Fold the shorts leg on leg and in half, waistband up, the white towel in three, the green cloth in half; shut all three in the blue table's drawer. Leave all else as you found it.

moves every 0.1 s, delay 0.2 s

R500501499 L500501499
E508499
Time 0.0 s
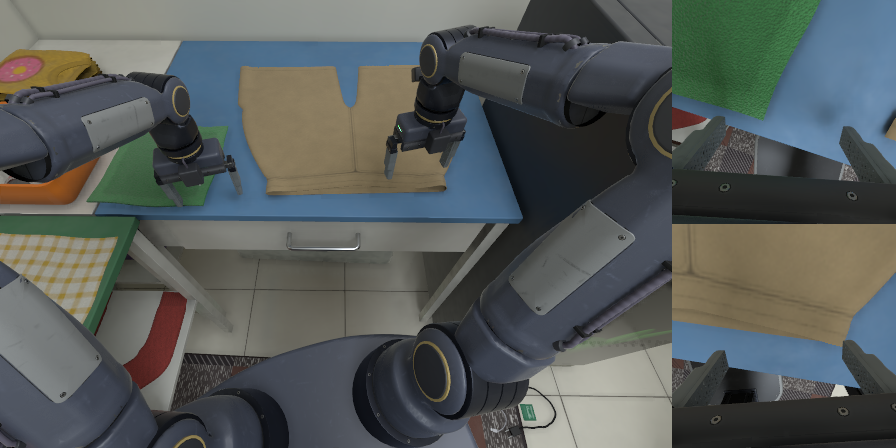C557 R544616359500600500596500526110e570531290 L438626349500600500596500526110e427537278 E485557

E530495
E562489
E596483
E626479
E645476
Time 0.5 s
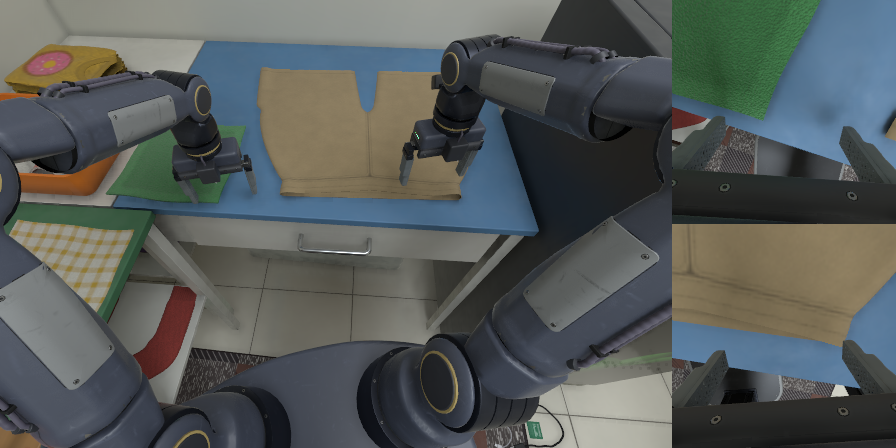C556 R556616354500600500598500517110e575531283 L449627355500600500598500517110e432537285 E490556

E651474
E646475
E629478
E601483
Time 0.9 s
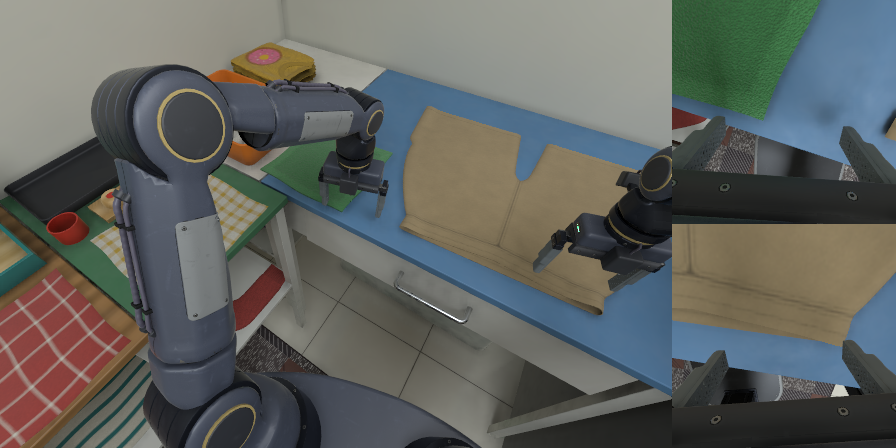C551 R613618307500600500593500463110e592533236 L522629363500600500593500463110e471539313 E522551

E564489
hold
hold
hold
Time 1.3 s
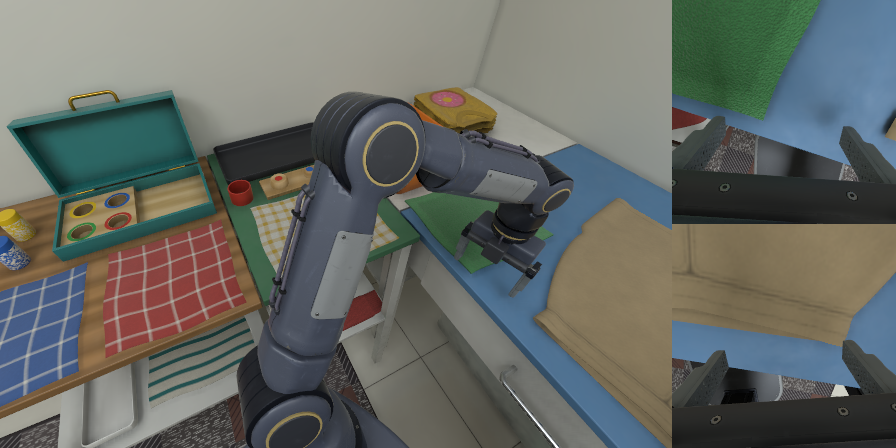C546 R636620247500600500566500425110e586535193 L581631338500600500566500425110e513541317 E549546

hold
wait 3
R499500500 E492501
E474501
E450502
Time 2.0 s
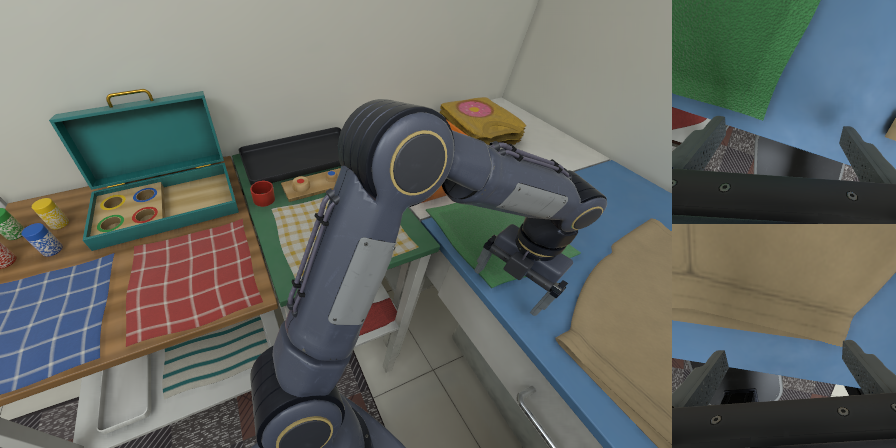C546 R637620240500600500562500422110e584535189 L587631334500600500562500422110e517541316 E552546

E422503
E396505
E372506
E351507
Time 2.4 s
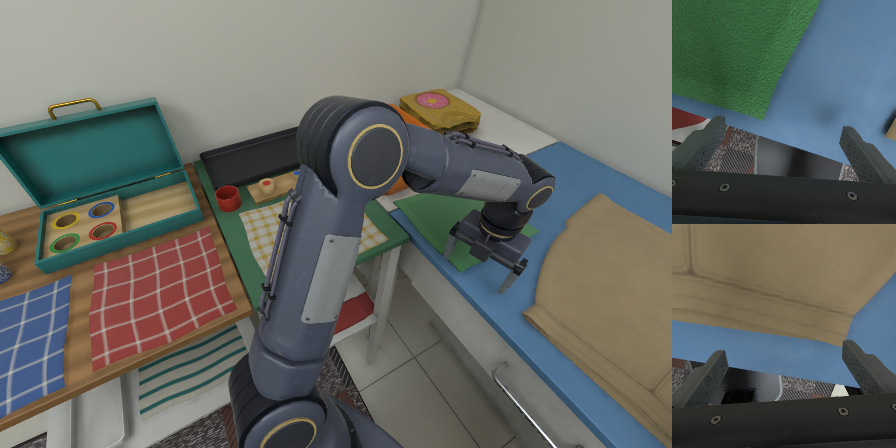C546 R633620262500600500574500433110e589535203 L568631346500600500574500433110e502541317 E542546

E334507
E322508
E317508
E317508
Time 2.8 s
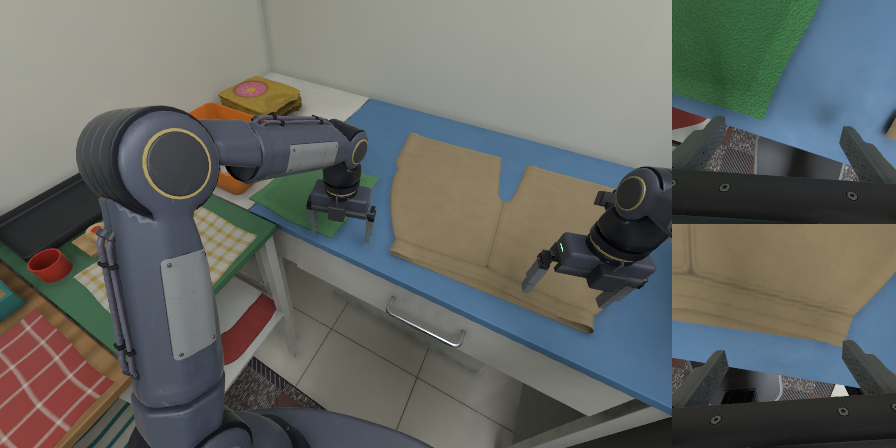C548 R593619327500600500599500484110e589535254 L493630363500600500599500484110e454540303 E509548

E322508
E331507
E346507
E365506
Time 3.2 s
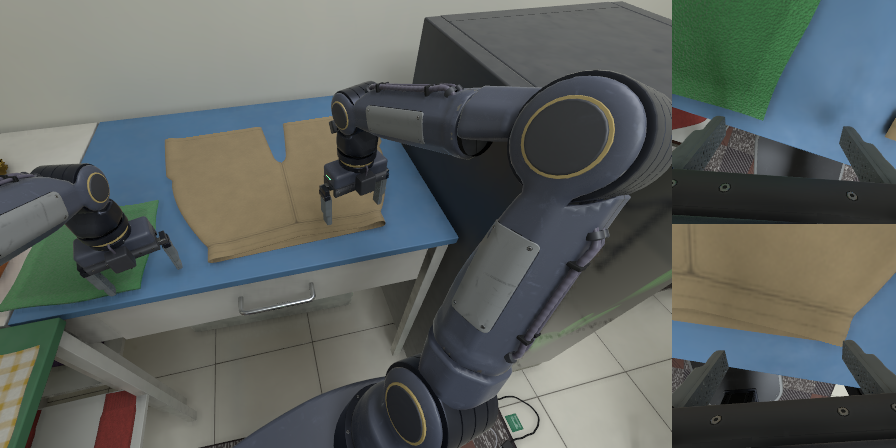C550 R487618362500600500577500564110e540534310 L395629309500600500577500564110e414540240 E460550

E388505
E415504
E445502
hold
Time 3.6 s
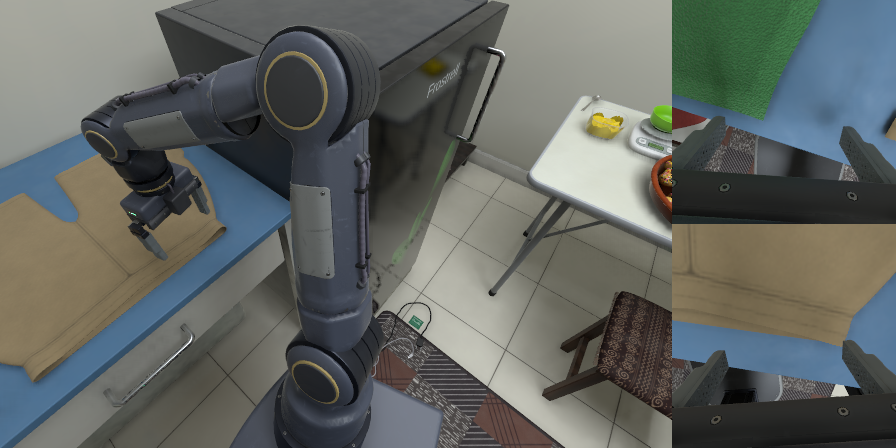C551 R424618337500600500535500594110e495533318 L369629246500600500535500593110e420539195 E431551

hold
hold
hold
hold
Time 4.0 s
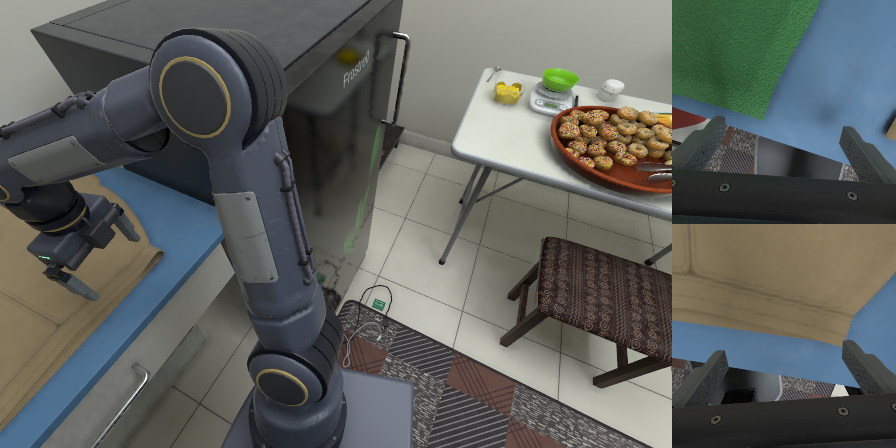C552 R405618320500600500517500598110e479533315 L368629221500600500517500598110e428539180 E420552

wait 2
R501499500 L501499499
R501495500e501494500 L501494499e501493500
R501488499e500486500 L501487500e501486500
R501481499e500480500 L501481500e500480500
R501476499e501478499 L501477499e501477499
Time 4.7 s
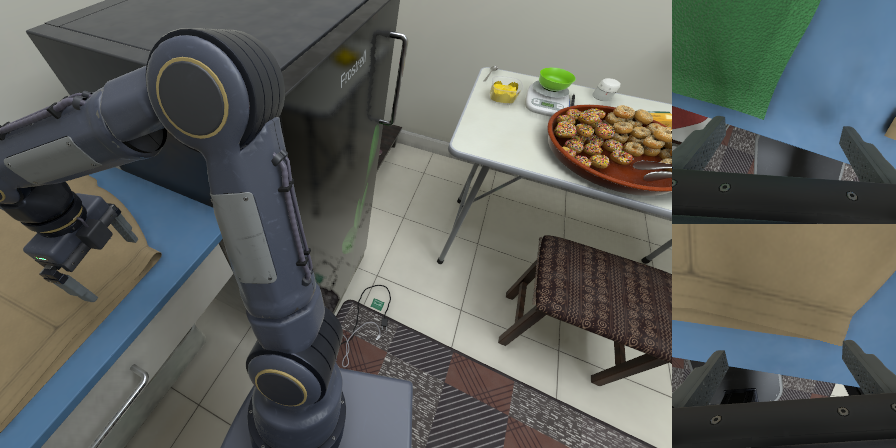C552 R405618320500600500517500599110e478532315 L369628220500600500517500599110e428538180 E420552

R501473500e502478499 L500474499e502477499
R500475499e501478499 L500475500e502478499
R500479500e500479500 L501478500e501478500
R501480500e500479500 L501480499e501478500
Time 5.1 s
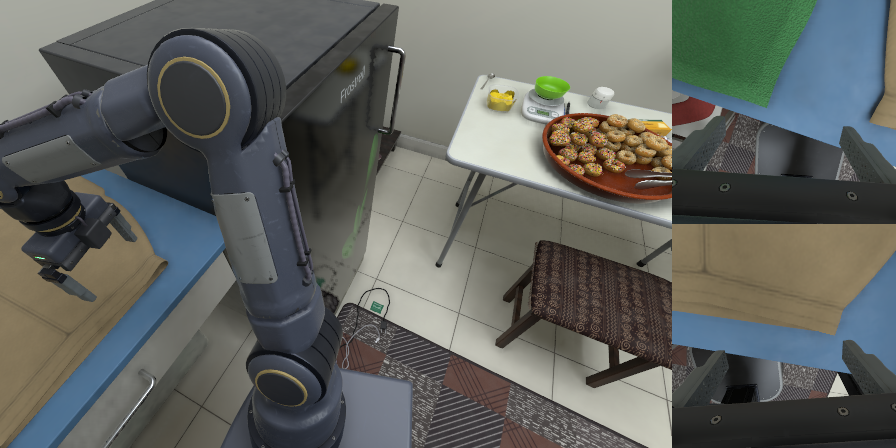C552 R405616320500600500517500599110e479533314 L368627220500600500517500599110e428539180 E420552

R501480500e501479500 L501480499e501478500
R501480499e500478500 L501480499e500478500
R501480499e500478500 L501479500e500478499
R501480499e500478500 L501480500e500478500
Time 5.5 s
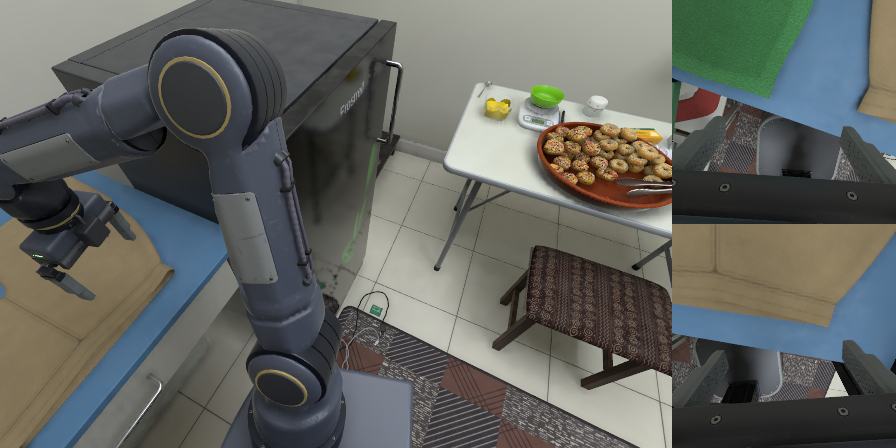C552 R405616320500600500517500599110e479533314 L369626220500600500517500599110e429539180 E420552

R501479499e500478500 L501480499e500478500
R501479499e500478500 L501480499e500478500
R501479500e500478500 L501479499e500478500
R501480500e500478500 L501480500e500478500
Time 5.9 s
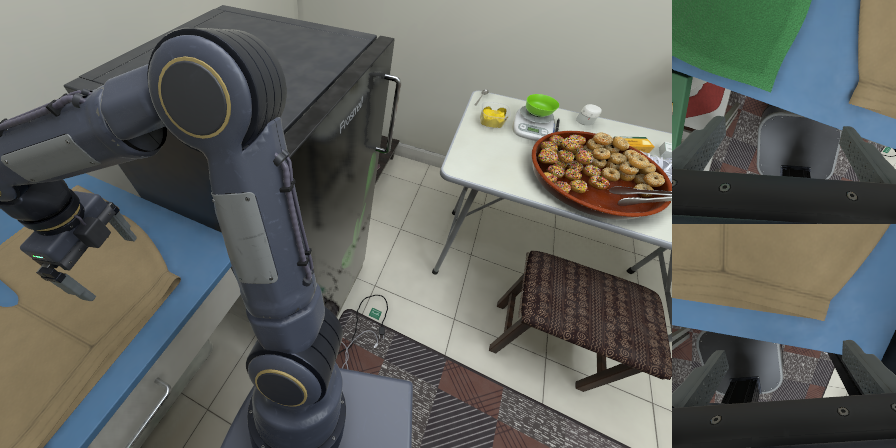C552 R405616320500600500517500599110e479533314 L369627220500600500517500599110e429539180 E420552

R501485500e498479500 L501485500e498479501
R501492499e498486500 L501492499e498487501
hold
L501501499
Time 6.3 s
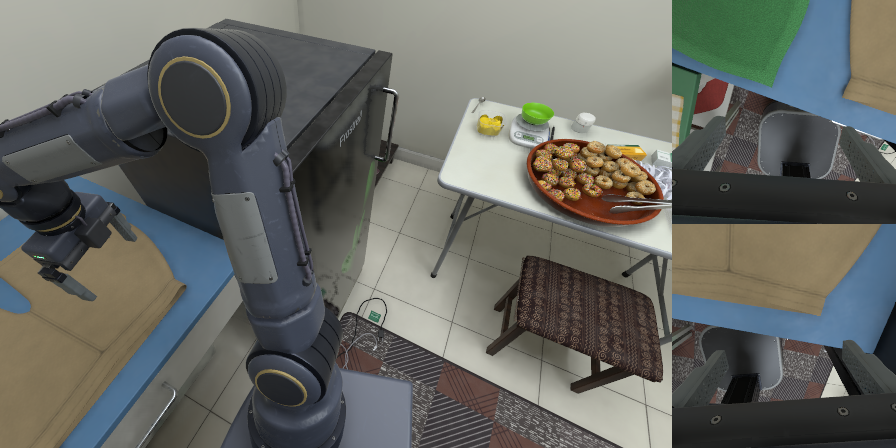C552 R405617320500600500517500599110e479533315 L369628220500600500517500599110e428539180 E420552

hold
hold
hold
E506501
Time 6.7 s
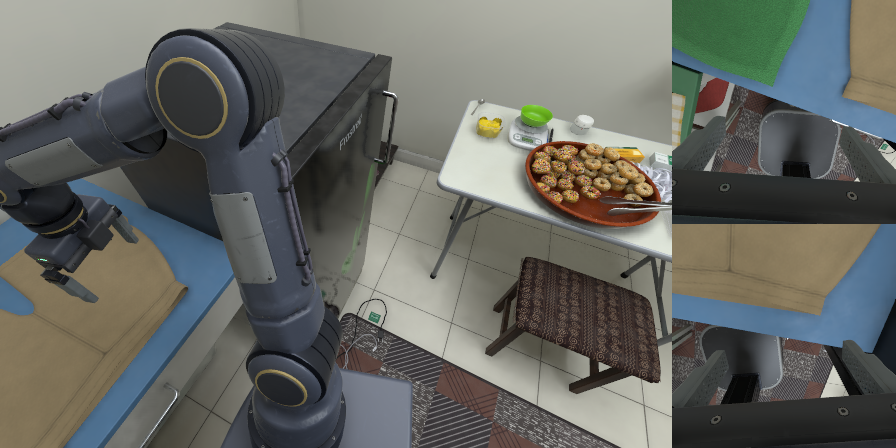C552 R405618320500600500517500599110e478533315 L369629220500600500517500599110e428539180 E420552

E524501
E553502
E585503
E615504
E640505
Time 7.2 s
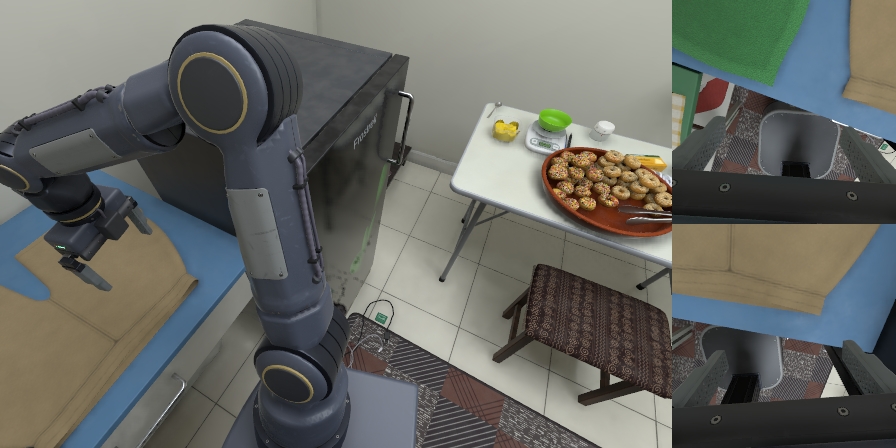C552 R412618327500600500525500597110e485533316 L368628231500600500525500597110e424539186 E424552

E657505
E665505
E664505
E652505
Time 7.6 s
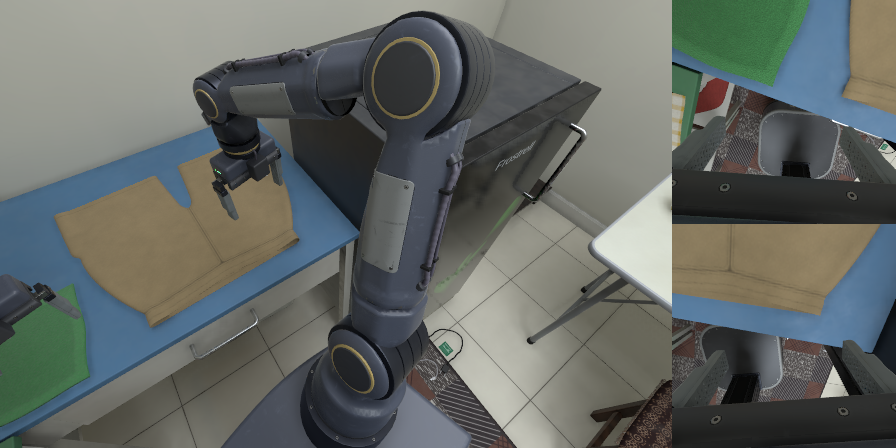C553 R485617362500600500576500565110e539533311 L394628308500600500576500565110e414538240 E459553

E630504
E602503
E569502
hold
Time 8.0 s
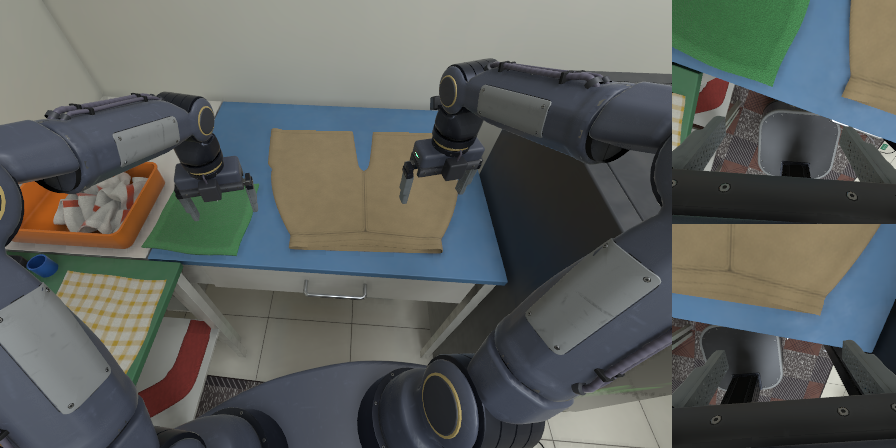C554 R560617351500600500599500514110e577532280 L453628355500600500599500514110e433538286 E492554

hold
hold
hold
hold
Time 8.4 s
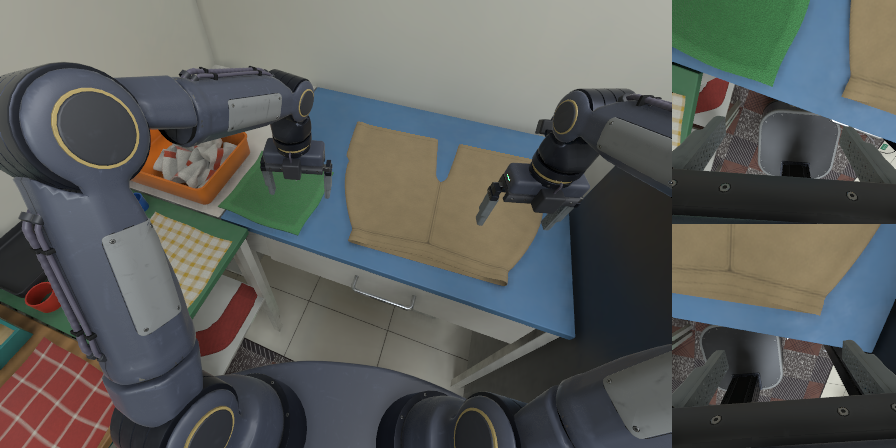C555 R586617335500600500600500491110e587532261 L484627364500600500600500491110e449538301 E505554

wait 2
B504499500
B514498500
B529496500
B543493500
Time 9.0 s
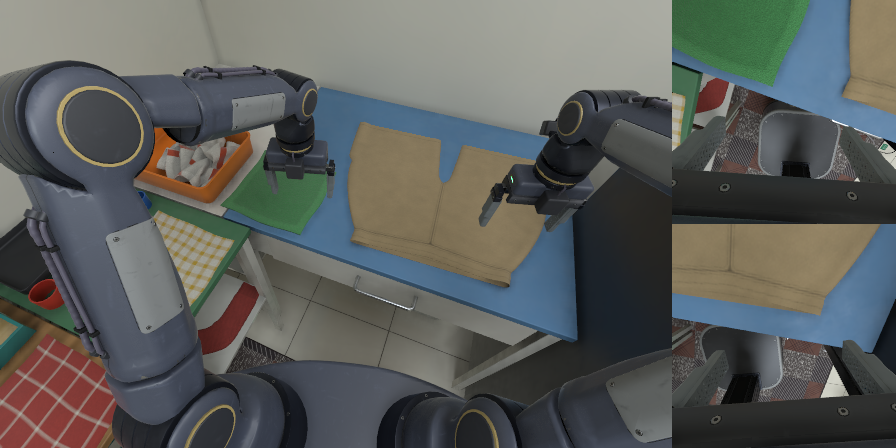C554 R587617335500600500600500490110e587532263 L485627364500600500600500490110e449538303 E506554

B553492500
B559491501
B561491501
B556491500
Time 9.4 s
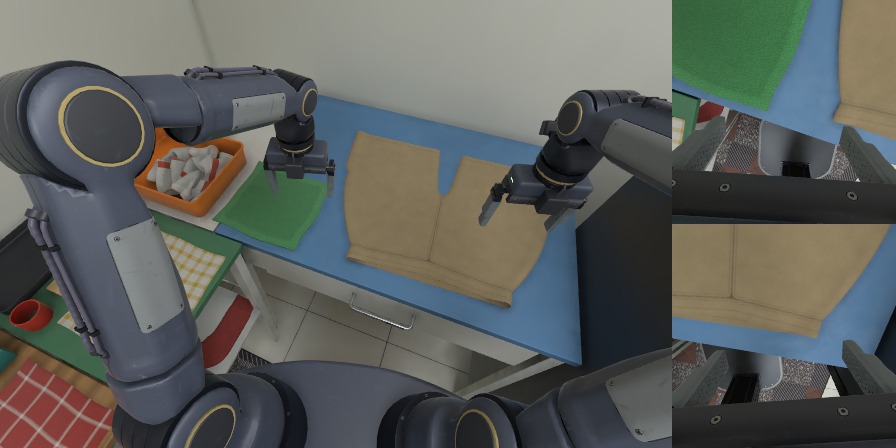C554 R587617335500600500600500490110e587532265 L485627364500600500600500490110e449538305 E506554

B548492500
B534494501
R497499497 B518496501
L501501499 B499500500
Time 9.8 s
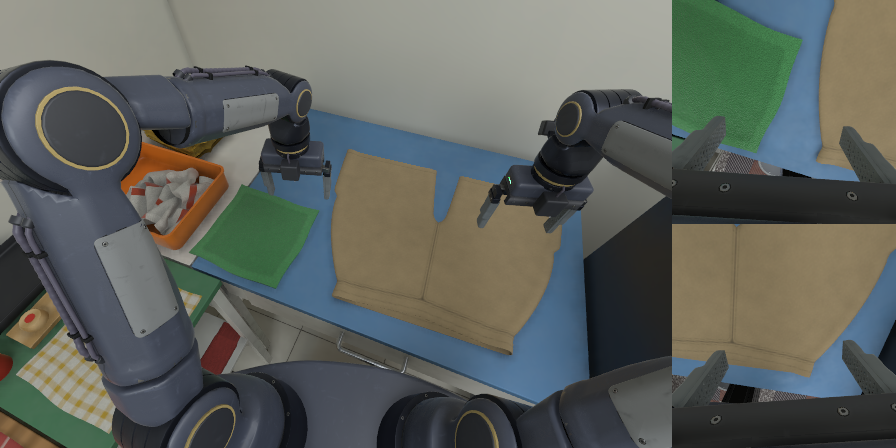C555 R584617332500600500600500490110e582531254 L481627361500600500600500490110e443536295 E506554

R503503502 B496501500
B492502499
hold
hold
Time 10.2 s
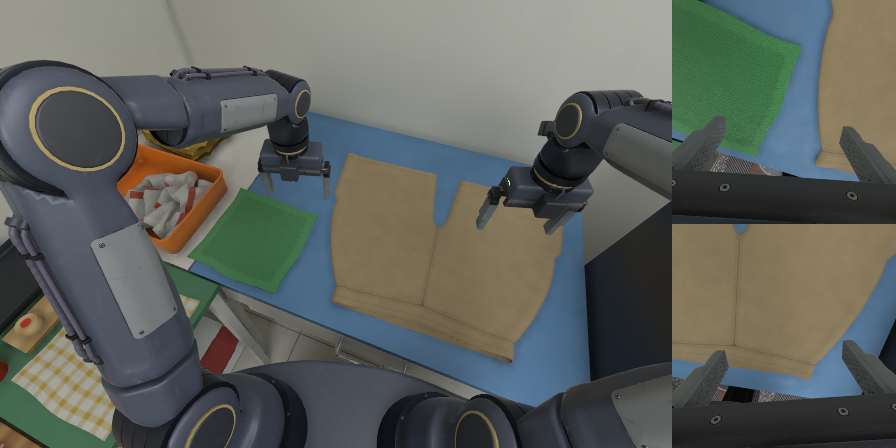C555 R584617332500600500600500490110e583531255 L481627361500600500600500490110e443536296 E506554

hold
hold
L498501499
hold
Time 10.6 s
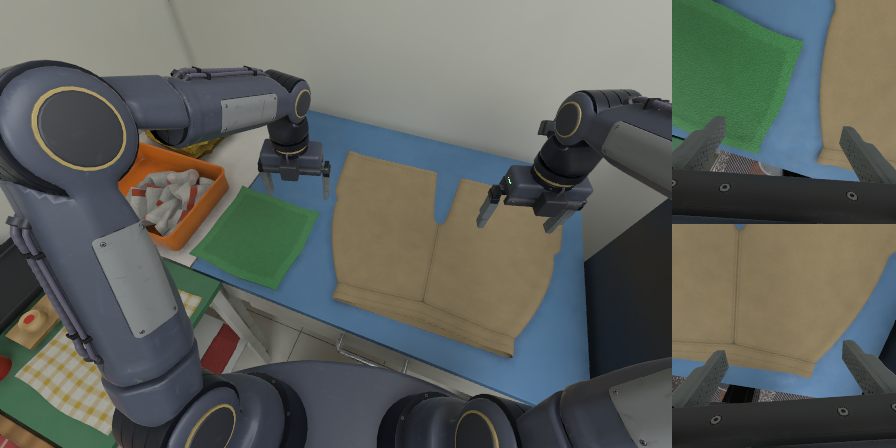C555 R584617332500600500600500490110e583531256 L482627361500600500600500490110e444536297 E506554

hold
R498500499
hold
hold
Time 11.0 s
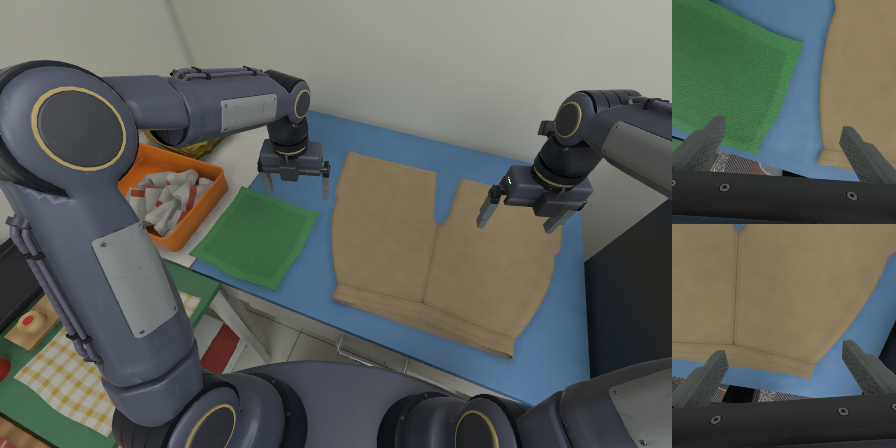C555 R584617332500600500600500490110e583531256 L481627361500600500600500490110e444536296 E506554

R499501498
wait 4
E491501
E467504
E437507
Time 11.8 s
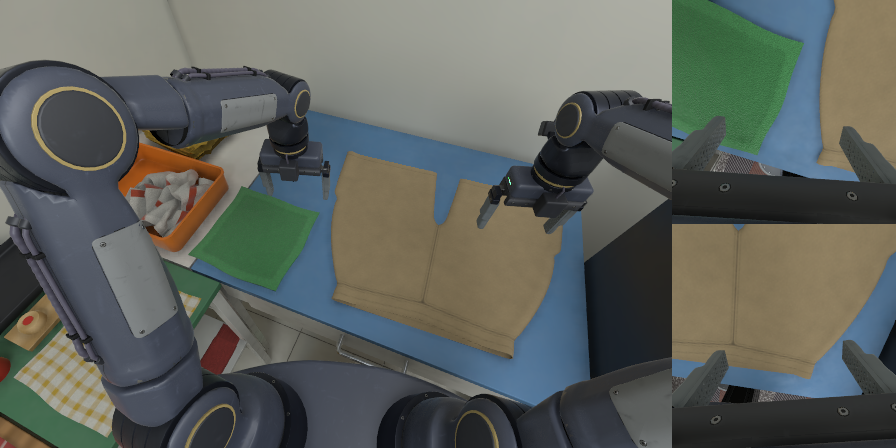C555 R584617332500600500600500490110e583531256 L481627361500600500600500490110e444536296 E506554

E413510
E408510
E427508
hold
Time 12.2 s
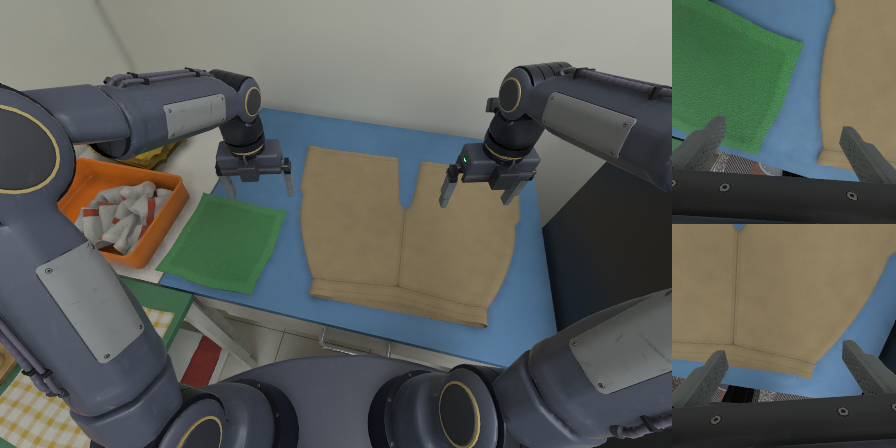C556 R562616346500600500600500510110e576531271 L456627355500600500600500510110e432536284 E494556

hold
hold
hold
hold
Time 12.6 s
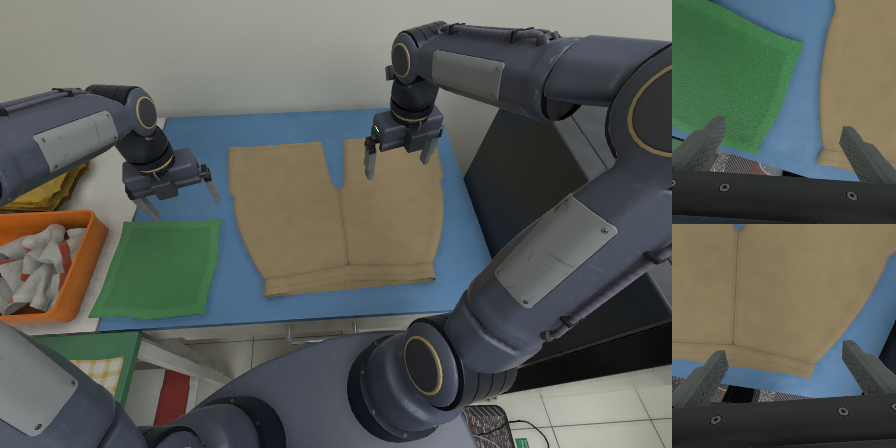C558 R532616358500600500594500534110e564530288 L427626340500600500594500534110e421535265 E480557

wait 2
R497501500501500500500 L501501497
R493501502501500500496 L502502496500501500496
R486500505502499501500 L505503494
R480500509504499502492 L507505492500502500490
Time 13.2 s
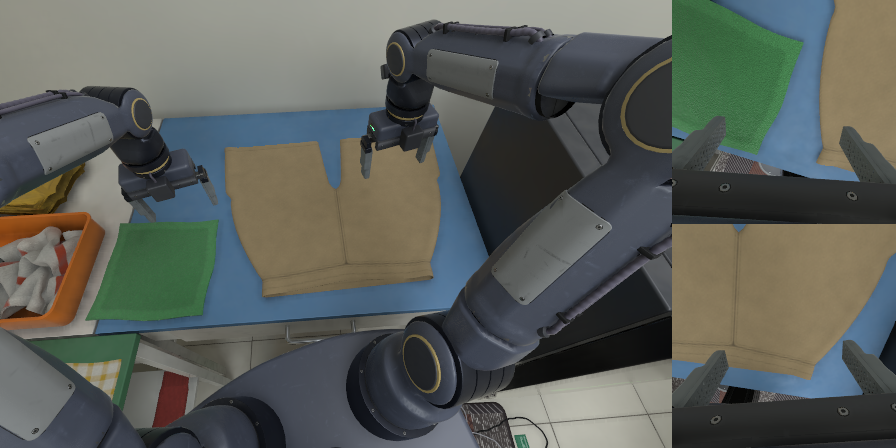C558 R530616358500600500594500535110e563530289 L427626339500600500594500534110e421535265 E480557

R473501514505499502500 L510506490500502500500
R467502517506498503495 L512507489500502500484
R462504519507498503500 L514508488500503500500
R460505521508498503494 L515509487500504500477
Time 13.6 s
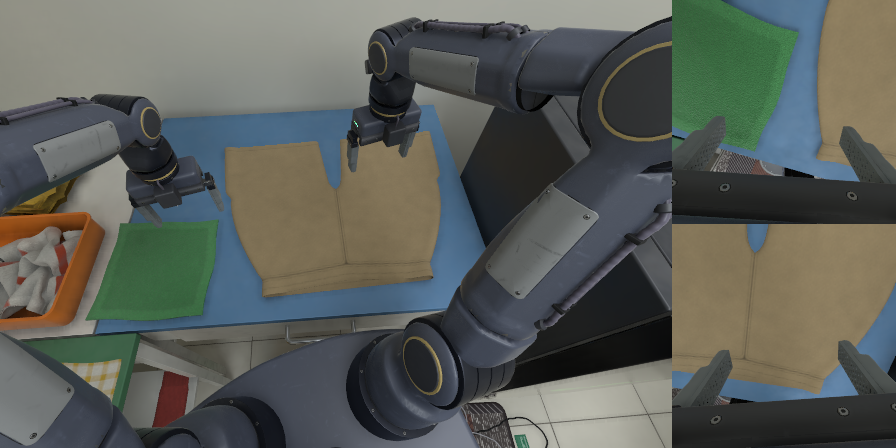C558 R520616364497600506593501537097e560531295 L431628336500600500595500532110e422534263 E480557

R458506521508498503500 L515510487501504500500
R460506521508498504495 L514510487500503500484
R460507521508498504500 L515510487500503499500
R461507520508498504494 L515509488500504499493
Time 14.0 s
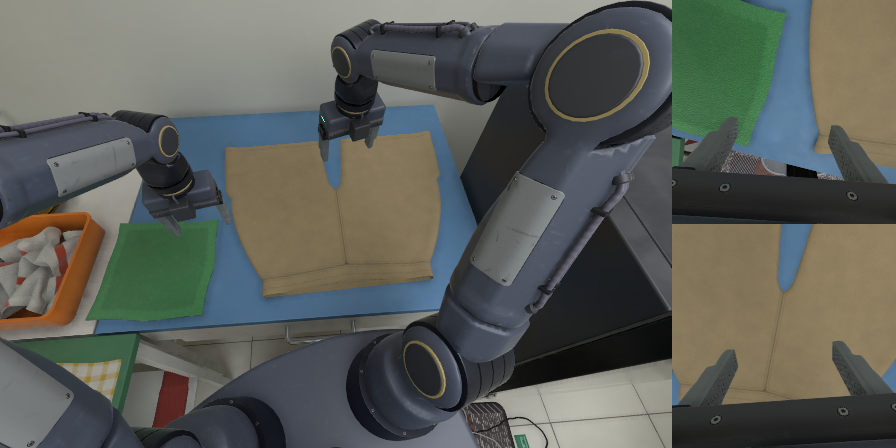C558 R506618372493599516592501539086e556533301 L437632332499600500596501527082e423533262 E480557

R460508521509497504500 L514510487500504500500
R462509520509498504495 L513510488500503500494
R463510519508498503500 L514510489500503500500
R464510519508498503495 L513510490500504500493
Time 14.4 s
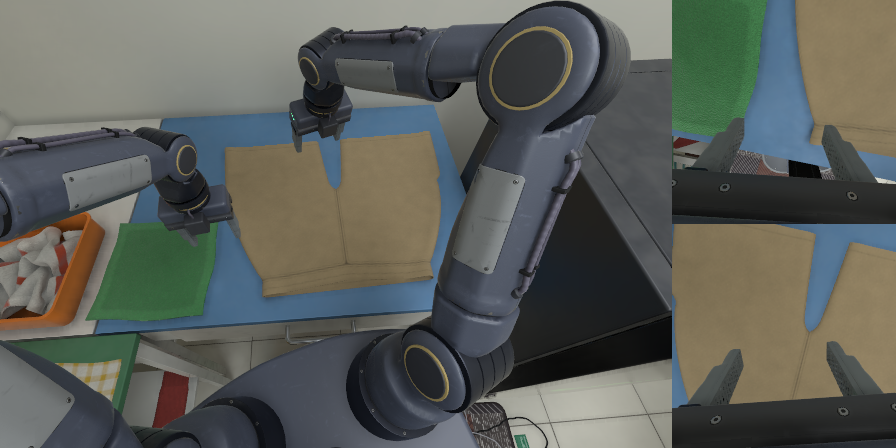C558 R490621382487596526591501542075e548536308 L443635327500600500598500522069e424533262 E480557

R464511519508498504500 L513511489500504500500
R463511519508498504494 L512511490501503500494
R464511518508498504500 L512511490500503500500
R465511518508498503496 L512511491500504499494
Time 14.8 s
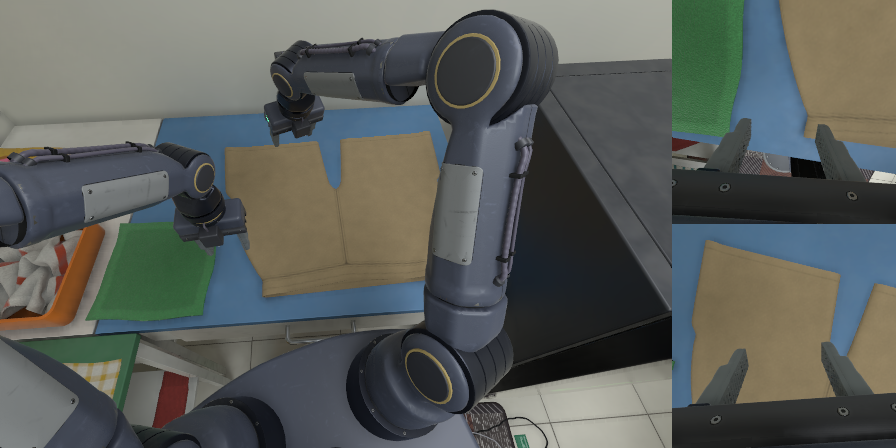C558 R475625390481591536590501545064e538540315 L449639323500600500598500517056e426533262 E480557

R467512517508498503500 L511511492500503499500
R465512517508497504500 L511511492500503500500
R467513517507498504500 L510511492
R468514516506498503496 L510511492
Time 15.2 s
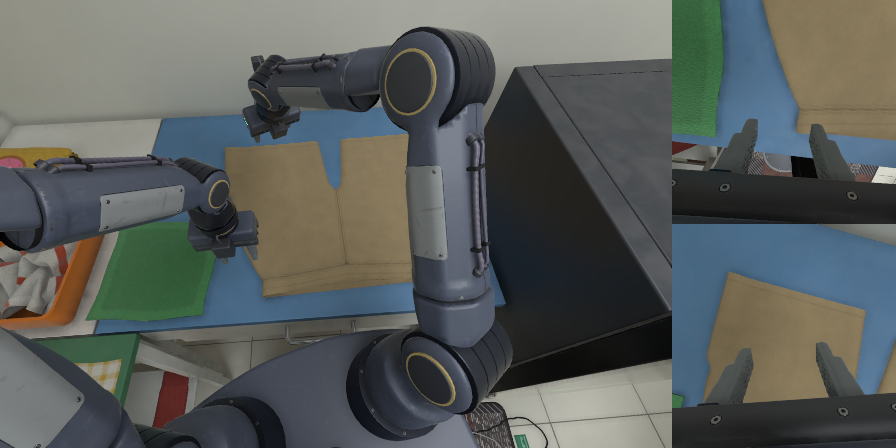C558 R461630398476586545588500547060e528545320 L454644320500600500599500513049e428533264 E480557

R468517515506498503500 L510512492
R469519515505498503500 L510512493501500500497
R470520514505499503500 L509512494
R470522514505499503497 L509512493
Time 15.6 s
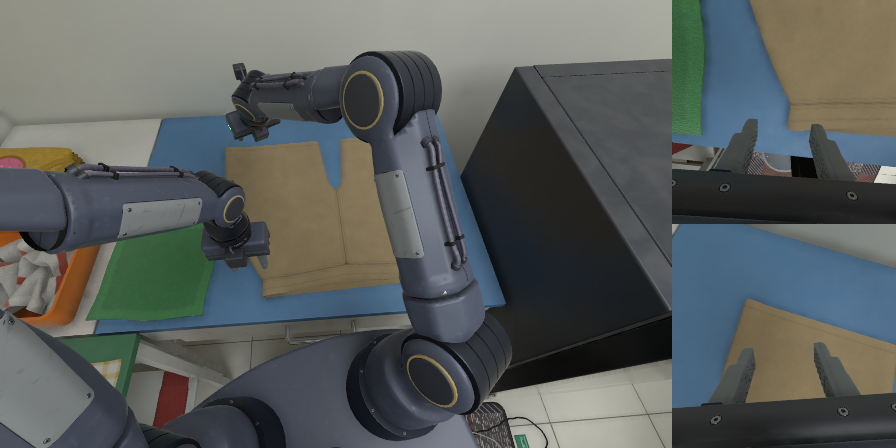C558 R446637407470581551586500550056e515555326 L459649318500600500599500512049e431534267 E480557

R470524513505498503500 L509512494
R472525513505498503500 L509512494
R473524512505498503500 L508513495
R476522510505499502497 L506511495
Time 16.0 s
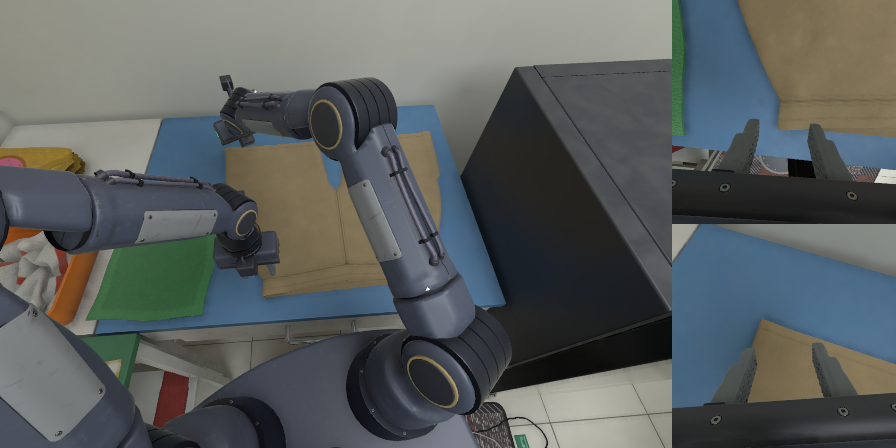C558 R435645412466576555585501552053e507564328 L463653316500600500599500512046e434534270 E480557

R480519508504499502500 L505509495
R485515505503499502500 L504507497500500499497
R491510503 L502506498
R494506500502499500500 L501504498
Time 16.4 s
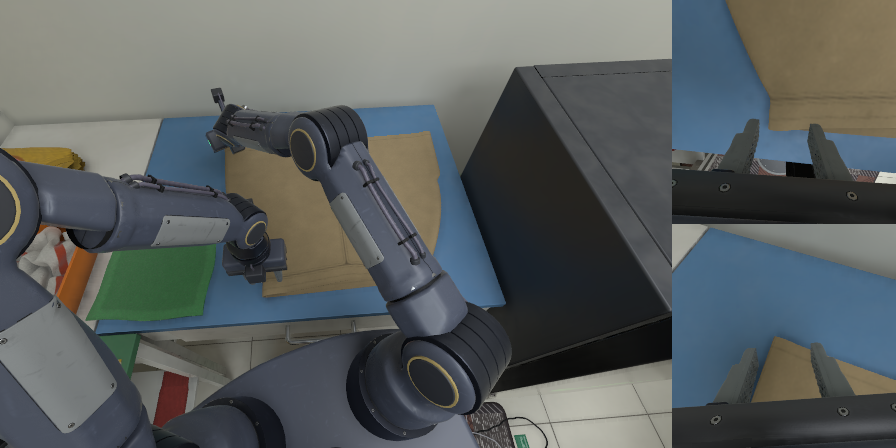C558 R426654417463572558584500553050e499576331 L465657314500600500599500512046e437535273 E480557

R497503499
R499501497501500500500
hold
hold
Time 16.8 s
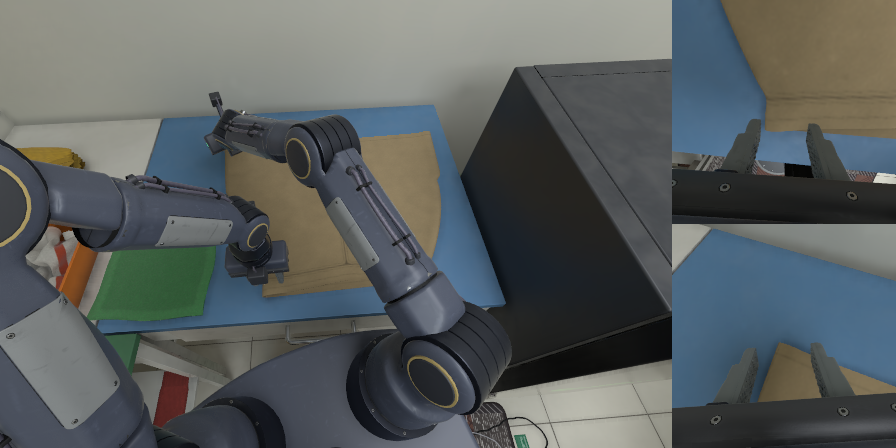C558 R424656419462571560584500554050e497581331 L466658314500600500599500512043e437536274 E480557

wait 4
R499501495 L499502497
hold
hold
hold
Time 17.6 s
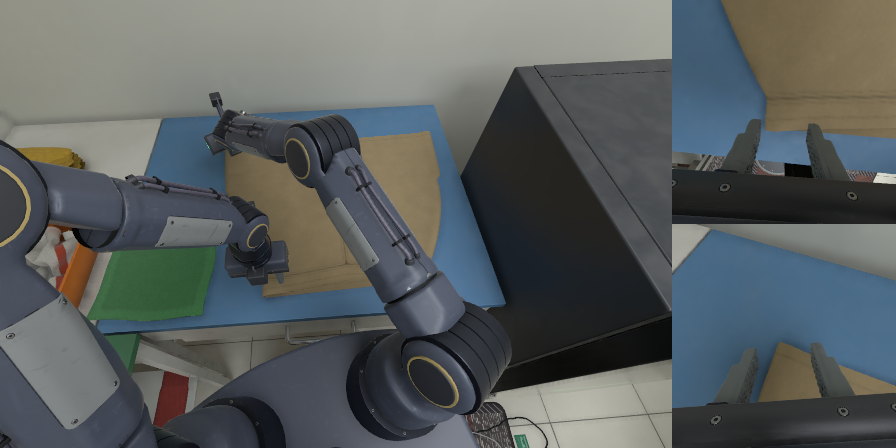C558 R424656418462571560584500554050e496581331 L466658314500600500599500512043e437536274 E480557

R500503497 L499503499
R500506497 L499506499
R500511498 L499511499500500501500
R500513499 L499514498
R500516499 L499516498
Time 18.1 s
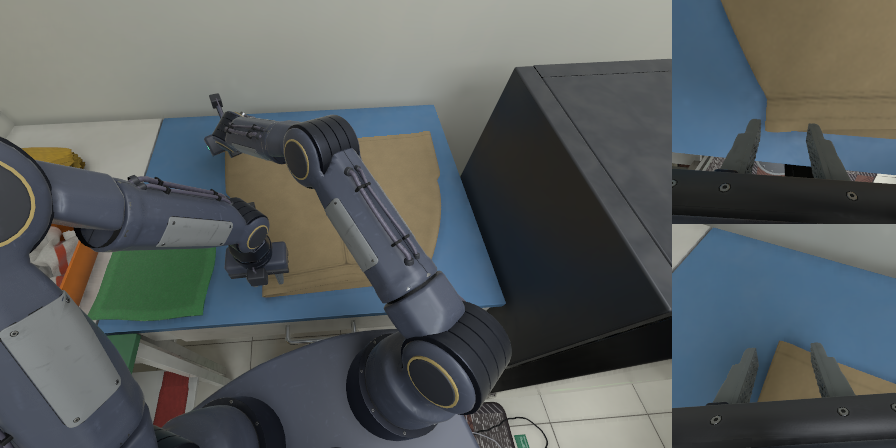C558 R424657418462571560584500554050e496581331 L466659314500600500599500512043e438537275 E480557

R500516499500500500500 L499515498
R500512498 L499512498
R500508498 L499508498
L499505498
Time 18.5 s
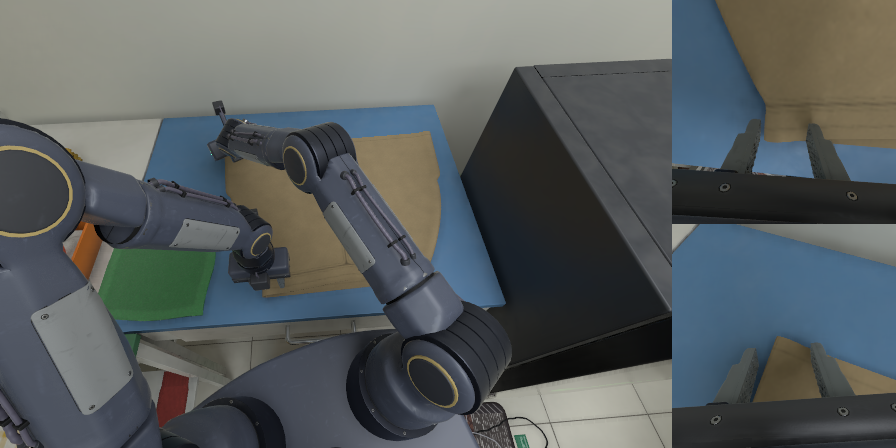C558 R424664419462571559584500554050e495586332 L466665314500600500599500512043e441540280 E480557

R500502497
hold
hold
L499501499
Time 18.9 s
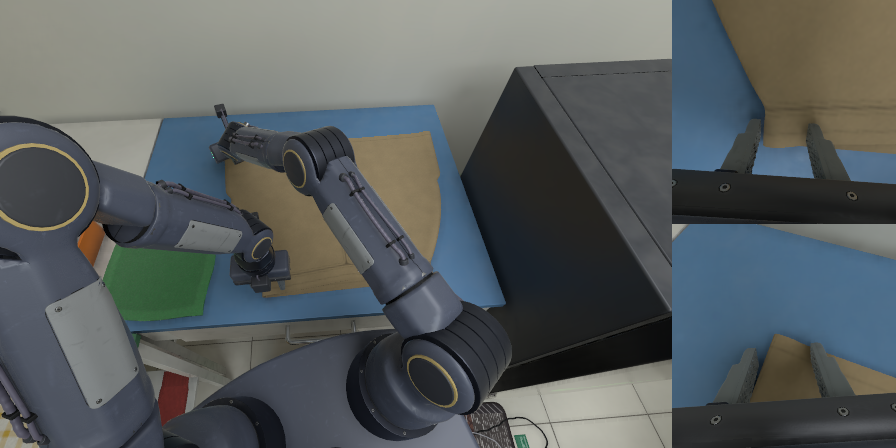C558 R424665419462571560584500554050e495587332 L465667314500600500599500512043e441540280 E480557

L499502499
L500503499
L500504499
L499504499
L499504498
hold
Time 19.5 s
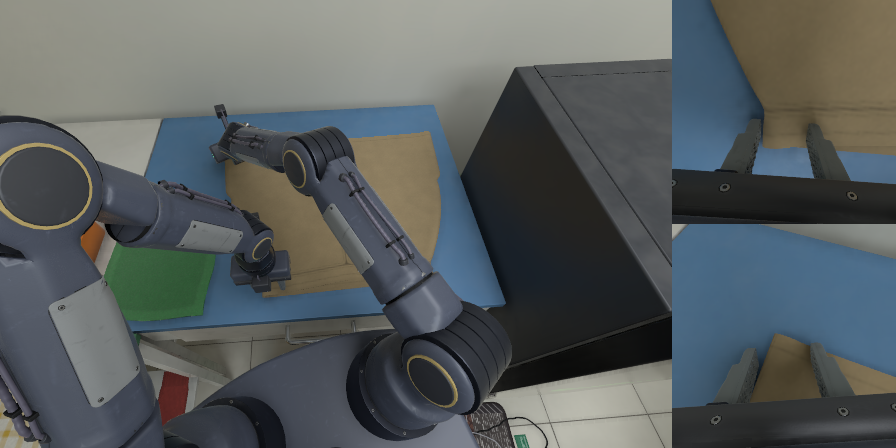C558 R424665419462571559584500554050e495587332 L466668314500600500599500512043e442541281 E480557

L499503498
L499504498
hold
L499503498
hold
L500503498500500501493
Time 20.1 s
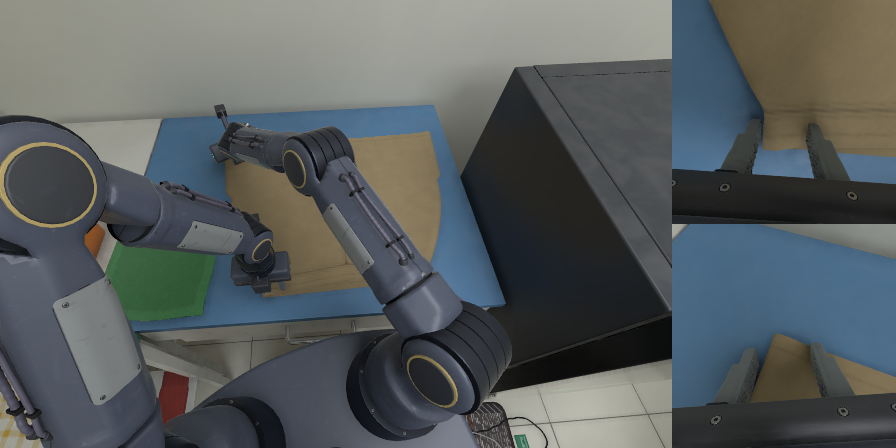C558 R424665419462571560584500554050e495587332 L465668314500600500599500512043e442541282 E480557

hold
L501503498500500500490
hold
L500503498500500501490
L501503498500500501490
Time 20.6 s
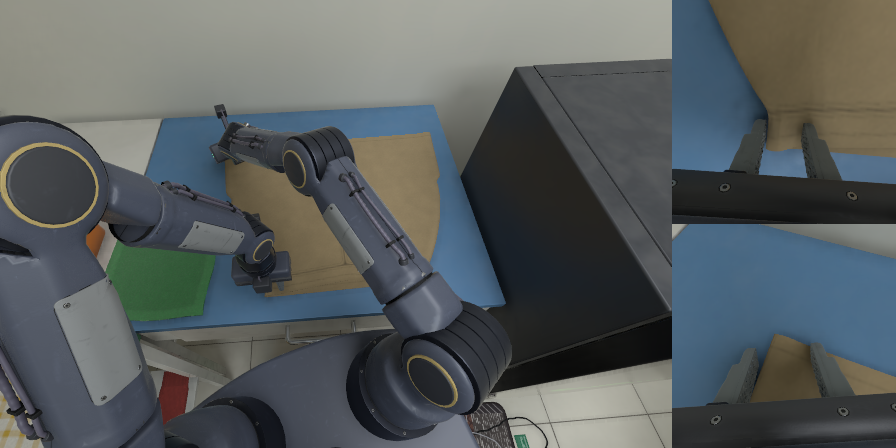C558 R424665419462571559584500554050e495587332 L466668314500600500599500512033e442541282 E480557

L501503498499500501496
hold
L501504498500500500493
hold
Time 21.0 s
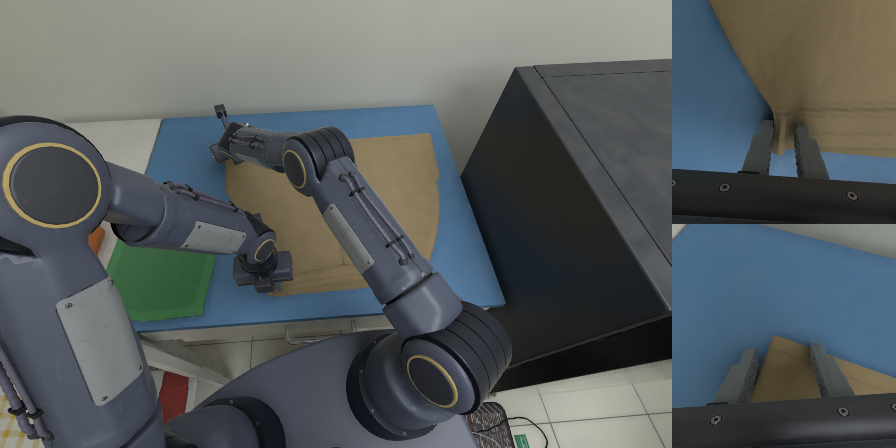C558 R424665419462571559584500554050e495587332 L467668314500600500599500512020e443541282 E480557

L501503498500500500493
L502503498500500501493
L502503498
hold
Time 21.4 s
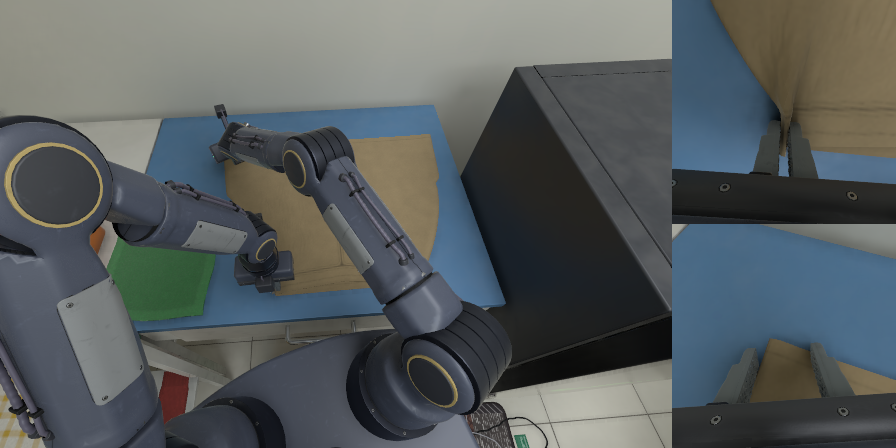C558 R424665419462571560584500554050e495587332 L467668314500600500599500512006e443541282 E480557

hold
L500503499500500500490
hold
hold
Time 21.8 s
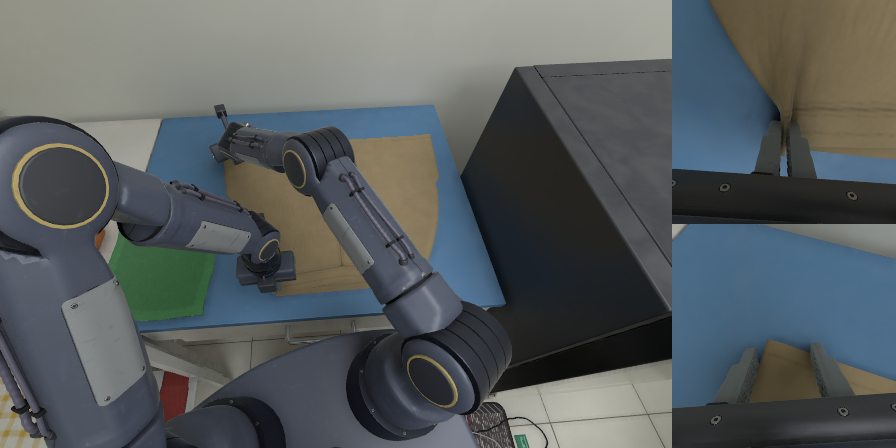C558 R424665419462571559584500554050e495587332 L468668314499600500599501512006e444541282 E480557

hold
R500502496
R500504496
R500504497
R500504497
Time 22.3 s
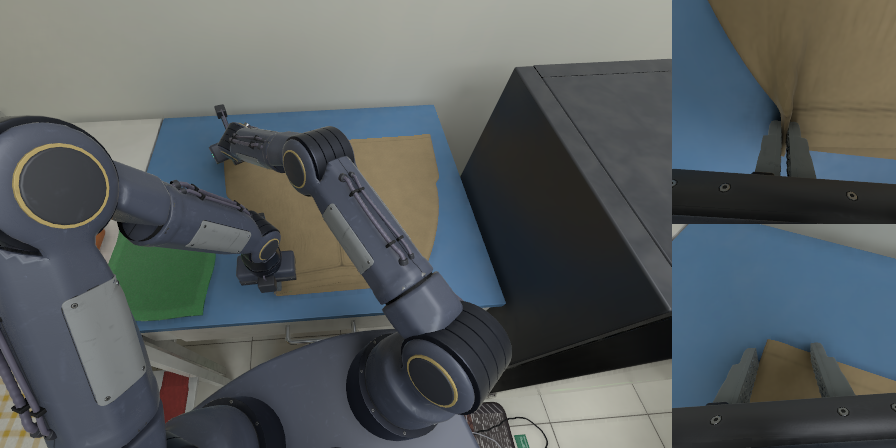C558 R424666419462571559584500554050e495588332 L468668314499600500599501512005e444541282 E480557

R500504497
R500504496 L499503498
R500504497
R500505497
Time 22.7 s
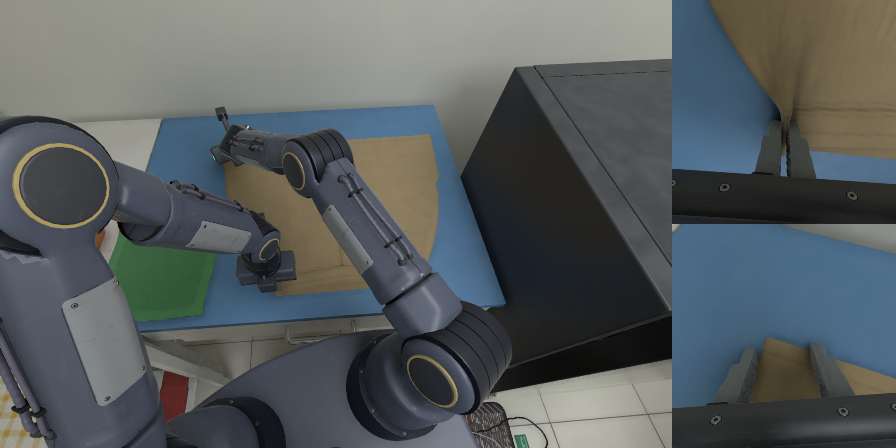C558 R424667419462571560584500554050e494588332 L468668314499600500599501512005e444541282 E480557

hold
R500504496499500500500
hold
R501505496499500500492
R501505497
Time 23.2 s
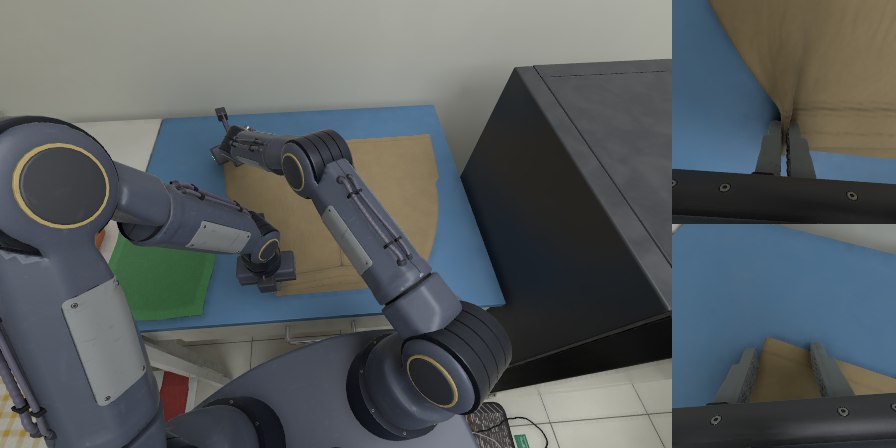C558 R424667419462570560584500554050e494589333 L468668314499600500599501512005e444541282 E480557

R501505497499500500490
R502505497
R501505496499500500490
R501505496500500500490
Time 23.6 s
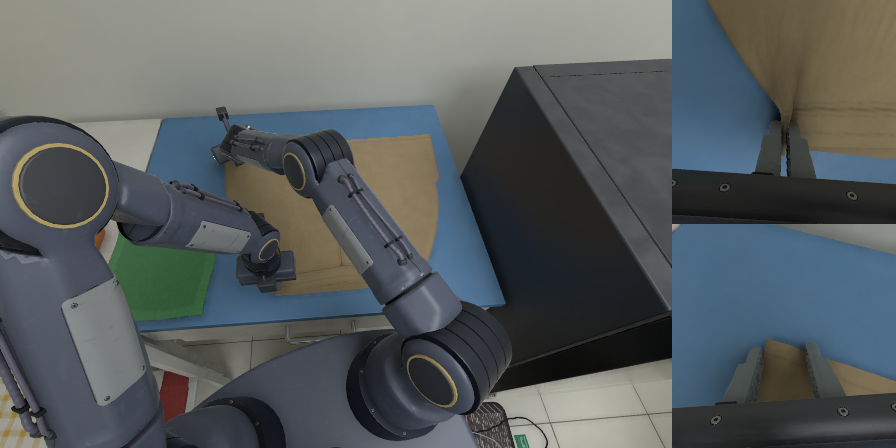C558 R424667420462570560584500554040e494589333 L468668314499600500599501512005e444541282 E480557

R501504496499500500494
hold
R501505497499500499494
R502505497
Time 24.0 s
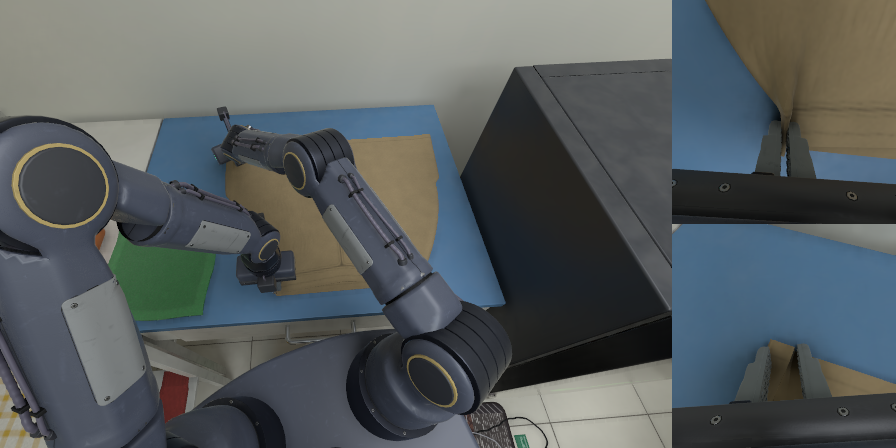C558 R424667420461570560584500554025e495589333 L468668314499600500599501512005e444541282 E480557

R502505497500499500493
hold
R502505497499500499494
R503505498499500499494
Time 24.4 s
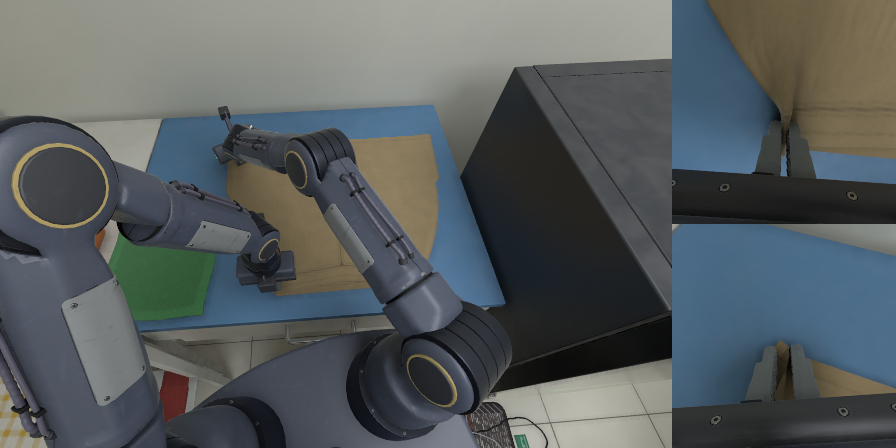C558 R425667420461570560584500554013e495589333 L468668314499600500599501512005e444541282 E480557

hold
hold
hold
hold
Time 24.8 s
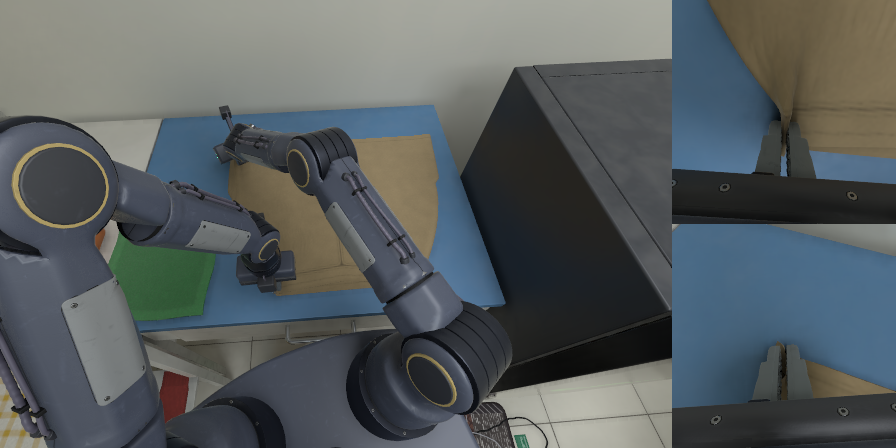C558 R425667421461570559584501555005e496589334 L468668314499600500599501512005e444541282 E480557

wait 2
R502501497500501499500 L500502498499500499500
R502497497500502498500 L500500498
R501491497500502499495 L500497498500500499500
R501483497500502500500 L501492498
R503476498500503500500 L502488499500500499500
R504471498500504499500 L502485499500500499500
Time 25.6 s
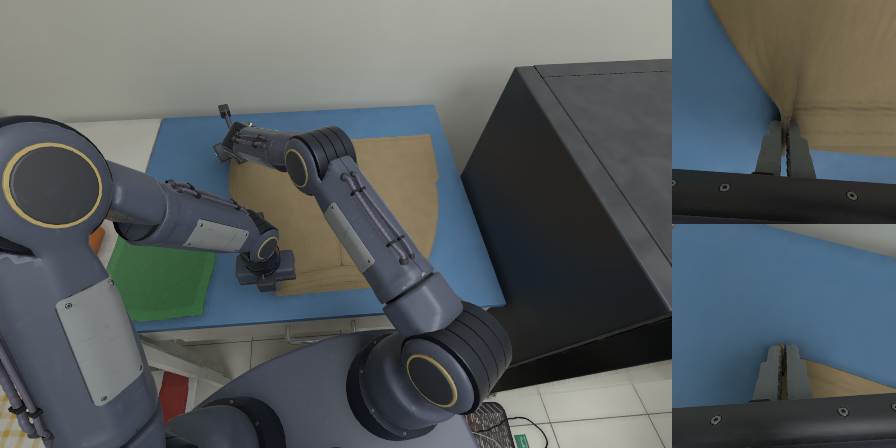C558 R426665420463571560585500553004e496587333 L468668314500600500599500512005e443541281 E480557

R506468498500504500500 L503482499500500499500
R508466498500504500500 L505481499500500499500
R510464499500504500500 L506481499500500499500
R512466499500504500500 L507481499500500499500
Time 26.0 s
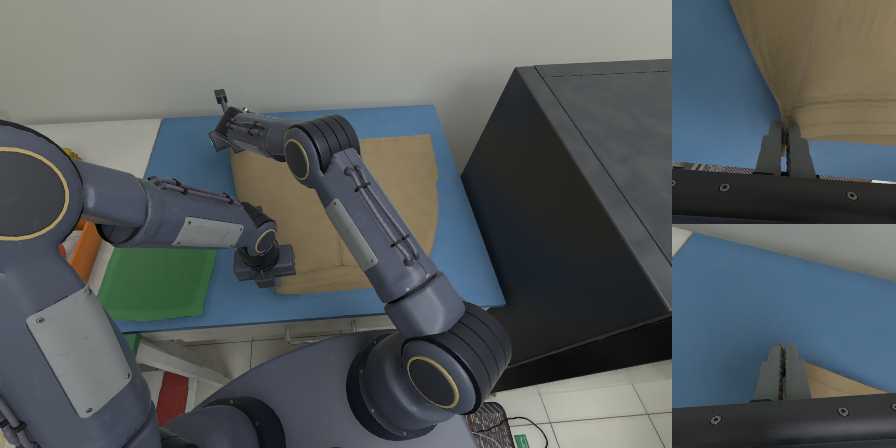C558 R428654421466571561587500549003e497579331 L469661314502600500599498512005e440538277 E480557

R514467499500504500500 L508482499500501498500
R516468499500504500500 L509482499
R518468500500504500500 L510483500
R520470500500505500500 L512484500500500499500
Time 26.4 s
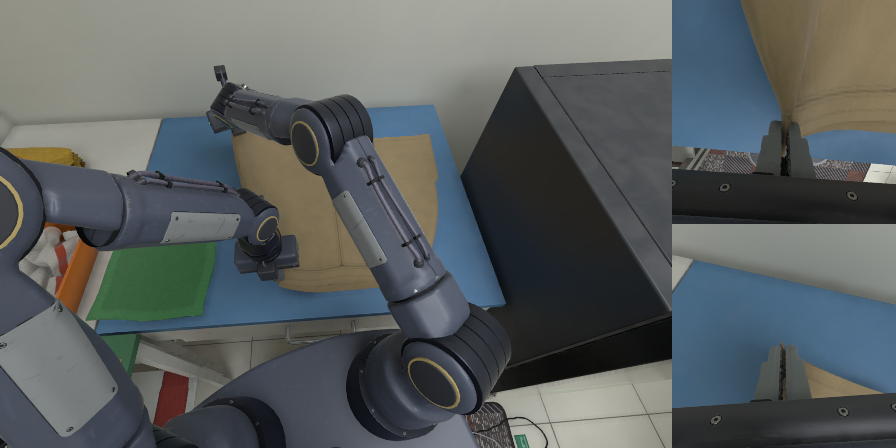C558 R434638421470572563590500543003e502567328 L473652315504600500599496511005e437534271 E480557

R521471501500505500500 L512485500500500498500
R523471500500504499500 L513484500
R525473500500504499500 L514485499501500498500
R527474501500505500500 L516486500
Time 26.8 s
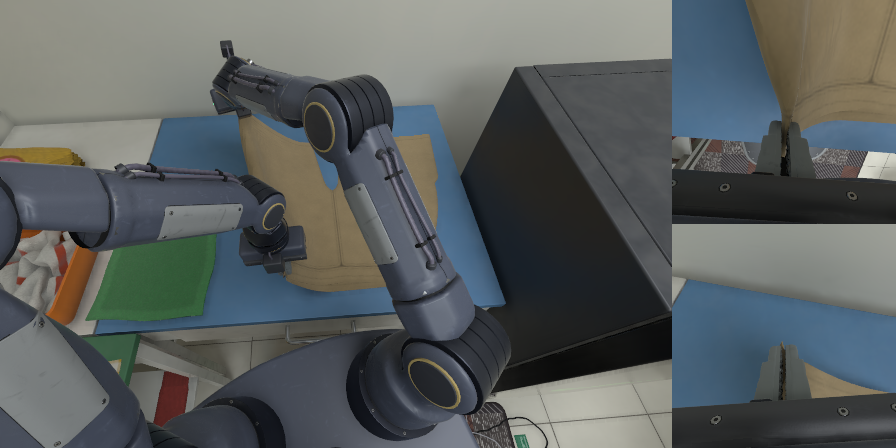C558 R441627422473572564593500538003e506561326 L477646315505600500599495511005e437533268 E480557

R527476501500505500500 L516487500
R528477501500504500500 L516488500500500499500
R530479501500504500500 L517489500500500498500
R531481501500504500500 L517490501
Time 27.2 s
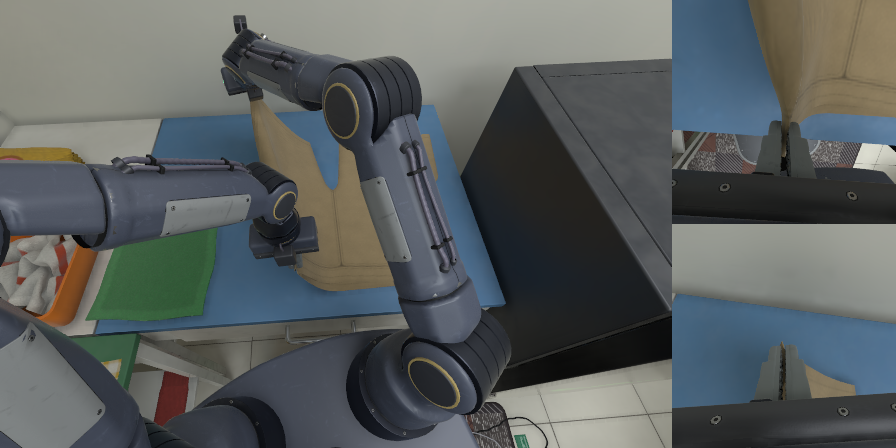C558 R452616424478572566595500532003e513554323 L483640316507600500599493511005e439532266 E480557

R533482501500505499500 L519491501500500498500
R532484501500505500500 L519492500
R531486501500504500500 L518493500500500498500
R528490501500504500500 L516495500
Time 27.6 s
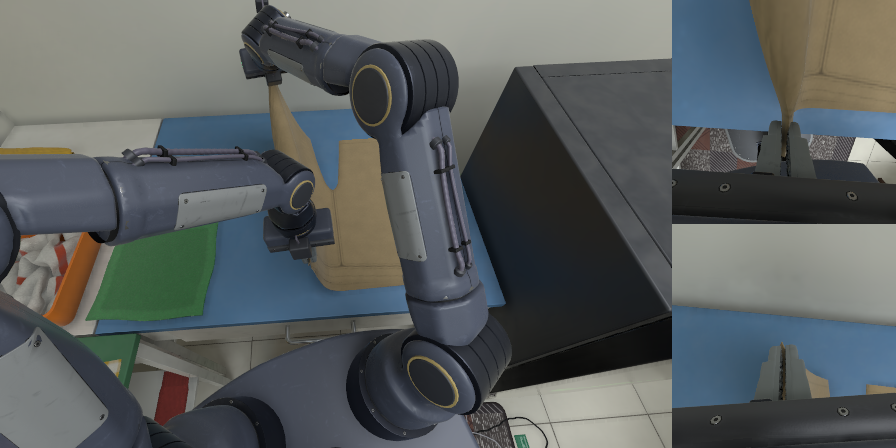C558 R465608425481572567596500527003e520548321 L491635317509600500599491511005e441532266 E480557

R524492501e516503508 L513496500
R519494500500503499500e513505509 L510497499501501499500
R514497499e509506509 L507499499
R507498498500501500500 L504500499
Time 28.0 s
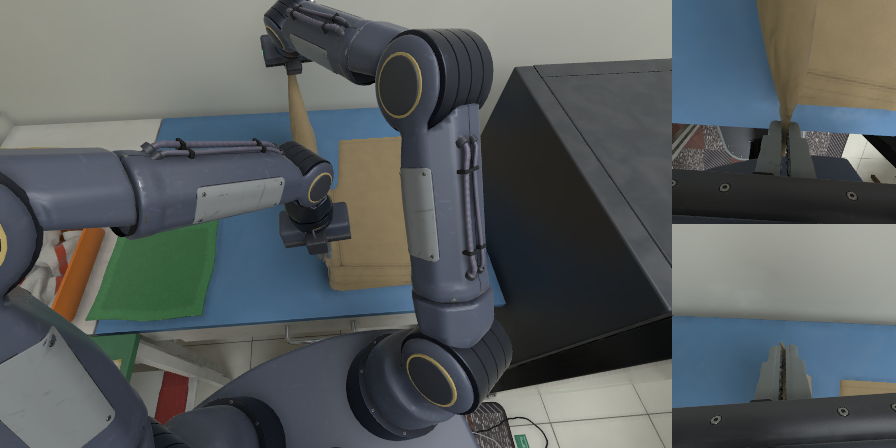C558 R478602426485572567598500521003e529544319 L498632318510599500599490511005e444532267 E480557

hold
R500500498
hold
hold
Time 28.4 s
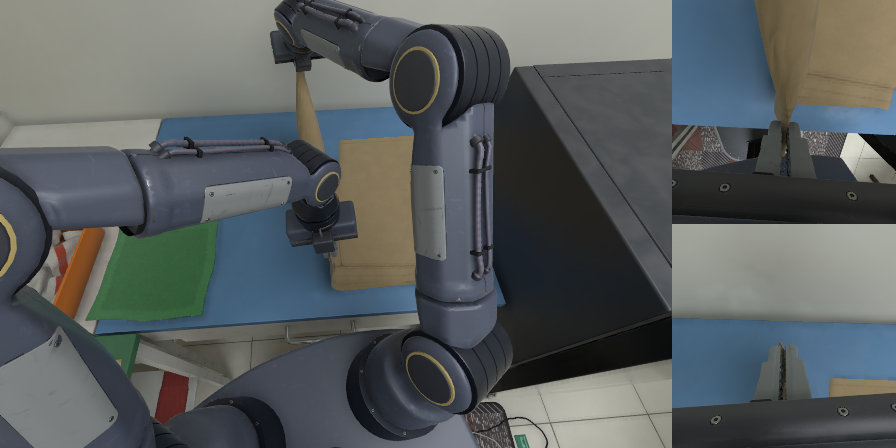C558 R481602427486573567598500520003e530544319 L500632318511599501599489510005e445532268 E480557

hold
hold
hold
hold
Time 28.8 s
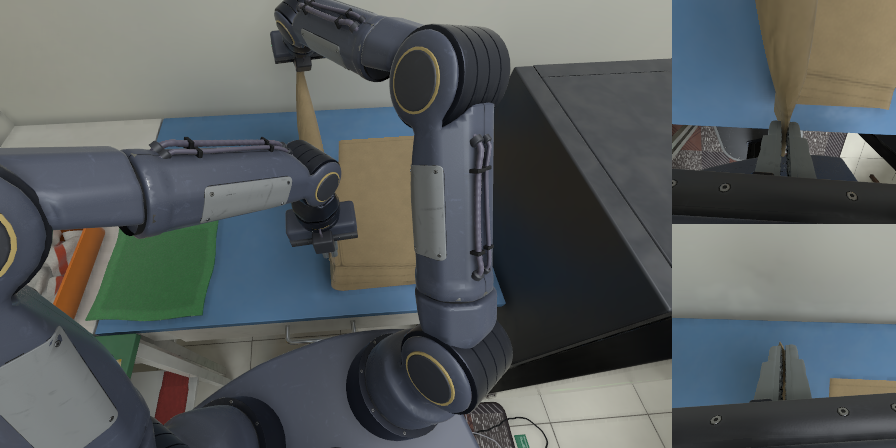C558 R481602427486573567598500520003e530544319 L500632318511599501599489510005e445532268 E480557

hold
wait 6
R501498498 L501499497
R504497499501501501500 L503497497
R510496499501502501500 L507497498500499499500
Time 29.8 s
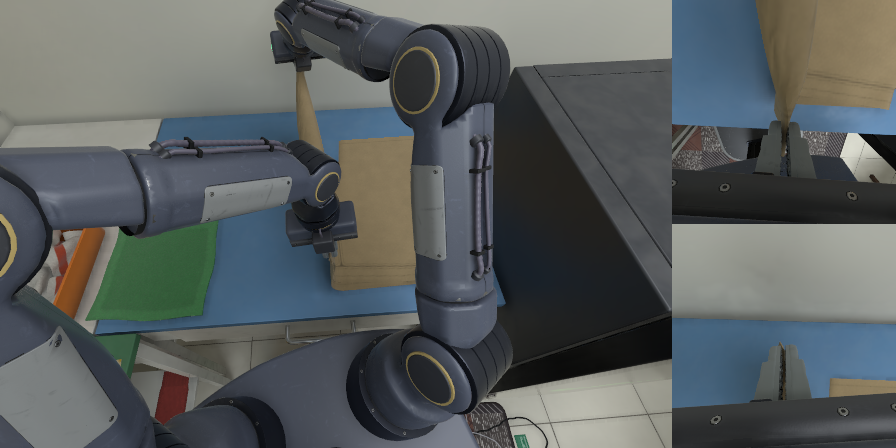C558 R481602427486573567598500520003e530544319 L500632318511599501599489510005e445532267 E480557

R516496500 L510498499
R524496500500503499500 L513499500500500499500
R530497501500504500500 L516498500
R534498501500504500500 L519499500501500498500
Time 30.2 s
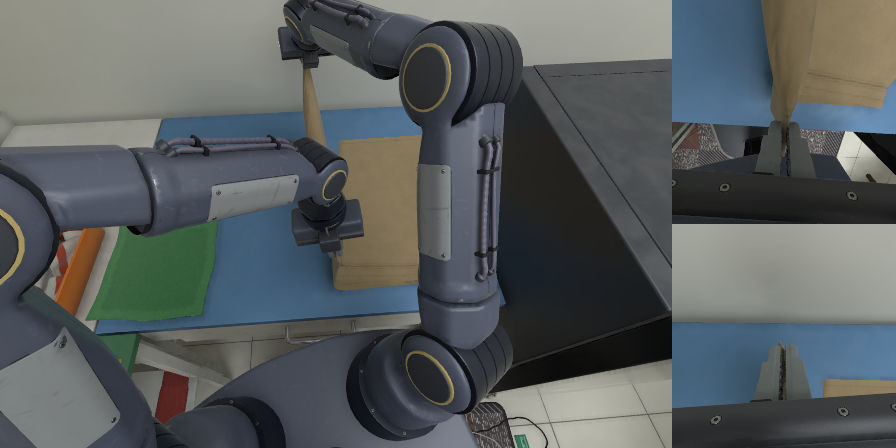C558 R488600428487572568598501518003e533542318 L504631318512599501599488511005e447532268 E480557

R536499501500504500500 L520500500
R537501501500505499500 L521501500500500498500
R537502502500505500500 L521501501
R537505502500505500500 L521503500500501498500
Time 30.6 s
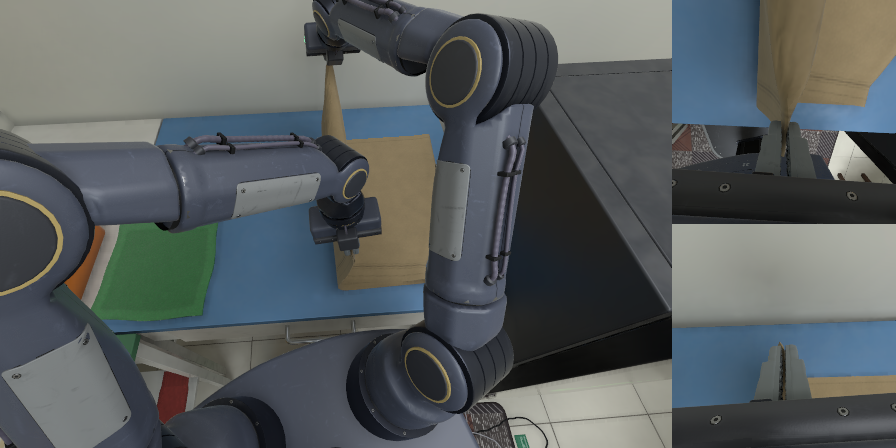C558 R500599429491572568599501513003e538541316 L511630319513599501599487510005e450533269 E480557

R537507502500505500500 L521503500
R537508501500505499500 L520505500501500498500
R536510501500504499500 L520506500
R535512501500504500500 L519507501500500498500
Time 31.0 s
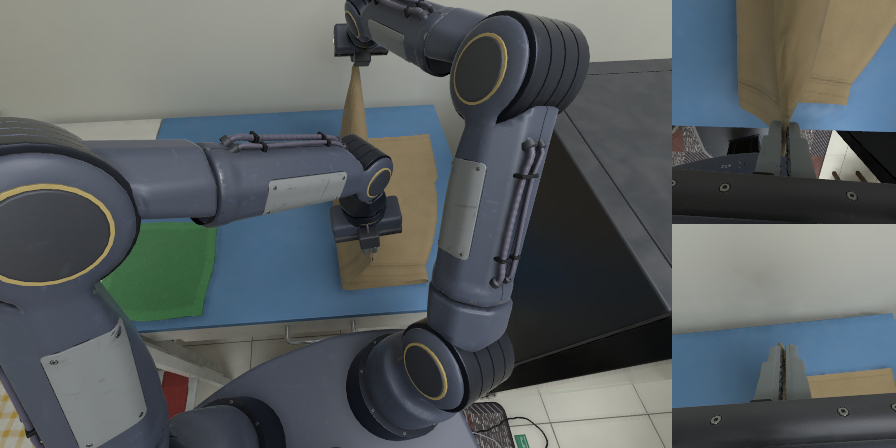C558 R516601431495573569600501506003e544540315 L520631320515599501598485510005e455535272 E480557

R534514502500505500500 L519508501500500498500
R533516502500505500500 L519509501
R531518501500505500500 L518509500501500498500
R531519500500505500500 L516510500
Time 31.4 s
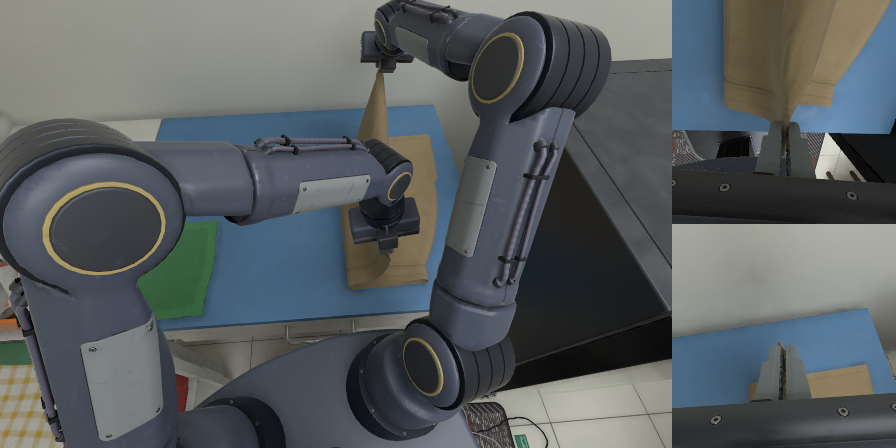C558 R532608432500573568600501499003e549541316 L529635321517599501598483510005e462539276 E480557

R528521500500504499500 L516511500500501498500
R527523501500504499500 L516513500500501498500
R527525501500505500500 L515514499
R525526500500505500500 L514514499501500498500
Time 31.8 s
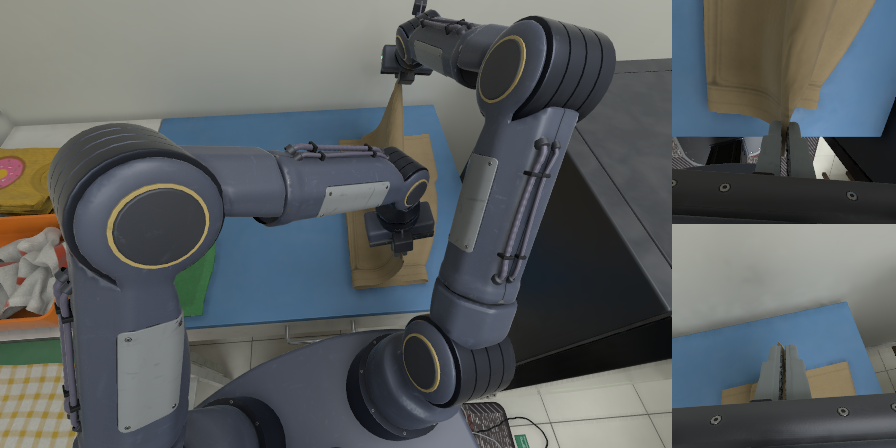C558 R544615433504573568600500493003e552542317 L535638321519598501598481509005e466541278 E480557

R523527500500505500500 L513515500
R521528500500504499500 L511515500500500498500
R519529500500504499500 L511516499500500498500
R517530499500505500500 L510517499
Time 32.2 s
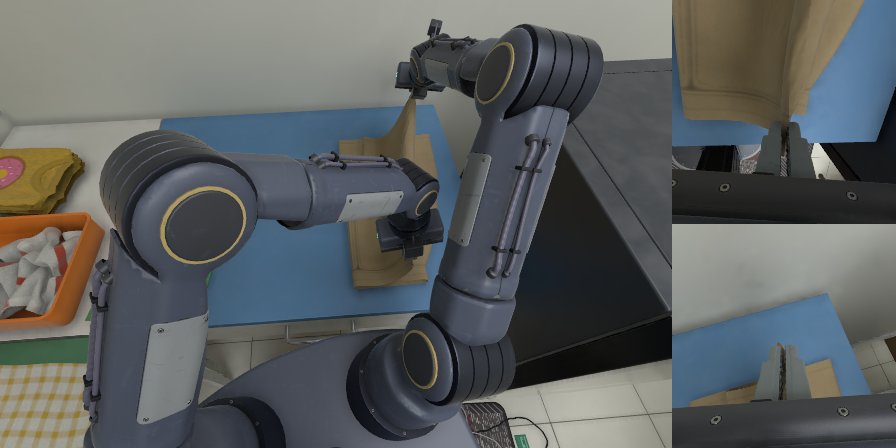C558 R555628435509574567599501486003e553547322 L542645322521598502597479509005e472546282 E480557

R515531499500505500500 L509517499501500498500
R512530499500504499500 L507516499
R510527499500504499500 L505515499
R507523499 L504513499500500499500
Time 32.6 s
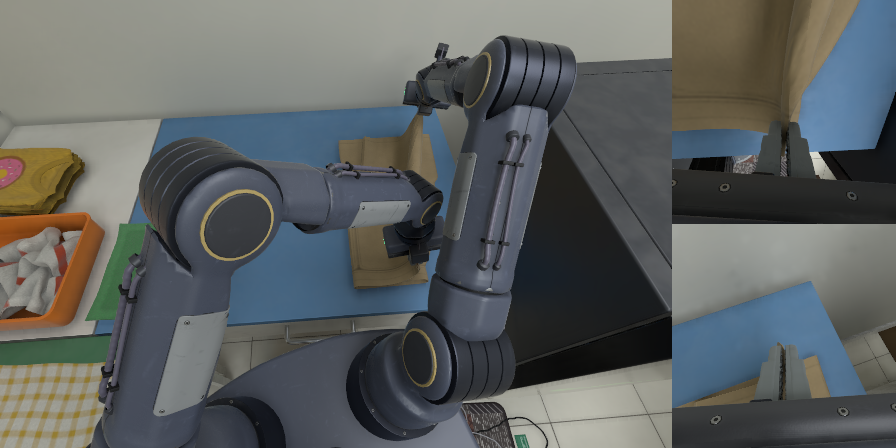C558 R562639435513574566598500480003e552551326 L546651322523597502597477509005e475549283 E480557

R504518498501502500500 L502511498
R502513498501502500500 L501507498
R500507498 L500504498
R499503498
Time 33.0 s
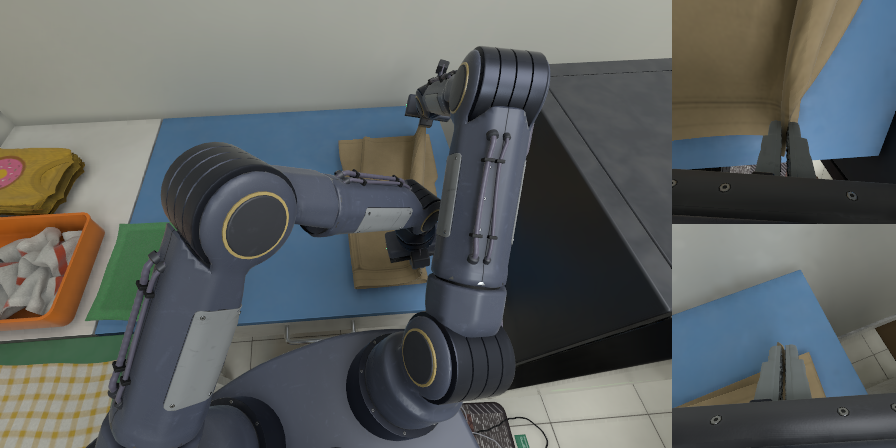C558 R565648435515574566597500477003e550556331 L547656322524597502597476509005e478552285 E480557

hold
L499501498
L499501498500500499500
R498500498
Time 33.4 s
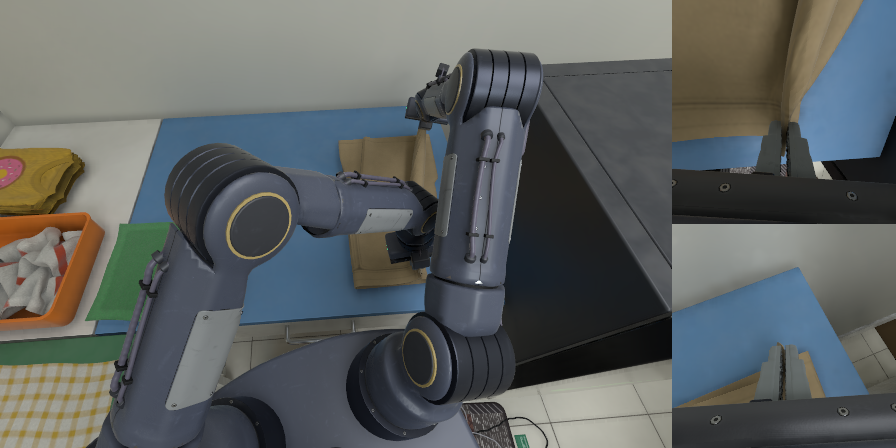C558 R566649435516574566597500476003e549557332 L548657323524597502597476509005e478553285 E480557

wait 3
R498500498
hold
R497500498
hold
R498500498
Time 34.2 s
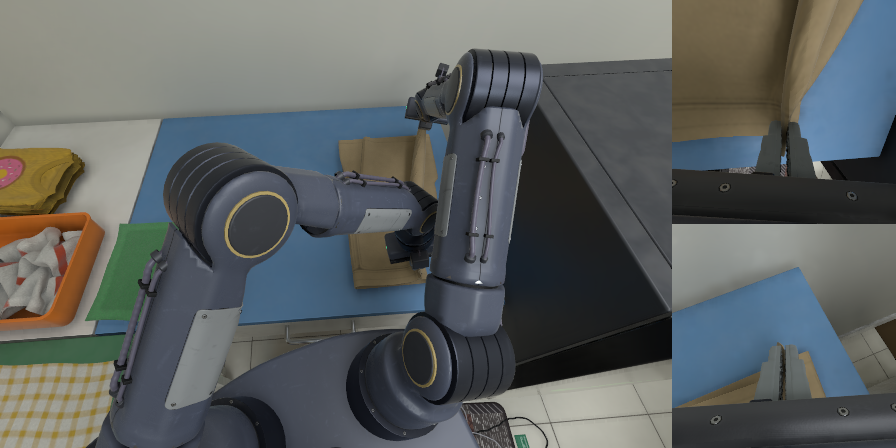C558 R566649435516574566597500476003e549557332 L548657322524597502597476509005e478553286 E480557

hold
R498499498500500500500 L499500498
R497497498 L497499498
R494494498500499500500 L495496498501500501500
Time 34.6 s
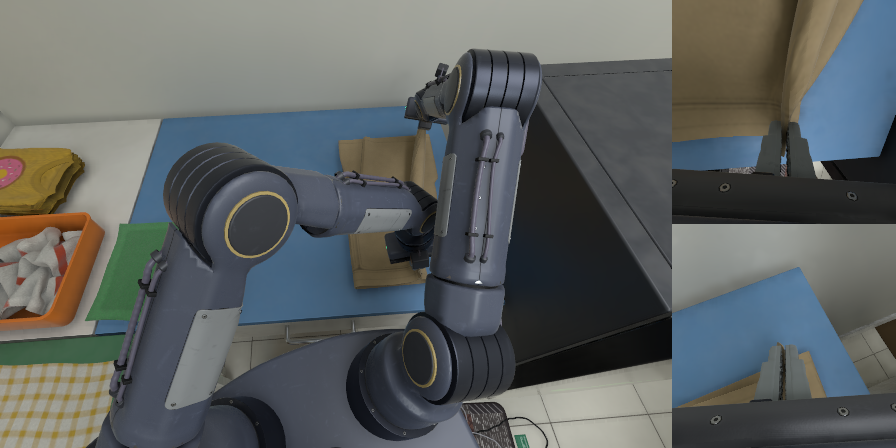C558 R565649435516574566597500476003e549557332 L548657322524597502597476509005e478553286 E480557

R491491497 L493494498
R488488497500498499500 L490491497500501501500
R484484497501497499500 L486488497500501502500
R482480497501496500500 L484486496500500503500
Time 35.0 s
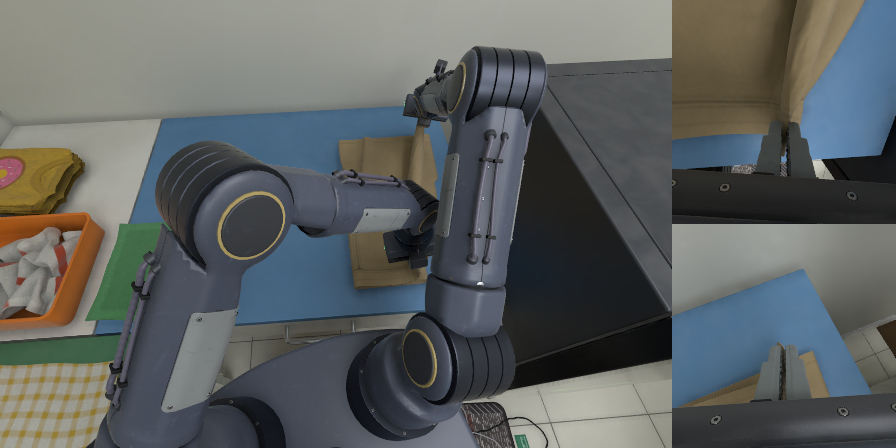C558 R563646435515574565597500478003e549555330 L545654322523597502597477508005e476551284 E480557

R480478496500496500500 L483485496500500503500
R480477496500496500500 L482484496500500503500
R478477497501496499500 L482484496500500503500e490498502
R479478497501496499500 L483485496500500503500
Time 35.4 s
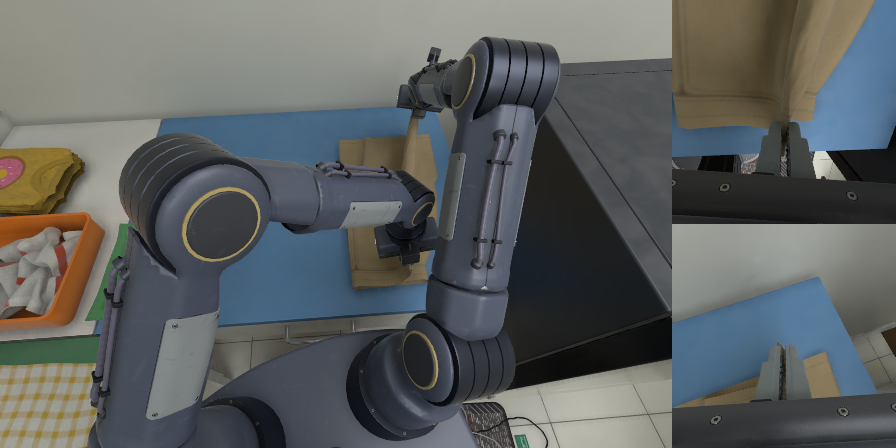C558 R556638435511574566598500483003e549552327 L539649322520598502598480508005e473547282 E480557

R477478497500496500500 L483485496499500503500
R478477497500496500500 L483486496499501503500
R478477497501496500500 L483485496500501503500
R478476497501496500500 L483485497500500504500
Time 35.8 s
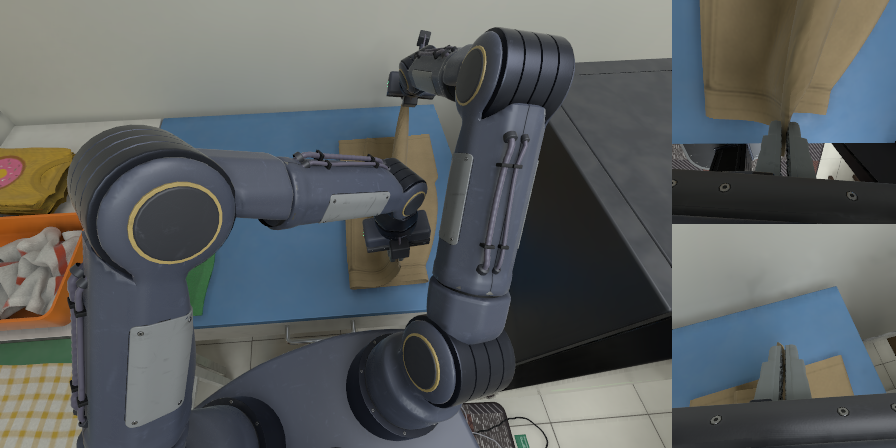C558 R548629434508574567599500488003e548547323 L533642321515599501598485508005e468543280 E480557

R478475496500497500500e505503503 L483484497500500504500
R479474496500497499500 L484484496500500504500
R479473496501497500500 L483484496500500504500
R477474496501496500500 L484485496499500504500
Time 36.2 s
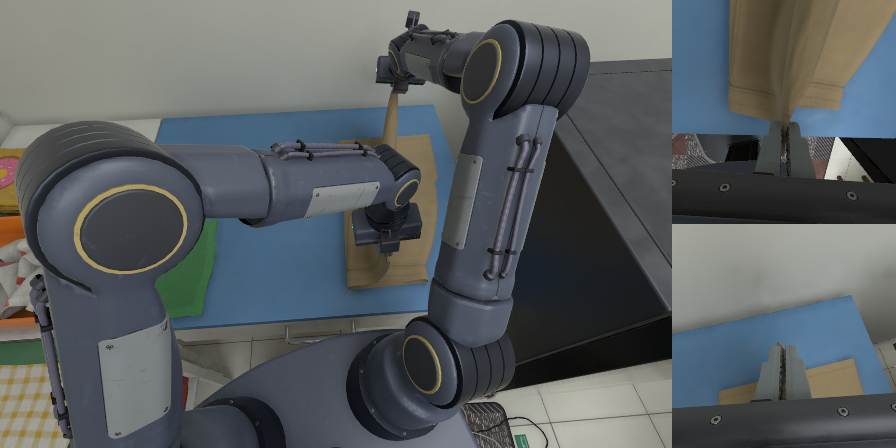C558 R539619434504574567600500493003e548544320 L526636320511599501599489508005e464539276 E480557

R477475496500497500500 L484485497499500504500
R477479497500497500500 L484488497500500504500
R478483497500497500500 L485489497500500504500
R477487496501496500500 L486493496500500504500
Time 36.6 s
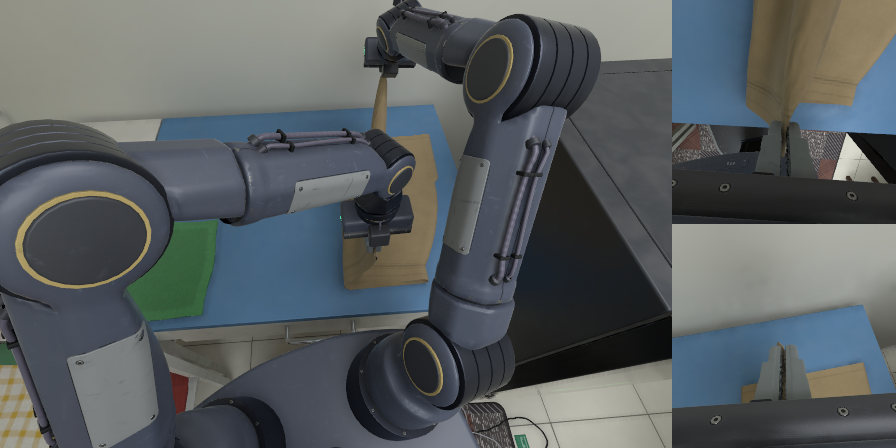C558 R530607433501574568600500498003e547541317 L519629320505600501600495508005e459536272 E480557

R477492496501496500500 L487495497500500503500
R477496496500497499500 L487498497
R477498496500497499500 L487499497
R477499496500497500500 L488499497
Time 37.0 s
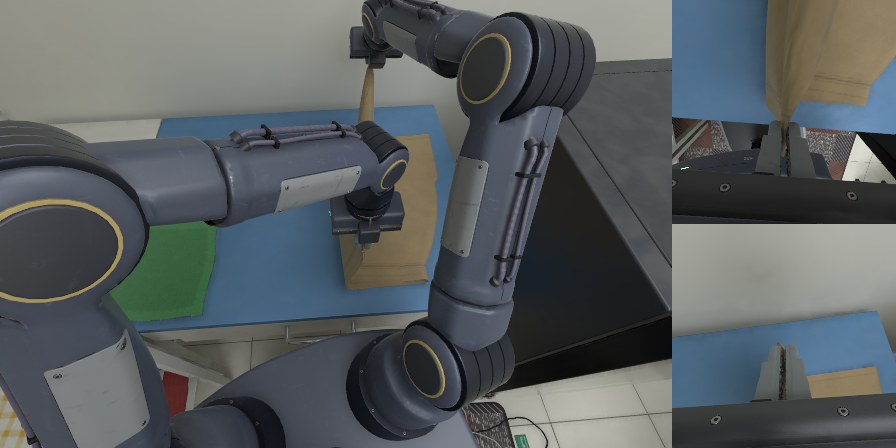C558 R521603432498574568600500503003e545541317 L513626319501600501600499508005e457534270 E480557

R476499496501497500500 L489499497
R477499496501497500500 L490500497500500501500
R478499496500497500500 L491500497
R481500496500497500500 L493500498
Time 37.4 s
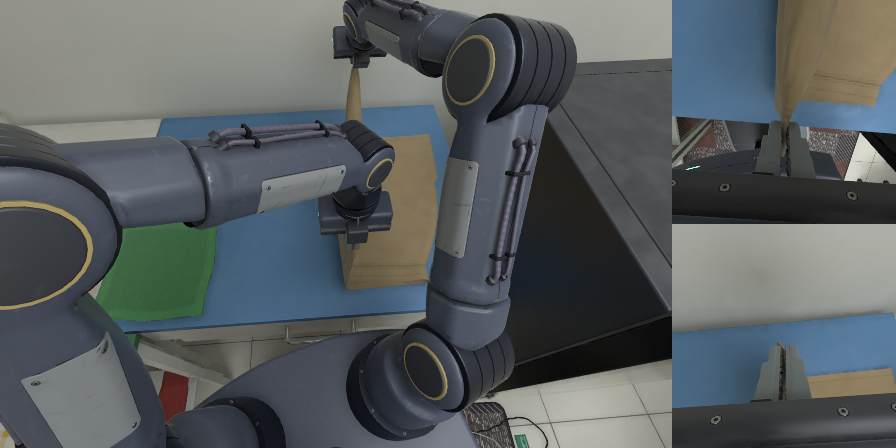C558 R513603431495573568600500507003e542541317 L510626319501600501600499508005e455533269 E480557

R484500496 L494500498
R488500496500498500500 L495501498
R492500497 L496500497
hold
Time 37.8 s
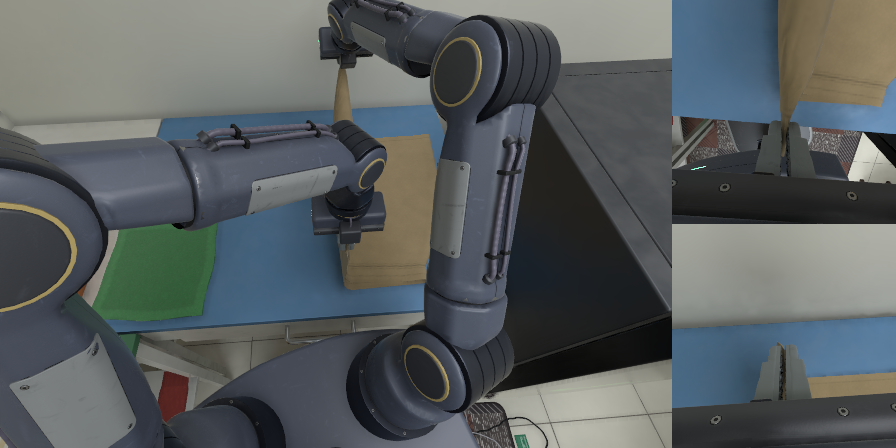C558 R506603431493573568599500510003e540542317 L507625318500600501600500508005e453532268 E480557

hold
R498500497
hold
hold
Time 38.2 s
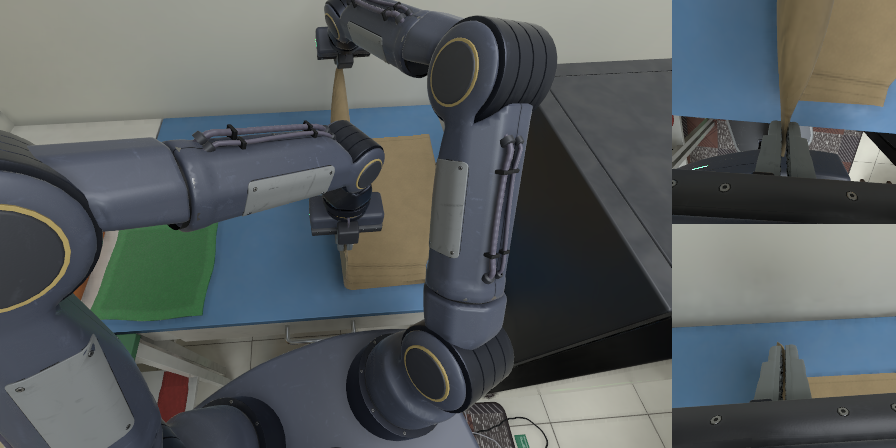C558 R504603431492574567599500511003e539542318 L506625318500600501600500508005e453532267 E480557

hold
hold
R500500497
hold
hold
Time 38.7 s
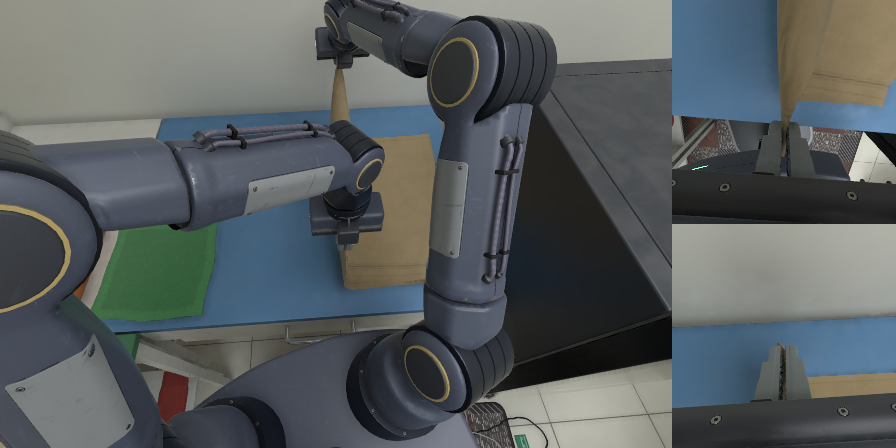C558 R504603431492574567599500511003e539542318 L507625318500600501600500508005e453532267 E480557

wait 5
R500502498 L500502499
R501504498501500500500 L501504499
R503508498 L503507499
R505510498501501500500 L505510499499500499500
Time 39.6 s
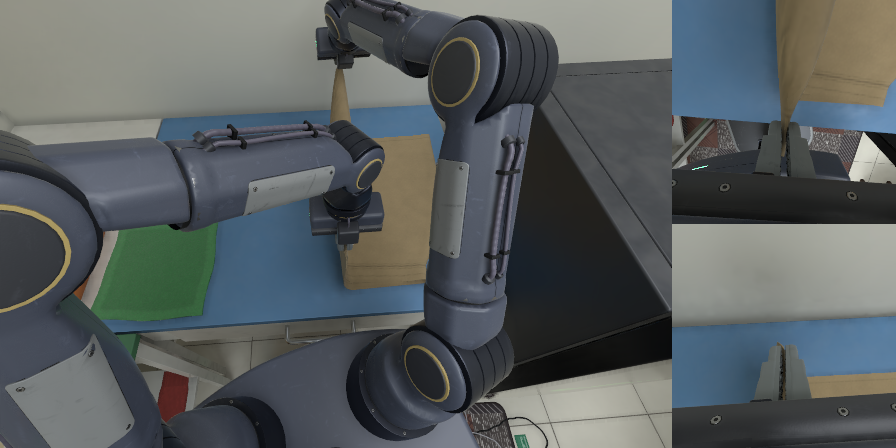C558 R505603430492574567599500511003e539542318 L507626318500600501600500508005e453532268 E480557

R509514499 L507512499499500498500
R511517499501502499500 L509514499500500498500
R515520499501503499500 L510516499500500498500
R516520499500504500500 L511515500500500498500
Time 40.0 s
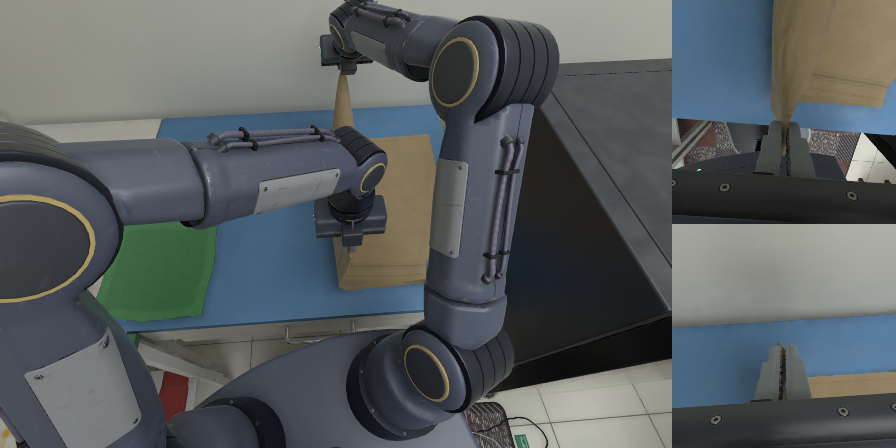C558 R507607431493573568599500510003e539542318 L509629319501600500600499508005e454534270 E480557

R519521499500504500500 L512515500501500498500
R519521500500504500500 L513514499501500498500
R520520500500504500500 L513513499501500498500
R521520500500504500500 L513512500500500497500
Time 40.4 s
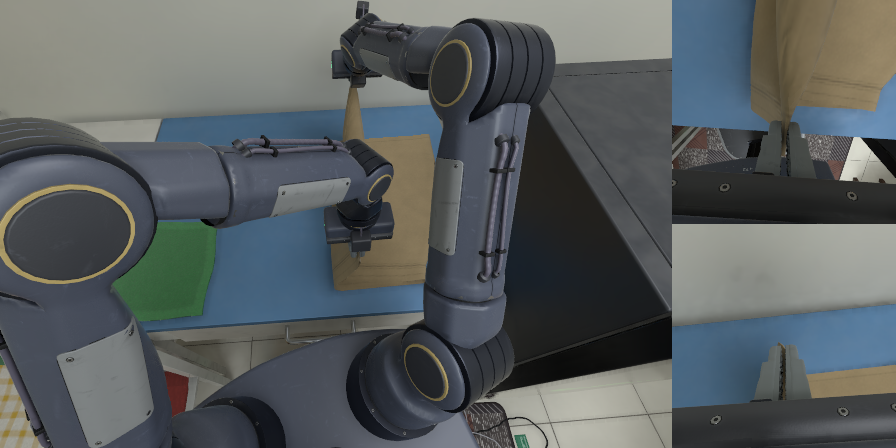C558 R514616431497573568600500505003e540543319 L514635319504600500600496508005e458536273 E480557

R521520499501504500500 L513513500500500497500
R521520500501504500500 L513513499
R521520500500504499500 L513513499501500498500
R521520500500504499500 L513512499501500497500
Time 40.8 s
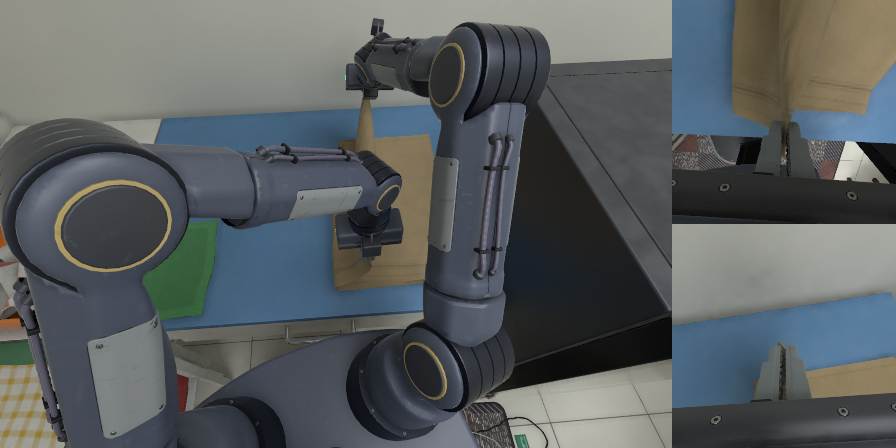C558 R524625432501573569600500499003e540545322 L520641320508600500599492508005e463540277 E480557

R520520500500504500500 L513513499500500497500
R520520500501504500500 L513512499500500498500
R521520500500505500500 L513513500500500498500
R520521499500505500500 L512513499501500497500
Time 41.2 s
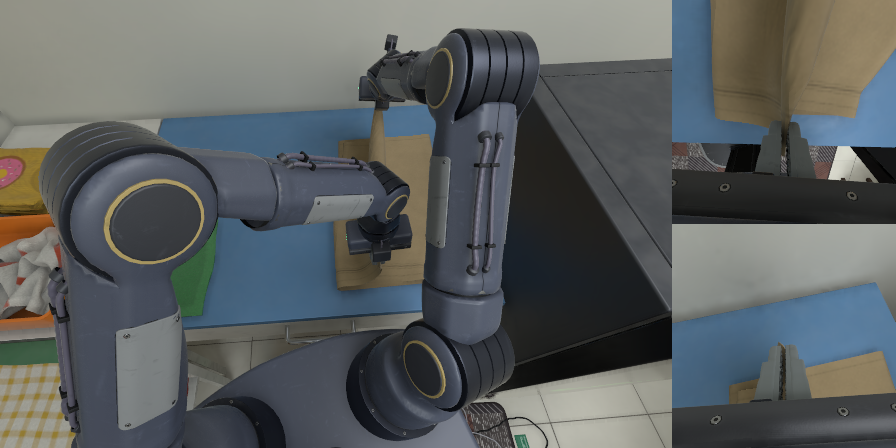C558 R532632433504573568600500494003e540548324 L525645320511599500599489508005e465542279 E480557

R519521499500504500500 L512514499501500497500
R520521499500504499500 L513514499500500497500
R521522500500504499500 L514514500500500498500
R520521500500504500500 L513514499500500498500
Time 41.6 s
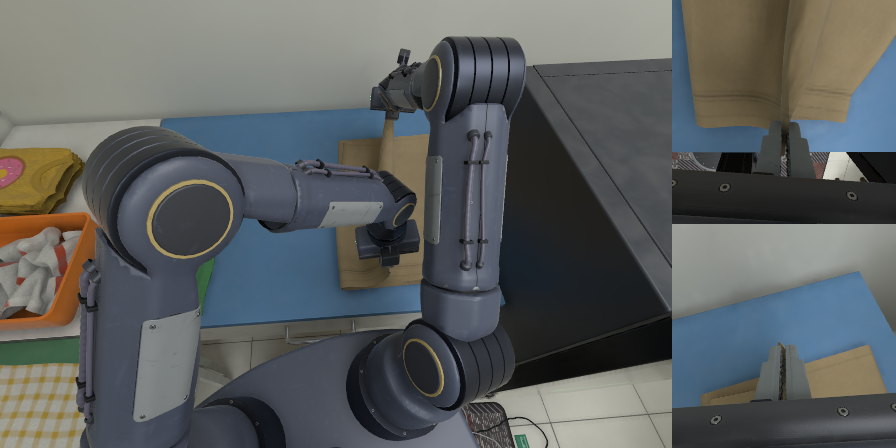C558 R542642434509573567599500487003e540552328 L531652321514599501599486508005e470546283 E480557

R520521500500504500500 L512514499501500497500
R520521500500504500500 L513514499
R519521500500505500500 L513513500501500497500
R520521500500505500500 L512513499
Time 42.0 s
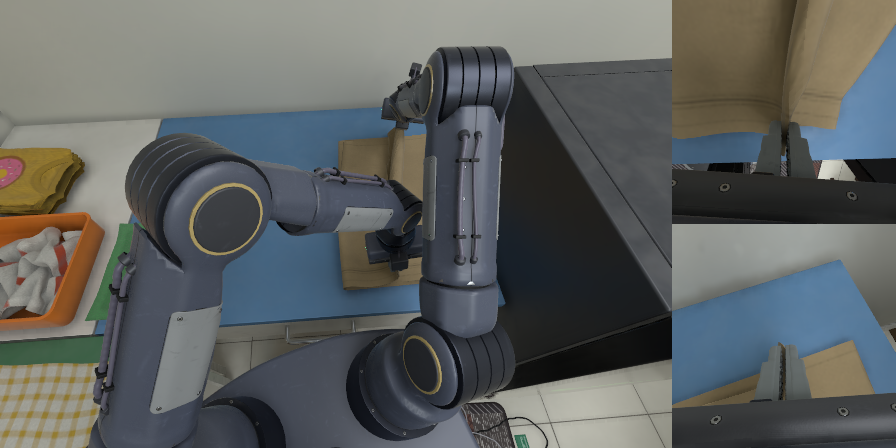C558 R551651435513574566598500481003e540558333 L537657321517598501598483508005e474550285 E480557

R518520500500504500500 L511512499500500497500
R517518499500503500500 L511512499
R513515499500503499500 L509510499500500498500
R510512499 L507508498
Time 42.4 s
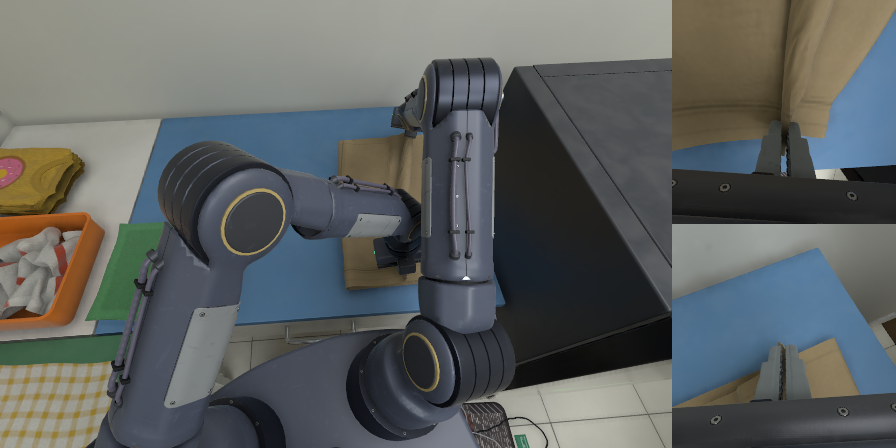C558 R559658436516574565597500475003e541562336 L541662321520598501598480508005e477553286 E480557

R506508499501502500500 L504505498
R504504498 L502503498500500499500
hold
R499501498
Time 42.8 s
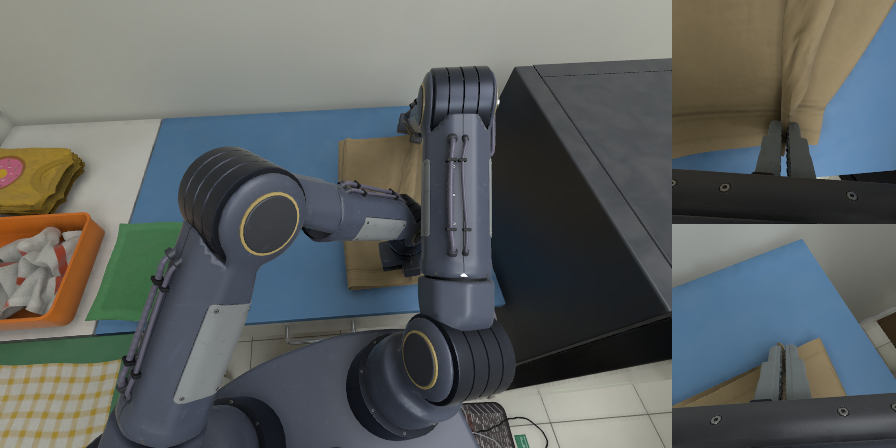C558 R564663436518574565596500472003e542566338 L545665322521598501597479508005e480556288 E480557

L499501498
hold
R498501498500500499519 L499501498500500500517
hold
hold
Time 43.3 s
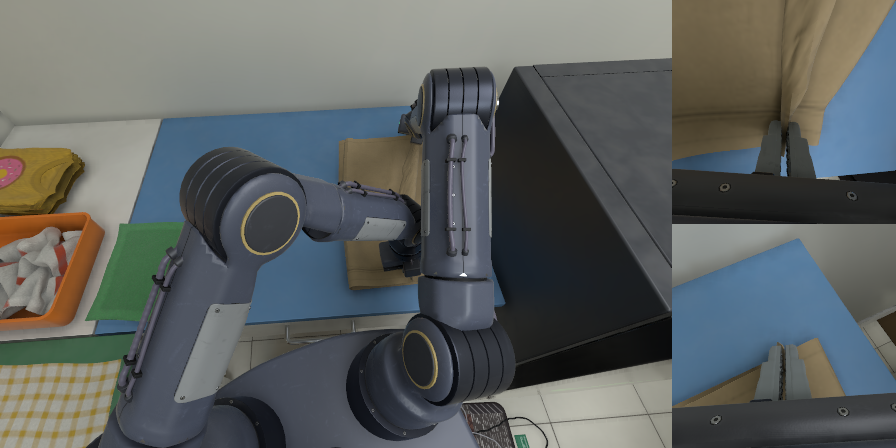C558 R564664436519574565596501472003e542566338 L545665322522598501597478508005e480556288 E480557

R499500498500500500500
hold
hold
hold
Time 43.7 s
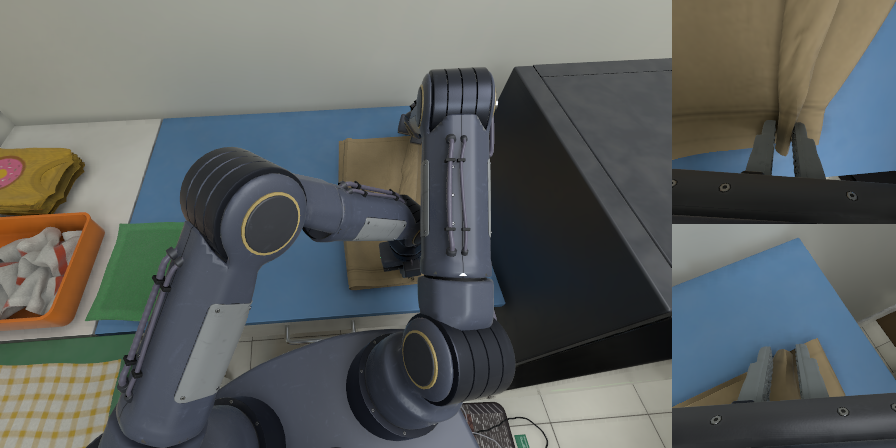C558 R564664437519574564596500472022e542566338 L545665322522598501597478508022e480556288 E480557

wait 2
R499500497 L500500498501500499500
hold
R500499496 L501499499501500498500
R502499496500500500503 L502499499501500497503
R504499497 L504498499501500496500
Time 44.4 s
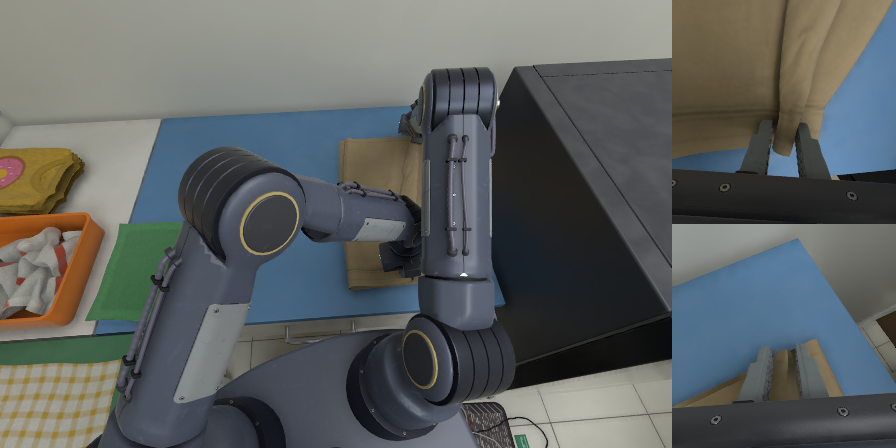C558 R565664436519574564596500472022e543566338 L545665321523597502597477508022e479556288 E480557

R505500498 L505499499500500496500
R507500498 L507499499500500495500
R508500498 L509499499501500495500
R508499498 L510499499501500495500
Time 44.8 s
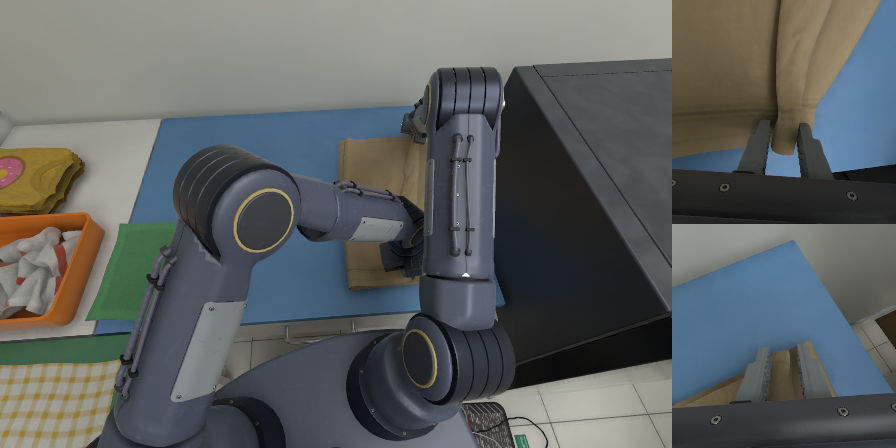C558 R567663436519574564596500472025e545566338 L547664322527596502596473508025e478556289 E480557

R509499498 L510499499501500495500
R508499499 L510499500500500494500
R509500499 L510498499500500494500
R509500499 L510498499501500495500
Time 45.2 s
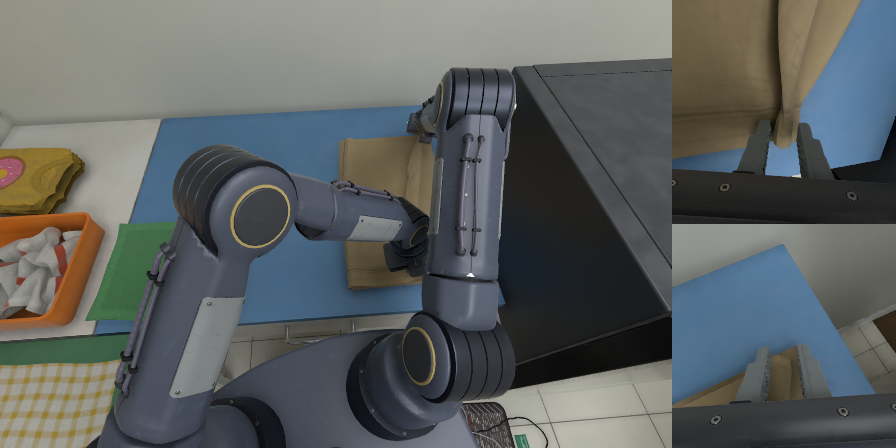C558 R571663436519574564596500472025e549566338 L551664322534594503594466507025e477557290 E480557

R510499498 L510498499501500495500
R508498498 L509498499501500494500
R506497498 L506498499500500495500
R502494498 L503495498500500497500
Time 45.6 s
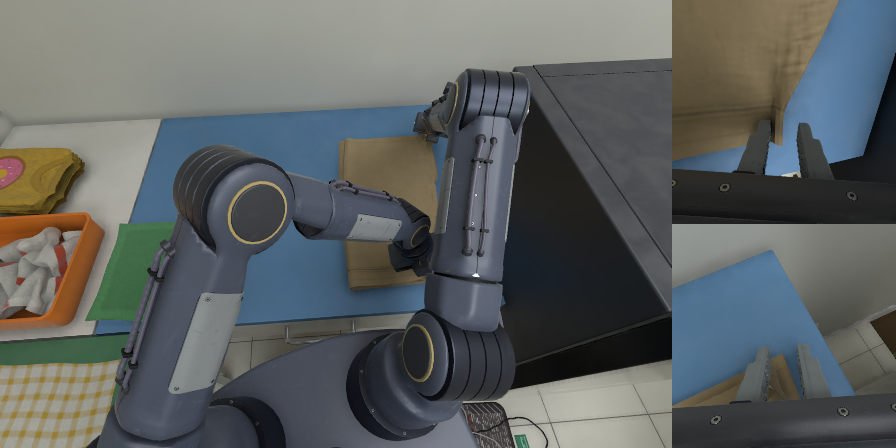C558 R575663437519574564596500472025e553567337 L555663322541591504591459507025e476558291 E480557

R501490496 L500490498
R500485495 L498485498
R499481496 L497482498
R498481496 L497483498
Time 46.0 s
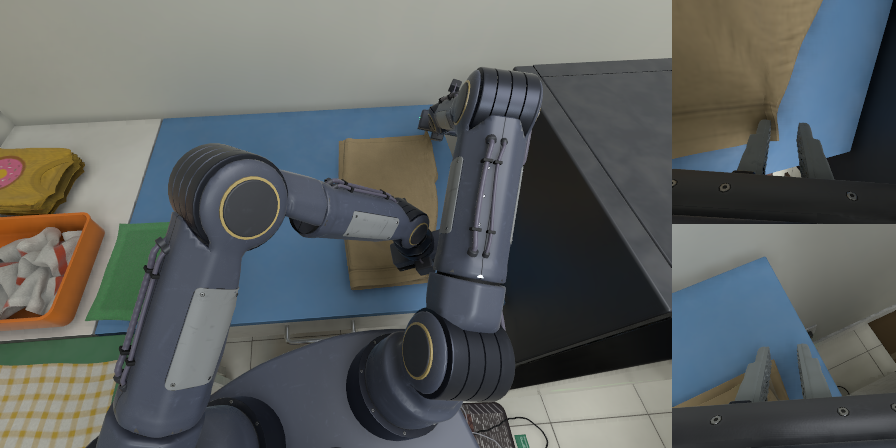C558 R578660437519574564596500472025e556565336 L557660323545589504589454507025e474558292 E480557

R498485496e513504499 L497486497
R498489497 L498490498
R499493497 L498494498
R497496497 L497497499
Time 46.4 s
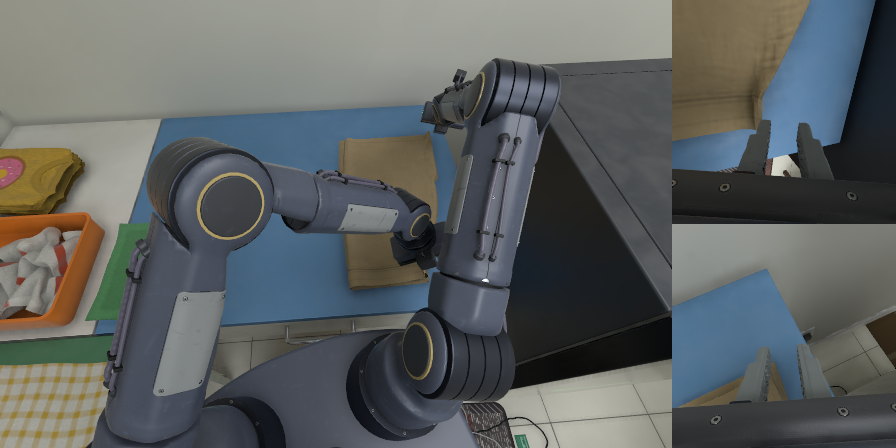C558 R578653436519574564596500472025e558561333 L556654322545589504589454507025e472554290 E480557

R495496497500499500503 L495498498501502501503
R493494497499498500500 L492497498501504502500
R492492496498497500505 L489496497501506503505
R490489495497496500500 L485494497500507505500
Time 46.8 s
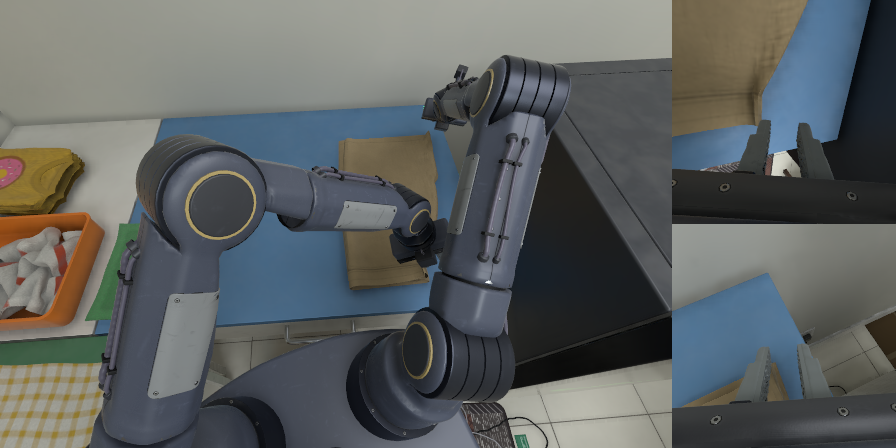C558 R577650436518575564596500473025e559559331 L555651322545589503589455505025e470552289 E480557

R488486493496496500503 L481492497501509506508
R486484491496495500500 L477491497501511506500
R486484489495495501503 L474491496501512507503
R486485488495495501500 L472492496501512507500e489503506
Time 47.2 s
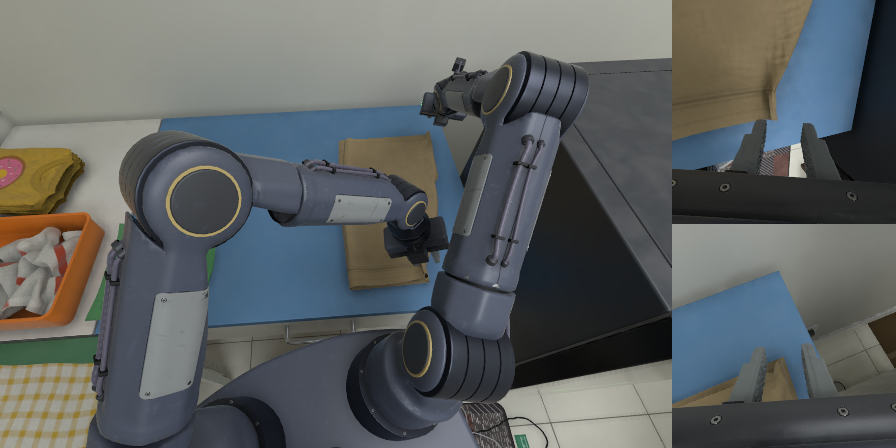C558 R574646435515577562597500477033e562557329 L550649322539592500592461497033e467551289 E480557

R487485487495495501503 L471492495501512508503e489503506
R487486485495494500500 L470493495501512508500e491502505
R487487484495494500500 L469494496501513508500
R487489483494493500500 L468495496503514506500
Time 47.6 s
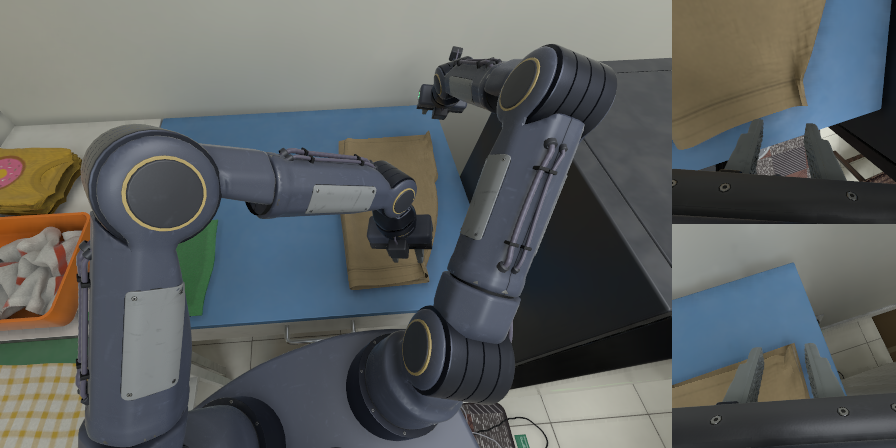C558 R569640431510581557599500484039e565553325 L539645321530595496593470480039e461548288 E480557

R488490482493493500505 L468496496504514504505
R489490479492492500500 L467496496505515503500
R490491475492491499500 L466497496506517502500
R491491471492490499500 L465497497506517501500
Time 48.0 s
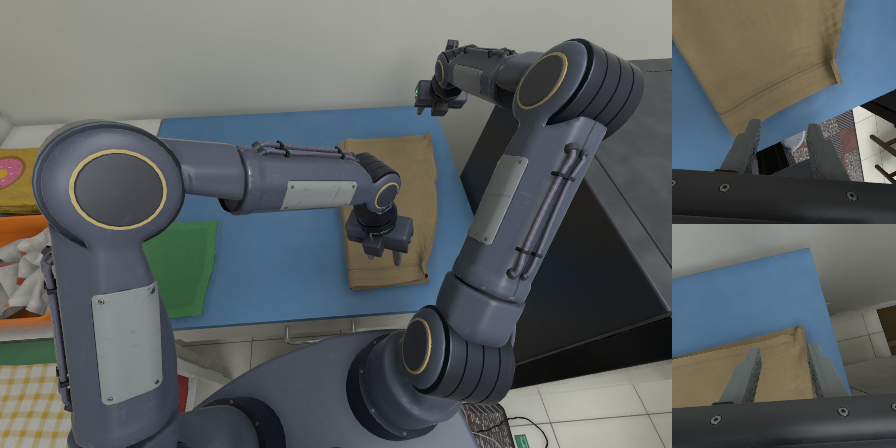C558 R564635424504586551600499494044e567550320 L526643320520598494590479461044e454545286 E480557

R491491468491490499505 L464497497506517501505
R491492464491490499500 L463497496506517501500
R492493461491490499500 L462498496507517501500
R493493458491490499500 L461498496507517501500
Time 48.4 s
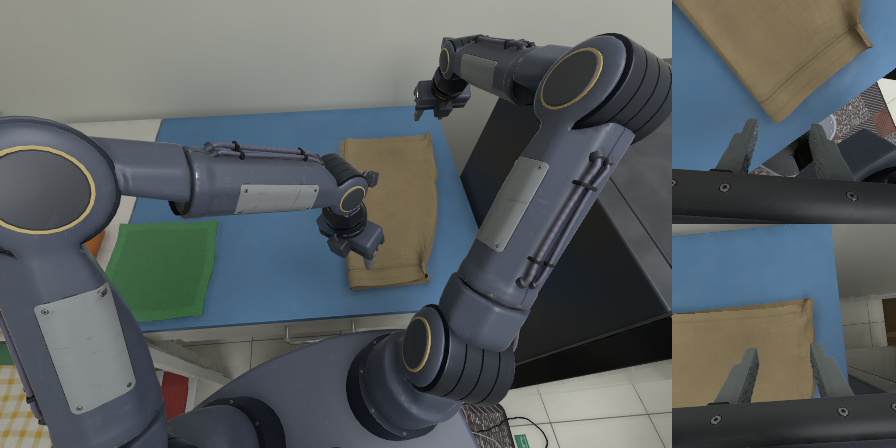C558 R561631414499592540600498508049e569546315 L512641319517598498578485439049e443542282 E480557

R494493455491490499505 L459498496506518501504
R494495456491491499500 L461499496506517501500
R495496459492492499500 L464500497505515501500
R496497465494494499500 L470500497504512501500
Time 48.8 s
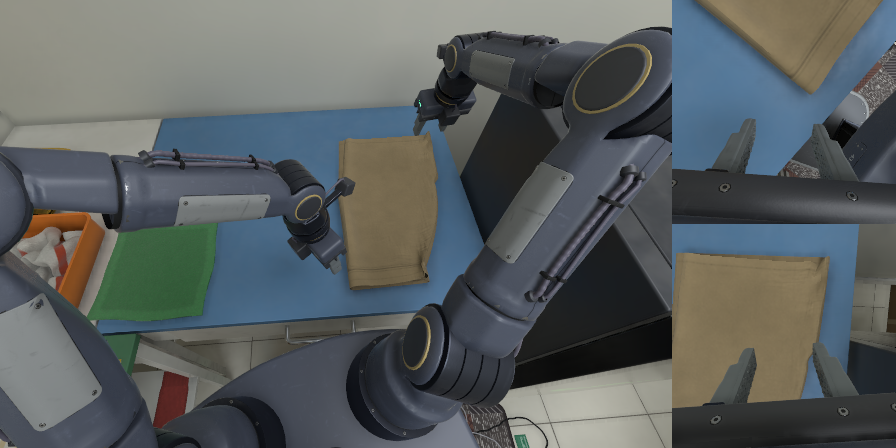C558 R558628395495596527597498524054e571539304 L494640318516599504558493419053e428538274 E480557

R497498471495495499500 L475500497504509501500
R498499480496496499500 L484500497503506501500
R499500487 L489501498502504500500
R500500494499499500500
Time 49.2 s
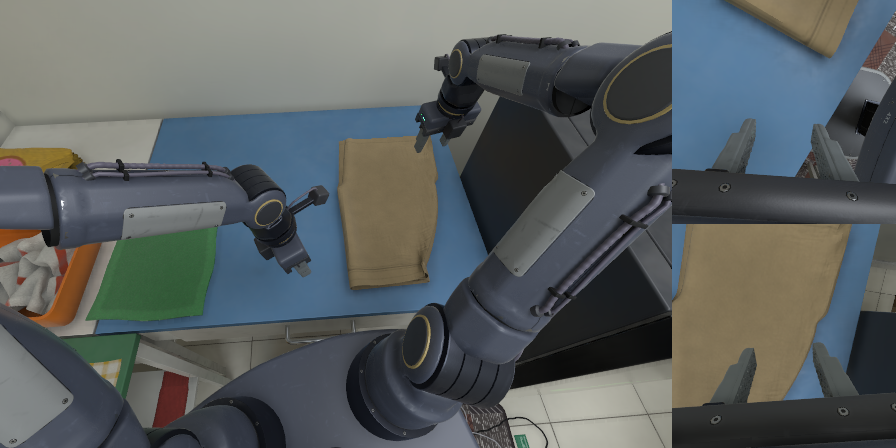C558 R557627382495598518595499533054e571536297 L482640317516598507544499410053e421537269 E480557

hold
R499500498
hold
hold
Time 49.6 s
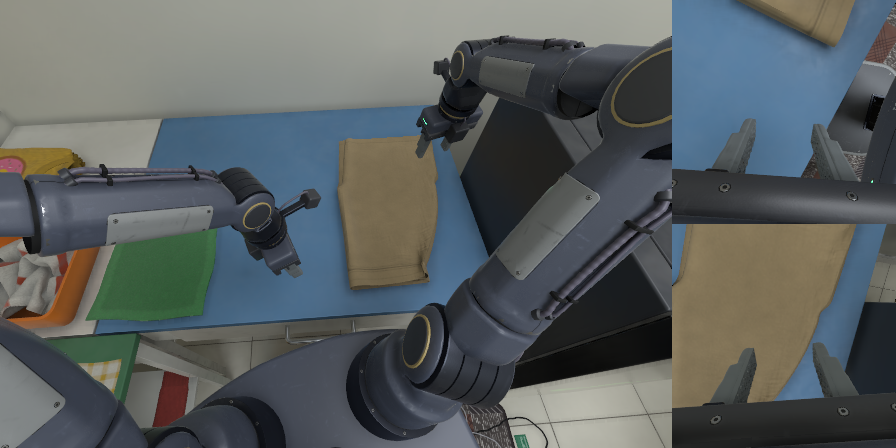C558 R557627380495599516594499534054e571536297 L481640317516598508542500409053e420537269 E480557

R499500496500499500500
R499500493500497500500 L501501498500501500500
R498501487500495500500 L503501498500502500500
R496502482500492500500 L506501499500503500500
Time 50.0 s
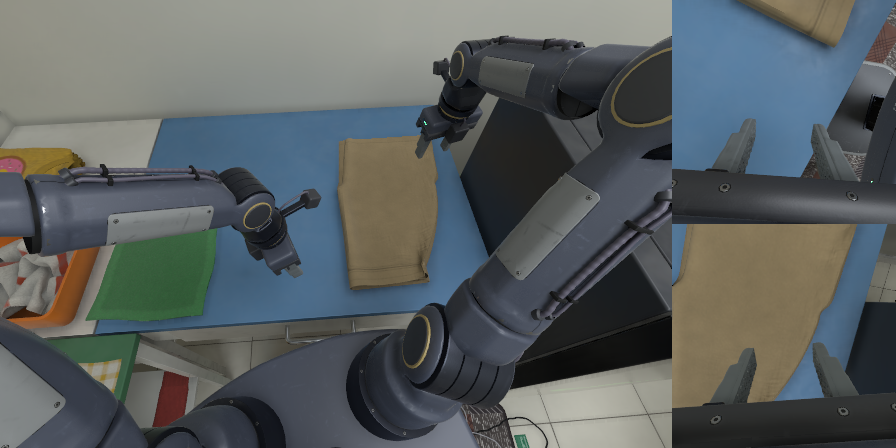C558 R557627380495599516594500534054e571535297 L481640317516598508542500409053e420537269 E480557

R495503476500489500500 L508501499500504500500
R495504471500486500500 L510502499500505500500
R495506466500484500500 L512503499500505500500
R494507465500482500500 L513504499500505500500
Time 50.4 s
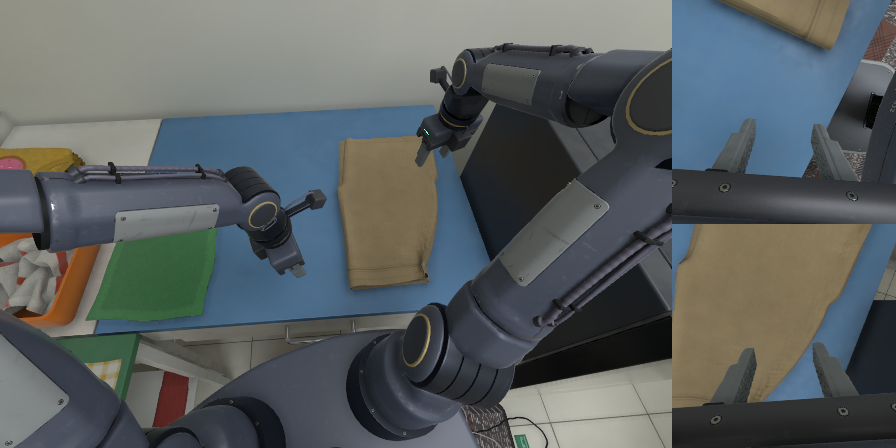C558 R555628373493599515590500545054e571534292 L483640317516598507538500408053e421538270 E480557

R494509465500481500500 L514505499500506500500
R494510466500482501500 L515505499500506500500
R494511467500482501500 L516506499500506500500
R494512468500482500500 L516506499500506500500
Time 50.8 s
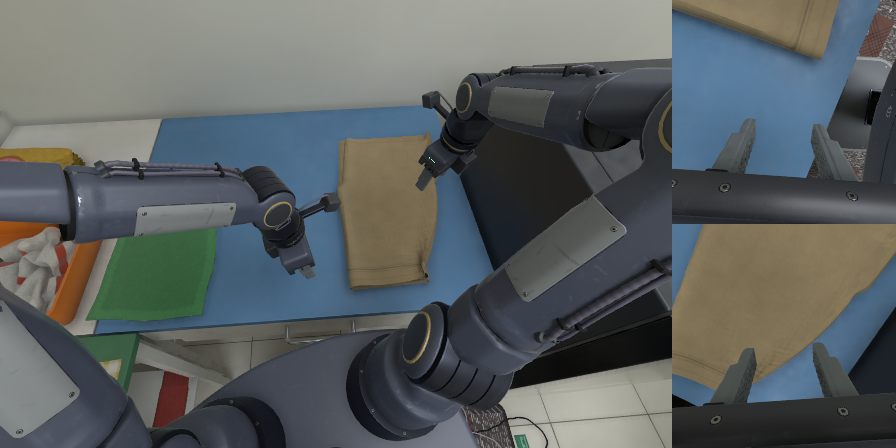C558 R554630360489599513576499565054e570531283 L488641318517598505531500405053e424540275 E480557

R494513469500482500500 L516507499501506500500
R495513469500482500500 L516507499501506500500
R495513470500482500500 L517508499501506500500
R495514471501481500500 L517508500501505500500
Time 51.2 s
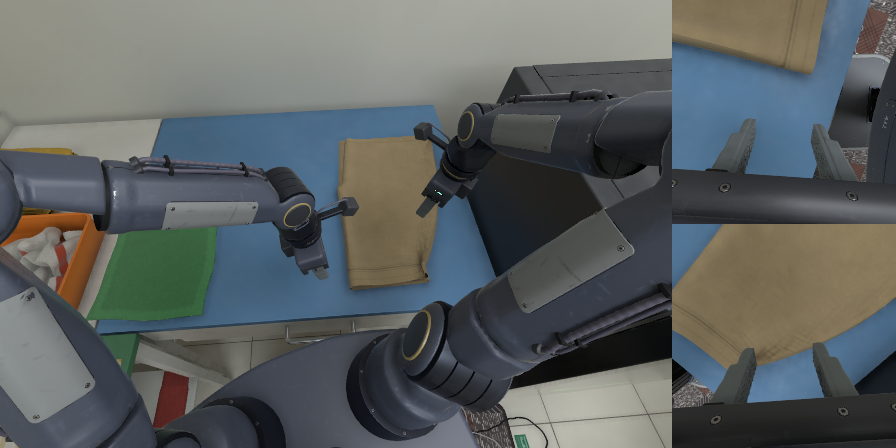C558 R551635347486598510557500583054e569529277 L495643318517599504523500403053e428542280 E480557

R495516472502481500500 L518510499502504500500
R496518474503482499500 L518511499503503500500
R496521474504482499500 L519513499504503500500e522512516
R495522476504483499500 L519514499504503500500e523512516
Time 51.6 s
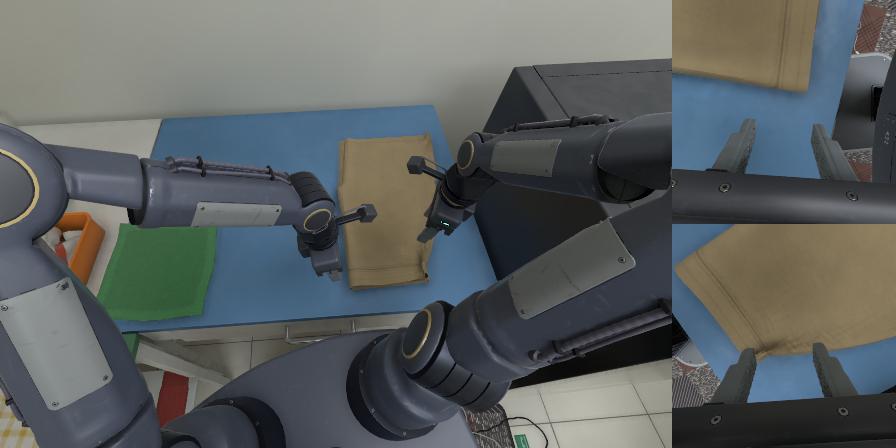C558 R549642334483598507530498595054e567528273 L504647318517599504515502401053e436544285 E480557

R495522478504484499500 L519515498504503501500e524512515
R496520481503485499500 L518515498504503500500e524511513
R497518484502487500500 L515514498503502500500
R497515488502490500500 L511510499502502500500
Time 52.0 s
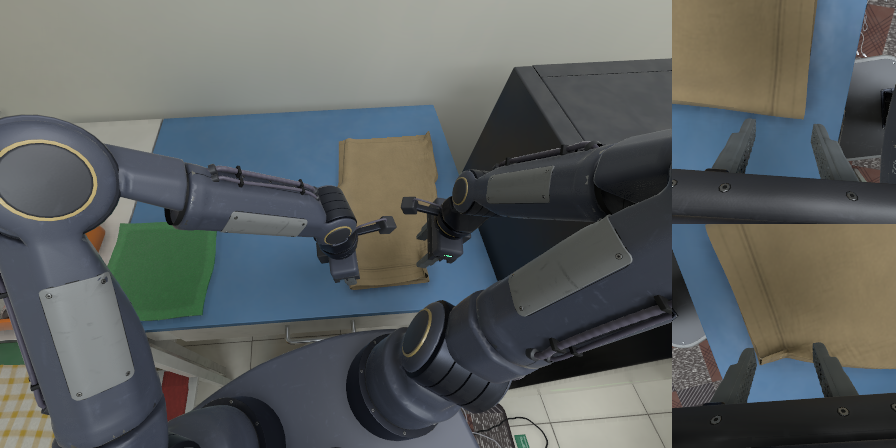C558 R548651325483598509506492600054e568528275 L512653318516598509510507401053e445547289 E480557

R498511491502494500500 L507507498502501500500
R498507494501496499500 L504504498
L502502498501500500500
hold
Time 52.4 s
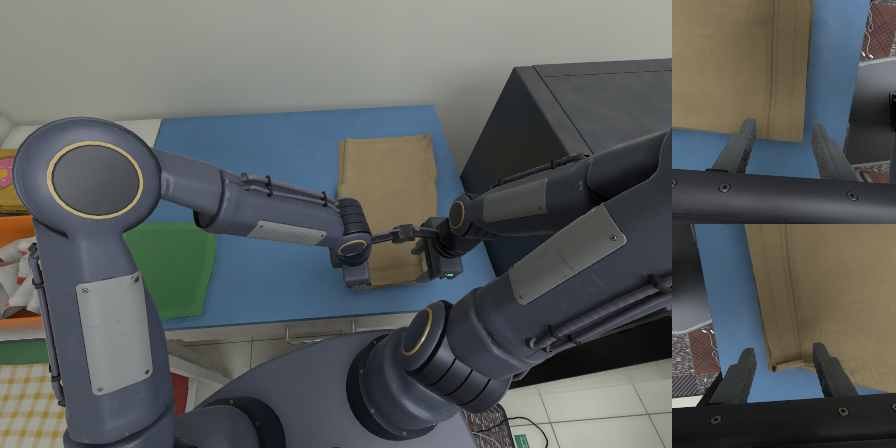C558 R547656321481598509494490599054e569529278 L516656318516598511508509401053e449548290 E480557

hold
L499501498
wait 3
R499501499
hold
hold
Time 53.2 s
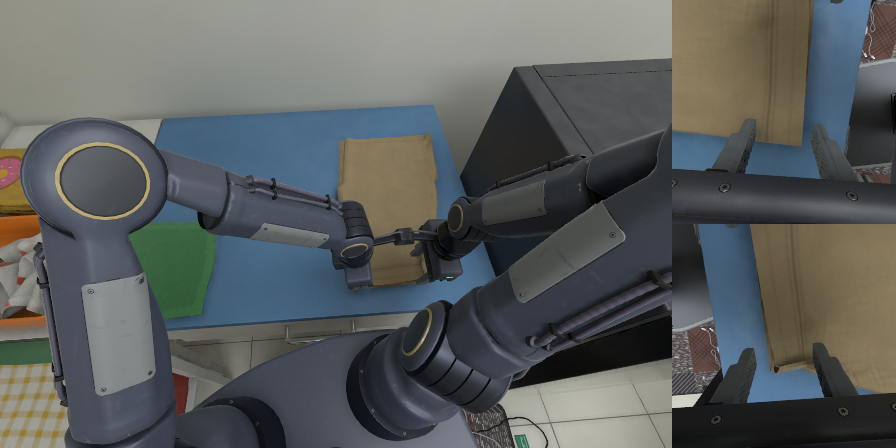C558 R547657321482598509492490599054e570530279 L517657318516598511508510401053e450548290 E480557

hold
R499503499 L499503499
R498506500 L499506499
R496511500 L499511499
R495514501 L499515499
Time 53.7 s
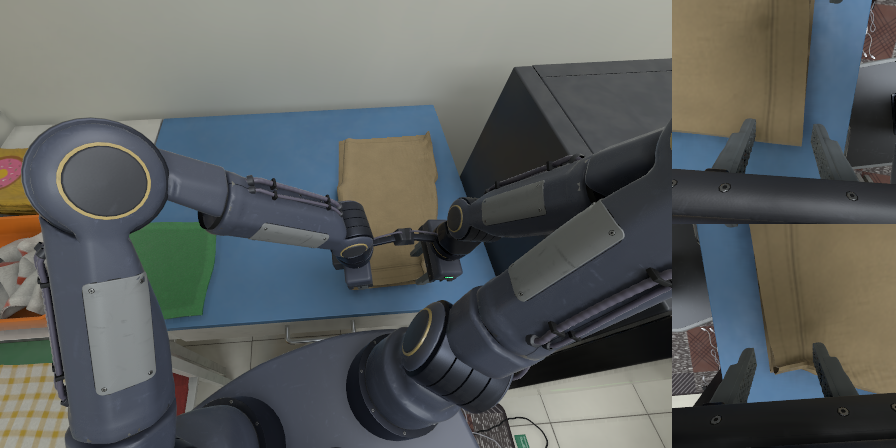C558 R547658321482598509492490599054e570530280 L517657319516598511508510401053e450548290 E480557

R494516500 L498517500
R494517501501500500500 L498516500
R494514500 L498512500
R496510499 L499509499
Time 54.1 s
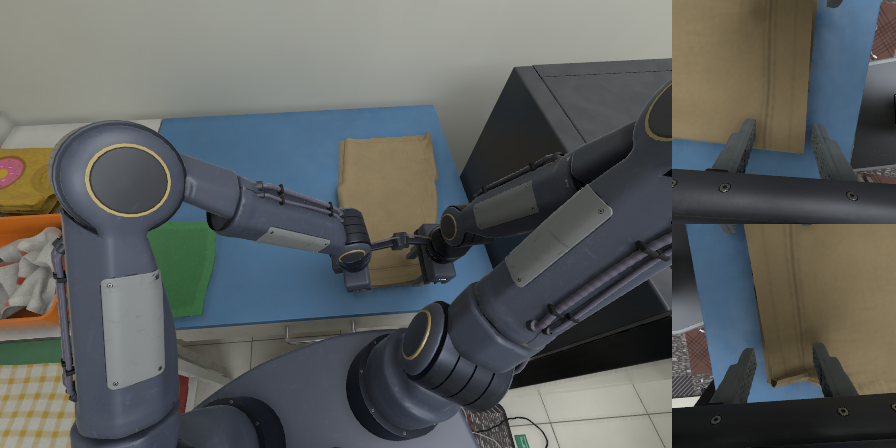C558 R545663322482598509492490599054e572533288 L516663319516598511508510401053e452550292 E480557

hold
R498503498500500500500 L499502498
hold
hold
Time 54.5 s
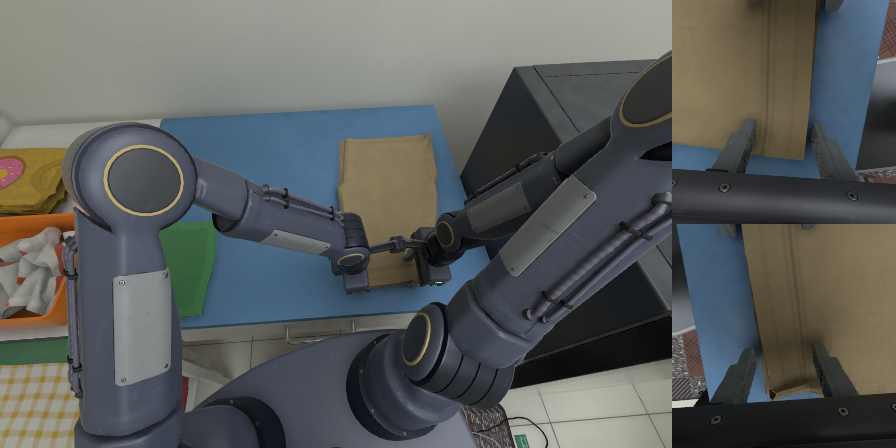C558 R545666322481598509492489599054e572535294 L516666319516598511508510401053e454552293 E480557

hold
R498502499 L500502499
R497504499 L500504499
L500505499
R497505498 L500505499
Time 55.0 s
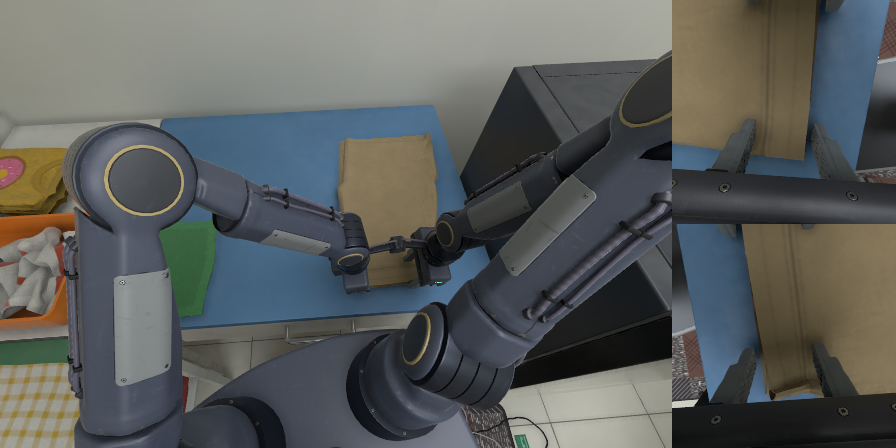C558 R545666322481598509492489599054e572535294 L516666319516598511508510401053e454552293 E480557

R497505498 L500504498
R497505498 L500504498
R498504499 L500505499
R498505499 L500505499
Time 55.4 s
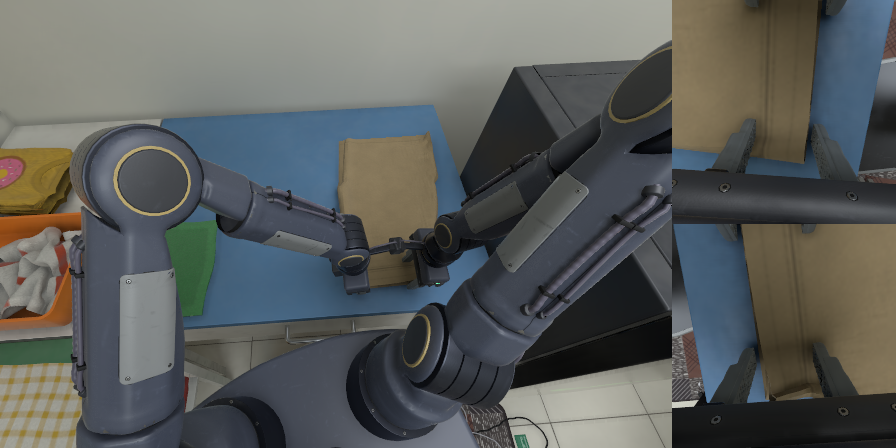C558 R544667322481598509492489599054e571535296 L516668319516598511508510401053e455553294 E480557

R497505498 L500506499
R497505498 L500505499
hold
L500504499
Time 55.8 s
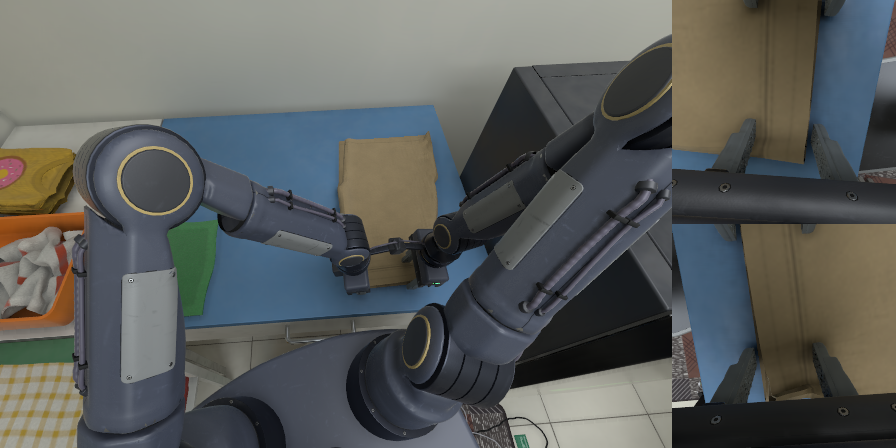C558 R544668323482598509492490599053e571536298 L516668320516598511508510401053e455553294 E480557

hold
R497504498501500500493 L500503499501500499495
R498503499
R498503500501500501490 L500503500501500500490
L500503501
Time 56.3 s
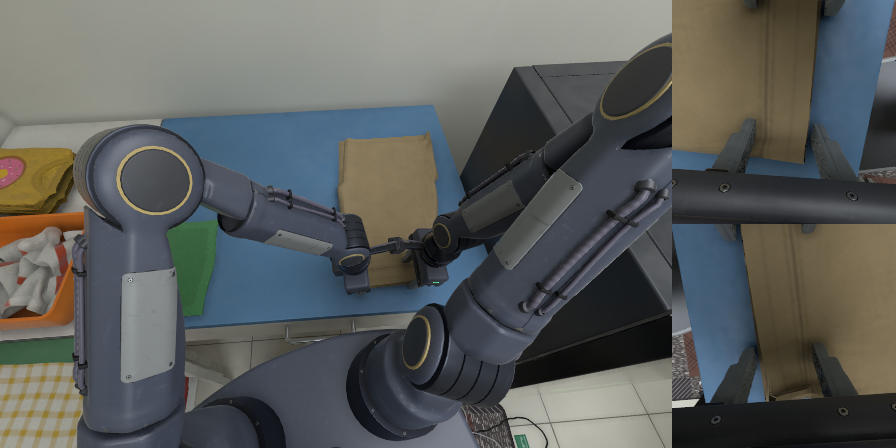C558 R544668323482598508492490599053e570536298 L516668320516598511508509401053e455553294 E480557

R497503501501500500490 L500503502501500500488
R497503502501500499490 L499503501
R497503500500500500496 L499503500501500500492
R498503500500500500500 L499504500
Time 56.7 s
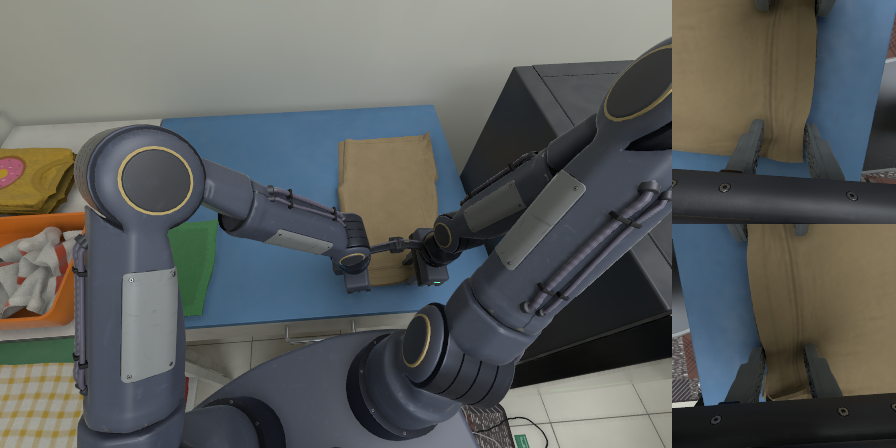C558 R544668323481598509492489599034e571536298 L516668320516598511508510401037e455553294 E480557

R498504500500500500493 L499504499500500500494
L499504500
R498504500499500500494 L499504500499500500494
R498504500 L498504500
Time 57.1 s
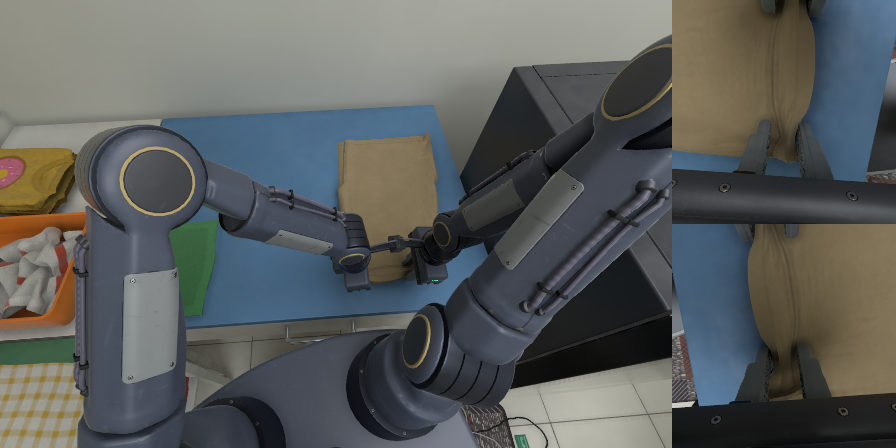C558 R544668324481598510492489599024e571536298 L517668321516598513508512401024e455553294 E480557

R498504500500500499493 L498505499499500500493
R498504500 L498505500
R498504501500500500493 L498505501500500500493
R498504502499500500493 L498504502500500500493
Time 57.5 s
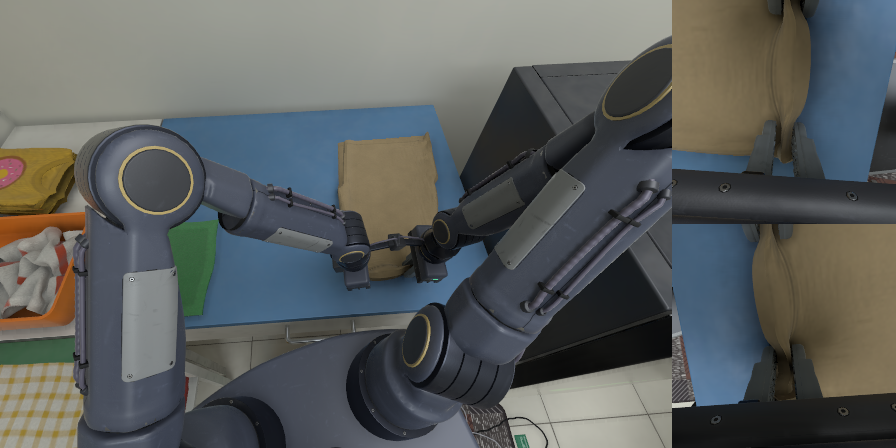C558 R544668325481598509492489599015e571536299 L517668322516598512508511401015e455554295 E480557

R498504503500500500494 L497505502499500500495
R498504502500500500494 L497505501499500501495
R499504501500500500495 L497505500500500501495
hold
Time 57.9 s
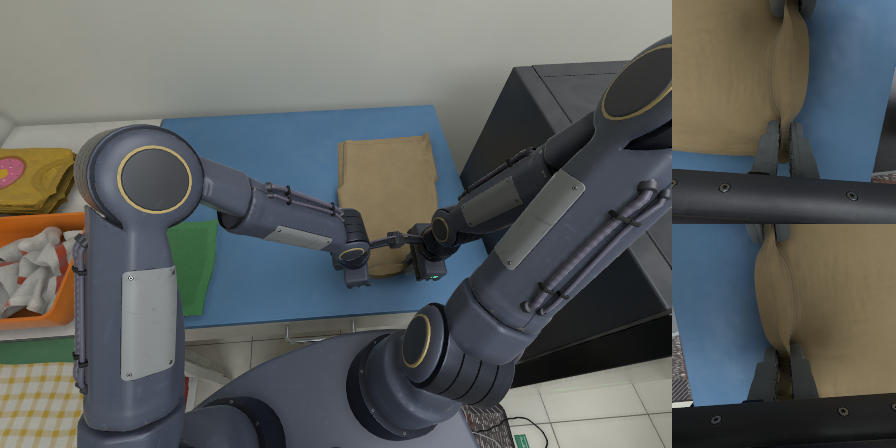C558 R544668326481598509492489599011e571536299 L517668323517598512508511401009e454554296 E480557

R499504499 L497505498
hold
hold
R499504499
hold
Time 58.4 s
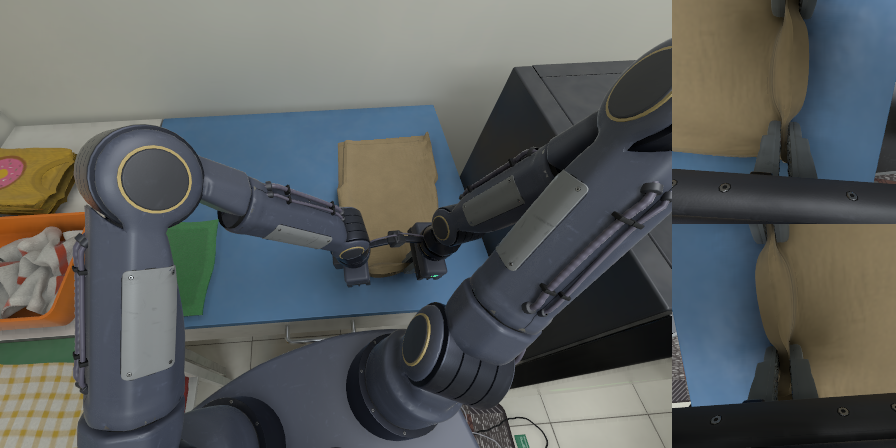C558 R544667326481598509492489599010e572536298 L517668324517598513507511401006e454554295 E480557

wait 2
R499502498 L497503497
R500500497499500499500 L498501496498499501500
R501497496 L499498494
R502493493498500499500 L500493493498500500500
R503488491497501499500 L502487491497500500500
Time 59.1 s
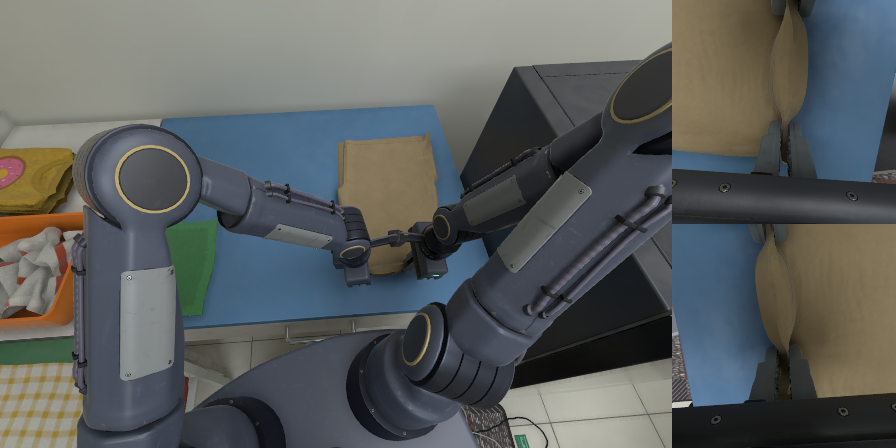C558 R544666326481598509492489599009e572536297 L517667323517598511508510401006e454554295 E480557

R504483490497501498500 L503483490497500500500
R505480490497500498500 L504480490496499500500
R505478490496500499500 L505478490496499500500
R506477490496500500500 L506477490496500500500
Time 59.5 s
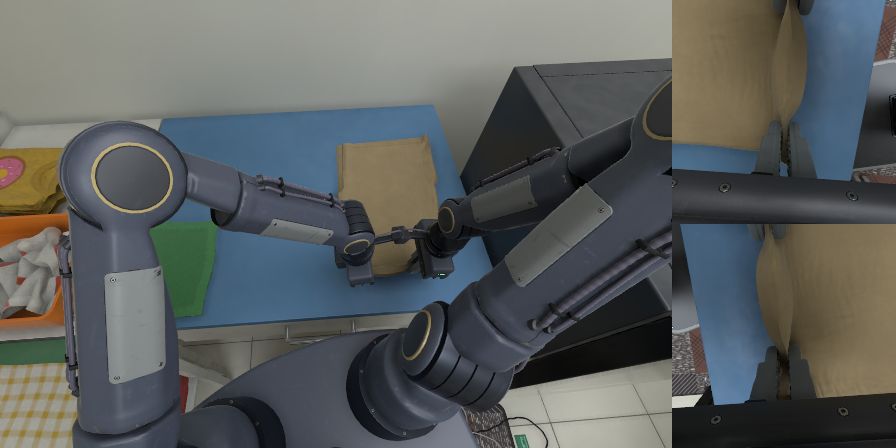C558 R546660323483598505492494599008e571532285 L518660320517598507508506401006e451552293 E480557

R506476490496500500500 L506477490496500500500
R506476490496500499500 L506477490496500500500
R506476491496500499500 L506476491496500500500
R506476491496500500500 L507476491497500500500
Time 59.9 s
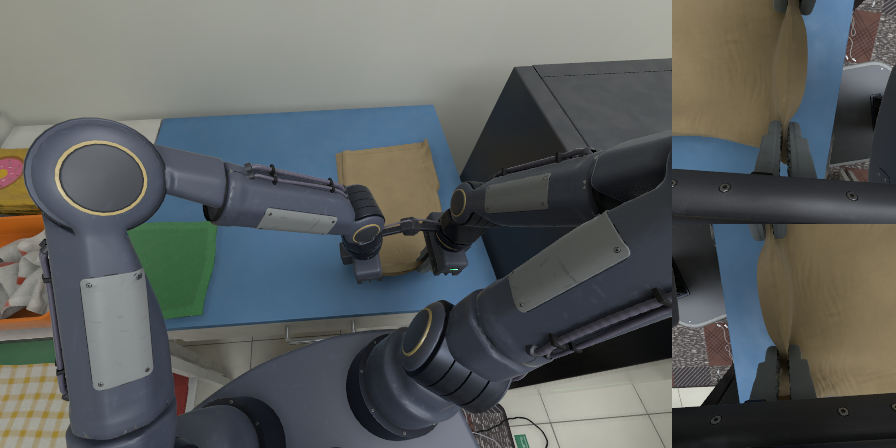C558 R549650319483599500492499600008e567528272 L521650316517599501509500400006e448549291 E480557

R506476491496500500500 L506477492497500500500
R505476492496500500500 L505477493496500500500
R503476494496500499500 L503476494496500499500
R502475495496500499500 L502475495496500499500
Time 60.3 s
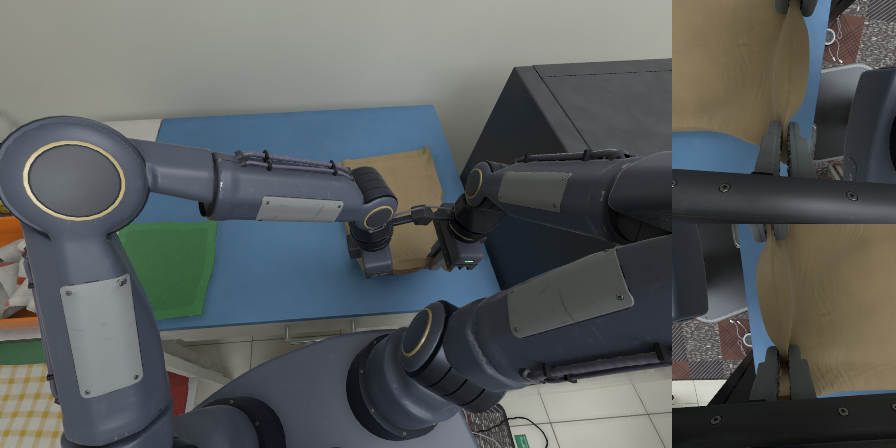C558 R551641317484599495492504600008e563526263 L524641314517599497509496400006e447547289 E480557

R501475496 L501476495
R501475497498500500500 L501476496498500500500
R500475496497500500500 L501476496498500500500
R500475497497500500500 L501476497497500500500
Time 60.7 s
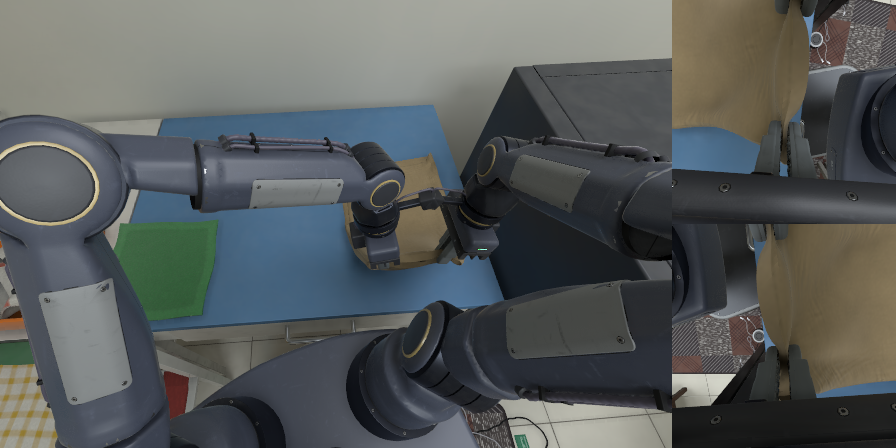C558 R552630315484598491492508599008e559526255 L525631312518598493509491401006e445545287 E480557

R500476497497500500500 L500476497497500500500
R500475497 L500475497
R500475496498500500500e499499506 L500475497498501500500
R499474496497500500500e499499507 L500474497498501500500
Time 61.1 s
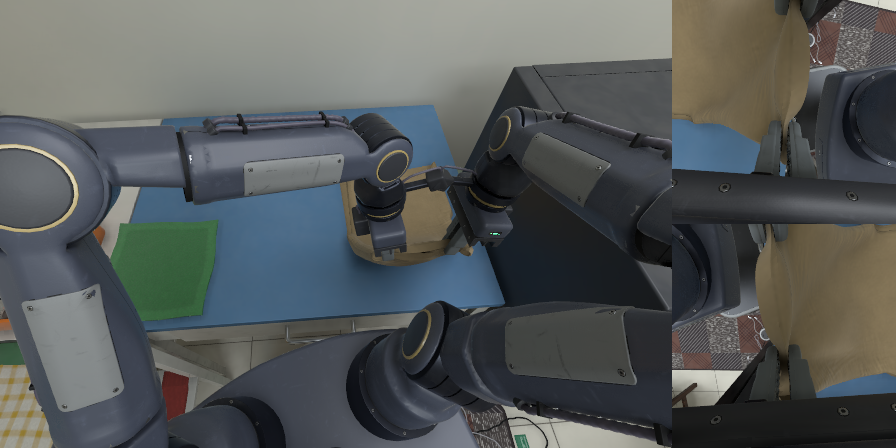C558 R552620315484598487492512599008e558526250 L525620312518598489509487401006e444543285 E480557

R499475497 L499475497497500500500
R500476498498500499500 L500477497
R500477498498500499500 L500479498498500499500
R499482497498500500500 L499482498
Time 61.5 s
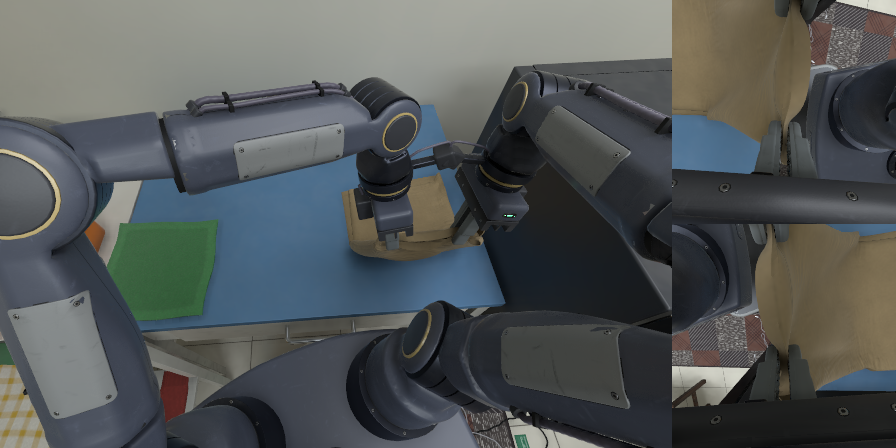C558 R552608314485598484492515599008e555527245 L526608311518597486509484402006e444541282 E480557

R499486498498500500500 L499486498499500500500
R499490498 L499491497499500500500
R499494498 L500495498499500500500
R499498498
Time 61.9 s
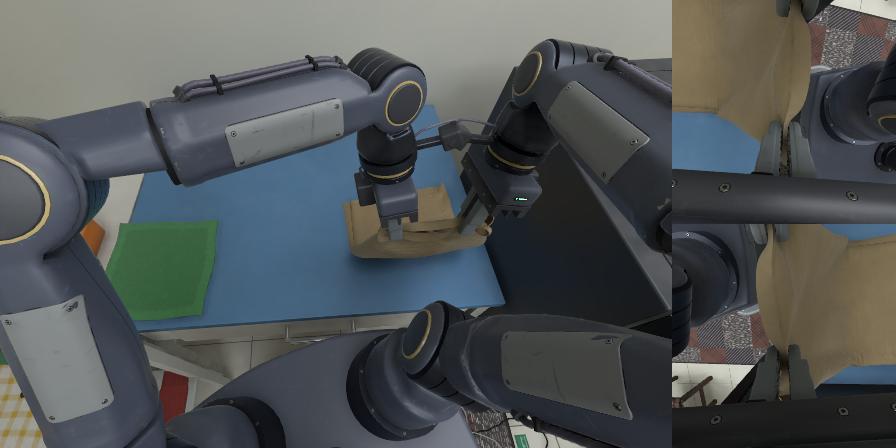C558 R553602314485597482492517598008e555527245 L526602311518597484508482402006e444541282 E480557

L499500498
hold
hold
hold
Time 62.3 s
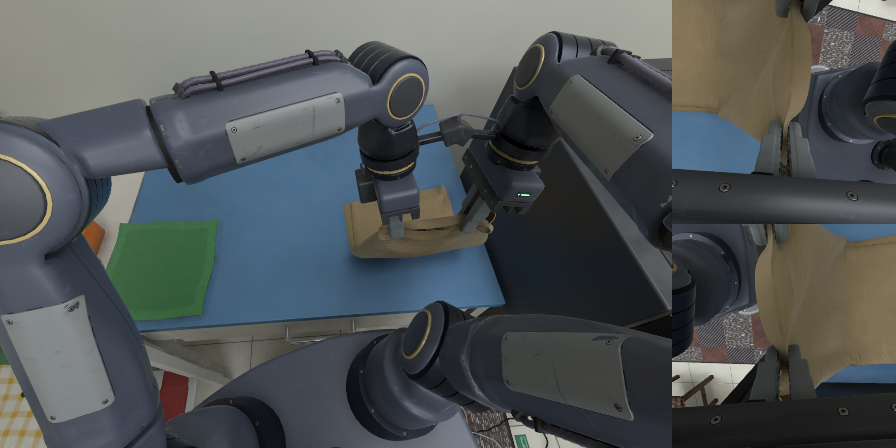C558 R552601314485597482492517598008e555527245 L526601311518597483508482402006e444541282 E480557

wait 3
R499502498 L499502498
R499504499 L498505498500499500500
R498507500499498500500 L497509498500498500500
R497511501499497500500 L497512498500497500500
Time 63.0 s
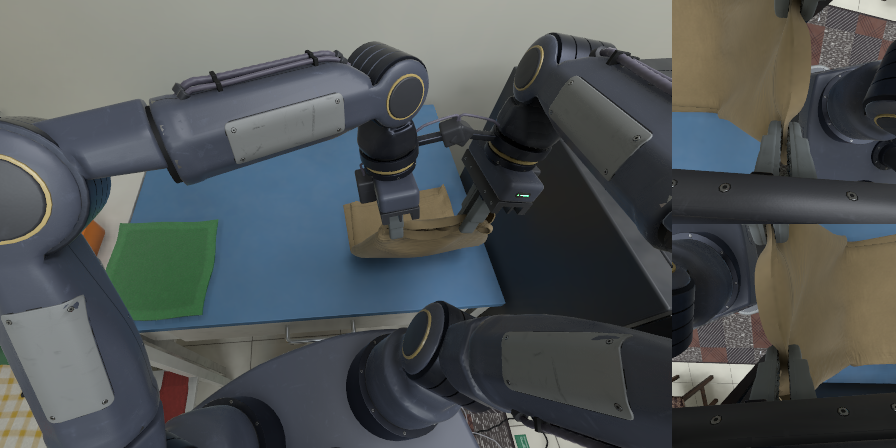C558 R552601314485597482492517598008e555527245 L526602311518597484509482402006e444541282 E480557

R496515502500496500500 L496516500500497500500e503509512
R496518504500496500500 L495520501500496500500e502510513
R496521506500495501500 L495522502501495499500
R496522508500495501500 L496523503501495499500
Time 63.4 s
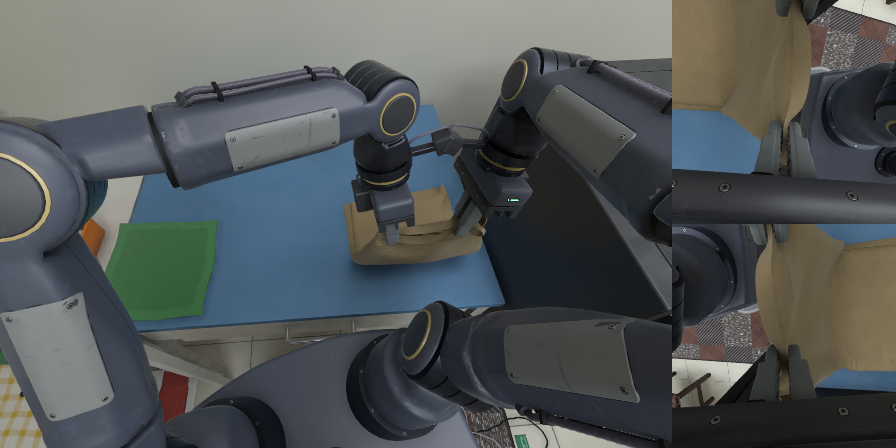C558 R551607315486597480488518598008e557527248 L525607312519597484512482402006e443541282 E480557

R496521509500496500500 L496522505500496500500
R496521511499497500500 L496522508498497500500
R496521512 L496521511
R496520514498499499500 L496520514498499499500
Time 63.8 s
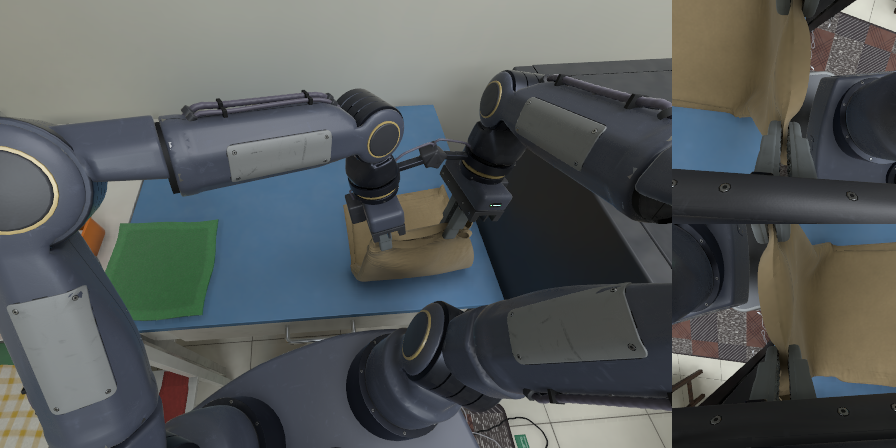C558 R550617320486597478481519596008e562526259 L523617315520597485519481404006e442544285 E480557

R496520514 L495520515
R496519514498499500500 L495519515498500500500
R496519514498500500500 L496519514498500500500
R496518515498500499500 L496518514498499500500
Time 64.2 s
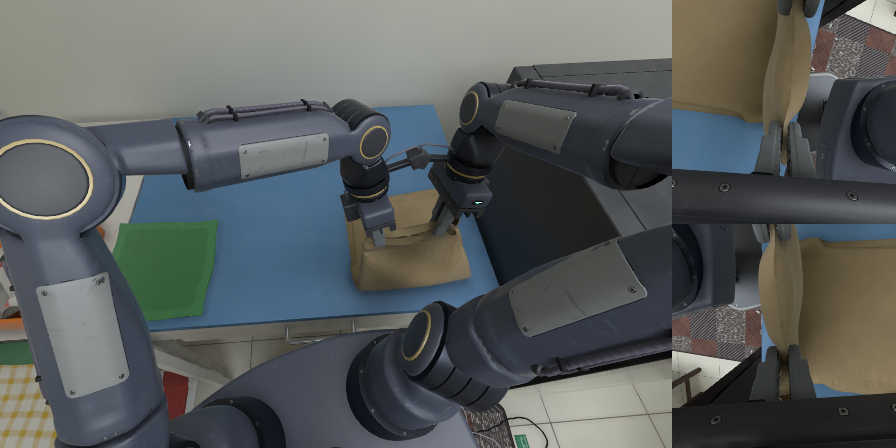C558 R549624326487596476481521596008e566527268 L522624320521596483519479404006e442547289 E480557

R496518516 L496518515498499499500
R496517516498500500500 L495517515498500499500
R496517516498500500500 L495518516498500499500
R496517516498500499500 L495517516498500500500
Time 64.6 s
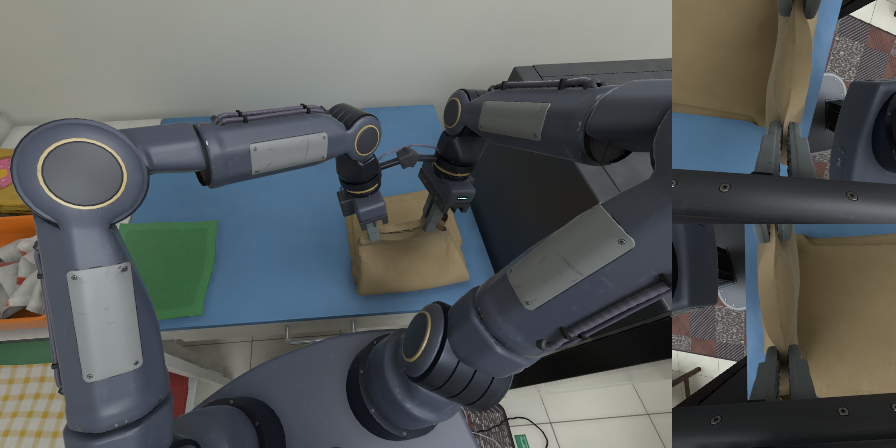C558 R547631332488596473481524595008e570530281 L521632327522596480520476405006e443553294 E480557

R496517516498500499500 L495517515498500500500
R495517516 L495517515498500500500
R496517516498500500500 L496518516498500499500
R496517516498500499500 L496517516498500499500
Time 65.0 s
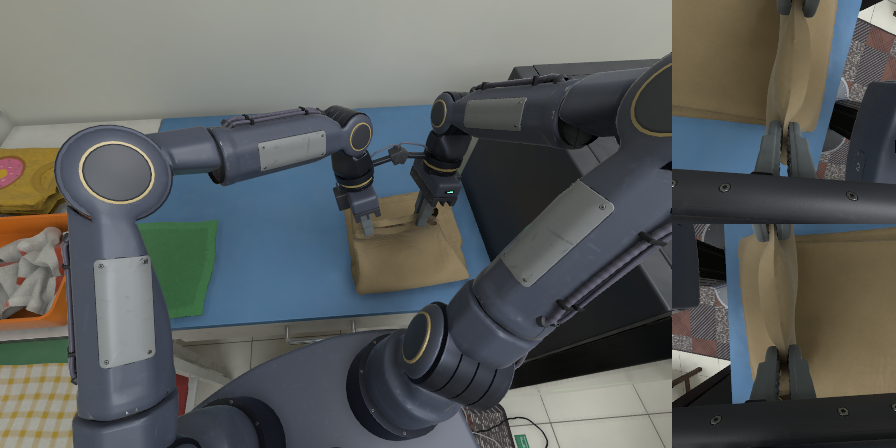C558 R546639341488595470481528594008e573536296 L519640335522595477519472406006e444561301 E480557

R496517516498500499500e506524536 L495517515498500500500
R495517516498500500500 L495517515498500500500
R496518516498500500500 L496518515
R496517516 L496517515498500499500
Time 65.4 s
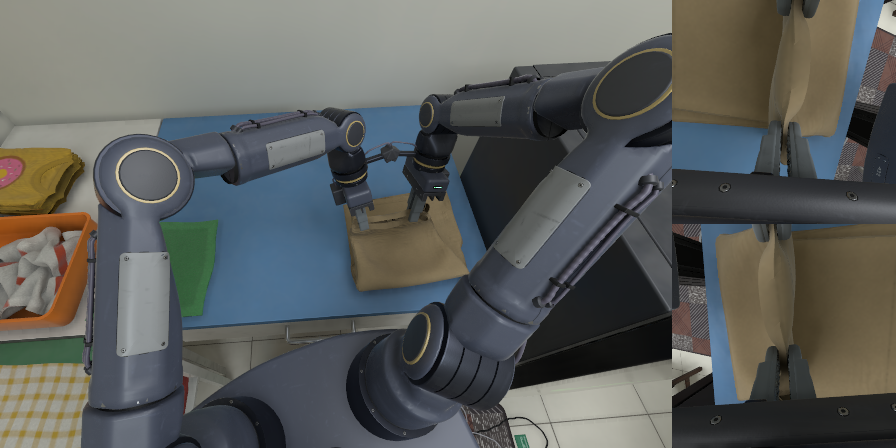C558 R544645347489594467481531593008e574541304 L517646342523594474519470407006e446567304 E480557

R495517515498500499500 L495517514
R496517515498500499500 L495517514498500499500
R496518516498500499500 L495517514498500500500
R496517517498500500500 L495518515498499500500
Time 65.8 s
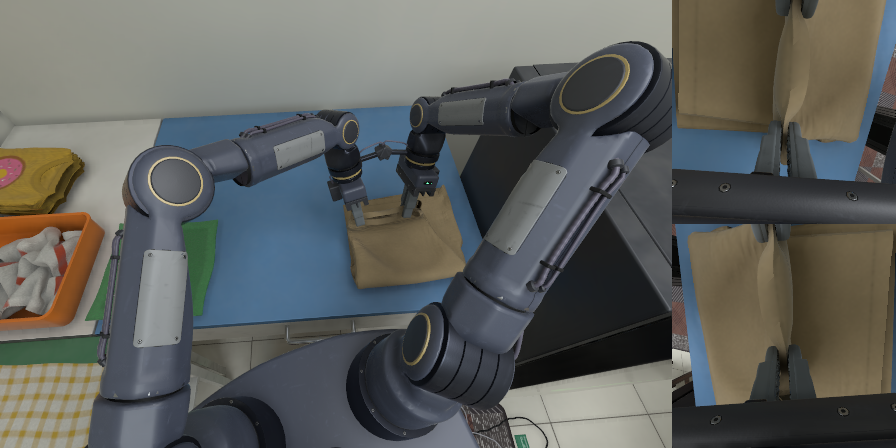C558 R543653355490593464481534592008e574550317 L516653349524593471519467408006e449577308 E480557

R496516515 L496516513498500500500
R496515513499500499500 L496515511
R497512511499500499500 L496512508499500500500
R497509508 L496510506
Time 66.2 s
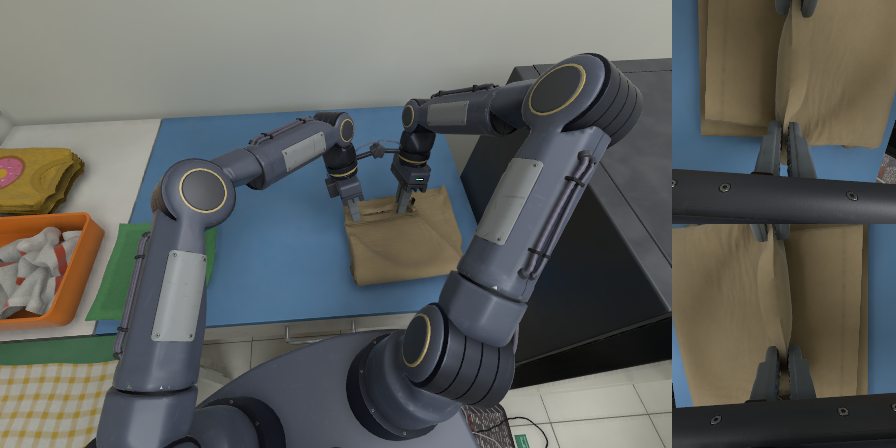C558 R541660361490592462481536591008e572556323 L515659355524592468519464409006e452584311 E480557

R498506505 L497506503499500499500
R499504502 L498504500
R500502500500500500500
R499501499
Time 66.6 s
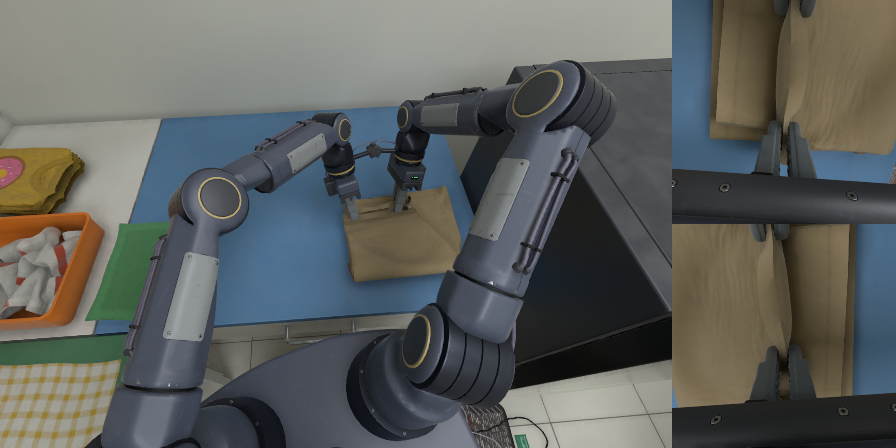C558 R540663364490591461482537591008e571560328 L514663359525591467519462409006e455590312 E480557

hold
hold
R499500501 L498501499
R499501504500499500500 L498502502
R498501505 L497502503
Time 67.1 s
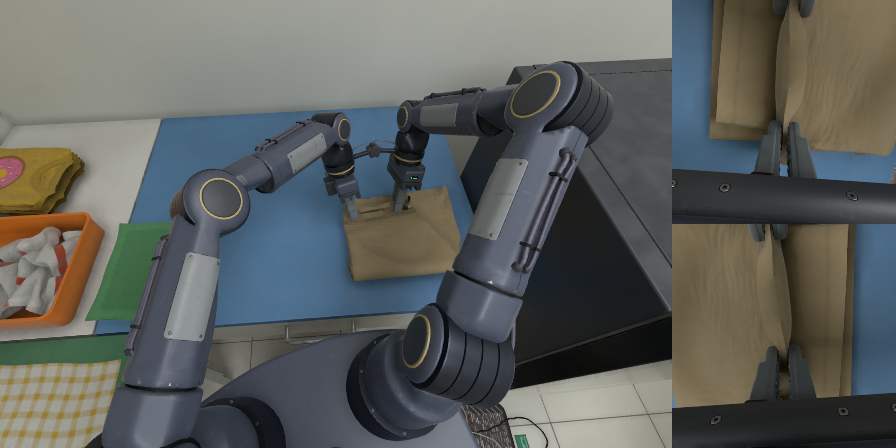C558 R540663365490591460482537591008e571561328 L514663359525591467519462409006e455591312 E480557

R498501505500499500520 L497502502501500501522
hold
R499500500
hold
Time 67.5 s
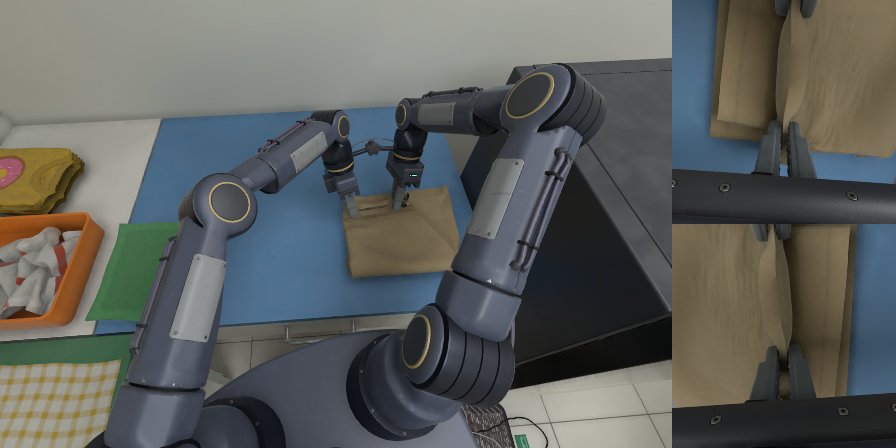C558 R540664367490591460481538591008e570562330 L513664361524591467519462409006e457593312 E480557

hold
hold
hold
hold
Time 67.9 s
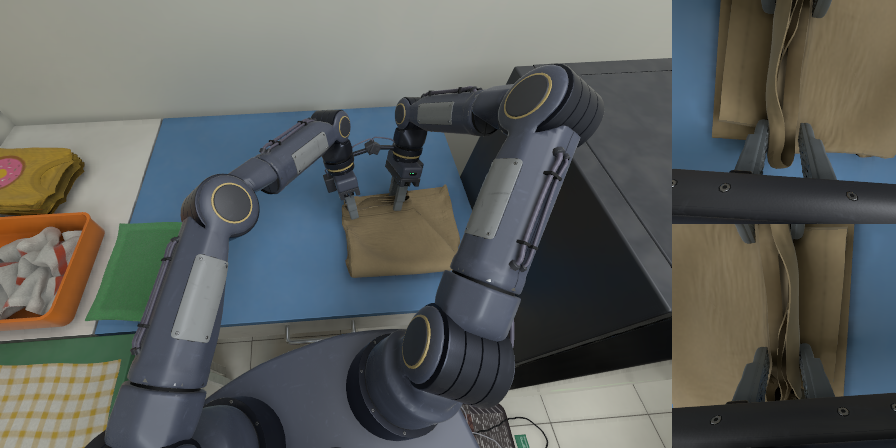C558 R540664367491591460481538591028e570563330 L513664362524592467519463409028e458593312 E480557

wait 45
R499500499 L498500496
R499500501 L498500497
R498500503 L498500499
R498500504 L497499500
R497499507 L495499502
R497499509 L494499500
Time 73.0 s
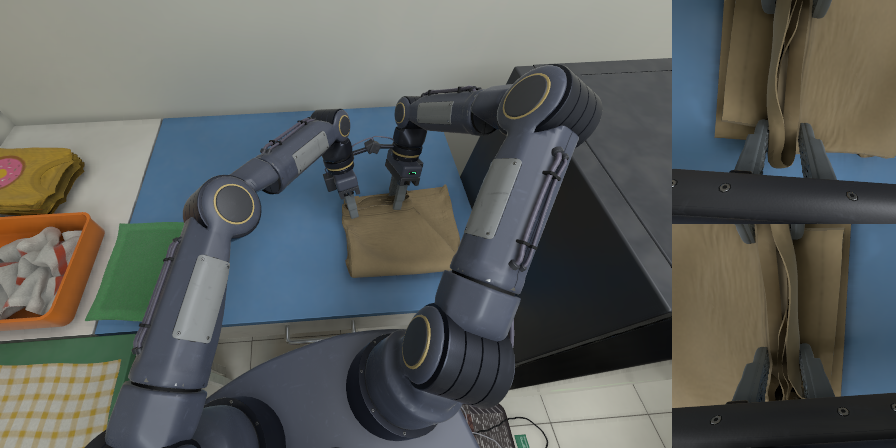C558 R540663369491591460481538591028e569564331 L513664363524592467519463409028e460595312 E480557

R497498511 L495499497500500500500
R497498511
R497499507
hold
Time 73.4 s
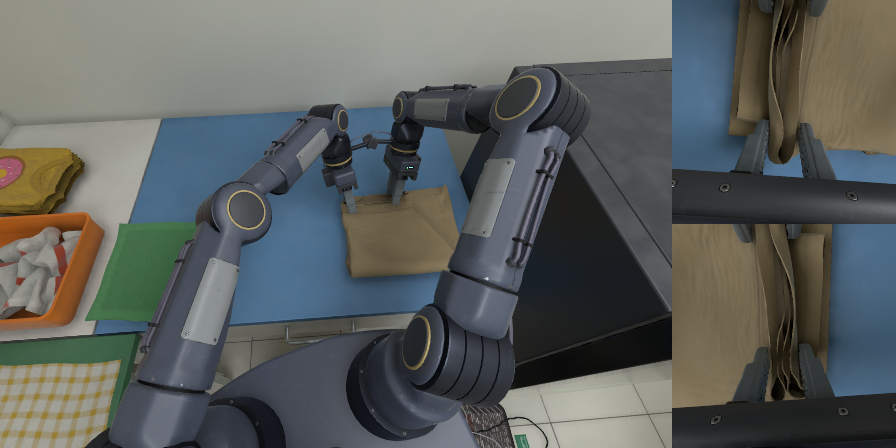C558 R539663373491591460480538591028e568565332 L512663366524591467519463409028e462598312 E480557

hold
hold
hold
R500500499 L497500492
R499499500502500500500 L497500494502500500500
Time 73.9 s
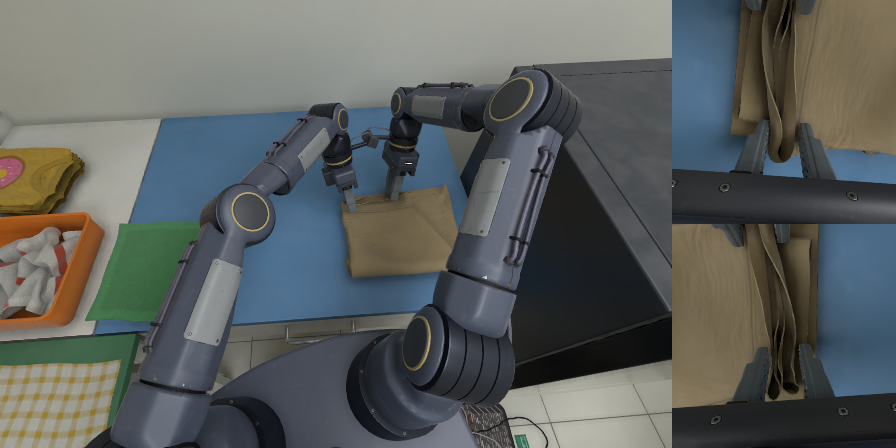C558 R538663375491591460481538591028e567566333 L512663366524591467519462409028e463598312 E480557

R499499501504501500500 L497499497504500500500
R499498501506501501500 L495497500506500500500
R499497503508500502500 L495496504509500501500
R498496507509500502503 L495495507510499501503
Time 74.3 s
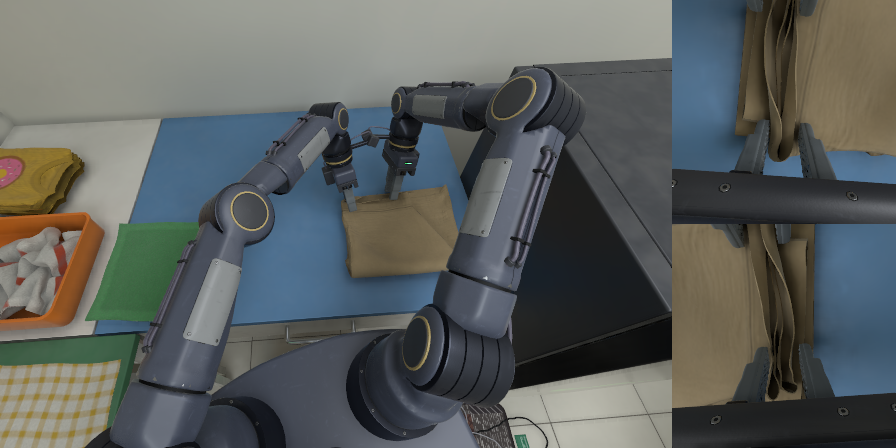C558 R538662376490592463481535592028e567566333 L512663367523592470519465408028e463598312 E480557

R497495511511500502500 L494495511512499501500
R496496515512500502504 L493495514513500502504
R495495517513500502500 L493494515513500503500
R495492516513500502506 L496492513513500502507
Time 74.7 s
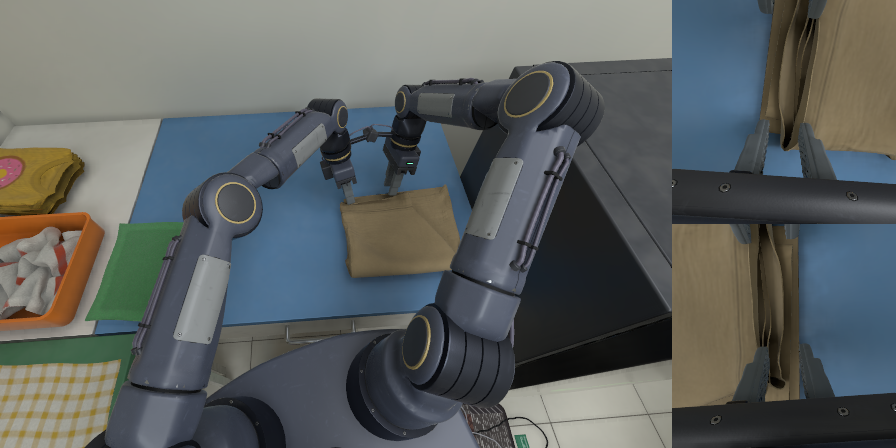C558 R537660381487597479480519596028e570561329 L510660374521597487520482404028e459590312 E480557

R497482510511500502500 L496482507511500502500
R498472504508501502503 L496471501508499501508
R499468501505504501500 L498468498505497501500
R499470499503508501500 L497474497504494500500
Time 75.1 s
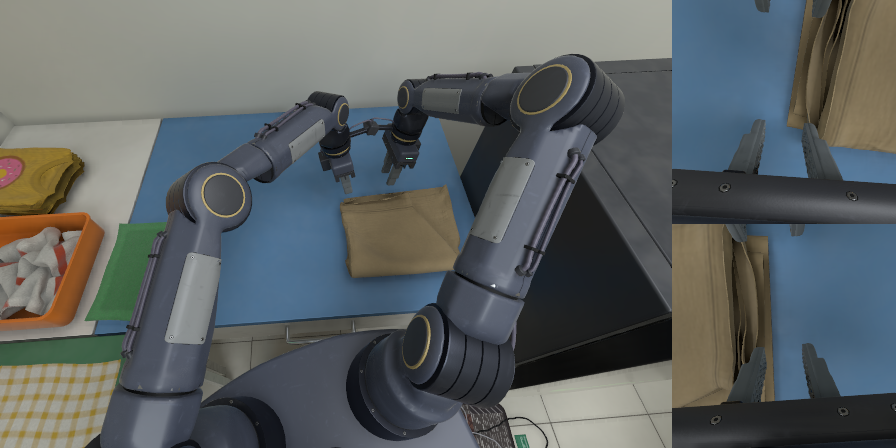C558 R536655386484598492480504598037e570557326 L509655379518598500520496402037e457585310 E480557

R499474495502513501500 L495480494502491500500
R500477490501517501504 L490483491501488499505e495494498
R501481486501519501500 L487486487501486498500e490491498
R502483483500519501500 L484488485501486498500e487488495
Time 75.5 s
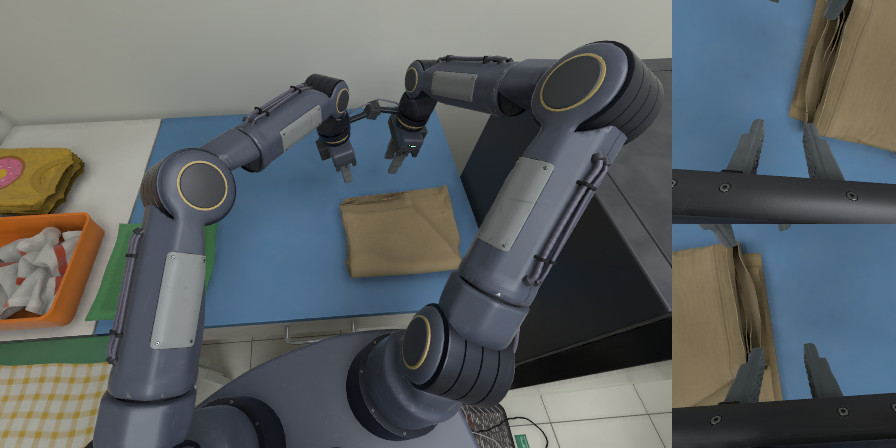C558 R536643385482598499494500600041e571550318 L508645379518598506530501405042e454575307 E480557

R503486480500518501500 L483491483500487499500
R503489479500517501503 L482494483500488499503
R503494480500514501500 L483497483500490499500
R502496483500511501500 L485498485500492499500
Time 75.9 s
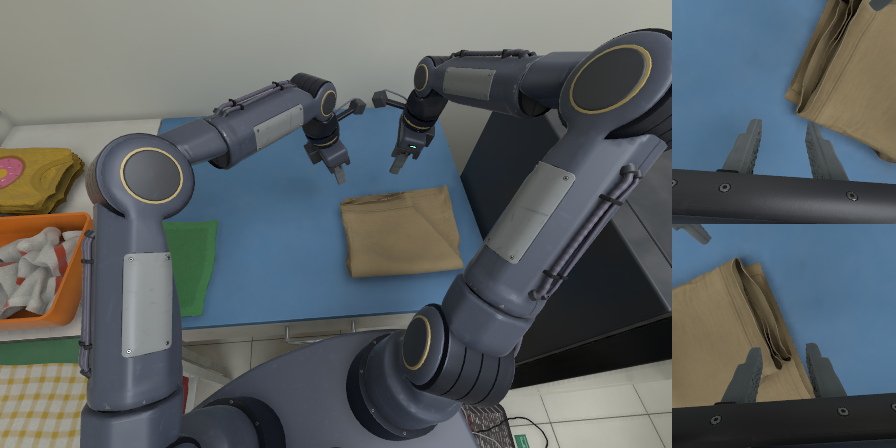C558 R537637379481598504520500598044e571542309 L502640374518598510548501412045e445566303 E480557

R502498488500507501500 L489499489500495500500
R501499492500504500500 L493500493500497500500
R500500496500502500500
L498501497
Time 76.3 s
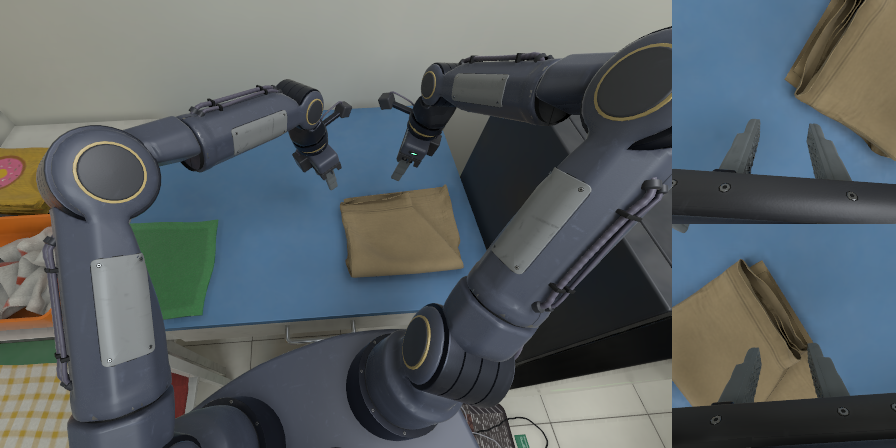C558 R539635373481598507534500594044e571538302 L497639369518598513557500418045e440559299 E480557

hold
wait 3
L496499497500499500500
L492498496500497500500
L483497494500495500500
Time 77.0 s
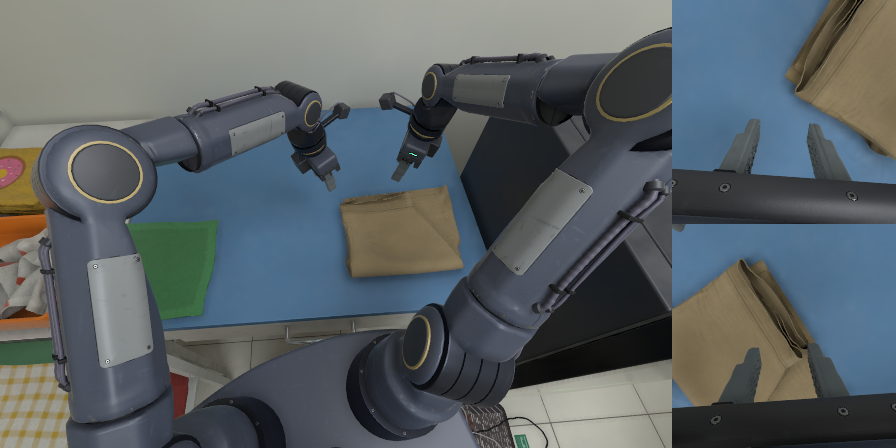C558 R539635373481598507535500594044e571538301 L496639369518598512557500418045e439558298 E480557

L476496492500493500500
R499500498 L467493489499490501500
L460491486498487501500
L453490485498485501500
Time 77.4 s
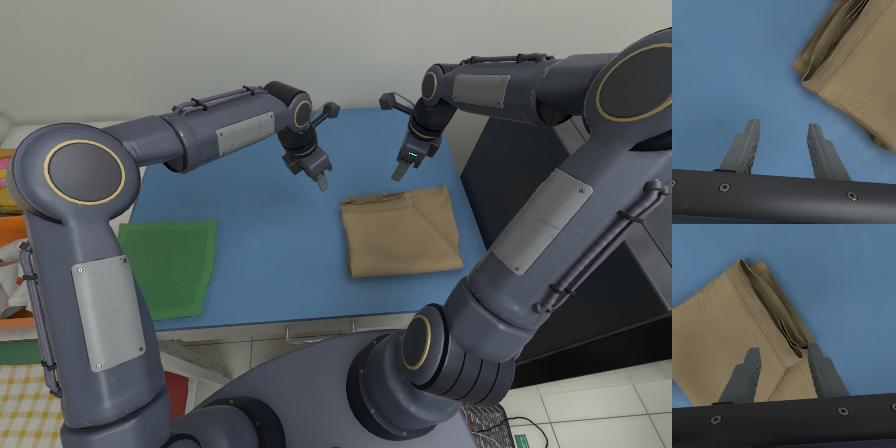C558 R539635373481598507535500594044e571538301 L490638367517598514563500422045e435556295 E480557

L450491484498484501503
L449490483498483501500
L449491483498483501500
L447491482497483501500
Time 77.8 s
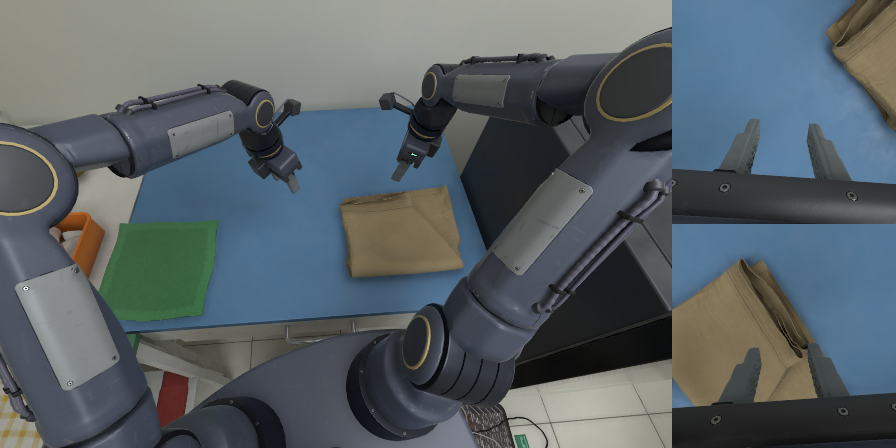C558 R539635373481598507535500594044e571538301 L472634362513598514577499436045e427548287 E480557

L447492482497484501500
L448493482498484501500e485498488
L449494482498483501500
L449495482498483501500
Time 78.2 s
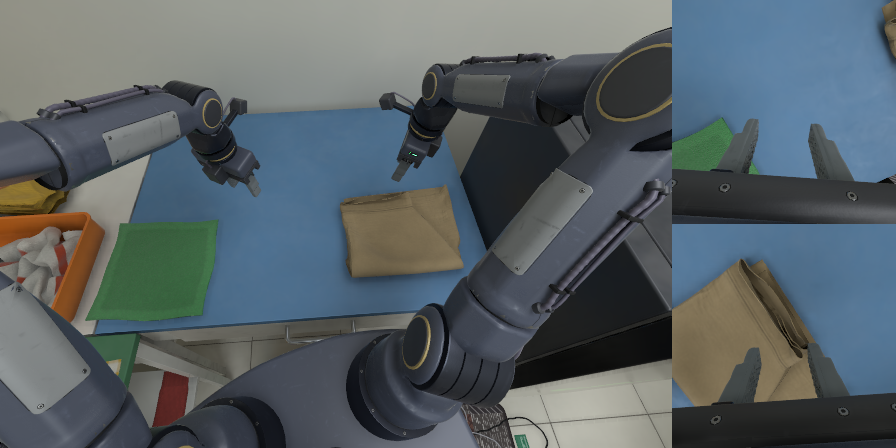C558 R539635373481598507535500594044e571538301 L451630355508599513590498457048e419543276 E480557

L448496482497484501503
L448497481497484501500
L448498481498483501500
L448499480498483501500
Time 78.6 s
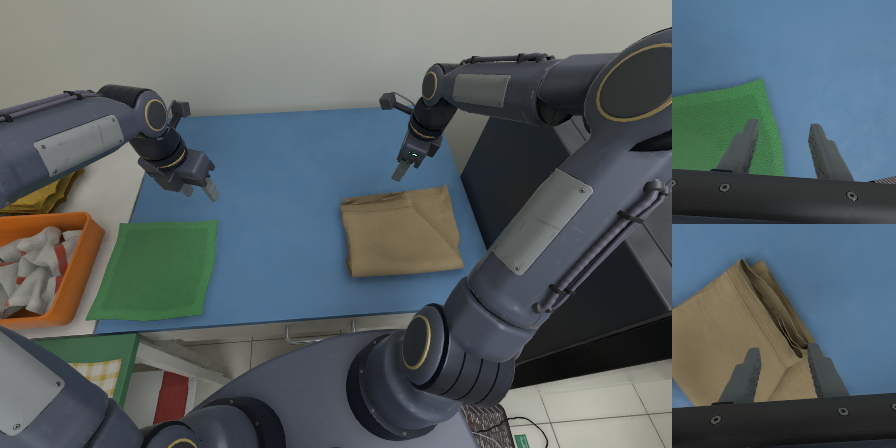C558 R539635373481598507535500594044e571538301 L430627349504599512598499479048e413540267 E480557

L449500481498483501503
L449501481498484500500
L448501480498483499500
L450501480499483499500
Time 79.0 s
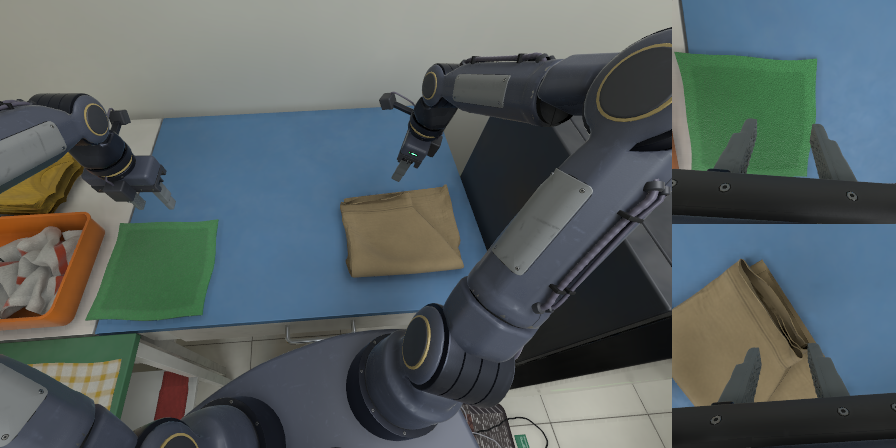C558 R539635373481598507535500594044e571538301 L409626341500600509600499503051e409538260 E480557

L449501480499483500500
L450502480498483500500
L449501480498483499500
L449501480498483499500
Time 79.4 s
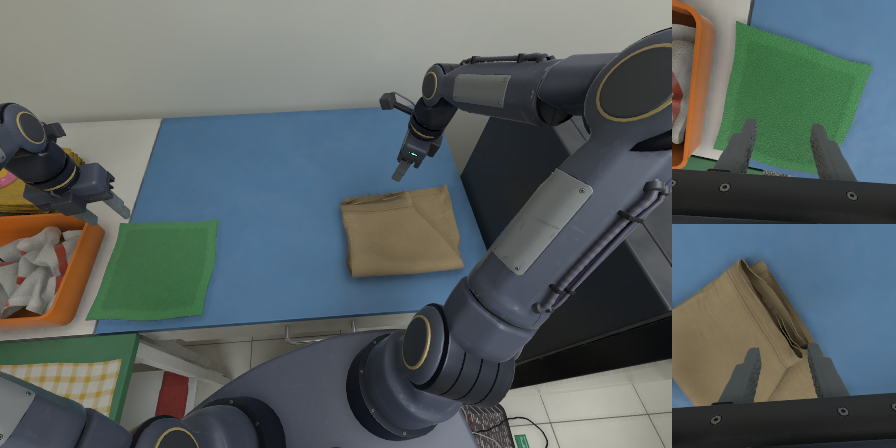C558 R539635373481598507535500594044e571538301 L388627334499600507596499528051e405539256 E480557

L448501479499483499500
L451502480499483499500
L450502478498483500500
L453501480498484500500
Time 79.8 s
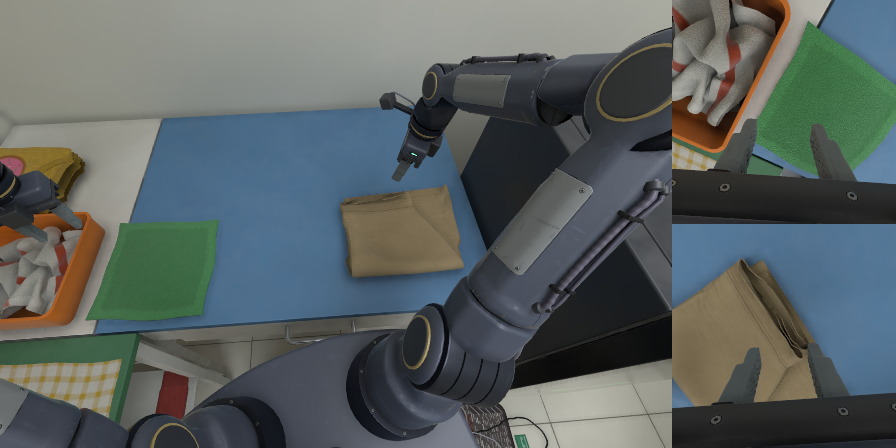C558 R539635373481598507535500594044e571538301 L368627326500600504587498550051e401541255 E480557

L457501482499485500500
L465502485499488499500
L472502487499491499500
L481501491500494500500
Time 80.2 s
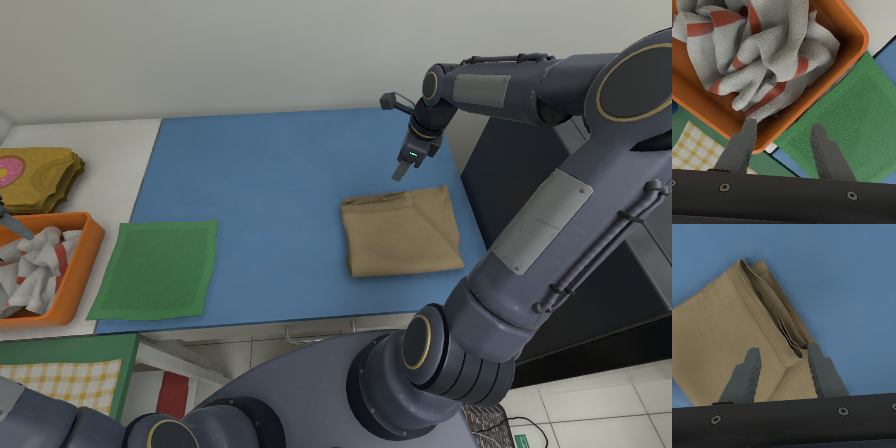C558 R539635373481598507535500594044e571538301 L349627318500600502573499569051e396546256 E480557

L489501494500496501500
L495501496
hold
hold
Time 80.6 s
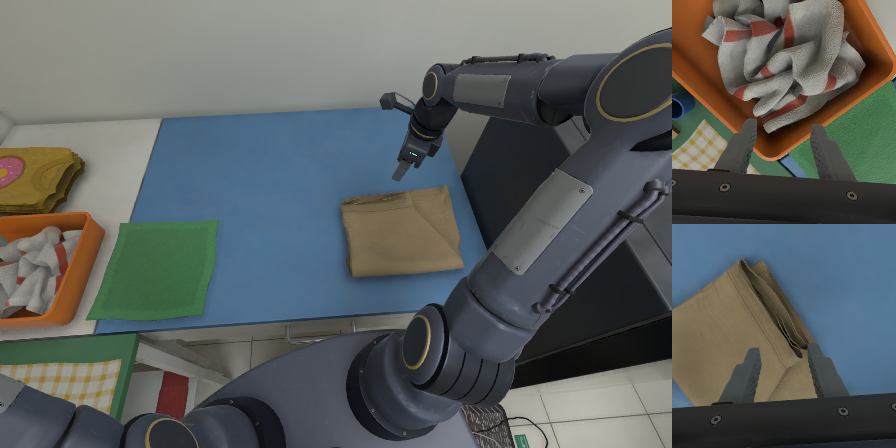C558 R539635373481598507535500594044e571538301 L340627315500600500565500576051e392549257 E480557

hold
L498502498500499500500
L496503498500497500500
L493505497501494501500
L490506496501492503497
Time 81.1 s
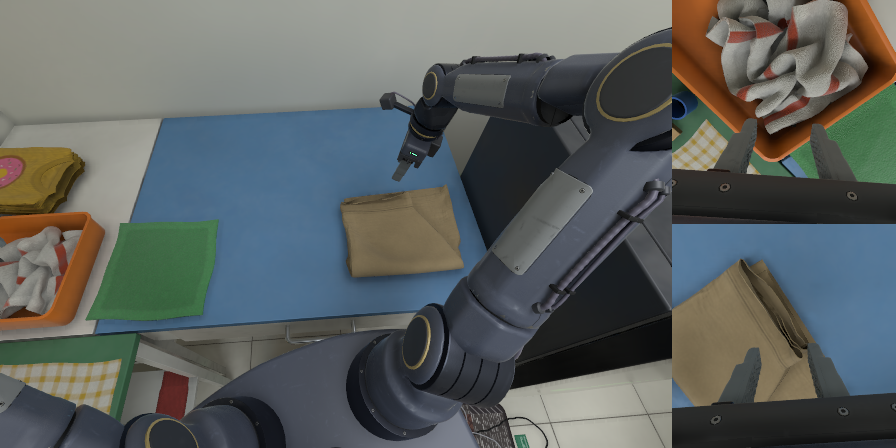C558 R539635373481598507535500594044e571538301 L339627314500600500563500577051e392550258 E480557

L487508495501489504500
L484509495500486505500
L481510494500484505500
L480511494501483506500
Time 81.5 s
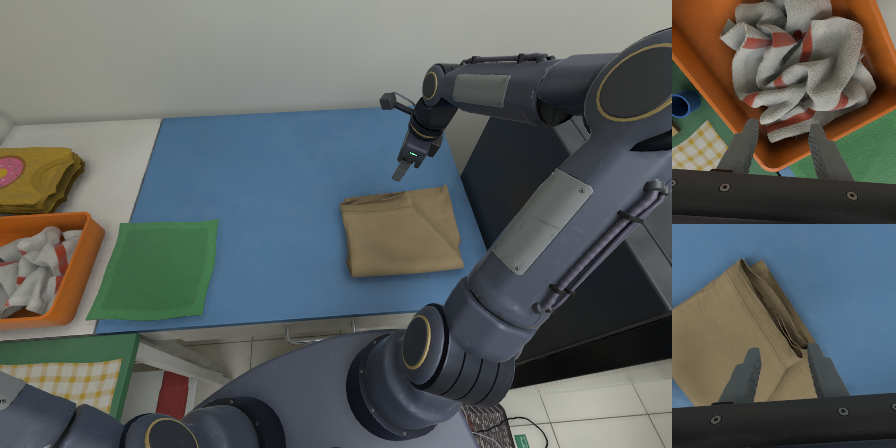C558 R539635373481598507535500594044e571538301 L335629313495600501553502585048e392550258 E480557

L479512493501483506500
L479511493501483506497
L479511493501482507500
L479511493501482507500
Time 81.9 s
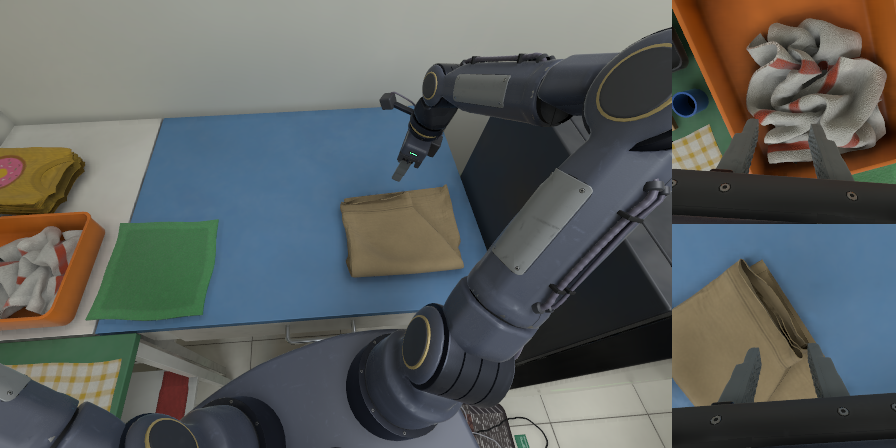C558 R539635373481598507535500594044e571538301 L326634311486599499528505596045e390553261 E480557

L480511493501483506500
L479511492501482506500
L479511492501482506500
L479512492500482506497
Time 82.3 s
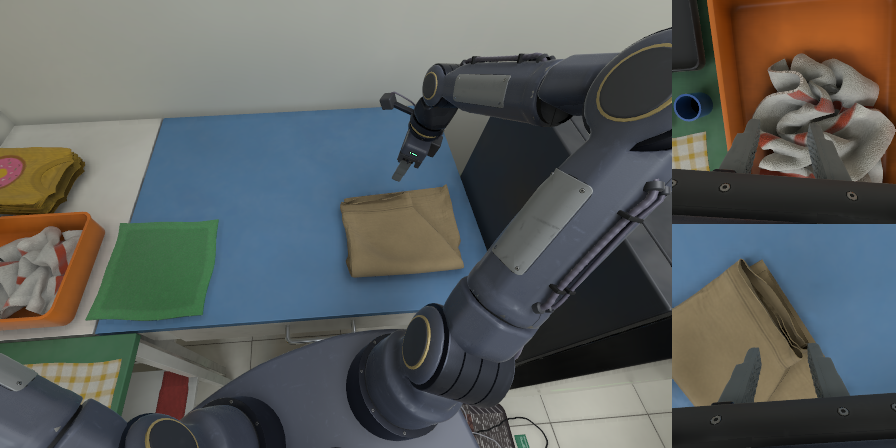C558 R539635373481598507535500594044e571538301 L318637309479598496506505600045e390555263 E480557

L479511492500482506500
L480511493501483506496
L481510493501484506500
L483510493501485506500
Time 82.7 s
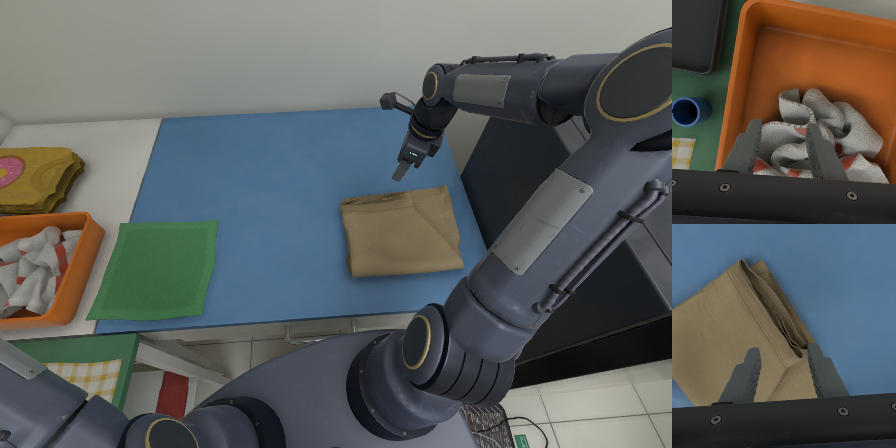C558 R539635373481598507535500594044e571538301 L310641306472596490479504598041e388561268 E480557

L486508494500488505500
L489507495500491504500
L493505496500494502500
L495504497501496501500
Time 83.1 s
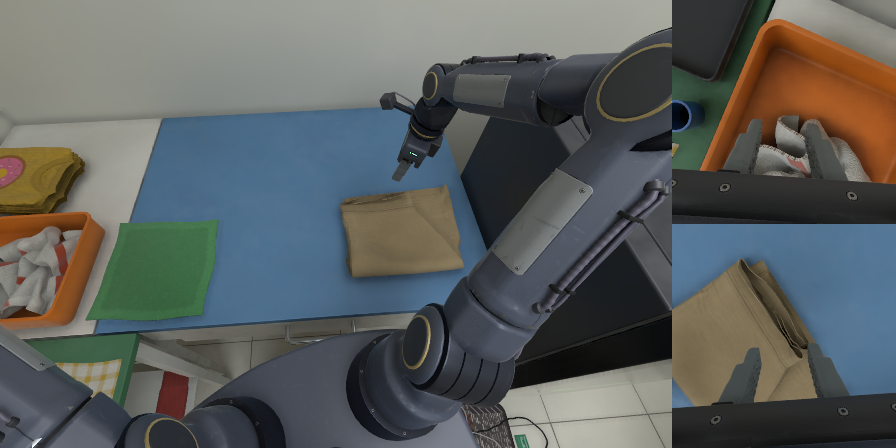C558 R539635373481598507535500594044e571538301 L303645304468593484460501592041e386567271 E480557

hold
L499502498500499500500
hold
hold
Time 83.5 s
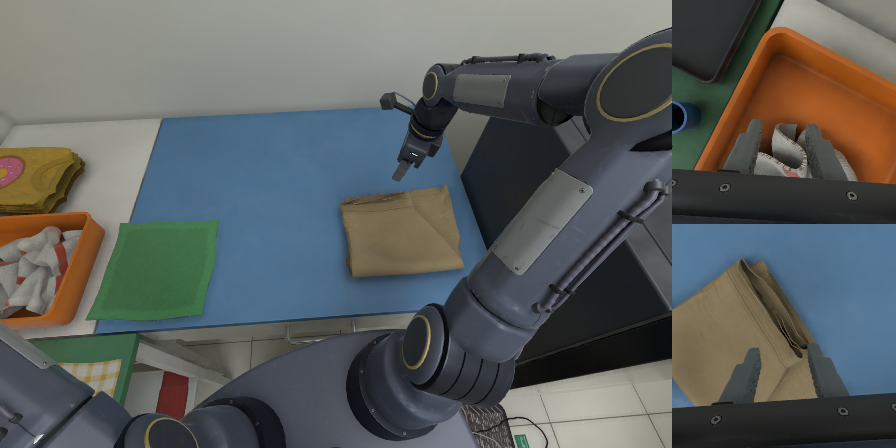C558 R539635373481598507535500594044e571538301 L302646304467593483455500589041e385569273 E480557

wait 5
L501502499501499500500
L502502499501497500497
L503503500501495499500
L504505501500493499500
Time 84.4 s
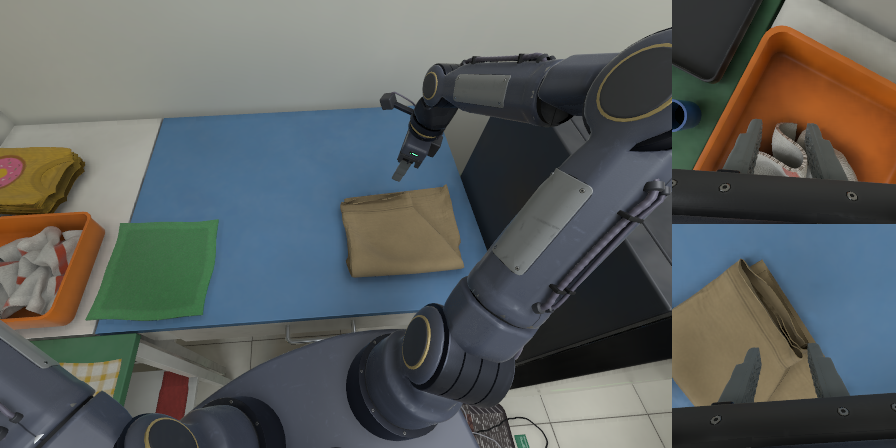C558 R539635373481598507535500594044e571538301 L302646304467593483454500589041e385570273 E480557

L504508502501491499500
L503510502501490499500
L502513500501490499500
L502516499501491499500
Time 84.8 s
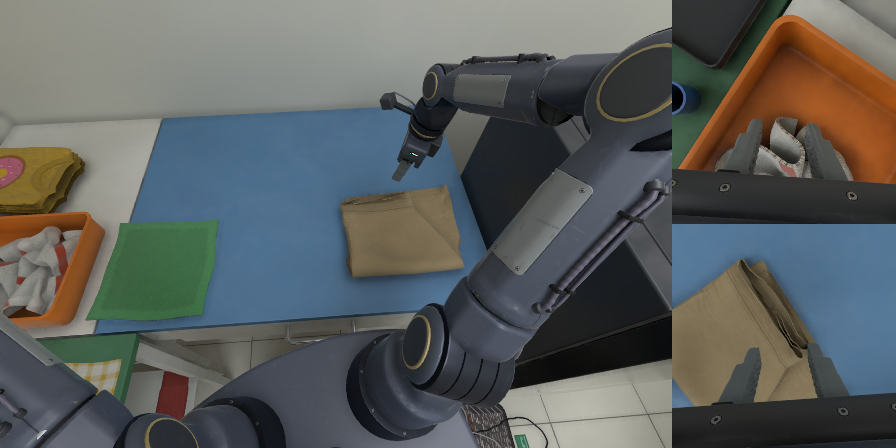C558 R539635373481598507535500594044e571538301 L304648305470594481445500583041e385572274 E480557

L501519498
L501522498
L500519498
L500513499
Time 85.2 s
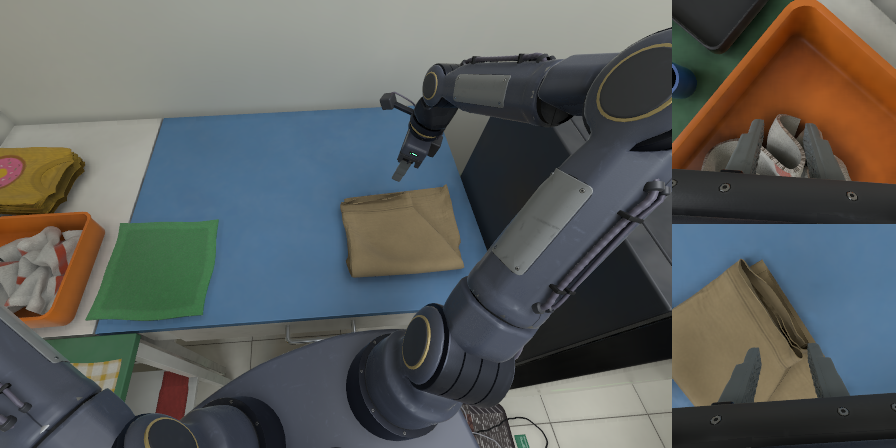C558 R539635373481598507535500594044e571538301 L304655305473594479437500577038e383578276 E480557

L500507499500500500497
L500503499
hold
L500501498500500500497
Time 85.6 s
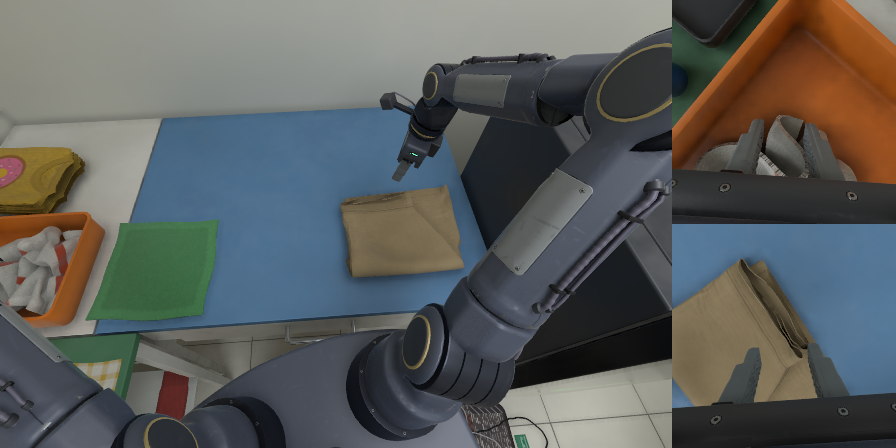C558 R539635373481598507535500594044e571538301 L304659305473594478437500577038e383579277 E480557

L500501498500500500497
hold
hold
hold
L500501498501500500511
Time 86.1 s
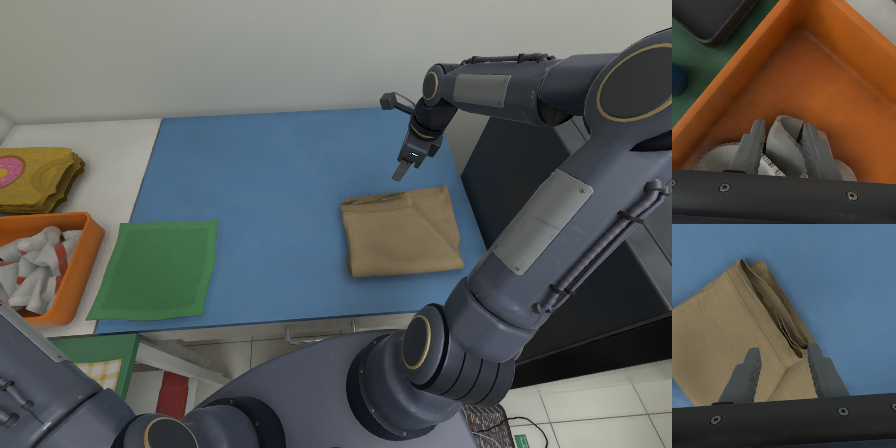C558 R539635373481598507535500594044e571538301 L304658305473594478437500577035e383579277 E480557

hold
hold
hold
hold
hold
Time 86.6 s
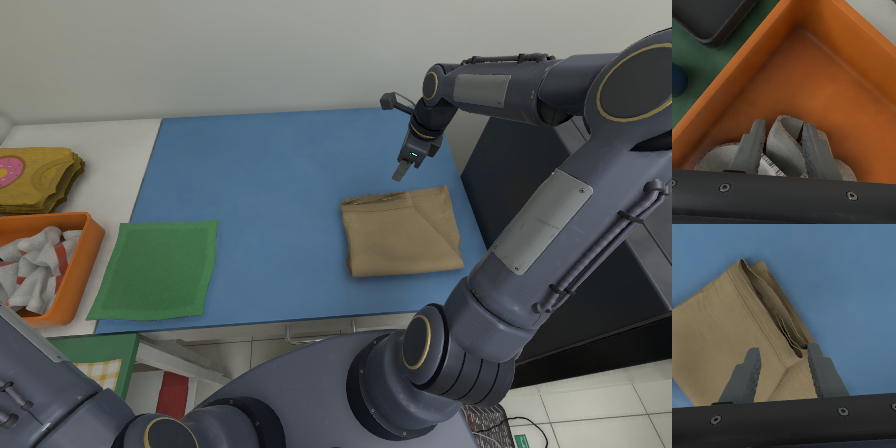C558 R539635373481598507535500594044e571538301 L304658305473594479437499577035e383579277 E480557

L500502499
L500504499
L500506499
L501507499
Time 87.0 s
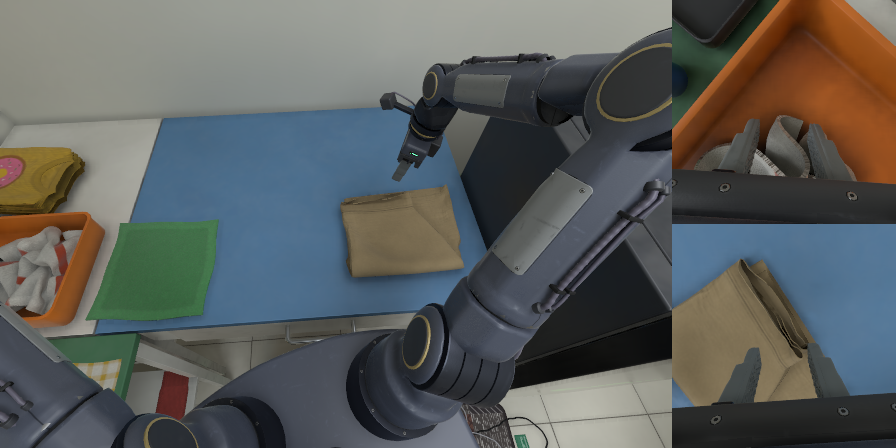C558 R539635373481598507535500594044e571538301 L304659305473594479437499577046e383579277 E480557

L501507499
L501507498500500499500
L500507498
L501507499
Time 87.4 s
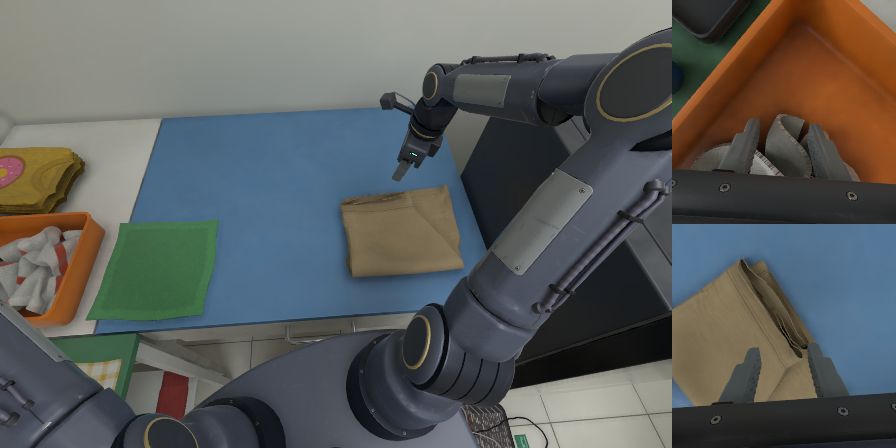C558 R539635373481598507535500594044e571538301 L304661305473594479436499577046e383580277 E480557

L501507499
L501507499
L500506498500499500500
L500505498
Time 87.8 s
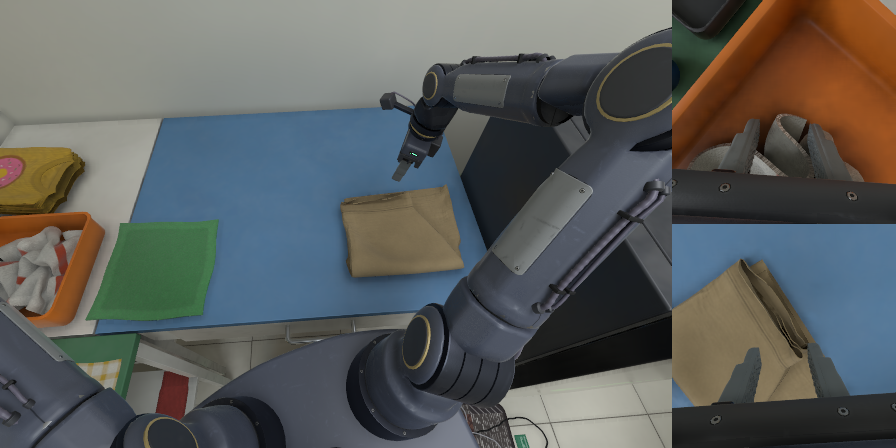C558 R539635373481598507535500594044e571538301 L305663306474594479436500577046e382581277 E480557

L500503498500500500500
hold
hold
L500501499500500500490
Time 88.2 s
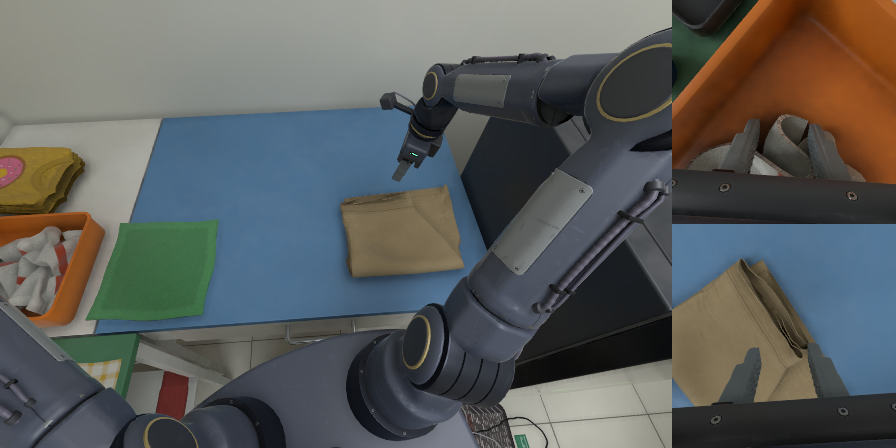C558 R539635373481598507535500594044e571538301 L305664305474594478436500577046e382582278 E480557

L500501499500500500490
L500501499500500500490
hold
L500502498500500500490
hold
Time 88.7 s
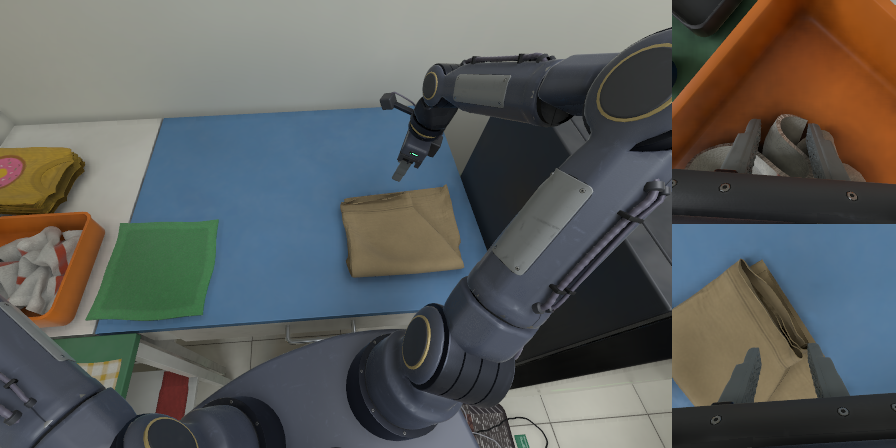C558 R539635373481598507535500594044e571538301 L305664306474594478436500577037e382582278 E480557

L500501498500500500490
hold
L500501499501500500497
hold
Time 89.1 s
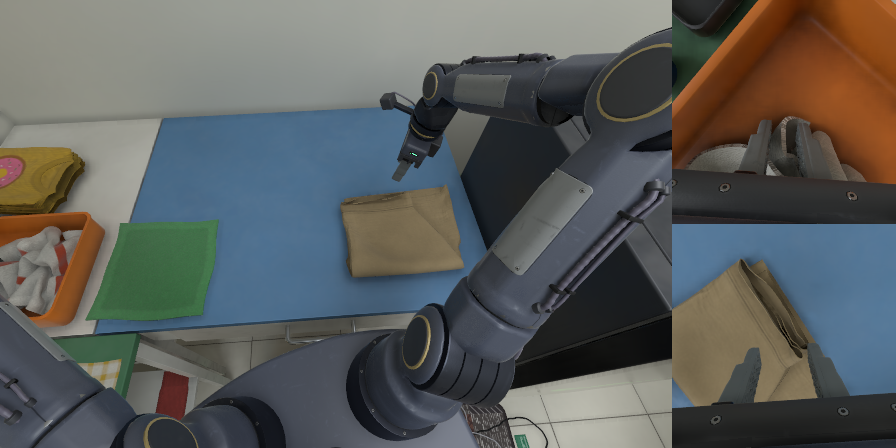C558 R539635373481598507535500594044e571538301 L305664305474594478436500577023e382582278 E480557

hold
L500501498
L500501498500500500490
L500501498500500500490
hold
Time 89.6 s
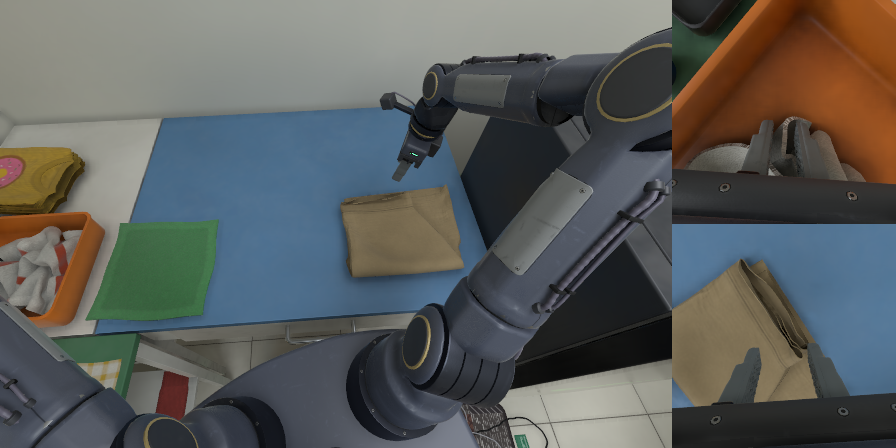C558 R539635373481598507535500594044e571538301 L305664306474594479436499577020e382582278 E480557

hold
L500501499500500500495
L500501499500500500495
L500501498500500500495
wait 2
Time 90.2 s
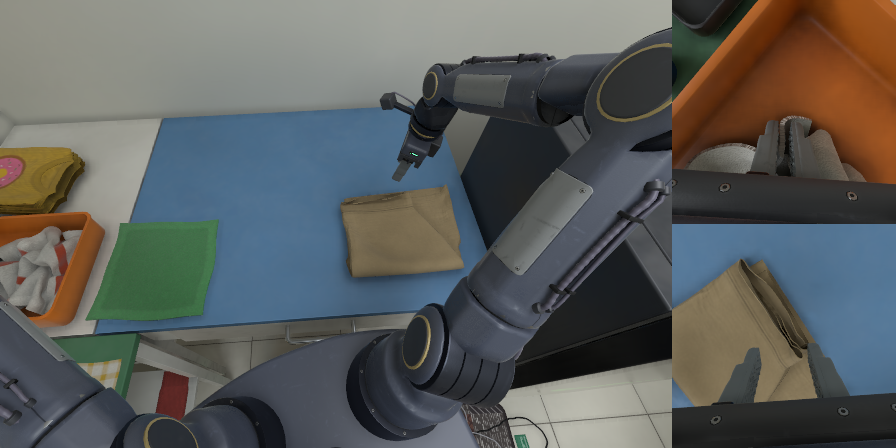C558 R539635373481598507535500594044e571538301 L305664306474594479436500577010e382582278 E480557

hold
L500502499
hold
hold
hold
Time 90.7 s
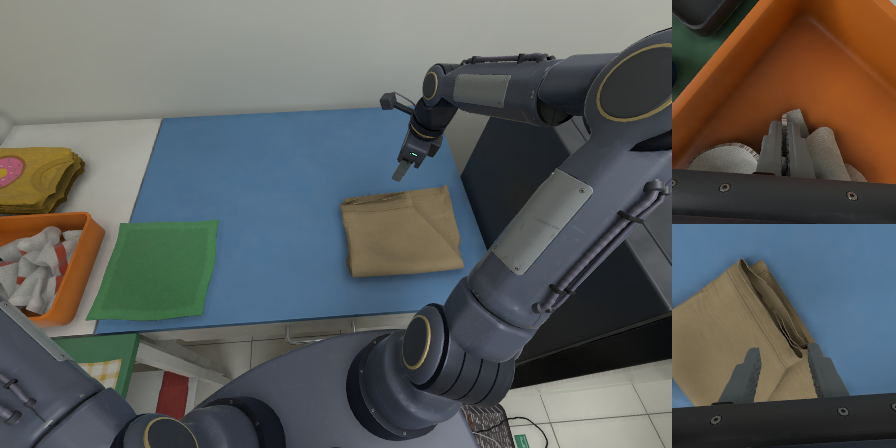C558 R539635373481598507535500594044e571538301 L305664306474594479436500577004e382582278 E480557

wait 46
L500498498
L501494499
L502487499
L503480500
L504472500500501499500
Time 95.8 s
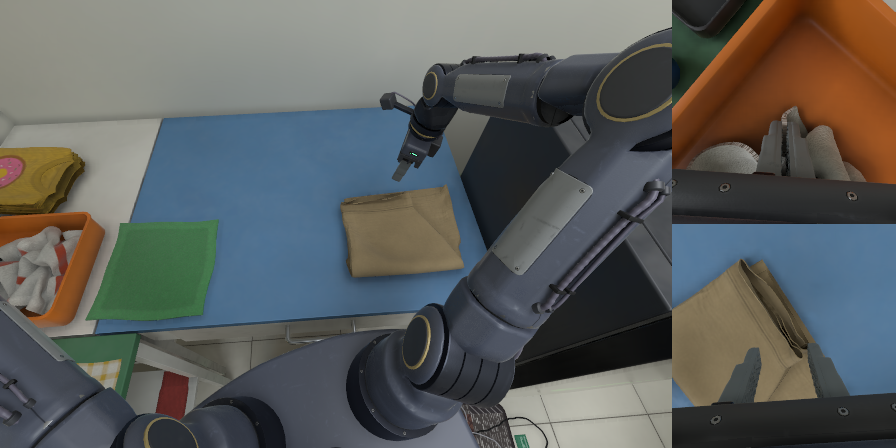C558 R539635373481598507535500594044e572538301 L305662306474594478436500577004e383580278 E480557

L506467501499502500500e507484500
L506461503499507502500e512476499
L508459504498512503500
L509456505498514504500
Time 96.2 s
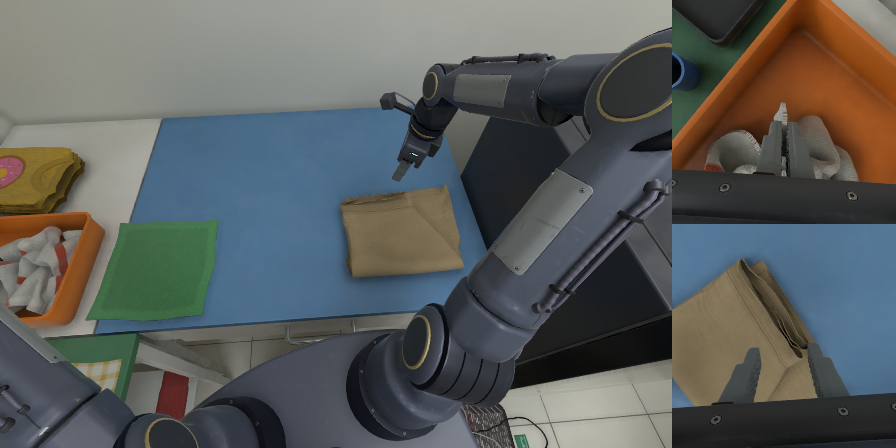C558 R539635373481598507535500594044e572538301 L307648307472594479439500580004e386571275 E480557

L510457506498514504500
L510457507498514504500
L511457507498515504500
L512457506498515505500
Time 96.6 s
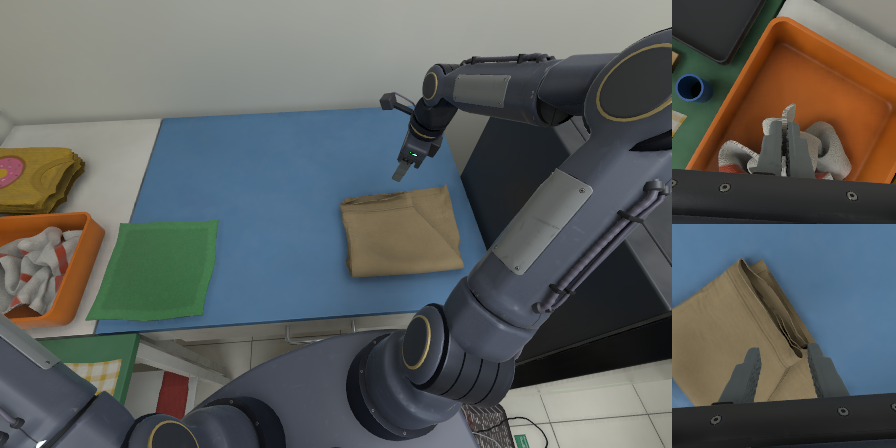C558 R539635373481598507535500594044e571538301 L311630310463591483457499590004e393558272 E480557

L513457505498515505500
L512457504498514505500
L511456503499514505500
L510457502500513507500
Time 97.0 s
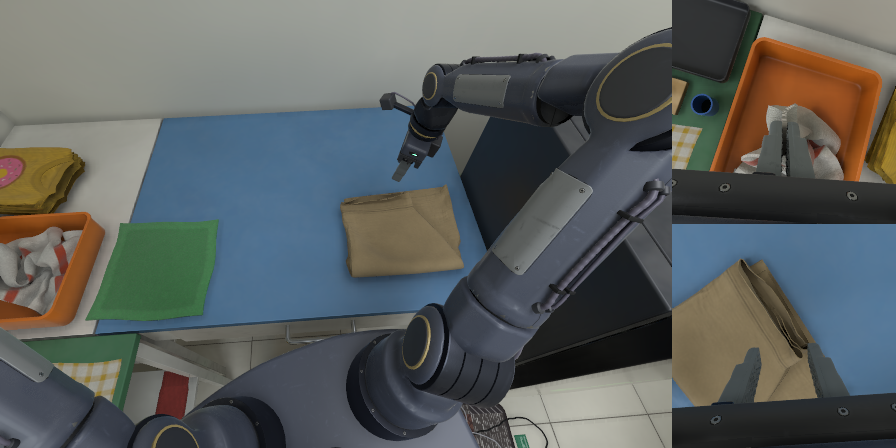C558 R539635373481598507535500594044e571538301 L316614313454588488475500597004e400549268 E480557

L510456502500513509500
L510457501501512510500
L510457501501512510500
L510456501501513510500
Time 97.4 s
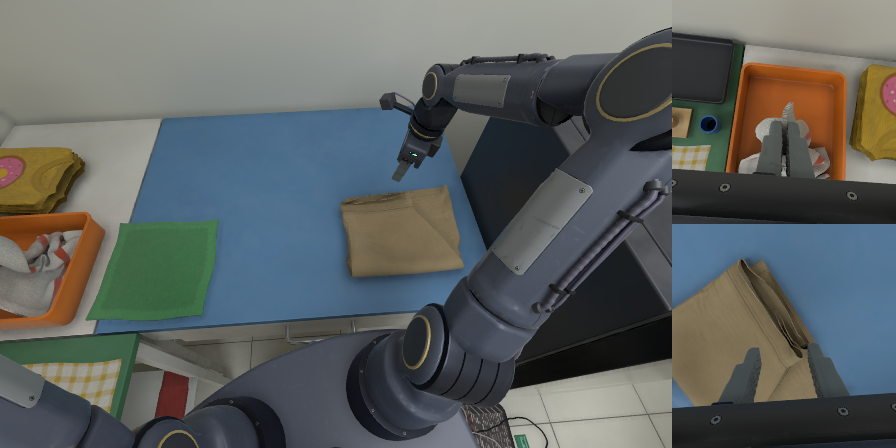C558 R539635373481598507535500594044e571538301 L321593315442581499495498600004e409537257 E480557

L510455502501513510500
L510454502501513511500
L510455502501512511500
L510454502502512511500
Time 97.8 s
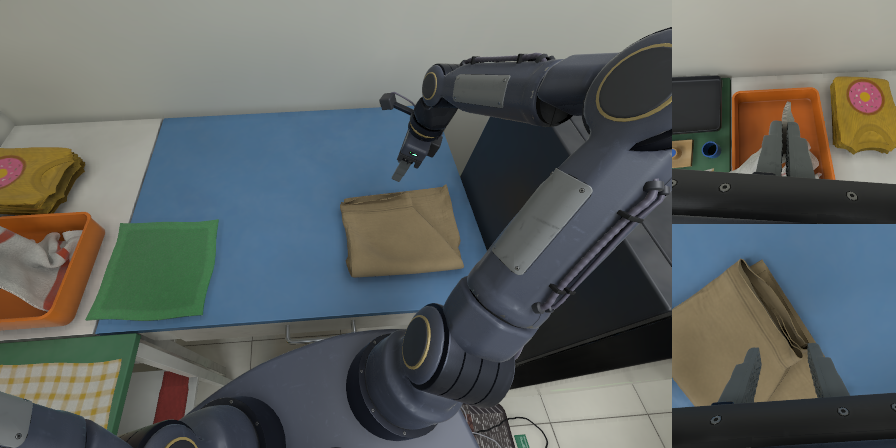C558 R539635373481598507535500594044e571538301 L325576316433573510512497599004e414532248 E480557

L510455501502512510500
L509455501502512510500
L509455502503512511500
L509455502504511511500
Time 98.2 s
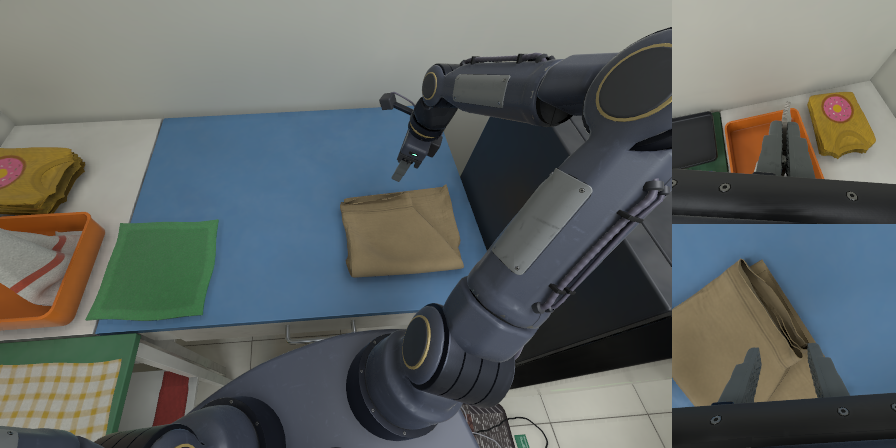C558 R539635373481598507535500594044e571538301 L330557317425562524529498596004e418529237 E480557

L509453501506510511500
L509453500507510511500
L509454499507510511500
L509453499507510511500
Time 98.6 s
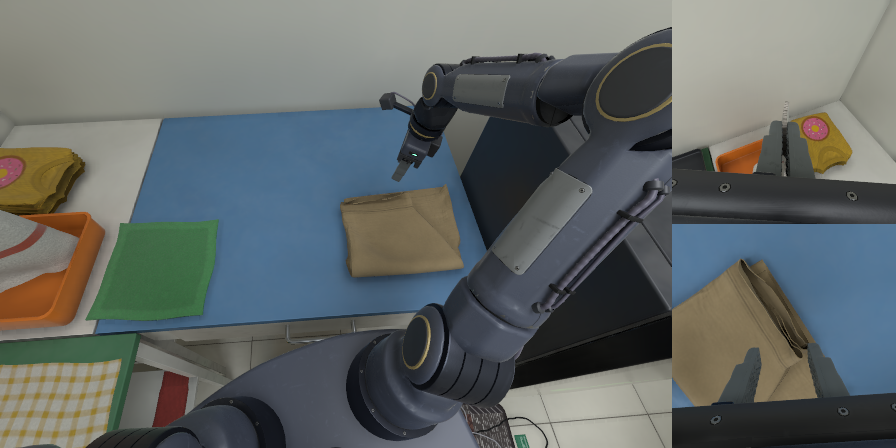C558 R539635373481598507535500594044e571538301 L334537319421548539544498590004e419528228 E480557

L508454499506510511500
L508457498506509510500
L507461498506508509500
L506466498505507508500
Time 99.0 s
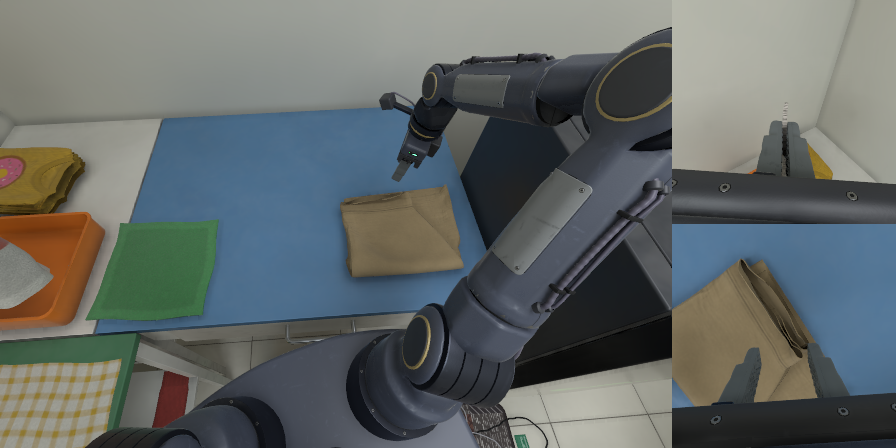C558 R539635373481598507535500594044e571538302 L338518319422531554556499583004e419528221 E480557

L504475498504506506500
L503483498503504504500
L501490497502502502500
L500496498501501501500
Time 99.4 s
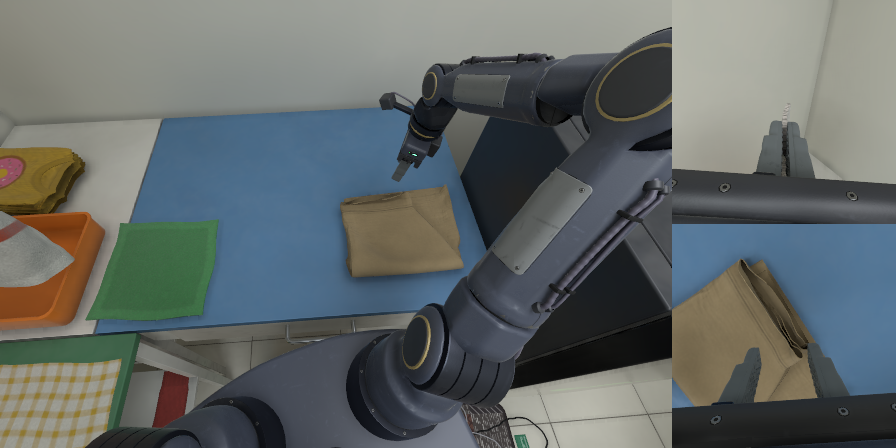C558 R539635373481598507535500594044e571538302 L340505319425519563564499577004e420529218 E480557

hold
hold
hold
hold
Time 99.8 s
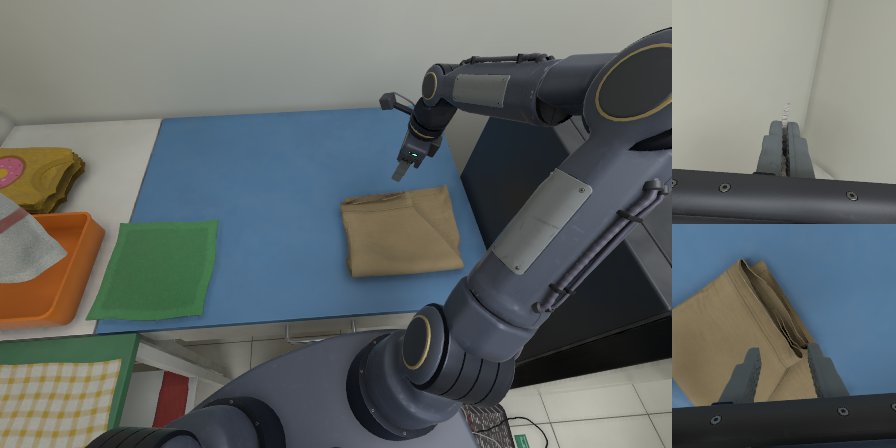C558 R539635373481598507535500594044e571538302 L341503319425518564565499576004e420529218 E480557

hold
L498501497
hold
hold
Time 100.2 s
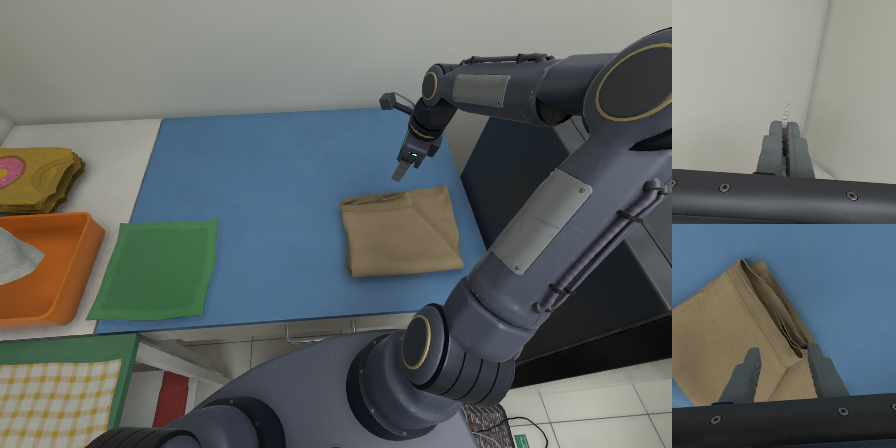C558 R539635373481598507535500594044e571538302 L341503319425518564565499576004e420529218 E480557

hold
hold
E506497
E527483
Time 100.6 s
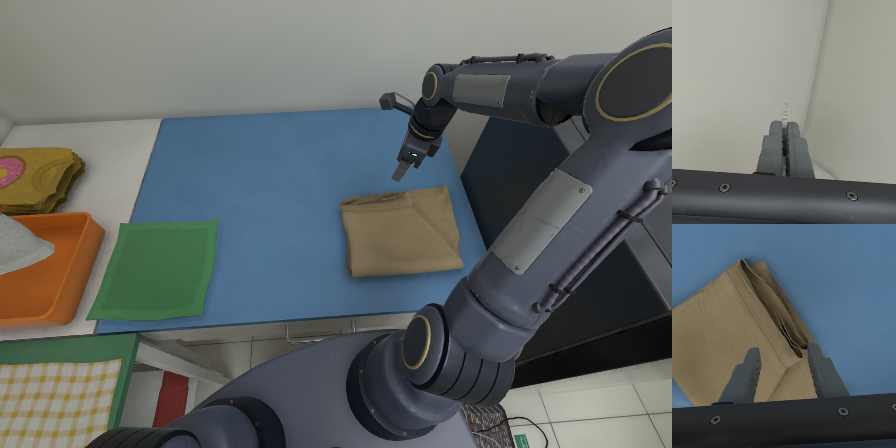C558 R539635373481598507535500594044e571538302 L341503319425518564565499576004e420529218 E480557

E559463
E591443
E609431
E606432
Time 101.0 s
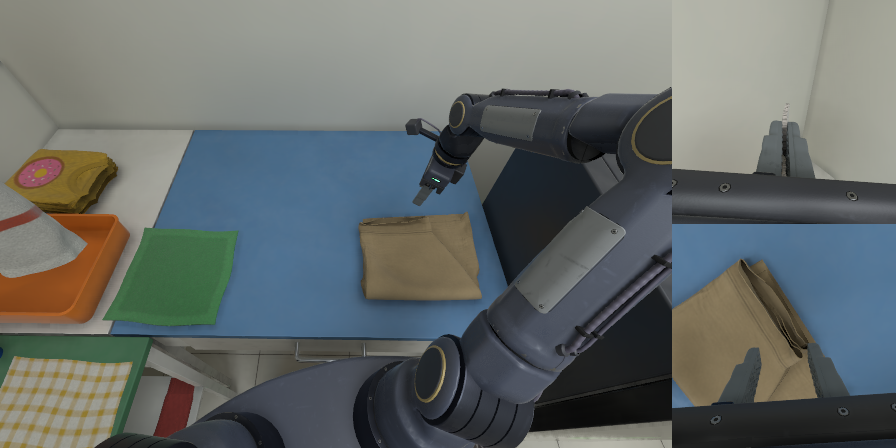C553 R557637365482598510547500588044e580539290 L354504338434518573574499567004e419530227 E488552

L498501499 E584446
hold
hold
hold
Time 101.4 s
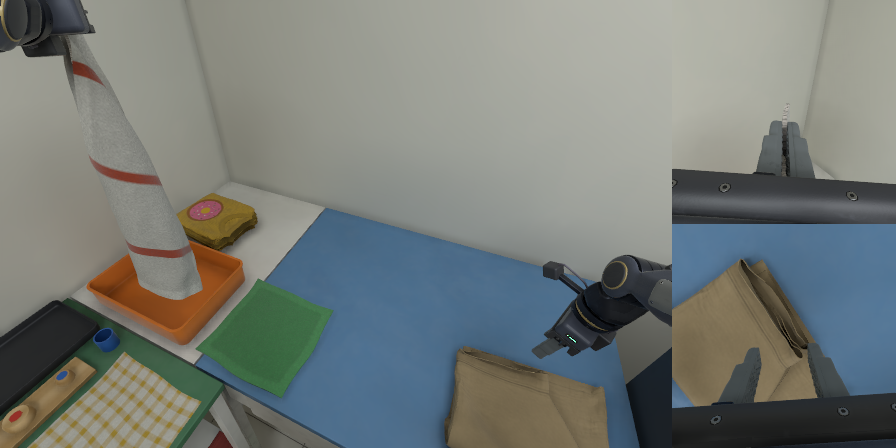C538 R608643328487598516579500562044e598545250 L410510385469518593595499531004e425537257 E511537

hold
hold
hold
hold
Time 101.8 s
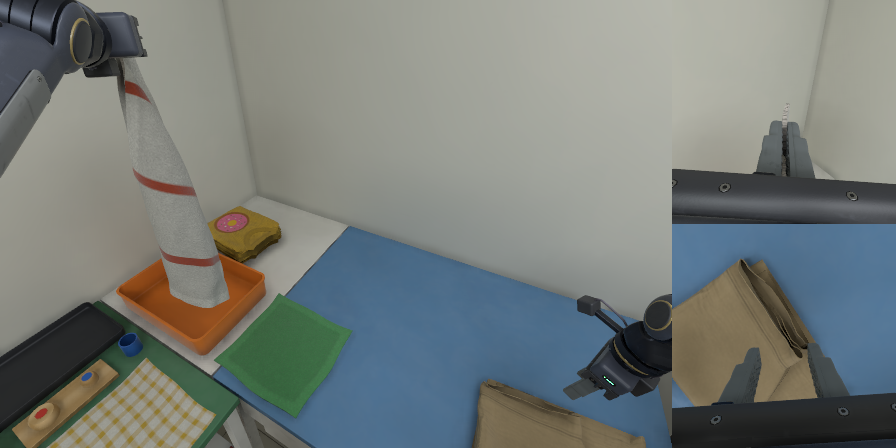C536 R613644322488598517582500558044e599546245 L418511389474518595596499527004e427537261 E514536

hold
hold
hold
hold
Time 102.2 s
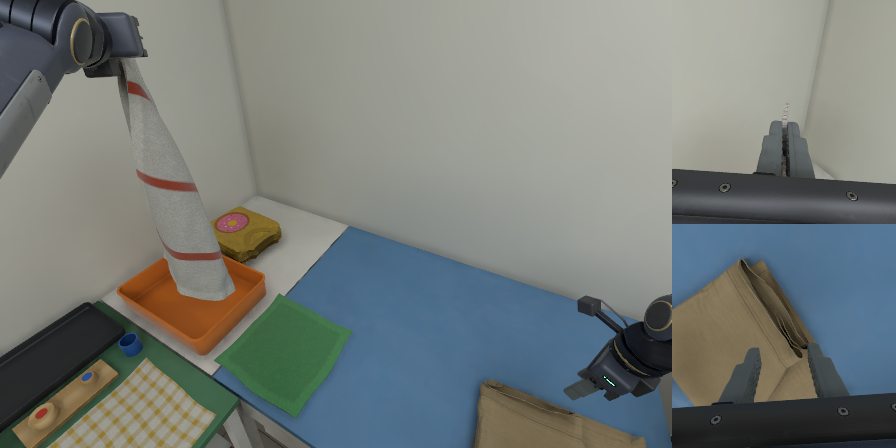C536 R613644322488598517582500558044e599546245 L418511389474518595596499527004e427537261 E514536

hold
hold
hold
hold
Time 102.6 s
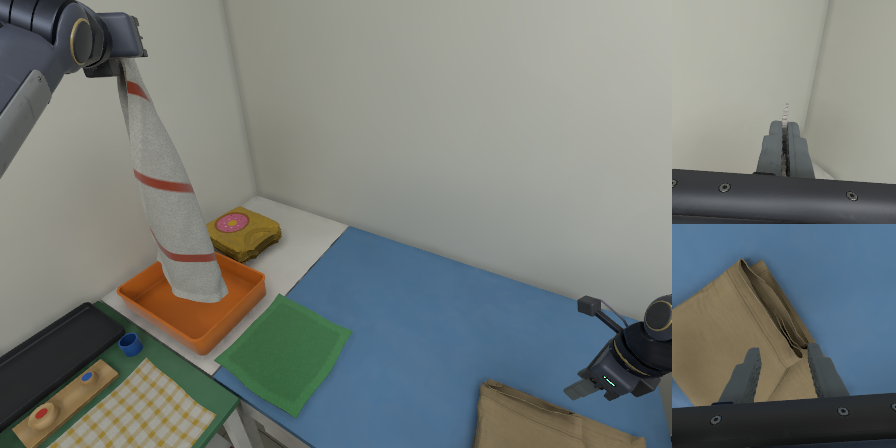C536 R613644322488598517582500558044e599546245 L418511389474518595596499527004e427537261 E514536

hold
hold
hold
hold
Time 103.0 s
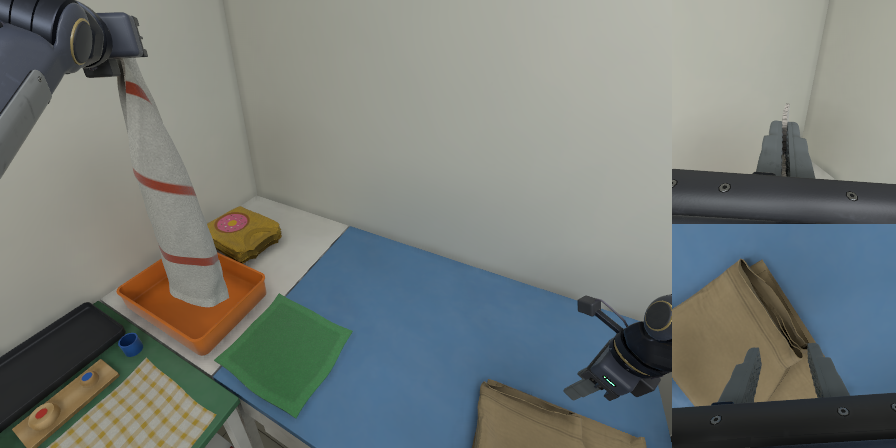C536 R613644322488598517582500558044e599546245 L418511389474518595596499527004e427537261 E514536

hold
hold
hold
hold
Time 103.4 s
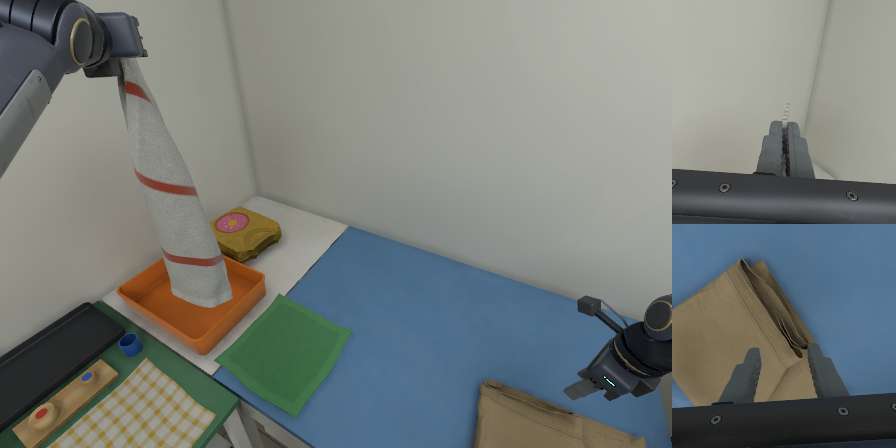C536 R613644322488598517582500558044e599546245 L418511389474518595596499527004e427537261 E514536

hold
hold
hold
hold
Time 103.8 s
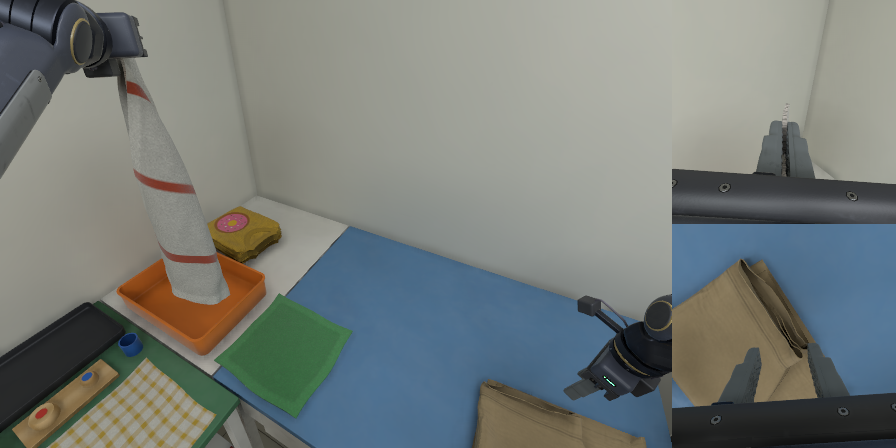C536 R613644322488598517582500558044e599546245 L418511389474518595596499527004e427537261 E514536

hold
hold
hold
hold
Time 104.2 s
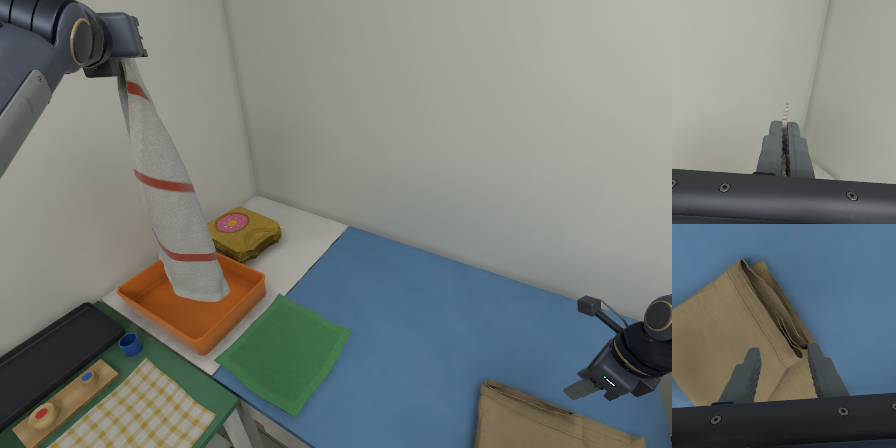C536 R613644322488598517582500558044e599546245 L418511389474518595596499527004e427537261 E514536

hold
hold
hold
hold
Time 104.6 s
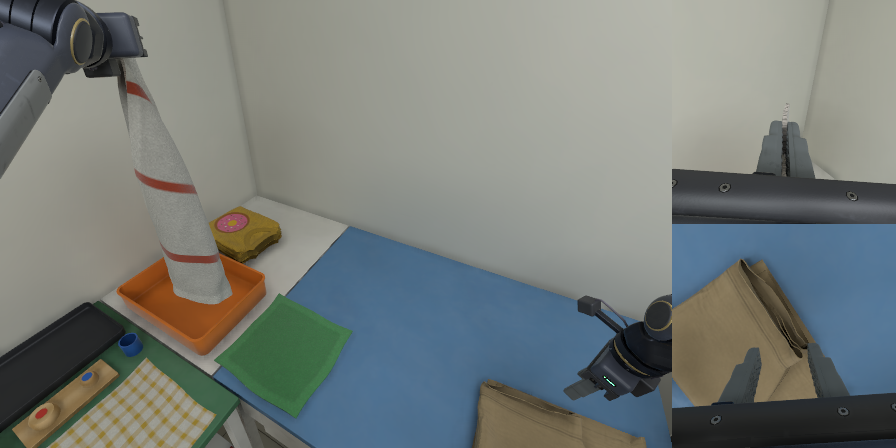C536 R613644322488598517582500558044e599546245 L418511389474518595596499527004e427537261 E514536

hold
hold
hold
hold
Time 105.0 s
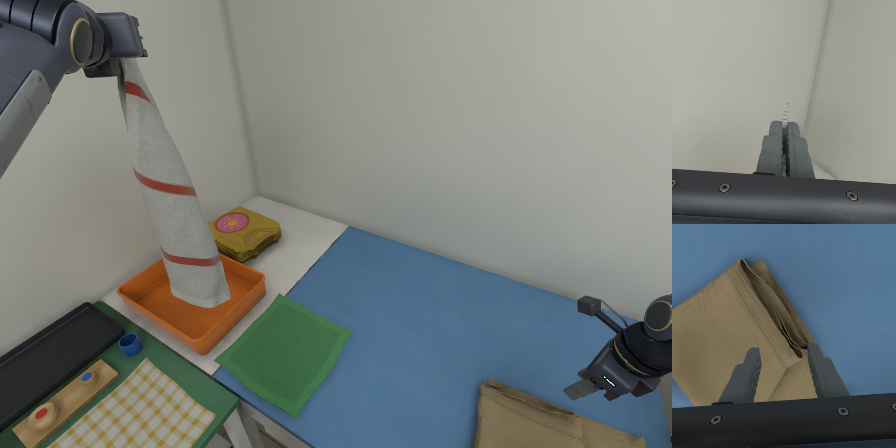C536 R613644322488598517582500558044e599546245 L418511389474518595596499527004e427537261 E514536

hold
hold
hold
hold
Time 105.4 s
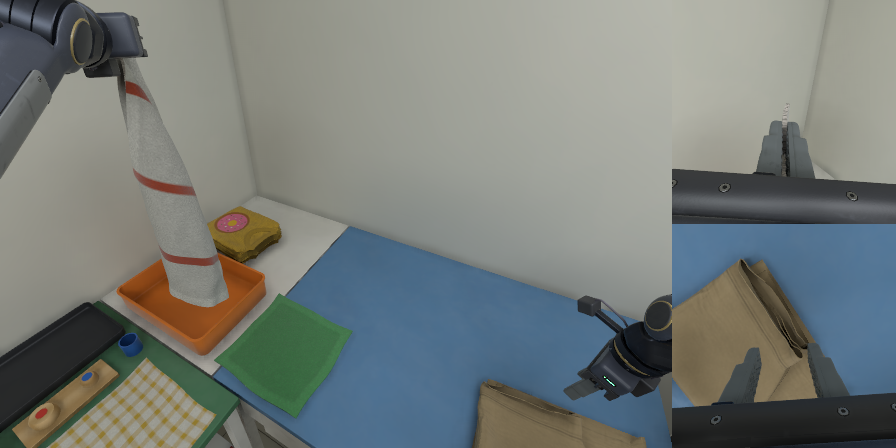C536 R613644322488598517582500558044e599546245 L418511389474518595596499527004e427537261 E514536

hold
hold
hold
R498499499 L498499498
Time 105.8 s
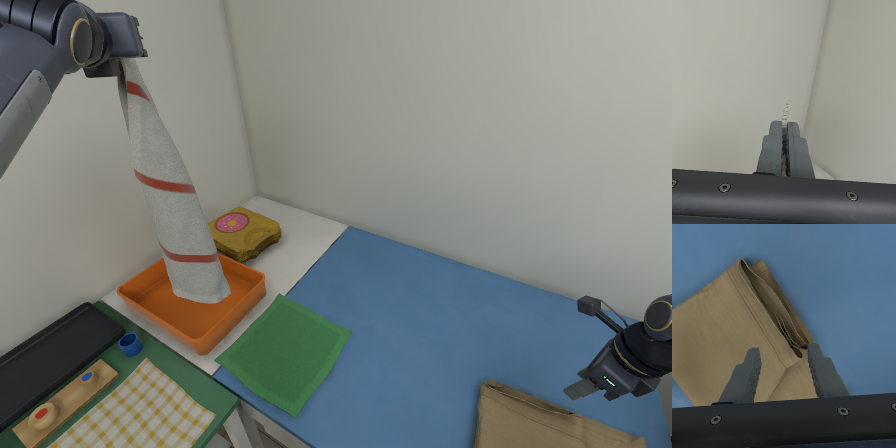C536 R613644322488598517582500558044e599546245 L418511389474518595596499527004e427537261 E514536

R497497499501499500504 L499496498501501501500
R496494499502499501500 L500492498502502501500
R496492499502498502508 L501487497503502501500
R495489498503497503500 L504482496504502501500
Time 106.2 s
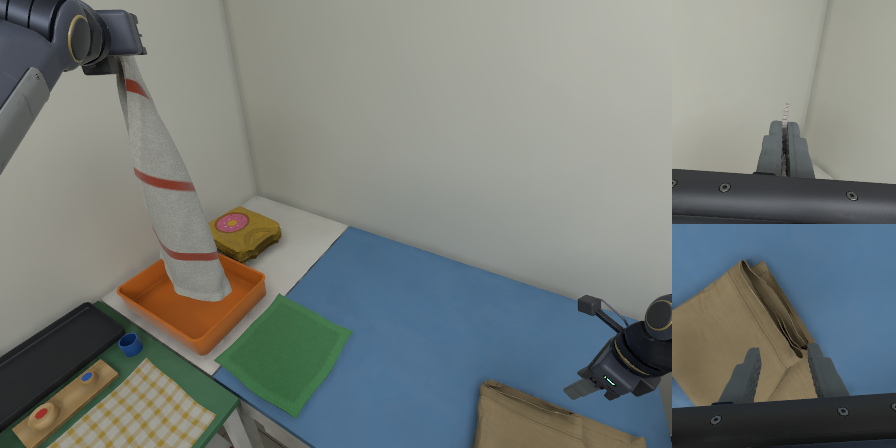C536 R612643322488598517581500558044e599546244 L418510388475517595597500526004e427537261 E514536

R494487498504497503513 L506478495505503501500
R493484498505497503500 L508478494506504501500
R491483499505496504517 L509480493507505501500
R491482499505496504500 L512487493506507501500
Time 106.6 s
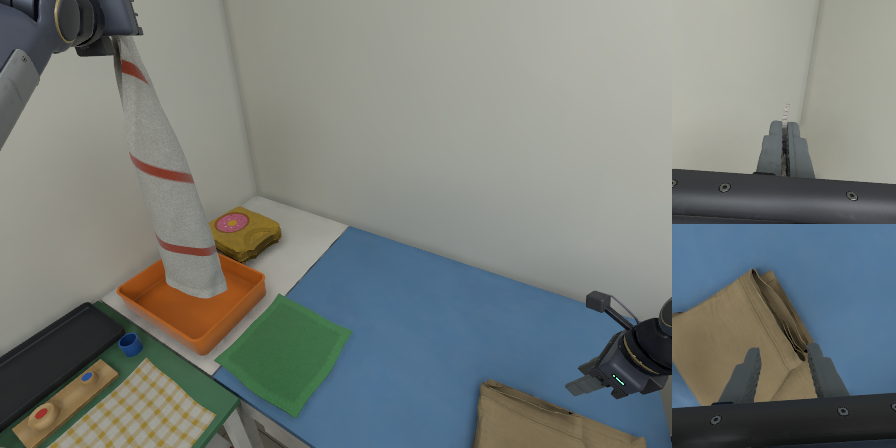C536 R610637322482596522579500562055e597544240 L421501387478510597598500522004e427537261 E514536

R491481499505495505500 L514493492504509501500
R491481498505495505500 L517499493501512501500
R491481499506495505505 L521500492500515501500
R490481499506496506500 L525502492499517500500
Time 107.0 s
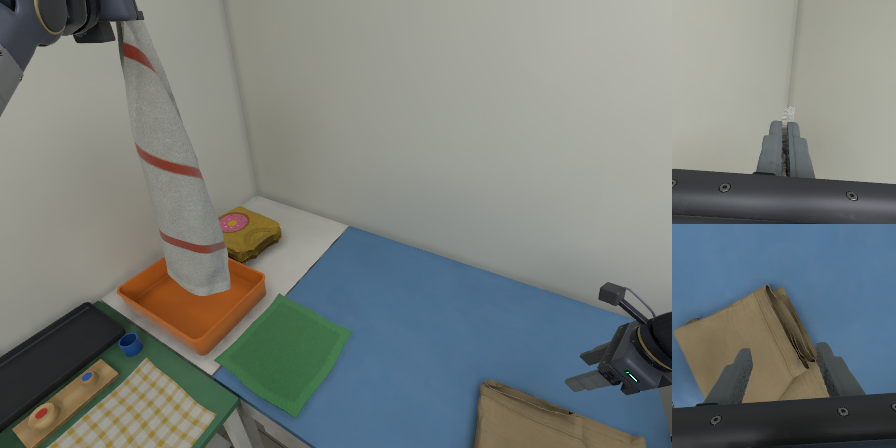C536 R607629322474593527574501567061e595543236 L428497384491504599600500509004e425538258 E514536

R490481499505496506500 L529502492499518500500
R490481498505496506500 L531501492499517500500
R490480499505495505505 L533501491500517500500
R490481498505495505500 L533501490500517500500
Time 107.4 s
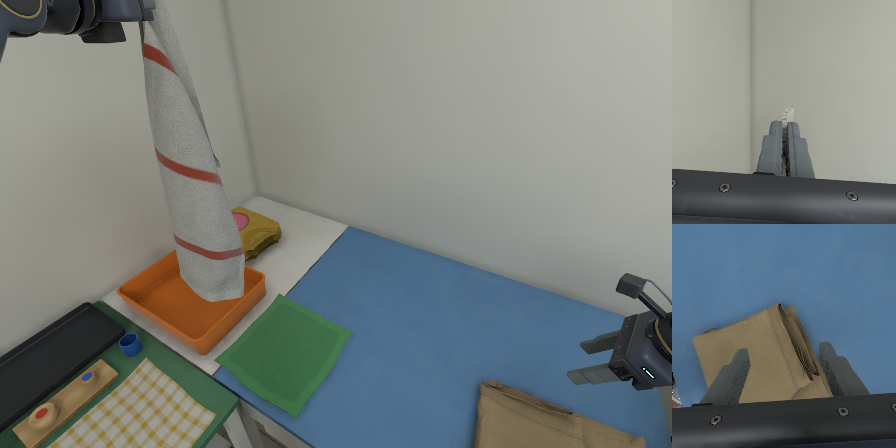C536 R604622322466589532571501571066e593542234 L439497382512505599599501488004e423539257 E514536

R489481498505495506500 L535502490499517501500
R489481499505496506500 L536501490499517501500
R489481499505496506505 L537501489499517500500
R488481499505495506500 L536501488499517500500
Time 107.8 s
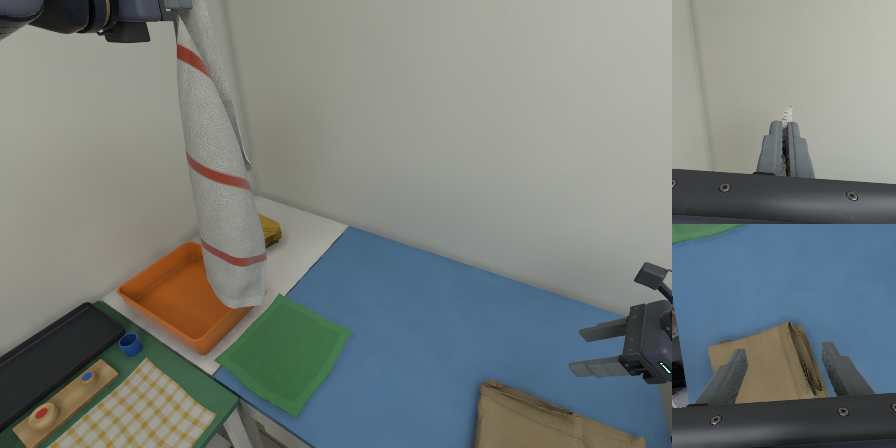C536 R601614321457583536566501575071e591541231 L453497378534506594594501465004e423539257 E514536

R488481498506495506500 L534502486499517500500
R489481499506496506500 L534502485499517500500
R489481499505496505504 L532501484499517500500
R488482499504495505500 L531501483499518501500
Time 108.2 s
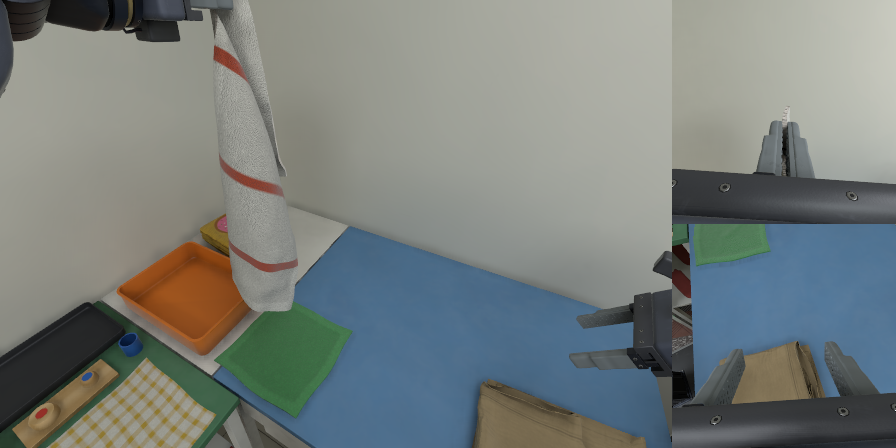C536 R596606321448576539561501580076e589540230 L469497374556508583583501444004e424538259 E514536

R487482498504495506500 L529502482499519501500
R487482498504496506500 L527503481499519501500
R487482499504496505503 L526503480499519502500
R486482499503496505500 L526504480500519502500
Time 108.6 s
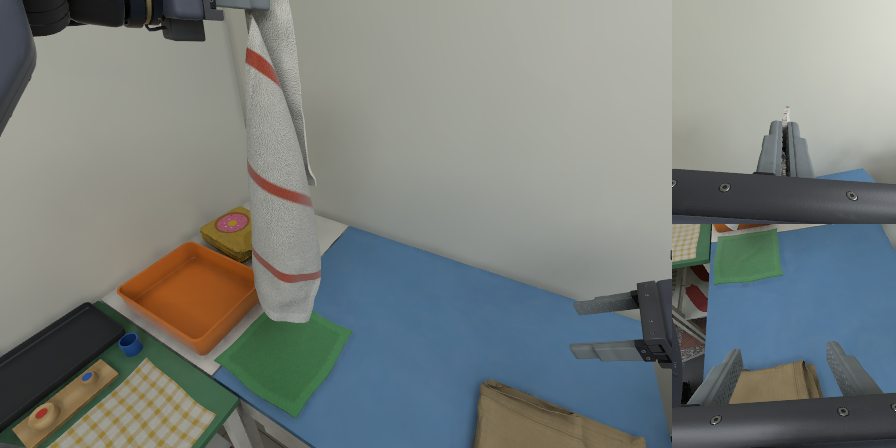C536 R592599321440569540555501583080e588539229 L482497367575510566566501425004e427537262 E514536

R486483499503496506500 L527505480500520502500
R486483498503496506500 L526506479500520502500
R486483499503496506500 L525507479499520502500
R485483499503496505500 L525507478499519502500
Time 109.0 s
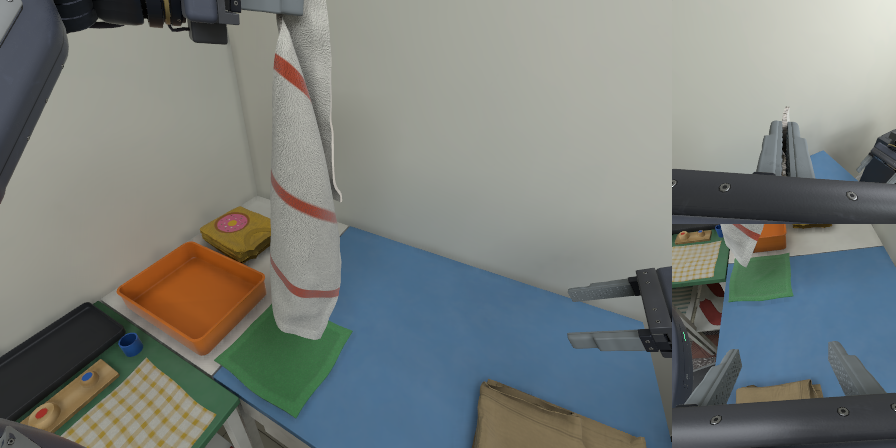C536 R587590321432562539550501587083e587539228 L495499358591513540540502408004e432536268 E514536

R485483499503496505504 L525507479499519502500
R485483499503496505500 L524508478500519502500
R485483499503496506505 L523509478500520502500
R484484500503496506500 L523509478500520502500
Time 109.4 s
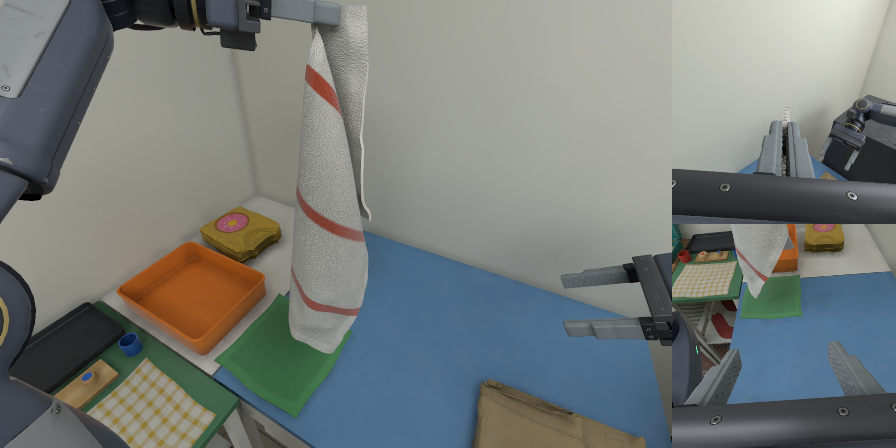C536 R582584321426556538546501589084e587539228 L505501351597516518518502402004e436536273 E514536

R484484499503496506500 L523510478499519502500
R485485499503496505500 L521510479499518502500
R486486499503497504500 L517508480499517502500
R488489499502497504500 L513507483500514501500
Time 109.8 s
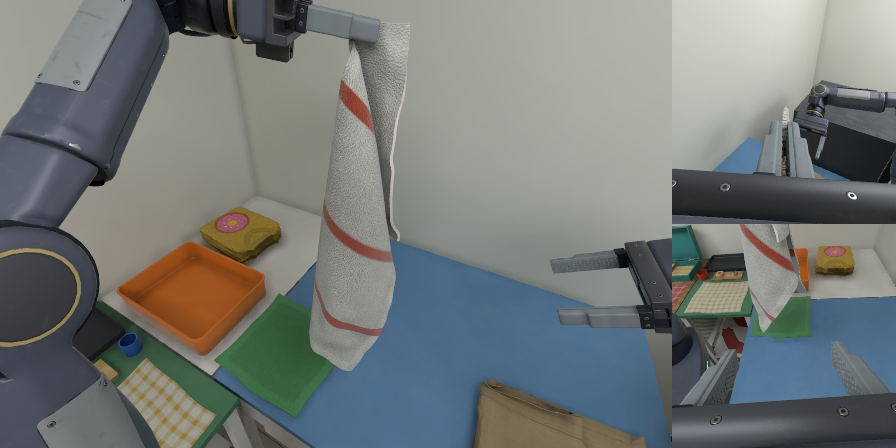C536 R576577321420548535541501591088e587539228 L515504343598519491490501400004e441537281 E514536

R489491499502498503500 L511507486500511501500
R493494499501499502500 L507505489500507501500
R495496499501499501500 L503504493500504501500
R497499499 L500502496500502500500
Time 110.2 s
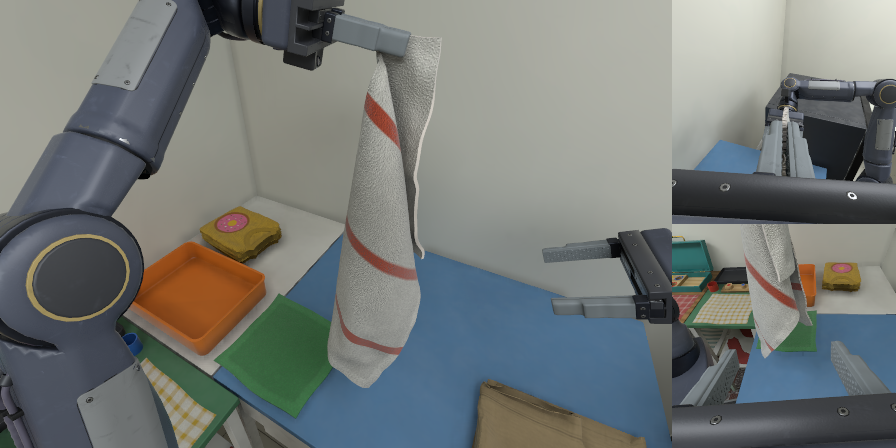C536 R572572322416543534537500593088e587539228 L522507337594521472471500404004e447539288 E514536

hold
hold
hold
hold
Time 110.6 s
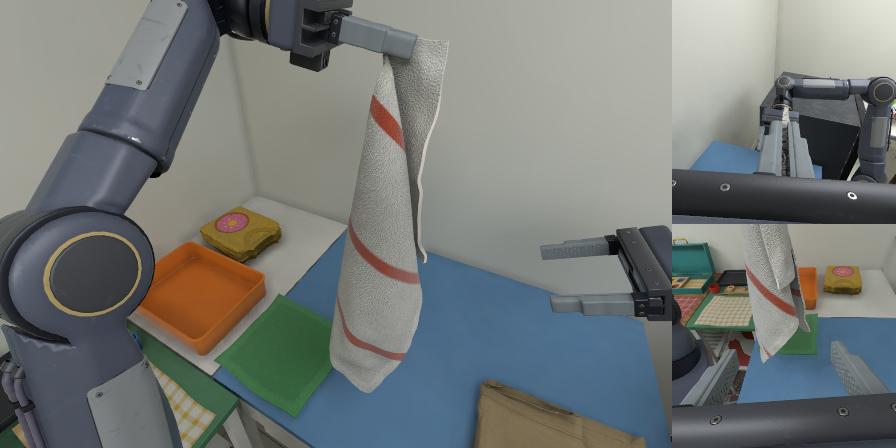C536 R572572322416542533537500593088e587539228 L523507336593522470470500405004e448539289 E514536

hold
R498500498
hold
hold
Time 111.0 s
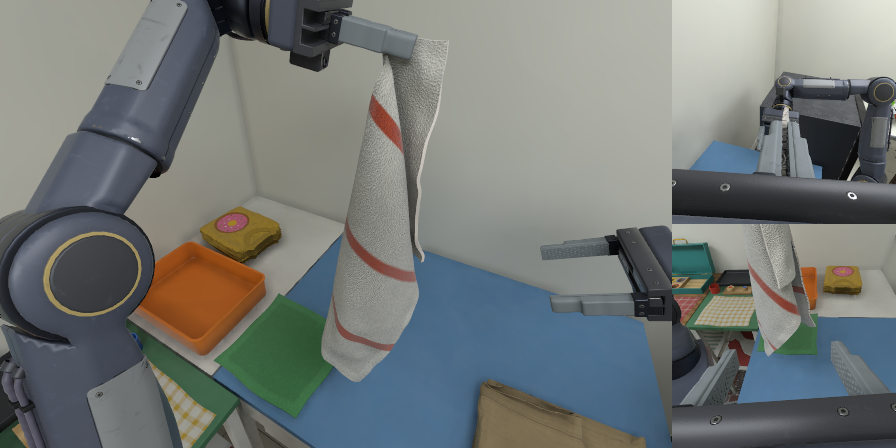C536 R572572322416542533537500593088e587539228 L523507336593522470470500405004e448539289 E514536

R498501498
hold
hold
hold
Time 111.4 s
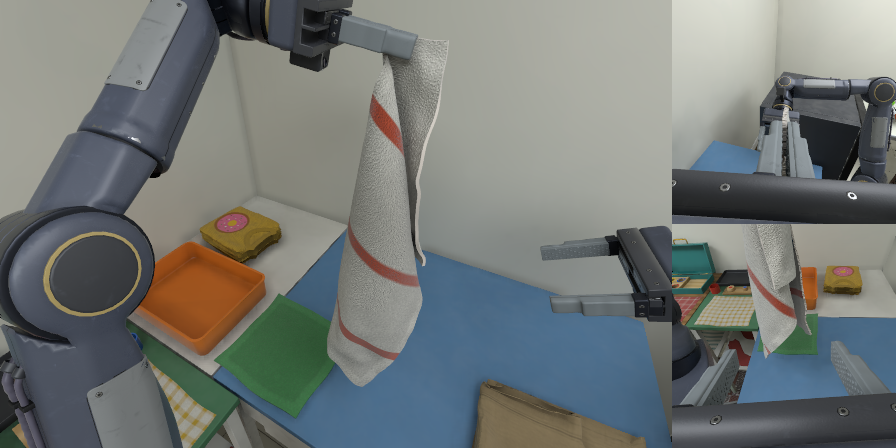C536 R572572322416542533537500593088e587539228 L523507336593521470470500405004e448539289 E514536

hold
hold
hold
hold
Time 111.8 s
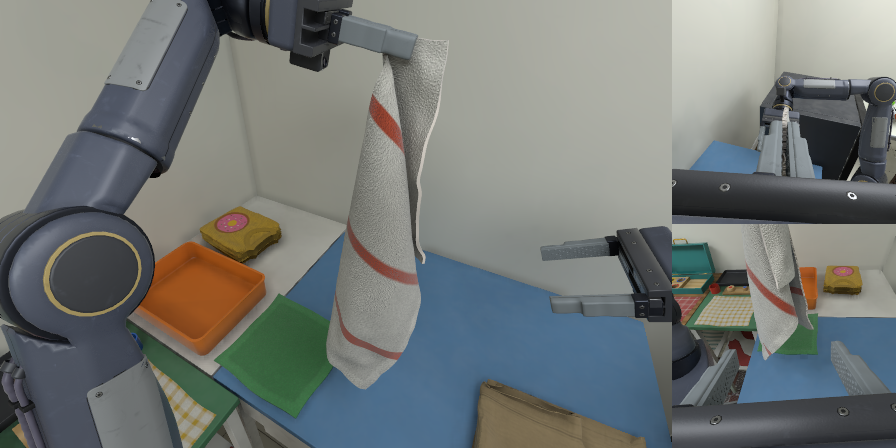C536 R572572322416542533537500593088e587539228 L523507336593522470470500405004e448539289 E514536

hold
hold
hold
hold
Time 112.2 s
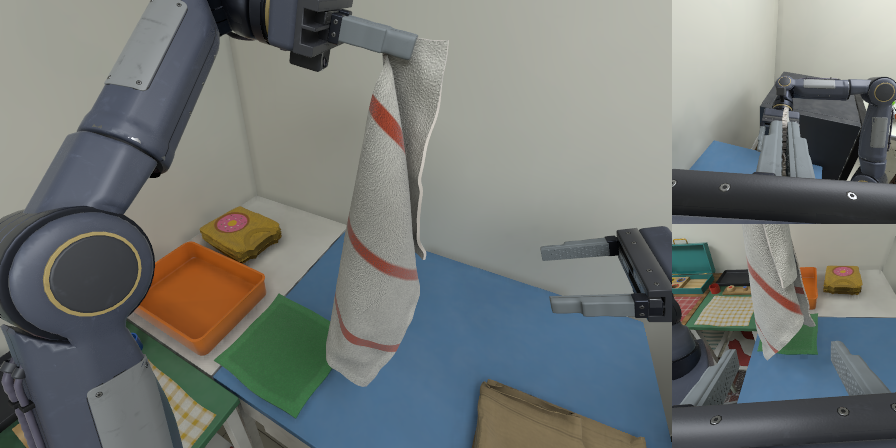C536 R572572322416542533537500593088e587539228 L523507336593522470470500405004e448539289 E514536

hold
hold
hold
hold
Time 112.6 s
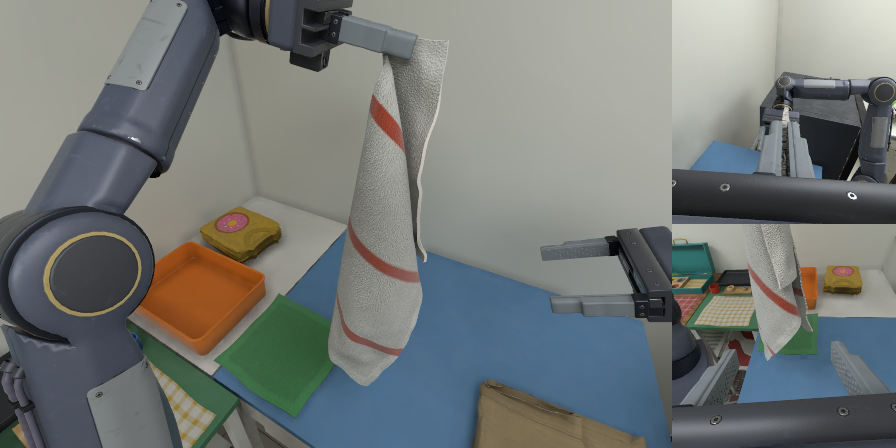C536 R572572322416542533537500593088e587539228 L523507336593522470470500405004e448539289 E514536

hold
hold
hold
hold
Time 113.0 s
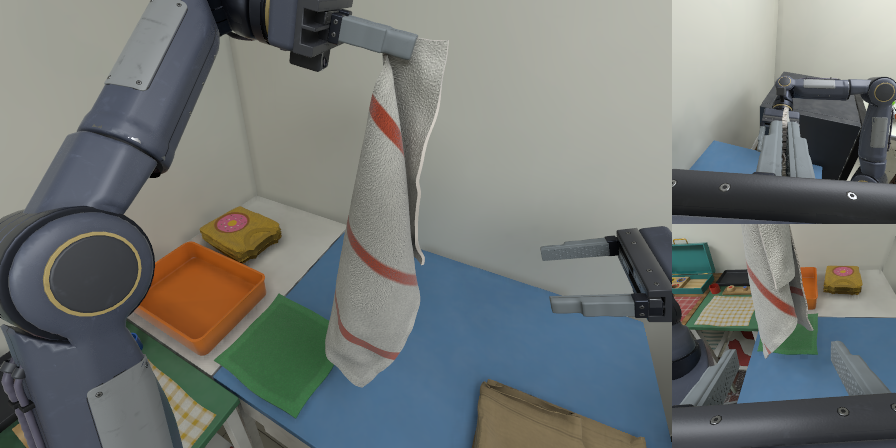C536 R572572322416542533537500593088e587539228 L523507336593522470470500405004e448539289 E514536

hold
hold
hold
hold
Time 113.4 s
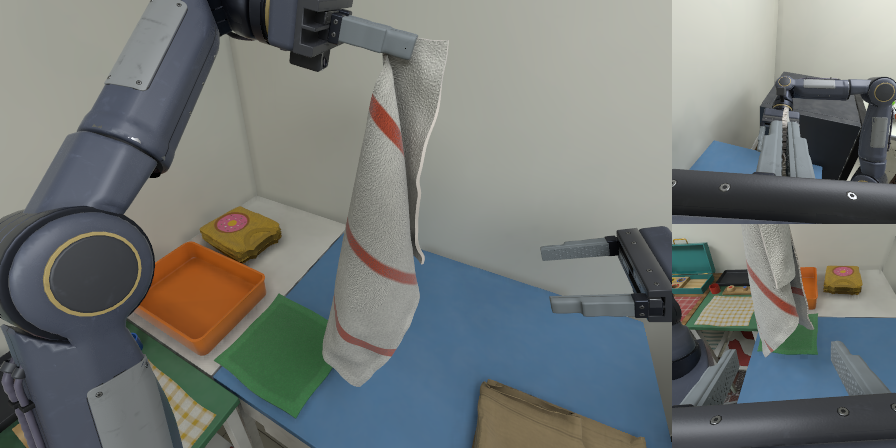C536 R572572322416542533537500593088e587539228 L523507336593522470470500405004e448539289 E514536

hold
hold
hold
hold
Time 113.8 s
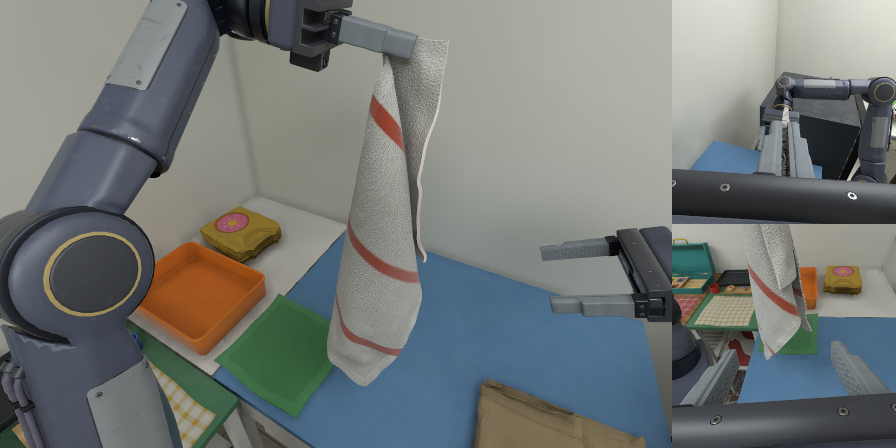C536 R572572322416542533537500593088e587539228 L523507336593522470470500405004e448539289 E514536

hold
hold
hold
hold
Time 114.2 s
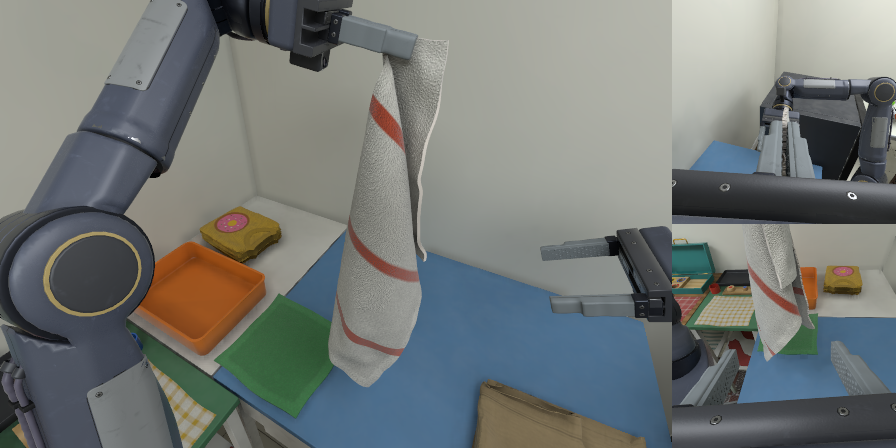C536 R572572322416542533537500593088e587539228 L523507336593522470470500405004e448539289 E514536

hold
hold
hold
hold
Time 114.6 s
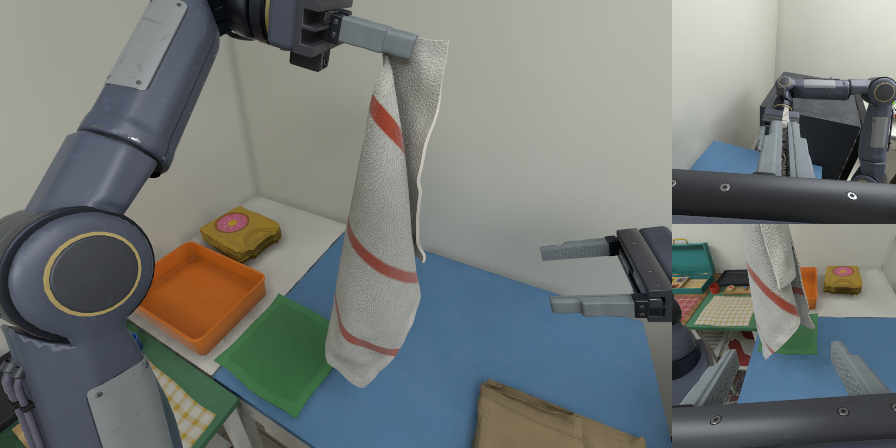C536 R572572322416542533537500593088e587539228 L523507336593522470470500405004e448539289 E514536

hold
hold
hold
hold
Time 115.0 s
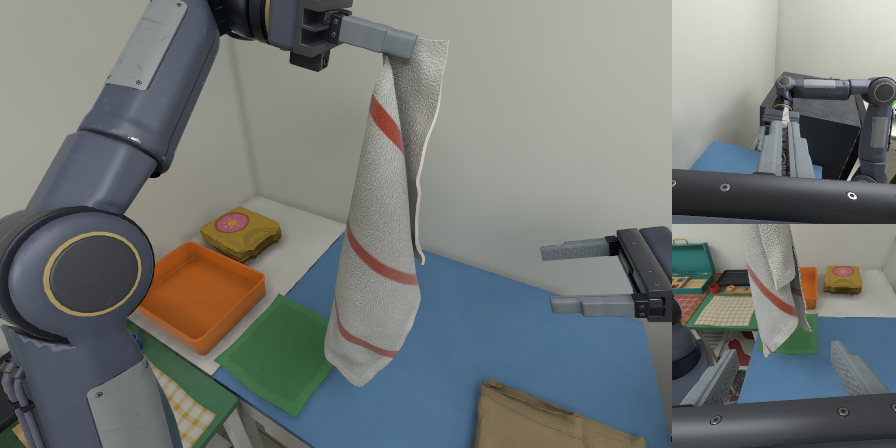C536 R572572322416542533537500593088e587539228 L523507336593522470470500405004e448539289 E514536

hold
hold
hold
hold
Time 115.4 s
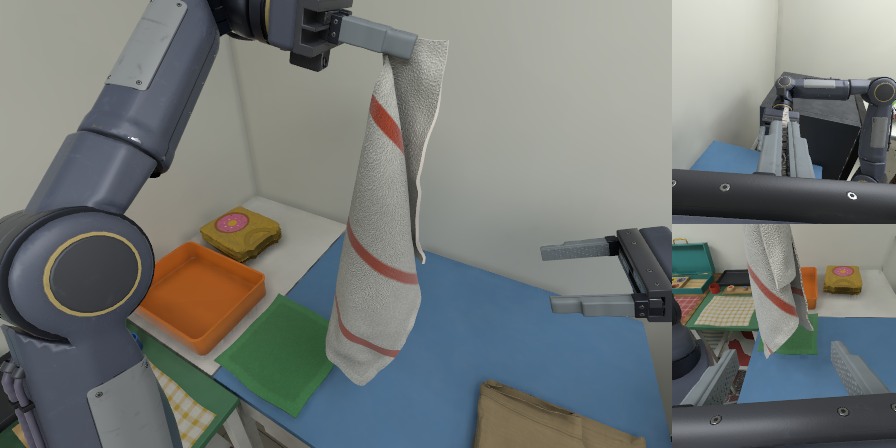C536 R572572322416542533537500593088e587539228 L523507336593522470470500405004e448539289 E514536

hold
hold
R496500499500501500500
R493500500500503500495
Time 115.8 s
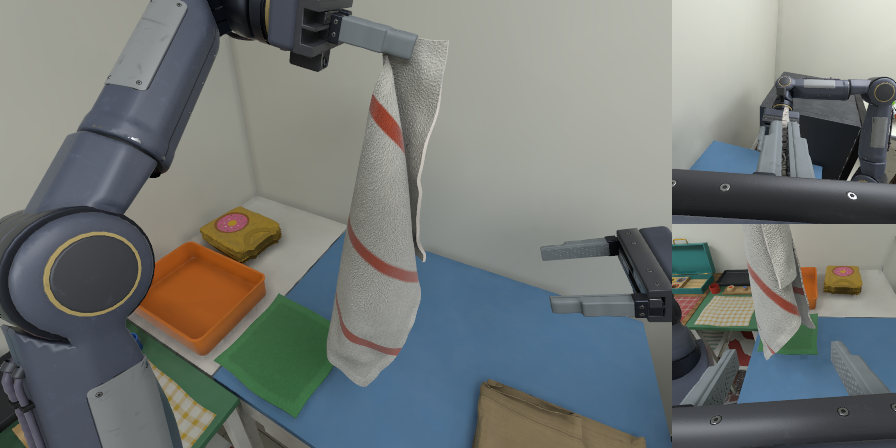C536 R572572322416542533537500593088e587539228 L523507336593522470470500405004e448539289 E514536

R489499501501506501500
R484498502501509501485
R478498503502513502500
R474497504502515502491
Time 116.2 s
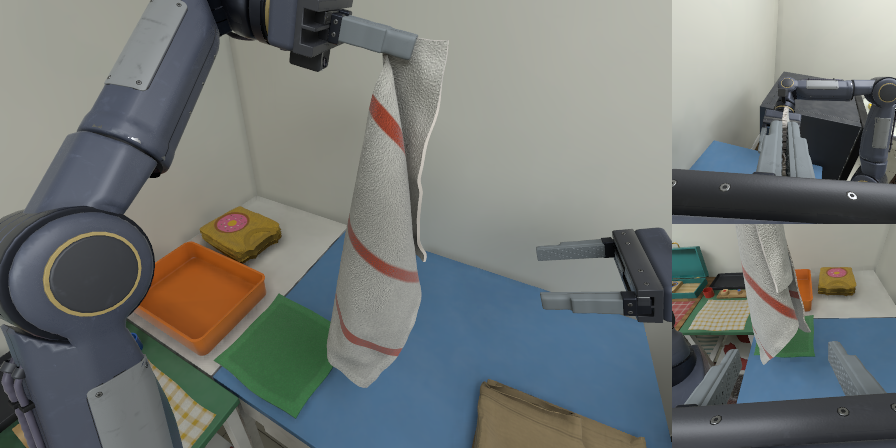C536 R568572323418541540544500590073e582537225 L522507336593522470470500405004e448539289 E514536

R473497505502517502500
R472497506502518502490e474496486
R472498505502518502500
R472498505502518502491
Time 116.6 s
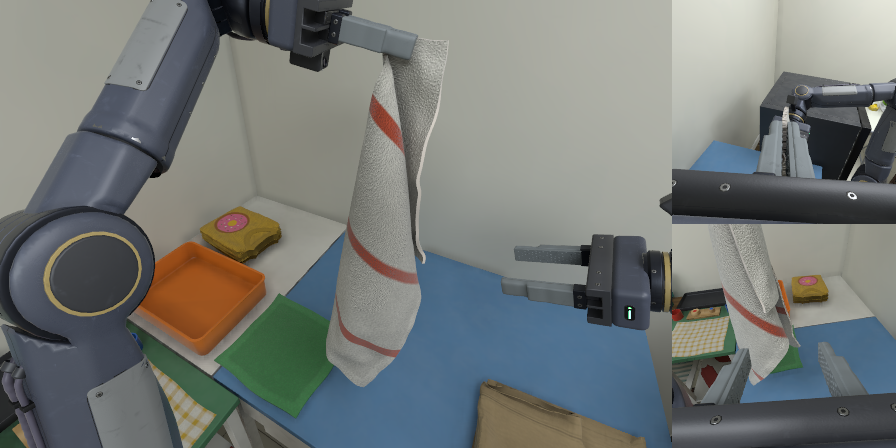C536 R559571325427538557561499579057e573535218 L523507336593522470470500405004e448539289 E514536

R472497504503518502500
R475498504503517502495
R479499503502514502500
R483499502501511502500
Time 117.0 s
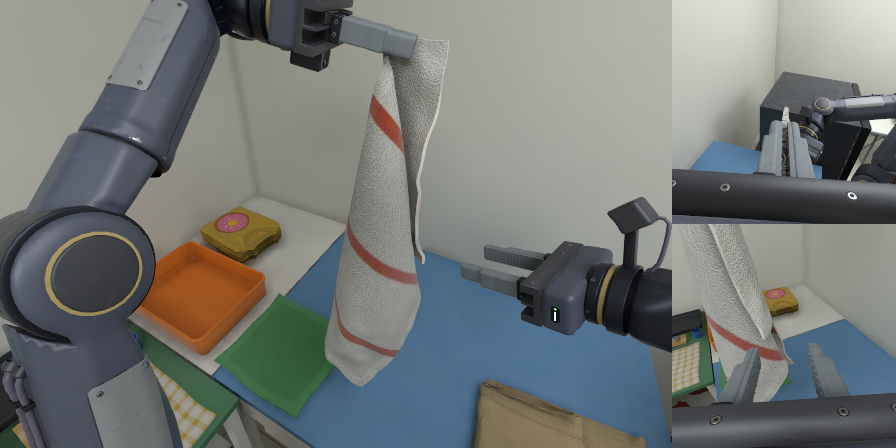C536 R548570327443534575580499561040e558535209 L523507336593522470470500405004e448539289 E514536

R488499501501507501500e495499501
R491500500501504500500
R495500500500502500500
R497500499500501500497
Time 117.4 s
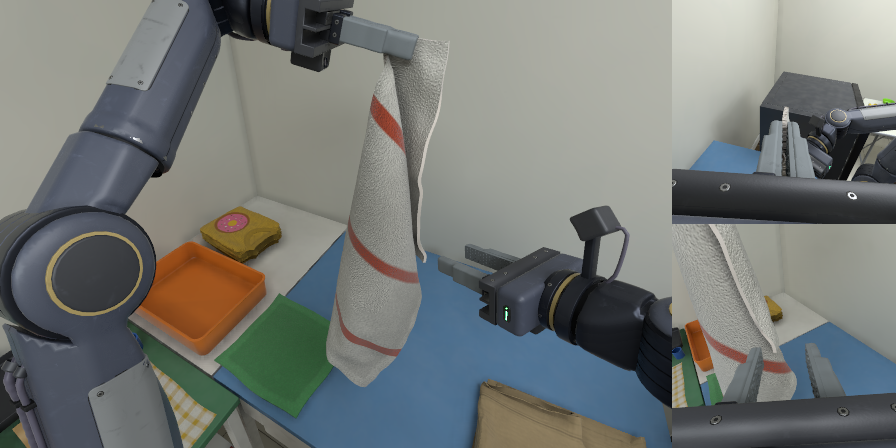C536 R542569329454531583588500548040e549537203 L523507336593522470470500405004e448539289 E514536

hold
hold
hold
hold
hold
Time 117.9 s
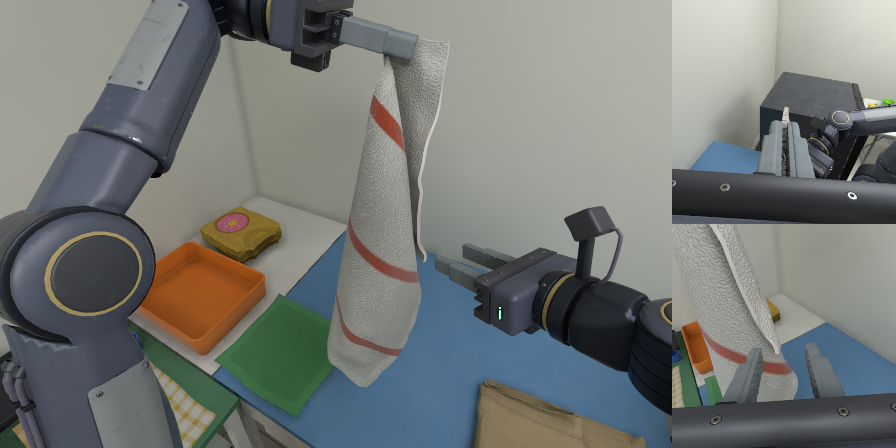C536 R542569329455531584588500547040e548537202 L523507336593522470470500405004e448539289 E514536

hold
hold
hold
hold
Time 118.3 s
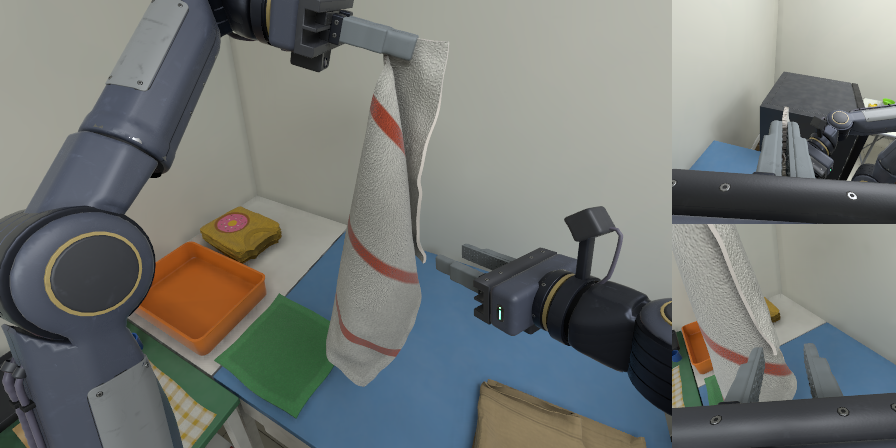C536 R542569329455531584588500547037e549537202 L523507336593522470470500405004e448539289 E514536

hold
hold
R497501498500501500500
R496502499500502500500
R493503499501505500500
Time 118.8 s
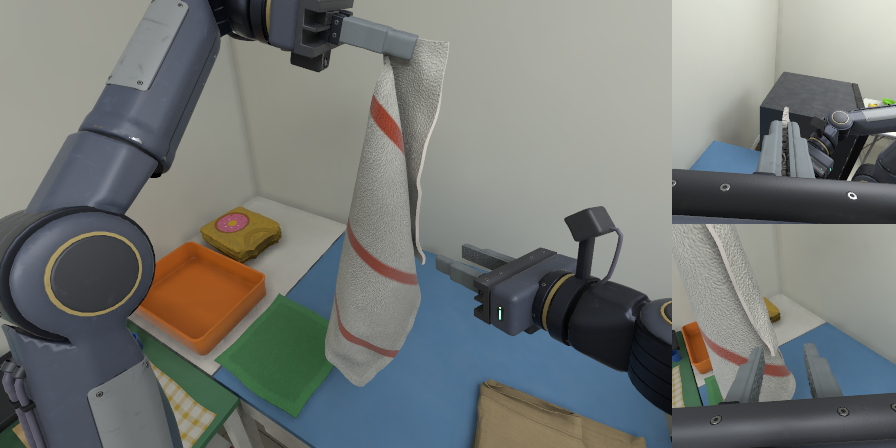C536 R542569329455531584588500547037e548537202 L523507336593522470470500405004e448539289 E514536

R492504500501507500500
R490505500502510500500
R489506502502512500497
R489507503502514500500
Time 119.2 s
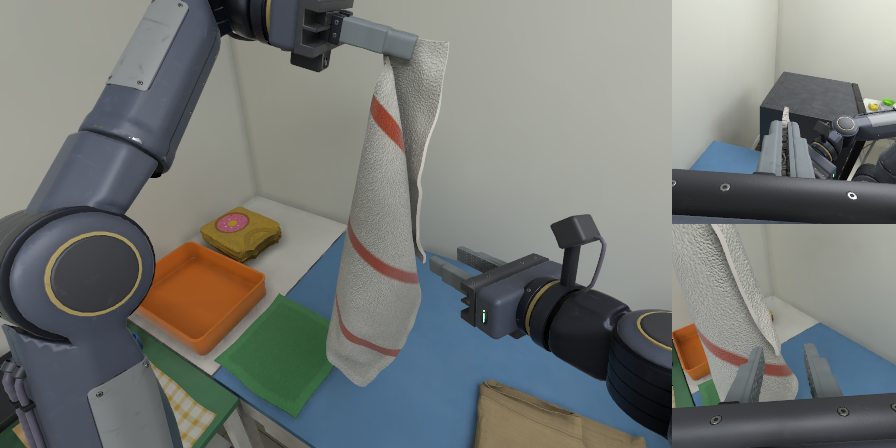C536 R540570329462530587592500540037e546538200 L523507336593522470470500405004e448539289 E514536

R490507504502515501500e493499505
R490505505502513501500e494497509
R491505506501509500500e496495513
R493505509501505500500e494494519
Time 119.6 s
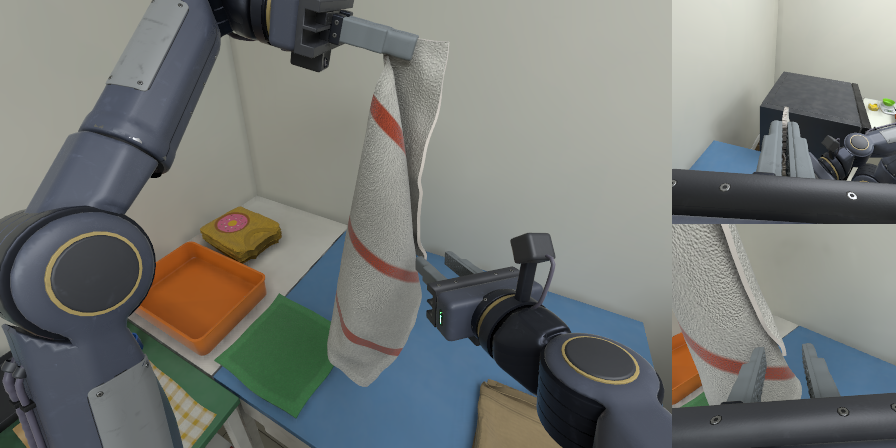C536 R536574332481526595598500519034e539540198 L523507336593522470470500405004e448539289 E514536

R494505511e489494523
R495504513500500500500e487494526
R497504514e488494528
R498503512e492494526 Le514503509
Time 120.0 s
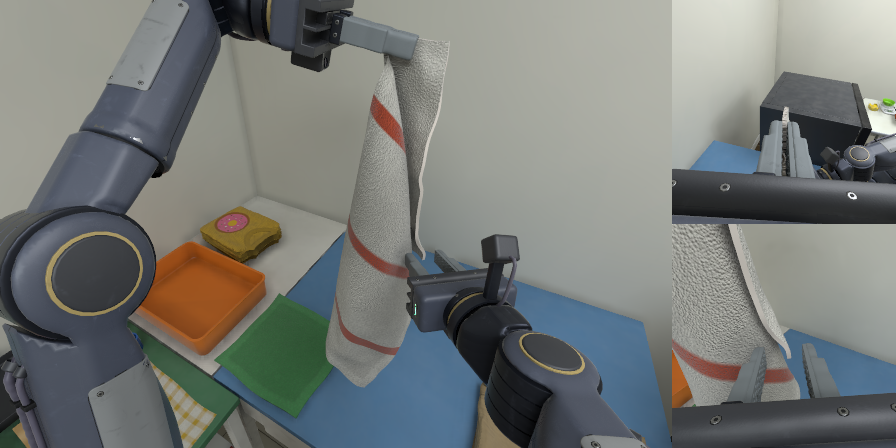C536 R534575336486526596599500515034e535540201 L523507337593522470470500405004e448539289 E514536

R499502510e496494523
R499501506e499494519
R499501503e502495516
R498500501
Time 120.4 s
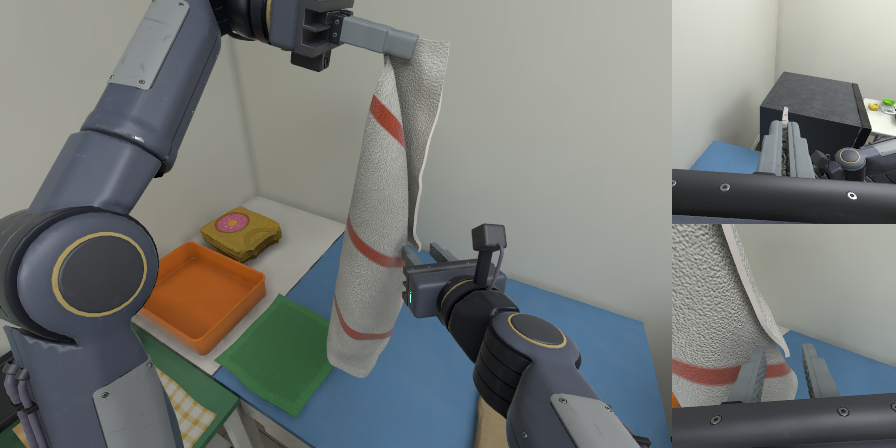C536 R534576341486526595599500515034e530539208 L523507336593522470470500405004e449539289 E514536

hold
hold
hold
hold
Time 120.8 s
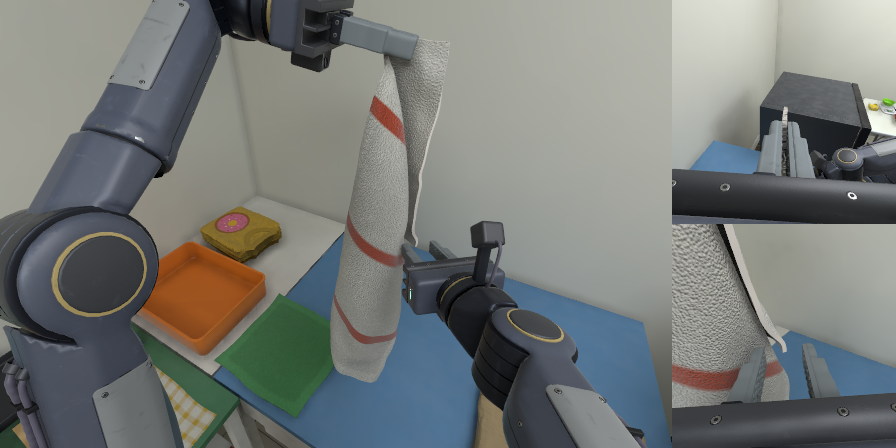C536 R534576342485526595599500515034e529539209 L523507336593522470470500405004e449539289 E514536

hold
hold
hold
hold
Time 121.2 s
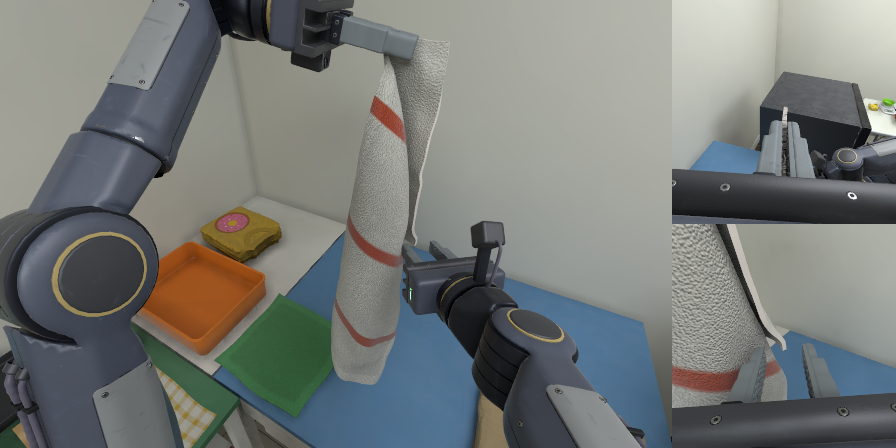C536 R535576342485526595599500515034e529539209 L523507336593522470470500405004e449539289 E514536

hold
hold
hold
R499501497
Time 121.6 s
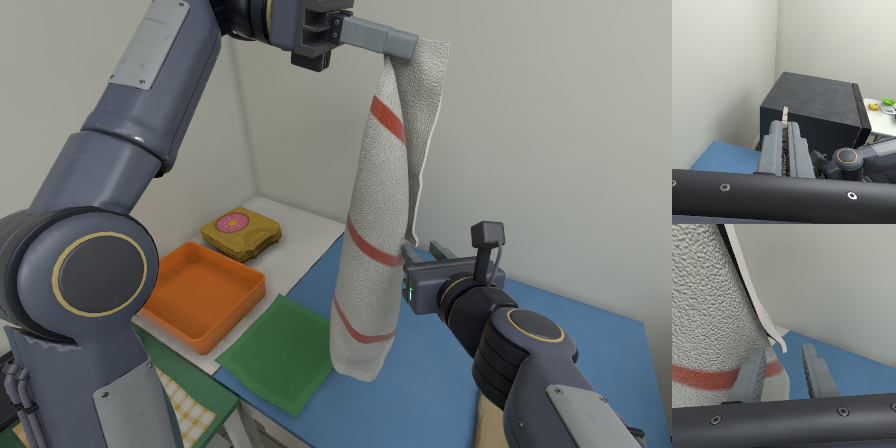C536 R535576342485526595599500515034e529539209 L523507336593522470470500405004e449539289 E514536

R500500494501501500500
R501500490502502500500
R503500487503502500500
R504500484503503500500
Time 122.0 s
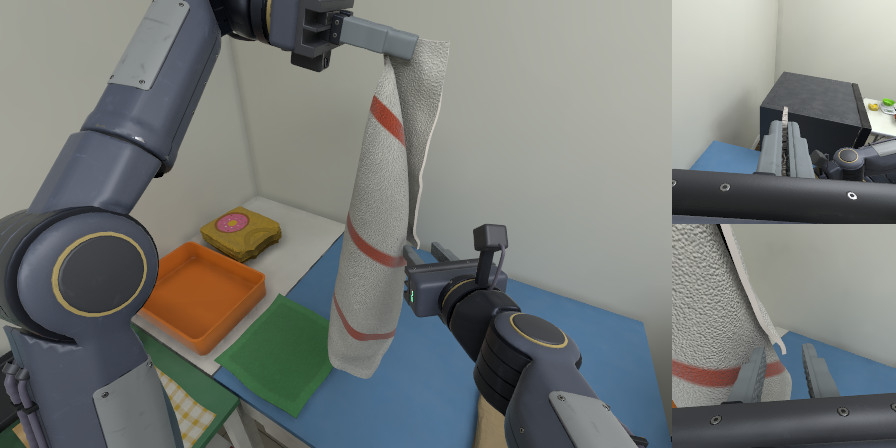C536 R535576341486525596599500514034e528539209 L523507336593522470470500405004e449539289 E514536

R505499483504503500500
R504499484504503500500
R504500486503503500500
R502500489502502500500
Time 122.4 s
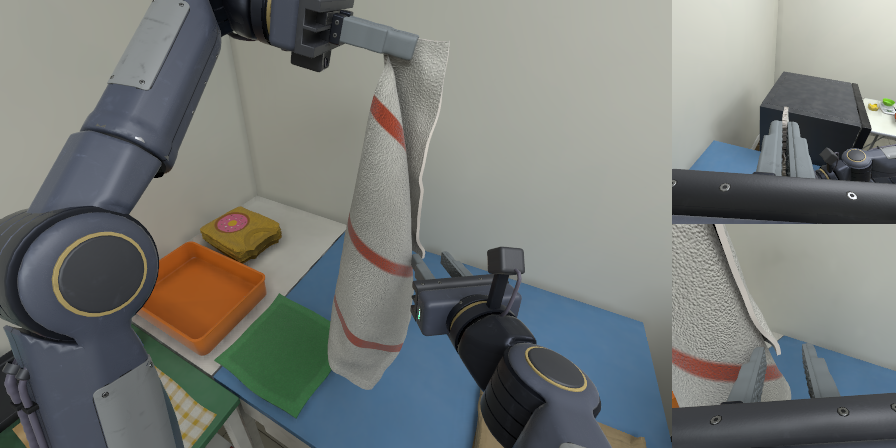C536 R538576334491519598600500510034e520545202 L523507336593522470470500405004e449539289 E514536

R501500492
hold
hold
hold
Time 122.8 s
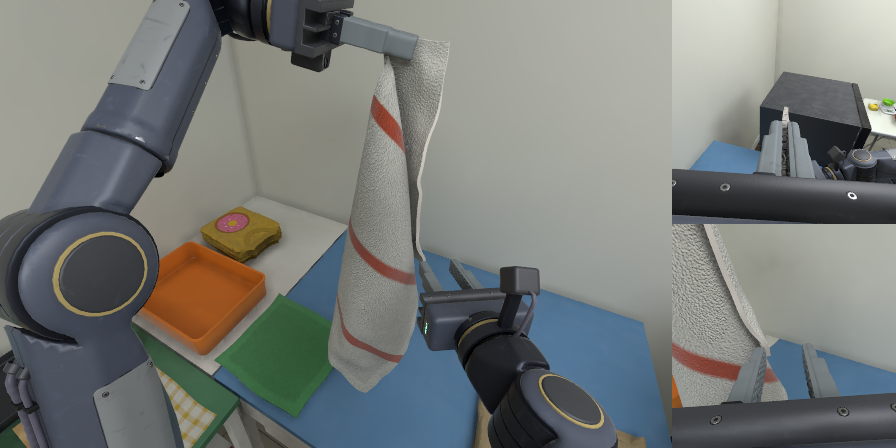C536 R539576331492518598600500508034e518547199 L523507337593522470470500405004e449539289 E514536

hold
hold
hold
hold
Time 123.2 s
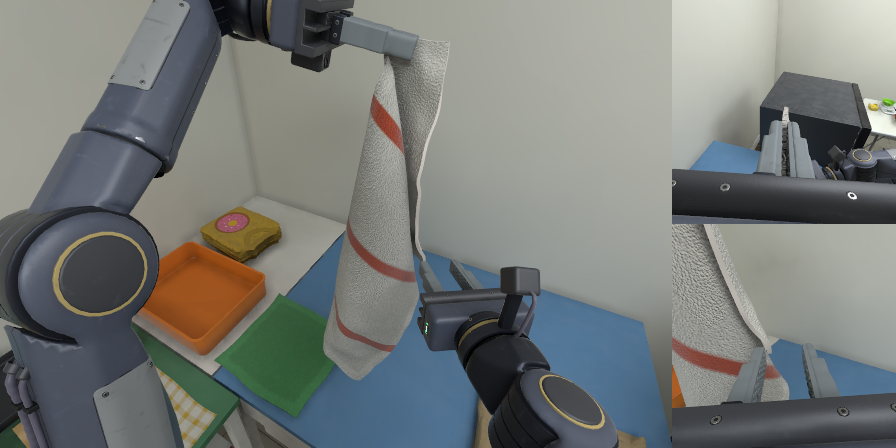C536 R539576331492518598600500508034e518547199 L523507337593522470470500405004e449539289 E514536

hold
hold
hold
hold
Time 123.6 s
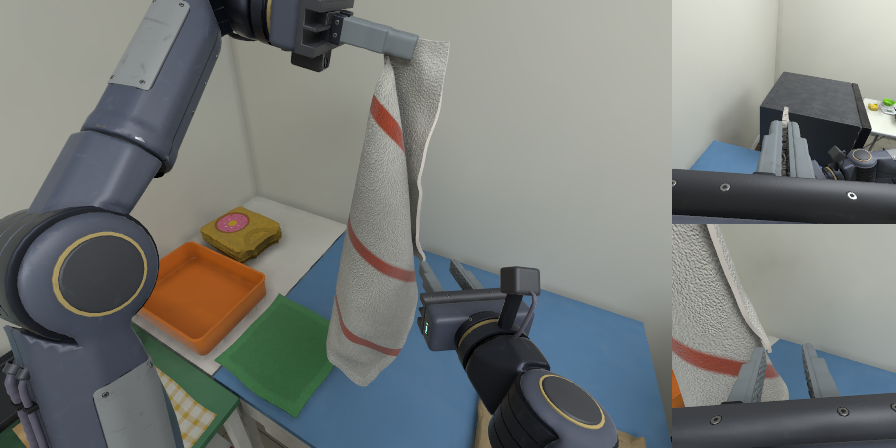C536 R539576331492518598600500508034e518547199 L523507336593521470470500405004e449539289 E514536

hold
hold
hold
hold
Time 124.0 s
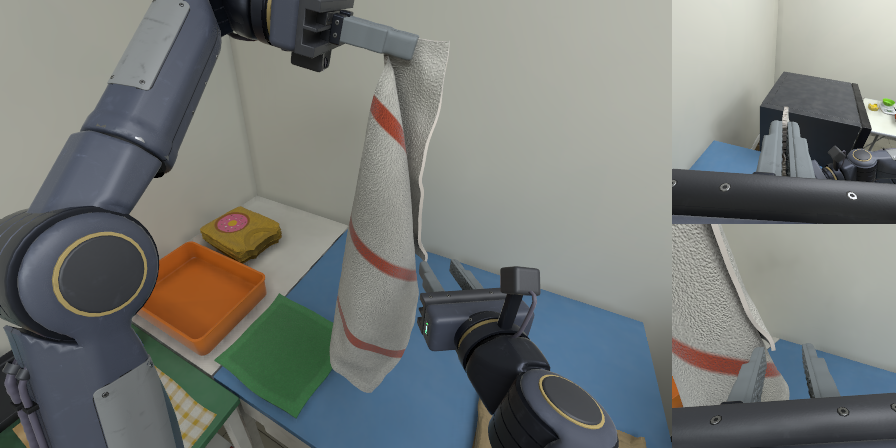C536 R539576331492518598600500508034e518547199 L523507336593522470470500405004e449539289 E514536

hold
hold
hold
hold
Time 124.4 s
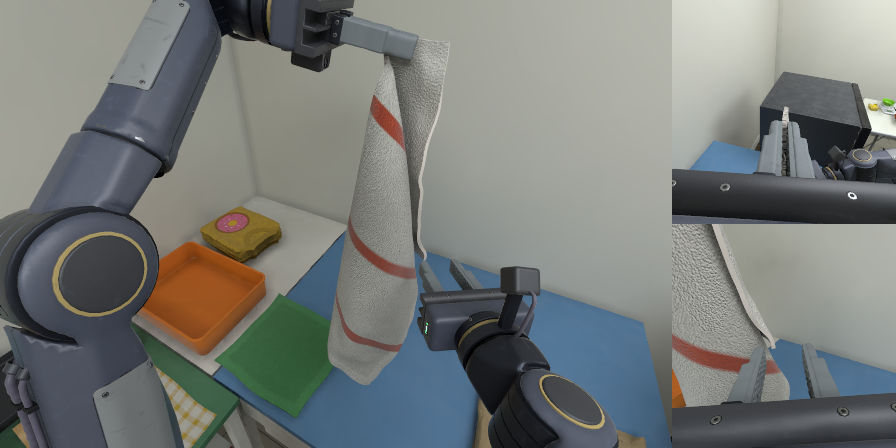C536 R539576331492518598600500508034e518547199 L523507336593522470470500405004e449539289 E514536

hold
hold
hold
hold
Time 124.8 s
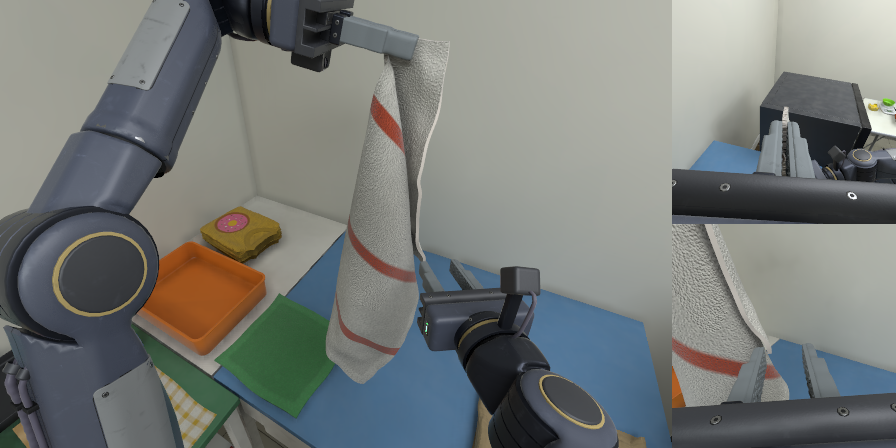C536 R539576331492518598600500508034e518547199 L523507336593522470470500405004e449539289 E514536

hold
hold
hold
hold
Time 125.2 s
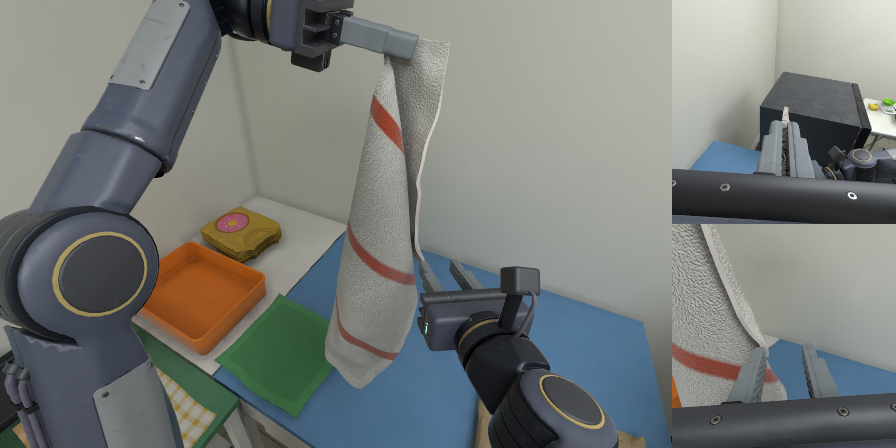C536 R539576331492518598600500508034e518547199 L523507336593522470470500405004e449539289 E514536

hold
hold
hold
hold
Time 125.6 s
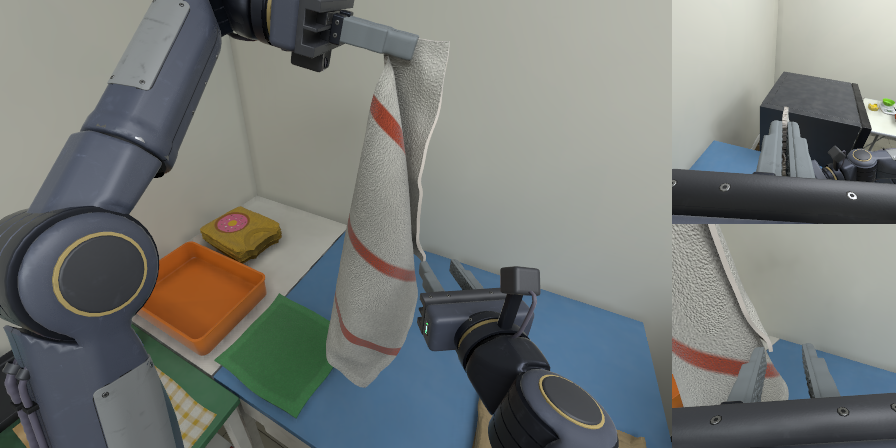C536 R539576331492518598600500508034e518547199 L523507336593522470470500405004e449539289 E514536

hold
hold
hold
hold
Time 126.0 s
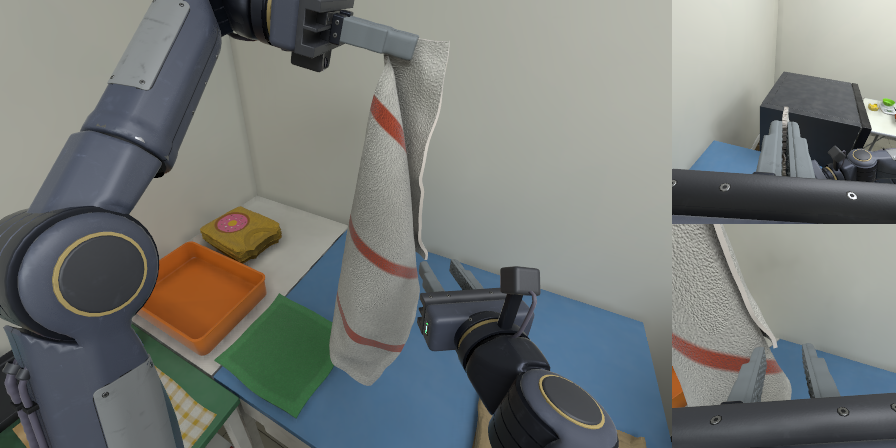C536 R539576331492518598600500508034e518547199 L523507336593522470470500405004e449539289 E514536

hold
hold
hold
hold
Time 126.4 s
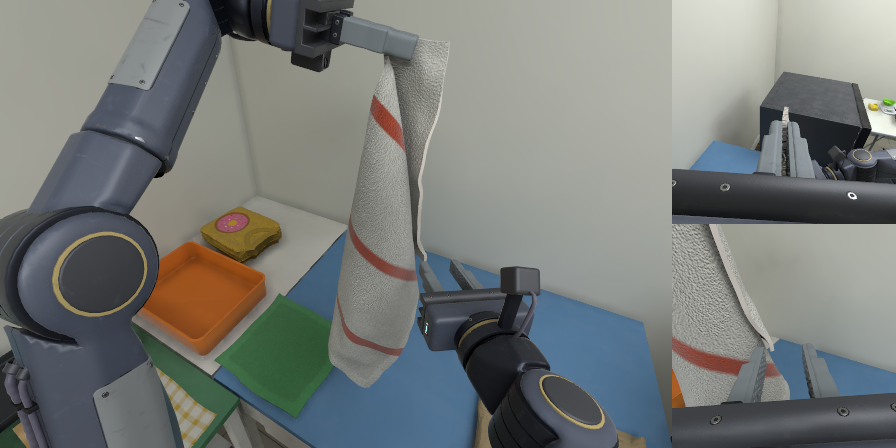C536 R539576331492518598600500508034e518547199 L523507336593522470470500405004e449539289 E514536

hold
hold
hold
hold
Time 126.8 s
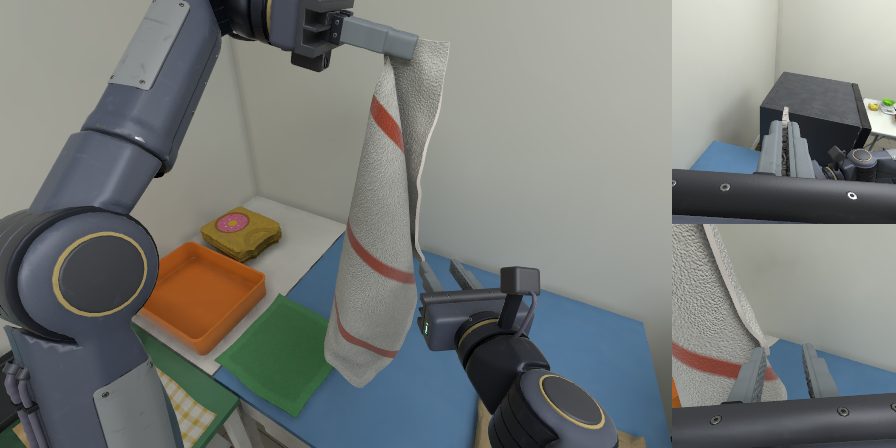C536 R539576331492518598600500508034e518547199 L523507336593522470470500405004e449539289 E514536

hold
hold
hold
hold
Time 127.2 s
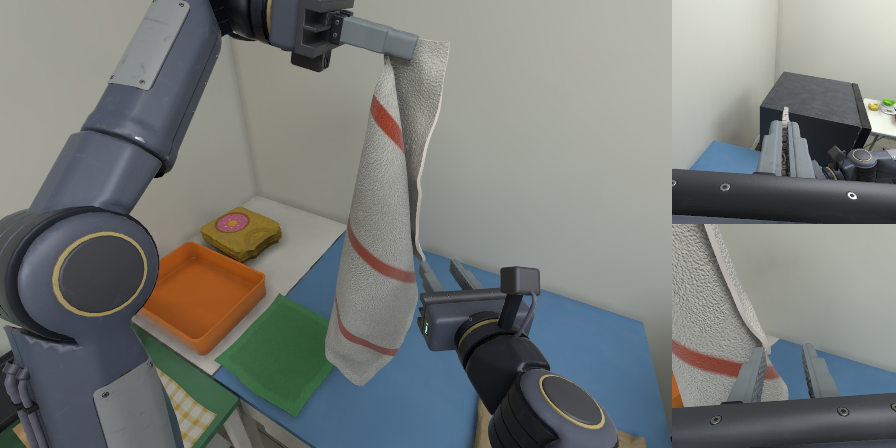C536 R539576331492518598600500508034e518547199 L523507336593522470470500405004e449539289 E514536

hold
hold
hold
hold
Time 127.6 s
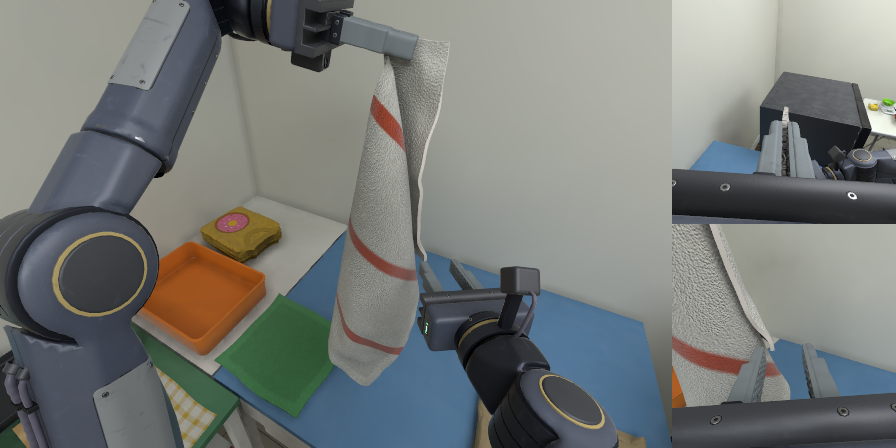C536 R539576331492518598600500508034e518547199 L523507336593522470470500405004e449539289 E514536

hold
hold
hold
hold
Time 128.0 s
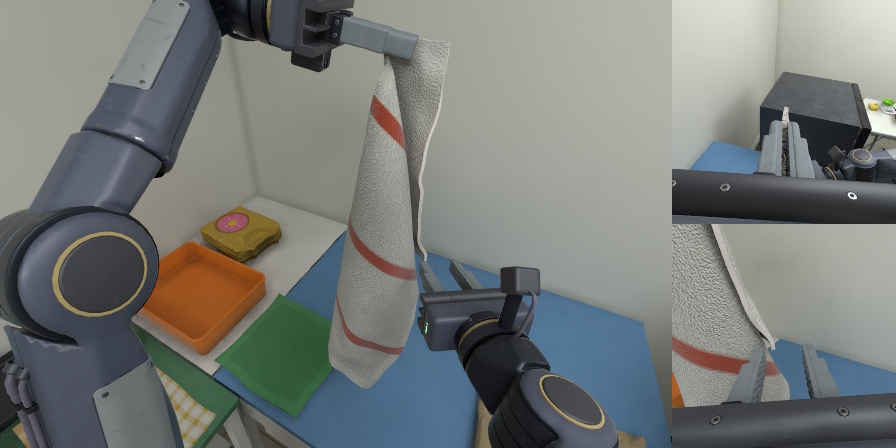C536 R539576331492518598600500508034e518547199 L523507336593522470470500405004e449539289 E514536

hold
hold
hold
hold
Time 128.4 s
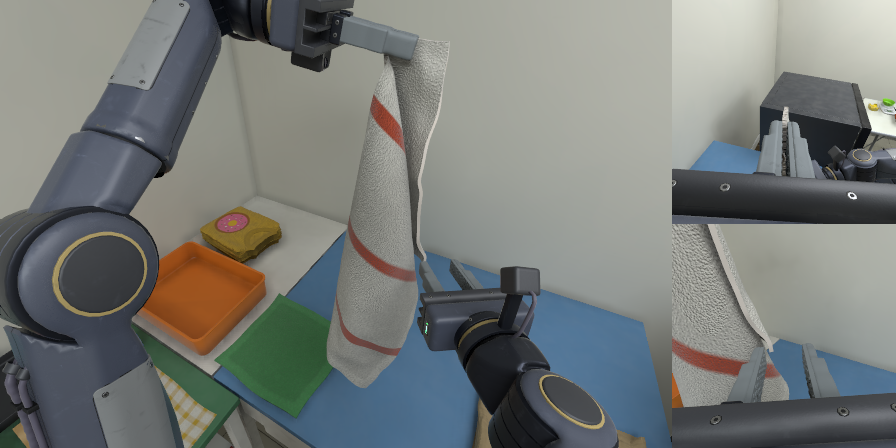C536 R539576331492518598600500508034e518547199 L523507336593522470470500405004e449539289 E514536

hold
hold
hold
R497500499501500499500
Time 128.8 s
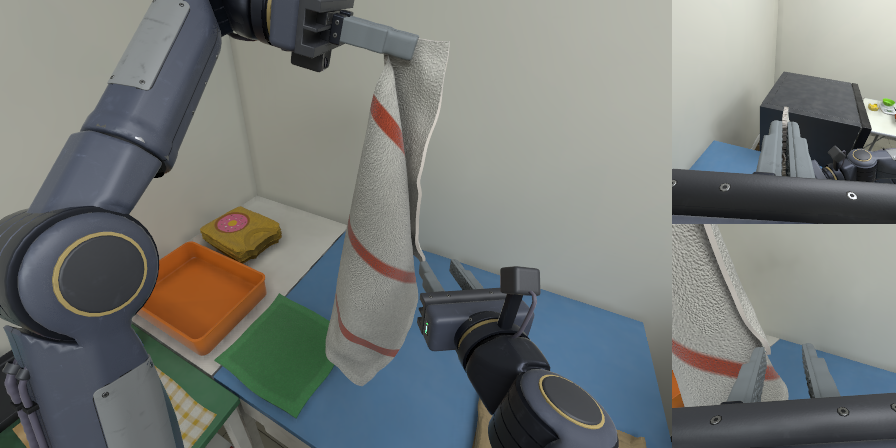C536 R539576331492518598600500508034e518547199 L523507336593522470470500405004e449539289 E514536

R497499499501499497497
R496498499501497495500
R496497500502495494500
R496497501503493491500
R495497502503492489495e503490521
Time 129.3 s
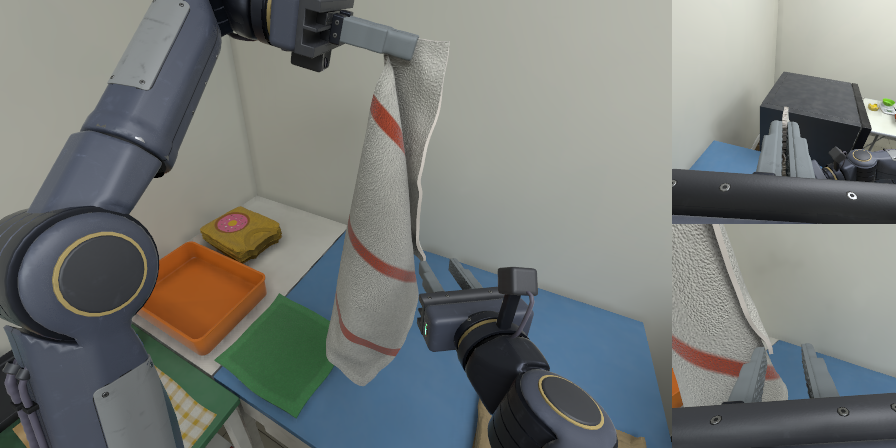C536 R539575331491517598599496510031e517548199 L523507336593521470470500405004e449539289 E514536

R494497502503491488500e507488521
R494498503504492488500e512485521
R495499504503494491500e512486520
R495500505e509489519
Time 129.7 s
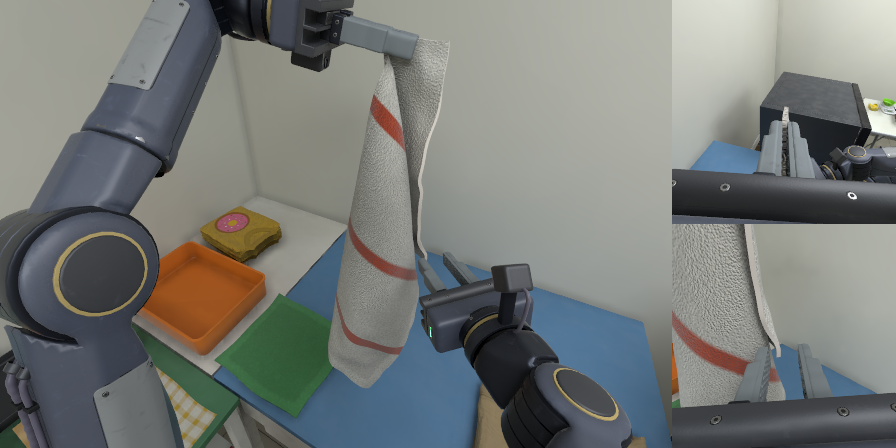C536 R537574332481514597596480521026e516546204 L523507336593522470470500405004e449539289 E514536

R496501506e509490518
R496501507e512488518
R496501508e514487518
R496502508e514488519
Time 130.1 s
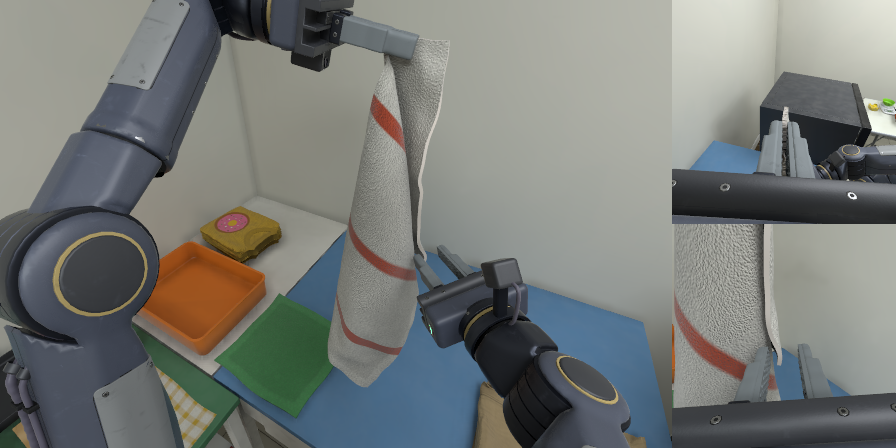C536 R536574335479514597593474524026e517545206 L523507336593522470470500405004e449539289 E514536

R496502508e513488520
R497502508e513489520
R496502507e513489519
R497503506e513490517
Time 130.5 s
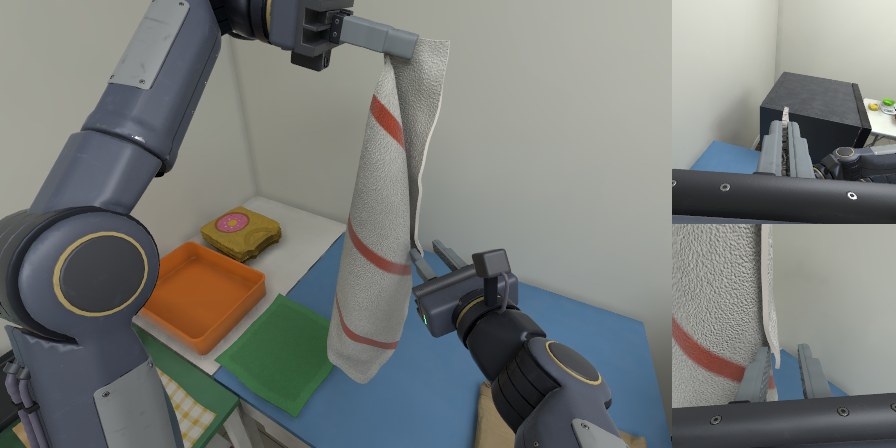C536 R535574339479514597593474524026e521542210 L523507336593521470470500405004e449539289 E514536

R497502503
R498501501
hold
hold
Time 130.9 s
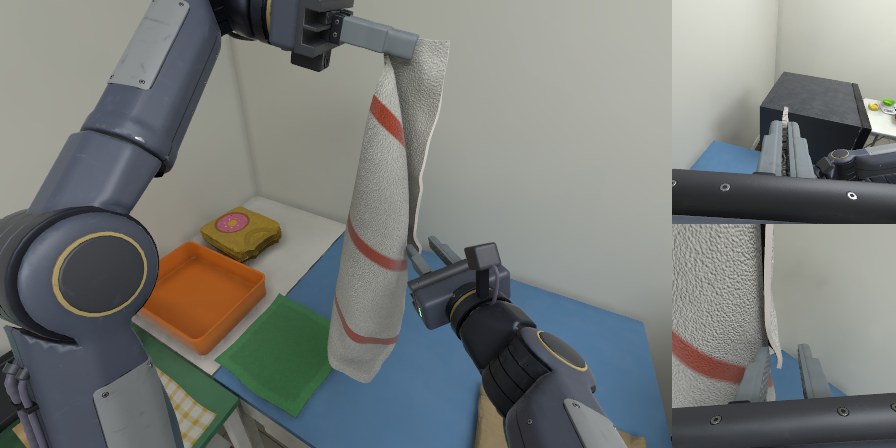C536 R535575342479514597593474524026e522540212 L523507336593522470470500405004e449539289 E514536

hold
hold
hold
hold
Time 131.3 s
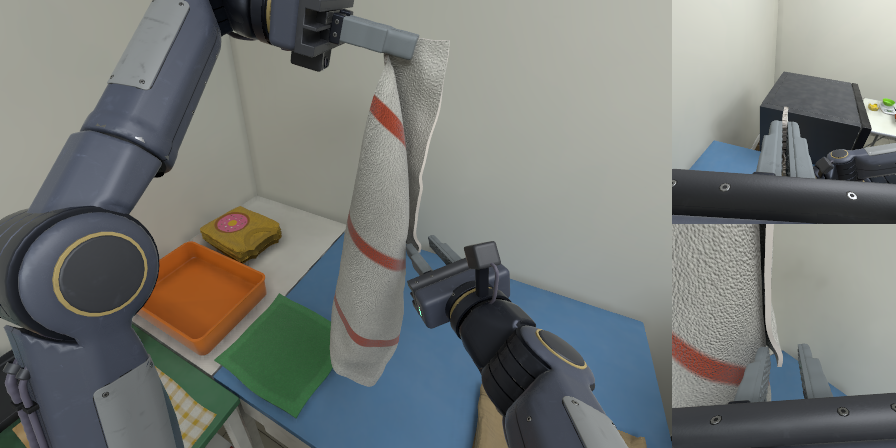C536 R535575342479514597593474524026e522540213 L523507336593522470470500405004e449539289 E514536

hold
hold
hold
hold
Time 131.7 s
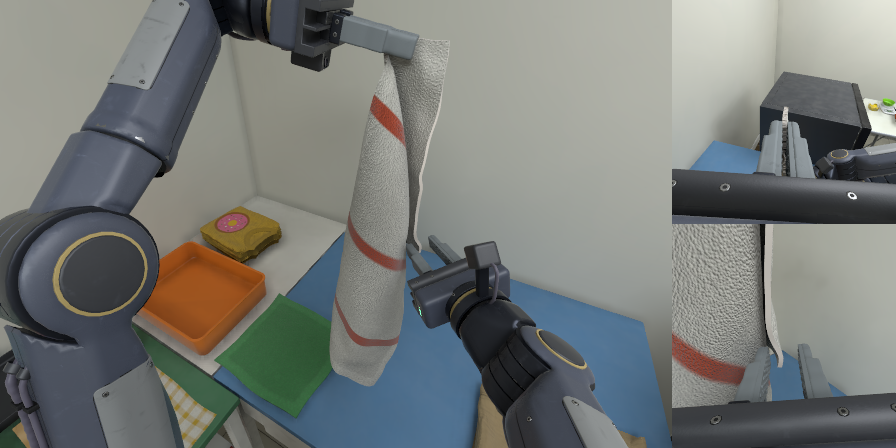C536 R535575342479514597593474524026e522540213 L523507336593522470470500405004e449539289 E514536

hold
hold
hold
hold
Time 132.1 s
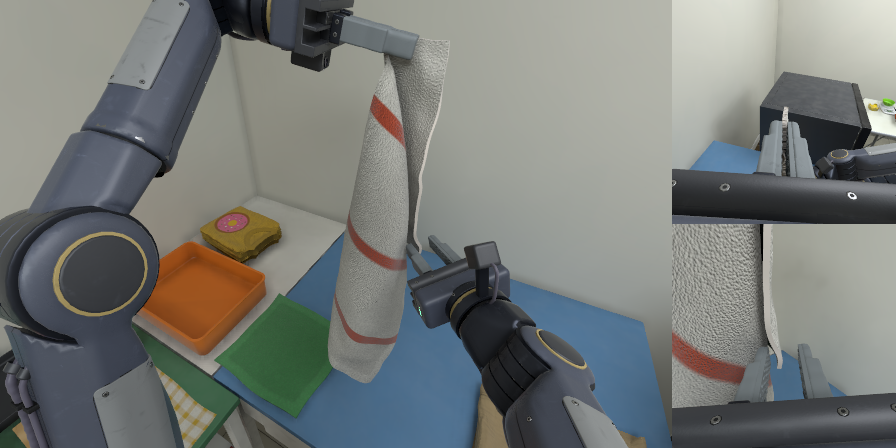C536 R535575342479514597593474524026e522540213 L523507336593522470470500405004e449539289 E514536

R498499498500500501500
R499497496499499502500
R500494493499498503500
R500490490498497504503
R500485486498495506500
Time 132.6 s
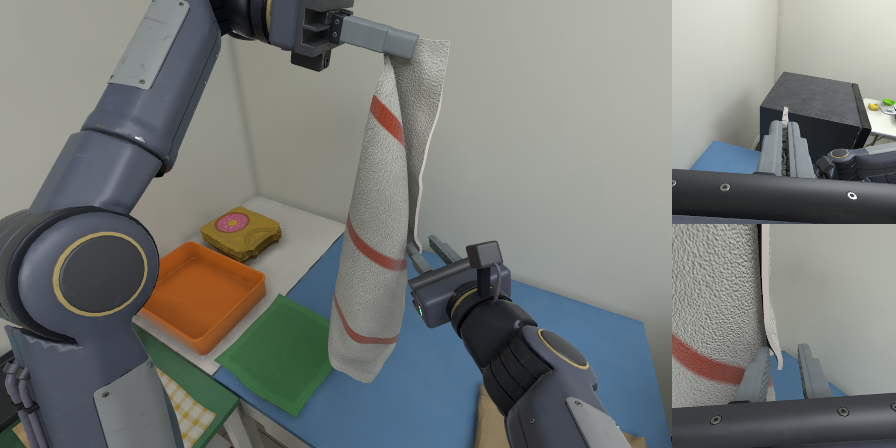C536 R535574341478514596594476525026e526539211 L523507336593521470470500405004e449539289 E514536

R501481484498494507506
R501479484497493508500
R500477486496493509500
R499474489496493510500
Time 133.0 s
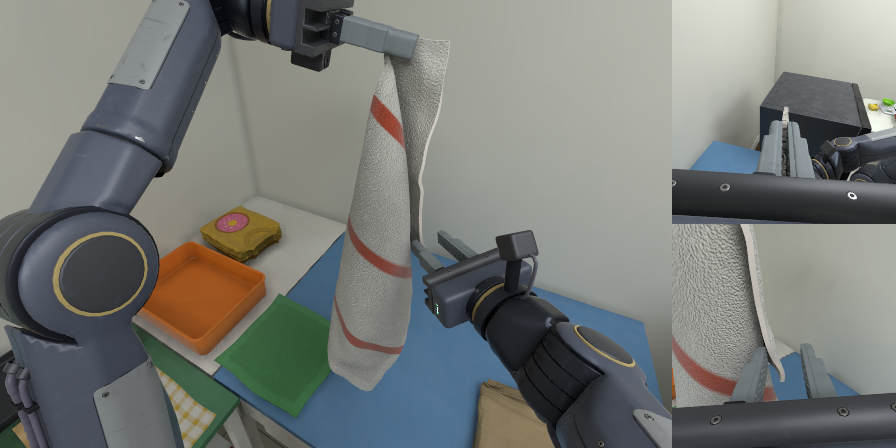C536 R536568336471514595594484531032e538538205 L523507336593521470470500405004e449539289 E514536

R497473491497492509500
R496473493498492506500
R495472494499491503503
R494470495500491500500
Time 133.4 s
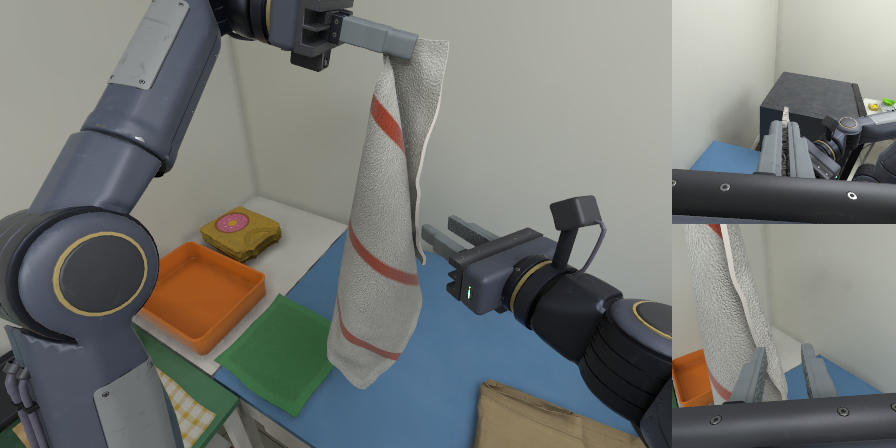C536 R536558332459514590591498542032e548538200 L523507336593521470470500405004e449539289 E514536

R494469496500491500500
R494468497500491500500e516493518
R493467497500491500500e518492520
R492468498501491500500e521493520
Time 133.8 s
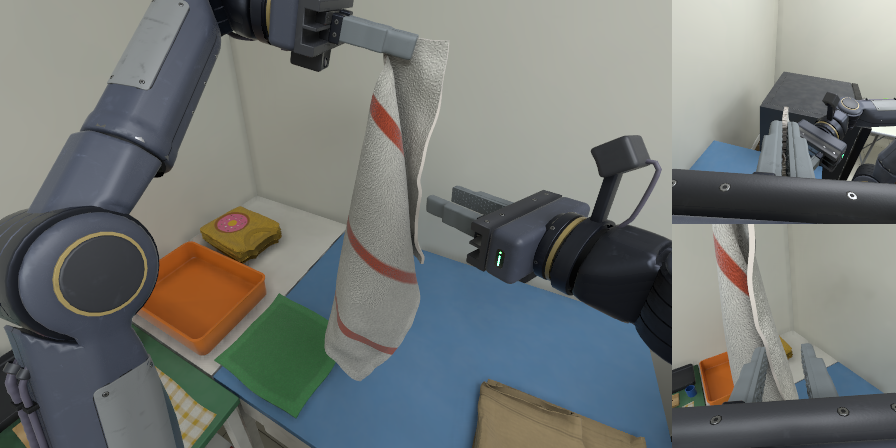C536 R535545330448514584585500553035e550537202 L523507336593521470470500405004e449539289 E514536

R492470499501492500500e523493521
R494476500500494500500
R494480499500495500500
R494487499500496500500
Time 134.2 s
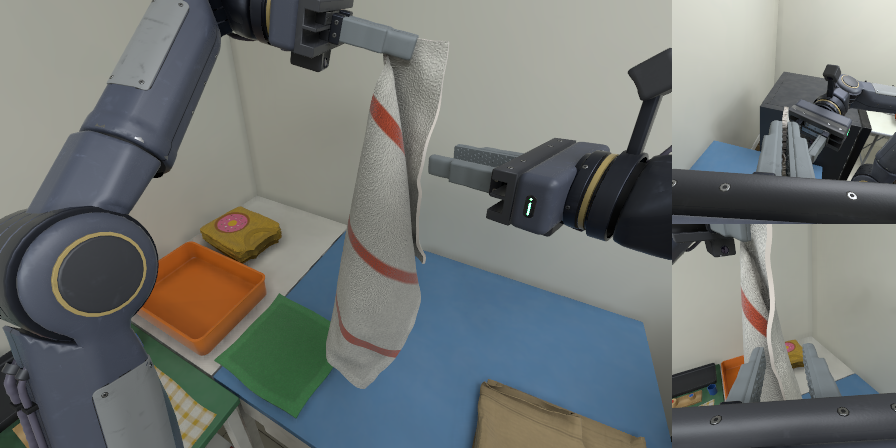C536 R533532330438514577578500563035e553536206 L523507336593521470470500405004e449539289 E514536

R495492499
R497497499501499500500
R498499498
hold
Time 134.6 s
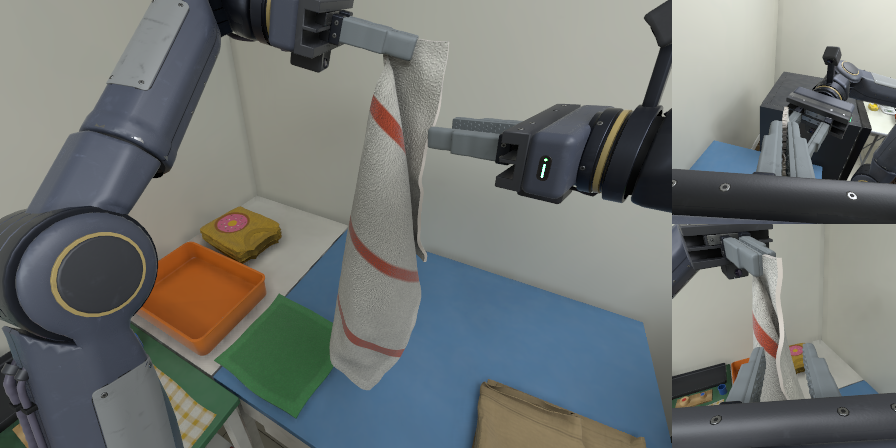C536 R531526330434514573574501567035e557535209 L523507336593521470470500405004e449539288 E514536

hold
hold
hold
hold
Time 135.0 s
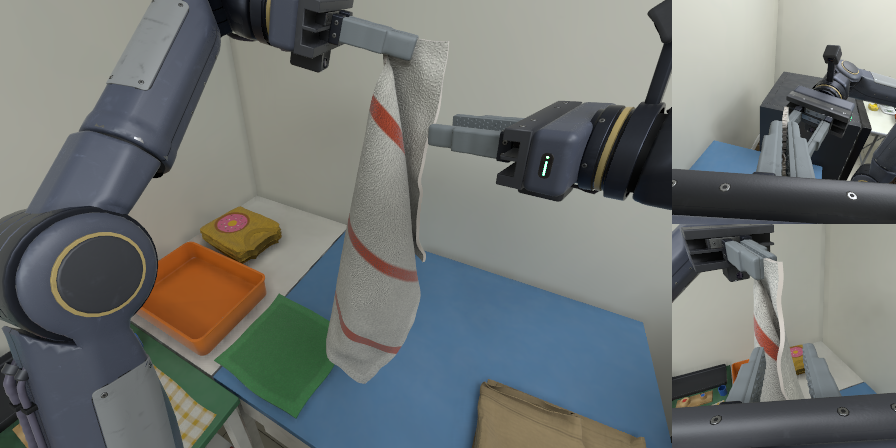C536 R531525330433514573574500567035e557535209 L523507336593521470470500405004e449539288 E514536

hold
hold
hold
hold
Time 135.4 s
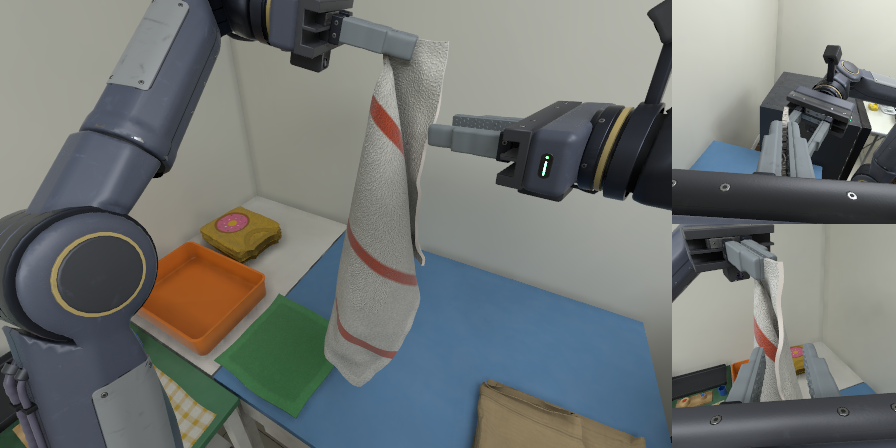C536 R531525330433514573574500567035e557535209 L523507336593522470470500405004e449539288 E514536

hold
hold
hold
hold
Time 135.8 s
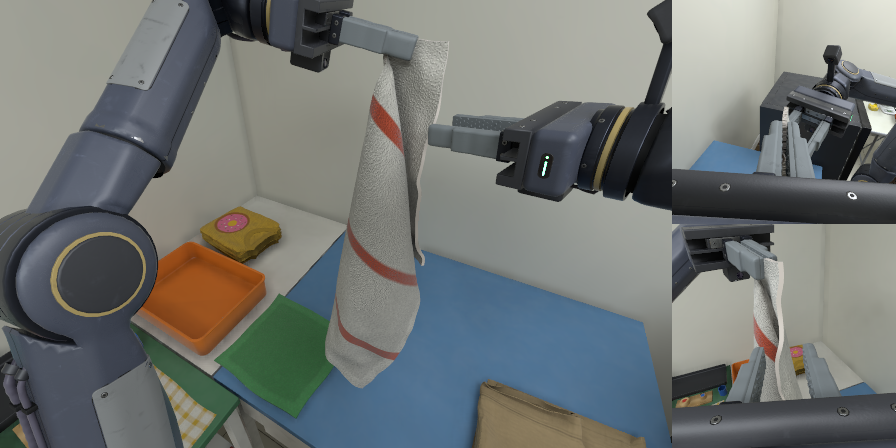C536 R531525330433514573574500567035e557535209 L523507336593522470470500405004e449539288 E514536

hold
hold
hold
hold
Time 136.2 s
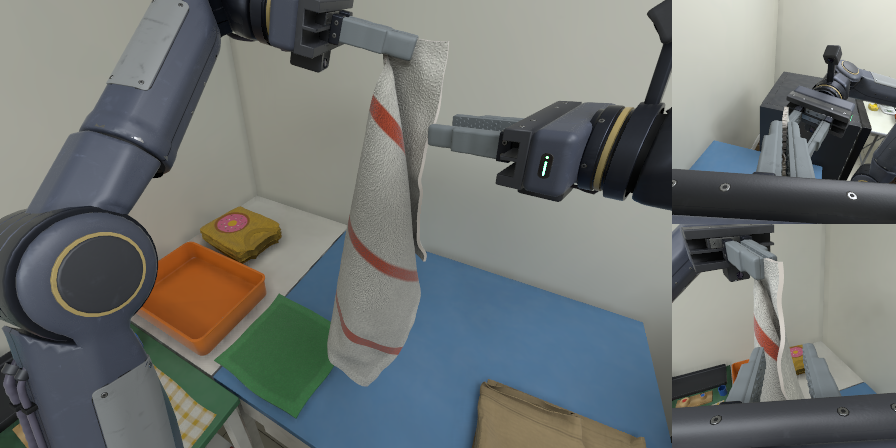C536 R531525330433514573574500567035e557535209 L523507336593522470470500405004e449539288 E514536

hold
hold
hold
hold
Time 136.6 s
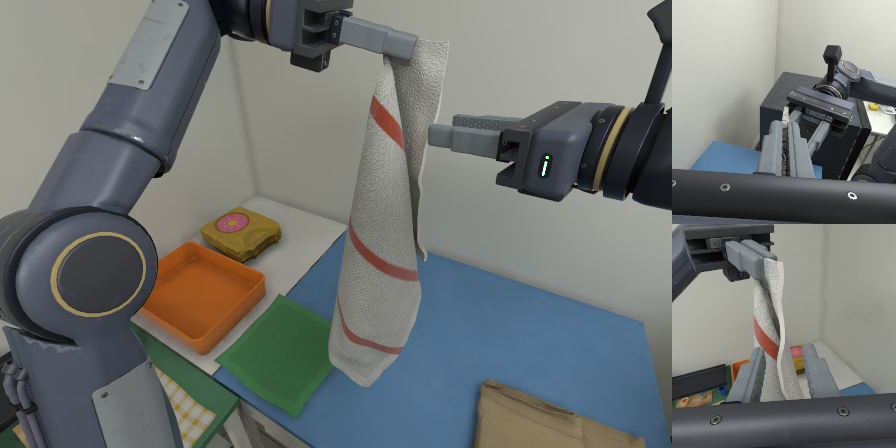C536 R531525330433514573574500567035e557535209 L523507336593522470470500405004e449539288 E514536

hold
hold
hold
hold
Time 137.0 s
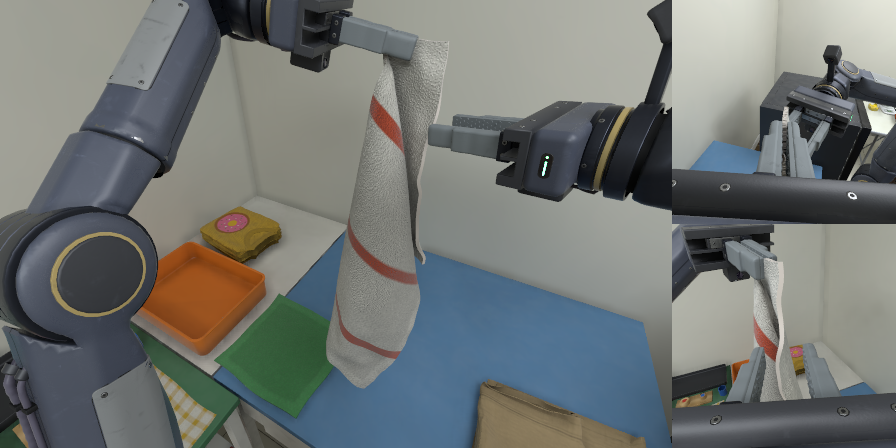C536 R531525330433514573574500567035e557535209 L523507336593522470470500405004e449539288 E514536

hold
hold
hold
hold
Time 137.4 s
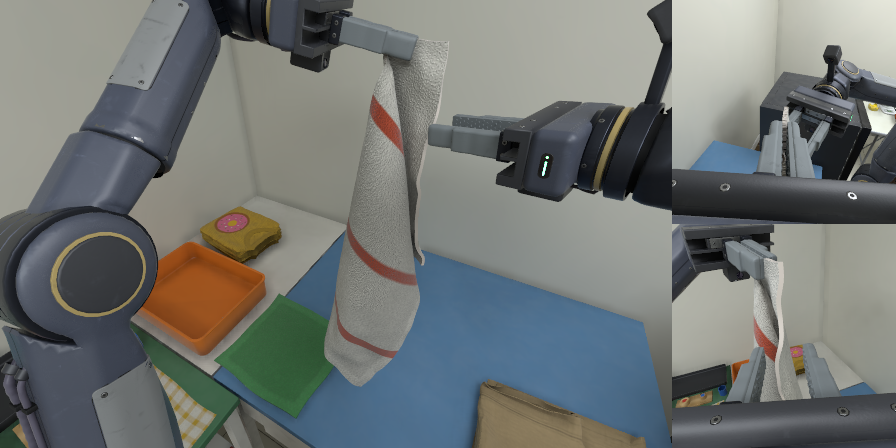C536 R531525330433514573574500567035e557535209 L523507336593522470470500405004e449539288 E514536

hold
hold
hold
hold
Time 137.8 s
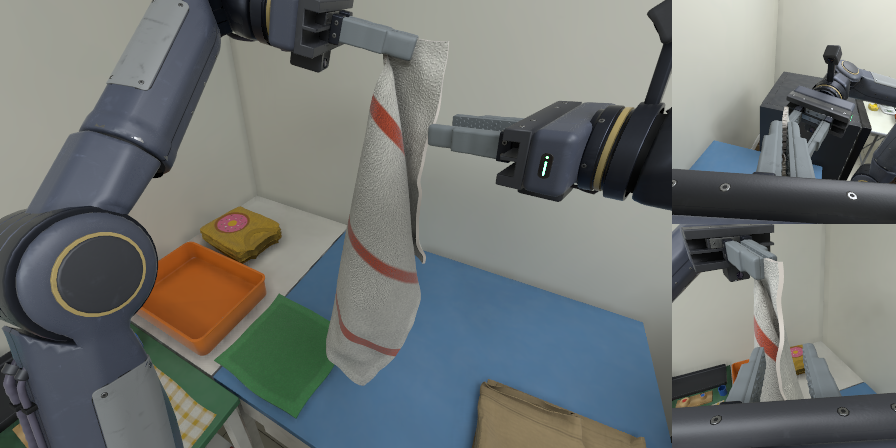C536 R531525330433514573574500567035e557535209 L523507336593522470470500405004e449539288 E514536

hold
hold
hold
hold
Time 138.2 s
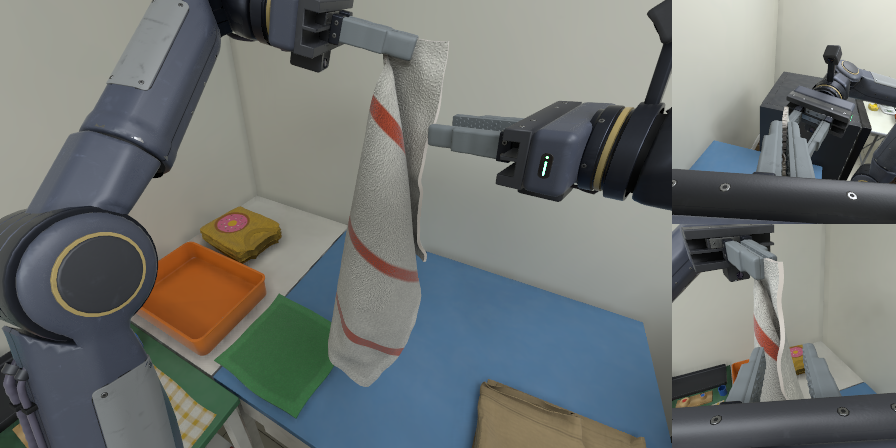C536 R531525330433514573574500567035e557535209 L523507336593522470470500405004e449539288 E514536

hold
hold
hold
hold
hold
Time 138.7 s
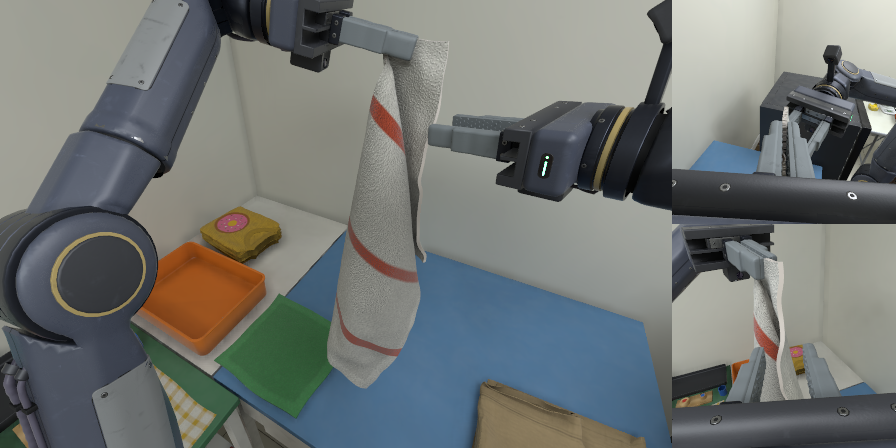C536 R531525330433514573574500567035e557535209 L523507336593522470470500405004e449539288 E514536

hold
hold
R497501500
R495501501500500500497
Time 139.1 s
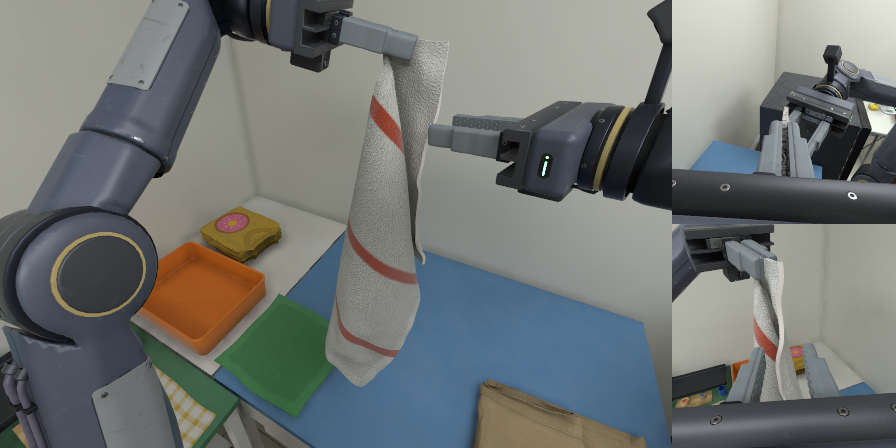C536 R531525330433514573574500567035e557535209 L523507336593521470470500405004e449539288 E514536

R493501504500501500500
R491501506
R489502509501502501500
R487502511501503501495
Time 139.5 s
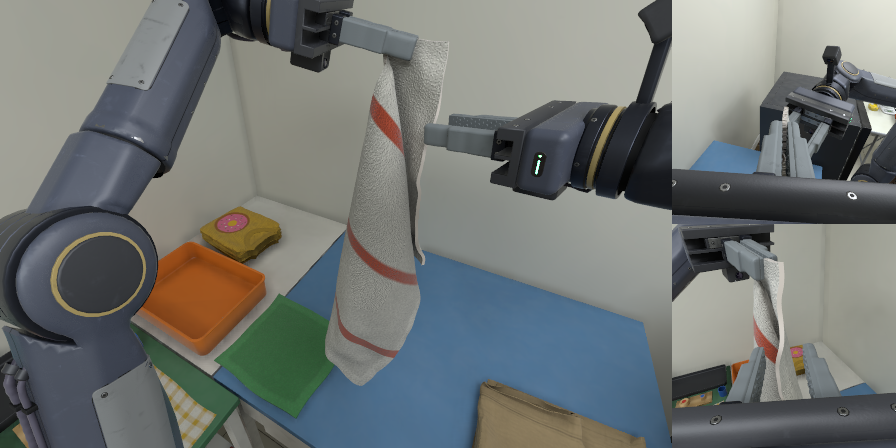C536 R530525332434514574574500567035e558535210 L523507336593522470470500405004e449539289 E514536

R487503510501503501500e511498514
R488504509502503501500
R492506506501504500500
R495507503501506500496
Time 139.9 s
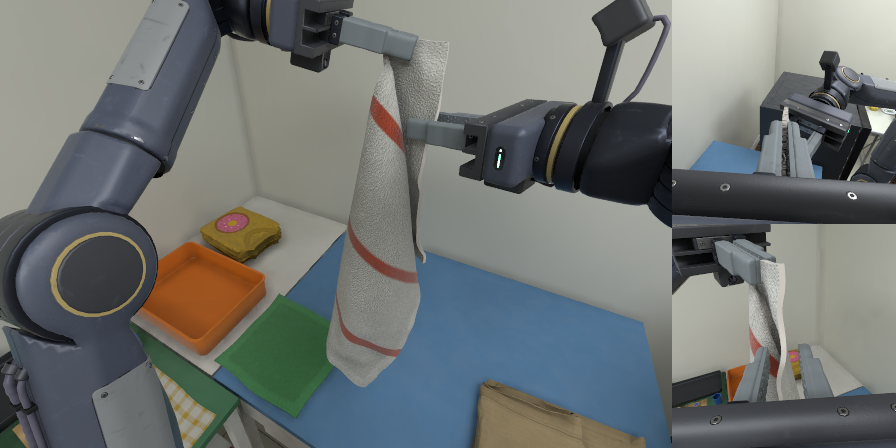C536 R526526337436512576577501564027e560534213 L523507336593522470470500405004e449539288 E514536

R498509501500507500500
R498512500500507500500
R499515501500507500500
R499517501500507500497
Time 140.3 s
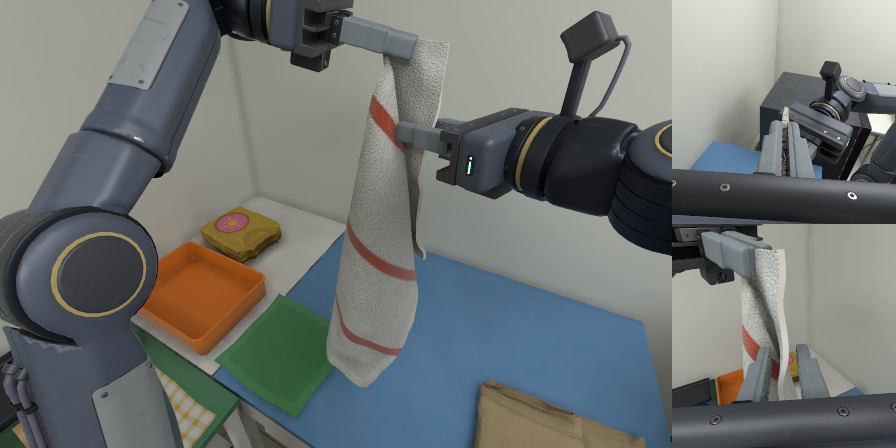C536 R524528339442510581581500558023e557534212 L523507336593522470470500405004e449539288 E514536

R499517500500506500500
R500517500500507499500
R500517500500507499500e502499503
R501518500500507500500e504499503
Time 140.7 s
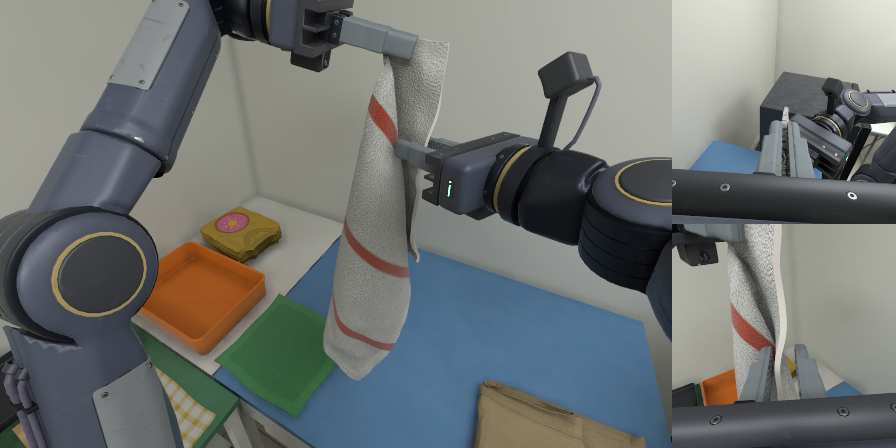C536 R525534340450510586586500550020e555535209 L523507336593522470470500405004e449539289 E514536

R502518499500506500500
R504519499500506500497
R504519499500506500500
R504518500500506500500
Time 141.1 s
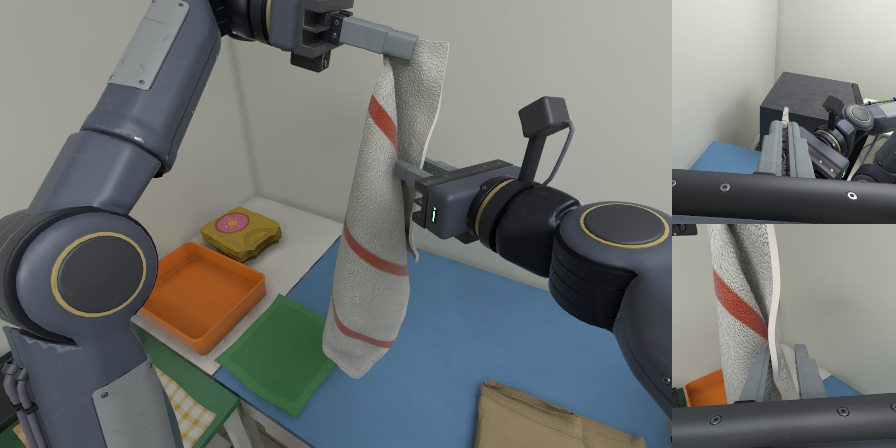C536 R526541340459510590591500542020e554536207 L523507336593521470470500405004e449539289 E514536

R503518500500505500500e529499511
R502518500500503500500e524499512
R502519499499502500500e502498508
R502519499500503499500e481497505
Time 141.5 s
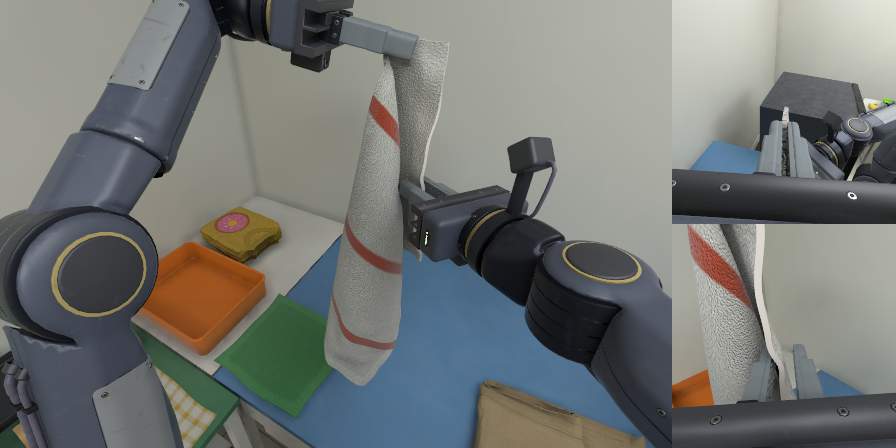C536 R528550341466510594594501534017e562536208 L523507336593522470470500405004e449539289 E514536

R501518500e473497506
R501518501500502500500e475498510
R502519500500502500500e481498512
R502518500e485497513
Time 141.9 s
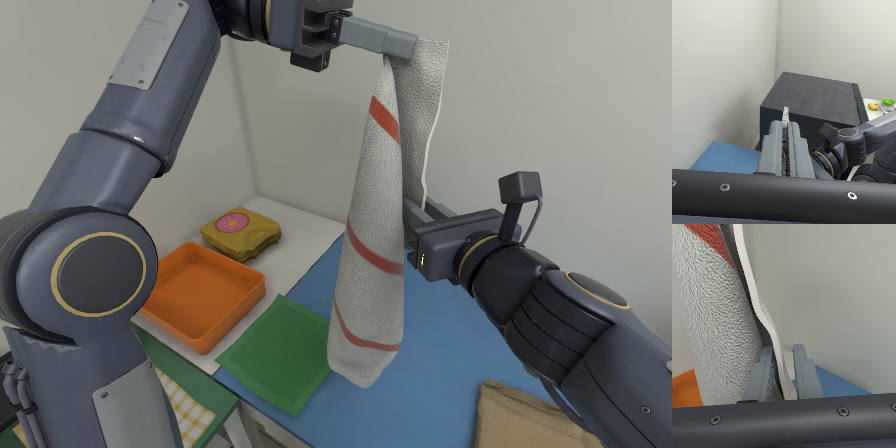C536 R530556341469511595595500531017e552536207 L523507336593521470470500405004e449539289 E514536

R502519500500501500500e487497515
R502519500
R501517500500501500500
R501516500
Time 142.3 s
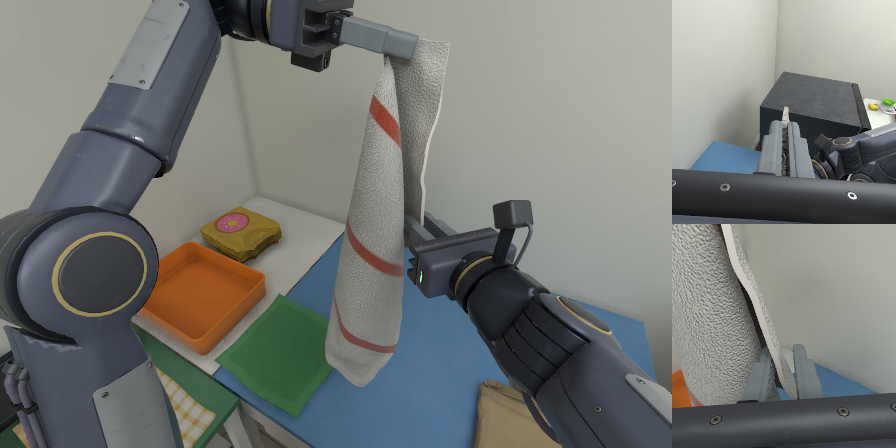C536 R531564342471510595596500529017e541536208 L523507336593522470470500405004e449539289 E514536

R500513499500501500500
R500510499
R500507499
R499505499
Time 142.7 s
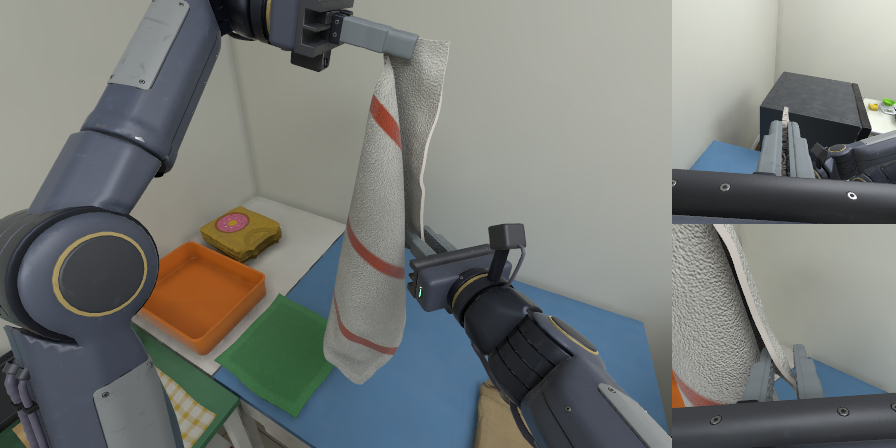C536 R533570342473510596596500527017e534537211 L523507336593522470470500405004e449539289 E514536

R498503499
hold
hold
hold
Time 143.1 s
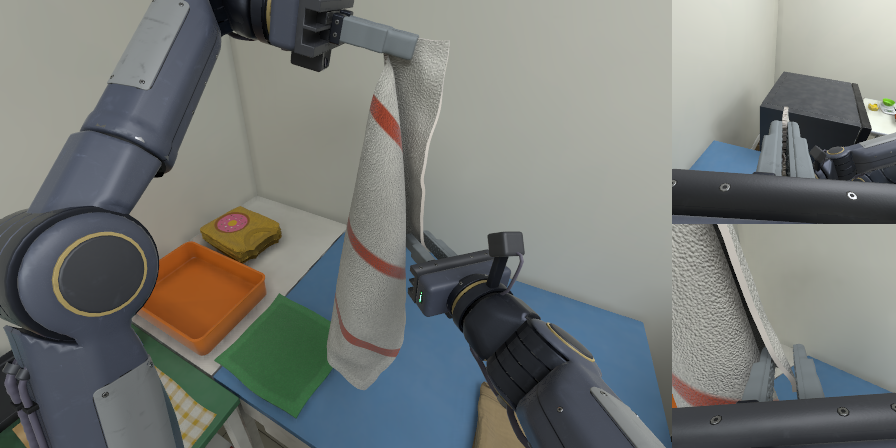C536 R533572342473510596596500527017e532537212 L523507336593522470470500405004e449539289 E514536

hold
hold
hold
hold
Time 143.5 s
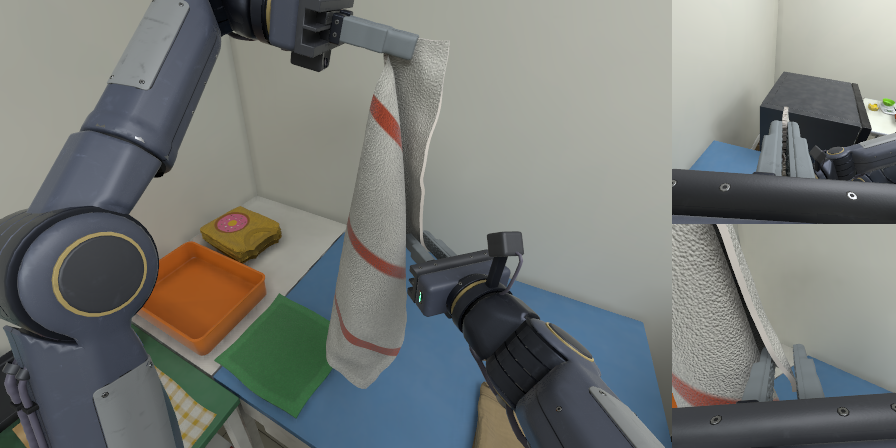C536 R533572342473510596596500527017e532537213 L523507336593522470470500405004e449539289 E514536

hold
hold
hold
hold
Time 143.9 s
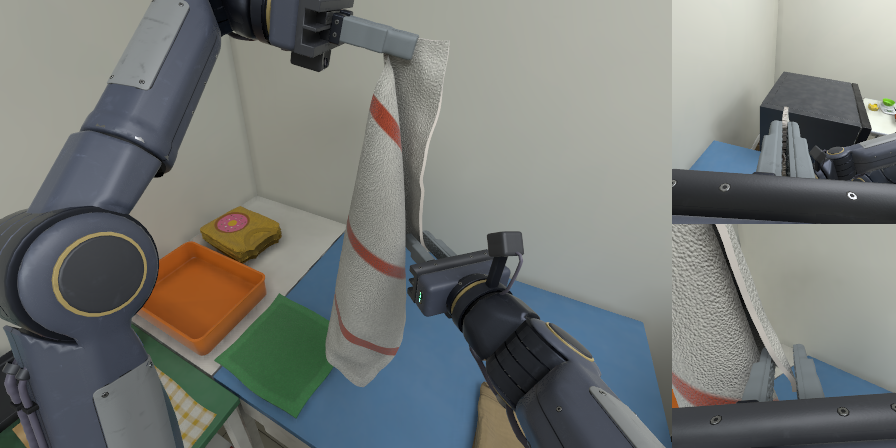C536 R533572342473510596596500527017e532537213 L523507336593522470470500405004e449539289 E514536

R498502499
R499504499
R499506500
R499506501
R499506501
R499504500
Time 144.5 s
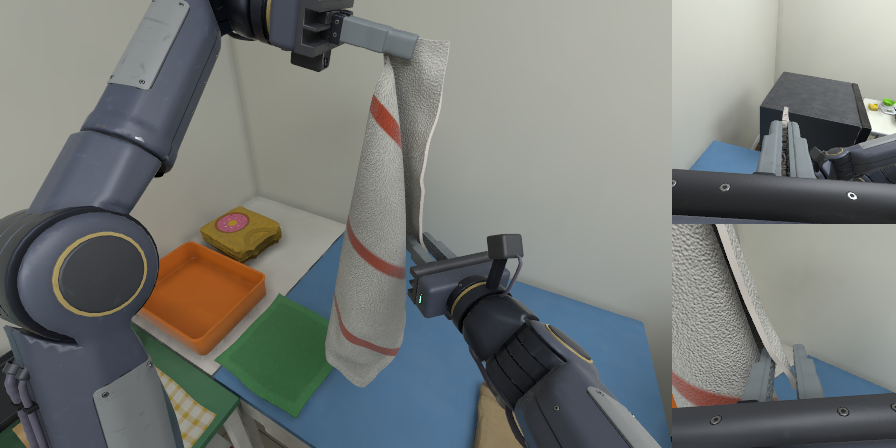C536 R533573343473510596596501527017e531537214 L523507336593522470470500405004e449539289 E514536

hold
hold
R498501498500500499483
hold
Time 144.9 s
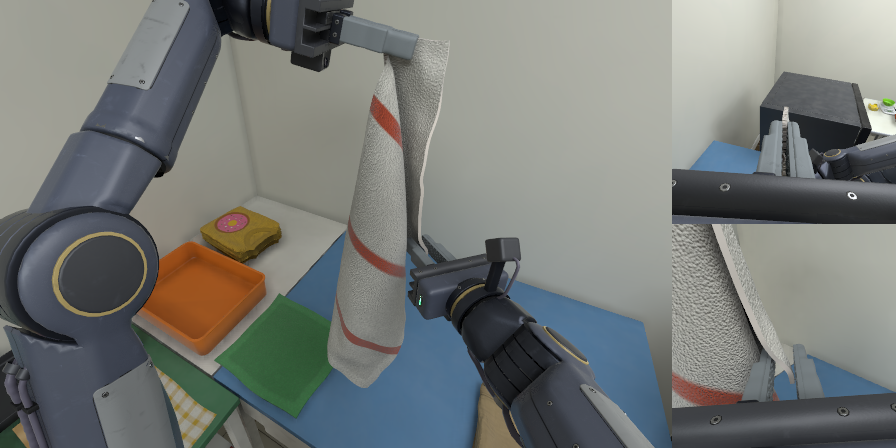C536 R534574343473510596596500527017e530537215 L523507336593522470470500405004e449539289 E514536

hold
R498501499
hold
hold
hold
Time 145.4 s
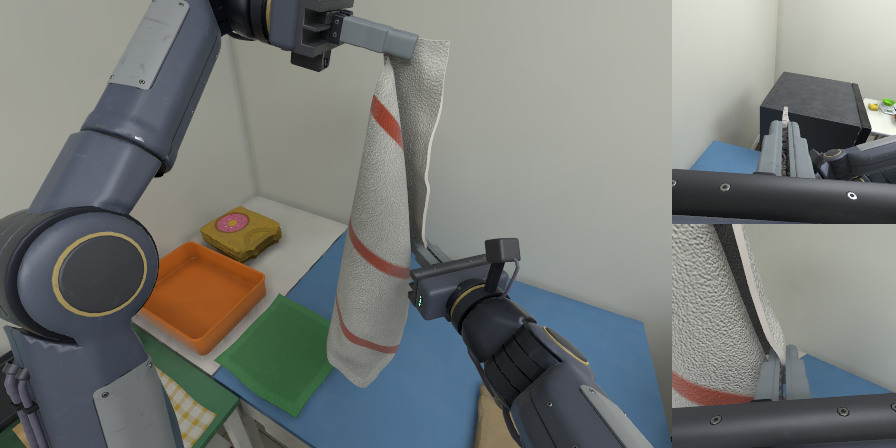C536 R534574343473510596596500527003e530537215 L523507336593522470470500405004e449539289 E514536

hold
hold
hold
hold
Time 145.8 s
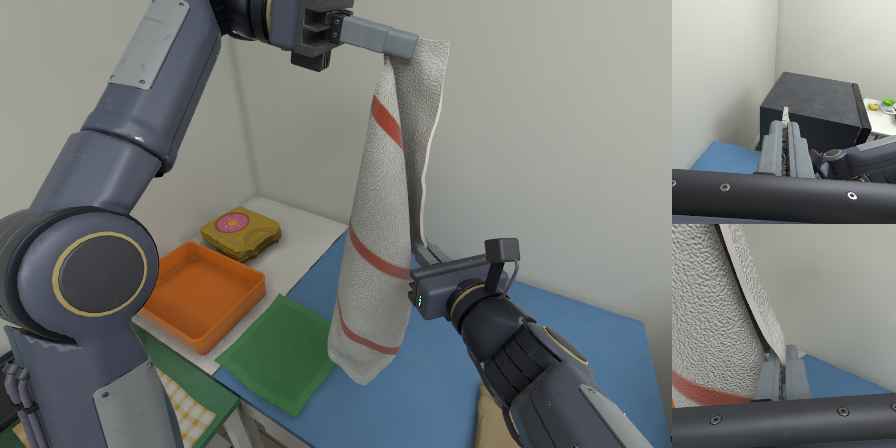C536 R534574343473510596596500527003e530537215 L523507336593522470470500405004e449539289 E514536

hold
hold
hold
hold
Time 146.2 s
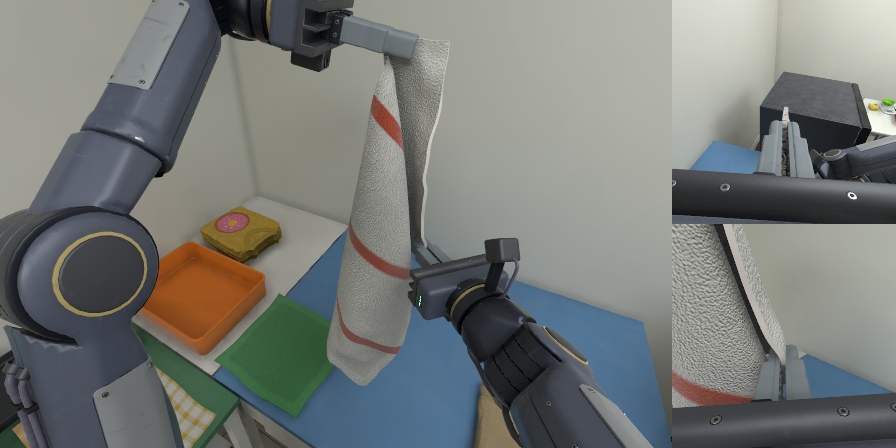C536 R534574343473510596596500527003e530537215 L523507336593522470470500405004e449539289 E514536

hold
hold
hold
hold
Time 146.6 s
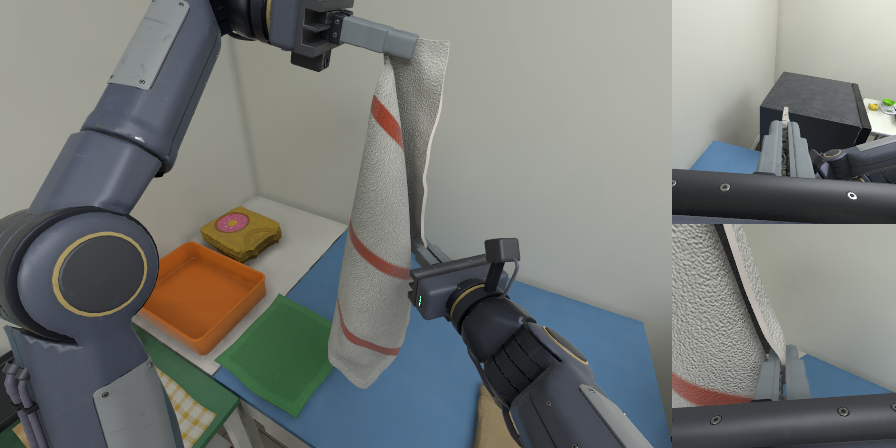C536 R534574343473510596596500527003e530537215 L523507336593522470470500405004e449539289 E514536

hold
hold
hold
hold
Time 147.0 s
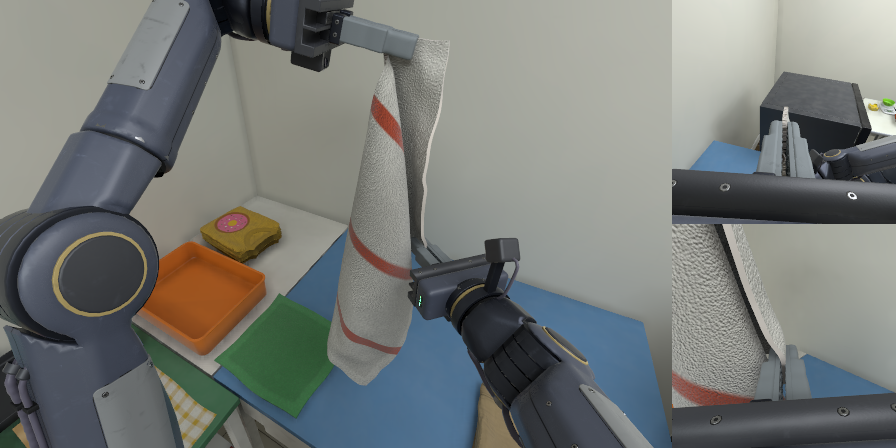C536 R534574343473510596596500527003e530537215 L523507336593522470470500405004e449539289 E514536

hold
hold
hold
hold
hold
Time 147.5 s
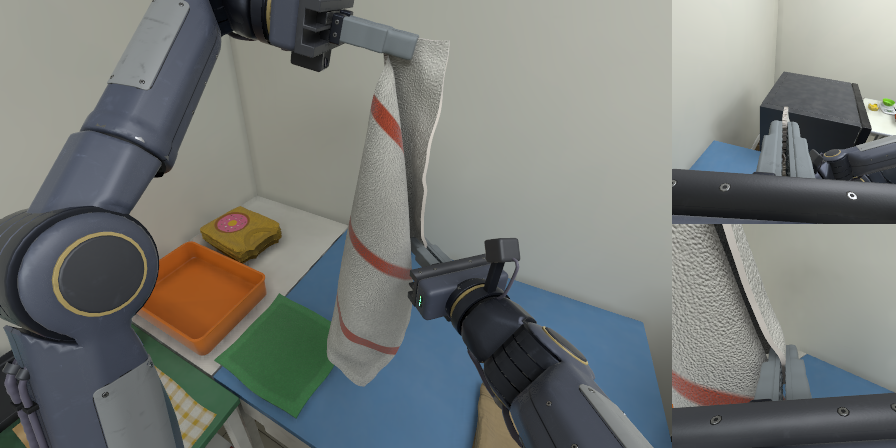C536 R534574343473510596596500527003e530537215 L523507336593522470470500405004e449539289 E514536

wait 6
R499500498499500500500 L497502498
R501499497499499500500 L497503499
R504498495499498500500 L496504500
R507497494499497499500e537491504 L495504502499501499500
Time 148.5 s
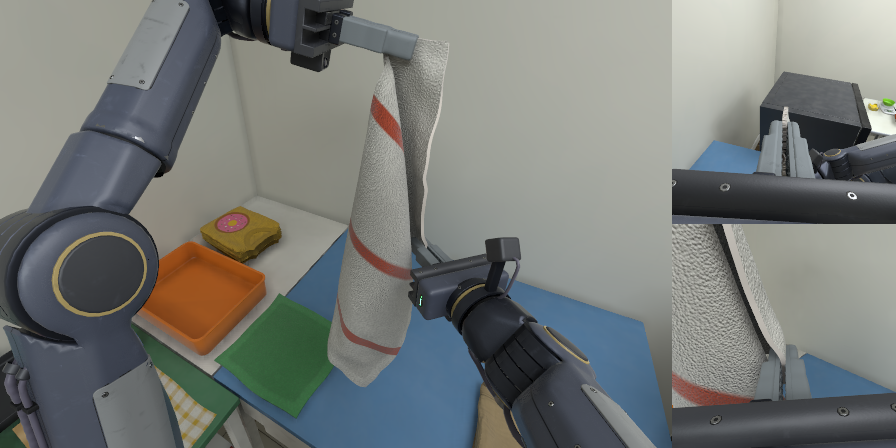C536 R534574343473511596596500527003e531537215 L523507336593521470470500405004e449539289 E514536

R511495492498496499500e547491501 L493505504
R514494491498494499500e551493500 L492507505500501499500
R515493490497493499500 L491509505500501499500
R516492490497493499500 L490509506500501498500
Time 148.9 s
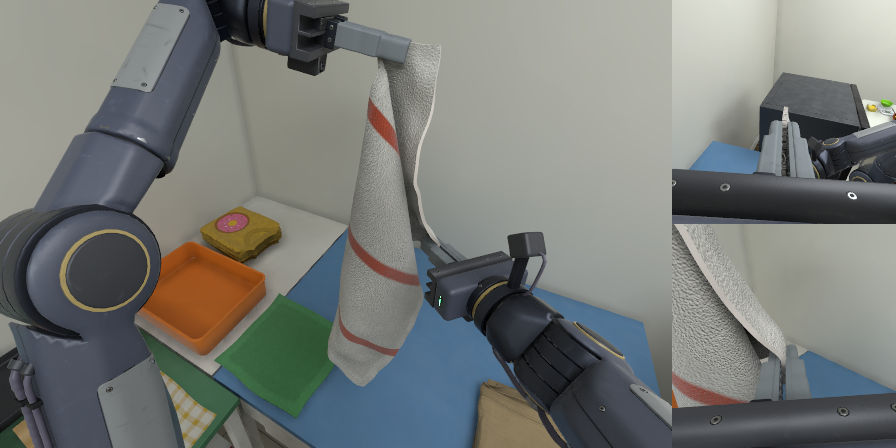C536 R538573341468513594595500532003e541535213 L521508338593520469469500405004e449539290 E514536

R516490490497493498500 L490510507499501498500
R516490490497493498500 L490511507
R515490490496493498500 L491511507500501499500
R514489490496492498500 L492512507500502499500
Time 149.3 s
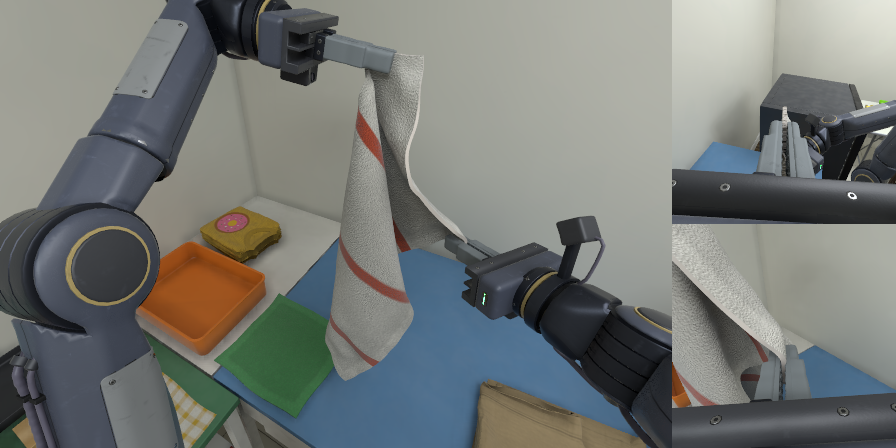C536 R545569337460517590591500541003e551535209 L518512342593518468468500405004e447540291 E514536

R514488491496492498500 L492513507500502499500
R515488491496492497500 L492515508499501499500
R515487491496492497500 L491516508500502498500
R514486491496492497500 L492517508
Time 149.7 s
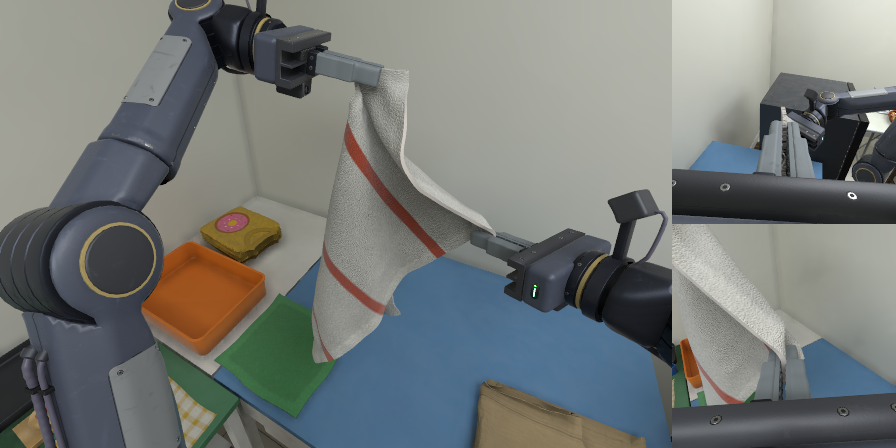C536 R552564334451524584586500550003e551535210 L515516346593517466466500406004e447541294 E514536

R512485491495492497500 L493517508500502499500
R512484491495492496500 L493518507
R509484493496492497500 L493517507499502499500
R507483494496492497500 L494517506
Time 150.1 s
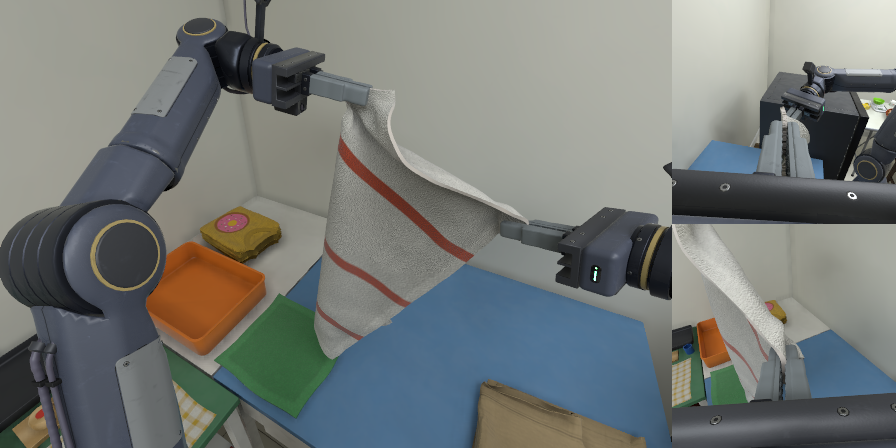C536 R559557330443533575579500561003e556534213 L513523350592515464463500407004e446543297 E514536

R505483495496492496500 L496517506
R503483495496492496500 L496515504500501500500
R501482495496492496500 L496515504500502500500
R501482495496492496500 L497515504
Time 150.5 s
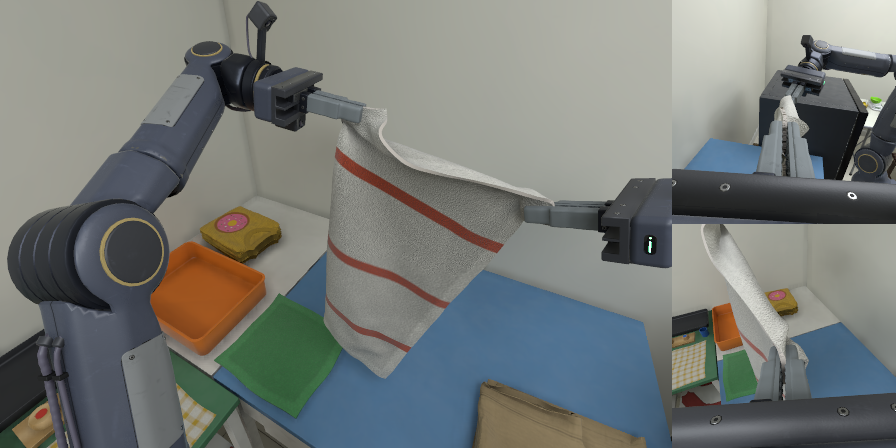C536 R562550329437539567573500568003e561534216 L512529353592514462462500408004e445544298 E514536

R501481495497492496500 L498514504
R500480495497492496500 L497513503500501500500
R500481495497493496500 L497513503
R500483495497494497500 L498512502500501500500
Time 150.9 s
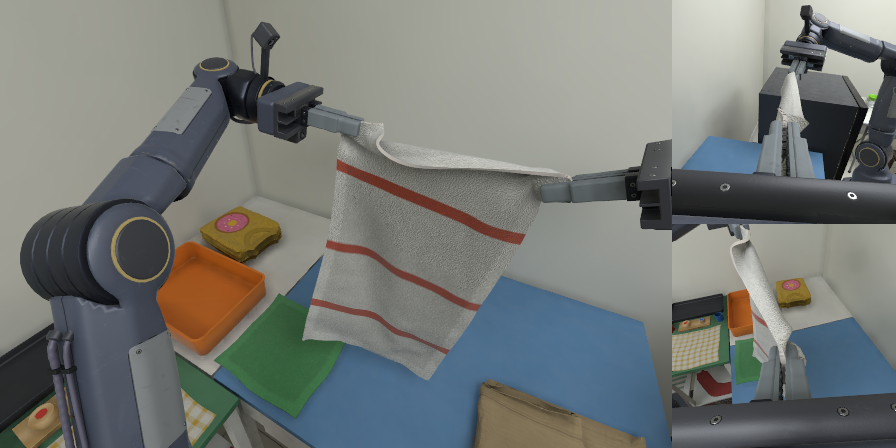C536 R564542328433546558565500576003e571534220 L511534355591514461460500408004e445545300 E514536

R499486496498495497500 L498510501
R498488496499496498500 L498508500501501500500
R498492497499497499500 L498506500
R499496497499498499500e525511518
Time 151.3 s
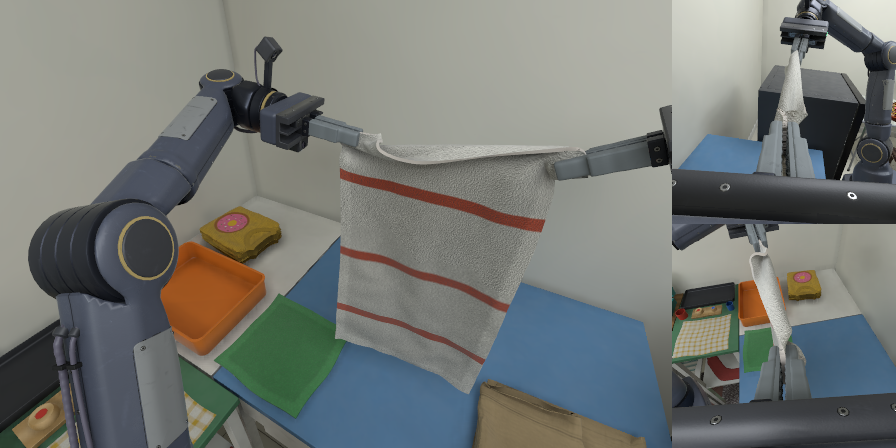C536 R564535327431552550559500581003e584538225 L511538356590514459459500409004e445546302 E514536

R499499497 L497502499
hold
hold
hold
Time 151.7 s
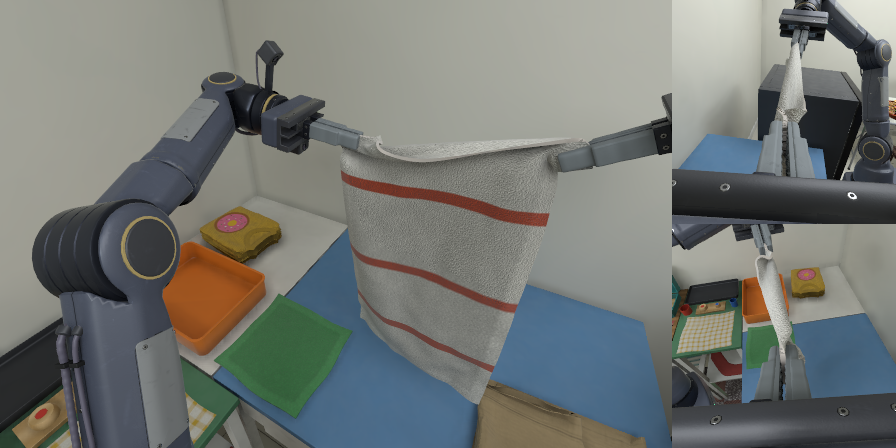C536 R564533327431553548557501582003e589540229 L511539357590514459459500409004e445547302 E514536

hold
hold
hold
hold
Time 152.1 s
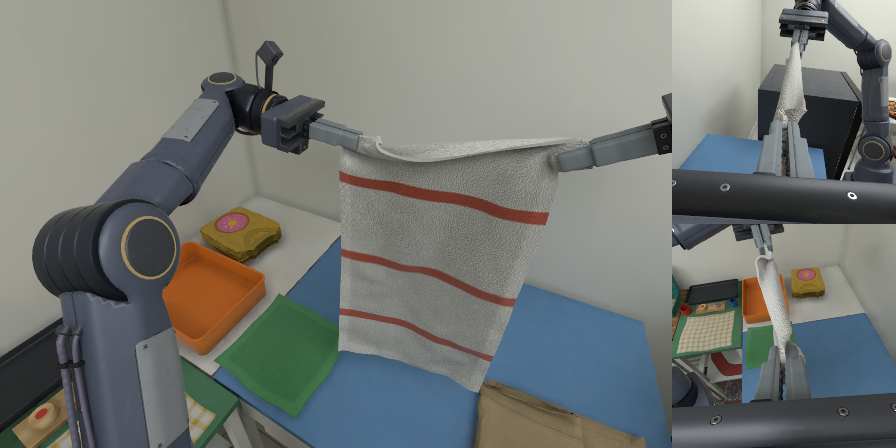C536 R564533327431553548557501582003e589540229 L511539357590514459459500409004e446547302 E514536

hold
hold
hold
hold
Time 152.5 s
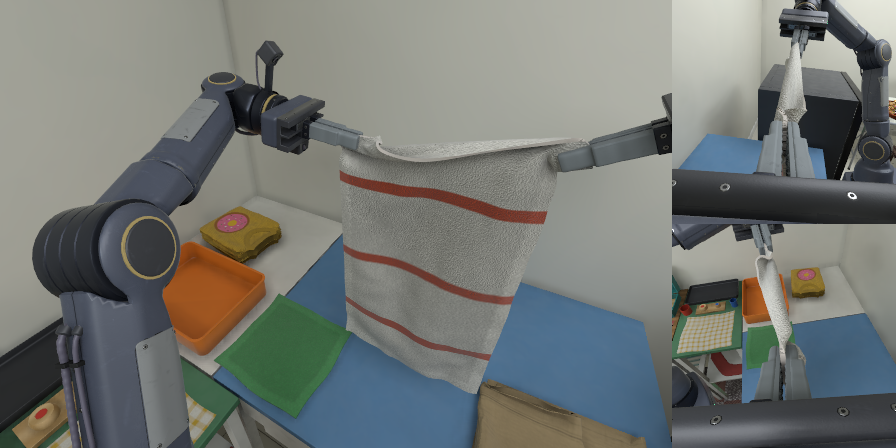C536 R564533327431553548557501582003e589540229 L511539357590514459459500409004e446547302 E514536

hold
hold
hold
hold
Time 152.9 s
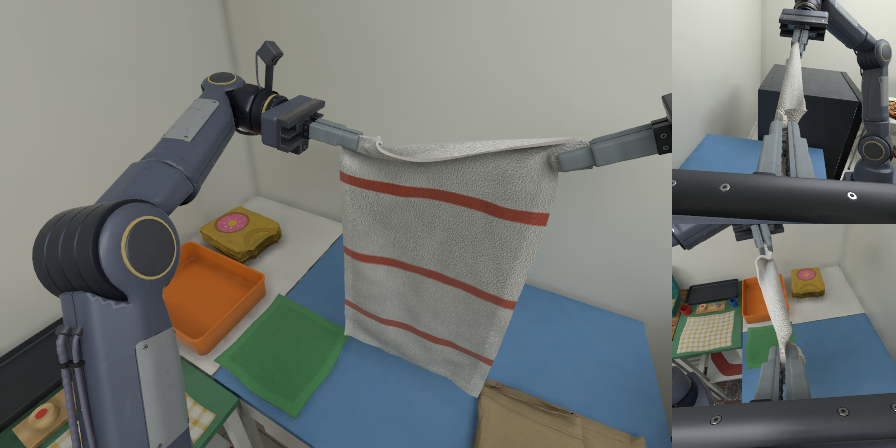C536 R564533327431553548557501582003e589540229 L511539357590514459459500409004e446547302 E514536

hold
hold
hold
hold
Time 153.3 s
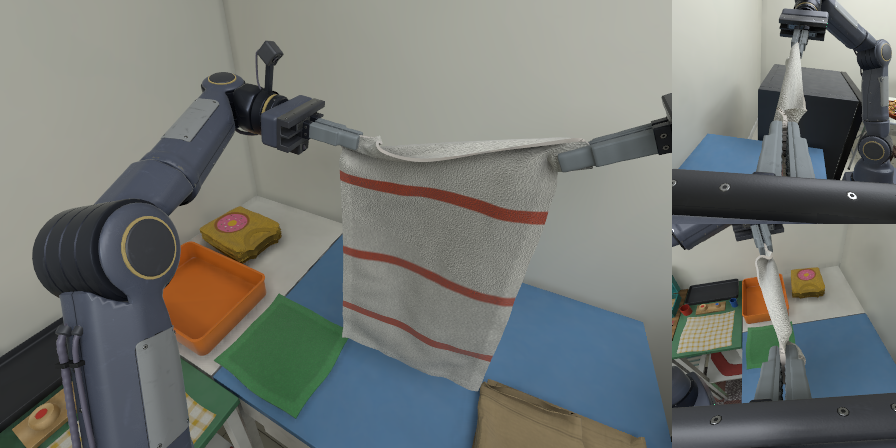C536 R564533327431553548557501582003e589540229 L511539357590514459459500409004e446547302 E514536

hold
hold
hold
hold
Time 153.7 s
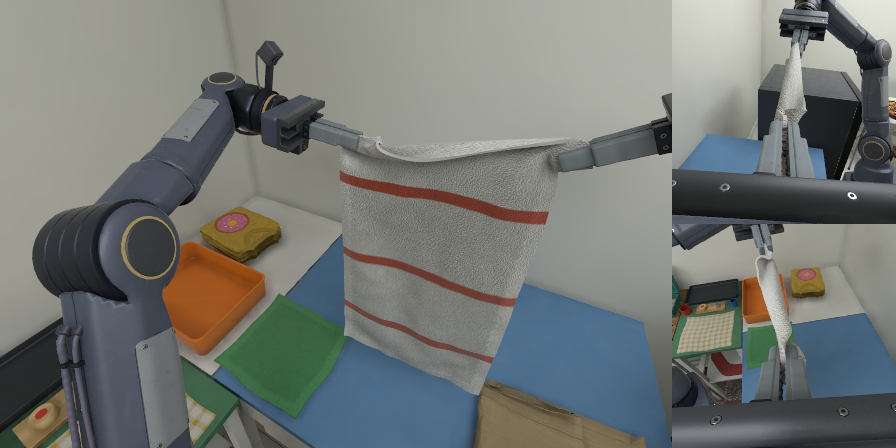C536 R564533327431553548557501582003e589540229 L511539357590514459459500409004e446547302 E514536

hold
hold
hold
hold
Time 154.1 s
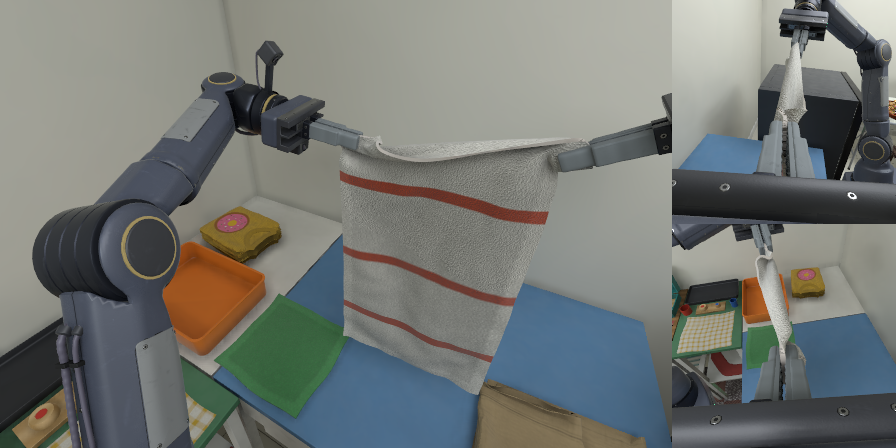C536 R564533327431553548557501582003e589540229 L511539357590514459459500409004e446547302 E514536

hold
hold
hold
hold
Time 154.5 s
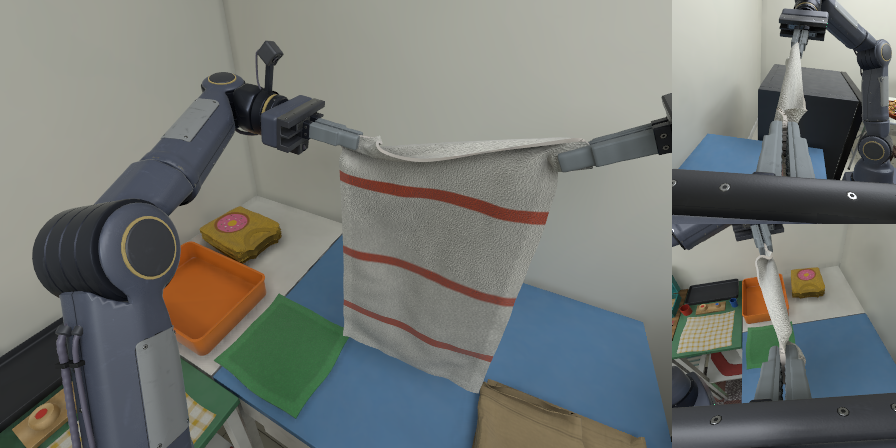C536 R564533327431553548557501582003e589540229 L511539357590514459459500409004e446547302 E514536

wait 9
E499501
E486516
E462542
E437569
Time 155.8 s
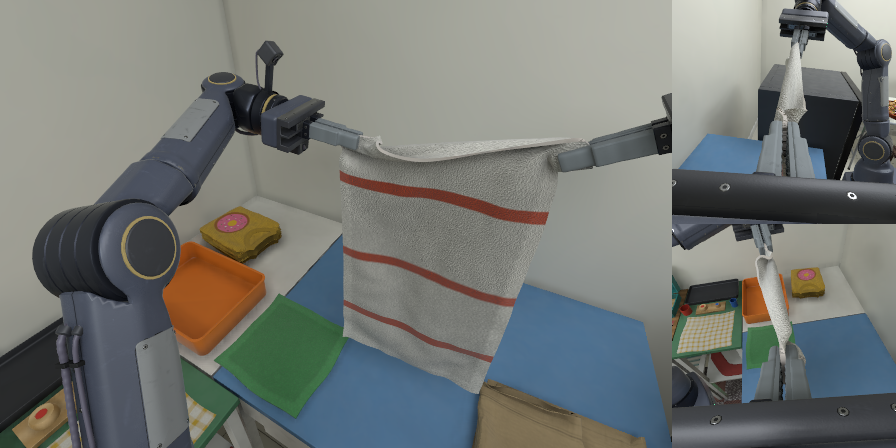C536 R564533327430553548557501582003e589540229 L511539357590514459459500409004e445547302 E514536

E428579
E439567
R499500496
hold
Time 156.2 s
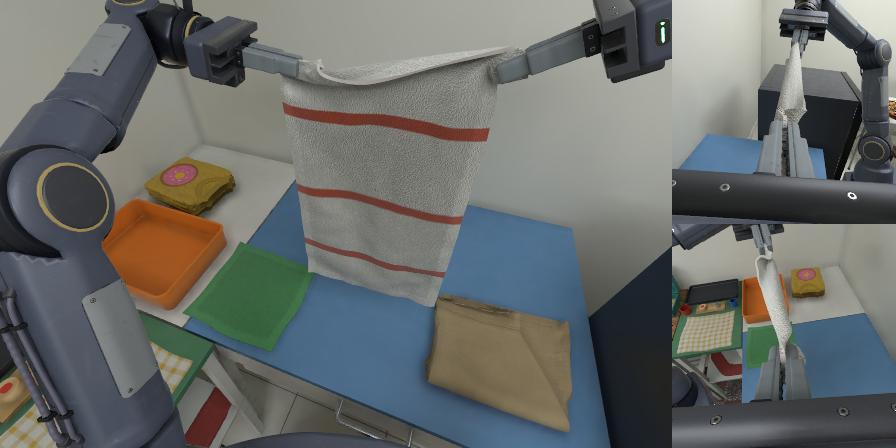C549 R543528340422553534540501591003e587534249 L485534359596514477477500403004e432541293 E503548

hold
hold
hold
hold
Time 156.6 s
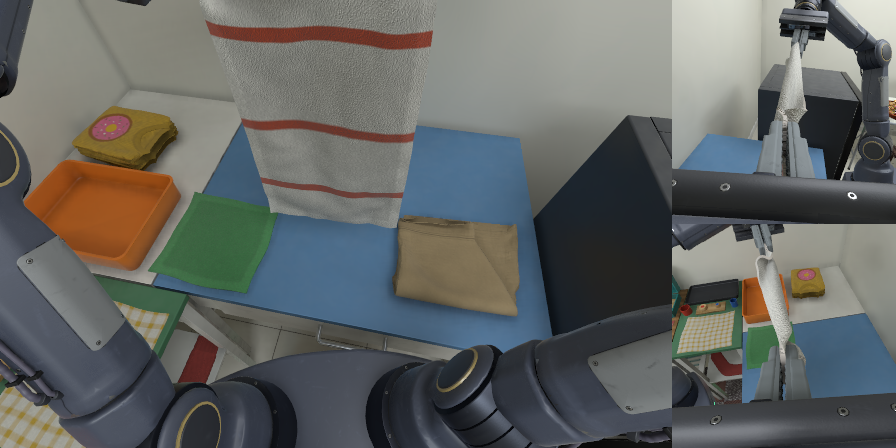C557 R528525347419553523528501596003e583531262 L469531358599514490490500401004e424539286 E495556

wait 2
R500502499 L499502500500499500500
R501503502501501501500 L500502503500498500500
R503505507501502501500 L502503508500496500500
R504506511501503501500 L503504512500495500500
R506509517501505501500 L504506518500492500500
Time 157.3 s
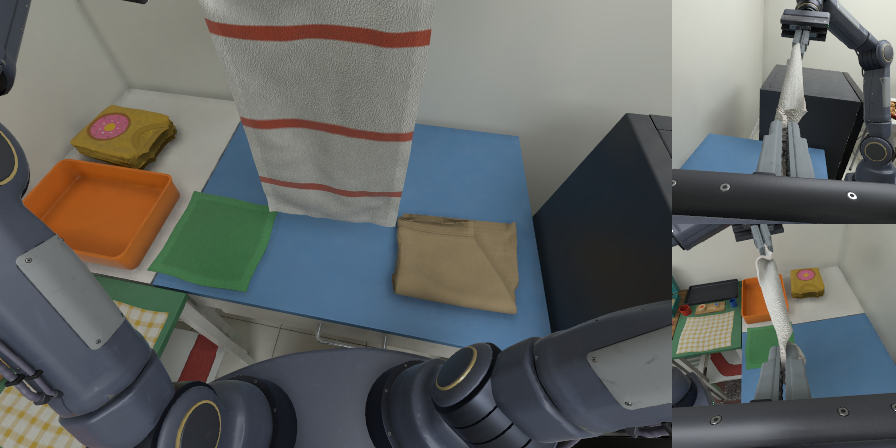C557 R528526349419553525529500596003e584532263 L469531360599514492492500400004e424539286 E495556

R507511522501506501500 L505507523500490500500
R507513525501507501500 L506507526500488500500
R508513527501508501500 L507508528500487500500e514506516
R508513527501508501500 L507508528500487500500e515505515
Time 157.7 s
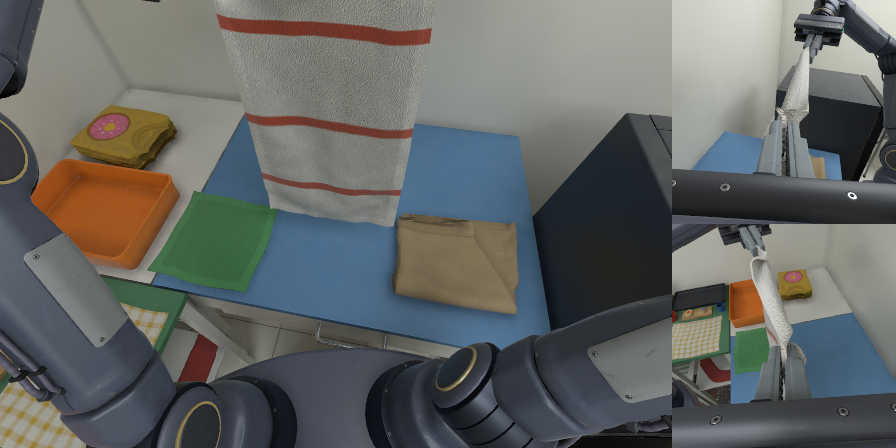C557 R531529357420552530536500593003e586534267 L471533369599514503503500400004e425539288 E495556

R507512527501508501500 L507508528500487500500
R506511527501509501500 L505508527500487501500
R506511527501509501500 L505509528500487501500
R506509527501508501500 L505508527500488500500
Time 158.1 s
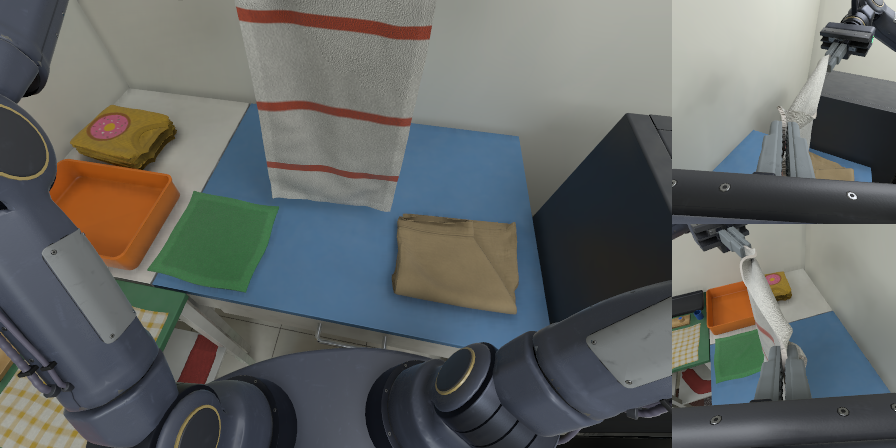C557 R534534368422550538544500590003e588535271 L475535380597514519519500402004e428539289 E495556

R506509529501507501500 L505509528500488500500
R505509530501507501500 L505509530500488500500
R505509530501507501500 L505509530501489500500
R505508529501507501500 L504509528501489500500
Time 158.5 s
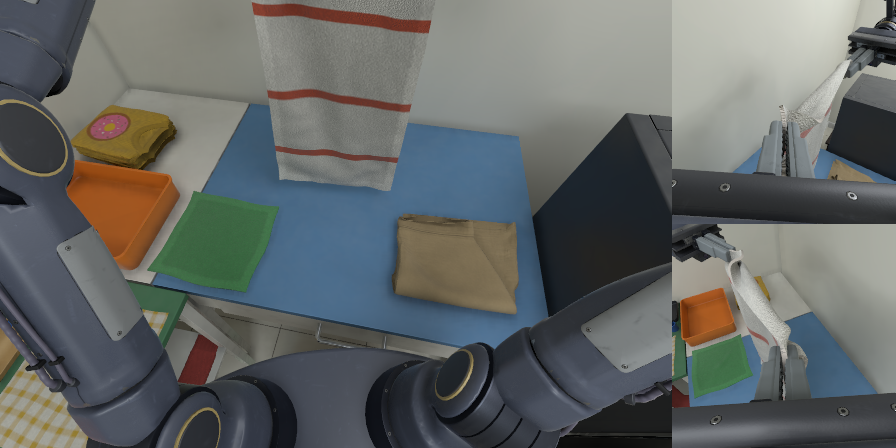C557 R537538382427549548555500584003e589539281 L478539394592515537537500407004e432540292 E495556

R504508526501507501500 L504509526500489500500
R504508521501507501500 L503509522500489500500
R503508516501506501500 L501510516500490500500
R502509508501505500500 L499511507500492500500
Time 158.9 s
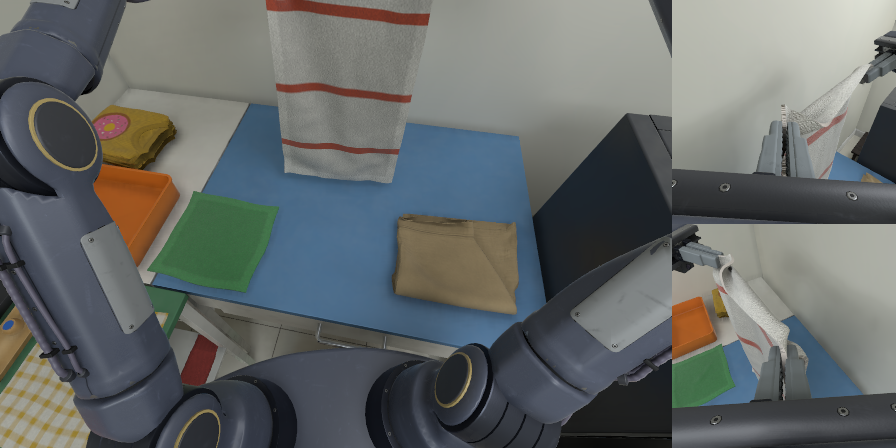C557 R539541393430548554561501579003e588541286 L480542405586514549549500413004e434542295 E495556

R500510499 L497511499
R498510488500500499500 L496511489501500500500
R496511481499497499500 L494512482500503500500
R495511477499496499500e509503496 L493512477500505500500
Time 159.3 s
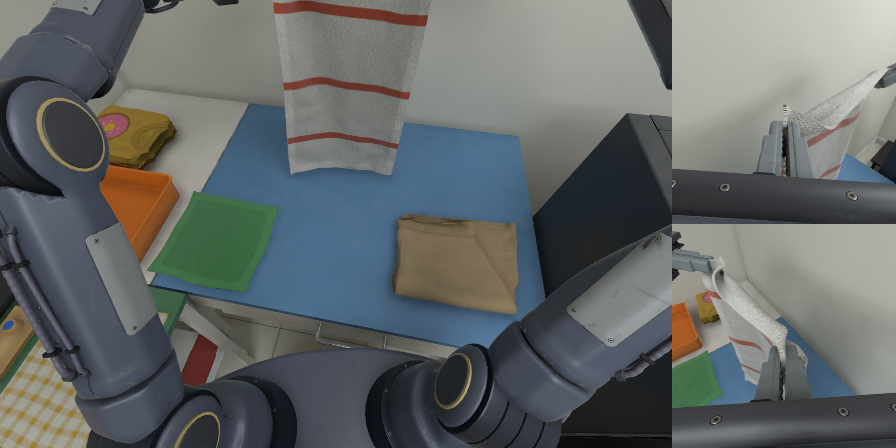C557 R540545398434547558566500575003e588542287 L481546410581514557558500418004e435541294 E495556

R495512475499496498500e508503494 L494514475500506500500e500501501
R495514475498495498500e507503495 L494515475500507500500e501502503
R495515475498494497500e505503498 L494516476499508501500
R495515476498494497500e506503499 L493516477499508502500
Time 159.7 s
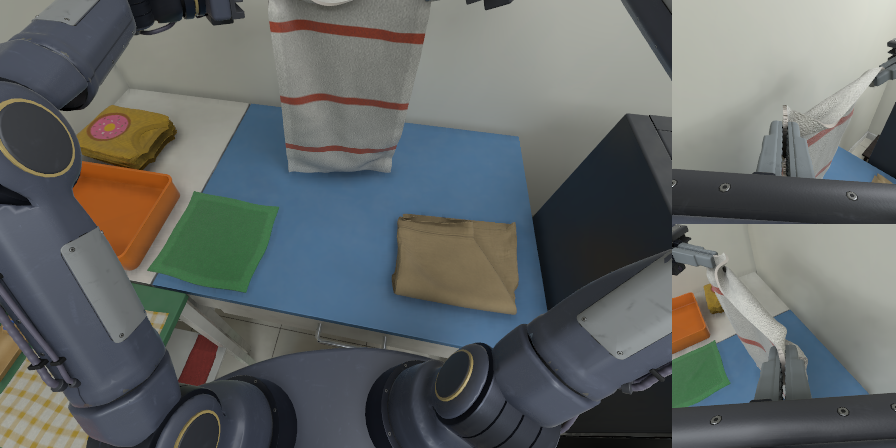C557 R538550391432549554563500578003e591540281 L479551402584514552553500415004e432539290 E495556

R495515477498494497500 L494517478499508502500
R496516477498494496500 L494517477500508501500
R496517476498493496500 L494518477500508501500
R495518476498494496500 L494518477499508502500
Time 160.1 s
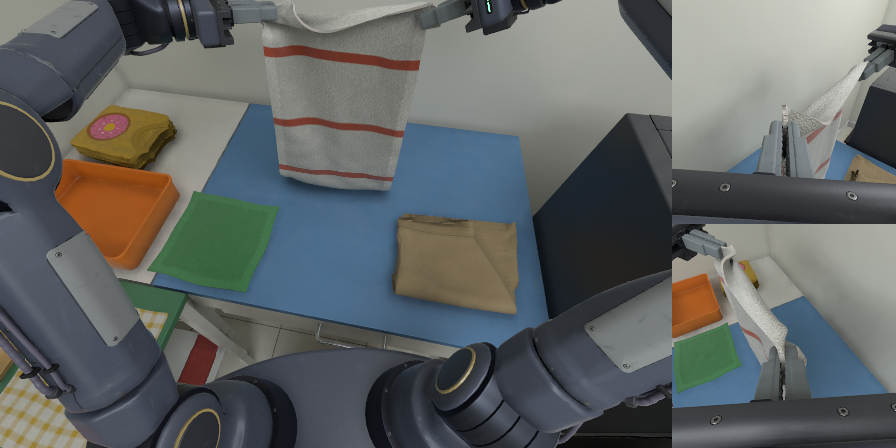C557 R536557381430554546555500583003e591538274 L477558392590516541542500409004e429538287 E495556

R495518477498494496500 L495518478499507502500
R496518477498495495500 L495519478500507502500
R496518478498495495500 L495519478500507501500
R496519477498495495500 L494520478500507502500
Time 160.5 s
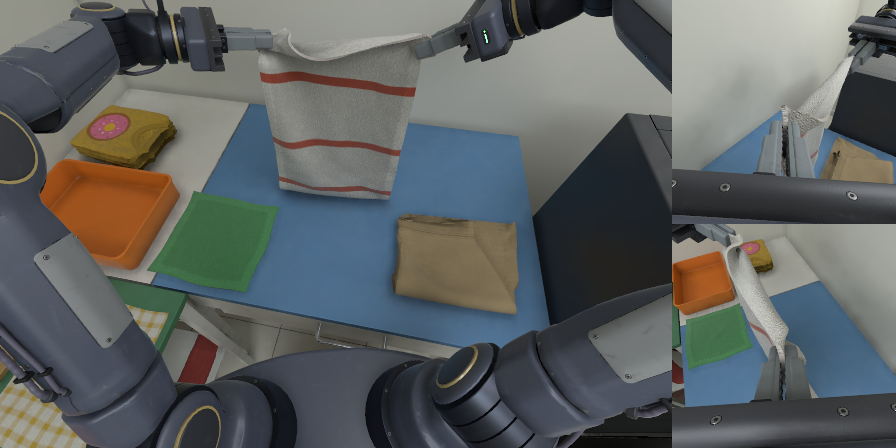C557 R535564373430559540549499587003e590536270 L476564384593518532533500406004e427538286 E495556

R496520477497494495500 L494521478499507502500
R495519478497494495500 L495520479499507502500
R495519478498495495500 L495521479499508501500
R495519477498495495500 L495521479500508502500
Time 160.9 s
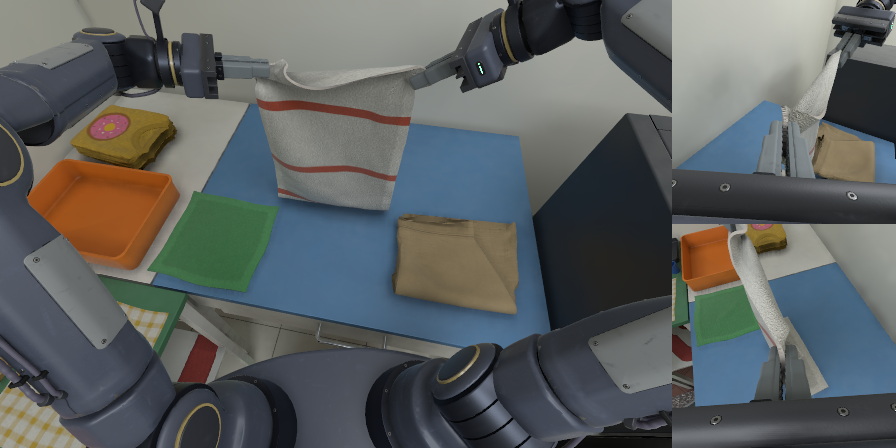C557 R533571365432565533543499590003e588534266 L474572376595521523524500403004e425538285 E495556

R496520476498495495500 L495521478500507502500
R496521476498494495500 L495520478500507502500
R496520477498495495500 L495521478500507502500
R495520477498496495500 L495521478500507502500
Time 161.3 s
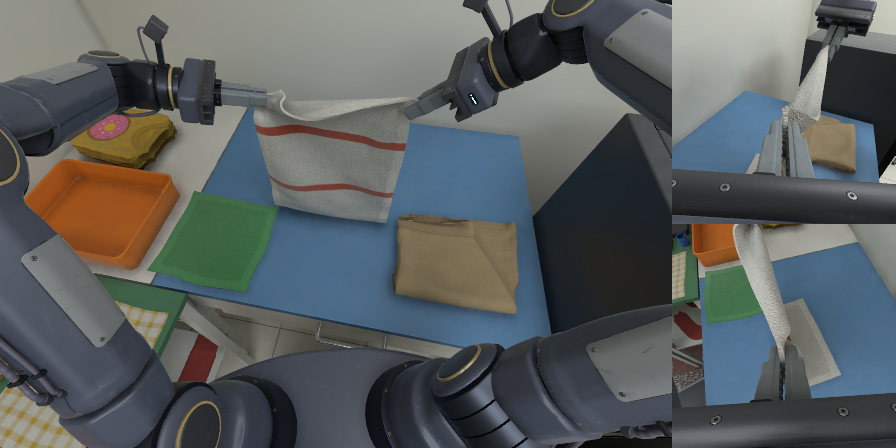C557 R532580357434571526536499593003e585532262 L473581368596523513513500401004e424538285 E495556

R495520477498496494500 L495521477500506502500
R496520476498497494500 L494521477500505503500e505502507
R496521475498497494500 L494522477500505503500
R496522475499497494500 L495523477500505503500
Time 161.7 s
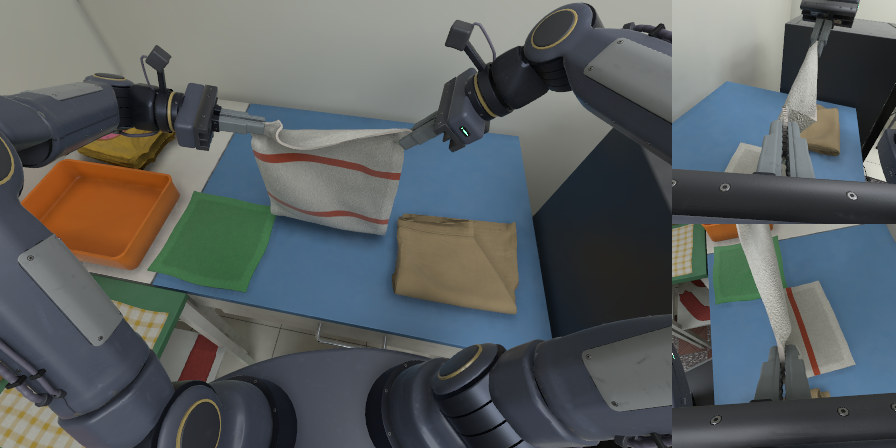C557 R530589347439577519530500595003e579529257 L471590358597526503503500400004e423538285 E495556

R495521476499497494500 L495522478500505503500
R495520476498497494500 L494522478500505503500
R495521475498497494500 L494522477500505503500
R495521476498497494500 L494522477500505502500
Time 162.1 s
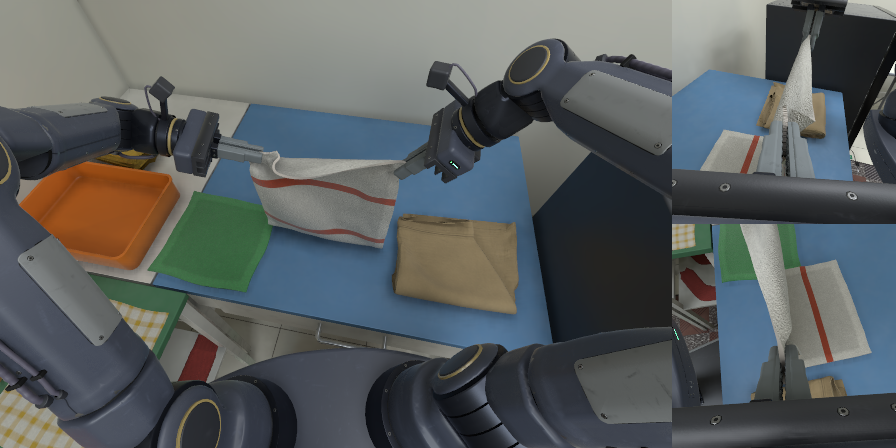C557 R529597340445582516527499596003e575528253 L469598351596529498498500400004e423538285 E495556

R495521476499497494500 L495522477500505503500
R495520476499497494500 L495521478500504503500
R496520477499497495500 L495520478500504503500
R496520477498498495500e501501504 L494521478501503503500
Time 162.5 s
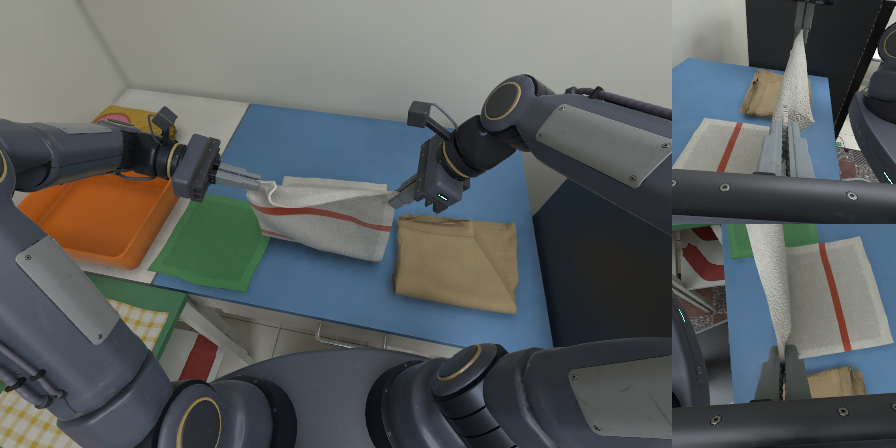C557 R527606331451586512524500597003e571527249 L468607342594533491491500400004e421539284 E495556

R496520477498499495500e500500503 L495521478501503503500
R496519478499499495500 L495520479501502503500
R495519477499498495500 L495521479500502503500
R496520478499498495500 L494521479500502503500
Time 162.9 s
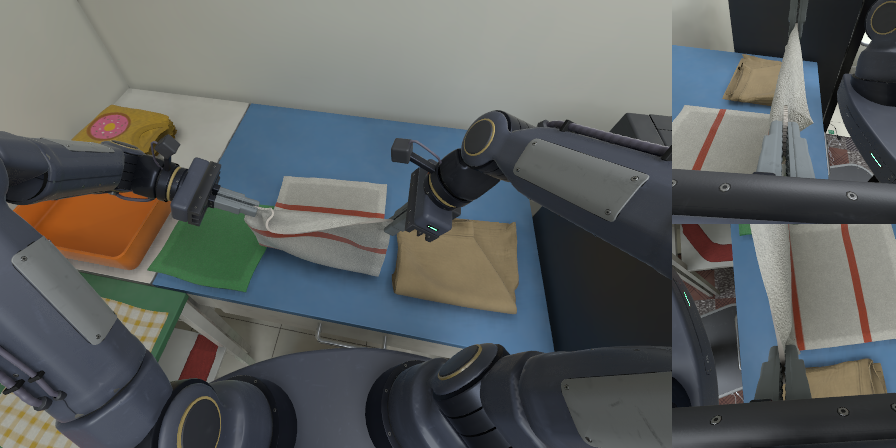C557 R525614322457590509521500598003e566526246 L466615333592536487486500401004e421538284 E495556

R496519478499499495500 L494521479500503503500
R496517479499499495500 L495519480501502503500
R496516481500499496500 L496517482501502503500e505502506
R496513484500499497500 L496514485
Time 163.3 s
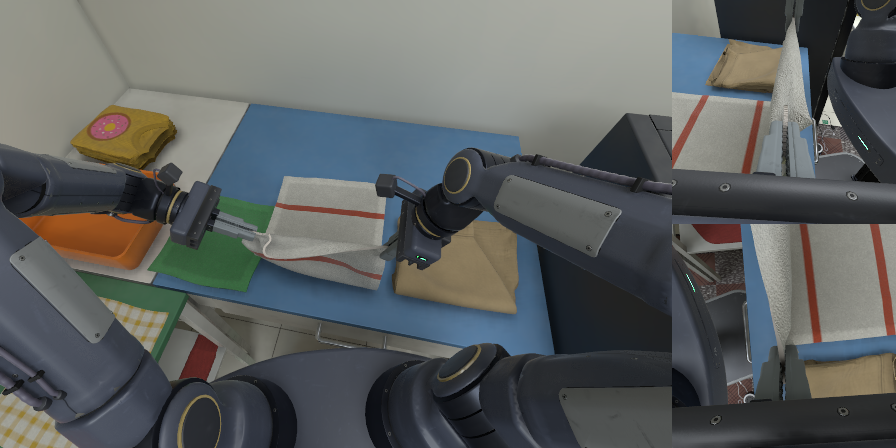C557 R524623313464593507520500598003e564526244 L464624324590540484483500401004e419539284 E495556

R497510487499499497500 L497511488500502502500
R498506491 L497508492
R499504494 L498505495
hold
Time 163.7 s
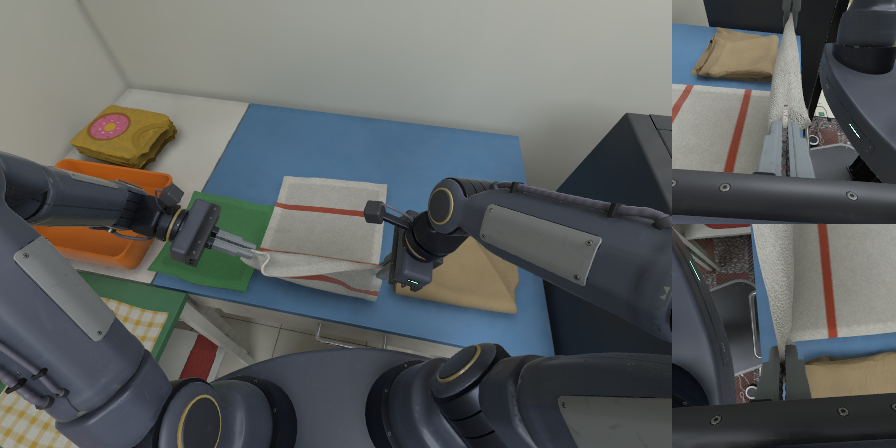C557 R523628308469595506519500598003e564526244 L463628319589543483482500402004e420539284 E495556

hold
hold
hold
hold
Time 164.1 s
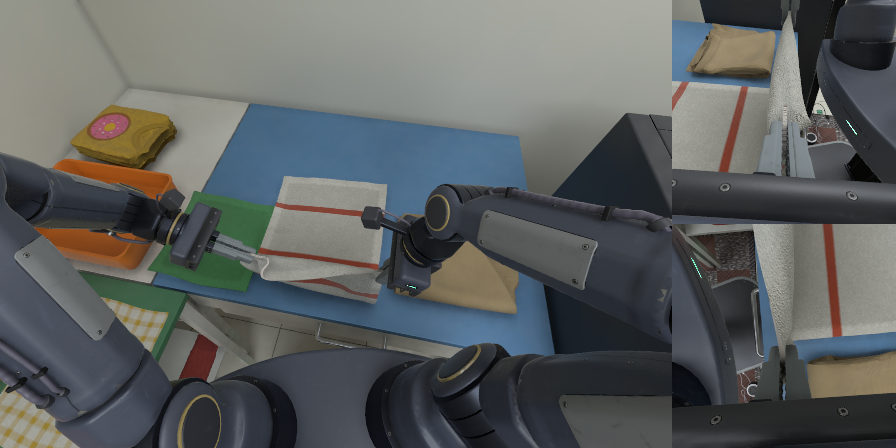C557 R523629307469595506518500598003e565526244 L463630318588544483481500402004e419539284 E495556

hold
hold
R500501498500499499500 L499502499
R499503498 L498504499500500501500
R498505499499499498500e514501520 L497507500500499501500
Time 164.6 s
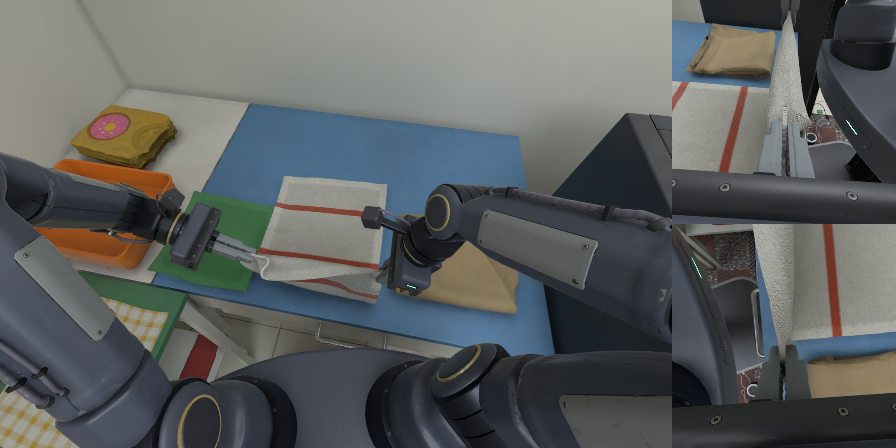C557 R523629307469595506518500598003e565526244 L463629318588544483481500402004e419539284 E495556

R498507499499499498500e517502524 L496509500501499502500
R497506501500499498500e518503525 L496510500501499502500
R497506500e513502521 L496510500500499502500
R498505500500499499500e496499514 L496509500500499502500
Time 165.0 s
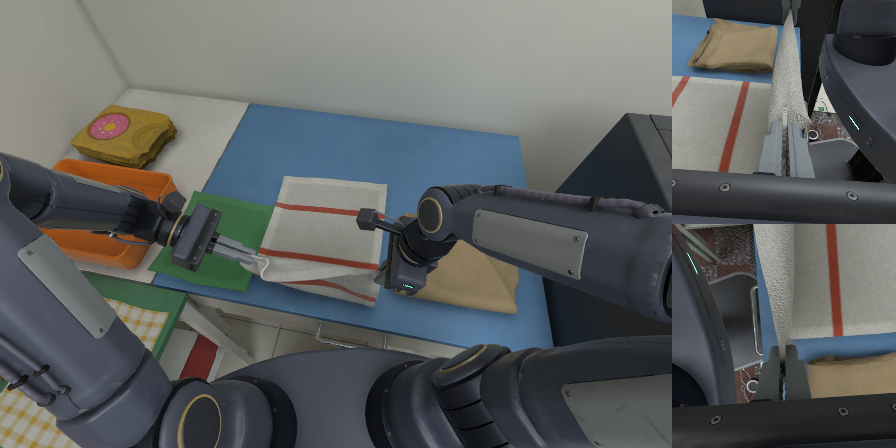C557 R522631308471596504517501598003e567526249 L462632318588546484482500402004e419540285 E495556

R498506500500498498500e478496509 L496509501501499502500
R497510503500498498500 L496512501501499503500
R497514506499499498500 L496516502500499503500
R499515509497499498500 L497517504499499503500
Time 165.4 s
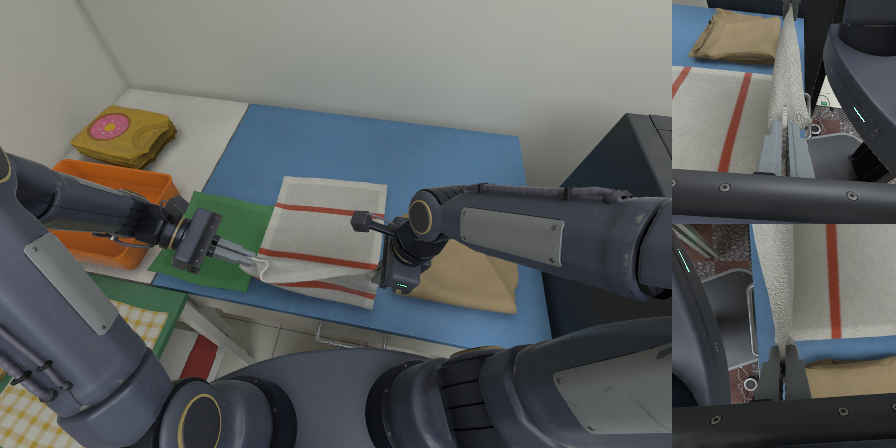C557 R521635309474596504516500599003e565525254 L461636319587548486484500401004e419541287 E495556

R500514510496499499500 L498516506497499503500
R501514510496500499500 L499514508497500503500
R501514512496500499500e469506532 L500514510497501503500
R500513512496499499500e467508532 L501513512496500503500
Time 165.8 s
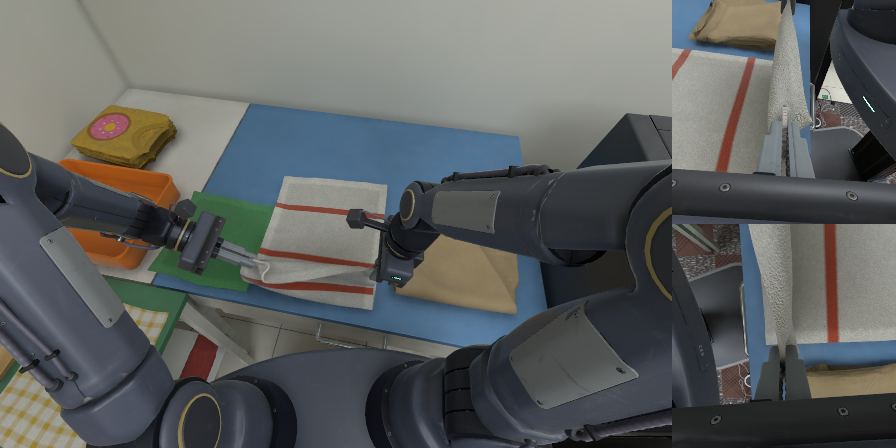C557 R521641314475597500515504599003e550524262 L461642321585551486485497401004e419543291 E495556

R500513513496499500500e469510532 L501513513496500503500
R501513513496500500500e473512533 L501513514497500503500
R502513514496500499500e474514532 L501513514497500503500
R501513513496500499500e474516532 L501513513497500503500
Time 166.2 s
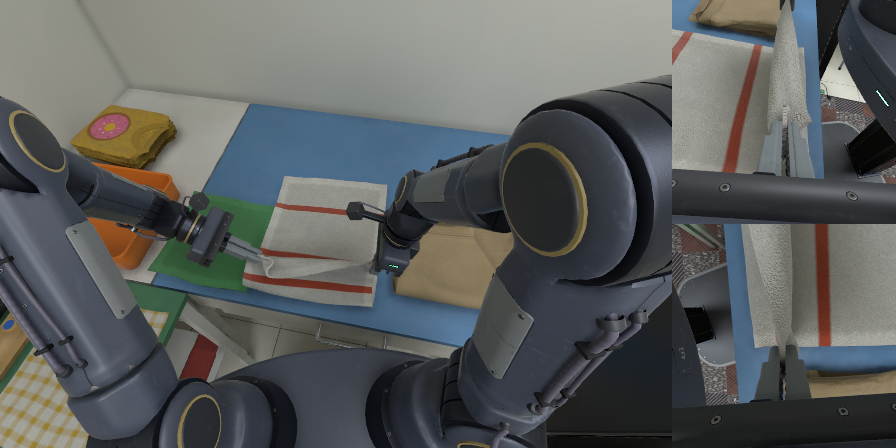C557 R522647320476597494515510598003e538526272 L462647327582554482485491402004e421547297 E495556

R501513512497500499500e476517531 L500513512496500503500
R501513512497500500500e477519531 L500513512496500502500
R501514513497500500500e478521531 L500513511497500502500
R501514512496500500500e477524530 L501513511497500503500
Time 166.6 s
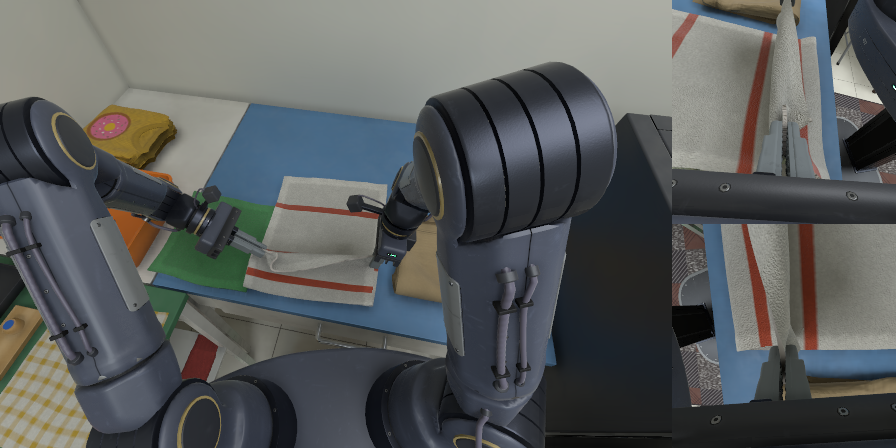C557 R523652326478597489515515598003e527532282 L462652333580556479485485402004e424552303 E495556

R501513512496500499500e471528529 L501513511497500503500
R501513512496500499500e465534527 L501513512497501503500
R501514512497500500500e462540527 L500513511497501502500
R501513511497499500500e464543525 L500512510498500502500
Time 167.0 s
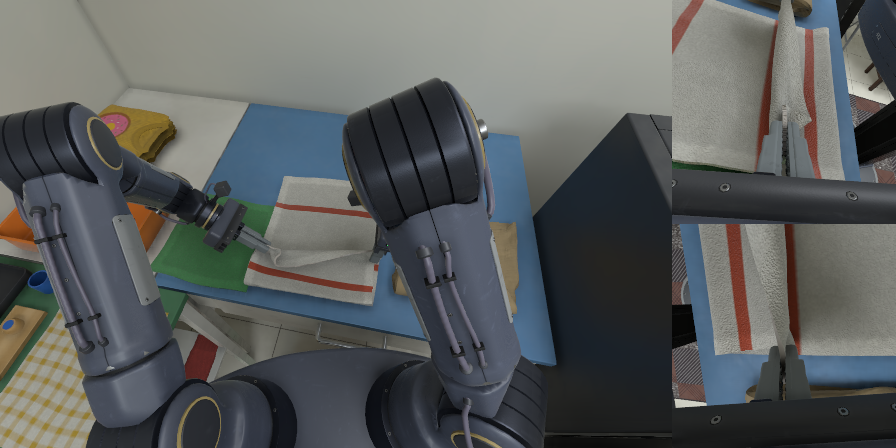C557 R523657331478596484515520597003e515540290 L463657338578558476485480403004e426557308 E495556

R501512510497500500500e467545523 L501510509498500502500
R500510508e471546520 L501509508498500502500
R500508506498500500500e478541517 L500507506498500502500
R499505504e487531514 L499505504
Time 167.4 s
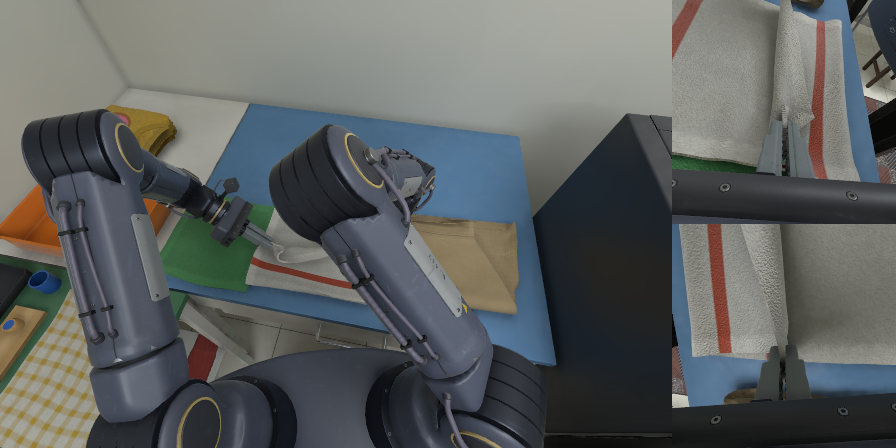C557 R524663337478595479515524596003e496560297 L464662343576560473485475404004e429563313 E495556

R499504502e495521513 L499503502
Re500512511
L499502499
L499502499
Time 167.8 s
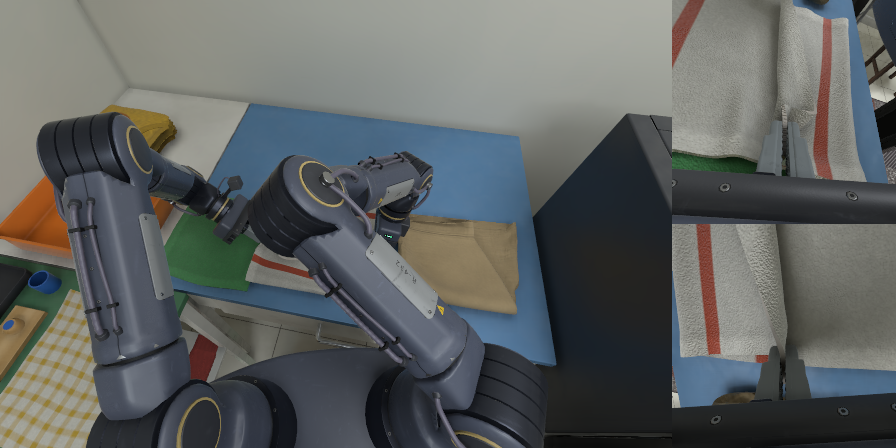C557 R524665338478595478515525596003e490568298 L464663344575560472486474404004e430564314 E495556

hold
R500500499
R501501502502500499500 L498500498
R502501505504500499500e509499509
R502502507505500499500e510497509 L497499498
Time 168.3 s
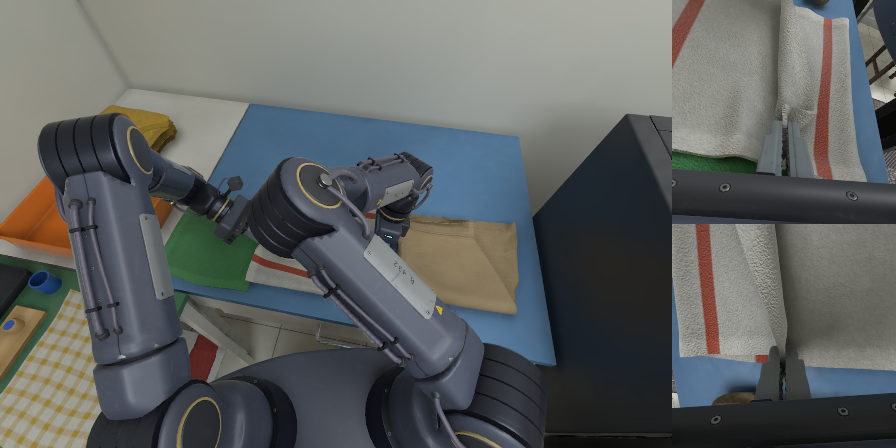C557 R525665338478595478515525596003e490569299 L464664345575560473486474404004e430564314 E495556

R502502507505500499521e509497509 L498499497500501500520
Re507499509
hold
L498501499
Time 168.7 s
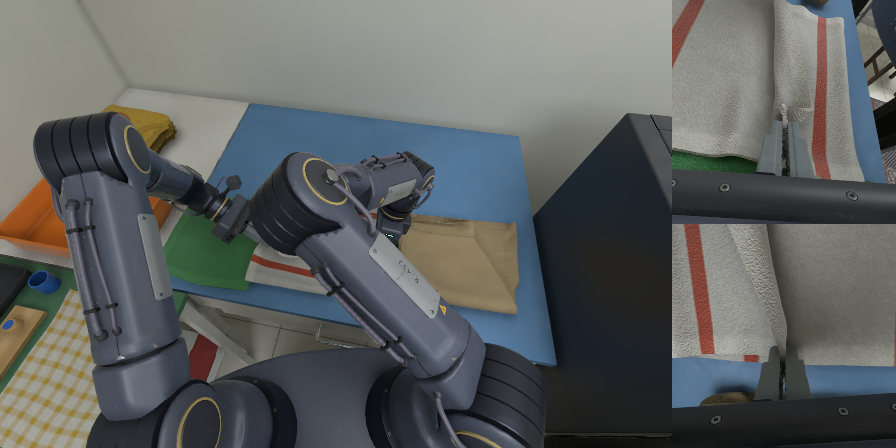C557 R526665342480597485515518597003e491566298 L463663344575560472485474405004e429564314 E495556

R499500499
hold
hold
R499501499501500500500 L500500499
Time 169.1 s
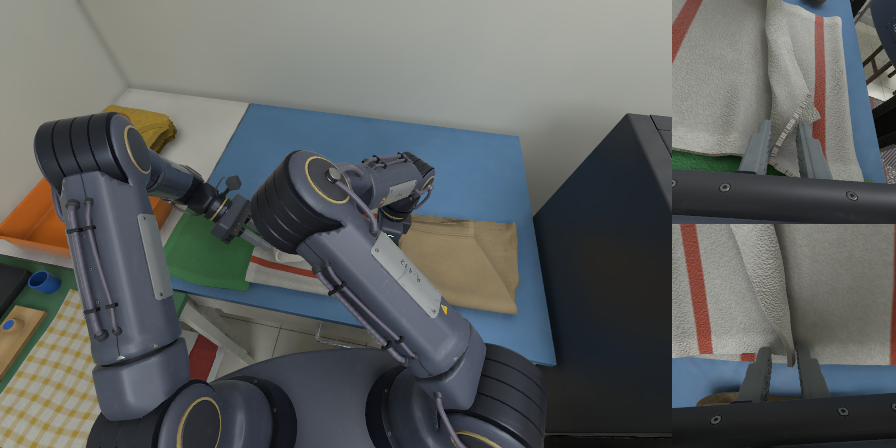C557 R526665342480597485515518597024e492566298 L463663344575560472485474405024e429564314 E495556

R499501500 L500500500
R499500501502500499500 L500501502501500500500
R500500503503500499500 L500501503
R500500504504500499500e508500509 L500501504502500499500
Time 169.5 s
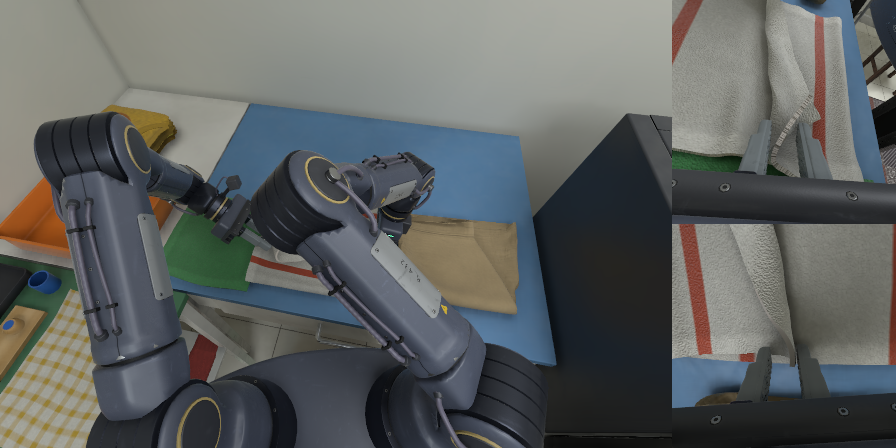C557 R526665342480597486515518597024e492566298 L463663344575560472485474405024e429564314 E495556

R500500506504500499500e510497510 L500500506502500499500
R500500507505500499500e511495509 L500500507503500500500
R501500508505500499500e511496509 L500500508503500500500
R502500508506500499500 L500500509503500500500
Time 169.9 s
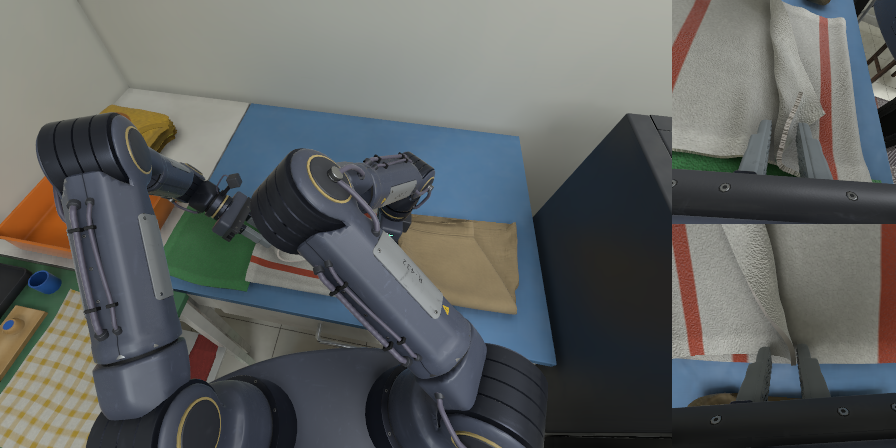C557 R526665344481598490515513598024e492565298 L463663347575560473485476404024e429565315 E495556

R501499509506500499500 L500500510503500500500
R500498509506500499500 L500499510503500501500
R500497509506500498500 L499498510504500502500
R501496508506500498500 L498496508504501503500
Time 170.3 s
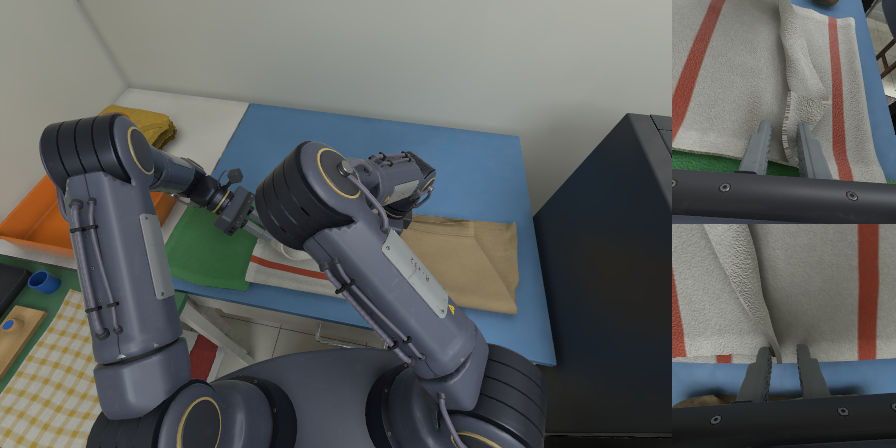C557 R527664348482598499516504599024e494562297 L464662351575562476485481403024e430565315 E495556

R501494506505500499503 L496494507505501504503
R501487505504500500500 L494489506506500506500e513490497
R500480504503500499504 L493483505507500507504
R500473504503500499500 L492476504508501508500
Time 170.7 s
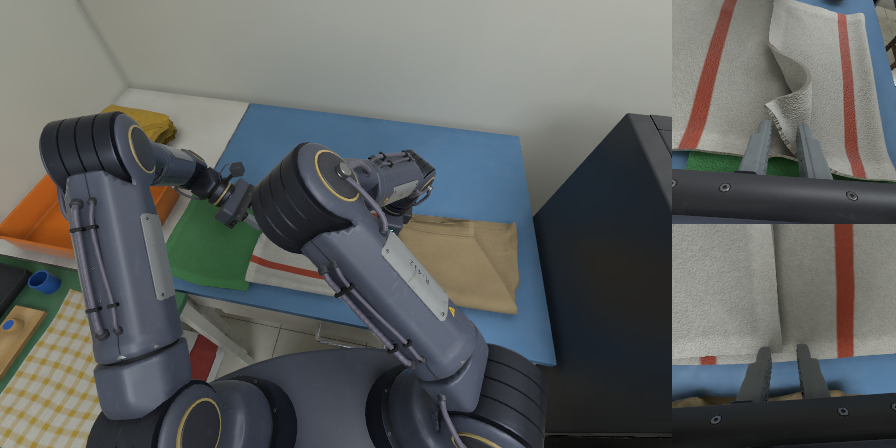C557 R528663352484599506515497599024e494561296 L463661355572566478484485402024e431563314 E495556

R500469504503500499500 L490472504508501509500
R500466503 L488470505508501509500
R499466501502500500505e506492496 L488470505507501509505
R499468501502500500500 L487473507505501509500
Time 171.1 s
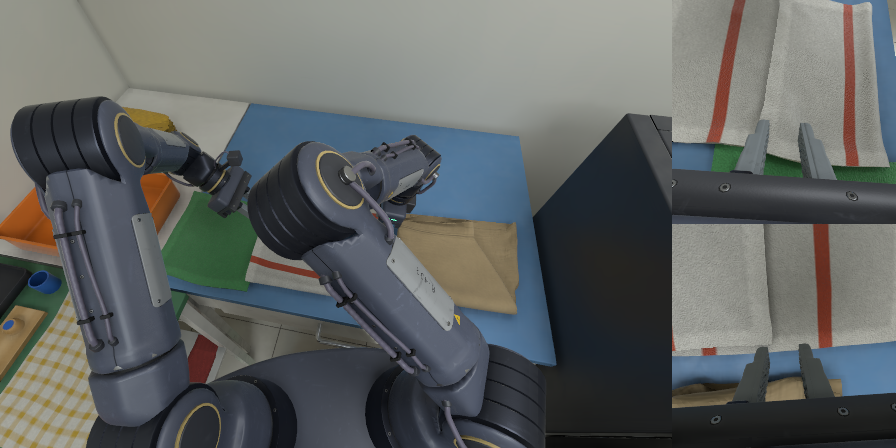C557 R528653354485598510515492599028e494556291 L460651357564576485485494401028e434554308 E495556

R499470500501500499503 L487475508504500510503
R499471499 L486478510503500510500
R499472499 L486478511502500511500e517498501
R499473499 L486480512501500510500e517501505
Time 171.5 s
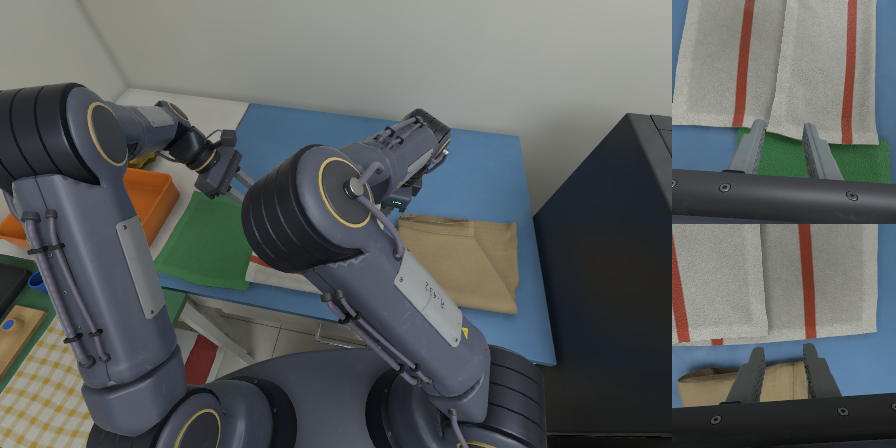C557 R528639355485598512515490598036e495551284 L455640361553584491484500401036e437546300 E495556

R499475499501500500504 L487482512502500510504
R498480498 L488487510501500508500
R498484498e506500508 L491489508501500506500
R499489499 L493493505501500504500
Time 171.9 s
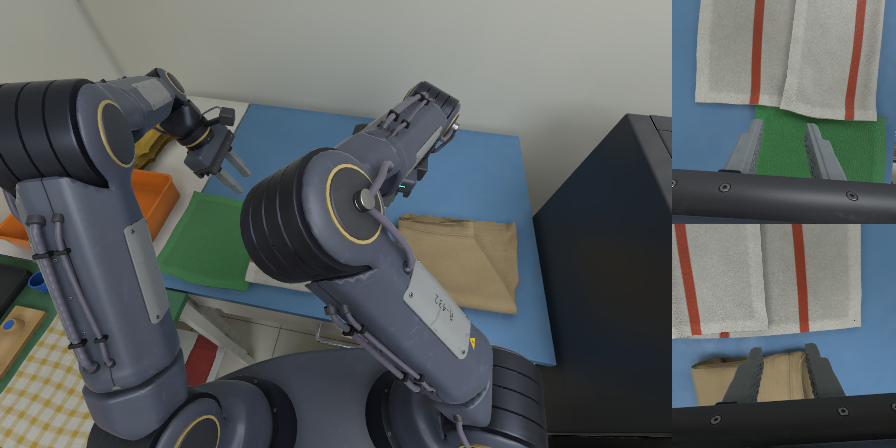C557 R528628355485598512515490598040e497548280 L450631366540591494484500401040e441543298 E495556

R499494499 L495496503
R499497499
hold
hold
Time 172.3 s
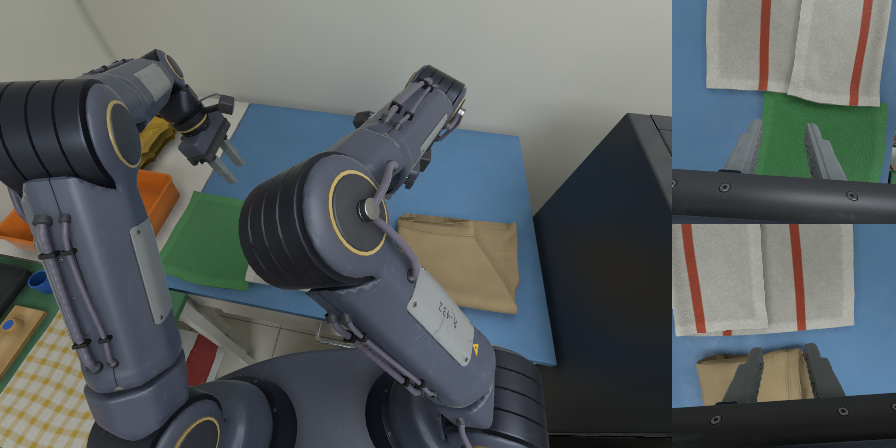C557 R528622355485598513515490598040e497547278 L447627369534594495484500401040e442543299 E495556

hold
R498500498
R498497498
R497492499502500501500
R496486499503501502500
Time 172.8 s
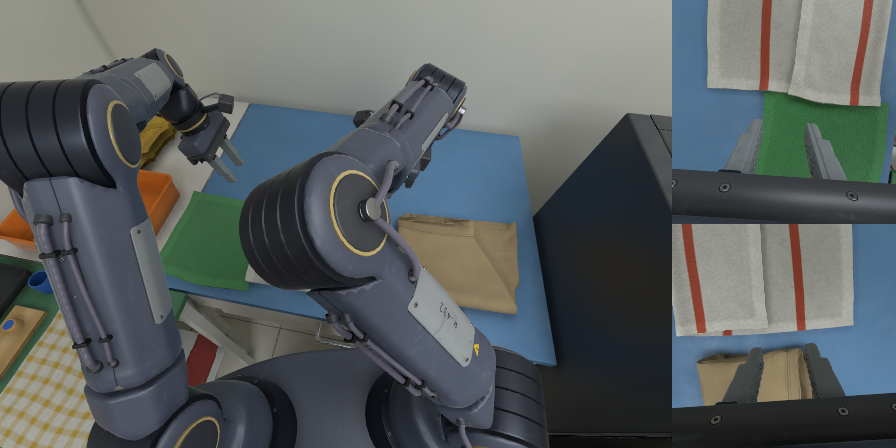C557 R528622355485598513515490598040e497547278 L447627369534594495484500401040e442543299 E495556

R494481498505502502500
R493475497506502503500e513487493
R493470496507503504500e517483489
R493465495508504506500e521481486
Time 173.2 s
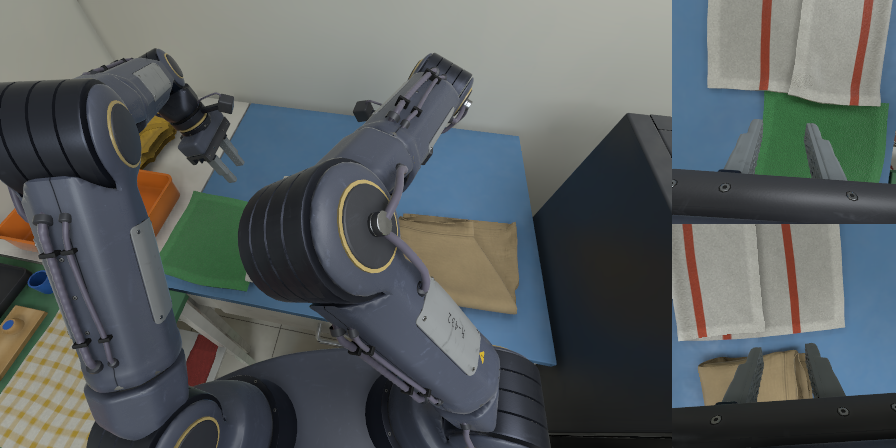C557 R527614355482597519518484597040e499543272 L447627369534594495484500401040e442543298 E495556

R493463494508504507500e522482484
R493460492509504509500e527481481
R495459490508505510500e532481480
R497459488507505512500e537481479
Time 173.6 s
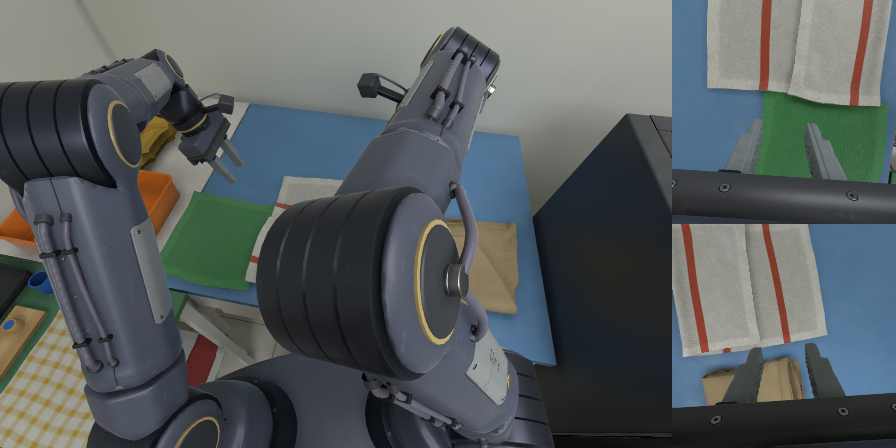C557 R525601353475592530524476594040e504537263 L447627369534594495484500401040e442543299 E495556

R498460487506505513500e542481480
R499465486505505515500e546483482
R500468486503505516500e551485484
R502474487501505517500e556487489
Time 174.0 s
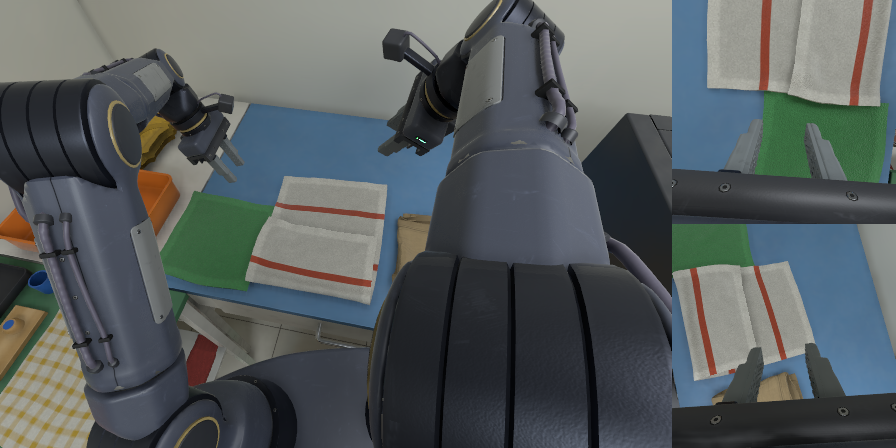C557 R524583349462583541536472589040e517530249 L447627369534594495484500401040e442543299 E495556

R503478488498505519500e561489494
R503485489495505519500e565492500
R501494492493503518500e566496508
R499501495491502518500e567499517
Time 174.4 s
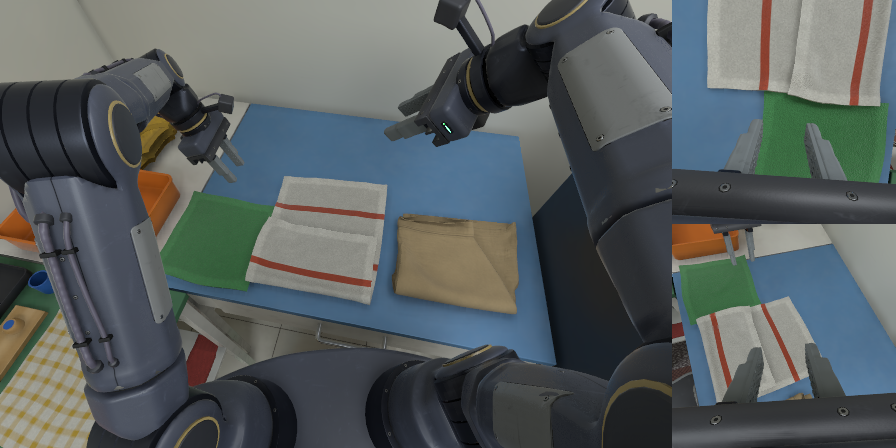C557 R525572344443570544550486586040e542525238 L447627369534594495484500401040e442543299 E495556

R499506500489501516500e568502526
R504510508490499511500e566506537
R511515517493496505500e563510547
R517521526496495499500
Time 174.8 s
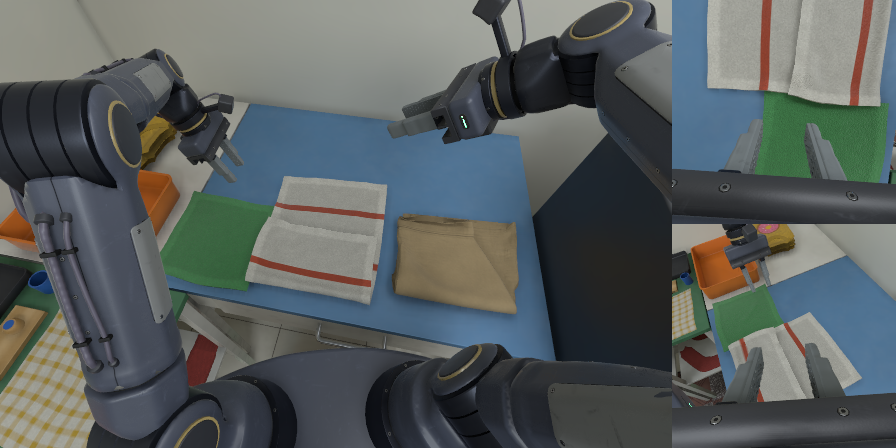C557 R526573344430562537552507585040e559525241 L447627369534594495484500401040e442543299 E495556

R518528531497494495500e545516559
R517535534498494493500e536519563
R511542534497494491500e524521564
R508547533496494489500e514522564
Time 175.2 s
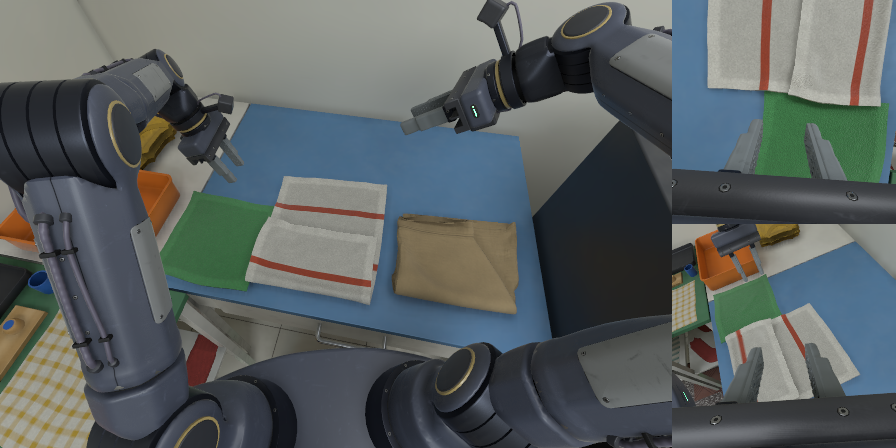C557 R533585358430566526544512589040e582531263 L447627369534594495484500401040e442543299 E495556

R503551531496493487500e505523564
R500553529497493485500e498524562
R497553526497493484500e491524558
R495551522497492484500e485524554
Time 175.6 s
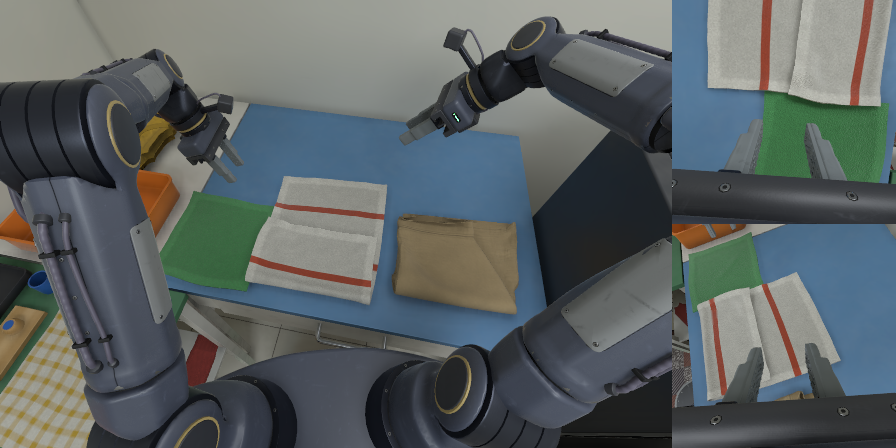C557 R536602370438577517538511592040e584536280 L447627369534594495484500401040e442543298 E495556

R494548519498492484500e480523550
R494545517499492484500e477523545
R494541515499493484500e476523540
R494536512499493485500e476522535
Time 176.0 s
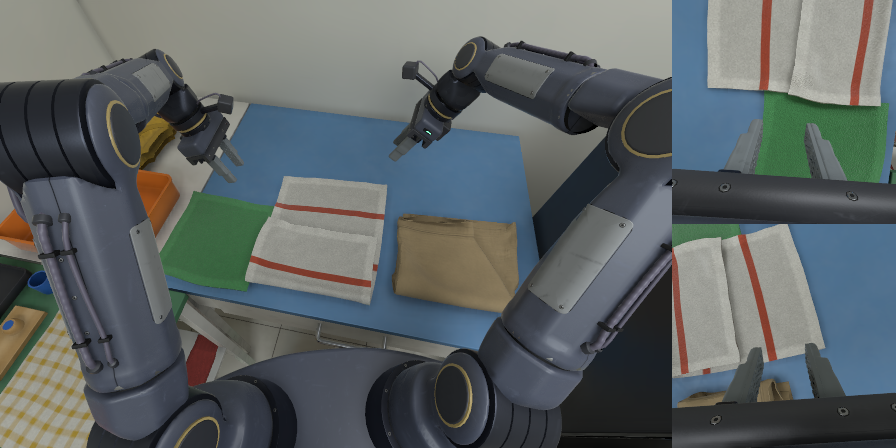C557 R534623380456589507529507595040e578544299 L447627369534594495484500401040e442543298 E495556

R494531510500493487500e477520530
R494527509501494488500
R495522507501495489500
R496516505501496491500
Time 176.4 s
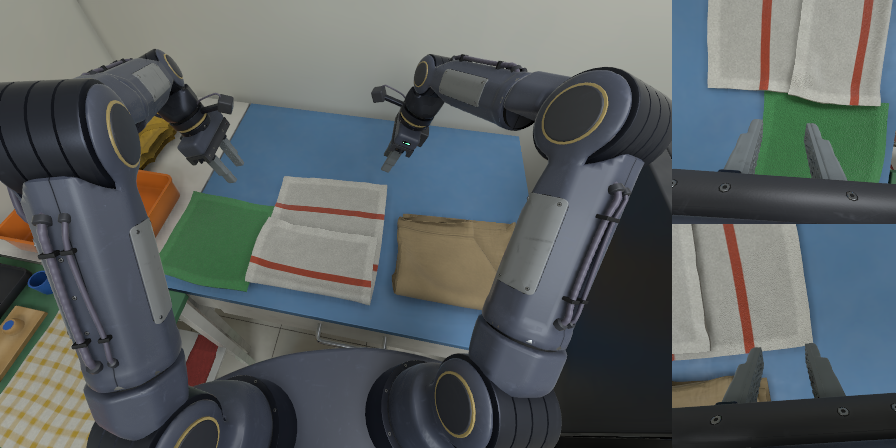C557 R532638385474596502520503598040e568550311 L447627369534594495484500401040e442543298 E495556

R497511503501496494500
R498508502500497496500
hold
R498502499500500499500
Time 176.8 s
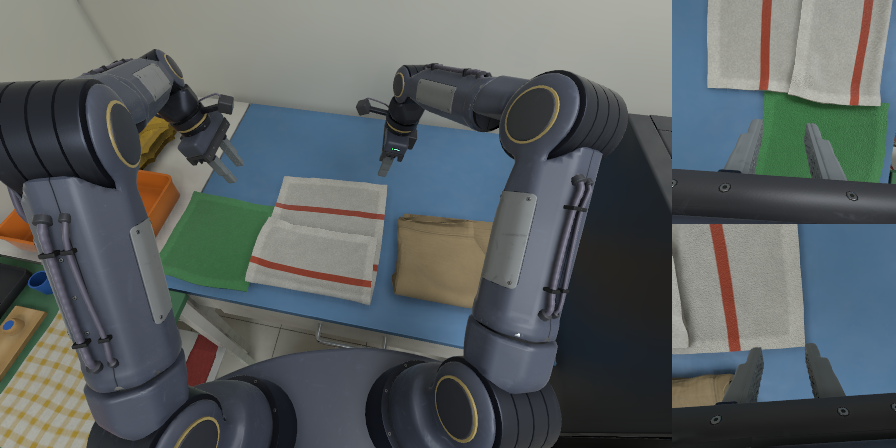C557 R531644388485599502514500599040e562553316 L447627369534594495484500401040e442543298 E495556

hold
R499500498
hold
L499501499500500501500
L501502501
L504504504500500501500
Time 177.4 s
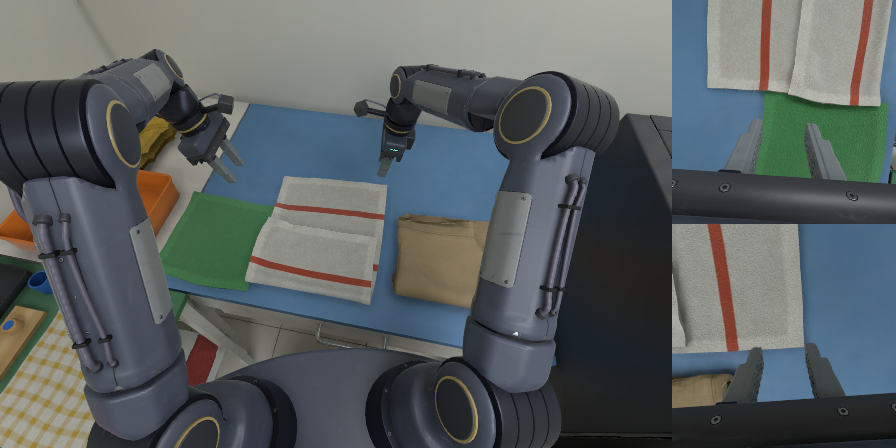C557 R531644388486599502514500599040e561554317 L447627369534594495484500401040e442543298 E495556

R498501499 L509506508501500502500
L512509512501500503500
R498502499 L516512516501499504500
R498503500501500500503 L519514520501499504503
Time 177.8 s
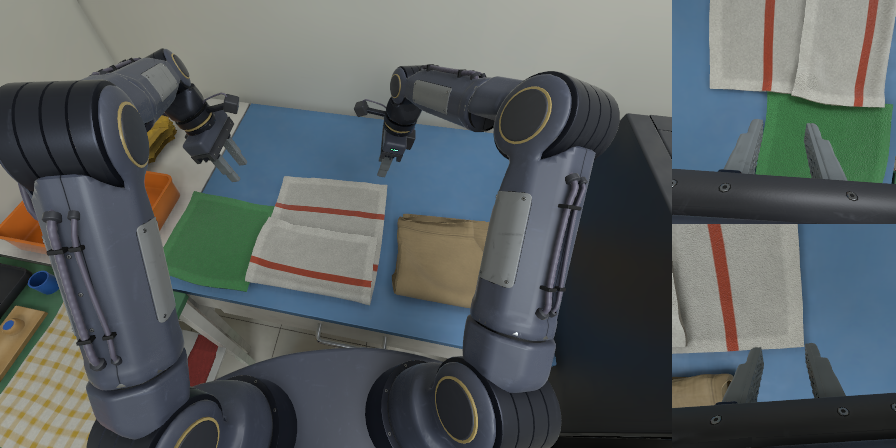C557 R531645388486599502514500599040e560554317 L450629372532595495484500401040e445545301 E495556

R498505500 L521516521501499505500
R498506500 L521517522501499505500
R498507500 L520518521501499506500
R498507500 L517518518501499506500
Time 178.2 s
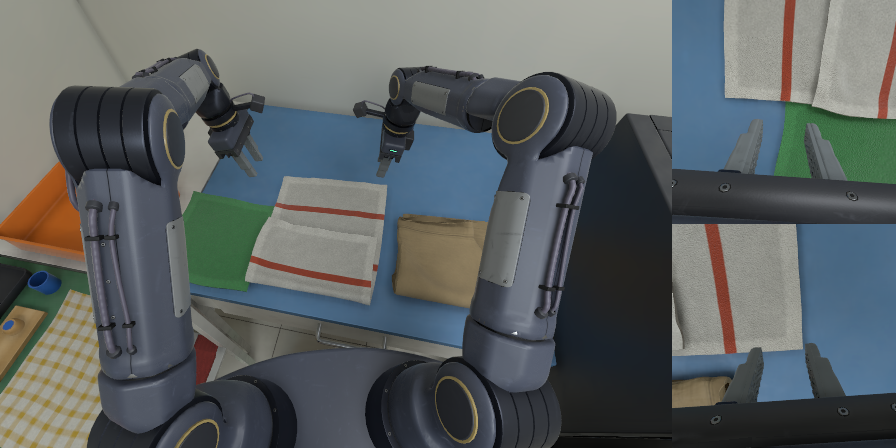C557 R530646389486599502514500599040e560554317 L456634379526596496485500401041e450550306 E495556

R498508500500500499500 L515518516501500506500
R498508500 L513518515502499505500
R498509500 L512519513502499505500
R499510499500500500503 L510519511501499505503e519534517
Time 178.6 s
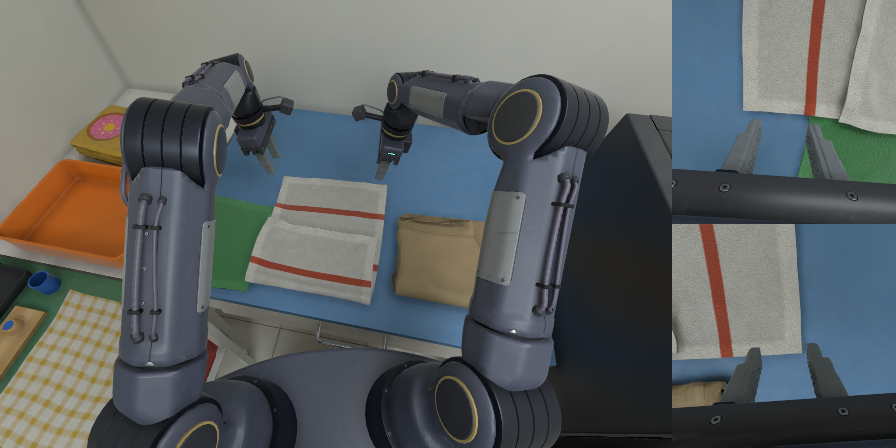C557 R530648389486599502514500599043e560556318 L464641388518598497486499401043e457559313 E495556

R499510499 L508519509501499506500
R499511500 L506520506501500505500
R499511500 L503519504501500504500
R499512499 L502520503
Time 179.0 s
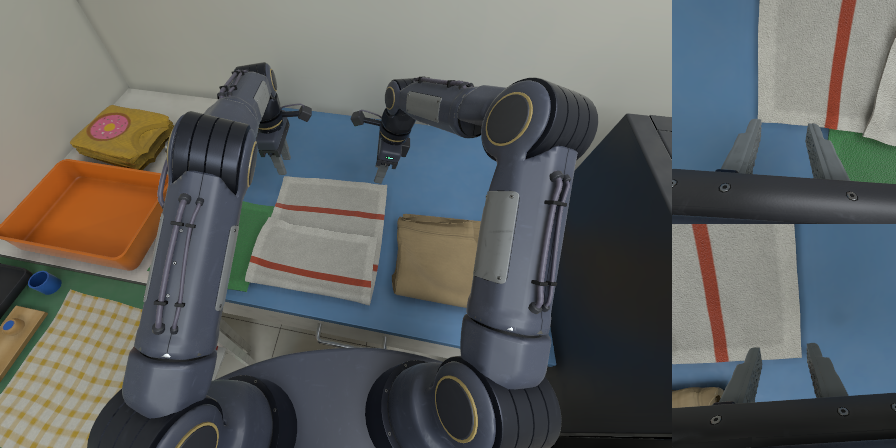C557 R530652390486599502514500599043e559558320 L469649394510599498488499401043e464567317 E495556

R500514499 L502520502
R500516499 L501520501
R499516499 L501519501
R499514500 L500517500
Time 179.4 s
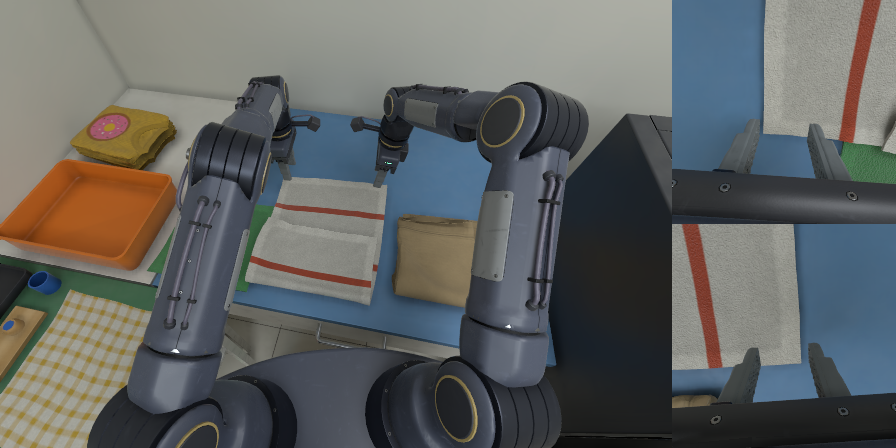C557 R530657390486599502514500599046e559560322 L471657396506600499488499401046e466573320 E495556

R499513499 L500514499
R500510499 L499511498
R500506499 L499507497
R499504499 L499504497
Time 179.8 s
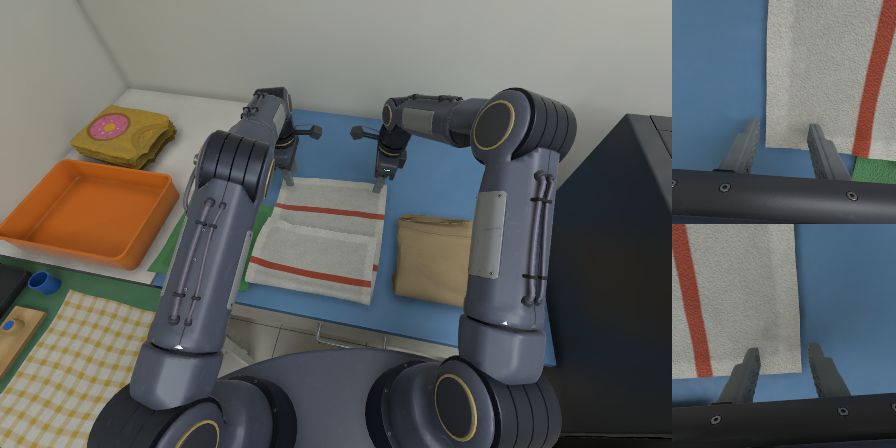C557 R530664391486599502513500599046e558564324 L472664397507600499488500401046e466578322 E495556

hold
hold
hold
hold
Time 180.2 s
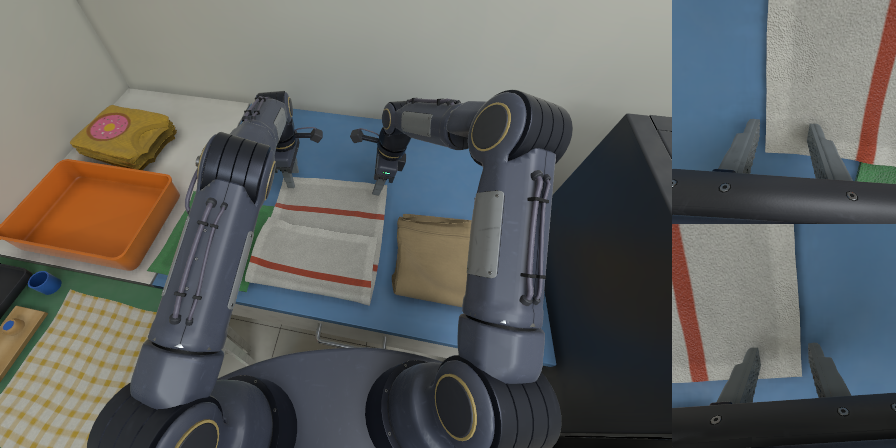C557 R530665391486599502514500599046e558565325 L472666398507600499488500401046e466579322 E495556

hold
L499500496
hold
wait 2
R499501498 L499501498
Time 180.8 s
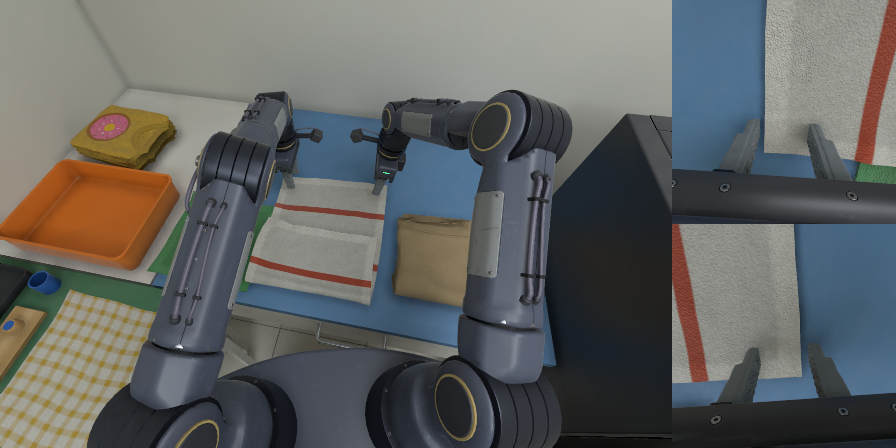C557 R530665391486599502514500599046e558565324 L472666397507600499488500401046e466579322 E495556

R499504498 L499504498
R499506498 L499507497
R499507499 L498508497
R499506499 L499507497
R499505499 L499506497
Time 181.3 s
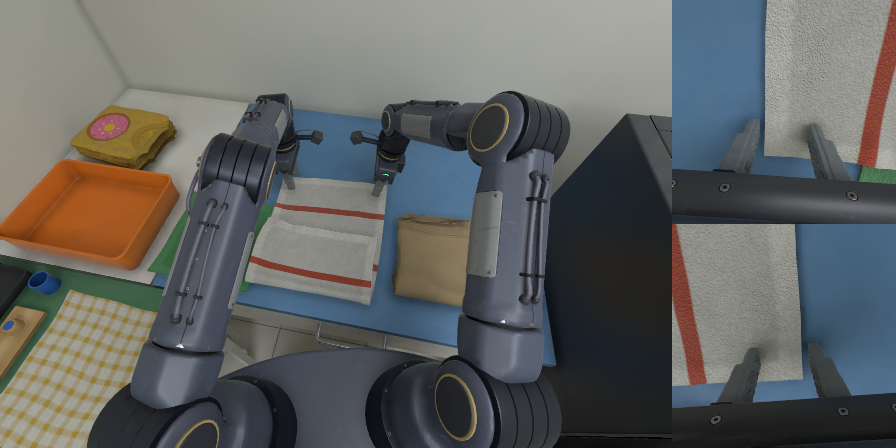C557 R530667391486599502514500599046e558565325 L472667397507600499488500401046e466579322 E495556

R499504498 L499504497
R498504498 L499504497
R498504498
R498504499
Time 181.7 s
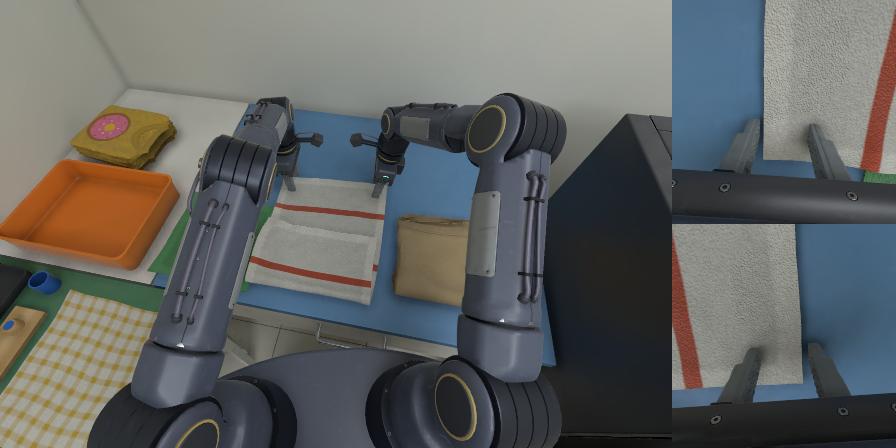C557 R530669391486599502514500599045e558566326 L472669397506600499488500401046e466581323 E495556

L499504497
hold
R498504498501500500495 L499504497500499500494
R498503497 L499504496
R498503496501500500490 L499504495501500500490
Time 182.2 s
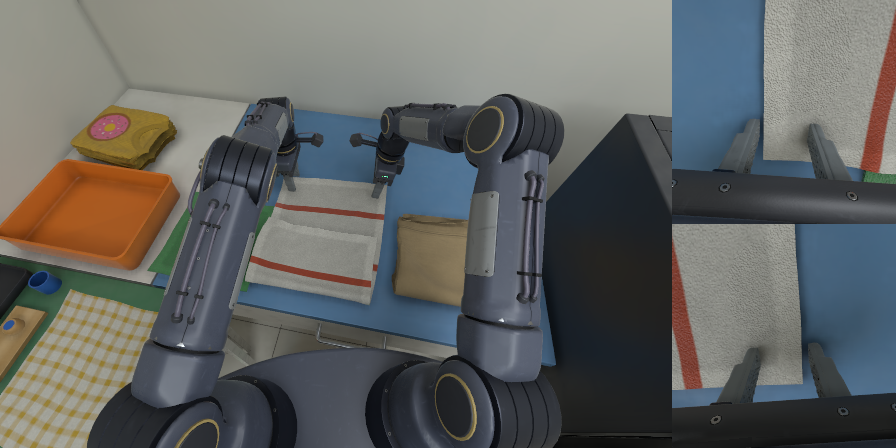C557 R530669391487599501514500599046e558567326 L472669398506600499488500401046e466581323 E495556

hold
R499503497501500500492 L498504496500500499492
R499503496 L498504495500500499500
R499503496500500500496 L498504496501500500496
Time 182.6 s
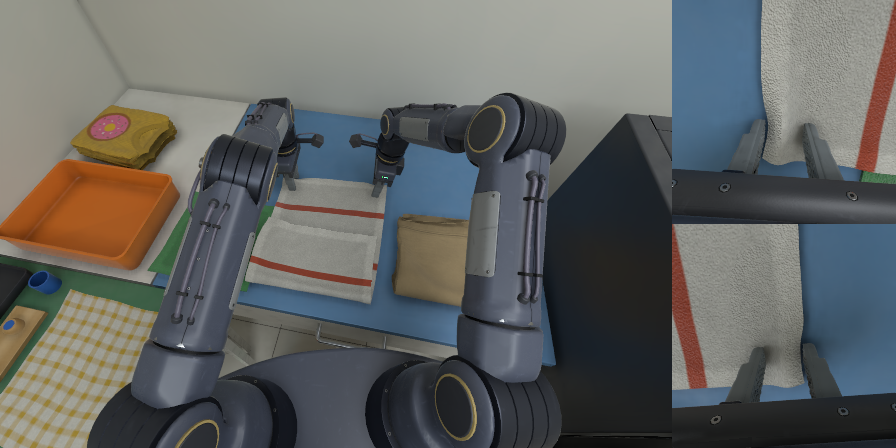C557 R529669391486599502514500599036e558566326 L472669397506600499488500401036e466580323 E495556

L498504495
R499503496500500500494 L498504495500500500494
L498503495
R499503496500500500495 L498504495500500500495
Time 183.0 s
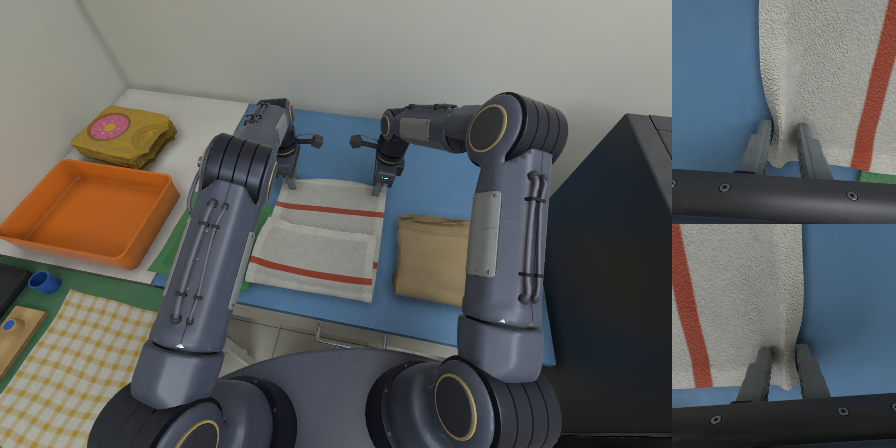C557 R529669390486599502514500599024e558566326 L472669396506600499488500401024e466579322 E495556

R498503495
R498503495500500500494 L498504494500500500493
R498503494500500499494 L498504493500499499494
R499503494 L498504493
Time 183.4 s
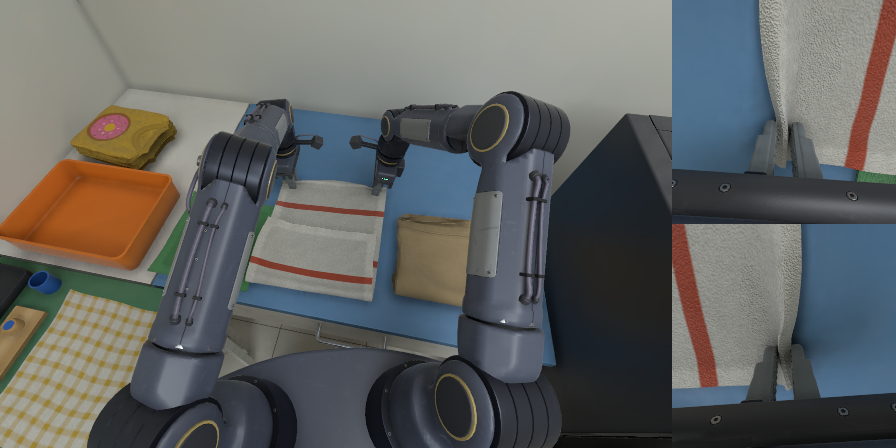C557 R529669389486599502514500599007e558565325 L472669396506600499488500401007e466578322 E495556

L498504494500500500500
R499504496
R499504497500500500490
hold
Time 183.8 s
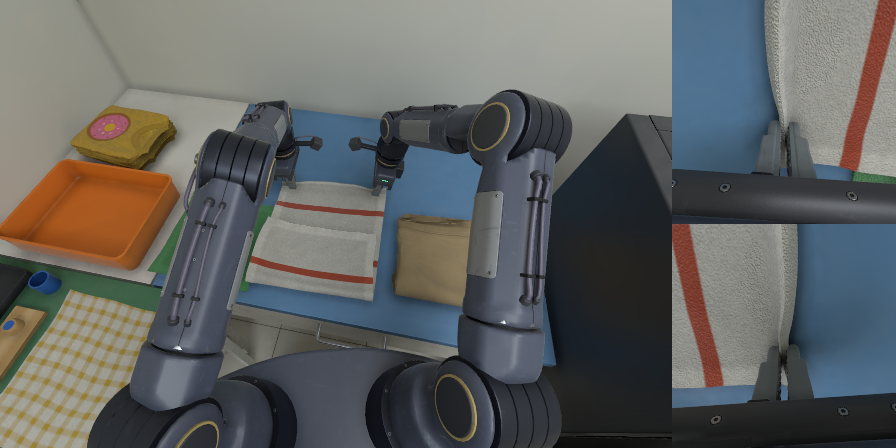C557 R529669388487599502514500599005e558564325 L472669395507600500488500401006e466577321 E495556

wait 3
R498502496 L498503495
R498500495 L498501495
R498497493 L498498493
R498493492 L498495492
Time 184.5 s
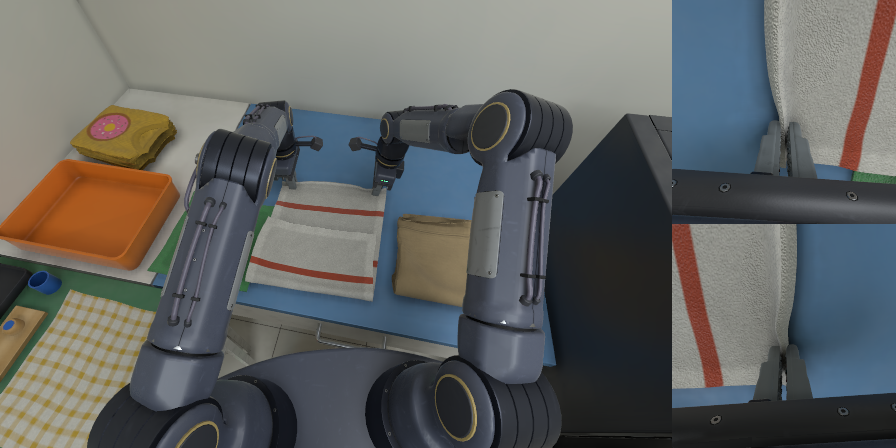C557 R529669388487599502514499599004e558564324 L472669394506600500488500401006e466576321 E495556

R498488490500501500500 L497490490
R497485488 L497487490500501500500
R497483486 L496485488
R496483485500501500500 L496485487
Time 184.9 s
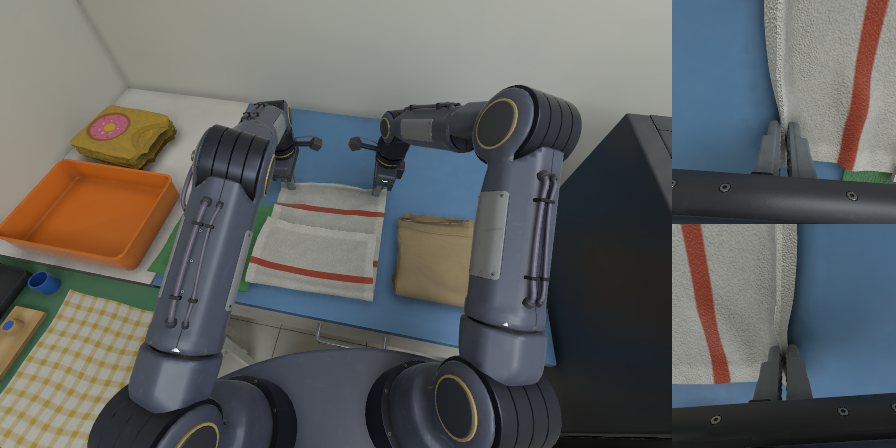C557 R529665385487599502515500599004e559559321 L471666391506600499488500401006e466571318 E495556

R497482485 L497485487500501499500
R497482485500501500500 L497486487
R496483484500501500500 L496486486
R496484484 L497486485499501500500
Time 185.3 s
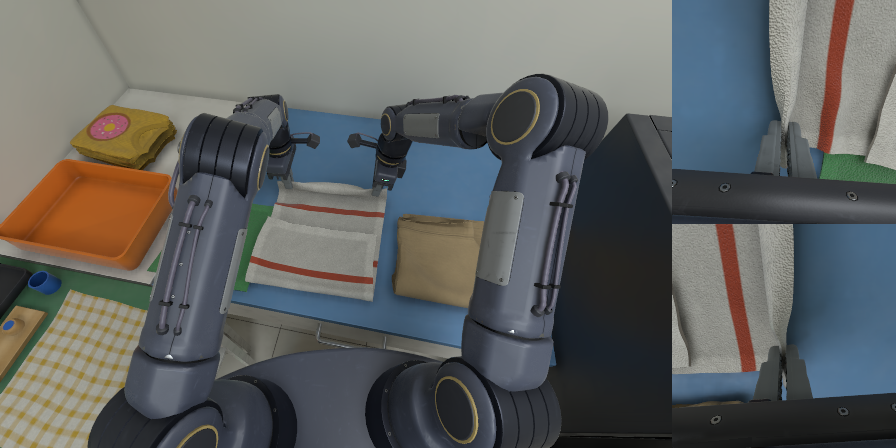C557 R528659380486599502516500599004e559554317 L470660388507600499486500401006e466566316 E495556

R497484484 L497486485
R497483483501501500500 L496486485500501500500
R496482483 L496485485501500500500
R496481482 L497484485
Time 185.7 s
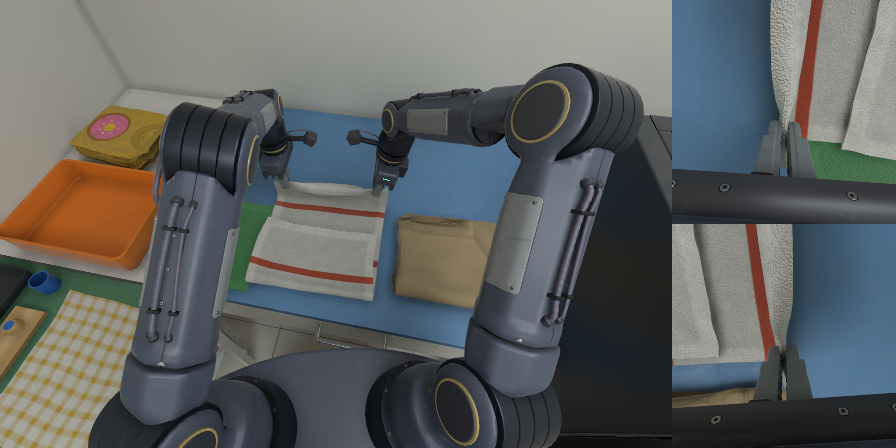C557 R527652374486599502516500599004e560548311 L469654382507600498485499401006e465559311 E495556

R496481482 L497484485501500500500e506493492
R496482482501500500500 L497484484
R496482481 L496485483501500500500
R496484481501500499500 L496487484
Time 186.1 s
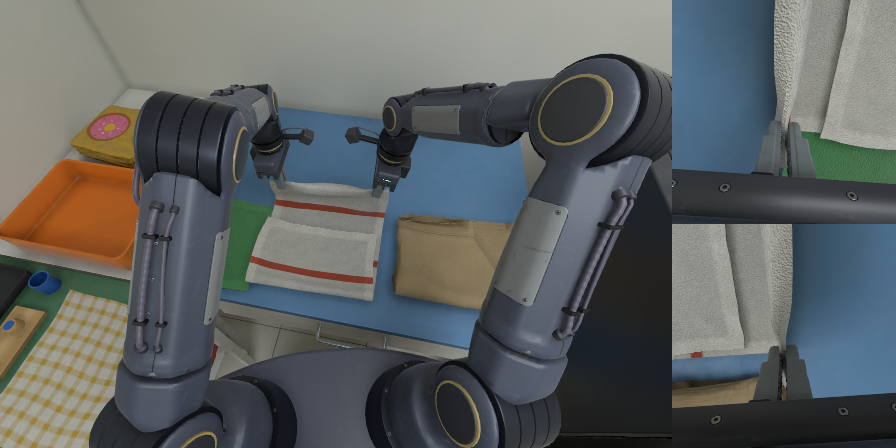C557 R525643366486599503517499599004e562541302 L468647376507600500485501401006e465550304 E495556

R496486481501500499500 L496488483501500500500
R496489481 L496490483
R496492481501500500500 L497493483501500500500
R496496482 L497496484501500499500
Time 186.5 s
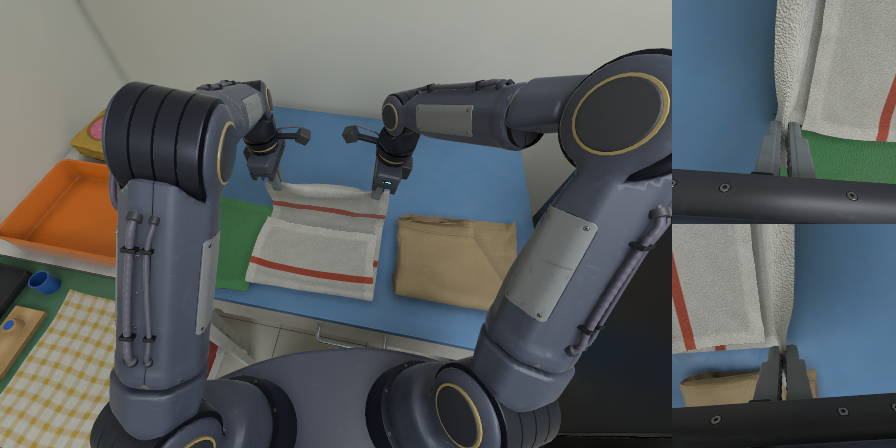C557 R525637360487599505517498599004e563537296 L467642371507600501485502401006e464545299 E495556

R496502482502501500500 L496501484501501499500
R496506482 L496504484502501500500
R496511482502502499500 L497508484502502500500
R497514483503502499500 L497511484502502500500
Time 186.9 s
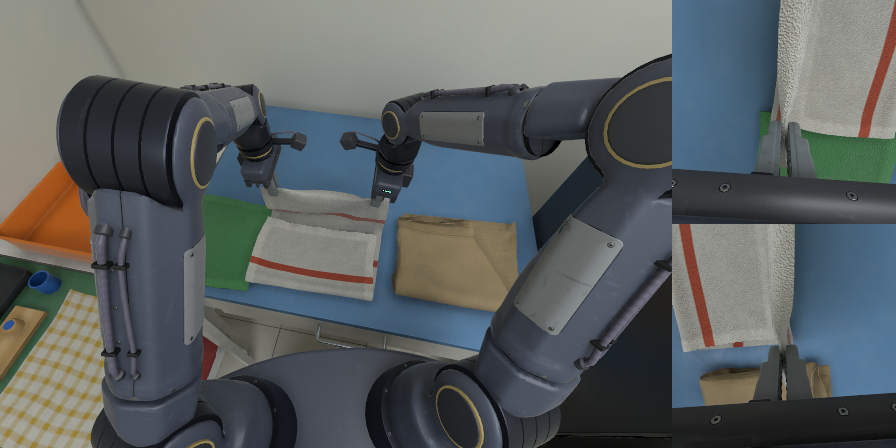C557 R523635352487599507518496598004e565534290 L466640364508600502484503401006e461540292 E495556

R496517483 L496514484502501500500e505502501
R496518482502501500500 L496515484502501499500e506503502
R496520481502502500500 L496517484502502499500
R496520482503502499500 L496517484502502500500
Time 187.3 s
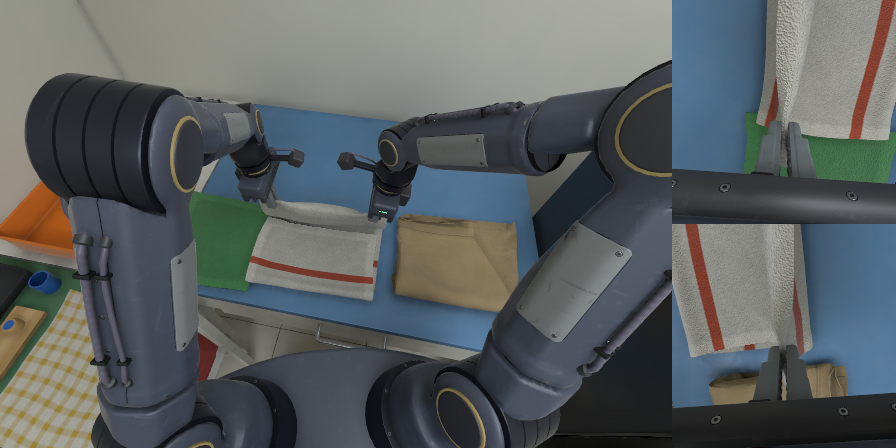C557 R522640346487599509519493598004e564533289 L466644359508600505483506402006e461538290 E495556

R496518483503502499500 L496516484502501500500
R496517482 L497514485502501500500
R496516482502501500500 L497514485502501500500
R496517482502501500500 L497514484502501500500
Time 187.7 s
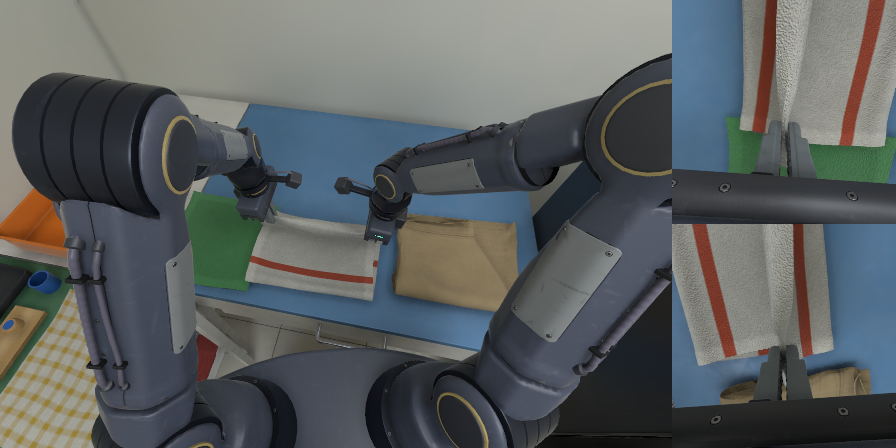C557 R521648339488598513522490597004e561532289 L464650352509599507480509402006e460537289 E495556

R496517482 L496514484502501499500
R496516483501501499500 L496514485502501499500
R496517483502501499500 L496515486502501500500
R496517482 L497514485502501500500
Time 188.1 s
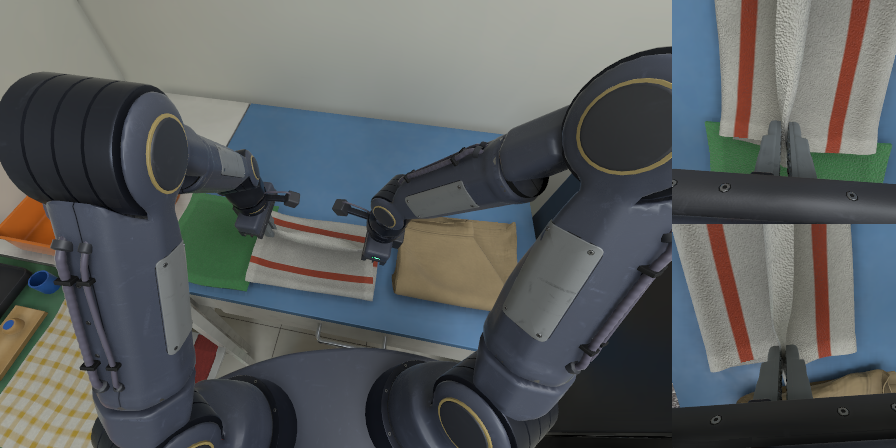C557 R520654333488598515523488597004e557532290 L464655347509599510479512403006e458537289 E495556

R497516483502501500500 L497513486
R497514485 L497512488501501500500
R497513487501501500500 L497511490501501500500
R497511490501501499500 L498509492
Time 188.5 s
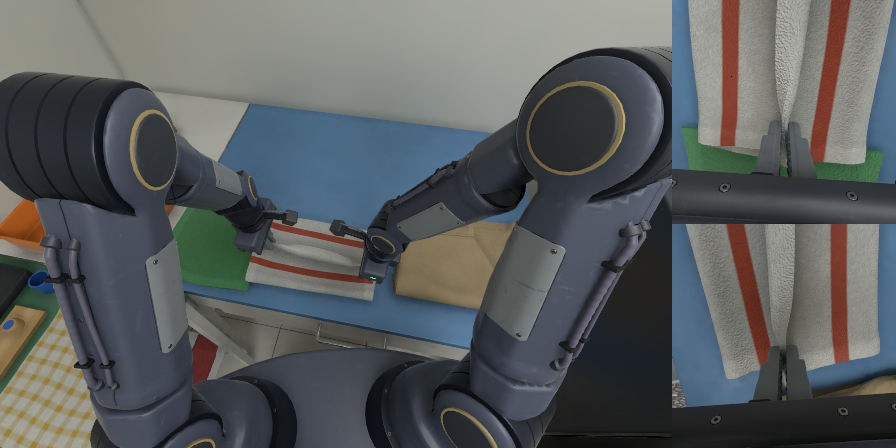C557 R519661326489598517524486596004e545532291 L462661341509599512478514403006e455537290 E495556

R497508493 L498506494
R498505494501501500500 L498504495
L499503497
hold
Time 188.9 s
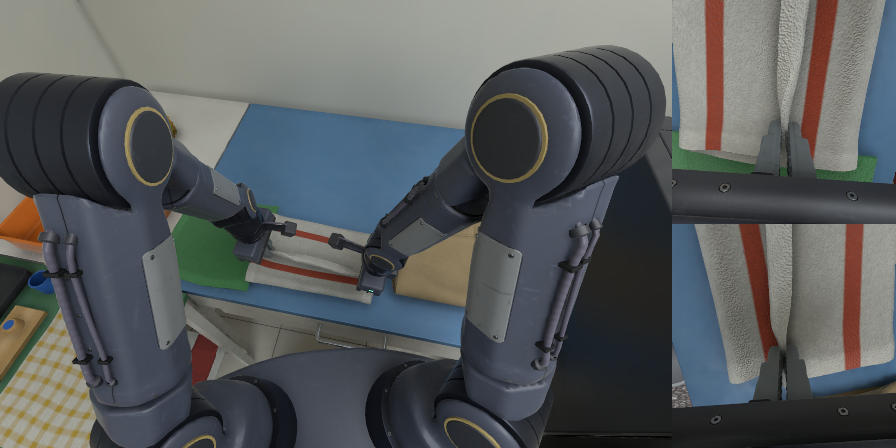C557 R519665323490598518525485596004e538533290 L462664338509599513477515404006e454538291 E495556

L499501499
hold
hold
hold
R498502498
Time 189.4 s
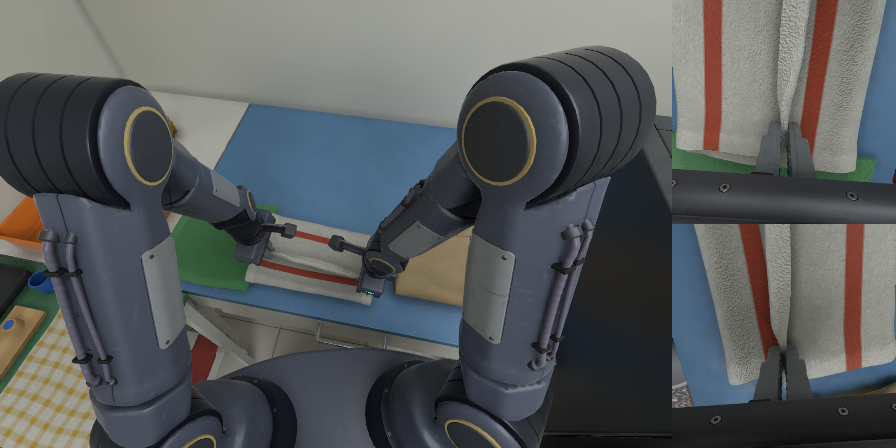C557 R519665322489598519526485595004e537533290 L462665338509599513477515404006e454538291 E495556

R498503498 L499502499
hold
hold
hold
R498500497499499500500 L497500496
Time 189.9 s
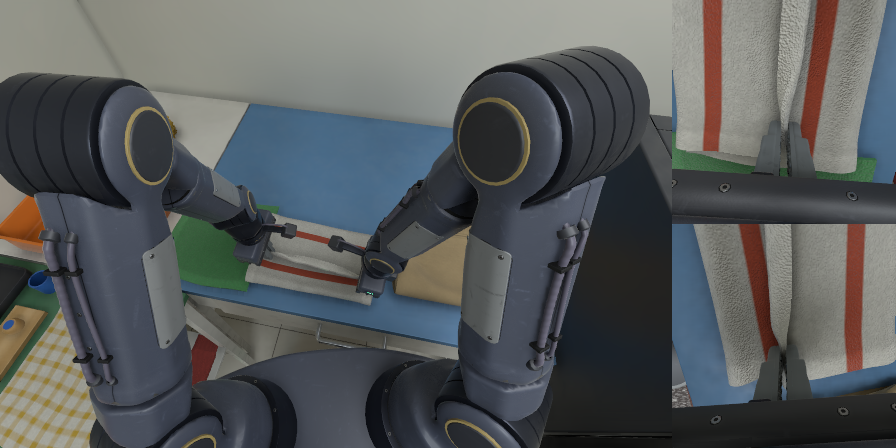C557 R518665322489598519526485595004e537533290 L462665338509599513477515404006e454538292 E495556

R498499496 L495499493499500500500
R498498496498499500500 L494499491
R498499496498499499520 L494499491499499500518
R498500497
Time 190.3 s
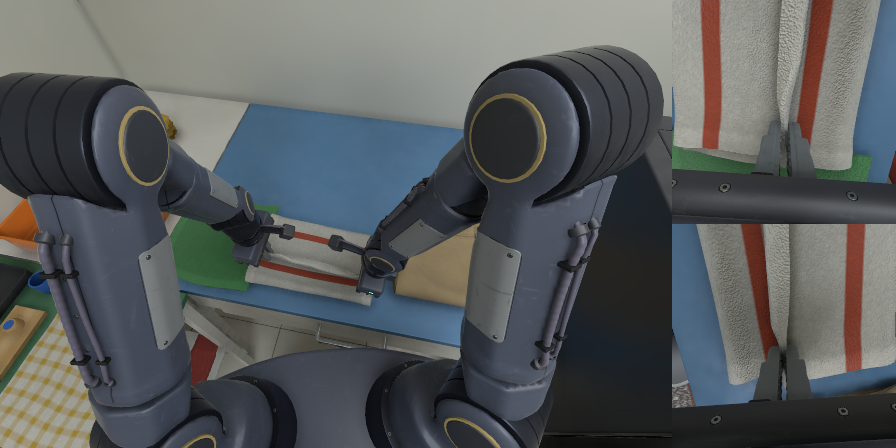C557 R518665322489598517524487596004e540533291 L461664336509599512477514404006e453537290 E495556

R498501497 L498501497499500500500
R498501498500500500500
L499501499
hold
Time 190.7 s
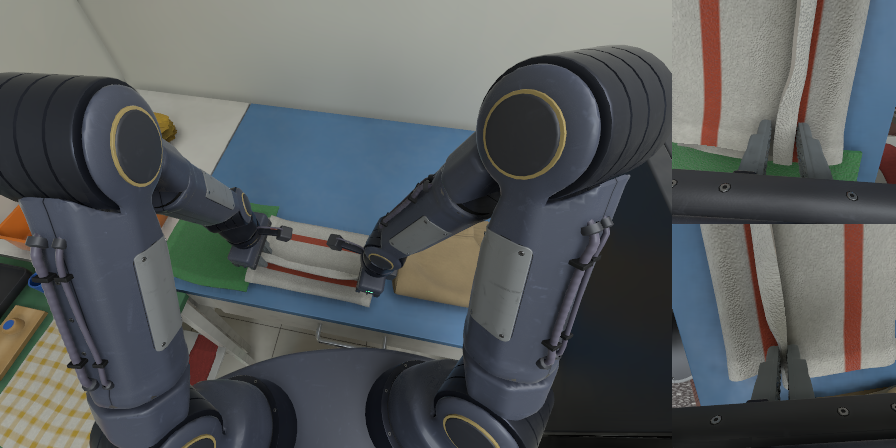C557 R518664322489598515524487596013e541533291 L460664335509599511478513403024e453537290 E495556

hold
R498502497
R498502496499500500500 L499501497
R498502494498500500500 L498501495499500500500
R498501493497500501500 L498501494497500500500
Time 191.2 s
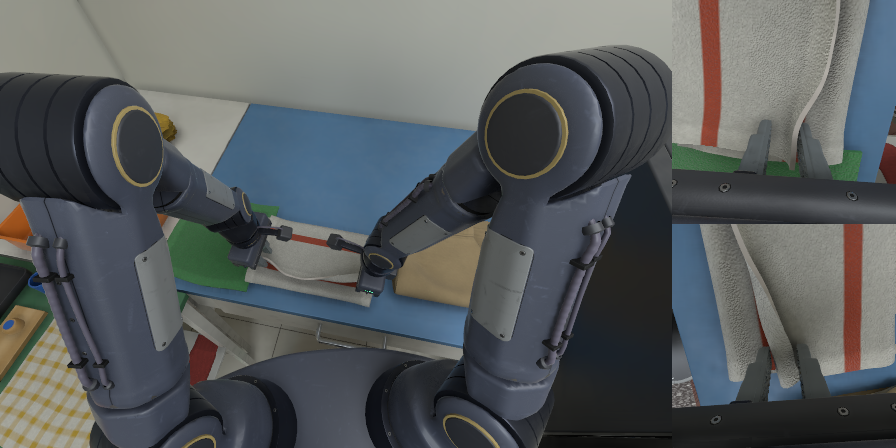C557 R518664321489598515524488596024e542533291 L460664335509599511477512403024e453537290 E495556

R498501491496500501500 L497501492496500500500
R497500490496500501500 L497501491496500501500e515503503
R496500488496500501500 L497501489495500501500
R497500487495500501500 L497500487495500501500
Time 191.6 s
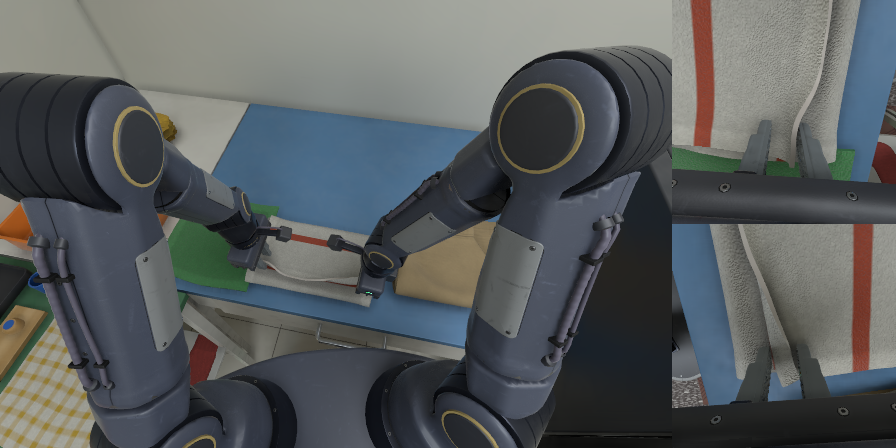C557 R518664319488599511524492597024e545533293 L460664333509599507477509403024e453537290 E495556

R497501486494500501500 L496500486494500501500
R496500484493500501500 L496500485493500501500
R496499484493500501500 L496500485493500501500
R496498486493500501500 L496498485493500501500
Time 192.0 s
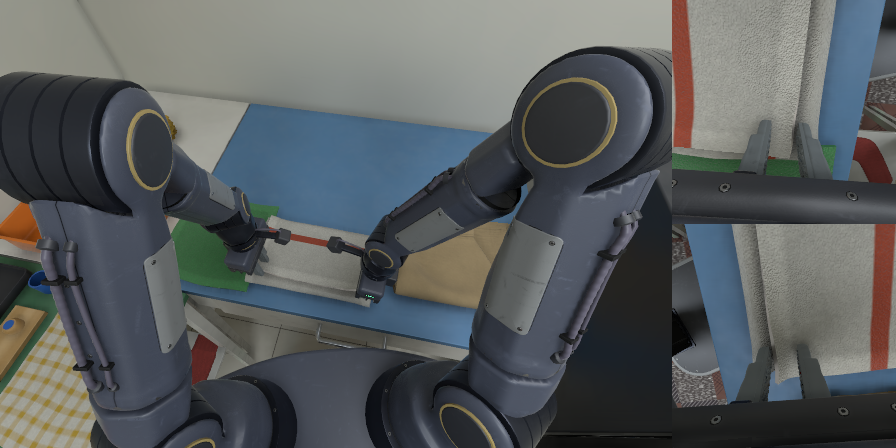C557 R517664315486599504524499597024e550534294 L459664328507600500477502403024e455536289 E495556

R496496490495500501500 L497496489495500501500
R496493494496500501503 L498492494497500501504
R496485499 L498485498498500501500
R496478503499500500505 L498478501499500500506e507494487
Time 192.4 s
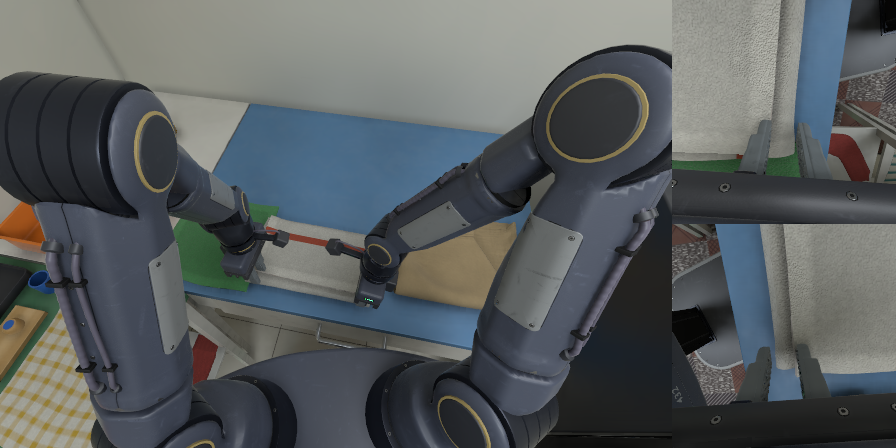C557 R516662310485599495524508597024e555535295 L458663323506599491477492403024e456536288 E495556

R496473505 L498473502e505493485
R495473505 L497473502
R493477507501500500500 L496477504
R491483509501499501504 L495482505501500501504
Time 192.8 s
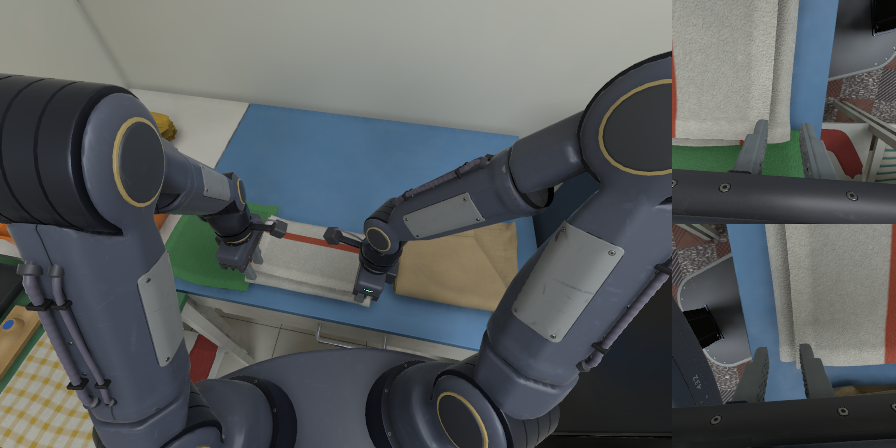C557 R515654311485599493524511597029e562533289 L457654323505599489478490403030e456533282 E495556

R489485511502499501500 L492485508502499501500
R486486513503499501500 L489486511503499501500
R483487514503499501500 L486487514
R480487517502499502504 L483487516502500501503
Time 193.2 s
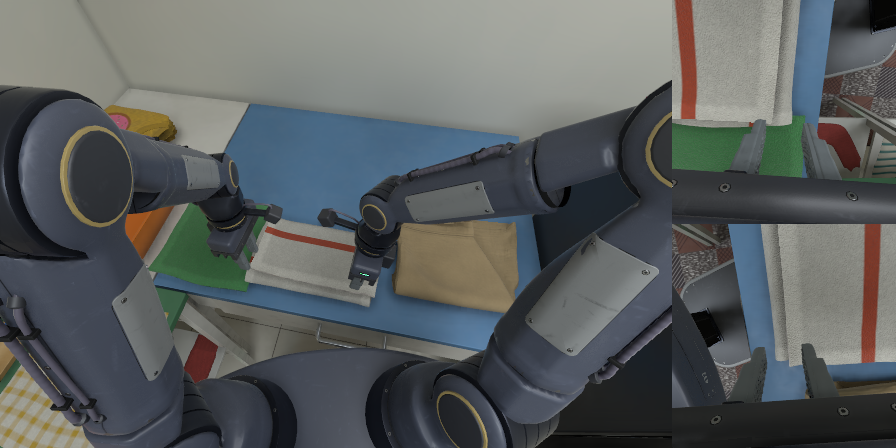C557 R511645316483598495523509597033e564531285 L455645327504599491478492403034e453530276 E495556

R478488519502499502500 L480488519503500501500
R476489521503499502500 L477489521503499501500
R473490523 L474490524502499501500e504508518
R470491524503499501504 L472491527502499501504e504510522
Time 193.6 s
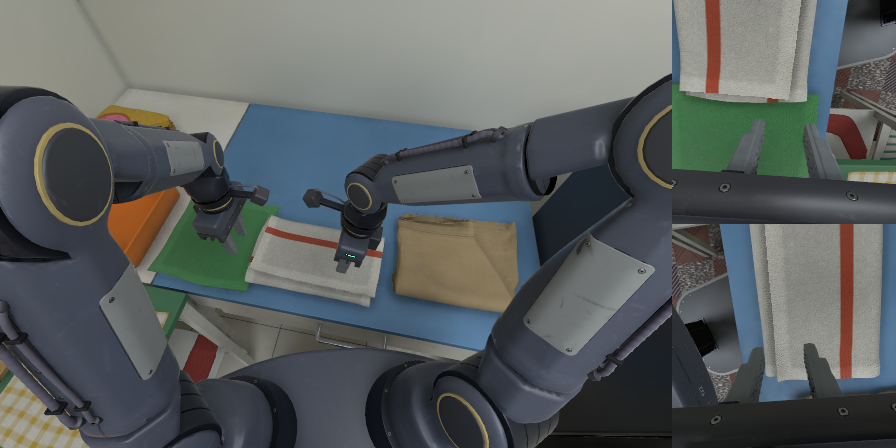C557 R505640322481598497521507598037e562532286 L449640333503600494479494402037e451530276 E495556

R468492526503499502500 L470492529502500501500e502512525
R467493527503499502500 L468493530503499501500
R467495528 L468495530503499501500
R469497525502500501500 L470497528502500501503
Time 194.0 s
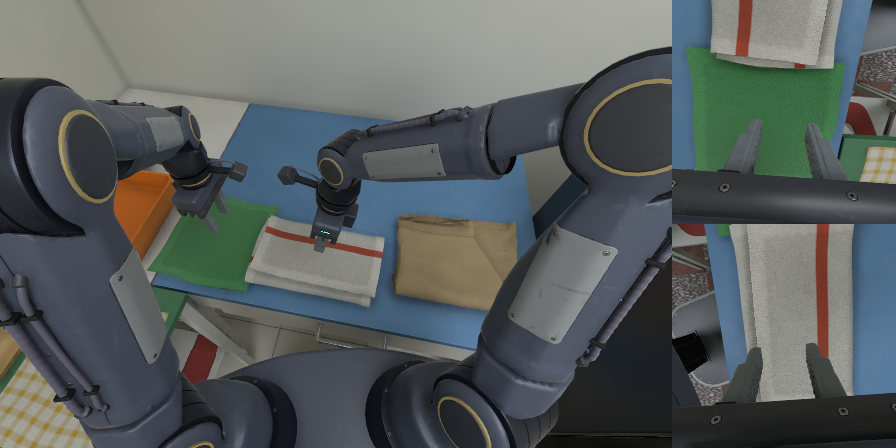C557 R491635334479598501520503598041e554535294 L437635346502600497480497402041e449533283 E495556

R473498522503500502500 L473499525502500501500
R478499518502499501503 L478500520
R485500512 L486500513
R490500506501500501500 L491500507501500500500
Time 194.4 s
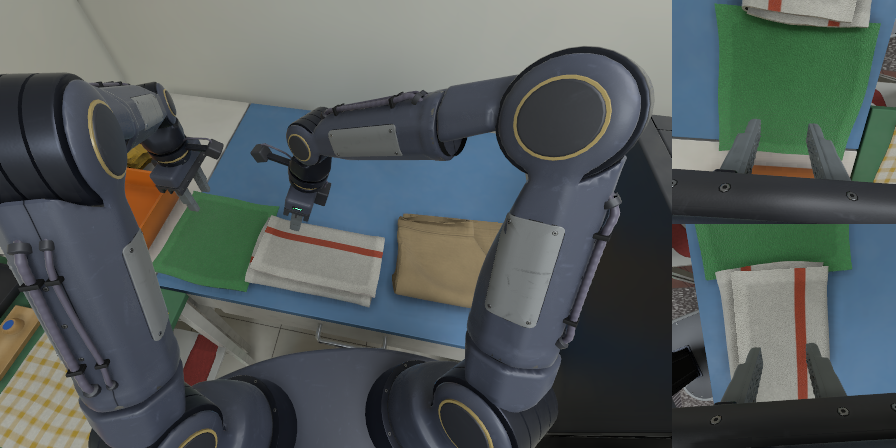C557 R481633344477597503519501598041e548538299 L426634356501600499480499402044e446536289 E495556

R495500502 L495501503
hold
hold
hold
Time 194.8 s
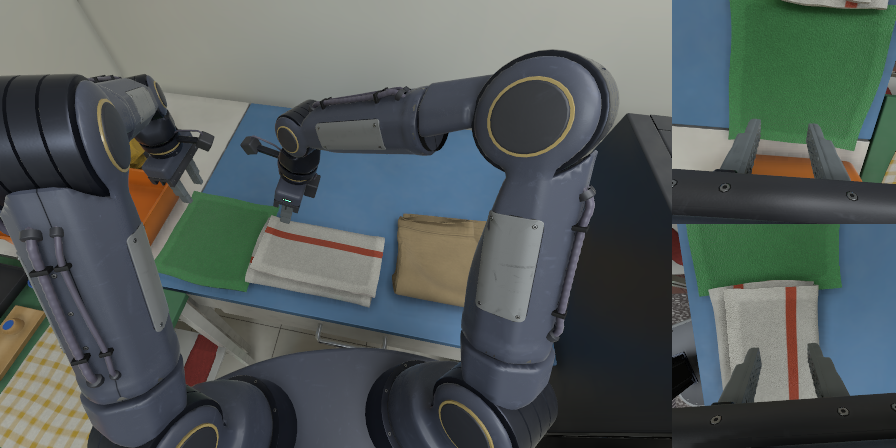C557 R477633347476597504519500598044e545539302 L422633361501600500481500402044e444539293 E495556

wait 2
R497502500 L498501500
R494503503500500499500 L496502502
R490505508 L494505506
R486508512500500499500 L492508510
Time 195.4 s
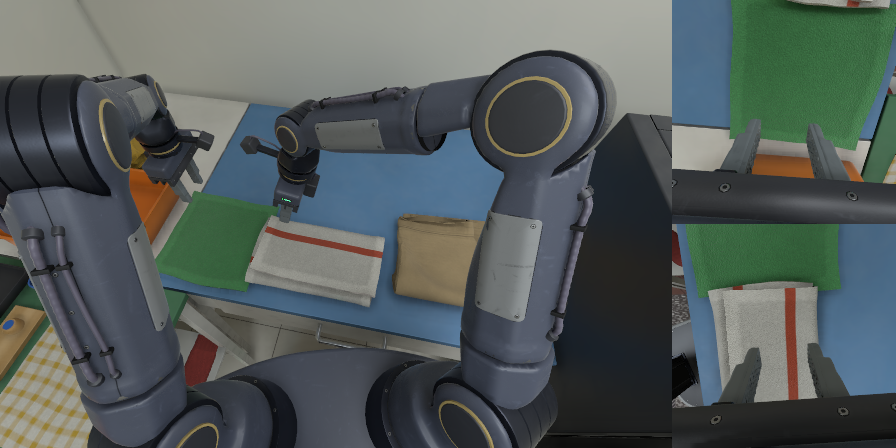C557 R476634348476597505519500598044e544540303 L422634362501600500481500402044e444539293 E495556

R482510517500500499500 L490511515
R479512520500500498500 L488513517500501500500e503522527
R477515522 L487515519
R476517522500500498500 L487517519
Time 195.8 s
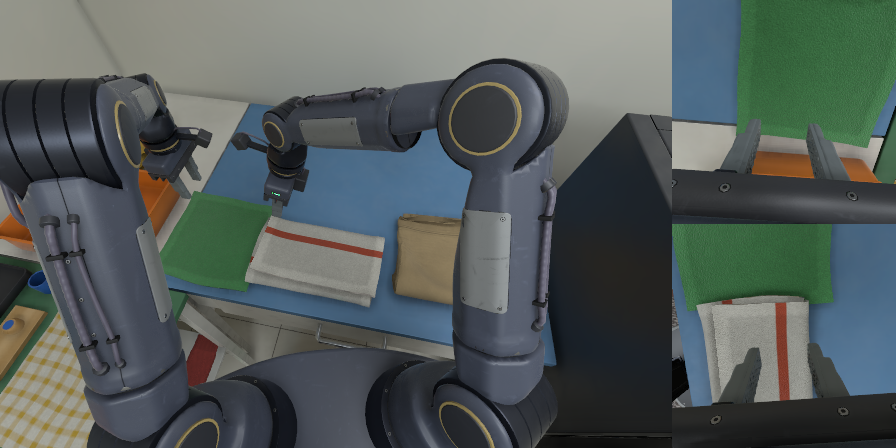C557 R470636354478597504519500598044e539544307 L419637367501600500481500402044e443542298 E495556

R478518521 L487518518
R480518519500500499500 L488519516501501501500
R483519517500500498500 L490519514
R485520514 L492519512
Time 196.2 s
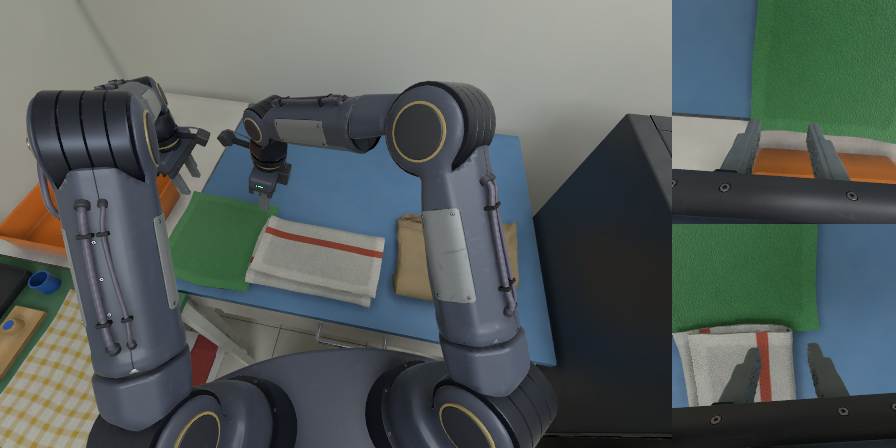C557 R461643363480598503519500598044e529553314 L414644375500600500480500402044e441551306 E495556

R488521511500500498500 L493520510500501500500
R492520509 L494520508
R493520507 L495521506
R495521505 L496522505
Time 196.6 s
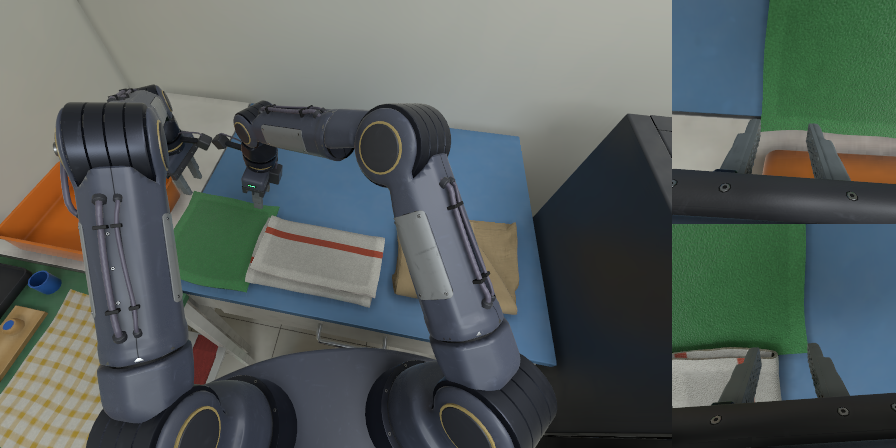C557 R456651370483598503518500598044e521563318 L411651380500600500478500402044e439558312 E495556

R496521503 L496522503
R497521503 L497520502
R497518502 L498517501
R499514500 L499514500
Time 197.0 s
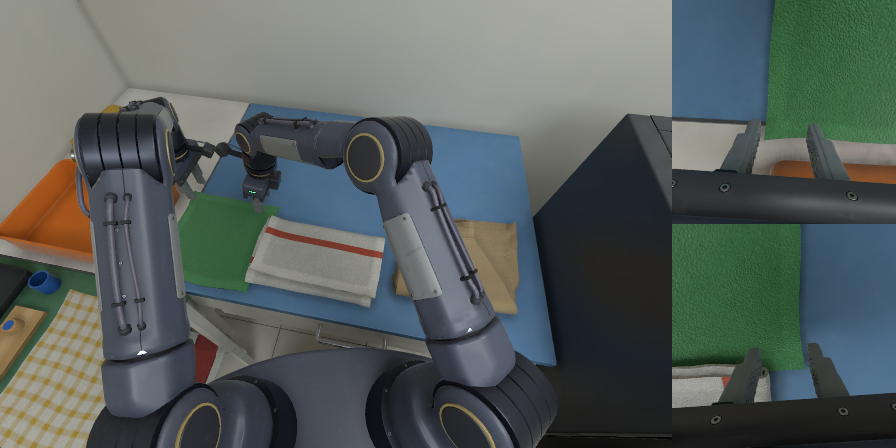C557 R454660372483598503519500598044e518569321 L410660383500600500478500402044e437565316 E495556

R499509499 L499509499e506514508
R500506498 L499506498
R499503499
hold
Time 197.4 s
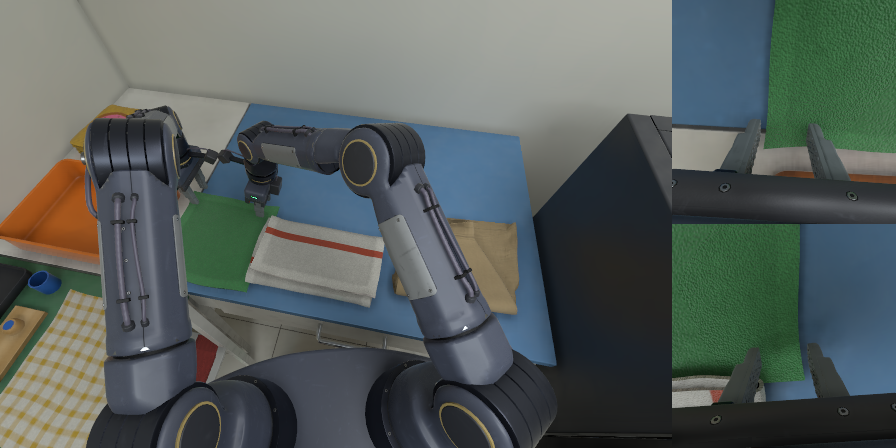C557 R454665373483598503519500598044e516573322 L409665383500600500478500402044e437568318 E495556

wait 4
R500500498
hold
hold
hold
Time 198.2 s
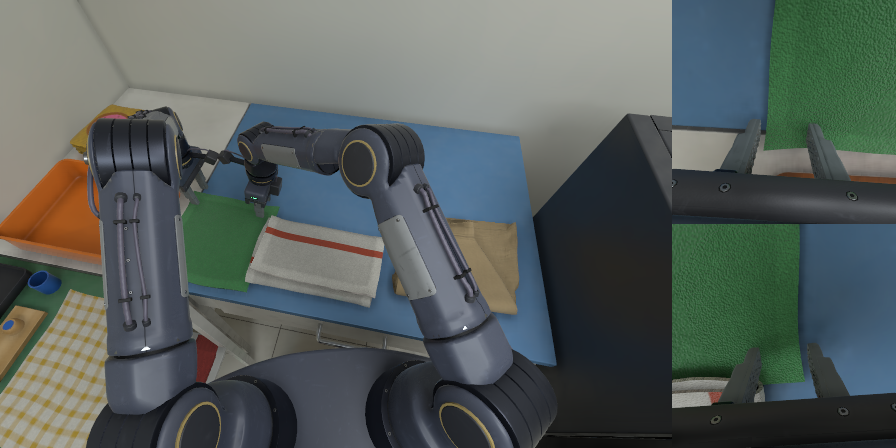C557 R454665373483598503519500598044e516573322 L409665383500600500478500402044e438568318 E495556

R499502499 L499503499
R499505499 L499506499
R499508499 L499508498
R499509498 L499508498
R499507498 L499507498
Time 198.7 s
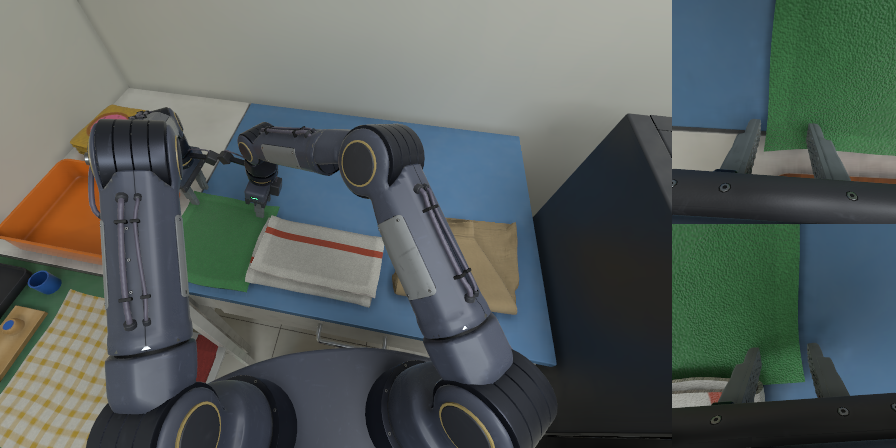C557 R454666373483598503519500598044e516574323 L409666383500600500478500402044e437569319 E495556

R499505498
R499504499 L500503498
R499505499 L500504498
hold
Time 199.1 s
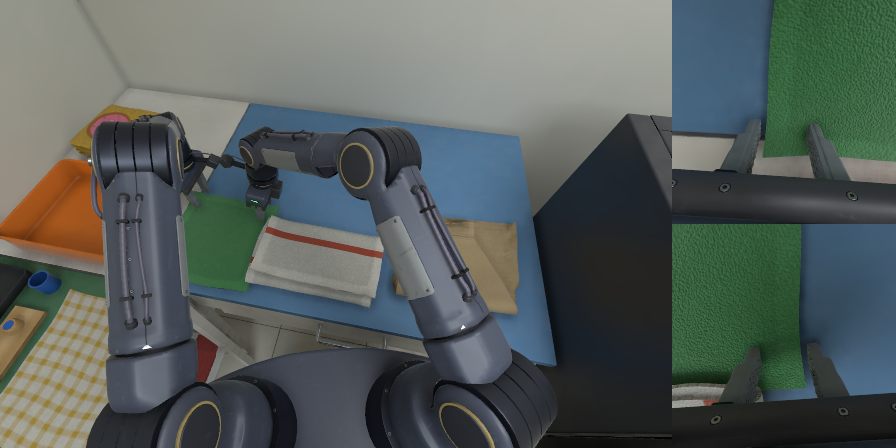C557 R454668373483598503519500598044e515575323 L409668383500600500478500402044e437570319 E495556

hold
L499504498
hold
R499503498501500499494 L499504498500500500494
L499504497
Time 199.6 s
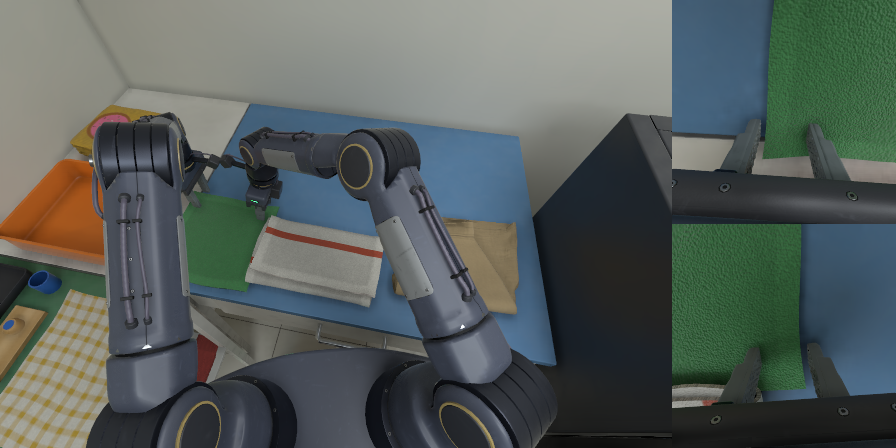C557 R453669373483598503519501598044e515576324 L409669384499600500478500402044e437571320 E495556

R499504497501500500488 L499504496500500499488
R499504496
R500503497500500500492 L499504496501500500490
R499504496500500499500 L499504497501500500492
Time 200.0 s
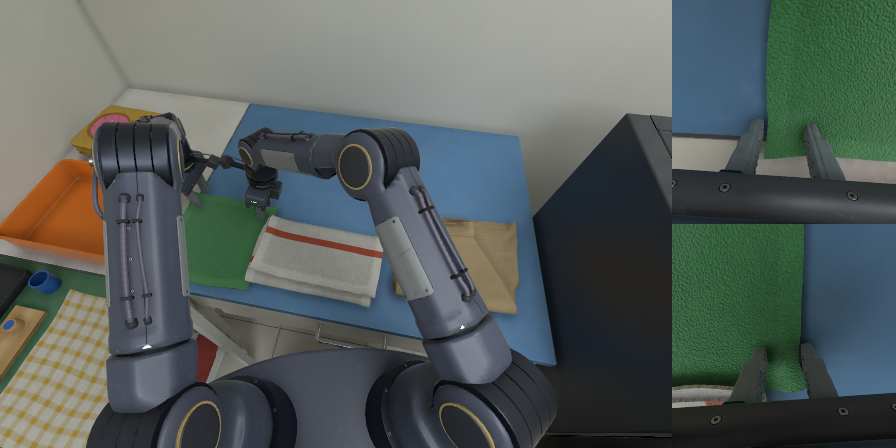C557 R453669373483598503519500598032e515576323 L409669383500600500478499402032e437571320 E495556

R500504497501500499495 L499504496501500500490
hold
R500504497500500500493 L499503496500500500494
hold
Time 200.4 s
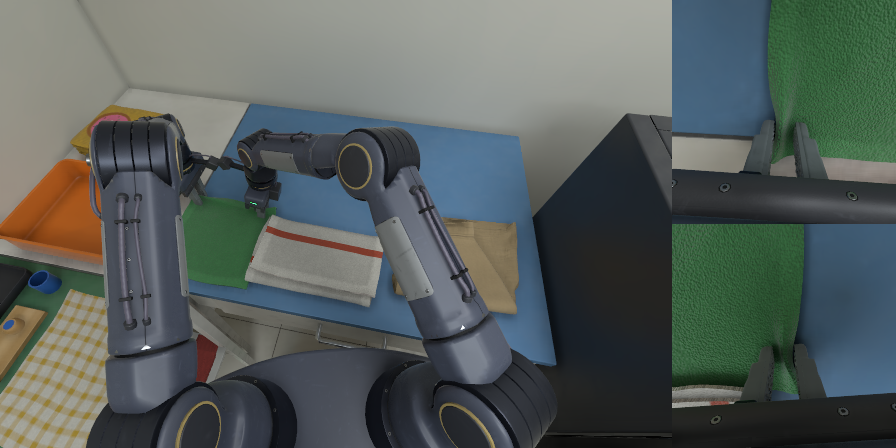C557 R453669372483599503518500598019e515575323 L409669382499600500478500402018e437570319 E495556

R499504496500500500494 L498504496500500499494
R499504494501500499494 L498504494500500499494
L498504494
L498503495500500500500
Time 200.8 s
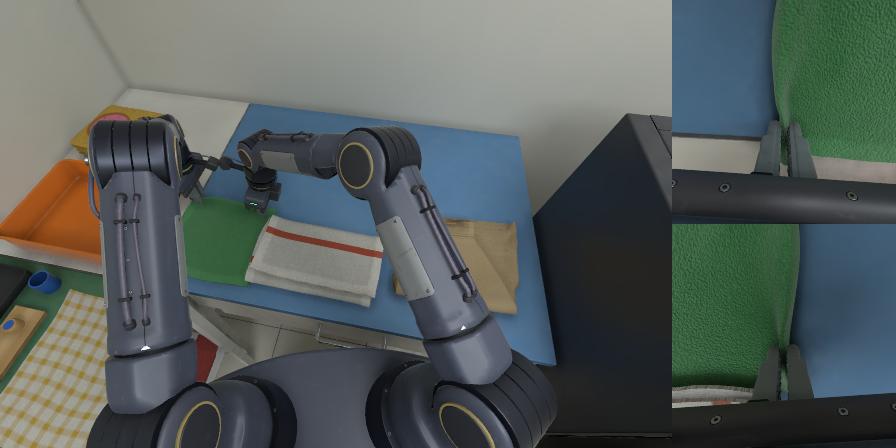C557 R453669371483598503519500598005e515575323 L409669382500600500478500402006e437569319 E495556

hold
R500504496499500500490 L499504497500500500490
hold
hold
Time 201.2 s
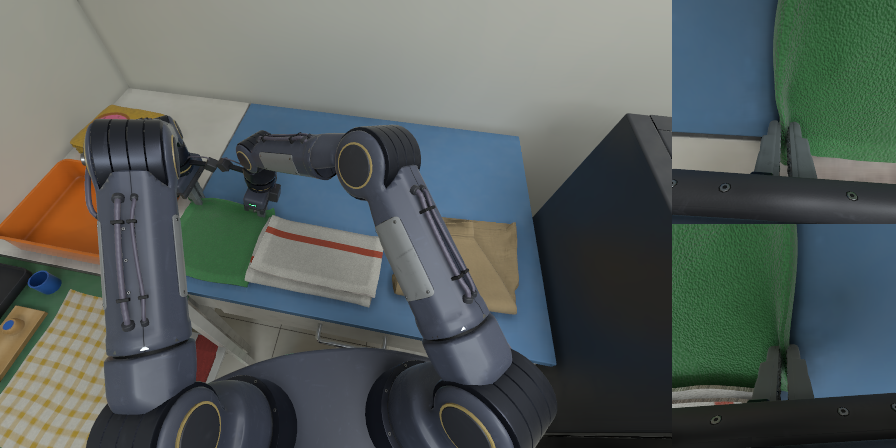C557 R453669371483599504519499598006e515574322 L409669381500600500478500402005e437569318 E495556

hold
hold
R499505498
hold
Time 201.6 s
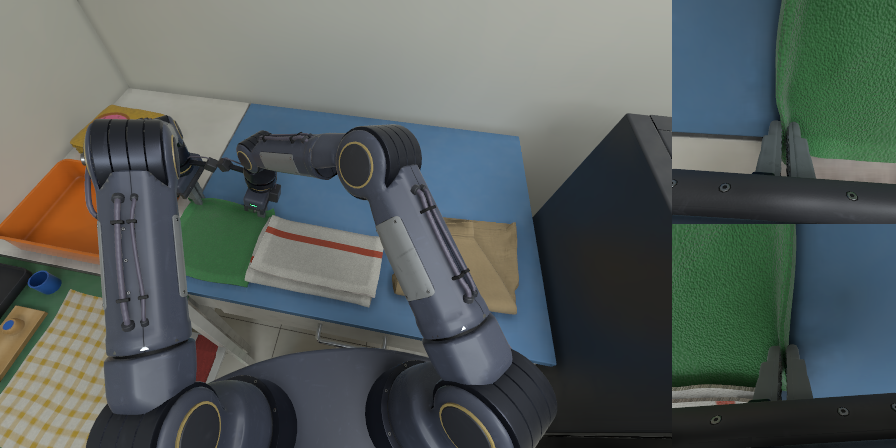C557 R453668370483598503519500598004e515574322 L409669381500600500478500402004e437569318 E495556

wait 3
R499503498 L498503497
R498501498 L497501497
R497498499 L496498498500499500500
R496493500 L495493499
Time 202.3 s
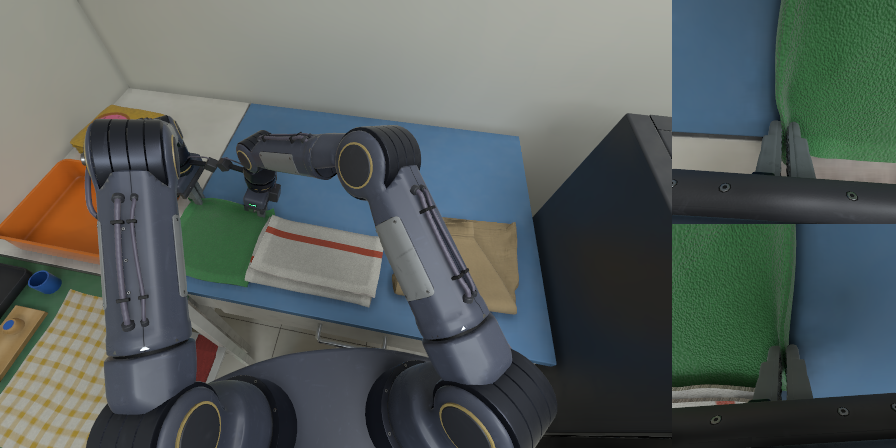C557 R453668370483599503519500598004e515574322 L409669381500600500478500402004e437569318 E495556

R495488501 L494488500500499500500
R494484501 L493484501500499500500
R494482501 L493482500
R493480501 L493480500500498500500
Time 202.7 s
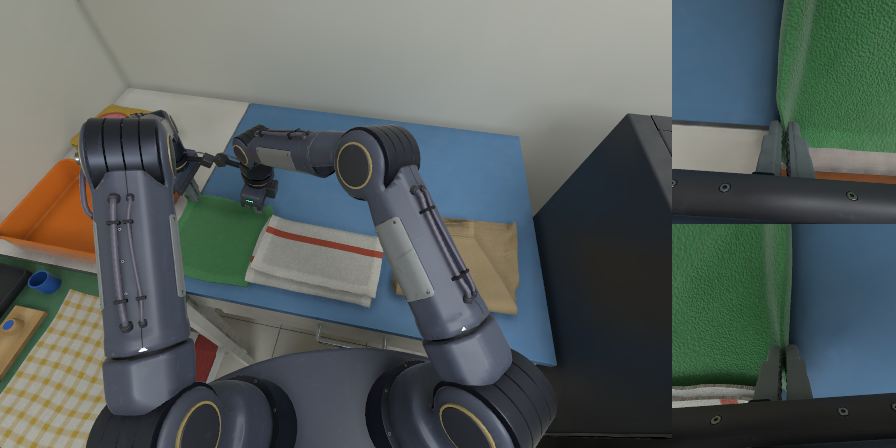C557 R451665371483599503518500598004e515573322 L407665381500600500479500402004e436567318 E495556

R494479500 L494479499
R495479499 L495479499
R496479498 L496480498
R496479497 L496479497
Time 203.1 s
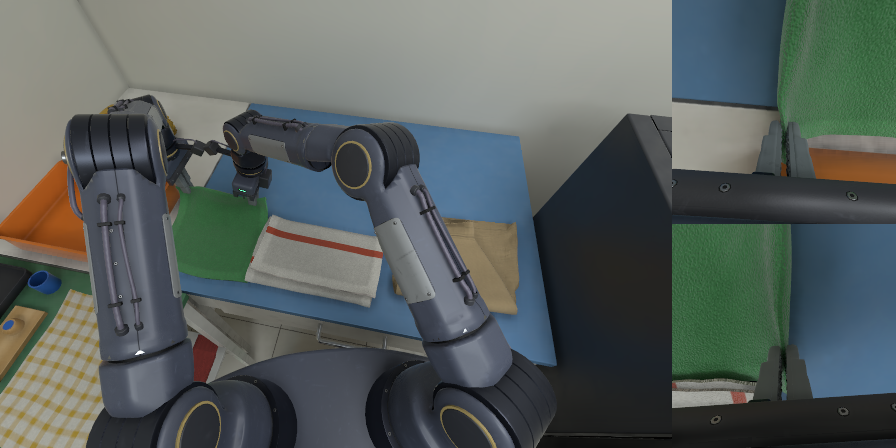C557 R449656372483599503519500598004e514572320 L405656382500600500481500402004e435565316 E495556

R497479497 L496479496
R497479497 L496479495
R497479495 L496479495e504500501
R496479494 L496479494
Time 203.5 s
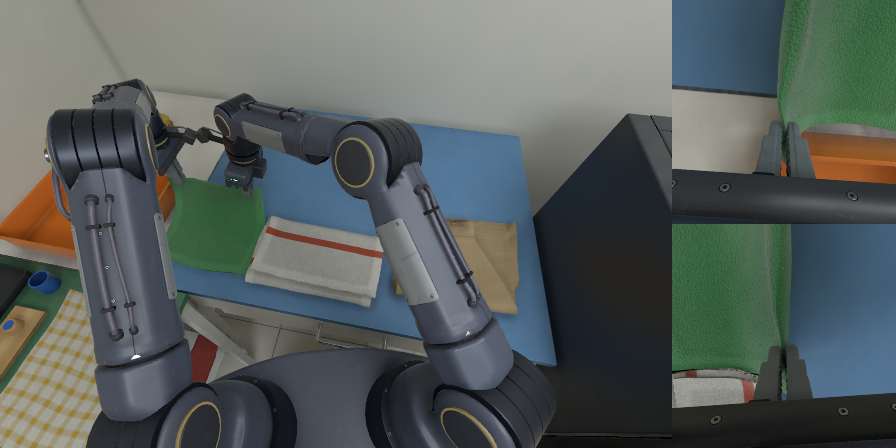C557 R448646371483598503519500598004e514567318 L403646381500600500481500402004e434560312 E495556

R497479495 L497479494
R497480494 L497479493
R497480494 L497479493
R497479494 L497480493
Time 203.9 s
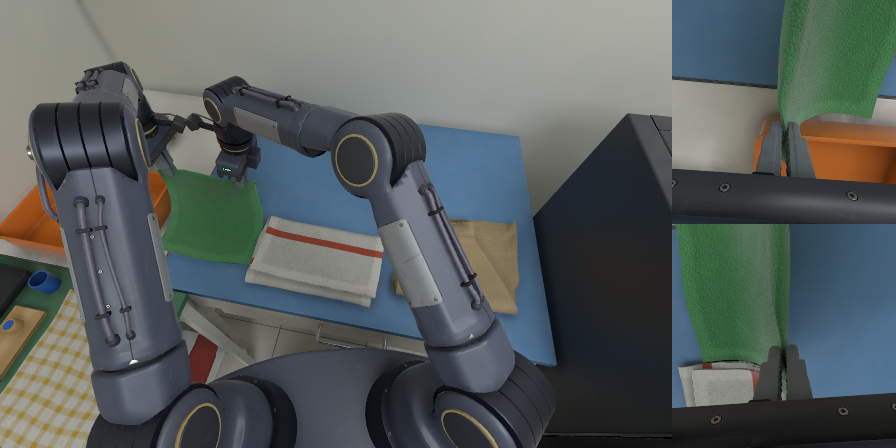C557 R447638370483598503519500598004e514565316 L402638379500600500481500402004e435557310 E495556

R498477493 L498478493
R498476492 L498476492
R498475492 L498475491
R497474492 L497475491
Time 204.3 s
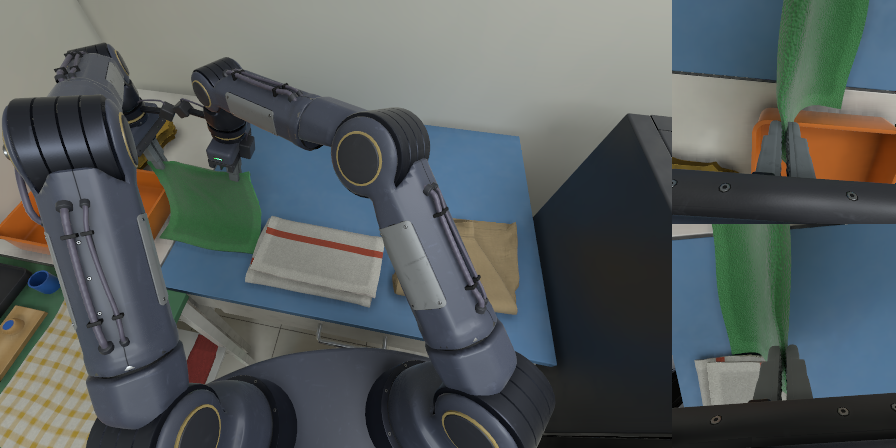C557 R446629368483599503518500598004e514561314 L402629377500600500481500402004e434552306 E495556

R497476491 L497477490
R498479490 L497480489e504499501
R498485489 L497485488
R497490488 L497490487
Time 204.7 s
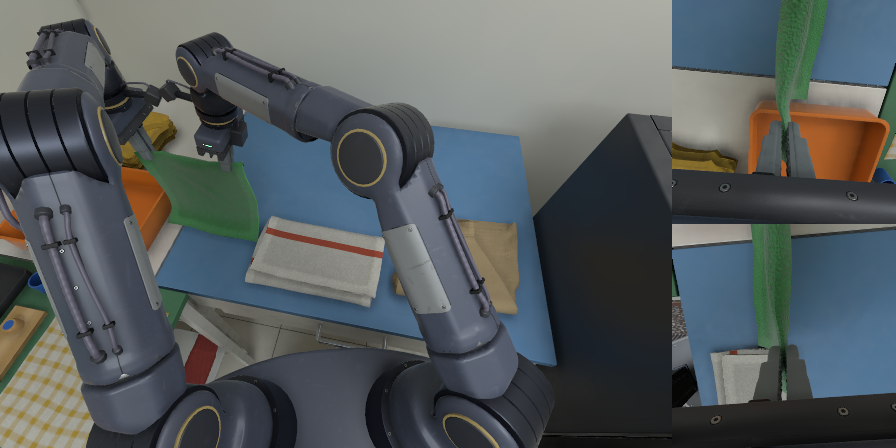C557 R445618365483599503519500598004e514558311 L401618374500600500481500402004e434548302 E495556

R496497485 L496497485
R496502482 L496502482
R496508479 L495507479
R496510477 L495509477
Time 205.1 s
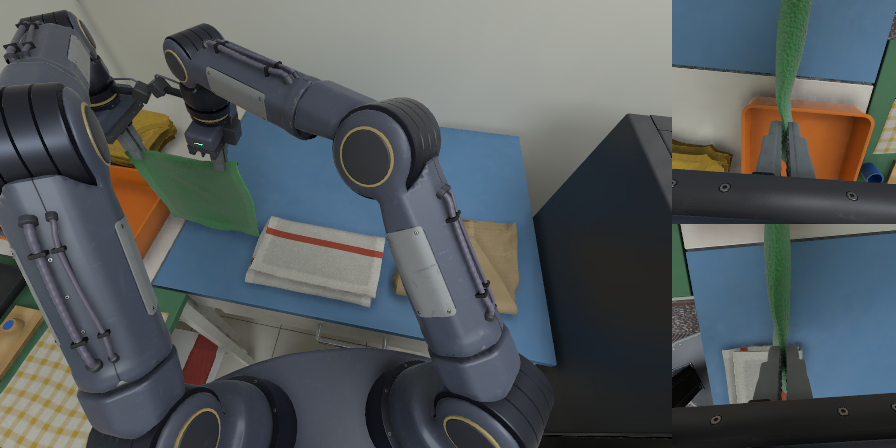C557 R444614360483599503519500598004e514555308 L400615369500600500481500402004e434544298 E495556

R495512477 L495511477
R495512478 L495512478
R495513480 L495513479
R496513482 L496513481
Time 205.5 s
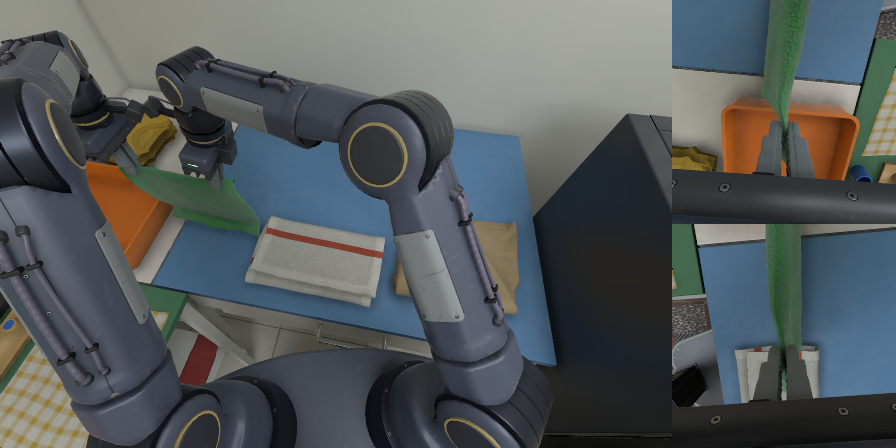C557 R443618351483599503519500598004e516551305 L398618360500600500481500402004e434540292 E495556

R496515482 L496515481
R496515483 L496515483e504501503
R496517483 L496516483e504502504
R497517483 L496516483e503502503
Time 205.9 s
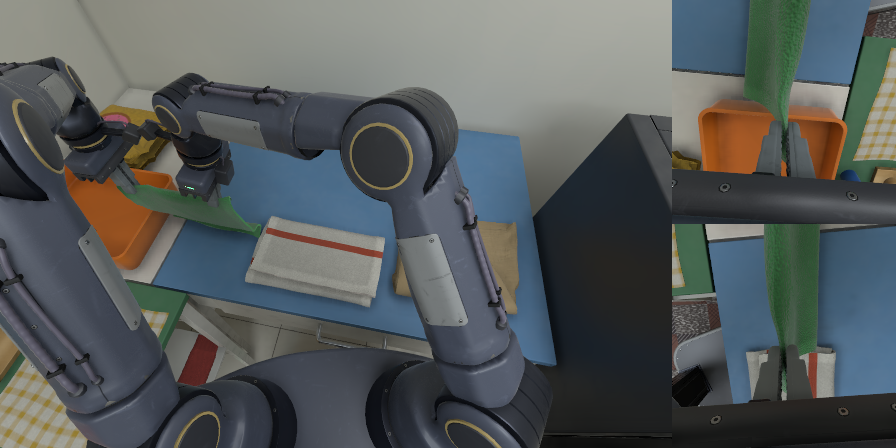C557 R441624344483599503518500598004e516548303 L397625352500600500481500402004e433537287 E495556

R496517482 L495517482e501501503
R496516482 L495517482
R496516483 L496517483
R496516484 L496516483
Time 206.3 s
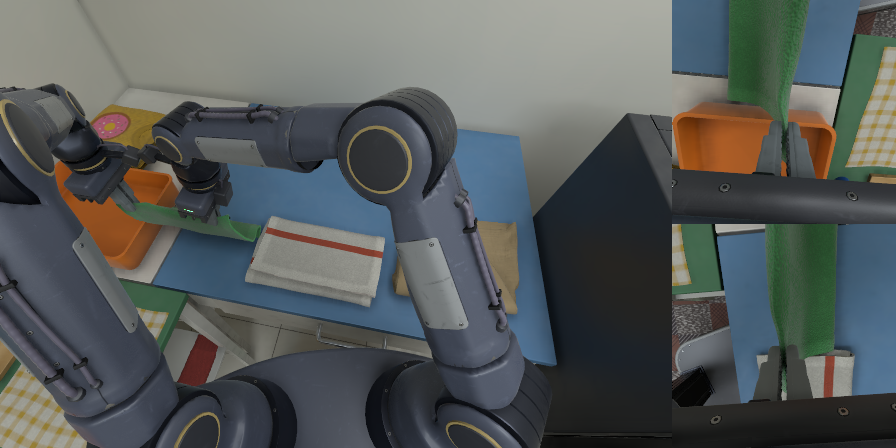C557 R440631337483599503518500598004e515548301 L395631346500600500481500402004e432536285 E495556

R496516483 L496516483
R497516483 L496516483
R496517483 L497516483
R496516484 L496516483
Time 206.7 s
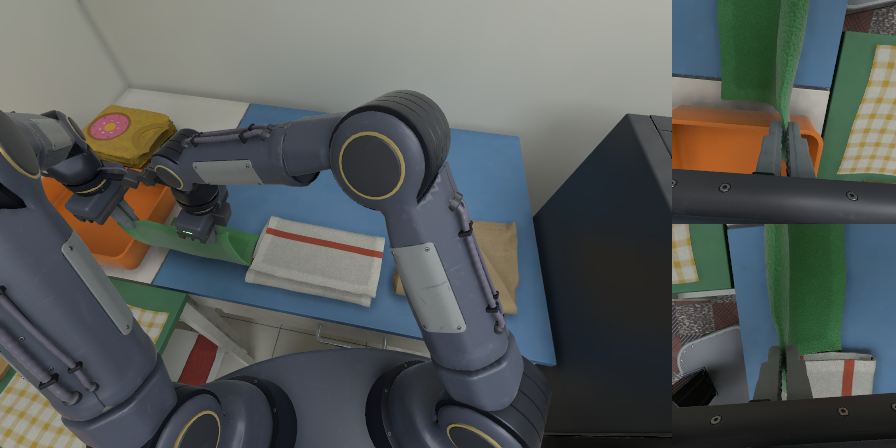C557 R439636331483599503518500598004e514548300 L394637340500600500481500402004e431535284 E495556

R496515484 L496515484
R497514486 L496514486
R497512488 L497512488
R498510491 L498510490
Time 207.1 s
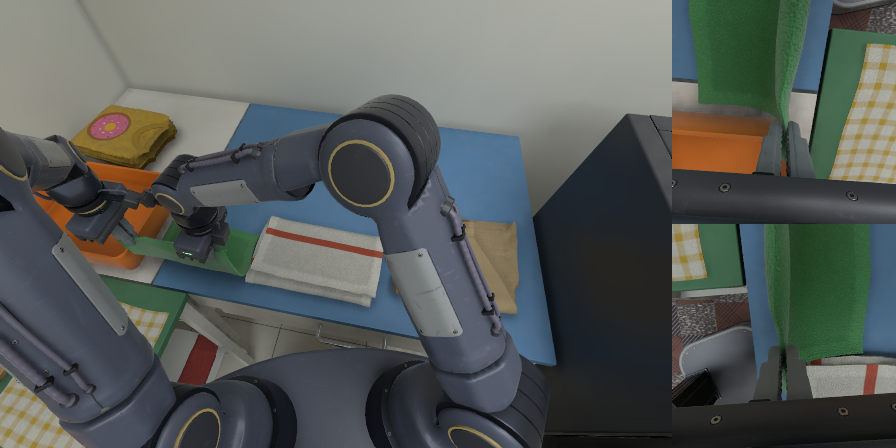C557 R438643325483599503519500598004e511548299 L393643334500600500481500402004e429535283 E495556

R498507493 L498507493
R499504495 L498504495
R499502497 L499503497
hold
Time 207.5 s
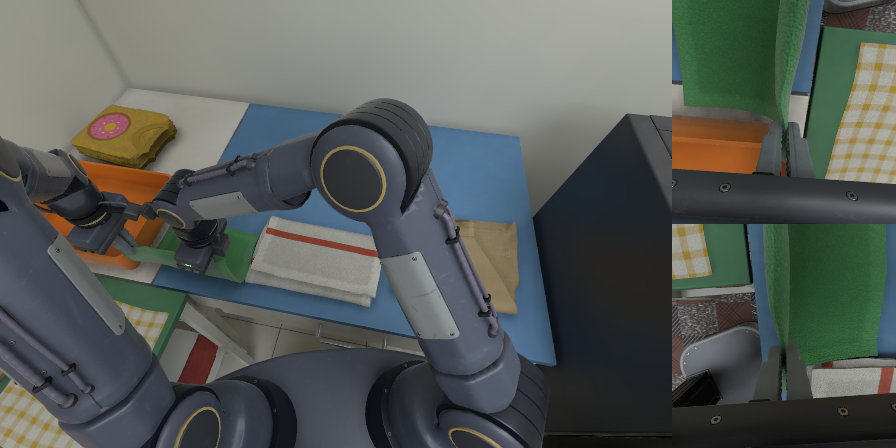C557 R437646322483599503519500598004e509548298 L393646330500600500481500402004e428536283 E495556

hold
hold
R499500500 L499500500
R499499501 L499500502
R500498503 L499499504499499500500
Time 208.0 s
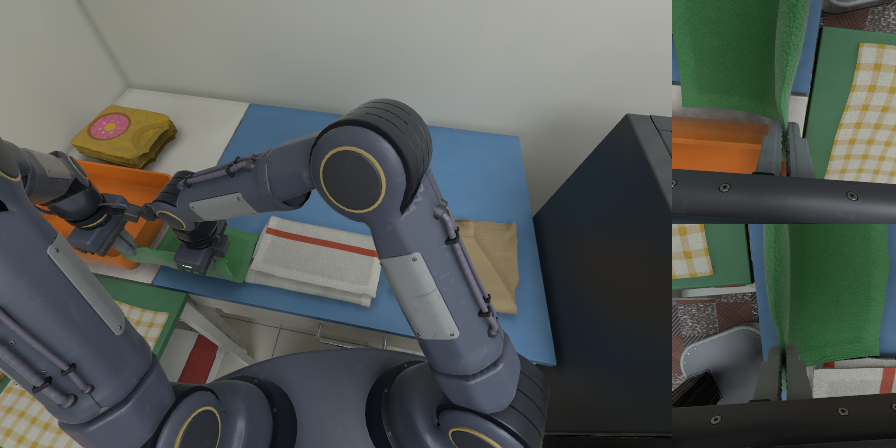C557 R437646322483599503519500598004e509548298 L393646330500600500481500402004e428536283 E495556

R501497506499501500500 L500498506
R501496508498501500500 L501497509499500500500
R502497510 L502498511498500500500
R502500511498500501500 L502500512e511509520
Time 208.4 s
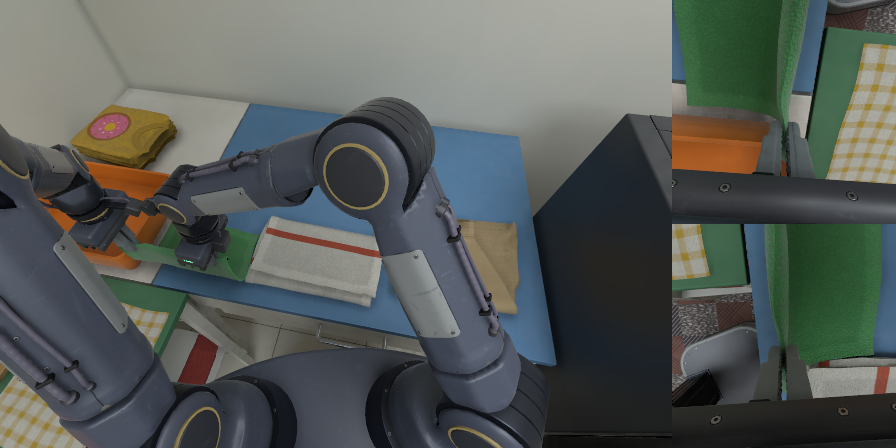C557 R438645324483599502519502598004e511549299 L393645333499600498481498402004e429536284 E495556

R502502512498500501500 L502502512498500500500
R502505511498500500500 L502505512498500500500
R502509510498500500500 L502509512498500500500
R502512511498500500500 L502512511498500500500
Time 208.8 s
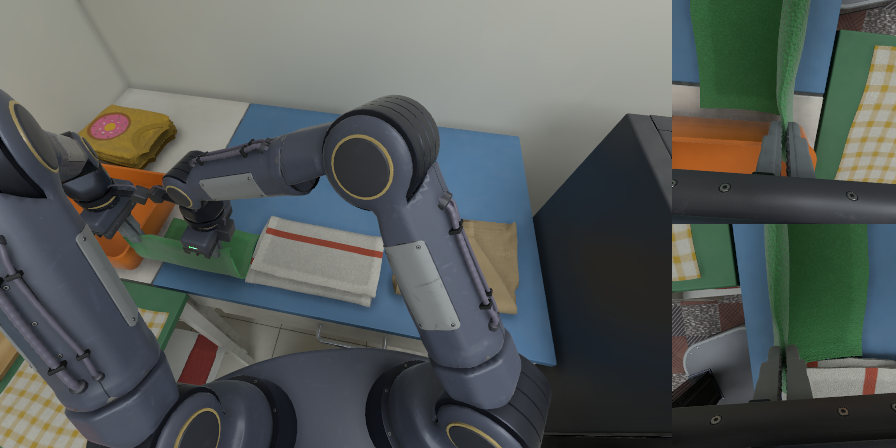C557 R439644329482598500519504598004e512550302 L394645338499600495481495402004e431538288 E495556

R502514511497500500500 L502513511498500501500
R502514510 L501514511498499501500
R502514510498501501500 L502515511
R502514510498501501500 L502515510498500500500
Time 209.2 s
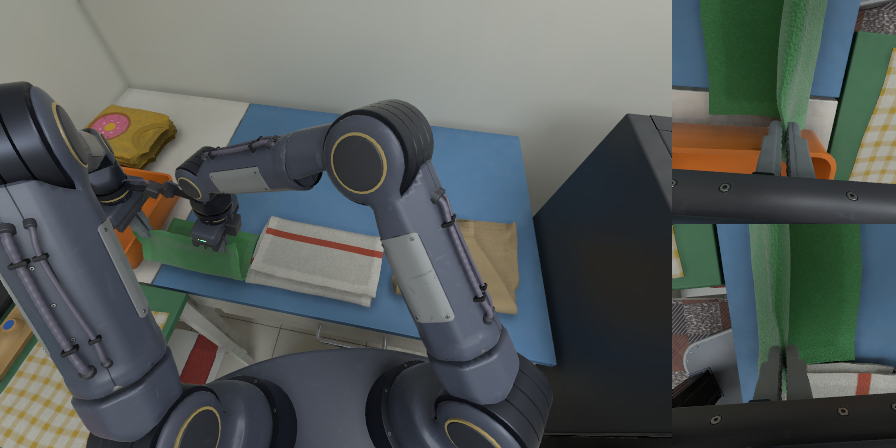C557 R440649334482598496519507598004e512554306 L395649343499600492481492402004e432542295 E495556

R502513511498500501500 L502514510498500500500
R502513510498500500500 L501513511498500500500
R502512510498500500500 L502512510498500500500
R502512510498500500500 L502512510498500501500
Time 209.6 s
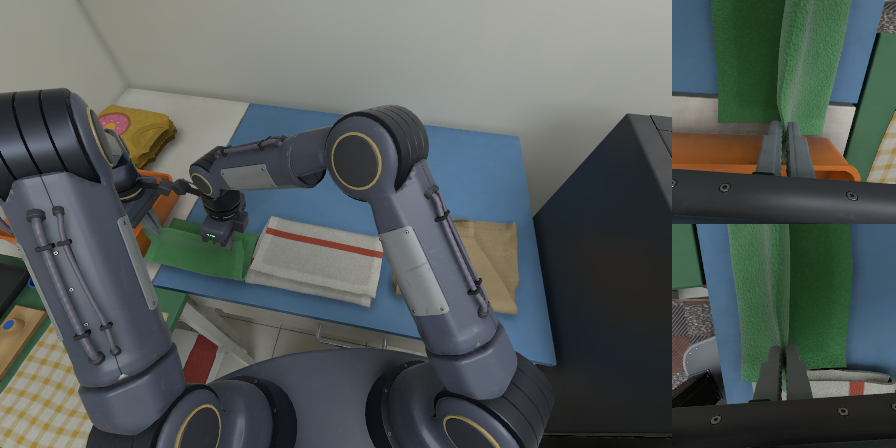C557 R441655339481598493519510598004e512559311 L396655349498599489482489402004e432549303 E495556

R502512510498500500500 L502513511498500501500
R502513510498500500500 L501513511498500501500
R502513509497500501500 L501513510498500500500
R502511509 L501512508498500500500
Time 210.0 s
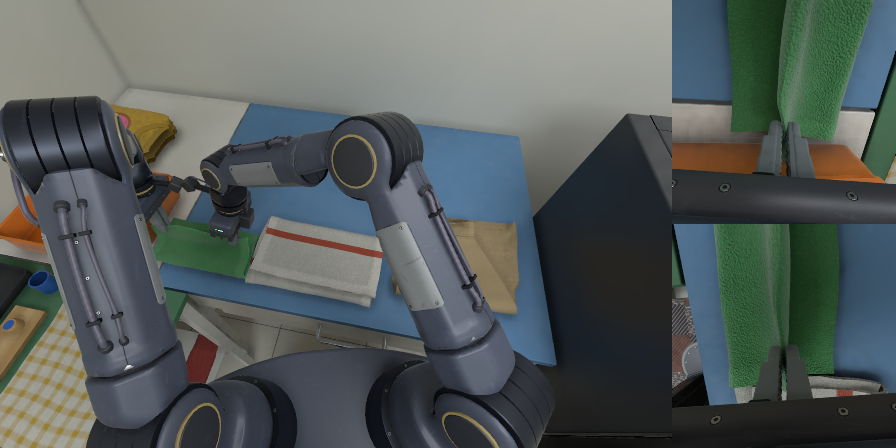C557 R442659343481598491519513597004e512563314 L398660353498599487482486403004e433553307 E495556

R502511507498500500500 L502511508498500500500
R501509506 L501509506
R500508504499500500500 L500508504499500500500
R500505503 L499505503
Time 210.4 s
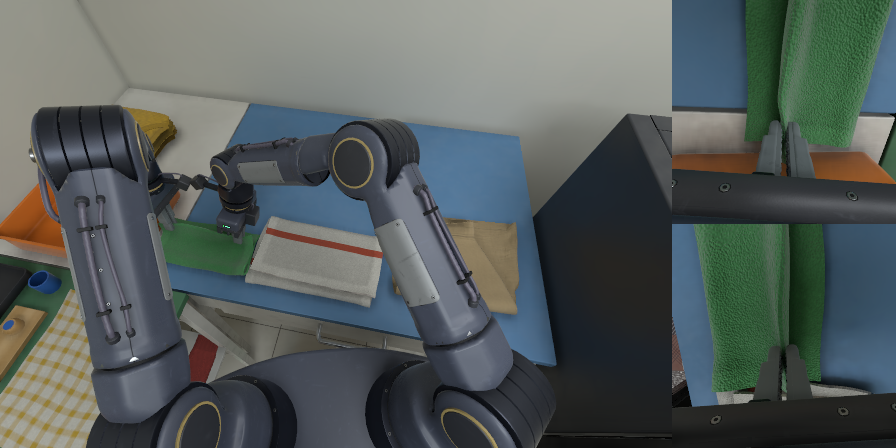C557 R443664347480597488519516597004e513568318 L399664357497599484482484403004e433559311 E495556

R500503501499500500500 L500503501e508511509
L500502500e508509508
L499501499499500501500e506508506
Le503507505
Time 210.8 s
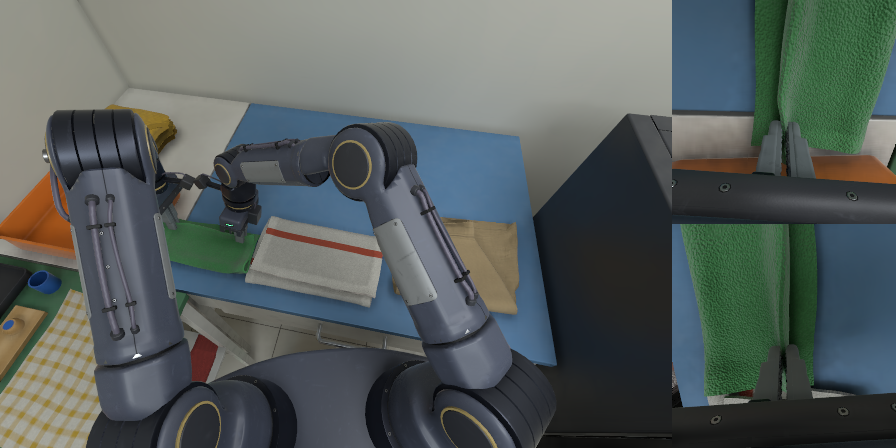C557 R443665349480597487519517597004e513570319 L399666358497599483482483403004e434561313 E495556

hold
hold
R499501499500500500518 L499501498500500499518
hold
hold
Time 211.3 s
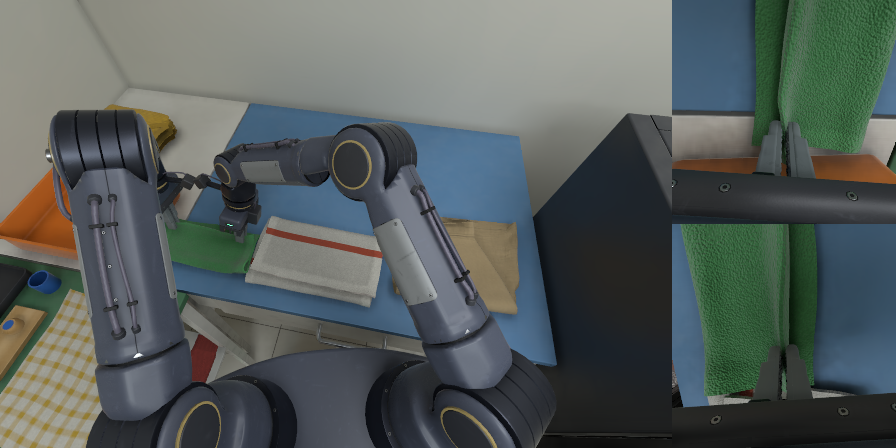C557 R443665349480597487519517597004e513570319 L399666359497598483482482403004e434562314 E495556

R500501498
hold
hold
L500501499
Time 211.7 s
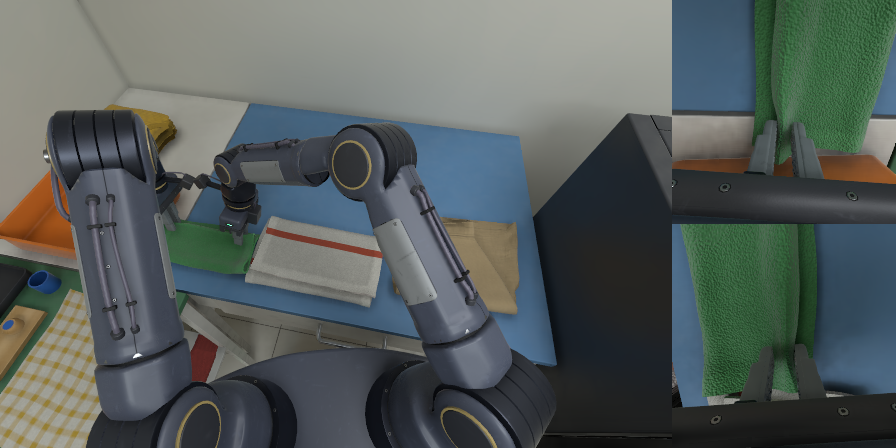C557 R443665349480597487519517597022e513570319 L399666358497598483481483403021e434562313 E495556

R499501500 L500501500501500500500
R500501501501500500500 L500501501
R500501502502500500500 L500501502502500500500
R500500504502500499500 L501501504502500500500
R501501506503500499500 L501501506503500499500
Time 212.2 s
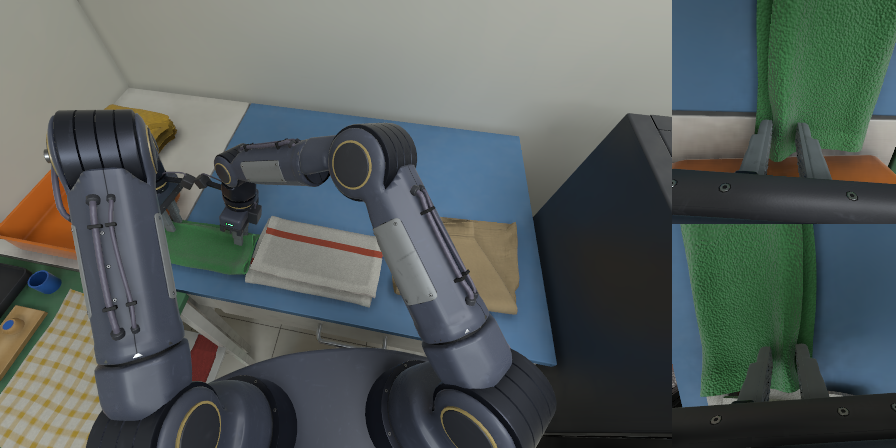C557 R443665349480597488519516597022e513570319 L399666359497599483481483403022e434562313 E495556

R501501508504500499500 L501501508504500499500
R502501510504499499500 L501500510505500499500
R501500512504499499500 L502500512505500499500
R502500513505500499500 L502499513505500499500
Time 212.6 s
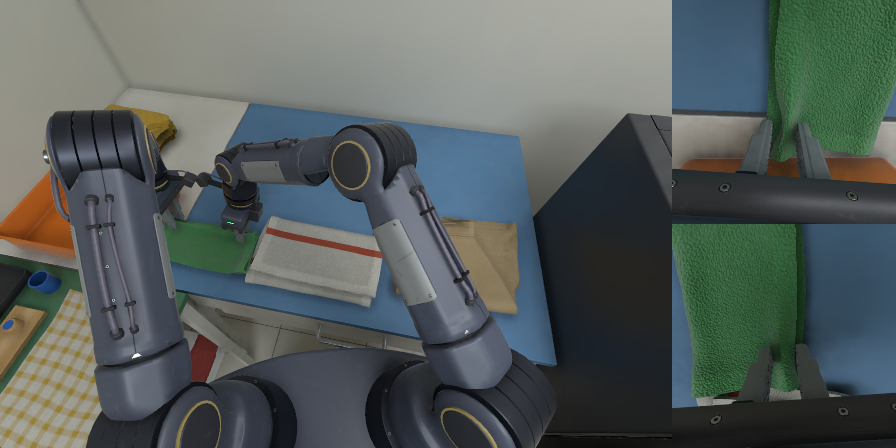C557 R444665352481598491519513597022e512570319 L399666362498599487481487403022e433562313 E495556

R502498513505500499500 L502498513505500499500
R502495510505500499500 L502495509504500499500
R501491506504500499505 L501492506504500499504
R500481503503500499500 L501483503e507496499
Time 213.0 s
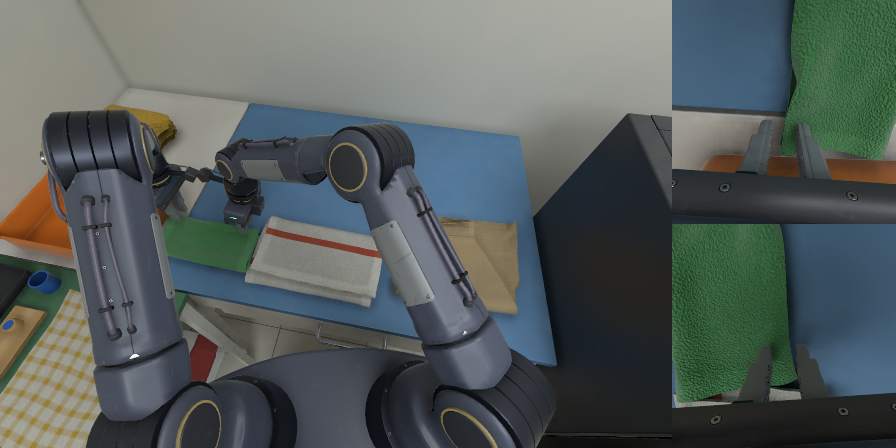C557 R445665357482598497518506598022e512570318 L401665367499600494481494402022e433562313 E495556

R501472502502500500508 L501474501503500499508e508492496
R502467500502500500500 L502468500
R503469498502501500510 L501467499502501499512
R505472497502502500500 L500467496501504499500
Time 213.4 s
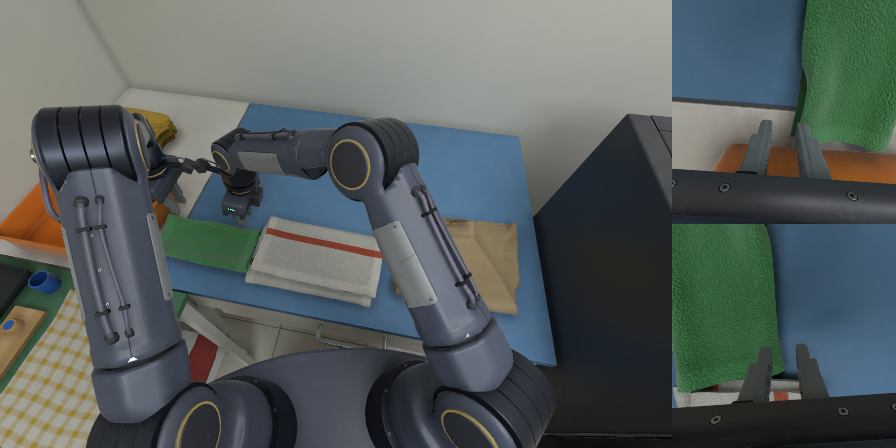C557 R446656360482598502518502598029e514564316 L401656370500600499481499402026e434556309 E495556

R511478496501504500503 L499469491500507498504
R518482494500505500500 L499470486499509497500
R525483492500505501503 L498470482499510497504
R532484490500504501500 L496471477499510497500
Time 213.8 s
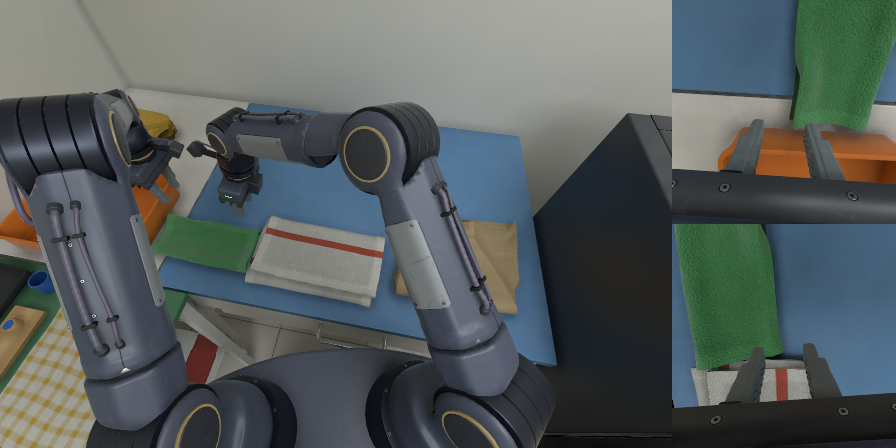C557 R448646359482598504521500598036e517558313 L402644369502600500476500403038e433551305 E495556

R536485488500504501503 L496471474499509497504e500487485
R539487487500505500500 L495472472499509497500
R541488486500505500503 L495473471499510497503
R540489486500505500500 L495476470498510497500
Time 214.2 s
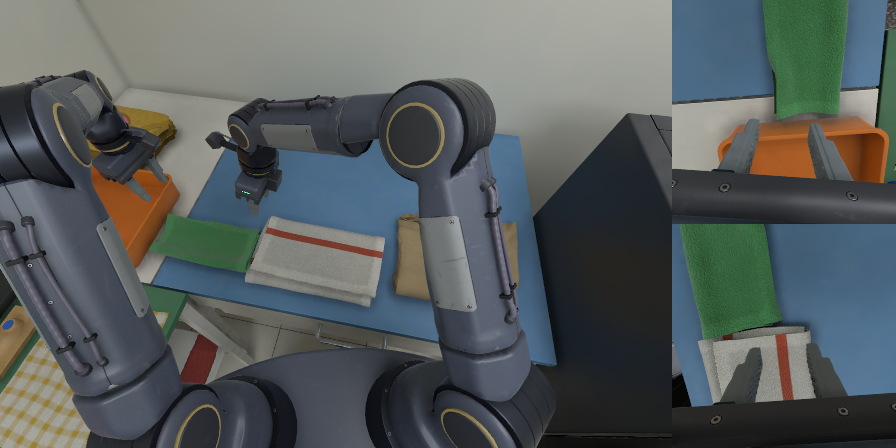C557 R461639356481598505528500596042e528548309 L401632360506600498463500407046e431543295 E495556

R540490486500505501500 L495476470498509497500
R539491486500505501500 L495478470498510497500
R538492486501506501504 L496479469497512497504
R538493485501507500500 L496480468497512497500
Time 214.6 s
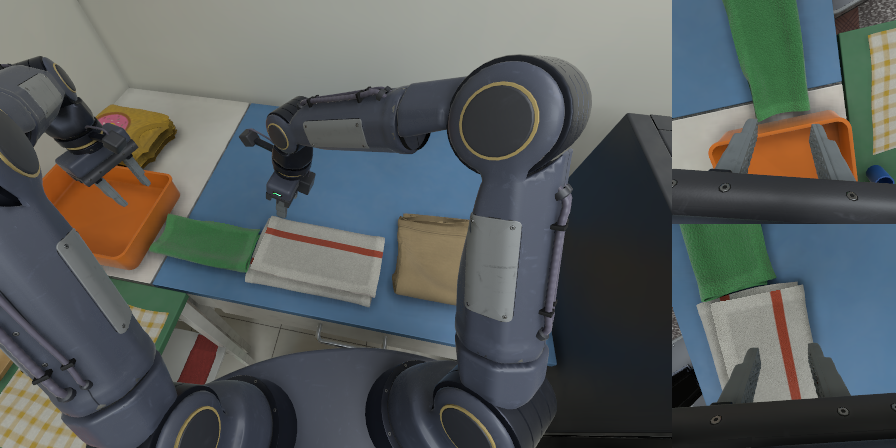C557 R478634351480598507535500594045e542539301 L399621349509599495451500413049e428537284 E495556

R540493483500507500500 L496480468497512497500
R541494483500507501500 L496481466496512496500
R541494483501506501503 L497483466496513496504
R543495482501506501500 L496484464496513496500e501494485
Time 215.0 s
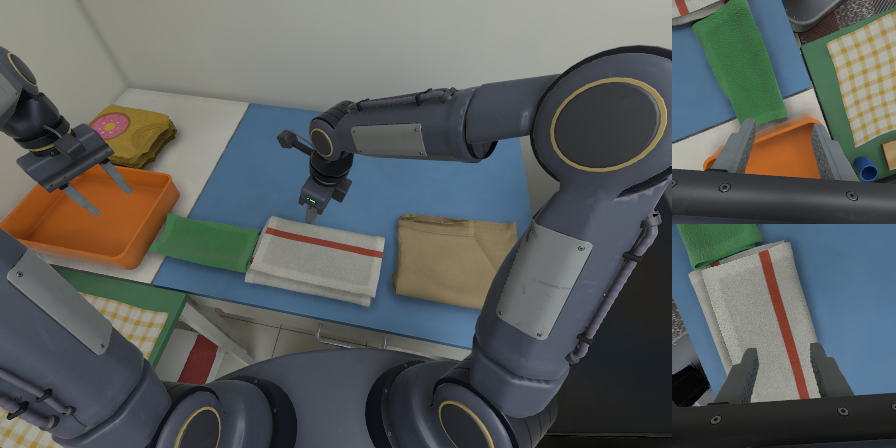C557 R494630345480597510543500590049e555533292 L398612336512599490437500423053e425532274 E495556

R543495480500506501500 L496484462496512497500
R542497481500506500500 L497486464497511497500
R539498482500506500503 L497489466497510497500e493499481
R533499485500505500500 L497492471497509497500e488502482
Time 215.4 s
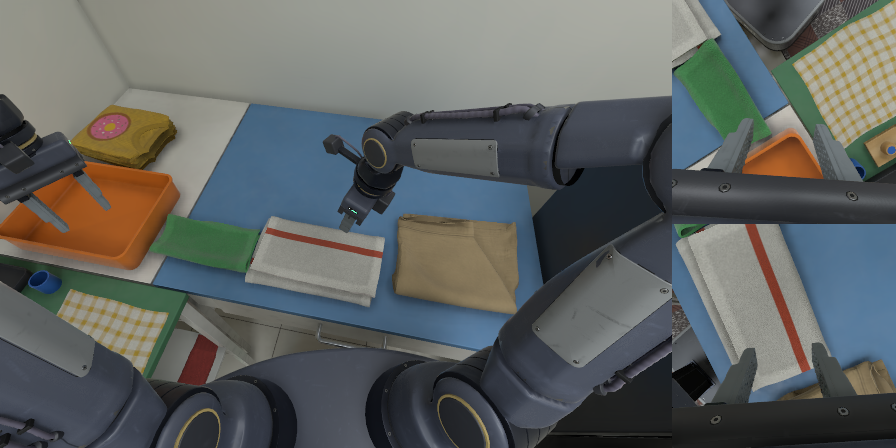C557 R514628337478597513552500585052e569529275 L397604320515597481423499437057e423529261 E495556

R525499488500504500500 L496494477498507498503e486503486
R516500492500503500500 L497496485499505498500e490503492
R509500494 L498498490499503499500e493502498
R504501496 L499500495
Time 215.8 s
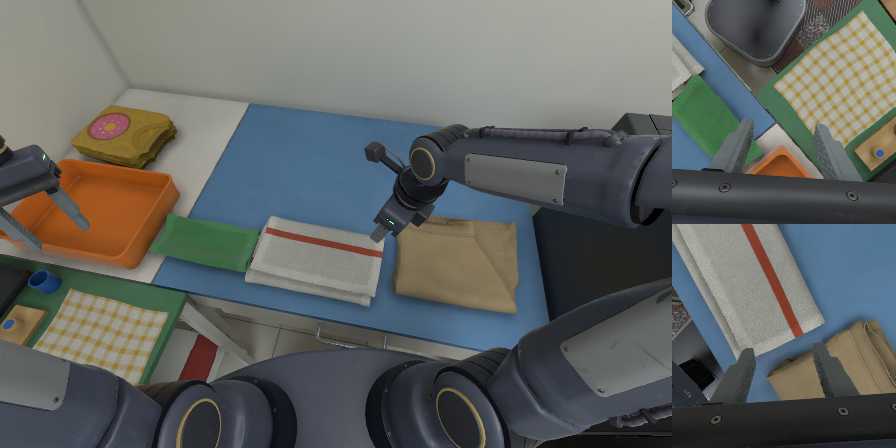C557 R527627333479597515557500582055e574529266 L396600311515596476416500446057e419529253 E495556

hold
hold
L499501499
hold
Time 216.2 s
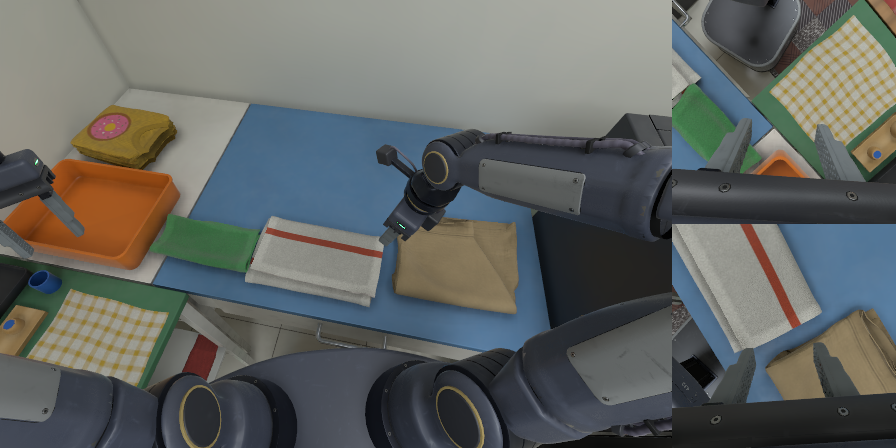C557 R530627331479597515558500581055e575529264 L396599308515596475414500448060e418530251 E495556

hold
hold
hold
R498500499
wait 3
B498500499
B493501498
B484502495
B475504493
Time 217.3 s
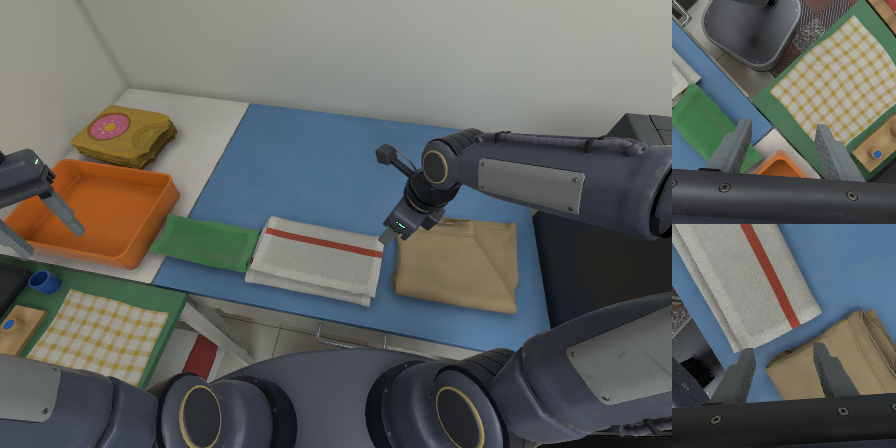C557 R530627331479597515558500581055e575529264 L396599308515596475415500448060e418530250 E495556

R498500497 B466505490
B459506488
B452507485
B446509483
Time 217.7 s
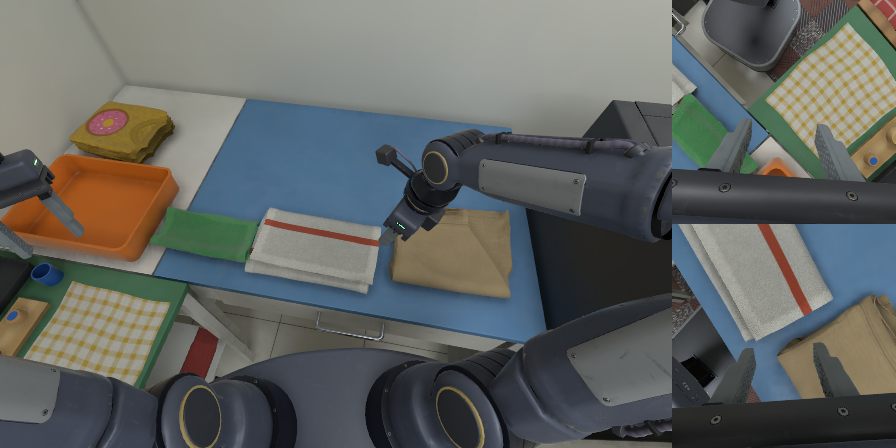C557 R529627331479597515558500581055e576529261 L396599308515596475415500448060e418530248 E495556

B439511481
B433511480
B431510479
B430511479
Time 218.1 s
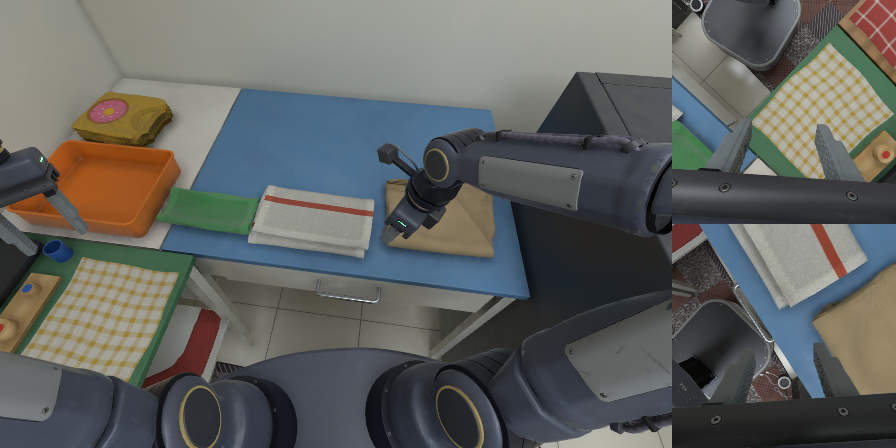C556 R532627334479597515558500581055e578529268 L398600311516596475415501448060e421530255 E495556

B427512478
B428512478
B428512477
B430511478
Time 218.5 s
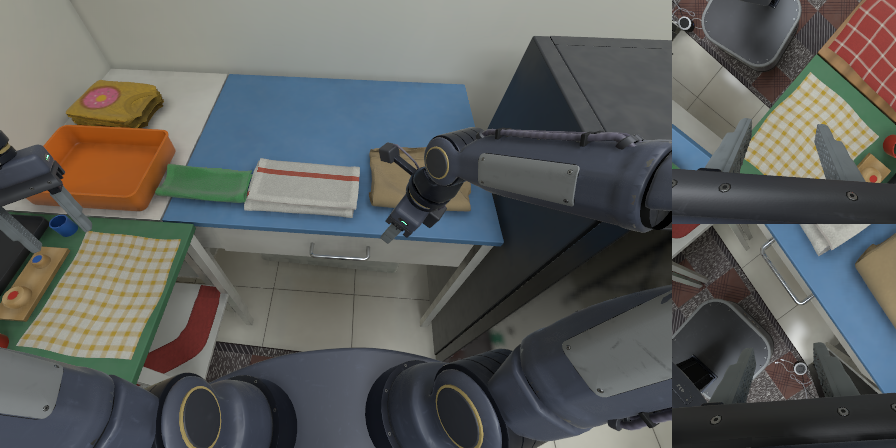C556 R532627335479597515558500581055e578529269 L398600312515596475415500448060e420530256 E495556

B432510479
B434510480
B439510482
B446509484
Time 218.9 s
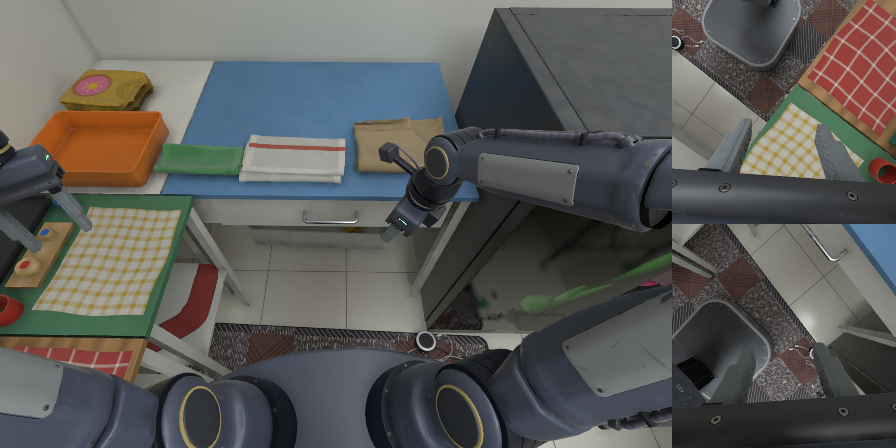C556 R532627335479597515558500581055e578529265 L398600312516596475415500448060e420530253 E495556

B451508485
B457506487
B466505490
B475504492
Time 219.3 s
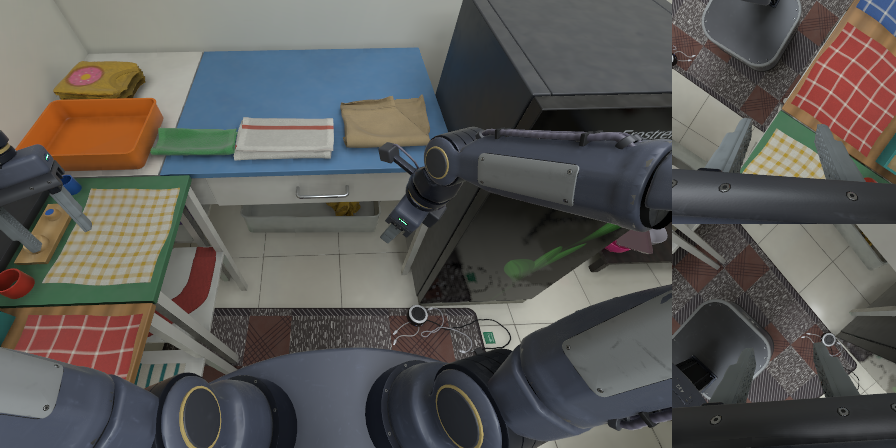C556 R532627335479597515558500581055e578529267 L398600312516596475415500448060e420530254 E495556

B483503494
B492501497
hold
hold
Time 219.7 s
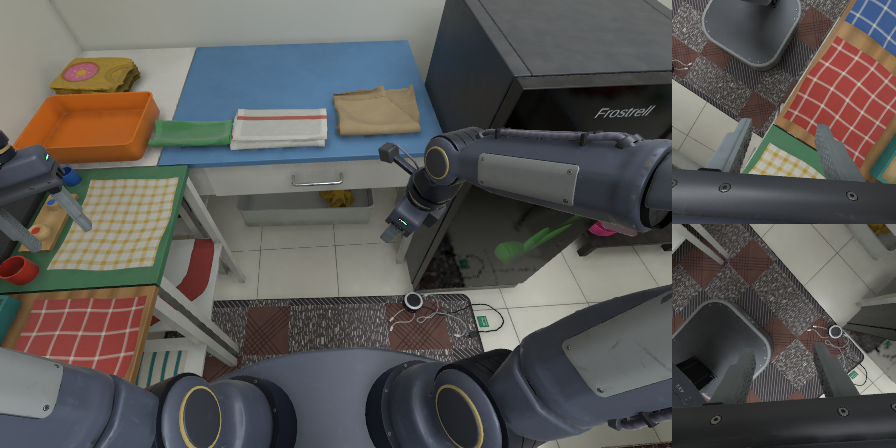C556 R532627335479597515558500581055e578529270 L398600312516596475415501448060e420530256 E495556

hold
hold
hold
E505492
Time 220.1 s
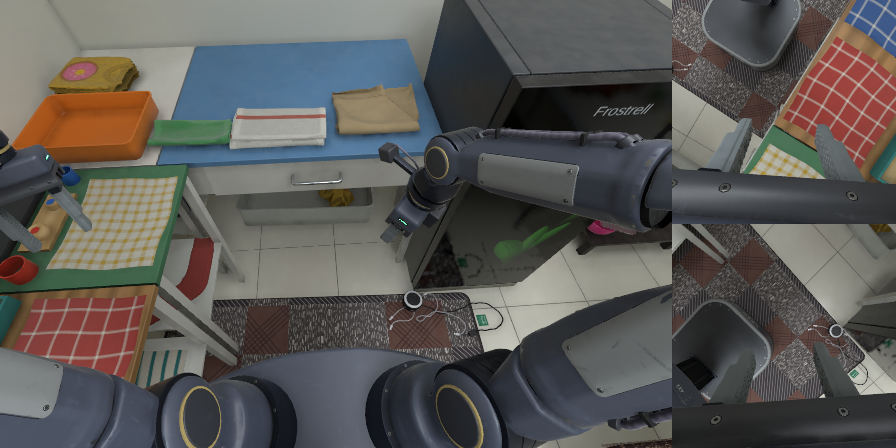C556 R532627335479597515558500581055e578529269 L398600312516596475415500448060e420530256 E495556

E514477
E520467
E518470
hold
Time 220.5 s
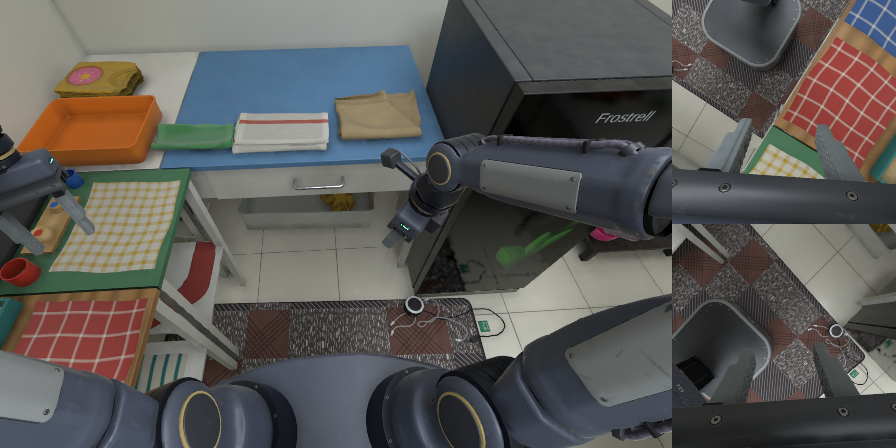C555 R533628334479597515560500580055e578530268 L400600313515596475414500449060e421531256 E496555

hold
hold
hold
hold
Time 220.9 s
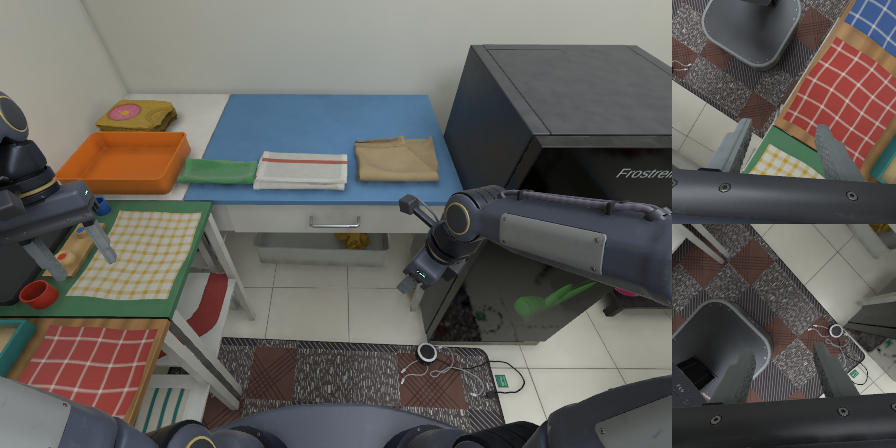C549 R540630330480597516564500577055e580532261 L405602317514596474411500455060e422533260 E500549

hold
R499502501501499500500 L501501499500499500500
R498503504502498499500 L502501500500498500500
R496505510503497498500 L504502501501495501500
R494506515504495497497 L506503502501493501500
R492509521505493496500 L509503504501491501500
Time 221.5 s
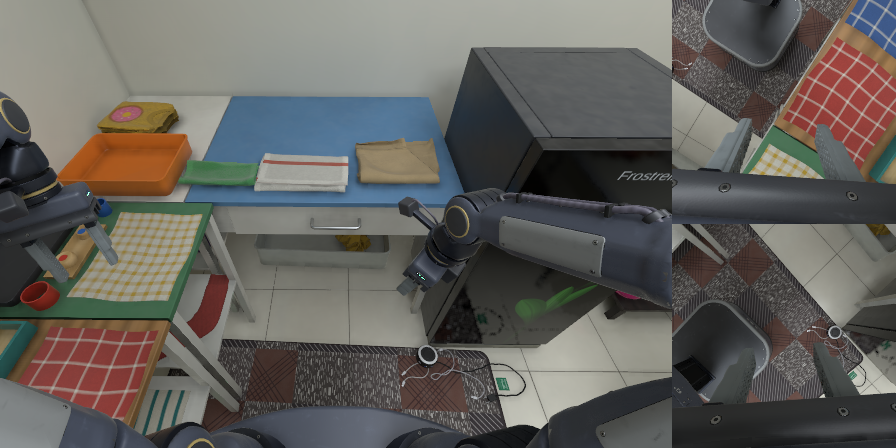C549 R539630331481597517563499577055e580532262 L405603317514596474411500454060e422533260 E500549

R490512526507491494500 L511504505501489501500
R488514530509490493500 L512505506501486501500
R487515531509489493500 L512505506501485501500
R486517533510488493500 L513505507501485501500
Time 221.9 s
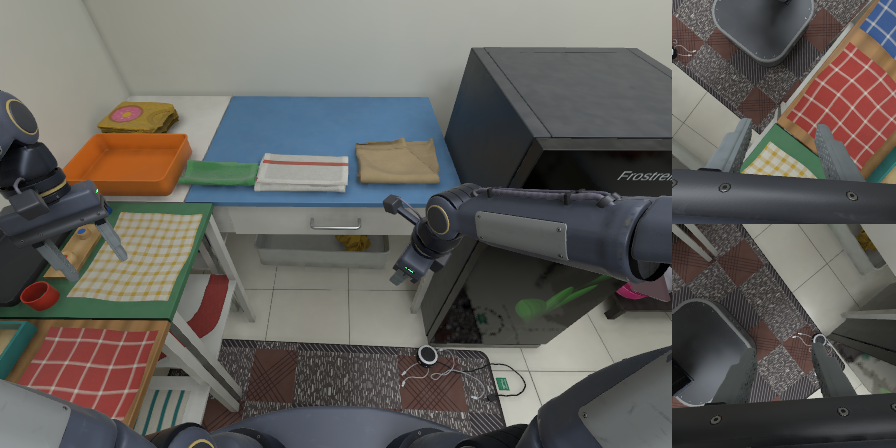C549 R536634339485596522556490583052e577533271 L409604319515596477418500443060e423533259 E500549

R487519534510488493496 L513506508502485501500
R486519534510488493500 L513507508502485502500
R486518533509489494500 L513506508501485502500
R486520533510489493500 L513506509501484501500
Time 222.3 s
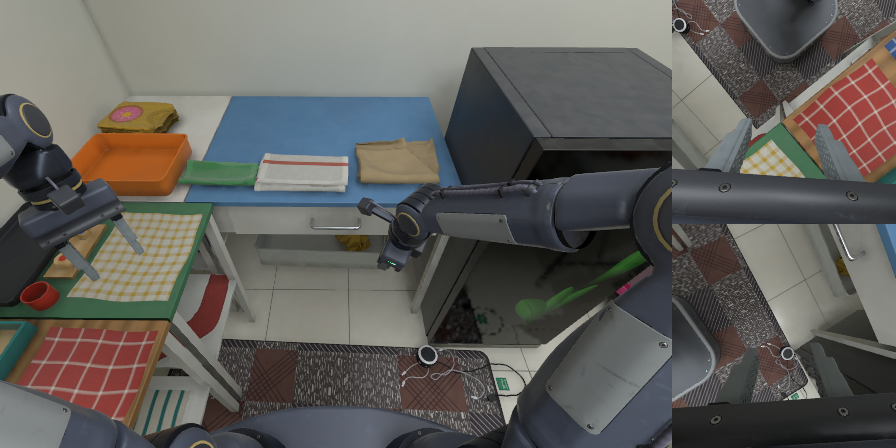C549 R531641353490594533539474588048e570536284 L414606322518597482432499427060e423533259 E500549

R486521533510489493497 L513507509502485501500
R485521533510488493500 L513508508502485501500
R486521533509489494500 L513507508501485501500
R486522533509492494500 L514507509501486501500
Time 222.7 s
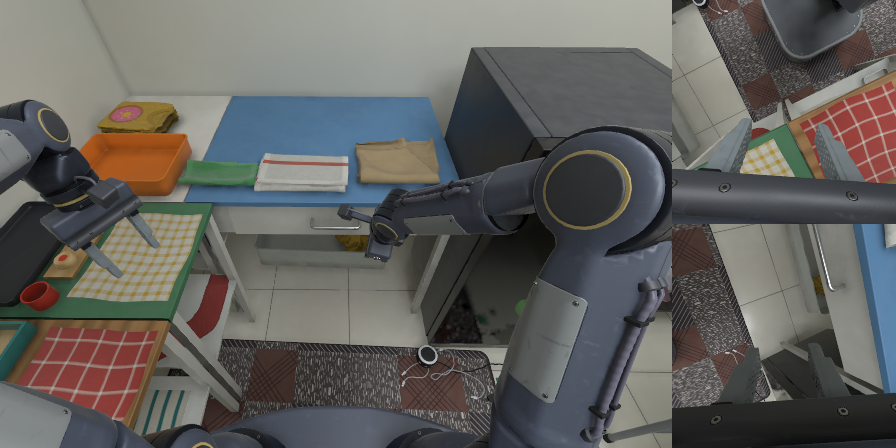C549 R524650369493589545519457588045e555542298 L419609327519598489452500412060e423533259 E500549

R486523533508496496500 L514508510501489501500
R485524533508498497500 L514508510501490501500
R486526533507500497497 L514508510500490501500
R486527532507500497500 L514509510500490501500
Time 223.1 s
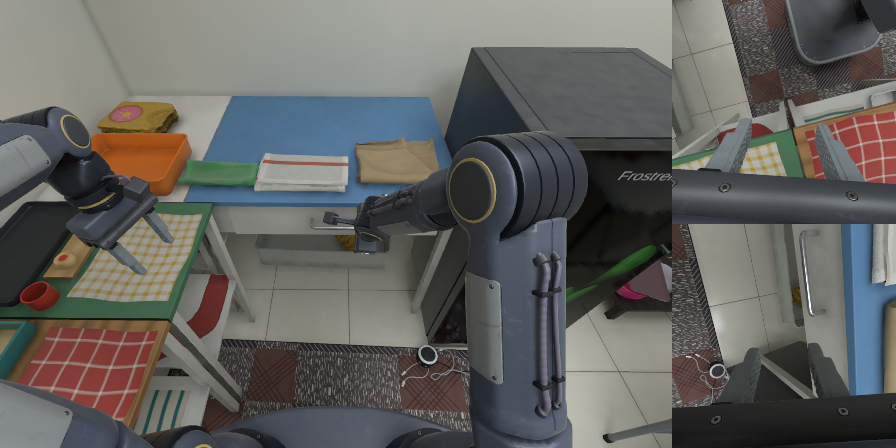C549 R518657381494585553507448585045e543548305 L424611330520598493467500406060e424533260 E500549

R487528531507500498496 L514509510500491501500
R486529532507500498500 L514510510500490501500
R486530532507500497500 L514510511501490501500
R487529530507500497500 L513509510501491501500
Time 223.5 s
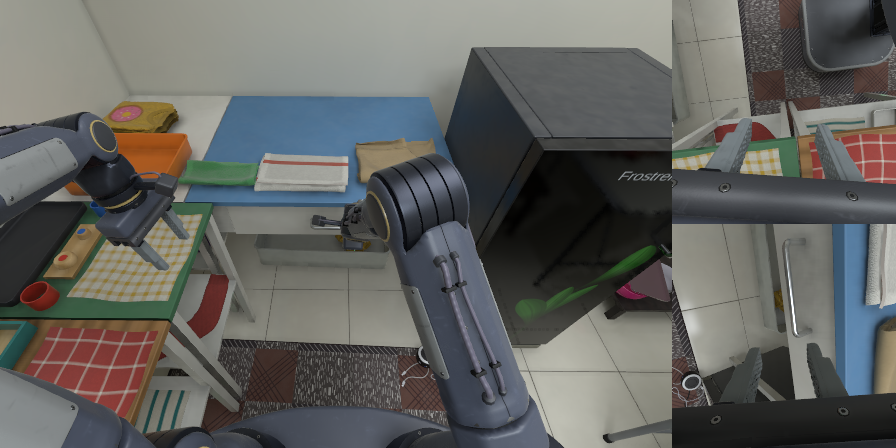C549 R512668394497580560504440580041e523561311 L430615335519598496481500402060e424533263 E500549

R488527527507500498500 L512508509500492501500
R491522522506500499500 L511507508500493501500
R493517517504500499500 L509506506500495500500
R496512512503500499500 L506504504501496500500
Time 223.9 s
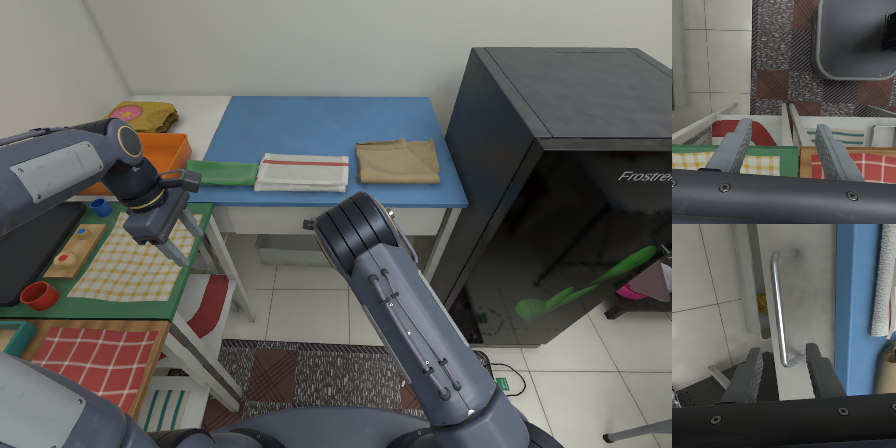C549 R505682408499573568501432573041e507584315 L435619340518598499495500400060e425534268 E500549

R498508507 L504503502
hold
R501501500
hold
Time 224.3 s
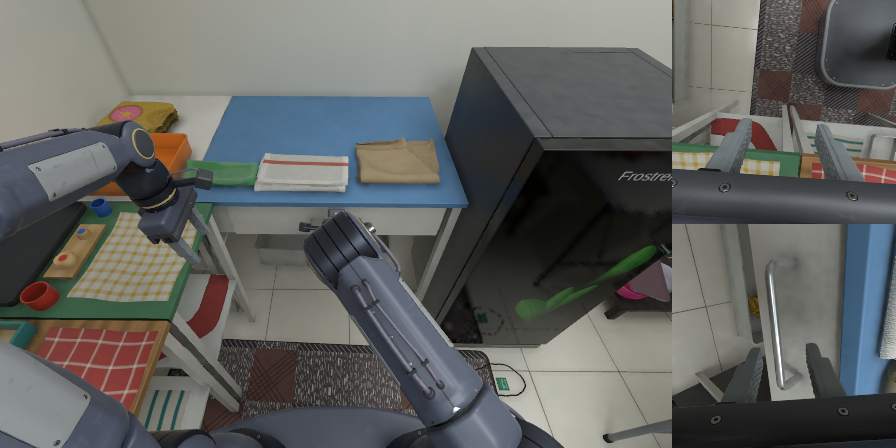C549 R503686413500571570500430571041e506590316 L437620342518598500500500400060e425534269 E500549

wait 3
R503501499 L502500500
R504501499 L503500500
L503500499
R502500499
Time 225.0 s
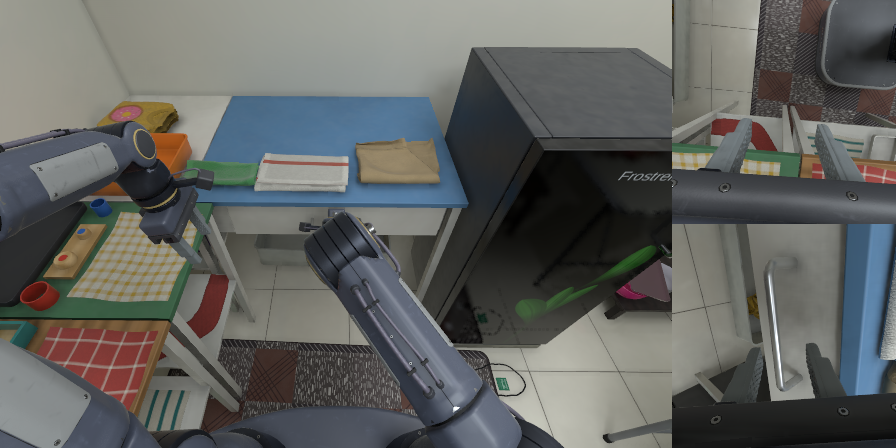C549 R504686413500571570500430571041e506590316 L437620342518598500500500400060e425534269 E500549

hold
hold
R501501499
R500503500501500500500
R500505501501500500497
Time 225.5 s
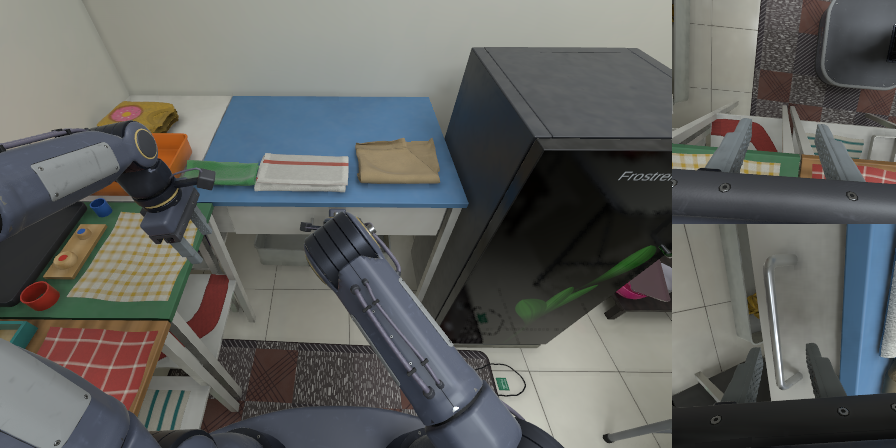C549 R504686413500571570500430571041e506590316 L438620342518598500500500400060e425534269 E500549

R500506501
R501506501
R500506501
R500506502
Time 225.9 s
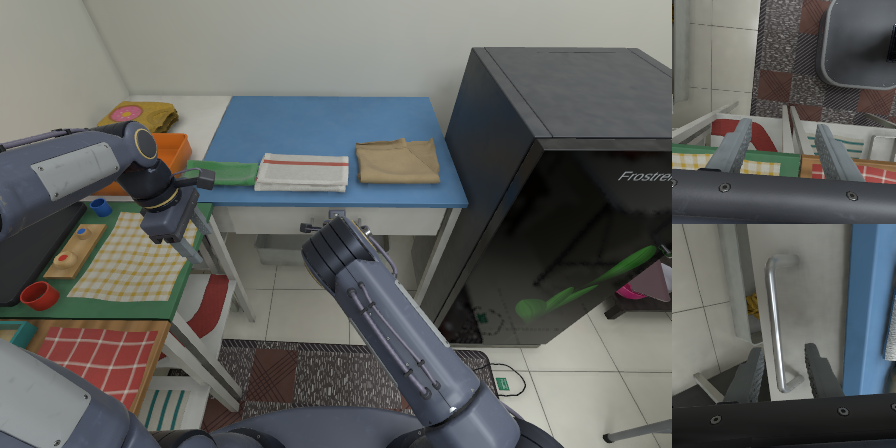C549 R504688414500571571500429571038e505592316 L438620342518598500500500400060e425534269 E500549

R500505502
R501505502
R501505502500500501497
R501506502
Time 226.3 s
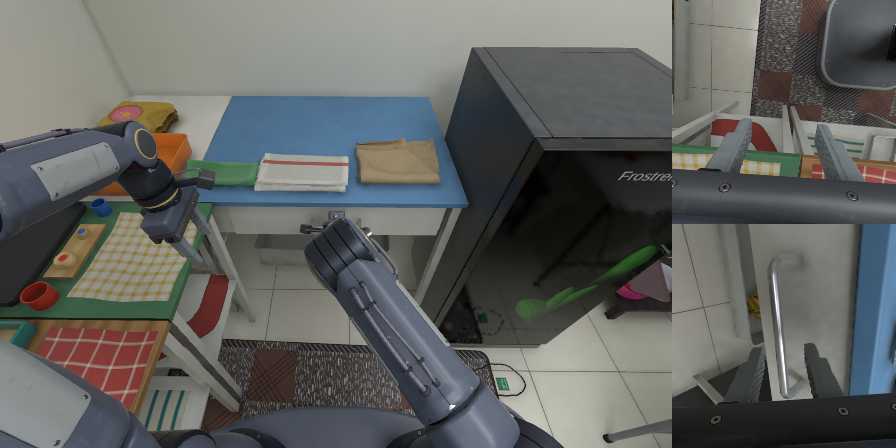C549 R504690415500571571500429571038e506594317 L438620342518598500500500400060e425534269 E500549

R501506502
R500505502
R500505502
R501505503
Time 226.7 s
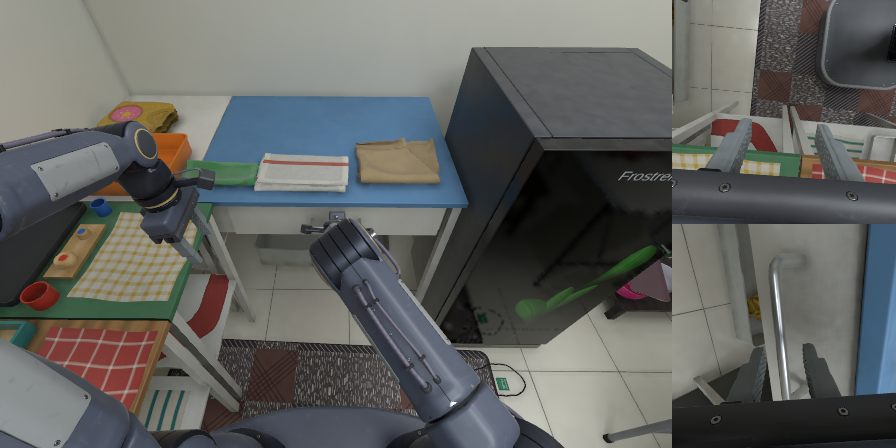C549 R504692416500571571500429571035e507596319 L438620342518598500500500400060e425534269 E500549

R501505504
R501505503501500500500
R501505503501500500497
R500505503
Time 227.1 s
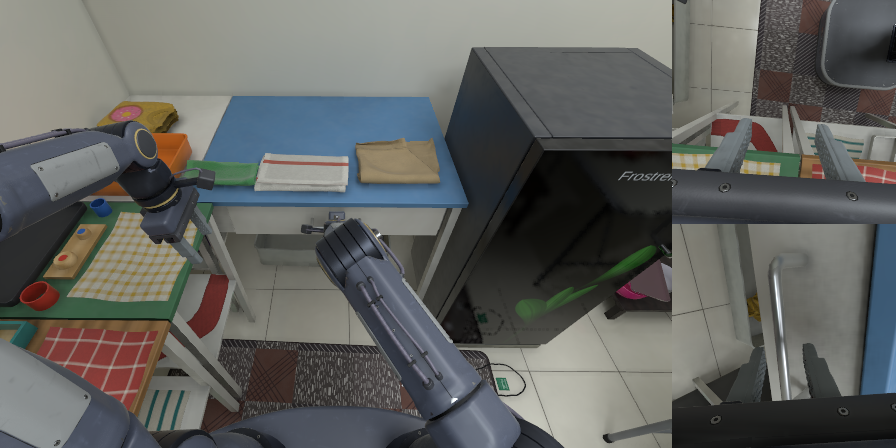C549 R504694418500570571500429570035e509599321 L438620342518598500500500400060e425534269 E500549

R501505503
R500505503
R501504503
R502503504
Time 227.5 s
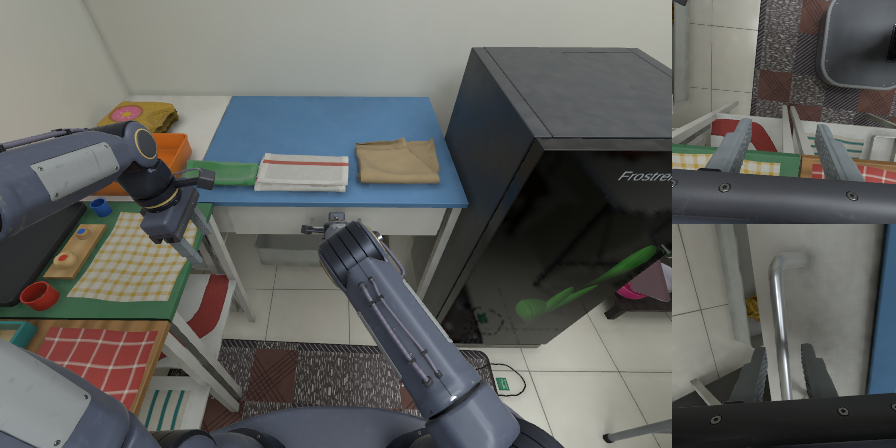C549 R503696419500570571500429570032e510601321 L438620342518598500500500400060e425534269 E500549

R501503503
R500503502
R501502501
hold
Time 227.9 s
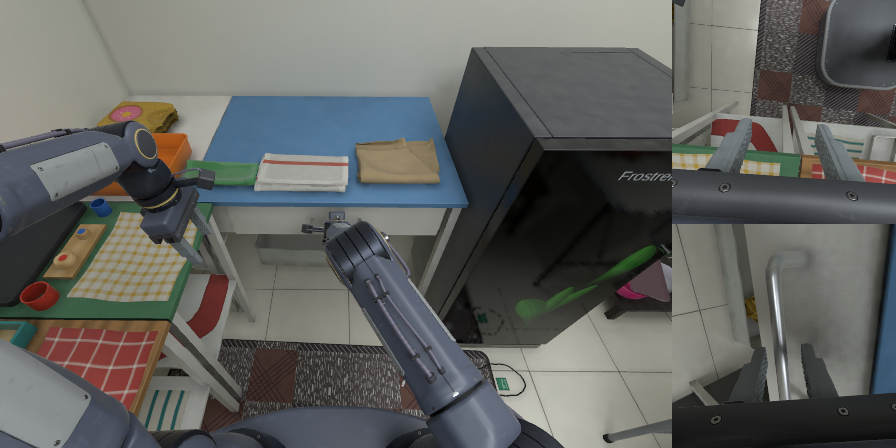C549 R504697421500570571500429570032e513603323 L438620342518598500500500400060e425534269 E500549

hold
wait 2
R500500499500500500468
hold
hold
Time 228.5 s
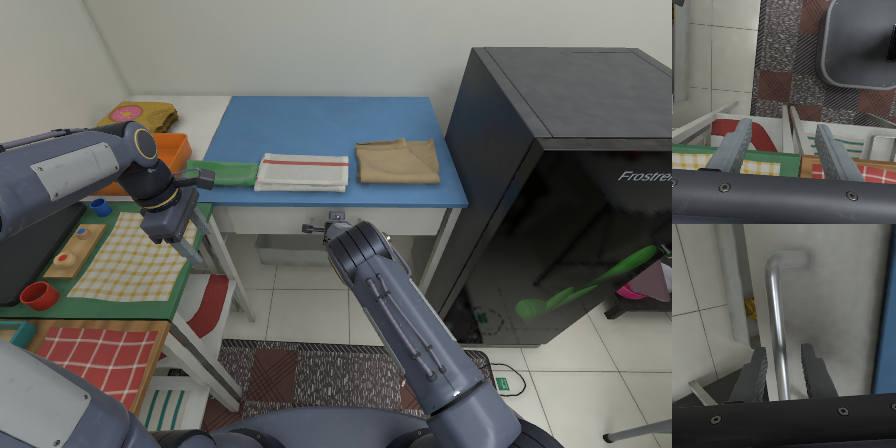C549 R504697422500570571500429570032e514603324 L438620342518598500500500400060e425534269 E500549

hold
hold
R501499500
hold
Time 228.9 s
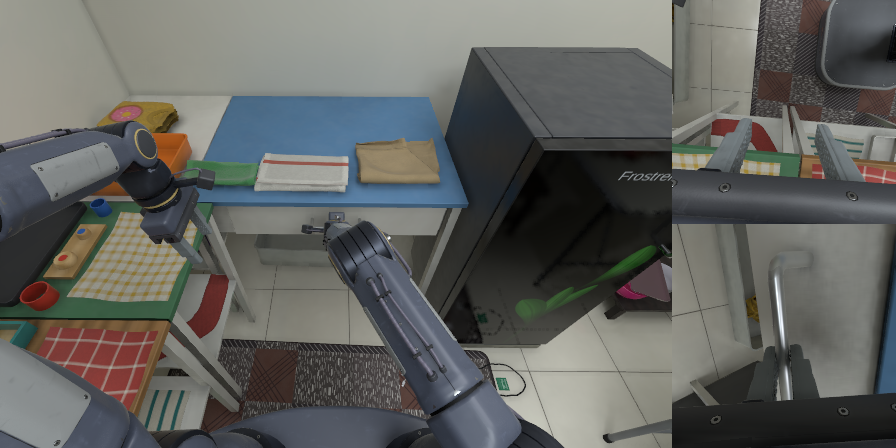C549 R504698421500570571500429570012e514603324 L438620342518598500500500400060e425534269 E500549

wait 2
R501499498
R501499495
R501499490
R501499484
R501499477
R501500473
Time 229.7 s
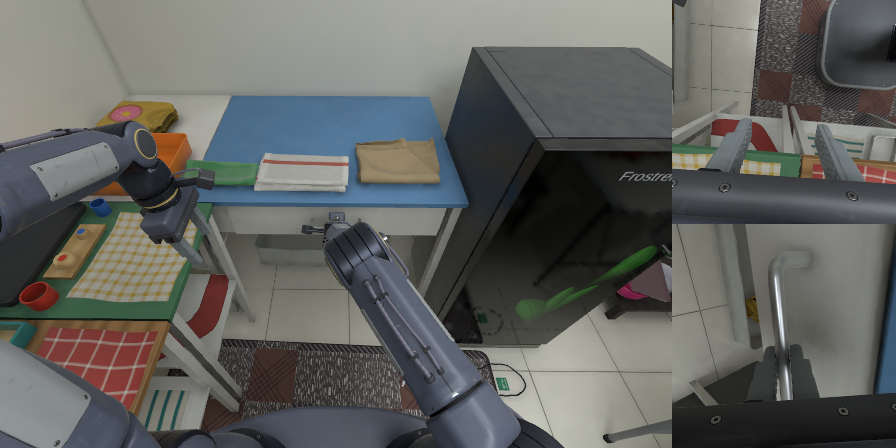C549 R504698420500570571500429570012e512603322 L438620342518598500500500400060e425534268 E500549

R501500470
R501500469
R501500467
R501500468
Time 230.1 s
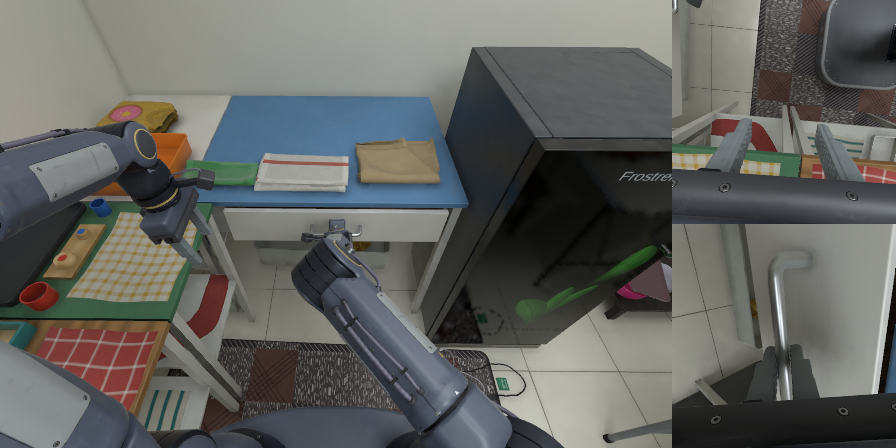C549 R504698412499570572500428570012e499604313 L438620342518598500500500400060e425534268 E500549

R502500468
R502500469
R502500468
R502500468
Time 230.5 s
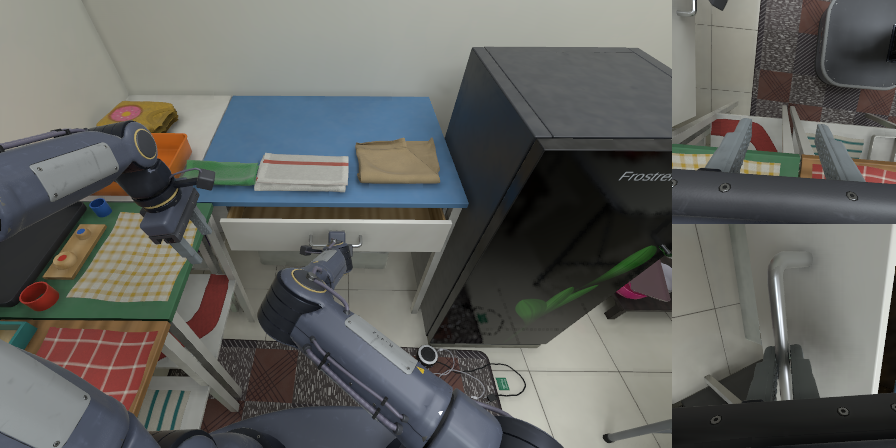C549 R504698400499570572500428570012e486608299 L438620342518598500500500400060e425534268 E500549

R502500468
R502500468
R502500468
R502500468
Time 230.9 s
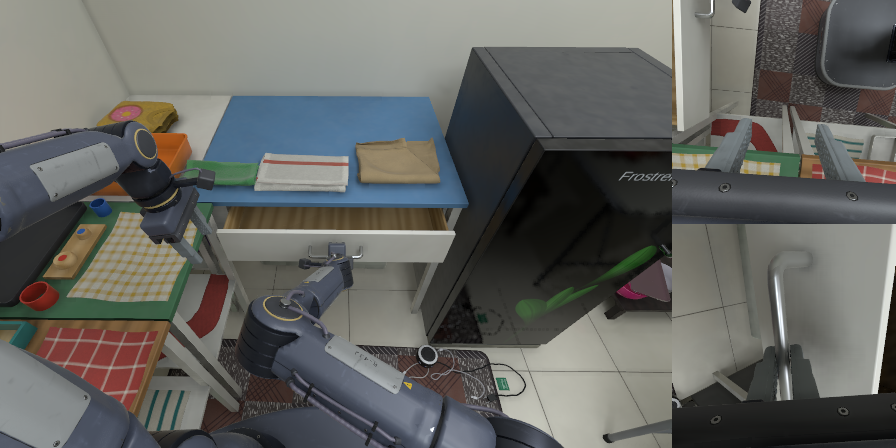C549 R504698390499570572500428570012e481609291 L438620342518598500500500400060e425534268 E500549

R502500469
R502500469
R502500477e496487489
R503500486e502481503
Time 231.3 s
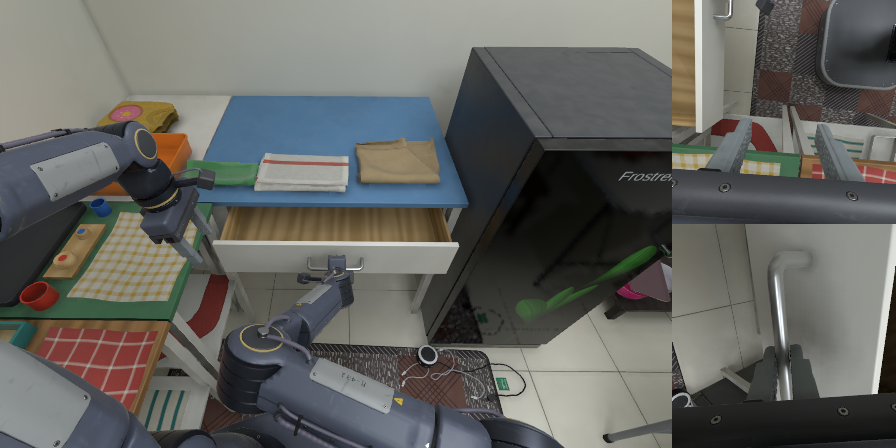C549 R504698379499570572500428570012e476611281 L438620342518598500500500400060e425534268 E500549

R503500488
R503500487e501486500
R501500499500500500500e501496502 L501500498
hold
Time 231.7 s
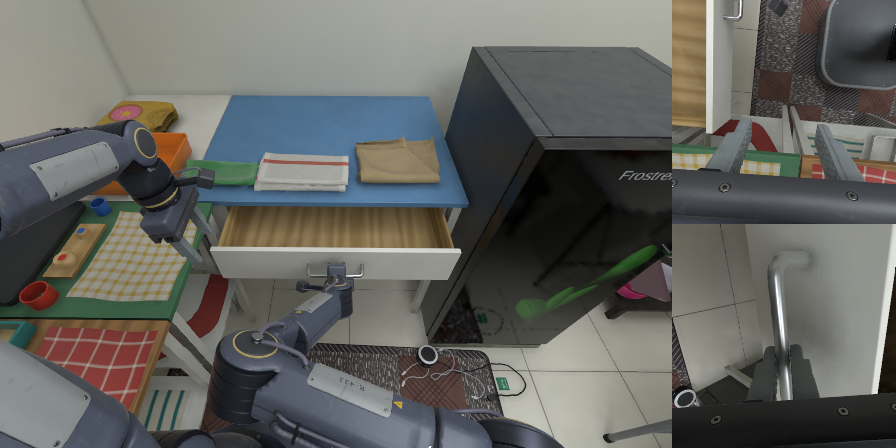C549 R503697374499570572500428570012e475608278 L438620342518598500500500400060e425534268 E500549

hold
hold
hold
hold
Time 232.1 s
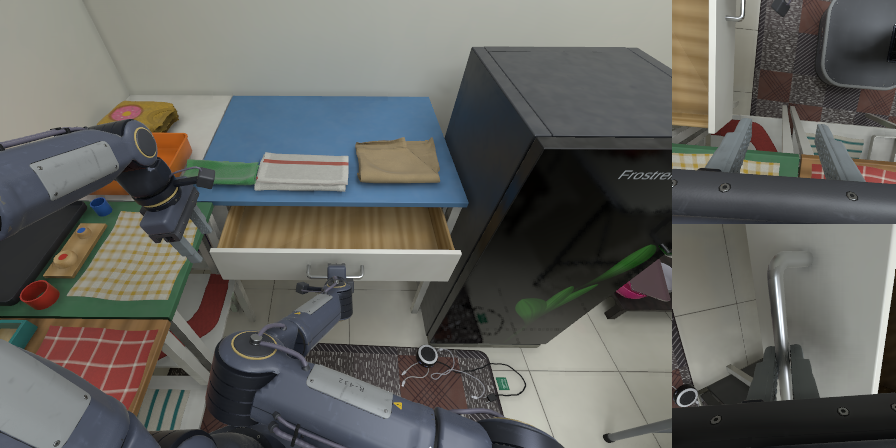C549 R503697374499570572500428570012e475608279 L438619342518598501500501400060e425534269 E500549

Re503490507
Re507481514
Re510476519
Re512474520
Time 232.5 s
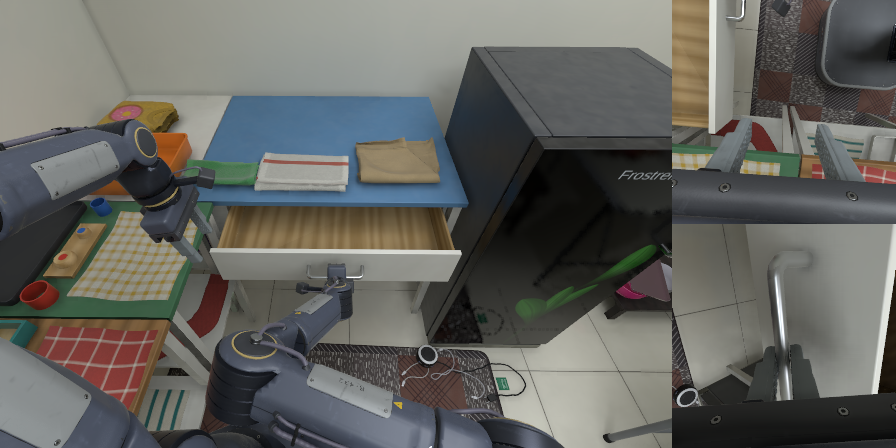C549 R503697374499570571500429570012e475607280 L438620343518598500500500400060e426534270 E500549

Re514475522
Re516477523
Re517477522
Re518478522
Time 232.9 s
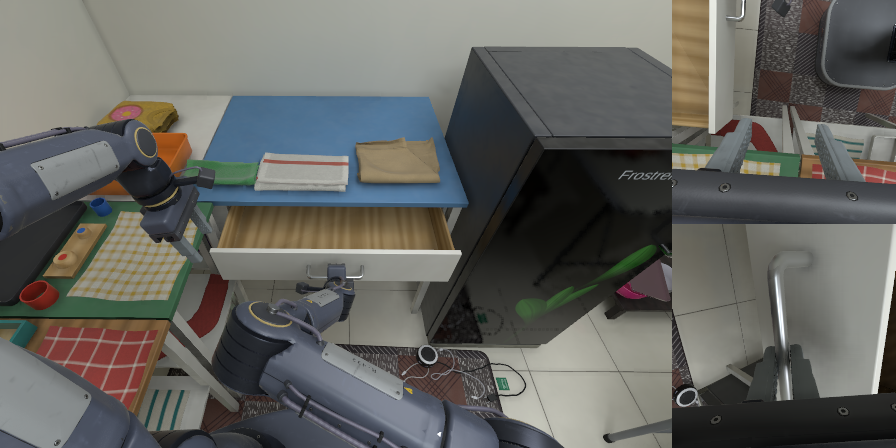C549 R503697374499570572500428570012e479598287 L438620342518598500500500400060e425534269 E500549

Re520479523
Re522481524
Re525480525
Re528481526
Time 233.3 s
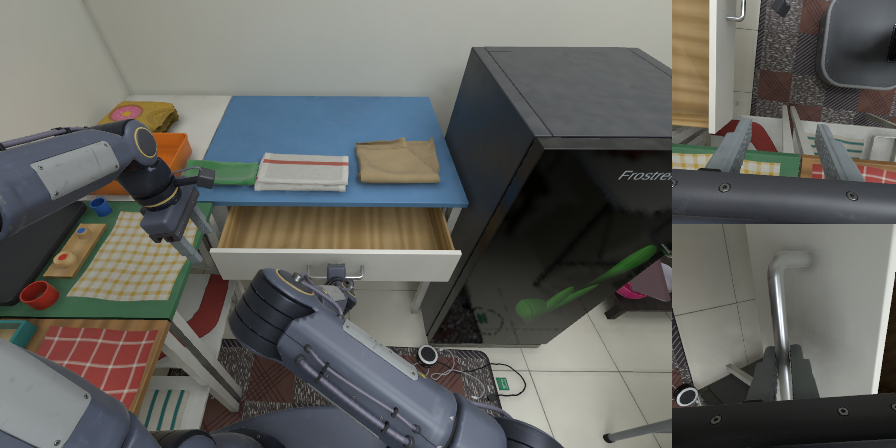C549 R503697374499570571500429570012e485591295 L438620342518598501500501400060e425534269 E500549

Re531483527
Re534485528
Re537487529
Re536490526
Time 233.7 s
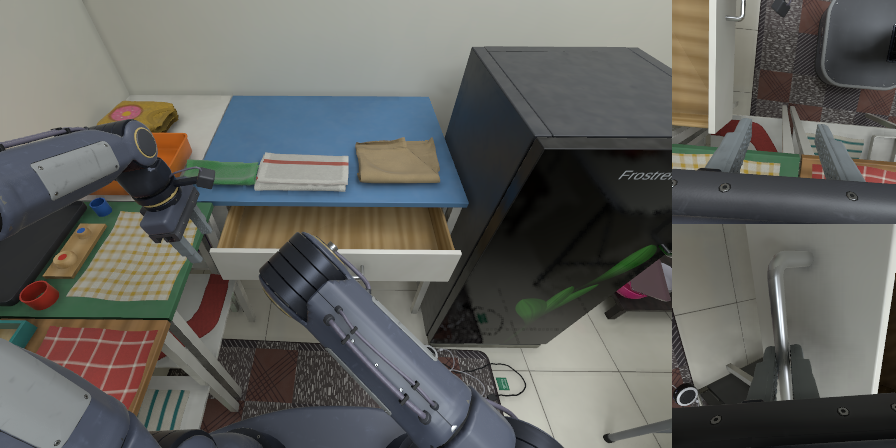C549 R503697374500570571500429570012e495584304 L438620342518598500500500400060e425534269 E500549

hold
hold
hold
hold
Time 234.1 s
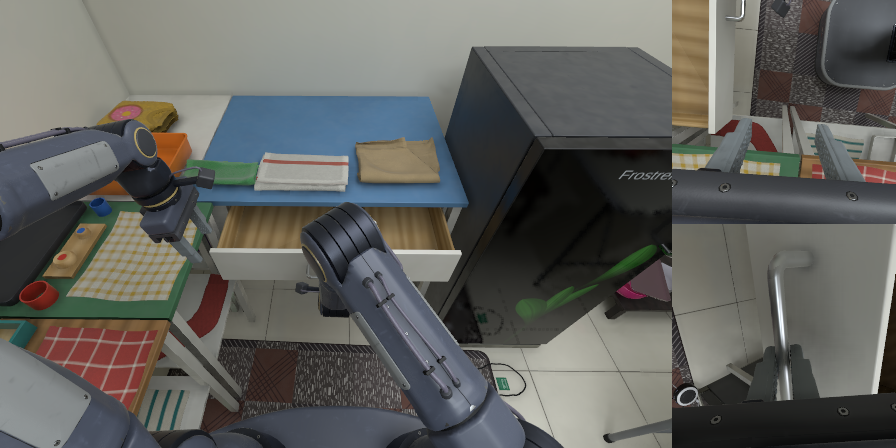C549 R503697374500570571500429570012e506581313 L438620342518598500500500400060e425534269 E500549

hold
R501500501
R501500500
R501500497
R501500495
R501500492
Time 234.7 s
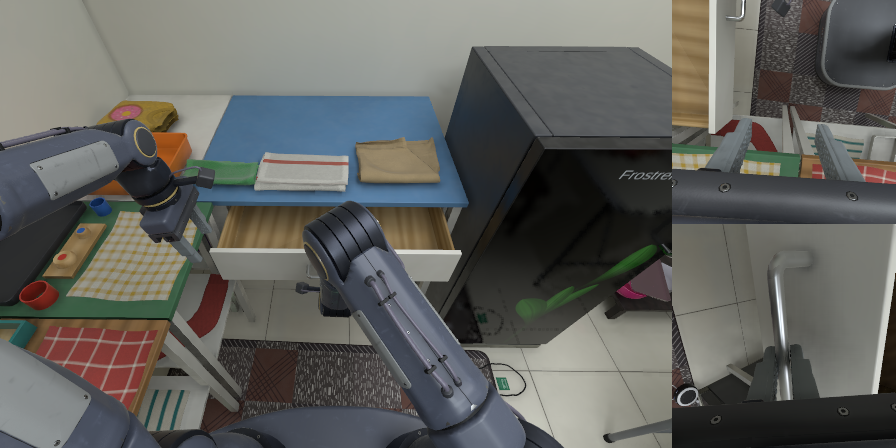C549 R503697373499570571500429570012e506581313 L438619342518598500500500400060e425534269 E500549

R501500490
R501500488
R501500487
R501500487
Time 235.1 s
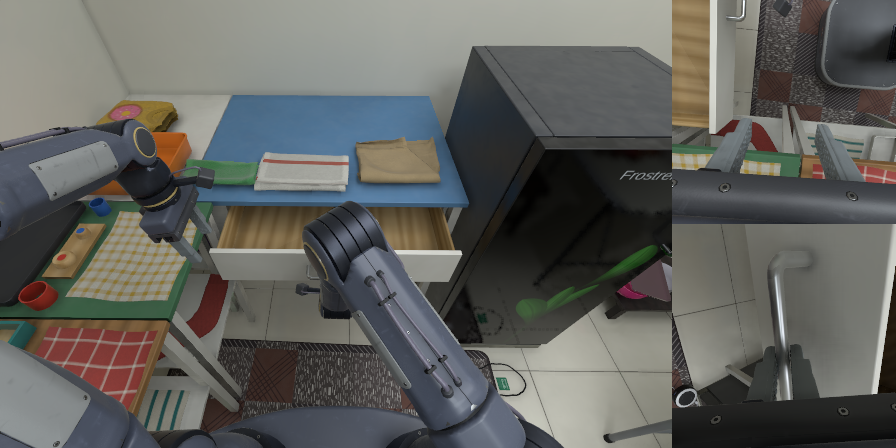C549 R503697372499569572500428569012e506581312 L438619342518598500500500400060e425534268 E500549

R501500487
R501500487
R501500488
R501501488
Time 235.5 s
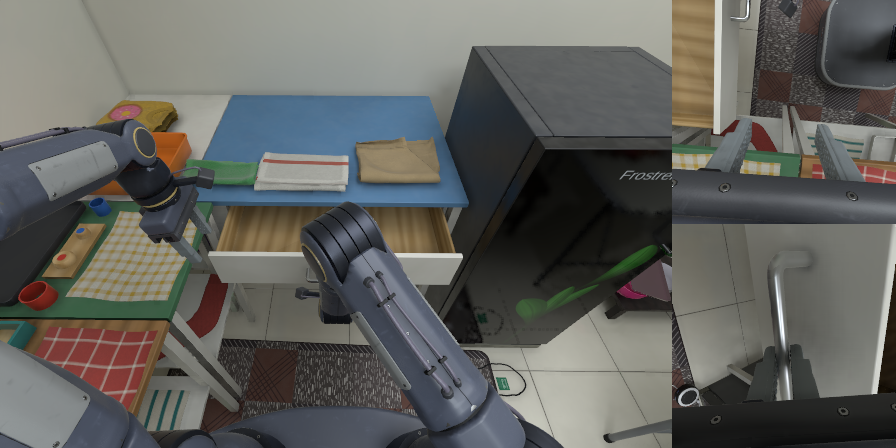C549 R503697370499569572500428569012e506581312 L438619342518598500500500400060e425534268 E500549

R501501488
R501501487
R501501487
R501501487e502495499
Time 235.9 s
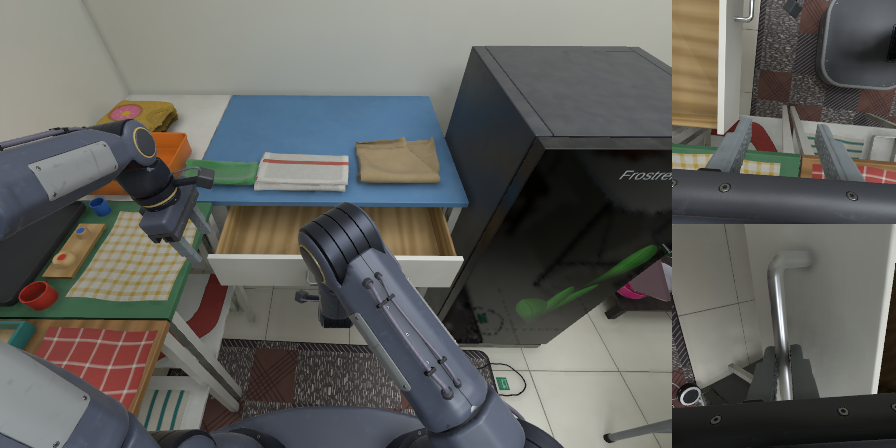C549 R503697367499569572500428569012e505580311 L438619342518598500500500400060e425534268 E500549

R501501487
R501501487
R501501487
R501501487
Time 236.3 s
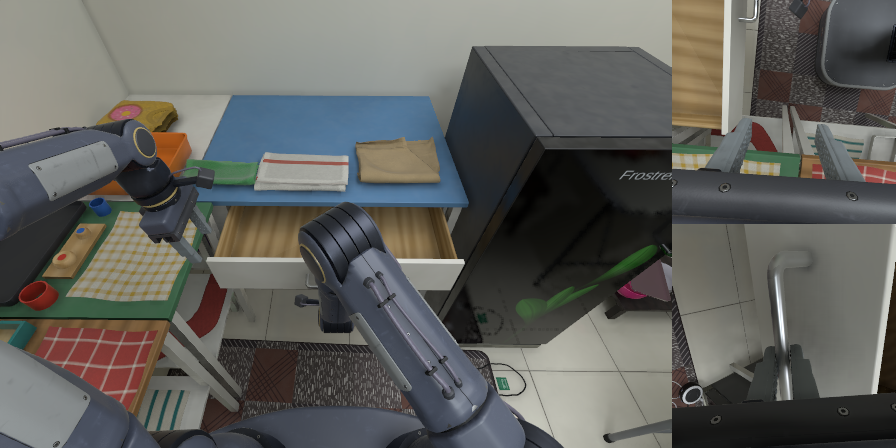C549 R503697365499569572500428569012e505580311 L438619342518598500500500400060e425534268 E500549

R501501487
R501501487
R501501487
R501501487
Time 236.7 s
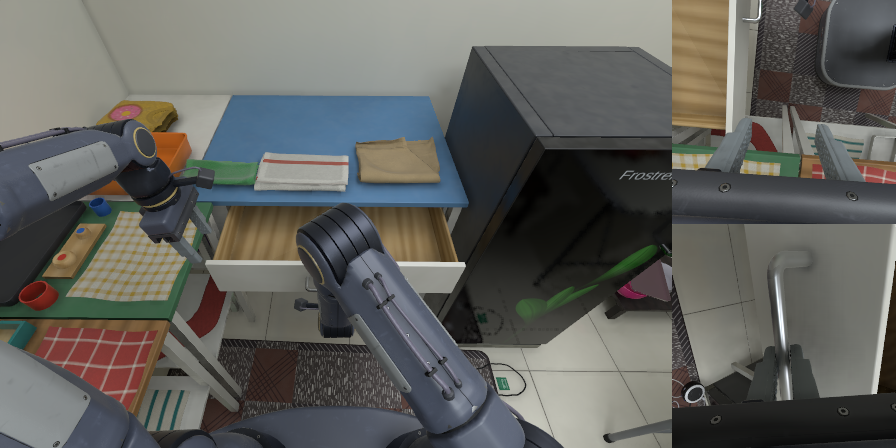C549 R503697363499569572500428569012e504580310 L438620342518598500500500400060e425534268 E500549

R501501487
R501501487
R501501487
R502501487
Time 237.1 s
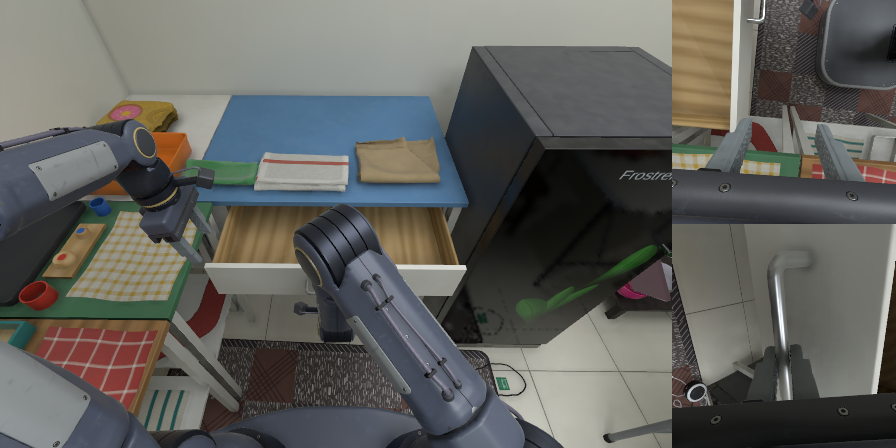C549 R503697360499569572500428569012e504580310 L438620342518598500500500400060e425534268 E500549

R502501487
R502501487
R502501487
R502501487
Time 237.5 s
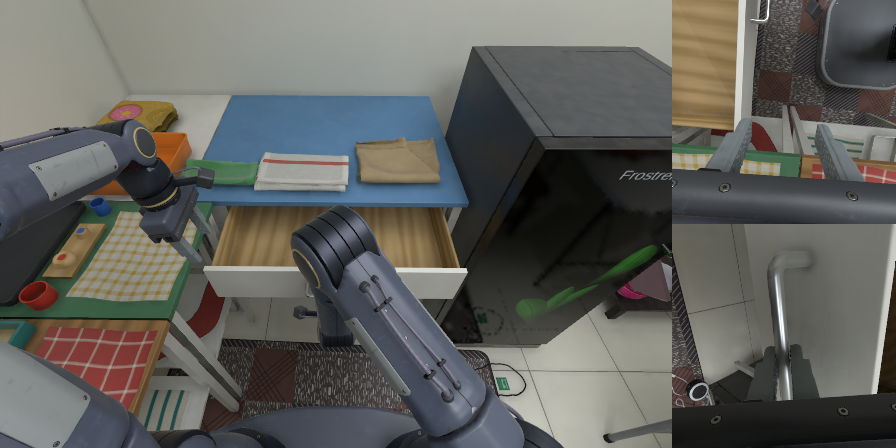C549 R503697358499569573500427569012e503580309 L438620342518598500500500400060e425534268 E500549

R502501487
R502501487
R502501487
R502501487
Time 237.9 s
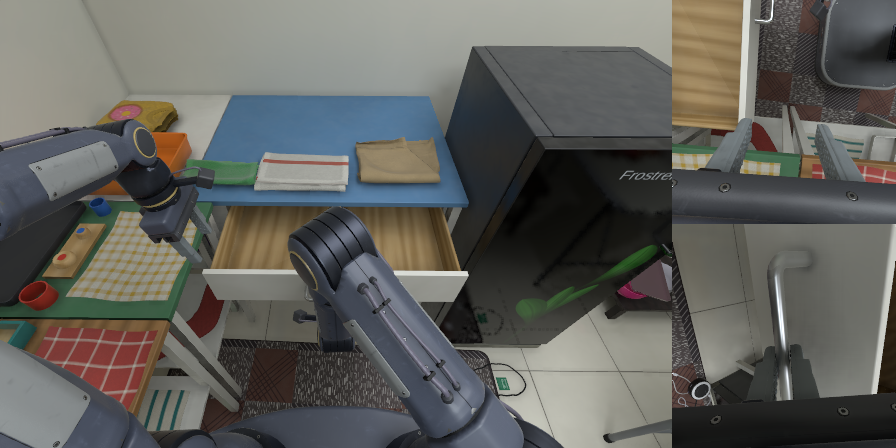C549 R503697355499569573500427569012e502580308 L438620342518598500500500400060e425534268 E500549

R502501487
R502501487
R502501487
R502501487
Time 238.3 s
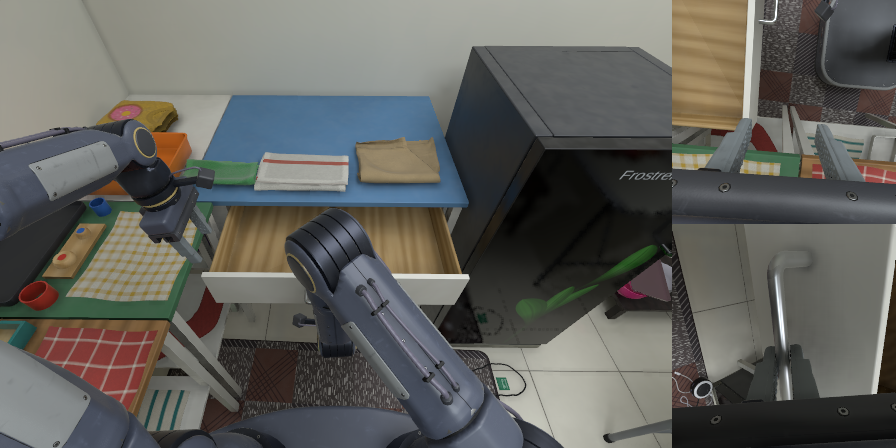C549 R503697352499569573500427569012e501580307 L438620342518598500500500400060e425534268 E500549

R502501487
R502501487
R502501487
R502501486
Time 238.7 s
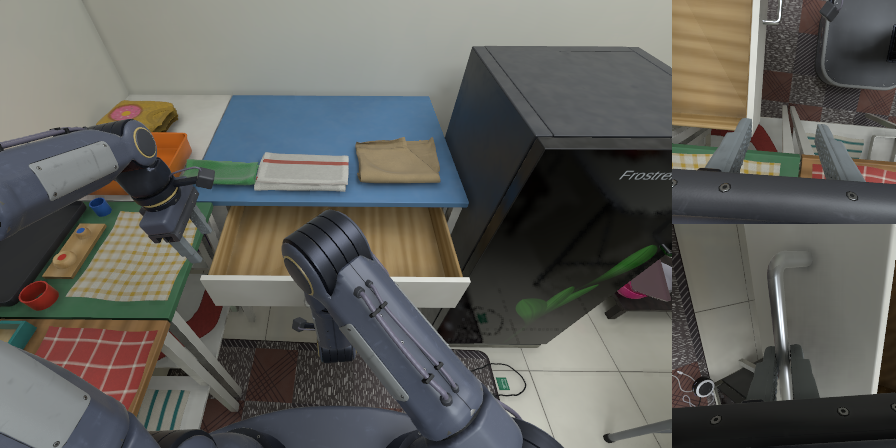C549 R503697350499569573500427569012e500580307 L438620342518598500500500400060e425534268 E500549

R502501487
R502502487
R502502487
R502502487
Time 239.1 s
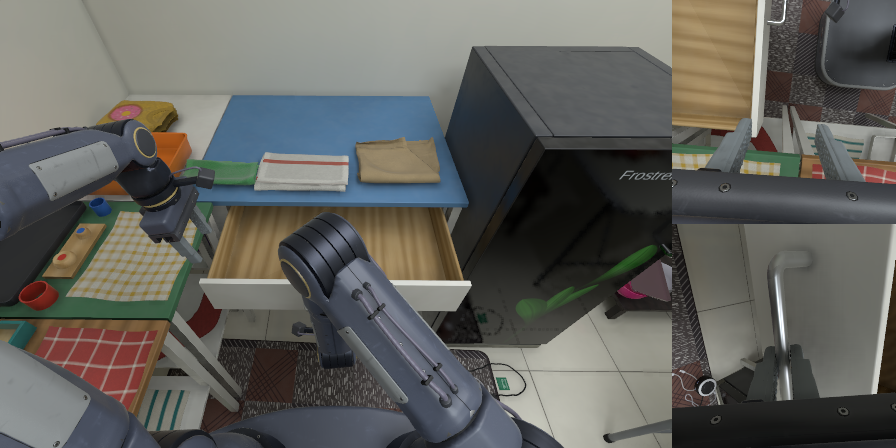C549 R503697348499569573500427569012e499580306 L438620342518598500500500400060e425534268 E500549

R502502487
R502502487
R502502486
R502502487
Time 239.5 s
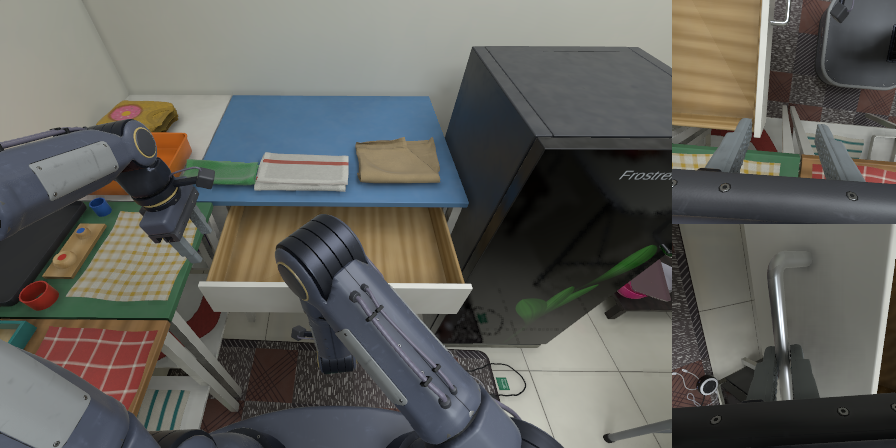C549 R503697345499569573500427569012e499580305 L438620342518598500500500400060e425534268 E500549

R502502487
R502502487
R502502486e501496499
R502502487
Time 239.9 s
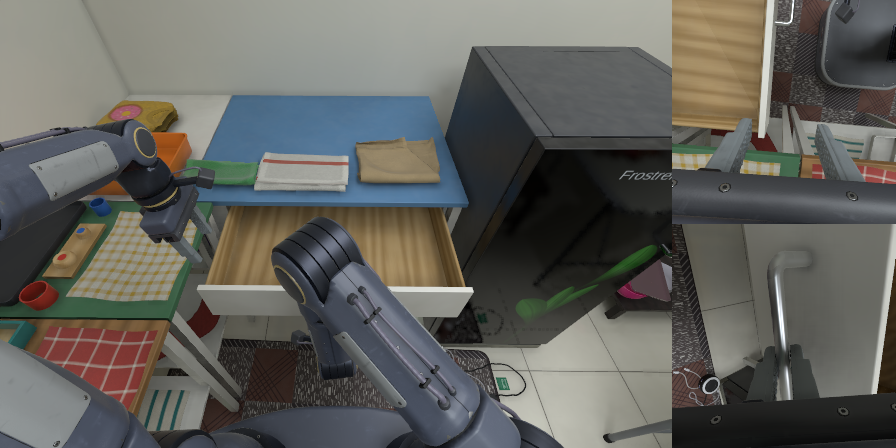C549 R503697343499569573500427569012e497580304 L438620342518598500500500400060e425534268 E500549

R502502487
R502502487
R502502487
R502502487
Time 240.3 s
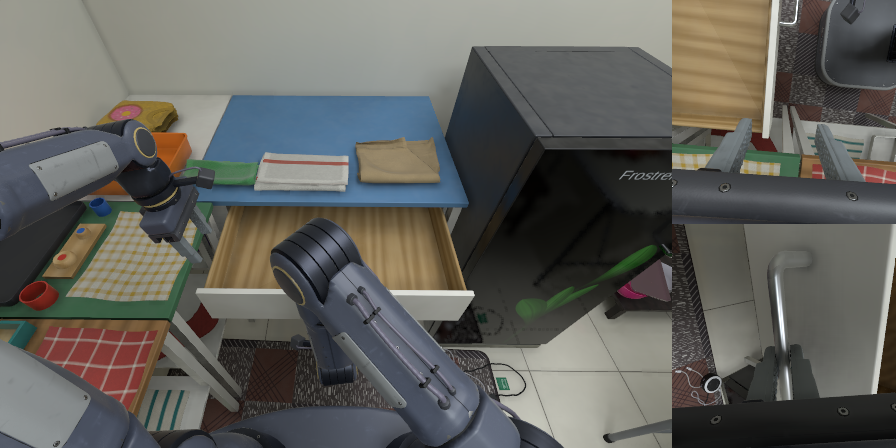C549 R503697340499569573500427569012e497580304 L438620342518598500500500400060e425534268 E500549

R502502487
R502502488
R502502490
hold
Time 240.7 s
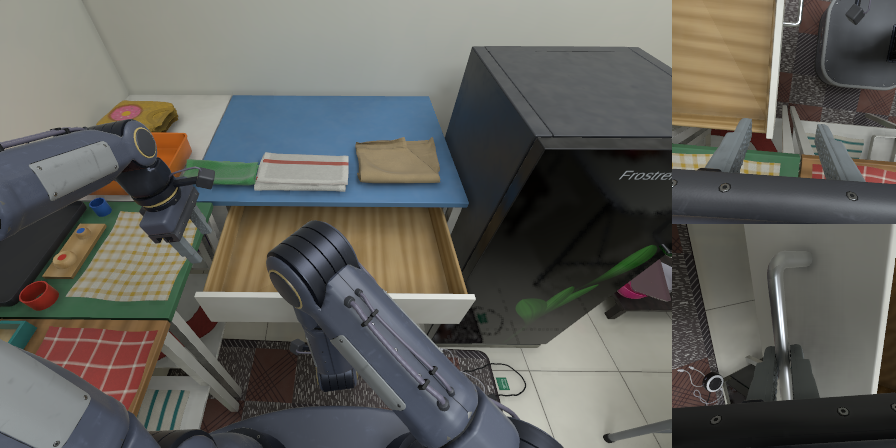C549 R503697338499569573500427569012e496581303 L438620342518598500500500400060e425534268 E500549

hold
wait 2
B497500500
B494500500
B491500500
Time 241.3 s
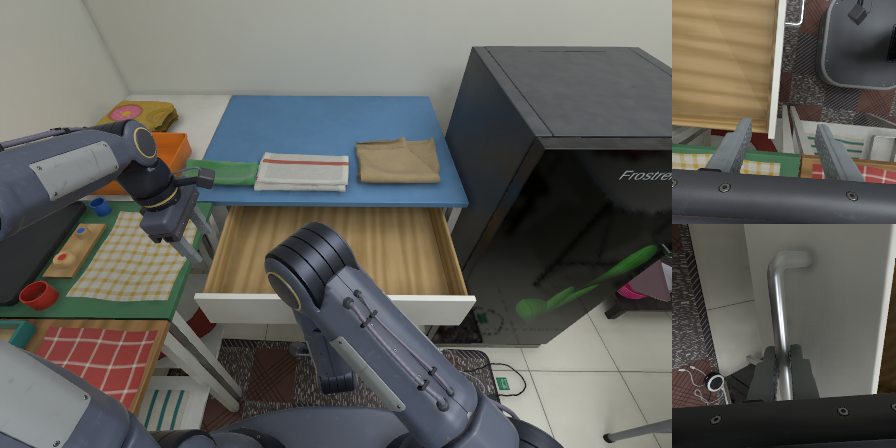C549 R503697337499569573500427569012e496581302 L438620342518598500500500400060e425534268 E500549

B489500500
B487500500
B485500500
B485500500
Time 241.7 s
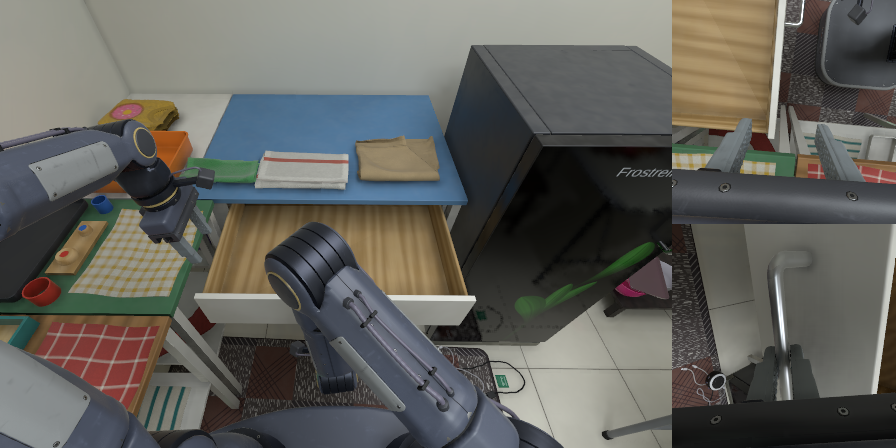C549 R503697337499569573500427569012e496581303 L438620342518598500500500400060e425534268 E500549

B485500500
B486500500
B486500500
B488500500
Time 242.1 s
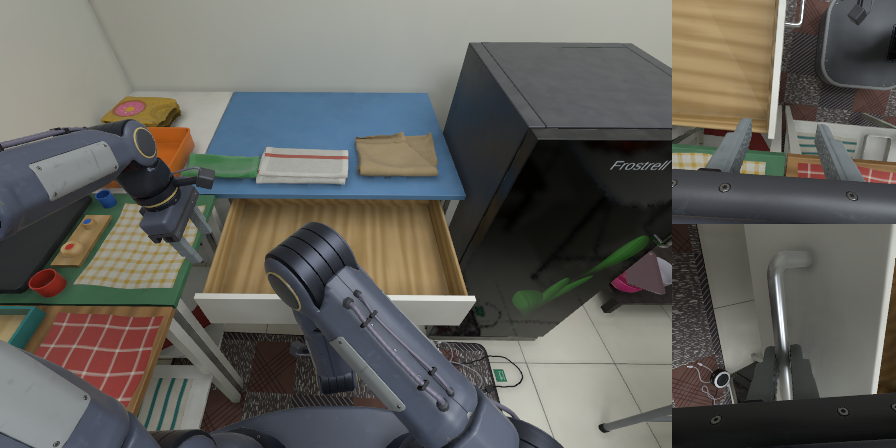C549 R503697337499569573500427569012e496581302 L438620342518598500500500400060e425534268 E500549

R503502493 B491500500
B495500500
hold
hold
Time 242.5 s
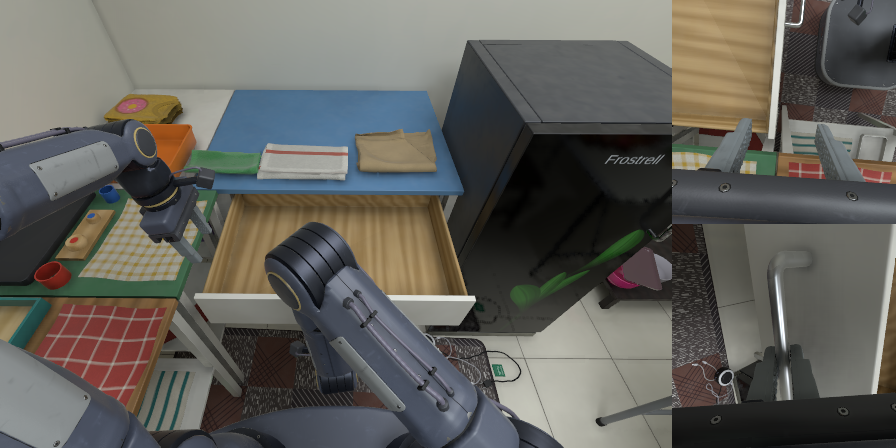C549 R503697337499569573500427569012e496581303 L438619342518598501500501400060e425534269 E500549

hold
R501501499500500500500
hold
hold
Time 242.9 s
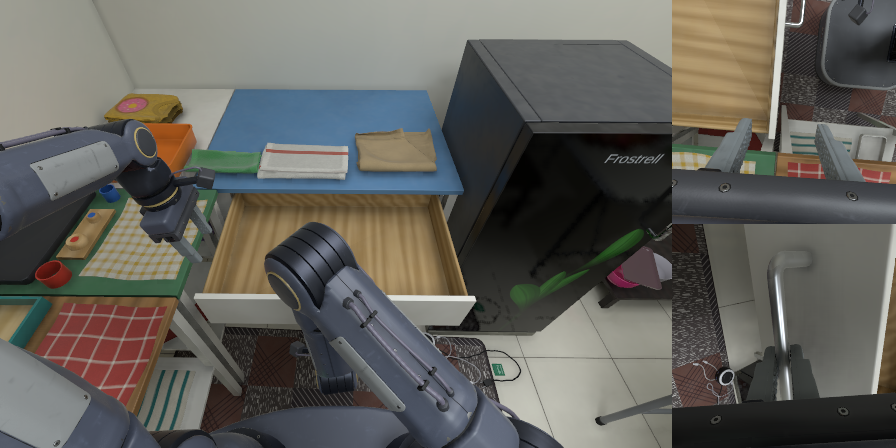C549 R503697337499569573500427569012e496581303 L438620342518598500500500400060e426534269 E500549

hold
R501501499500500500522
hold
hold
hold
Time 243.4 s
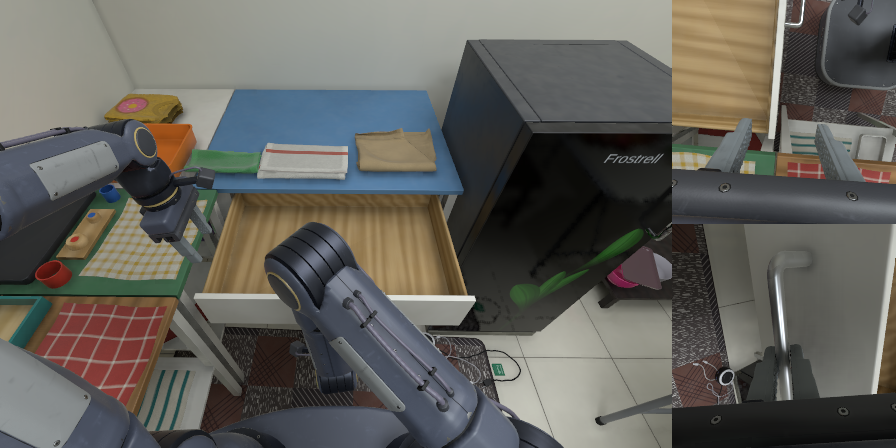C549 R503697337499569573500427569012e496581303 L438620342518598500500500400060e425534269 E500549

hold
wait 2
R501500499
R501499499
R500498498
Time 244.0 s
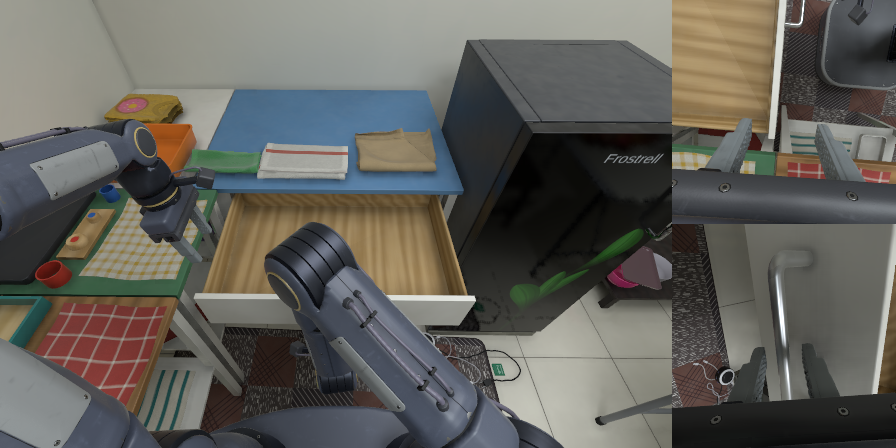C549 R503697337499569573500427569034e496581303 L438620342518598500500500400060e425534269 E500549

R500497498
R501496497 L502501500
R502494497
R501491497 L503501501
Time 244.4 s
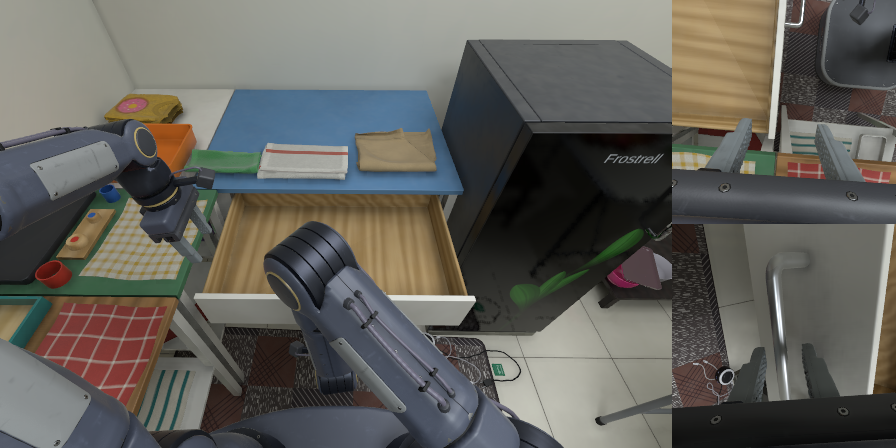C549 R503696337499569573500427569034e496580302 L438620342518598500500500400060e425534269 E500549

R501489497 L503501501
R501488497 L504501501
R501487498 L504502502
R501485499499500501500 L505502503
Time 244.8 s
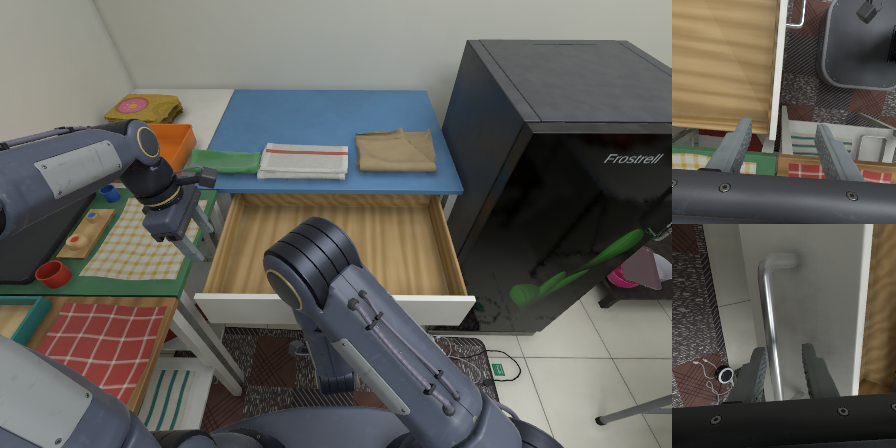C549 R503692336499569573500427569034e496576301 L439620343518598500500500400060e426534270 E500549

R502481499498499503503 L506503505
R502478499497499503500 L508503507
R503475499497499503504 L510504509
R503474500498499502500 L511505510
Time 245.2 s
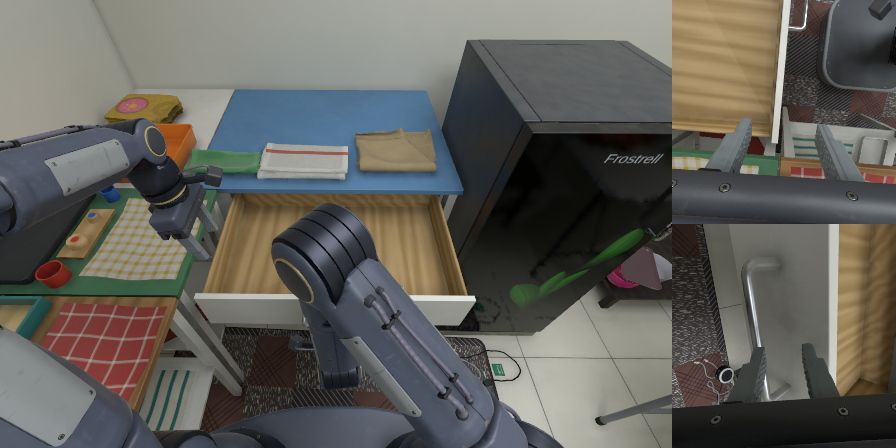C549 R504683335496571571501429571036e502565298 L441621345518598500500500400060e426535273 E500549

R504475500498499502500e529467490 L512506510
R503477500497499503500e530470490 L513506511
R504479500497499503504e529472489 L515506512
R506483500497499502500 L516508513
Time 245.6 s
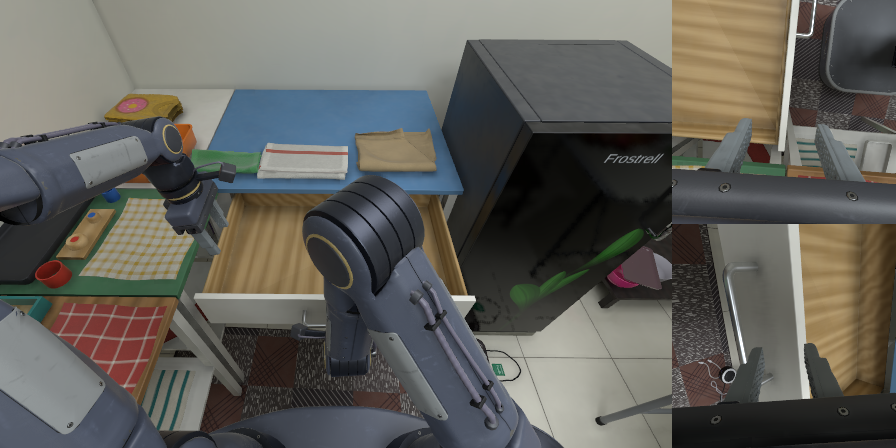C549 R504672336493573568503432573038e513552295 L445623350518598500500500400060e427536278 E500549

R509488501496500501500 L517509513
R514491502495500500500 L521511514
R520492503495500499505 L525514515
R527493506495500499500 L528517517
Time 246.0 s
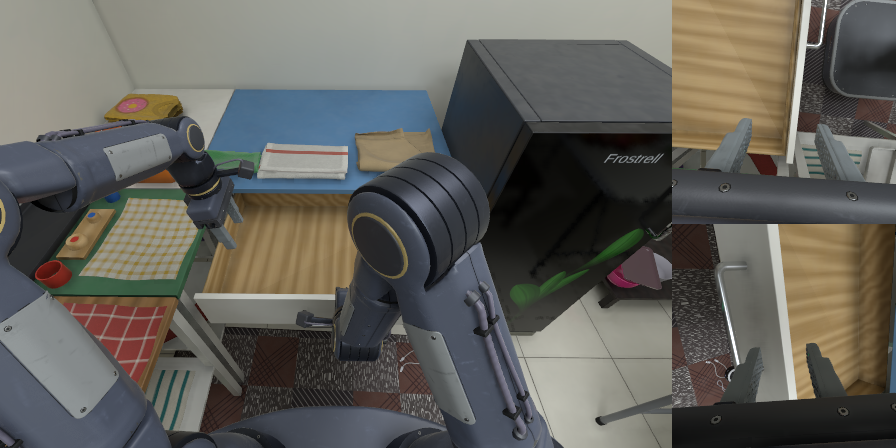C549 R507667336491576564503436577042e520546292 L451626355518598500500500400060e429537283 E500549

R531493508494500499500 L530519518
R535494509494500499500 L533521519
R537494510494500500505 L535522519
R538496511495500500500 L536522519
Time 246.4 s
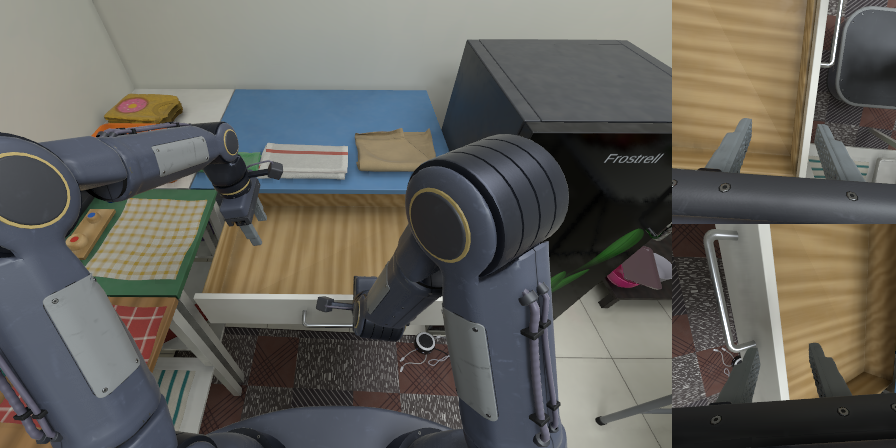C549 R518663339492581558502442582047e532541292 L463633363518598500500500400060e434541293 E500549

R536497513495500499500 L535522518
R534498513494500499500 L534522516
R530499514494500499504 L531521515
R526501515494500499500 L530519514501500501500
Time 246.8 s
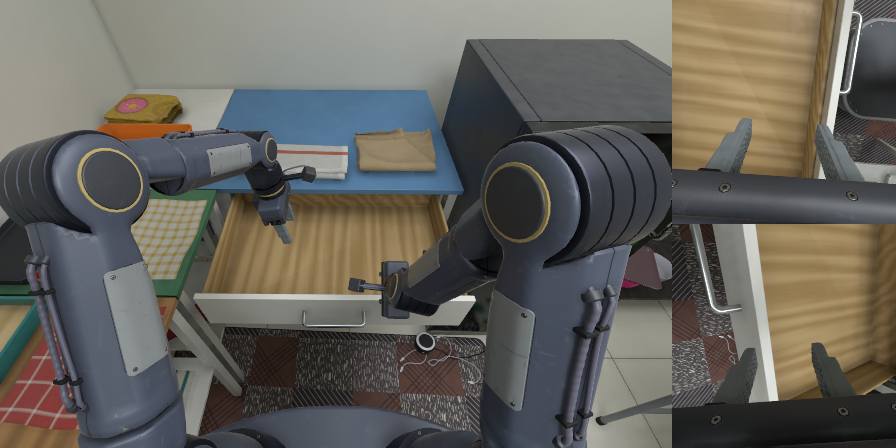C549 R533661344492586551502449586052e547538291 L477642371517598500500500400060e442548304 E500549

R522502517493500499500 L529519513502500501500
R521503519493500499500 L528519512503500502500
R519503521493500499500 L526518511503499502500
R519504524492500499500 L527518511503499502500
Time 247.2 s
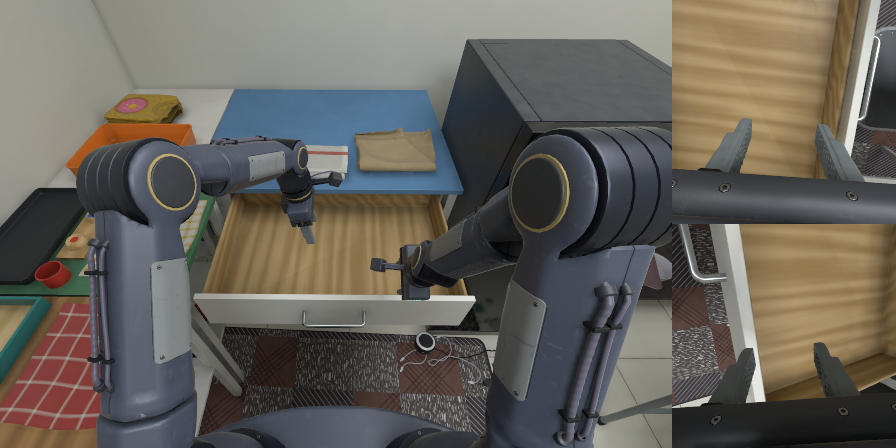C549 R544661352493591541501459591056e553539293 L490651377516599502500502400060e452556314 E500549

R518505527492500499503e490512518 L526518511503499502500
R517506530492500499500e490515522 L526518511503500503500
R515507533492500499505 L526517510503500503500
R515508534492500499500 L525517509503500502500
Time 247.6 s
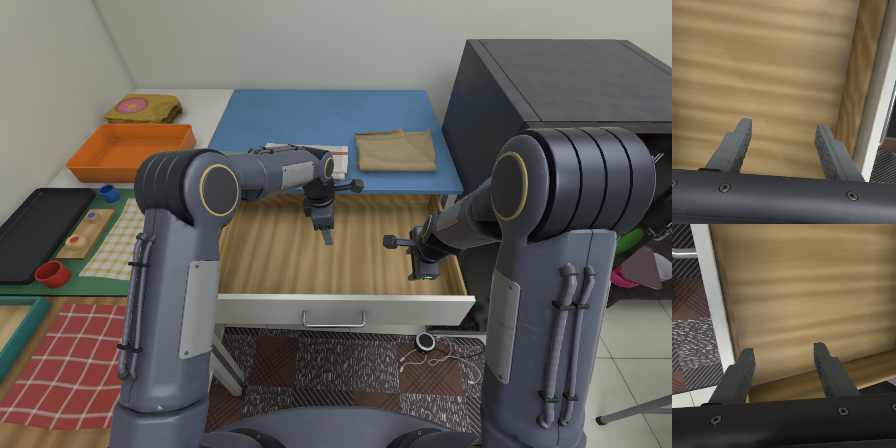C549 R551663361494595532500468595056e551542298 L500657382513599505501505400060e460561317 E500549

R514508535493500499500 L524517508503500502500
R512508534493500499500 L522515507503500502500
R510509533494499499500 L521514506503499502500
R507508528495500499500 L516512505
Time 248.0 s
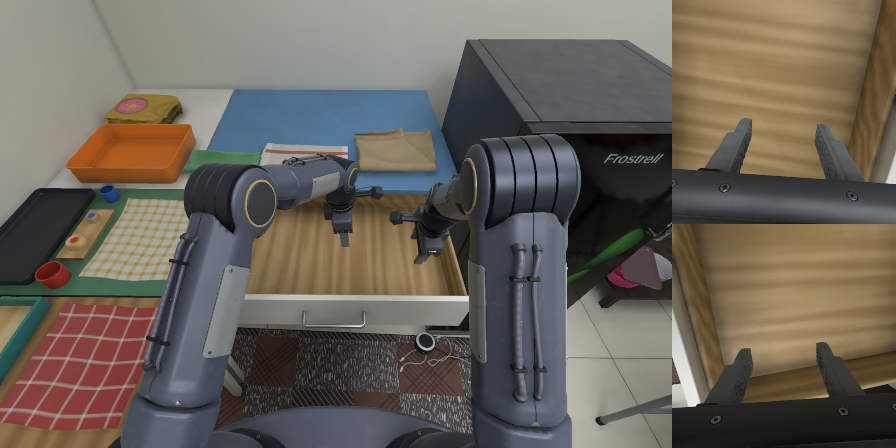C549 R557666376495598520500480598061e549551309 L511664386509599509500509400060e470568320 E500549

R505506522496500500500 L513509503502500501500
R503504514498500500500 L508505502
R502503508499500500500 L505504500
R500501503
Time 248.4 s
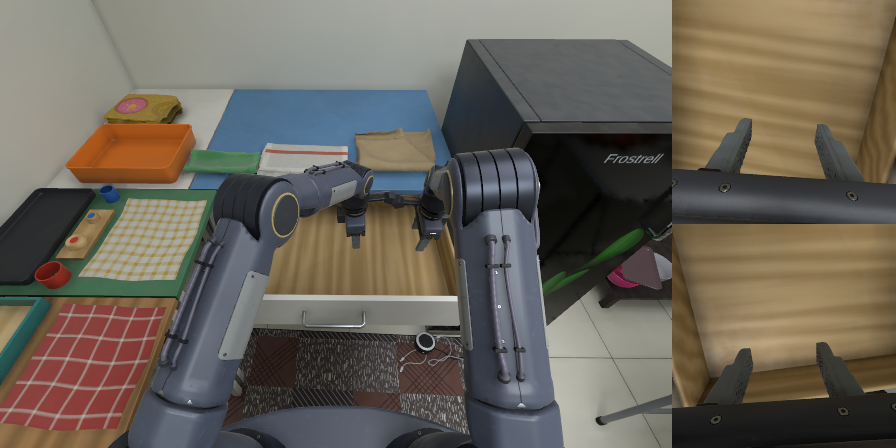C549 R560669387496599513499487599061e549562318 L517669388507599512501512401060e477574321 E500549

R499500501
hold
hold
hold
hold
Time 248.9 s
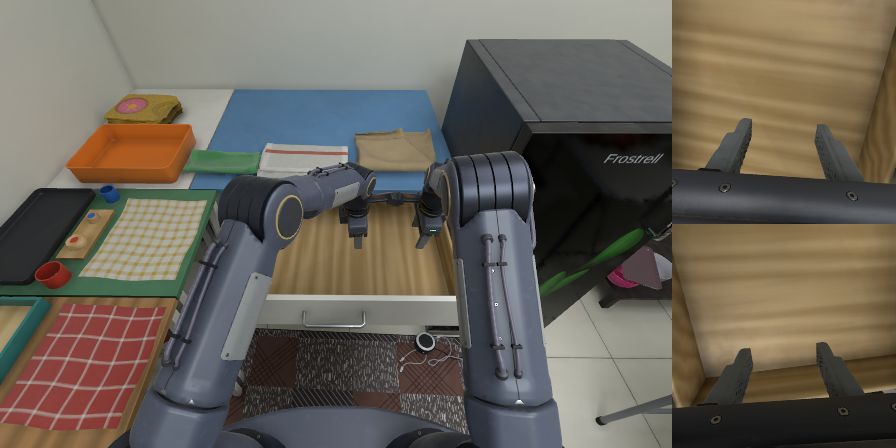C549 R560669388496599512499488599061e549564320 L518669388507599512501512401060e478575322 E500549

R499500499 L499500499
R498500499 L498500499
hold
hold
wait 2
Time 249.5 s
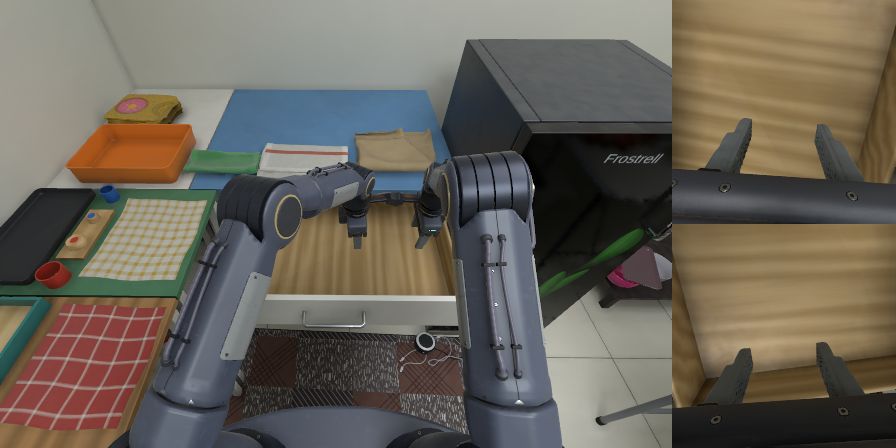C549 R560669388496599512499488599061e549564320 L518669388507599512501512401060e477575322 E500549

R499495499e496496500 L499496499e503494498
R499487499e496488500 L499488499e503486498
R499479499e498480500 L500479499e501479499
R500475499e500476499 L500474499e499476500
R500473499e500475498 L499472499e499475499
R500476499e500477499 L499476499e499477499
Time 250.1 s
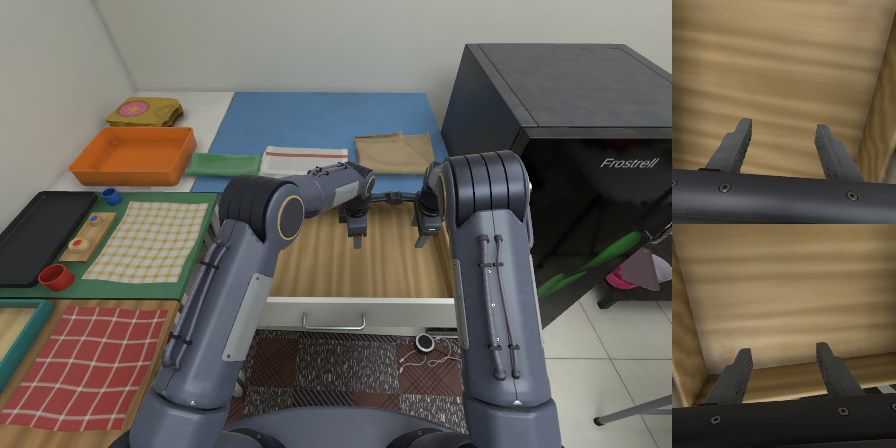C549 R559669388496599512499488599061e548564320 L518669388507599512501512401060e478575321 E500549

R500481499e500480501 L499482498e500480501
R500487500e500483503 L500488499e501483502
Re500491502 L499495499e501492502
R499500499 Le500499501
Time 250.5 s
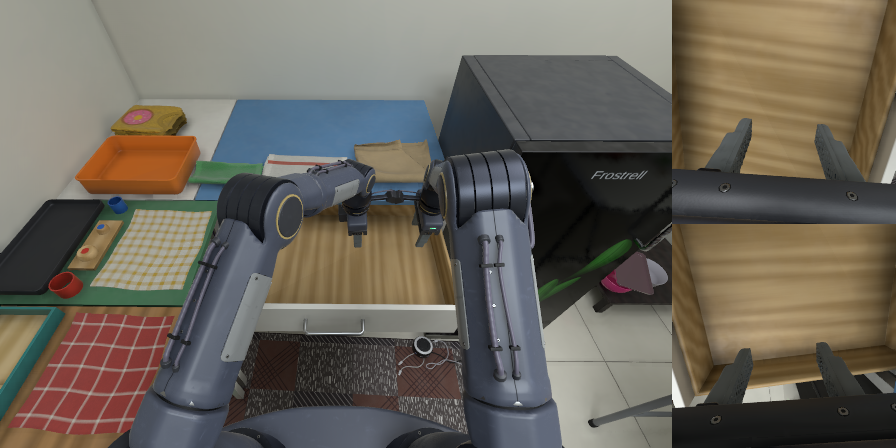C549 R560668388496599512499488599061e548564319 L518668388507599512501512401060e478574321 E500549

R499501498
hold
hold
B501500500
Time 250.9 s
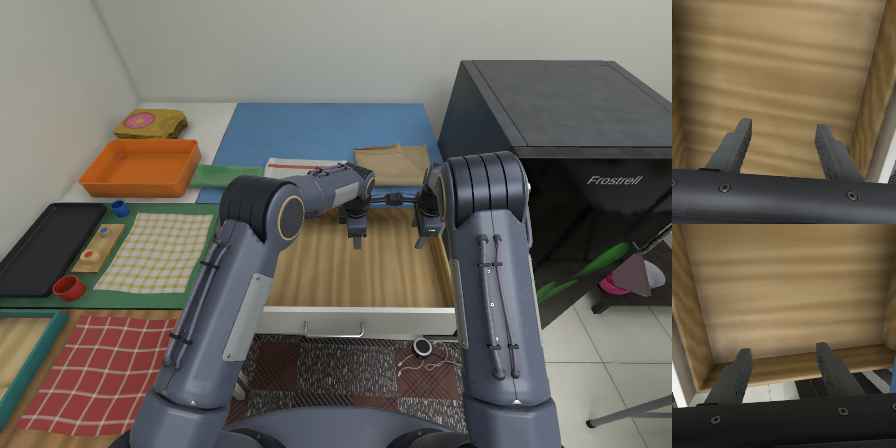C549 R559669388496599512499488599061e548565320 L518669388507599512501512401060e478575321 E500549

B507499500
B517496500
B528493500
B538491500
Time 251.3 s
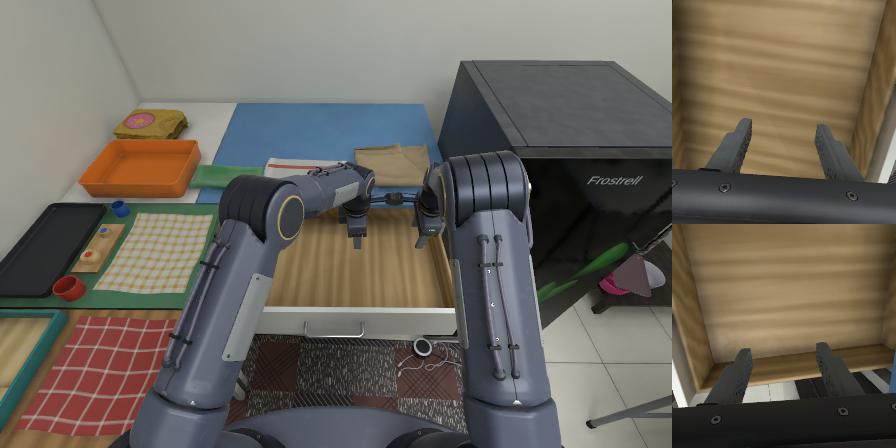C549 R560669389496599512499488599061e548564321 L518669388507599512501512401060e478575322 E500549

B547490499
B555488499
B560487499
B562487500
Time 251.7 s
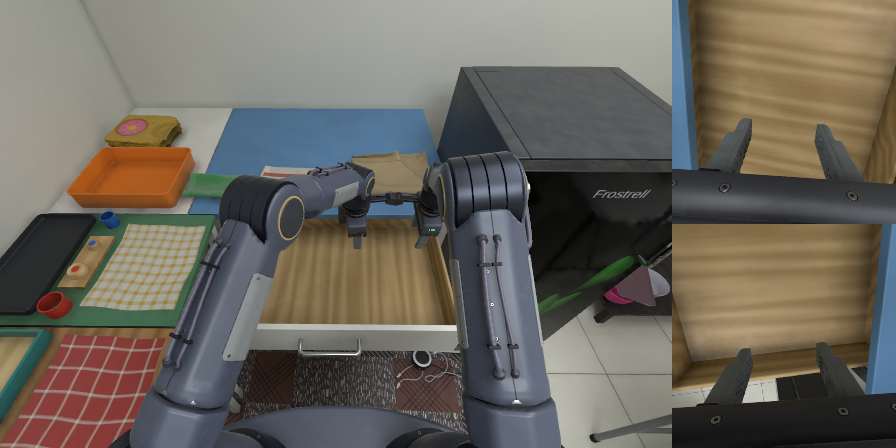C549 R560669389496599512499488599061e548565321 L518669389507599512501512401060e478575322 E500549

B565486499
B563486499
B561486499
B556488500
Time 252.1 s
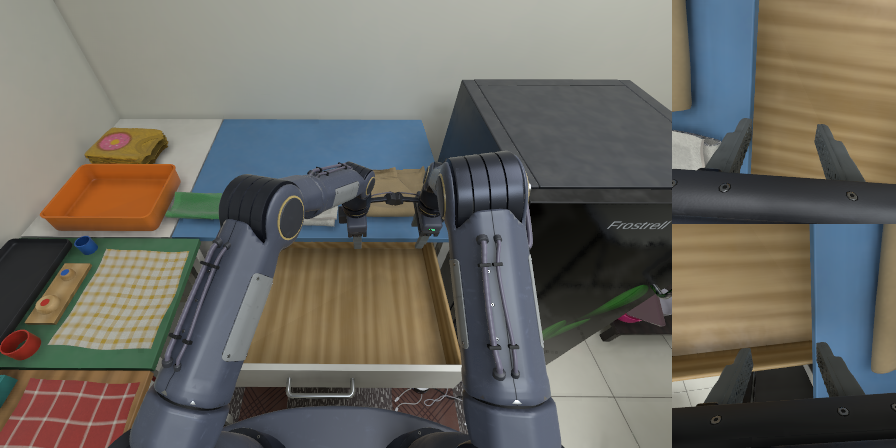C549 R560669388496599512499488599061e548565320 L518669388507599512501512401060e478575321 E500549

B549490500
B541491500
B531493500
B520496500
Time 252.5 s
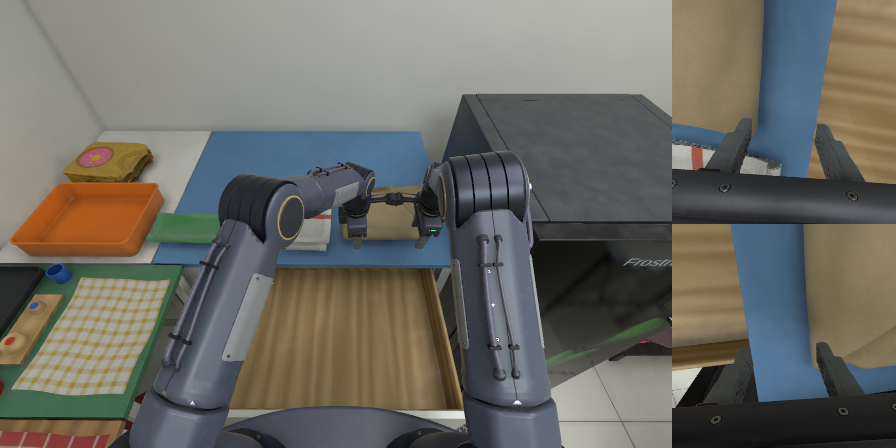C549 R559669388496599512499488599061e548564319 L518669388507599512501512401060e478574320 E500549

B509498499
hold
hold
hold
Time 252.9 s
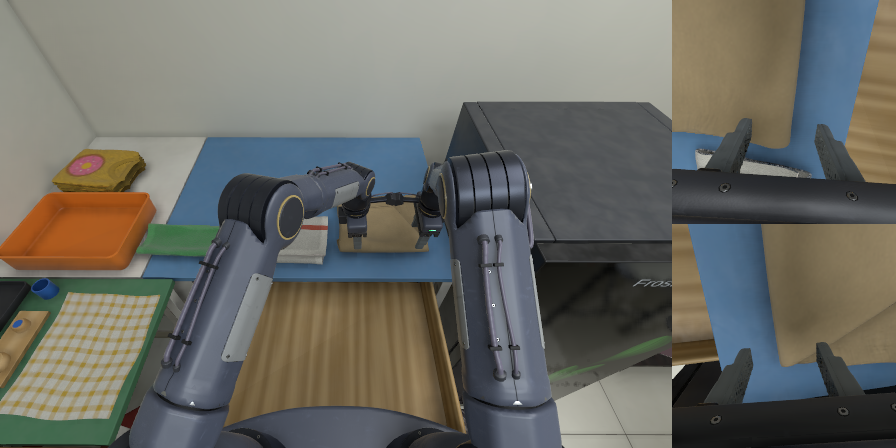C549 R559669388496599512499488599061e548564319 L518669387507599512501512401060e478574320 E500549

hold
hold
hold
hold
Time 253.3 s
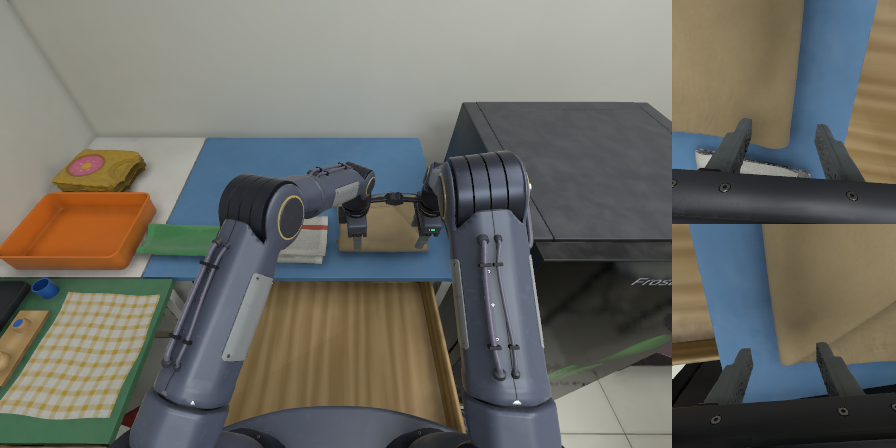C549 R560669388496599512499488599061e548564320 L518669388507599512501512401060e478575321 E500549

R499502501 L499502501
R500504503 L499504503
R500507507 L499508506
R500510510 L499511508
R499514510 L499514509
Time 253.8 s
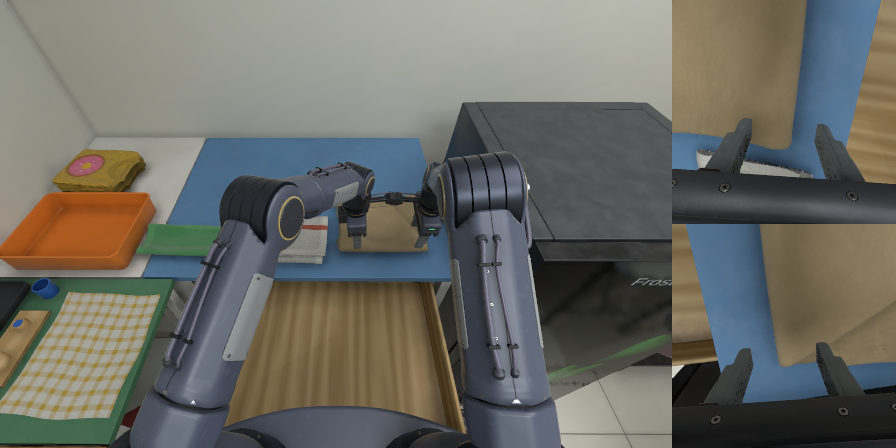C549 R560670389496599512499488599061e548565320 L518670389507599512501512401060e478576322 E500549

R499517508 L499517508
R500519505 L499519505
R500519502 L499519502
R500518500 L500518500
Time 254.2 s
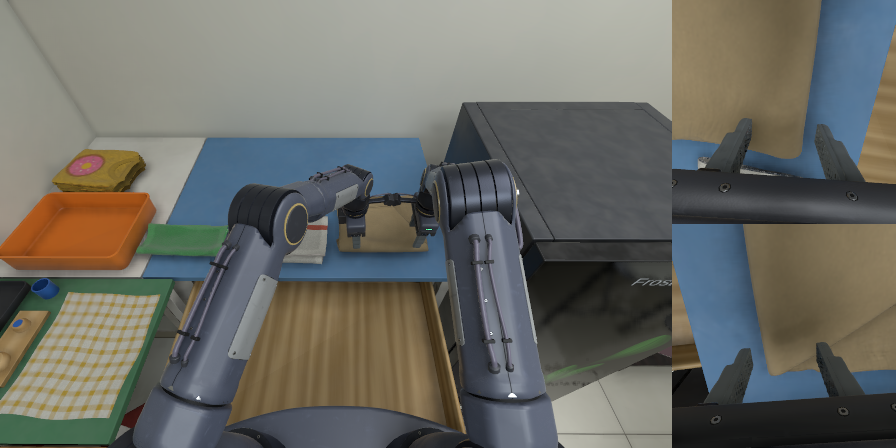C549 R560675393496599512499488599061e548571324 L517675392507599512501512401060e479582324 E500549

R499516500 L500516500
R499512500 L499512499
R500508499 L499508499
R500504499 L499504499
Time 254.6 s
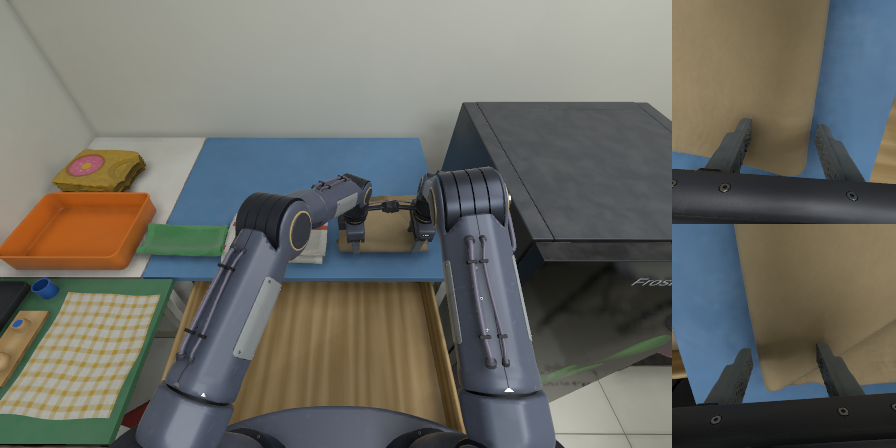C549 R560682394496599512499488599061e549576326 L518682393507599512501512401060e480588326 E500549

hold
hold
hold
R499502499 L500503499
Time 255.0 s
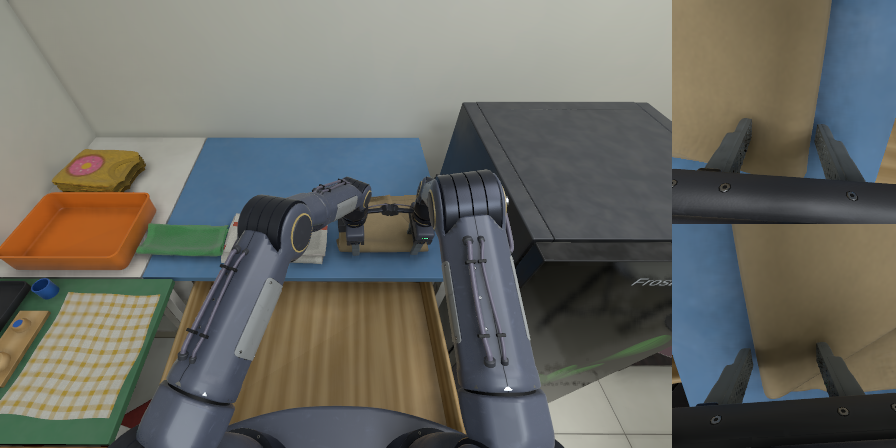C549 R560685394496599512499488599061e549578327 L517684393507599512501512401060e480589326 E500549

R499505499 L500506499
R500508499 L499509499
R500509500 L499509500
R499508500 L500508500
R499505500 L500506500
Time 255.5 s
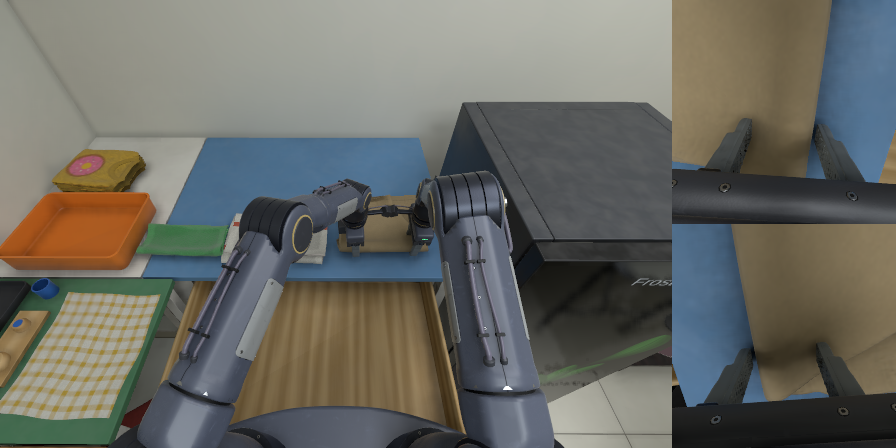C549 R560686394496599512499488599061e549579328 L517686393507599512501512401060e480590326 E500549

R499505499 L500505499
hold
R499504499 L500504499
hold
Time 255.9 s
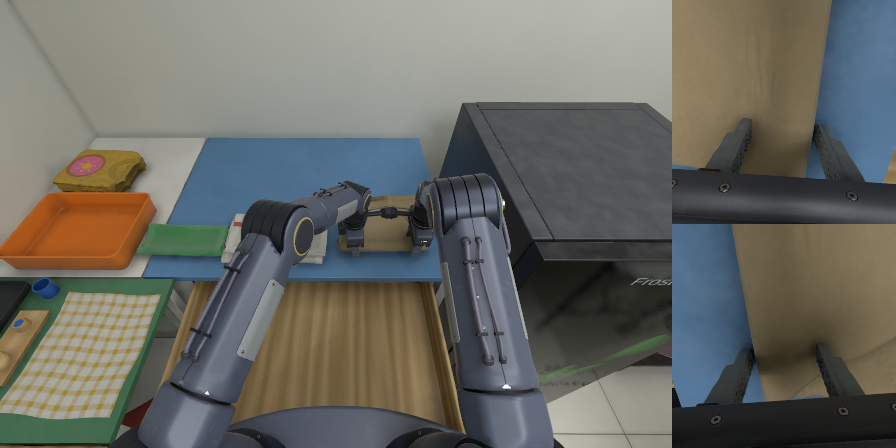C549 R560688395496599512499488599060e550580329 L518688394507599512501512401060e481592327 E500549

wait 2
R499504499500500500494 L500504499500500500494
R499503500 L500504500
R499503501500500500488 L500504501501500500488
hold
R500503501501500500486 L500503501500500500488
R500503499
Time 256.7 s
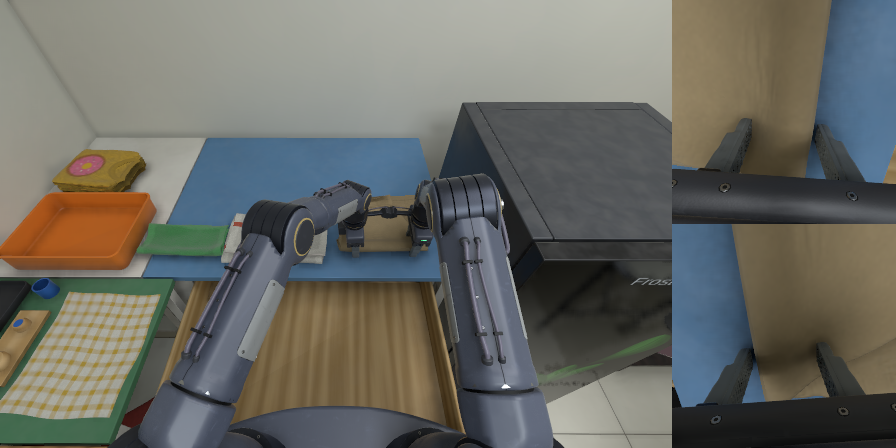C549 R560688395497599512499488599057e549581329 L518688395507599512501512401055e481592327 E500549

R500503499499500500492 L499504499499500500491
R500504499499500500500
R500504499499500500494 L499505499499500500495
R500504499 L499505499
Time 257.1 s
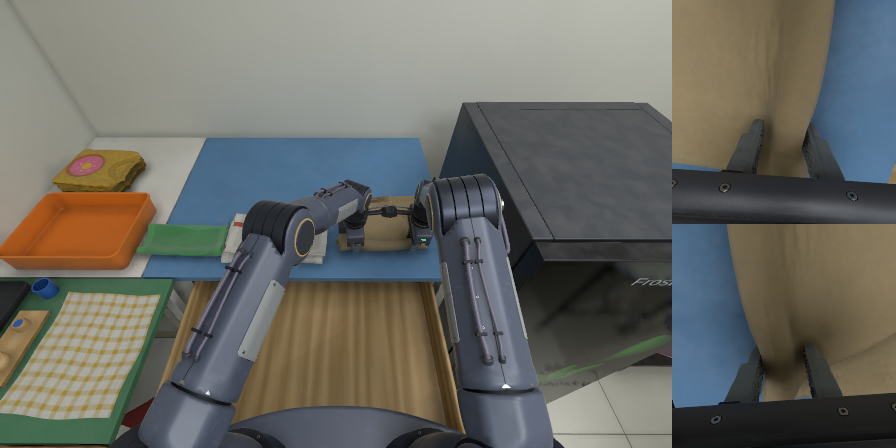C549 R560687396496599513499487599036e549581329 L518687395507599513501513401035e481592327 E500549

R500505499499500500493 L499505499499500500493
R500504500 L499505499
R500504499499500500493 L499505499499500500493
R500505499 L499505499
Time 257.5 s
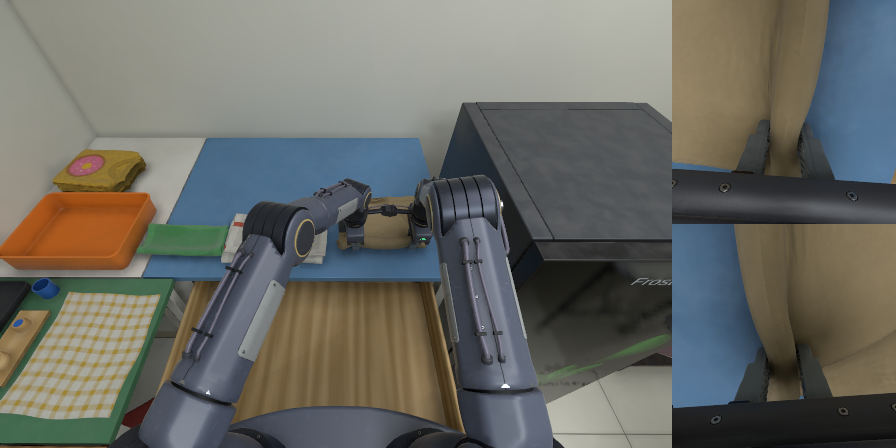C549 R560687397496599513499487599025e549581329 L518687396507599513501513401025e481593327 E500549

R500505500499500500491 L499506499499500500492
R500504500 L499505499
R500505500499500500493 L498506500499500500492
R501504501500501500493 L498505501499500500492
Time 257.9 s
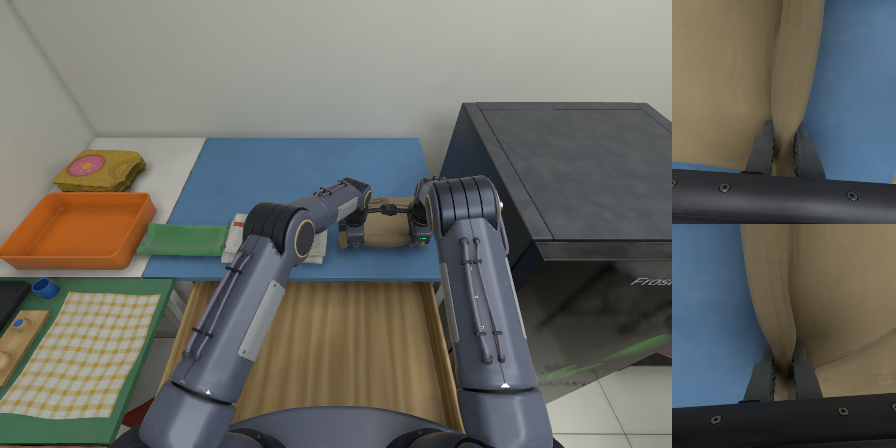C549 R559687398496599513499487599014e550582329 L518687397507599513501513401016e481594328 E500549

R501505500500501500495 L498505501499500501493
R501505500500500500495 L498505500500500501493
R501505499499500499500 L498505499500500500494
R501504499
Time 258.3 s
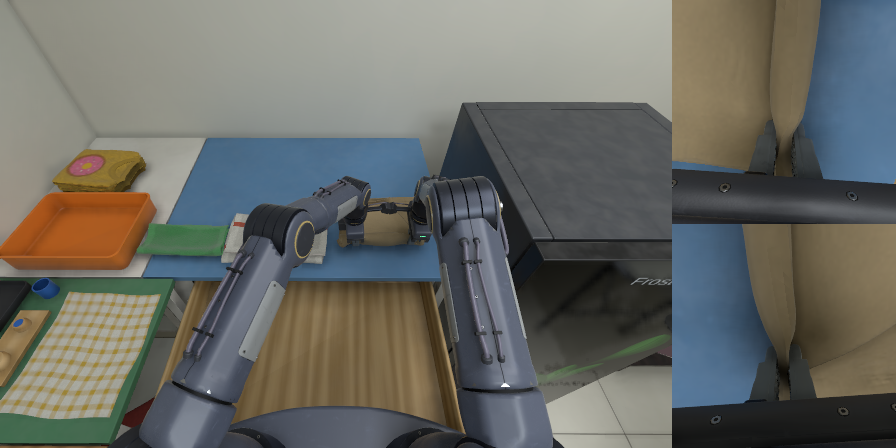C549 R559687398496599513499487599008e550582329 L518686398507599512501512401013e481595328 E500549

L498504499
hold
hold
hold
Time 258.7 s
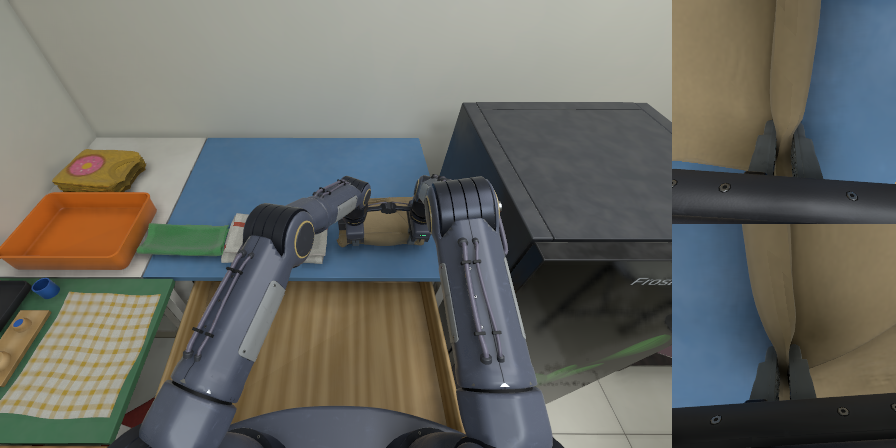C549 R559686399496599512499488599008e549583329 L518686398507599513501513401013e481595328 E500549

R501502498 L498503498
R501500498 L498500498
R501495497501500500500 L498496498500500501500
R501490496 L498490497
R500484495 L498483496501500501500
R499479494501500499500 L498478495502500500500
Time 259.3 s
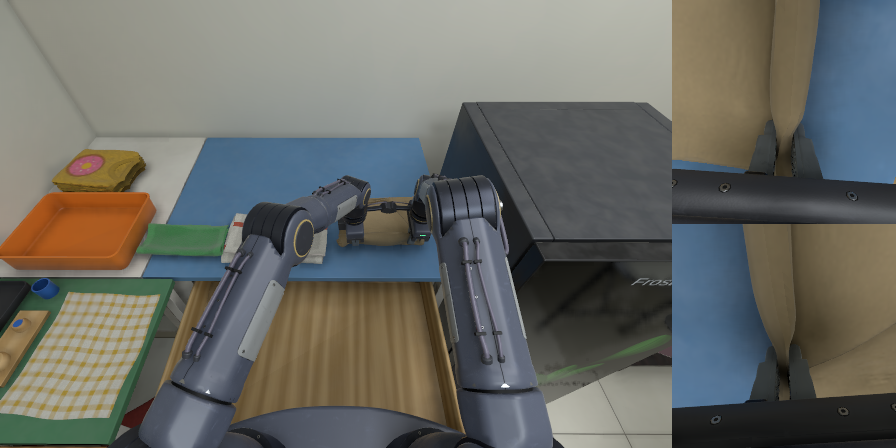C549 R559686398496599512499487599008e550581328 L518686397507599513501513401012e480593327 E500549

R499475493502500499500 L498476494502500500500
R499474492502501500500 L497474493
R498474492 L497474492501500501500
R498475491 L497474492
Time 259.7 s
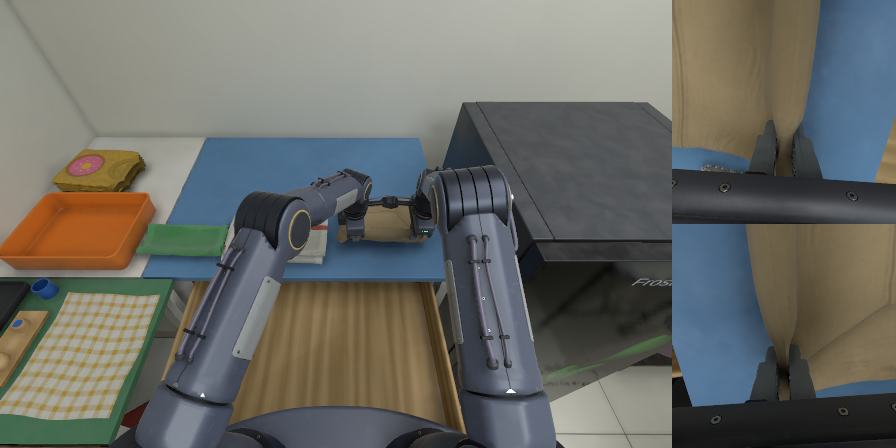C549 R559677396497599514499486599008e549573325 L517677395507599515501515401012e479585325 E500549

R498474490 L497474491
R497474489e495480486 L496474489
R496474489 L496474488
R496475488 L495475488
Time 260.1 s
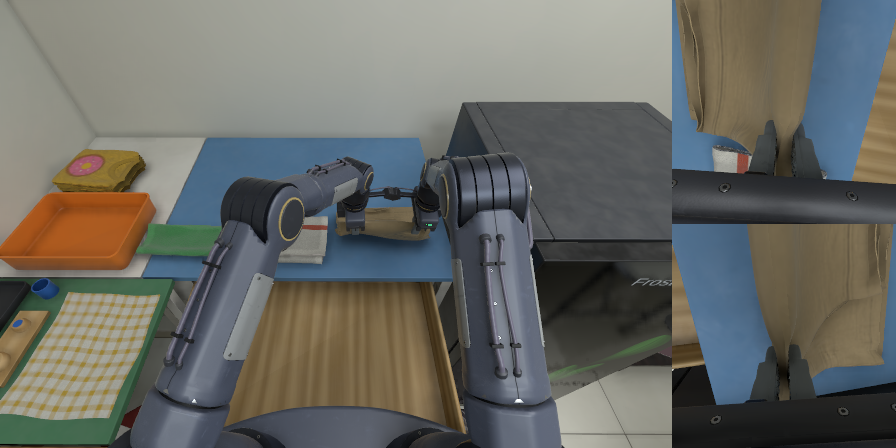C549 R558667393496599515500485599008e549564320 L516667393506599515501515401012e478575322 E500549

R496475487 L496476487
R496476486 L496476486
R496477485 L496476485
R495478485 L495477484
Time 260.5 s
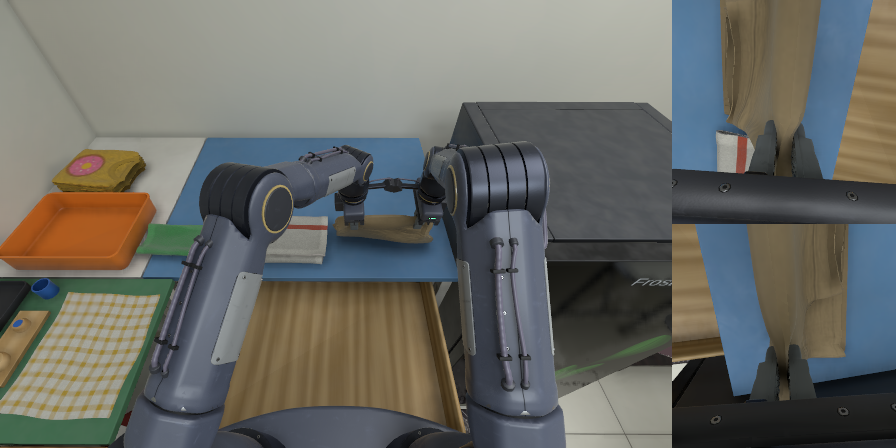C549 R557656388496599515500485599008e548556313 L515656388506599515501515401012e475566317 E500549

R496479484 L495479484
R496480483499500499500 L495480483499500500500
R496481482498500499500e496486483 L496481482498500500500
R495482481498500500500e496487483 L495482480497500500500
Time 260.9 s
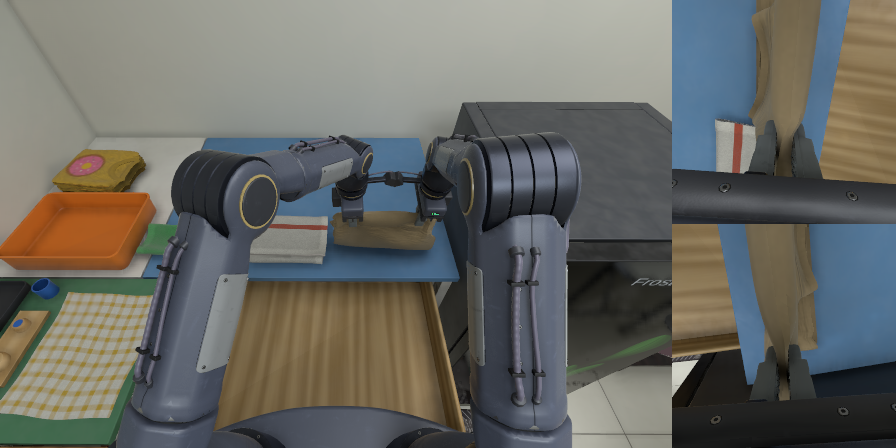C549 R555645381496599515500485599008e547547304 L513645381506599515501515401012e471556310 E500549

R495483478498500500500 L495483479
R495483477498500500500 L495483478498500500500
R495484476497500500500 L495483476498500500500
R495485476497500500500 L495484476497500500500
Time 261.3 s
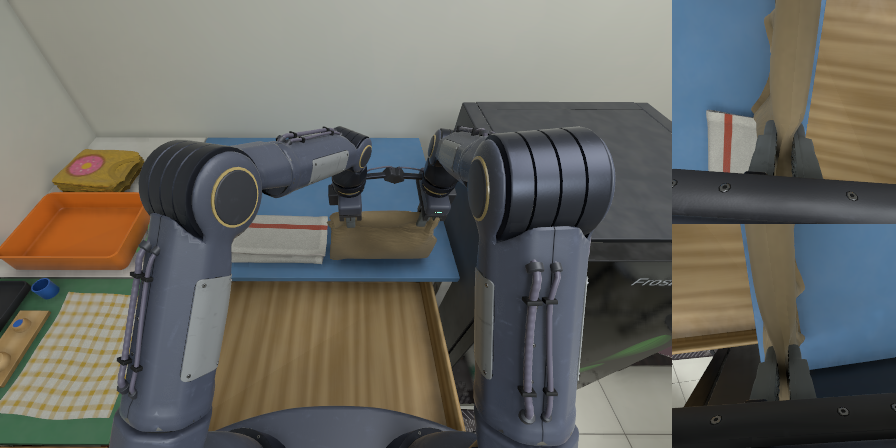C549 R553639375497599513500487599008e547543299 L512639374506599512501512401012e469551306 E500549

R495486477497500500500 L495486477
R496488478 L496488478498500500500
R496491481498500500500 L496490480498500500500
R497493484 L496493484
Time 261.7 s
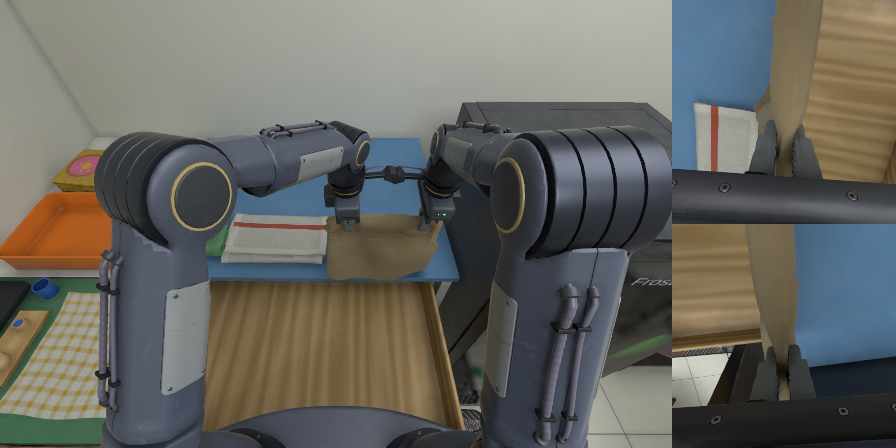C549 R552632365497600509500491600008e548538291 L510632365506599509501509400012e465545300 E500549

R498496489 L498496490499500500500
R498497493 L499498493
L499499496
R500500498
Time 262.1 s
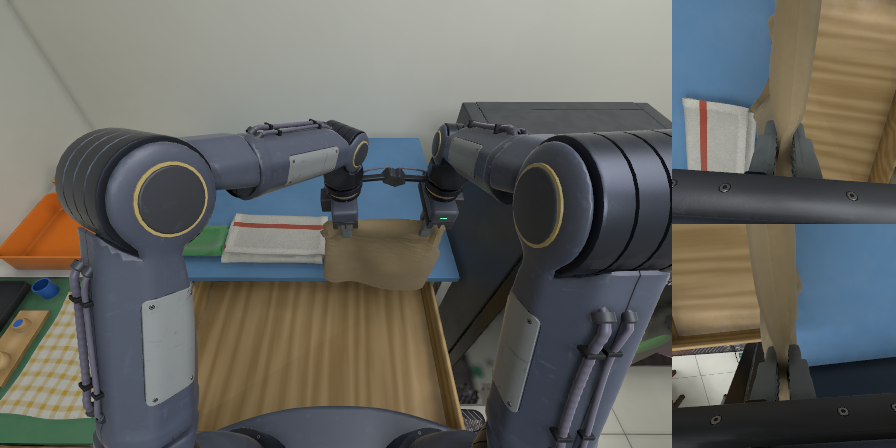C549 R550629359496600507500492600008e549535285 L509629359506600507501507400012e462541296 E500549

hold
hold
hold
hold
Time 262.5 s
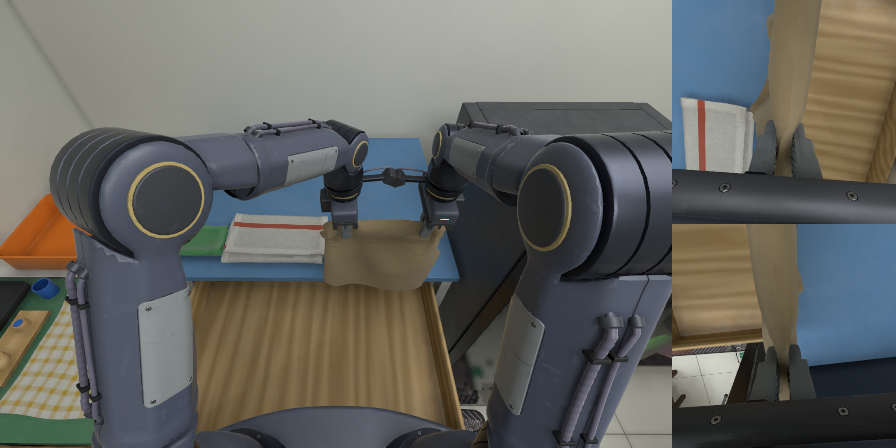C549 R550628359496600507500493600008e549534285 L509628358506600507501507400012e462541296 E500549

hold
hold
hold
hold
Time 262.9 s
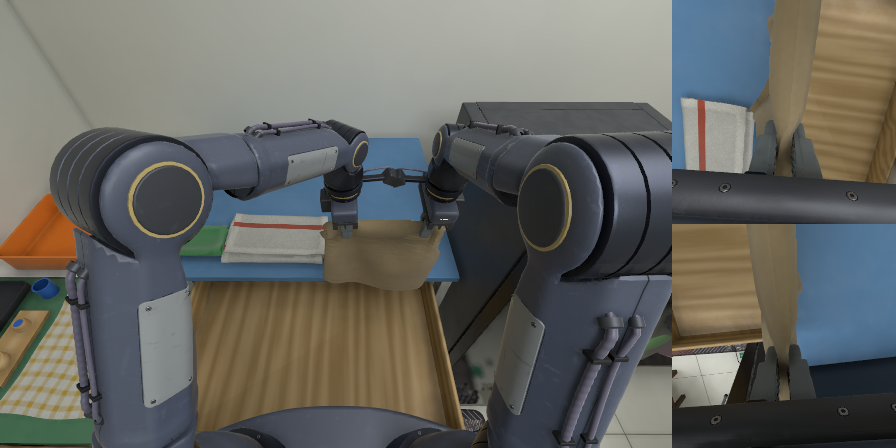C549 R550628359496600507500493600008e549534285 L509628358506600507501507400012e462541296 E500549

hold
hold
hold
hold
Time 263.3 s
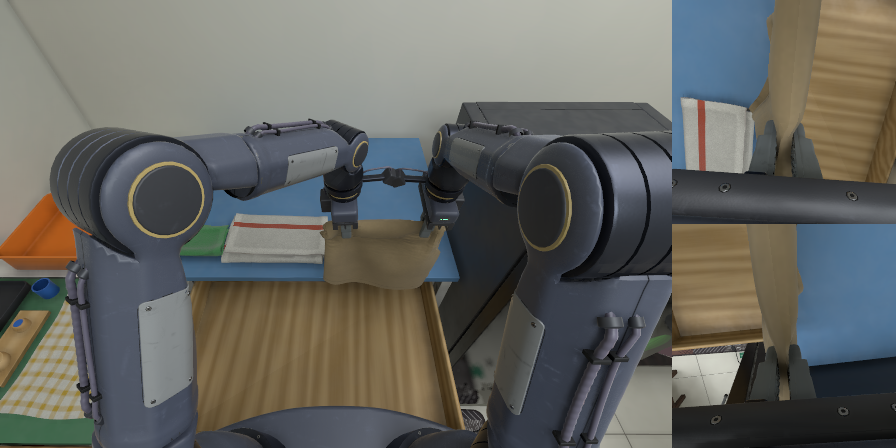C549 R550628359496600507500493600008e549534285 L509628358506600507501507400012e462541296 E500549

hold
hold
hold
hold
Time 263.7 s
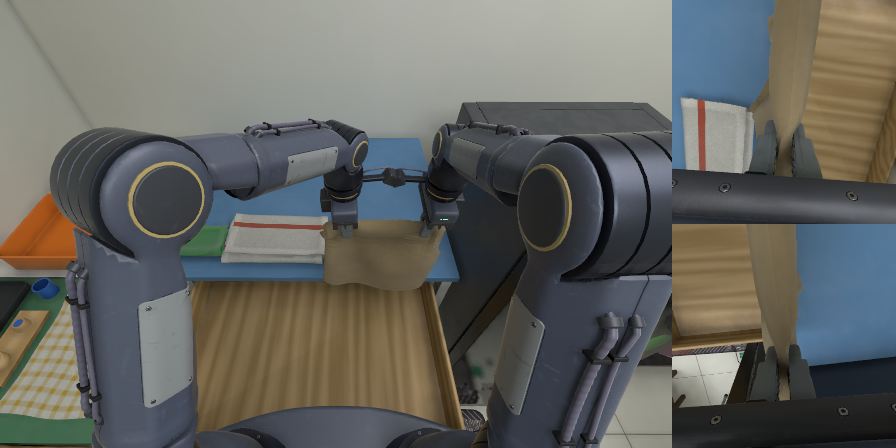C549 R550628359496600507500493600008e549534285 L509628358506600507501507400012e462541296 E500549

hold
hold
hold
hold
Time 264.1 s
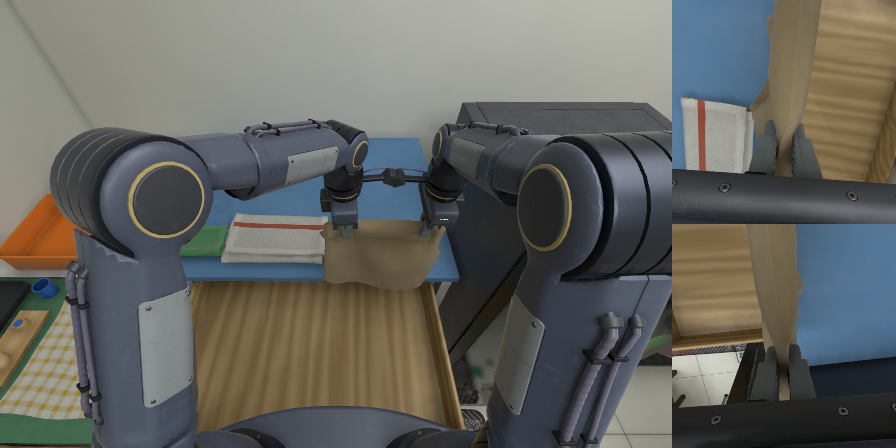C549 R550628359496600507500493600008e549534285 L509628358506600507501507400012e462541296 E500549

hold
hold
hold
hold
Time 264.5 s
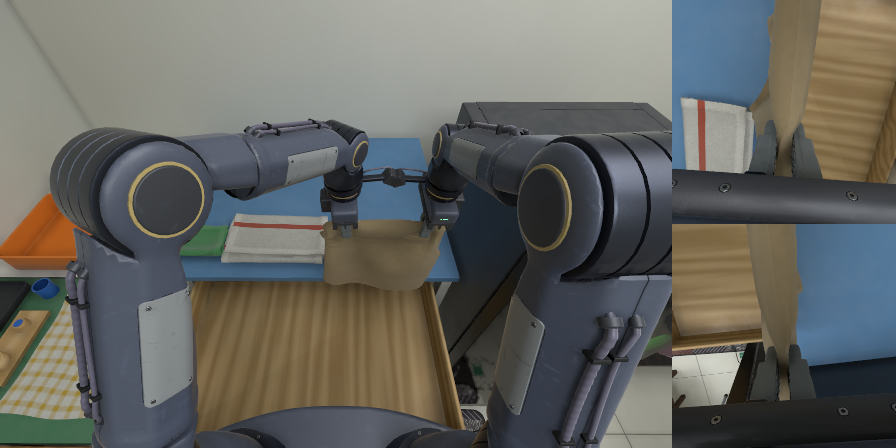C549 R550628359496600507500493600008e549534285 L509628358506600507501507400012e462541296 E500549

hold
hold
R499501497 L500501497
R499501494 L500501494
R500503490499499500500 L500503490
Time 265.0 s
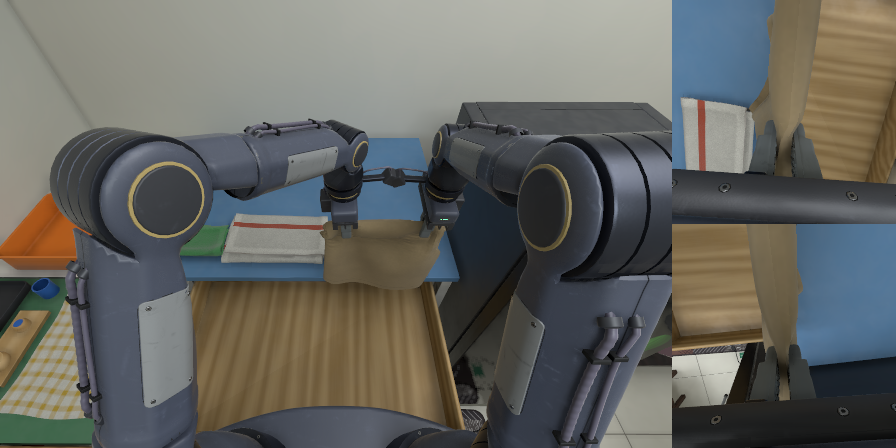C549 R550628358496600507500493600008e549534284 L509628358506600507501507400012e462541296 E500549

R500504486e499497493 L499504486
R499507482 L499507482499500499500
R499509480499500499500 L499509480
R500512481 L500512481
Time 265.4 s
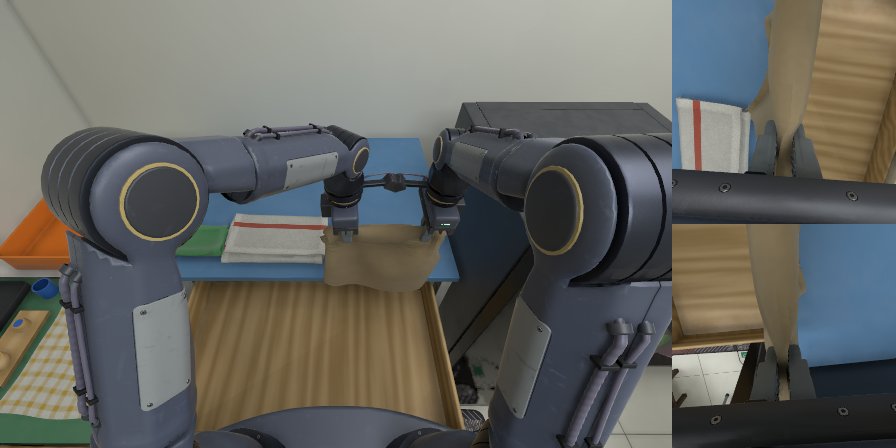C549 R550630355496600507499493600008e550534283 L509630355506600507501507400012e461540294 E500549

R500515484499500500500 L500514483
R500517488 L500517488499500500500
R500519493499500500500 L499518493
R499522496 L499522496
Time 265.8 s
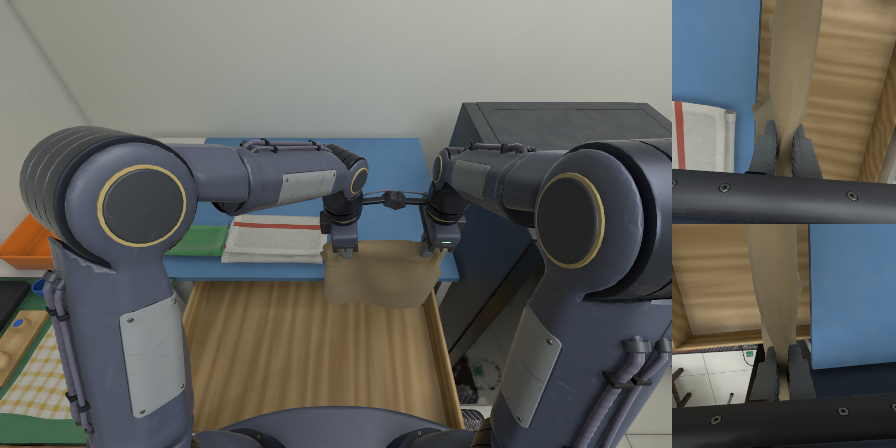C549 R550634348497600506499494600008e550532280 L509634348507600506501506400012e461538292 E500549

R499524498 L499523498e508504505
R500524499 L500524498
R500524500 L500523500
R500522504501500500500 L500522504501500500500
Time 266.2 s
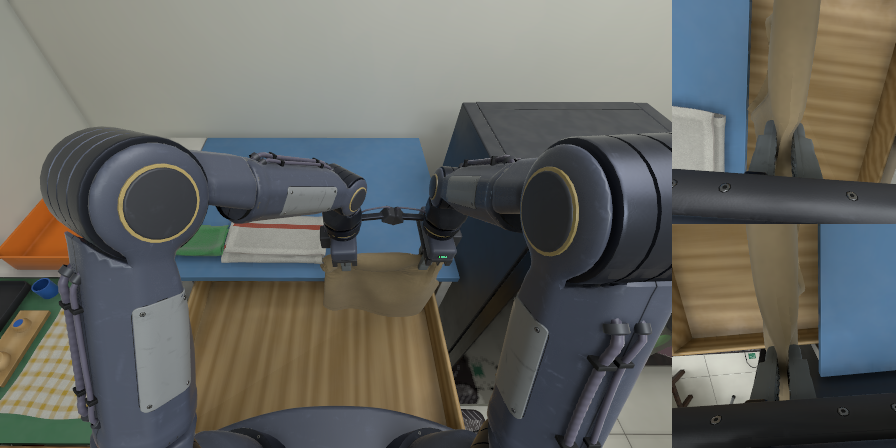C549 R550643346497600504499496600008e549534284 L509643346507600505501505400012e463540294 E500549

R500521509502500500500 L499521509502500500500
R500520514 L499520514
R499520516502500500500e494513520 L499520516502500500500
R499519515e494512518 L499520515
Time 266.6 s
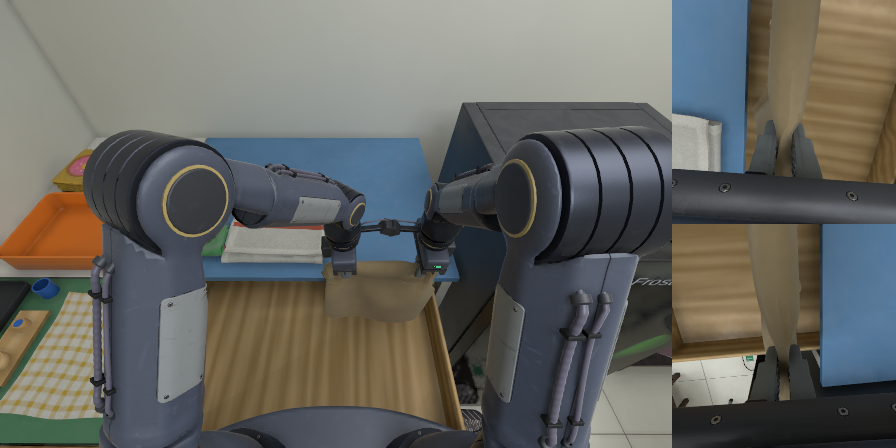C549 R550652348497600506499494600008e548538291 L509652348507600506501506400012e466544299 E500549

R500519512e496512516 L499519512
R500520506502500500500e499510514 L500519507502500500500
R500522501e500509511 L500521501
R500521495e501507509 L500522495502500500500
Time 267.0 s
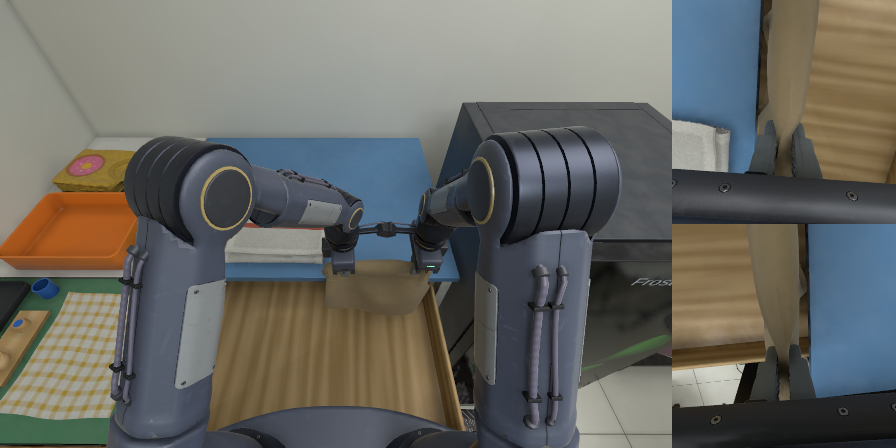C549 R550660355497600507499493600008e546543299 L509660354507599508501507400012e469549305 E500549

R500522491501500500500e502507508 L499523491
R500522489e502506508 L500521490
R499520489501500500500e502506507 L500520489501500500500
R500520488501500500500e503505507 L500520488
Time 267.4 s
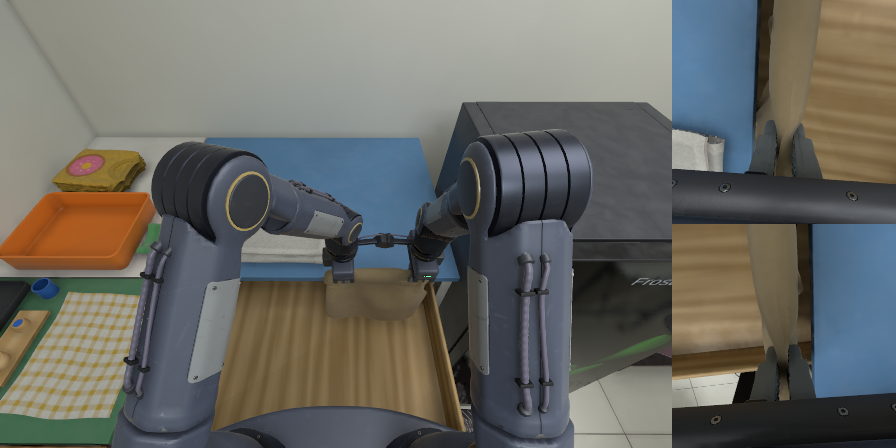C549 R550669354497600509499491600008e546547304 L509669354507599510501510400012e472553307 E500549

R500519486 L499519486
R500518485 L499518485501500499500
R499517484 L500517484
R500517483 L500517483
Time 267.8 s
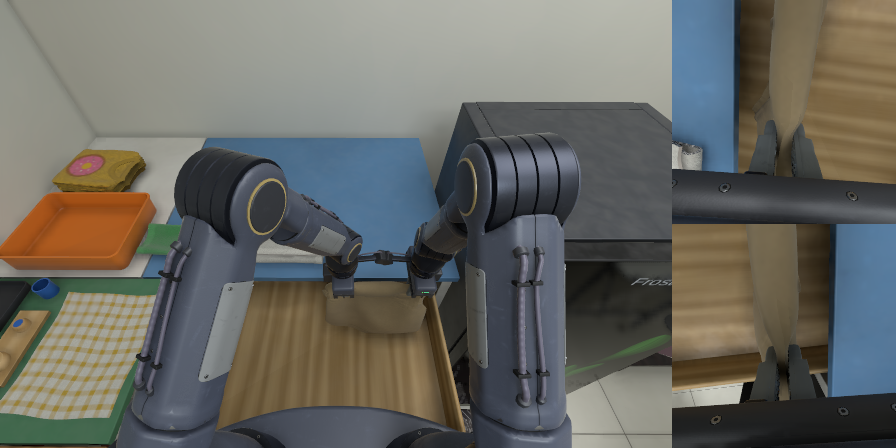C549 R550677349497599510499490599008e547550308 L509677349507599510501510401012e476556308 E500549

R500517482 L500516483
R500517481501500500500 L499517482
R500516481 L499517481501500500500
R500516481 L500516481
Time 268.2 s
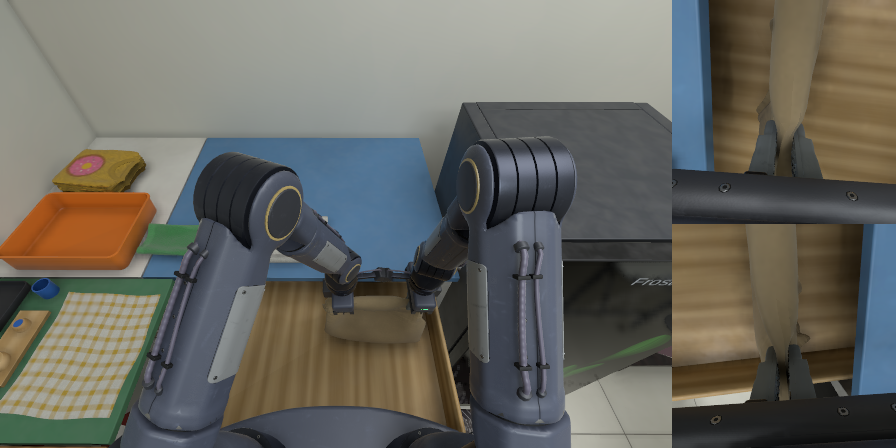C549 R550684343497599510499490599008e550553311 L509684342507599511501511401012e480558309 E500549

R500516481 L500516480
R500516481 L499516482
R500516482 L499517482
R500517481501500500500 L500517481
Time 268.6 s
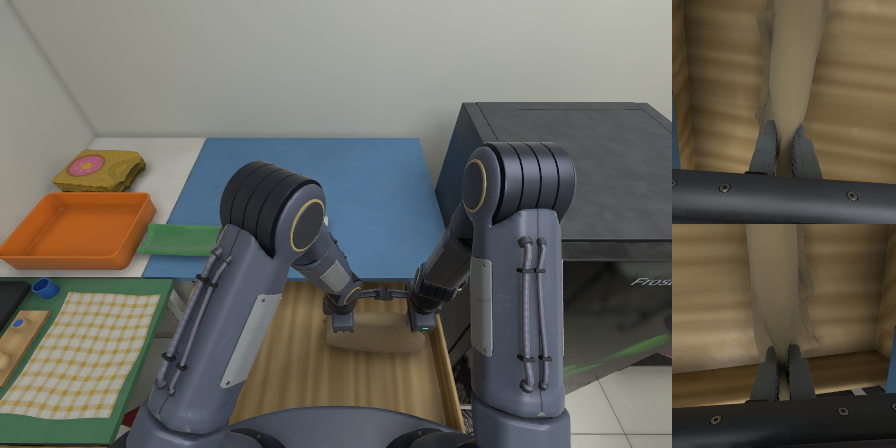C549 R550691335497599511499489599008e553557314 L509691335507599512501512401012e487560308 E500549

R500517482 L500516482
R500517482 L499517483501500500500
R500517483 L499517483
R500517483 L500517483
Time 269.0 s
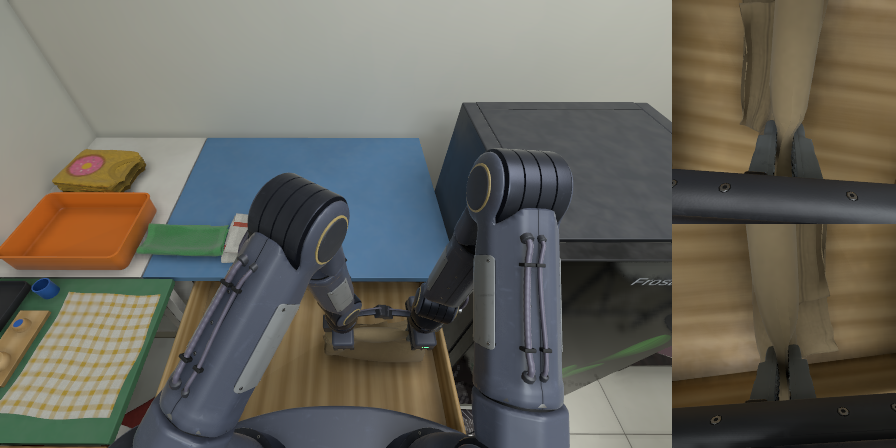C549 R550698328497599512499488599008e557563319 L509698328507599512501512401012e494564307 E500549

R500517483 L500517483
R500517483e510517508 L499517483
R500517483e511518508 L499517483
R500517483e509519508 L500517483
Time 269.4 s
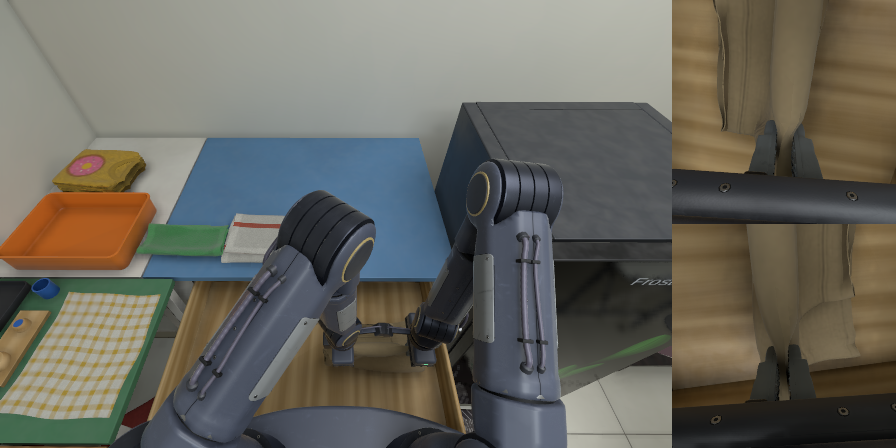C549 R550705321496599512499488599008e561570324 L509705321507599512501512401012e501570305 E500549

R500517483e507520508 L500518482
R500517483e507521507 L499517483
R500517482e506522507 L499517483
R500517482e506523506 L499518483
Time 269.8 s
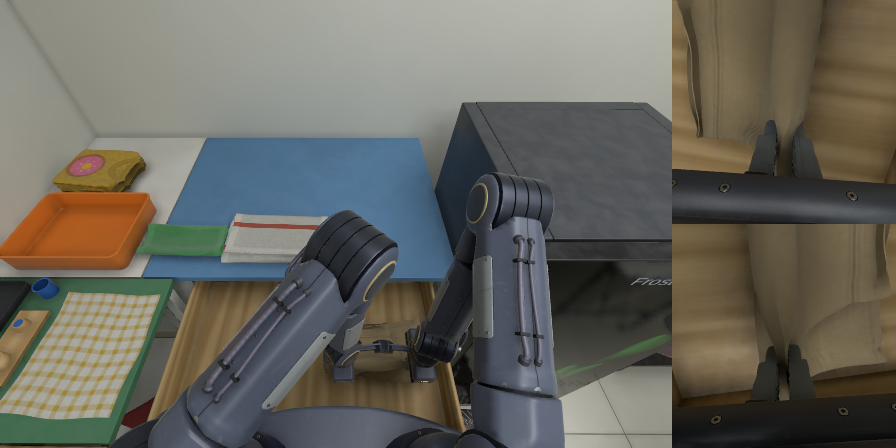C549 R551712314496599512499488599008e565580328 L509712314507599512501512401012e508577303 E500549

R499517483e505524505 L500518483
R499516484 L500516484
R500514485 L500514485
R500512488 L499512488
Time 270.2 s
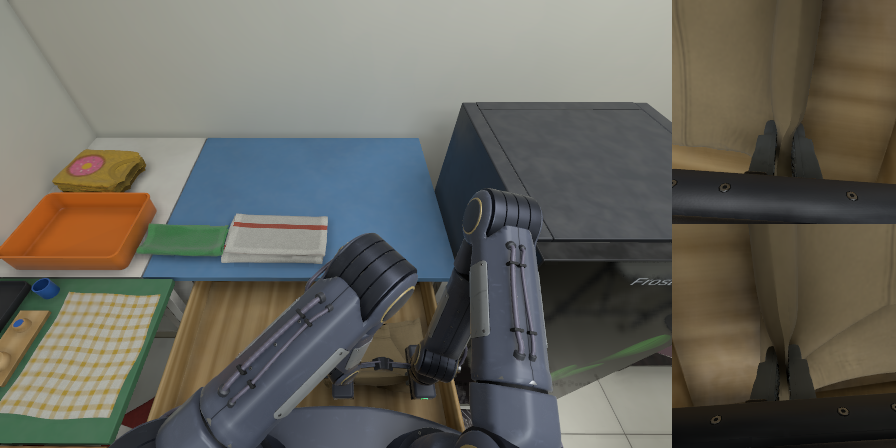C549 R551718307496599512499488599008e568591331 L509719308507599512501512401012e515584300 E500549

R500510490 L499510490
R500507493 L499507494
R500505495 L499505495
hold
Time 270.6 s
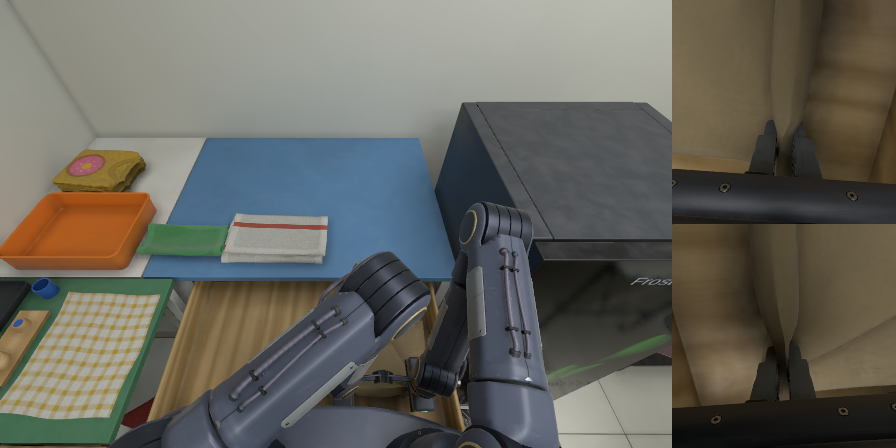C549 R551723303496599512499488599008e569599332 L509723303507599512501512401012e519590297 E500549

hold
hold
hold
hold
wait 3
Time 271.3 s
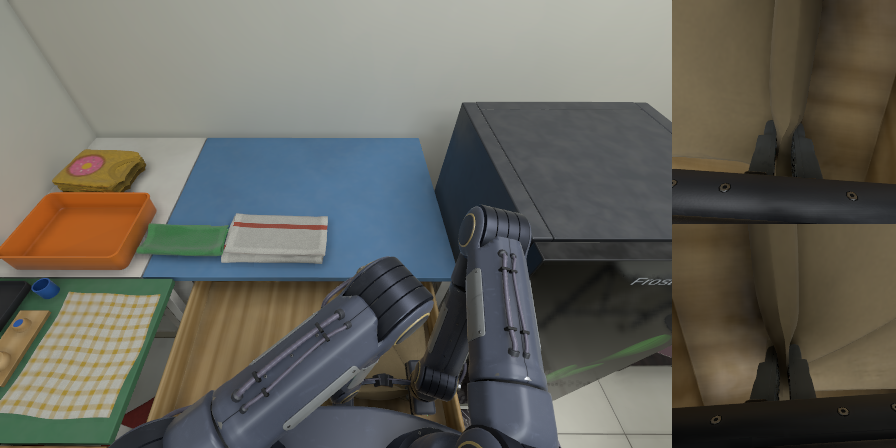C549 R551724302496599512499488599008e569601332 L509724302507599512501512401012e520591297 E500549

hold
R500501499500500500510 L499502499500500500510
L500502499500500500506
hold
L499501500
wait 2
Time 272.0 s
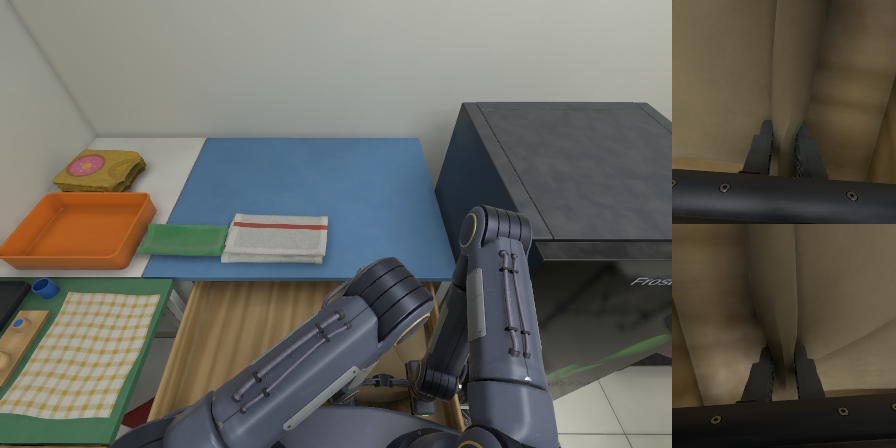C549 R551724302496599512499488599018e570601332 L509725302507599512501512401022e520591297 E500549

L500500499500500500497
hold
L499501499
hold
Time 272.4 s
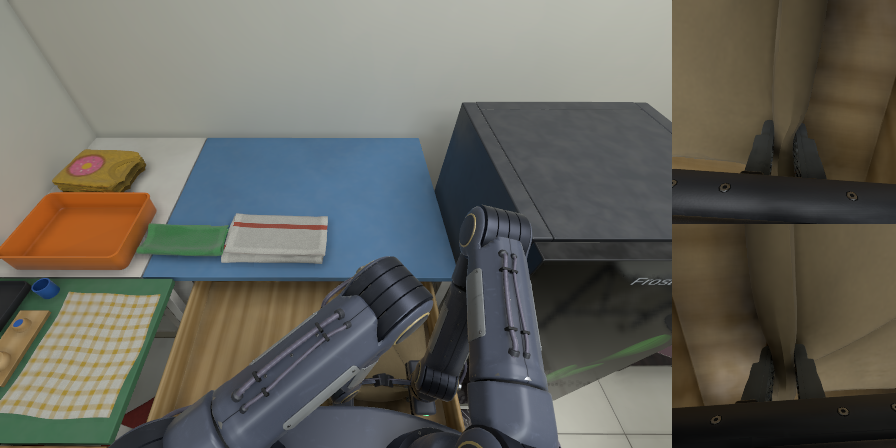C549 R551724302496599512499488599018e570601332 L509724302507599512501512401017e520591297 E500549

R499501499499500499500 L499501499
L500501499499500500500
R499501498499500500505 L499501498498500500507
R499501498498500500500 L499500498498500500500
R499500498498500500511 L500500497498500500513
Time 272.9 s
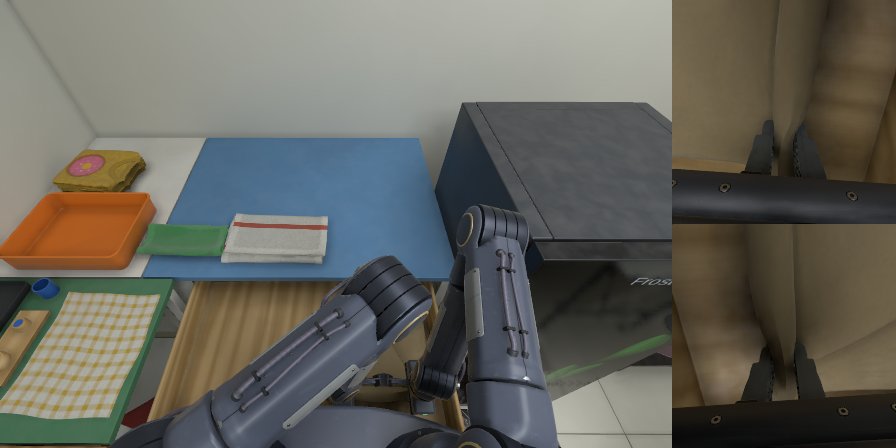C549 R551724301497599511499489599018e568601333 L509725301507599511501511401017e519591297 E500549

R499500498498500500500 L500500496497500500500
R500500497498500500517 L500500496497500500518
R500500497497500499500 L500500497498500500500
R499499497498500499506 L499500497498500500506
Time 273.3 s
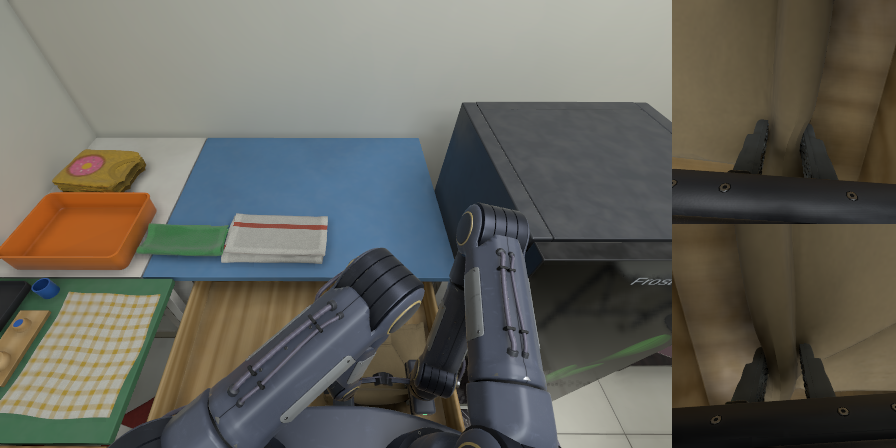C549 R551724301496600508499492600035e568600333 L509724300507599507501507400035e517590300 E500549

R499499497498500500500 L499499497
R499498497498500500505 L499498498498500500506
R500498498 L500498498
R499496499499500500500 L499496499499500500500
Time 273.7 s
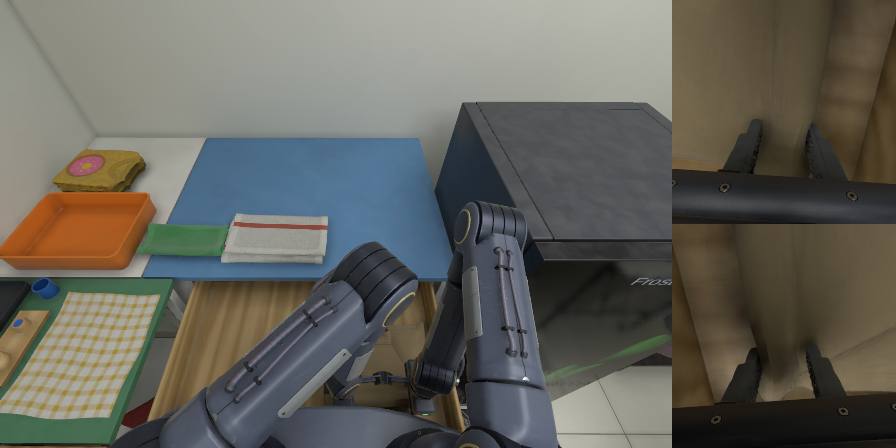C549 R551724300497600504499496600046e567598332 L509724299507600505501505400046e515589302 E500549

R500493499 L499493499
R500489500 L499489500
R500486501 L500486501
R499483502500500500503 L500483502500500500503
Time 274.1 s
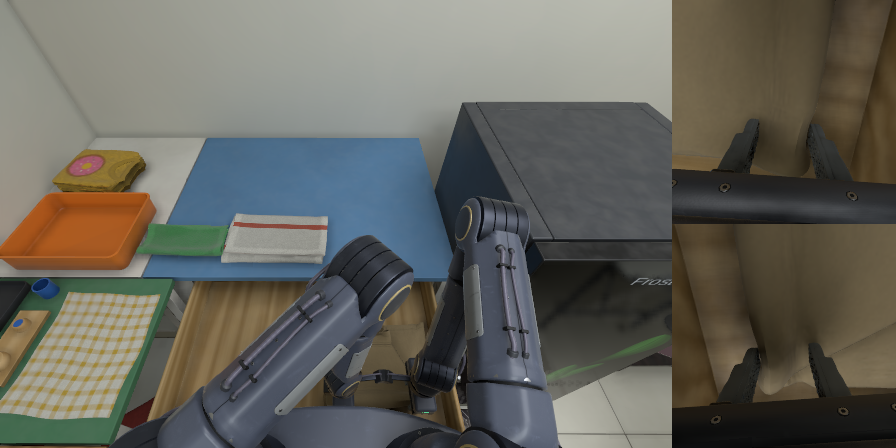C549 R551721299497600503499497600046e566595332 L509721299507600504501503400047e514587303 E500549

R499481502 L500481502
R499480503500500500506e499469490 L500480503500500500506
R499479504e498468488 L499479505
R499477508501500500503e495464486 L499477507501500500503
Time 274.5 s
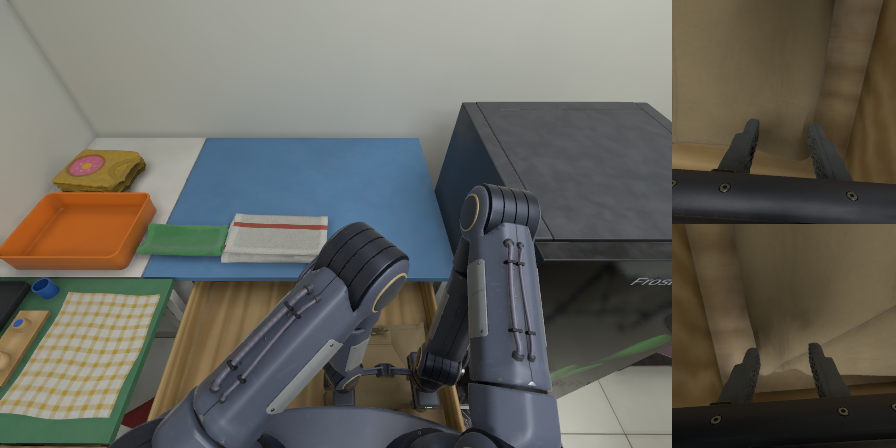C549 R551712301497600503499497600052e565584329 L509712301507600503501503400053e510577301 E500549

R499475510e492460483 L499475510
R499474512501500500503e491458479 L499474511
R499473512e489458477 L499474513
R499476511e489463477 L499476512501500500504
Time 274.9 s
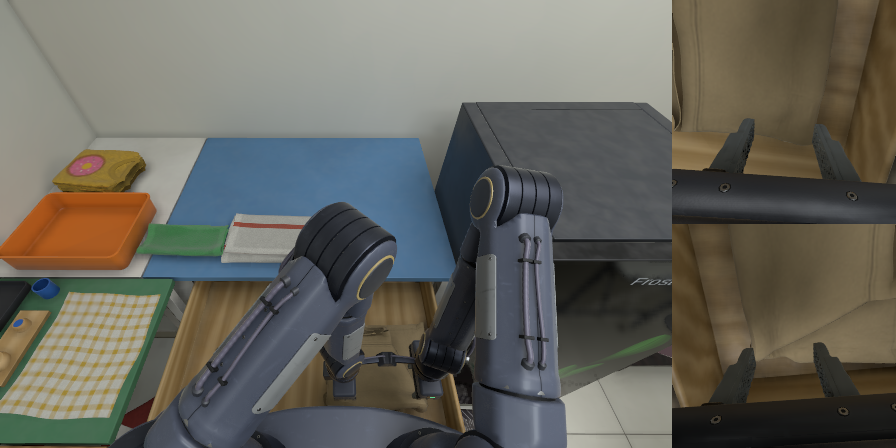C549 R551703304497600504499496600058e564574325 L509703304507600504501504400056e506569300 E500549

R499480510e490469479 L500480510
R499486508e491477483 L500486507
R500490506501500499500 L500490505
R500495503 L499495503
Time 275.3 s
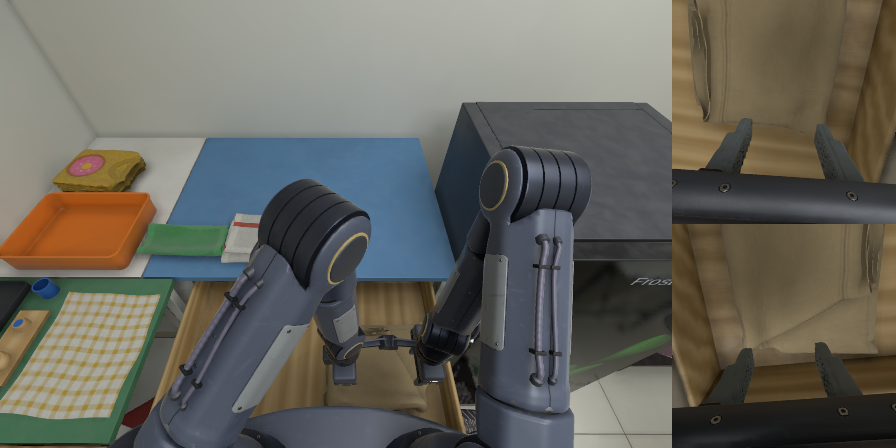C549 R550694309496600504499496600058e560560317 L509694309506600505501505400060e498560299 E500549

hold
hold
R499501499
hold
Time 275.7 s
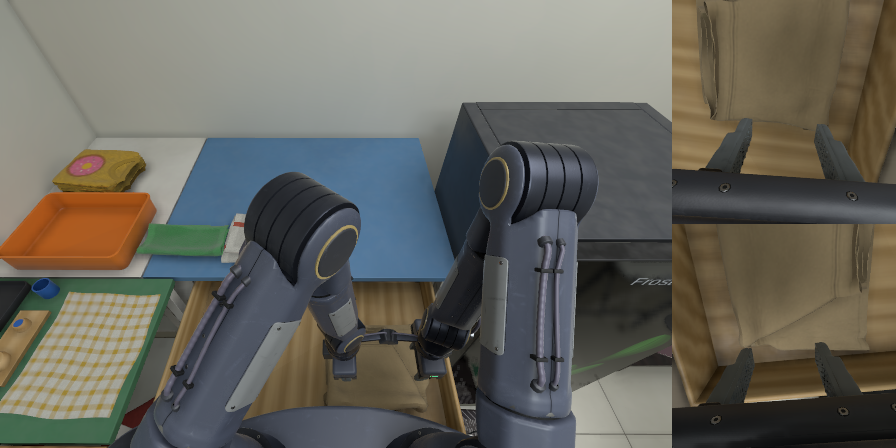C549 R551691310497600505499495600058e558556314 L509691310507600505501505400060e495557299 E500549

hold
R500501499
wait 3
R499499501500500500503 L499498501
R498496503 L498495503
R497490506 L495489508
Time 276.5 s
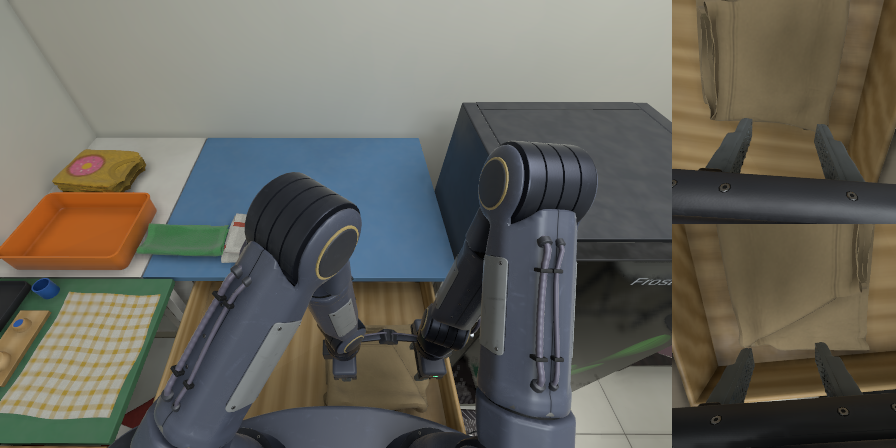C549 R550691310497600505499495600058e558556314 L509692310506600505501505400060e495557299 E500549

R496484509 L493484512500500500503
R494477514 L491477518
R493474518500500500503 L490474522500500500504
R492472522 L488472527
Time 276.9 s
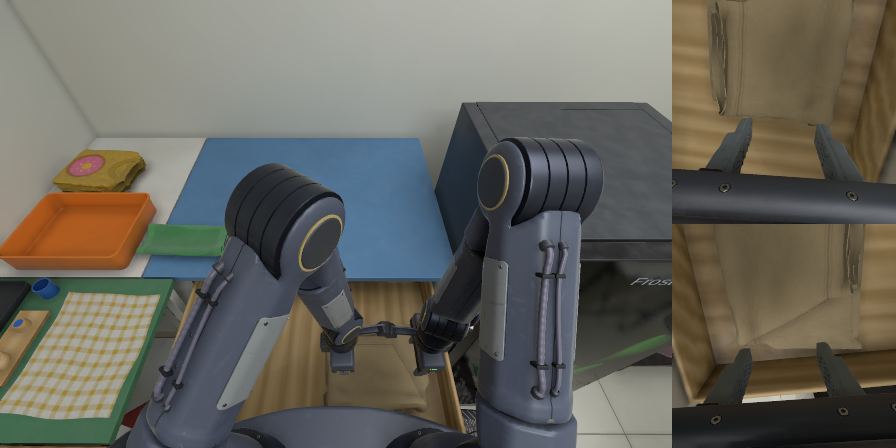C549 R549686314497600505499495600061e553549307 L507686314507600505501505400060e486552299 E500549

R491473525 L487473531
R491477527 L487476533
R492483528e482494487 L487483533500500500503
R492489530501502500500e485499495 L487489535501501500500
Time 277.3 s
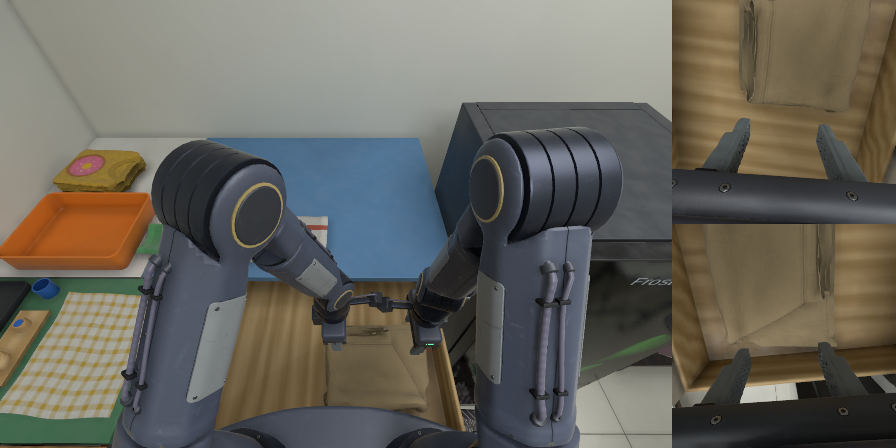C549 R546674323497600505499495600064e545542297 L503674326507600505501505400064e472546300 E500549

R491494530501503501503e488503501 L488495536501503500500
R491497532502505501500 L488497538502504500500
R492499534502505501504 L488498539502505500500
R492499535502506501500 L488499539502506499500
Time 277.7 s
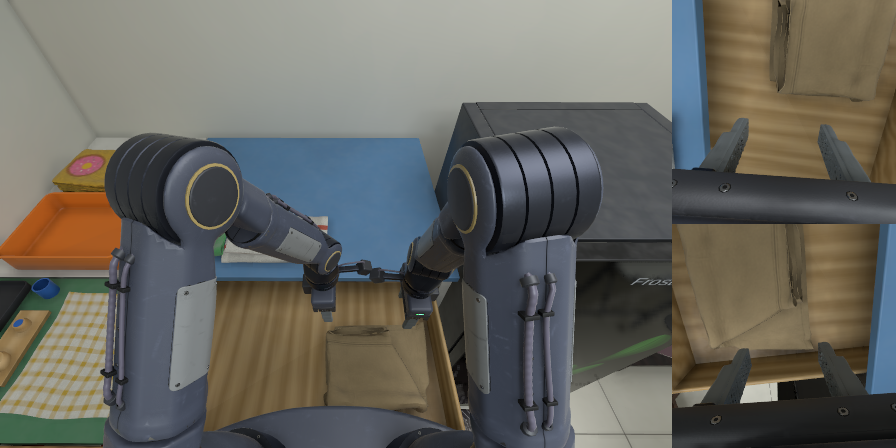C549 R543670336496600505502495600064e539543298 L497670341507600505498506400067e464548305 E500549

R492499536502506502500 L488500540502506499503
R492499536503506501500 L489500539502506500500
R493500533503505501500 L490499537502505500500e493512512
R494500528502504501500 L492500531502504500500
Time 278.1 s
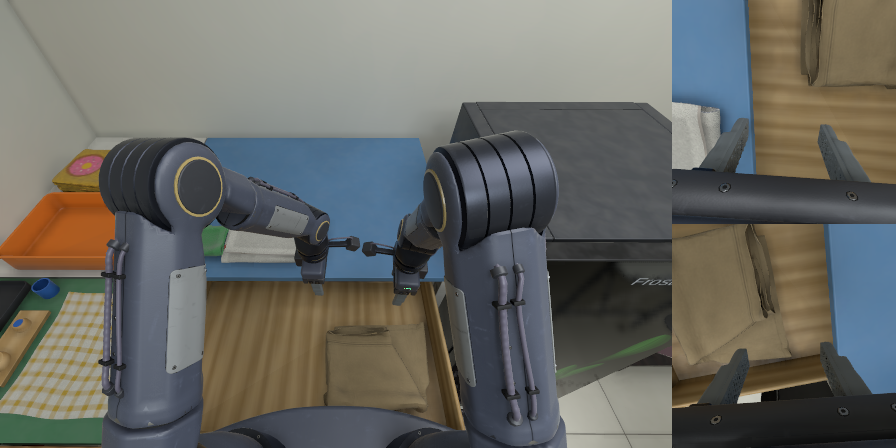C549 R539669351495600508510492599068e536547302 L492669358508599507490508401067e458554311 E500549

R496500522501503501500 L494500524502503500500
R497500515501502501500e494506505 L496500516501502500500
R498501509e495504502 L497500510
R499501504501501500500
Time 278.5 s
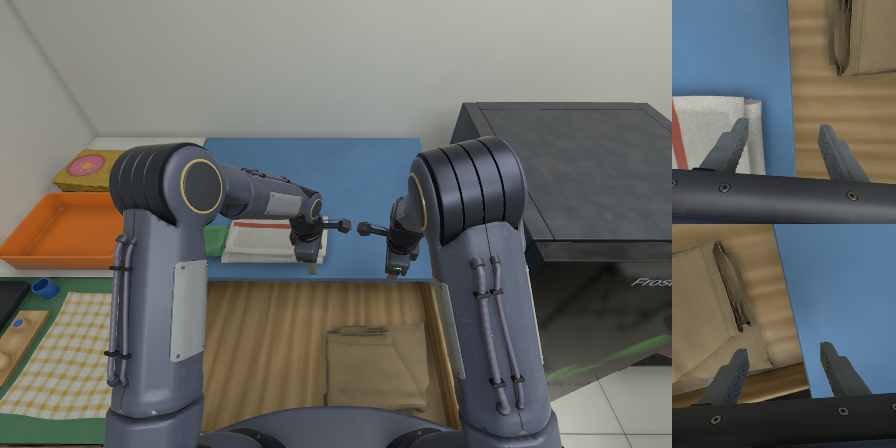C549 R537669361495599511516490598068e534551305 L490669369508599509485510402070e456558315 E500549

hold
hold
hold
hold
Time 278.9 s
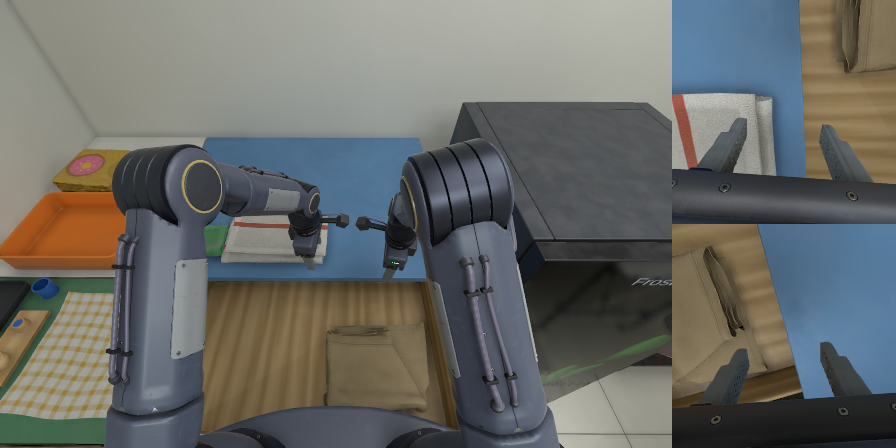C549 R537669364495599512517489598068e533552306 L489669372508599509484510402070e456559316 E500549

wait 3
L501501500
R500500499
L501501499500501500500
L500500499
hold
B500501501
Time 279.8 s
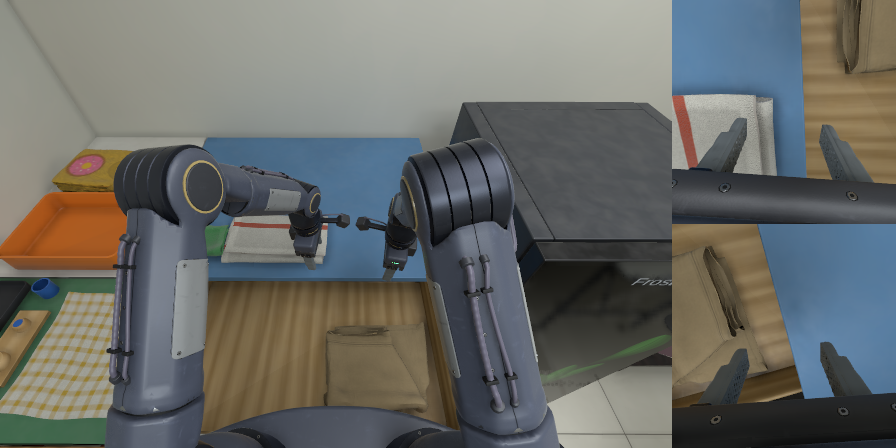C549 R537669364495599512517489598068e533552306 L489669372508599509484510402070e456559316 E500549

B505508506
B512520517
B520534528
B525545537
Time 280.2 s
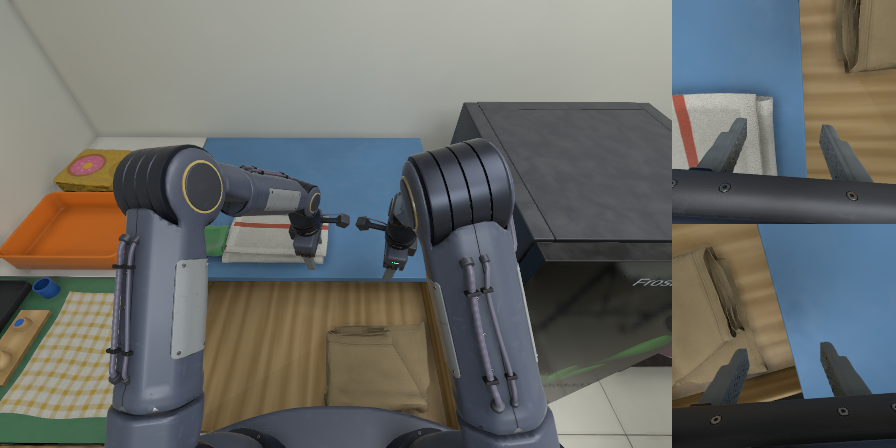C549 R536669364494599512517489598068e532552307 L489668372508599509483510402070e455559316 E500549

B528550541
B527549540
B524542535
B517530525
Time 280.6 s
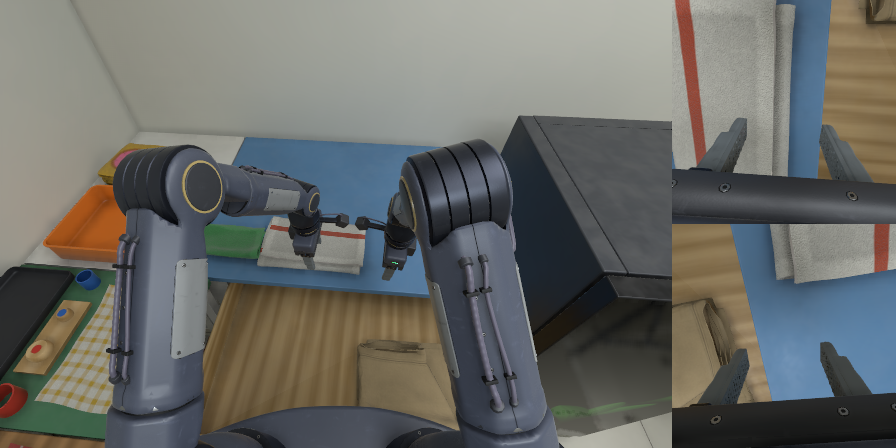C549 R536669364495599512517489598068e533552306 L489669372508599509483510402070e455559316 E500549

B509515514
hold
hold
L501501499
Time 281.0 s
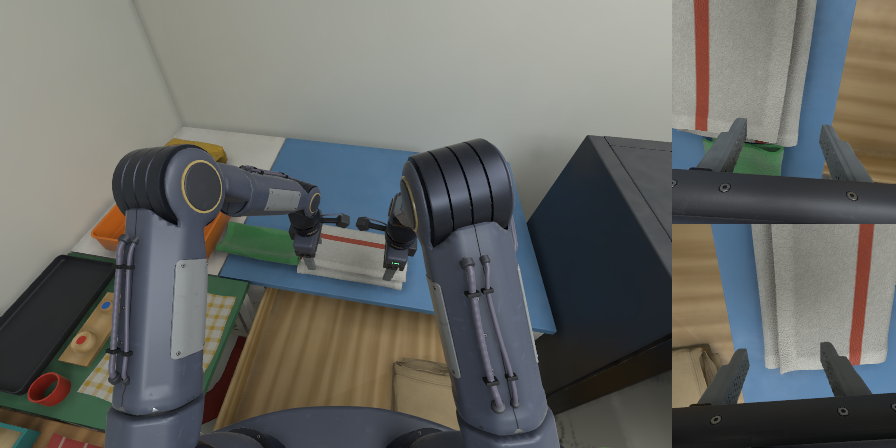C549 R538669363495599512517489598068e534552305 L490669371509599508483510402070e457559315 E500549

hold
hold
hold
hold
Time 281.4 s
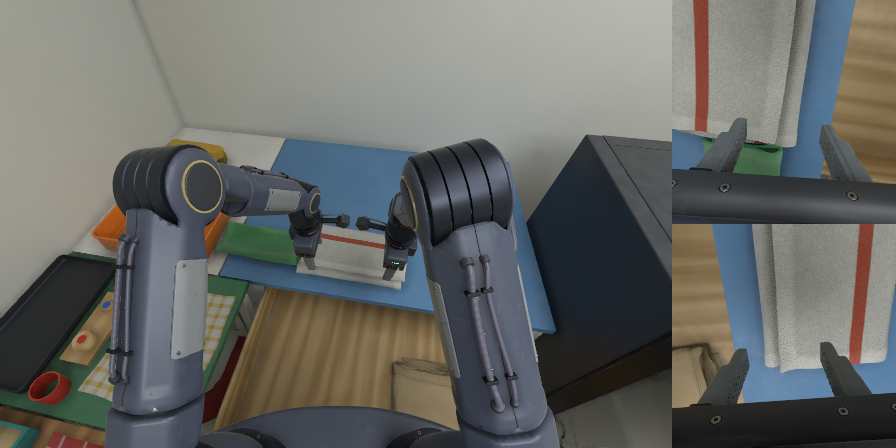C549 R537669364495599512517489598068e533552306 L489669372509599509483510402070e456559316 E500549

R500502500 L501502500
R500505501 L501505501
R500510502499500500500 L502509503499500500500
R500514503498500500500 L503513505
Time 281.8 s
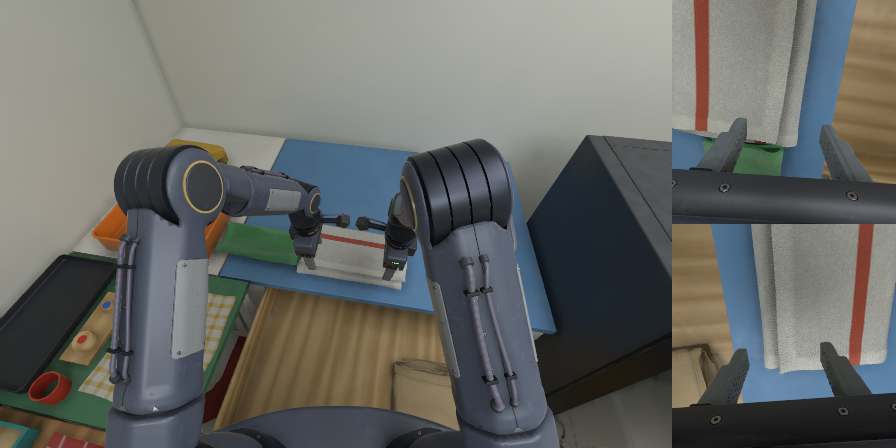C549 R537669364495599512517489598068e533552307 L489670372509599509483510402070e456560316 E500549

R500517503498500500500 L504517505498500500500
R500519503498500500500 L503518504
R500519502 L502519503499500501500
R500520501 L501520502
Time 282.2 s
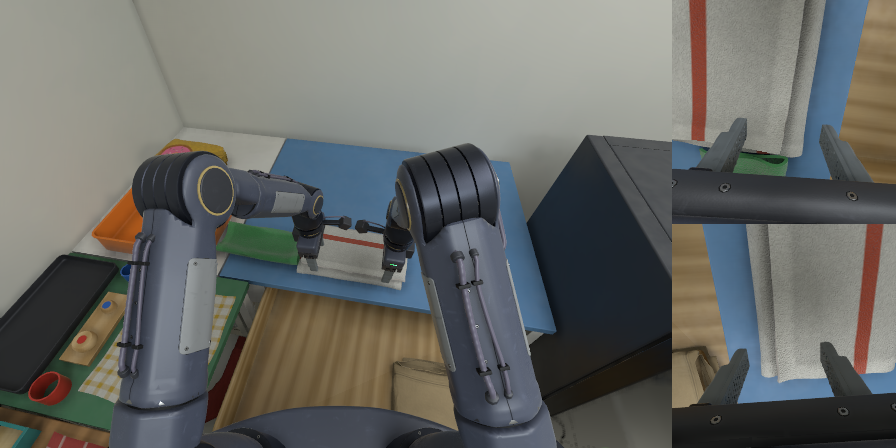C549 R537675365495599509517492598068e533556310 L491675374508599506483508402070e457564319 E500549

R500518501 L501519501
R500516500 L500516500
R500511499 L500511500
R500507499 L500507499
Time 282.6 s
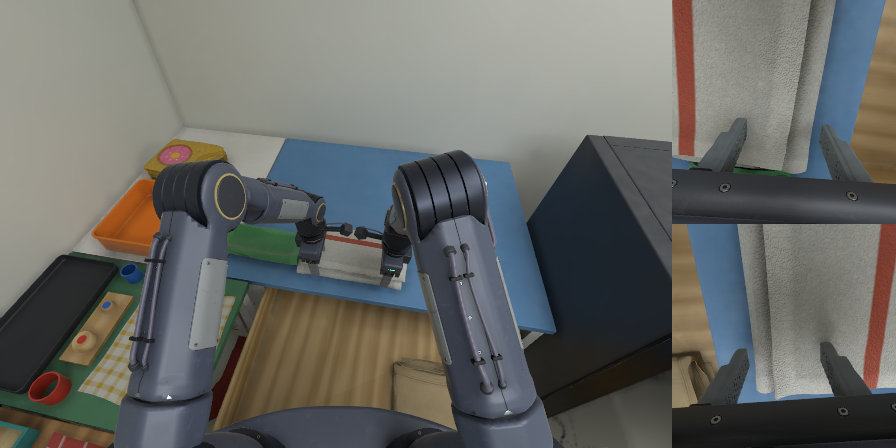C549 R537683366495600508517493598068e533562315 L491683375508600506483507402070e459570323 E500549

R500503500 L500504499
hold
hold
hold
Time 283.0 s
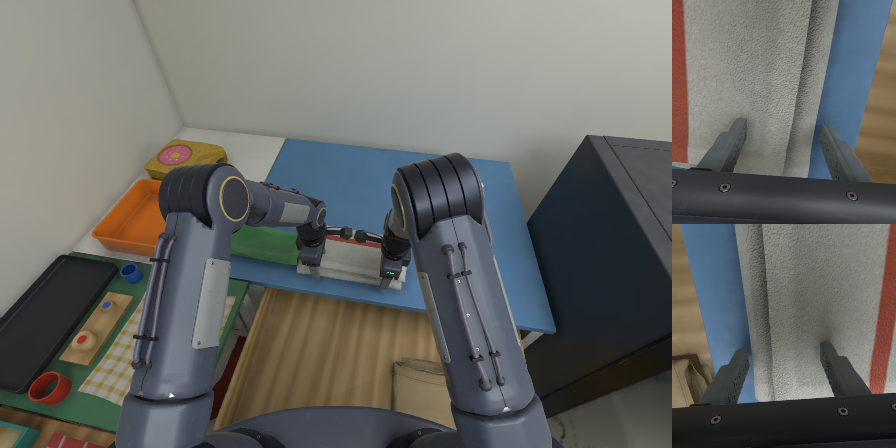C549 R537685367495600508517493598068e533563316 L491685375508600506483507402070e460571324 E500549

hold
R500501499
R500504499 L500503499
R500507499 L500507499
R500509499 L500509500
R500509499 L500509500
R500507499 L500507499
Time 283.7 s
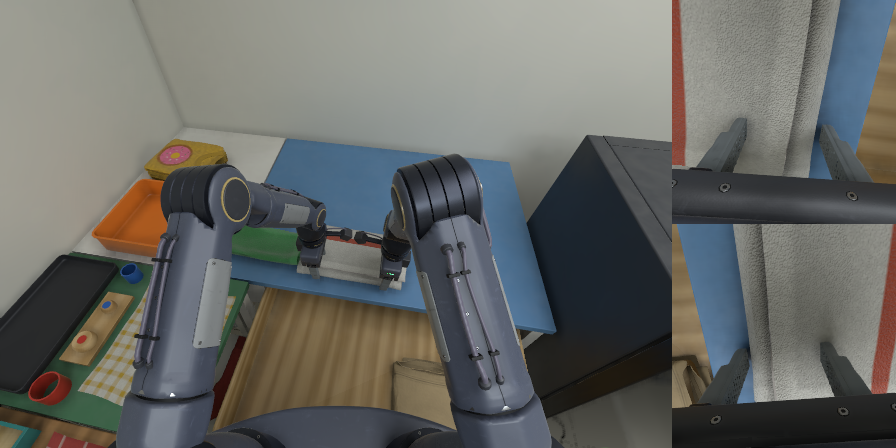C549 R537686367495600508517493598068e533564317 L491687375508600506483507402070e460572324 E500549

L499505499
R500504499 L499504499
R500503499499500500503
R500503499498500501503
R500504499498500501503
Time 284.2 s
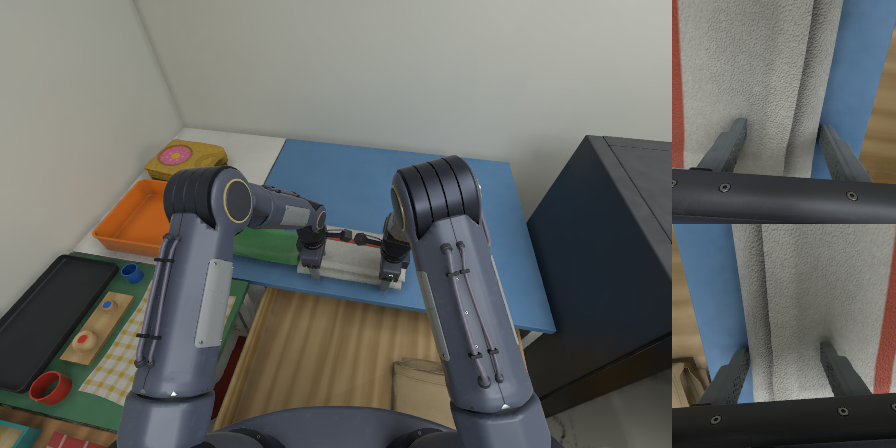C549 R537687367495599510517491598068e534565318 L491687376508599507483508402069e460573325 E500549

R500504499499500500500 L500503498
R500503499499500500494 L500503498499500500495
R501503499499500500500 L500504499
R501503499499500500492 L500503500499500500489
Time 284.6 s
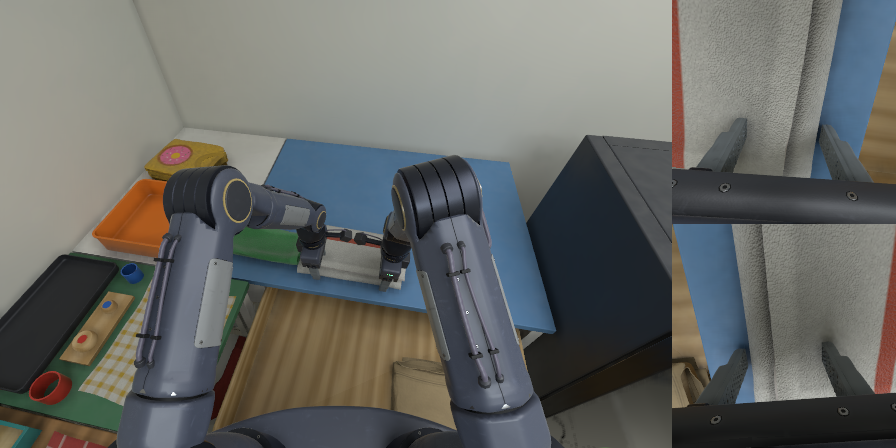C549 R537687367495599509517492598065e534565318 L491687376508599507483508402070e460573325 E500549

hold
R500504499499500500495 L499504499498500500491
R500503500
R500504500498500500494 L499504499499500501496
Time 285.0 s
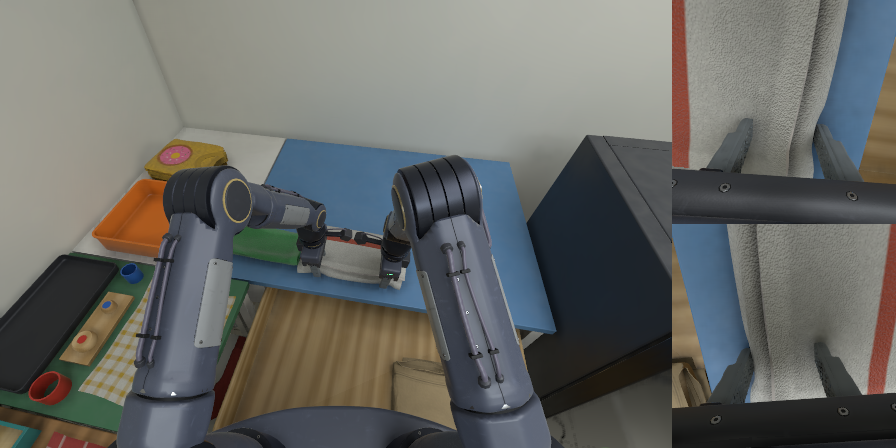C549 R537687368495599510517491598053e534565318 L491687377508599507483509402052e460573325 E500549

R501503500 L499504499499500501500
R501504499499500500494 L500504500499500500493
R501504500
R500503499499500500494 L500504499499500500495
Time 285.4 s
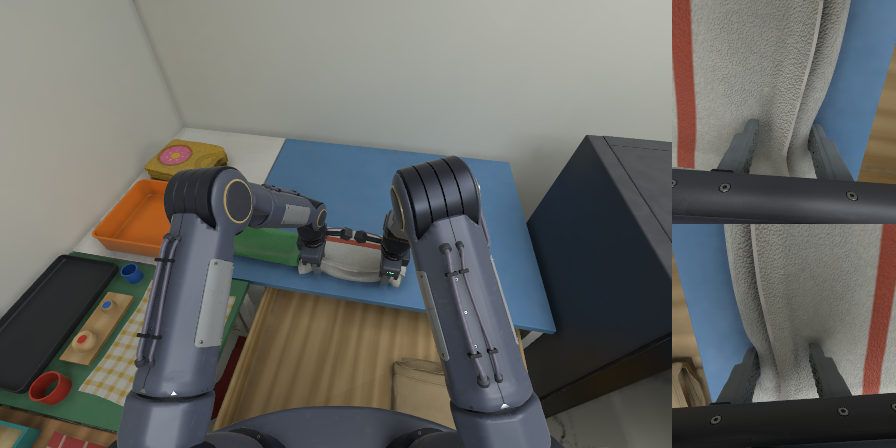C549 R537687369495599509517492598041e534566318 L491687377508599507483508402041e460574325 E500549

R500503500 L500504500
R500504499499500501494 L499504500499500501494
R501504500 L500504500
R501504500499500500494 L500505500499500500493
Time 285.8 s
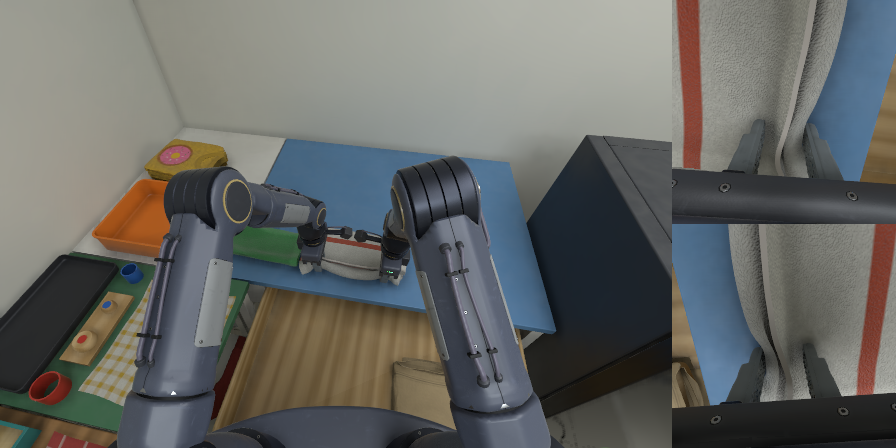C549 R537687369495599509517492598030e534566318 L492687378509599507483508402031e460574325 E500549

L499504500499500500500
R501504500499500500493 L499504500499500500493
hold
R501504500499500500493 L500505500499500500493
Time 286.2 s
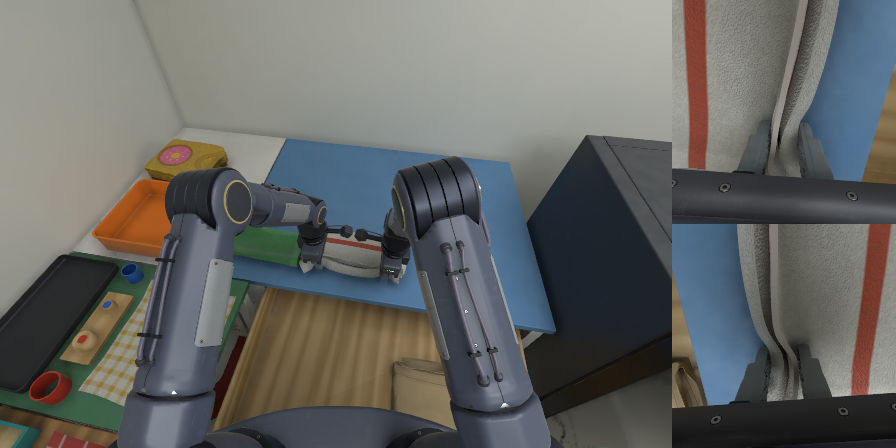C549 R537687370495599509517492598020e534566319 L492687379508599506483508402020e460575326 E500549

R501504501 L500504501
R501504501499500500493 L500505501500500501493
R501503502500501500493 L500504502500500501493
R502503502500501500494 L500504502500500500494
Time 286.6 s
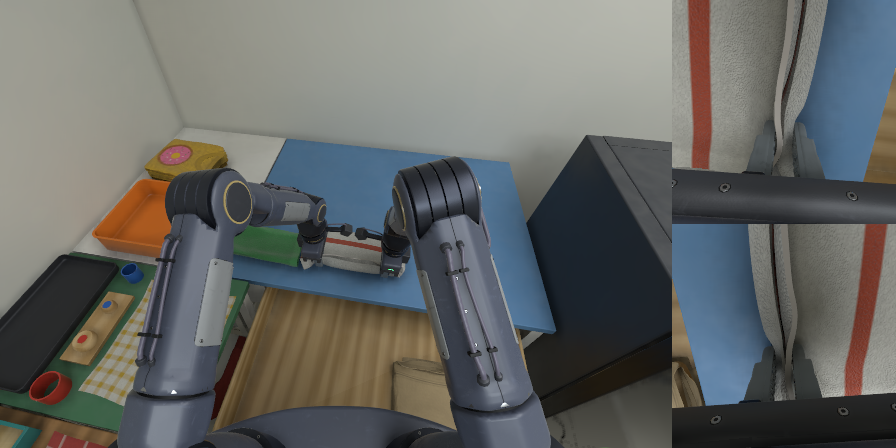C549 R537687371494599509517493598011e534567319 L492686380509599506483507402011e460575326 E500549

R502504502500500500494 L500504502500500500494
R502504501500500500495 L500503501500500500495
R501503500500500499495 L499504500500500501495
R501503499500500499495 L499504499500500501495
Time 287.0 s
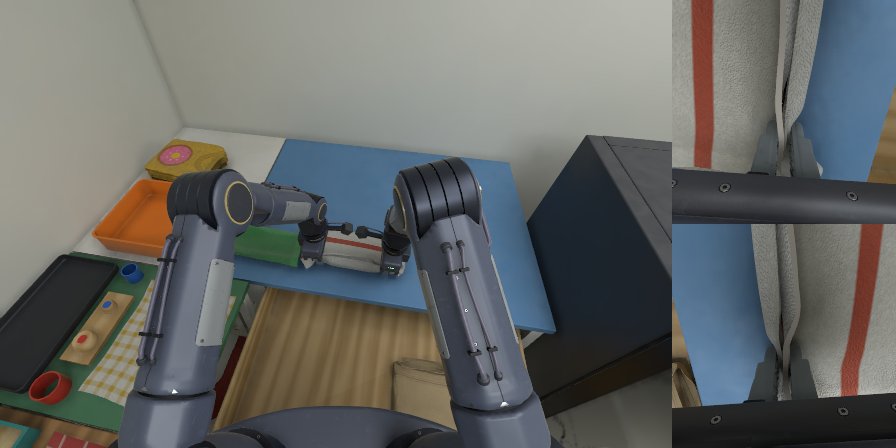C549 R537687372494599508517493598010e535567320 L492686381508599506483507402010e460576326 E500549

R501504499
hold
L499504499500500500500
hold
hold
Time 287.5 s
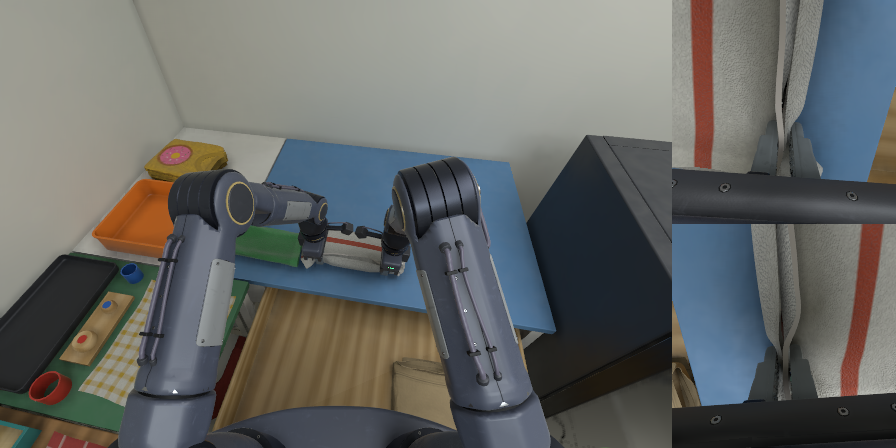C549 R537687372494599509517493598010e534567319 L492686380508600506483507402010e460576326 E500549

R501502499 L499502499
R502500499 L500500499501500500500
R502497498501500500500 L500497498
R502492497502500500500 L501492497502500500500
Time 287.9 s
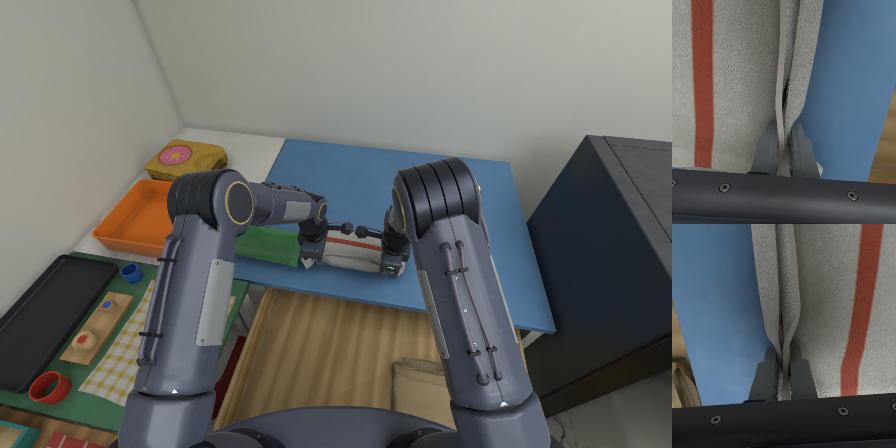C549 R537686371494599508517493598010e534567319 L492686380508599506483507402010e460576326 E500549

R502487496503500499500 L501487496503500500500
R503484495503500499500 L502484495504500500500
R501481495503500499500 L501481495504500499500
R501480494503501499500 L500480493504500499500
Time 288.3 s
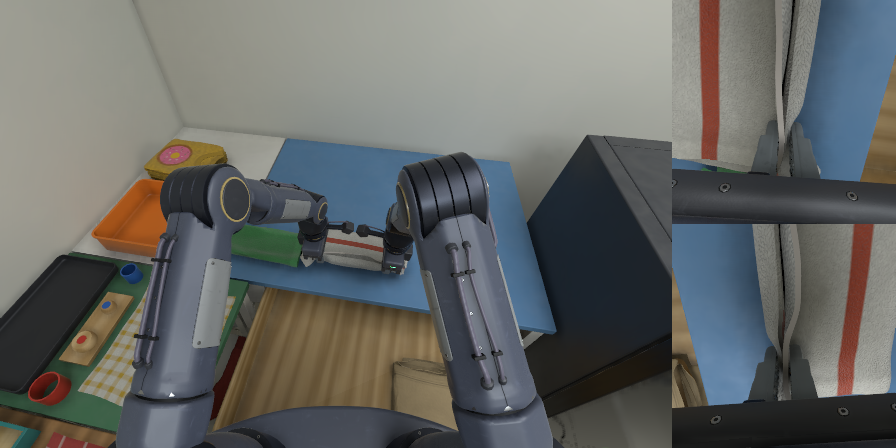C549 R538682370495599511517490598010e535563317 L492682379508599509483510402009e460572324 E500549

R499480493503501499500 L499480492
R499480491503500500500 L498480491502500500500
R498480490 L498480490502500500500
R498480489502500499500 L497480488503500500500
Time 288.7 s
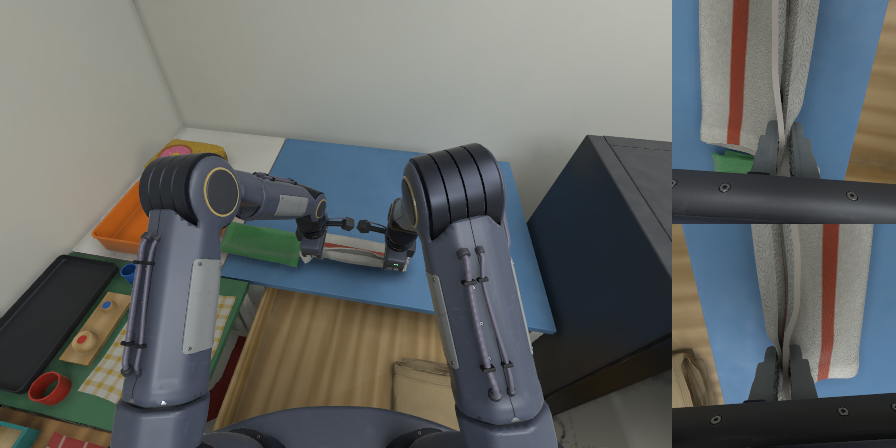C549 R538674368496599515518486597010e535557311 L492674377509599513483514402009e459564320 E500549

R497481488503500499500 L497481487503500500500
R496482487e495484479 L496482487
R496483486502500500500 L496483487502500499500
R496484486502500499500 L495484486502500499500
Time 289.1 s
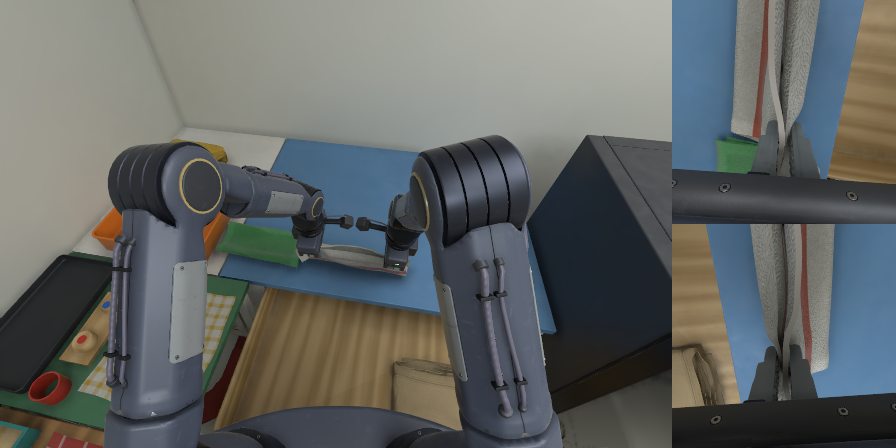C549 R537665363496598518517483597010e534548302 L491665371509598516483518403009e456555312 E500549

R496485485503500499500 L495485485503500500500
R495487485 L495487485
R494489483 L494489483
R492490482 L492490482
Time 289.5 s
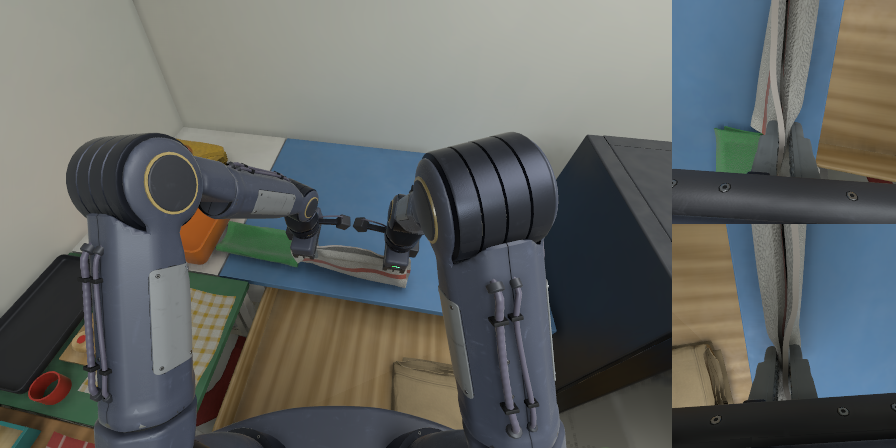C549 R535659358497598520517480597010e533543296 L490659366510598519483520403009e454550307 E500549

R490490480 L490490480
R489490479501500500500 L489490479
R488492478 L488491479
R488493479 L488493480
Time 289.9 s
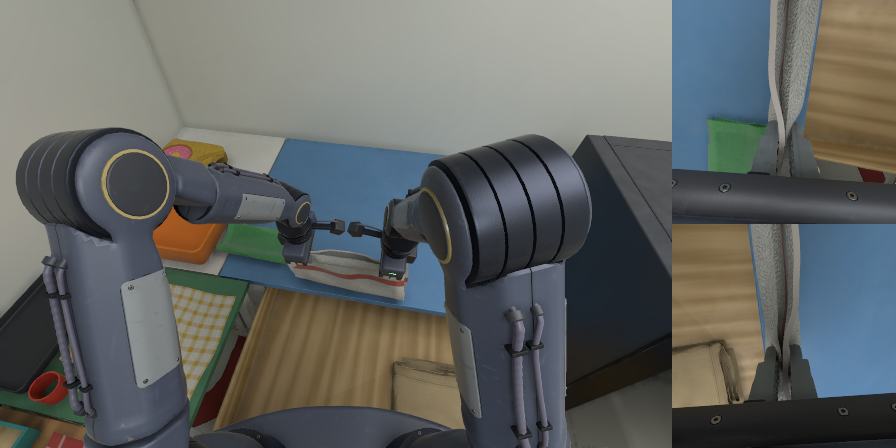C549 R531653350497598521517480596010e532538286 L485654358510598519483520404009e450543299 E500549

R488495481 L488494481
R489496484e492495482 L489496483
R491499487501500500500 L490499486501500500500
R492503488502500499500 L492503489502500499500
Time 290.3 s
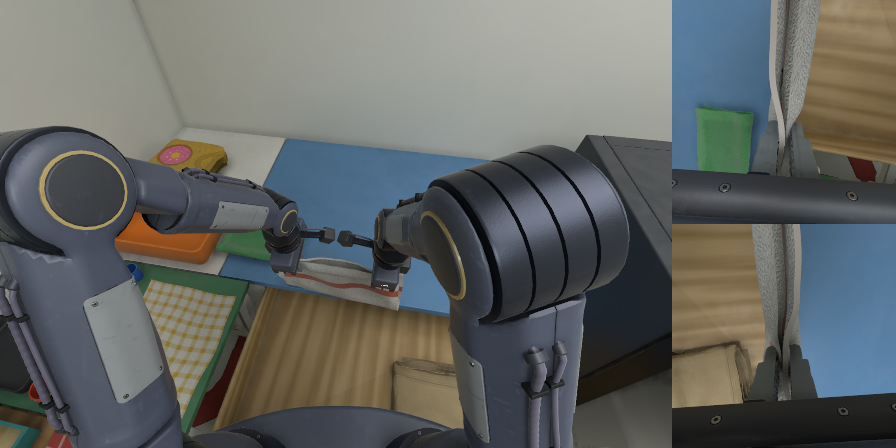C549 R527651343497598521517480596010e531536280 L481651351510598519483520404009e447540294 E500549

R493509491504500499500 L493509491504500499500
R493515492504500499500 L493515492505500500500
R494521493504500499500 L494521493505500500500
R495525494504500499500 L494525494504500499500
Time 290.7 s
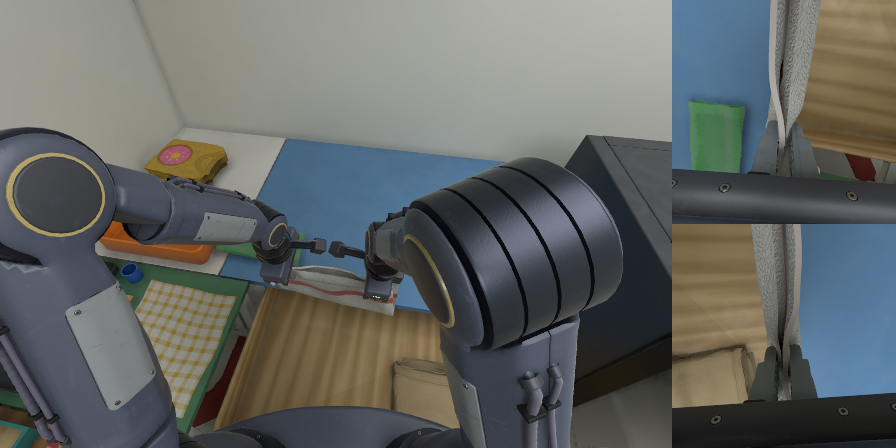C549 R523654338498597524517476596010e527536276 L477654347511597523484524404009e445538291 E500549

R496527496505500500500 L495526495504500499500
R497527496505500500500 L496526497505500499500
R499524498505500499500 L499524499505500499500
R500523499505500499500 L500523500506500499500
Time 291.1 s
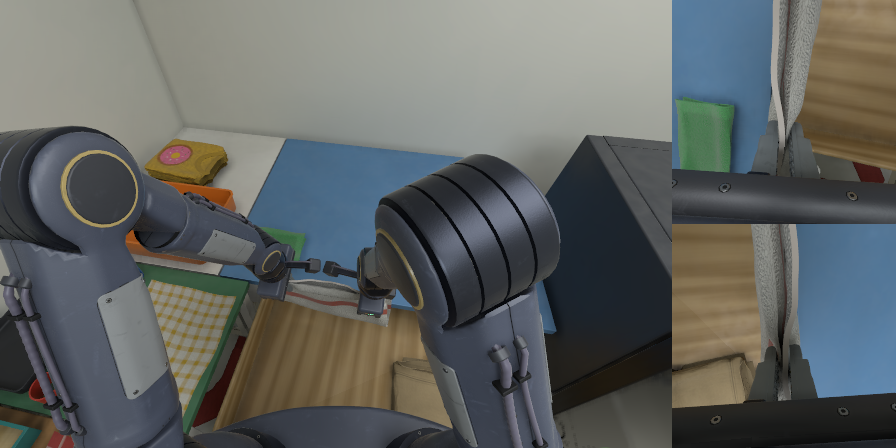C549 R521663337498596529517472594009e524539281 L475663345512596527484529406009e448540294 E500549

R500521501506500499500 L500522501506500500500
R501522501506500499500 L501522501506500500500
R501522502506500499500 L501521502506500499500
R501522502507500499500 L500521503507500499500
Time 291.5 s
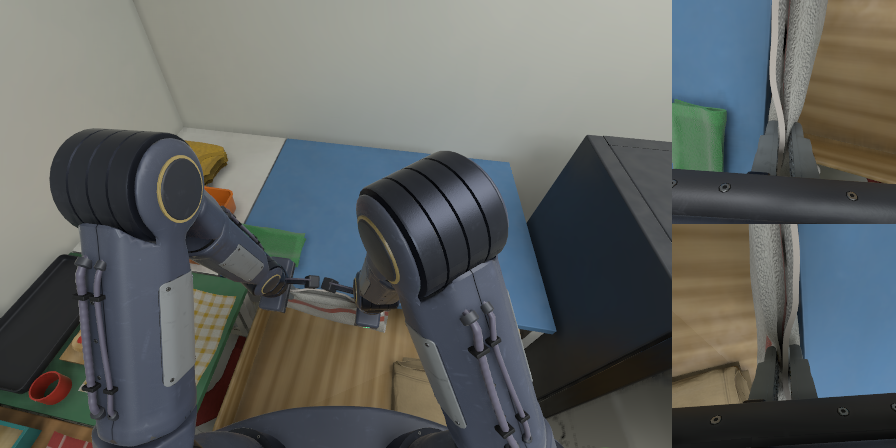C549 R521672337500594535516465592009e521544289 L475672345513593533484535408009e459544300 E500549

R501520503506499499500e499515520 L500520504507500499500
R501519504506499499500e500515519 L501519504506500499500e519517512
R502516504505500500500e498513514 L501516503505500499500
R501513503504500500500e496511509 L500513503504500500500
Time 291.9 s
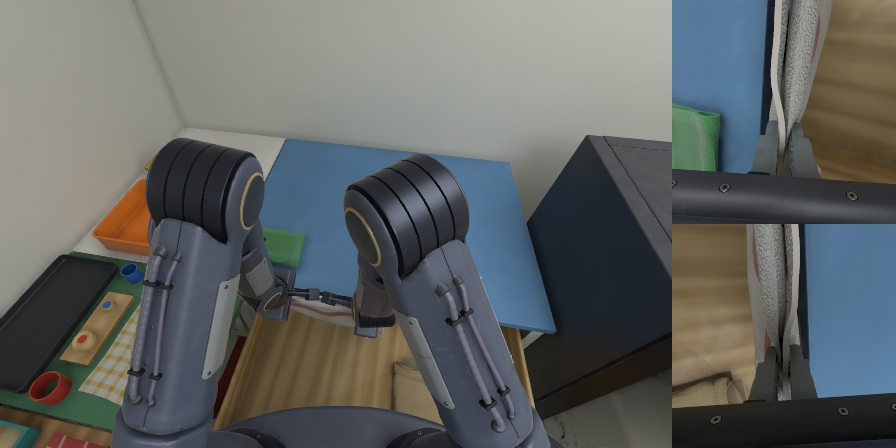C549 R521681338501591542515458589009e519551298 L475681347514590541485543411009e471551307 E500549

R501508502e497506505 L500508502503500500500
R501505501502500499500e498503502 L501505501
R501503500e499500499
Re499499498
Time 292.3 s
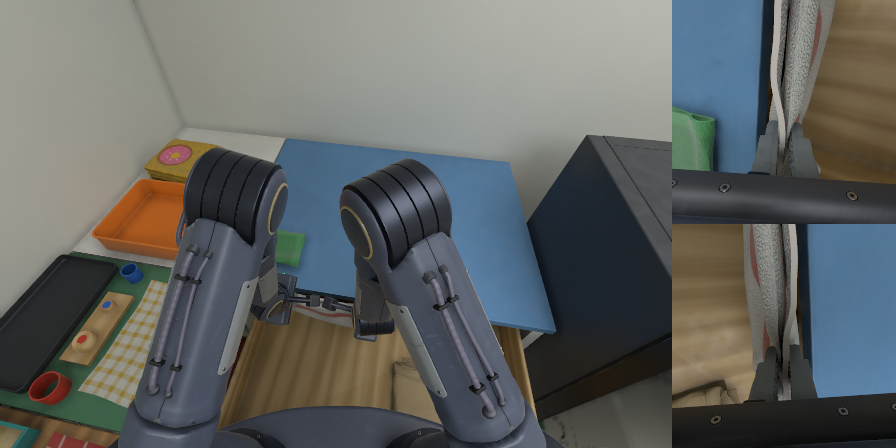C549 R521685339501589546515454588009e518556303 L475685348514588545485547413009e476558310 E500549

hold
hold
hold
hold
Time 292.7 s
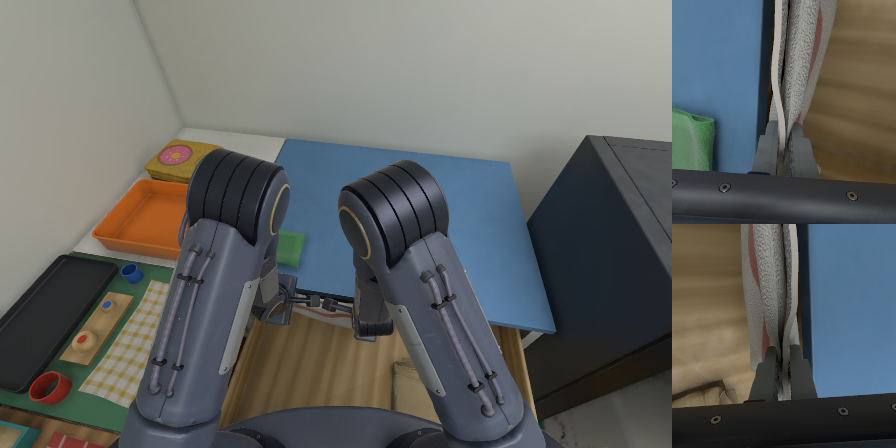C549 R521686340501588547515454587009e518557304 L476686348514588545485547413009e477558311 E500549

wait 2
R500501500 L500502501
R501503502502500500500 L500503502502500500500
R501506504 L501505504503500499500
R501508506503500500500 L502507505503501499500
R501510506504500499500 L502510506503501499500
R501512505504500499500 L501512505503500500500
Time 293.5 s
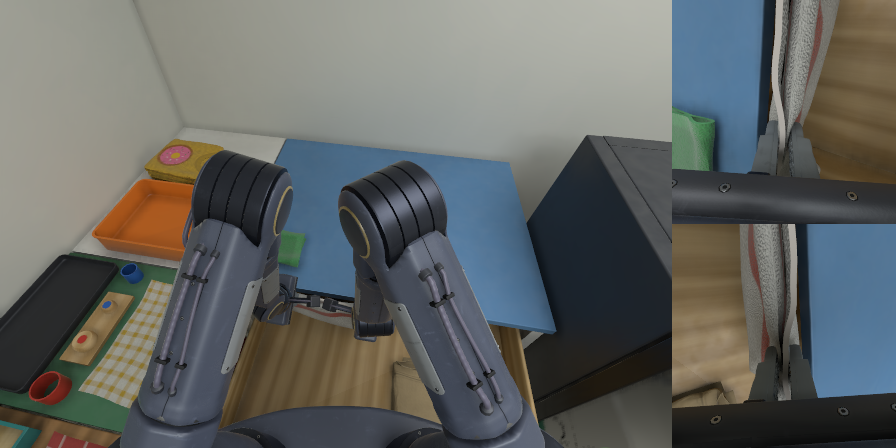C549 R521687341501588548515453587009e518558305 L476687349515588546485548414009e478560312 E500549

R501514502 L500514503
R500515498 L500515498
R499517493500500501500 L499517493500500500500
R498516490498500501500 L499516490498500500500
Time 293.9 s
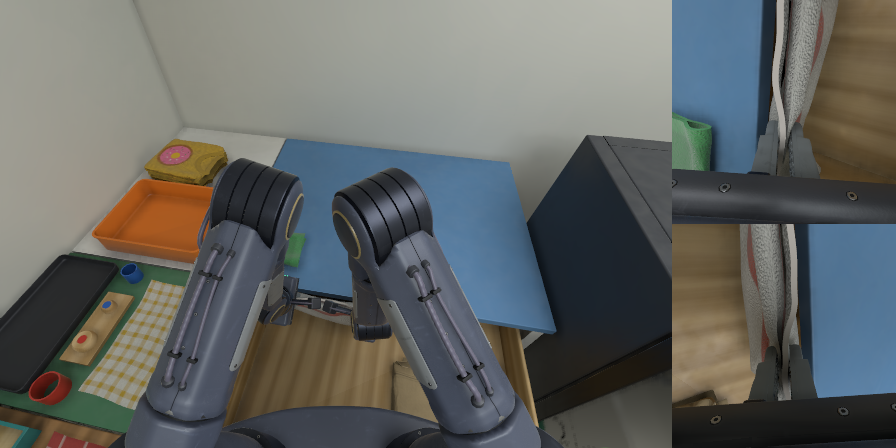C549 R522691343502586551515450585009e516564309 L476691351515586548485550415009e481565315 E500549

R499516489497500501500 L499516489497500500500
R498516488497500500500 L498516488497500500500
R498515487497500500500 L497515487497500501500
R498514486496500501500 L497515486496500501500
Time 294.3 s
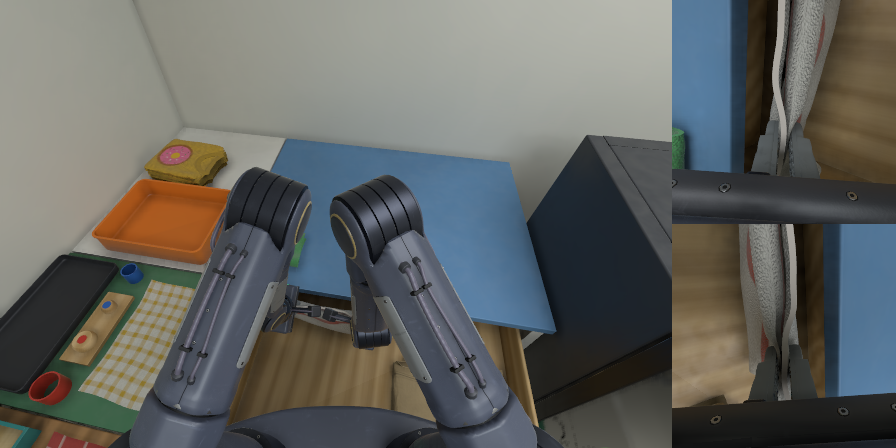C549 R521698339501588548515452586009e515569312 L476698348515588546485548414009e482571318 E500549

R499514486496500501500 L498514487496500501500
R498515486496500501500 L498514487496500501500
R497515486495500501500 L498514486495500501500
R498514486495500501500 L498514485495500501500
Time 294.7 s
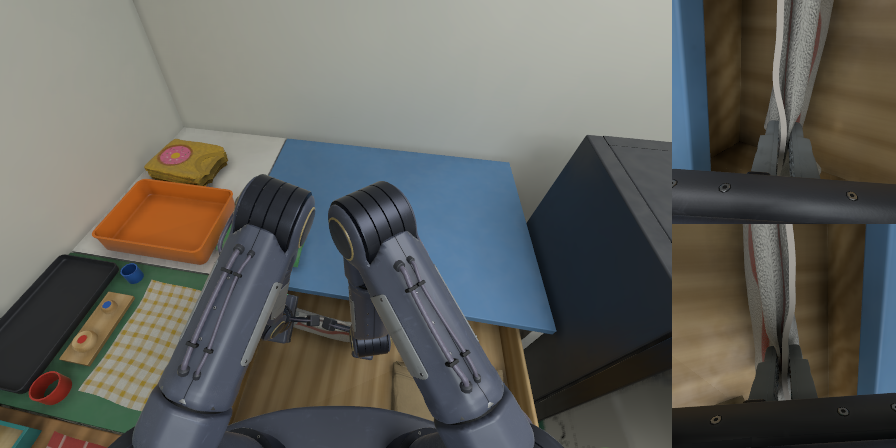C549 R520704334500590543516457589009e514575315 L475704343514590541484543411009e483577321 E500549

R498514486495500501500 L498514486495500501500
R498514486495500501500 L498514486495500501500
R498514486495500501500 L498515486495501501500
R498515486495500501500 L498515486495501501500
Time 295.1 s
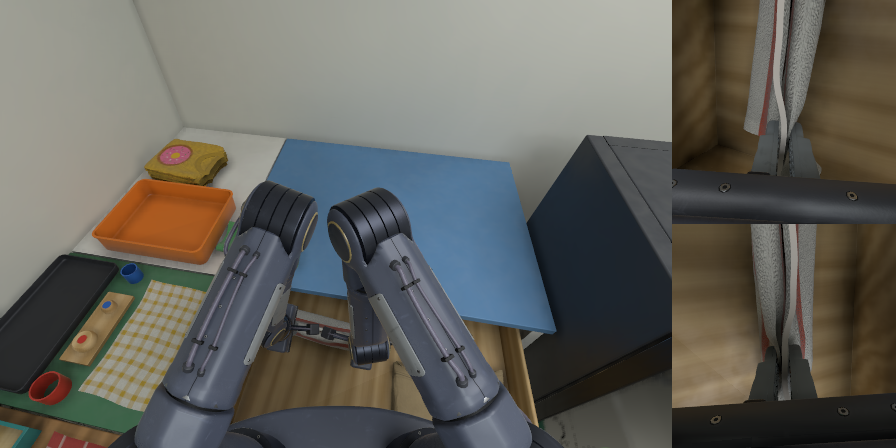C549 R519709329499593538516463591009e514579317 L474709338513592536484538409009e483580322 E500549

R498515486495500501500 L498515486494500501500
R498514486494500501500 L498514486494500501500
R498514486494500501500 L497514486494500501500
R498514487494500501500 L497514486495500501500
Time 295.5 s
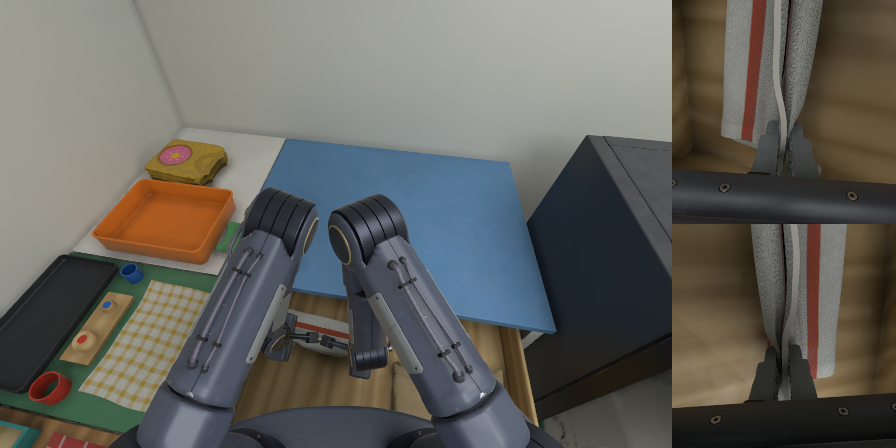C549 R518716323498595531517470594009e514585320 L473716332512595528483530406009e483586325 E500549

R498514487495500501500 L498513487495500501500
R498512488495500501500 L499513488495500501500
R498510490496500501500 L499510490496500500500
R499508493497500500500 L499508492497500500500
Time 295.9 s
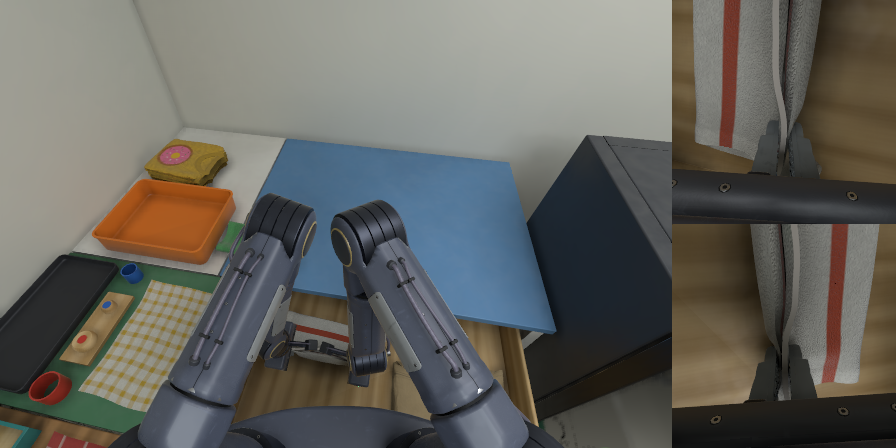C549 R517721318497597524517477596009e515590322 L472721327511597522483523404009e482590326 E500549

R500506494498500500500 L499506494
R500504496 L499504496498500501500
hold
L500501499
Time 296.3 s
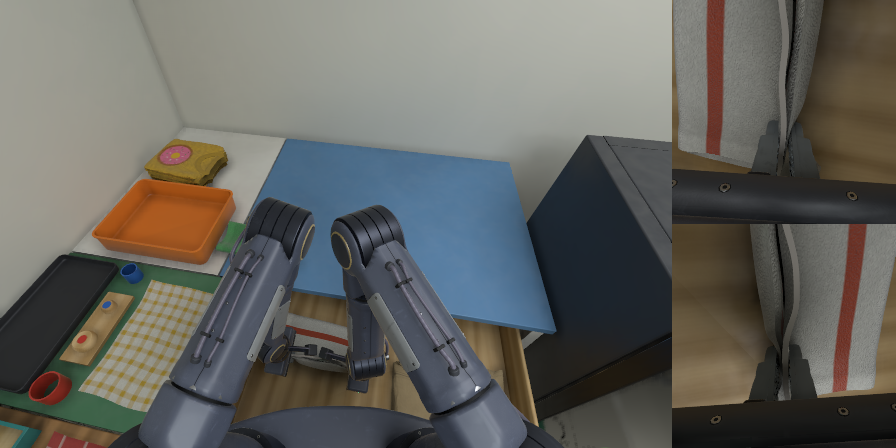C549 R517724315496598521517480597009e515592323 L472724324511598519483520404009e482593327 E500549

hold
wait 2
R500502499500500500510 L500501499500500500510
R500502499500500500507 L500501499500500500507
hold
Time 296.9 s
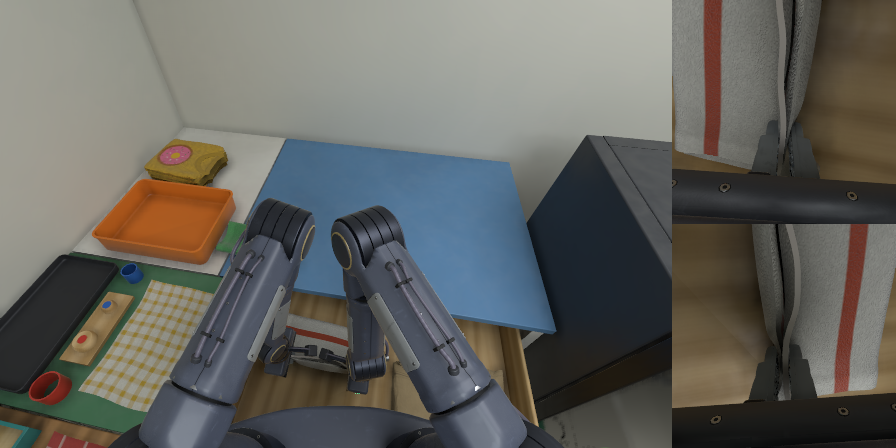C549 R517724315496598521517480597009e515592323 L471724324510598518483520403009e482593327 E500549

hold
hold
hold
R500500500500500500497
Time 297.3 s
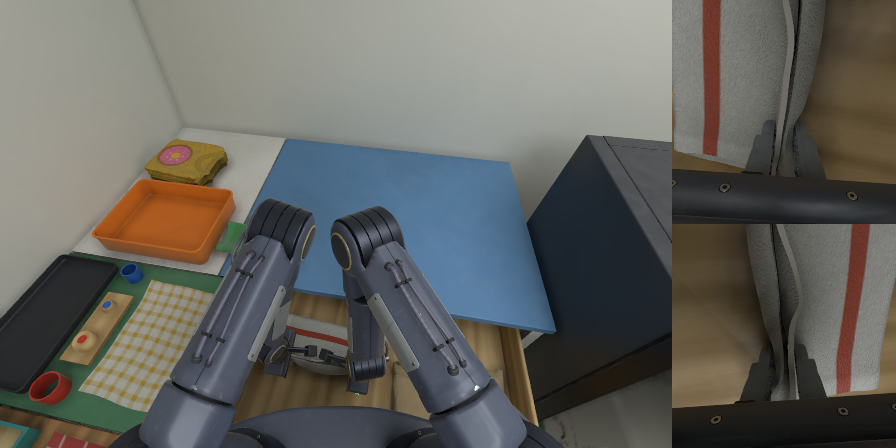C549 R517724315496598521517480597016e515592323 L471724324510598518483519403016e482593327 E500549

hold
R500501499500500500503
hold
R500501499499500500506 L500500499500500500504
L500500499499500500500
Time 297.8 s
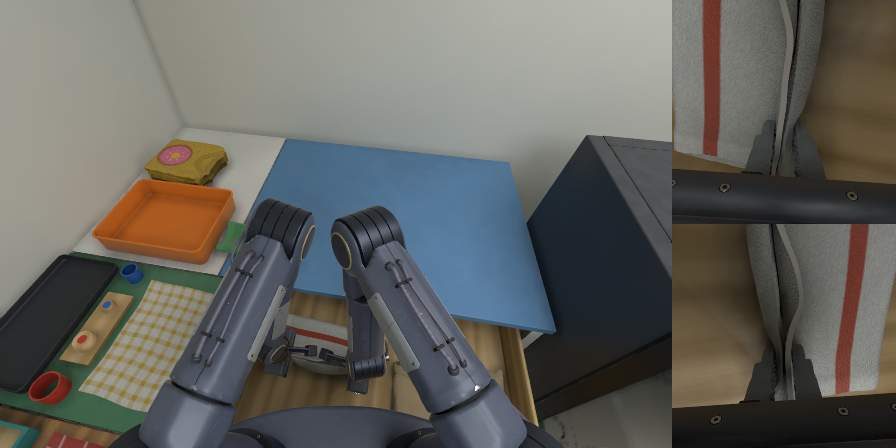C549 R517724315496598520517481597014e515592323 L471724324510598518483519403016e482593327 E500549

R500500498499500500505 L500500498499500500509
R500500497498500501500 L500500497498500500500
R500500496498500501507 L500499496498500501507
R500500496498500501500 L500499496498500501500
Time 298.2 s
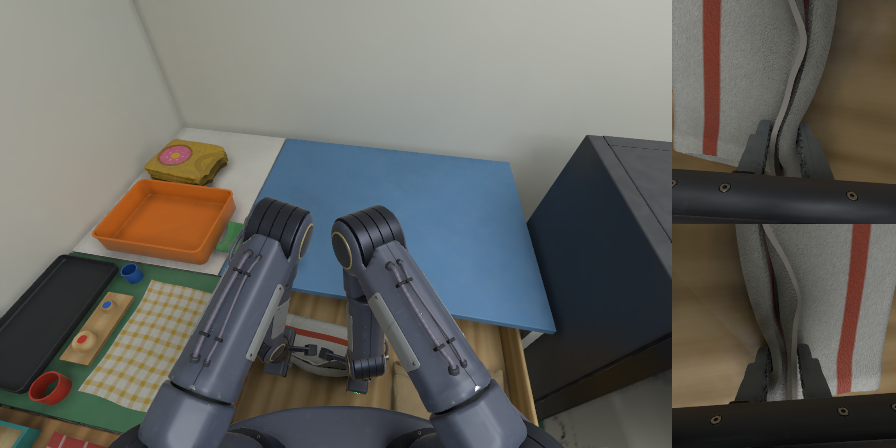C549 R517724314496598519517482597025e516592323 L471724323510598517483518403025e480592327 E500549

R499499494497500500508 L499499494497500501508
R499498494497500500500 L499499493497500500500
R499498493497499501506 L499498493497500500506
R499498492496500501500 L499498492497500501500
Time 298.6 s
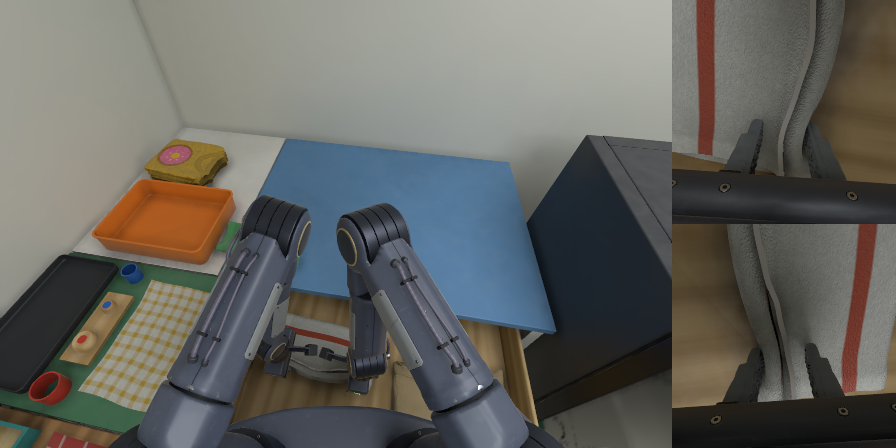C549 R516723313495599515517486597040e517591323 L471723322509599513483515403040e480591327 E500549

R499497490496500501500 L499497490496500501500
R498496488496500500500 L498496487496500501500
R498495486496500500503 L497495486496500501503
R497493487496500501500 L498494487496500501500
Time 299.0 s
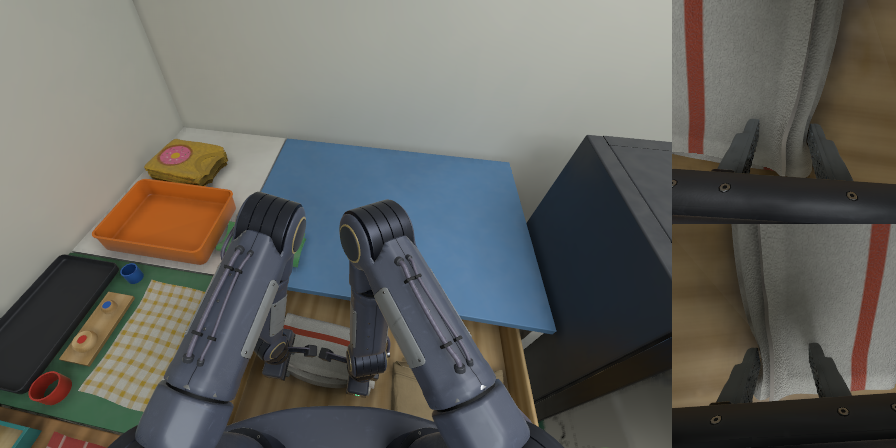C549 R516722310494599510517491598046e518589324 L471722319509599509483510402046e478589327 E500549

R498491489497500501500 L499491489
R499489494498500501500 L499488493498500500500
R500484496498500500500 L500484496498500500500
R500480498 L500480498
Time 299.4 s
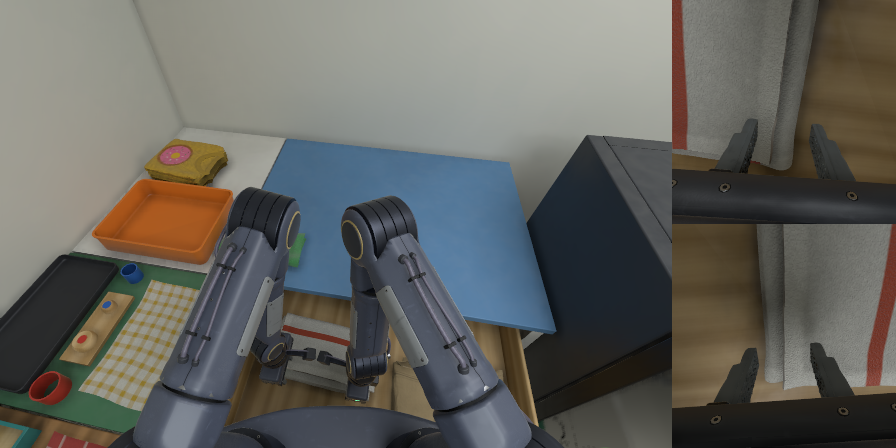C549 R515719305494600505517496598049e519586323 L470719314507600504483505402049e476586327 E500549

R500477499499500500500 L500477499499500500500
R500475500 L500475500
R501473504 L501473504
R502472509501500500500 L502472509
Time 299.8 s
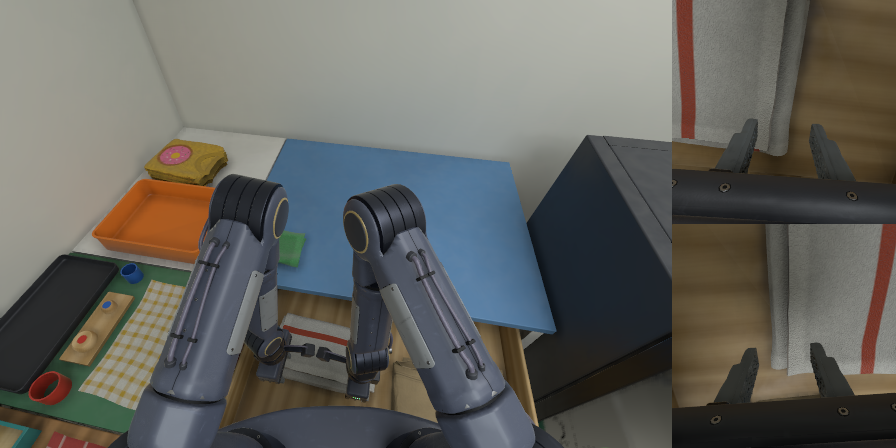C549 R515711304493600503517498598049e520577320 L470711313507600502483503402049e472577324 E500549

R503472513 L503472513
R503474516 L503473515501500500500
R503476516 L503476515
R503479514501500500500 L503479514
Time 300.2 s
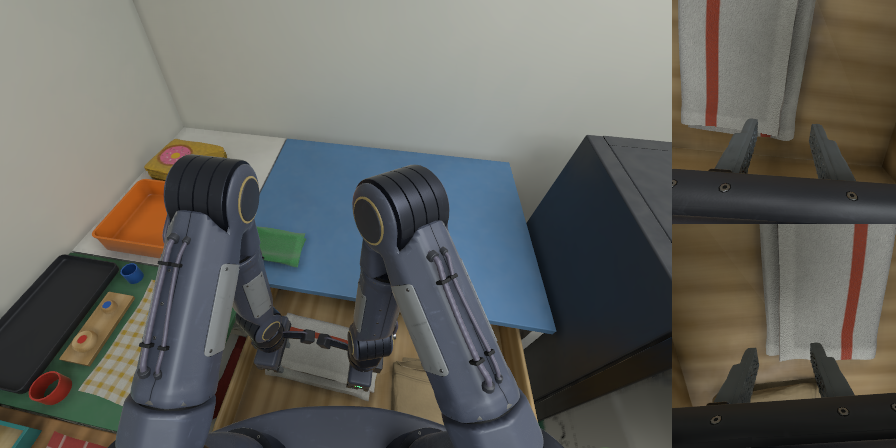C549 R515699308493600503517498598049e523564313 L470699317507600501483503402049e464564319 E500549

R503485510 L502485510
R502492507 L501491507
R501496505 L501496504
hold
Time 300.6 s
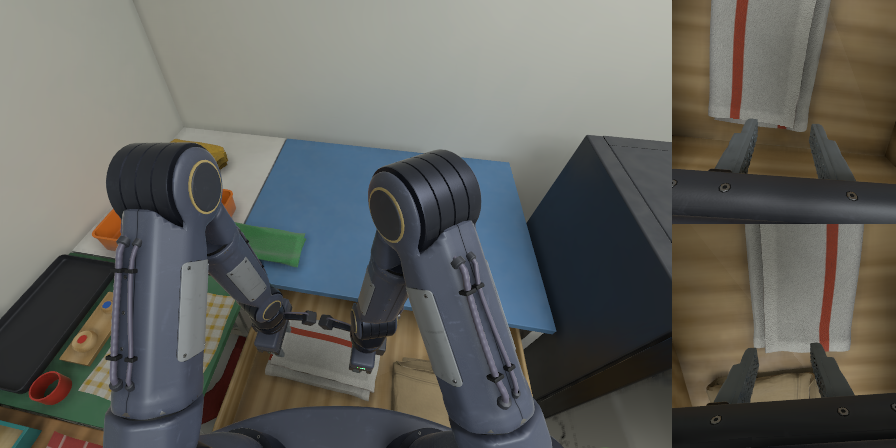C549 R517690314493600504517497598049e526555307 L471690322507600502483503402049e456556313 E500549

hold
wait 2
R499498501 L499498500
R497495503 L498495502
R493490507 L495490506
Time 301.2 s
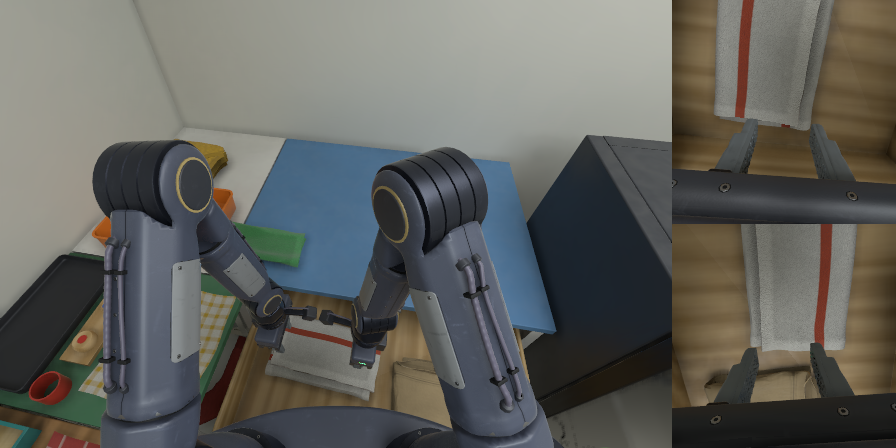C549 R517689315493600504517497598049e526553305 L471689324507600502482503402049e454555312 E500549

R490486510 L493486510
R486480516e490485475 L490480515
R483476520e488485473 L487476519
R479473524e489487474 L484474522
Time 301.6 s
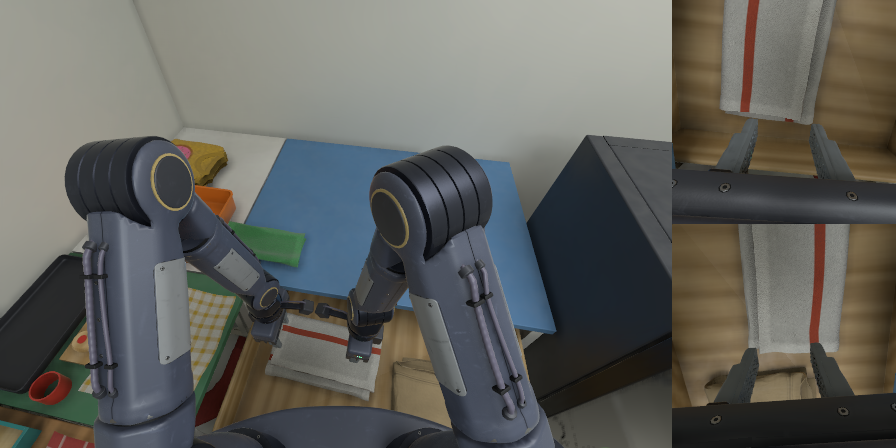C549 R513684318493600504517497598049e524549299 L469684327507600502482503402049e446551309 E500549

R478475525e491491481 L483476524
R477480527 L482480525
R476486528 L481485526
R475493530 L480492528500499499500
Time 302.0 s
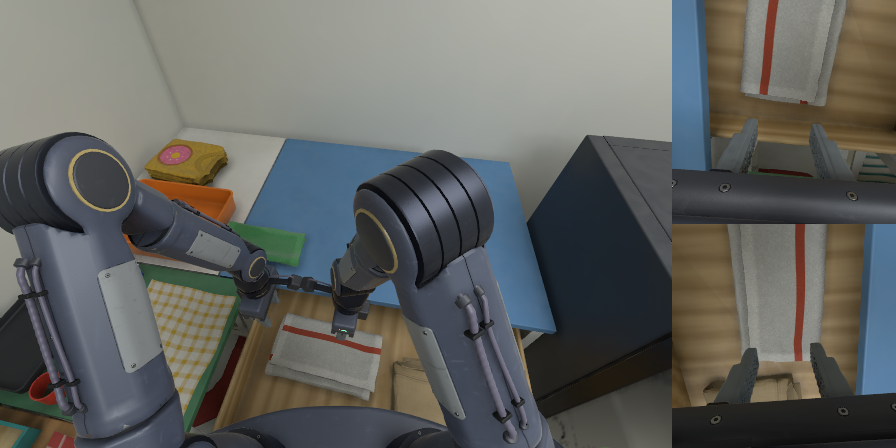C549 R506674328493600504517497598049e521546292 L463674335508600502482503402049e437548304 E500549

R474499530501500502500 L481497528
R474501530501500503500 L481501528500500498500
R473501530501500503500 L480501529501501497500
R472501531502500503500 L479501530501500497500
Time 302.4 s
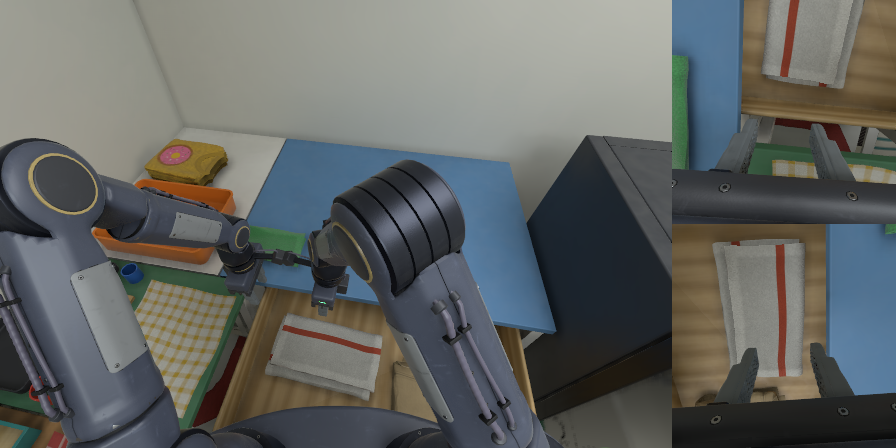C549 R495670340493600504517497598049e516550293 L455670347509600502483503401049e429550303 E500549

R472501531502500503500 L479501530500500498500
R472501532502500504500 L480501531500500498500
R471501532e489522513 L478501531500500497500
R471501533501500503500e488525514 L478501531501500497500
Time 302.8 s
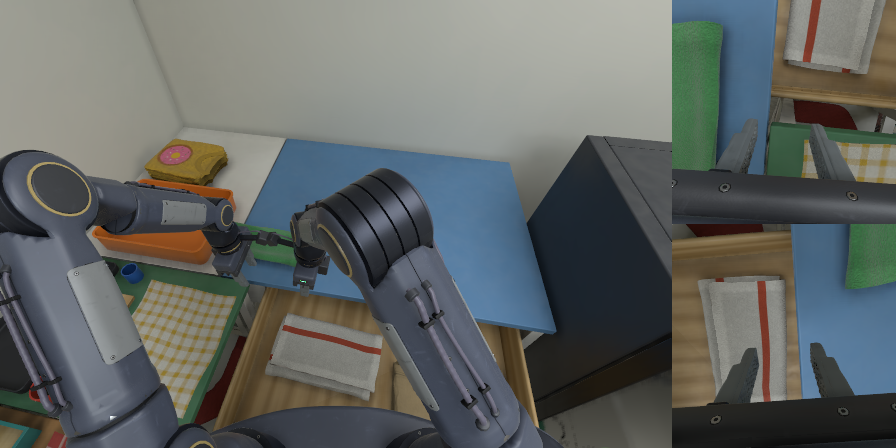C549 R484670353489599506517496598049e512557299 L446670359512599502483504402049e423556306 E500549

R470501533501499503500e489528515 L477502532501500497500
R472502532501500504500 L479502531500500498500
R474502529502500503500 L480502528500500498500
R479502524502500503500 L484501523
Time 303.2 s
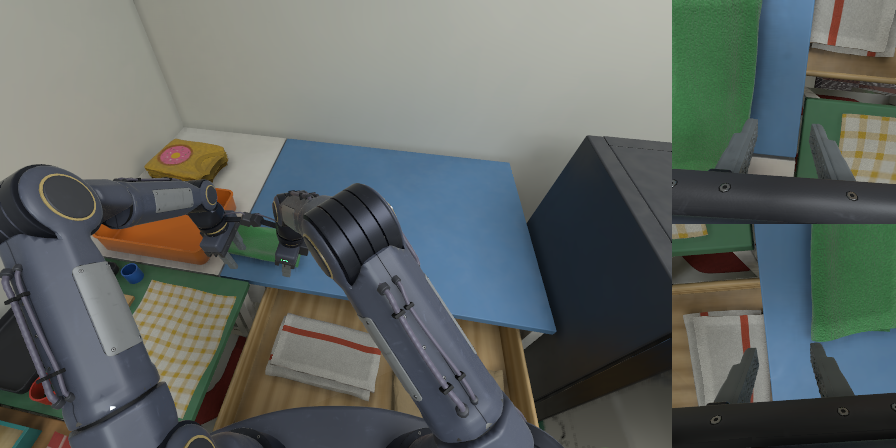C549 R471671367485599507517496598049e508567305 L437670373517599502483505402049e418565310 E500549

R483501518 L487501518500500499500
R489501512 L492501513500500499500
R493501508 L495501508
R497501503
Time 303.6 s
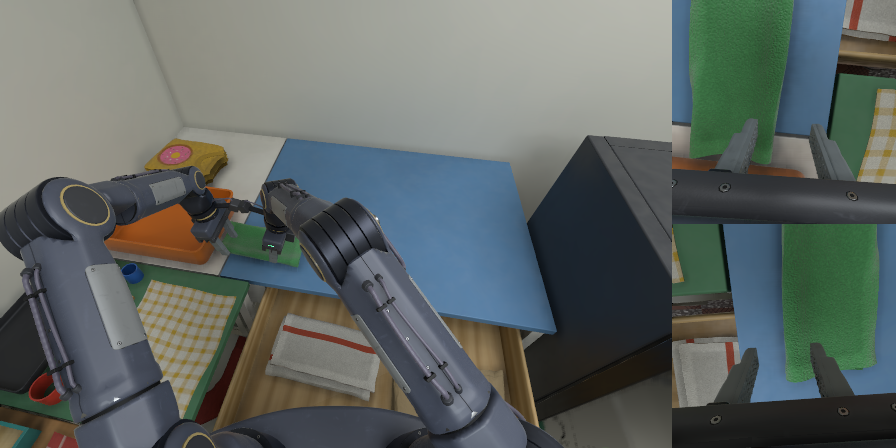C549 R462671377482598508517495598049e506578310 L430671383519598502483505402049e416573315 E500549

R500500500500500501500 L500500500
R501500499
hold
hold
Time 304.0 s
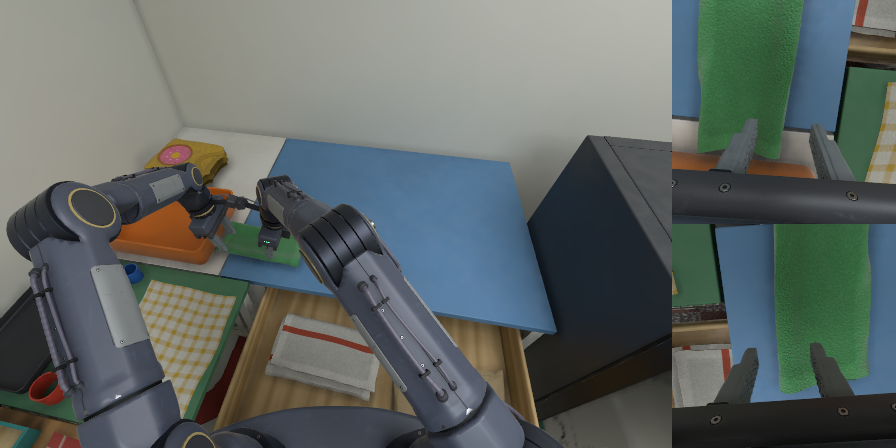C549 R460671379481598508517495598049e505581312 L428671385520598502483505402049e415575316 E500549

R501502500 L501502500
R502504501 L502504502
R502508502 L503507505499500500500
R502511504499500501500 L505510506
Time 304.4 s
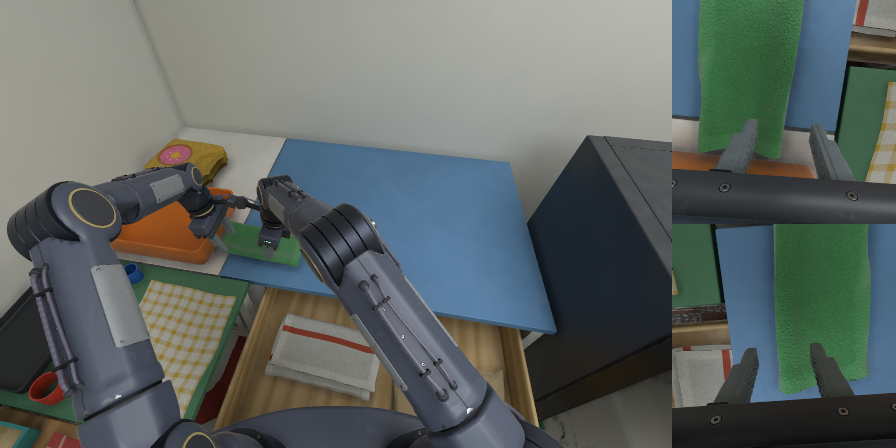C549 R460672380481598508517495598049e505582312 L428672386520598502483505402049e415576316 E500549

R501514504498500501500 L505513507499500501500
R502516503498500501500 L504516507498500501500
R501517503 L503517505
R501518502 L503517503
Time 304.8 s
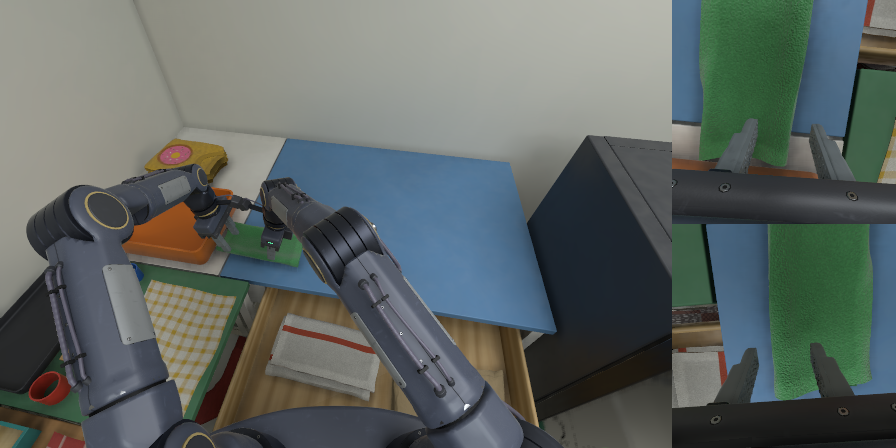C549 R460676381480598507517497598049e506586314 L429675388520598500483504402049e417580319 E500549

R501516501500500500500 L502516501
R502514500 L501515500
R501510500 L501511500
R501506499 L501507499
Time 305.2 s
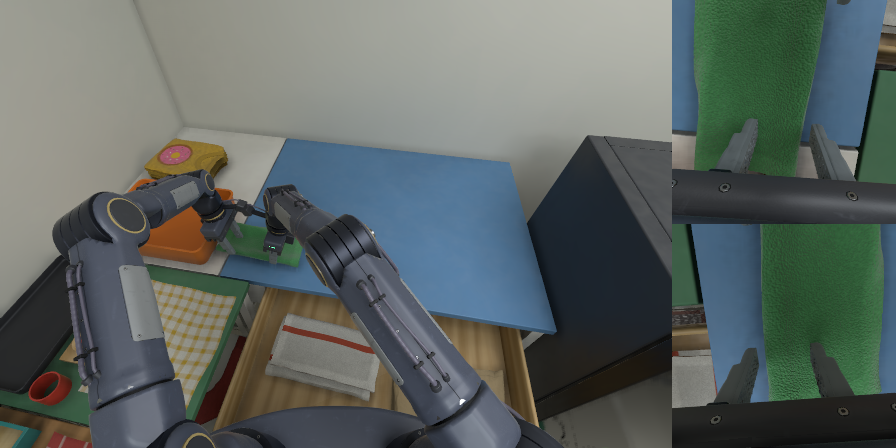C549 R460683382480598506517498598049e506592316 L430682390519598499483502401049e418586322 E500549

R501503499 L501503499
hold
hold
R501500499
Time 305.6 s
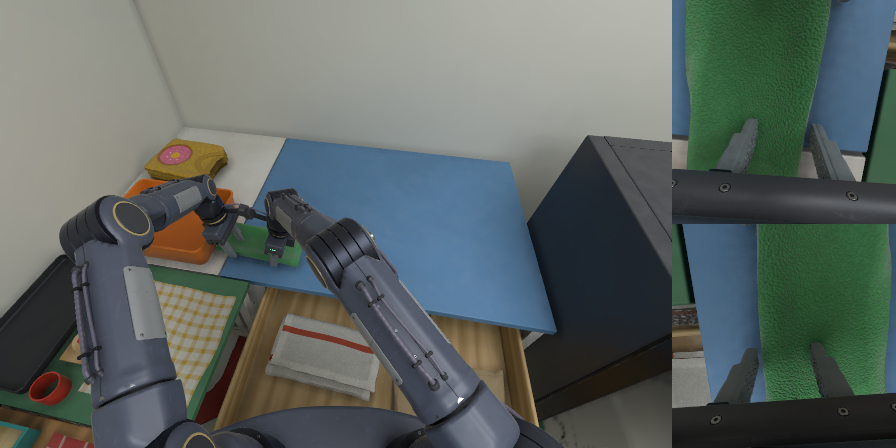C549 R460685383480598506517498598049e506594317 L430685390519598499483502401049e418589323 E500549

hold
hold
hold
R502499499 L502499499
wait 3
R501501499 L501501499
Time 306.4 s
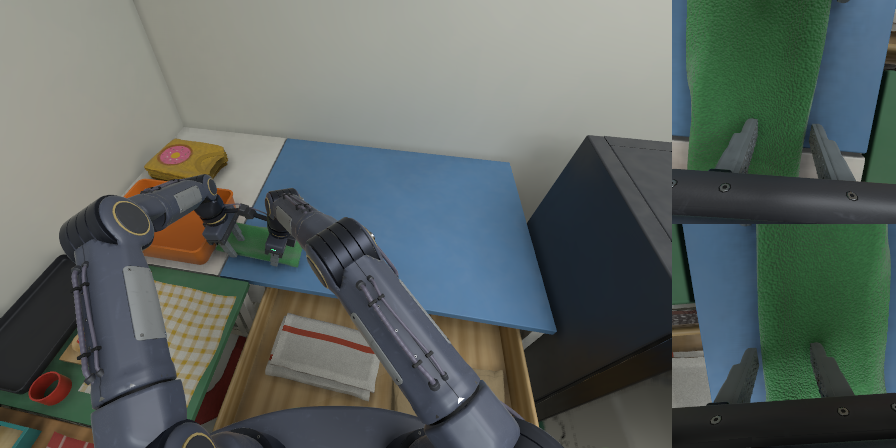C549 R460685383480598506517498598049e506594317 L430685390519598499483502401049e419588323 E500549

R501503499 L501504499
R500506499 L501506499
R500508499 L501508499
R500509499 L501508499
R501507499 L501507499
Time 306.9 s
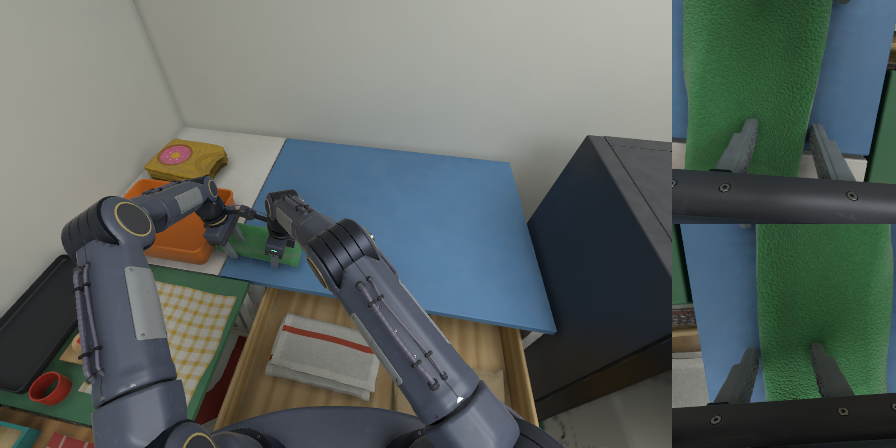C549 R460687383480598506517498598049e506595317 L430687390519598499483502401049e419589323 E500549

R501505499 L501506499
L501505499
R501504498 L501504499
R501504498
L501503498
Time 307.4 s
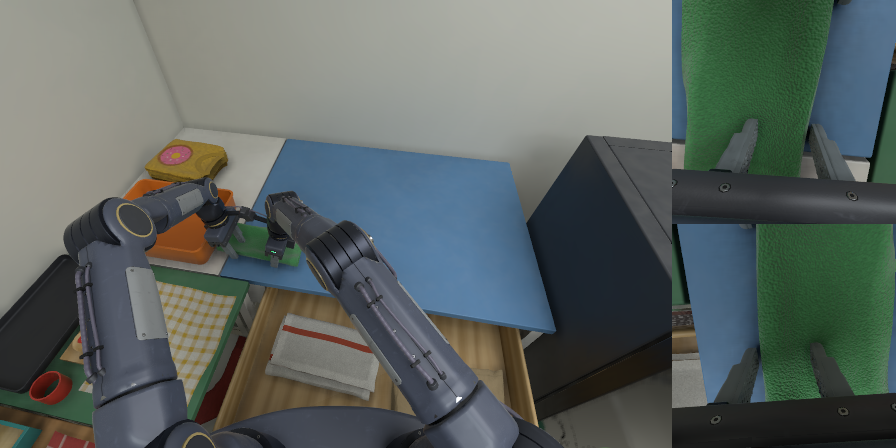C549 R460687384480598507517497598049e506596318 L430687391519598500483503402049e418590324 E500549

hold
R501504498499500500495 L501504498499500500495
R501503499 L501503499
R502503499499500500489 L501503499499500500489
R502504499 L501504500
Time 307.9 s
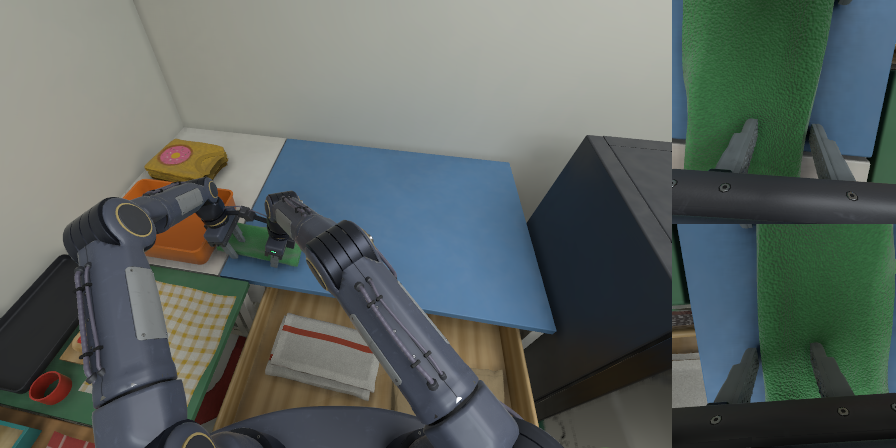C549 R460687383480598507517497598049e506596318 L430687391519598500483503402049e418590324 E500549

R502504499499500501492 L501503499499500501492
hold
R502503499499500500494 L501504498499500500494
R502504500 L501504499
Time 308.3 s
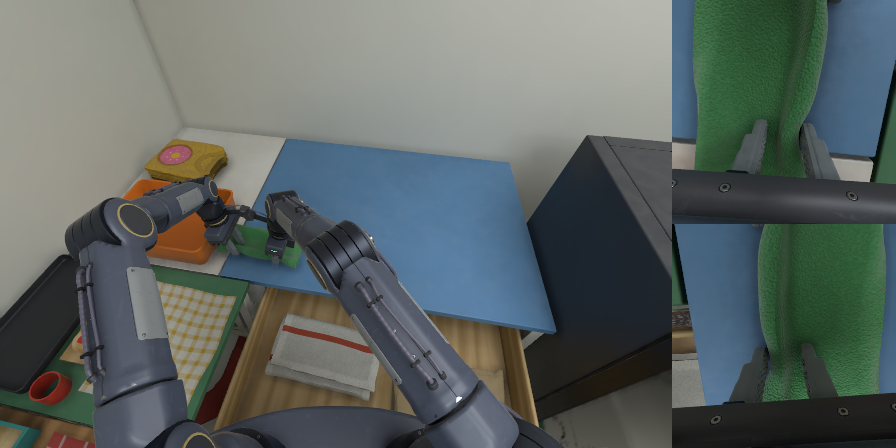C549 R460687384480598507517497598030e506596318 L430687391519598500483503402031e419590324 E500549

R502504499499500500494 L501504499499500500494
R502504500 L502504499
R502504499499500500494 L502504499499500500493
R502504499 L501503499
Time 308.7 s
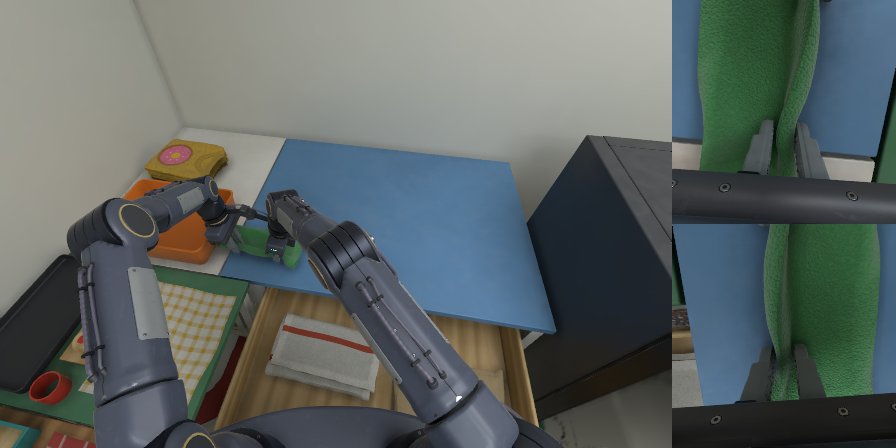C549 R460687384479598506517497598019e506597318 L430687392519598500483503401020e419591324 E500549

R502504499500500500493 L501503499499500500493
R502504500500500500493 L501504500499500500493
R502504501 L501504501500500501494
L502504501500500501494
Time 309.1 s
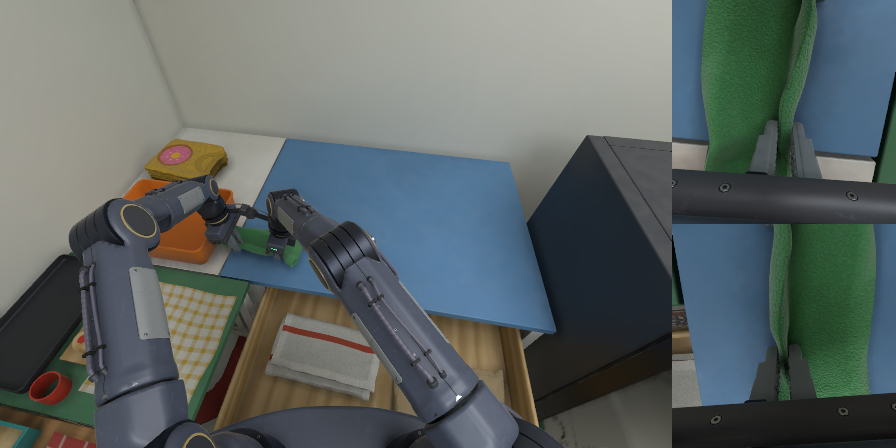C549 R460687385479598506517497598008e507598319 L431687392519598499483503401012e419591324 E500549

L501503500500500500495
L501504499499500500495
R502505499 L501504499500500500495
hold
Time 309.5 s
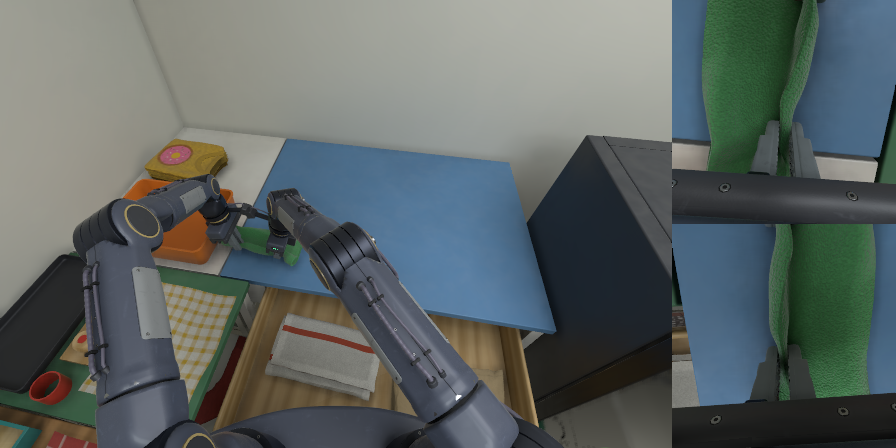C549 R460687386479598506517497598008e507598319 L431687393519598499483503401010e420592325 E500549

R502504499 L501503499
hold
hold
R504503498 L502503498
R505502498 L504502498
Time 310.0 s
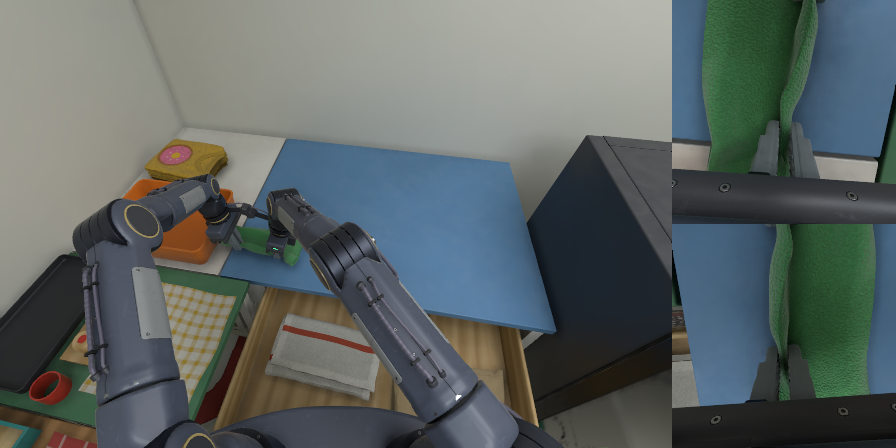C549 R460687386479598506517497598008e507598319 L431687393519598499483503402009e420592325 E500549

R508500497 L507499496
R511497495 L510496495
R514493494 L513493494
R514489493 L514489494
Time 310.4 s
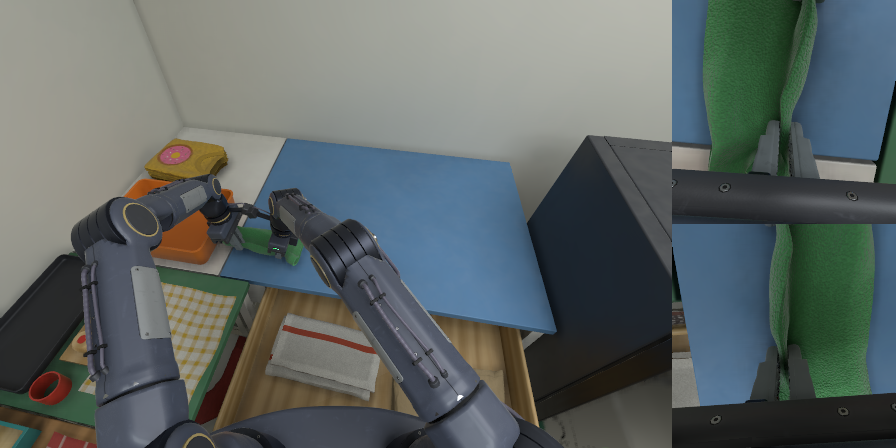C549 R463686385479598506517497598008e508595318 L433686392519598499483503402008e421590324 E500549

R514485494 L514484494
R513482494 L513480495
R513478494 L512478495
R512477494 L511477495
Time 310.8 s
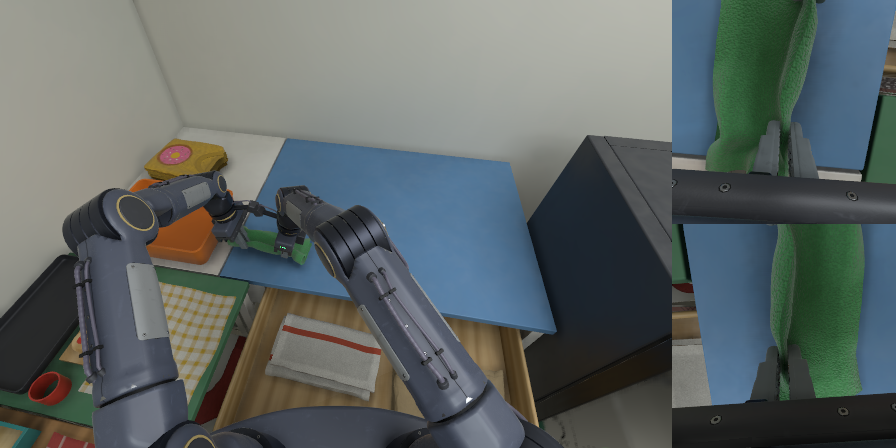C549 R467682383479598506517498598007e509588317 L438681390519598499483503402008e422585323 E500549

R511478495 L511478495
R511480496499500499500 L512480495
R513482496 L513482495
R515485496500499500500 L514485495500499500500
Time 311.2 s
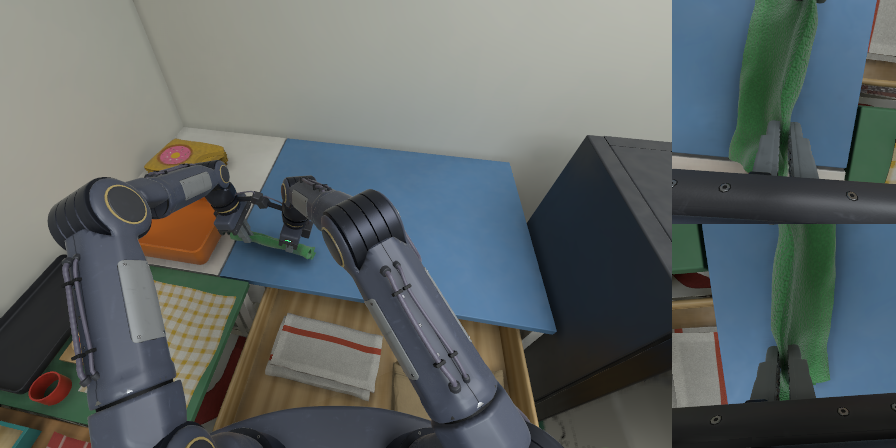C549 R472671381479598506517498598007e513576315 L443671388519598499483503402008e423576320 E500549

R517487496501497500500 L516488494501497500500
R518489497502495499500 L517490494502495500500
R519491497503495499500 L519491493502495500500
R521491497503495500500 L520491492502495499500
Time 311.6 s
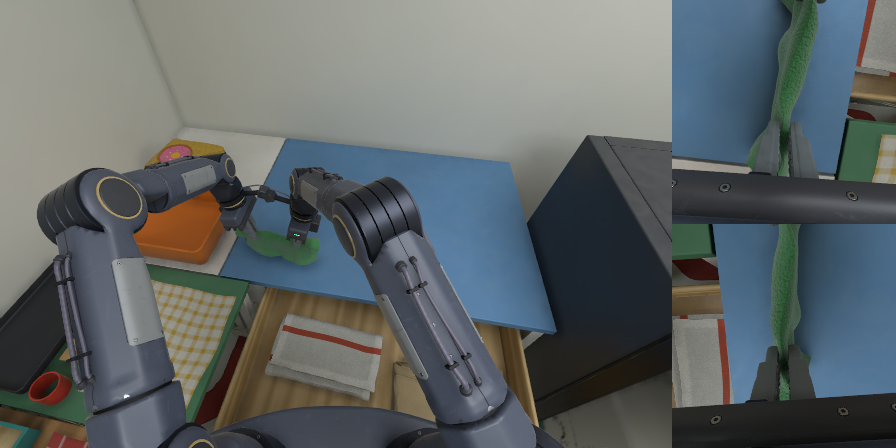C549 R477666380480598506515497599007e516571314 L448666387519598501486504401008e425572319 E500549

R523492497502495500500e513485496 L522492491502495499500
R524493497502495500500e513486496 L523493491502494500500
R523495497502495499500 L523495491502495500500
R523496498502495499500 L521496492502496500500
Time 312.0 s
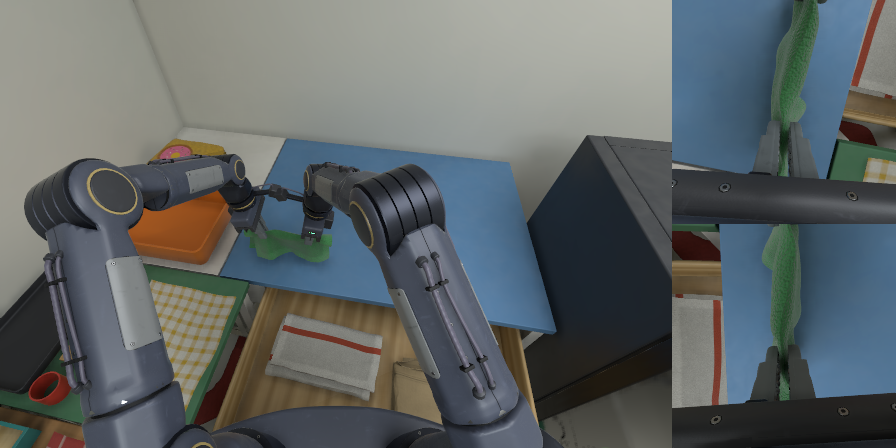C549 R486662379480598508508494600007e521565312 L456662384520598505493506400008e427566316 E500549

R519498499502496499500 L517498493502496500500
R516499499501497500500 L514499494
R511500499501498500500 L510500495501498500500
R508500499 L507500496
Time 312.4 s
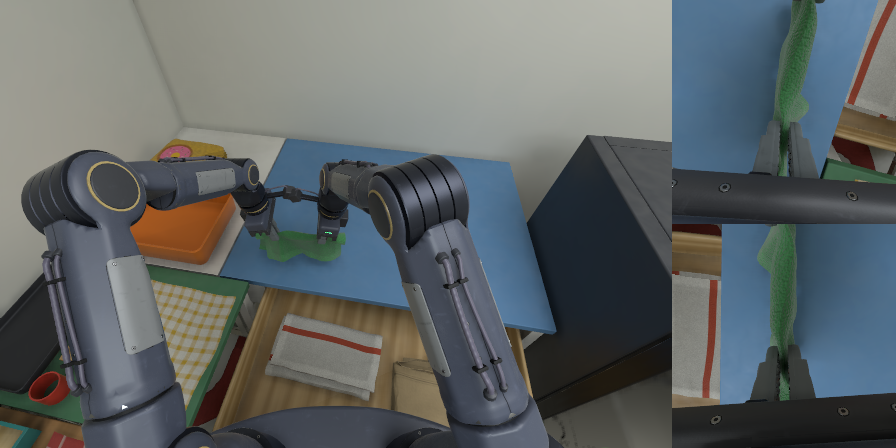C549 R494661379480598509502491600007e526561311 L464661381519598509499509400008e431561314 E500549

hold
R501500499500499500500
hold
hold
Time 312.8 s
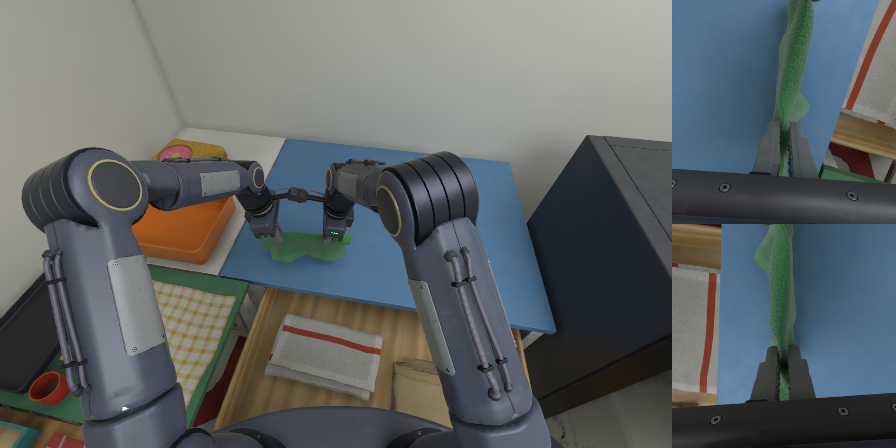C549 R497661379480597509500490600007e529559311 L466660380519598510500510400008e432560313 E500549

hold
hold
L500501499
hold
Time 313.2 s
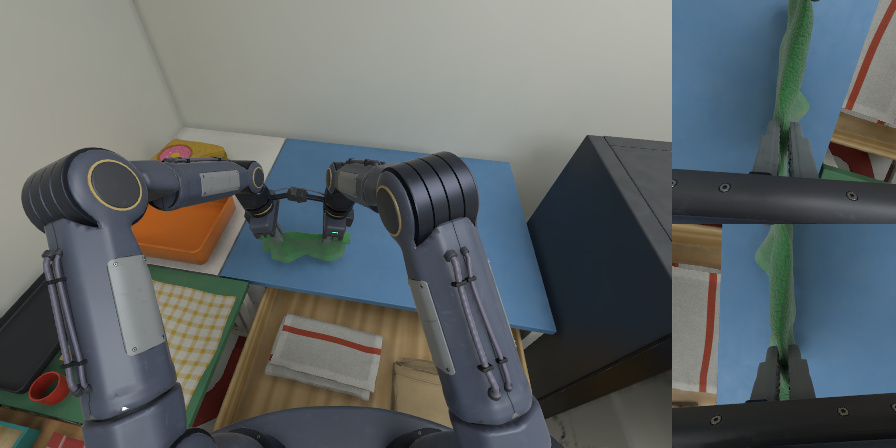C549 R497660379480597509500490600007e529560312 L466661380519598510500510400008e432560313 E500549

hold
hold
hold
B499500500
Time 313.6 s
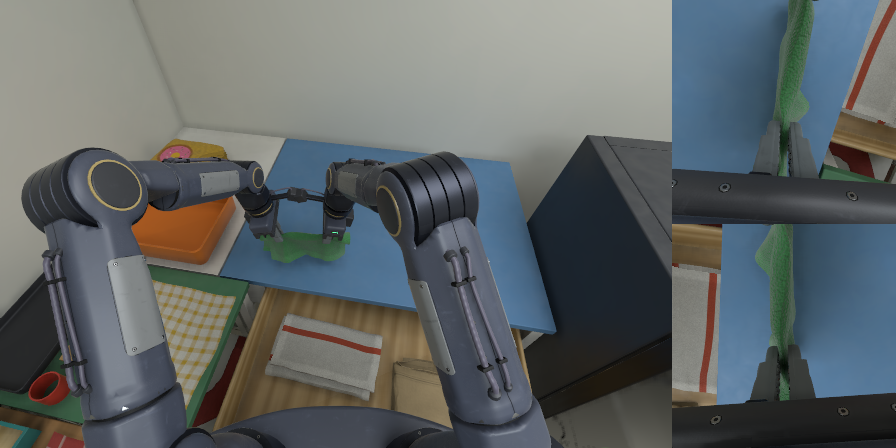C549 R496661379480597509500491600007e529560312 L466661380519598510500510400008e432560313 E500549

B493501498
B482502495
B470504491
B459505487
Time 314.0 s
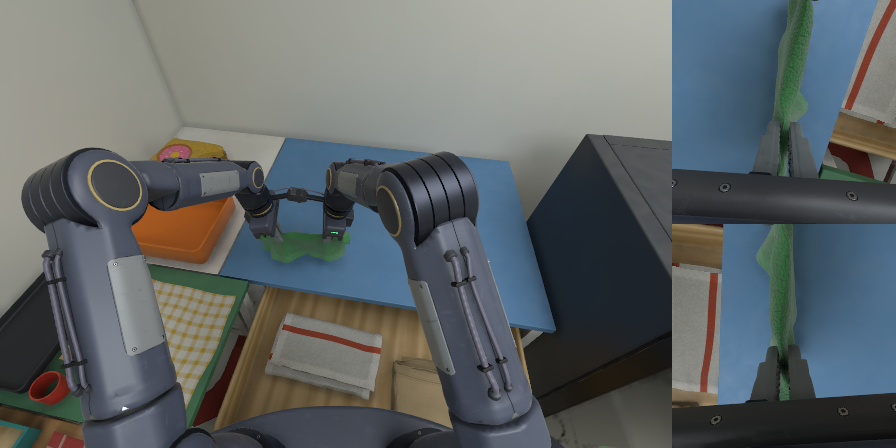C549 R496661378480598509500491600007e528559311 L466661380519598509500509400008e432560313 E500549

B451506484
R501501499 B443507482
B437509481
B432510479
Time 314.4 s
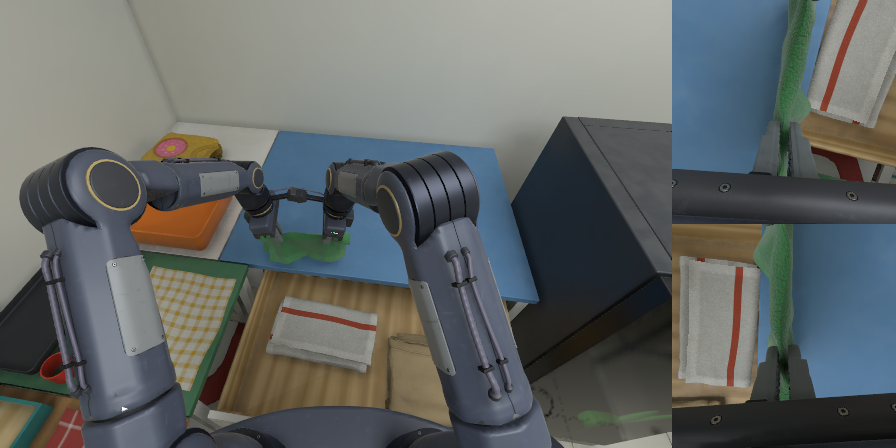C549 R496660378480598509500491600007e528559314 L466661380519598510500510400008e432560315 E500549

B432509479
B430509478
B433509479
B437509480
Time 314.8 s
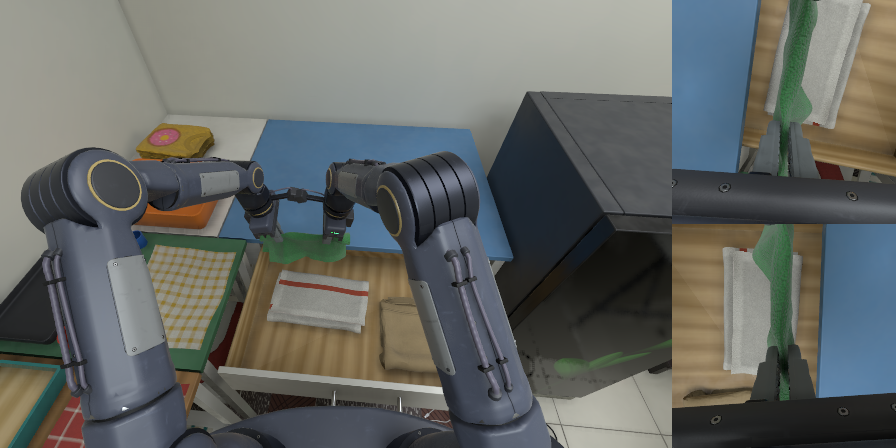C549 R496660378480597509499490600007e529559311 L466661380519598510500510400008e432560313 E500549

B444508482
B453506485
B462505488
B472503492
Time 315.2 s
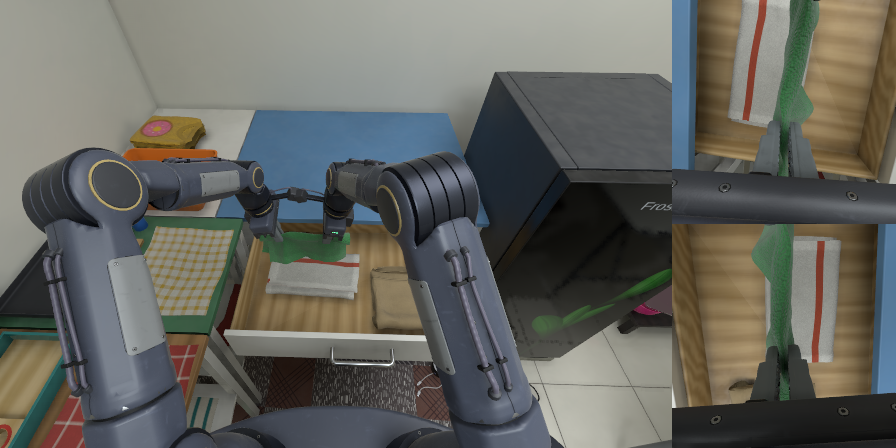C549 R497660379480597509499490600007e529560315 L466660381519598510500510401008e432560316 E500549

B483502495
hold
R501501500500501500500
R501501500
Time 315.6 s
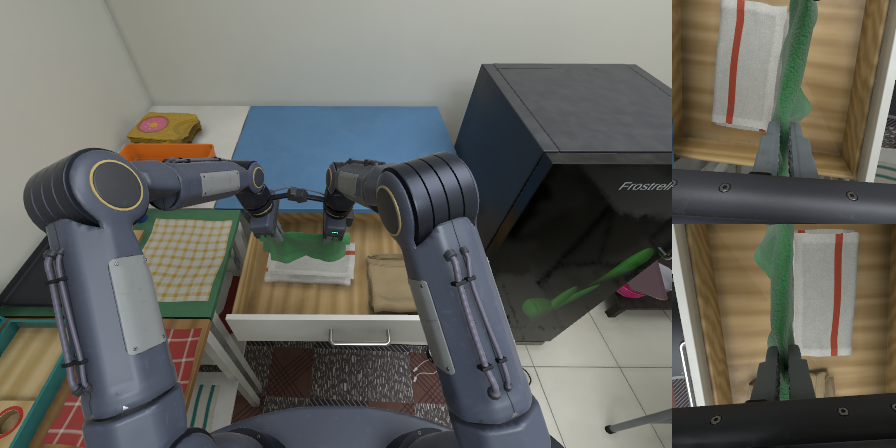C549 R497660379480597509499490600007e529560313 L466661381519598510500510401008e432560315 E500549

hold
hold
hold
hold
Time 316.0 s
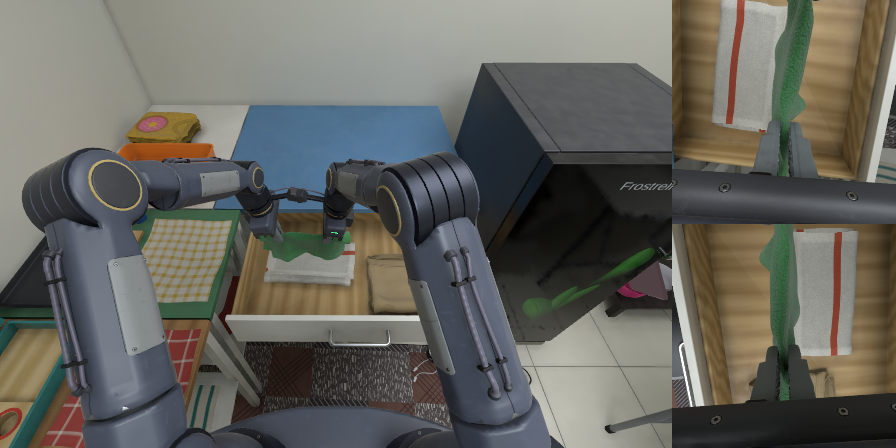C549 R497661379480597509500490600007e529560311 L466661380519598510500510400008e432560313 E500549

hold
hold
hold
hold
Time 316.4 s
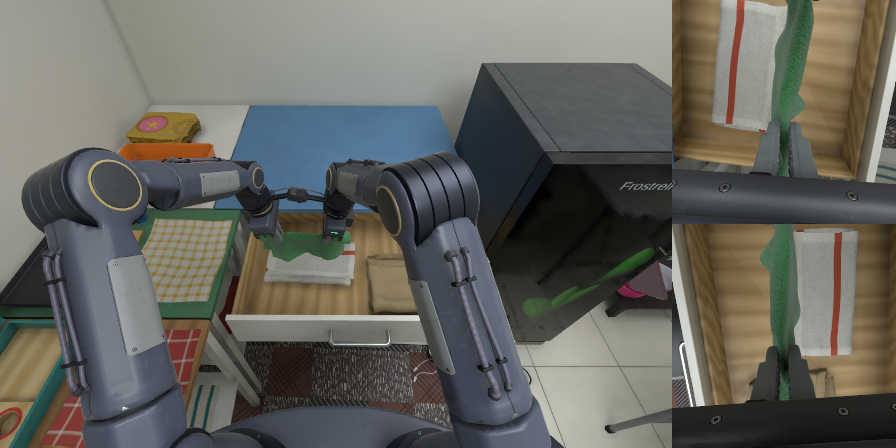C549 R497661379480597509500490600007e529559311 L466661380519598510500510400008e432560313 E500549

hold
hold
hold
hold
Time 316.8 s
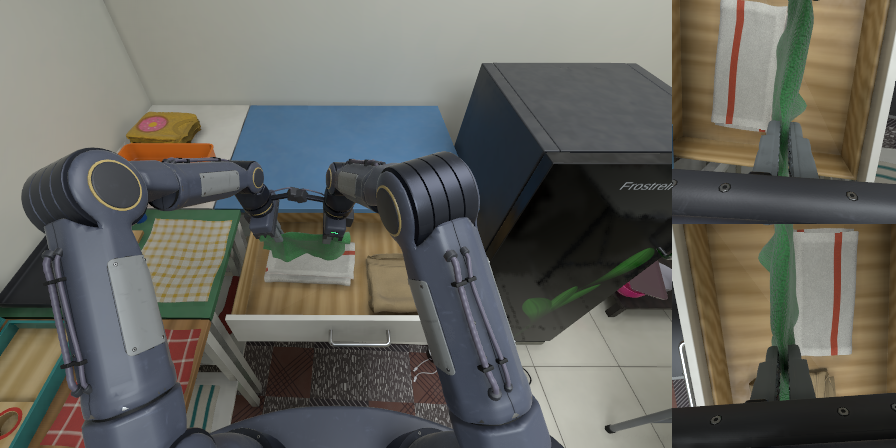C549 R497661379480597509500490600007e529559311 L466661380519598510500510400008e432560313 E500549

hold
hold
hold
hold
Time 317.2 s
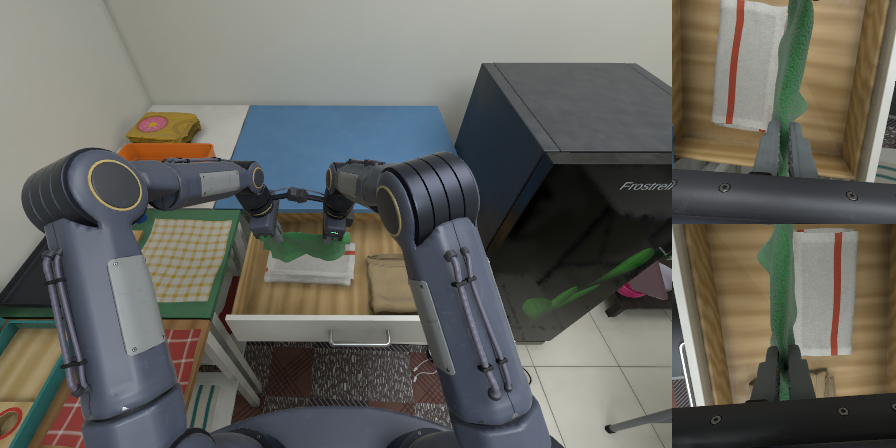C549 R497661379480597509500490600007e529559311 L466661380519598510500510400008e432560313 E500549

hold
hold
hold
hold
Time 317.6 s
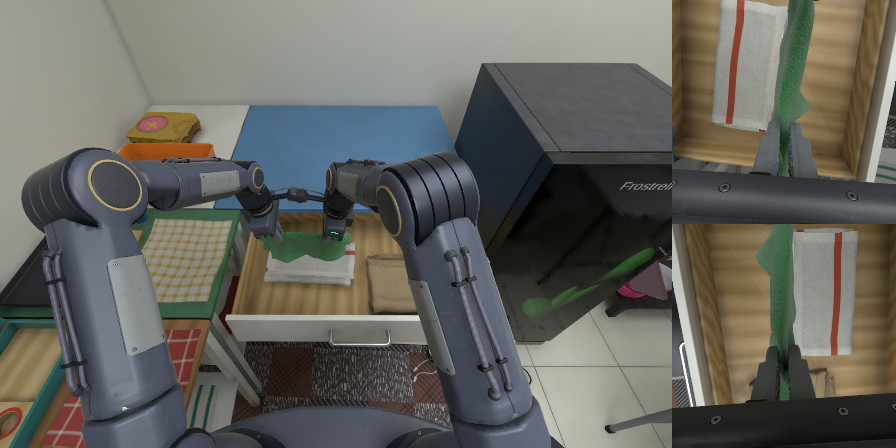C549 R497661379480597509500490600007e529559312 L466661380519598510500510400008e432560313 E500549

hold
hold
hold
hold
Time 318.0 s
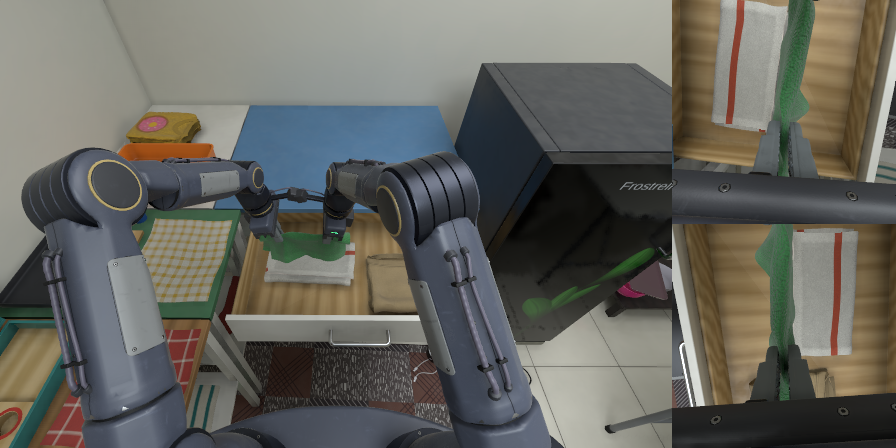C549 R497661379480597509500490600007e529559311 L466661380519598510500510400008e432560313 E500549

hold
hold
hold
hold
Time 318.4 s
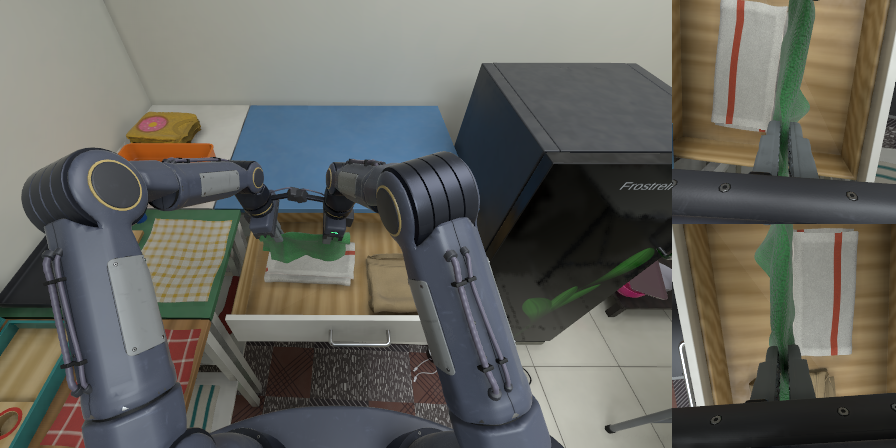C549 R497661379480597509500490600007e529559311 L466661380519598510500510400008e432560313 E500549

hold
hold
hold
hold
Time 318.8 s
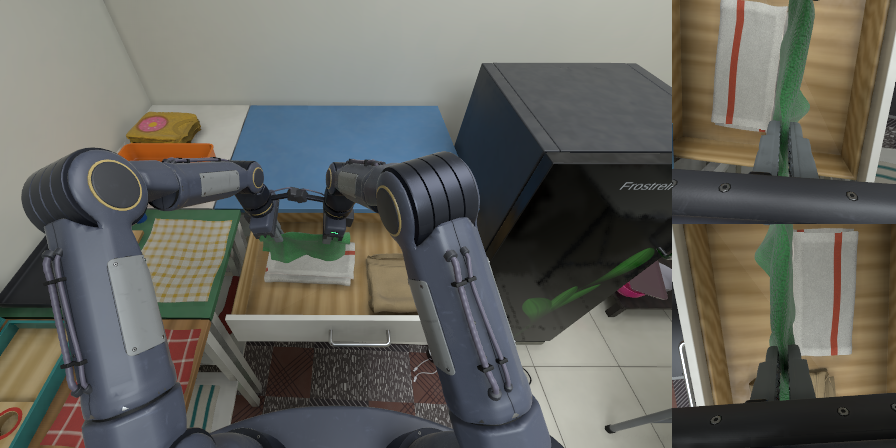C549 R497661379480597509500490600007e529559312 L466661380519598510500510400008e432560313 E500549

hold
hold
hold
hold
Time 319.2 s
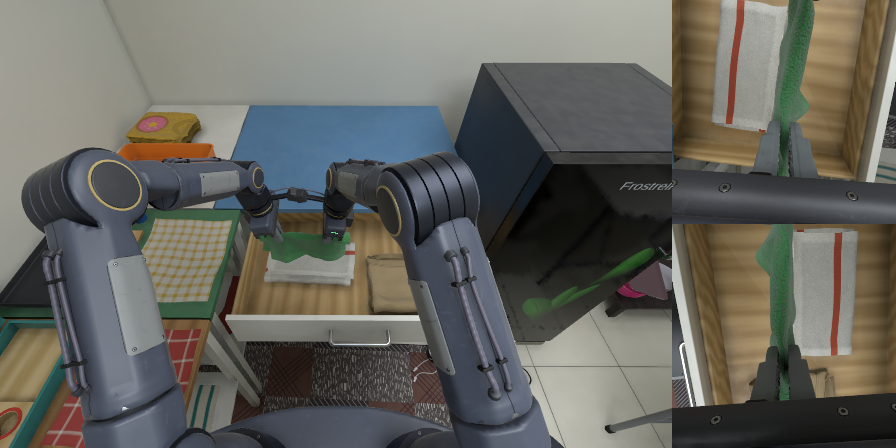C549 R497661379480597509500490600007e529559312 L466661380519598510500510400008e432560313 E500549

hold
hold
R501502500 L501501500
R501503501 L501503501
R500506502501500500500 L500506502501500500500
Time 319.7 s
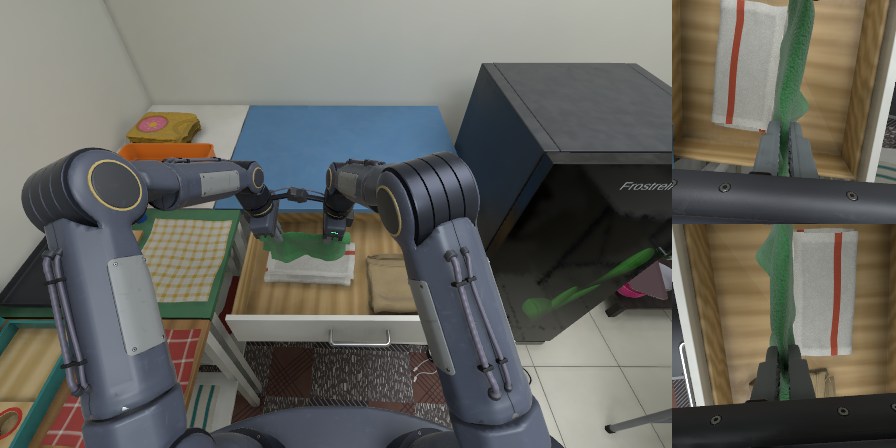C549 R497661379480597509500490600007e529560312 L466661380519598510500510400008e432560313 E500549

R500509504 L499509504
R500512506502500500500 L500512506502500500500
R501514509503500500500 L500514509503500500500
R501516510503500500500 L500516510
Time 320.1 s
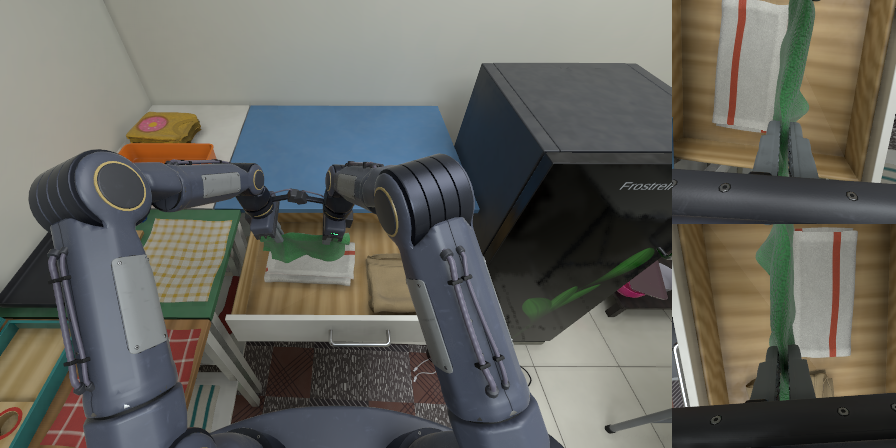C549 R496664381480597511500489599007e528562313 L466664382519598511500511401008e432563315 E500549

R501518510503501500500 L499518510503500500500
R501519510503501500500 L499519510
R500519509503500501500 L499519509503500501500
R500519508503500501500 L500519508503500501500
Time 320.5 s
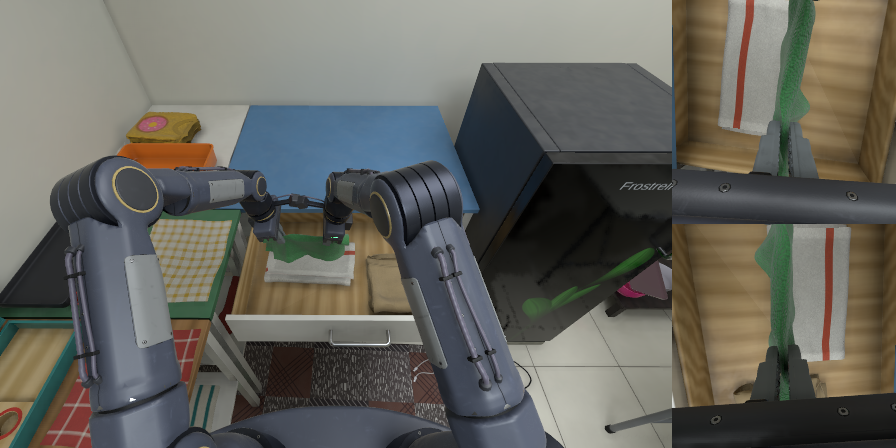C549 R496671385480597514500485599007e527567317 L465671387520597514500515401007e433568319 E500549

R501519508503500500500 L500519508503499500500
R501519507503500500500 L499519508503499500500
R501520507503500500500 L499520507503500500500
R501520507503500500500 L500519507503500501500
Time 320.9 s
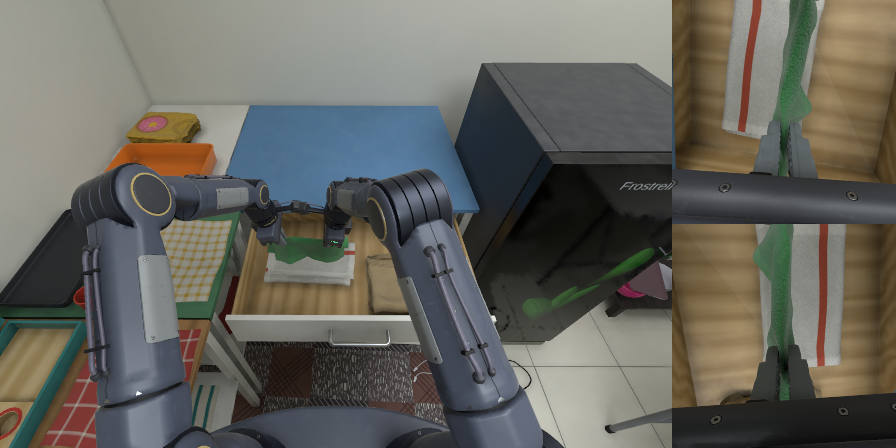C549 R496678388479596517500482598007e527572319 L465678390519597517501518402007e433572321 E500549

R501520507503500500500 L500519506503500500500
R501521506503500500500 L500521506503500500500
R501521506503500500500 L500521506503500500500
R501521505503500500500 L500521506503500501500
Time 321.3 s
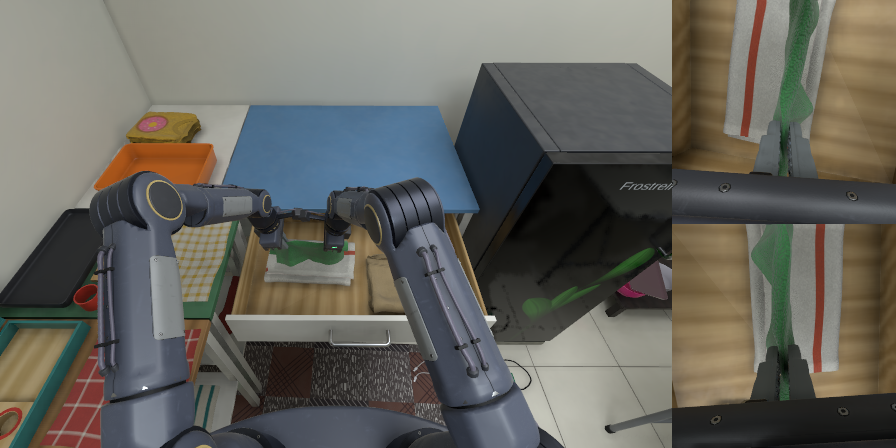C549 R496686391479596520499479598007e527578323 L465686393519596521501521402007e434578325 E500549

R501521505503500500500 L500521505503500501500
R501520504503500500500 L500520504504500500500
R501519503503500500500 L500520502
R501519500e497513503 L500518499
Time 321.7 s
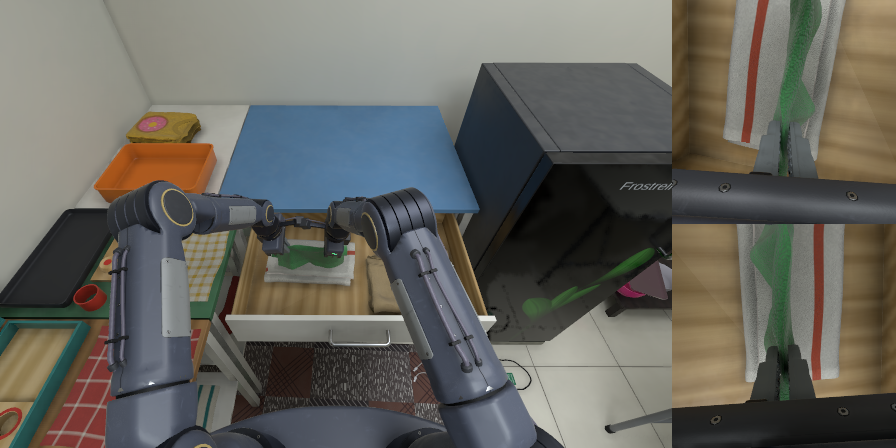C549 R496695394479595524499475597007e526585325 L465695396519595524500525403007e435585327 E500549

R502518496499500500500e496512502 L500517496499500500500
R501516490497500500500e498508501 L500516490497500501500
R501515484496500500500 L500516485495499501500
R501515480495500500500 L500515480495500500500
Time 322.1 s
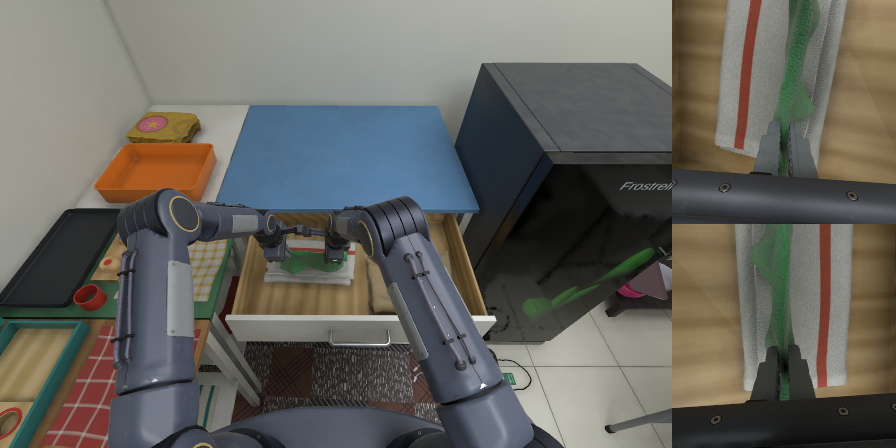C549 R496702394479595524499475597007e525591327 L465702395519595524500525403007e435590329 E500549

R501514479495500500500 L500514479495500500500
R501513479494500500500 L500513479494500500500
R501512479493500500500 L500512479493500500500
R501512479492500500500 L500511480493500500500
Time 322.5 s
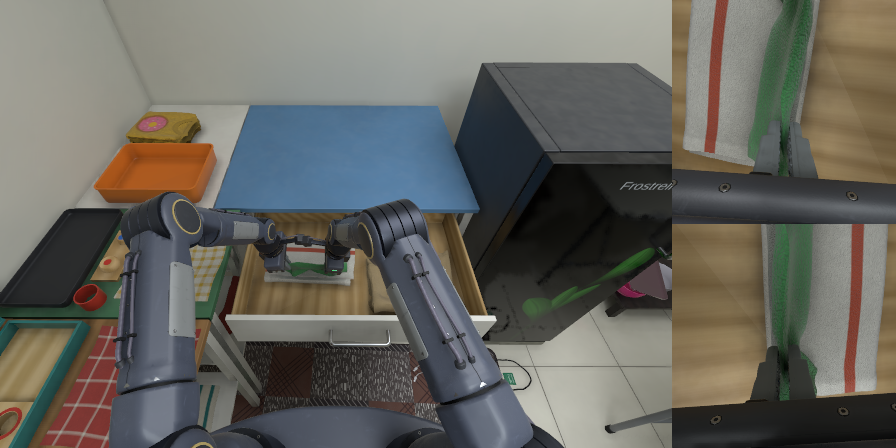C549 R496708386479596517499482598007e526593327 L465708388519597517500518402007e435592330 E500549

R501512479492500500500 L500511479492500501500
R502511479492500500500 L500512479492500501500
R502511480493500500500 L501511479493500500500
R501512479492500499500 L500512479493500500500
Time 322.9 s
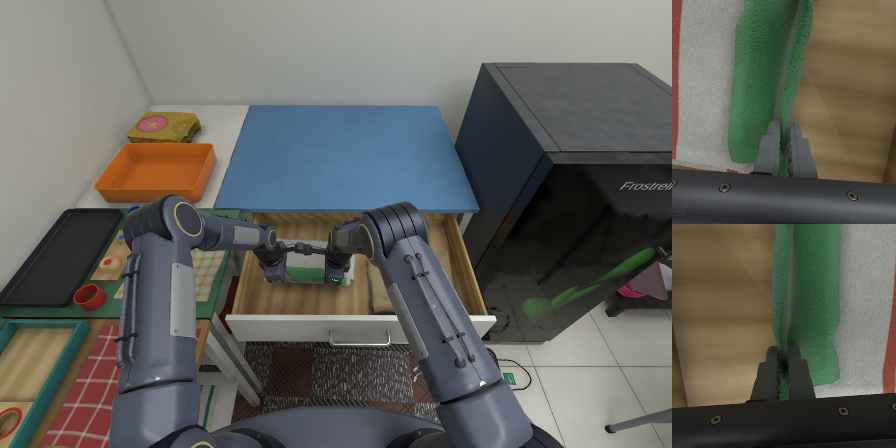C549 R496713377479598506499494600007e526595328 L465713378519598506500506400007e435595330 E500549

R501512480492500499500 L500512481492500500500
R500512480492500500500 L499513481492500500500
R501513481492500500500 L500513481492500500500
R501513482493500500500 L500513482493500501500
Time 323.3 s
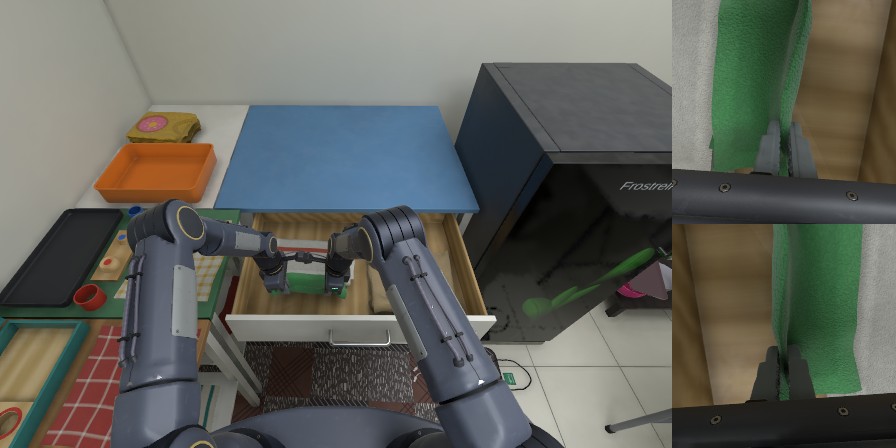C549 R496717370480598497499503600007e526597328 L465717371519598497500497400007e434597331 E500549

R501512485494500500500 L500511485493500501500
R501511486494500500500 L500510487494500500500
R501508490495500500500 L500508490496499500500
R501506493 L500506492497500500500
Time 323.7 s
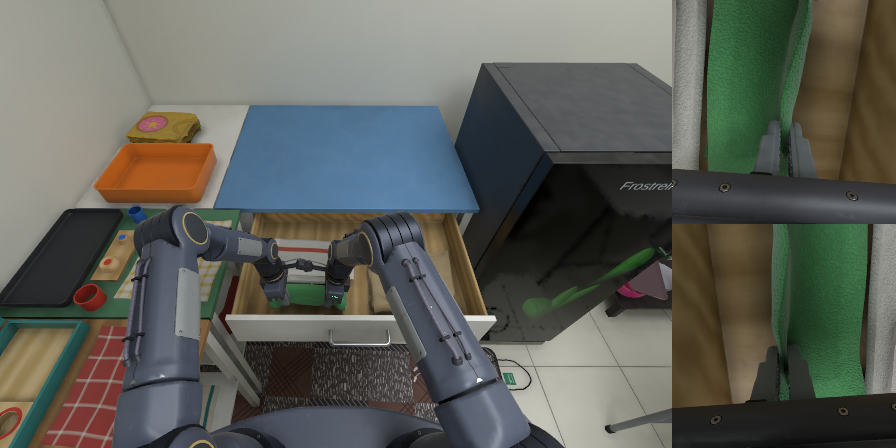C549 R496722363479597487499513599007e526602329 L465722365519597487500486401007e434602331 E500549

R501503496498500500500 L500504495
L500502498499500500500
R501501499
hold
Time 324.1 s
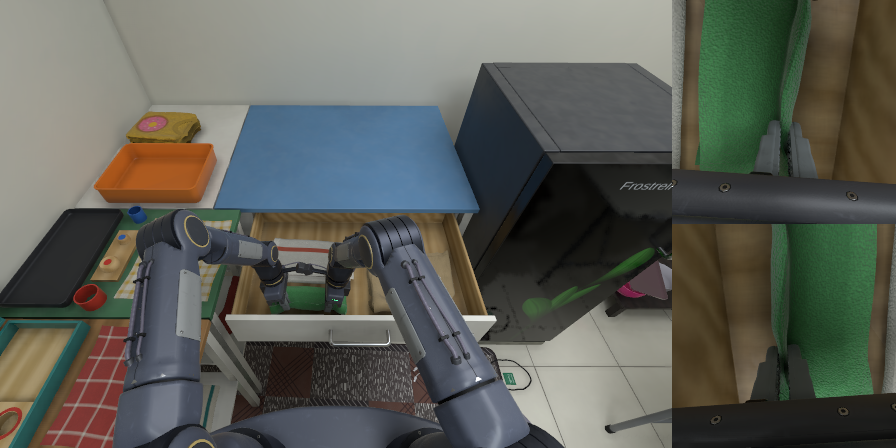C549 R496724361479596483500517599007e526604329 L465724362519597483500483401007e434604331 E500549

hold
R501500499
Re496497498
hold
hold
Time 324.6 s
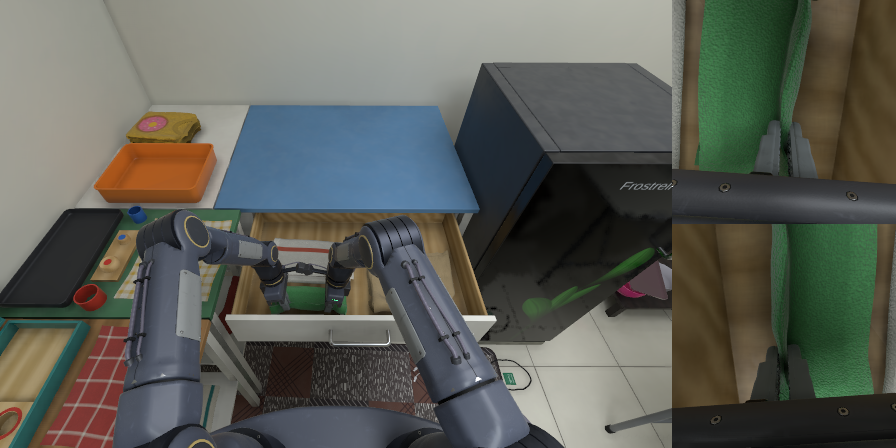C549 R496724361479596483500517599007e527604329 L465724362520597483501483402007e434604331 E500549

R501501499 L501501499
R503502499 L502501500
R504503499 L503502500500500501500
R506503499 L505503500
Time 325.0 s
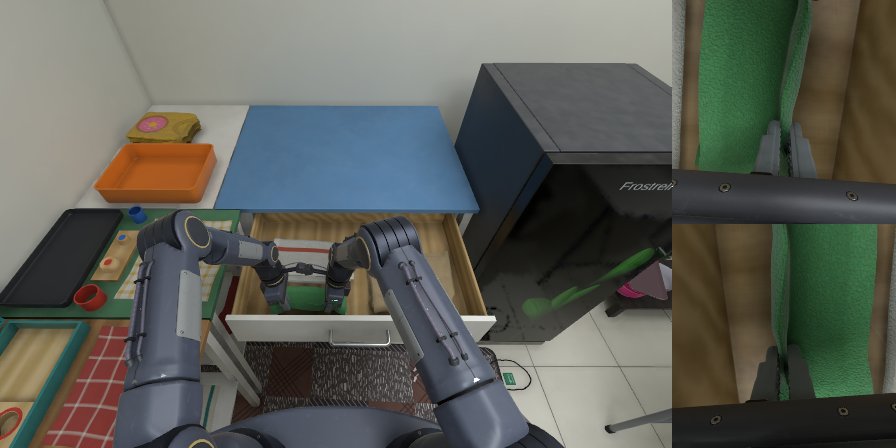C549 R496725361479596483499517599007e526605329 L466725362520597483501483402007e434605331 E500549

R507503498 L506503499
R508502498 L507503499
R509502499 L507502499
R509501499 L508502499
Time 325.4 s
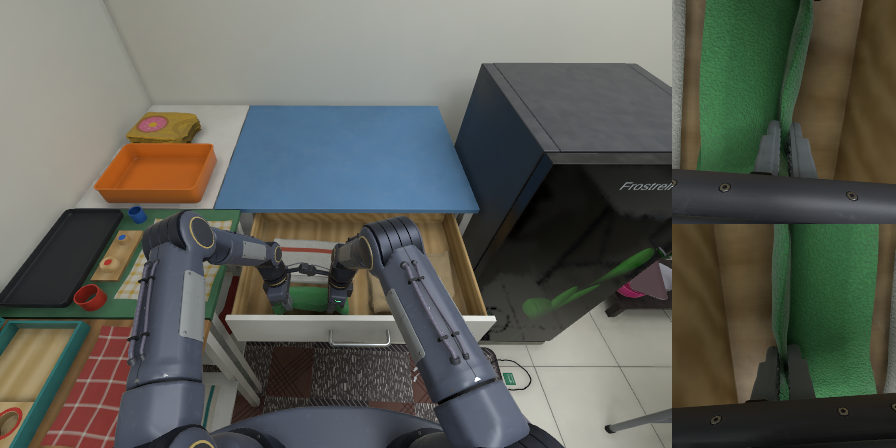C549 R498726360479596483499517599007e527605329 L467725362519597483501483401007e436605332 E500549

R510501499 L508501498
R509500499 L508501498
R508501499 L507501498
R507501498 L505502499
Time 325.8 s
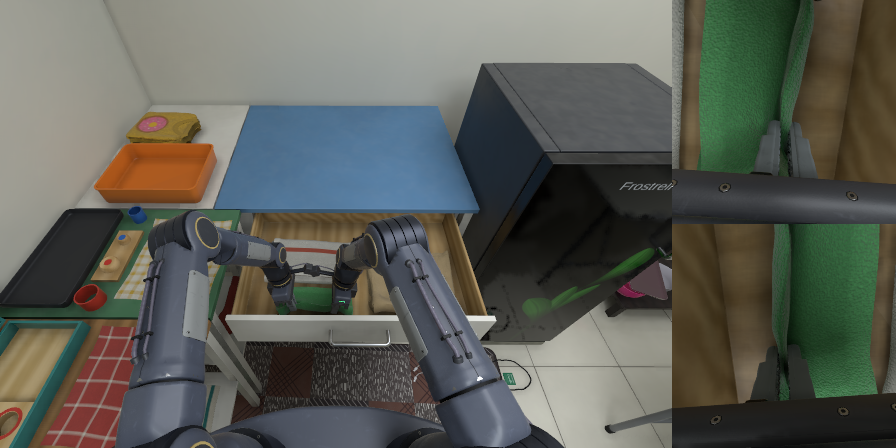C549 R502726360479596483500517599007e529604330 L471726362519597483501483401007e438606332 E500549

L503501499
R504500499 L502501499
hold
hold
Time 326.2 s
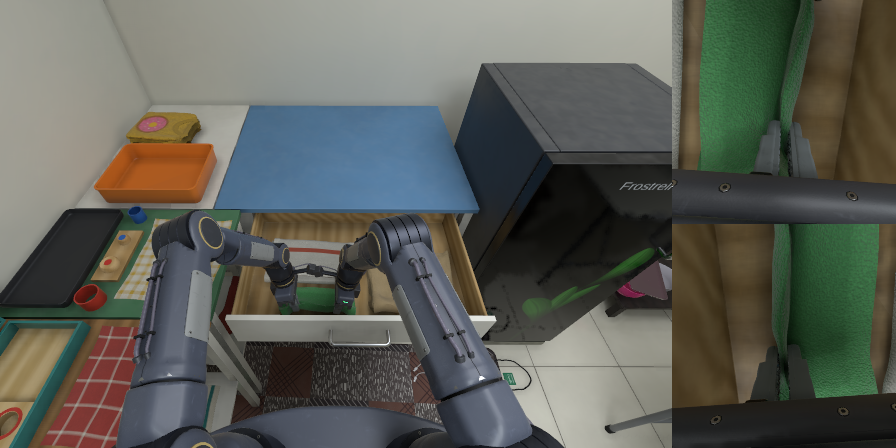C549 R503726360479596483499517599007e530604331 L472726362519597483501483401007e439606333 E500549

hold
R501501499500500499508 L500501499500500500508
hold
hold
hold
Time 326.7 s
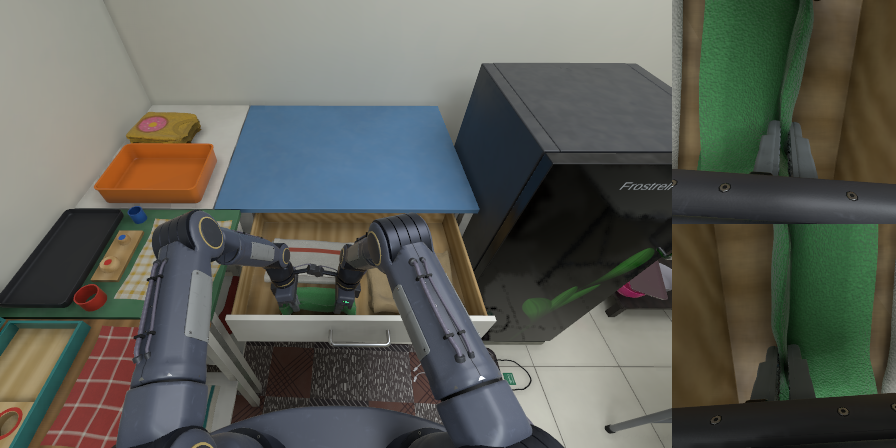C549 R504726360479596484500517599011e530604330 L473726362519597483501483401010e439606333 E500549

hold
hold
R500500499499499500500 L500500499499500500503
hold
R501500499499500500506 L500500499499500500503
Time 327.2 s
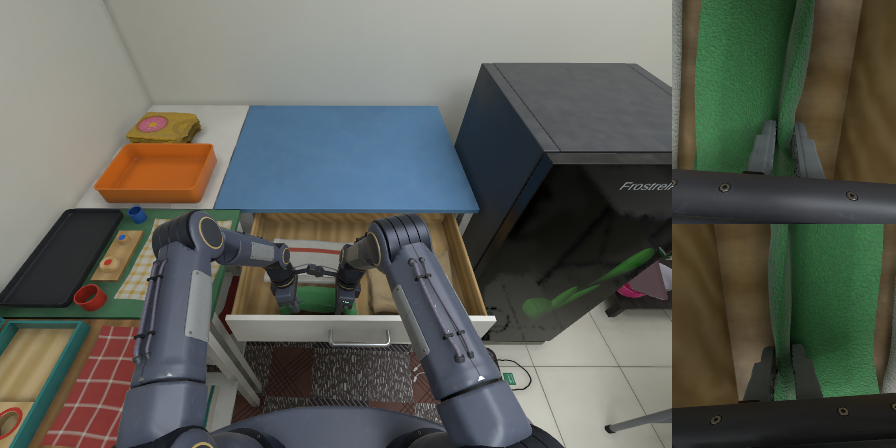C549 R504726360480596483500517599015e530604330 L473726362519597483501483402018e439606333 E500549

R501500498 L501500498
R501500498498500500510 L501499497499500500504
R500499497498500500500 L500499497498500500500
R500498497498500500512 L500498497498500500503
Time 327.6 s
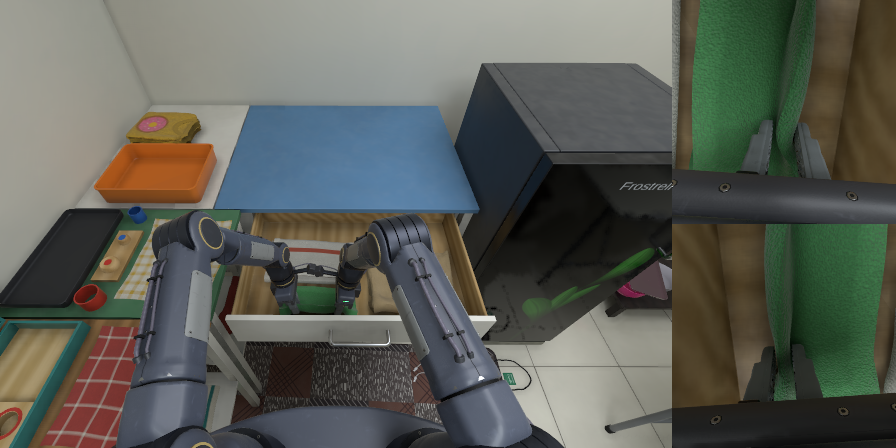C549 R504726360480596481499519598015e530604330 L473726361519596482501481402025e439606333 E500549

R500498496497500500500 L500498496498500500500
R500497496497500500500 L501497495497500500500
R501497495497500500500 L501497495496500500500
R500496495497500500505 L500496496497500500504
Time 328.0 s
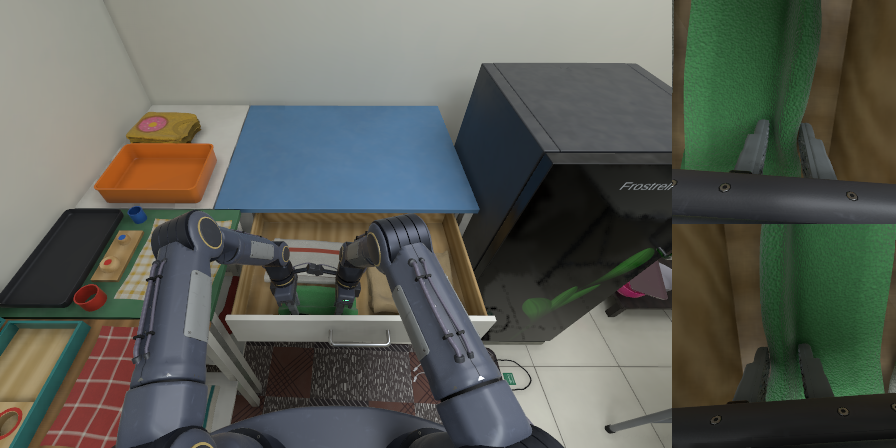C549 R504725358480595477499523597027e530604330 L473725360519596478501477403028e439606332 E500549

R500495495496500500500 L500495495497500500500
R500494495497500500500 L501494495497500500500
R500493496498500500500 L501493496
R500492496 L501491496499500500500
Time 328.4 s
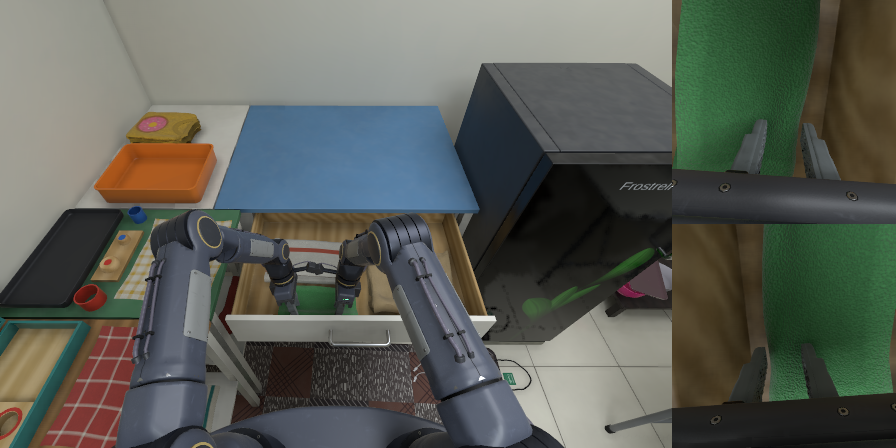C549 R504723357480594473499527596032e530604330 L472723358519595474501473404032e439605332 E500549

R500490497499500500500 L500490496499500500500
R500489497 L500489497
R500487498500500500500 L500487499
R500485499502500500500 L500485500501500500500
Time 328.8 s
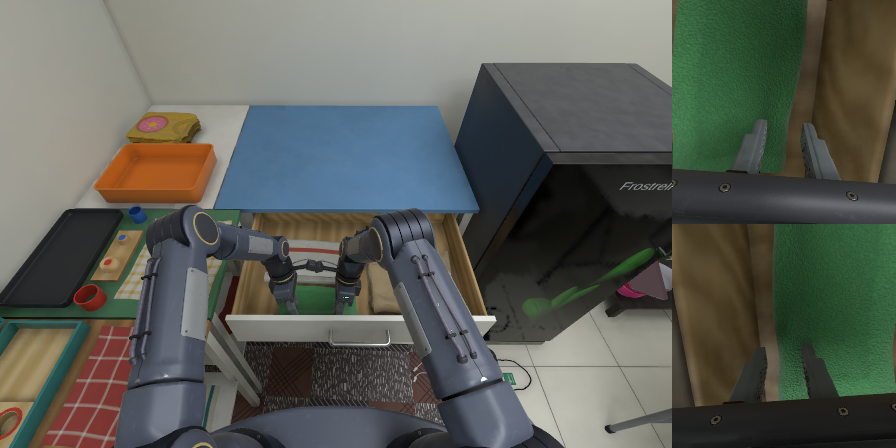C549 R504719356480594471499529596032e530601330 L473719357519594472501471404032e439602332 E500549

R500483501503500500500 L501483501503500500500
R500481502504500500500 L500481502504500500500
R501478504504500500500 L500478503505500500500
R500476505504500500503 L500476505505500500503
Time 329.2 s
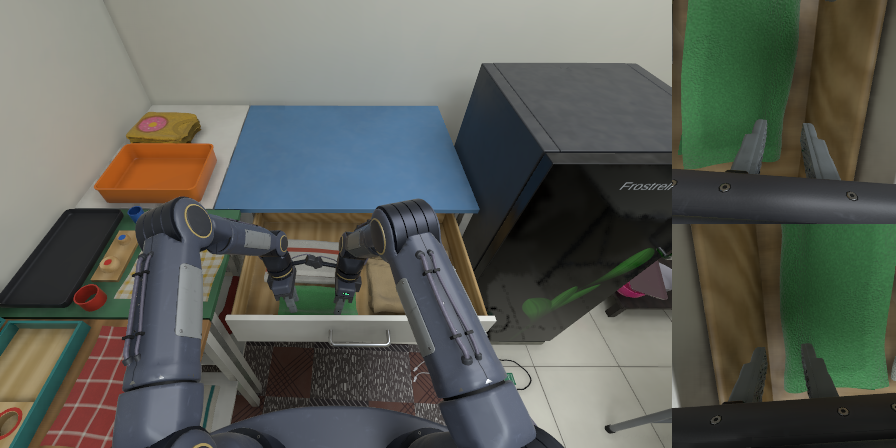C549 R504711356480595475499526597032e531592329 L473711358519595475501475403032e437594331 E500549

R500474506505500500500e498474491 L501474506504500500500
R500473507505500500500 L501472506504500500500
R500472507504500500500 L500472506504500500500
R501473507503500500500 L500474506504500500500
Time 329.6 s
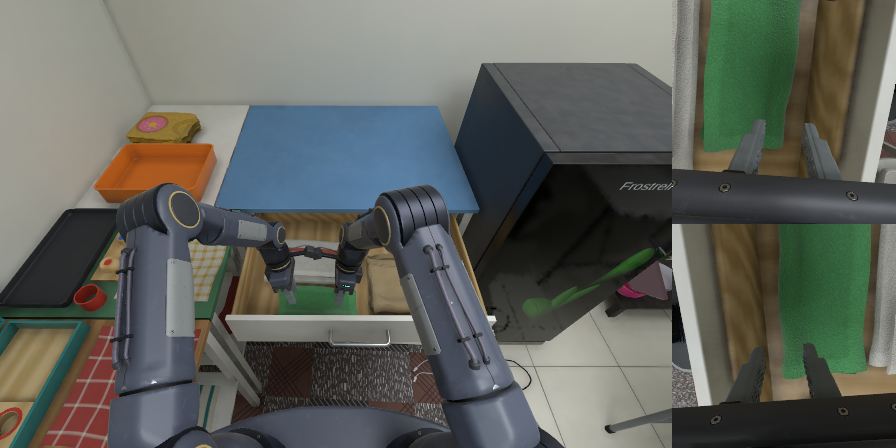C549 R504702358480596480499520598035e531584326 L473702360519596480501480402035e436587328 E500549

R500478505503500500500 L501478506503500500500
R500484504 L501483504
R501489503501500500500 L500488503501500500500
R501494502501500500500 L500494502
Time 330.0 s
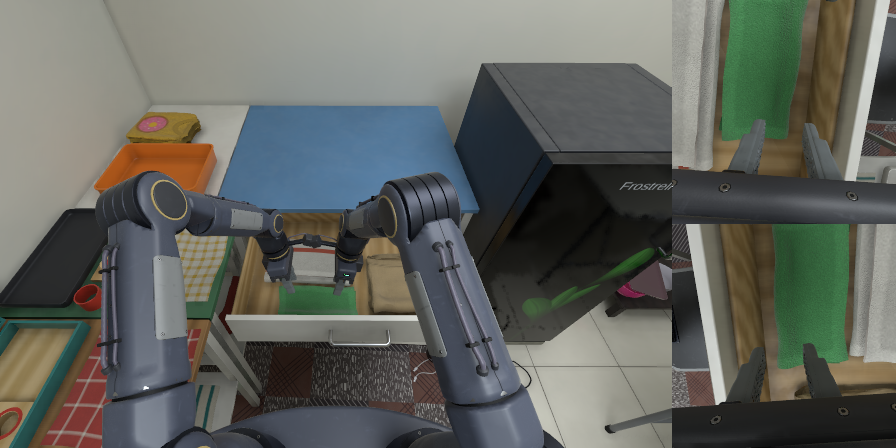C549 R504691361480597485499515599035e531576323 L473691363519597486501485401035e436578325 E500549

R500498500
hold
R500500499
hold
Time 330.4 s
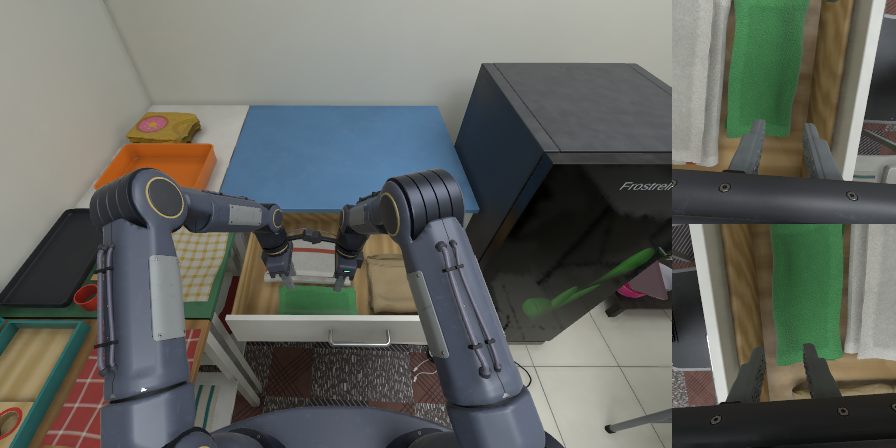C549 R504689362480597486499514599035e532573322 L473689364519597486501486401035e435576324 E500549

L500500499
R501500498501500500500 L499499498
R503498497502500499500 L498497498501500500503
R505496495503500498500 L497495497
R506495492505500497500 L495492497500500500505
R508495489507500496500 L493489496
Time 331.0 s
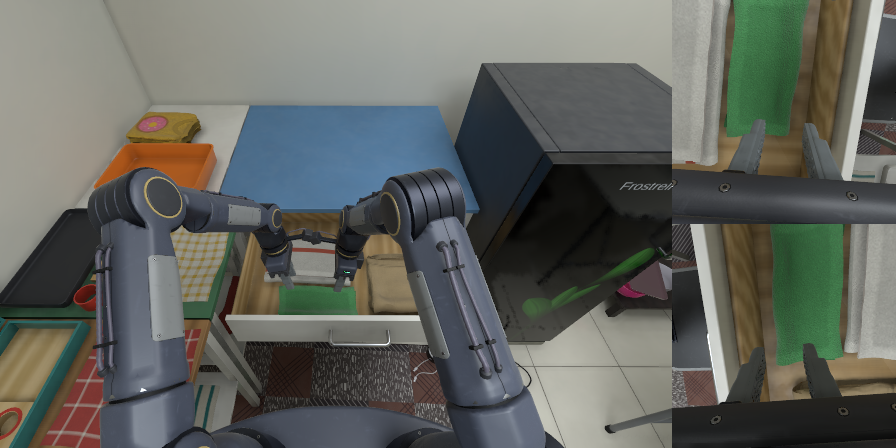C549 R504688362481597487500513599035e532572321 L472688363519597486501486401035e435575324 E500549

R510494488508500495500 L492488495
R512494485509500495500 L491486494
R512495484509500494503 L490485493500500501505
R513496483509500494500 L489484493
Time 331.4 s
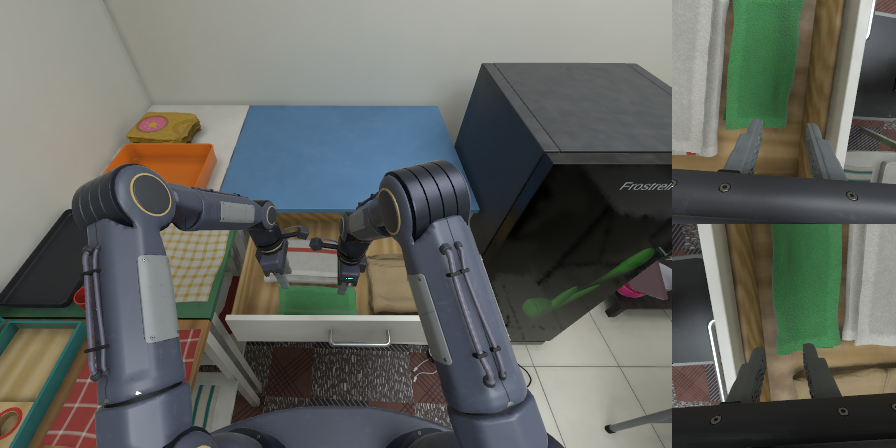C549 R507686358486599495500505600035e530566317 L469684362519597486501486401040e433572321 E500549

R512497483510500494500 L490485493500500500500
R513498482510500494500 L490485493
R513500480510500494500 L490485492500500500503
R513501479509500496500 L490485492
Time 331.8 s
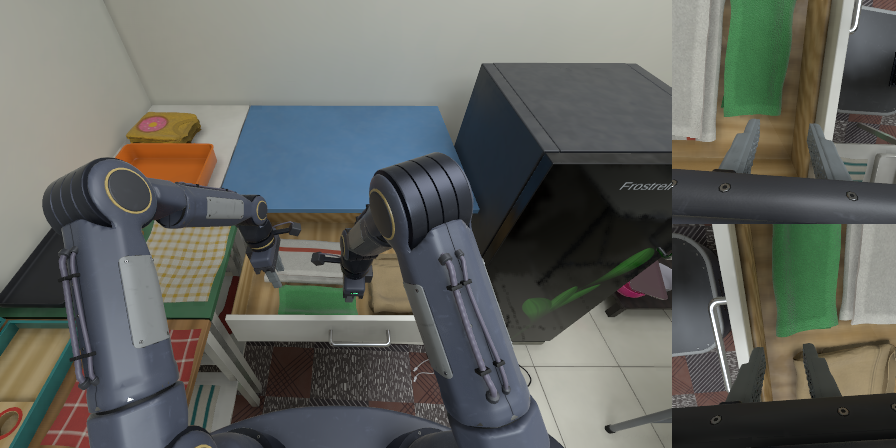C549 R513684351495599511500489599038e524557307 L465677360519597487501486401045e429565316 E500549

R513502477509500498500 L491485492
R514504474509500500500 L490485491
R515506469509500500500 L490485491500500500504
R515508469509500500500 L490486490
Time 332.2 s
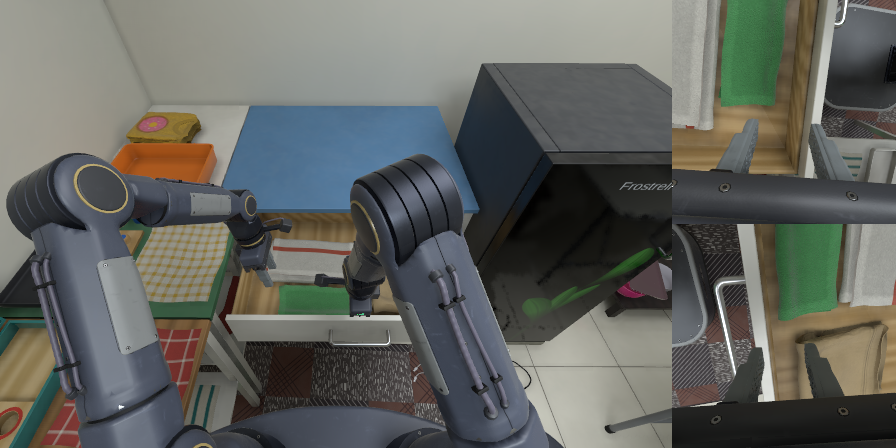C549 R517684344500598522499478598038e521554303 L461671357519597487501486401048e427561312 E500549

R514510469509500500500e496505502 L491486491
R513511472509500500500e495510507 L491486490
R513512476509500500497 L491485490500500500503
R511514482510500500500 L491485490
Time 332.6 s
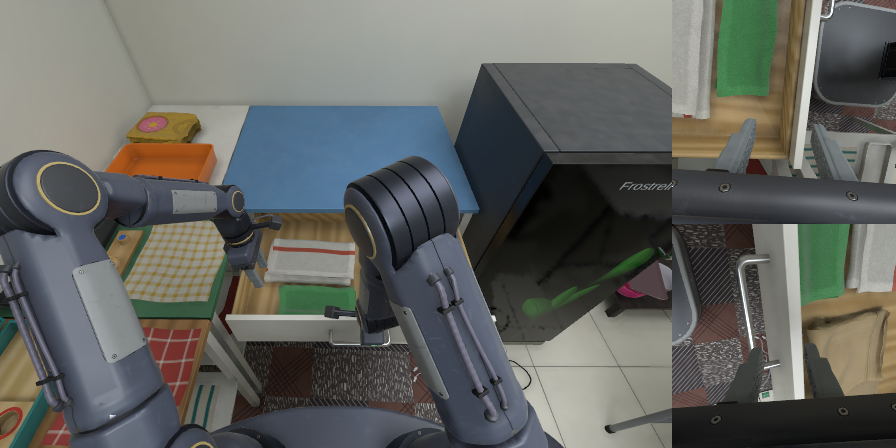C549 R523687331499594535499465594038e519555303 L457665354519597487501486401052e424556307 E500549

R508515488509500500500 L491486491502500500500
R506517495508500500500 L492487490504500501500
R504520499507500501500 L492487490506500501503
R503524501505500501500 L493488491507500501500
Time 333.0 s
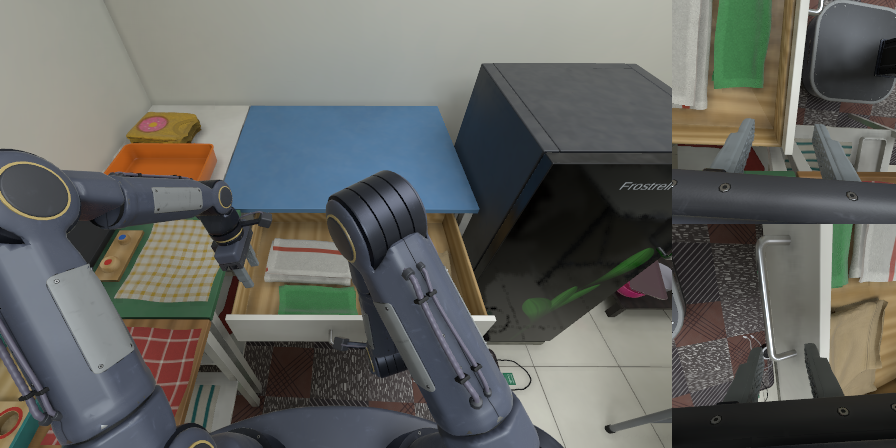C549 R528692323500588548499452588035e512568309 L452658349519597488501488401055e422550298 E500549

R502525502504500500500 L494489492506500501500
R501522502504500500500 L495491493505500501500
R501517501503500500500 L496494495504500501500
R501512501 L498496496
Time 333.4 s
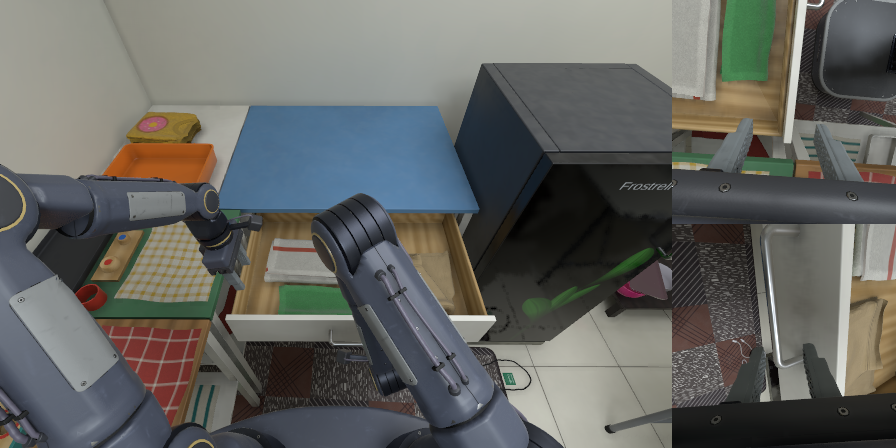C549 R528701324499585553499447585035e508580314 L449653346518598496501496400058e421546292 E500549

R501508501501500500500 L499498497501500500500
hold
L501500499
hold
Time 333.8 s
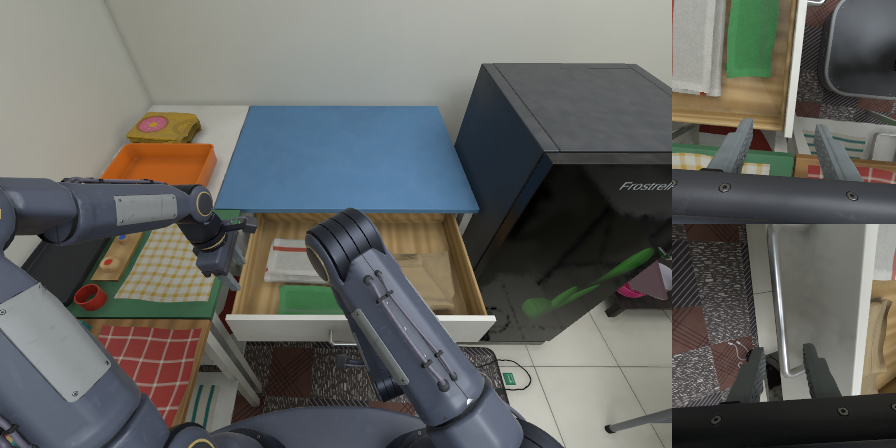C549 R529706325499583556499444583035e506587316 L448651345517598500501500400058e420544288 E500549

hold
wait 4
R500503500
R500505502
R501508504
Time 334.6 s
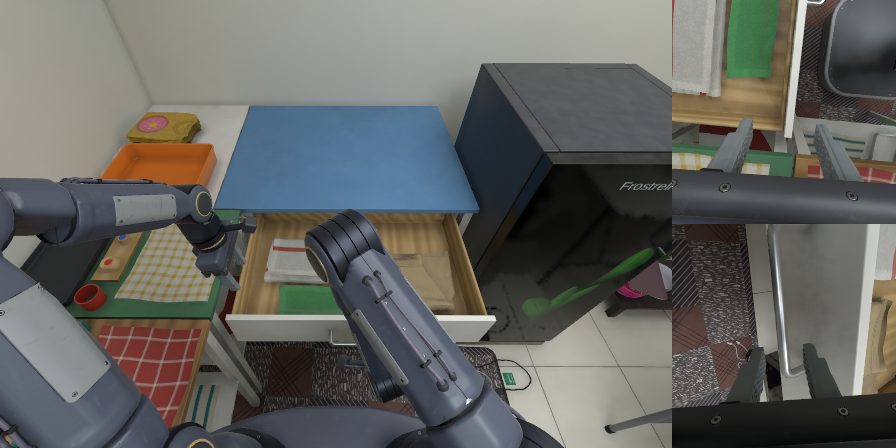C549 R529706325499583556499444583035e506588316 L448651345517598500501500400058e420544288 E500549

R501510505500500500497
R501512506500501500497
R500513506
R500512506
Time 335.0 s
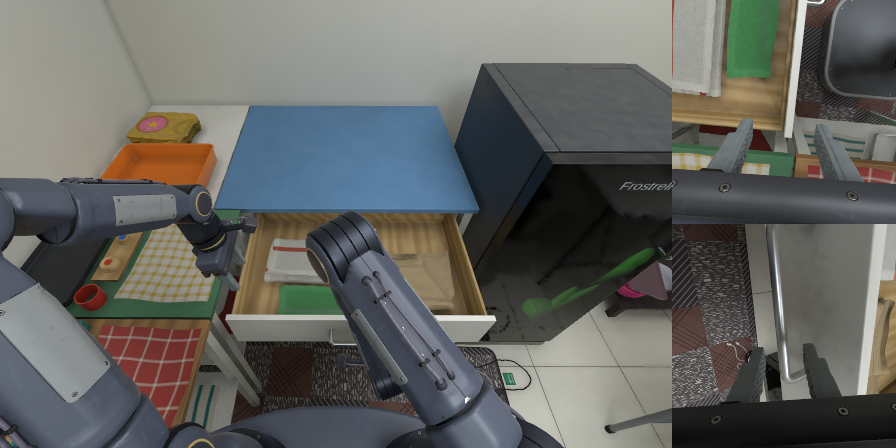C549 R529709327499583556499444583034e506591317 L448651345517598500501500400058e420544288 E500549

R500511506
R501508504
R501505502
R501503501
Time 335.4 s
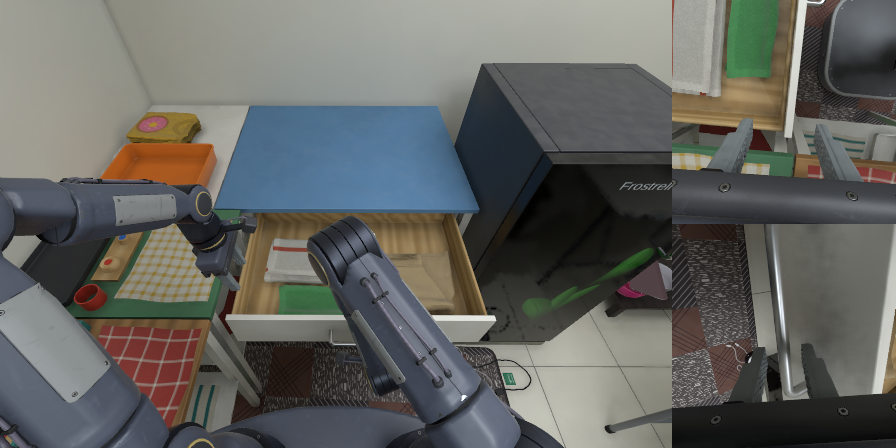C549 R528713329500583556500444583032e507594318 L448651345517598500501500400058e420544288 E500549

hold
hold
hold
R500501499500500500468
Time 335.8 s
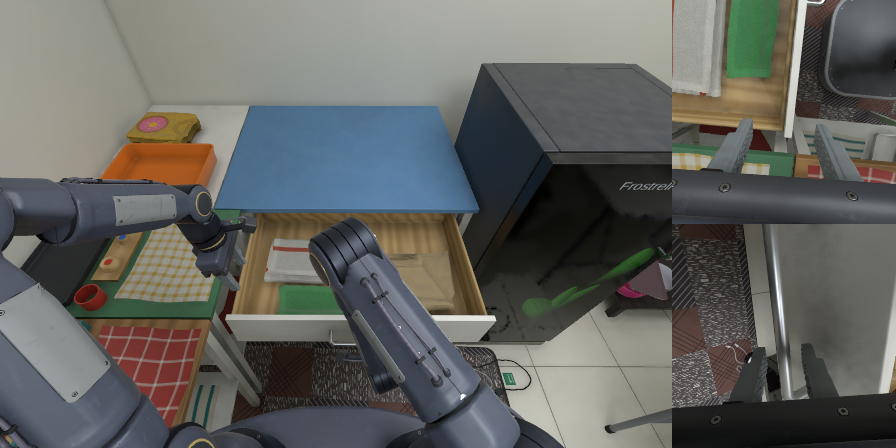C549 R528715330500583556500444583032e507595318 L448651345517598500501500400058e420544288 E500549

hold
hold
hold
hold
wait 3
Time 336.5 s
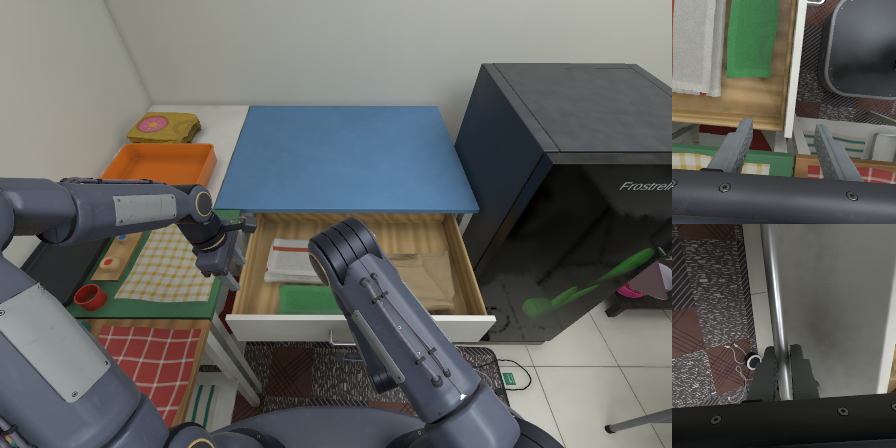C549 R528714331500583556500444583012e507595318 L448651345517598500501500400058e420544288 E500549

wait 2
R501501500
R501501502
R501501506
R501501512501500500500
R501501520
R501501527503500500500
R501501530
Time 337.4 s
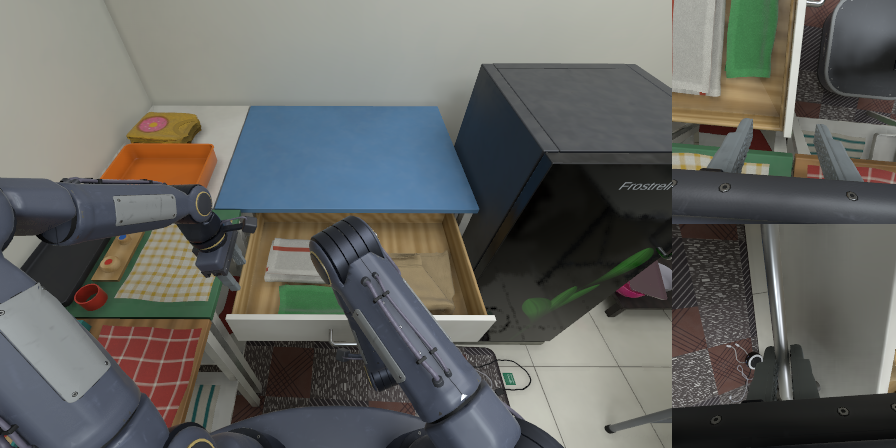C549 R528714332500583555500445583012e508594319 L448651345517598500501500400058e420544288 E500549

R501501531504500501500e512495506
R501501532504500501500
R501501532504500500500
R500501532504500500500
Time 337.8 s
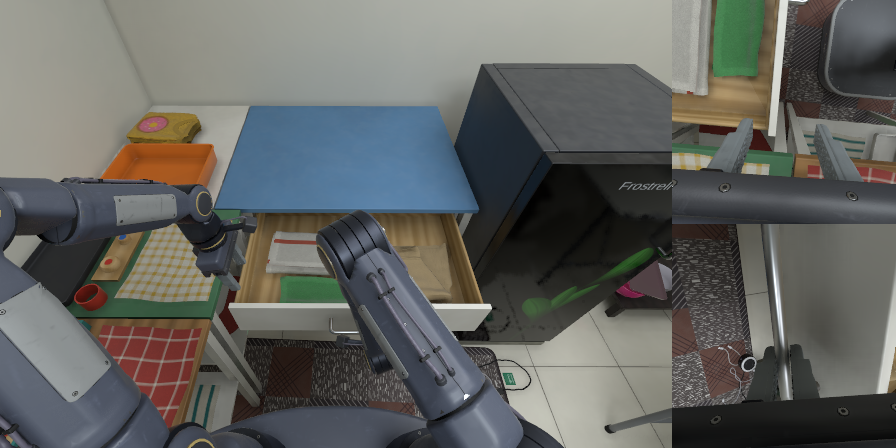C549 R529714341500583556499444583012e511592320 L448651345517598500501500400058e420544289 E500549

R500501531
R500501532504500500500
R500501532
R500501531504500500500
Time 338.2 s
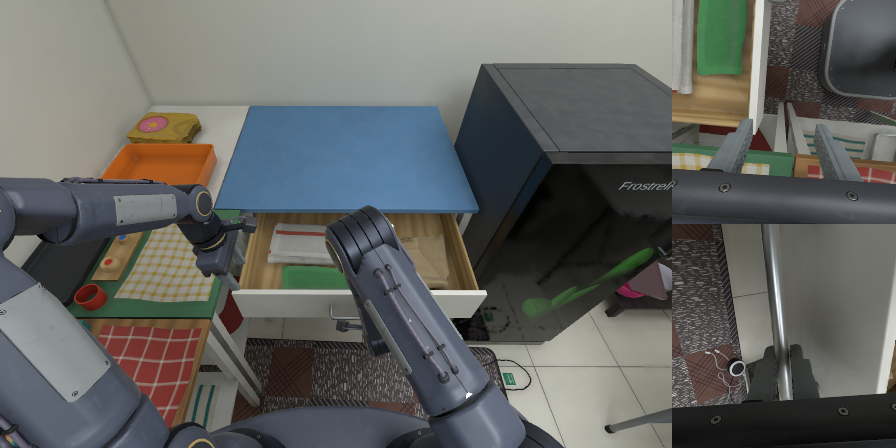C549 R528714351500581558499442581012e513591322 L448651345517598500501500400058e420544289 E500549

R500501532
R500501531504500500500
R500501531
R500501531504500501500
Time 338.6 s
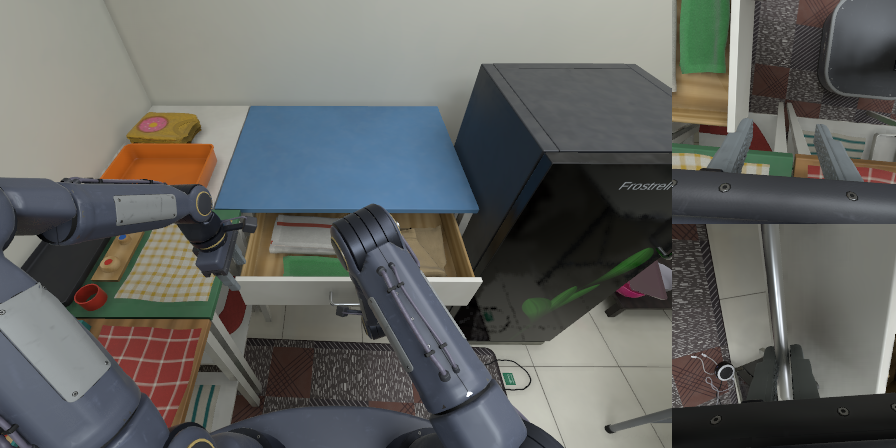C549 R528714364500580560499440580012e516592323 L448651345517598500501500400058e420544289 E500549

R500501532
R500501531503500500500
R500501530503500500500
R499501530504500500500
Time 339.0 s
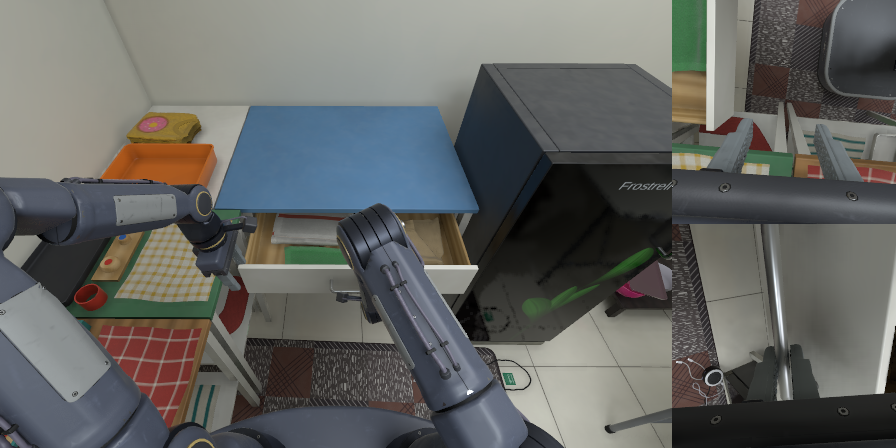C549 R528714373500578562500438578012e518593325 L448651345517598500501500400058e420544288 E500549

R499501531
R499501531503500500500
R499500531503500501500
R499500530504500501500
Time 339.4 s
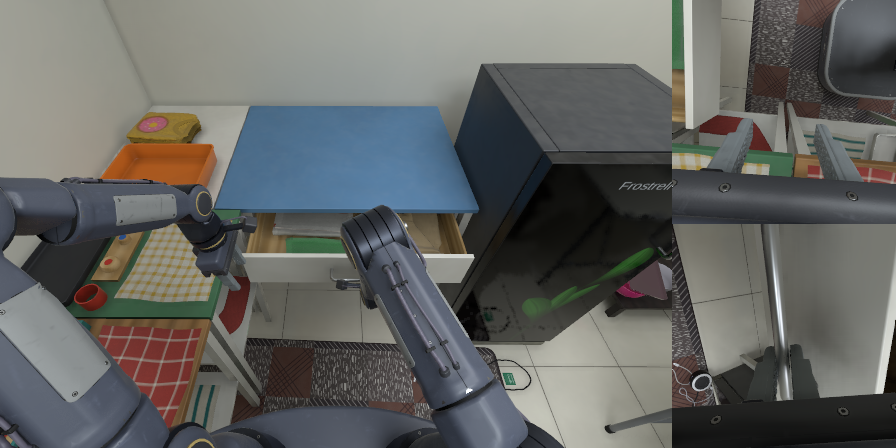C549 R528714383500577564500436577012e519595326 L448651345517598500501500400058e420544288 E500549

R499500531
R499500531504500500500
R499500531
R499500530504500501500
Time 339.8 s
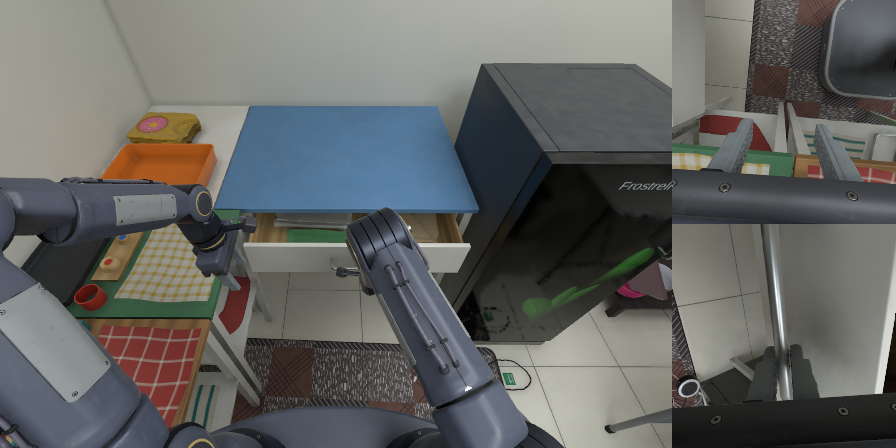C549 R528714394500576565500435576012e521598327 L448651345517598500501500400058e420544288 E500549

R499500530
R499500530504499501500
R498500530
R498500528503500500500
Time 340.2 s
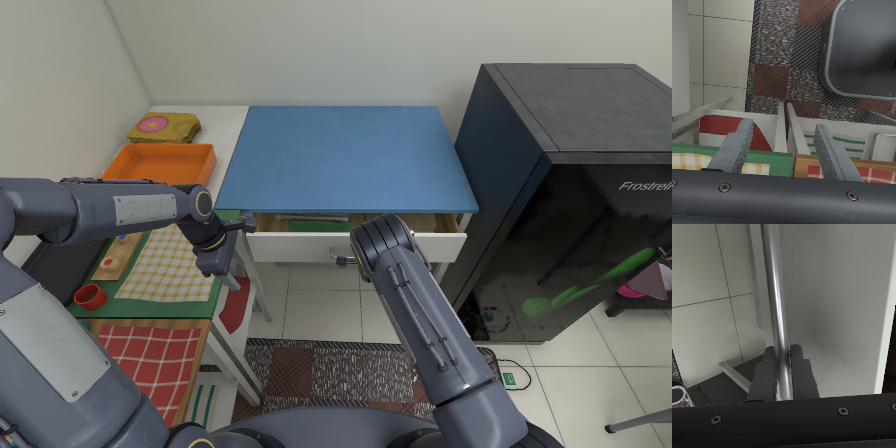C549 R528714406500574567500433574012e524604329 L448651345517598500501500400058e420544288 E500549

R498500526503500500500
R498500522
R498500518
R498500514503500501500
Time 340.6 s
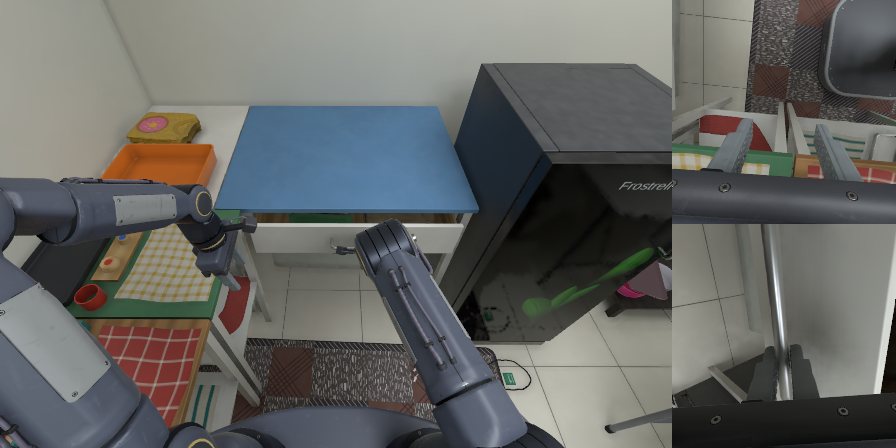C549 R528714415500572569500431572012e525609330 L448651345517598500501500400058e420544288 E500549

R498500511
hold
hold
hold
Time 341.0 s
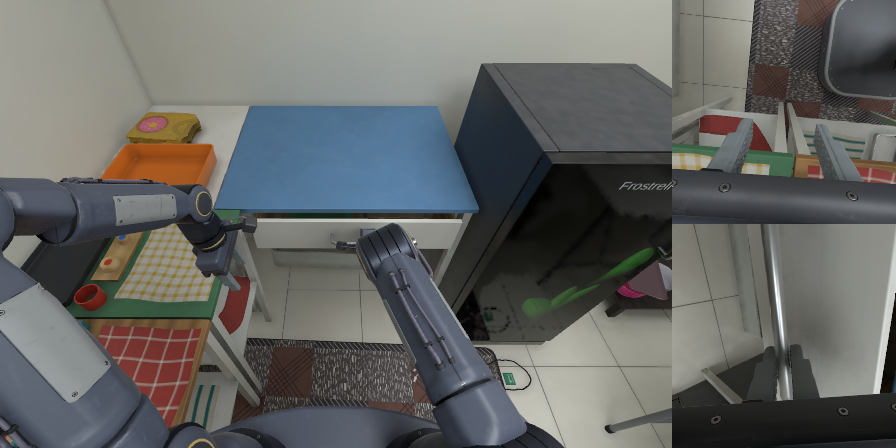C549 R528714419500572570500430572012e526611330 L448651345517598500501500400058e420544288 E500549

hold
R498500505
R498500506
R498500507
R498500507
R498500508
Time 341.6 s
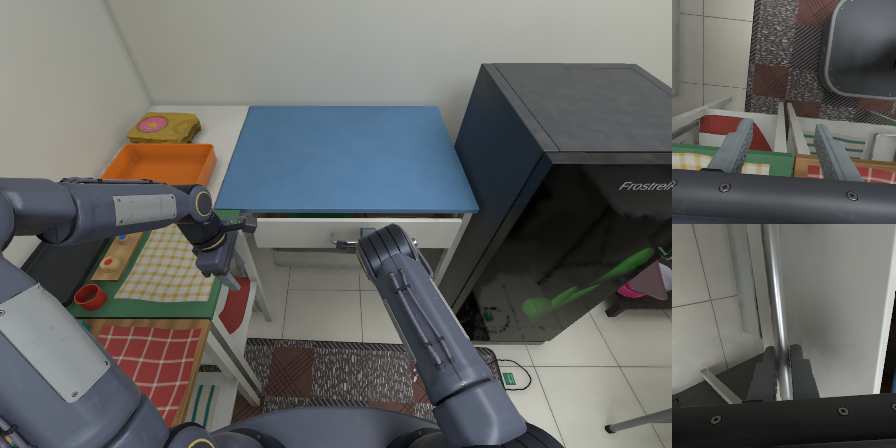C549 R528714419500572570500430572012e526612330 L448651345517598500501500400058e420544288 E500549

R498500509502499500500
R498500510
R498500511
R498500511502500501500
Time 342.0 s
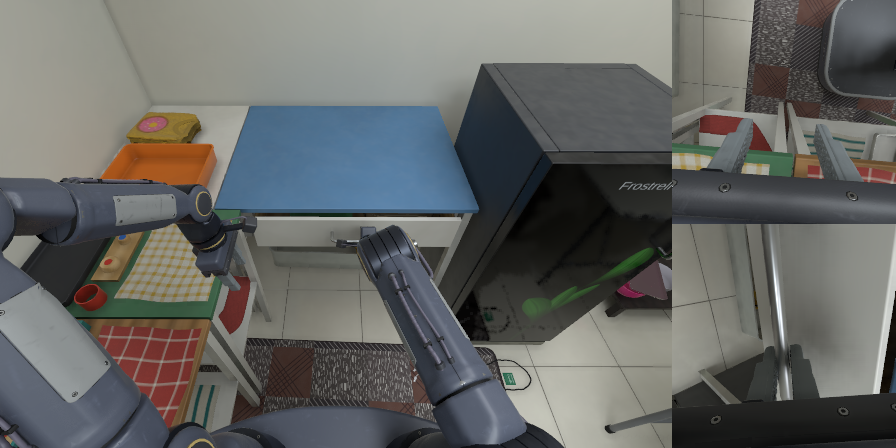C549 R528714421500571570500430571012e526613330 L448651345517598500501500400058e420544288 E500549

R498500510
R498500510503500501500
R498500510
R498500510
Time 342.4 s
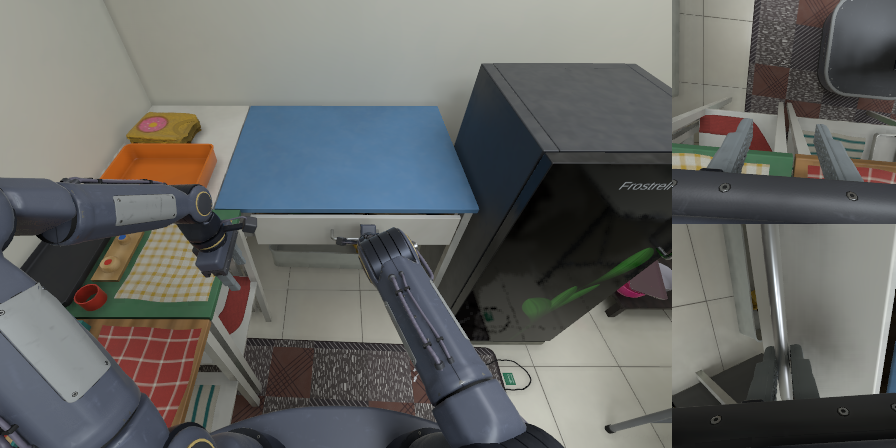C549 R528714423500571571500429571012e527614330 L448651345517598500501500400058e420544288 E500549

R498500510
R498500510
R498500510502499500500
R498500510
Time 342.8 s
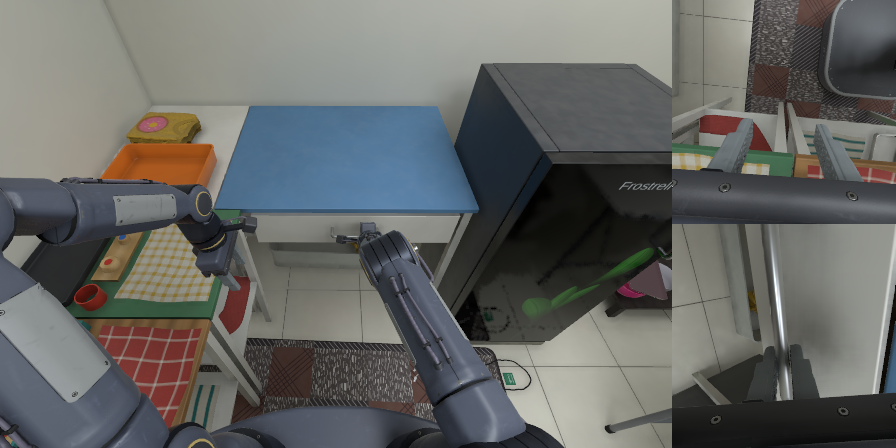C549 R528714426500570571500429570012e527617330 L448651345517598500501500400058e420544288 E500549

R498500510503500501500
R498500510
R498500510
R498499510
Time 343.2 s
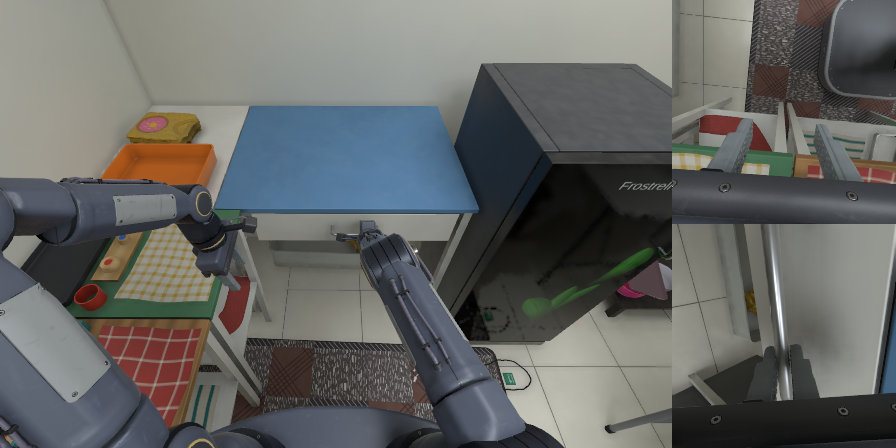C549 R528714428500569572500428569012e528619330 L448651345517598500501500400058e420544288 E500549

R498499510502499500500
R498499510
R498499510
R498499511503500501500
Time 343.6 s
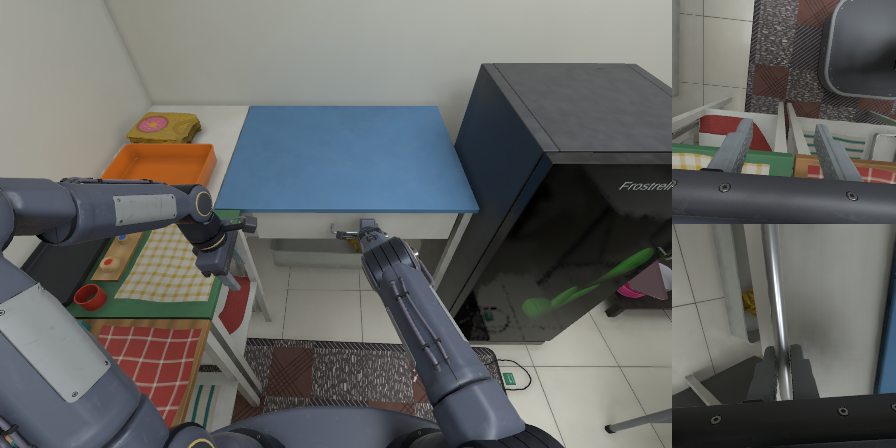C549 R528714430500569572500428569012e529621330 L448651345517598500501500400058e420544288 E500549

R500501500500500500500
R499500500501500500500
hold
hold
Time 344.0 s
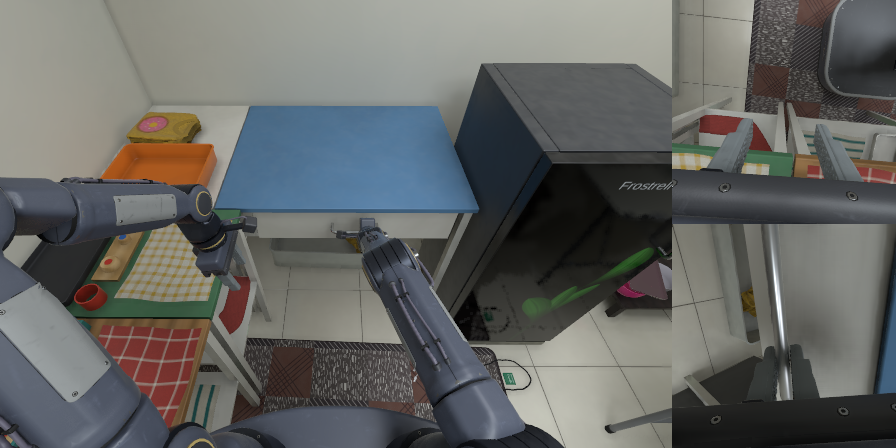C549 R528714430500569572500428569012e529622330 L448651345517598500501500400058e420544288 E500549

hold
hold
R500500499500500500500
hold
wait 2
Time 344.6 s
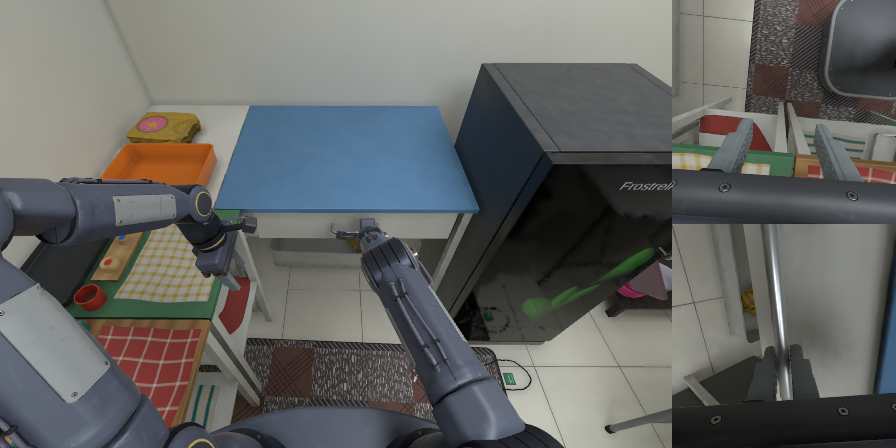C549 R528714430500569573500427569012e529621330 L448651345517598500501500400058e420543287 E500549

R500500499500500500520
hold
hold
hold
hold
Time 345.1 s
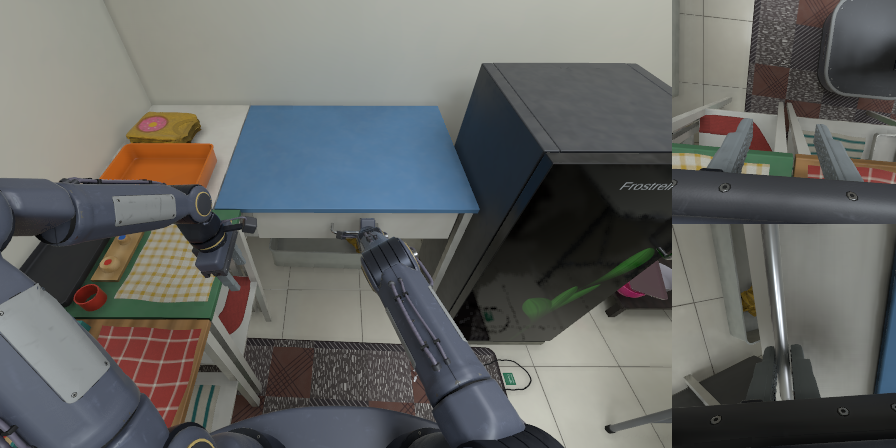C549 R528714430500569572500428569020e529621330 L448651345517598500501500400058e420543287 E500549

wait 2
R500499499501500500500
R499497497502499501500
R498494493
R500491488501500500500
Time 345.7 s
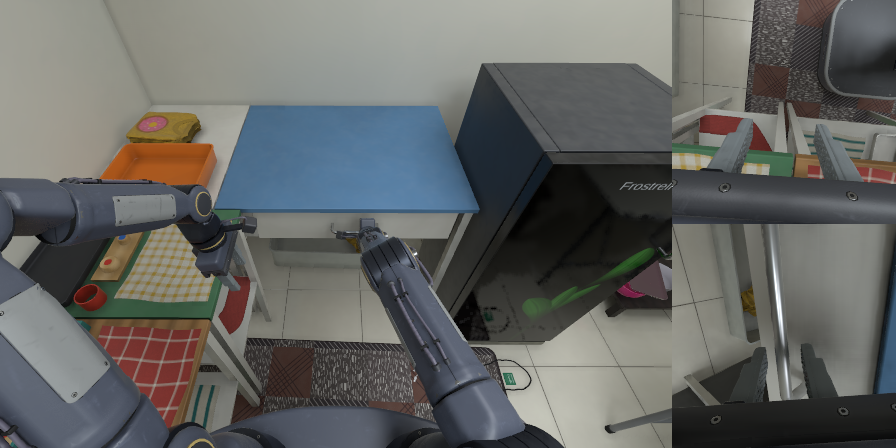C549 R528714430500568573500427568032e528620330 L448651345517598500501500400058e420543287 E500549

R500485483
R501481478499500500505
R502478476496500500500
R505476474492500500509
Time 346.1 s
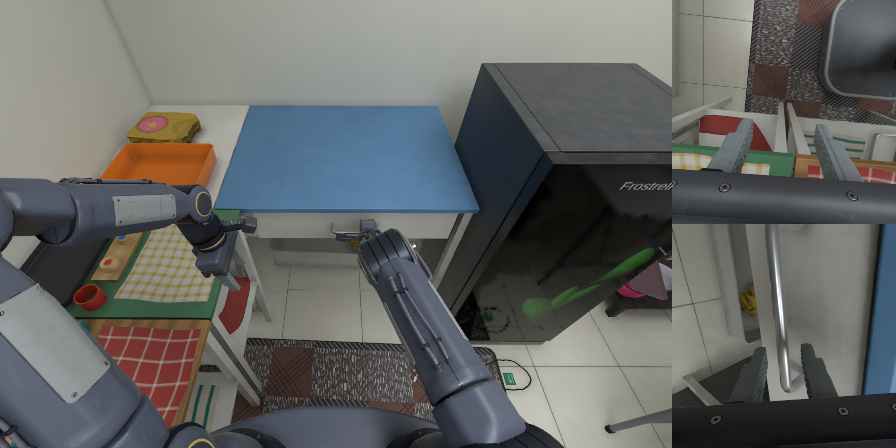C549 R528710426500567574499426567032e526613329 L448651345517598500501500400058e420543287 E500549

R508473473490500500500
R511472472489500500513
R512473472488500500500
R513475472488500500503
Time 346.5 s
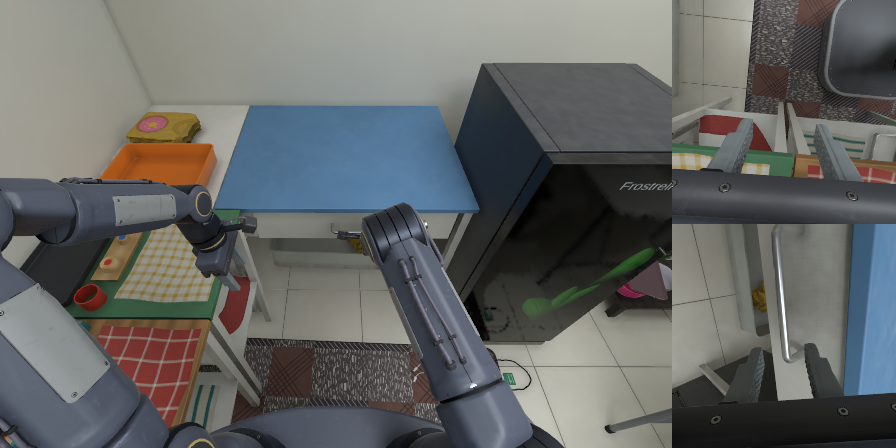C549 R530700416500574568499432574041e528595328 L448651345517598500501500400058e420543287 E500549

R514478471489500501500
R515479470490500501500
R515479469490499502500
R514480470490499502504
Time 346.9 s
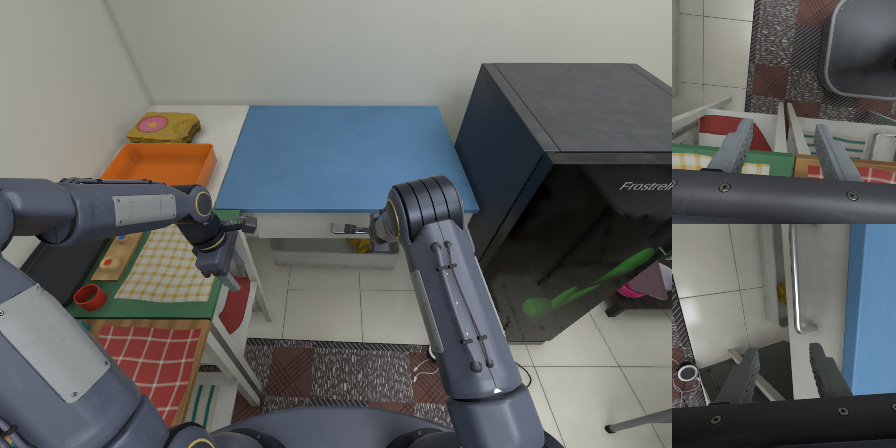C549 R534689404499583555499445583048e536578325 L448651345517598500501500400058e420543287 E500549

R516480470490499502500
R517480468490499502503
R517482467491499502500
R517483467491500501500
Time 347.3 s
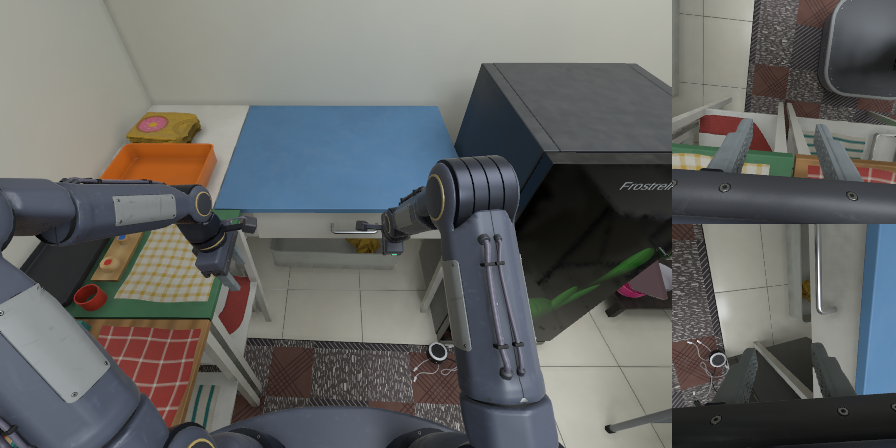C549 R540680392496590543500457590052e547565320 L448651345517598500501500400058e420543288 E500549

R518483467491499501500
R519484466491499502504e521479480
R519486467491499502500e520482481
R517488469491500502500
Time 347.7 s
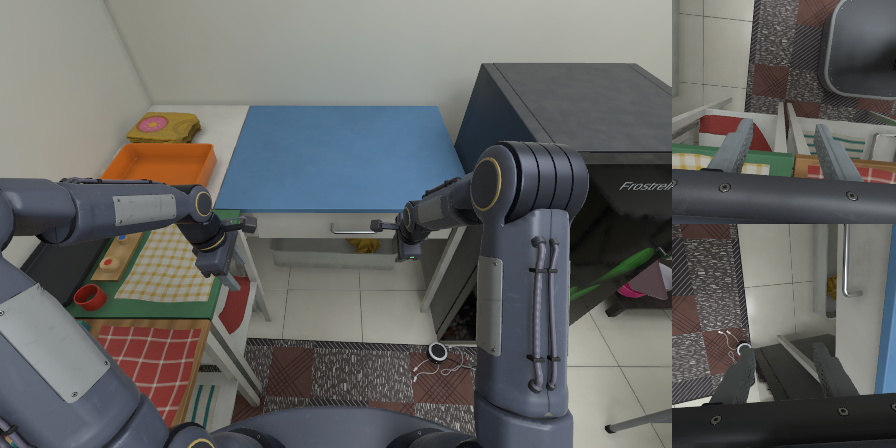C549 R547672379494595532499468595055e558555313 L448651345517598500501500400058e420543288 E500549

R515490473492500501500
R513493478494499501500
R510495484496499501500
R506497489
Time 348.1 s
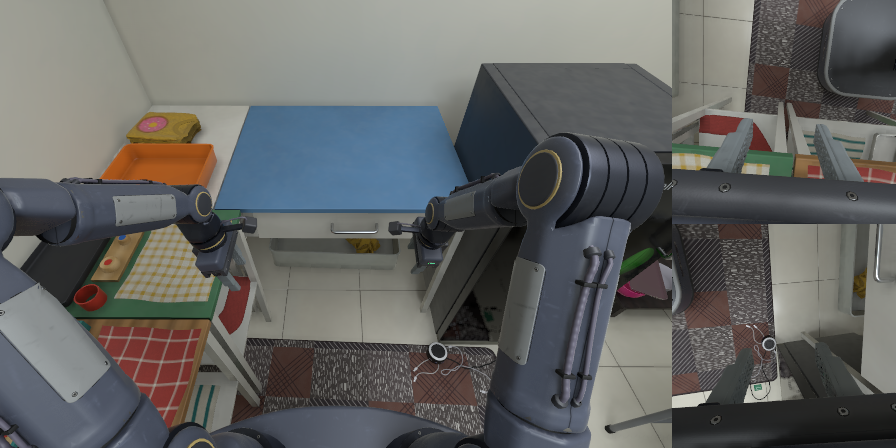C549 R554667366491598520499480598059e565549306 L448651345517598500501500400058e420544288 E500549

R503499494499500500500
hold
hold
hold
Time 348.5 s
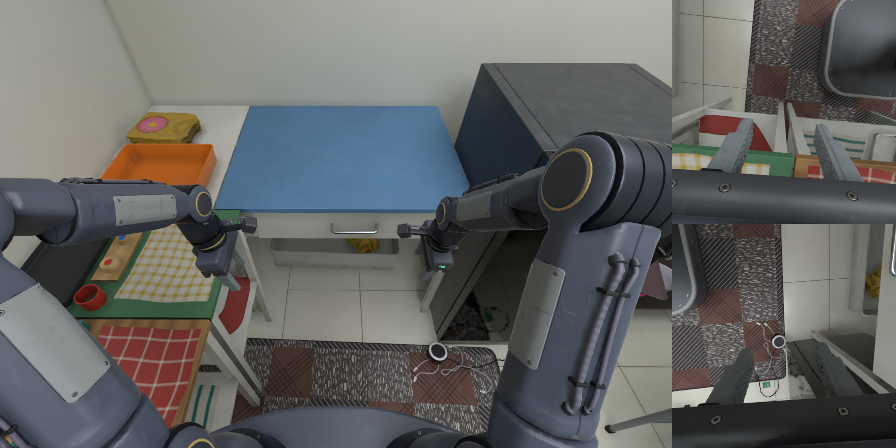C549 R557665361490598516499484599059e568547303 L448651345517598500501500400058e420544288 E500549

hold
hold
R499501500
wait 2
R500500499
hold
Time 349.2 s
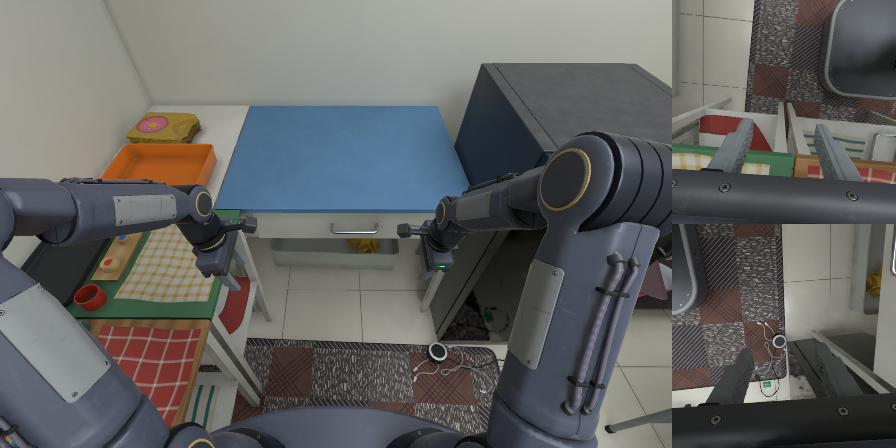C549 R557665362491598516499484599059e568547303 L448651345517598500501500400058e420544288 E500549

hold
hold
hold
hold
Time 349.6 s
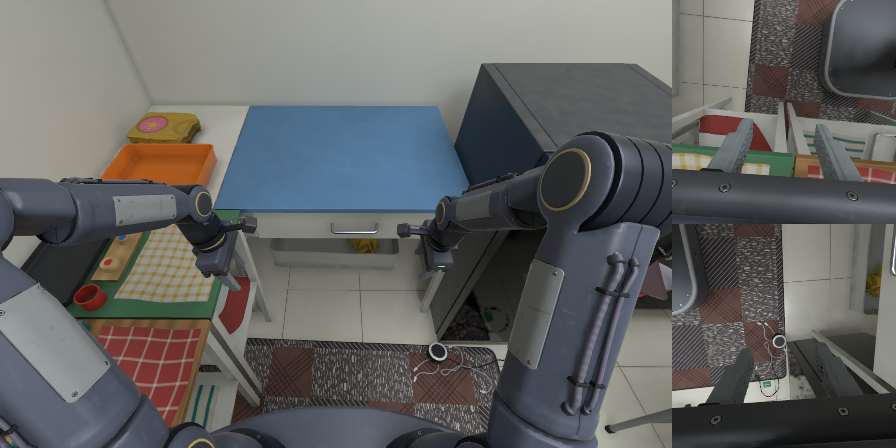C549 R557665362491598516499484599059e568547303 L448651345517598500501500400058e420544288 E500549

hold
hold
hold
hold
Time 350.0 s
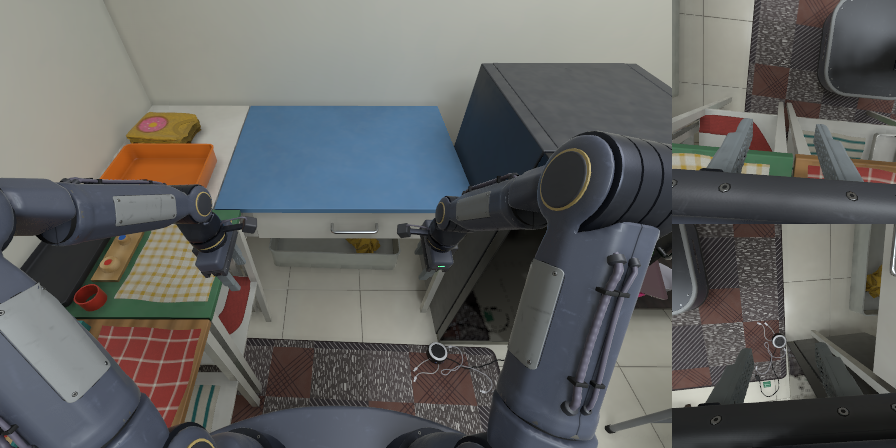C549 R557665362491598516499484599059e568547303 L448651345517598500501500400058e420544288 E500549

done
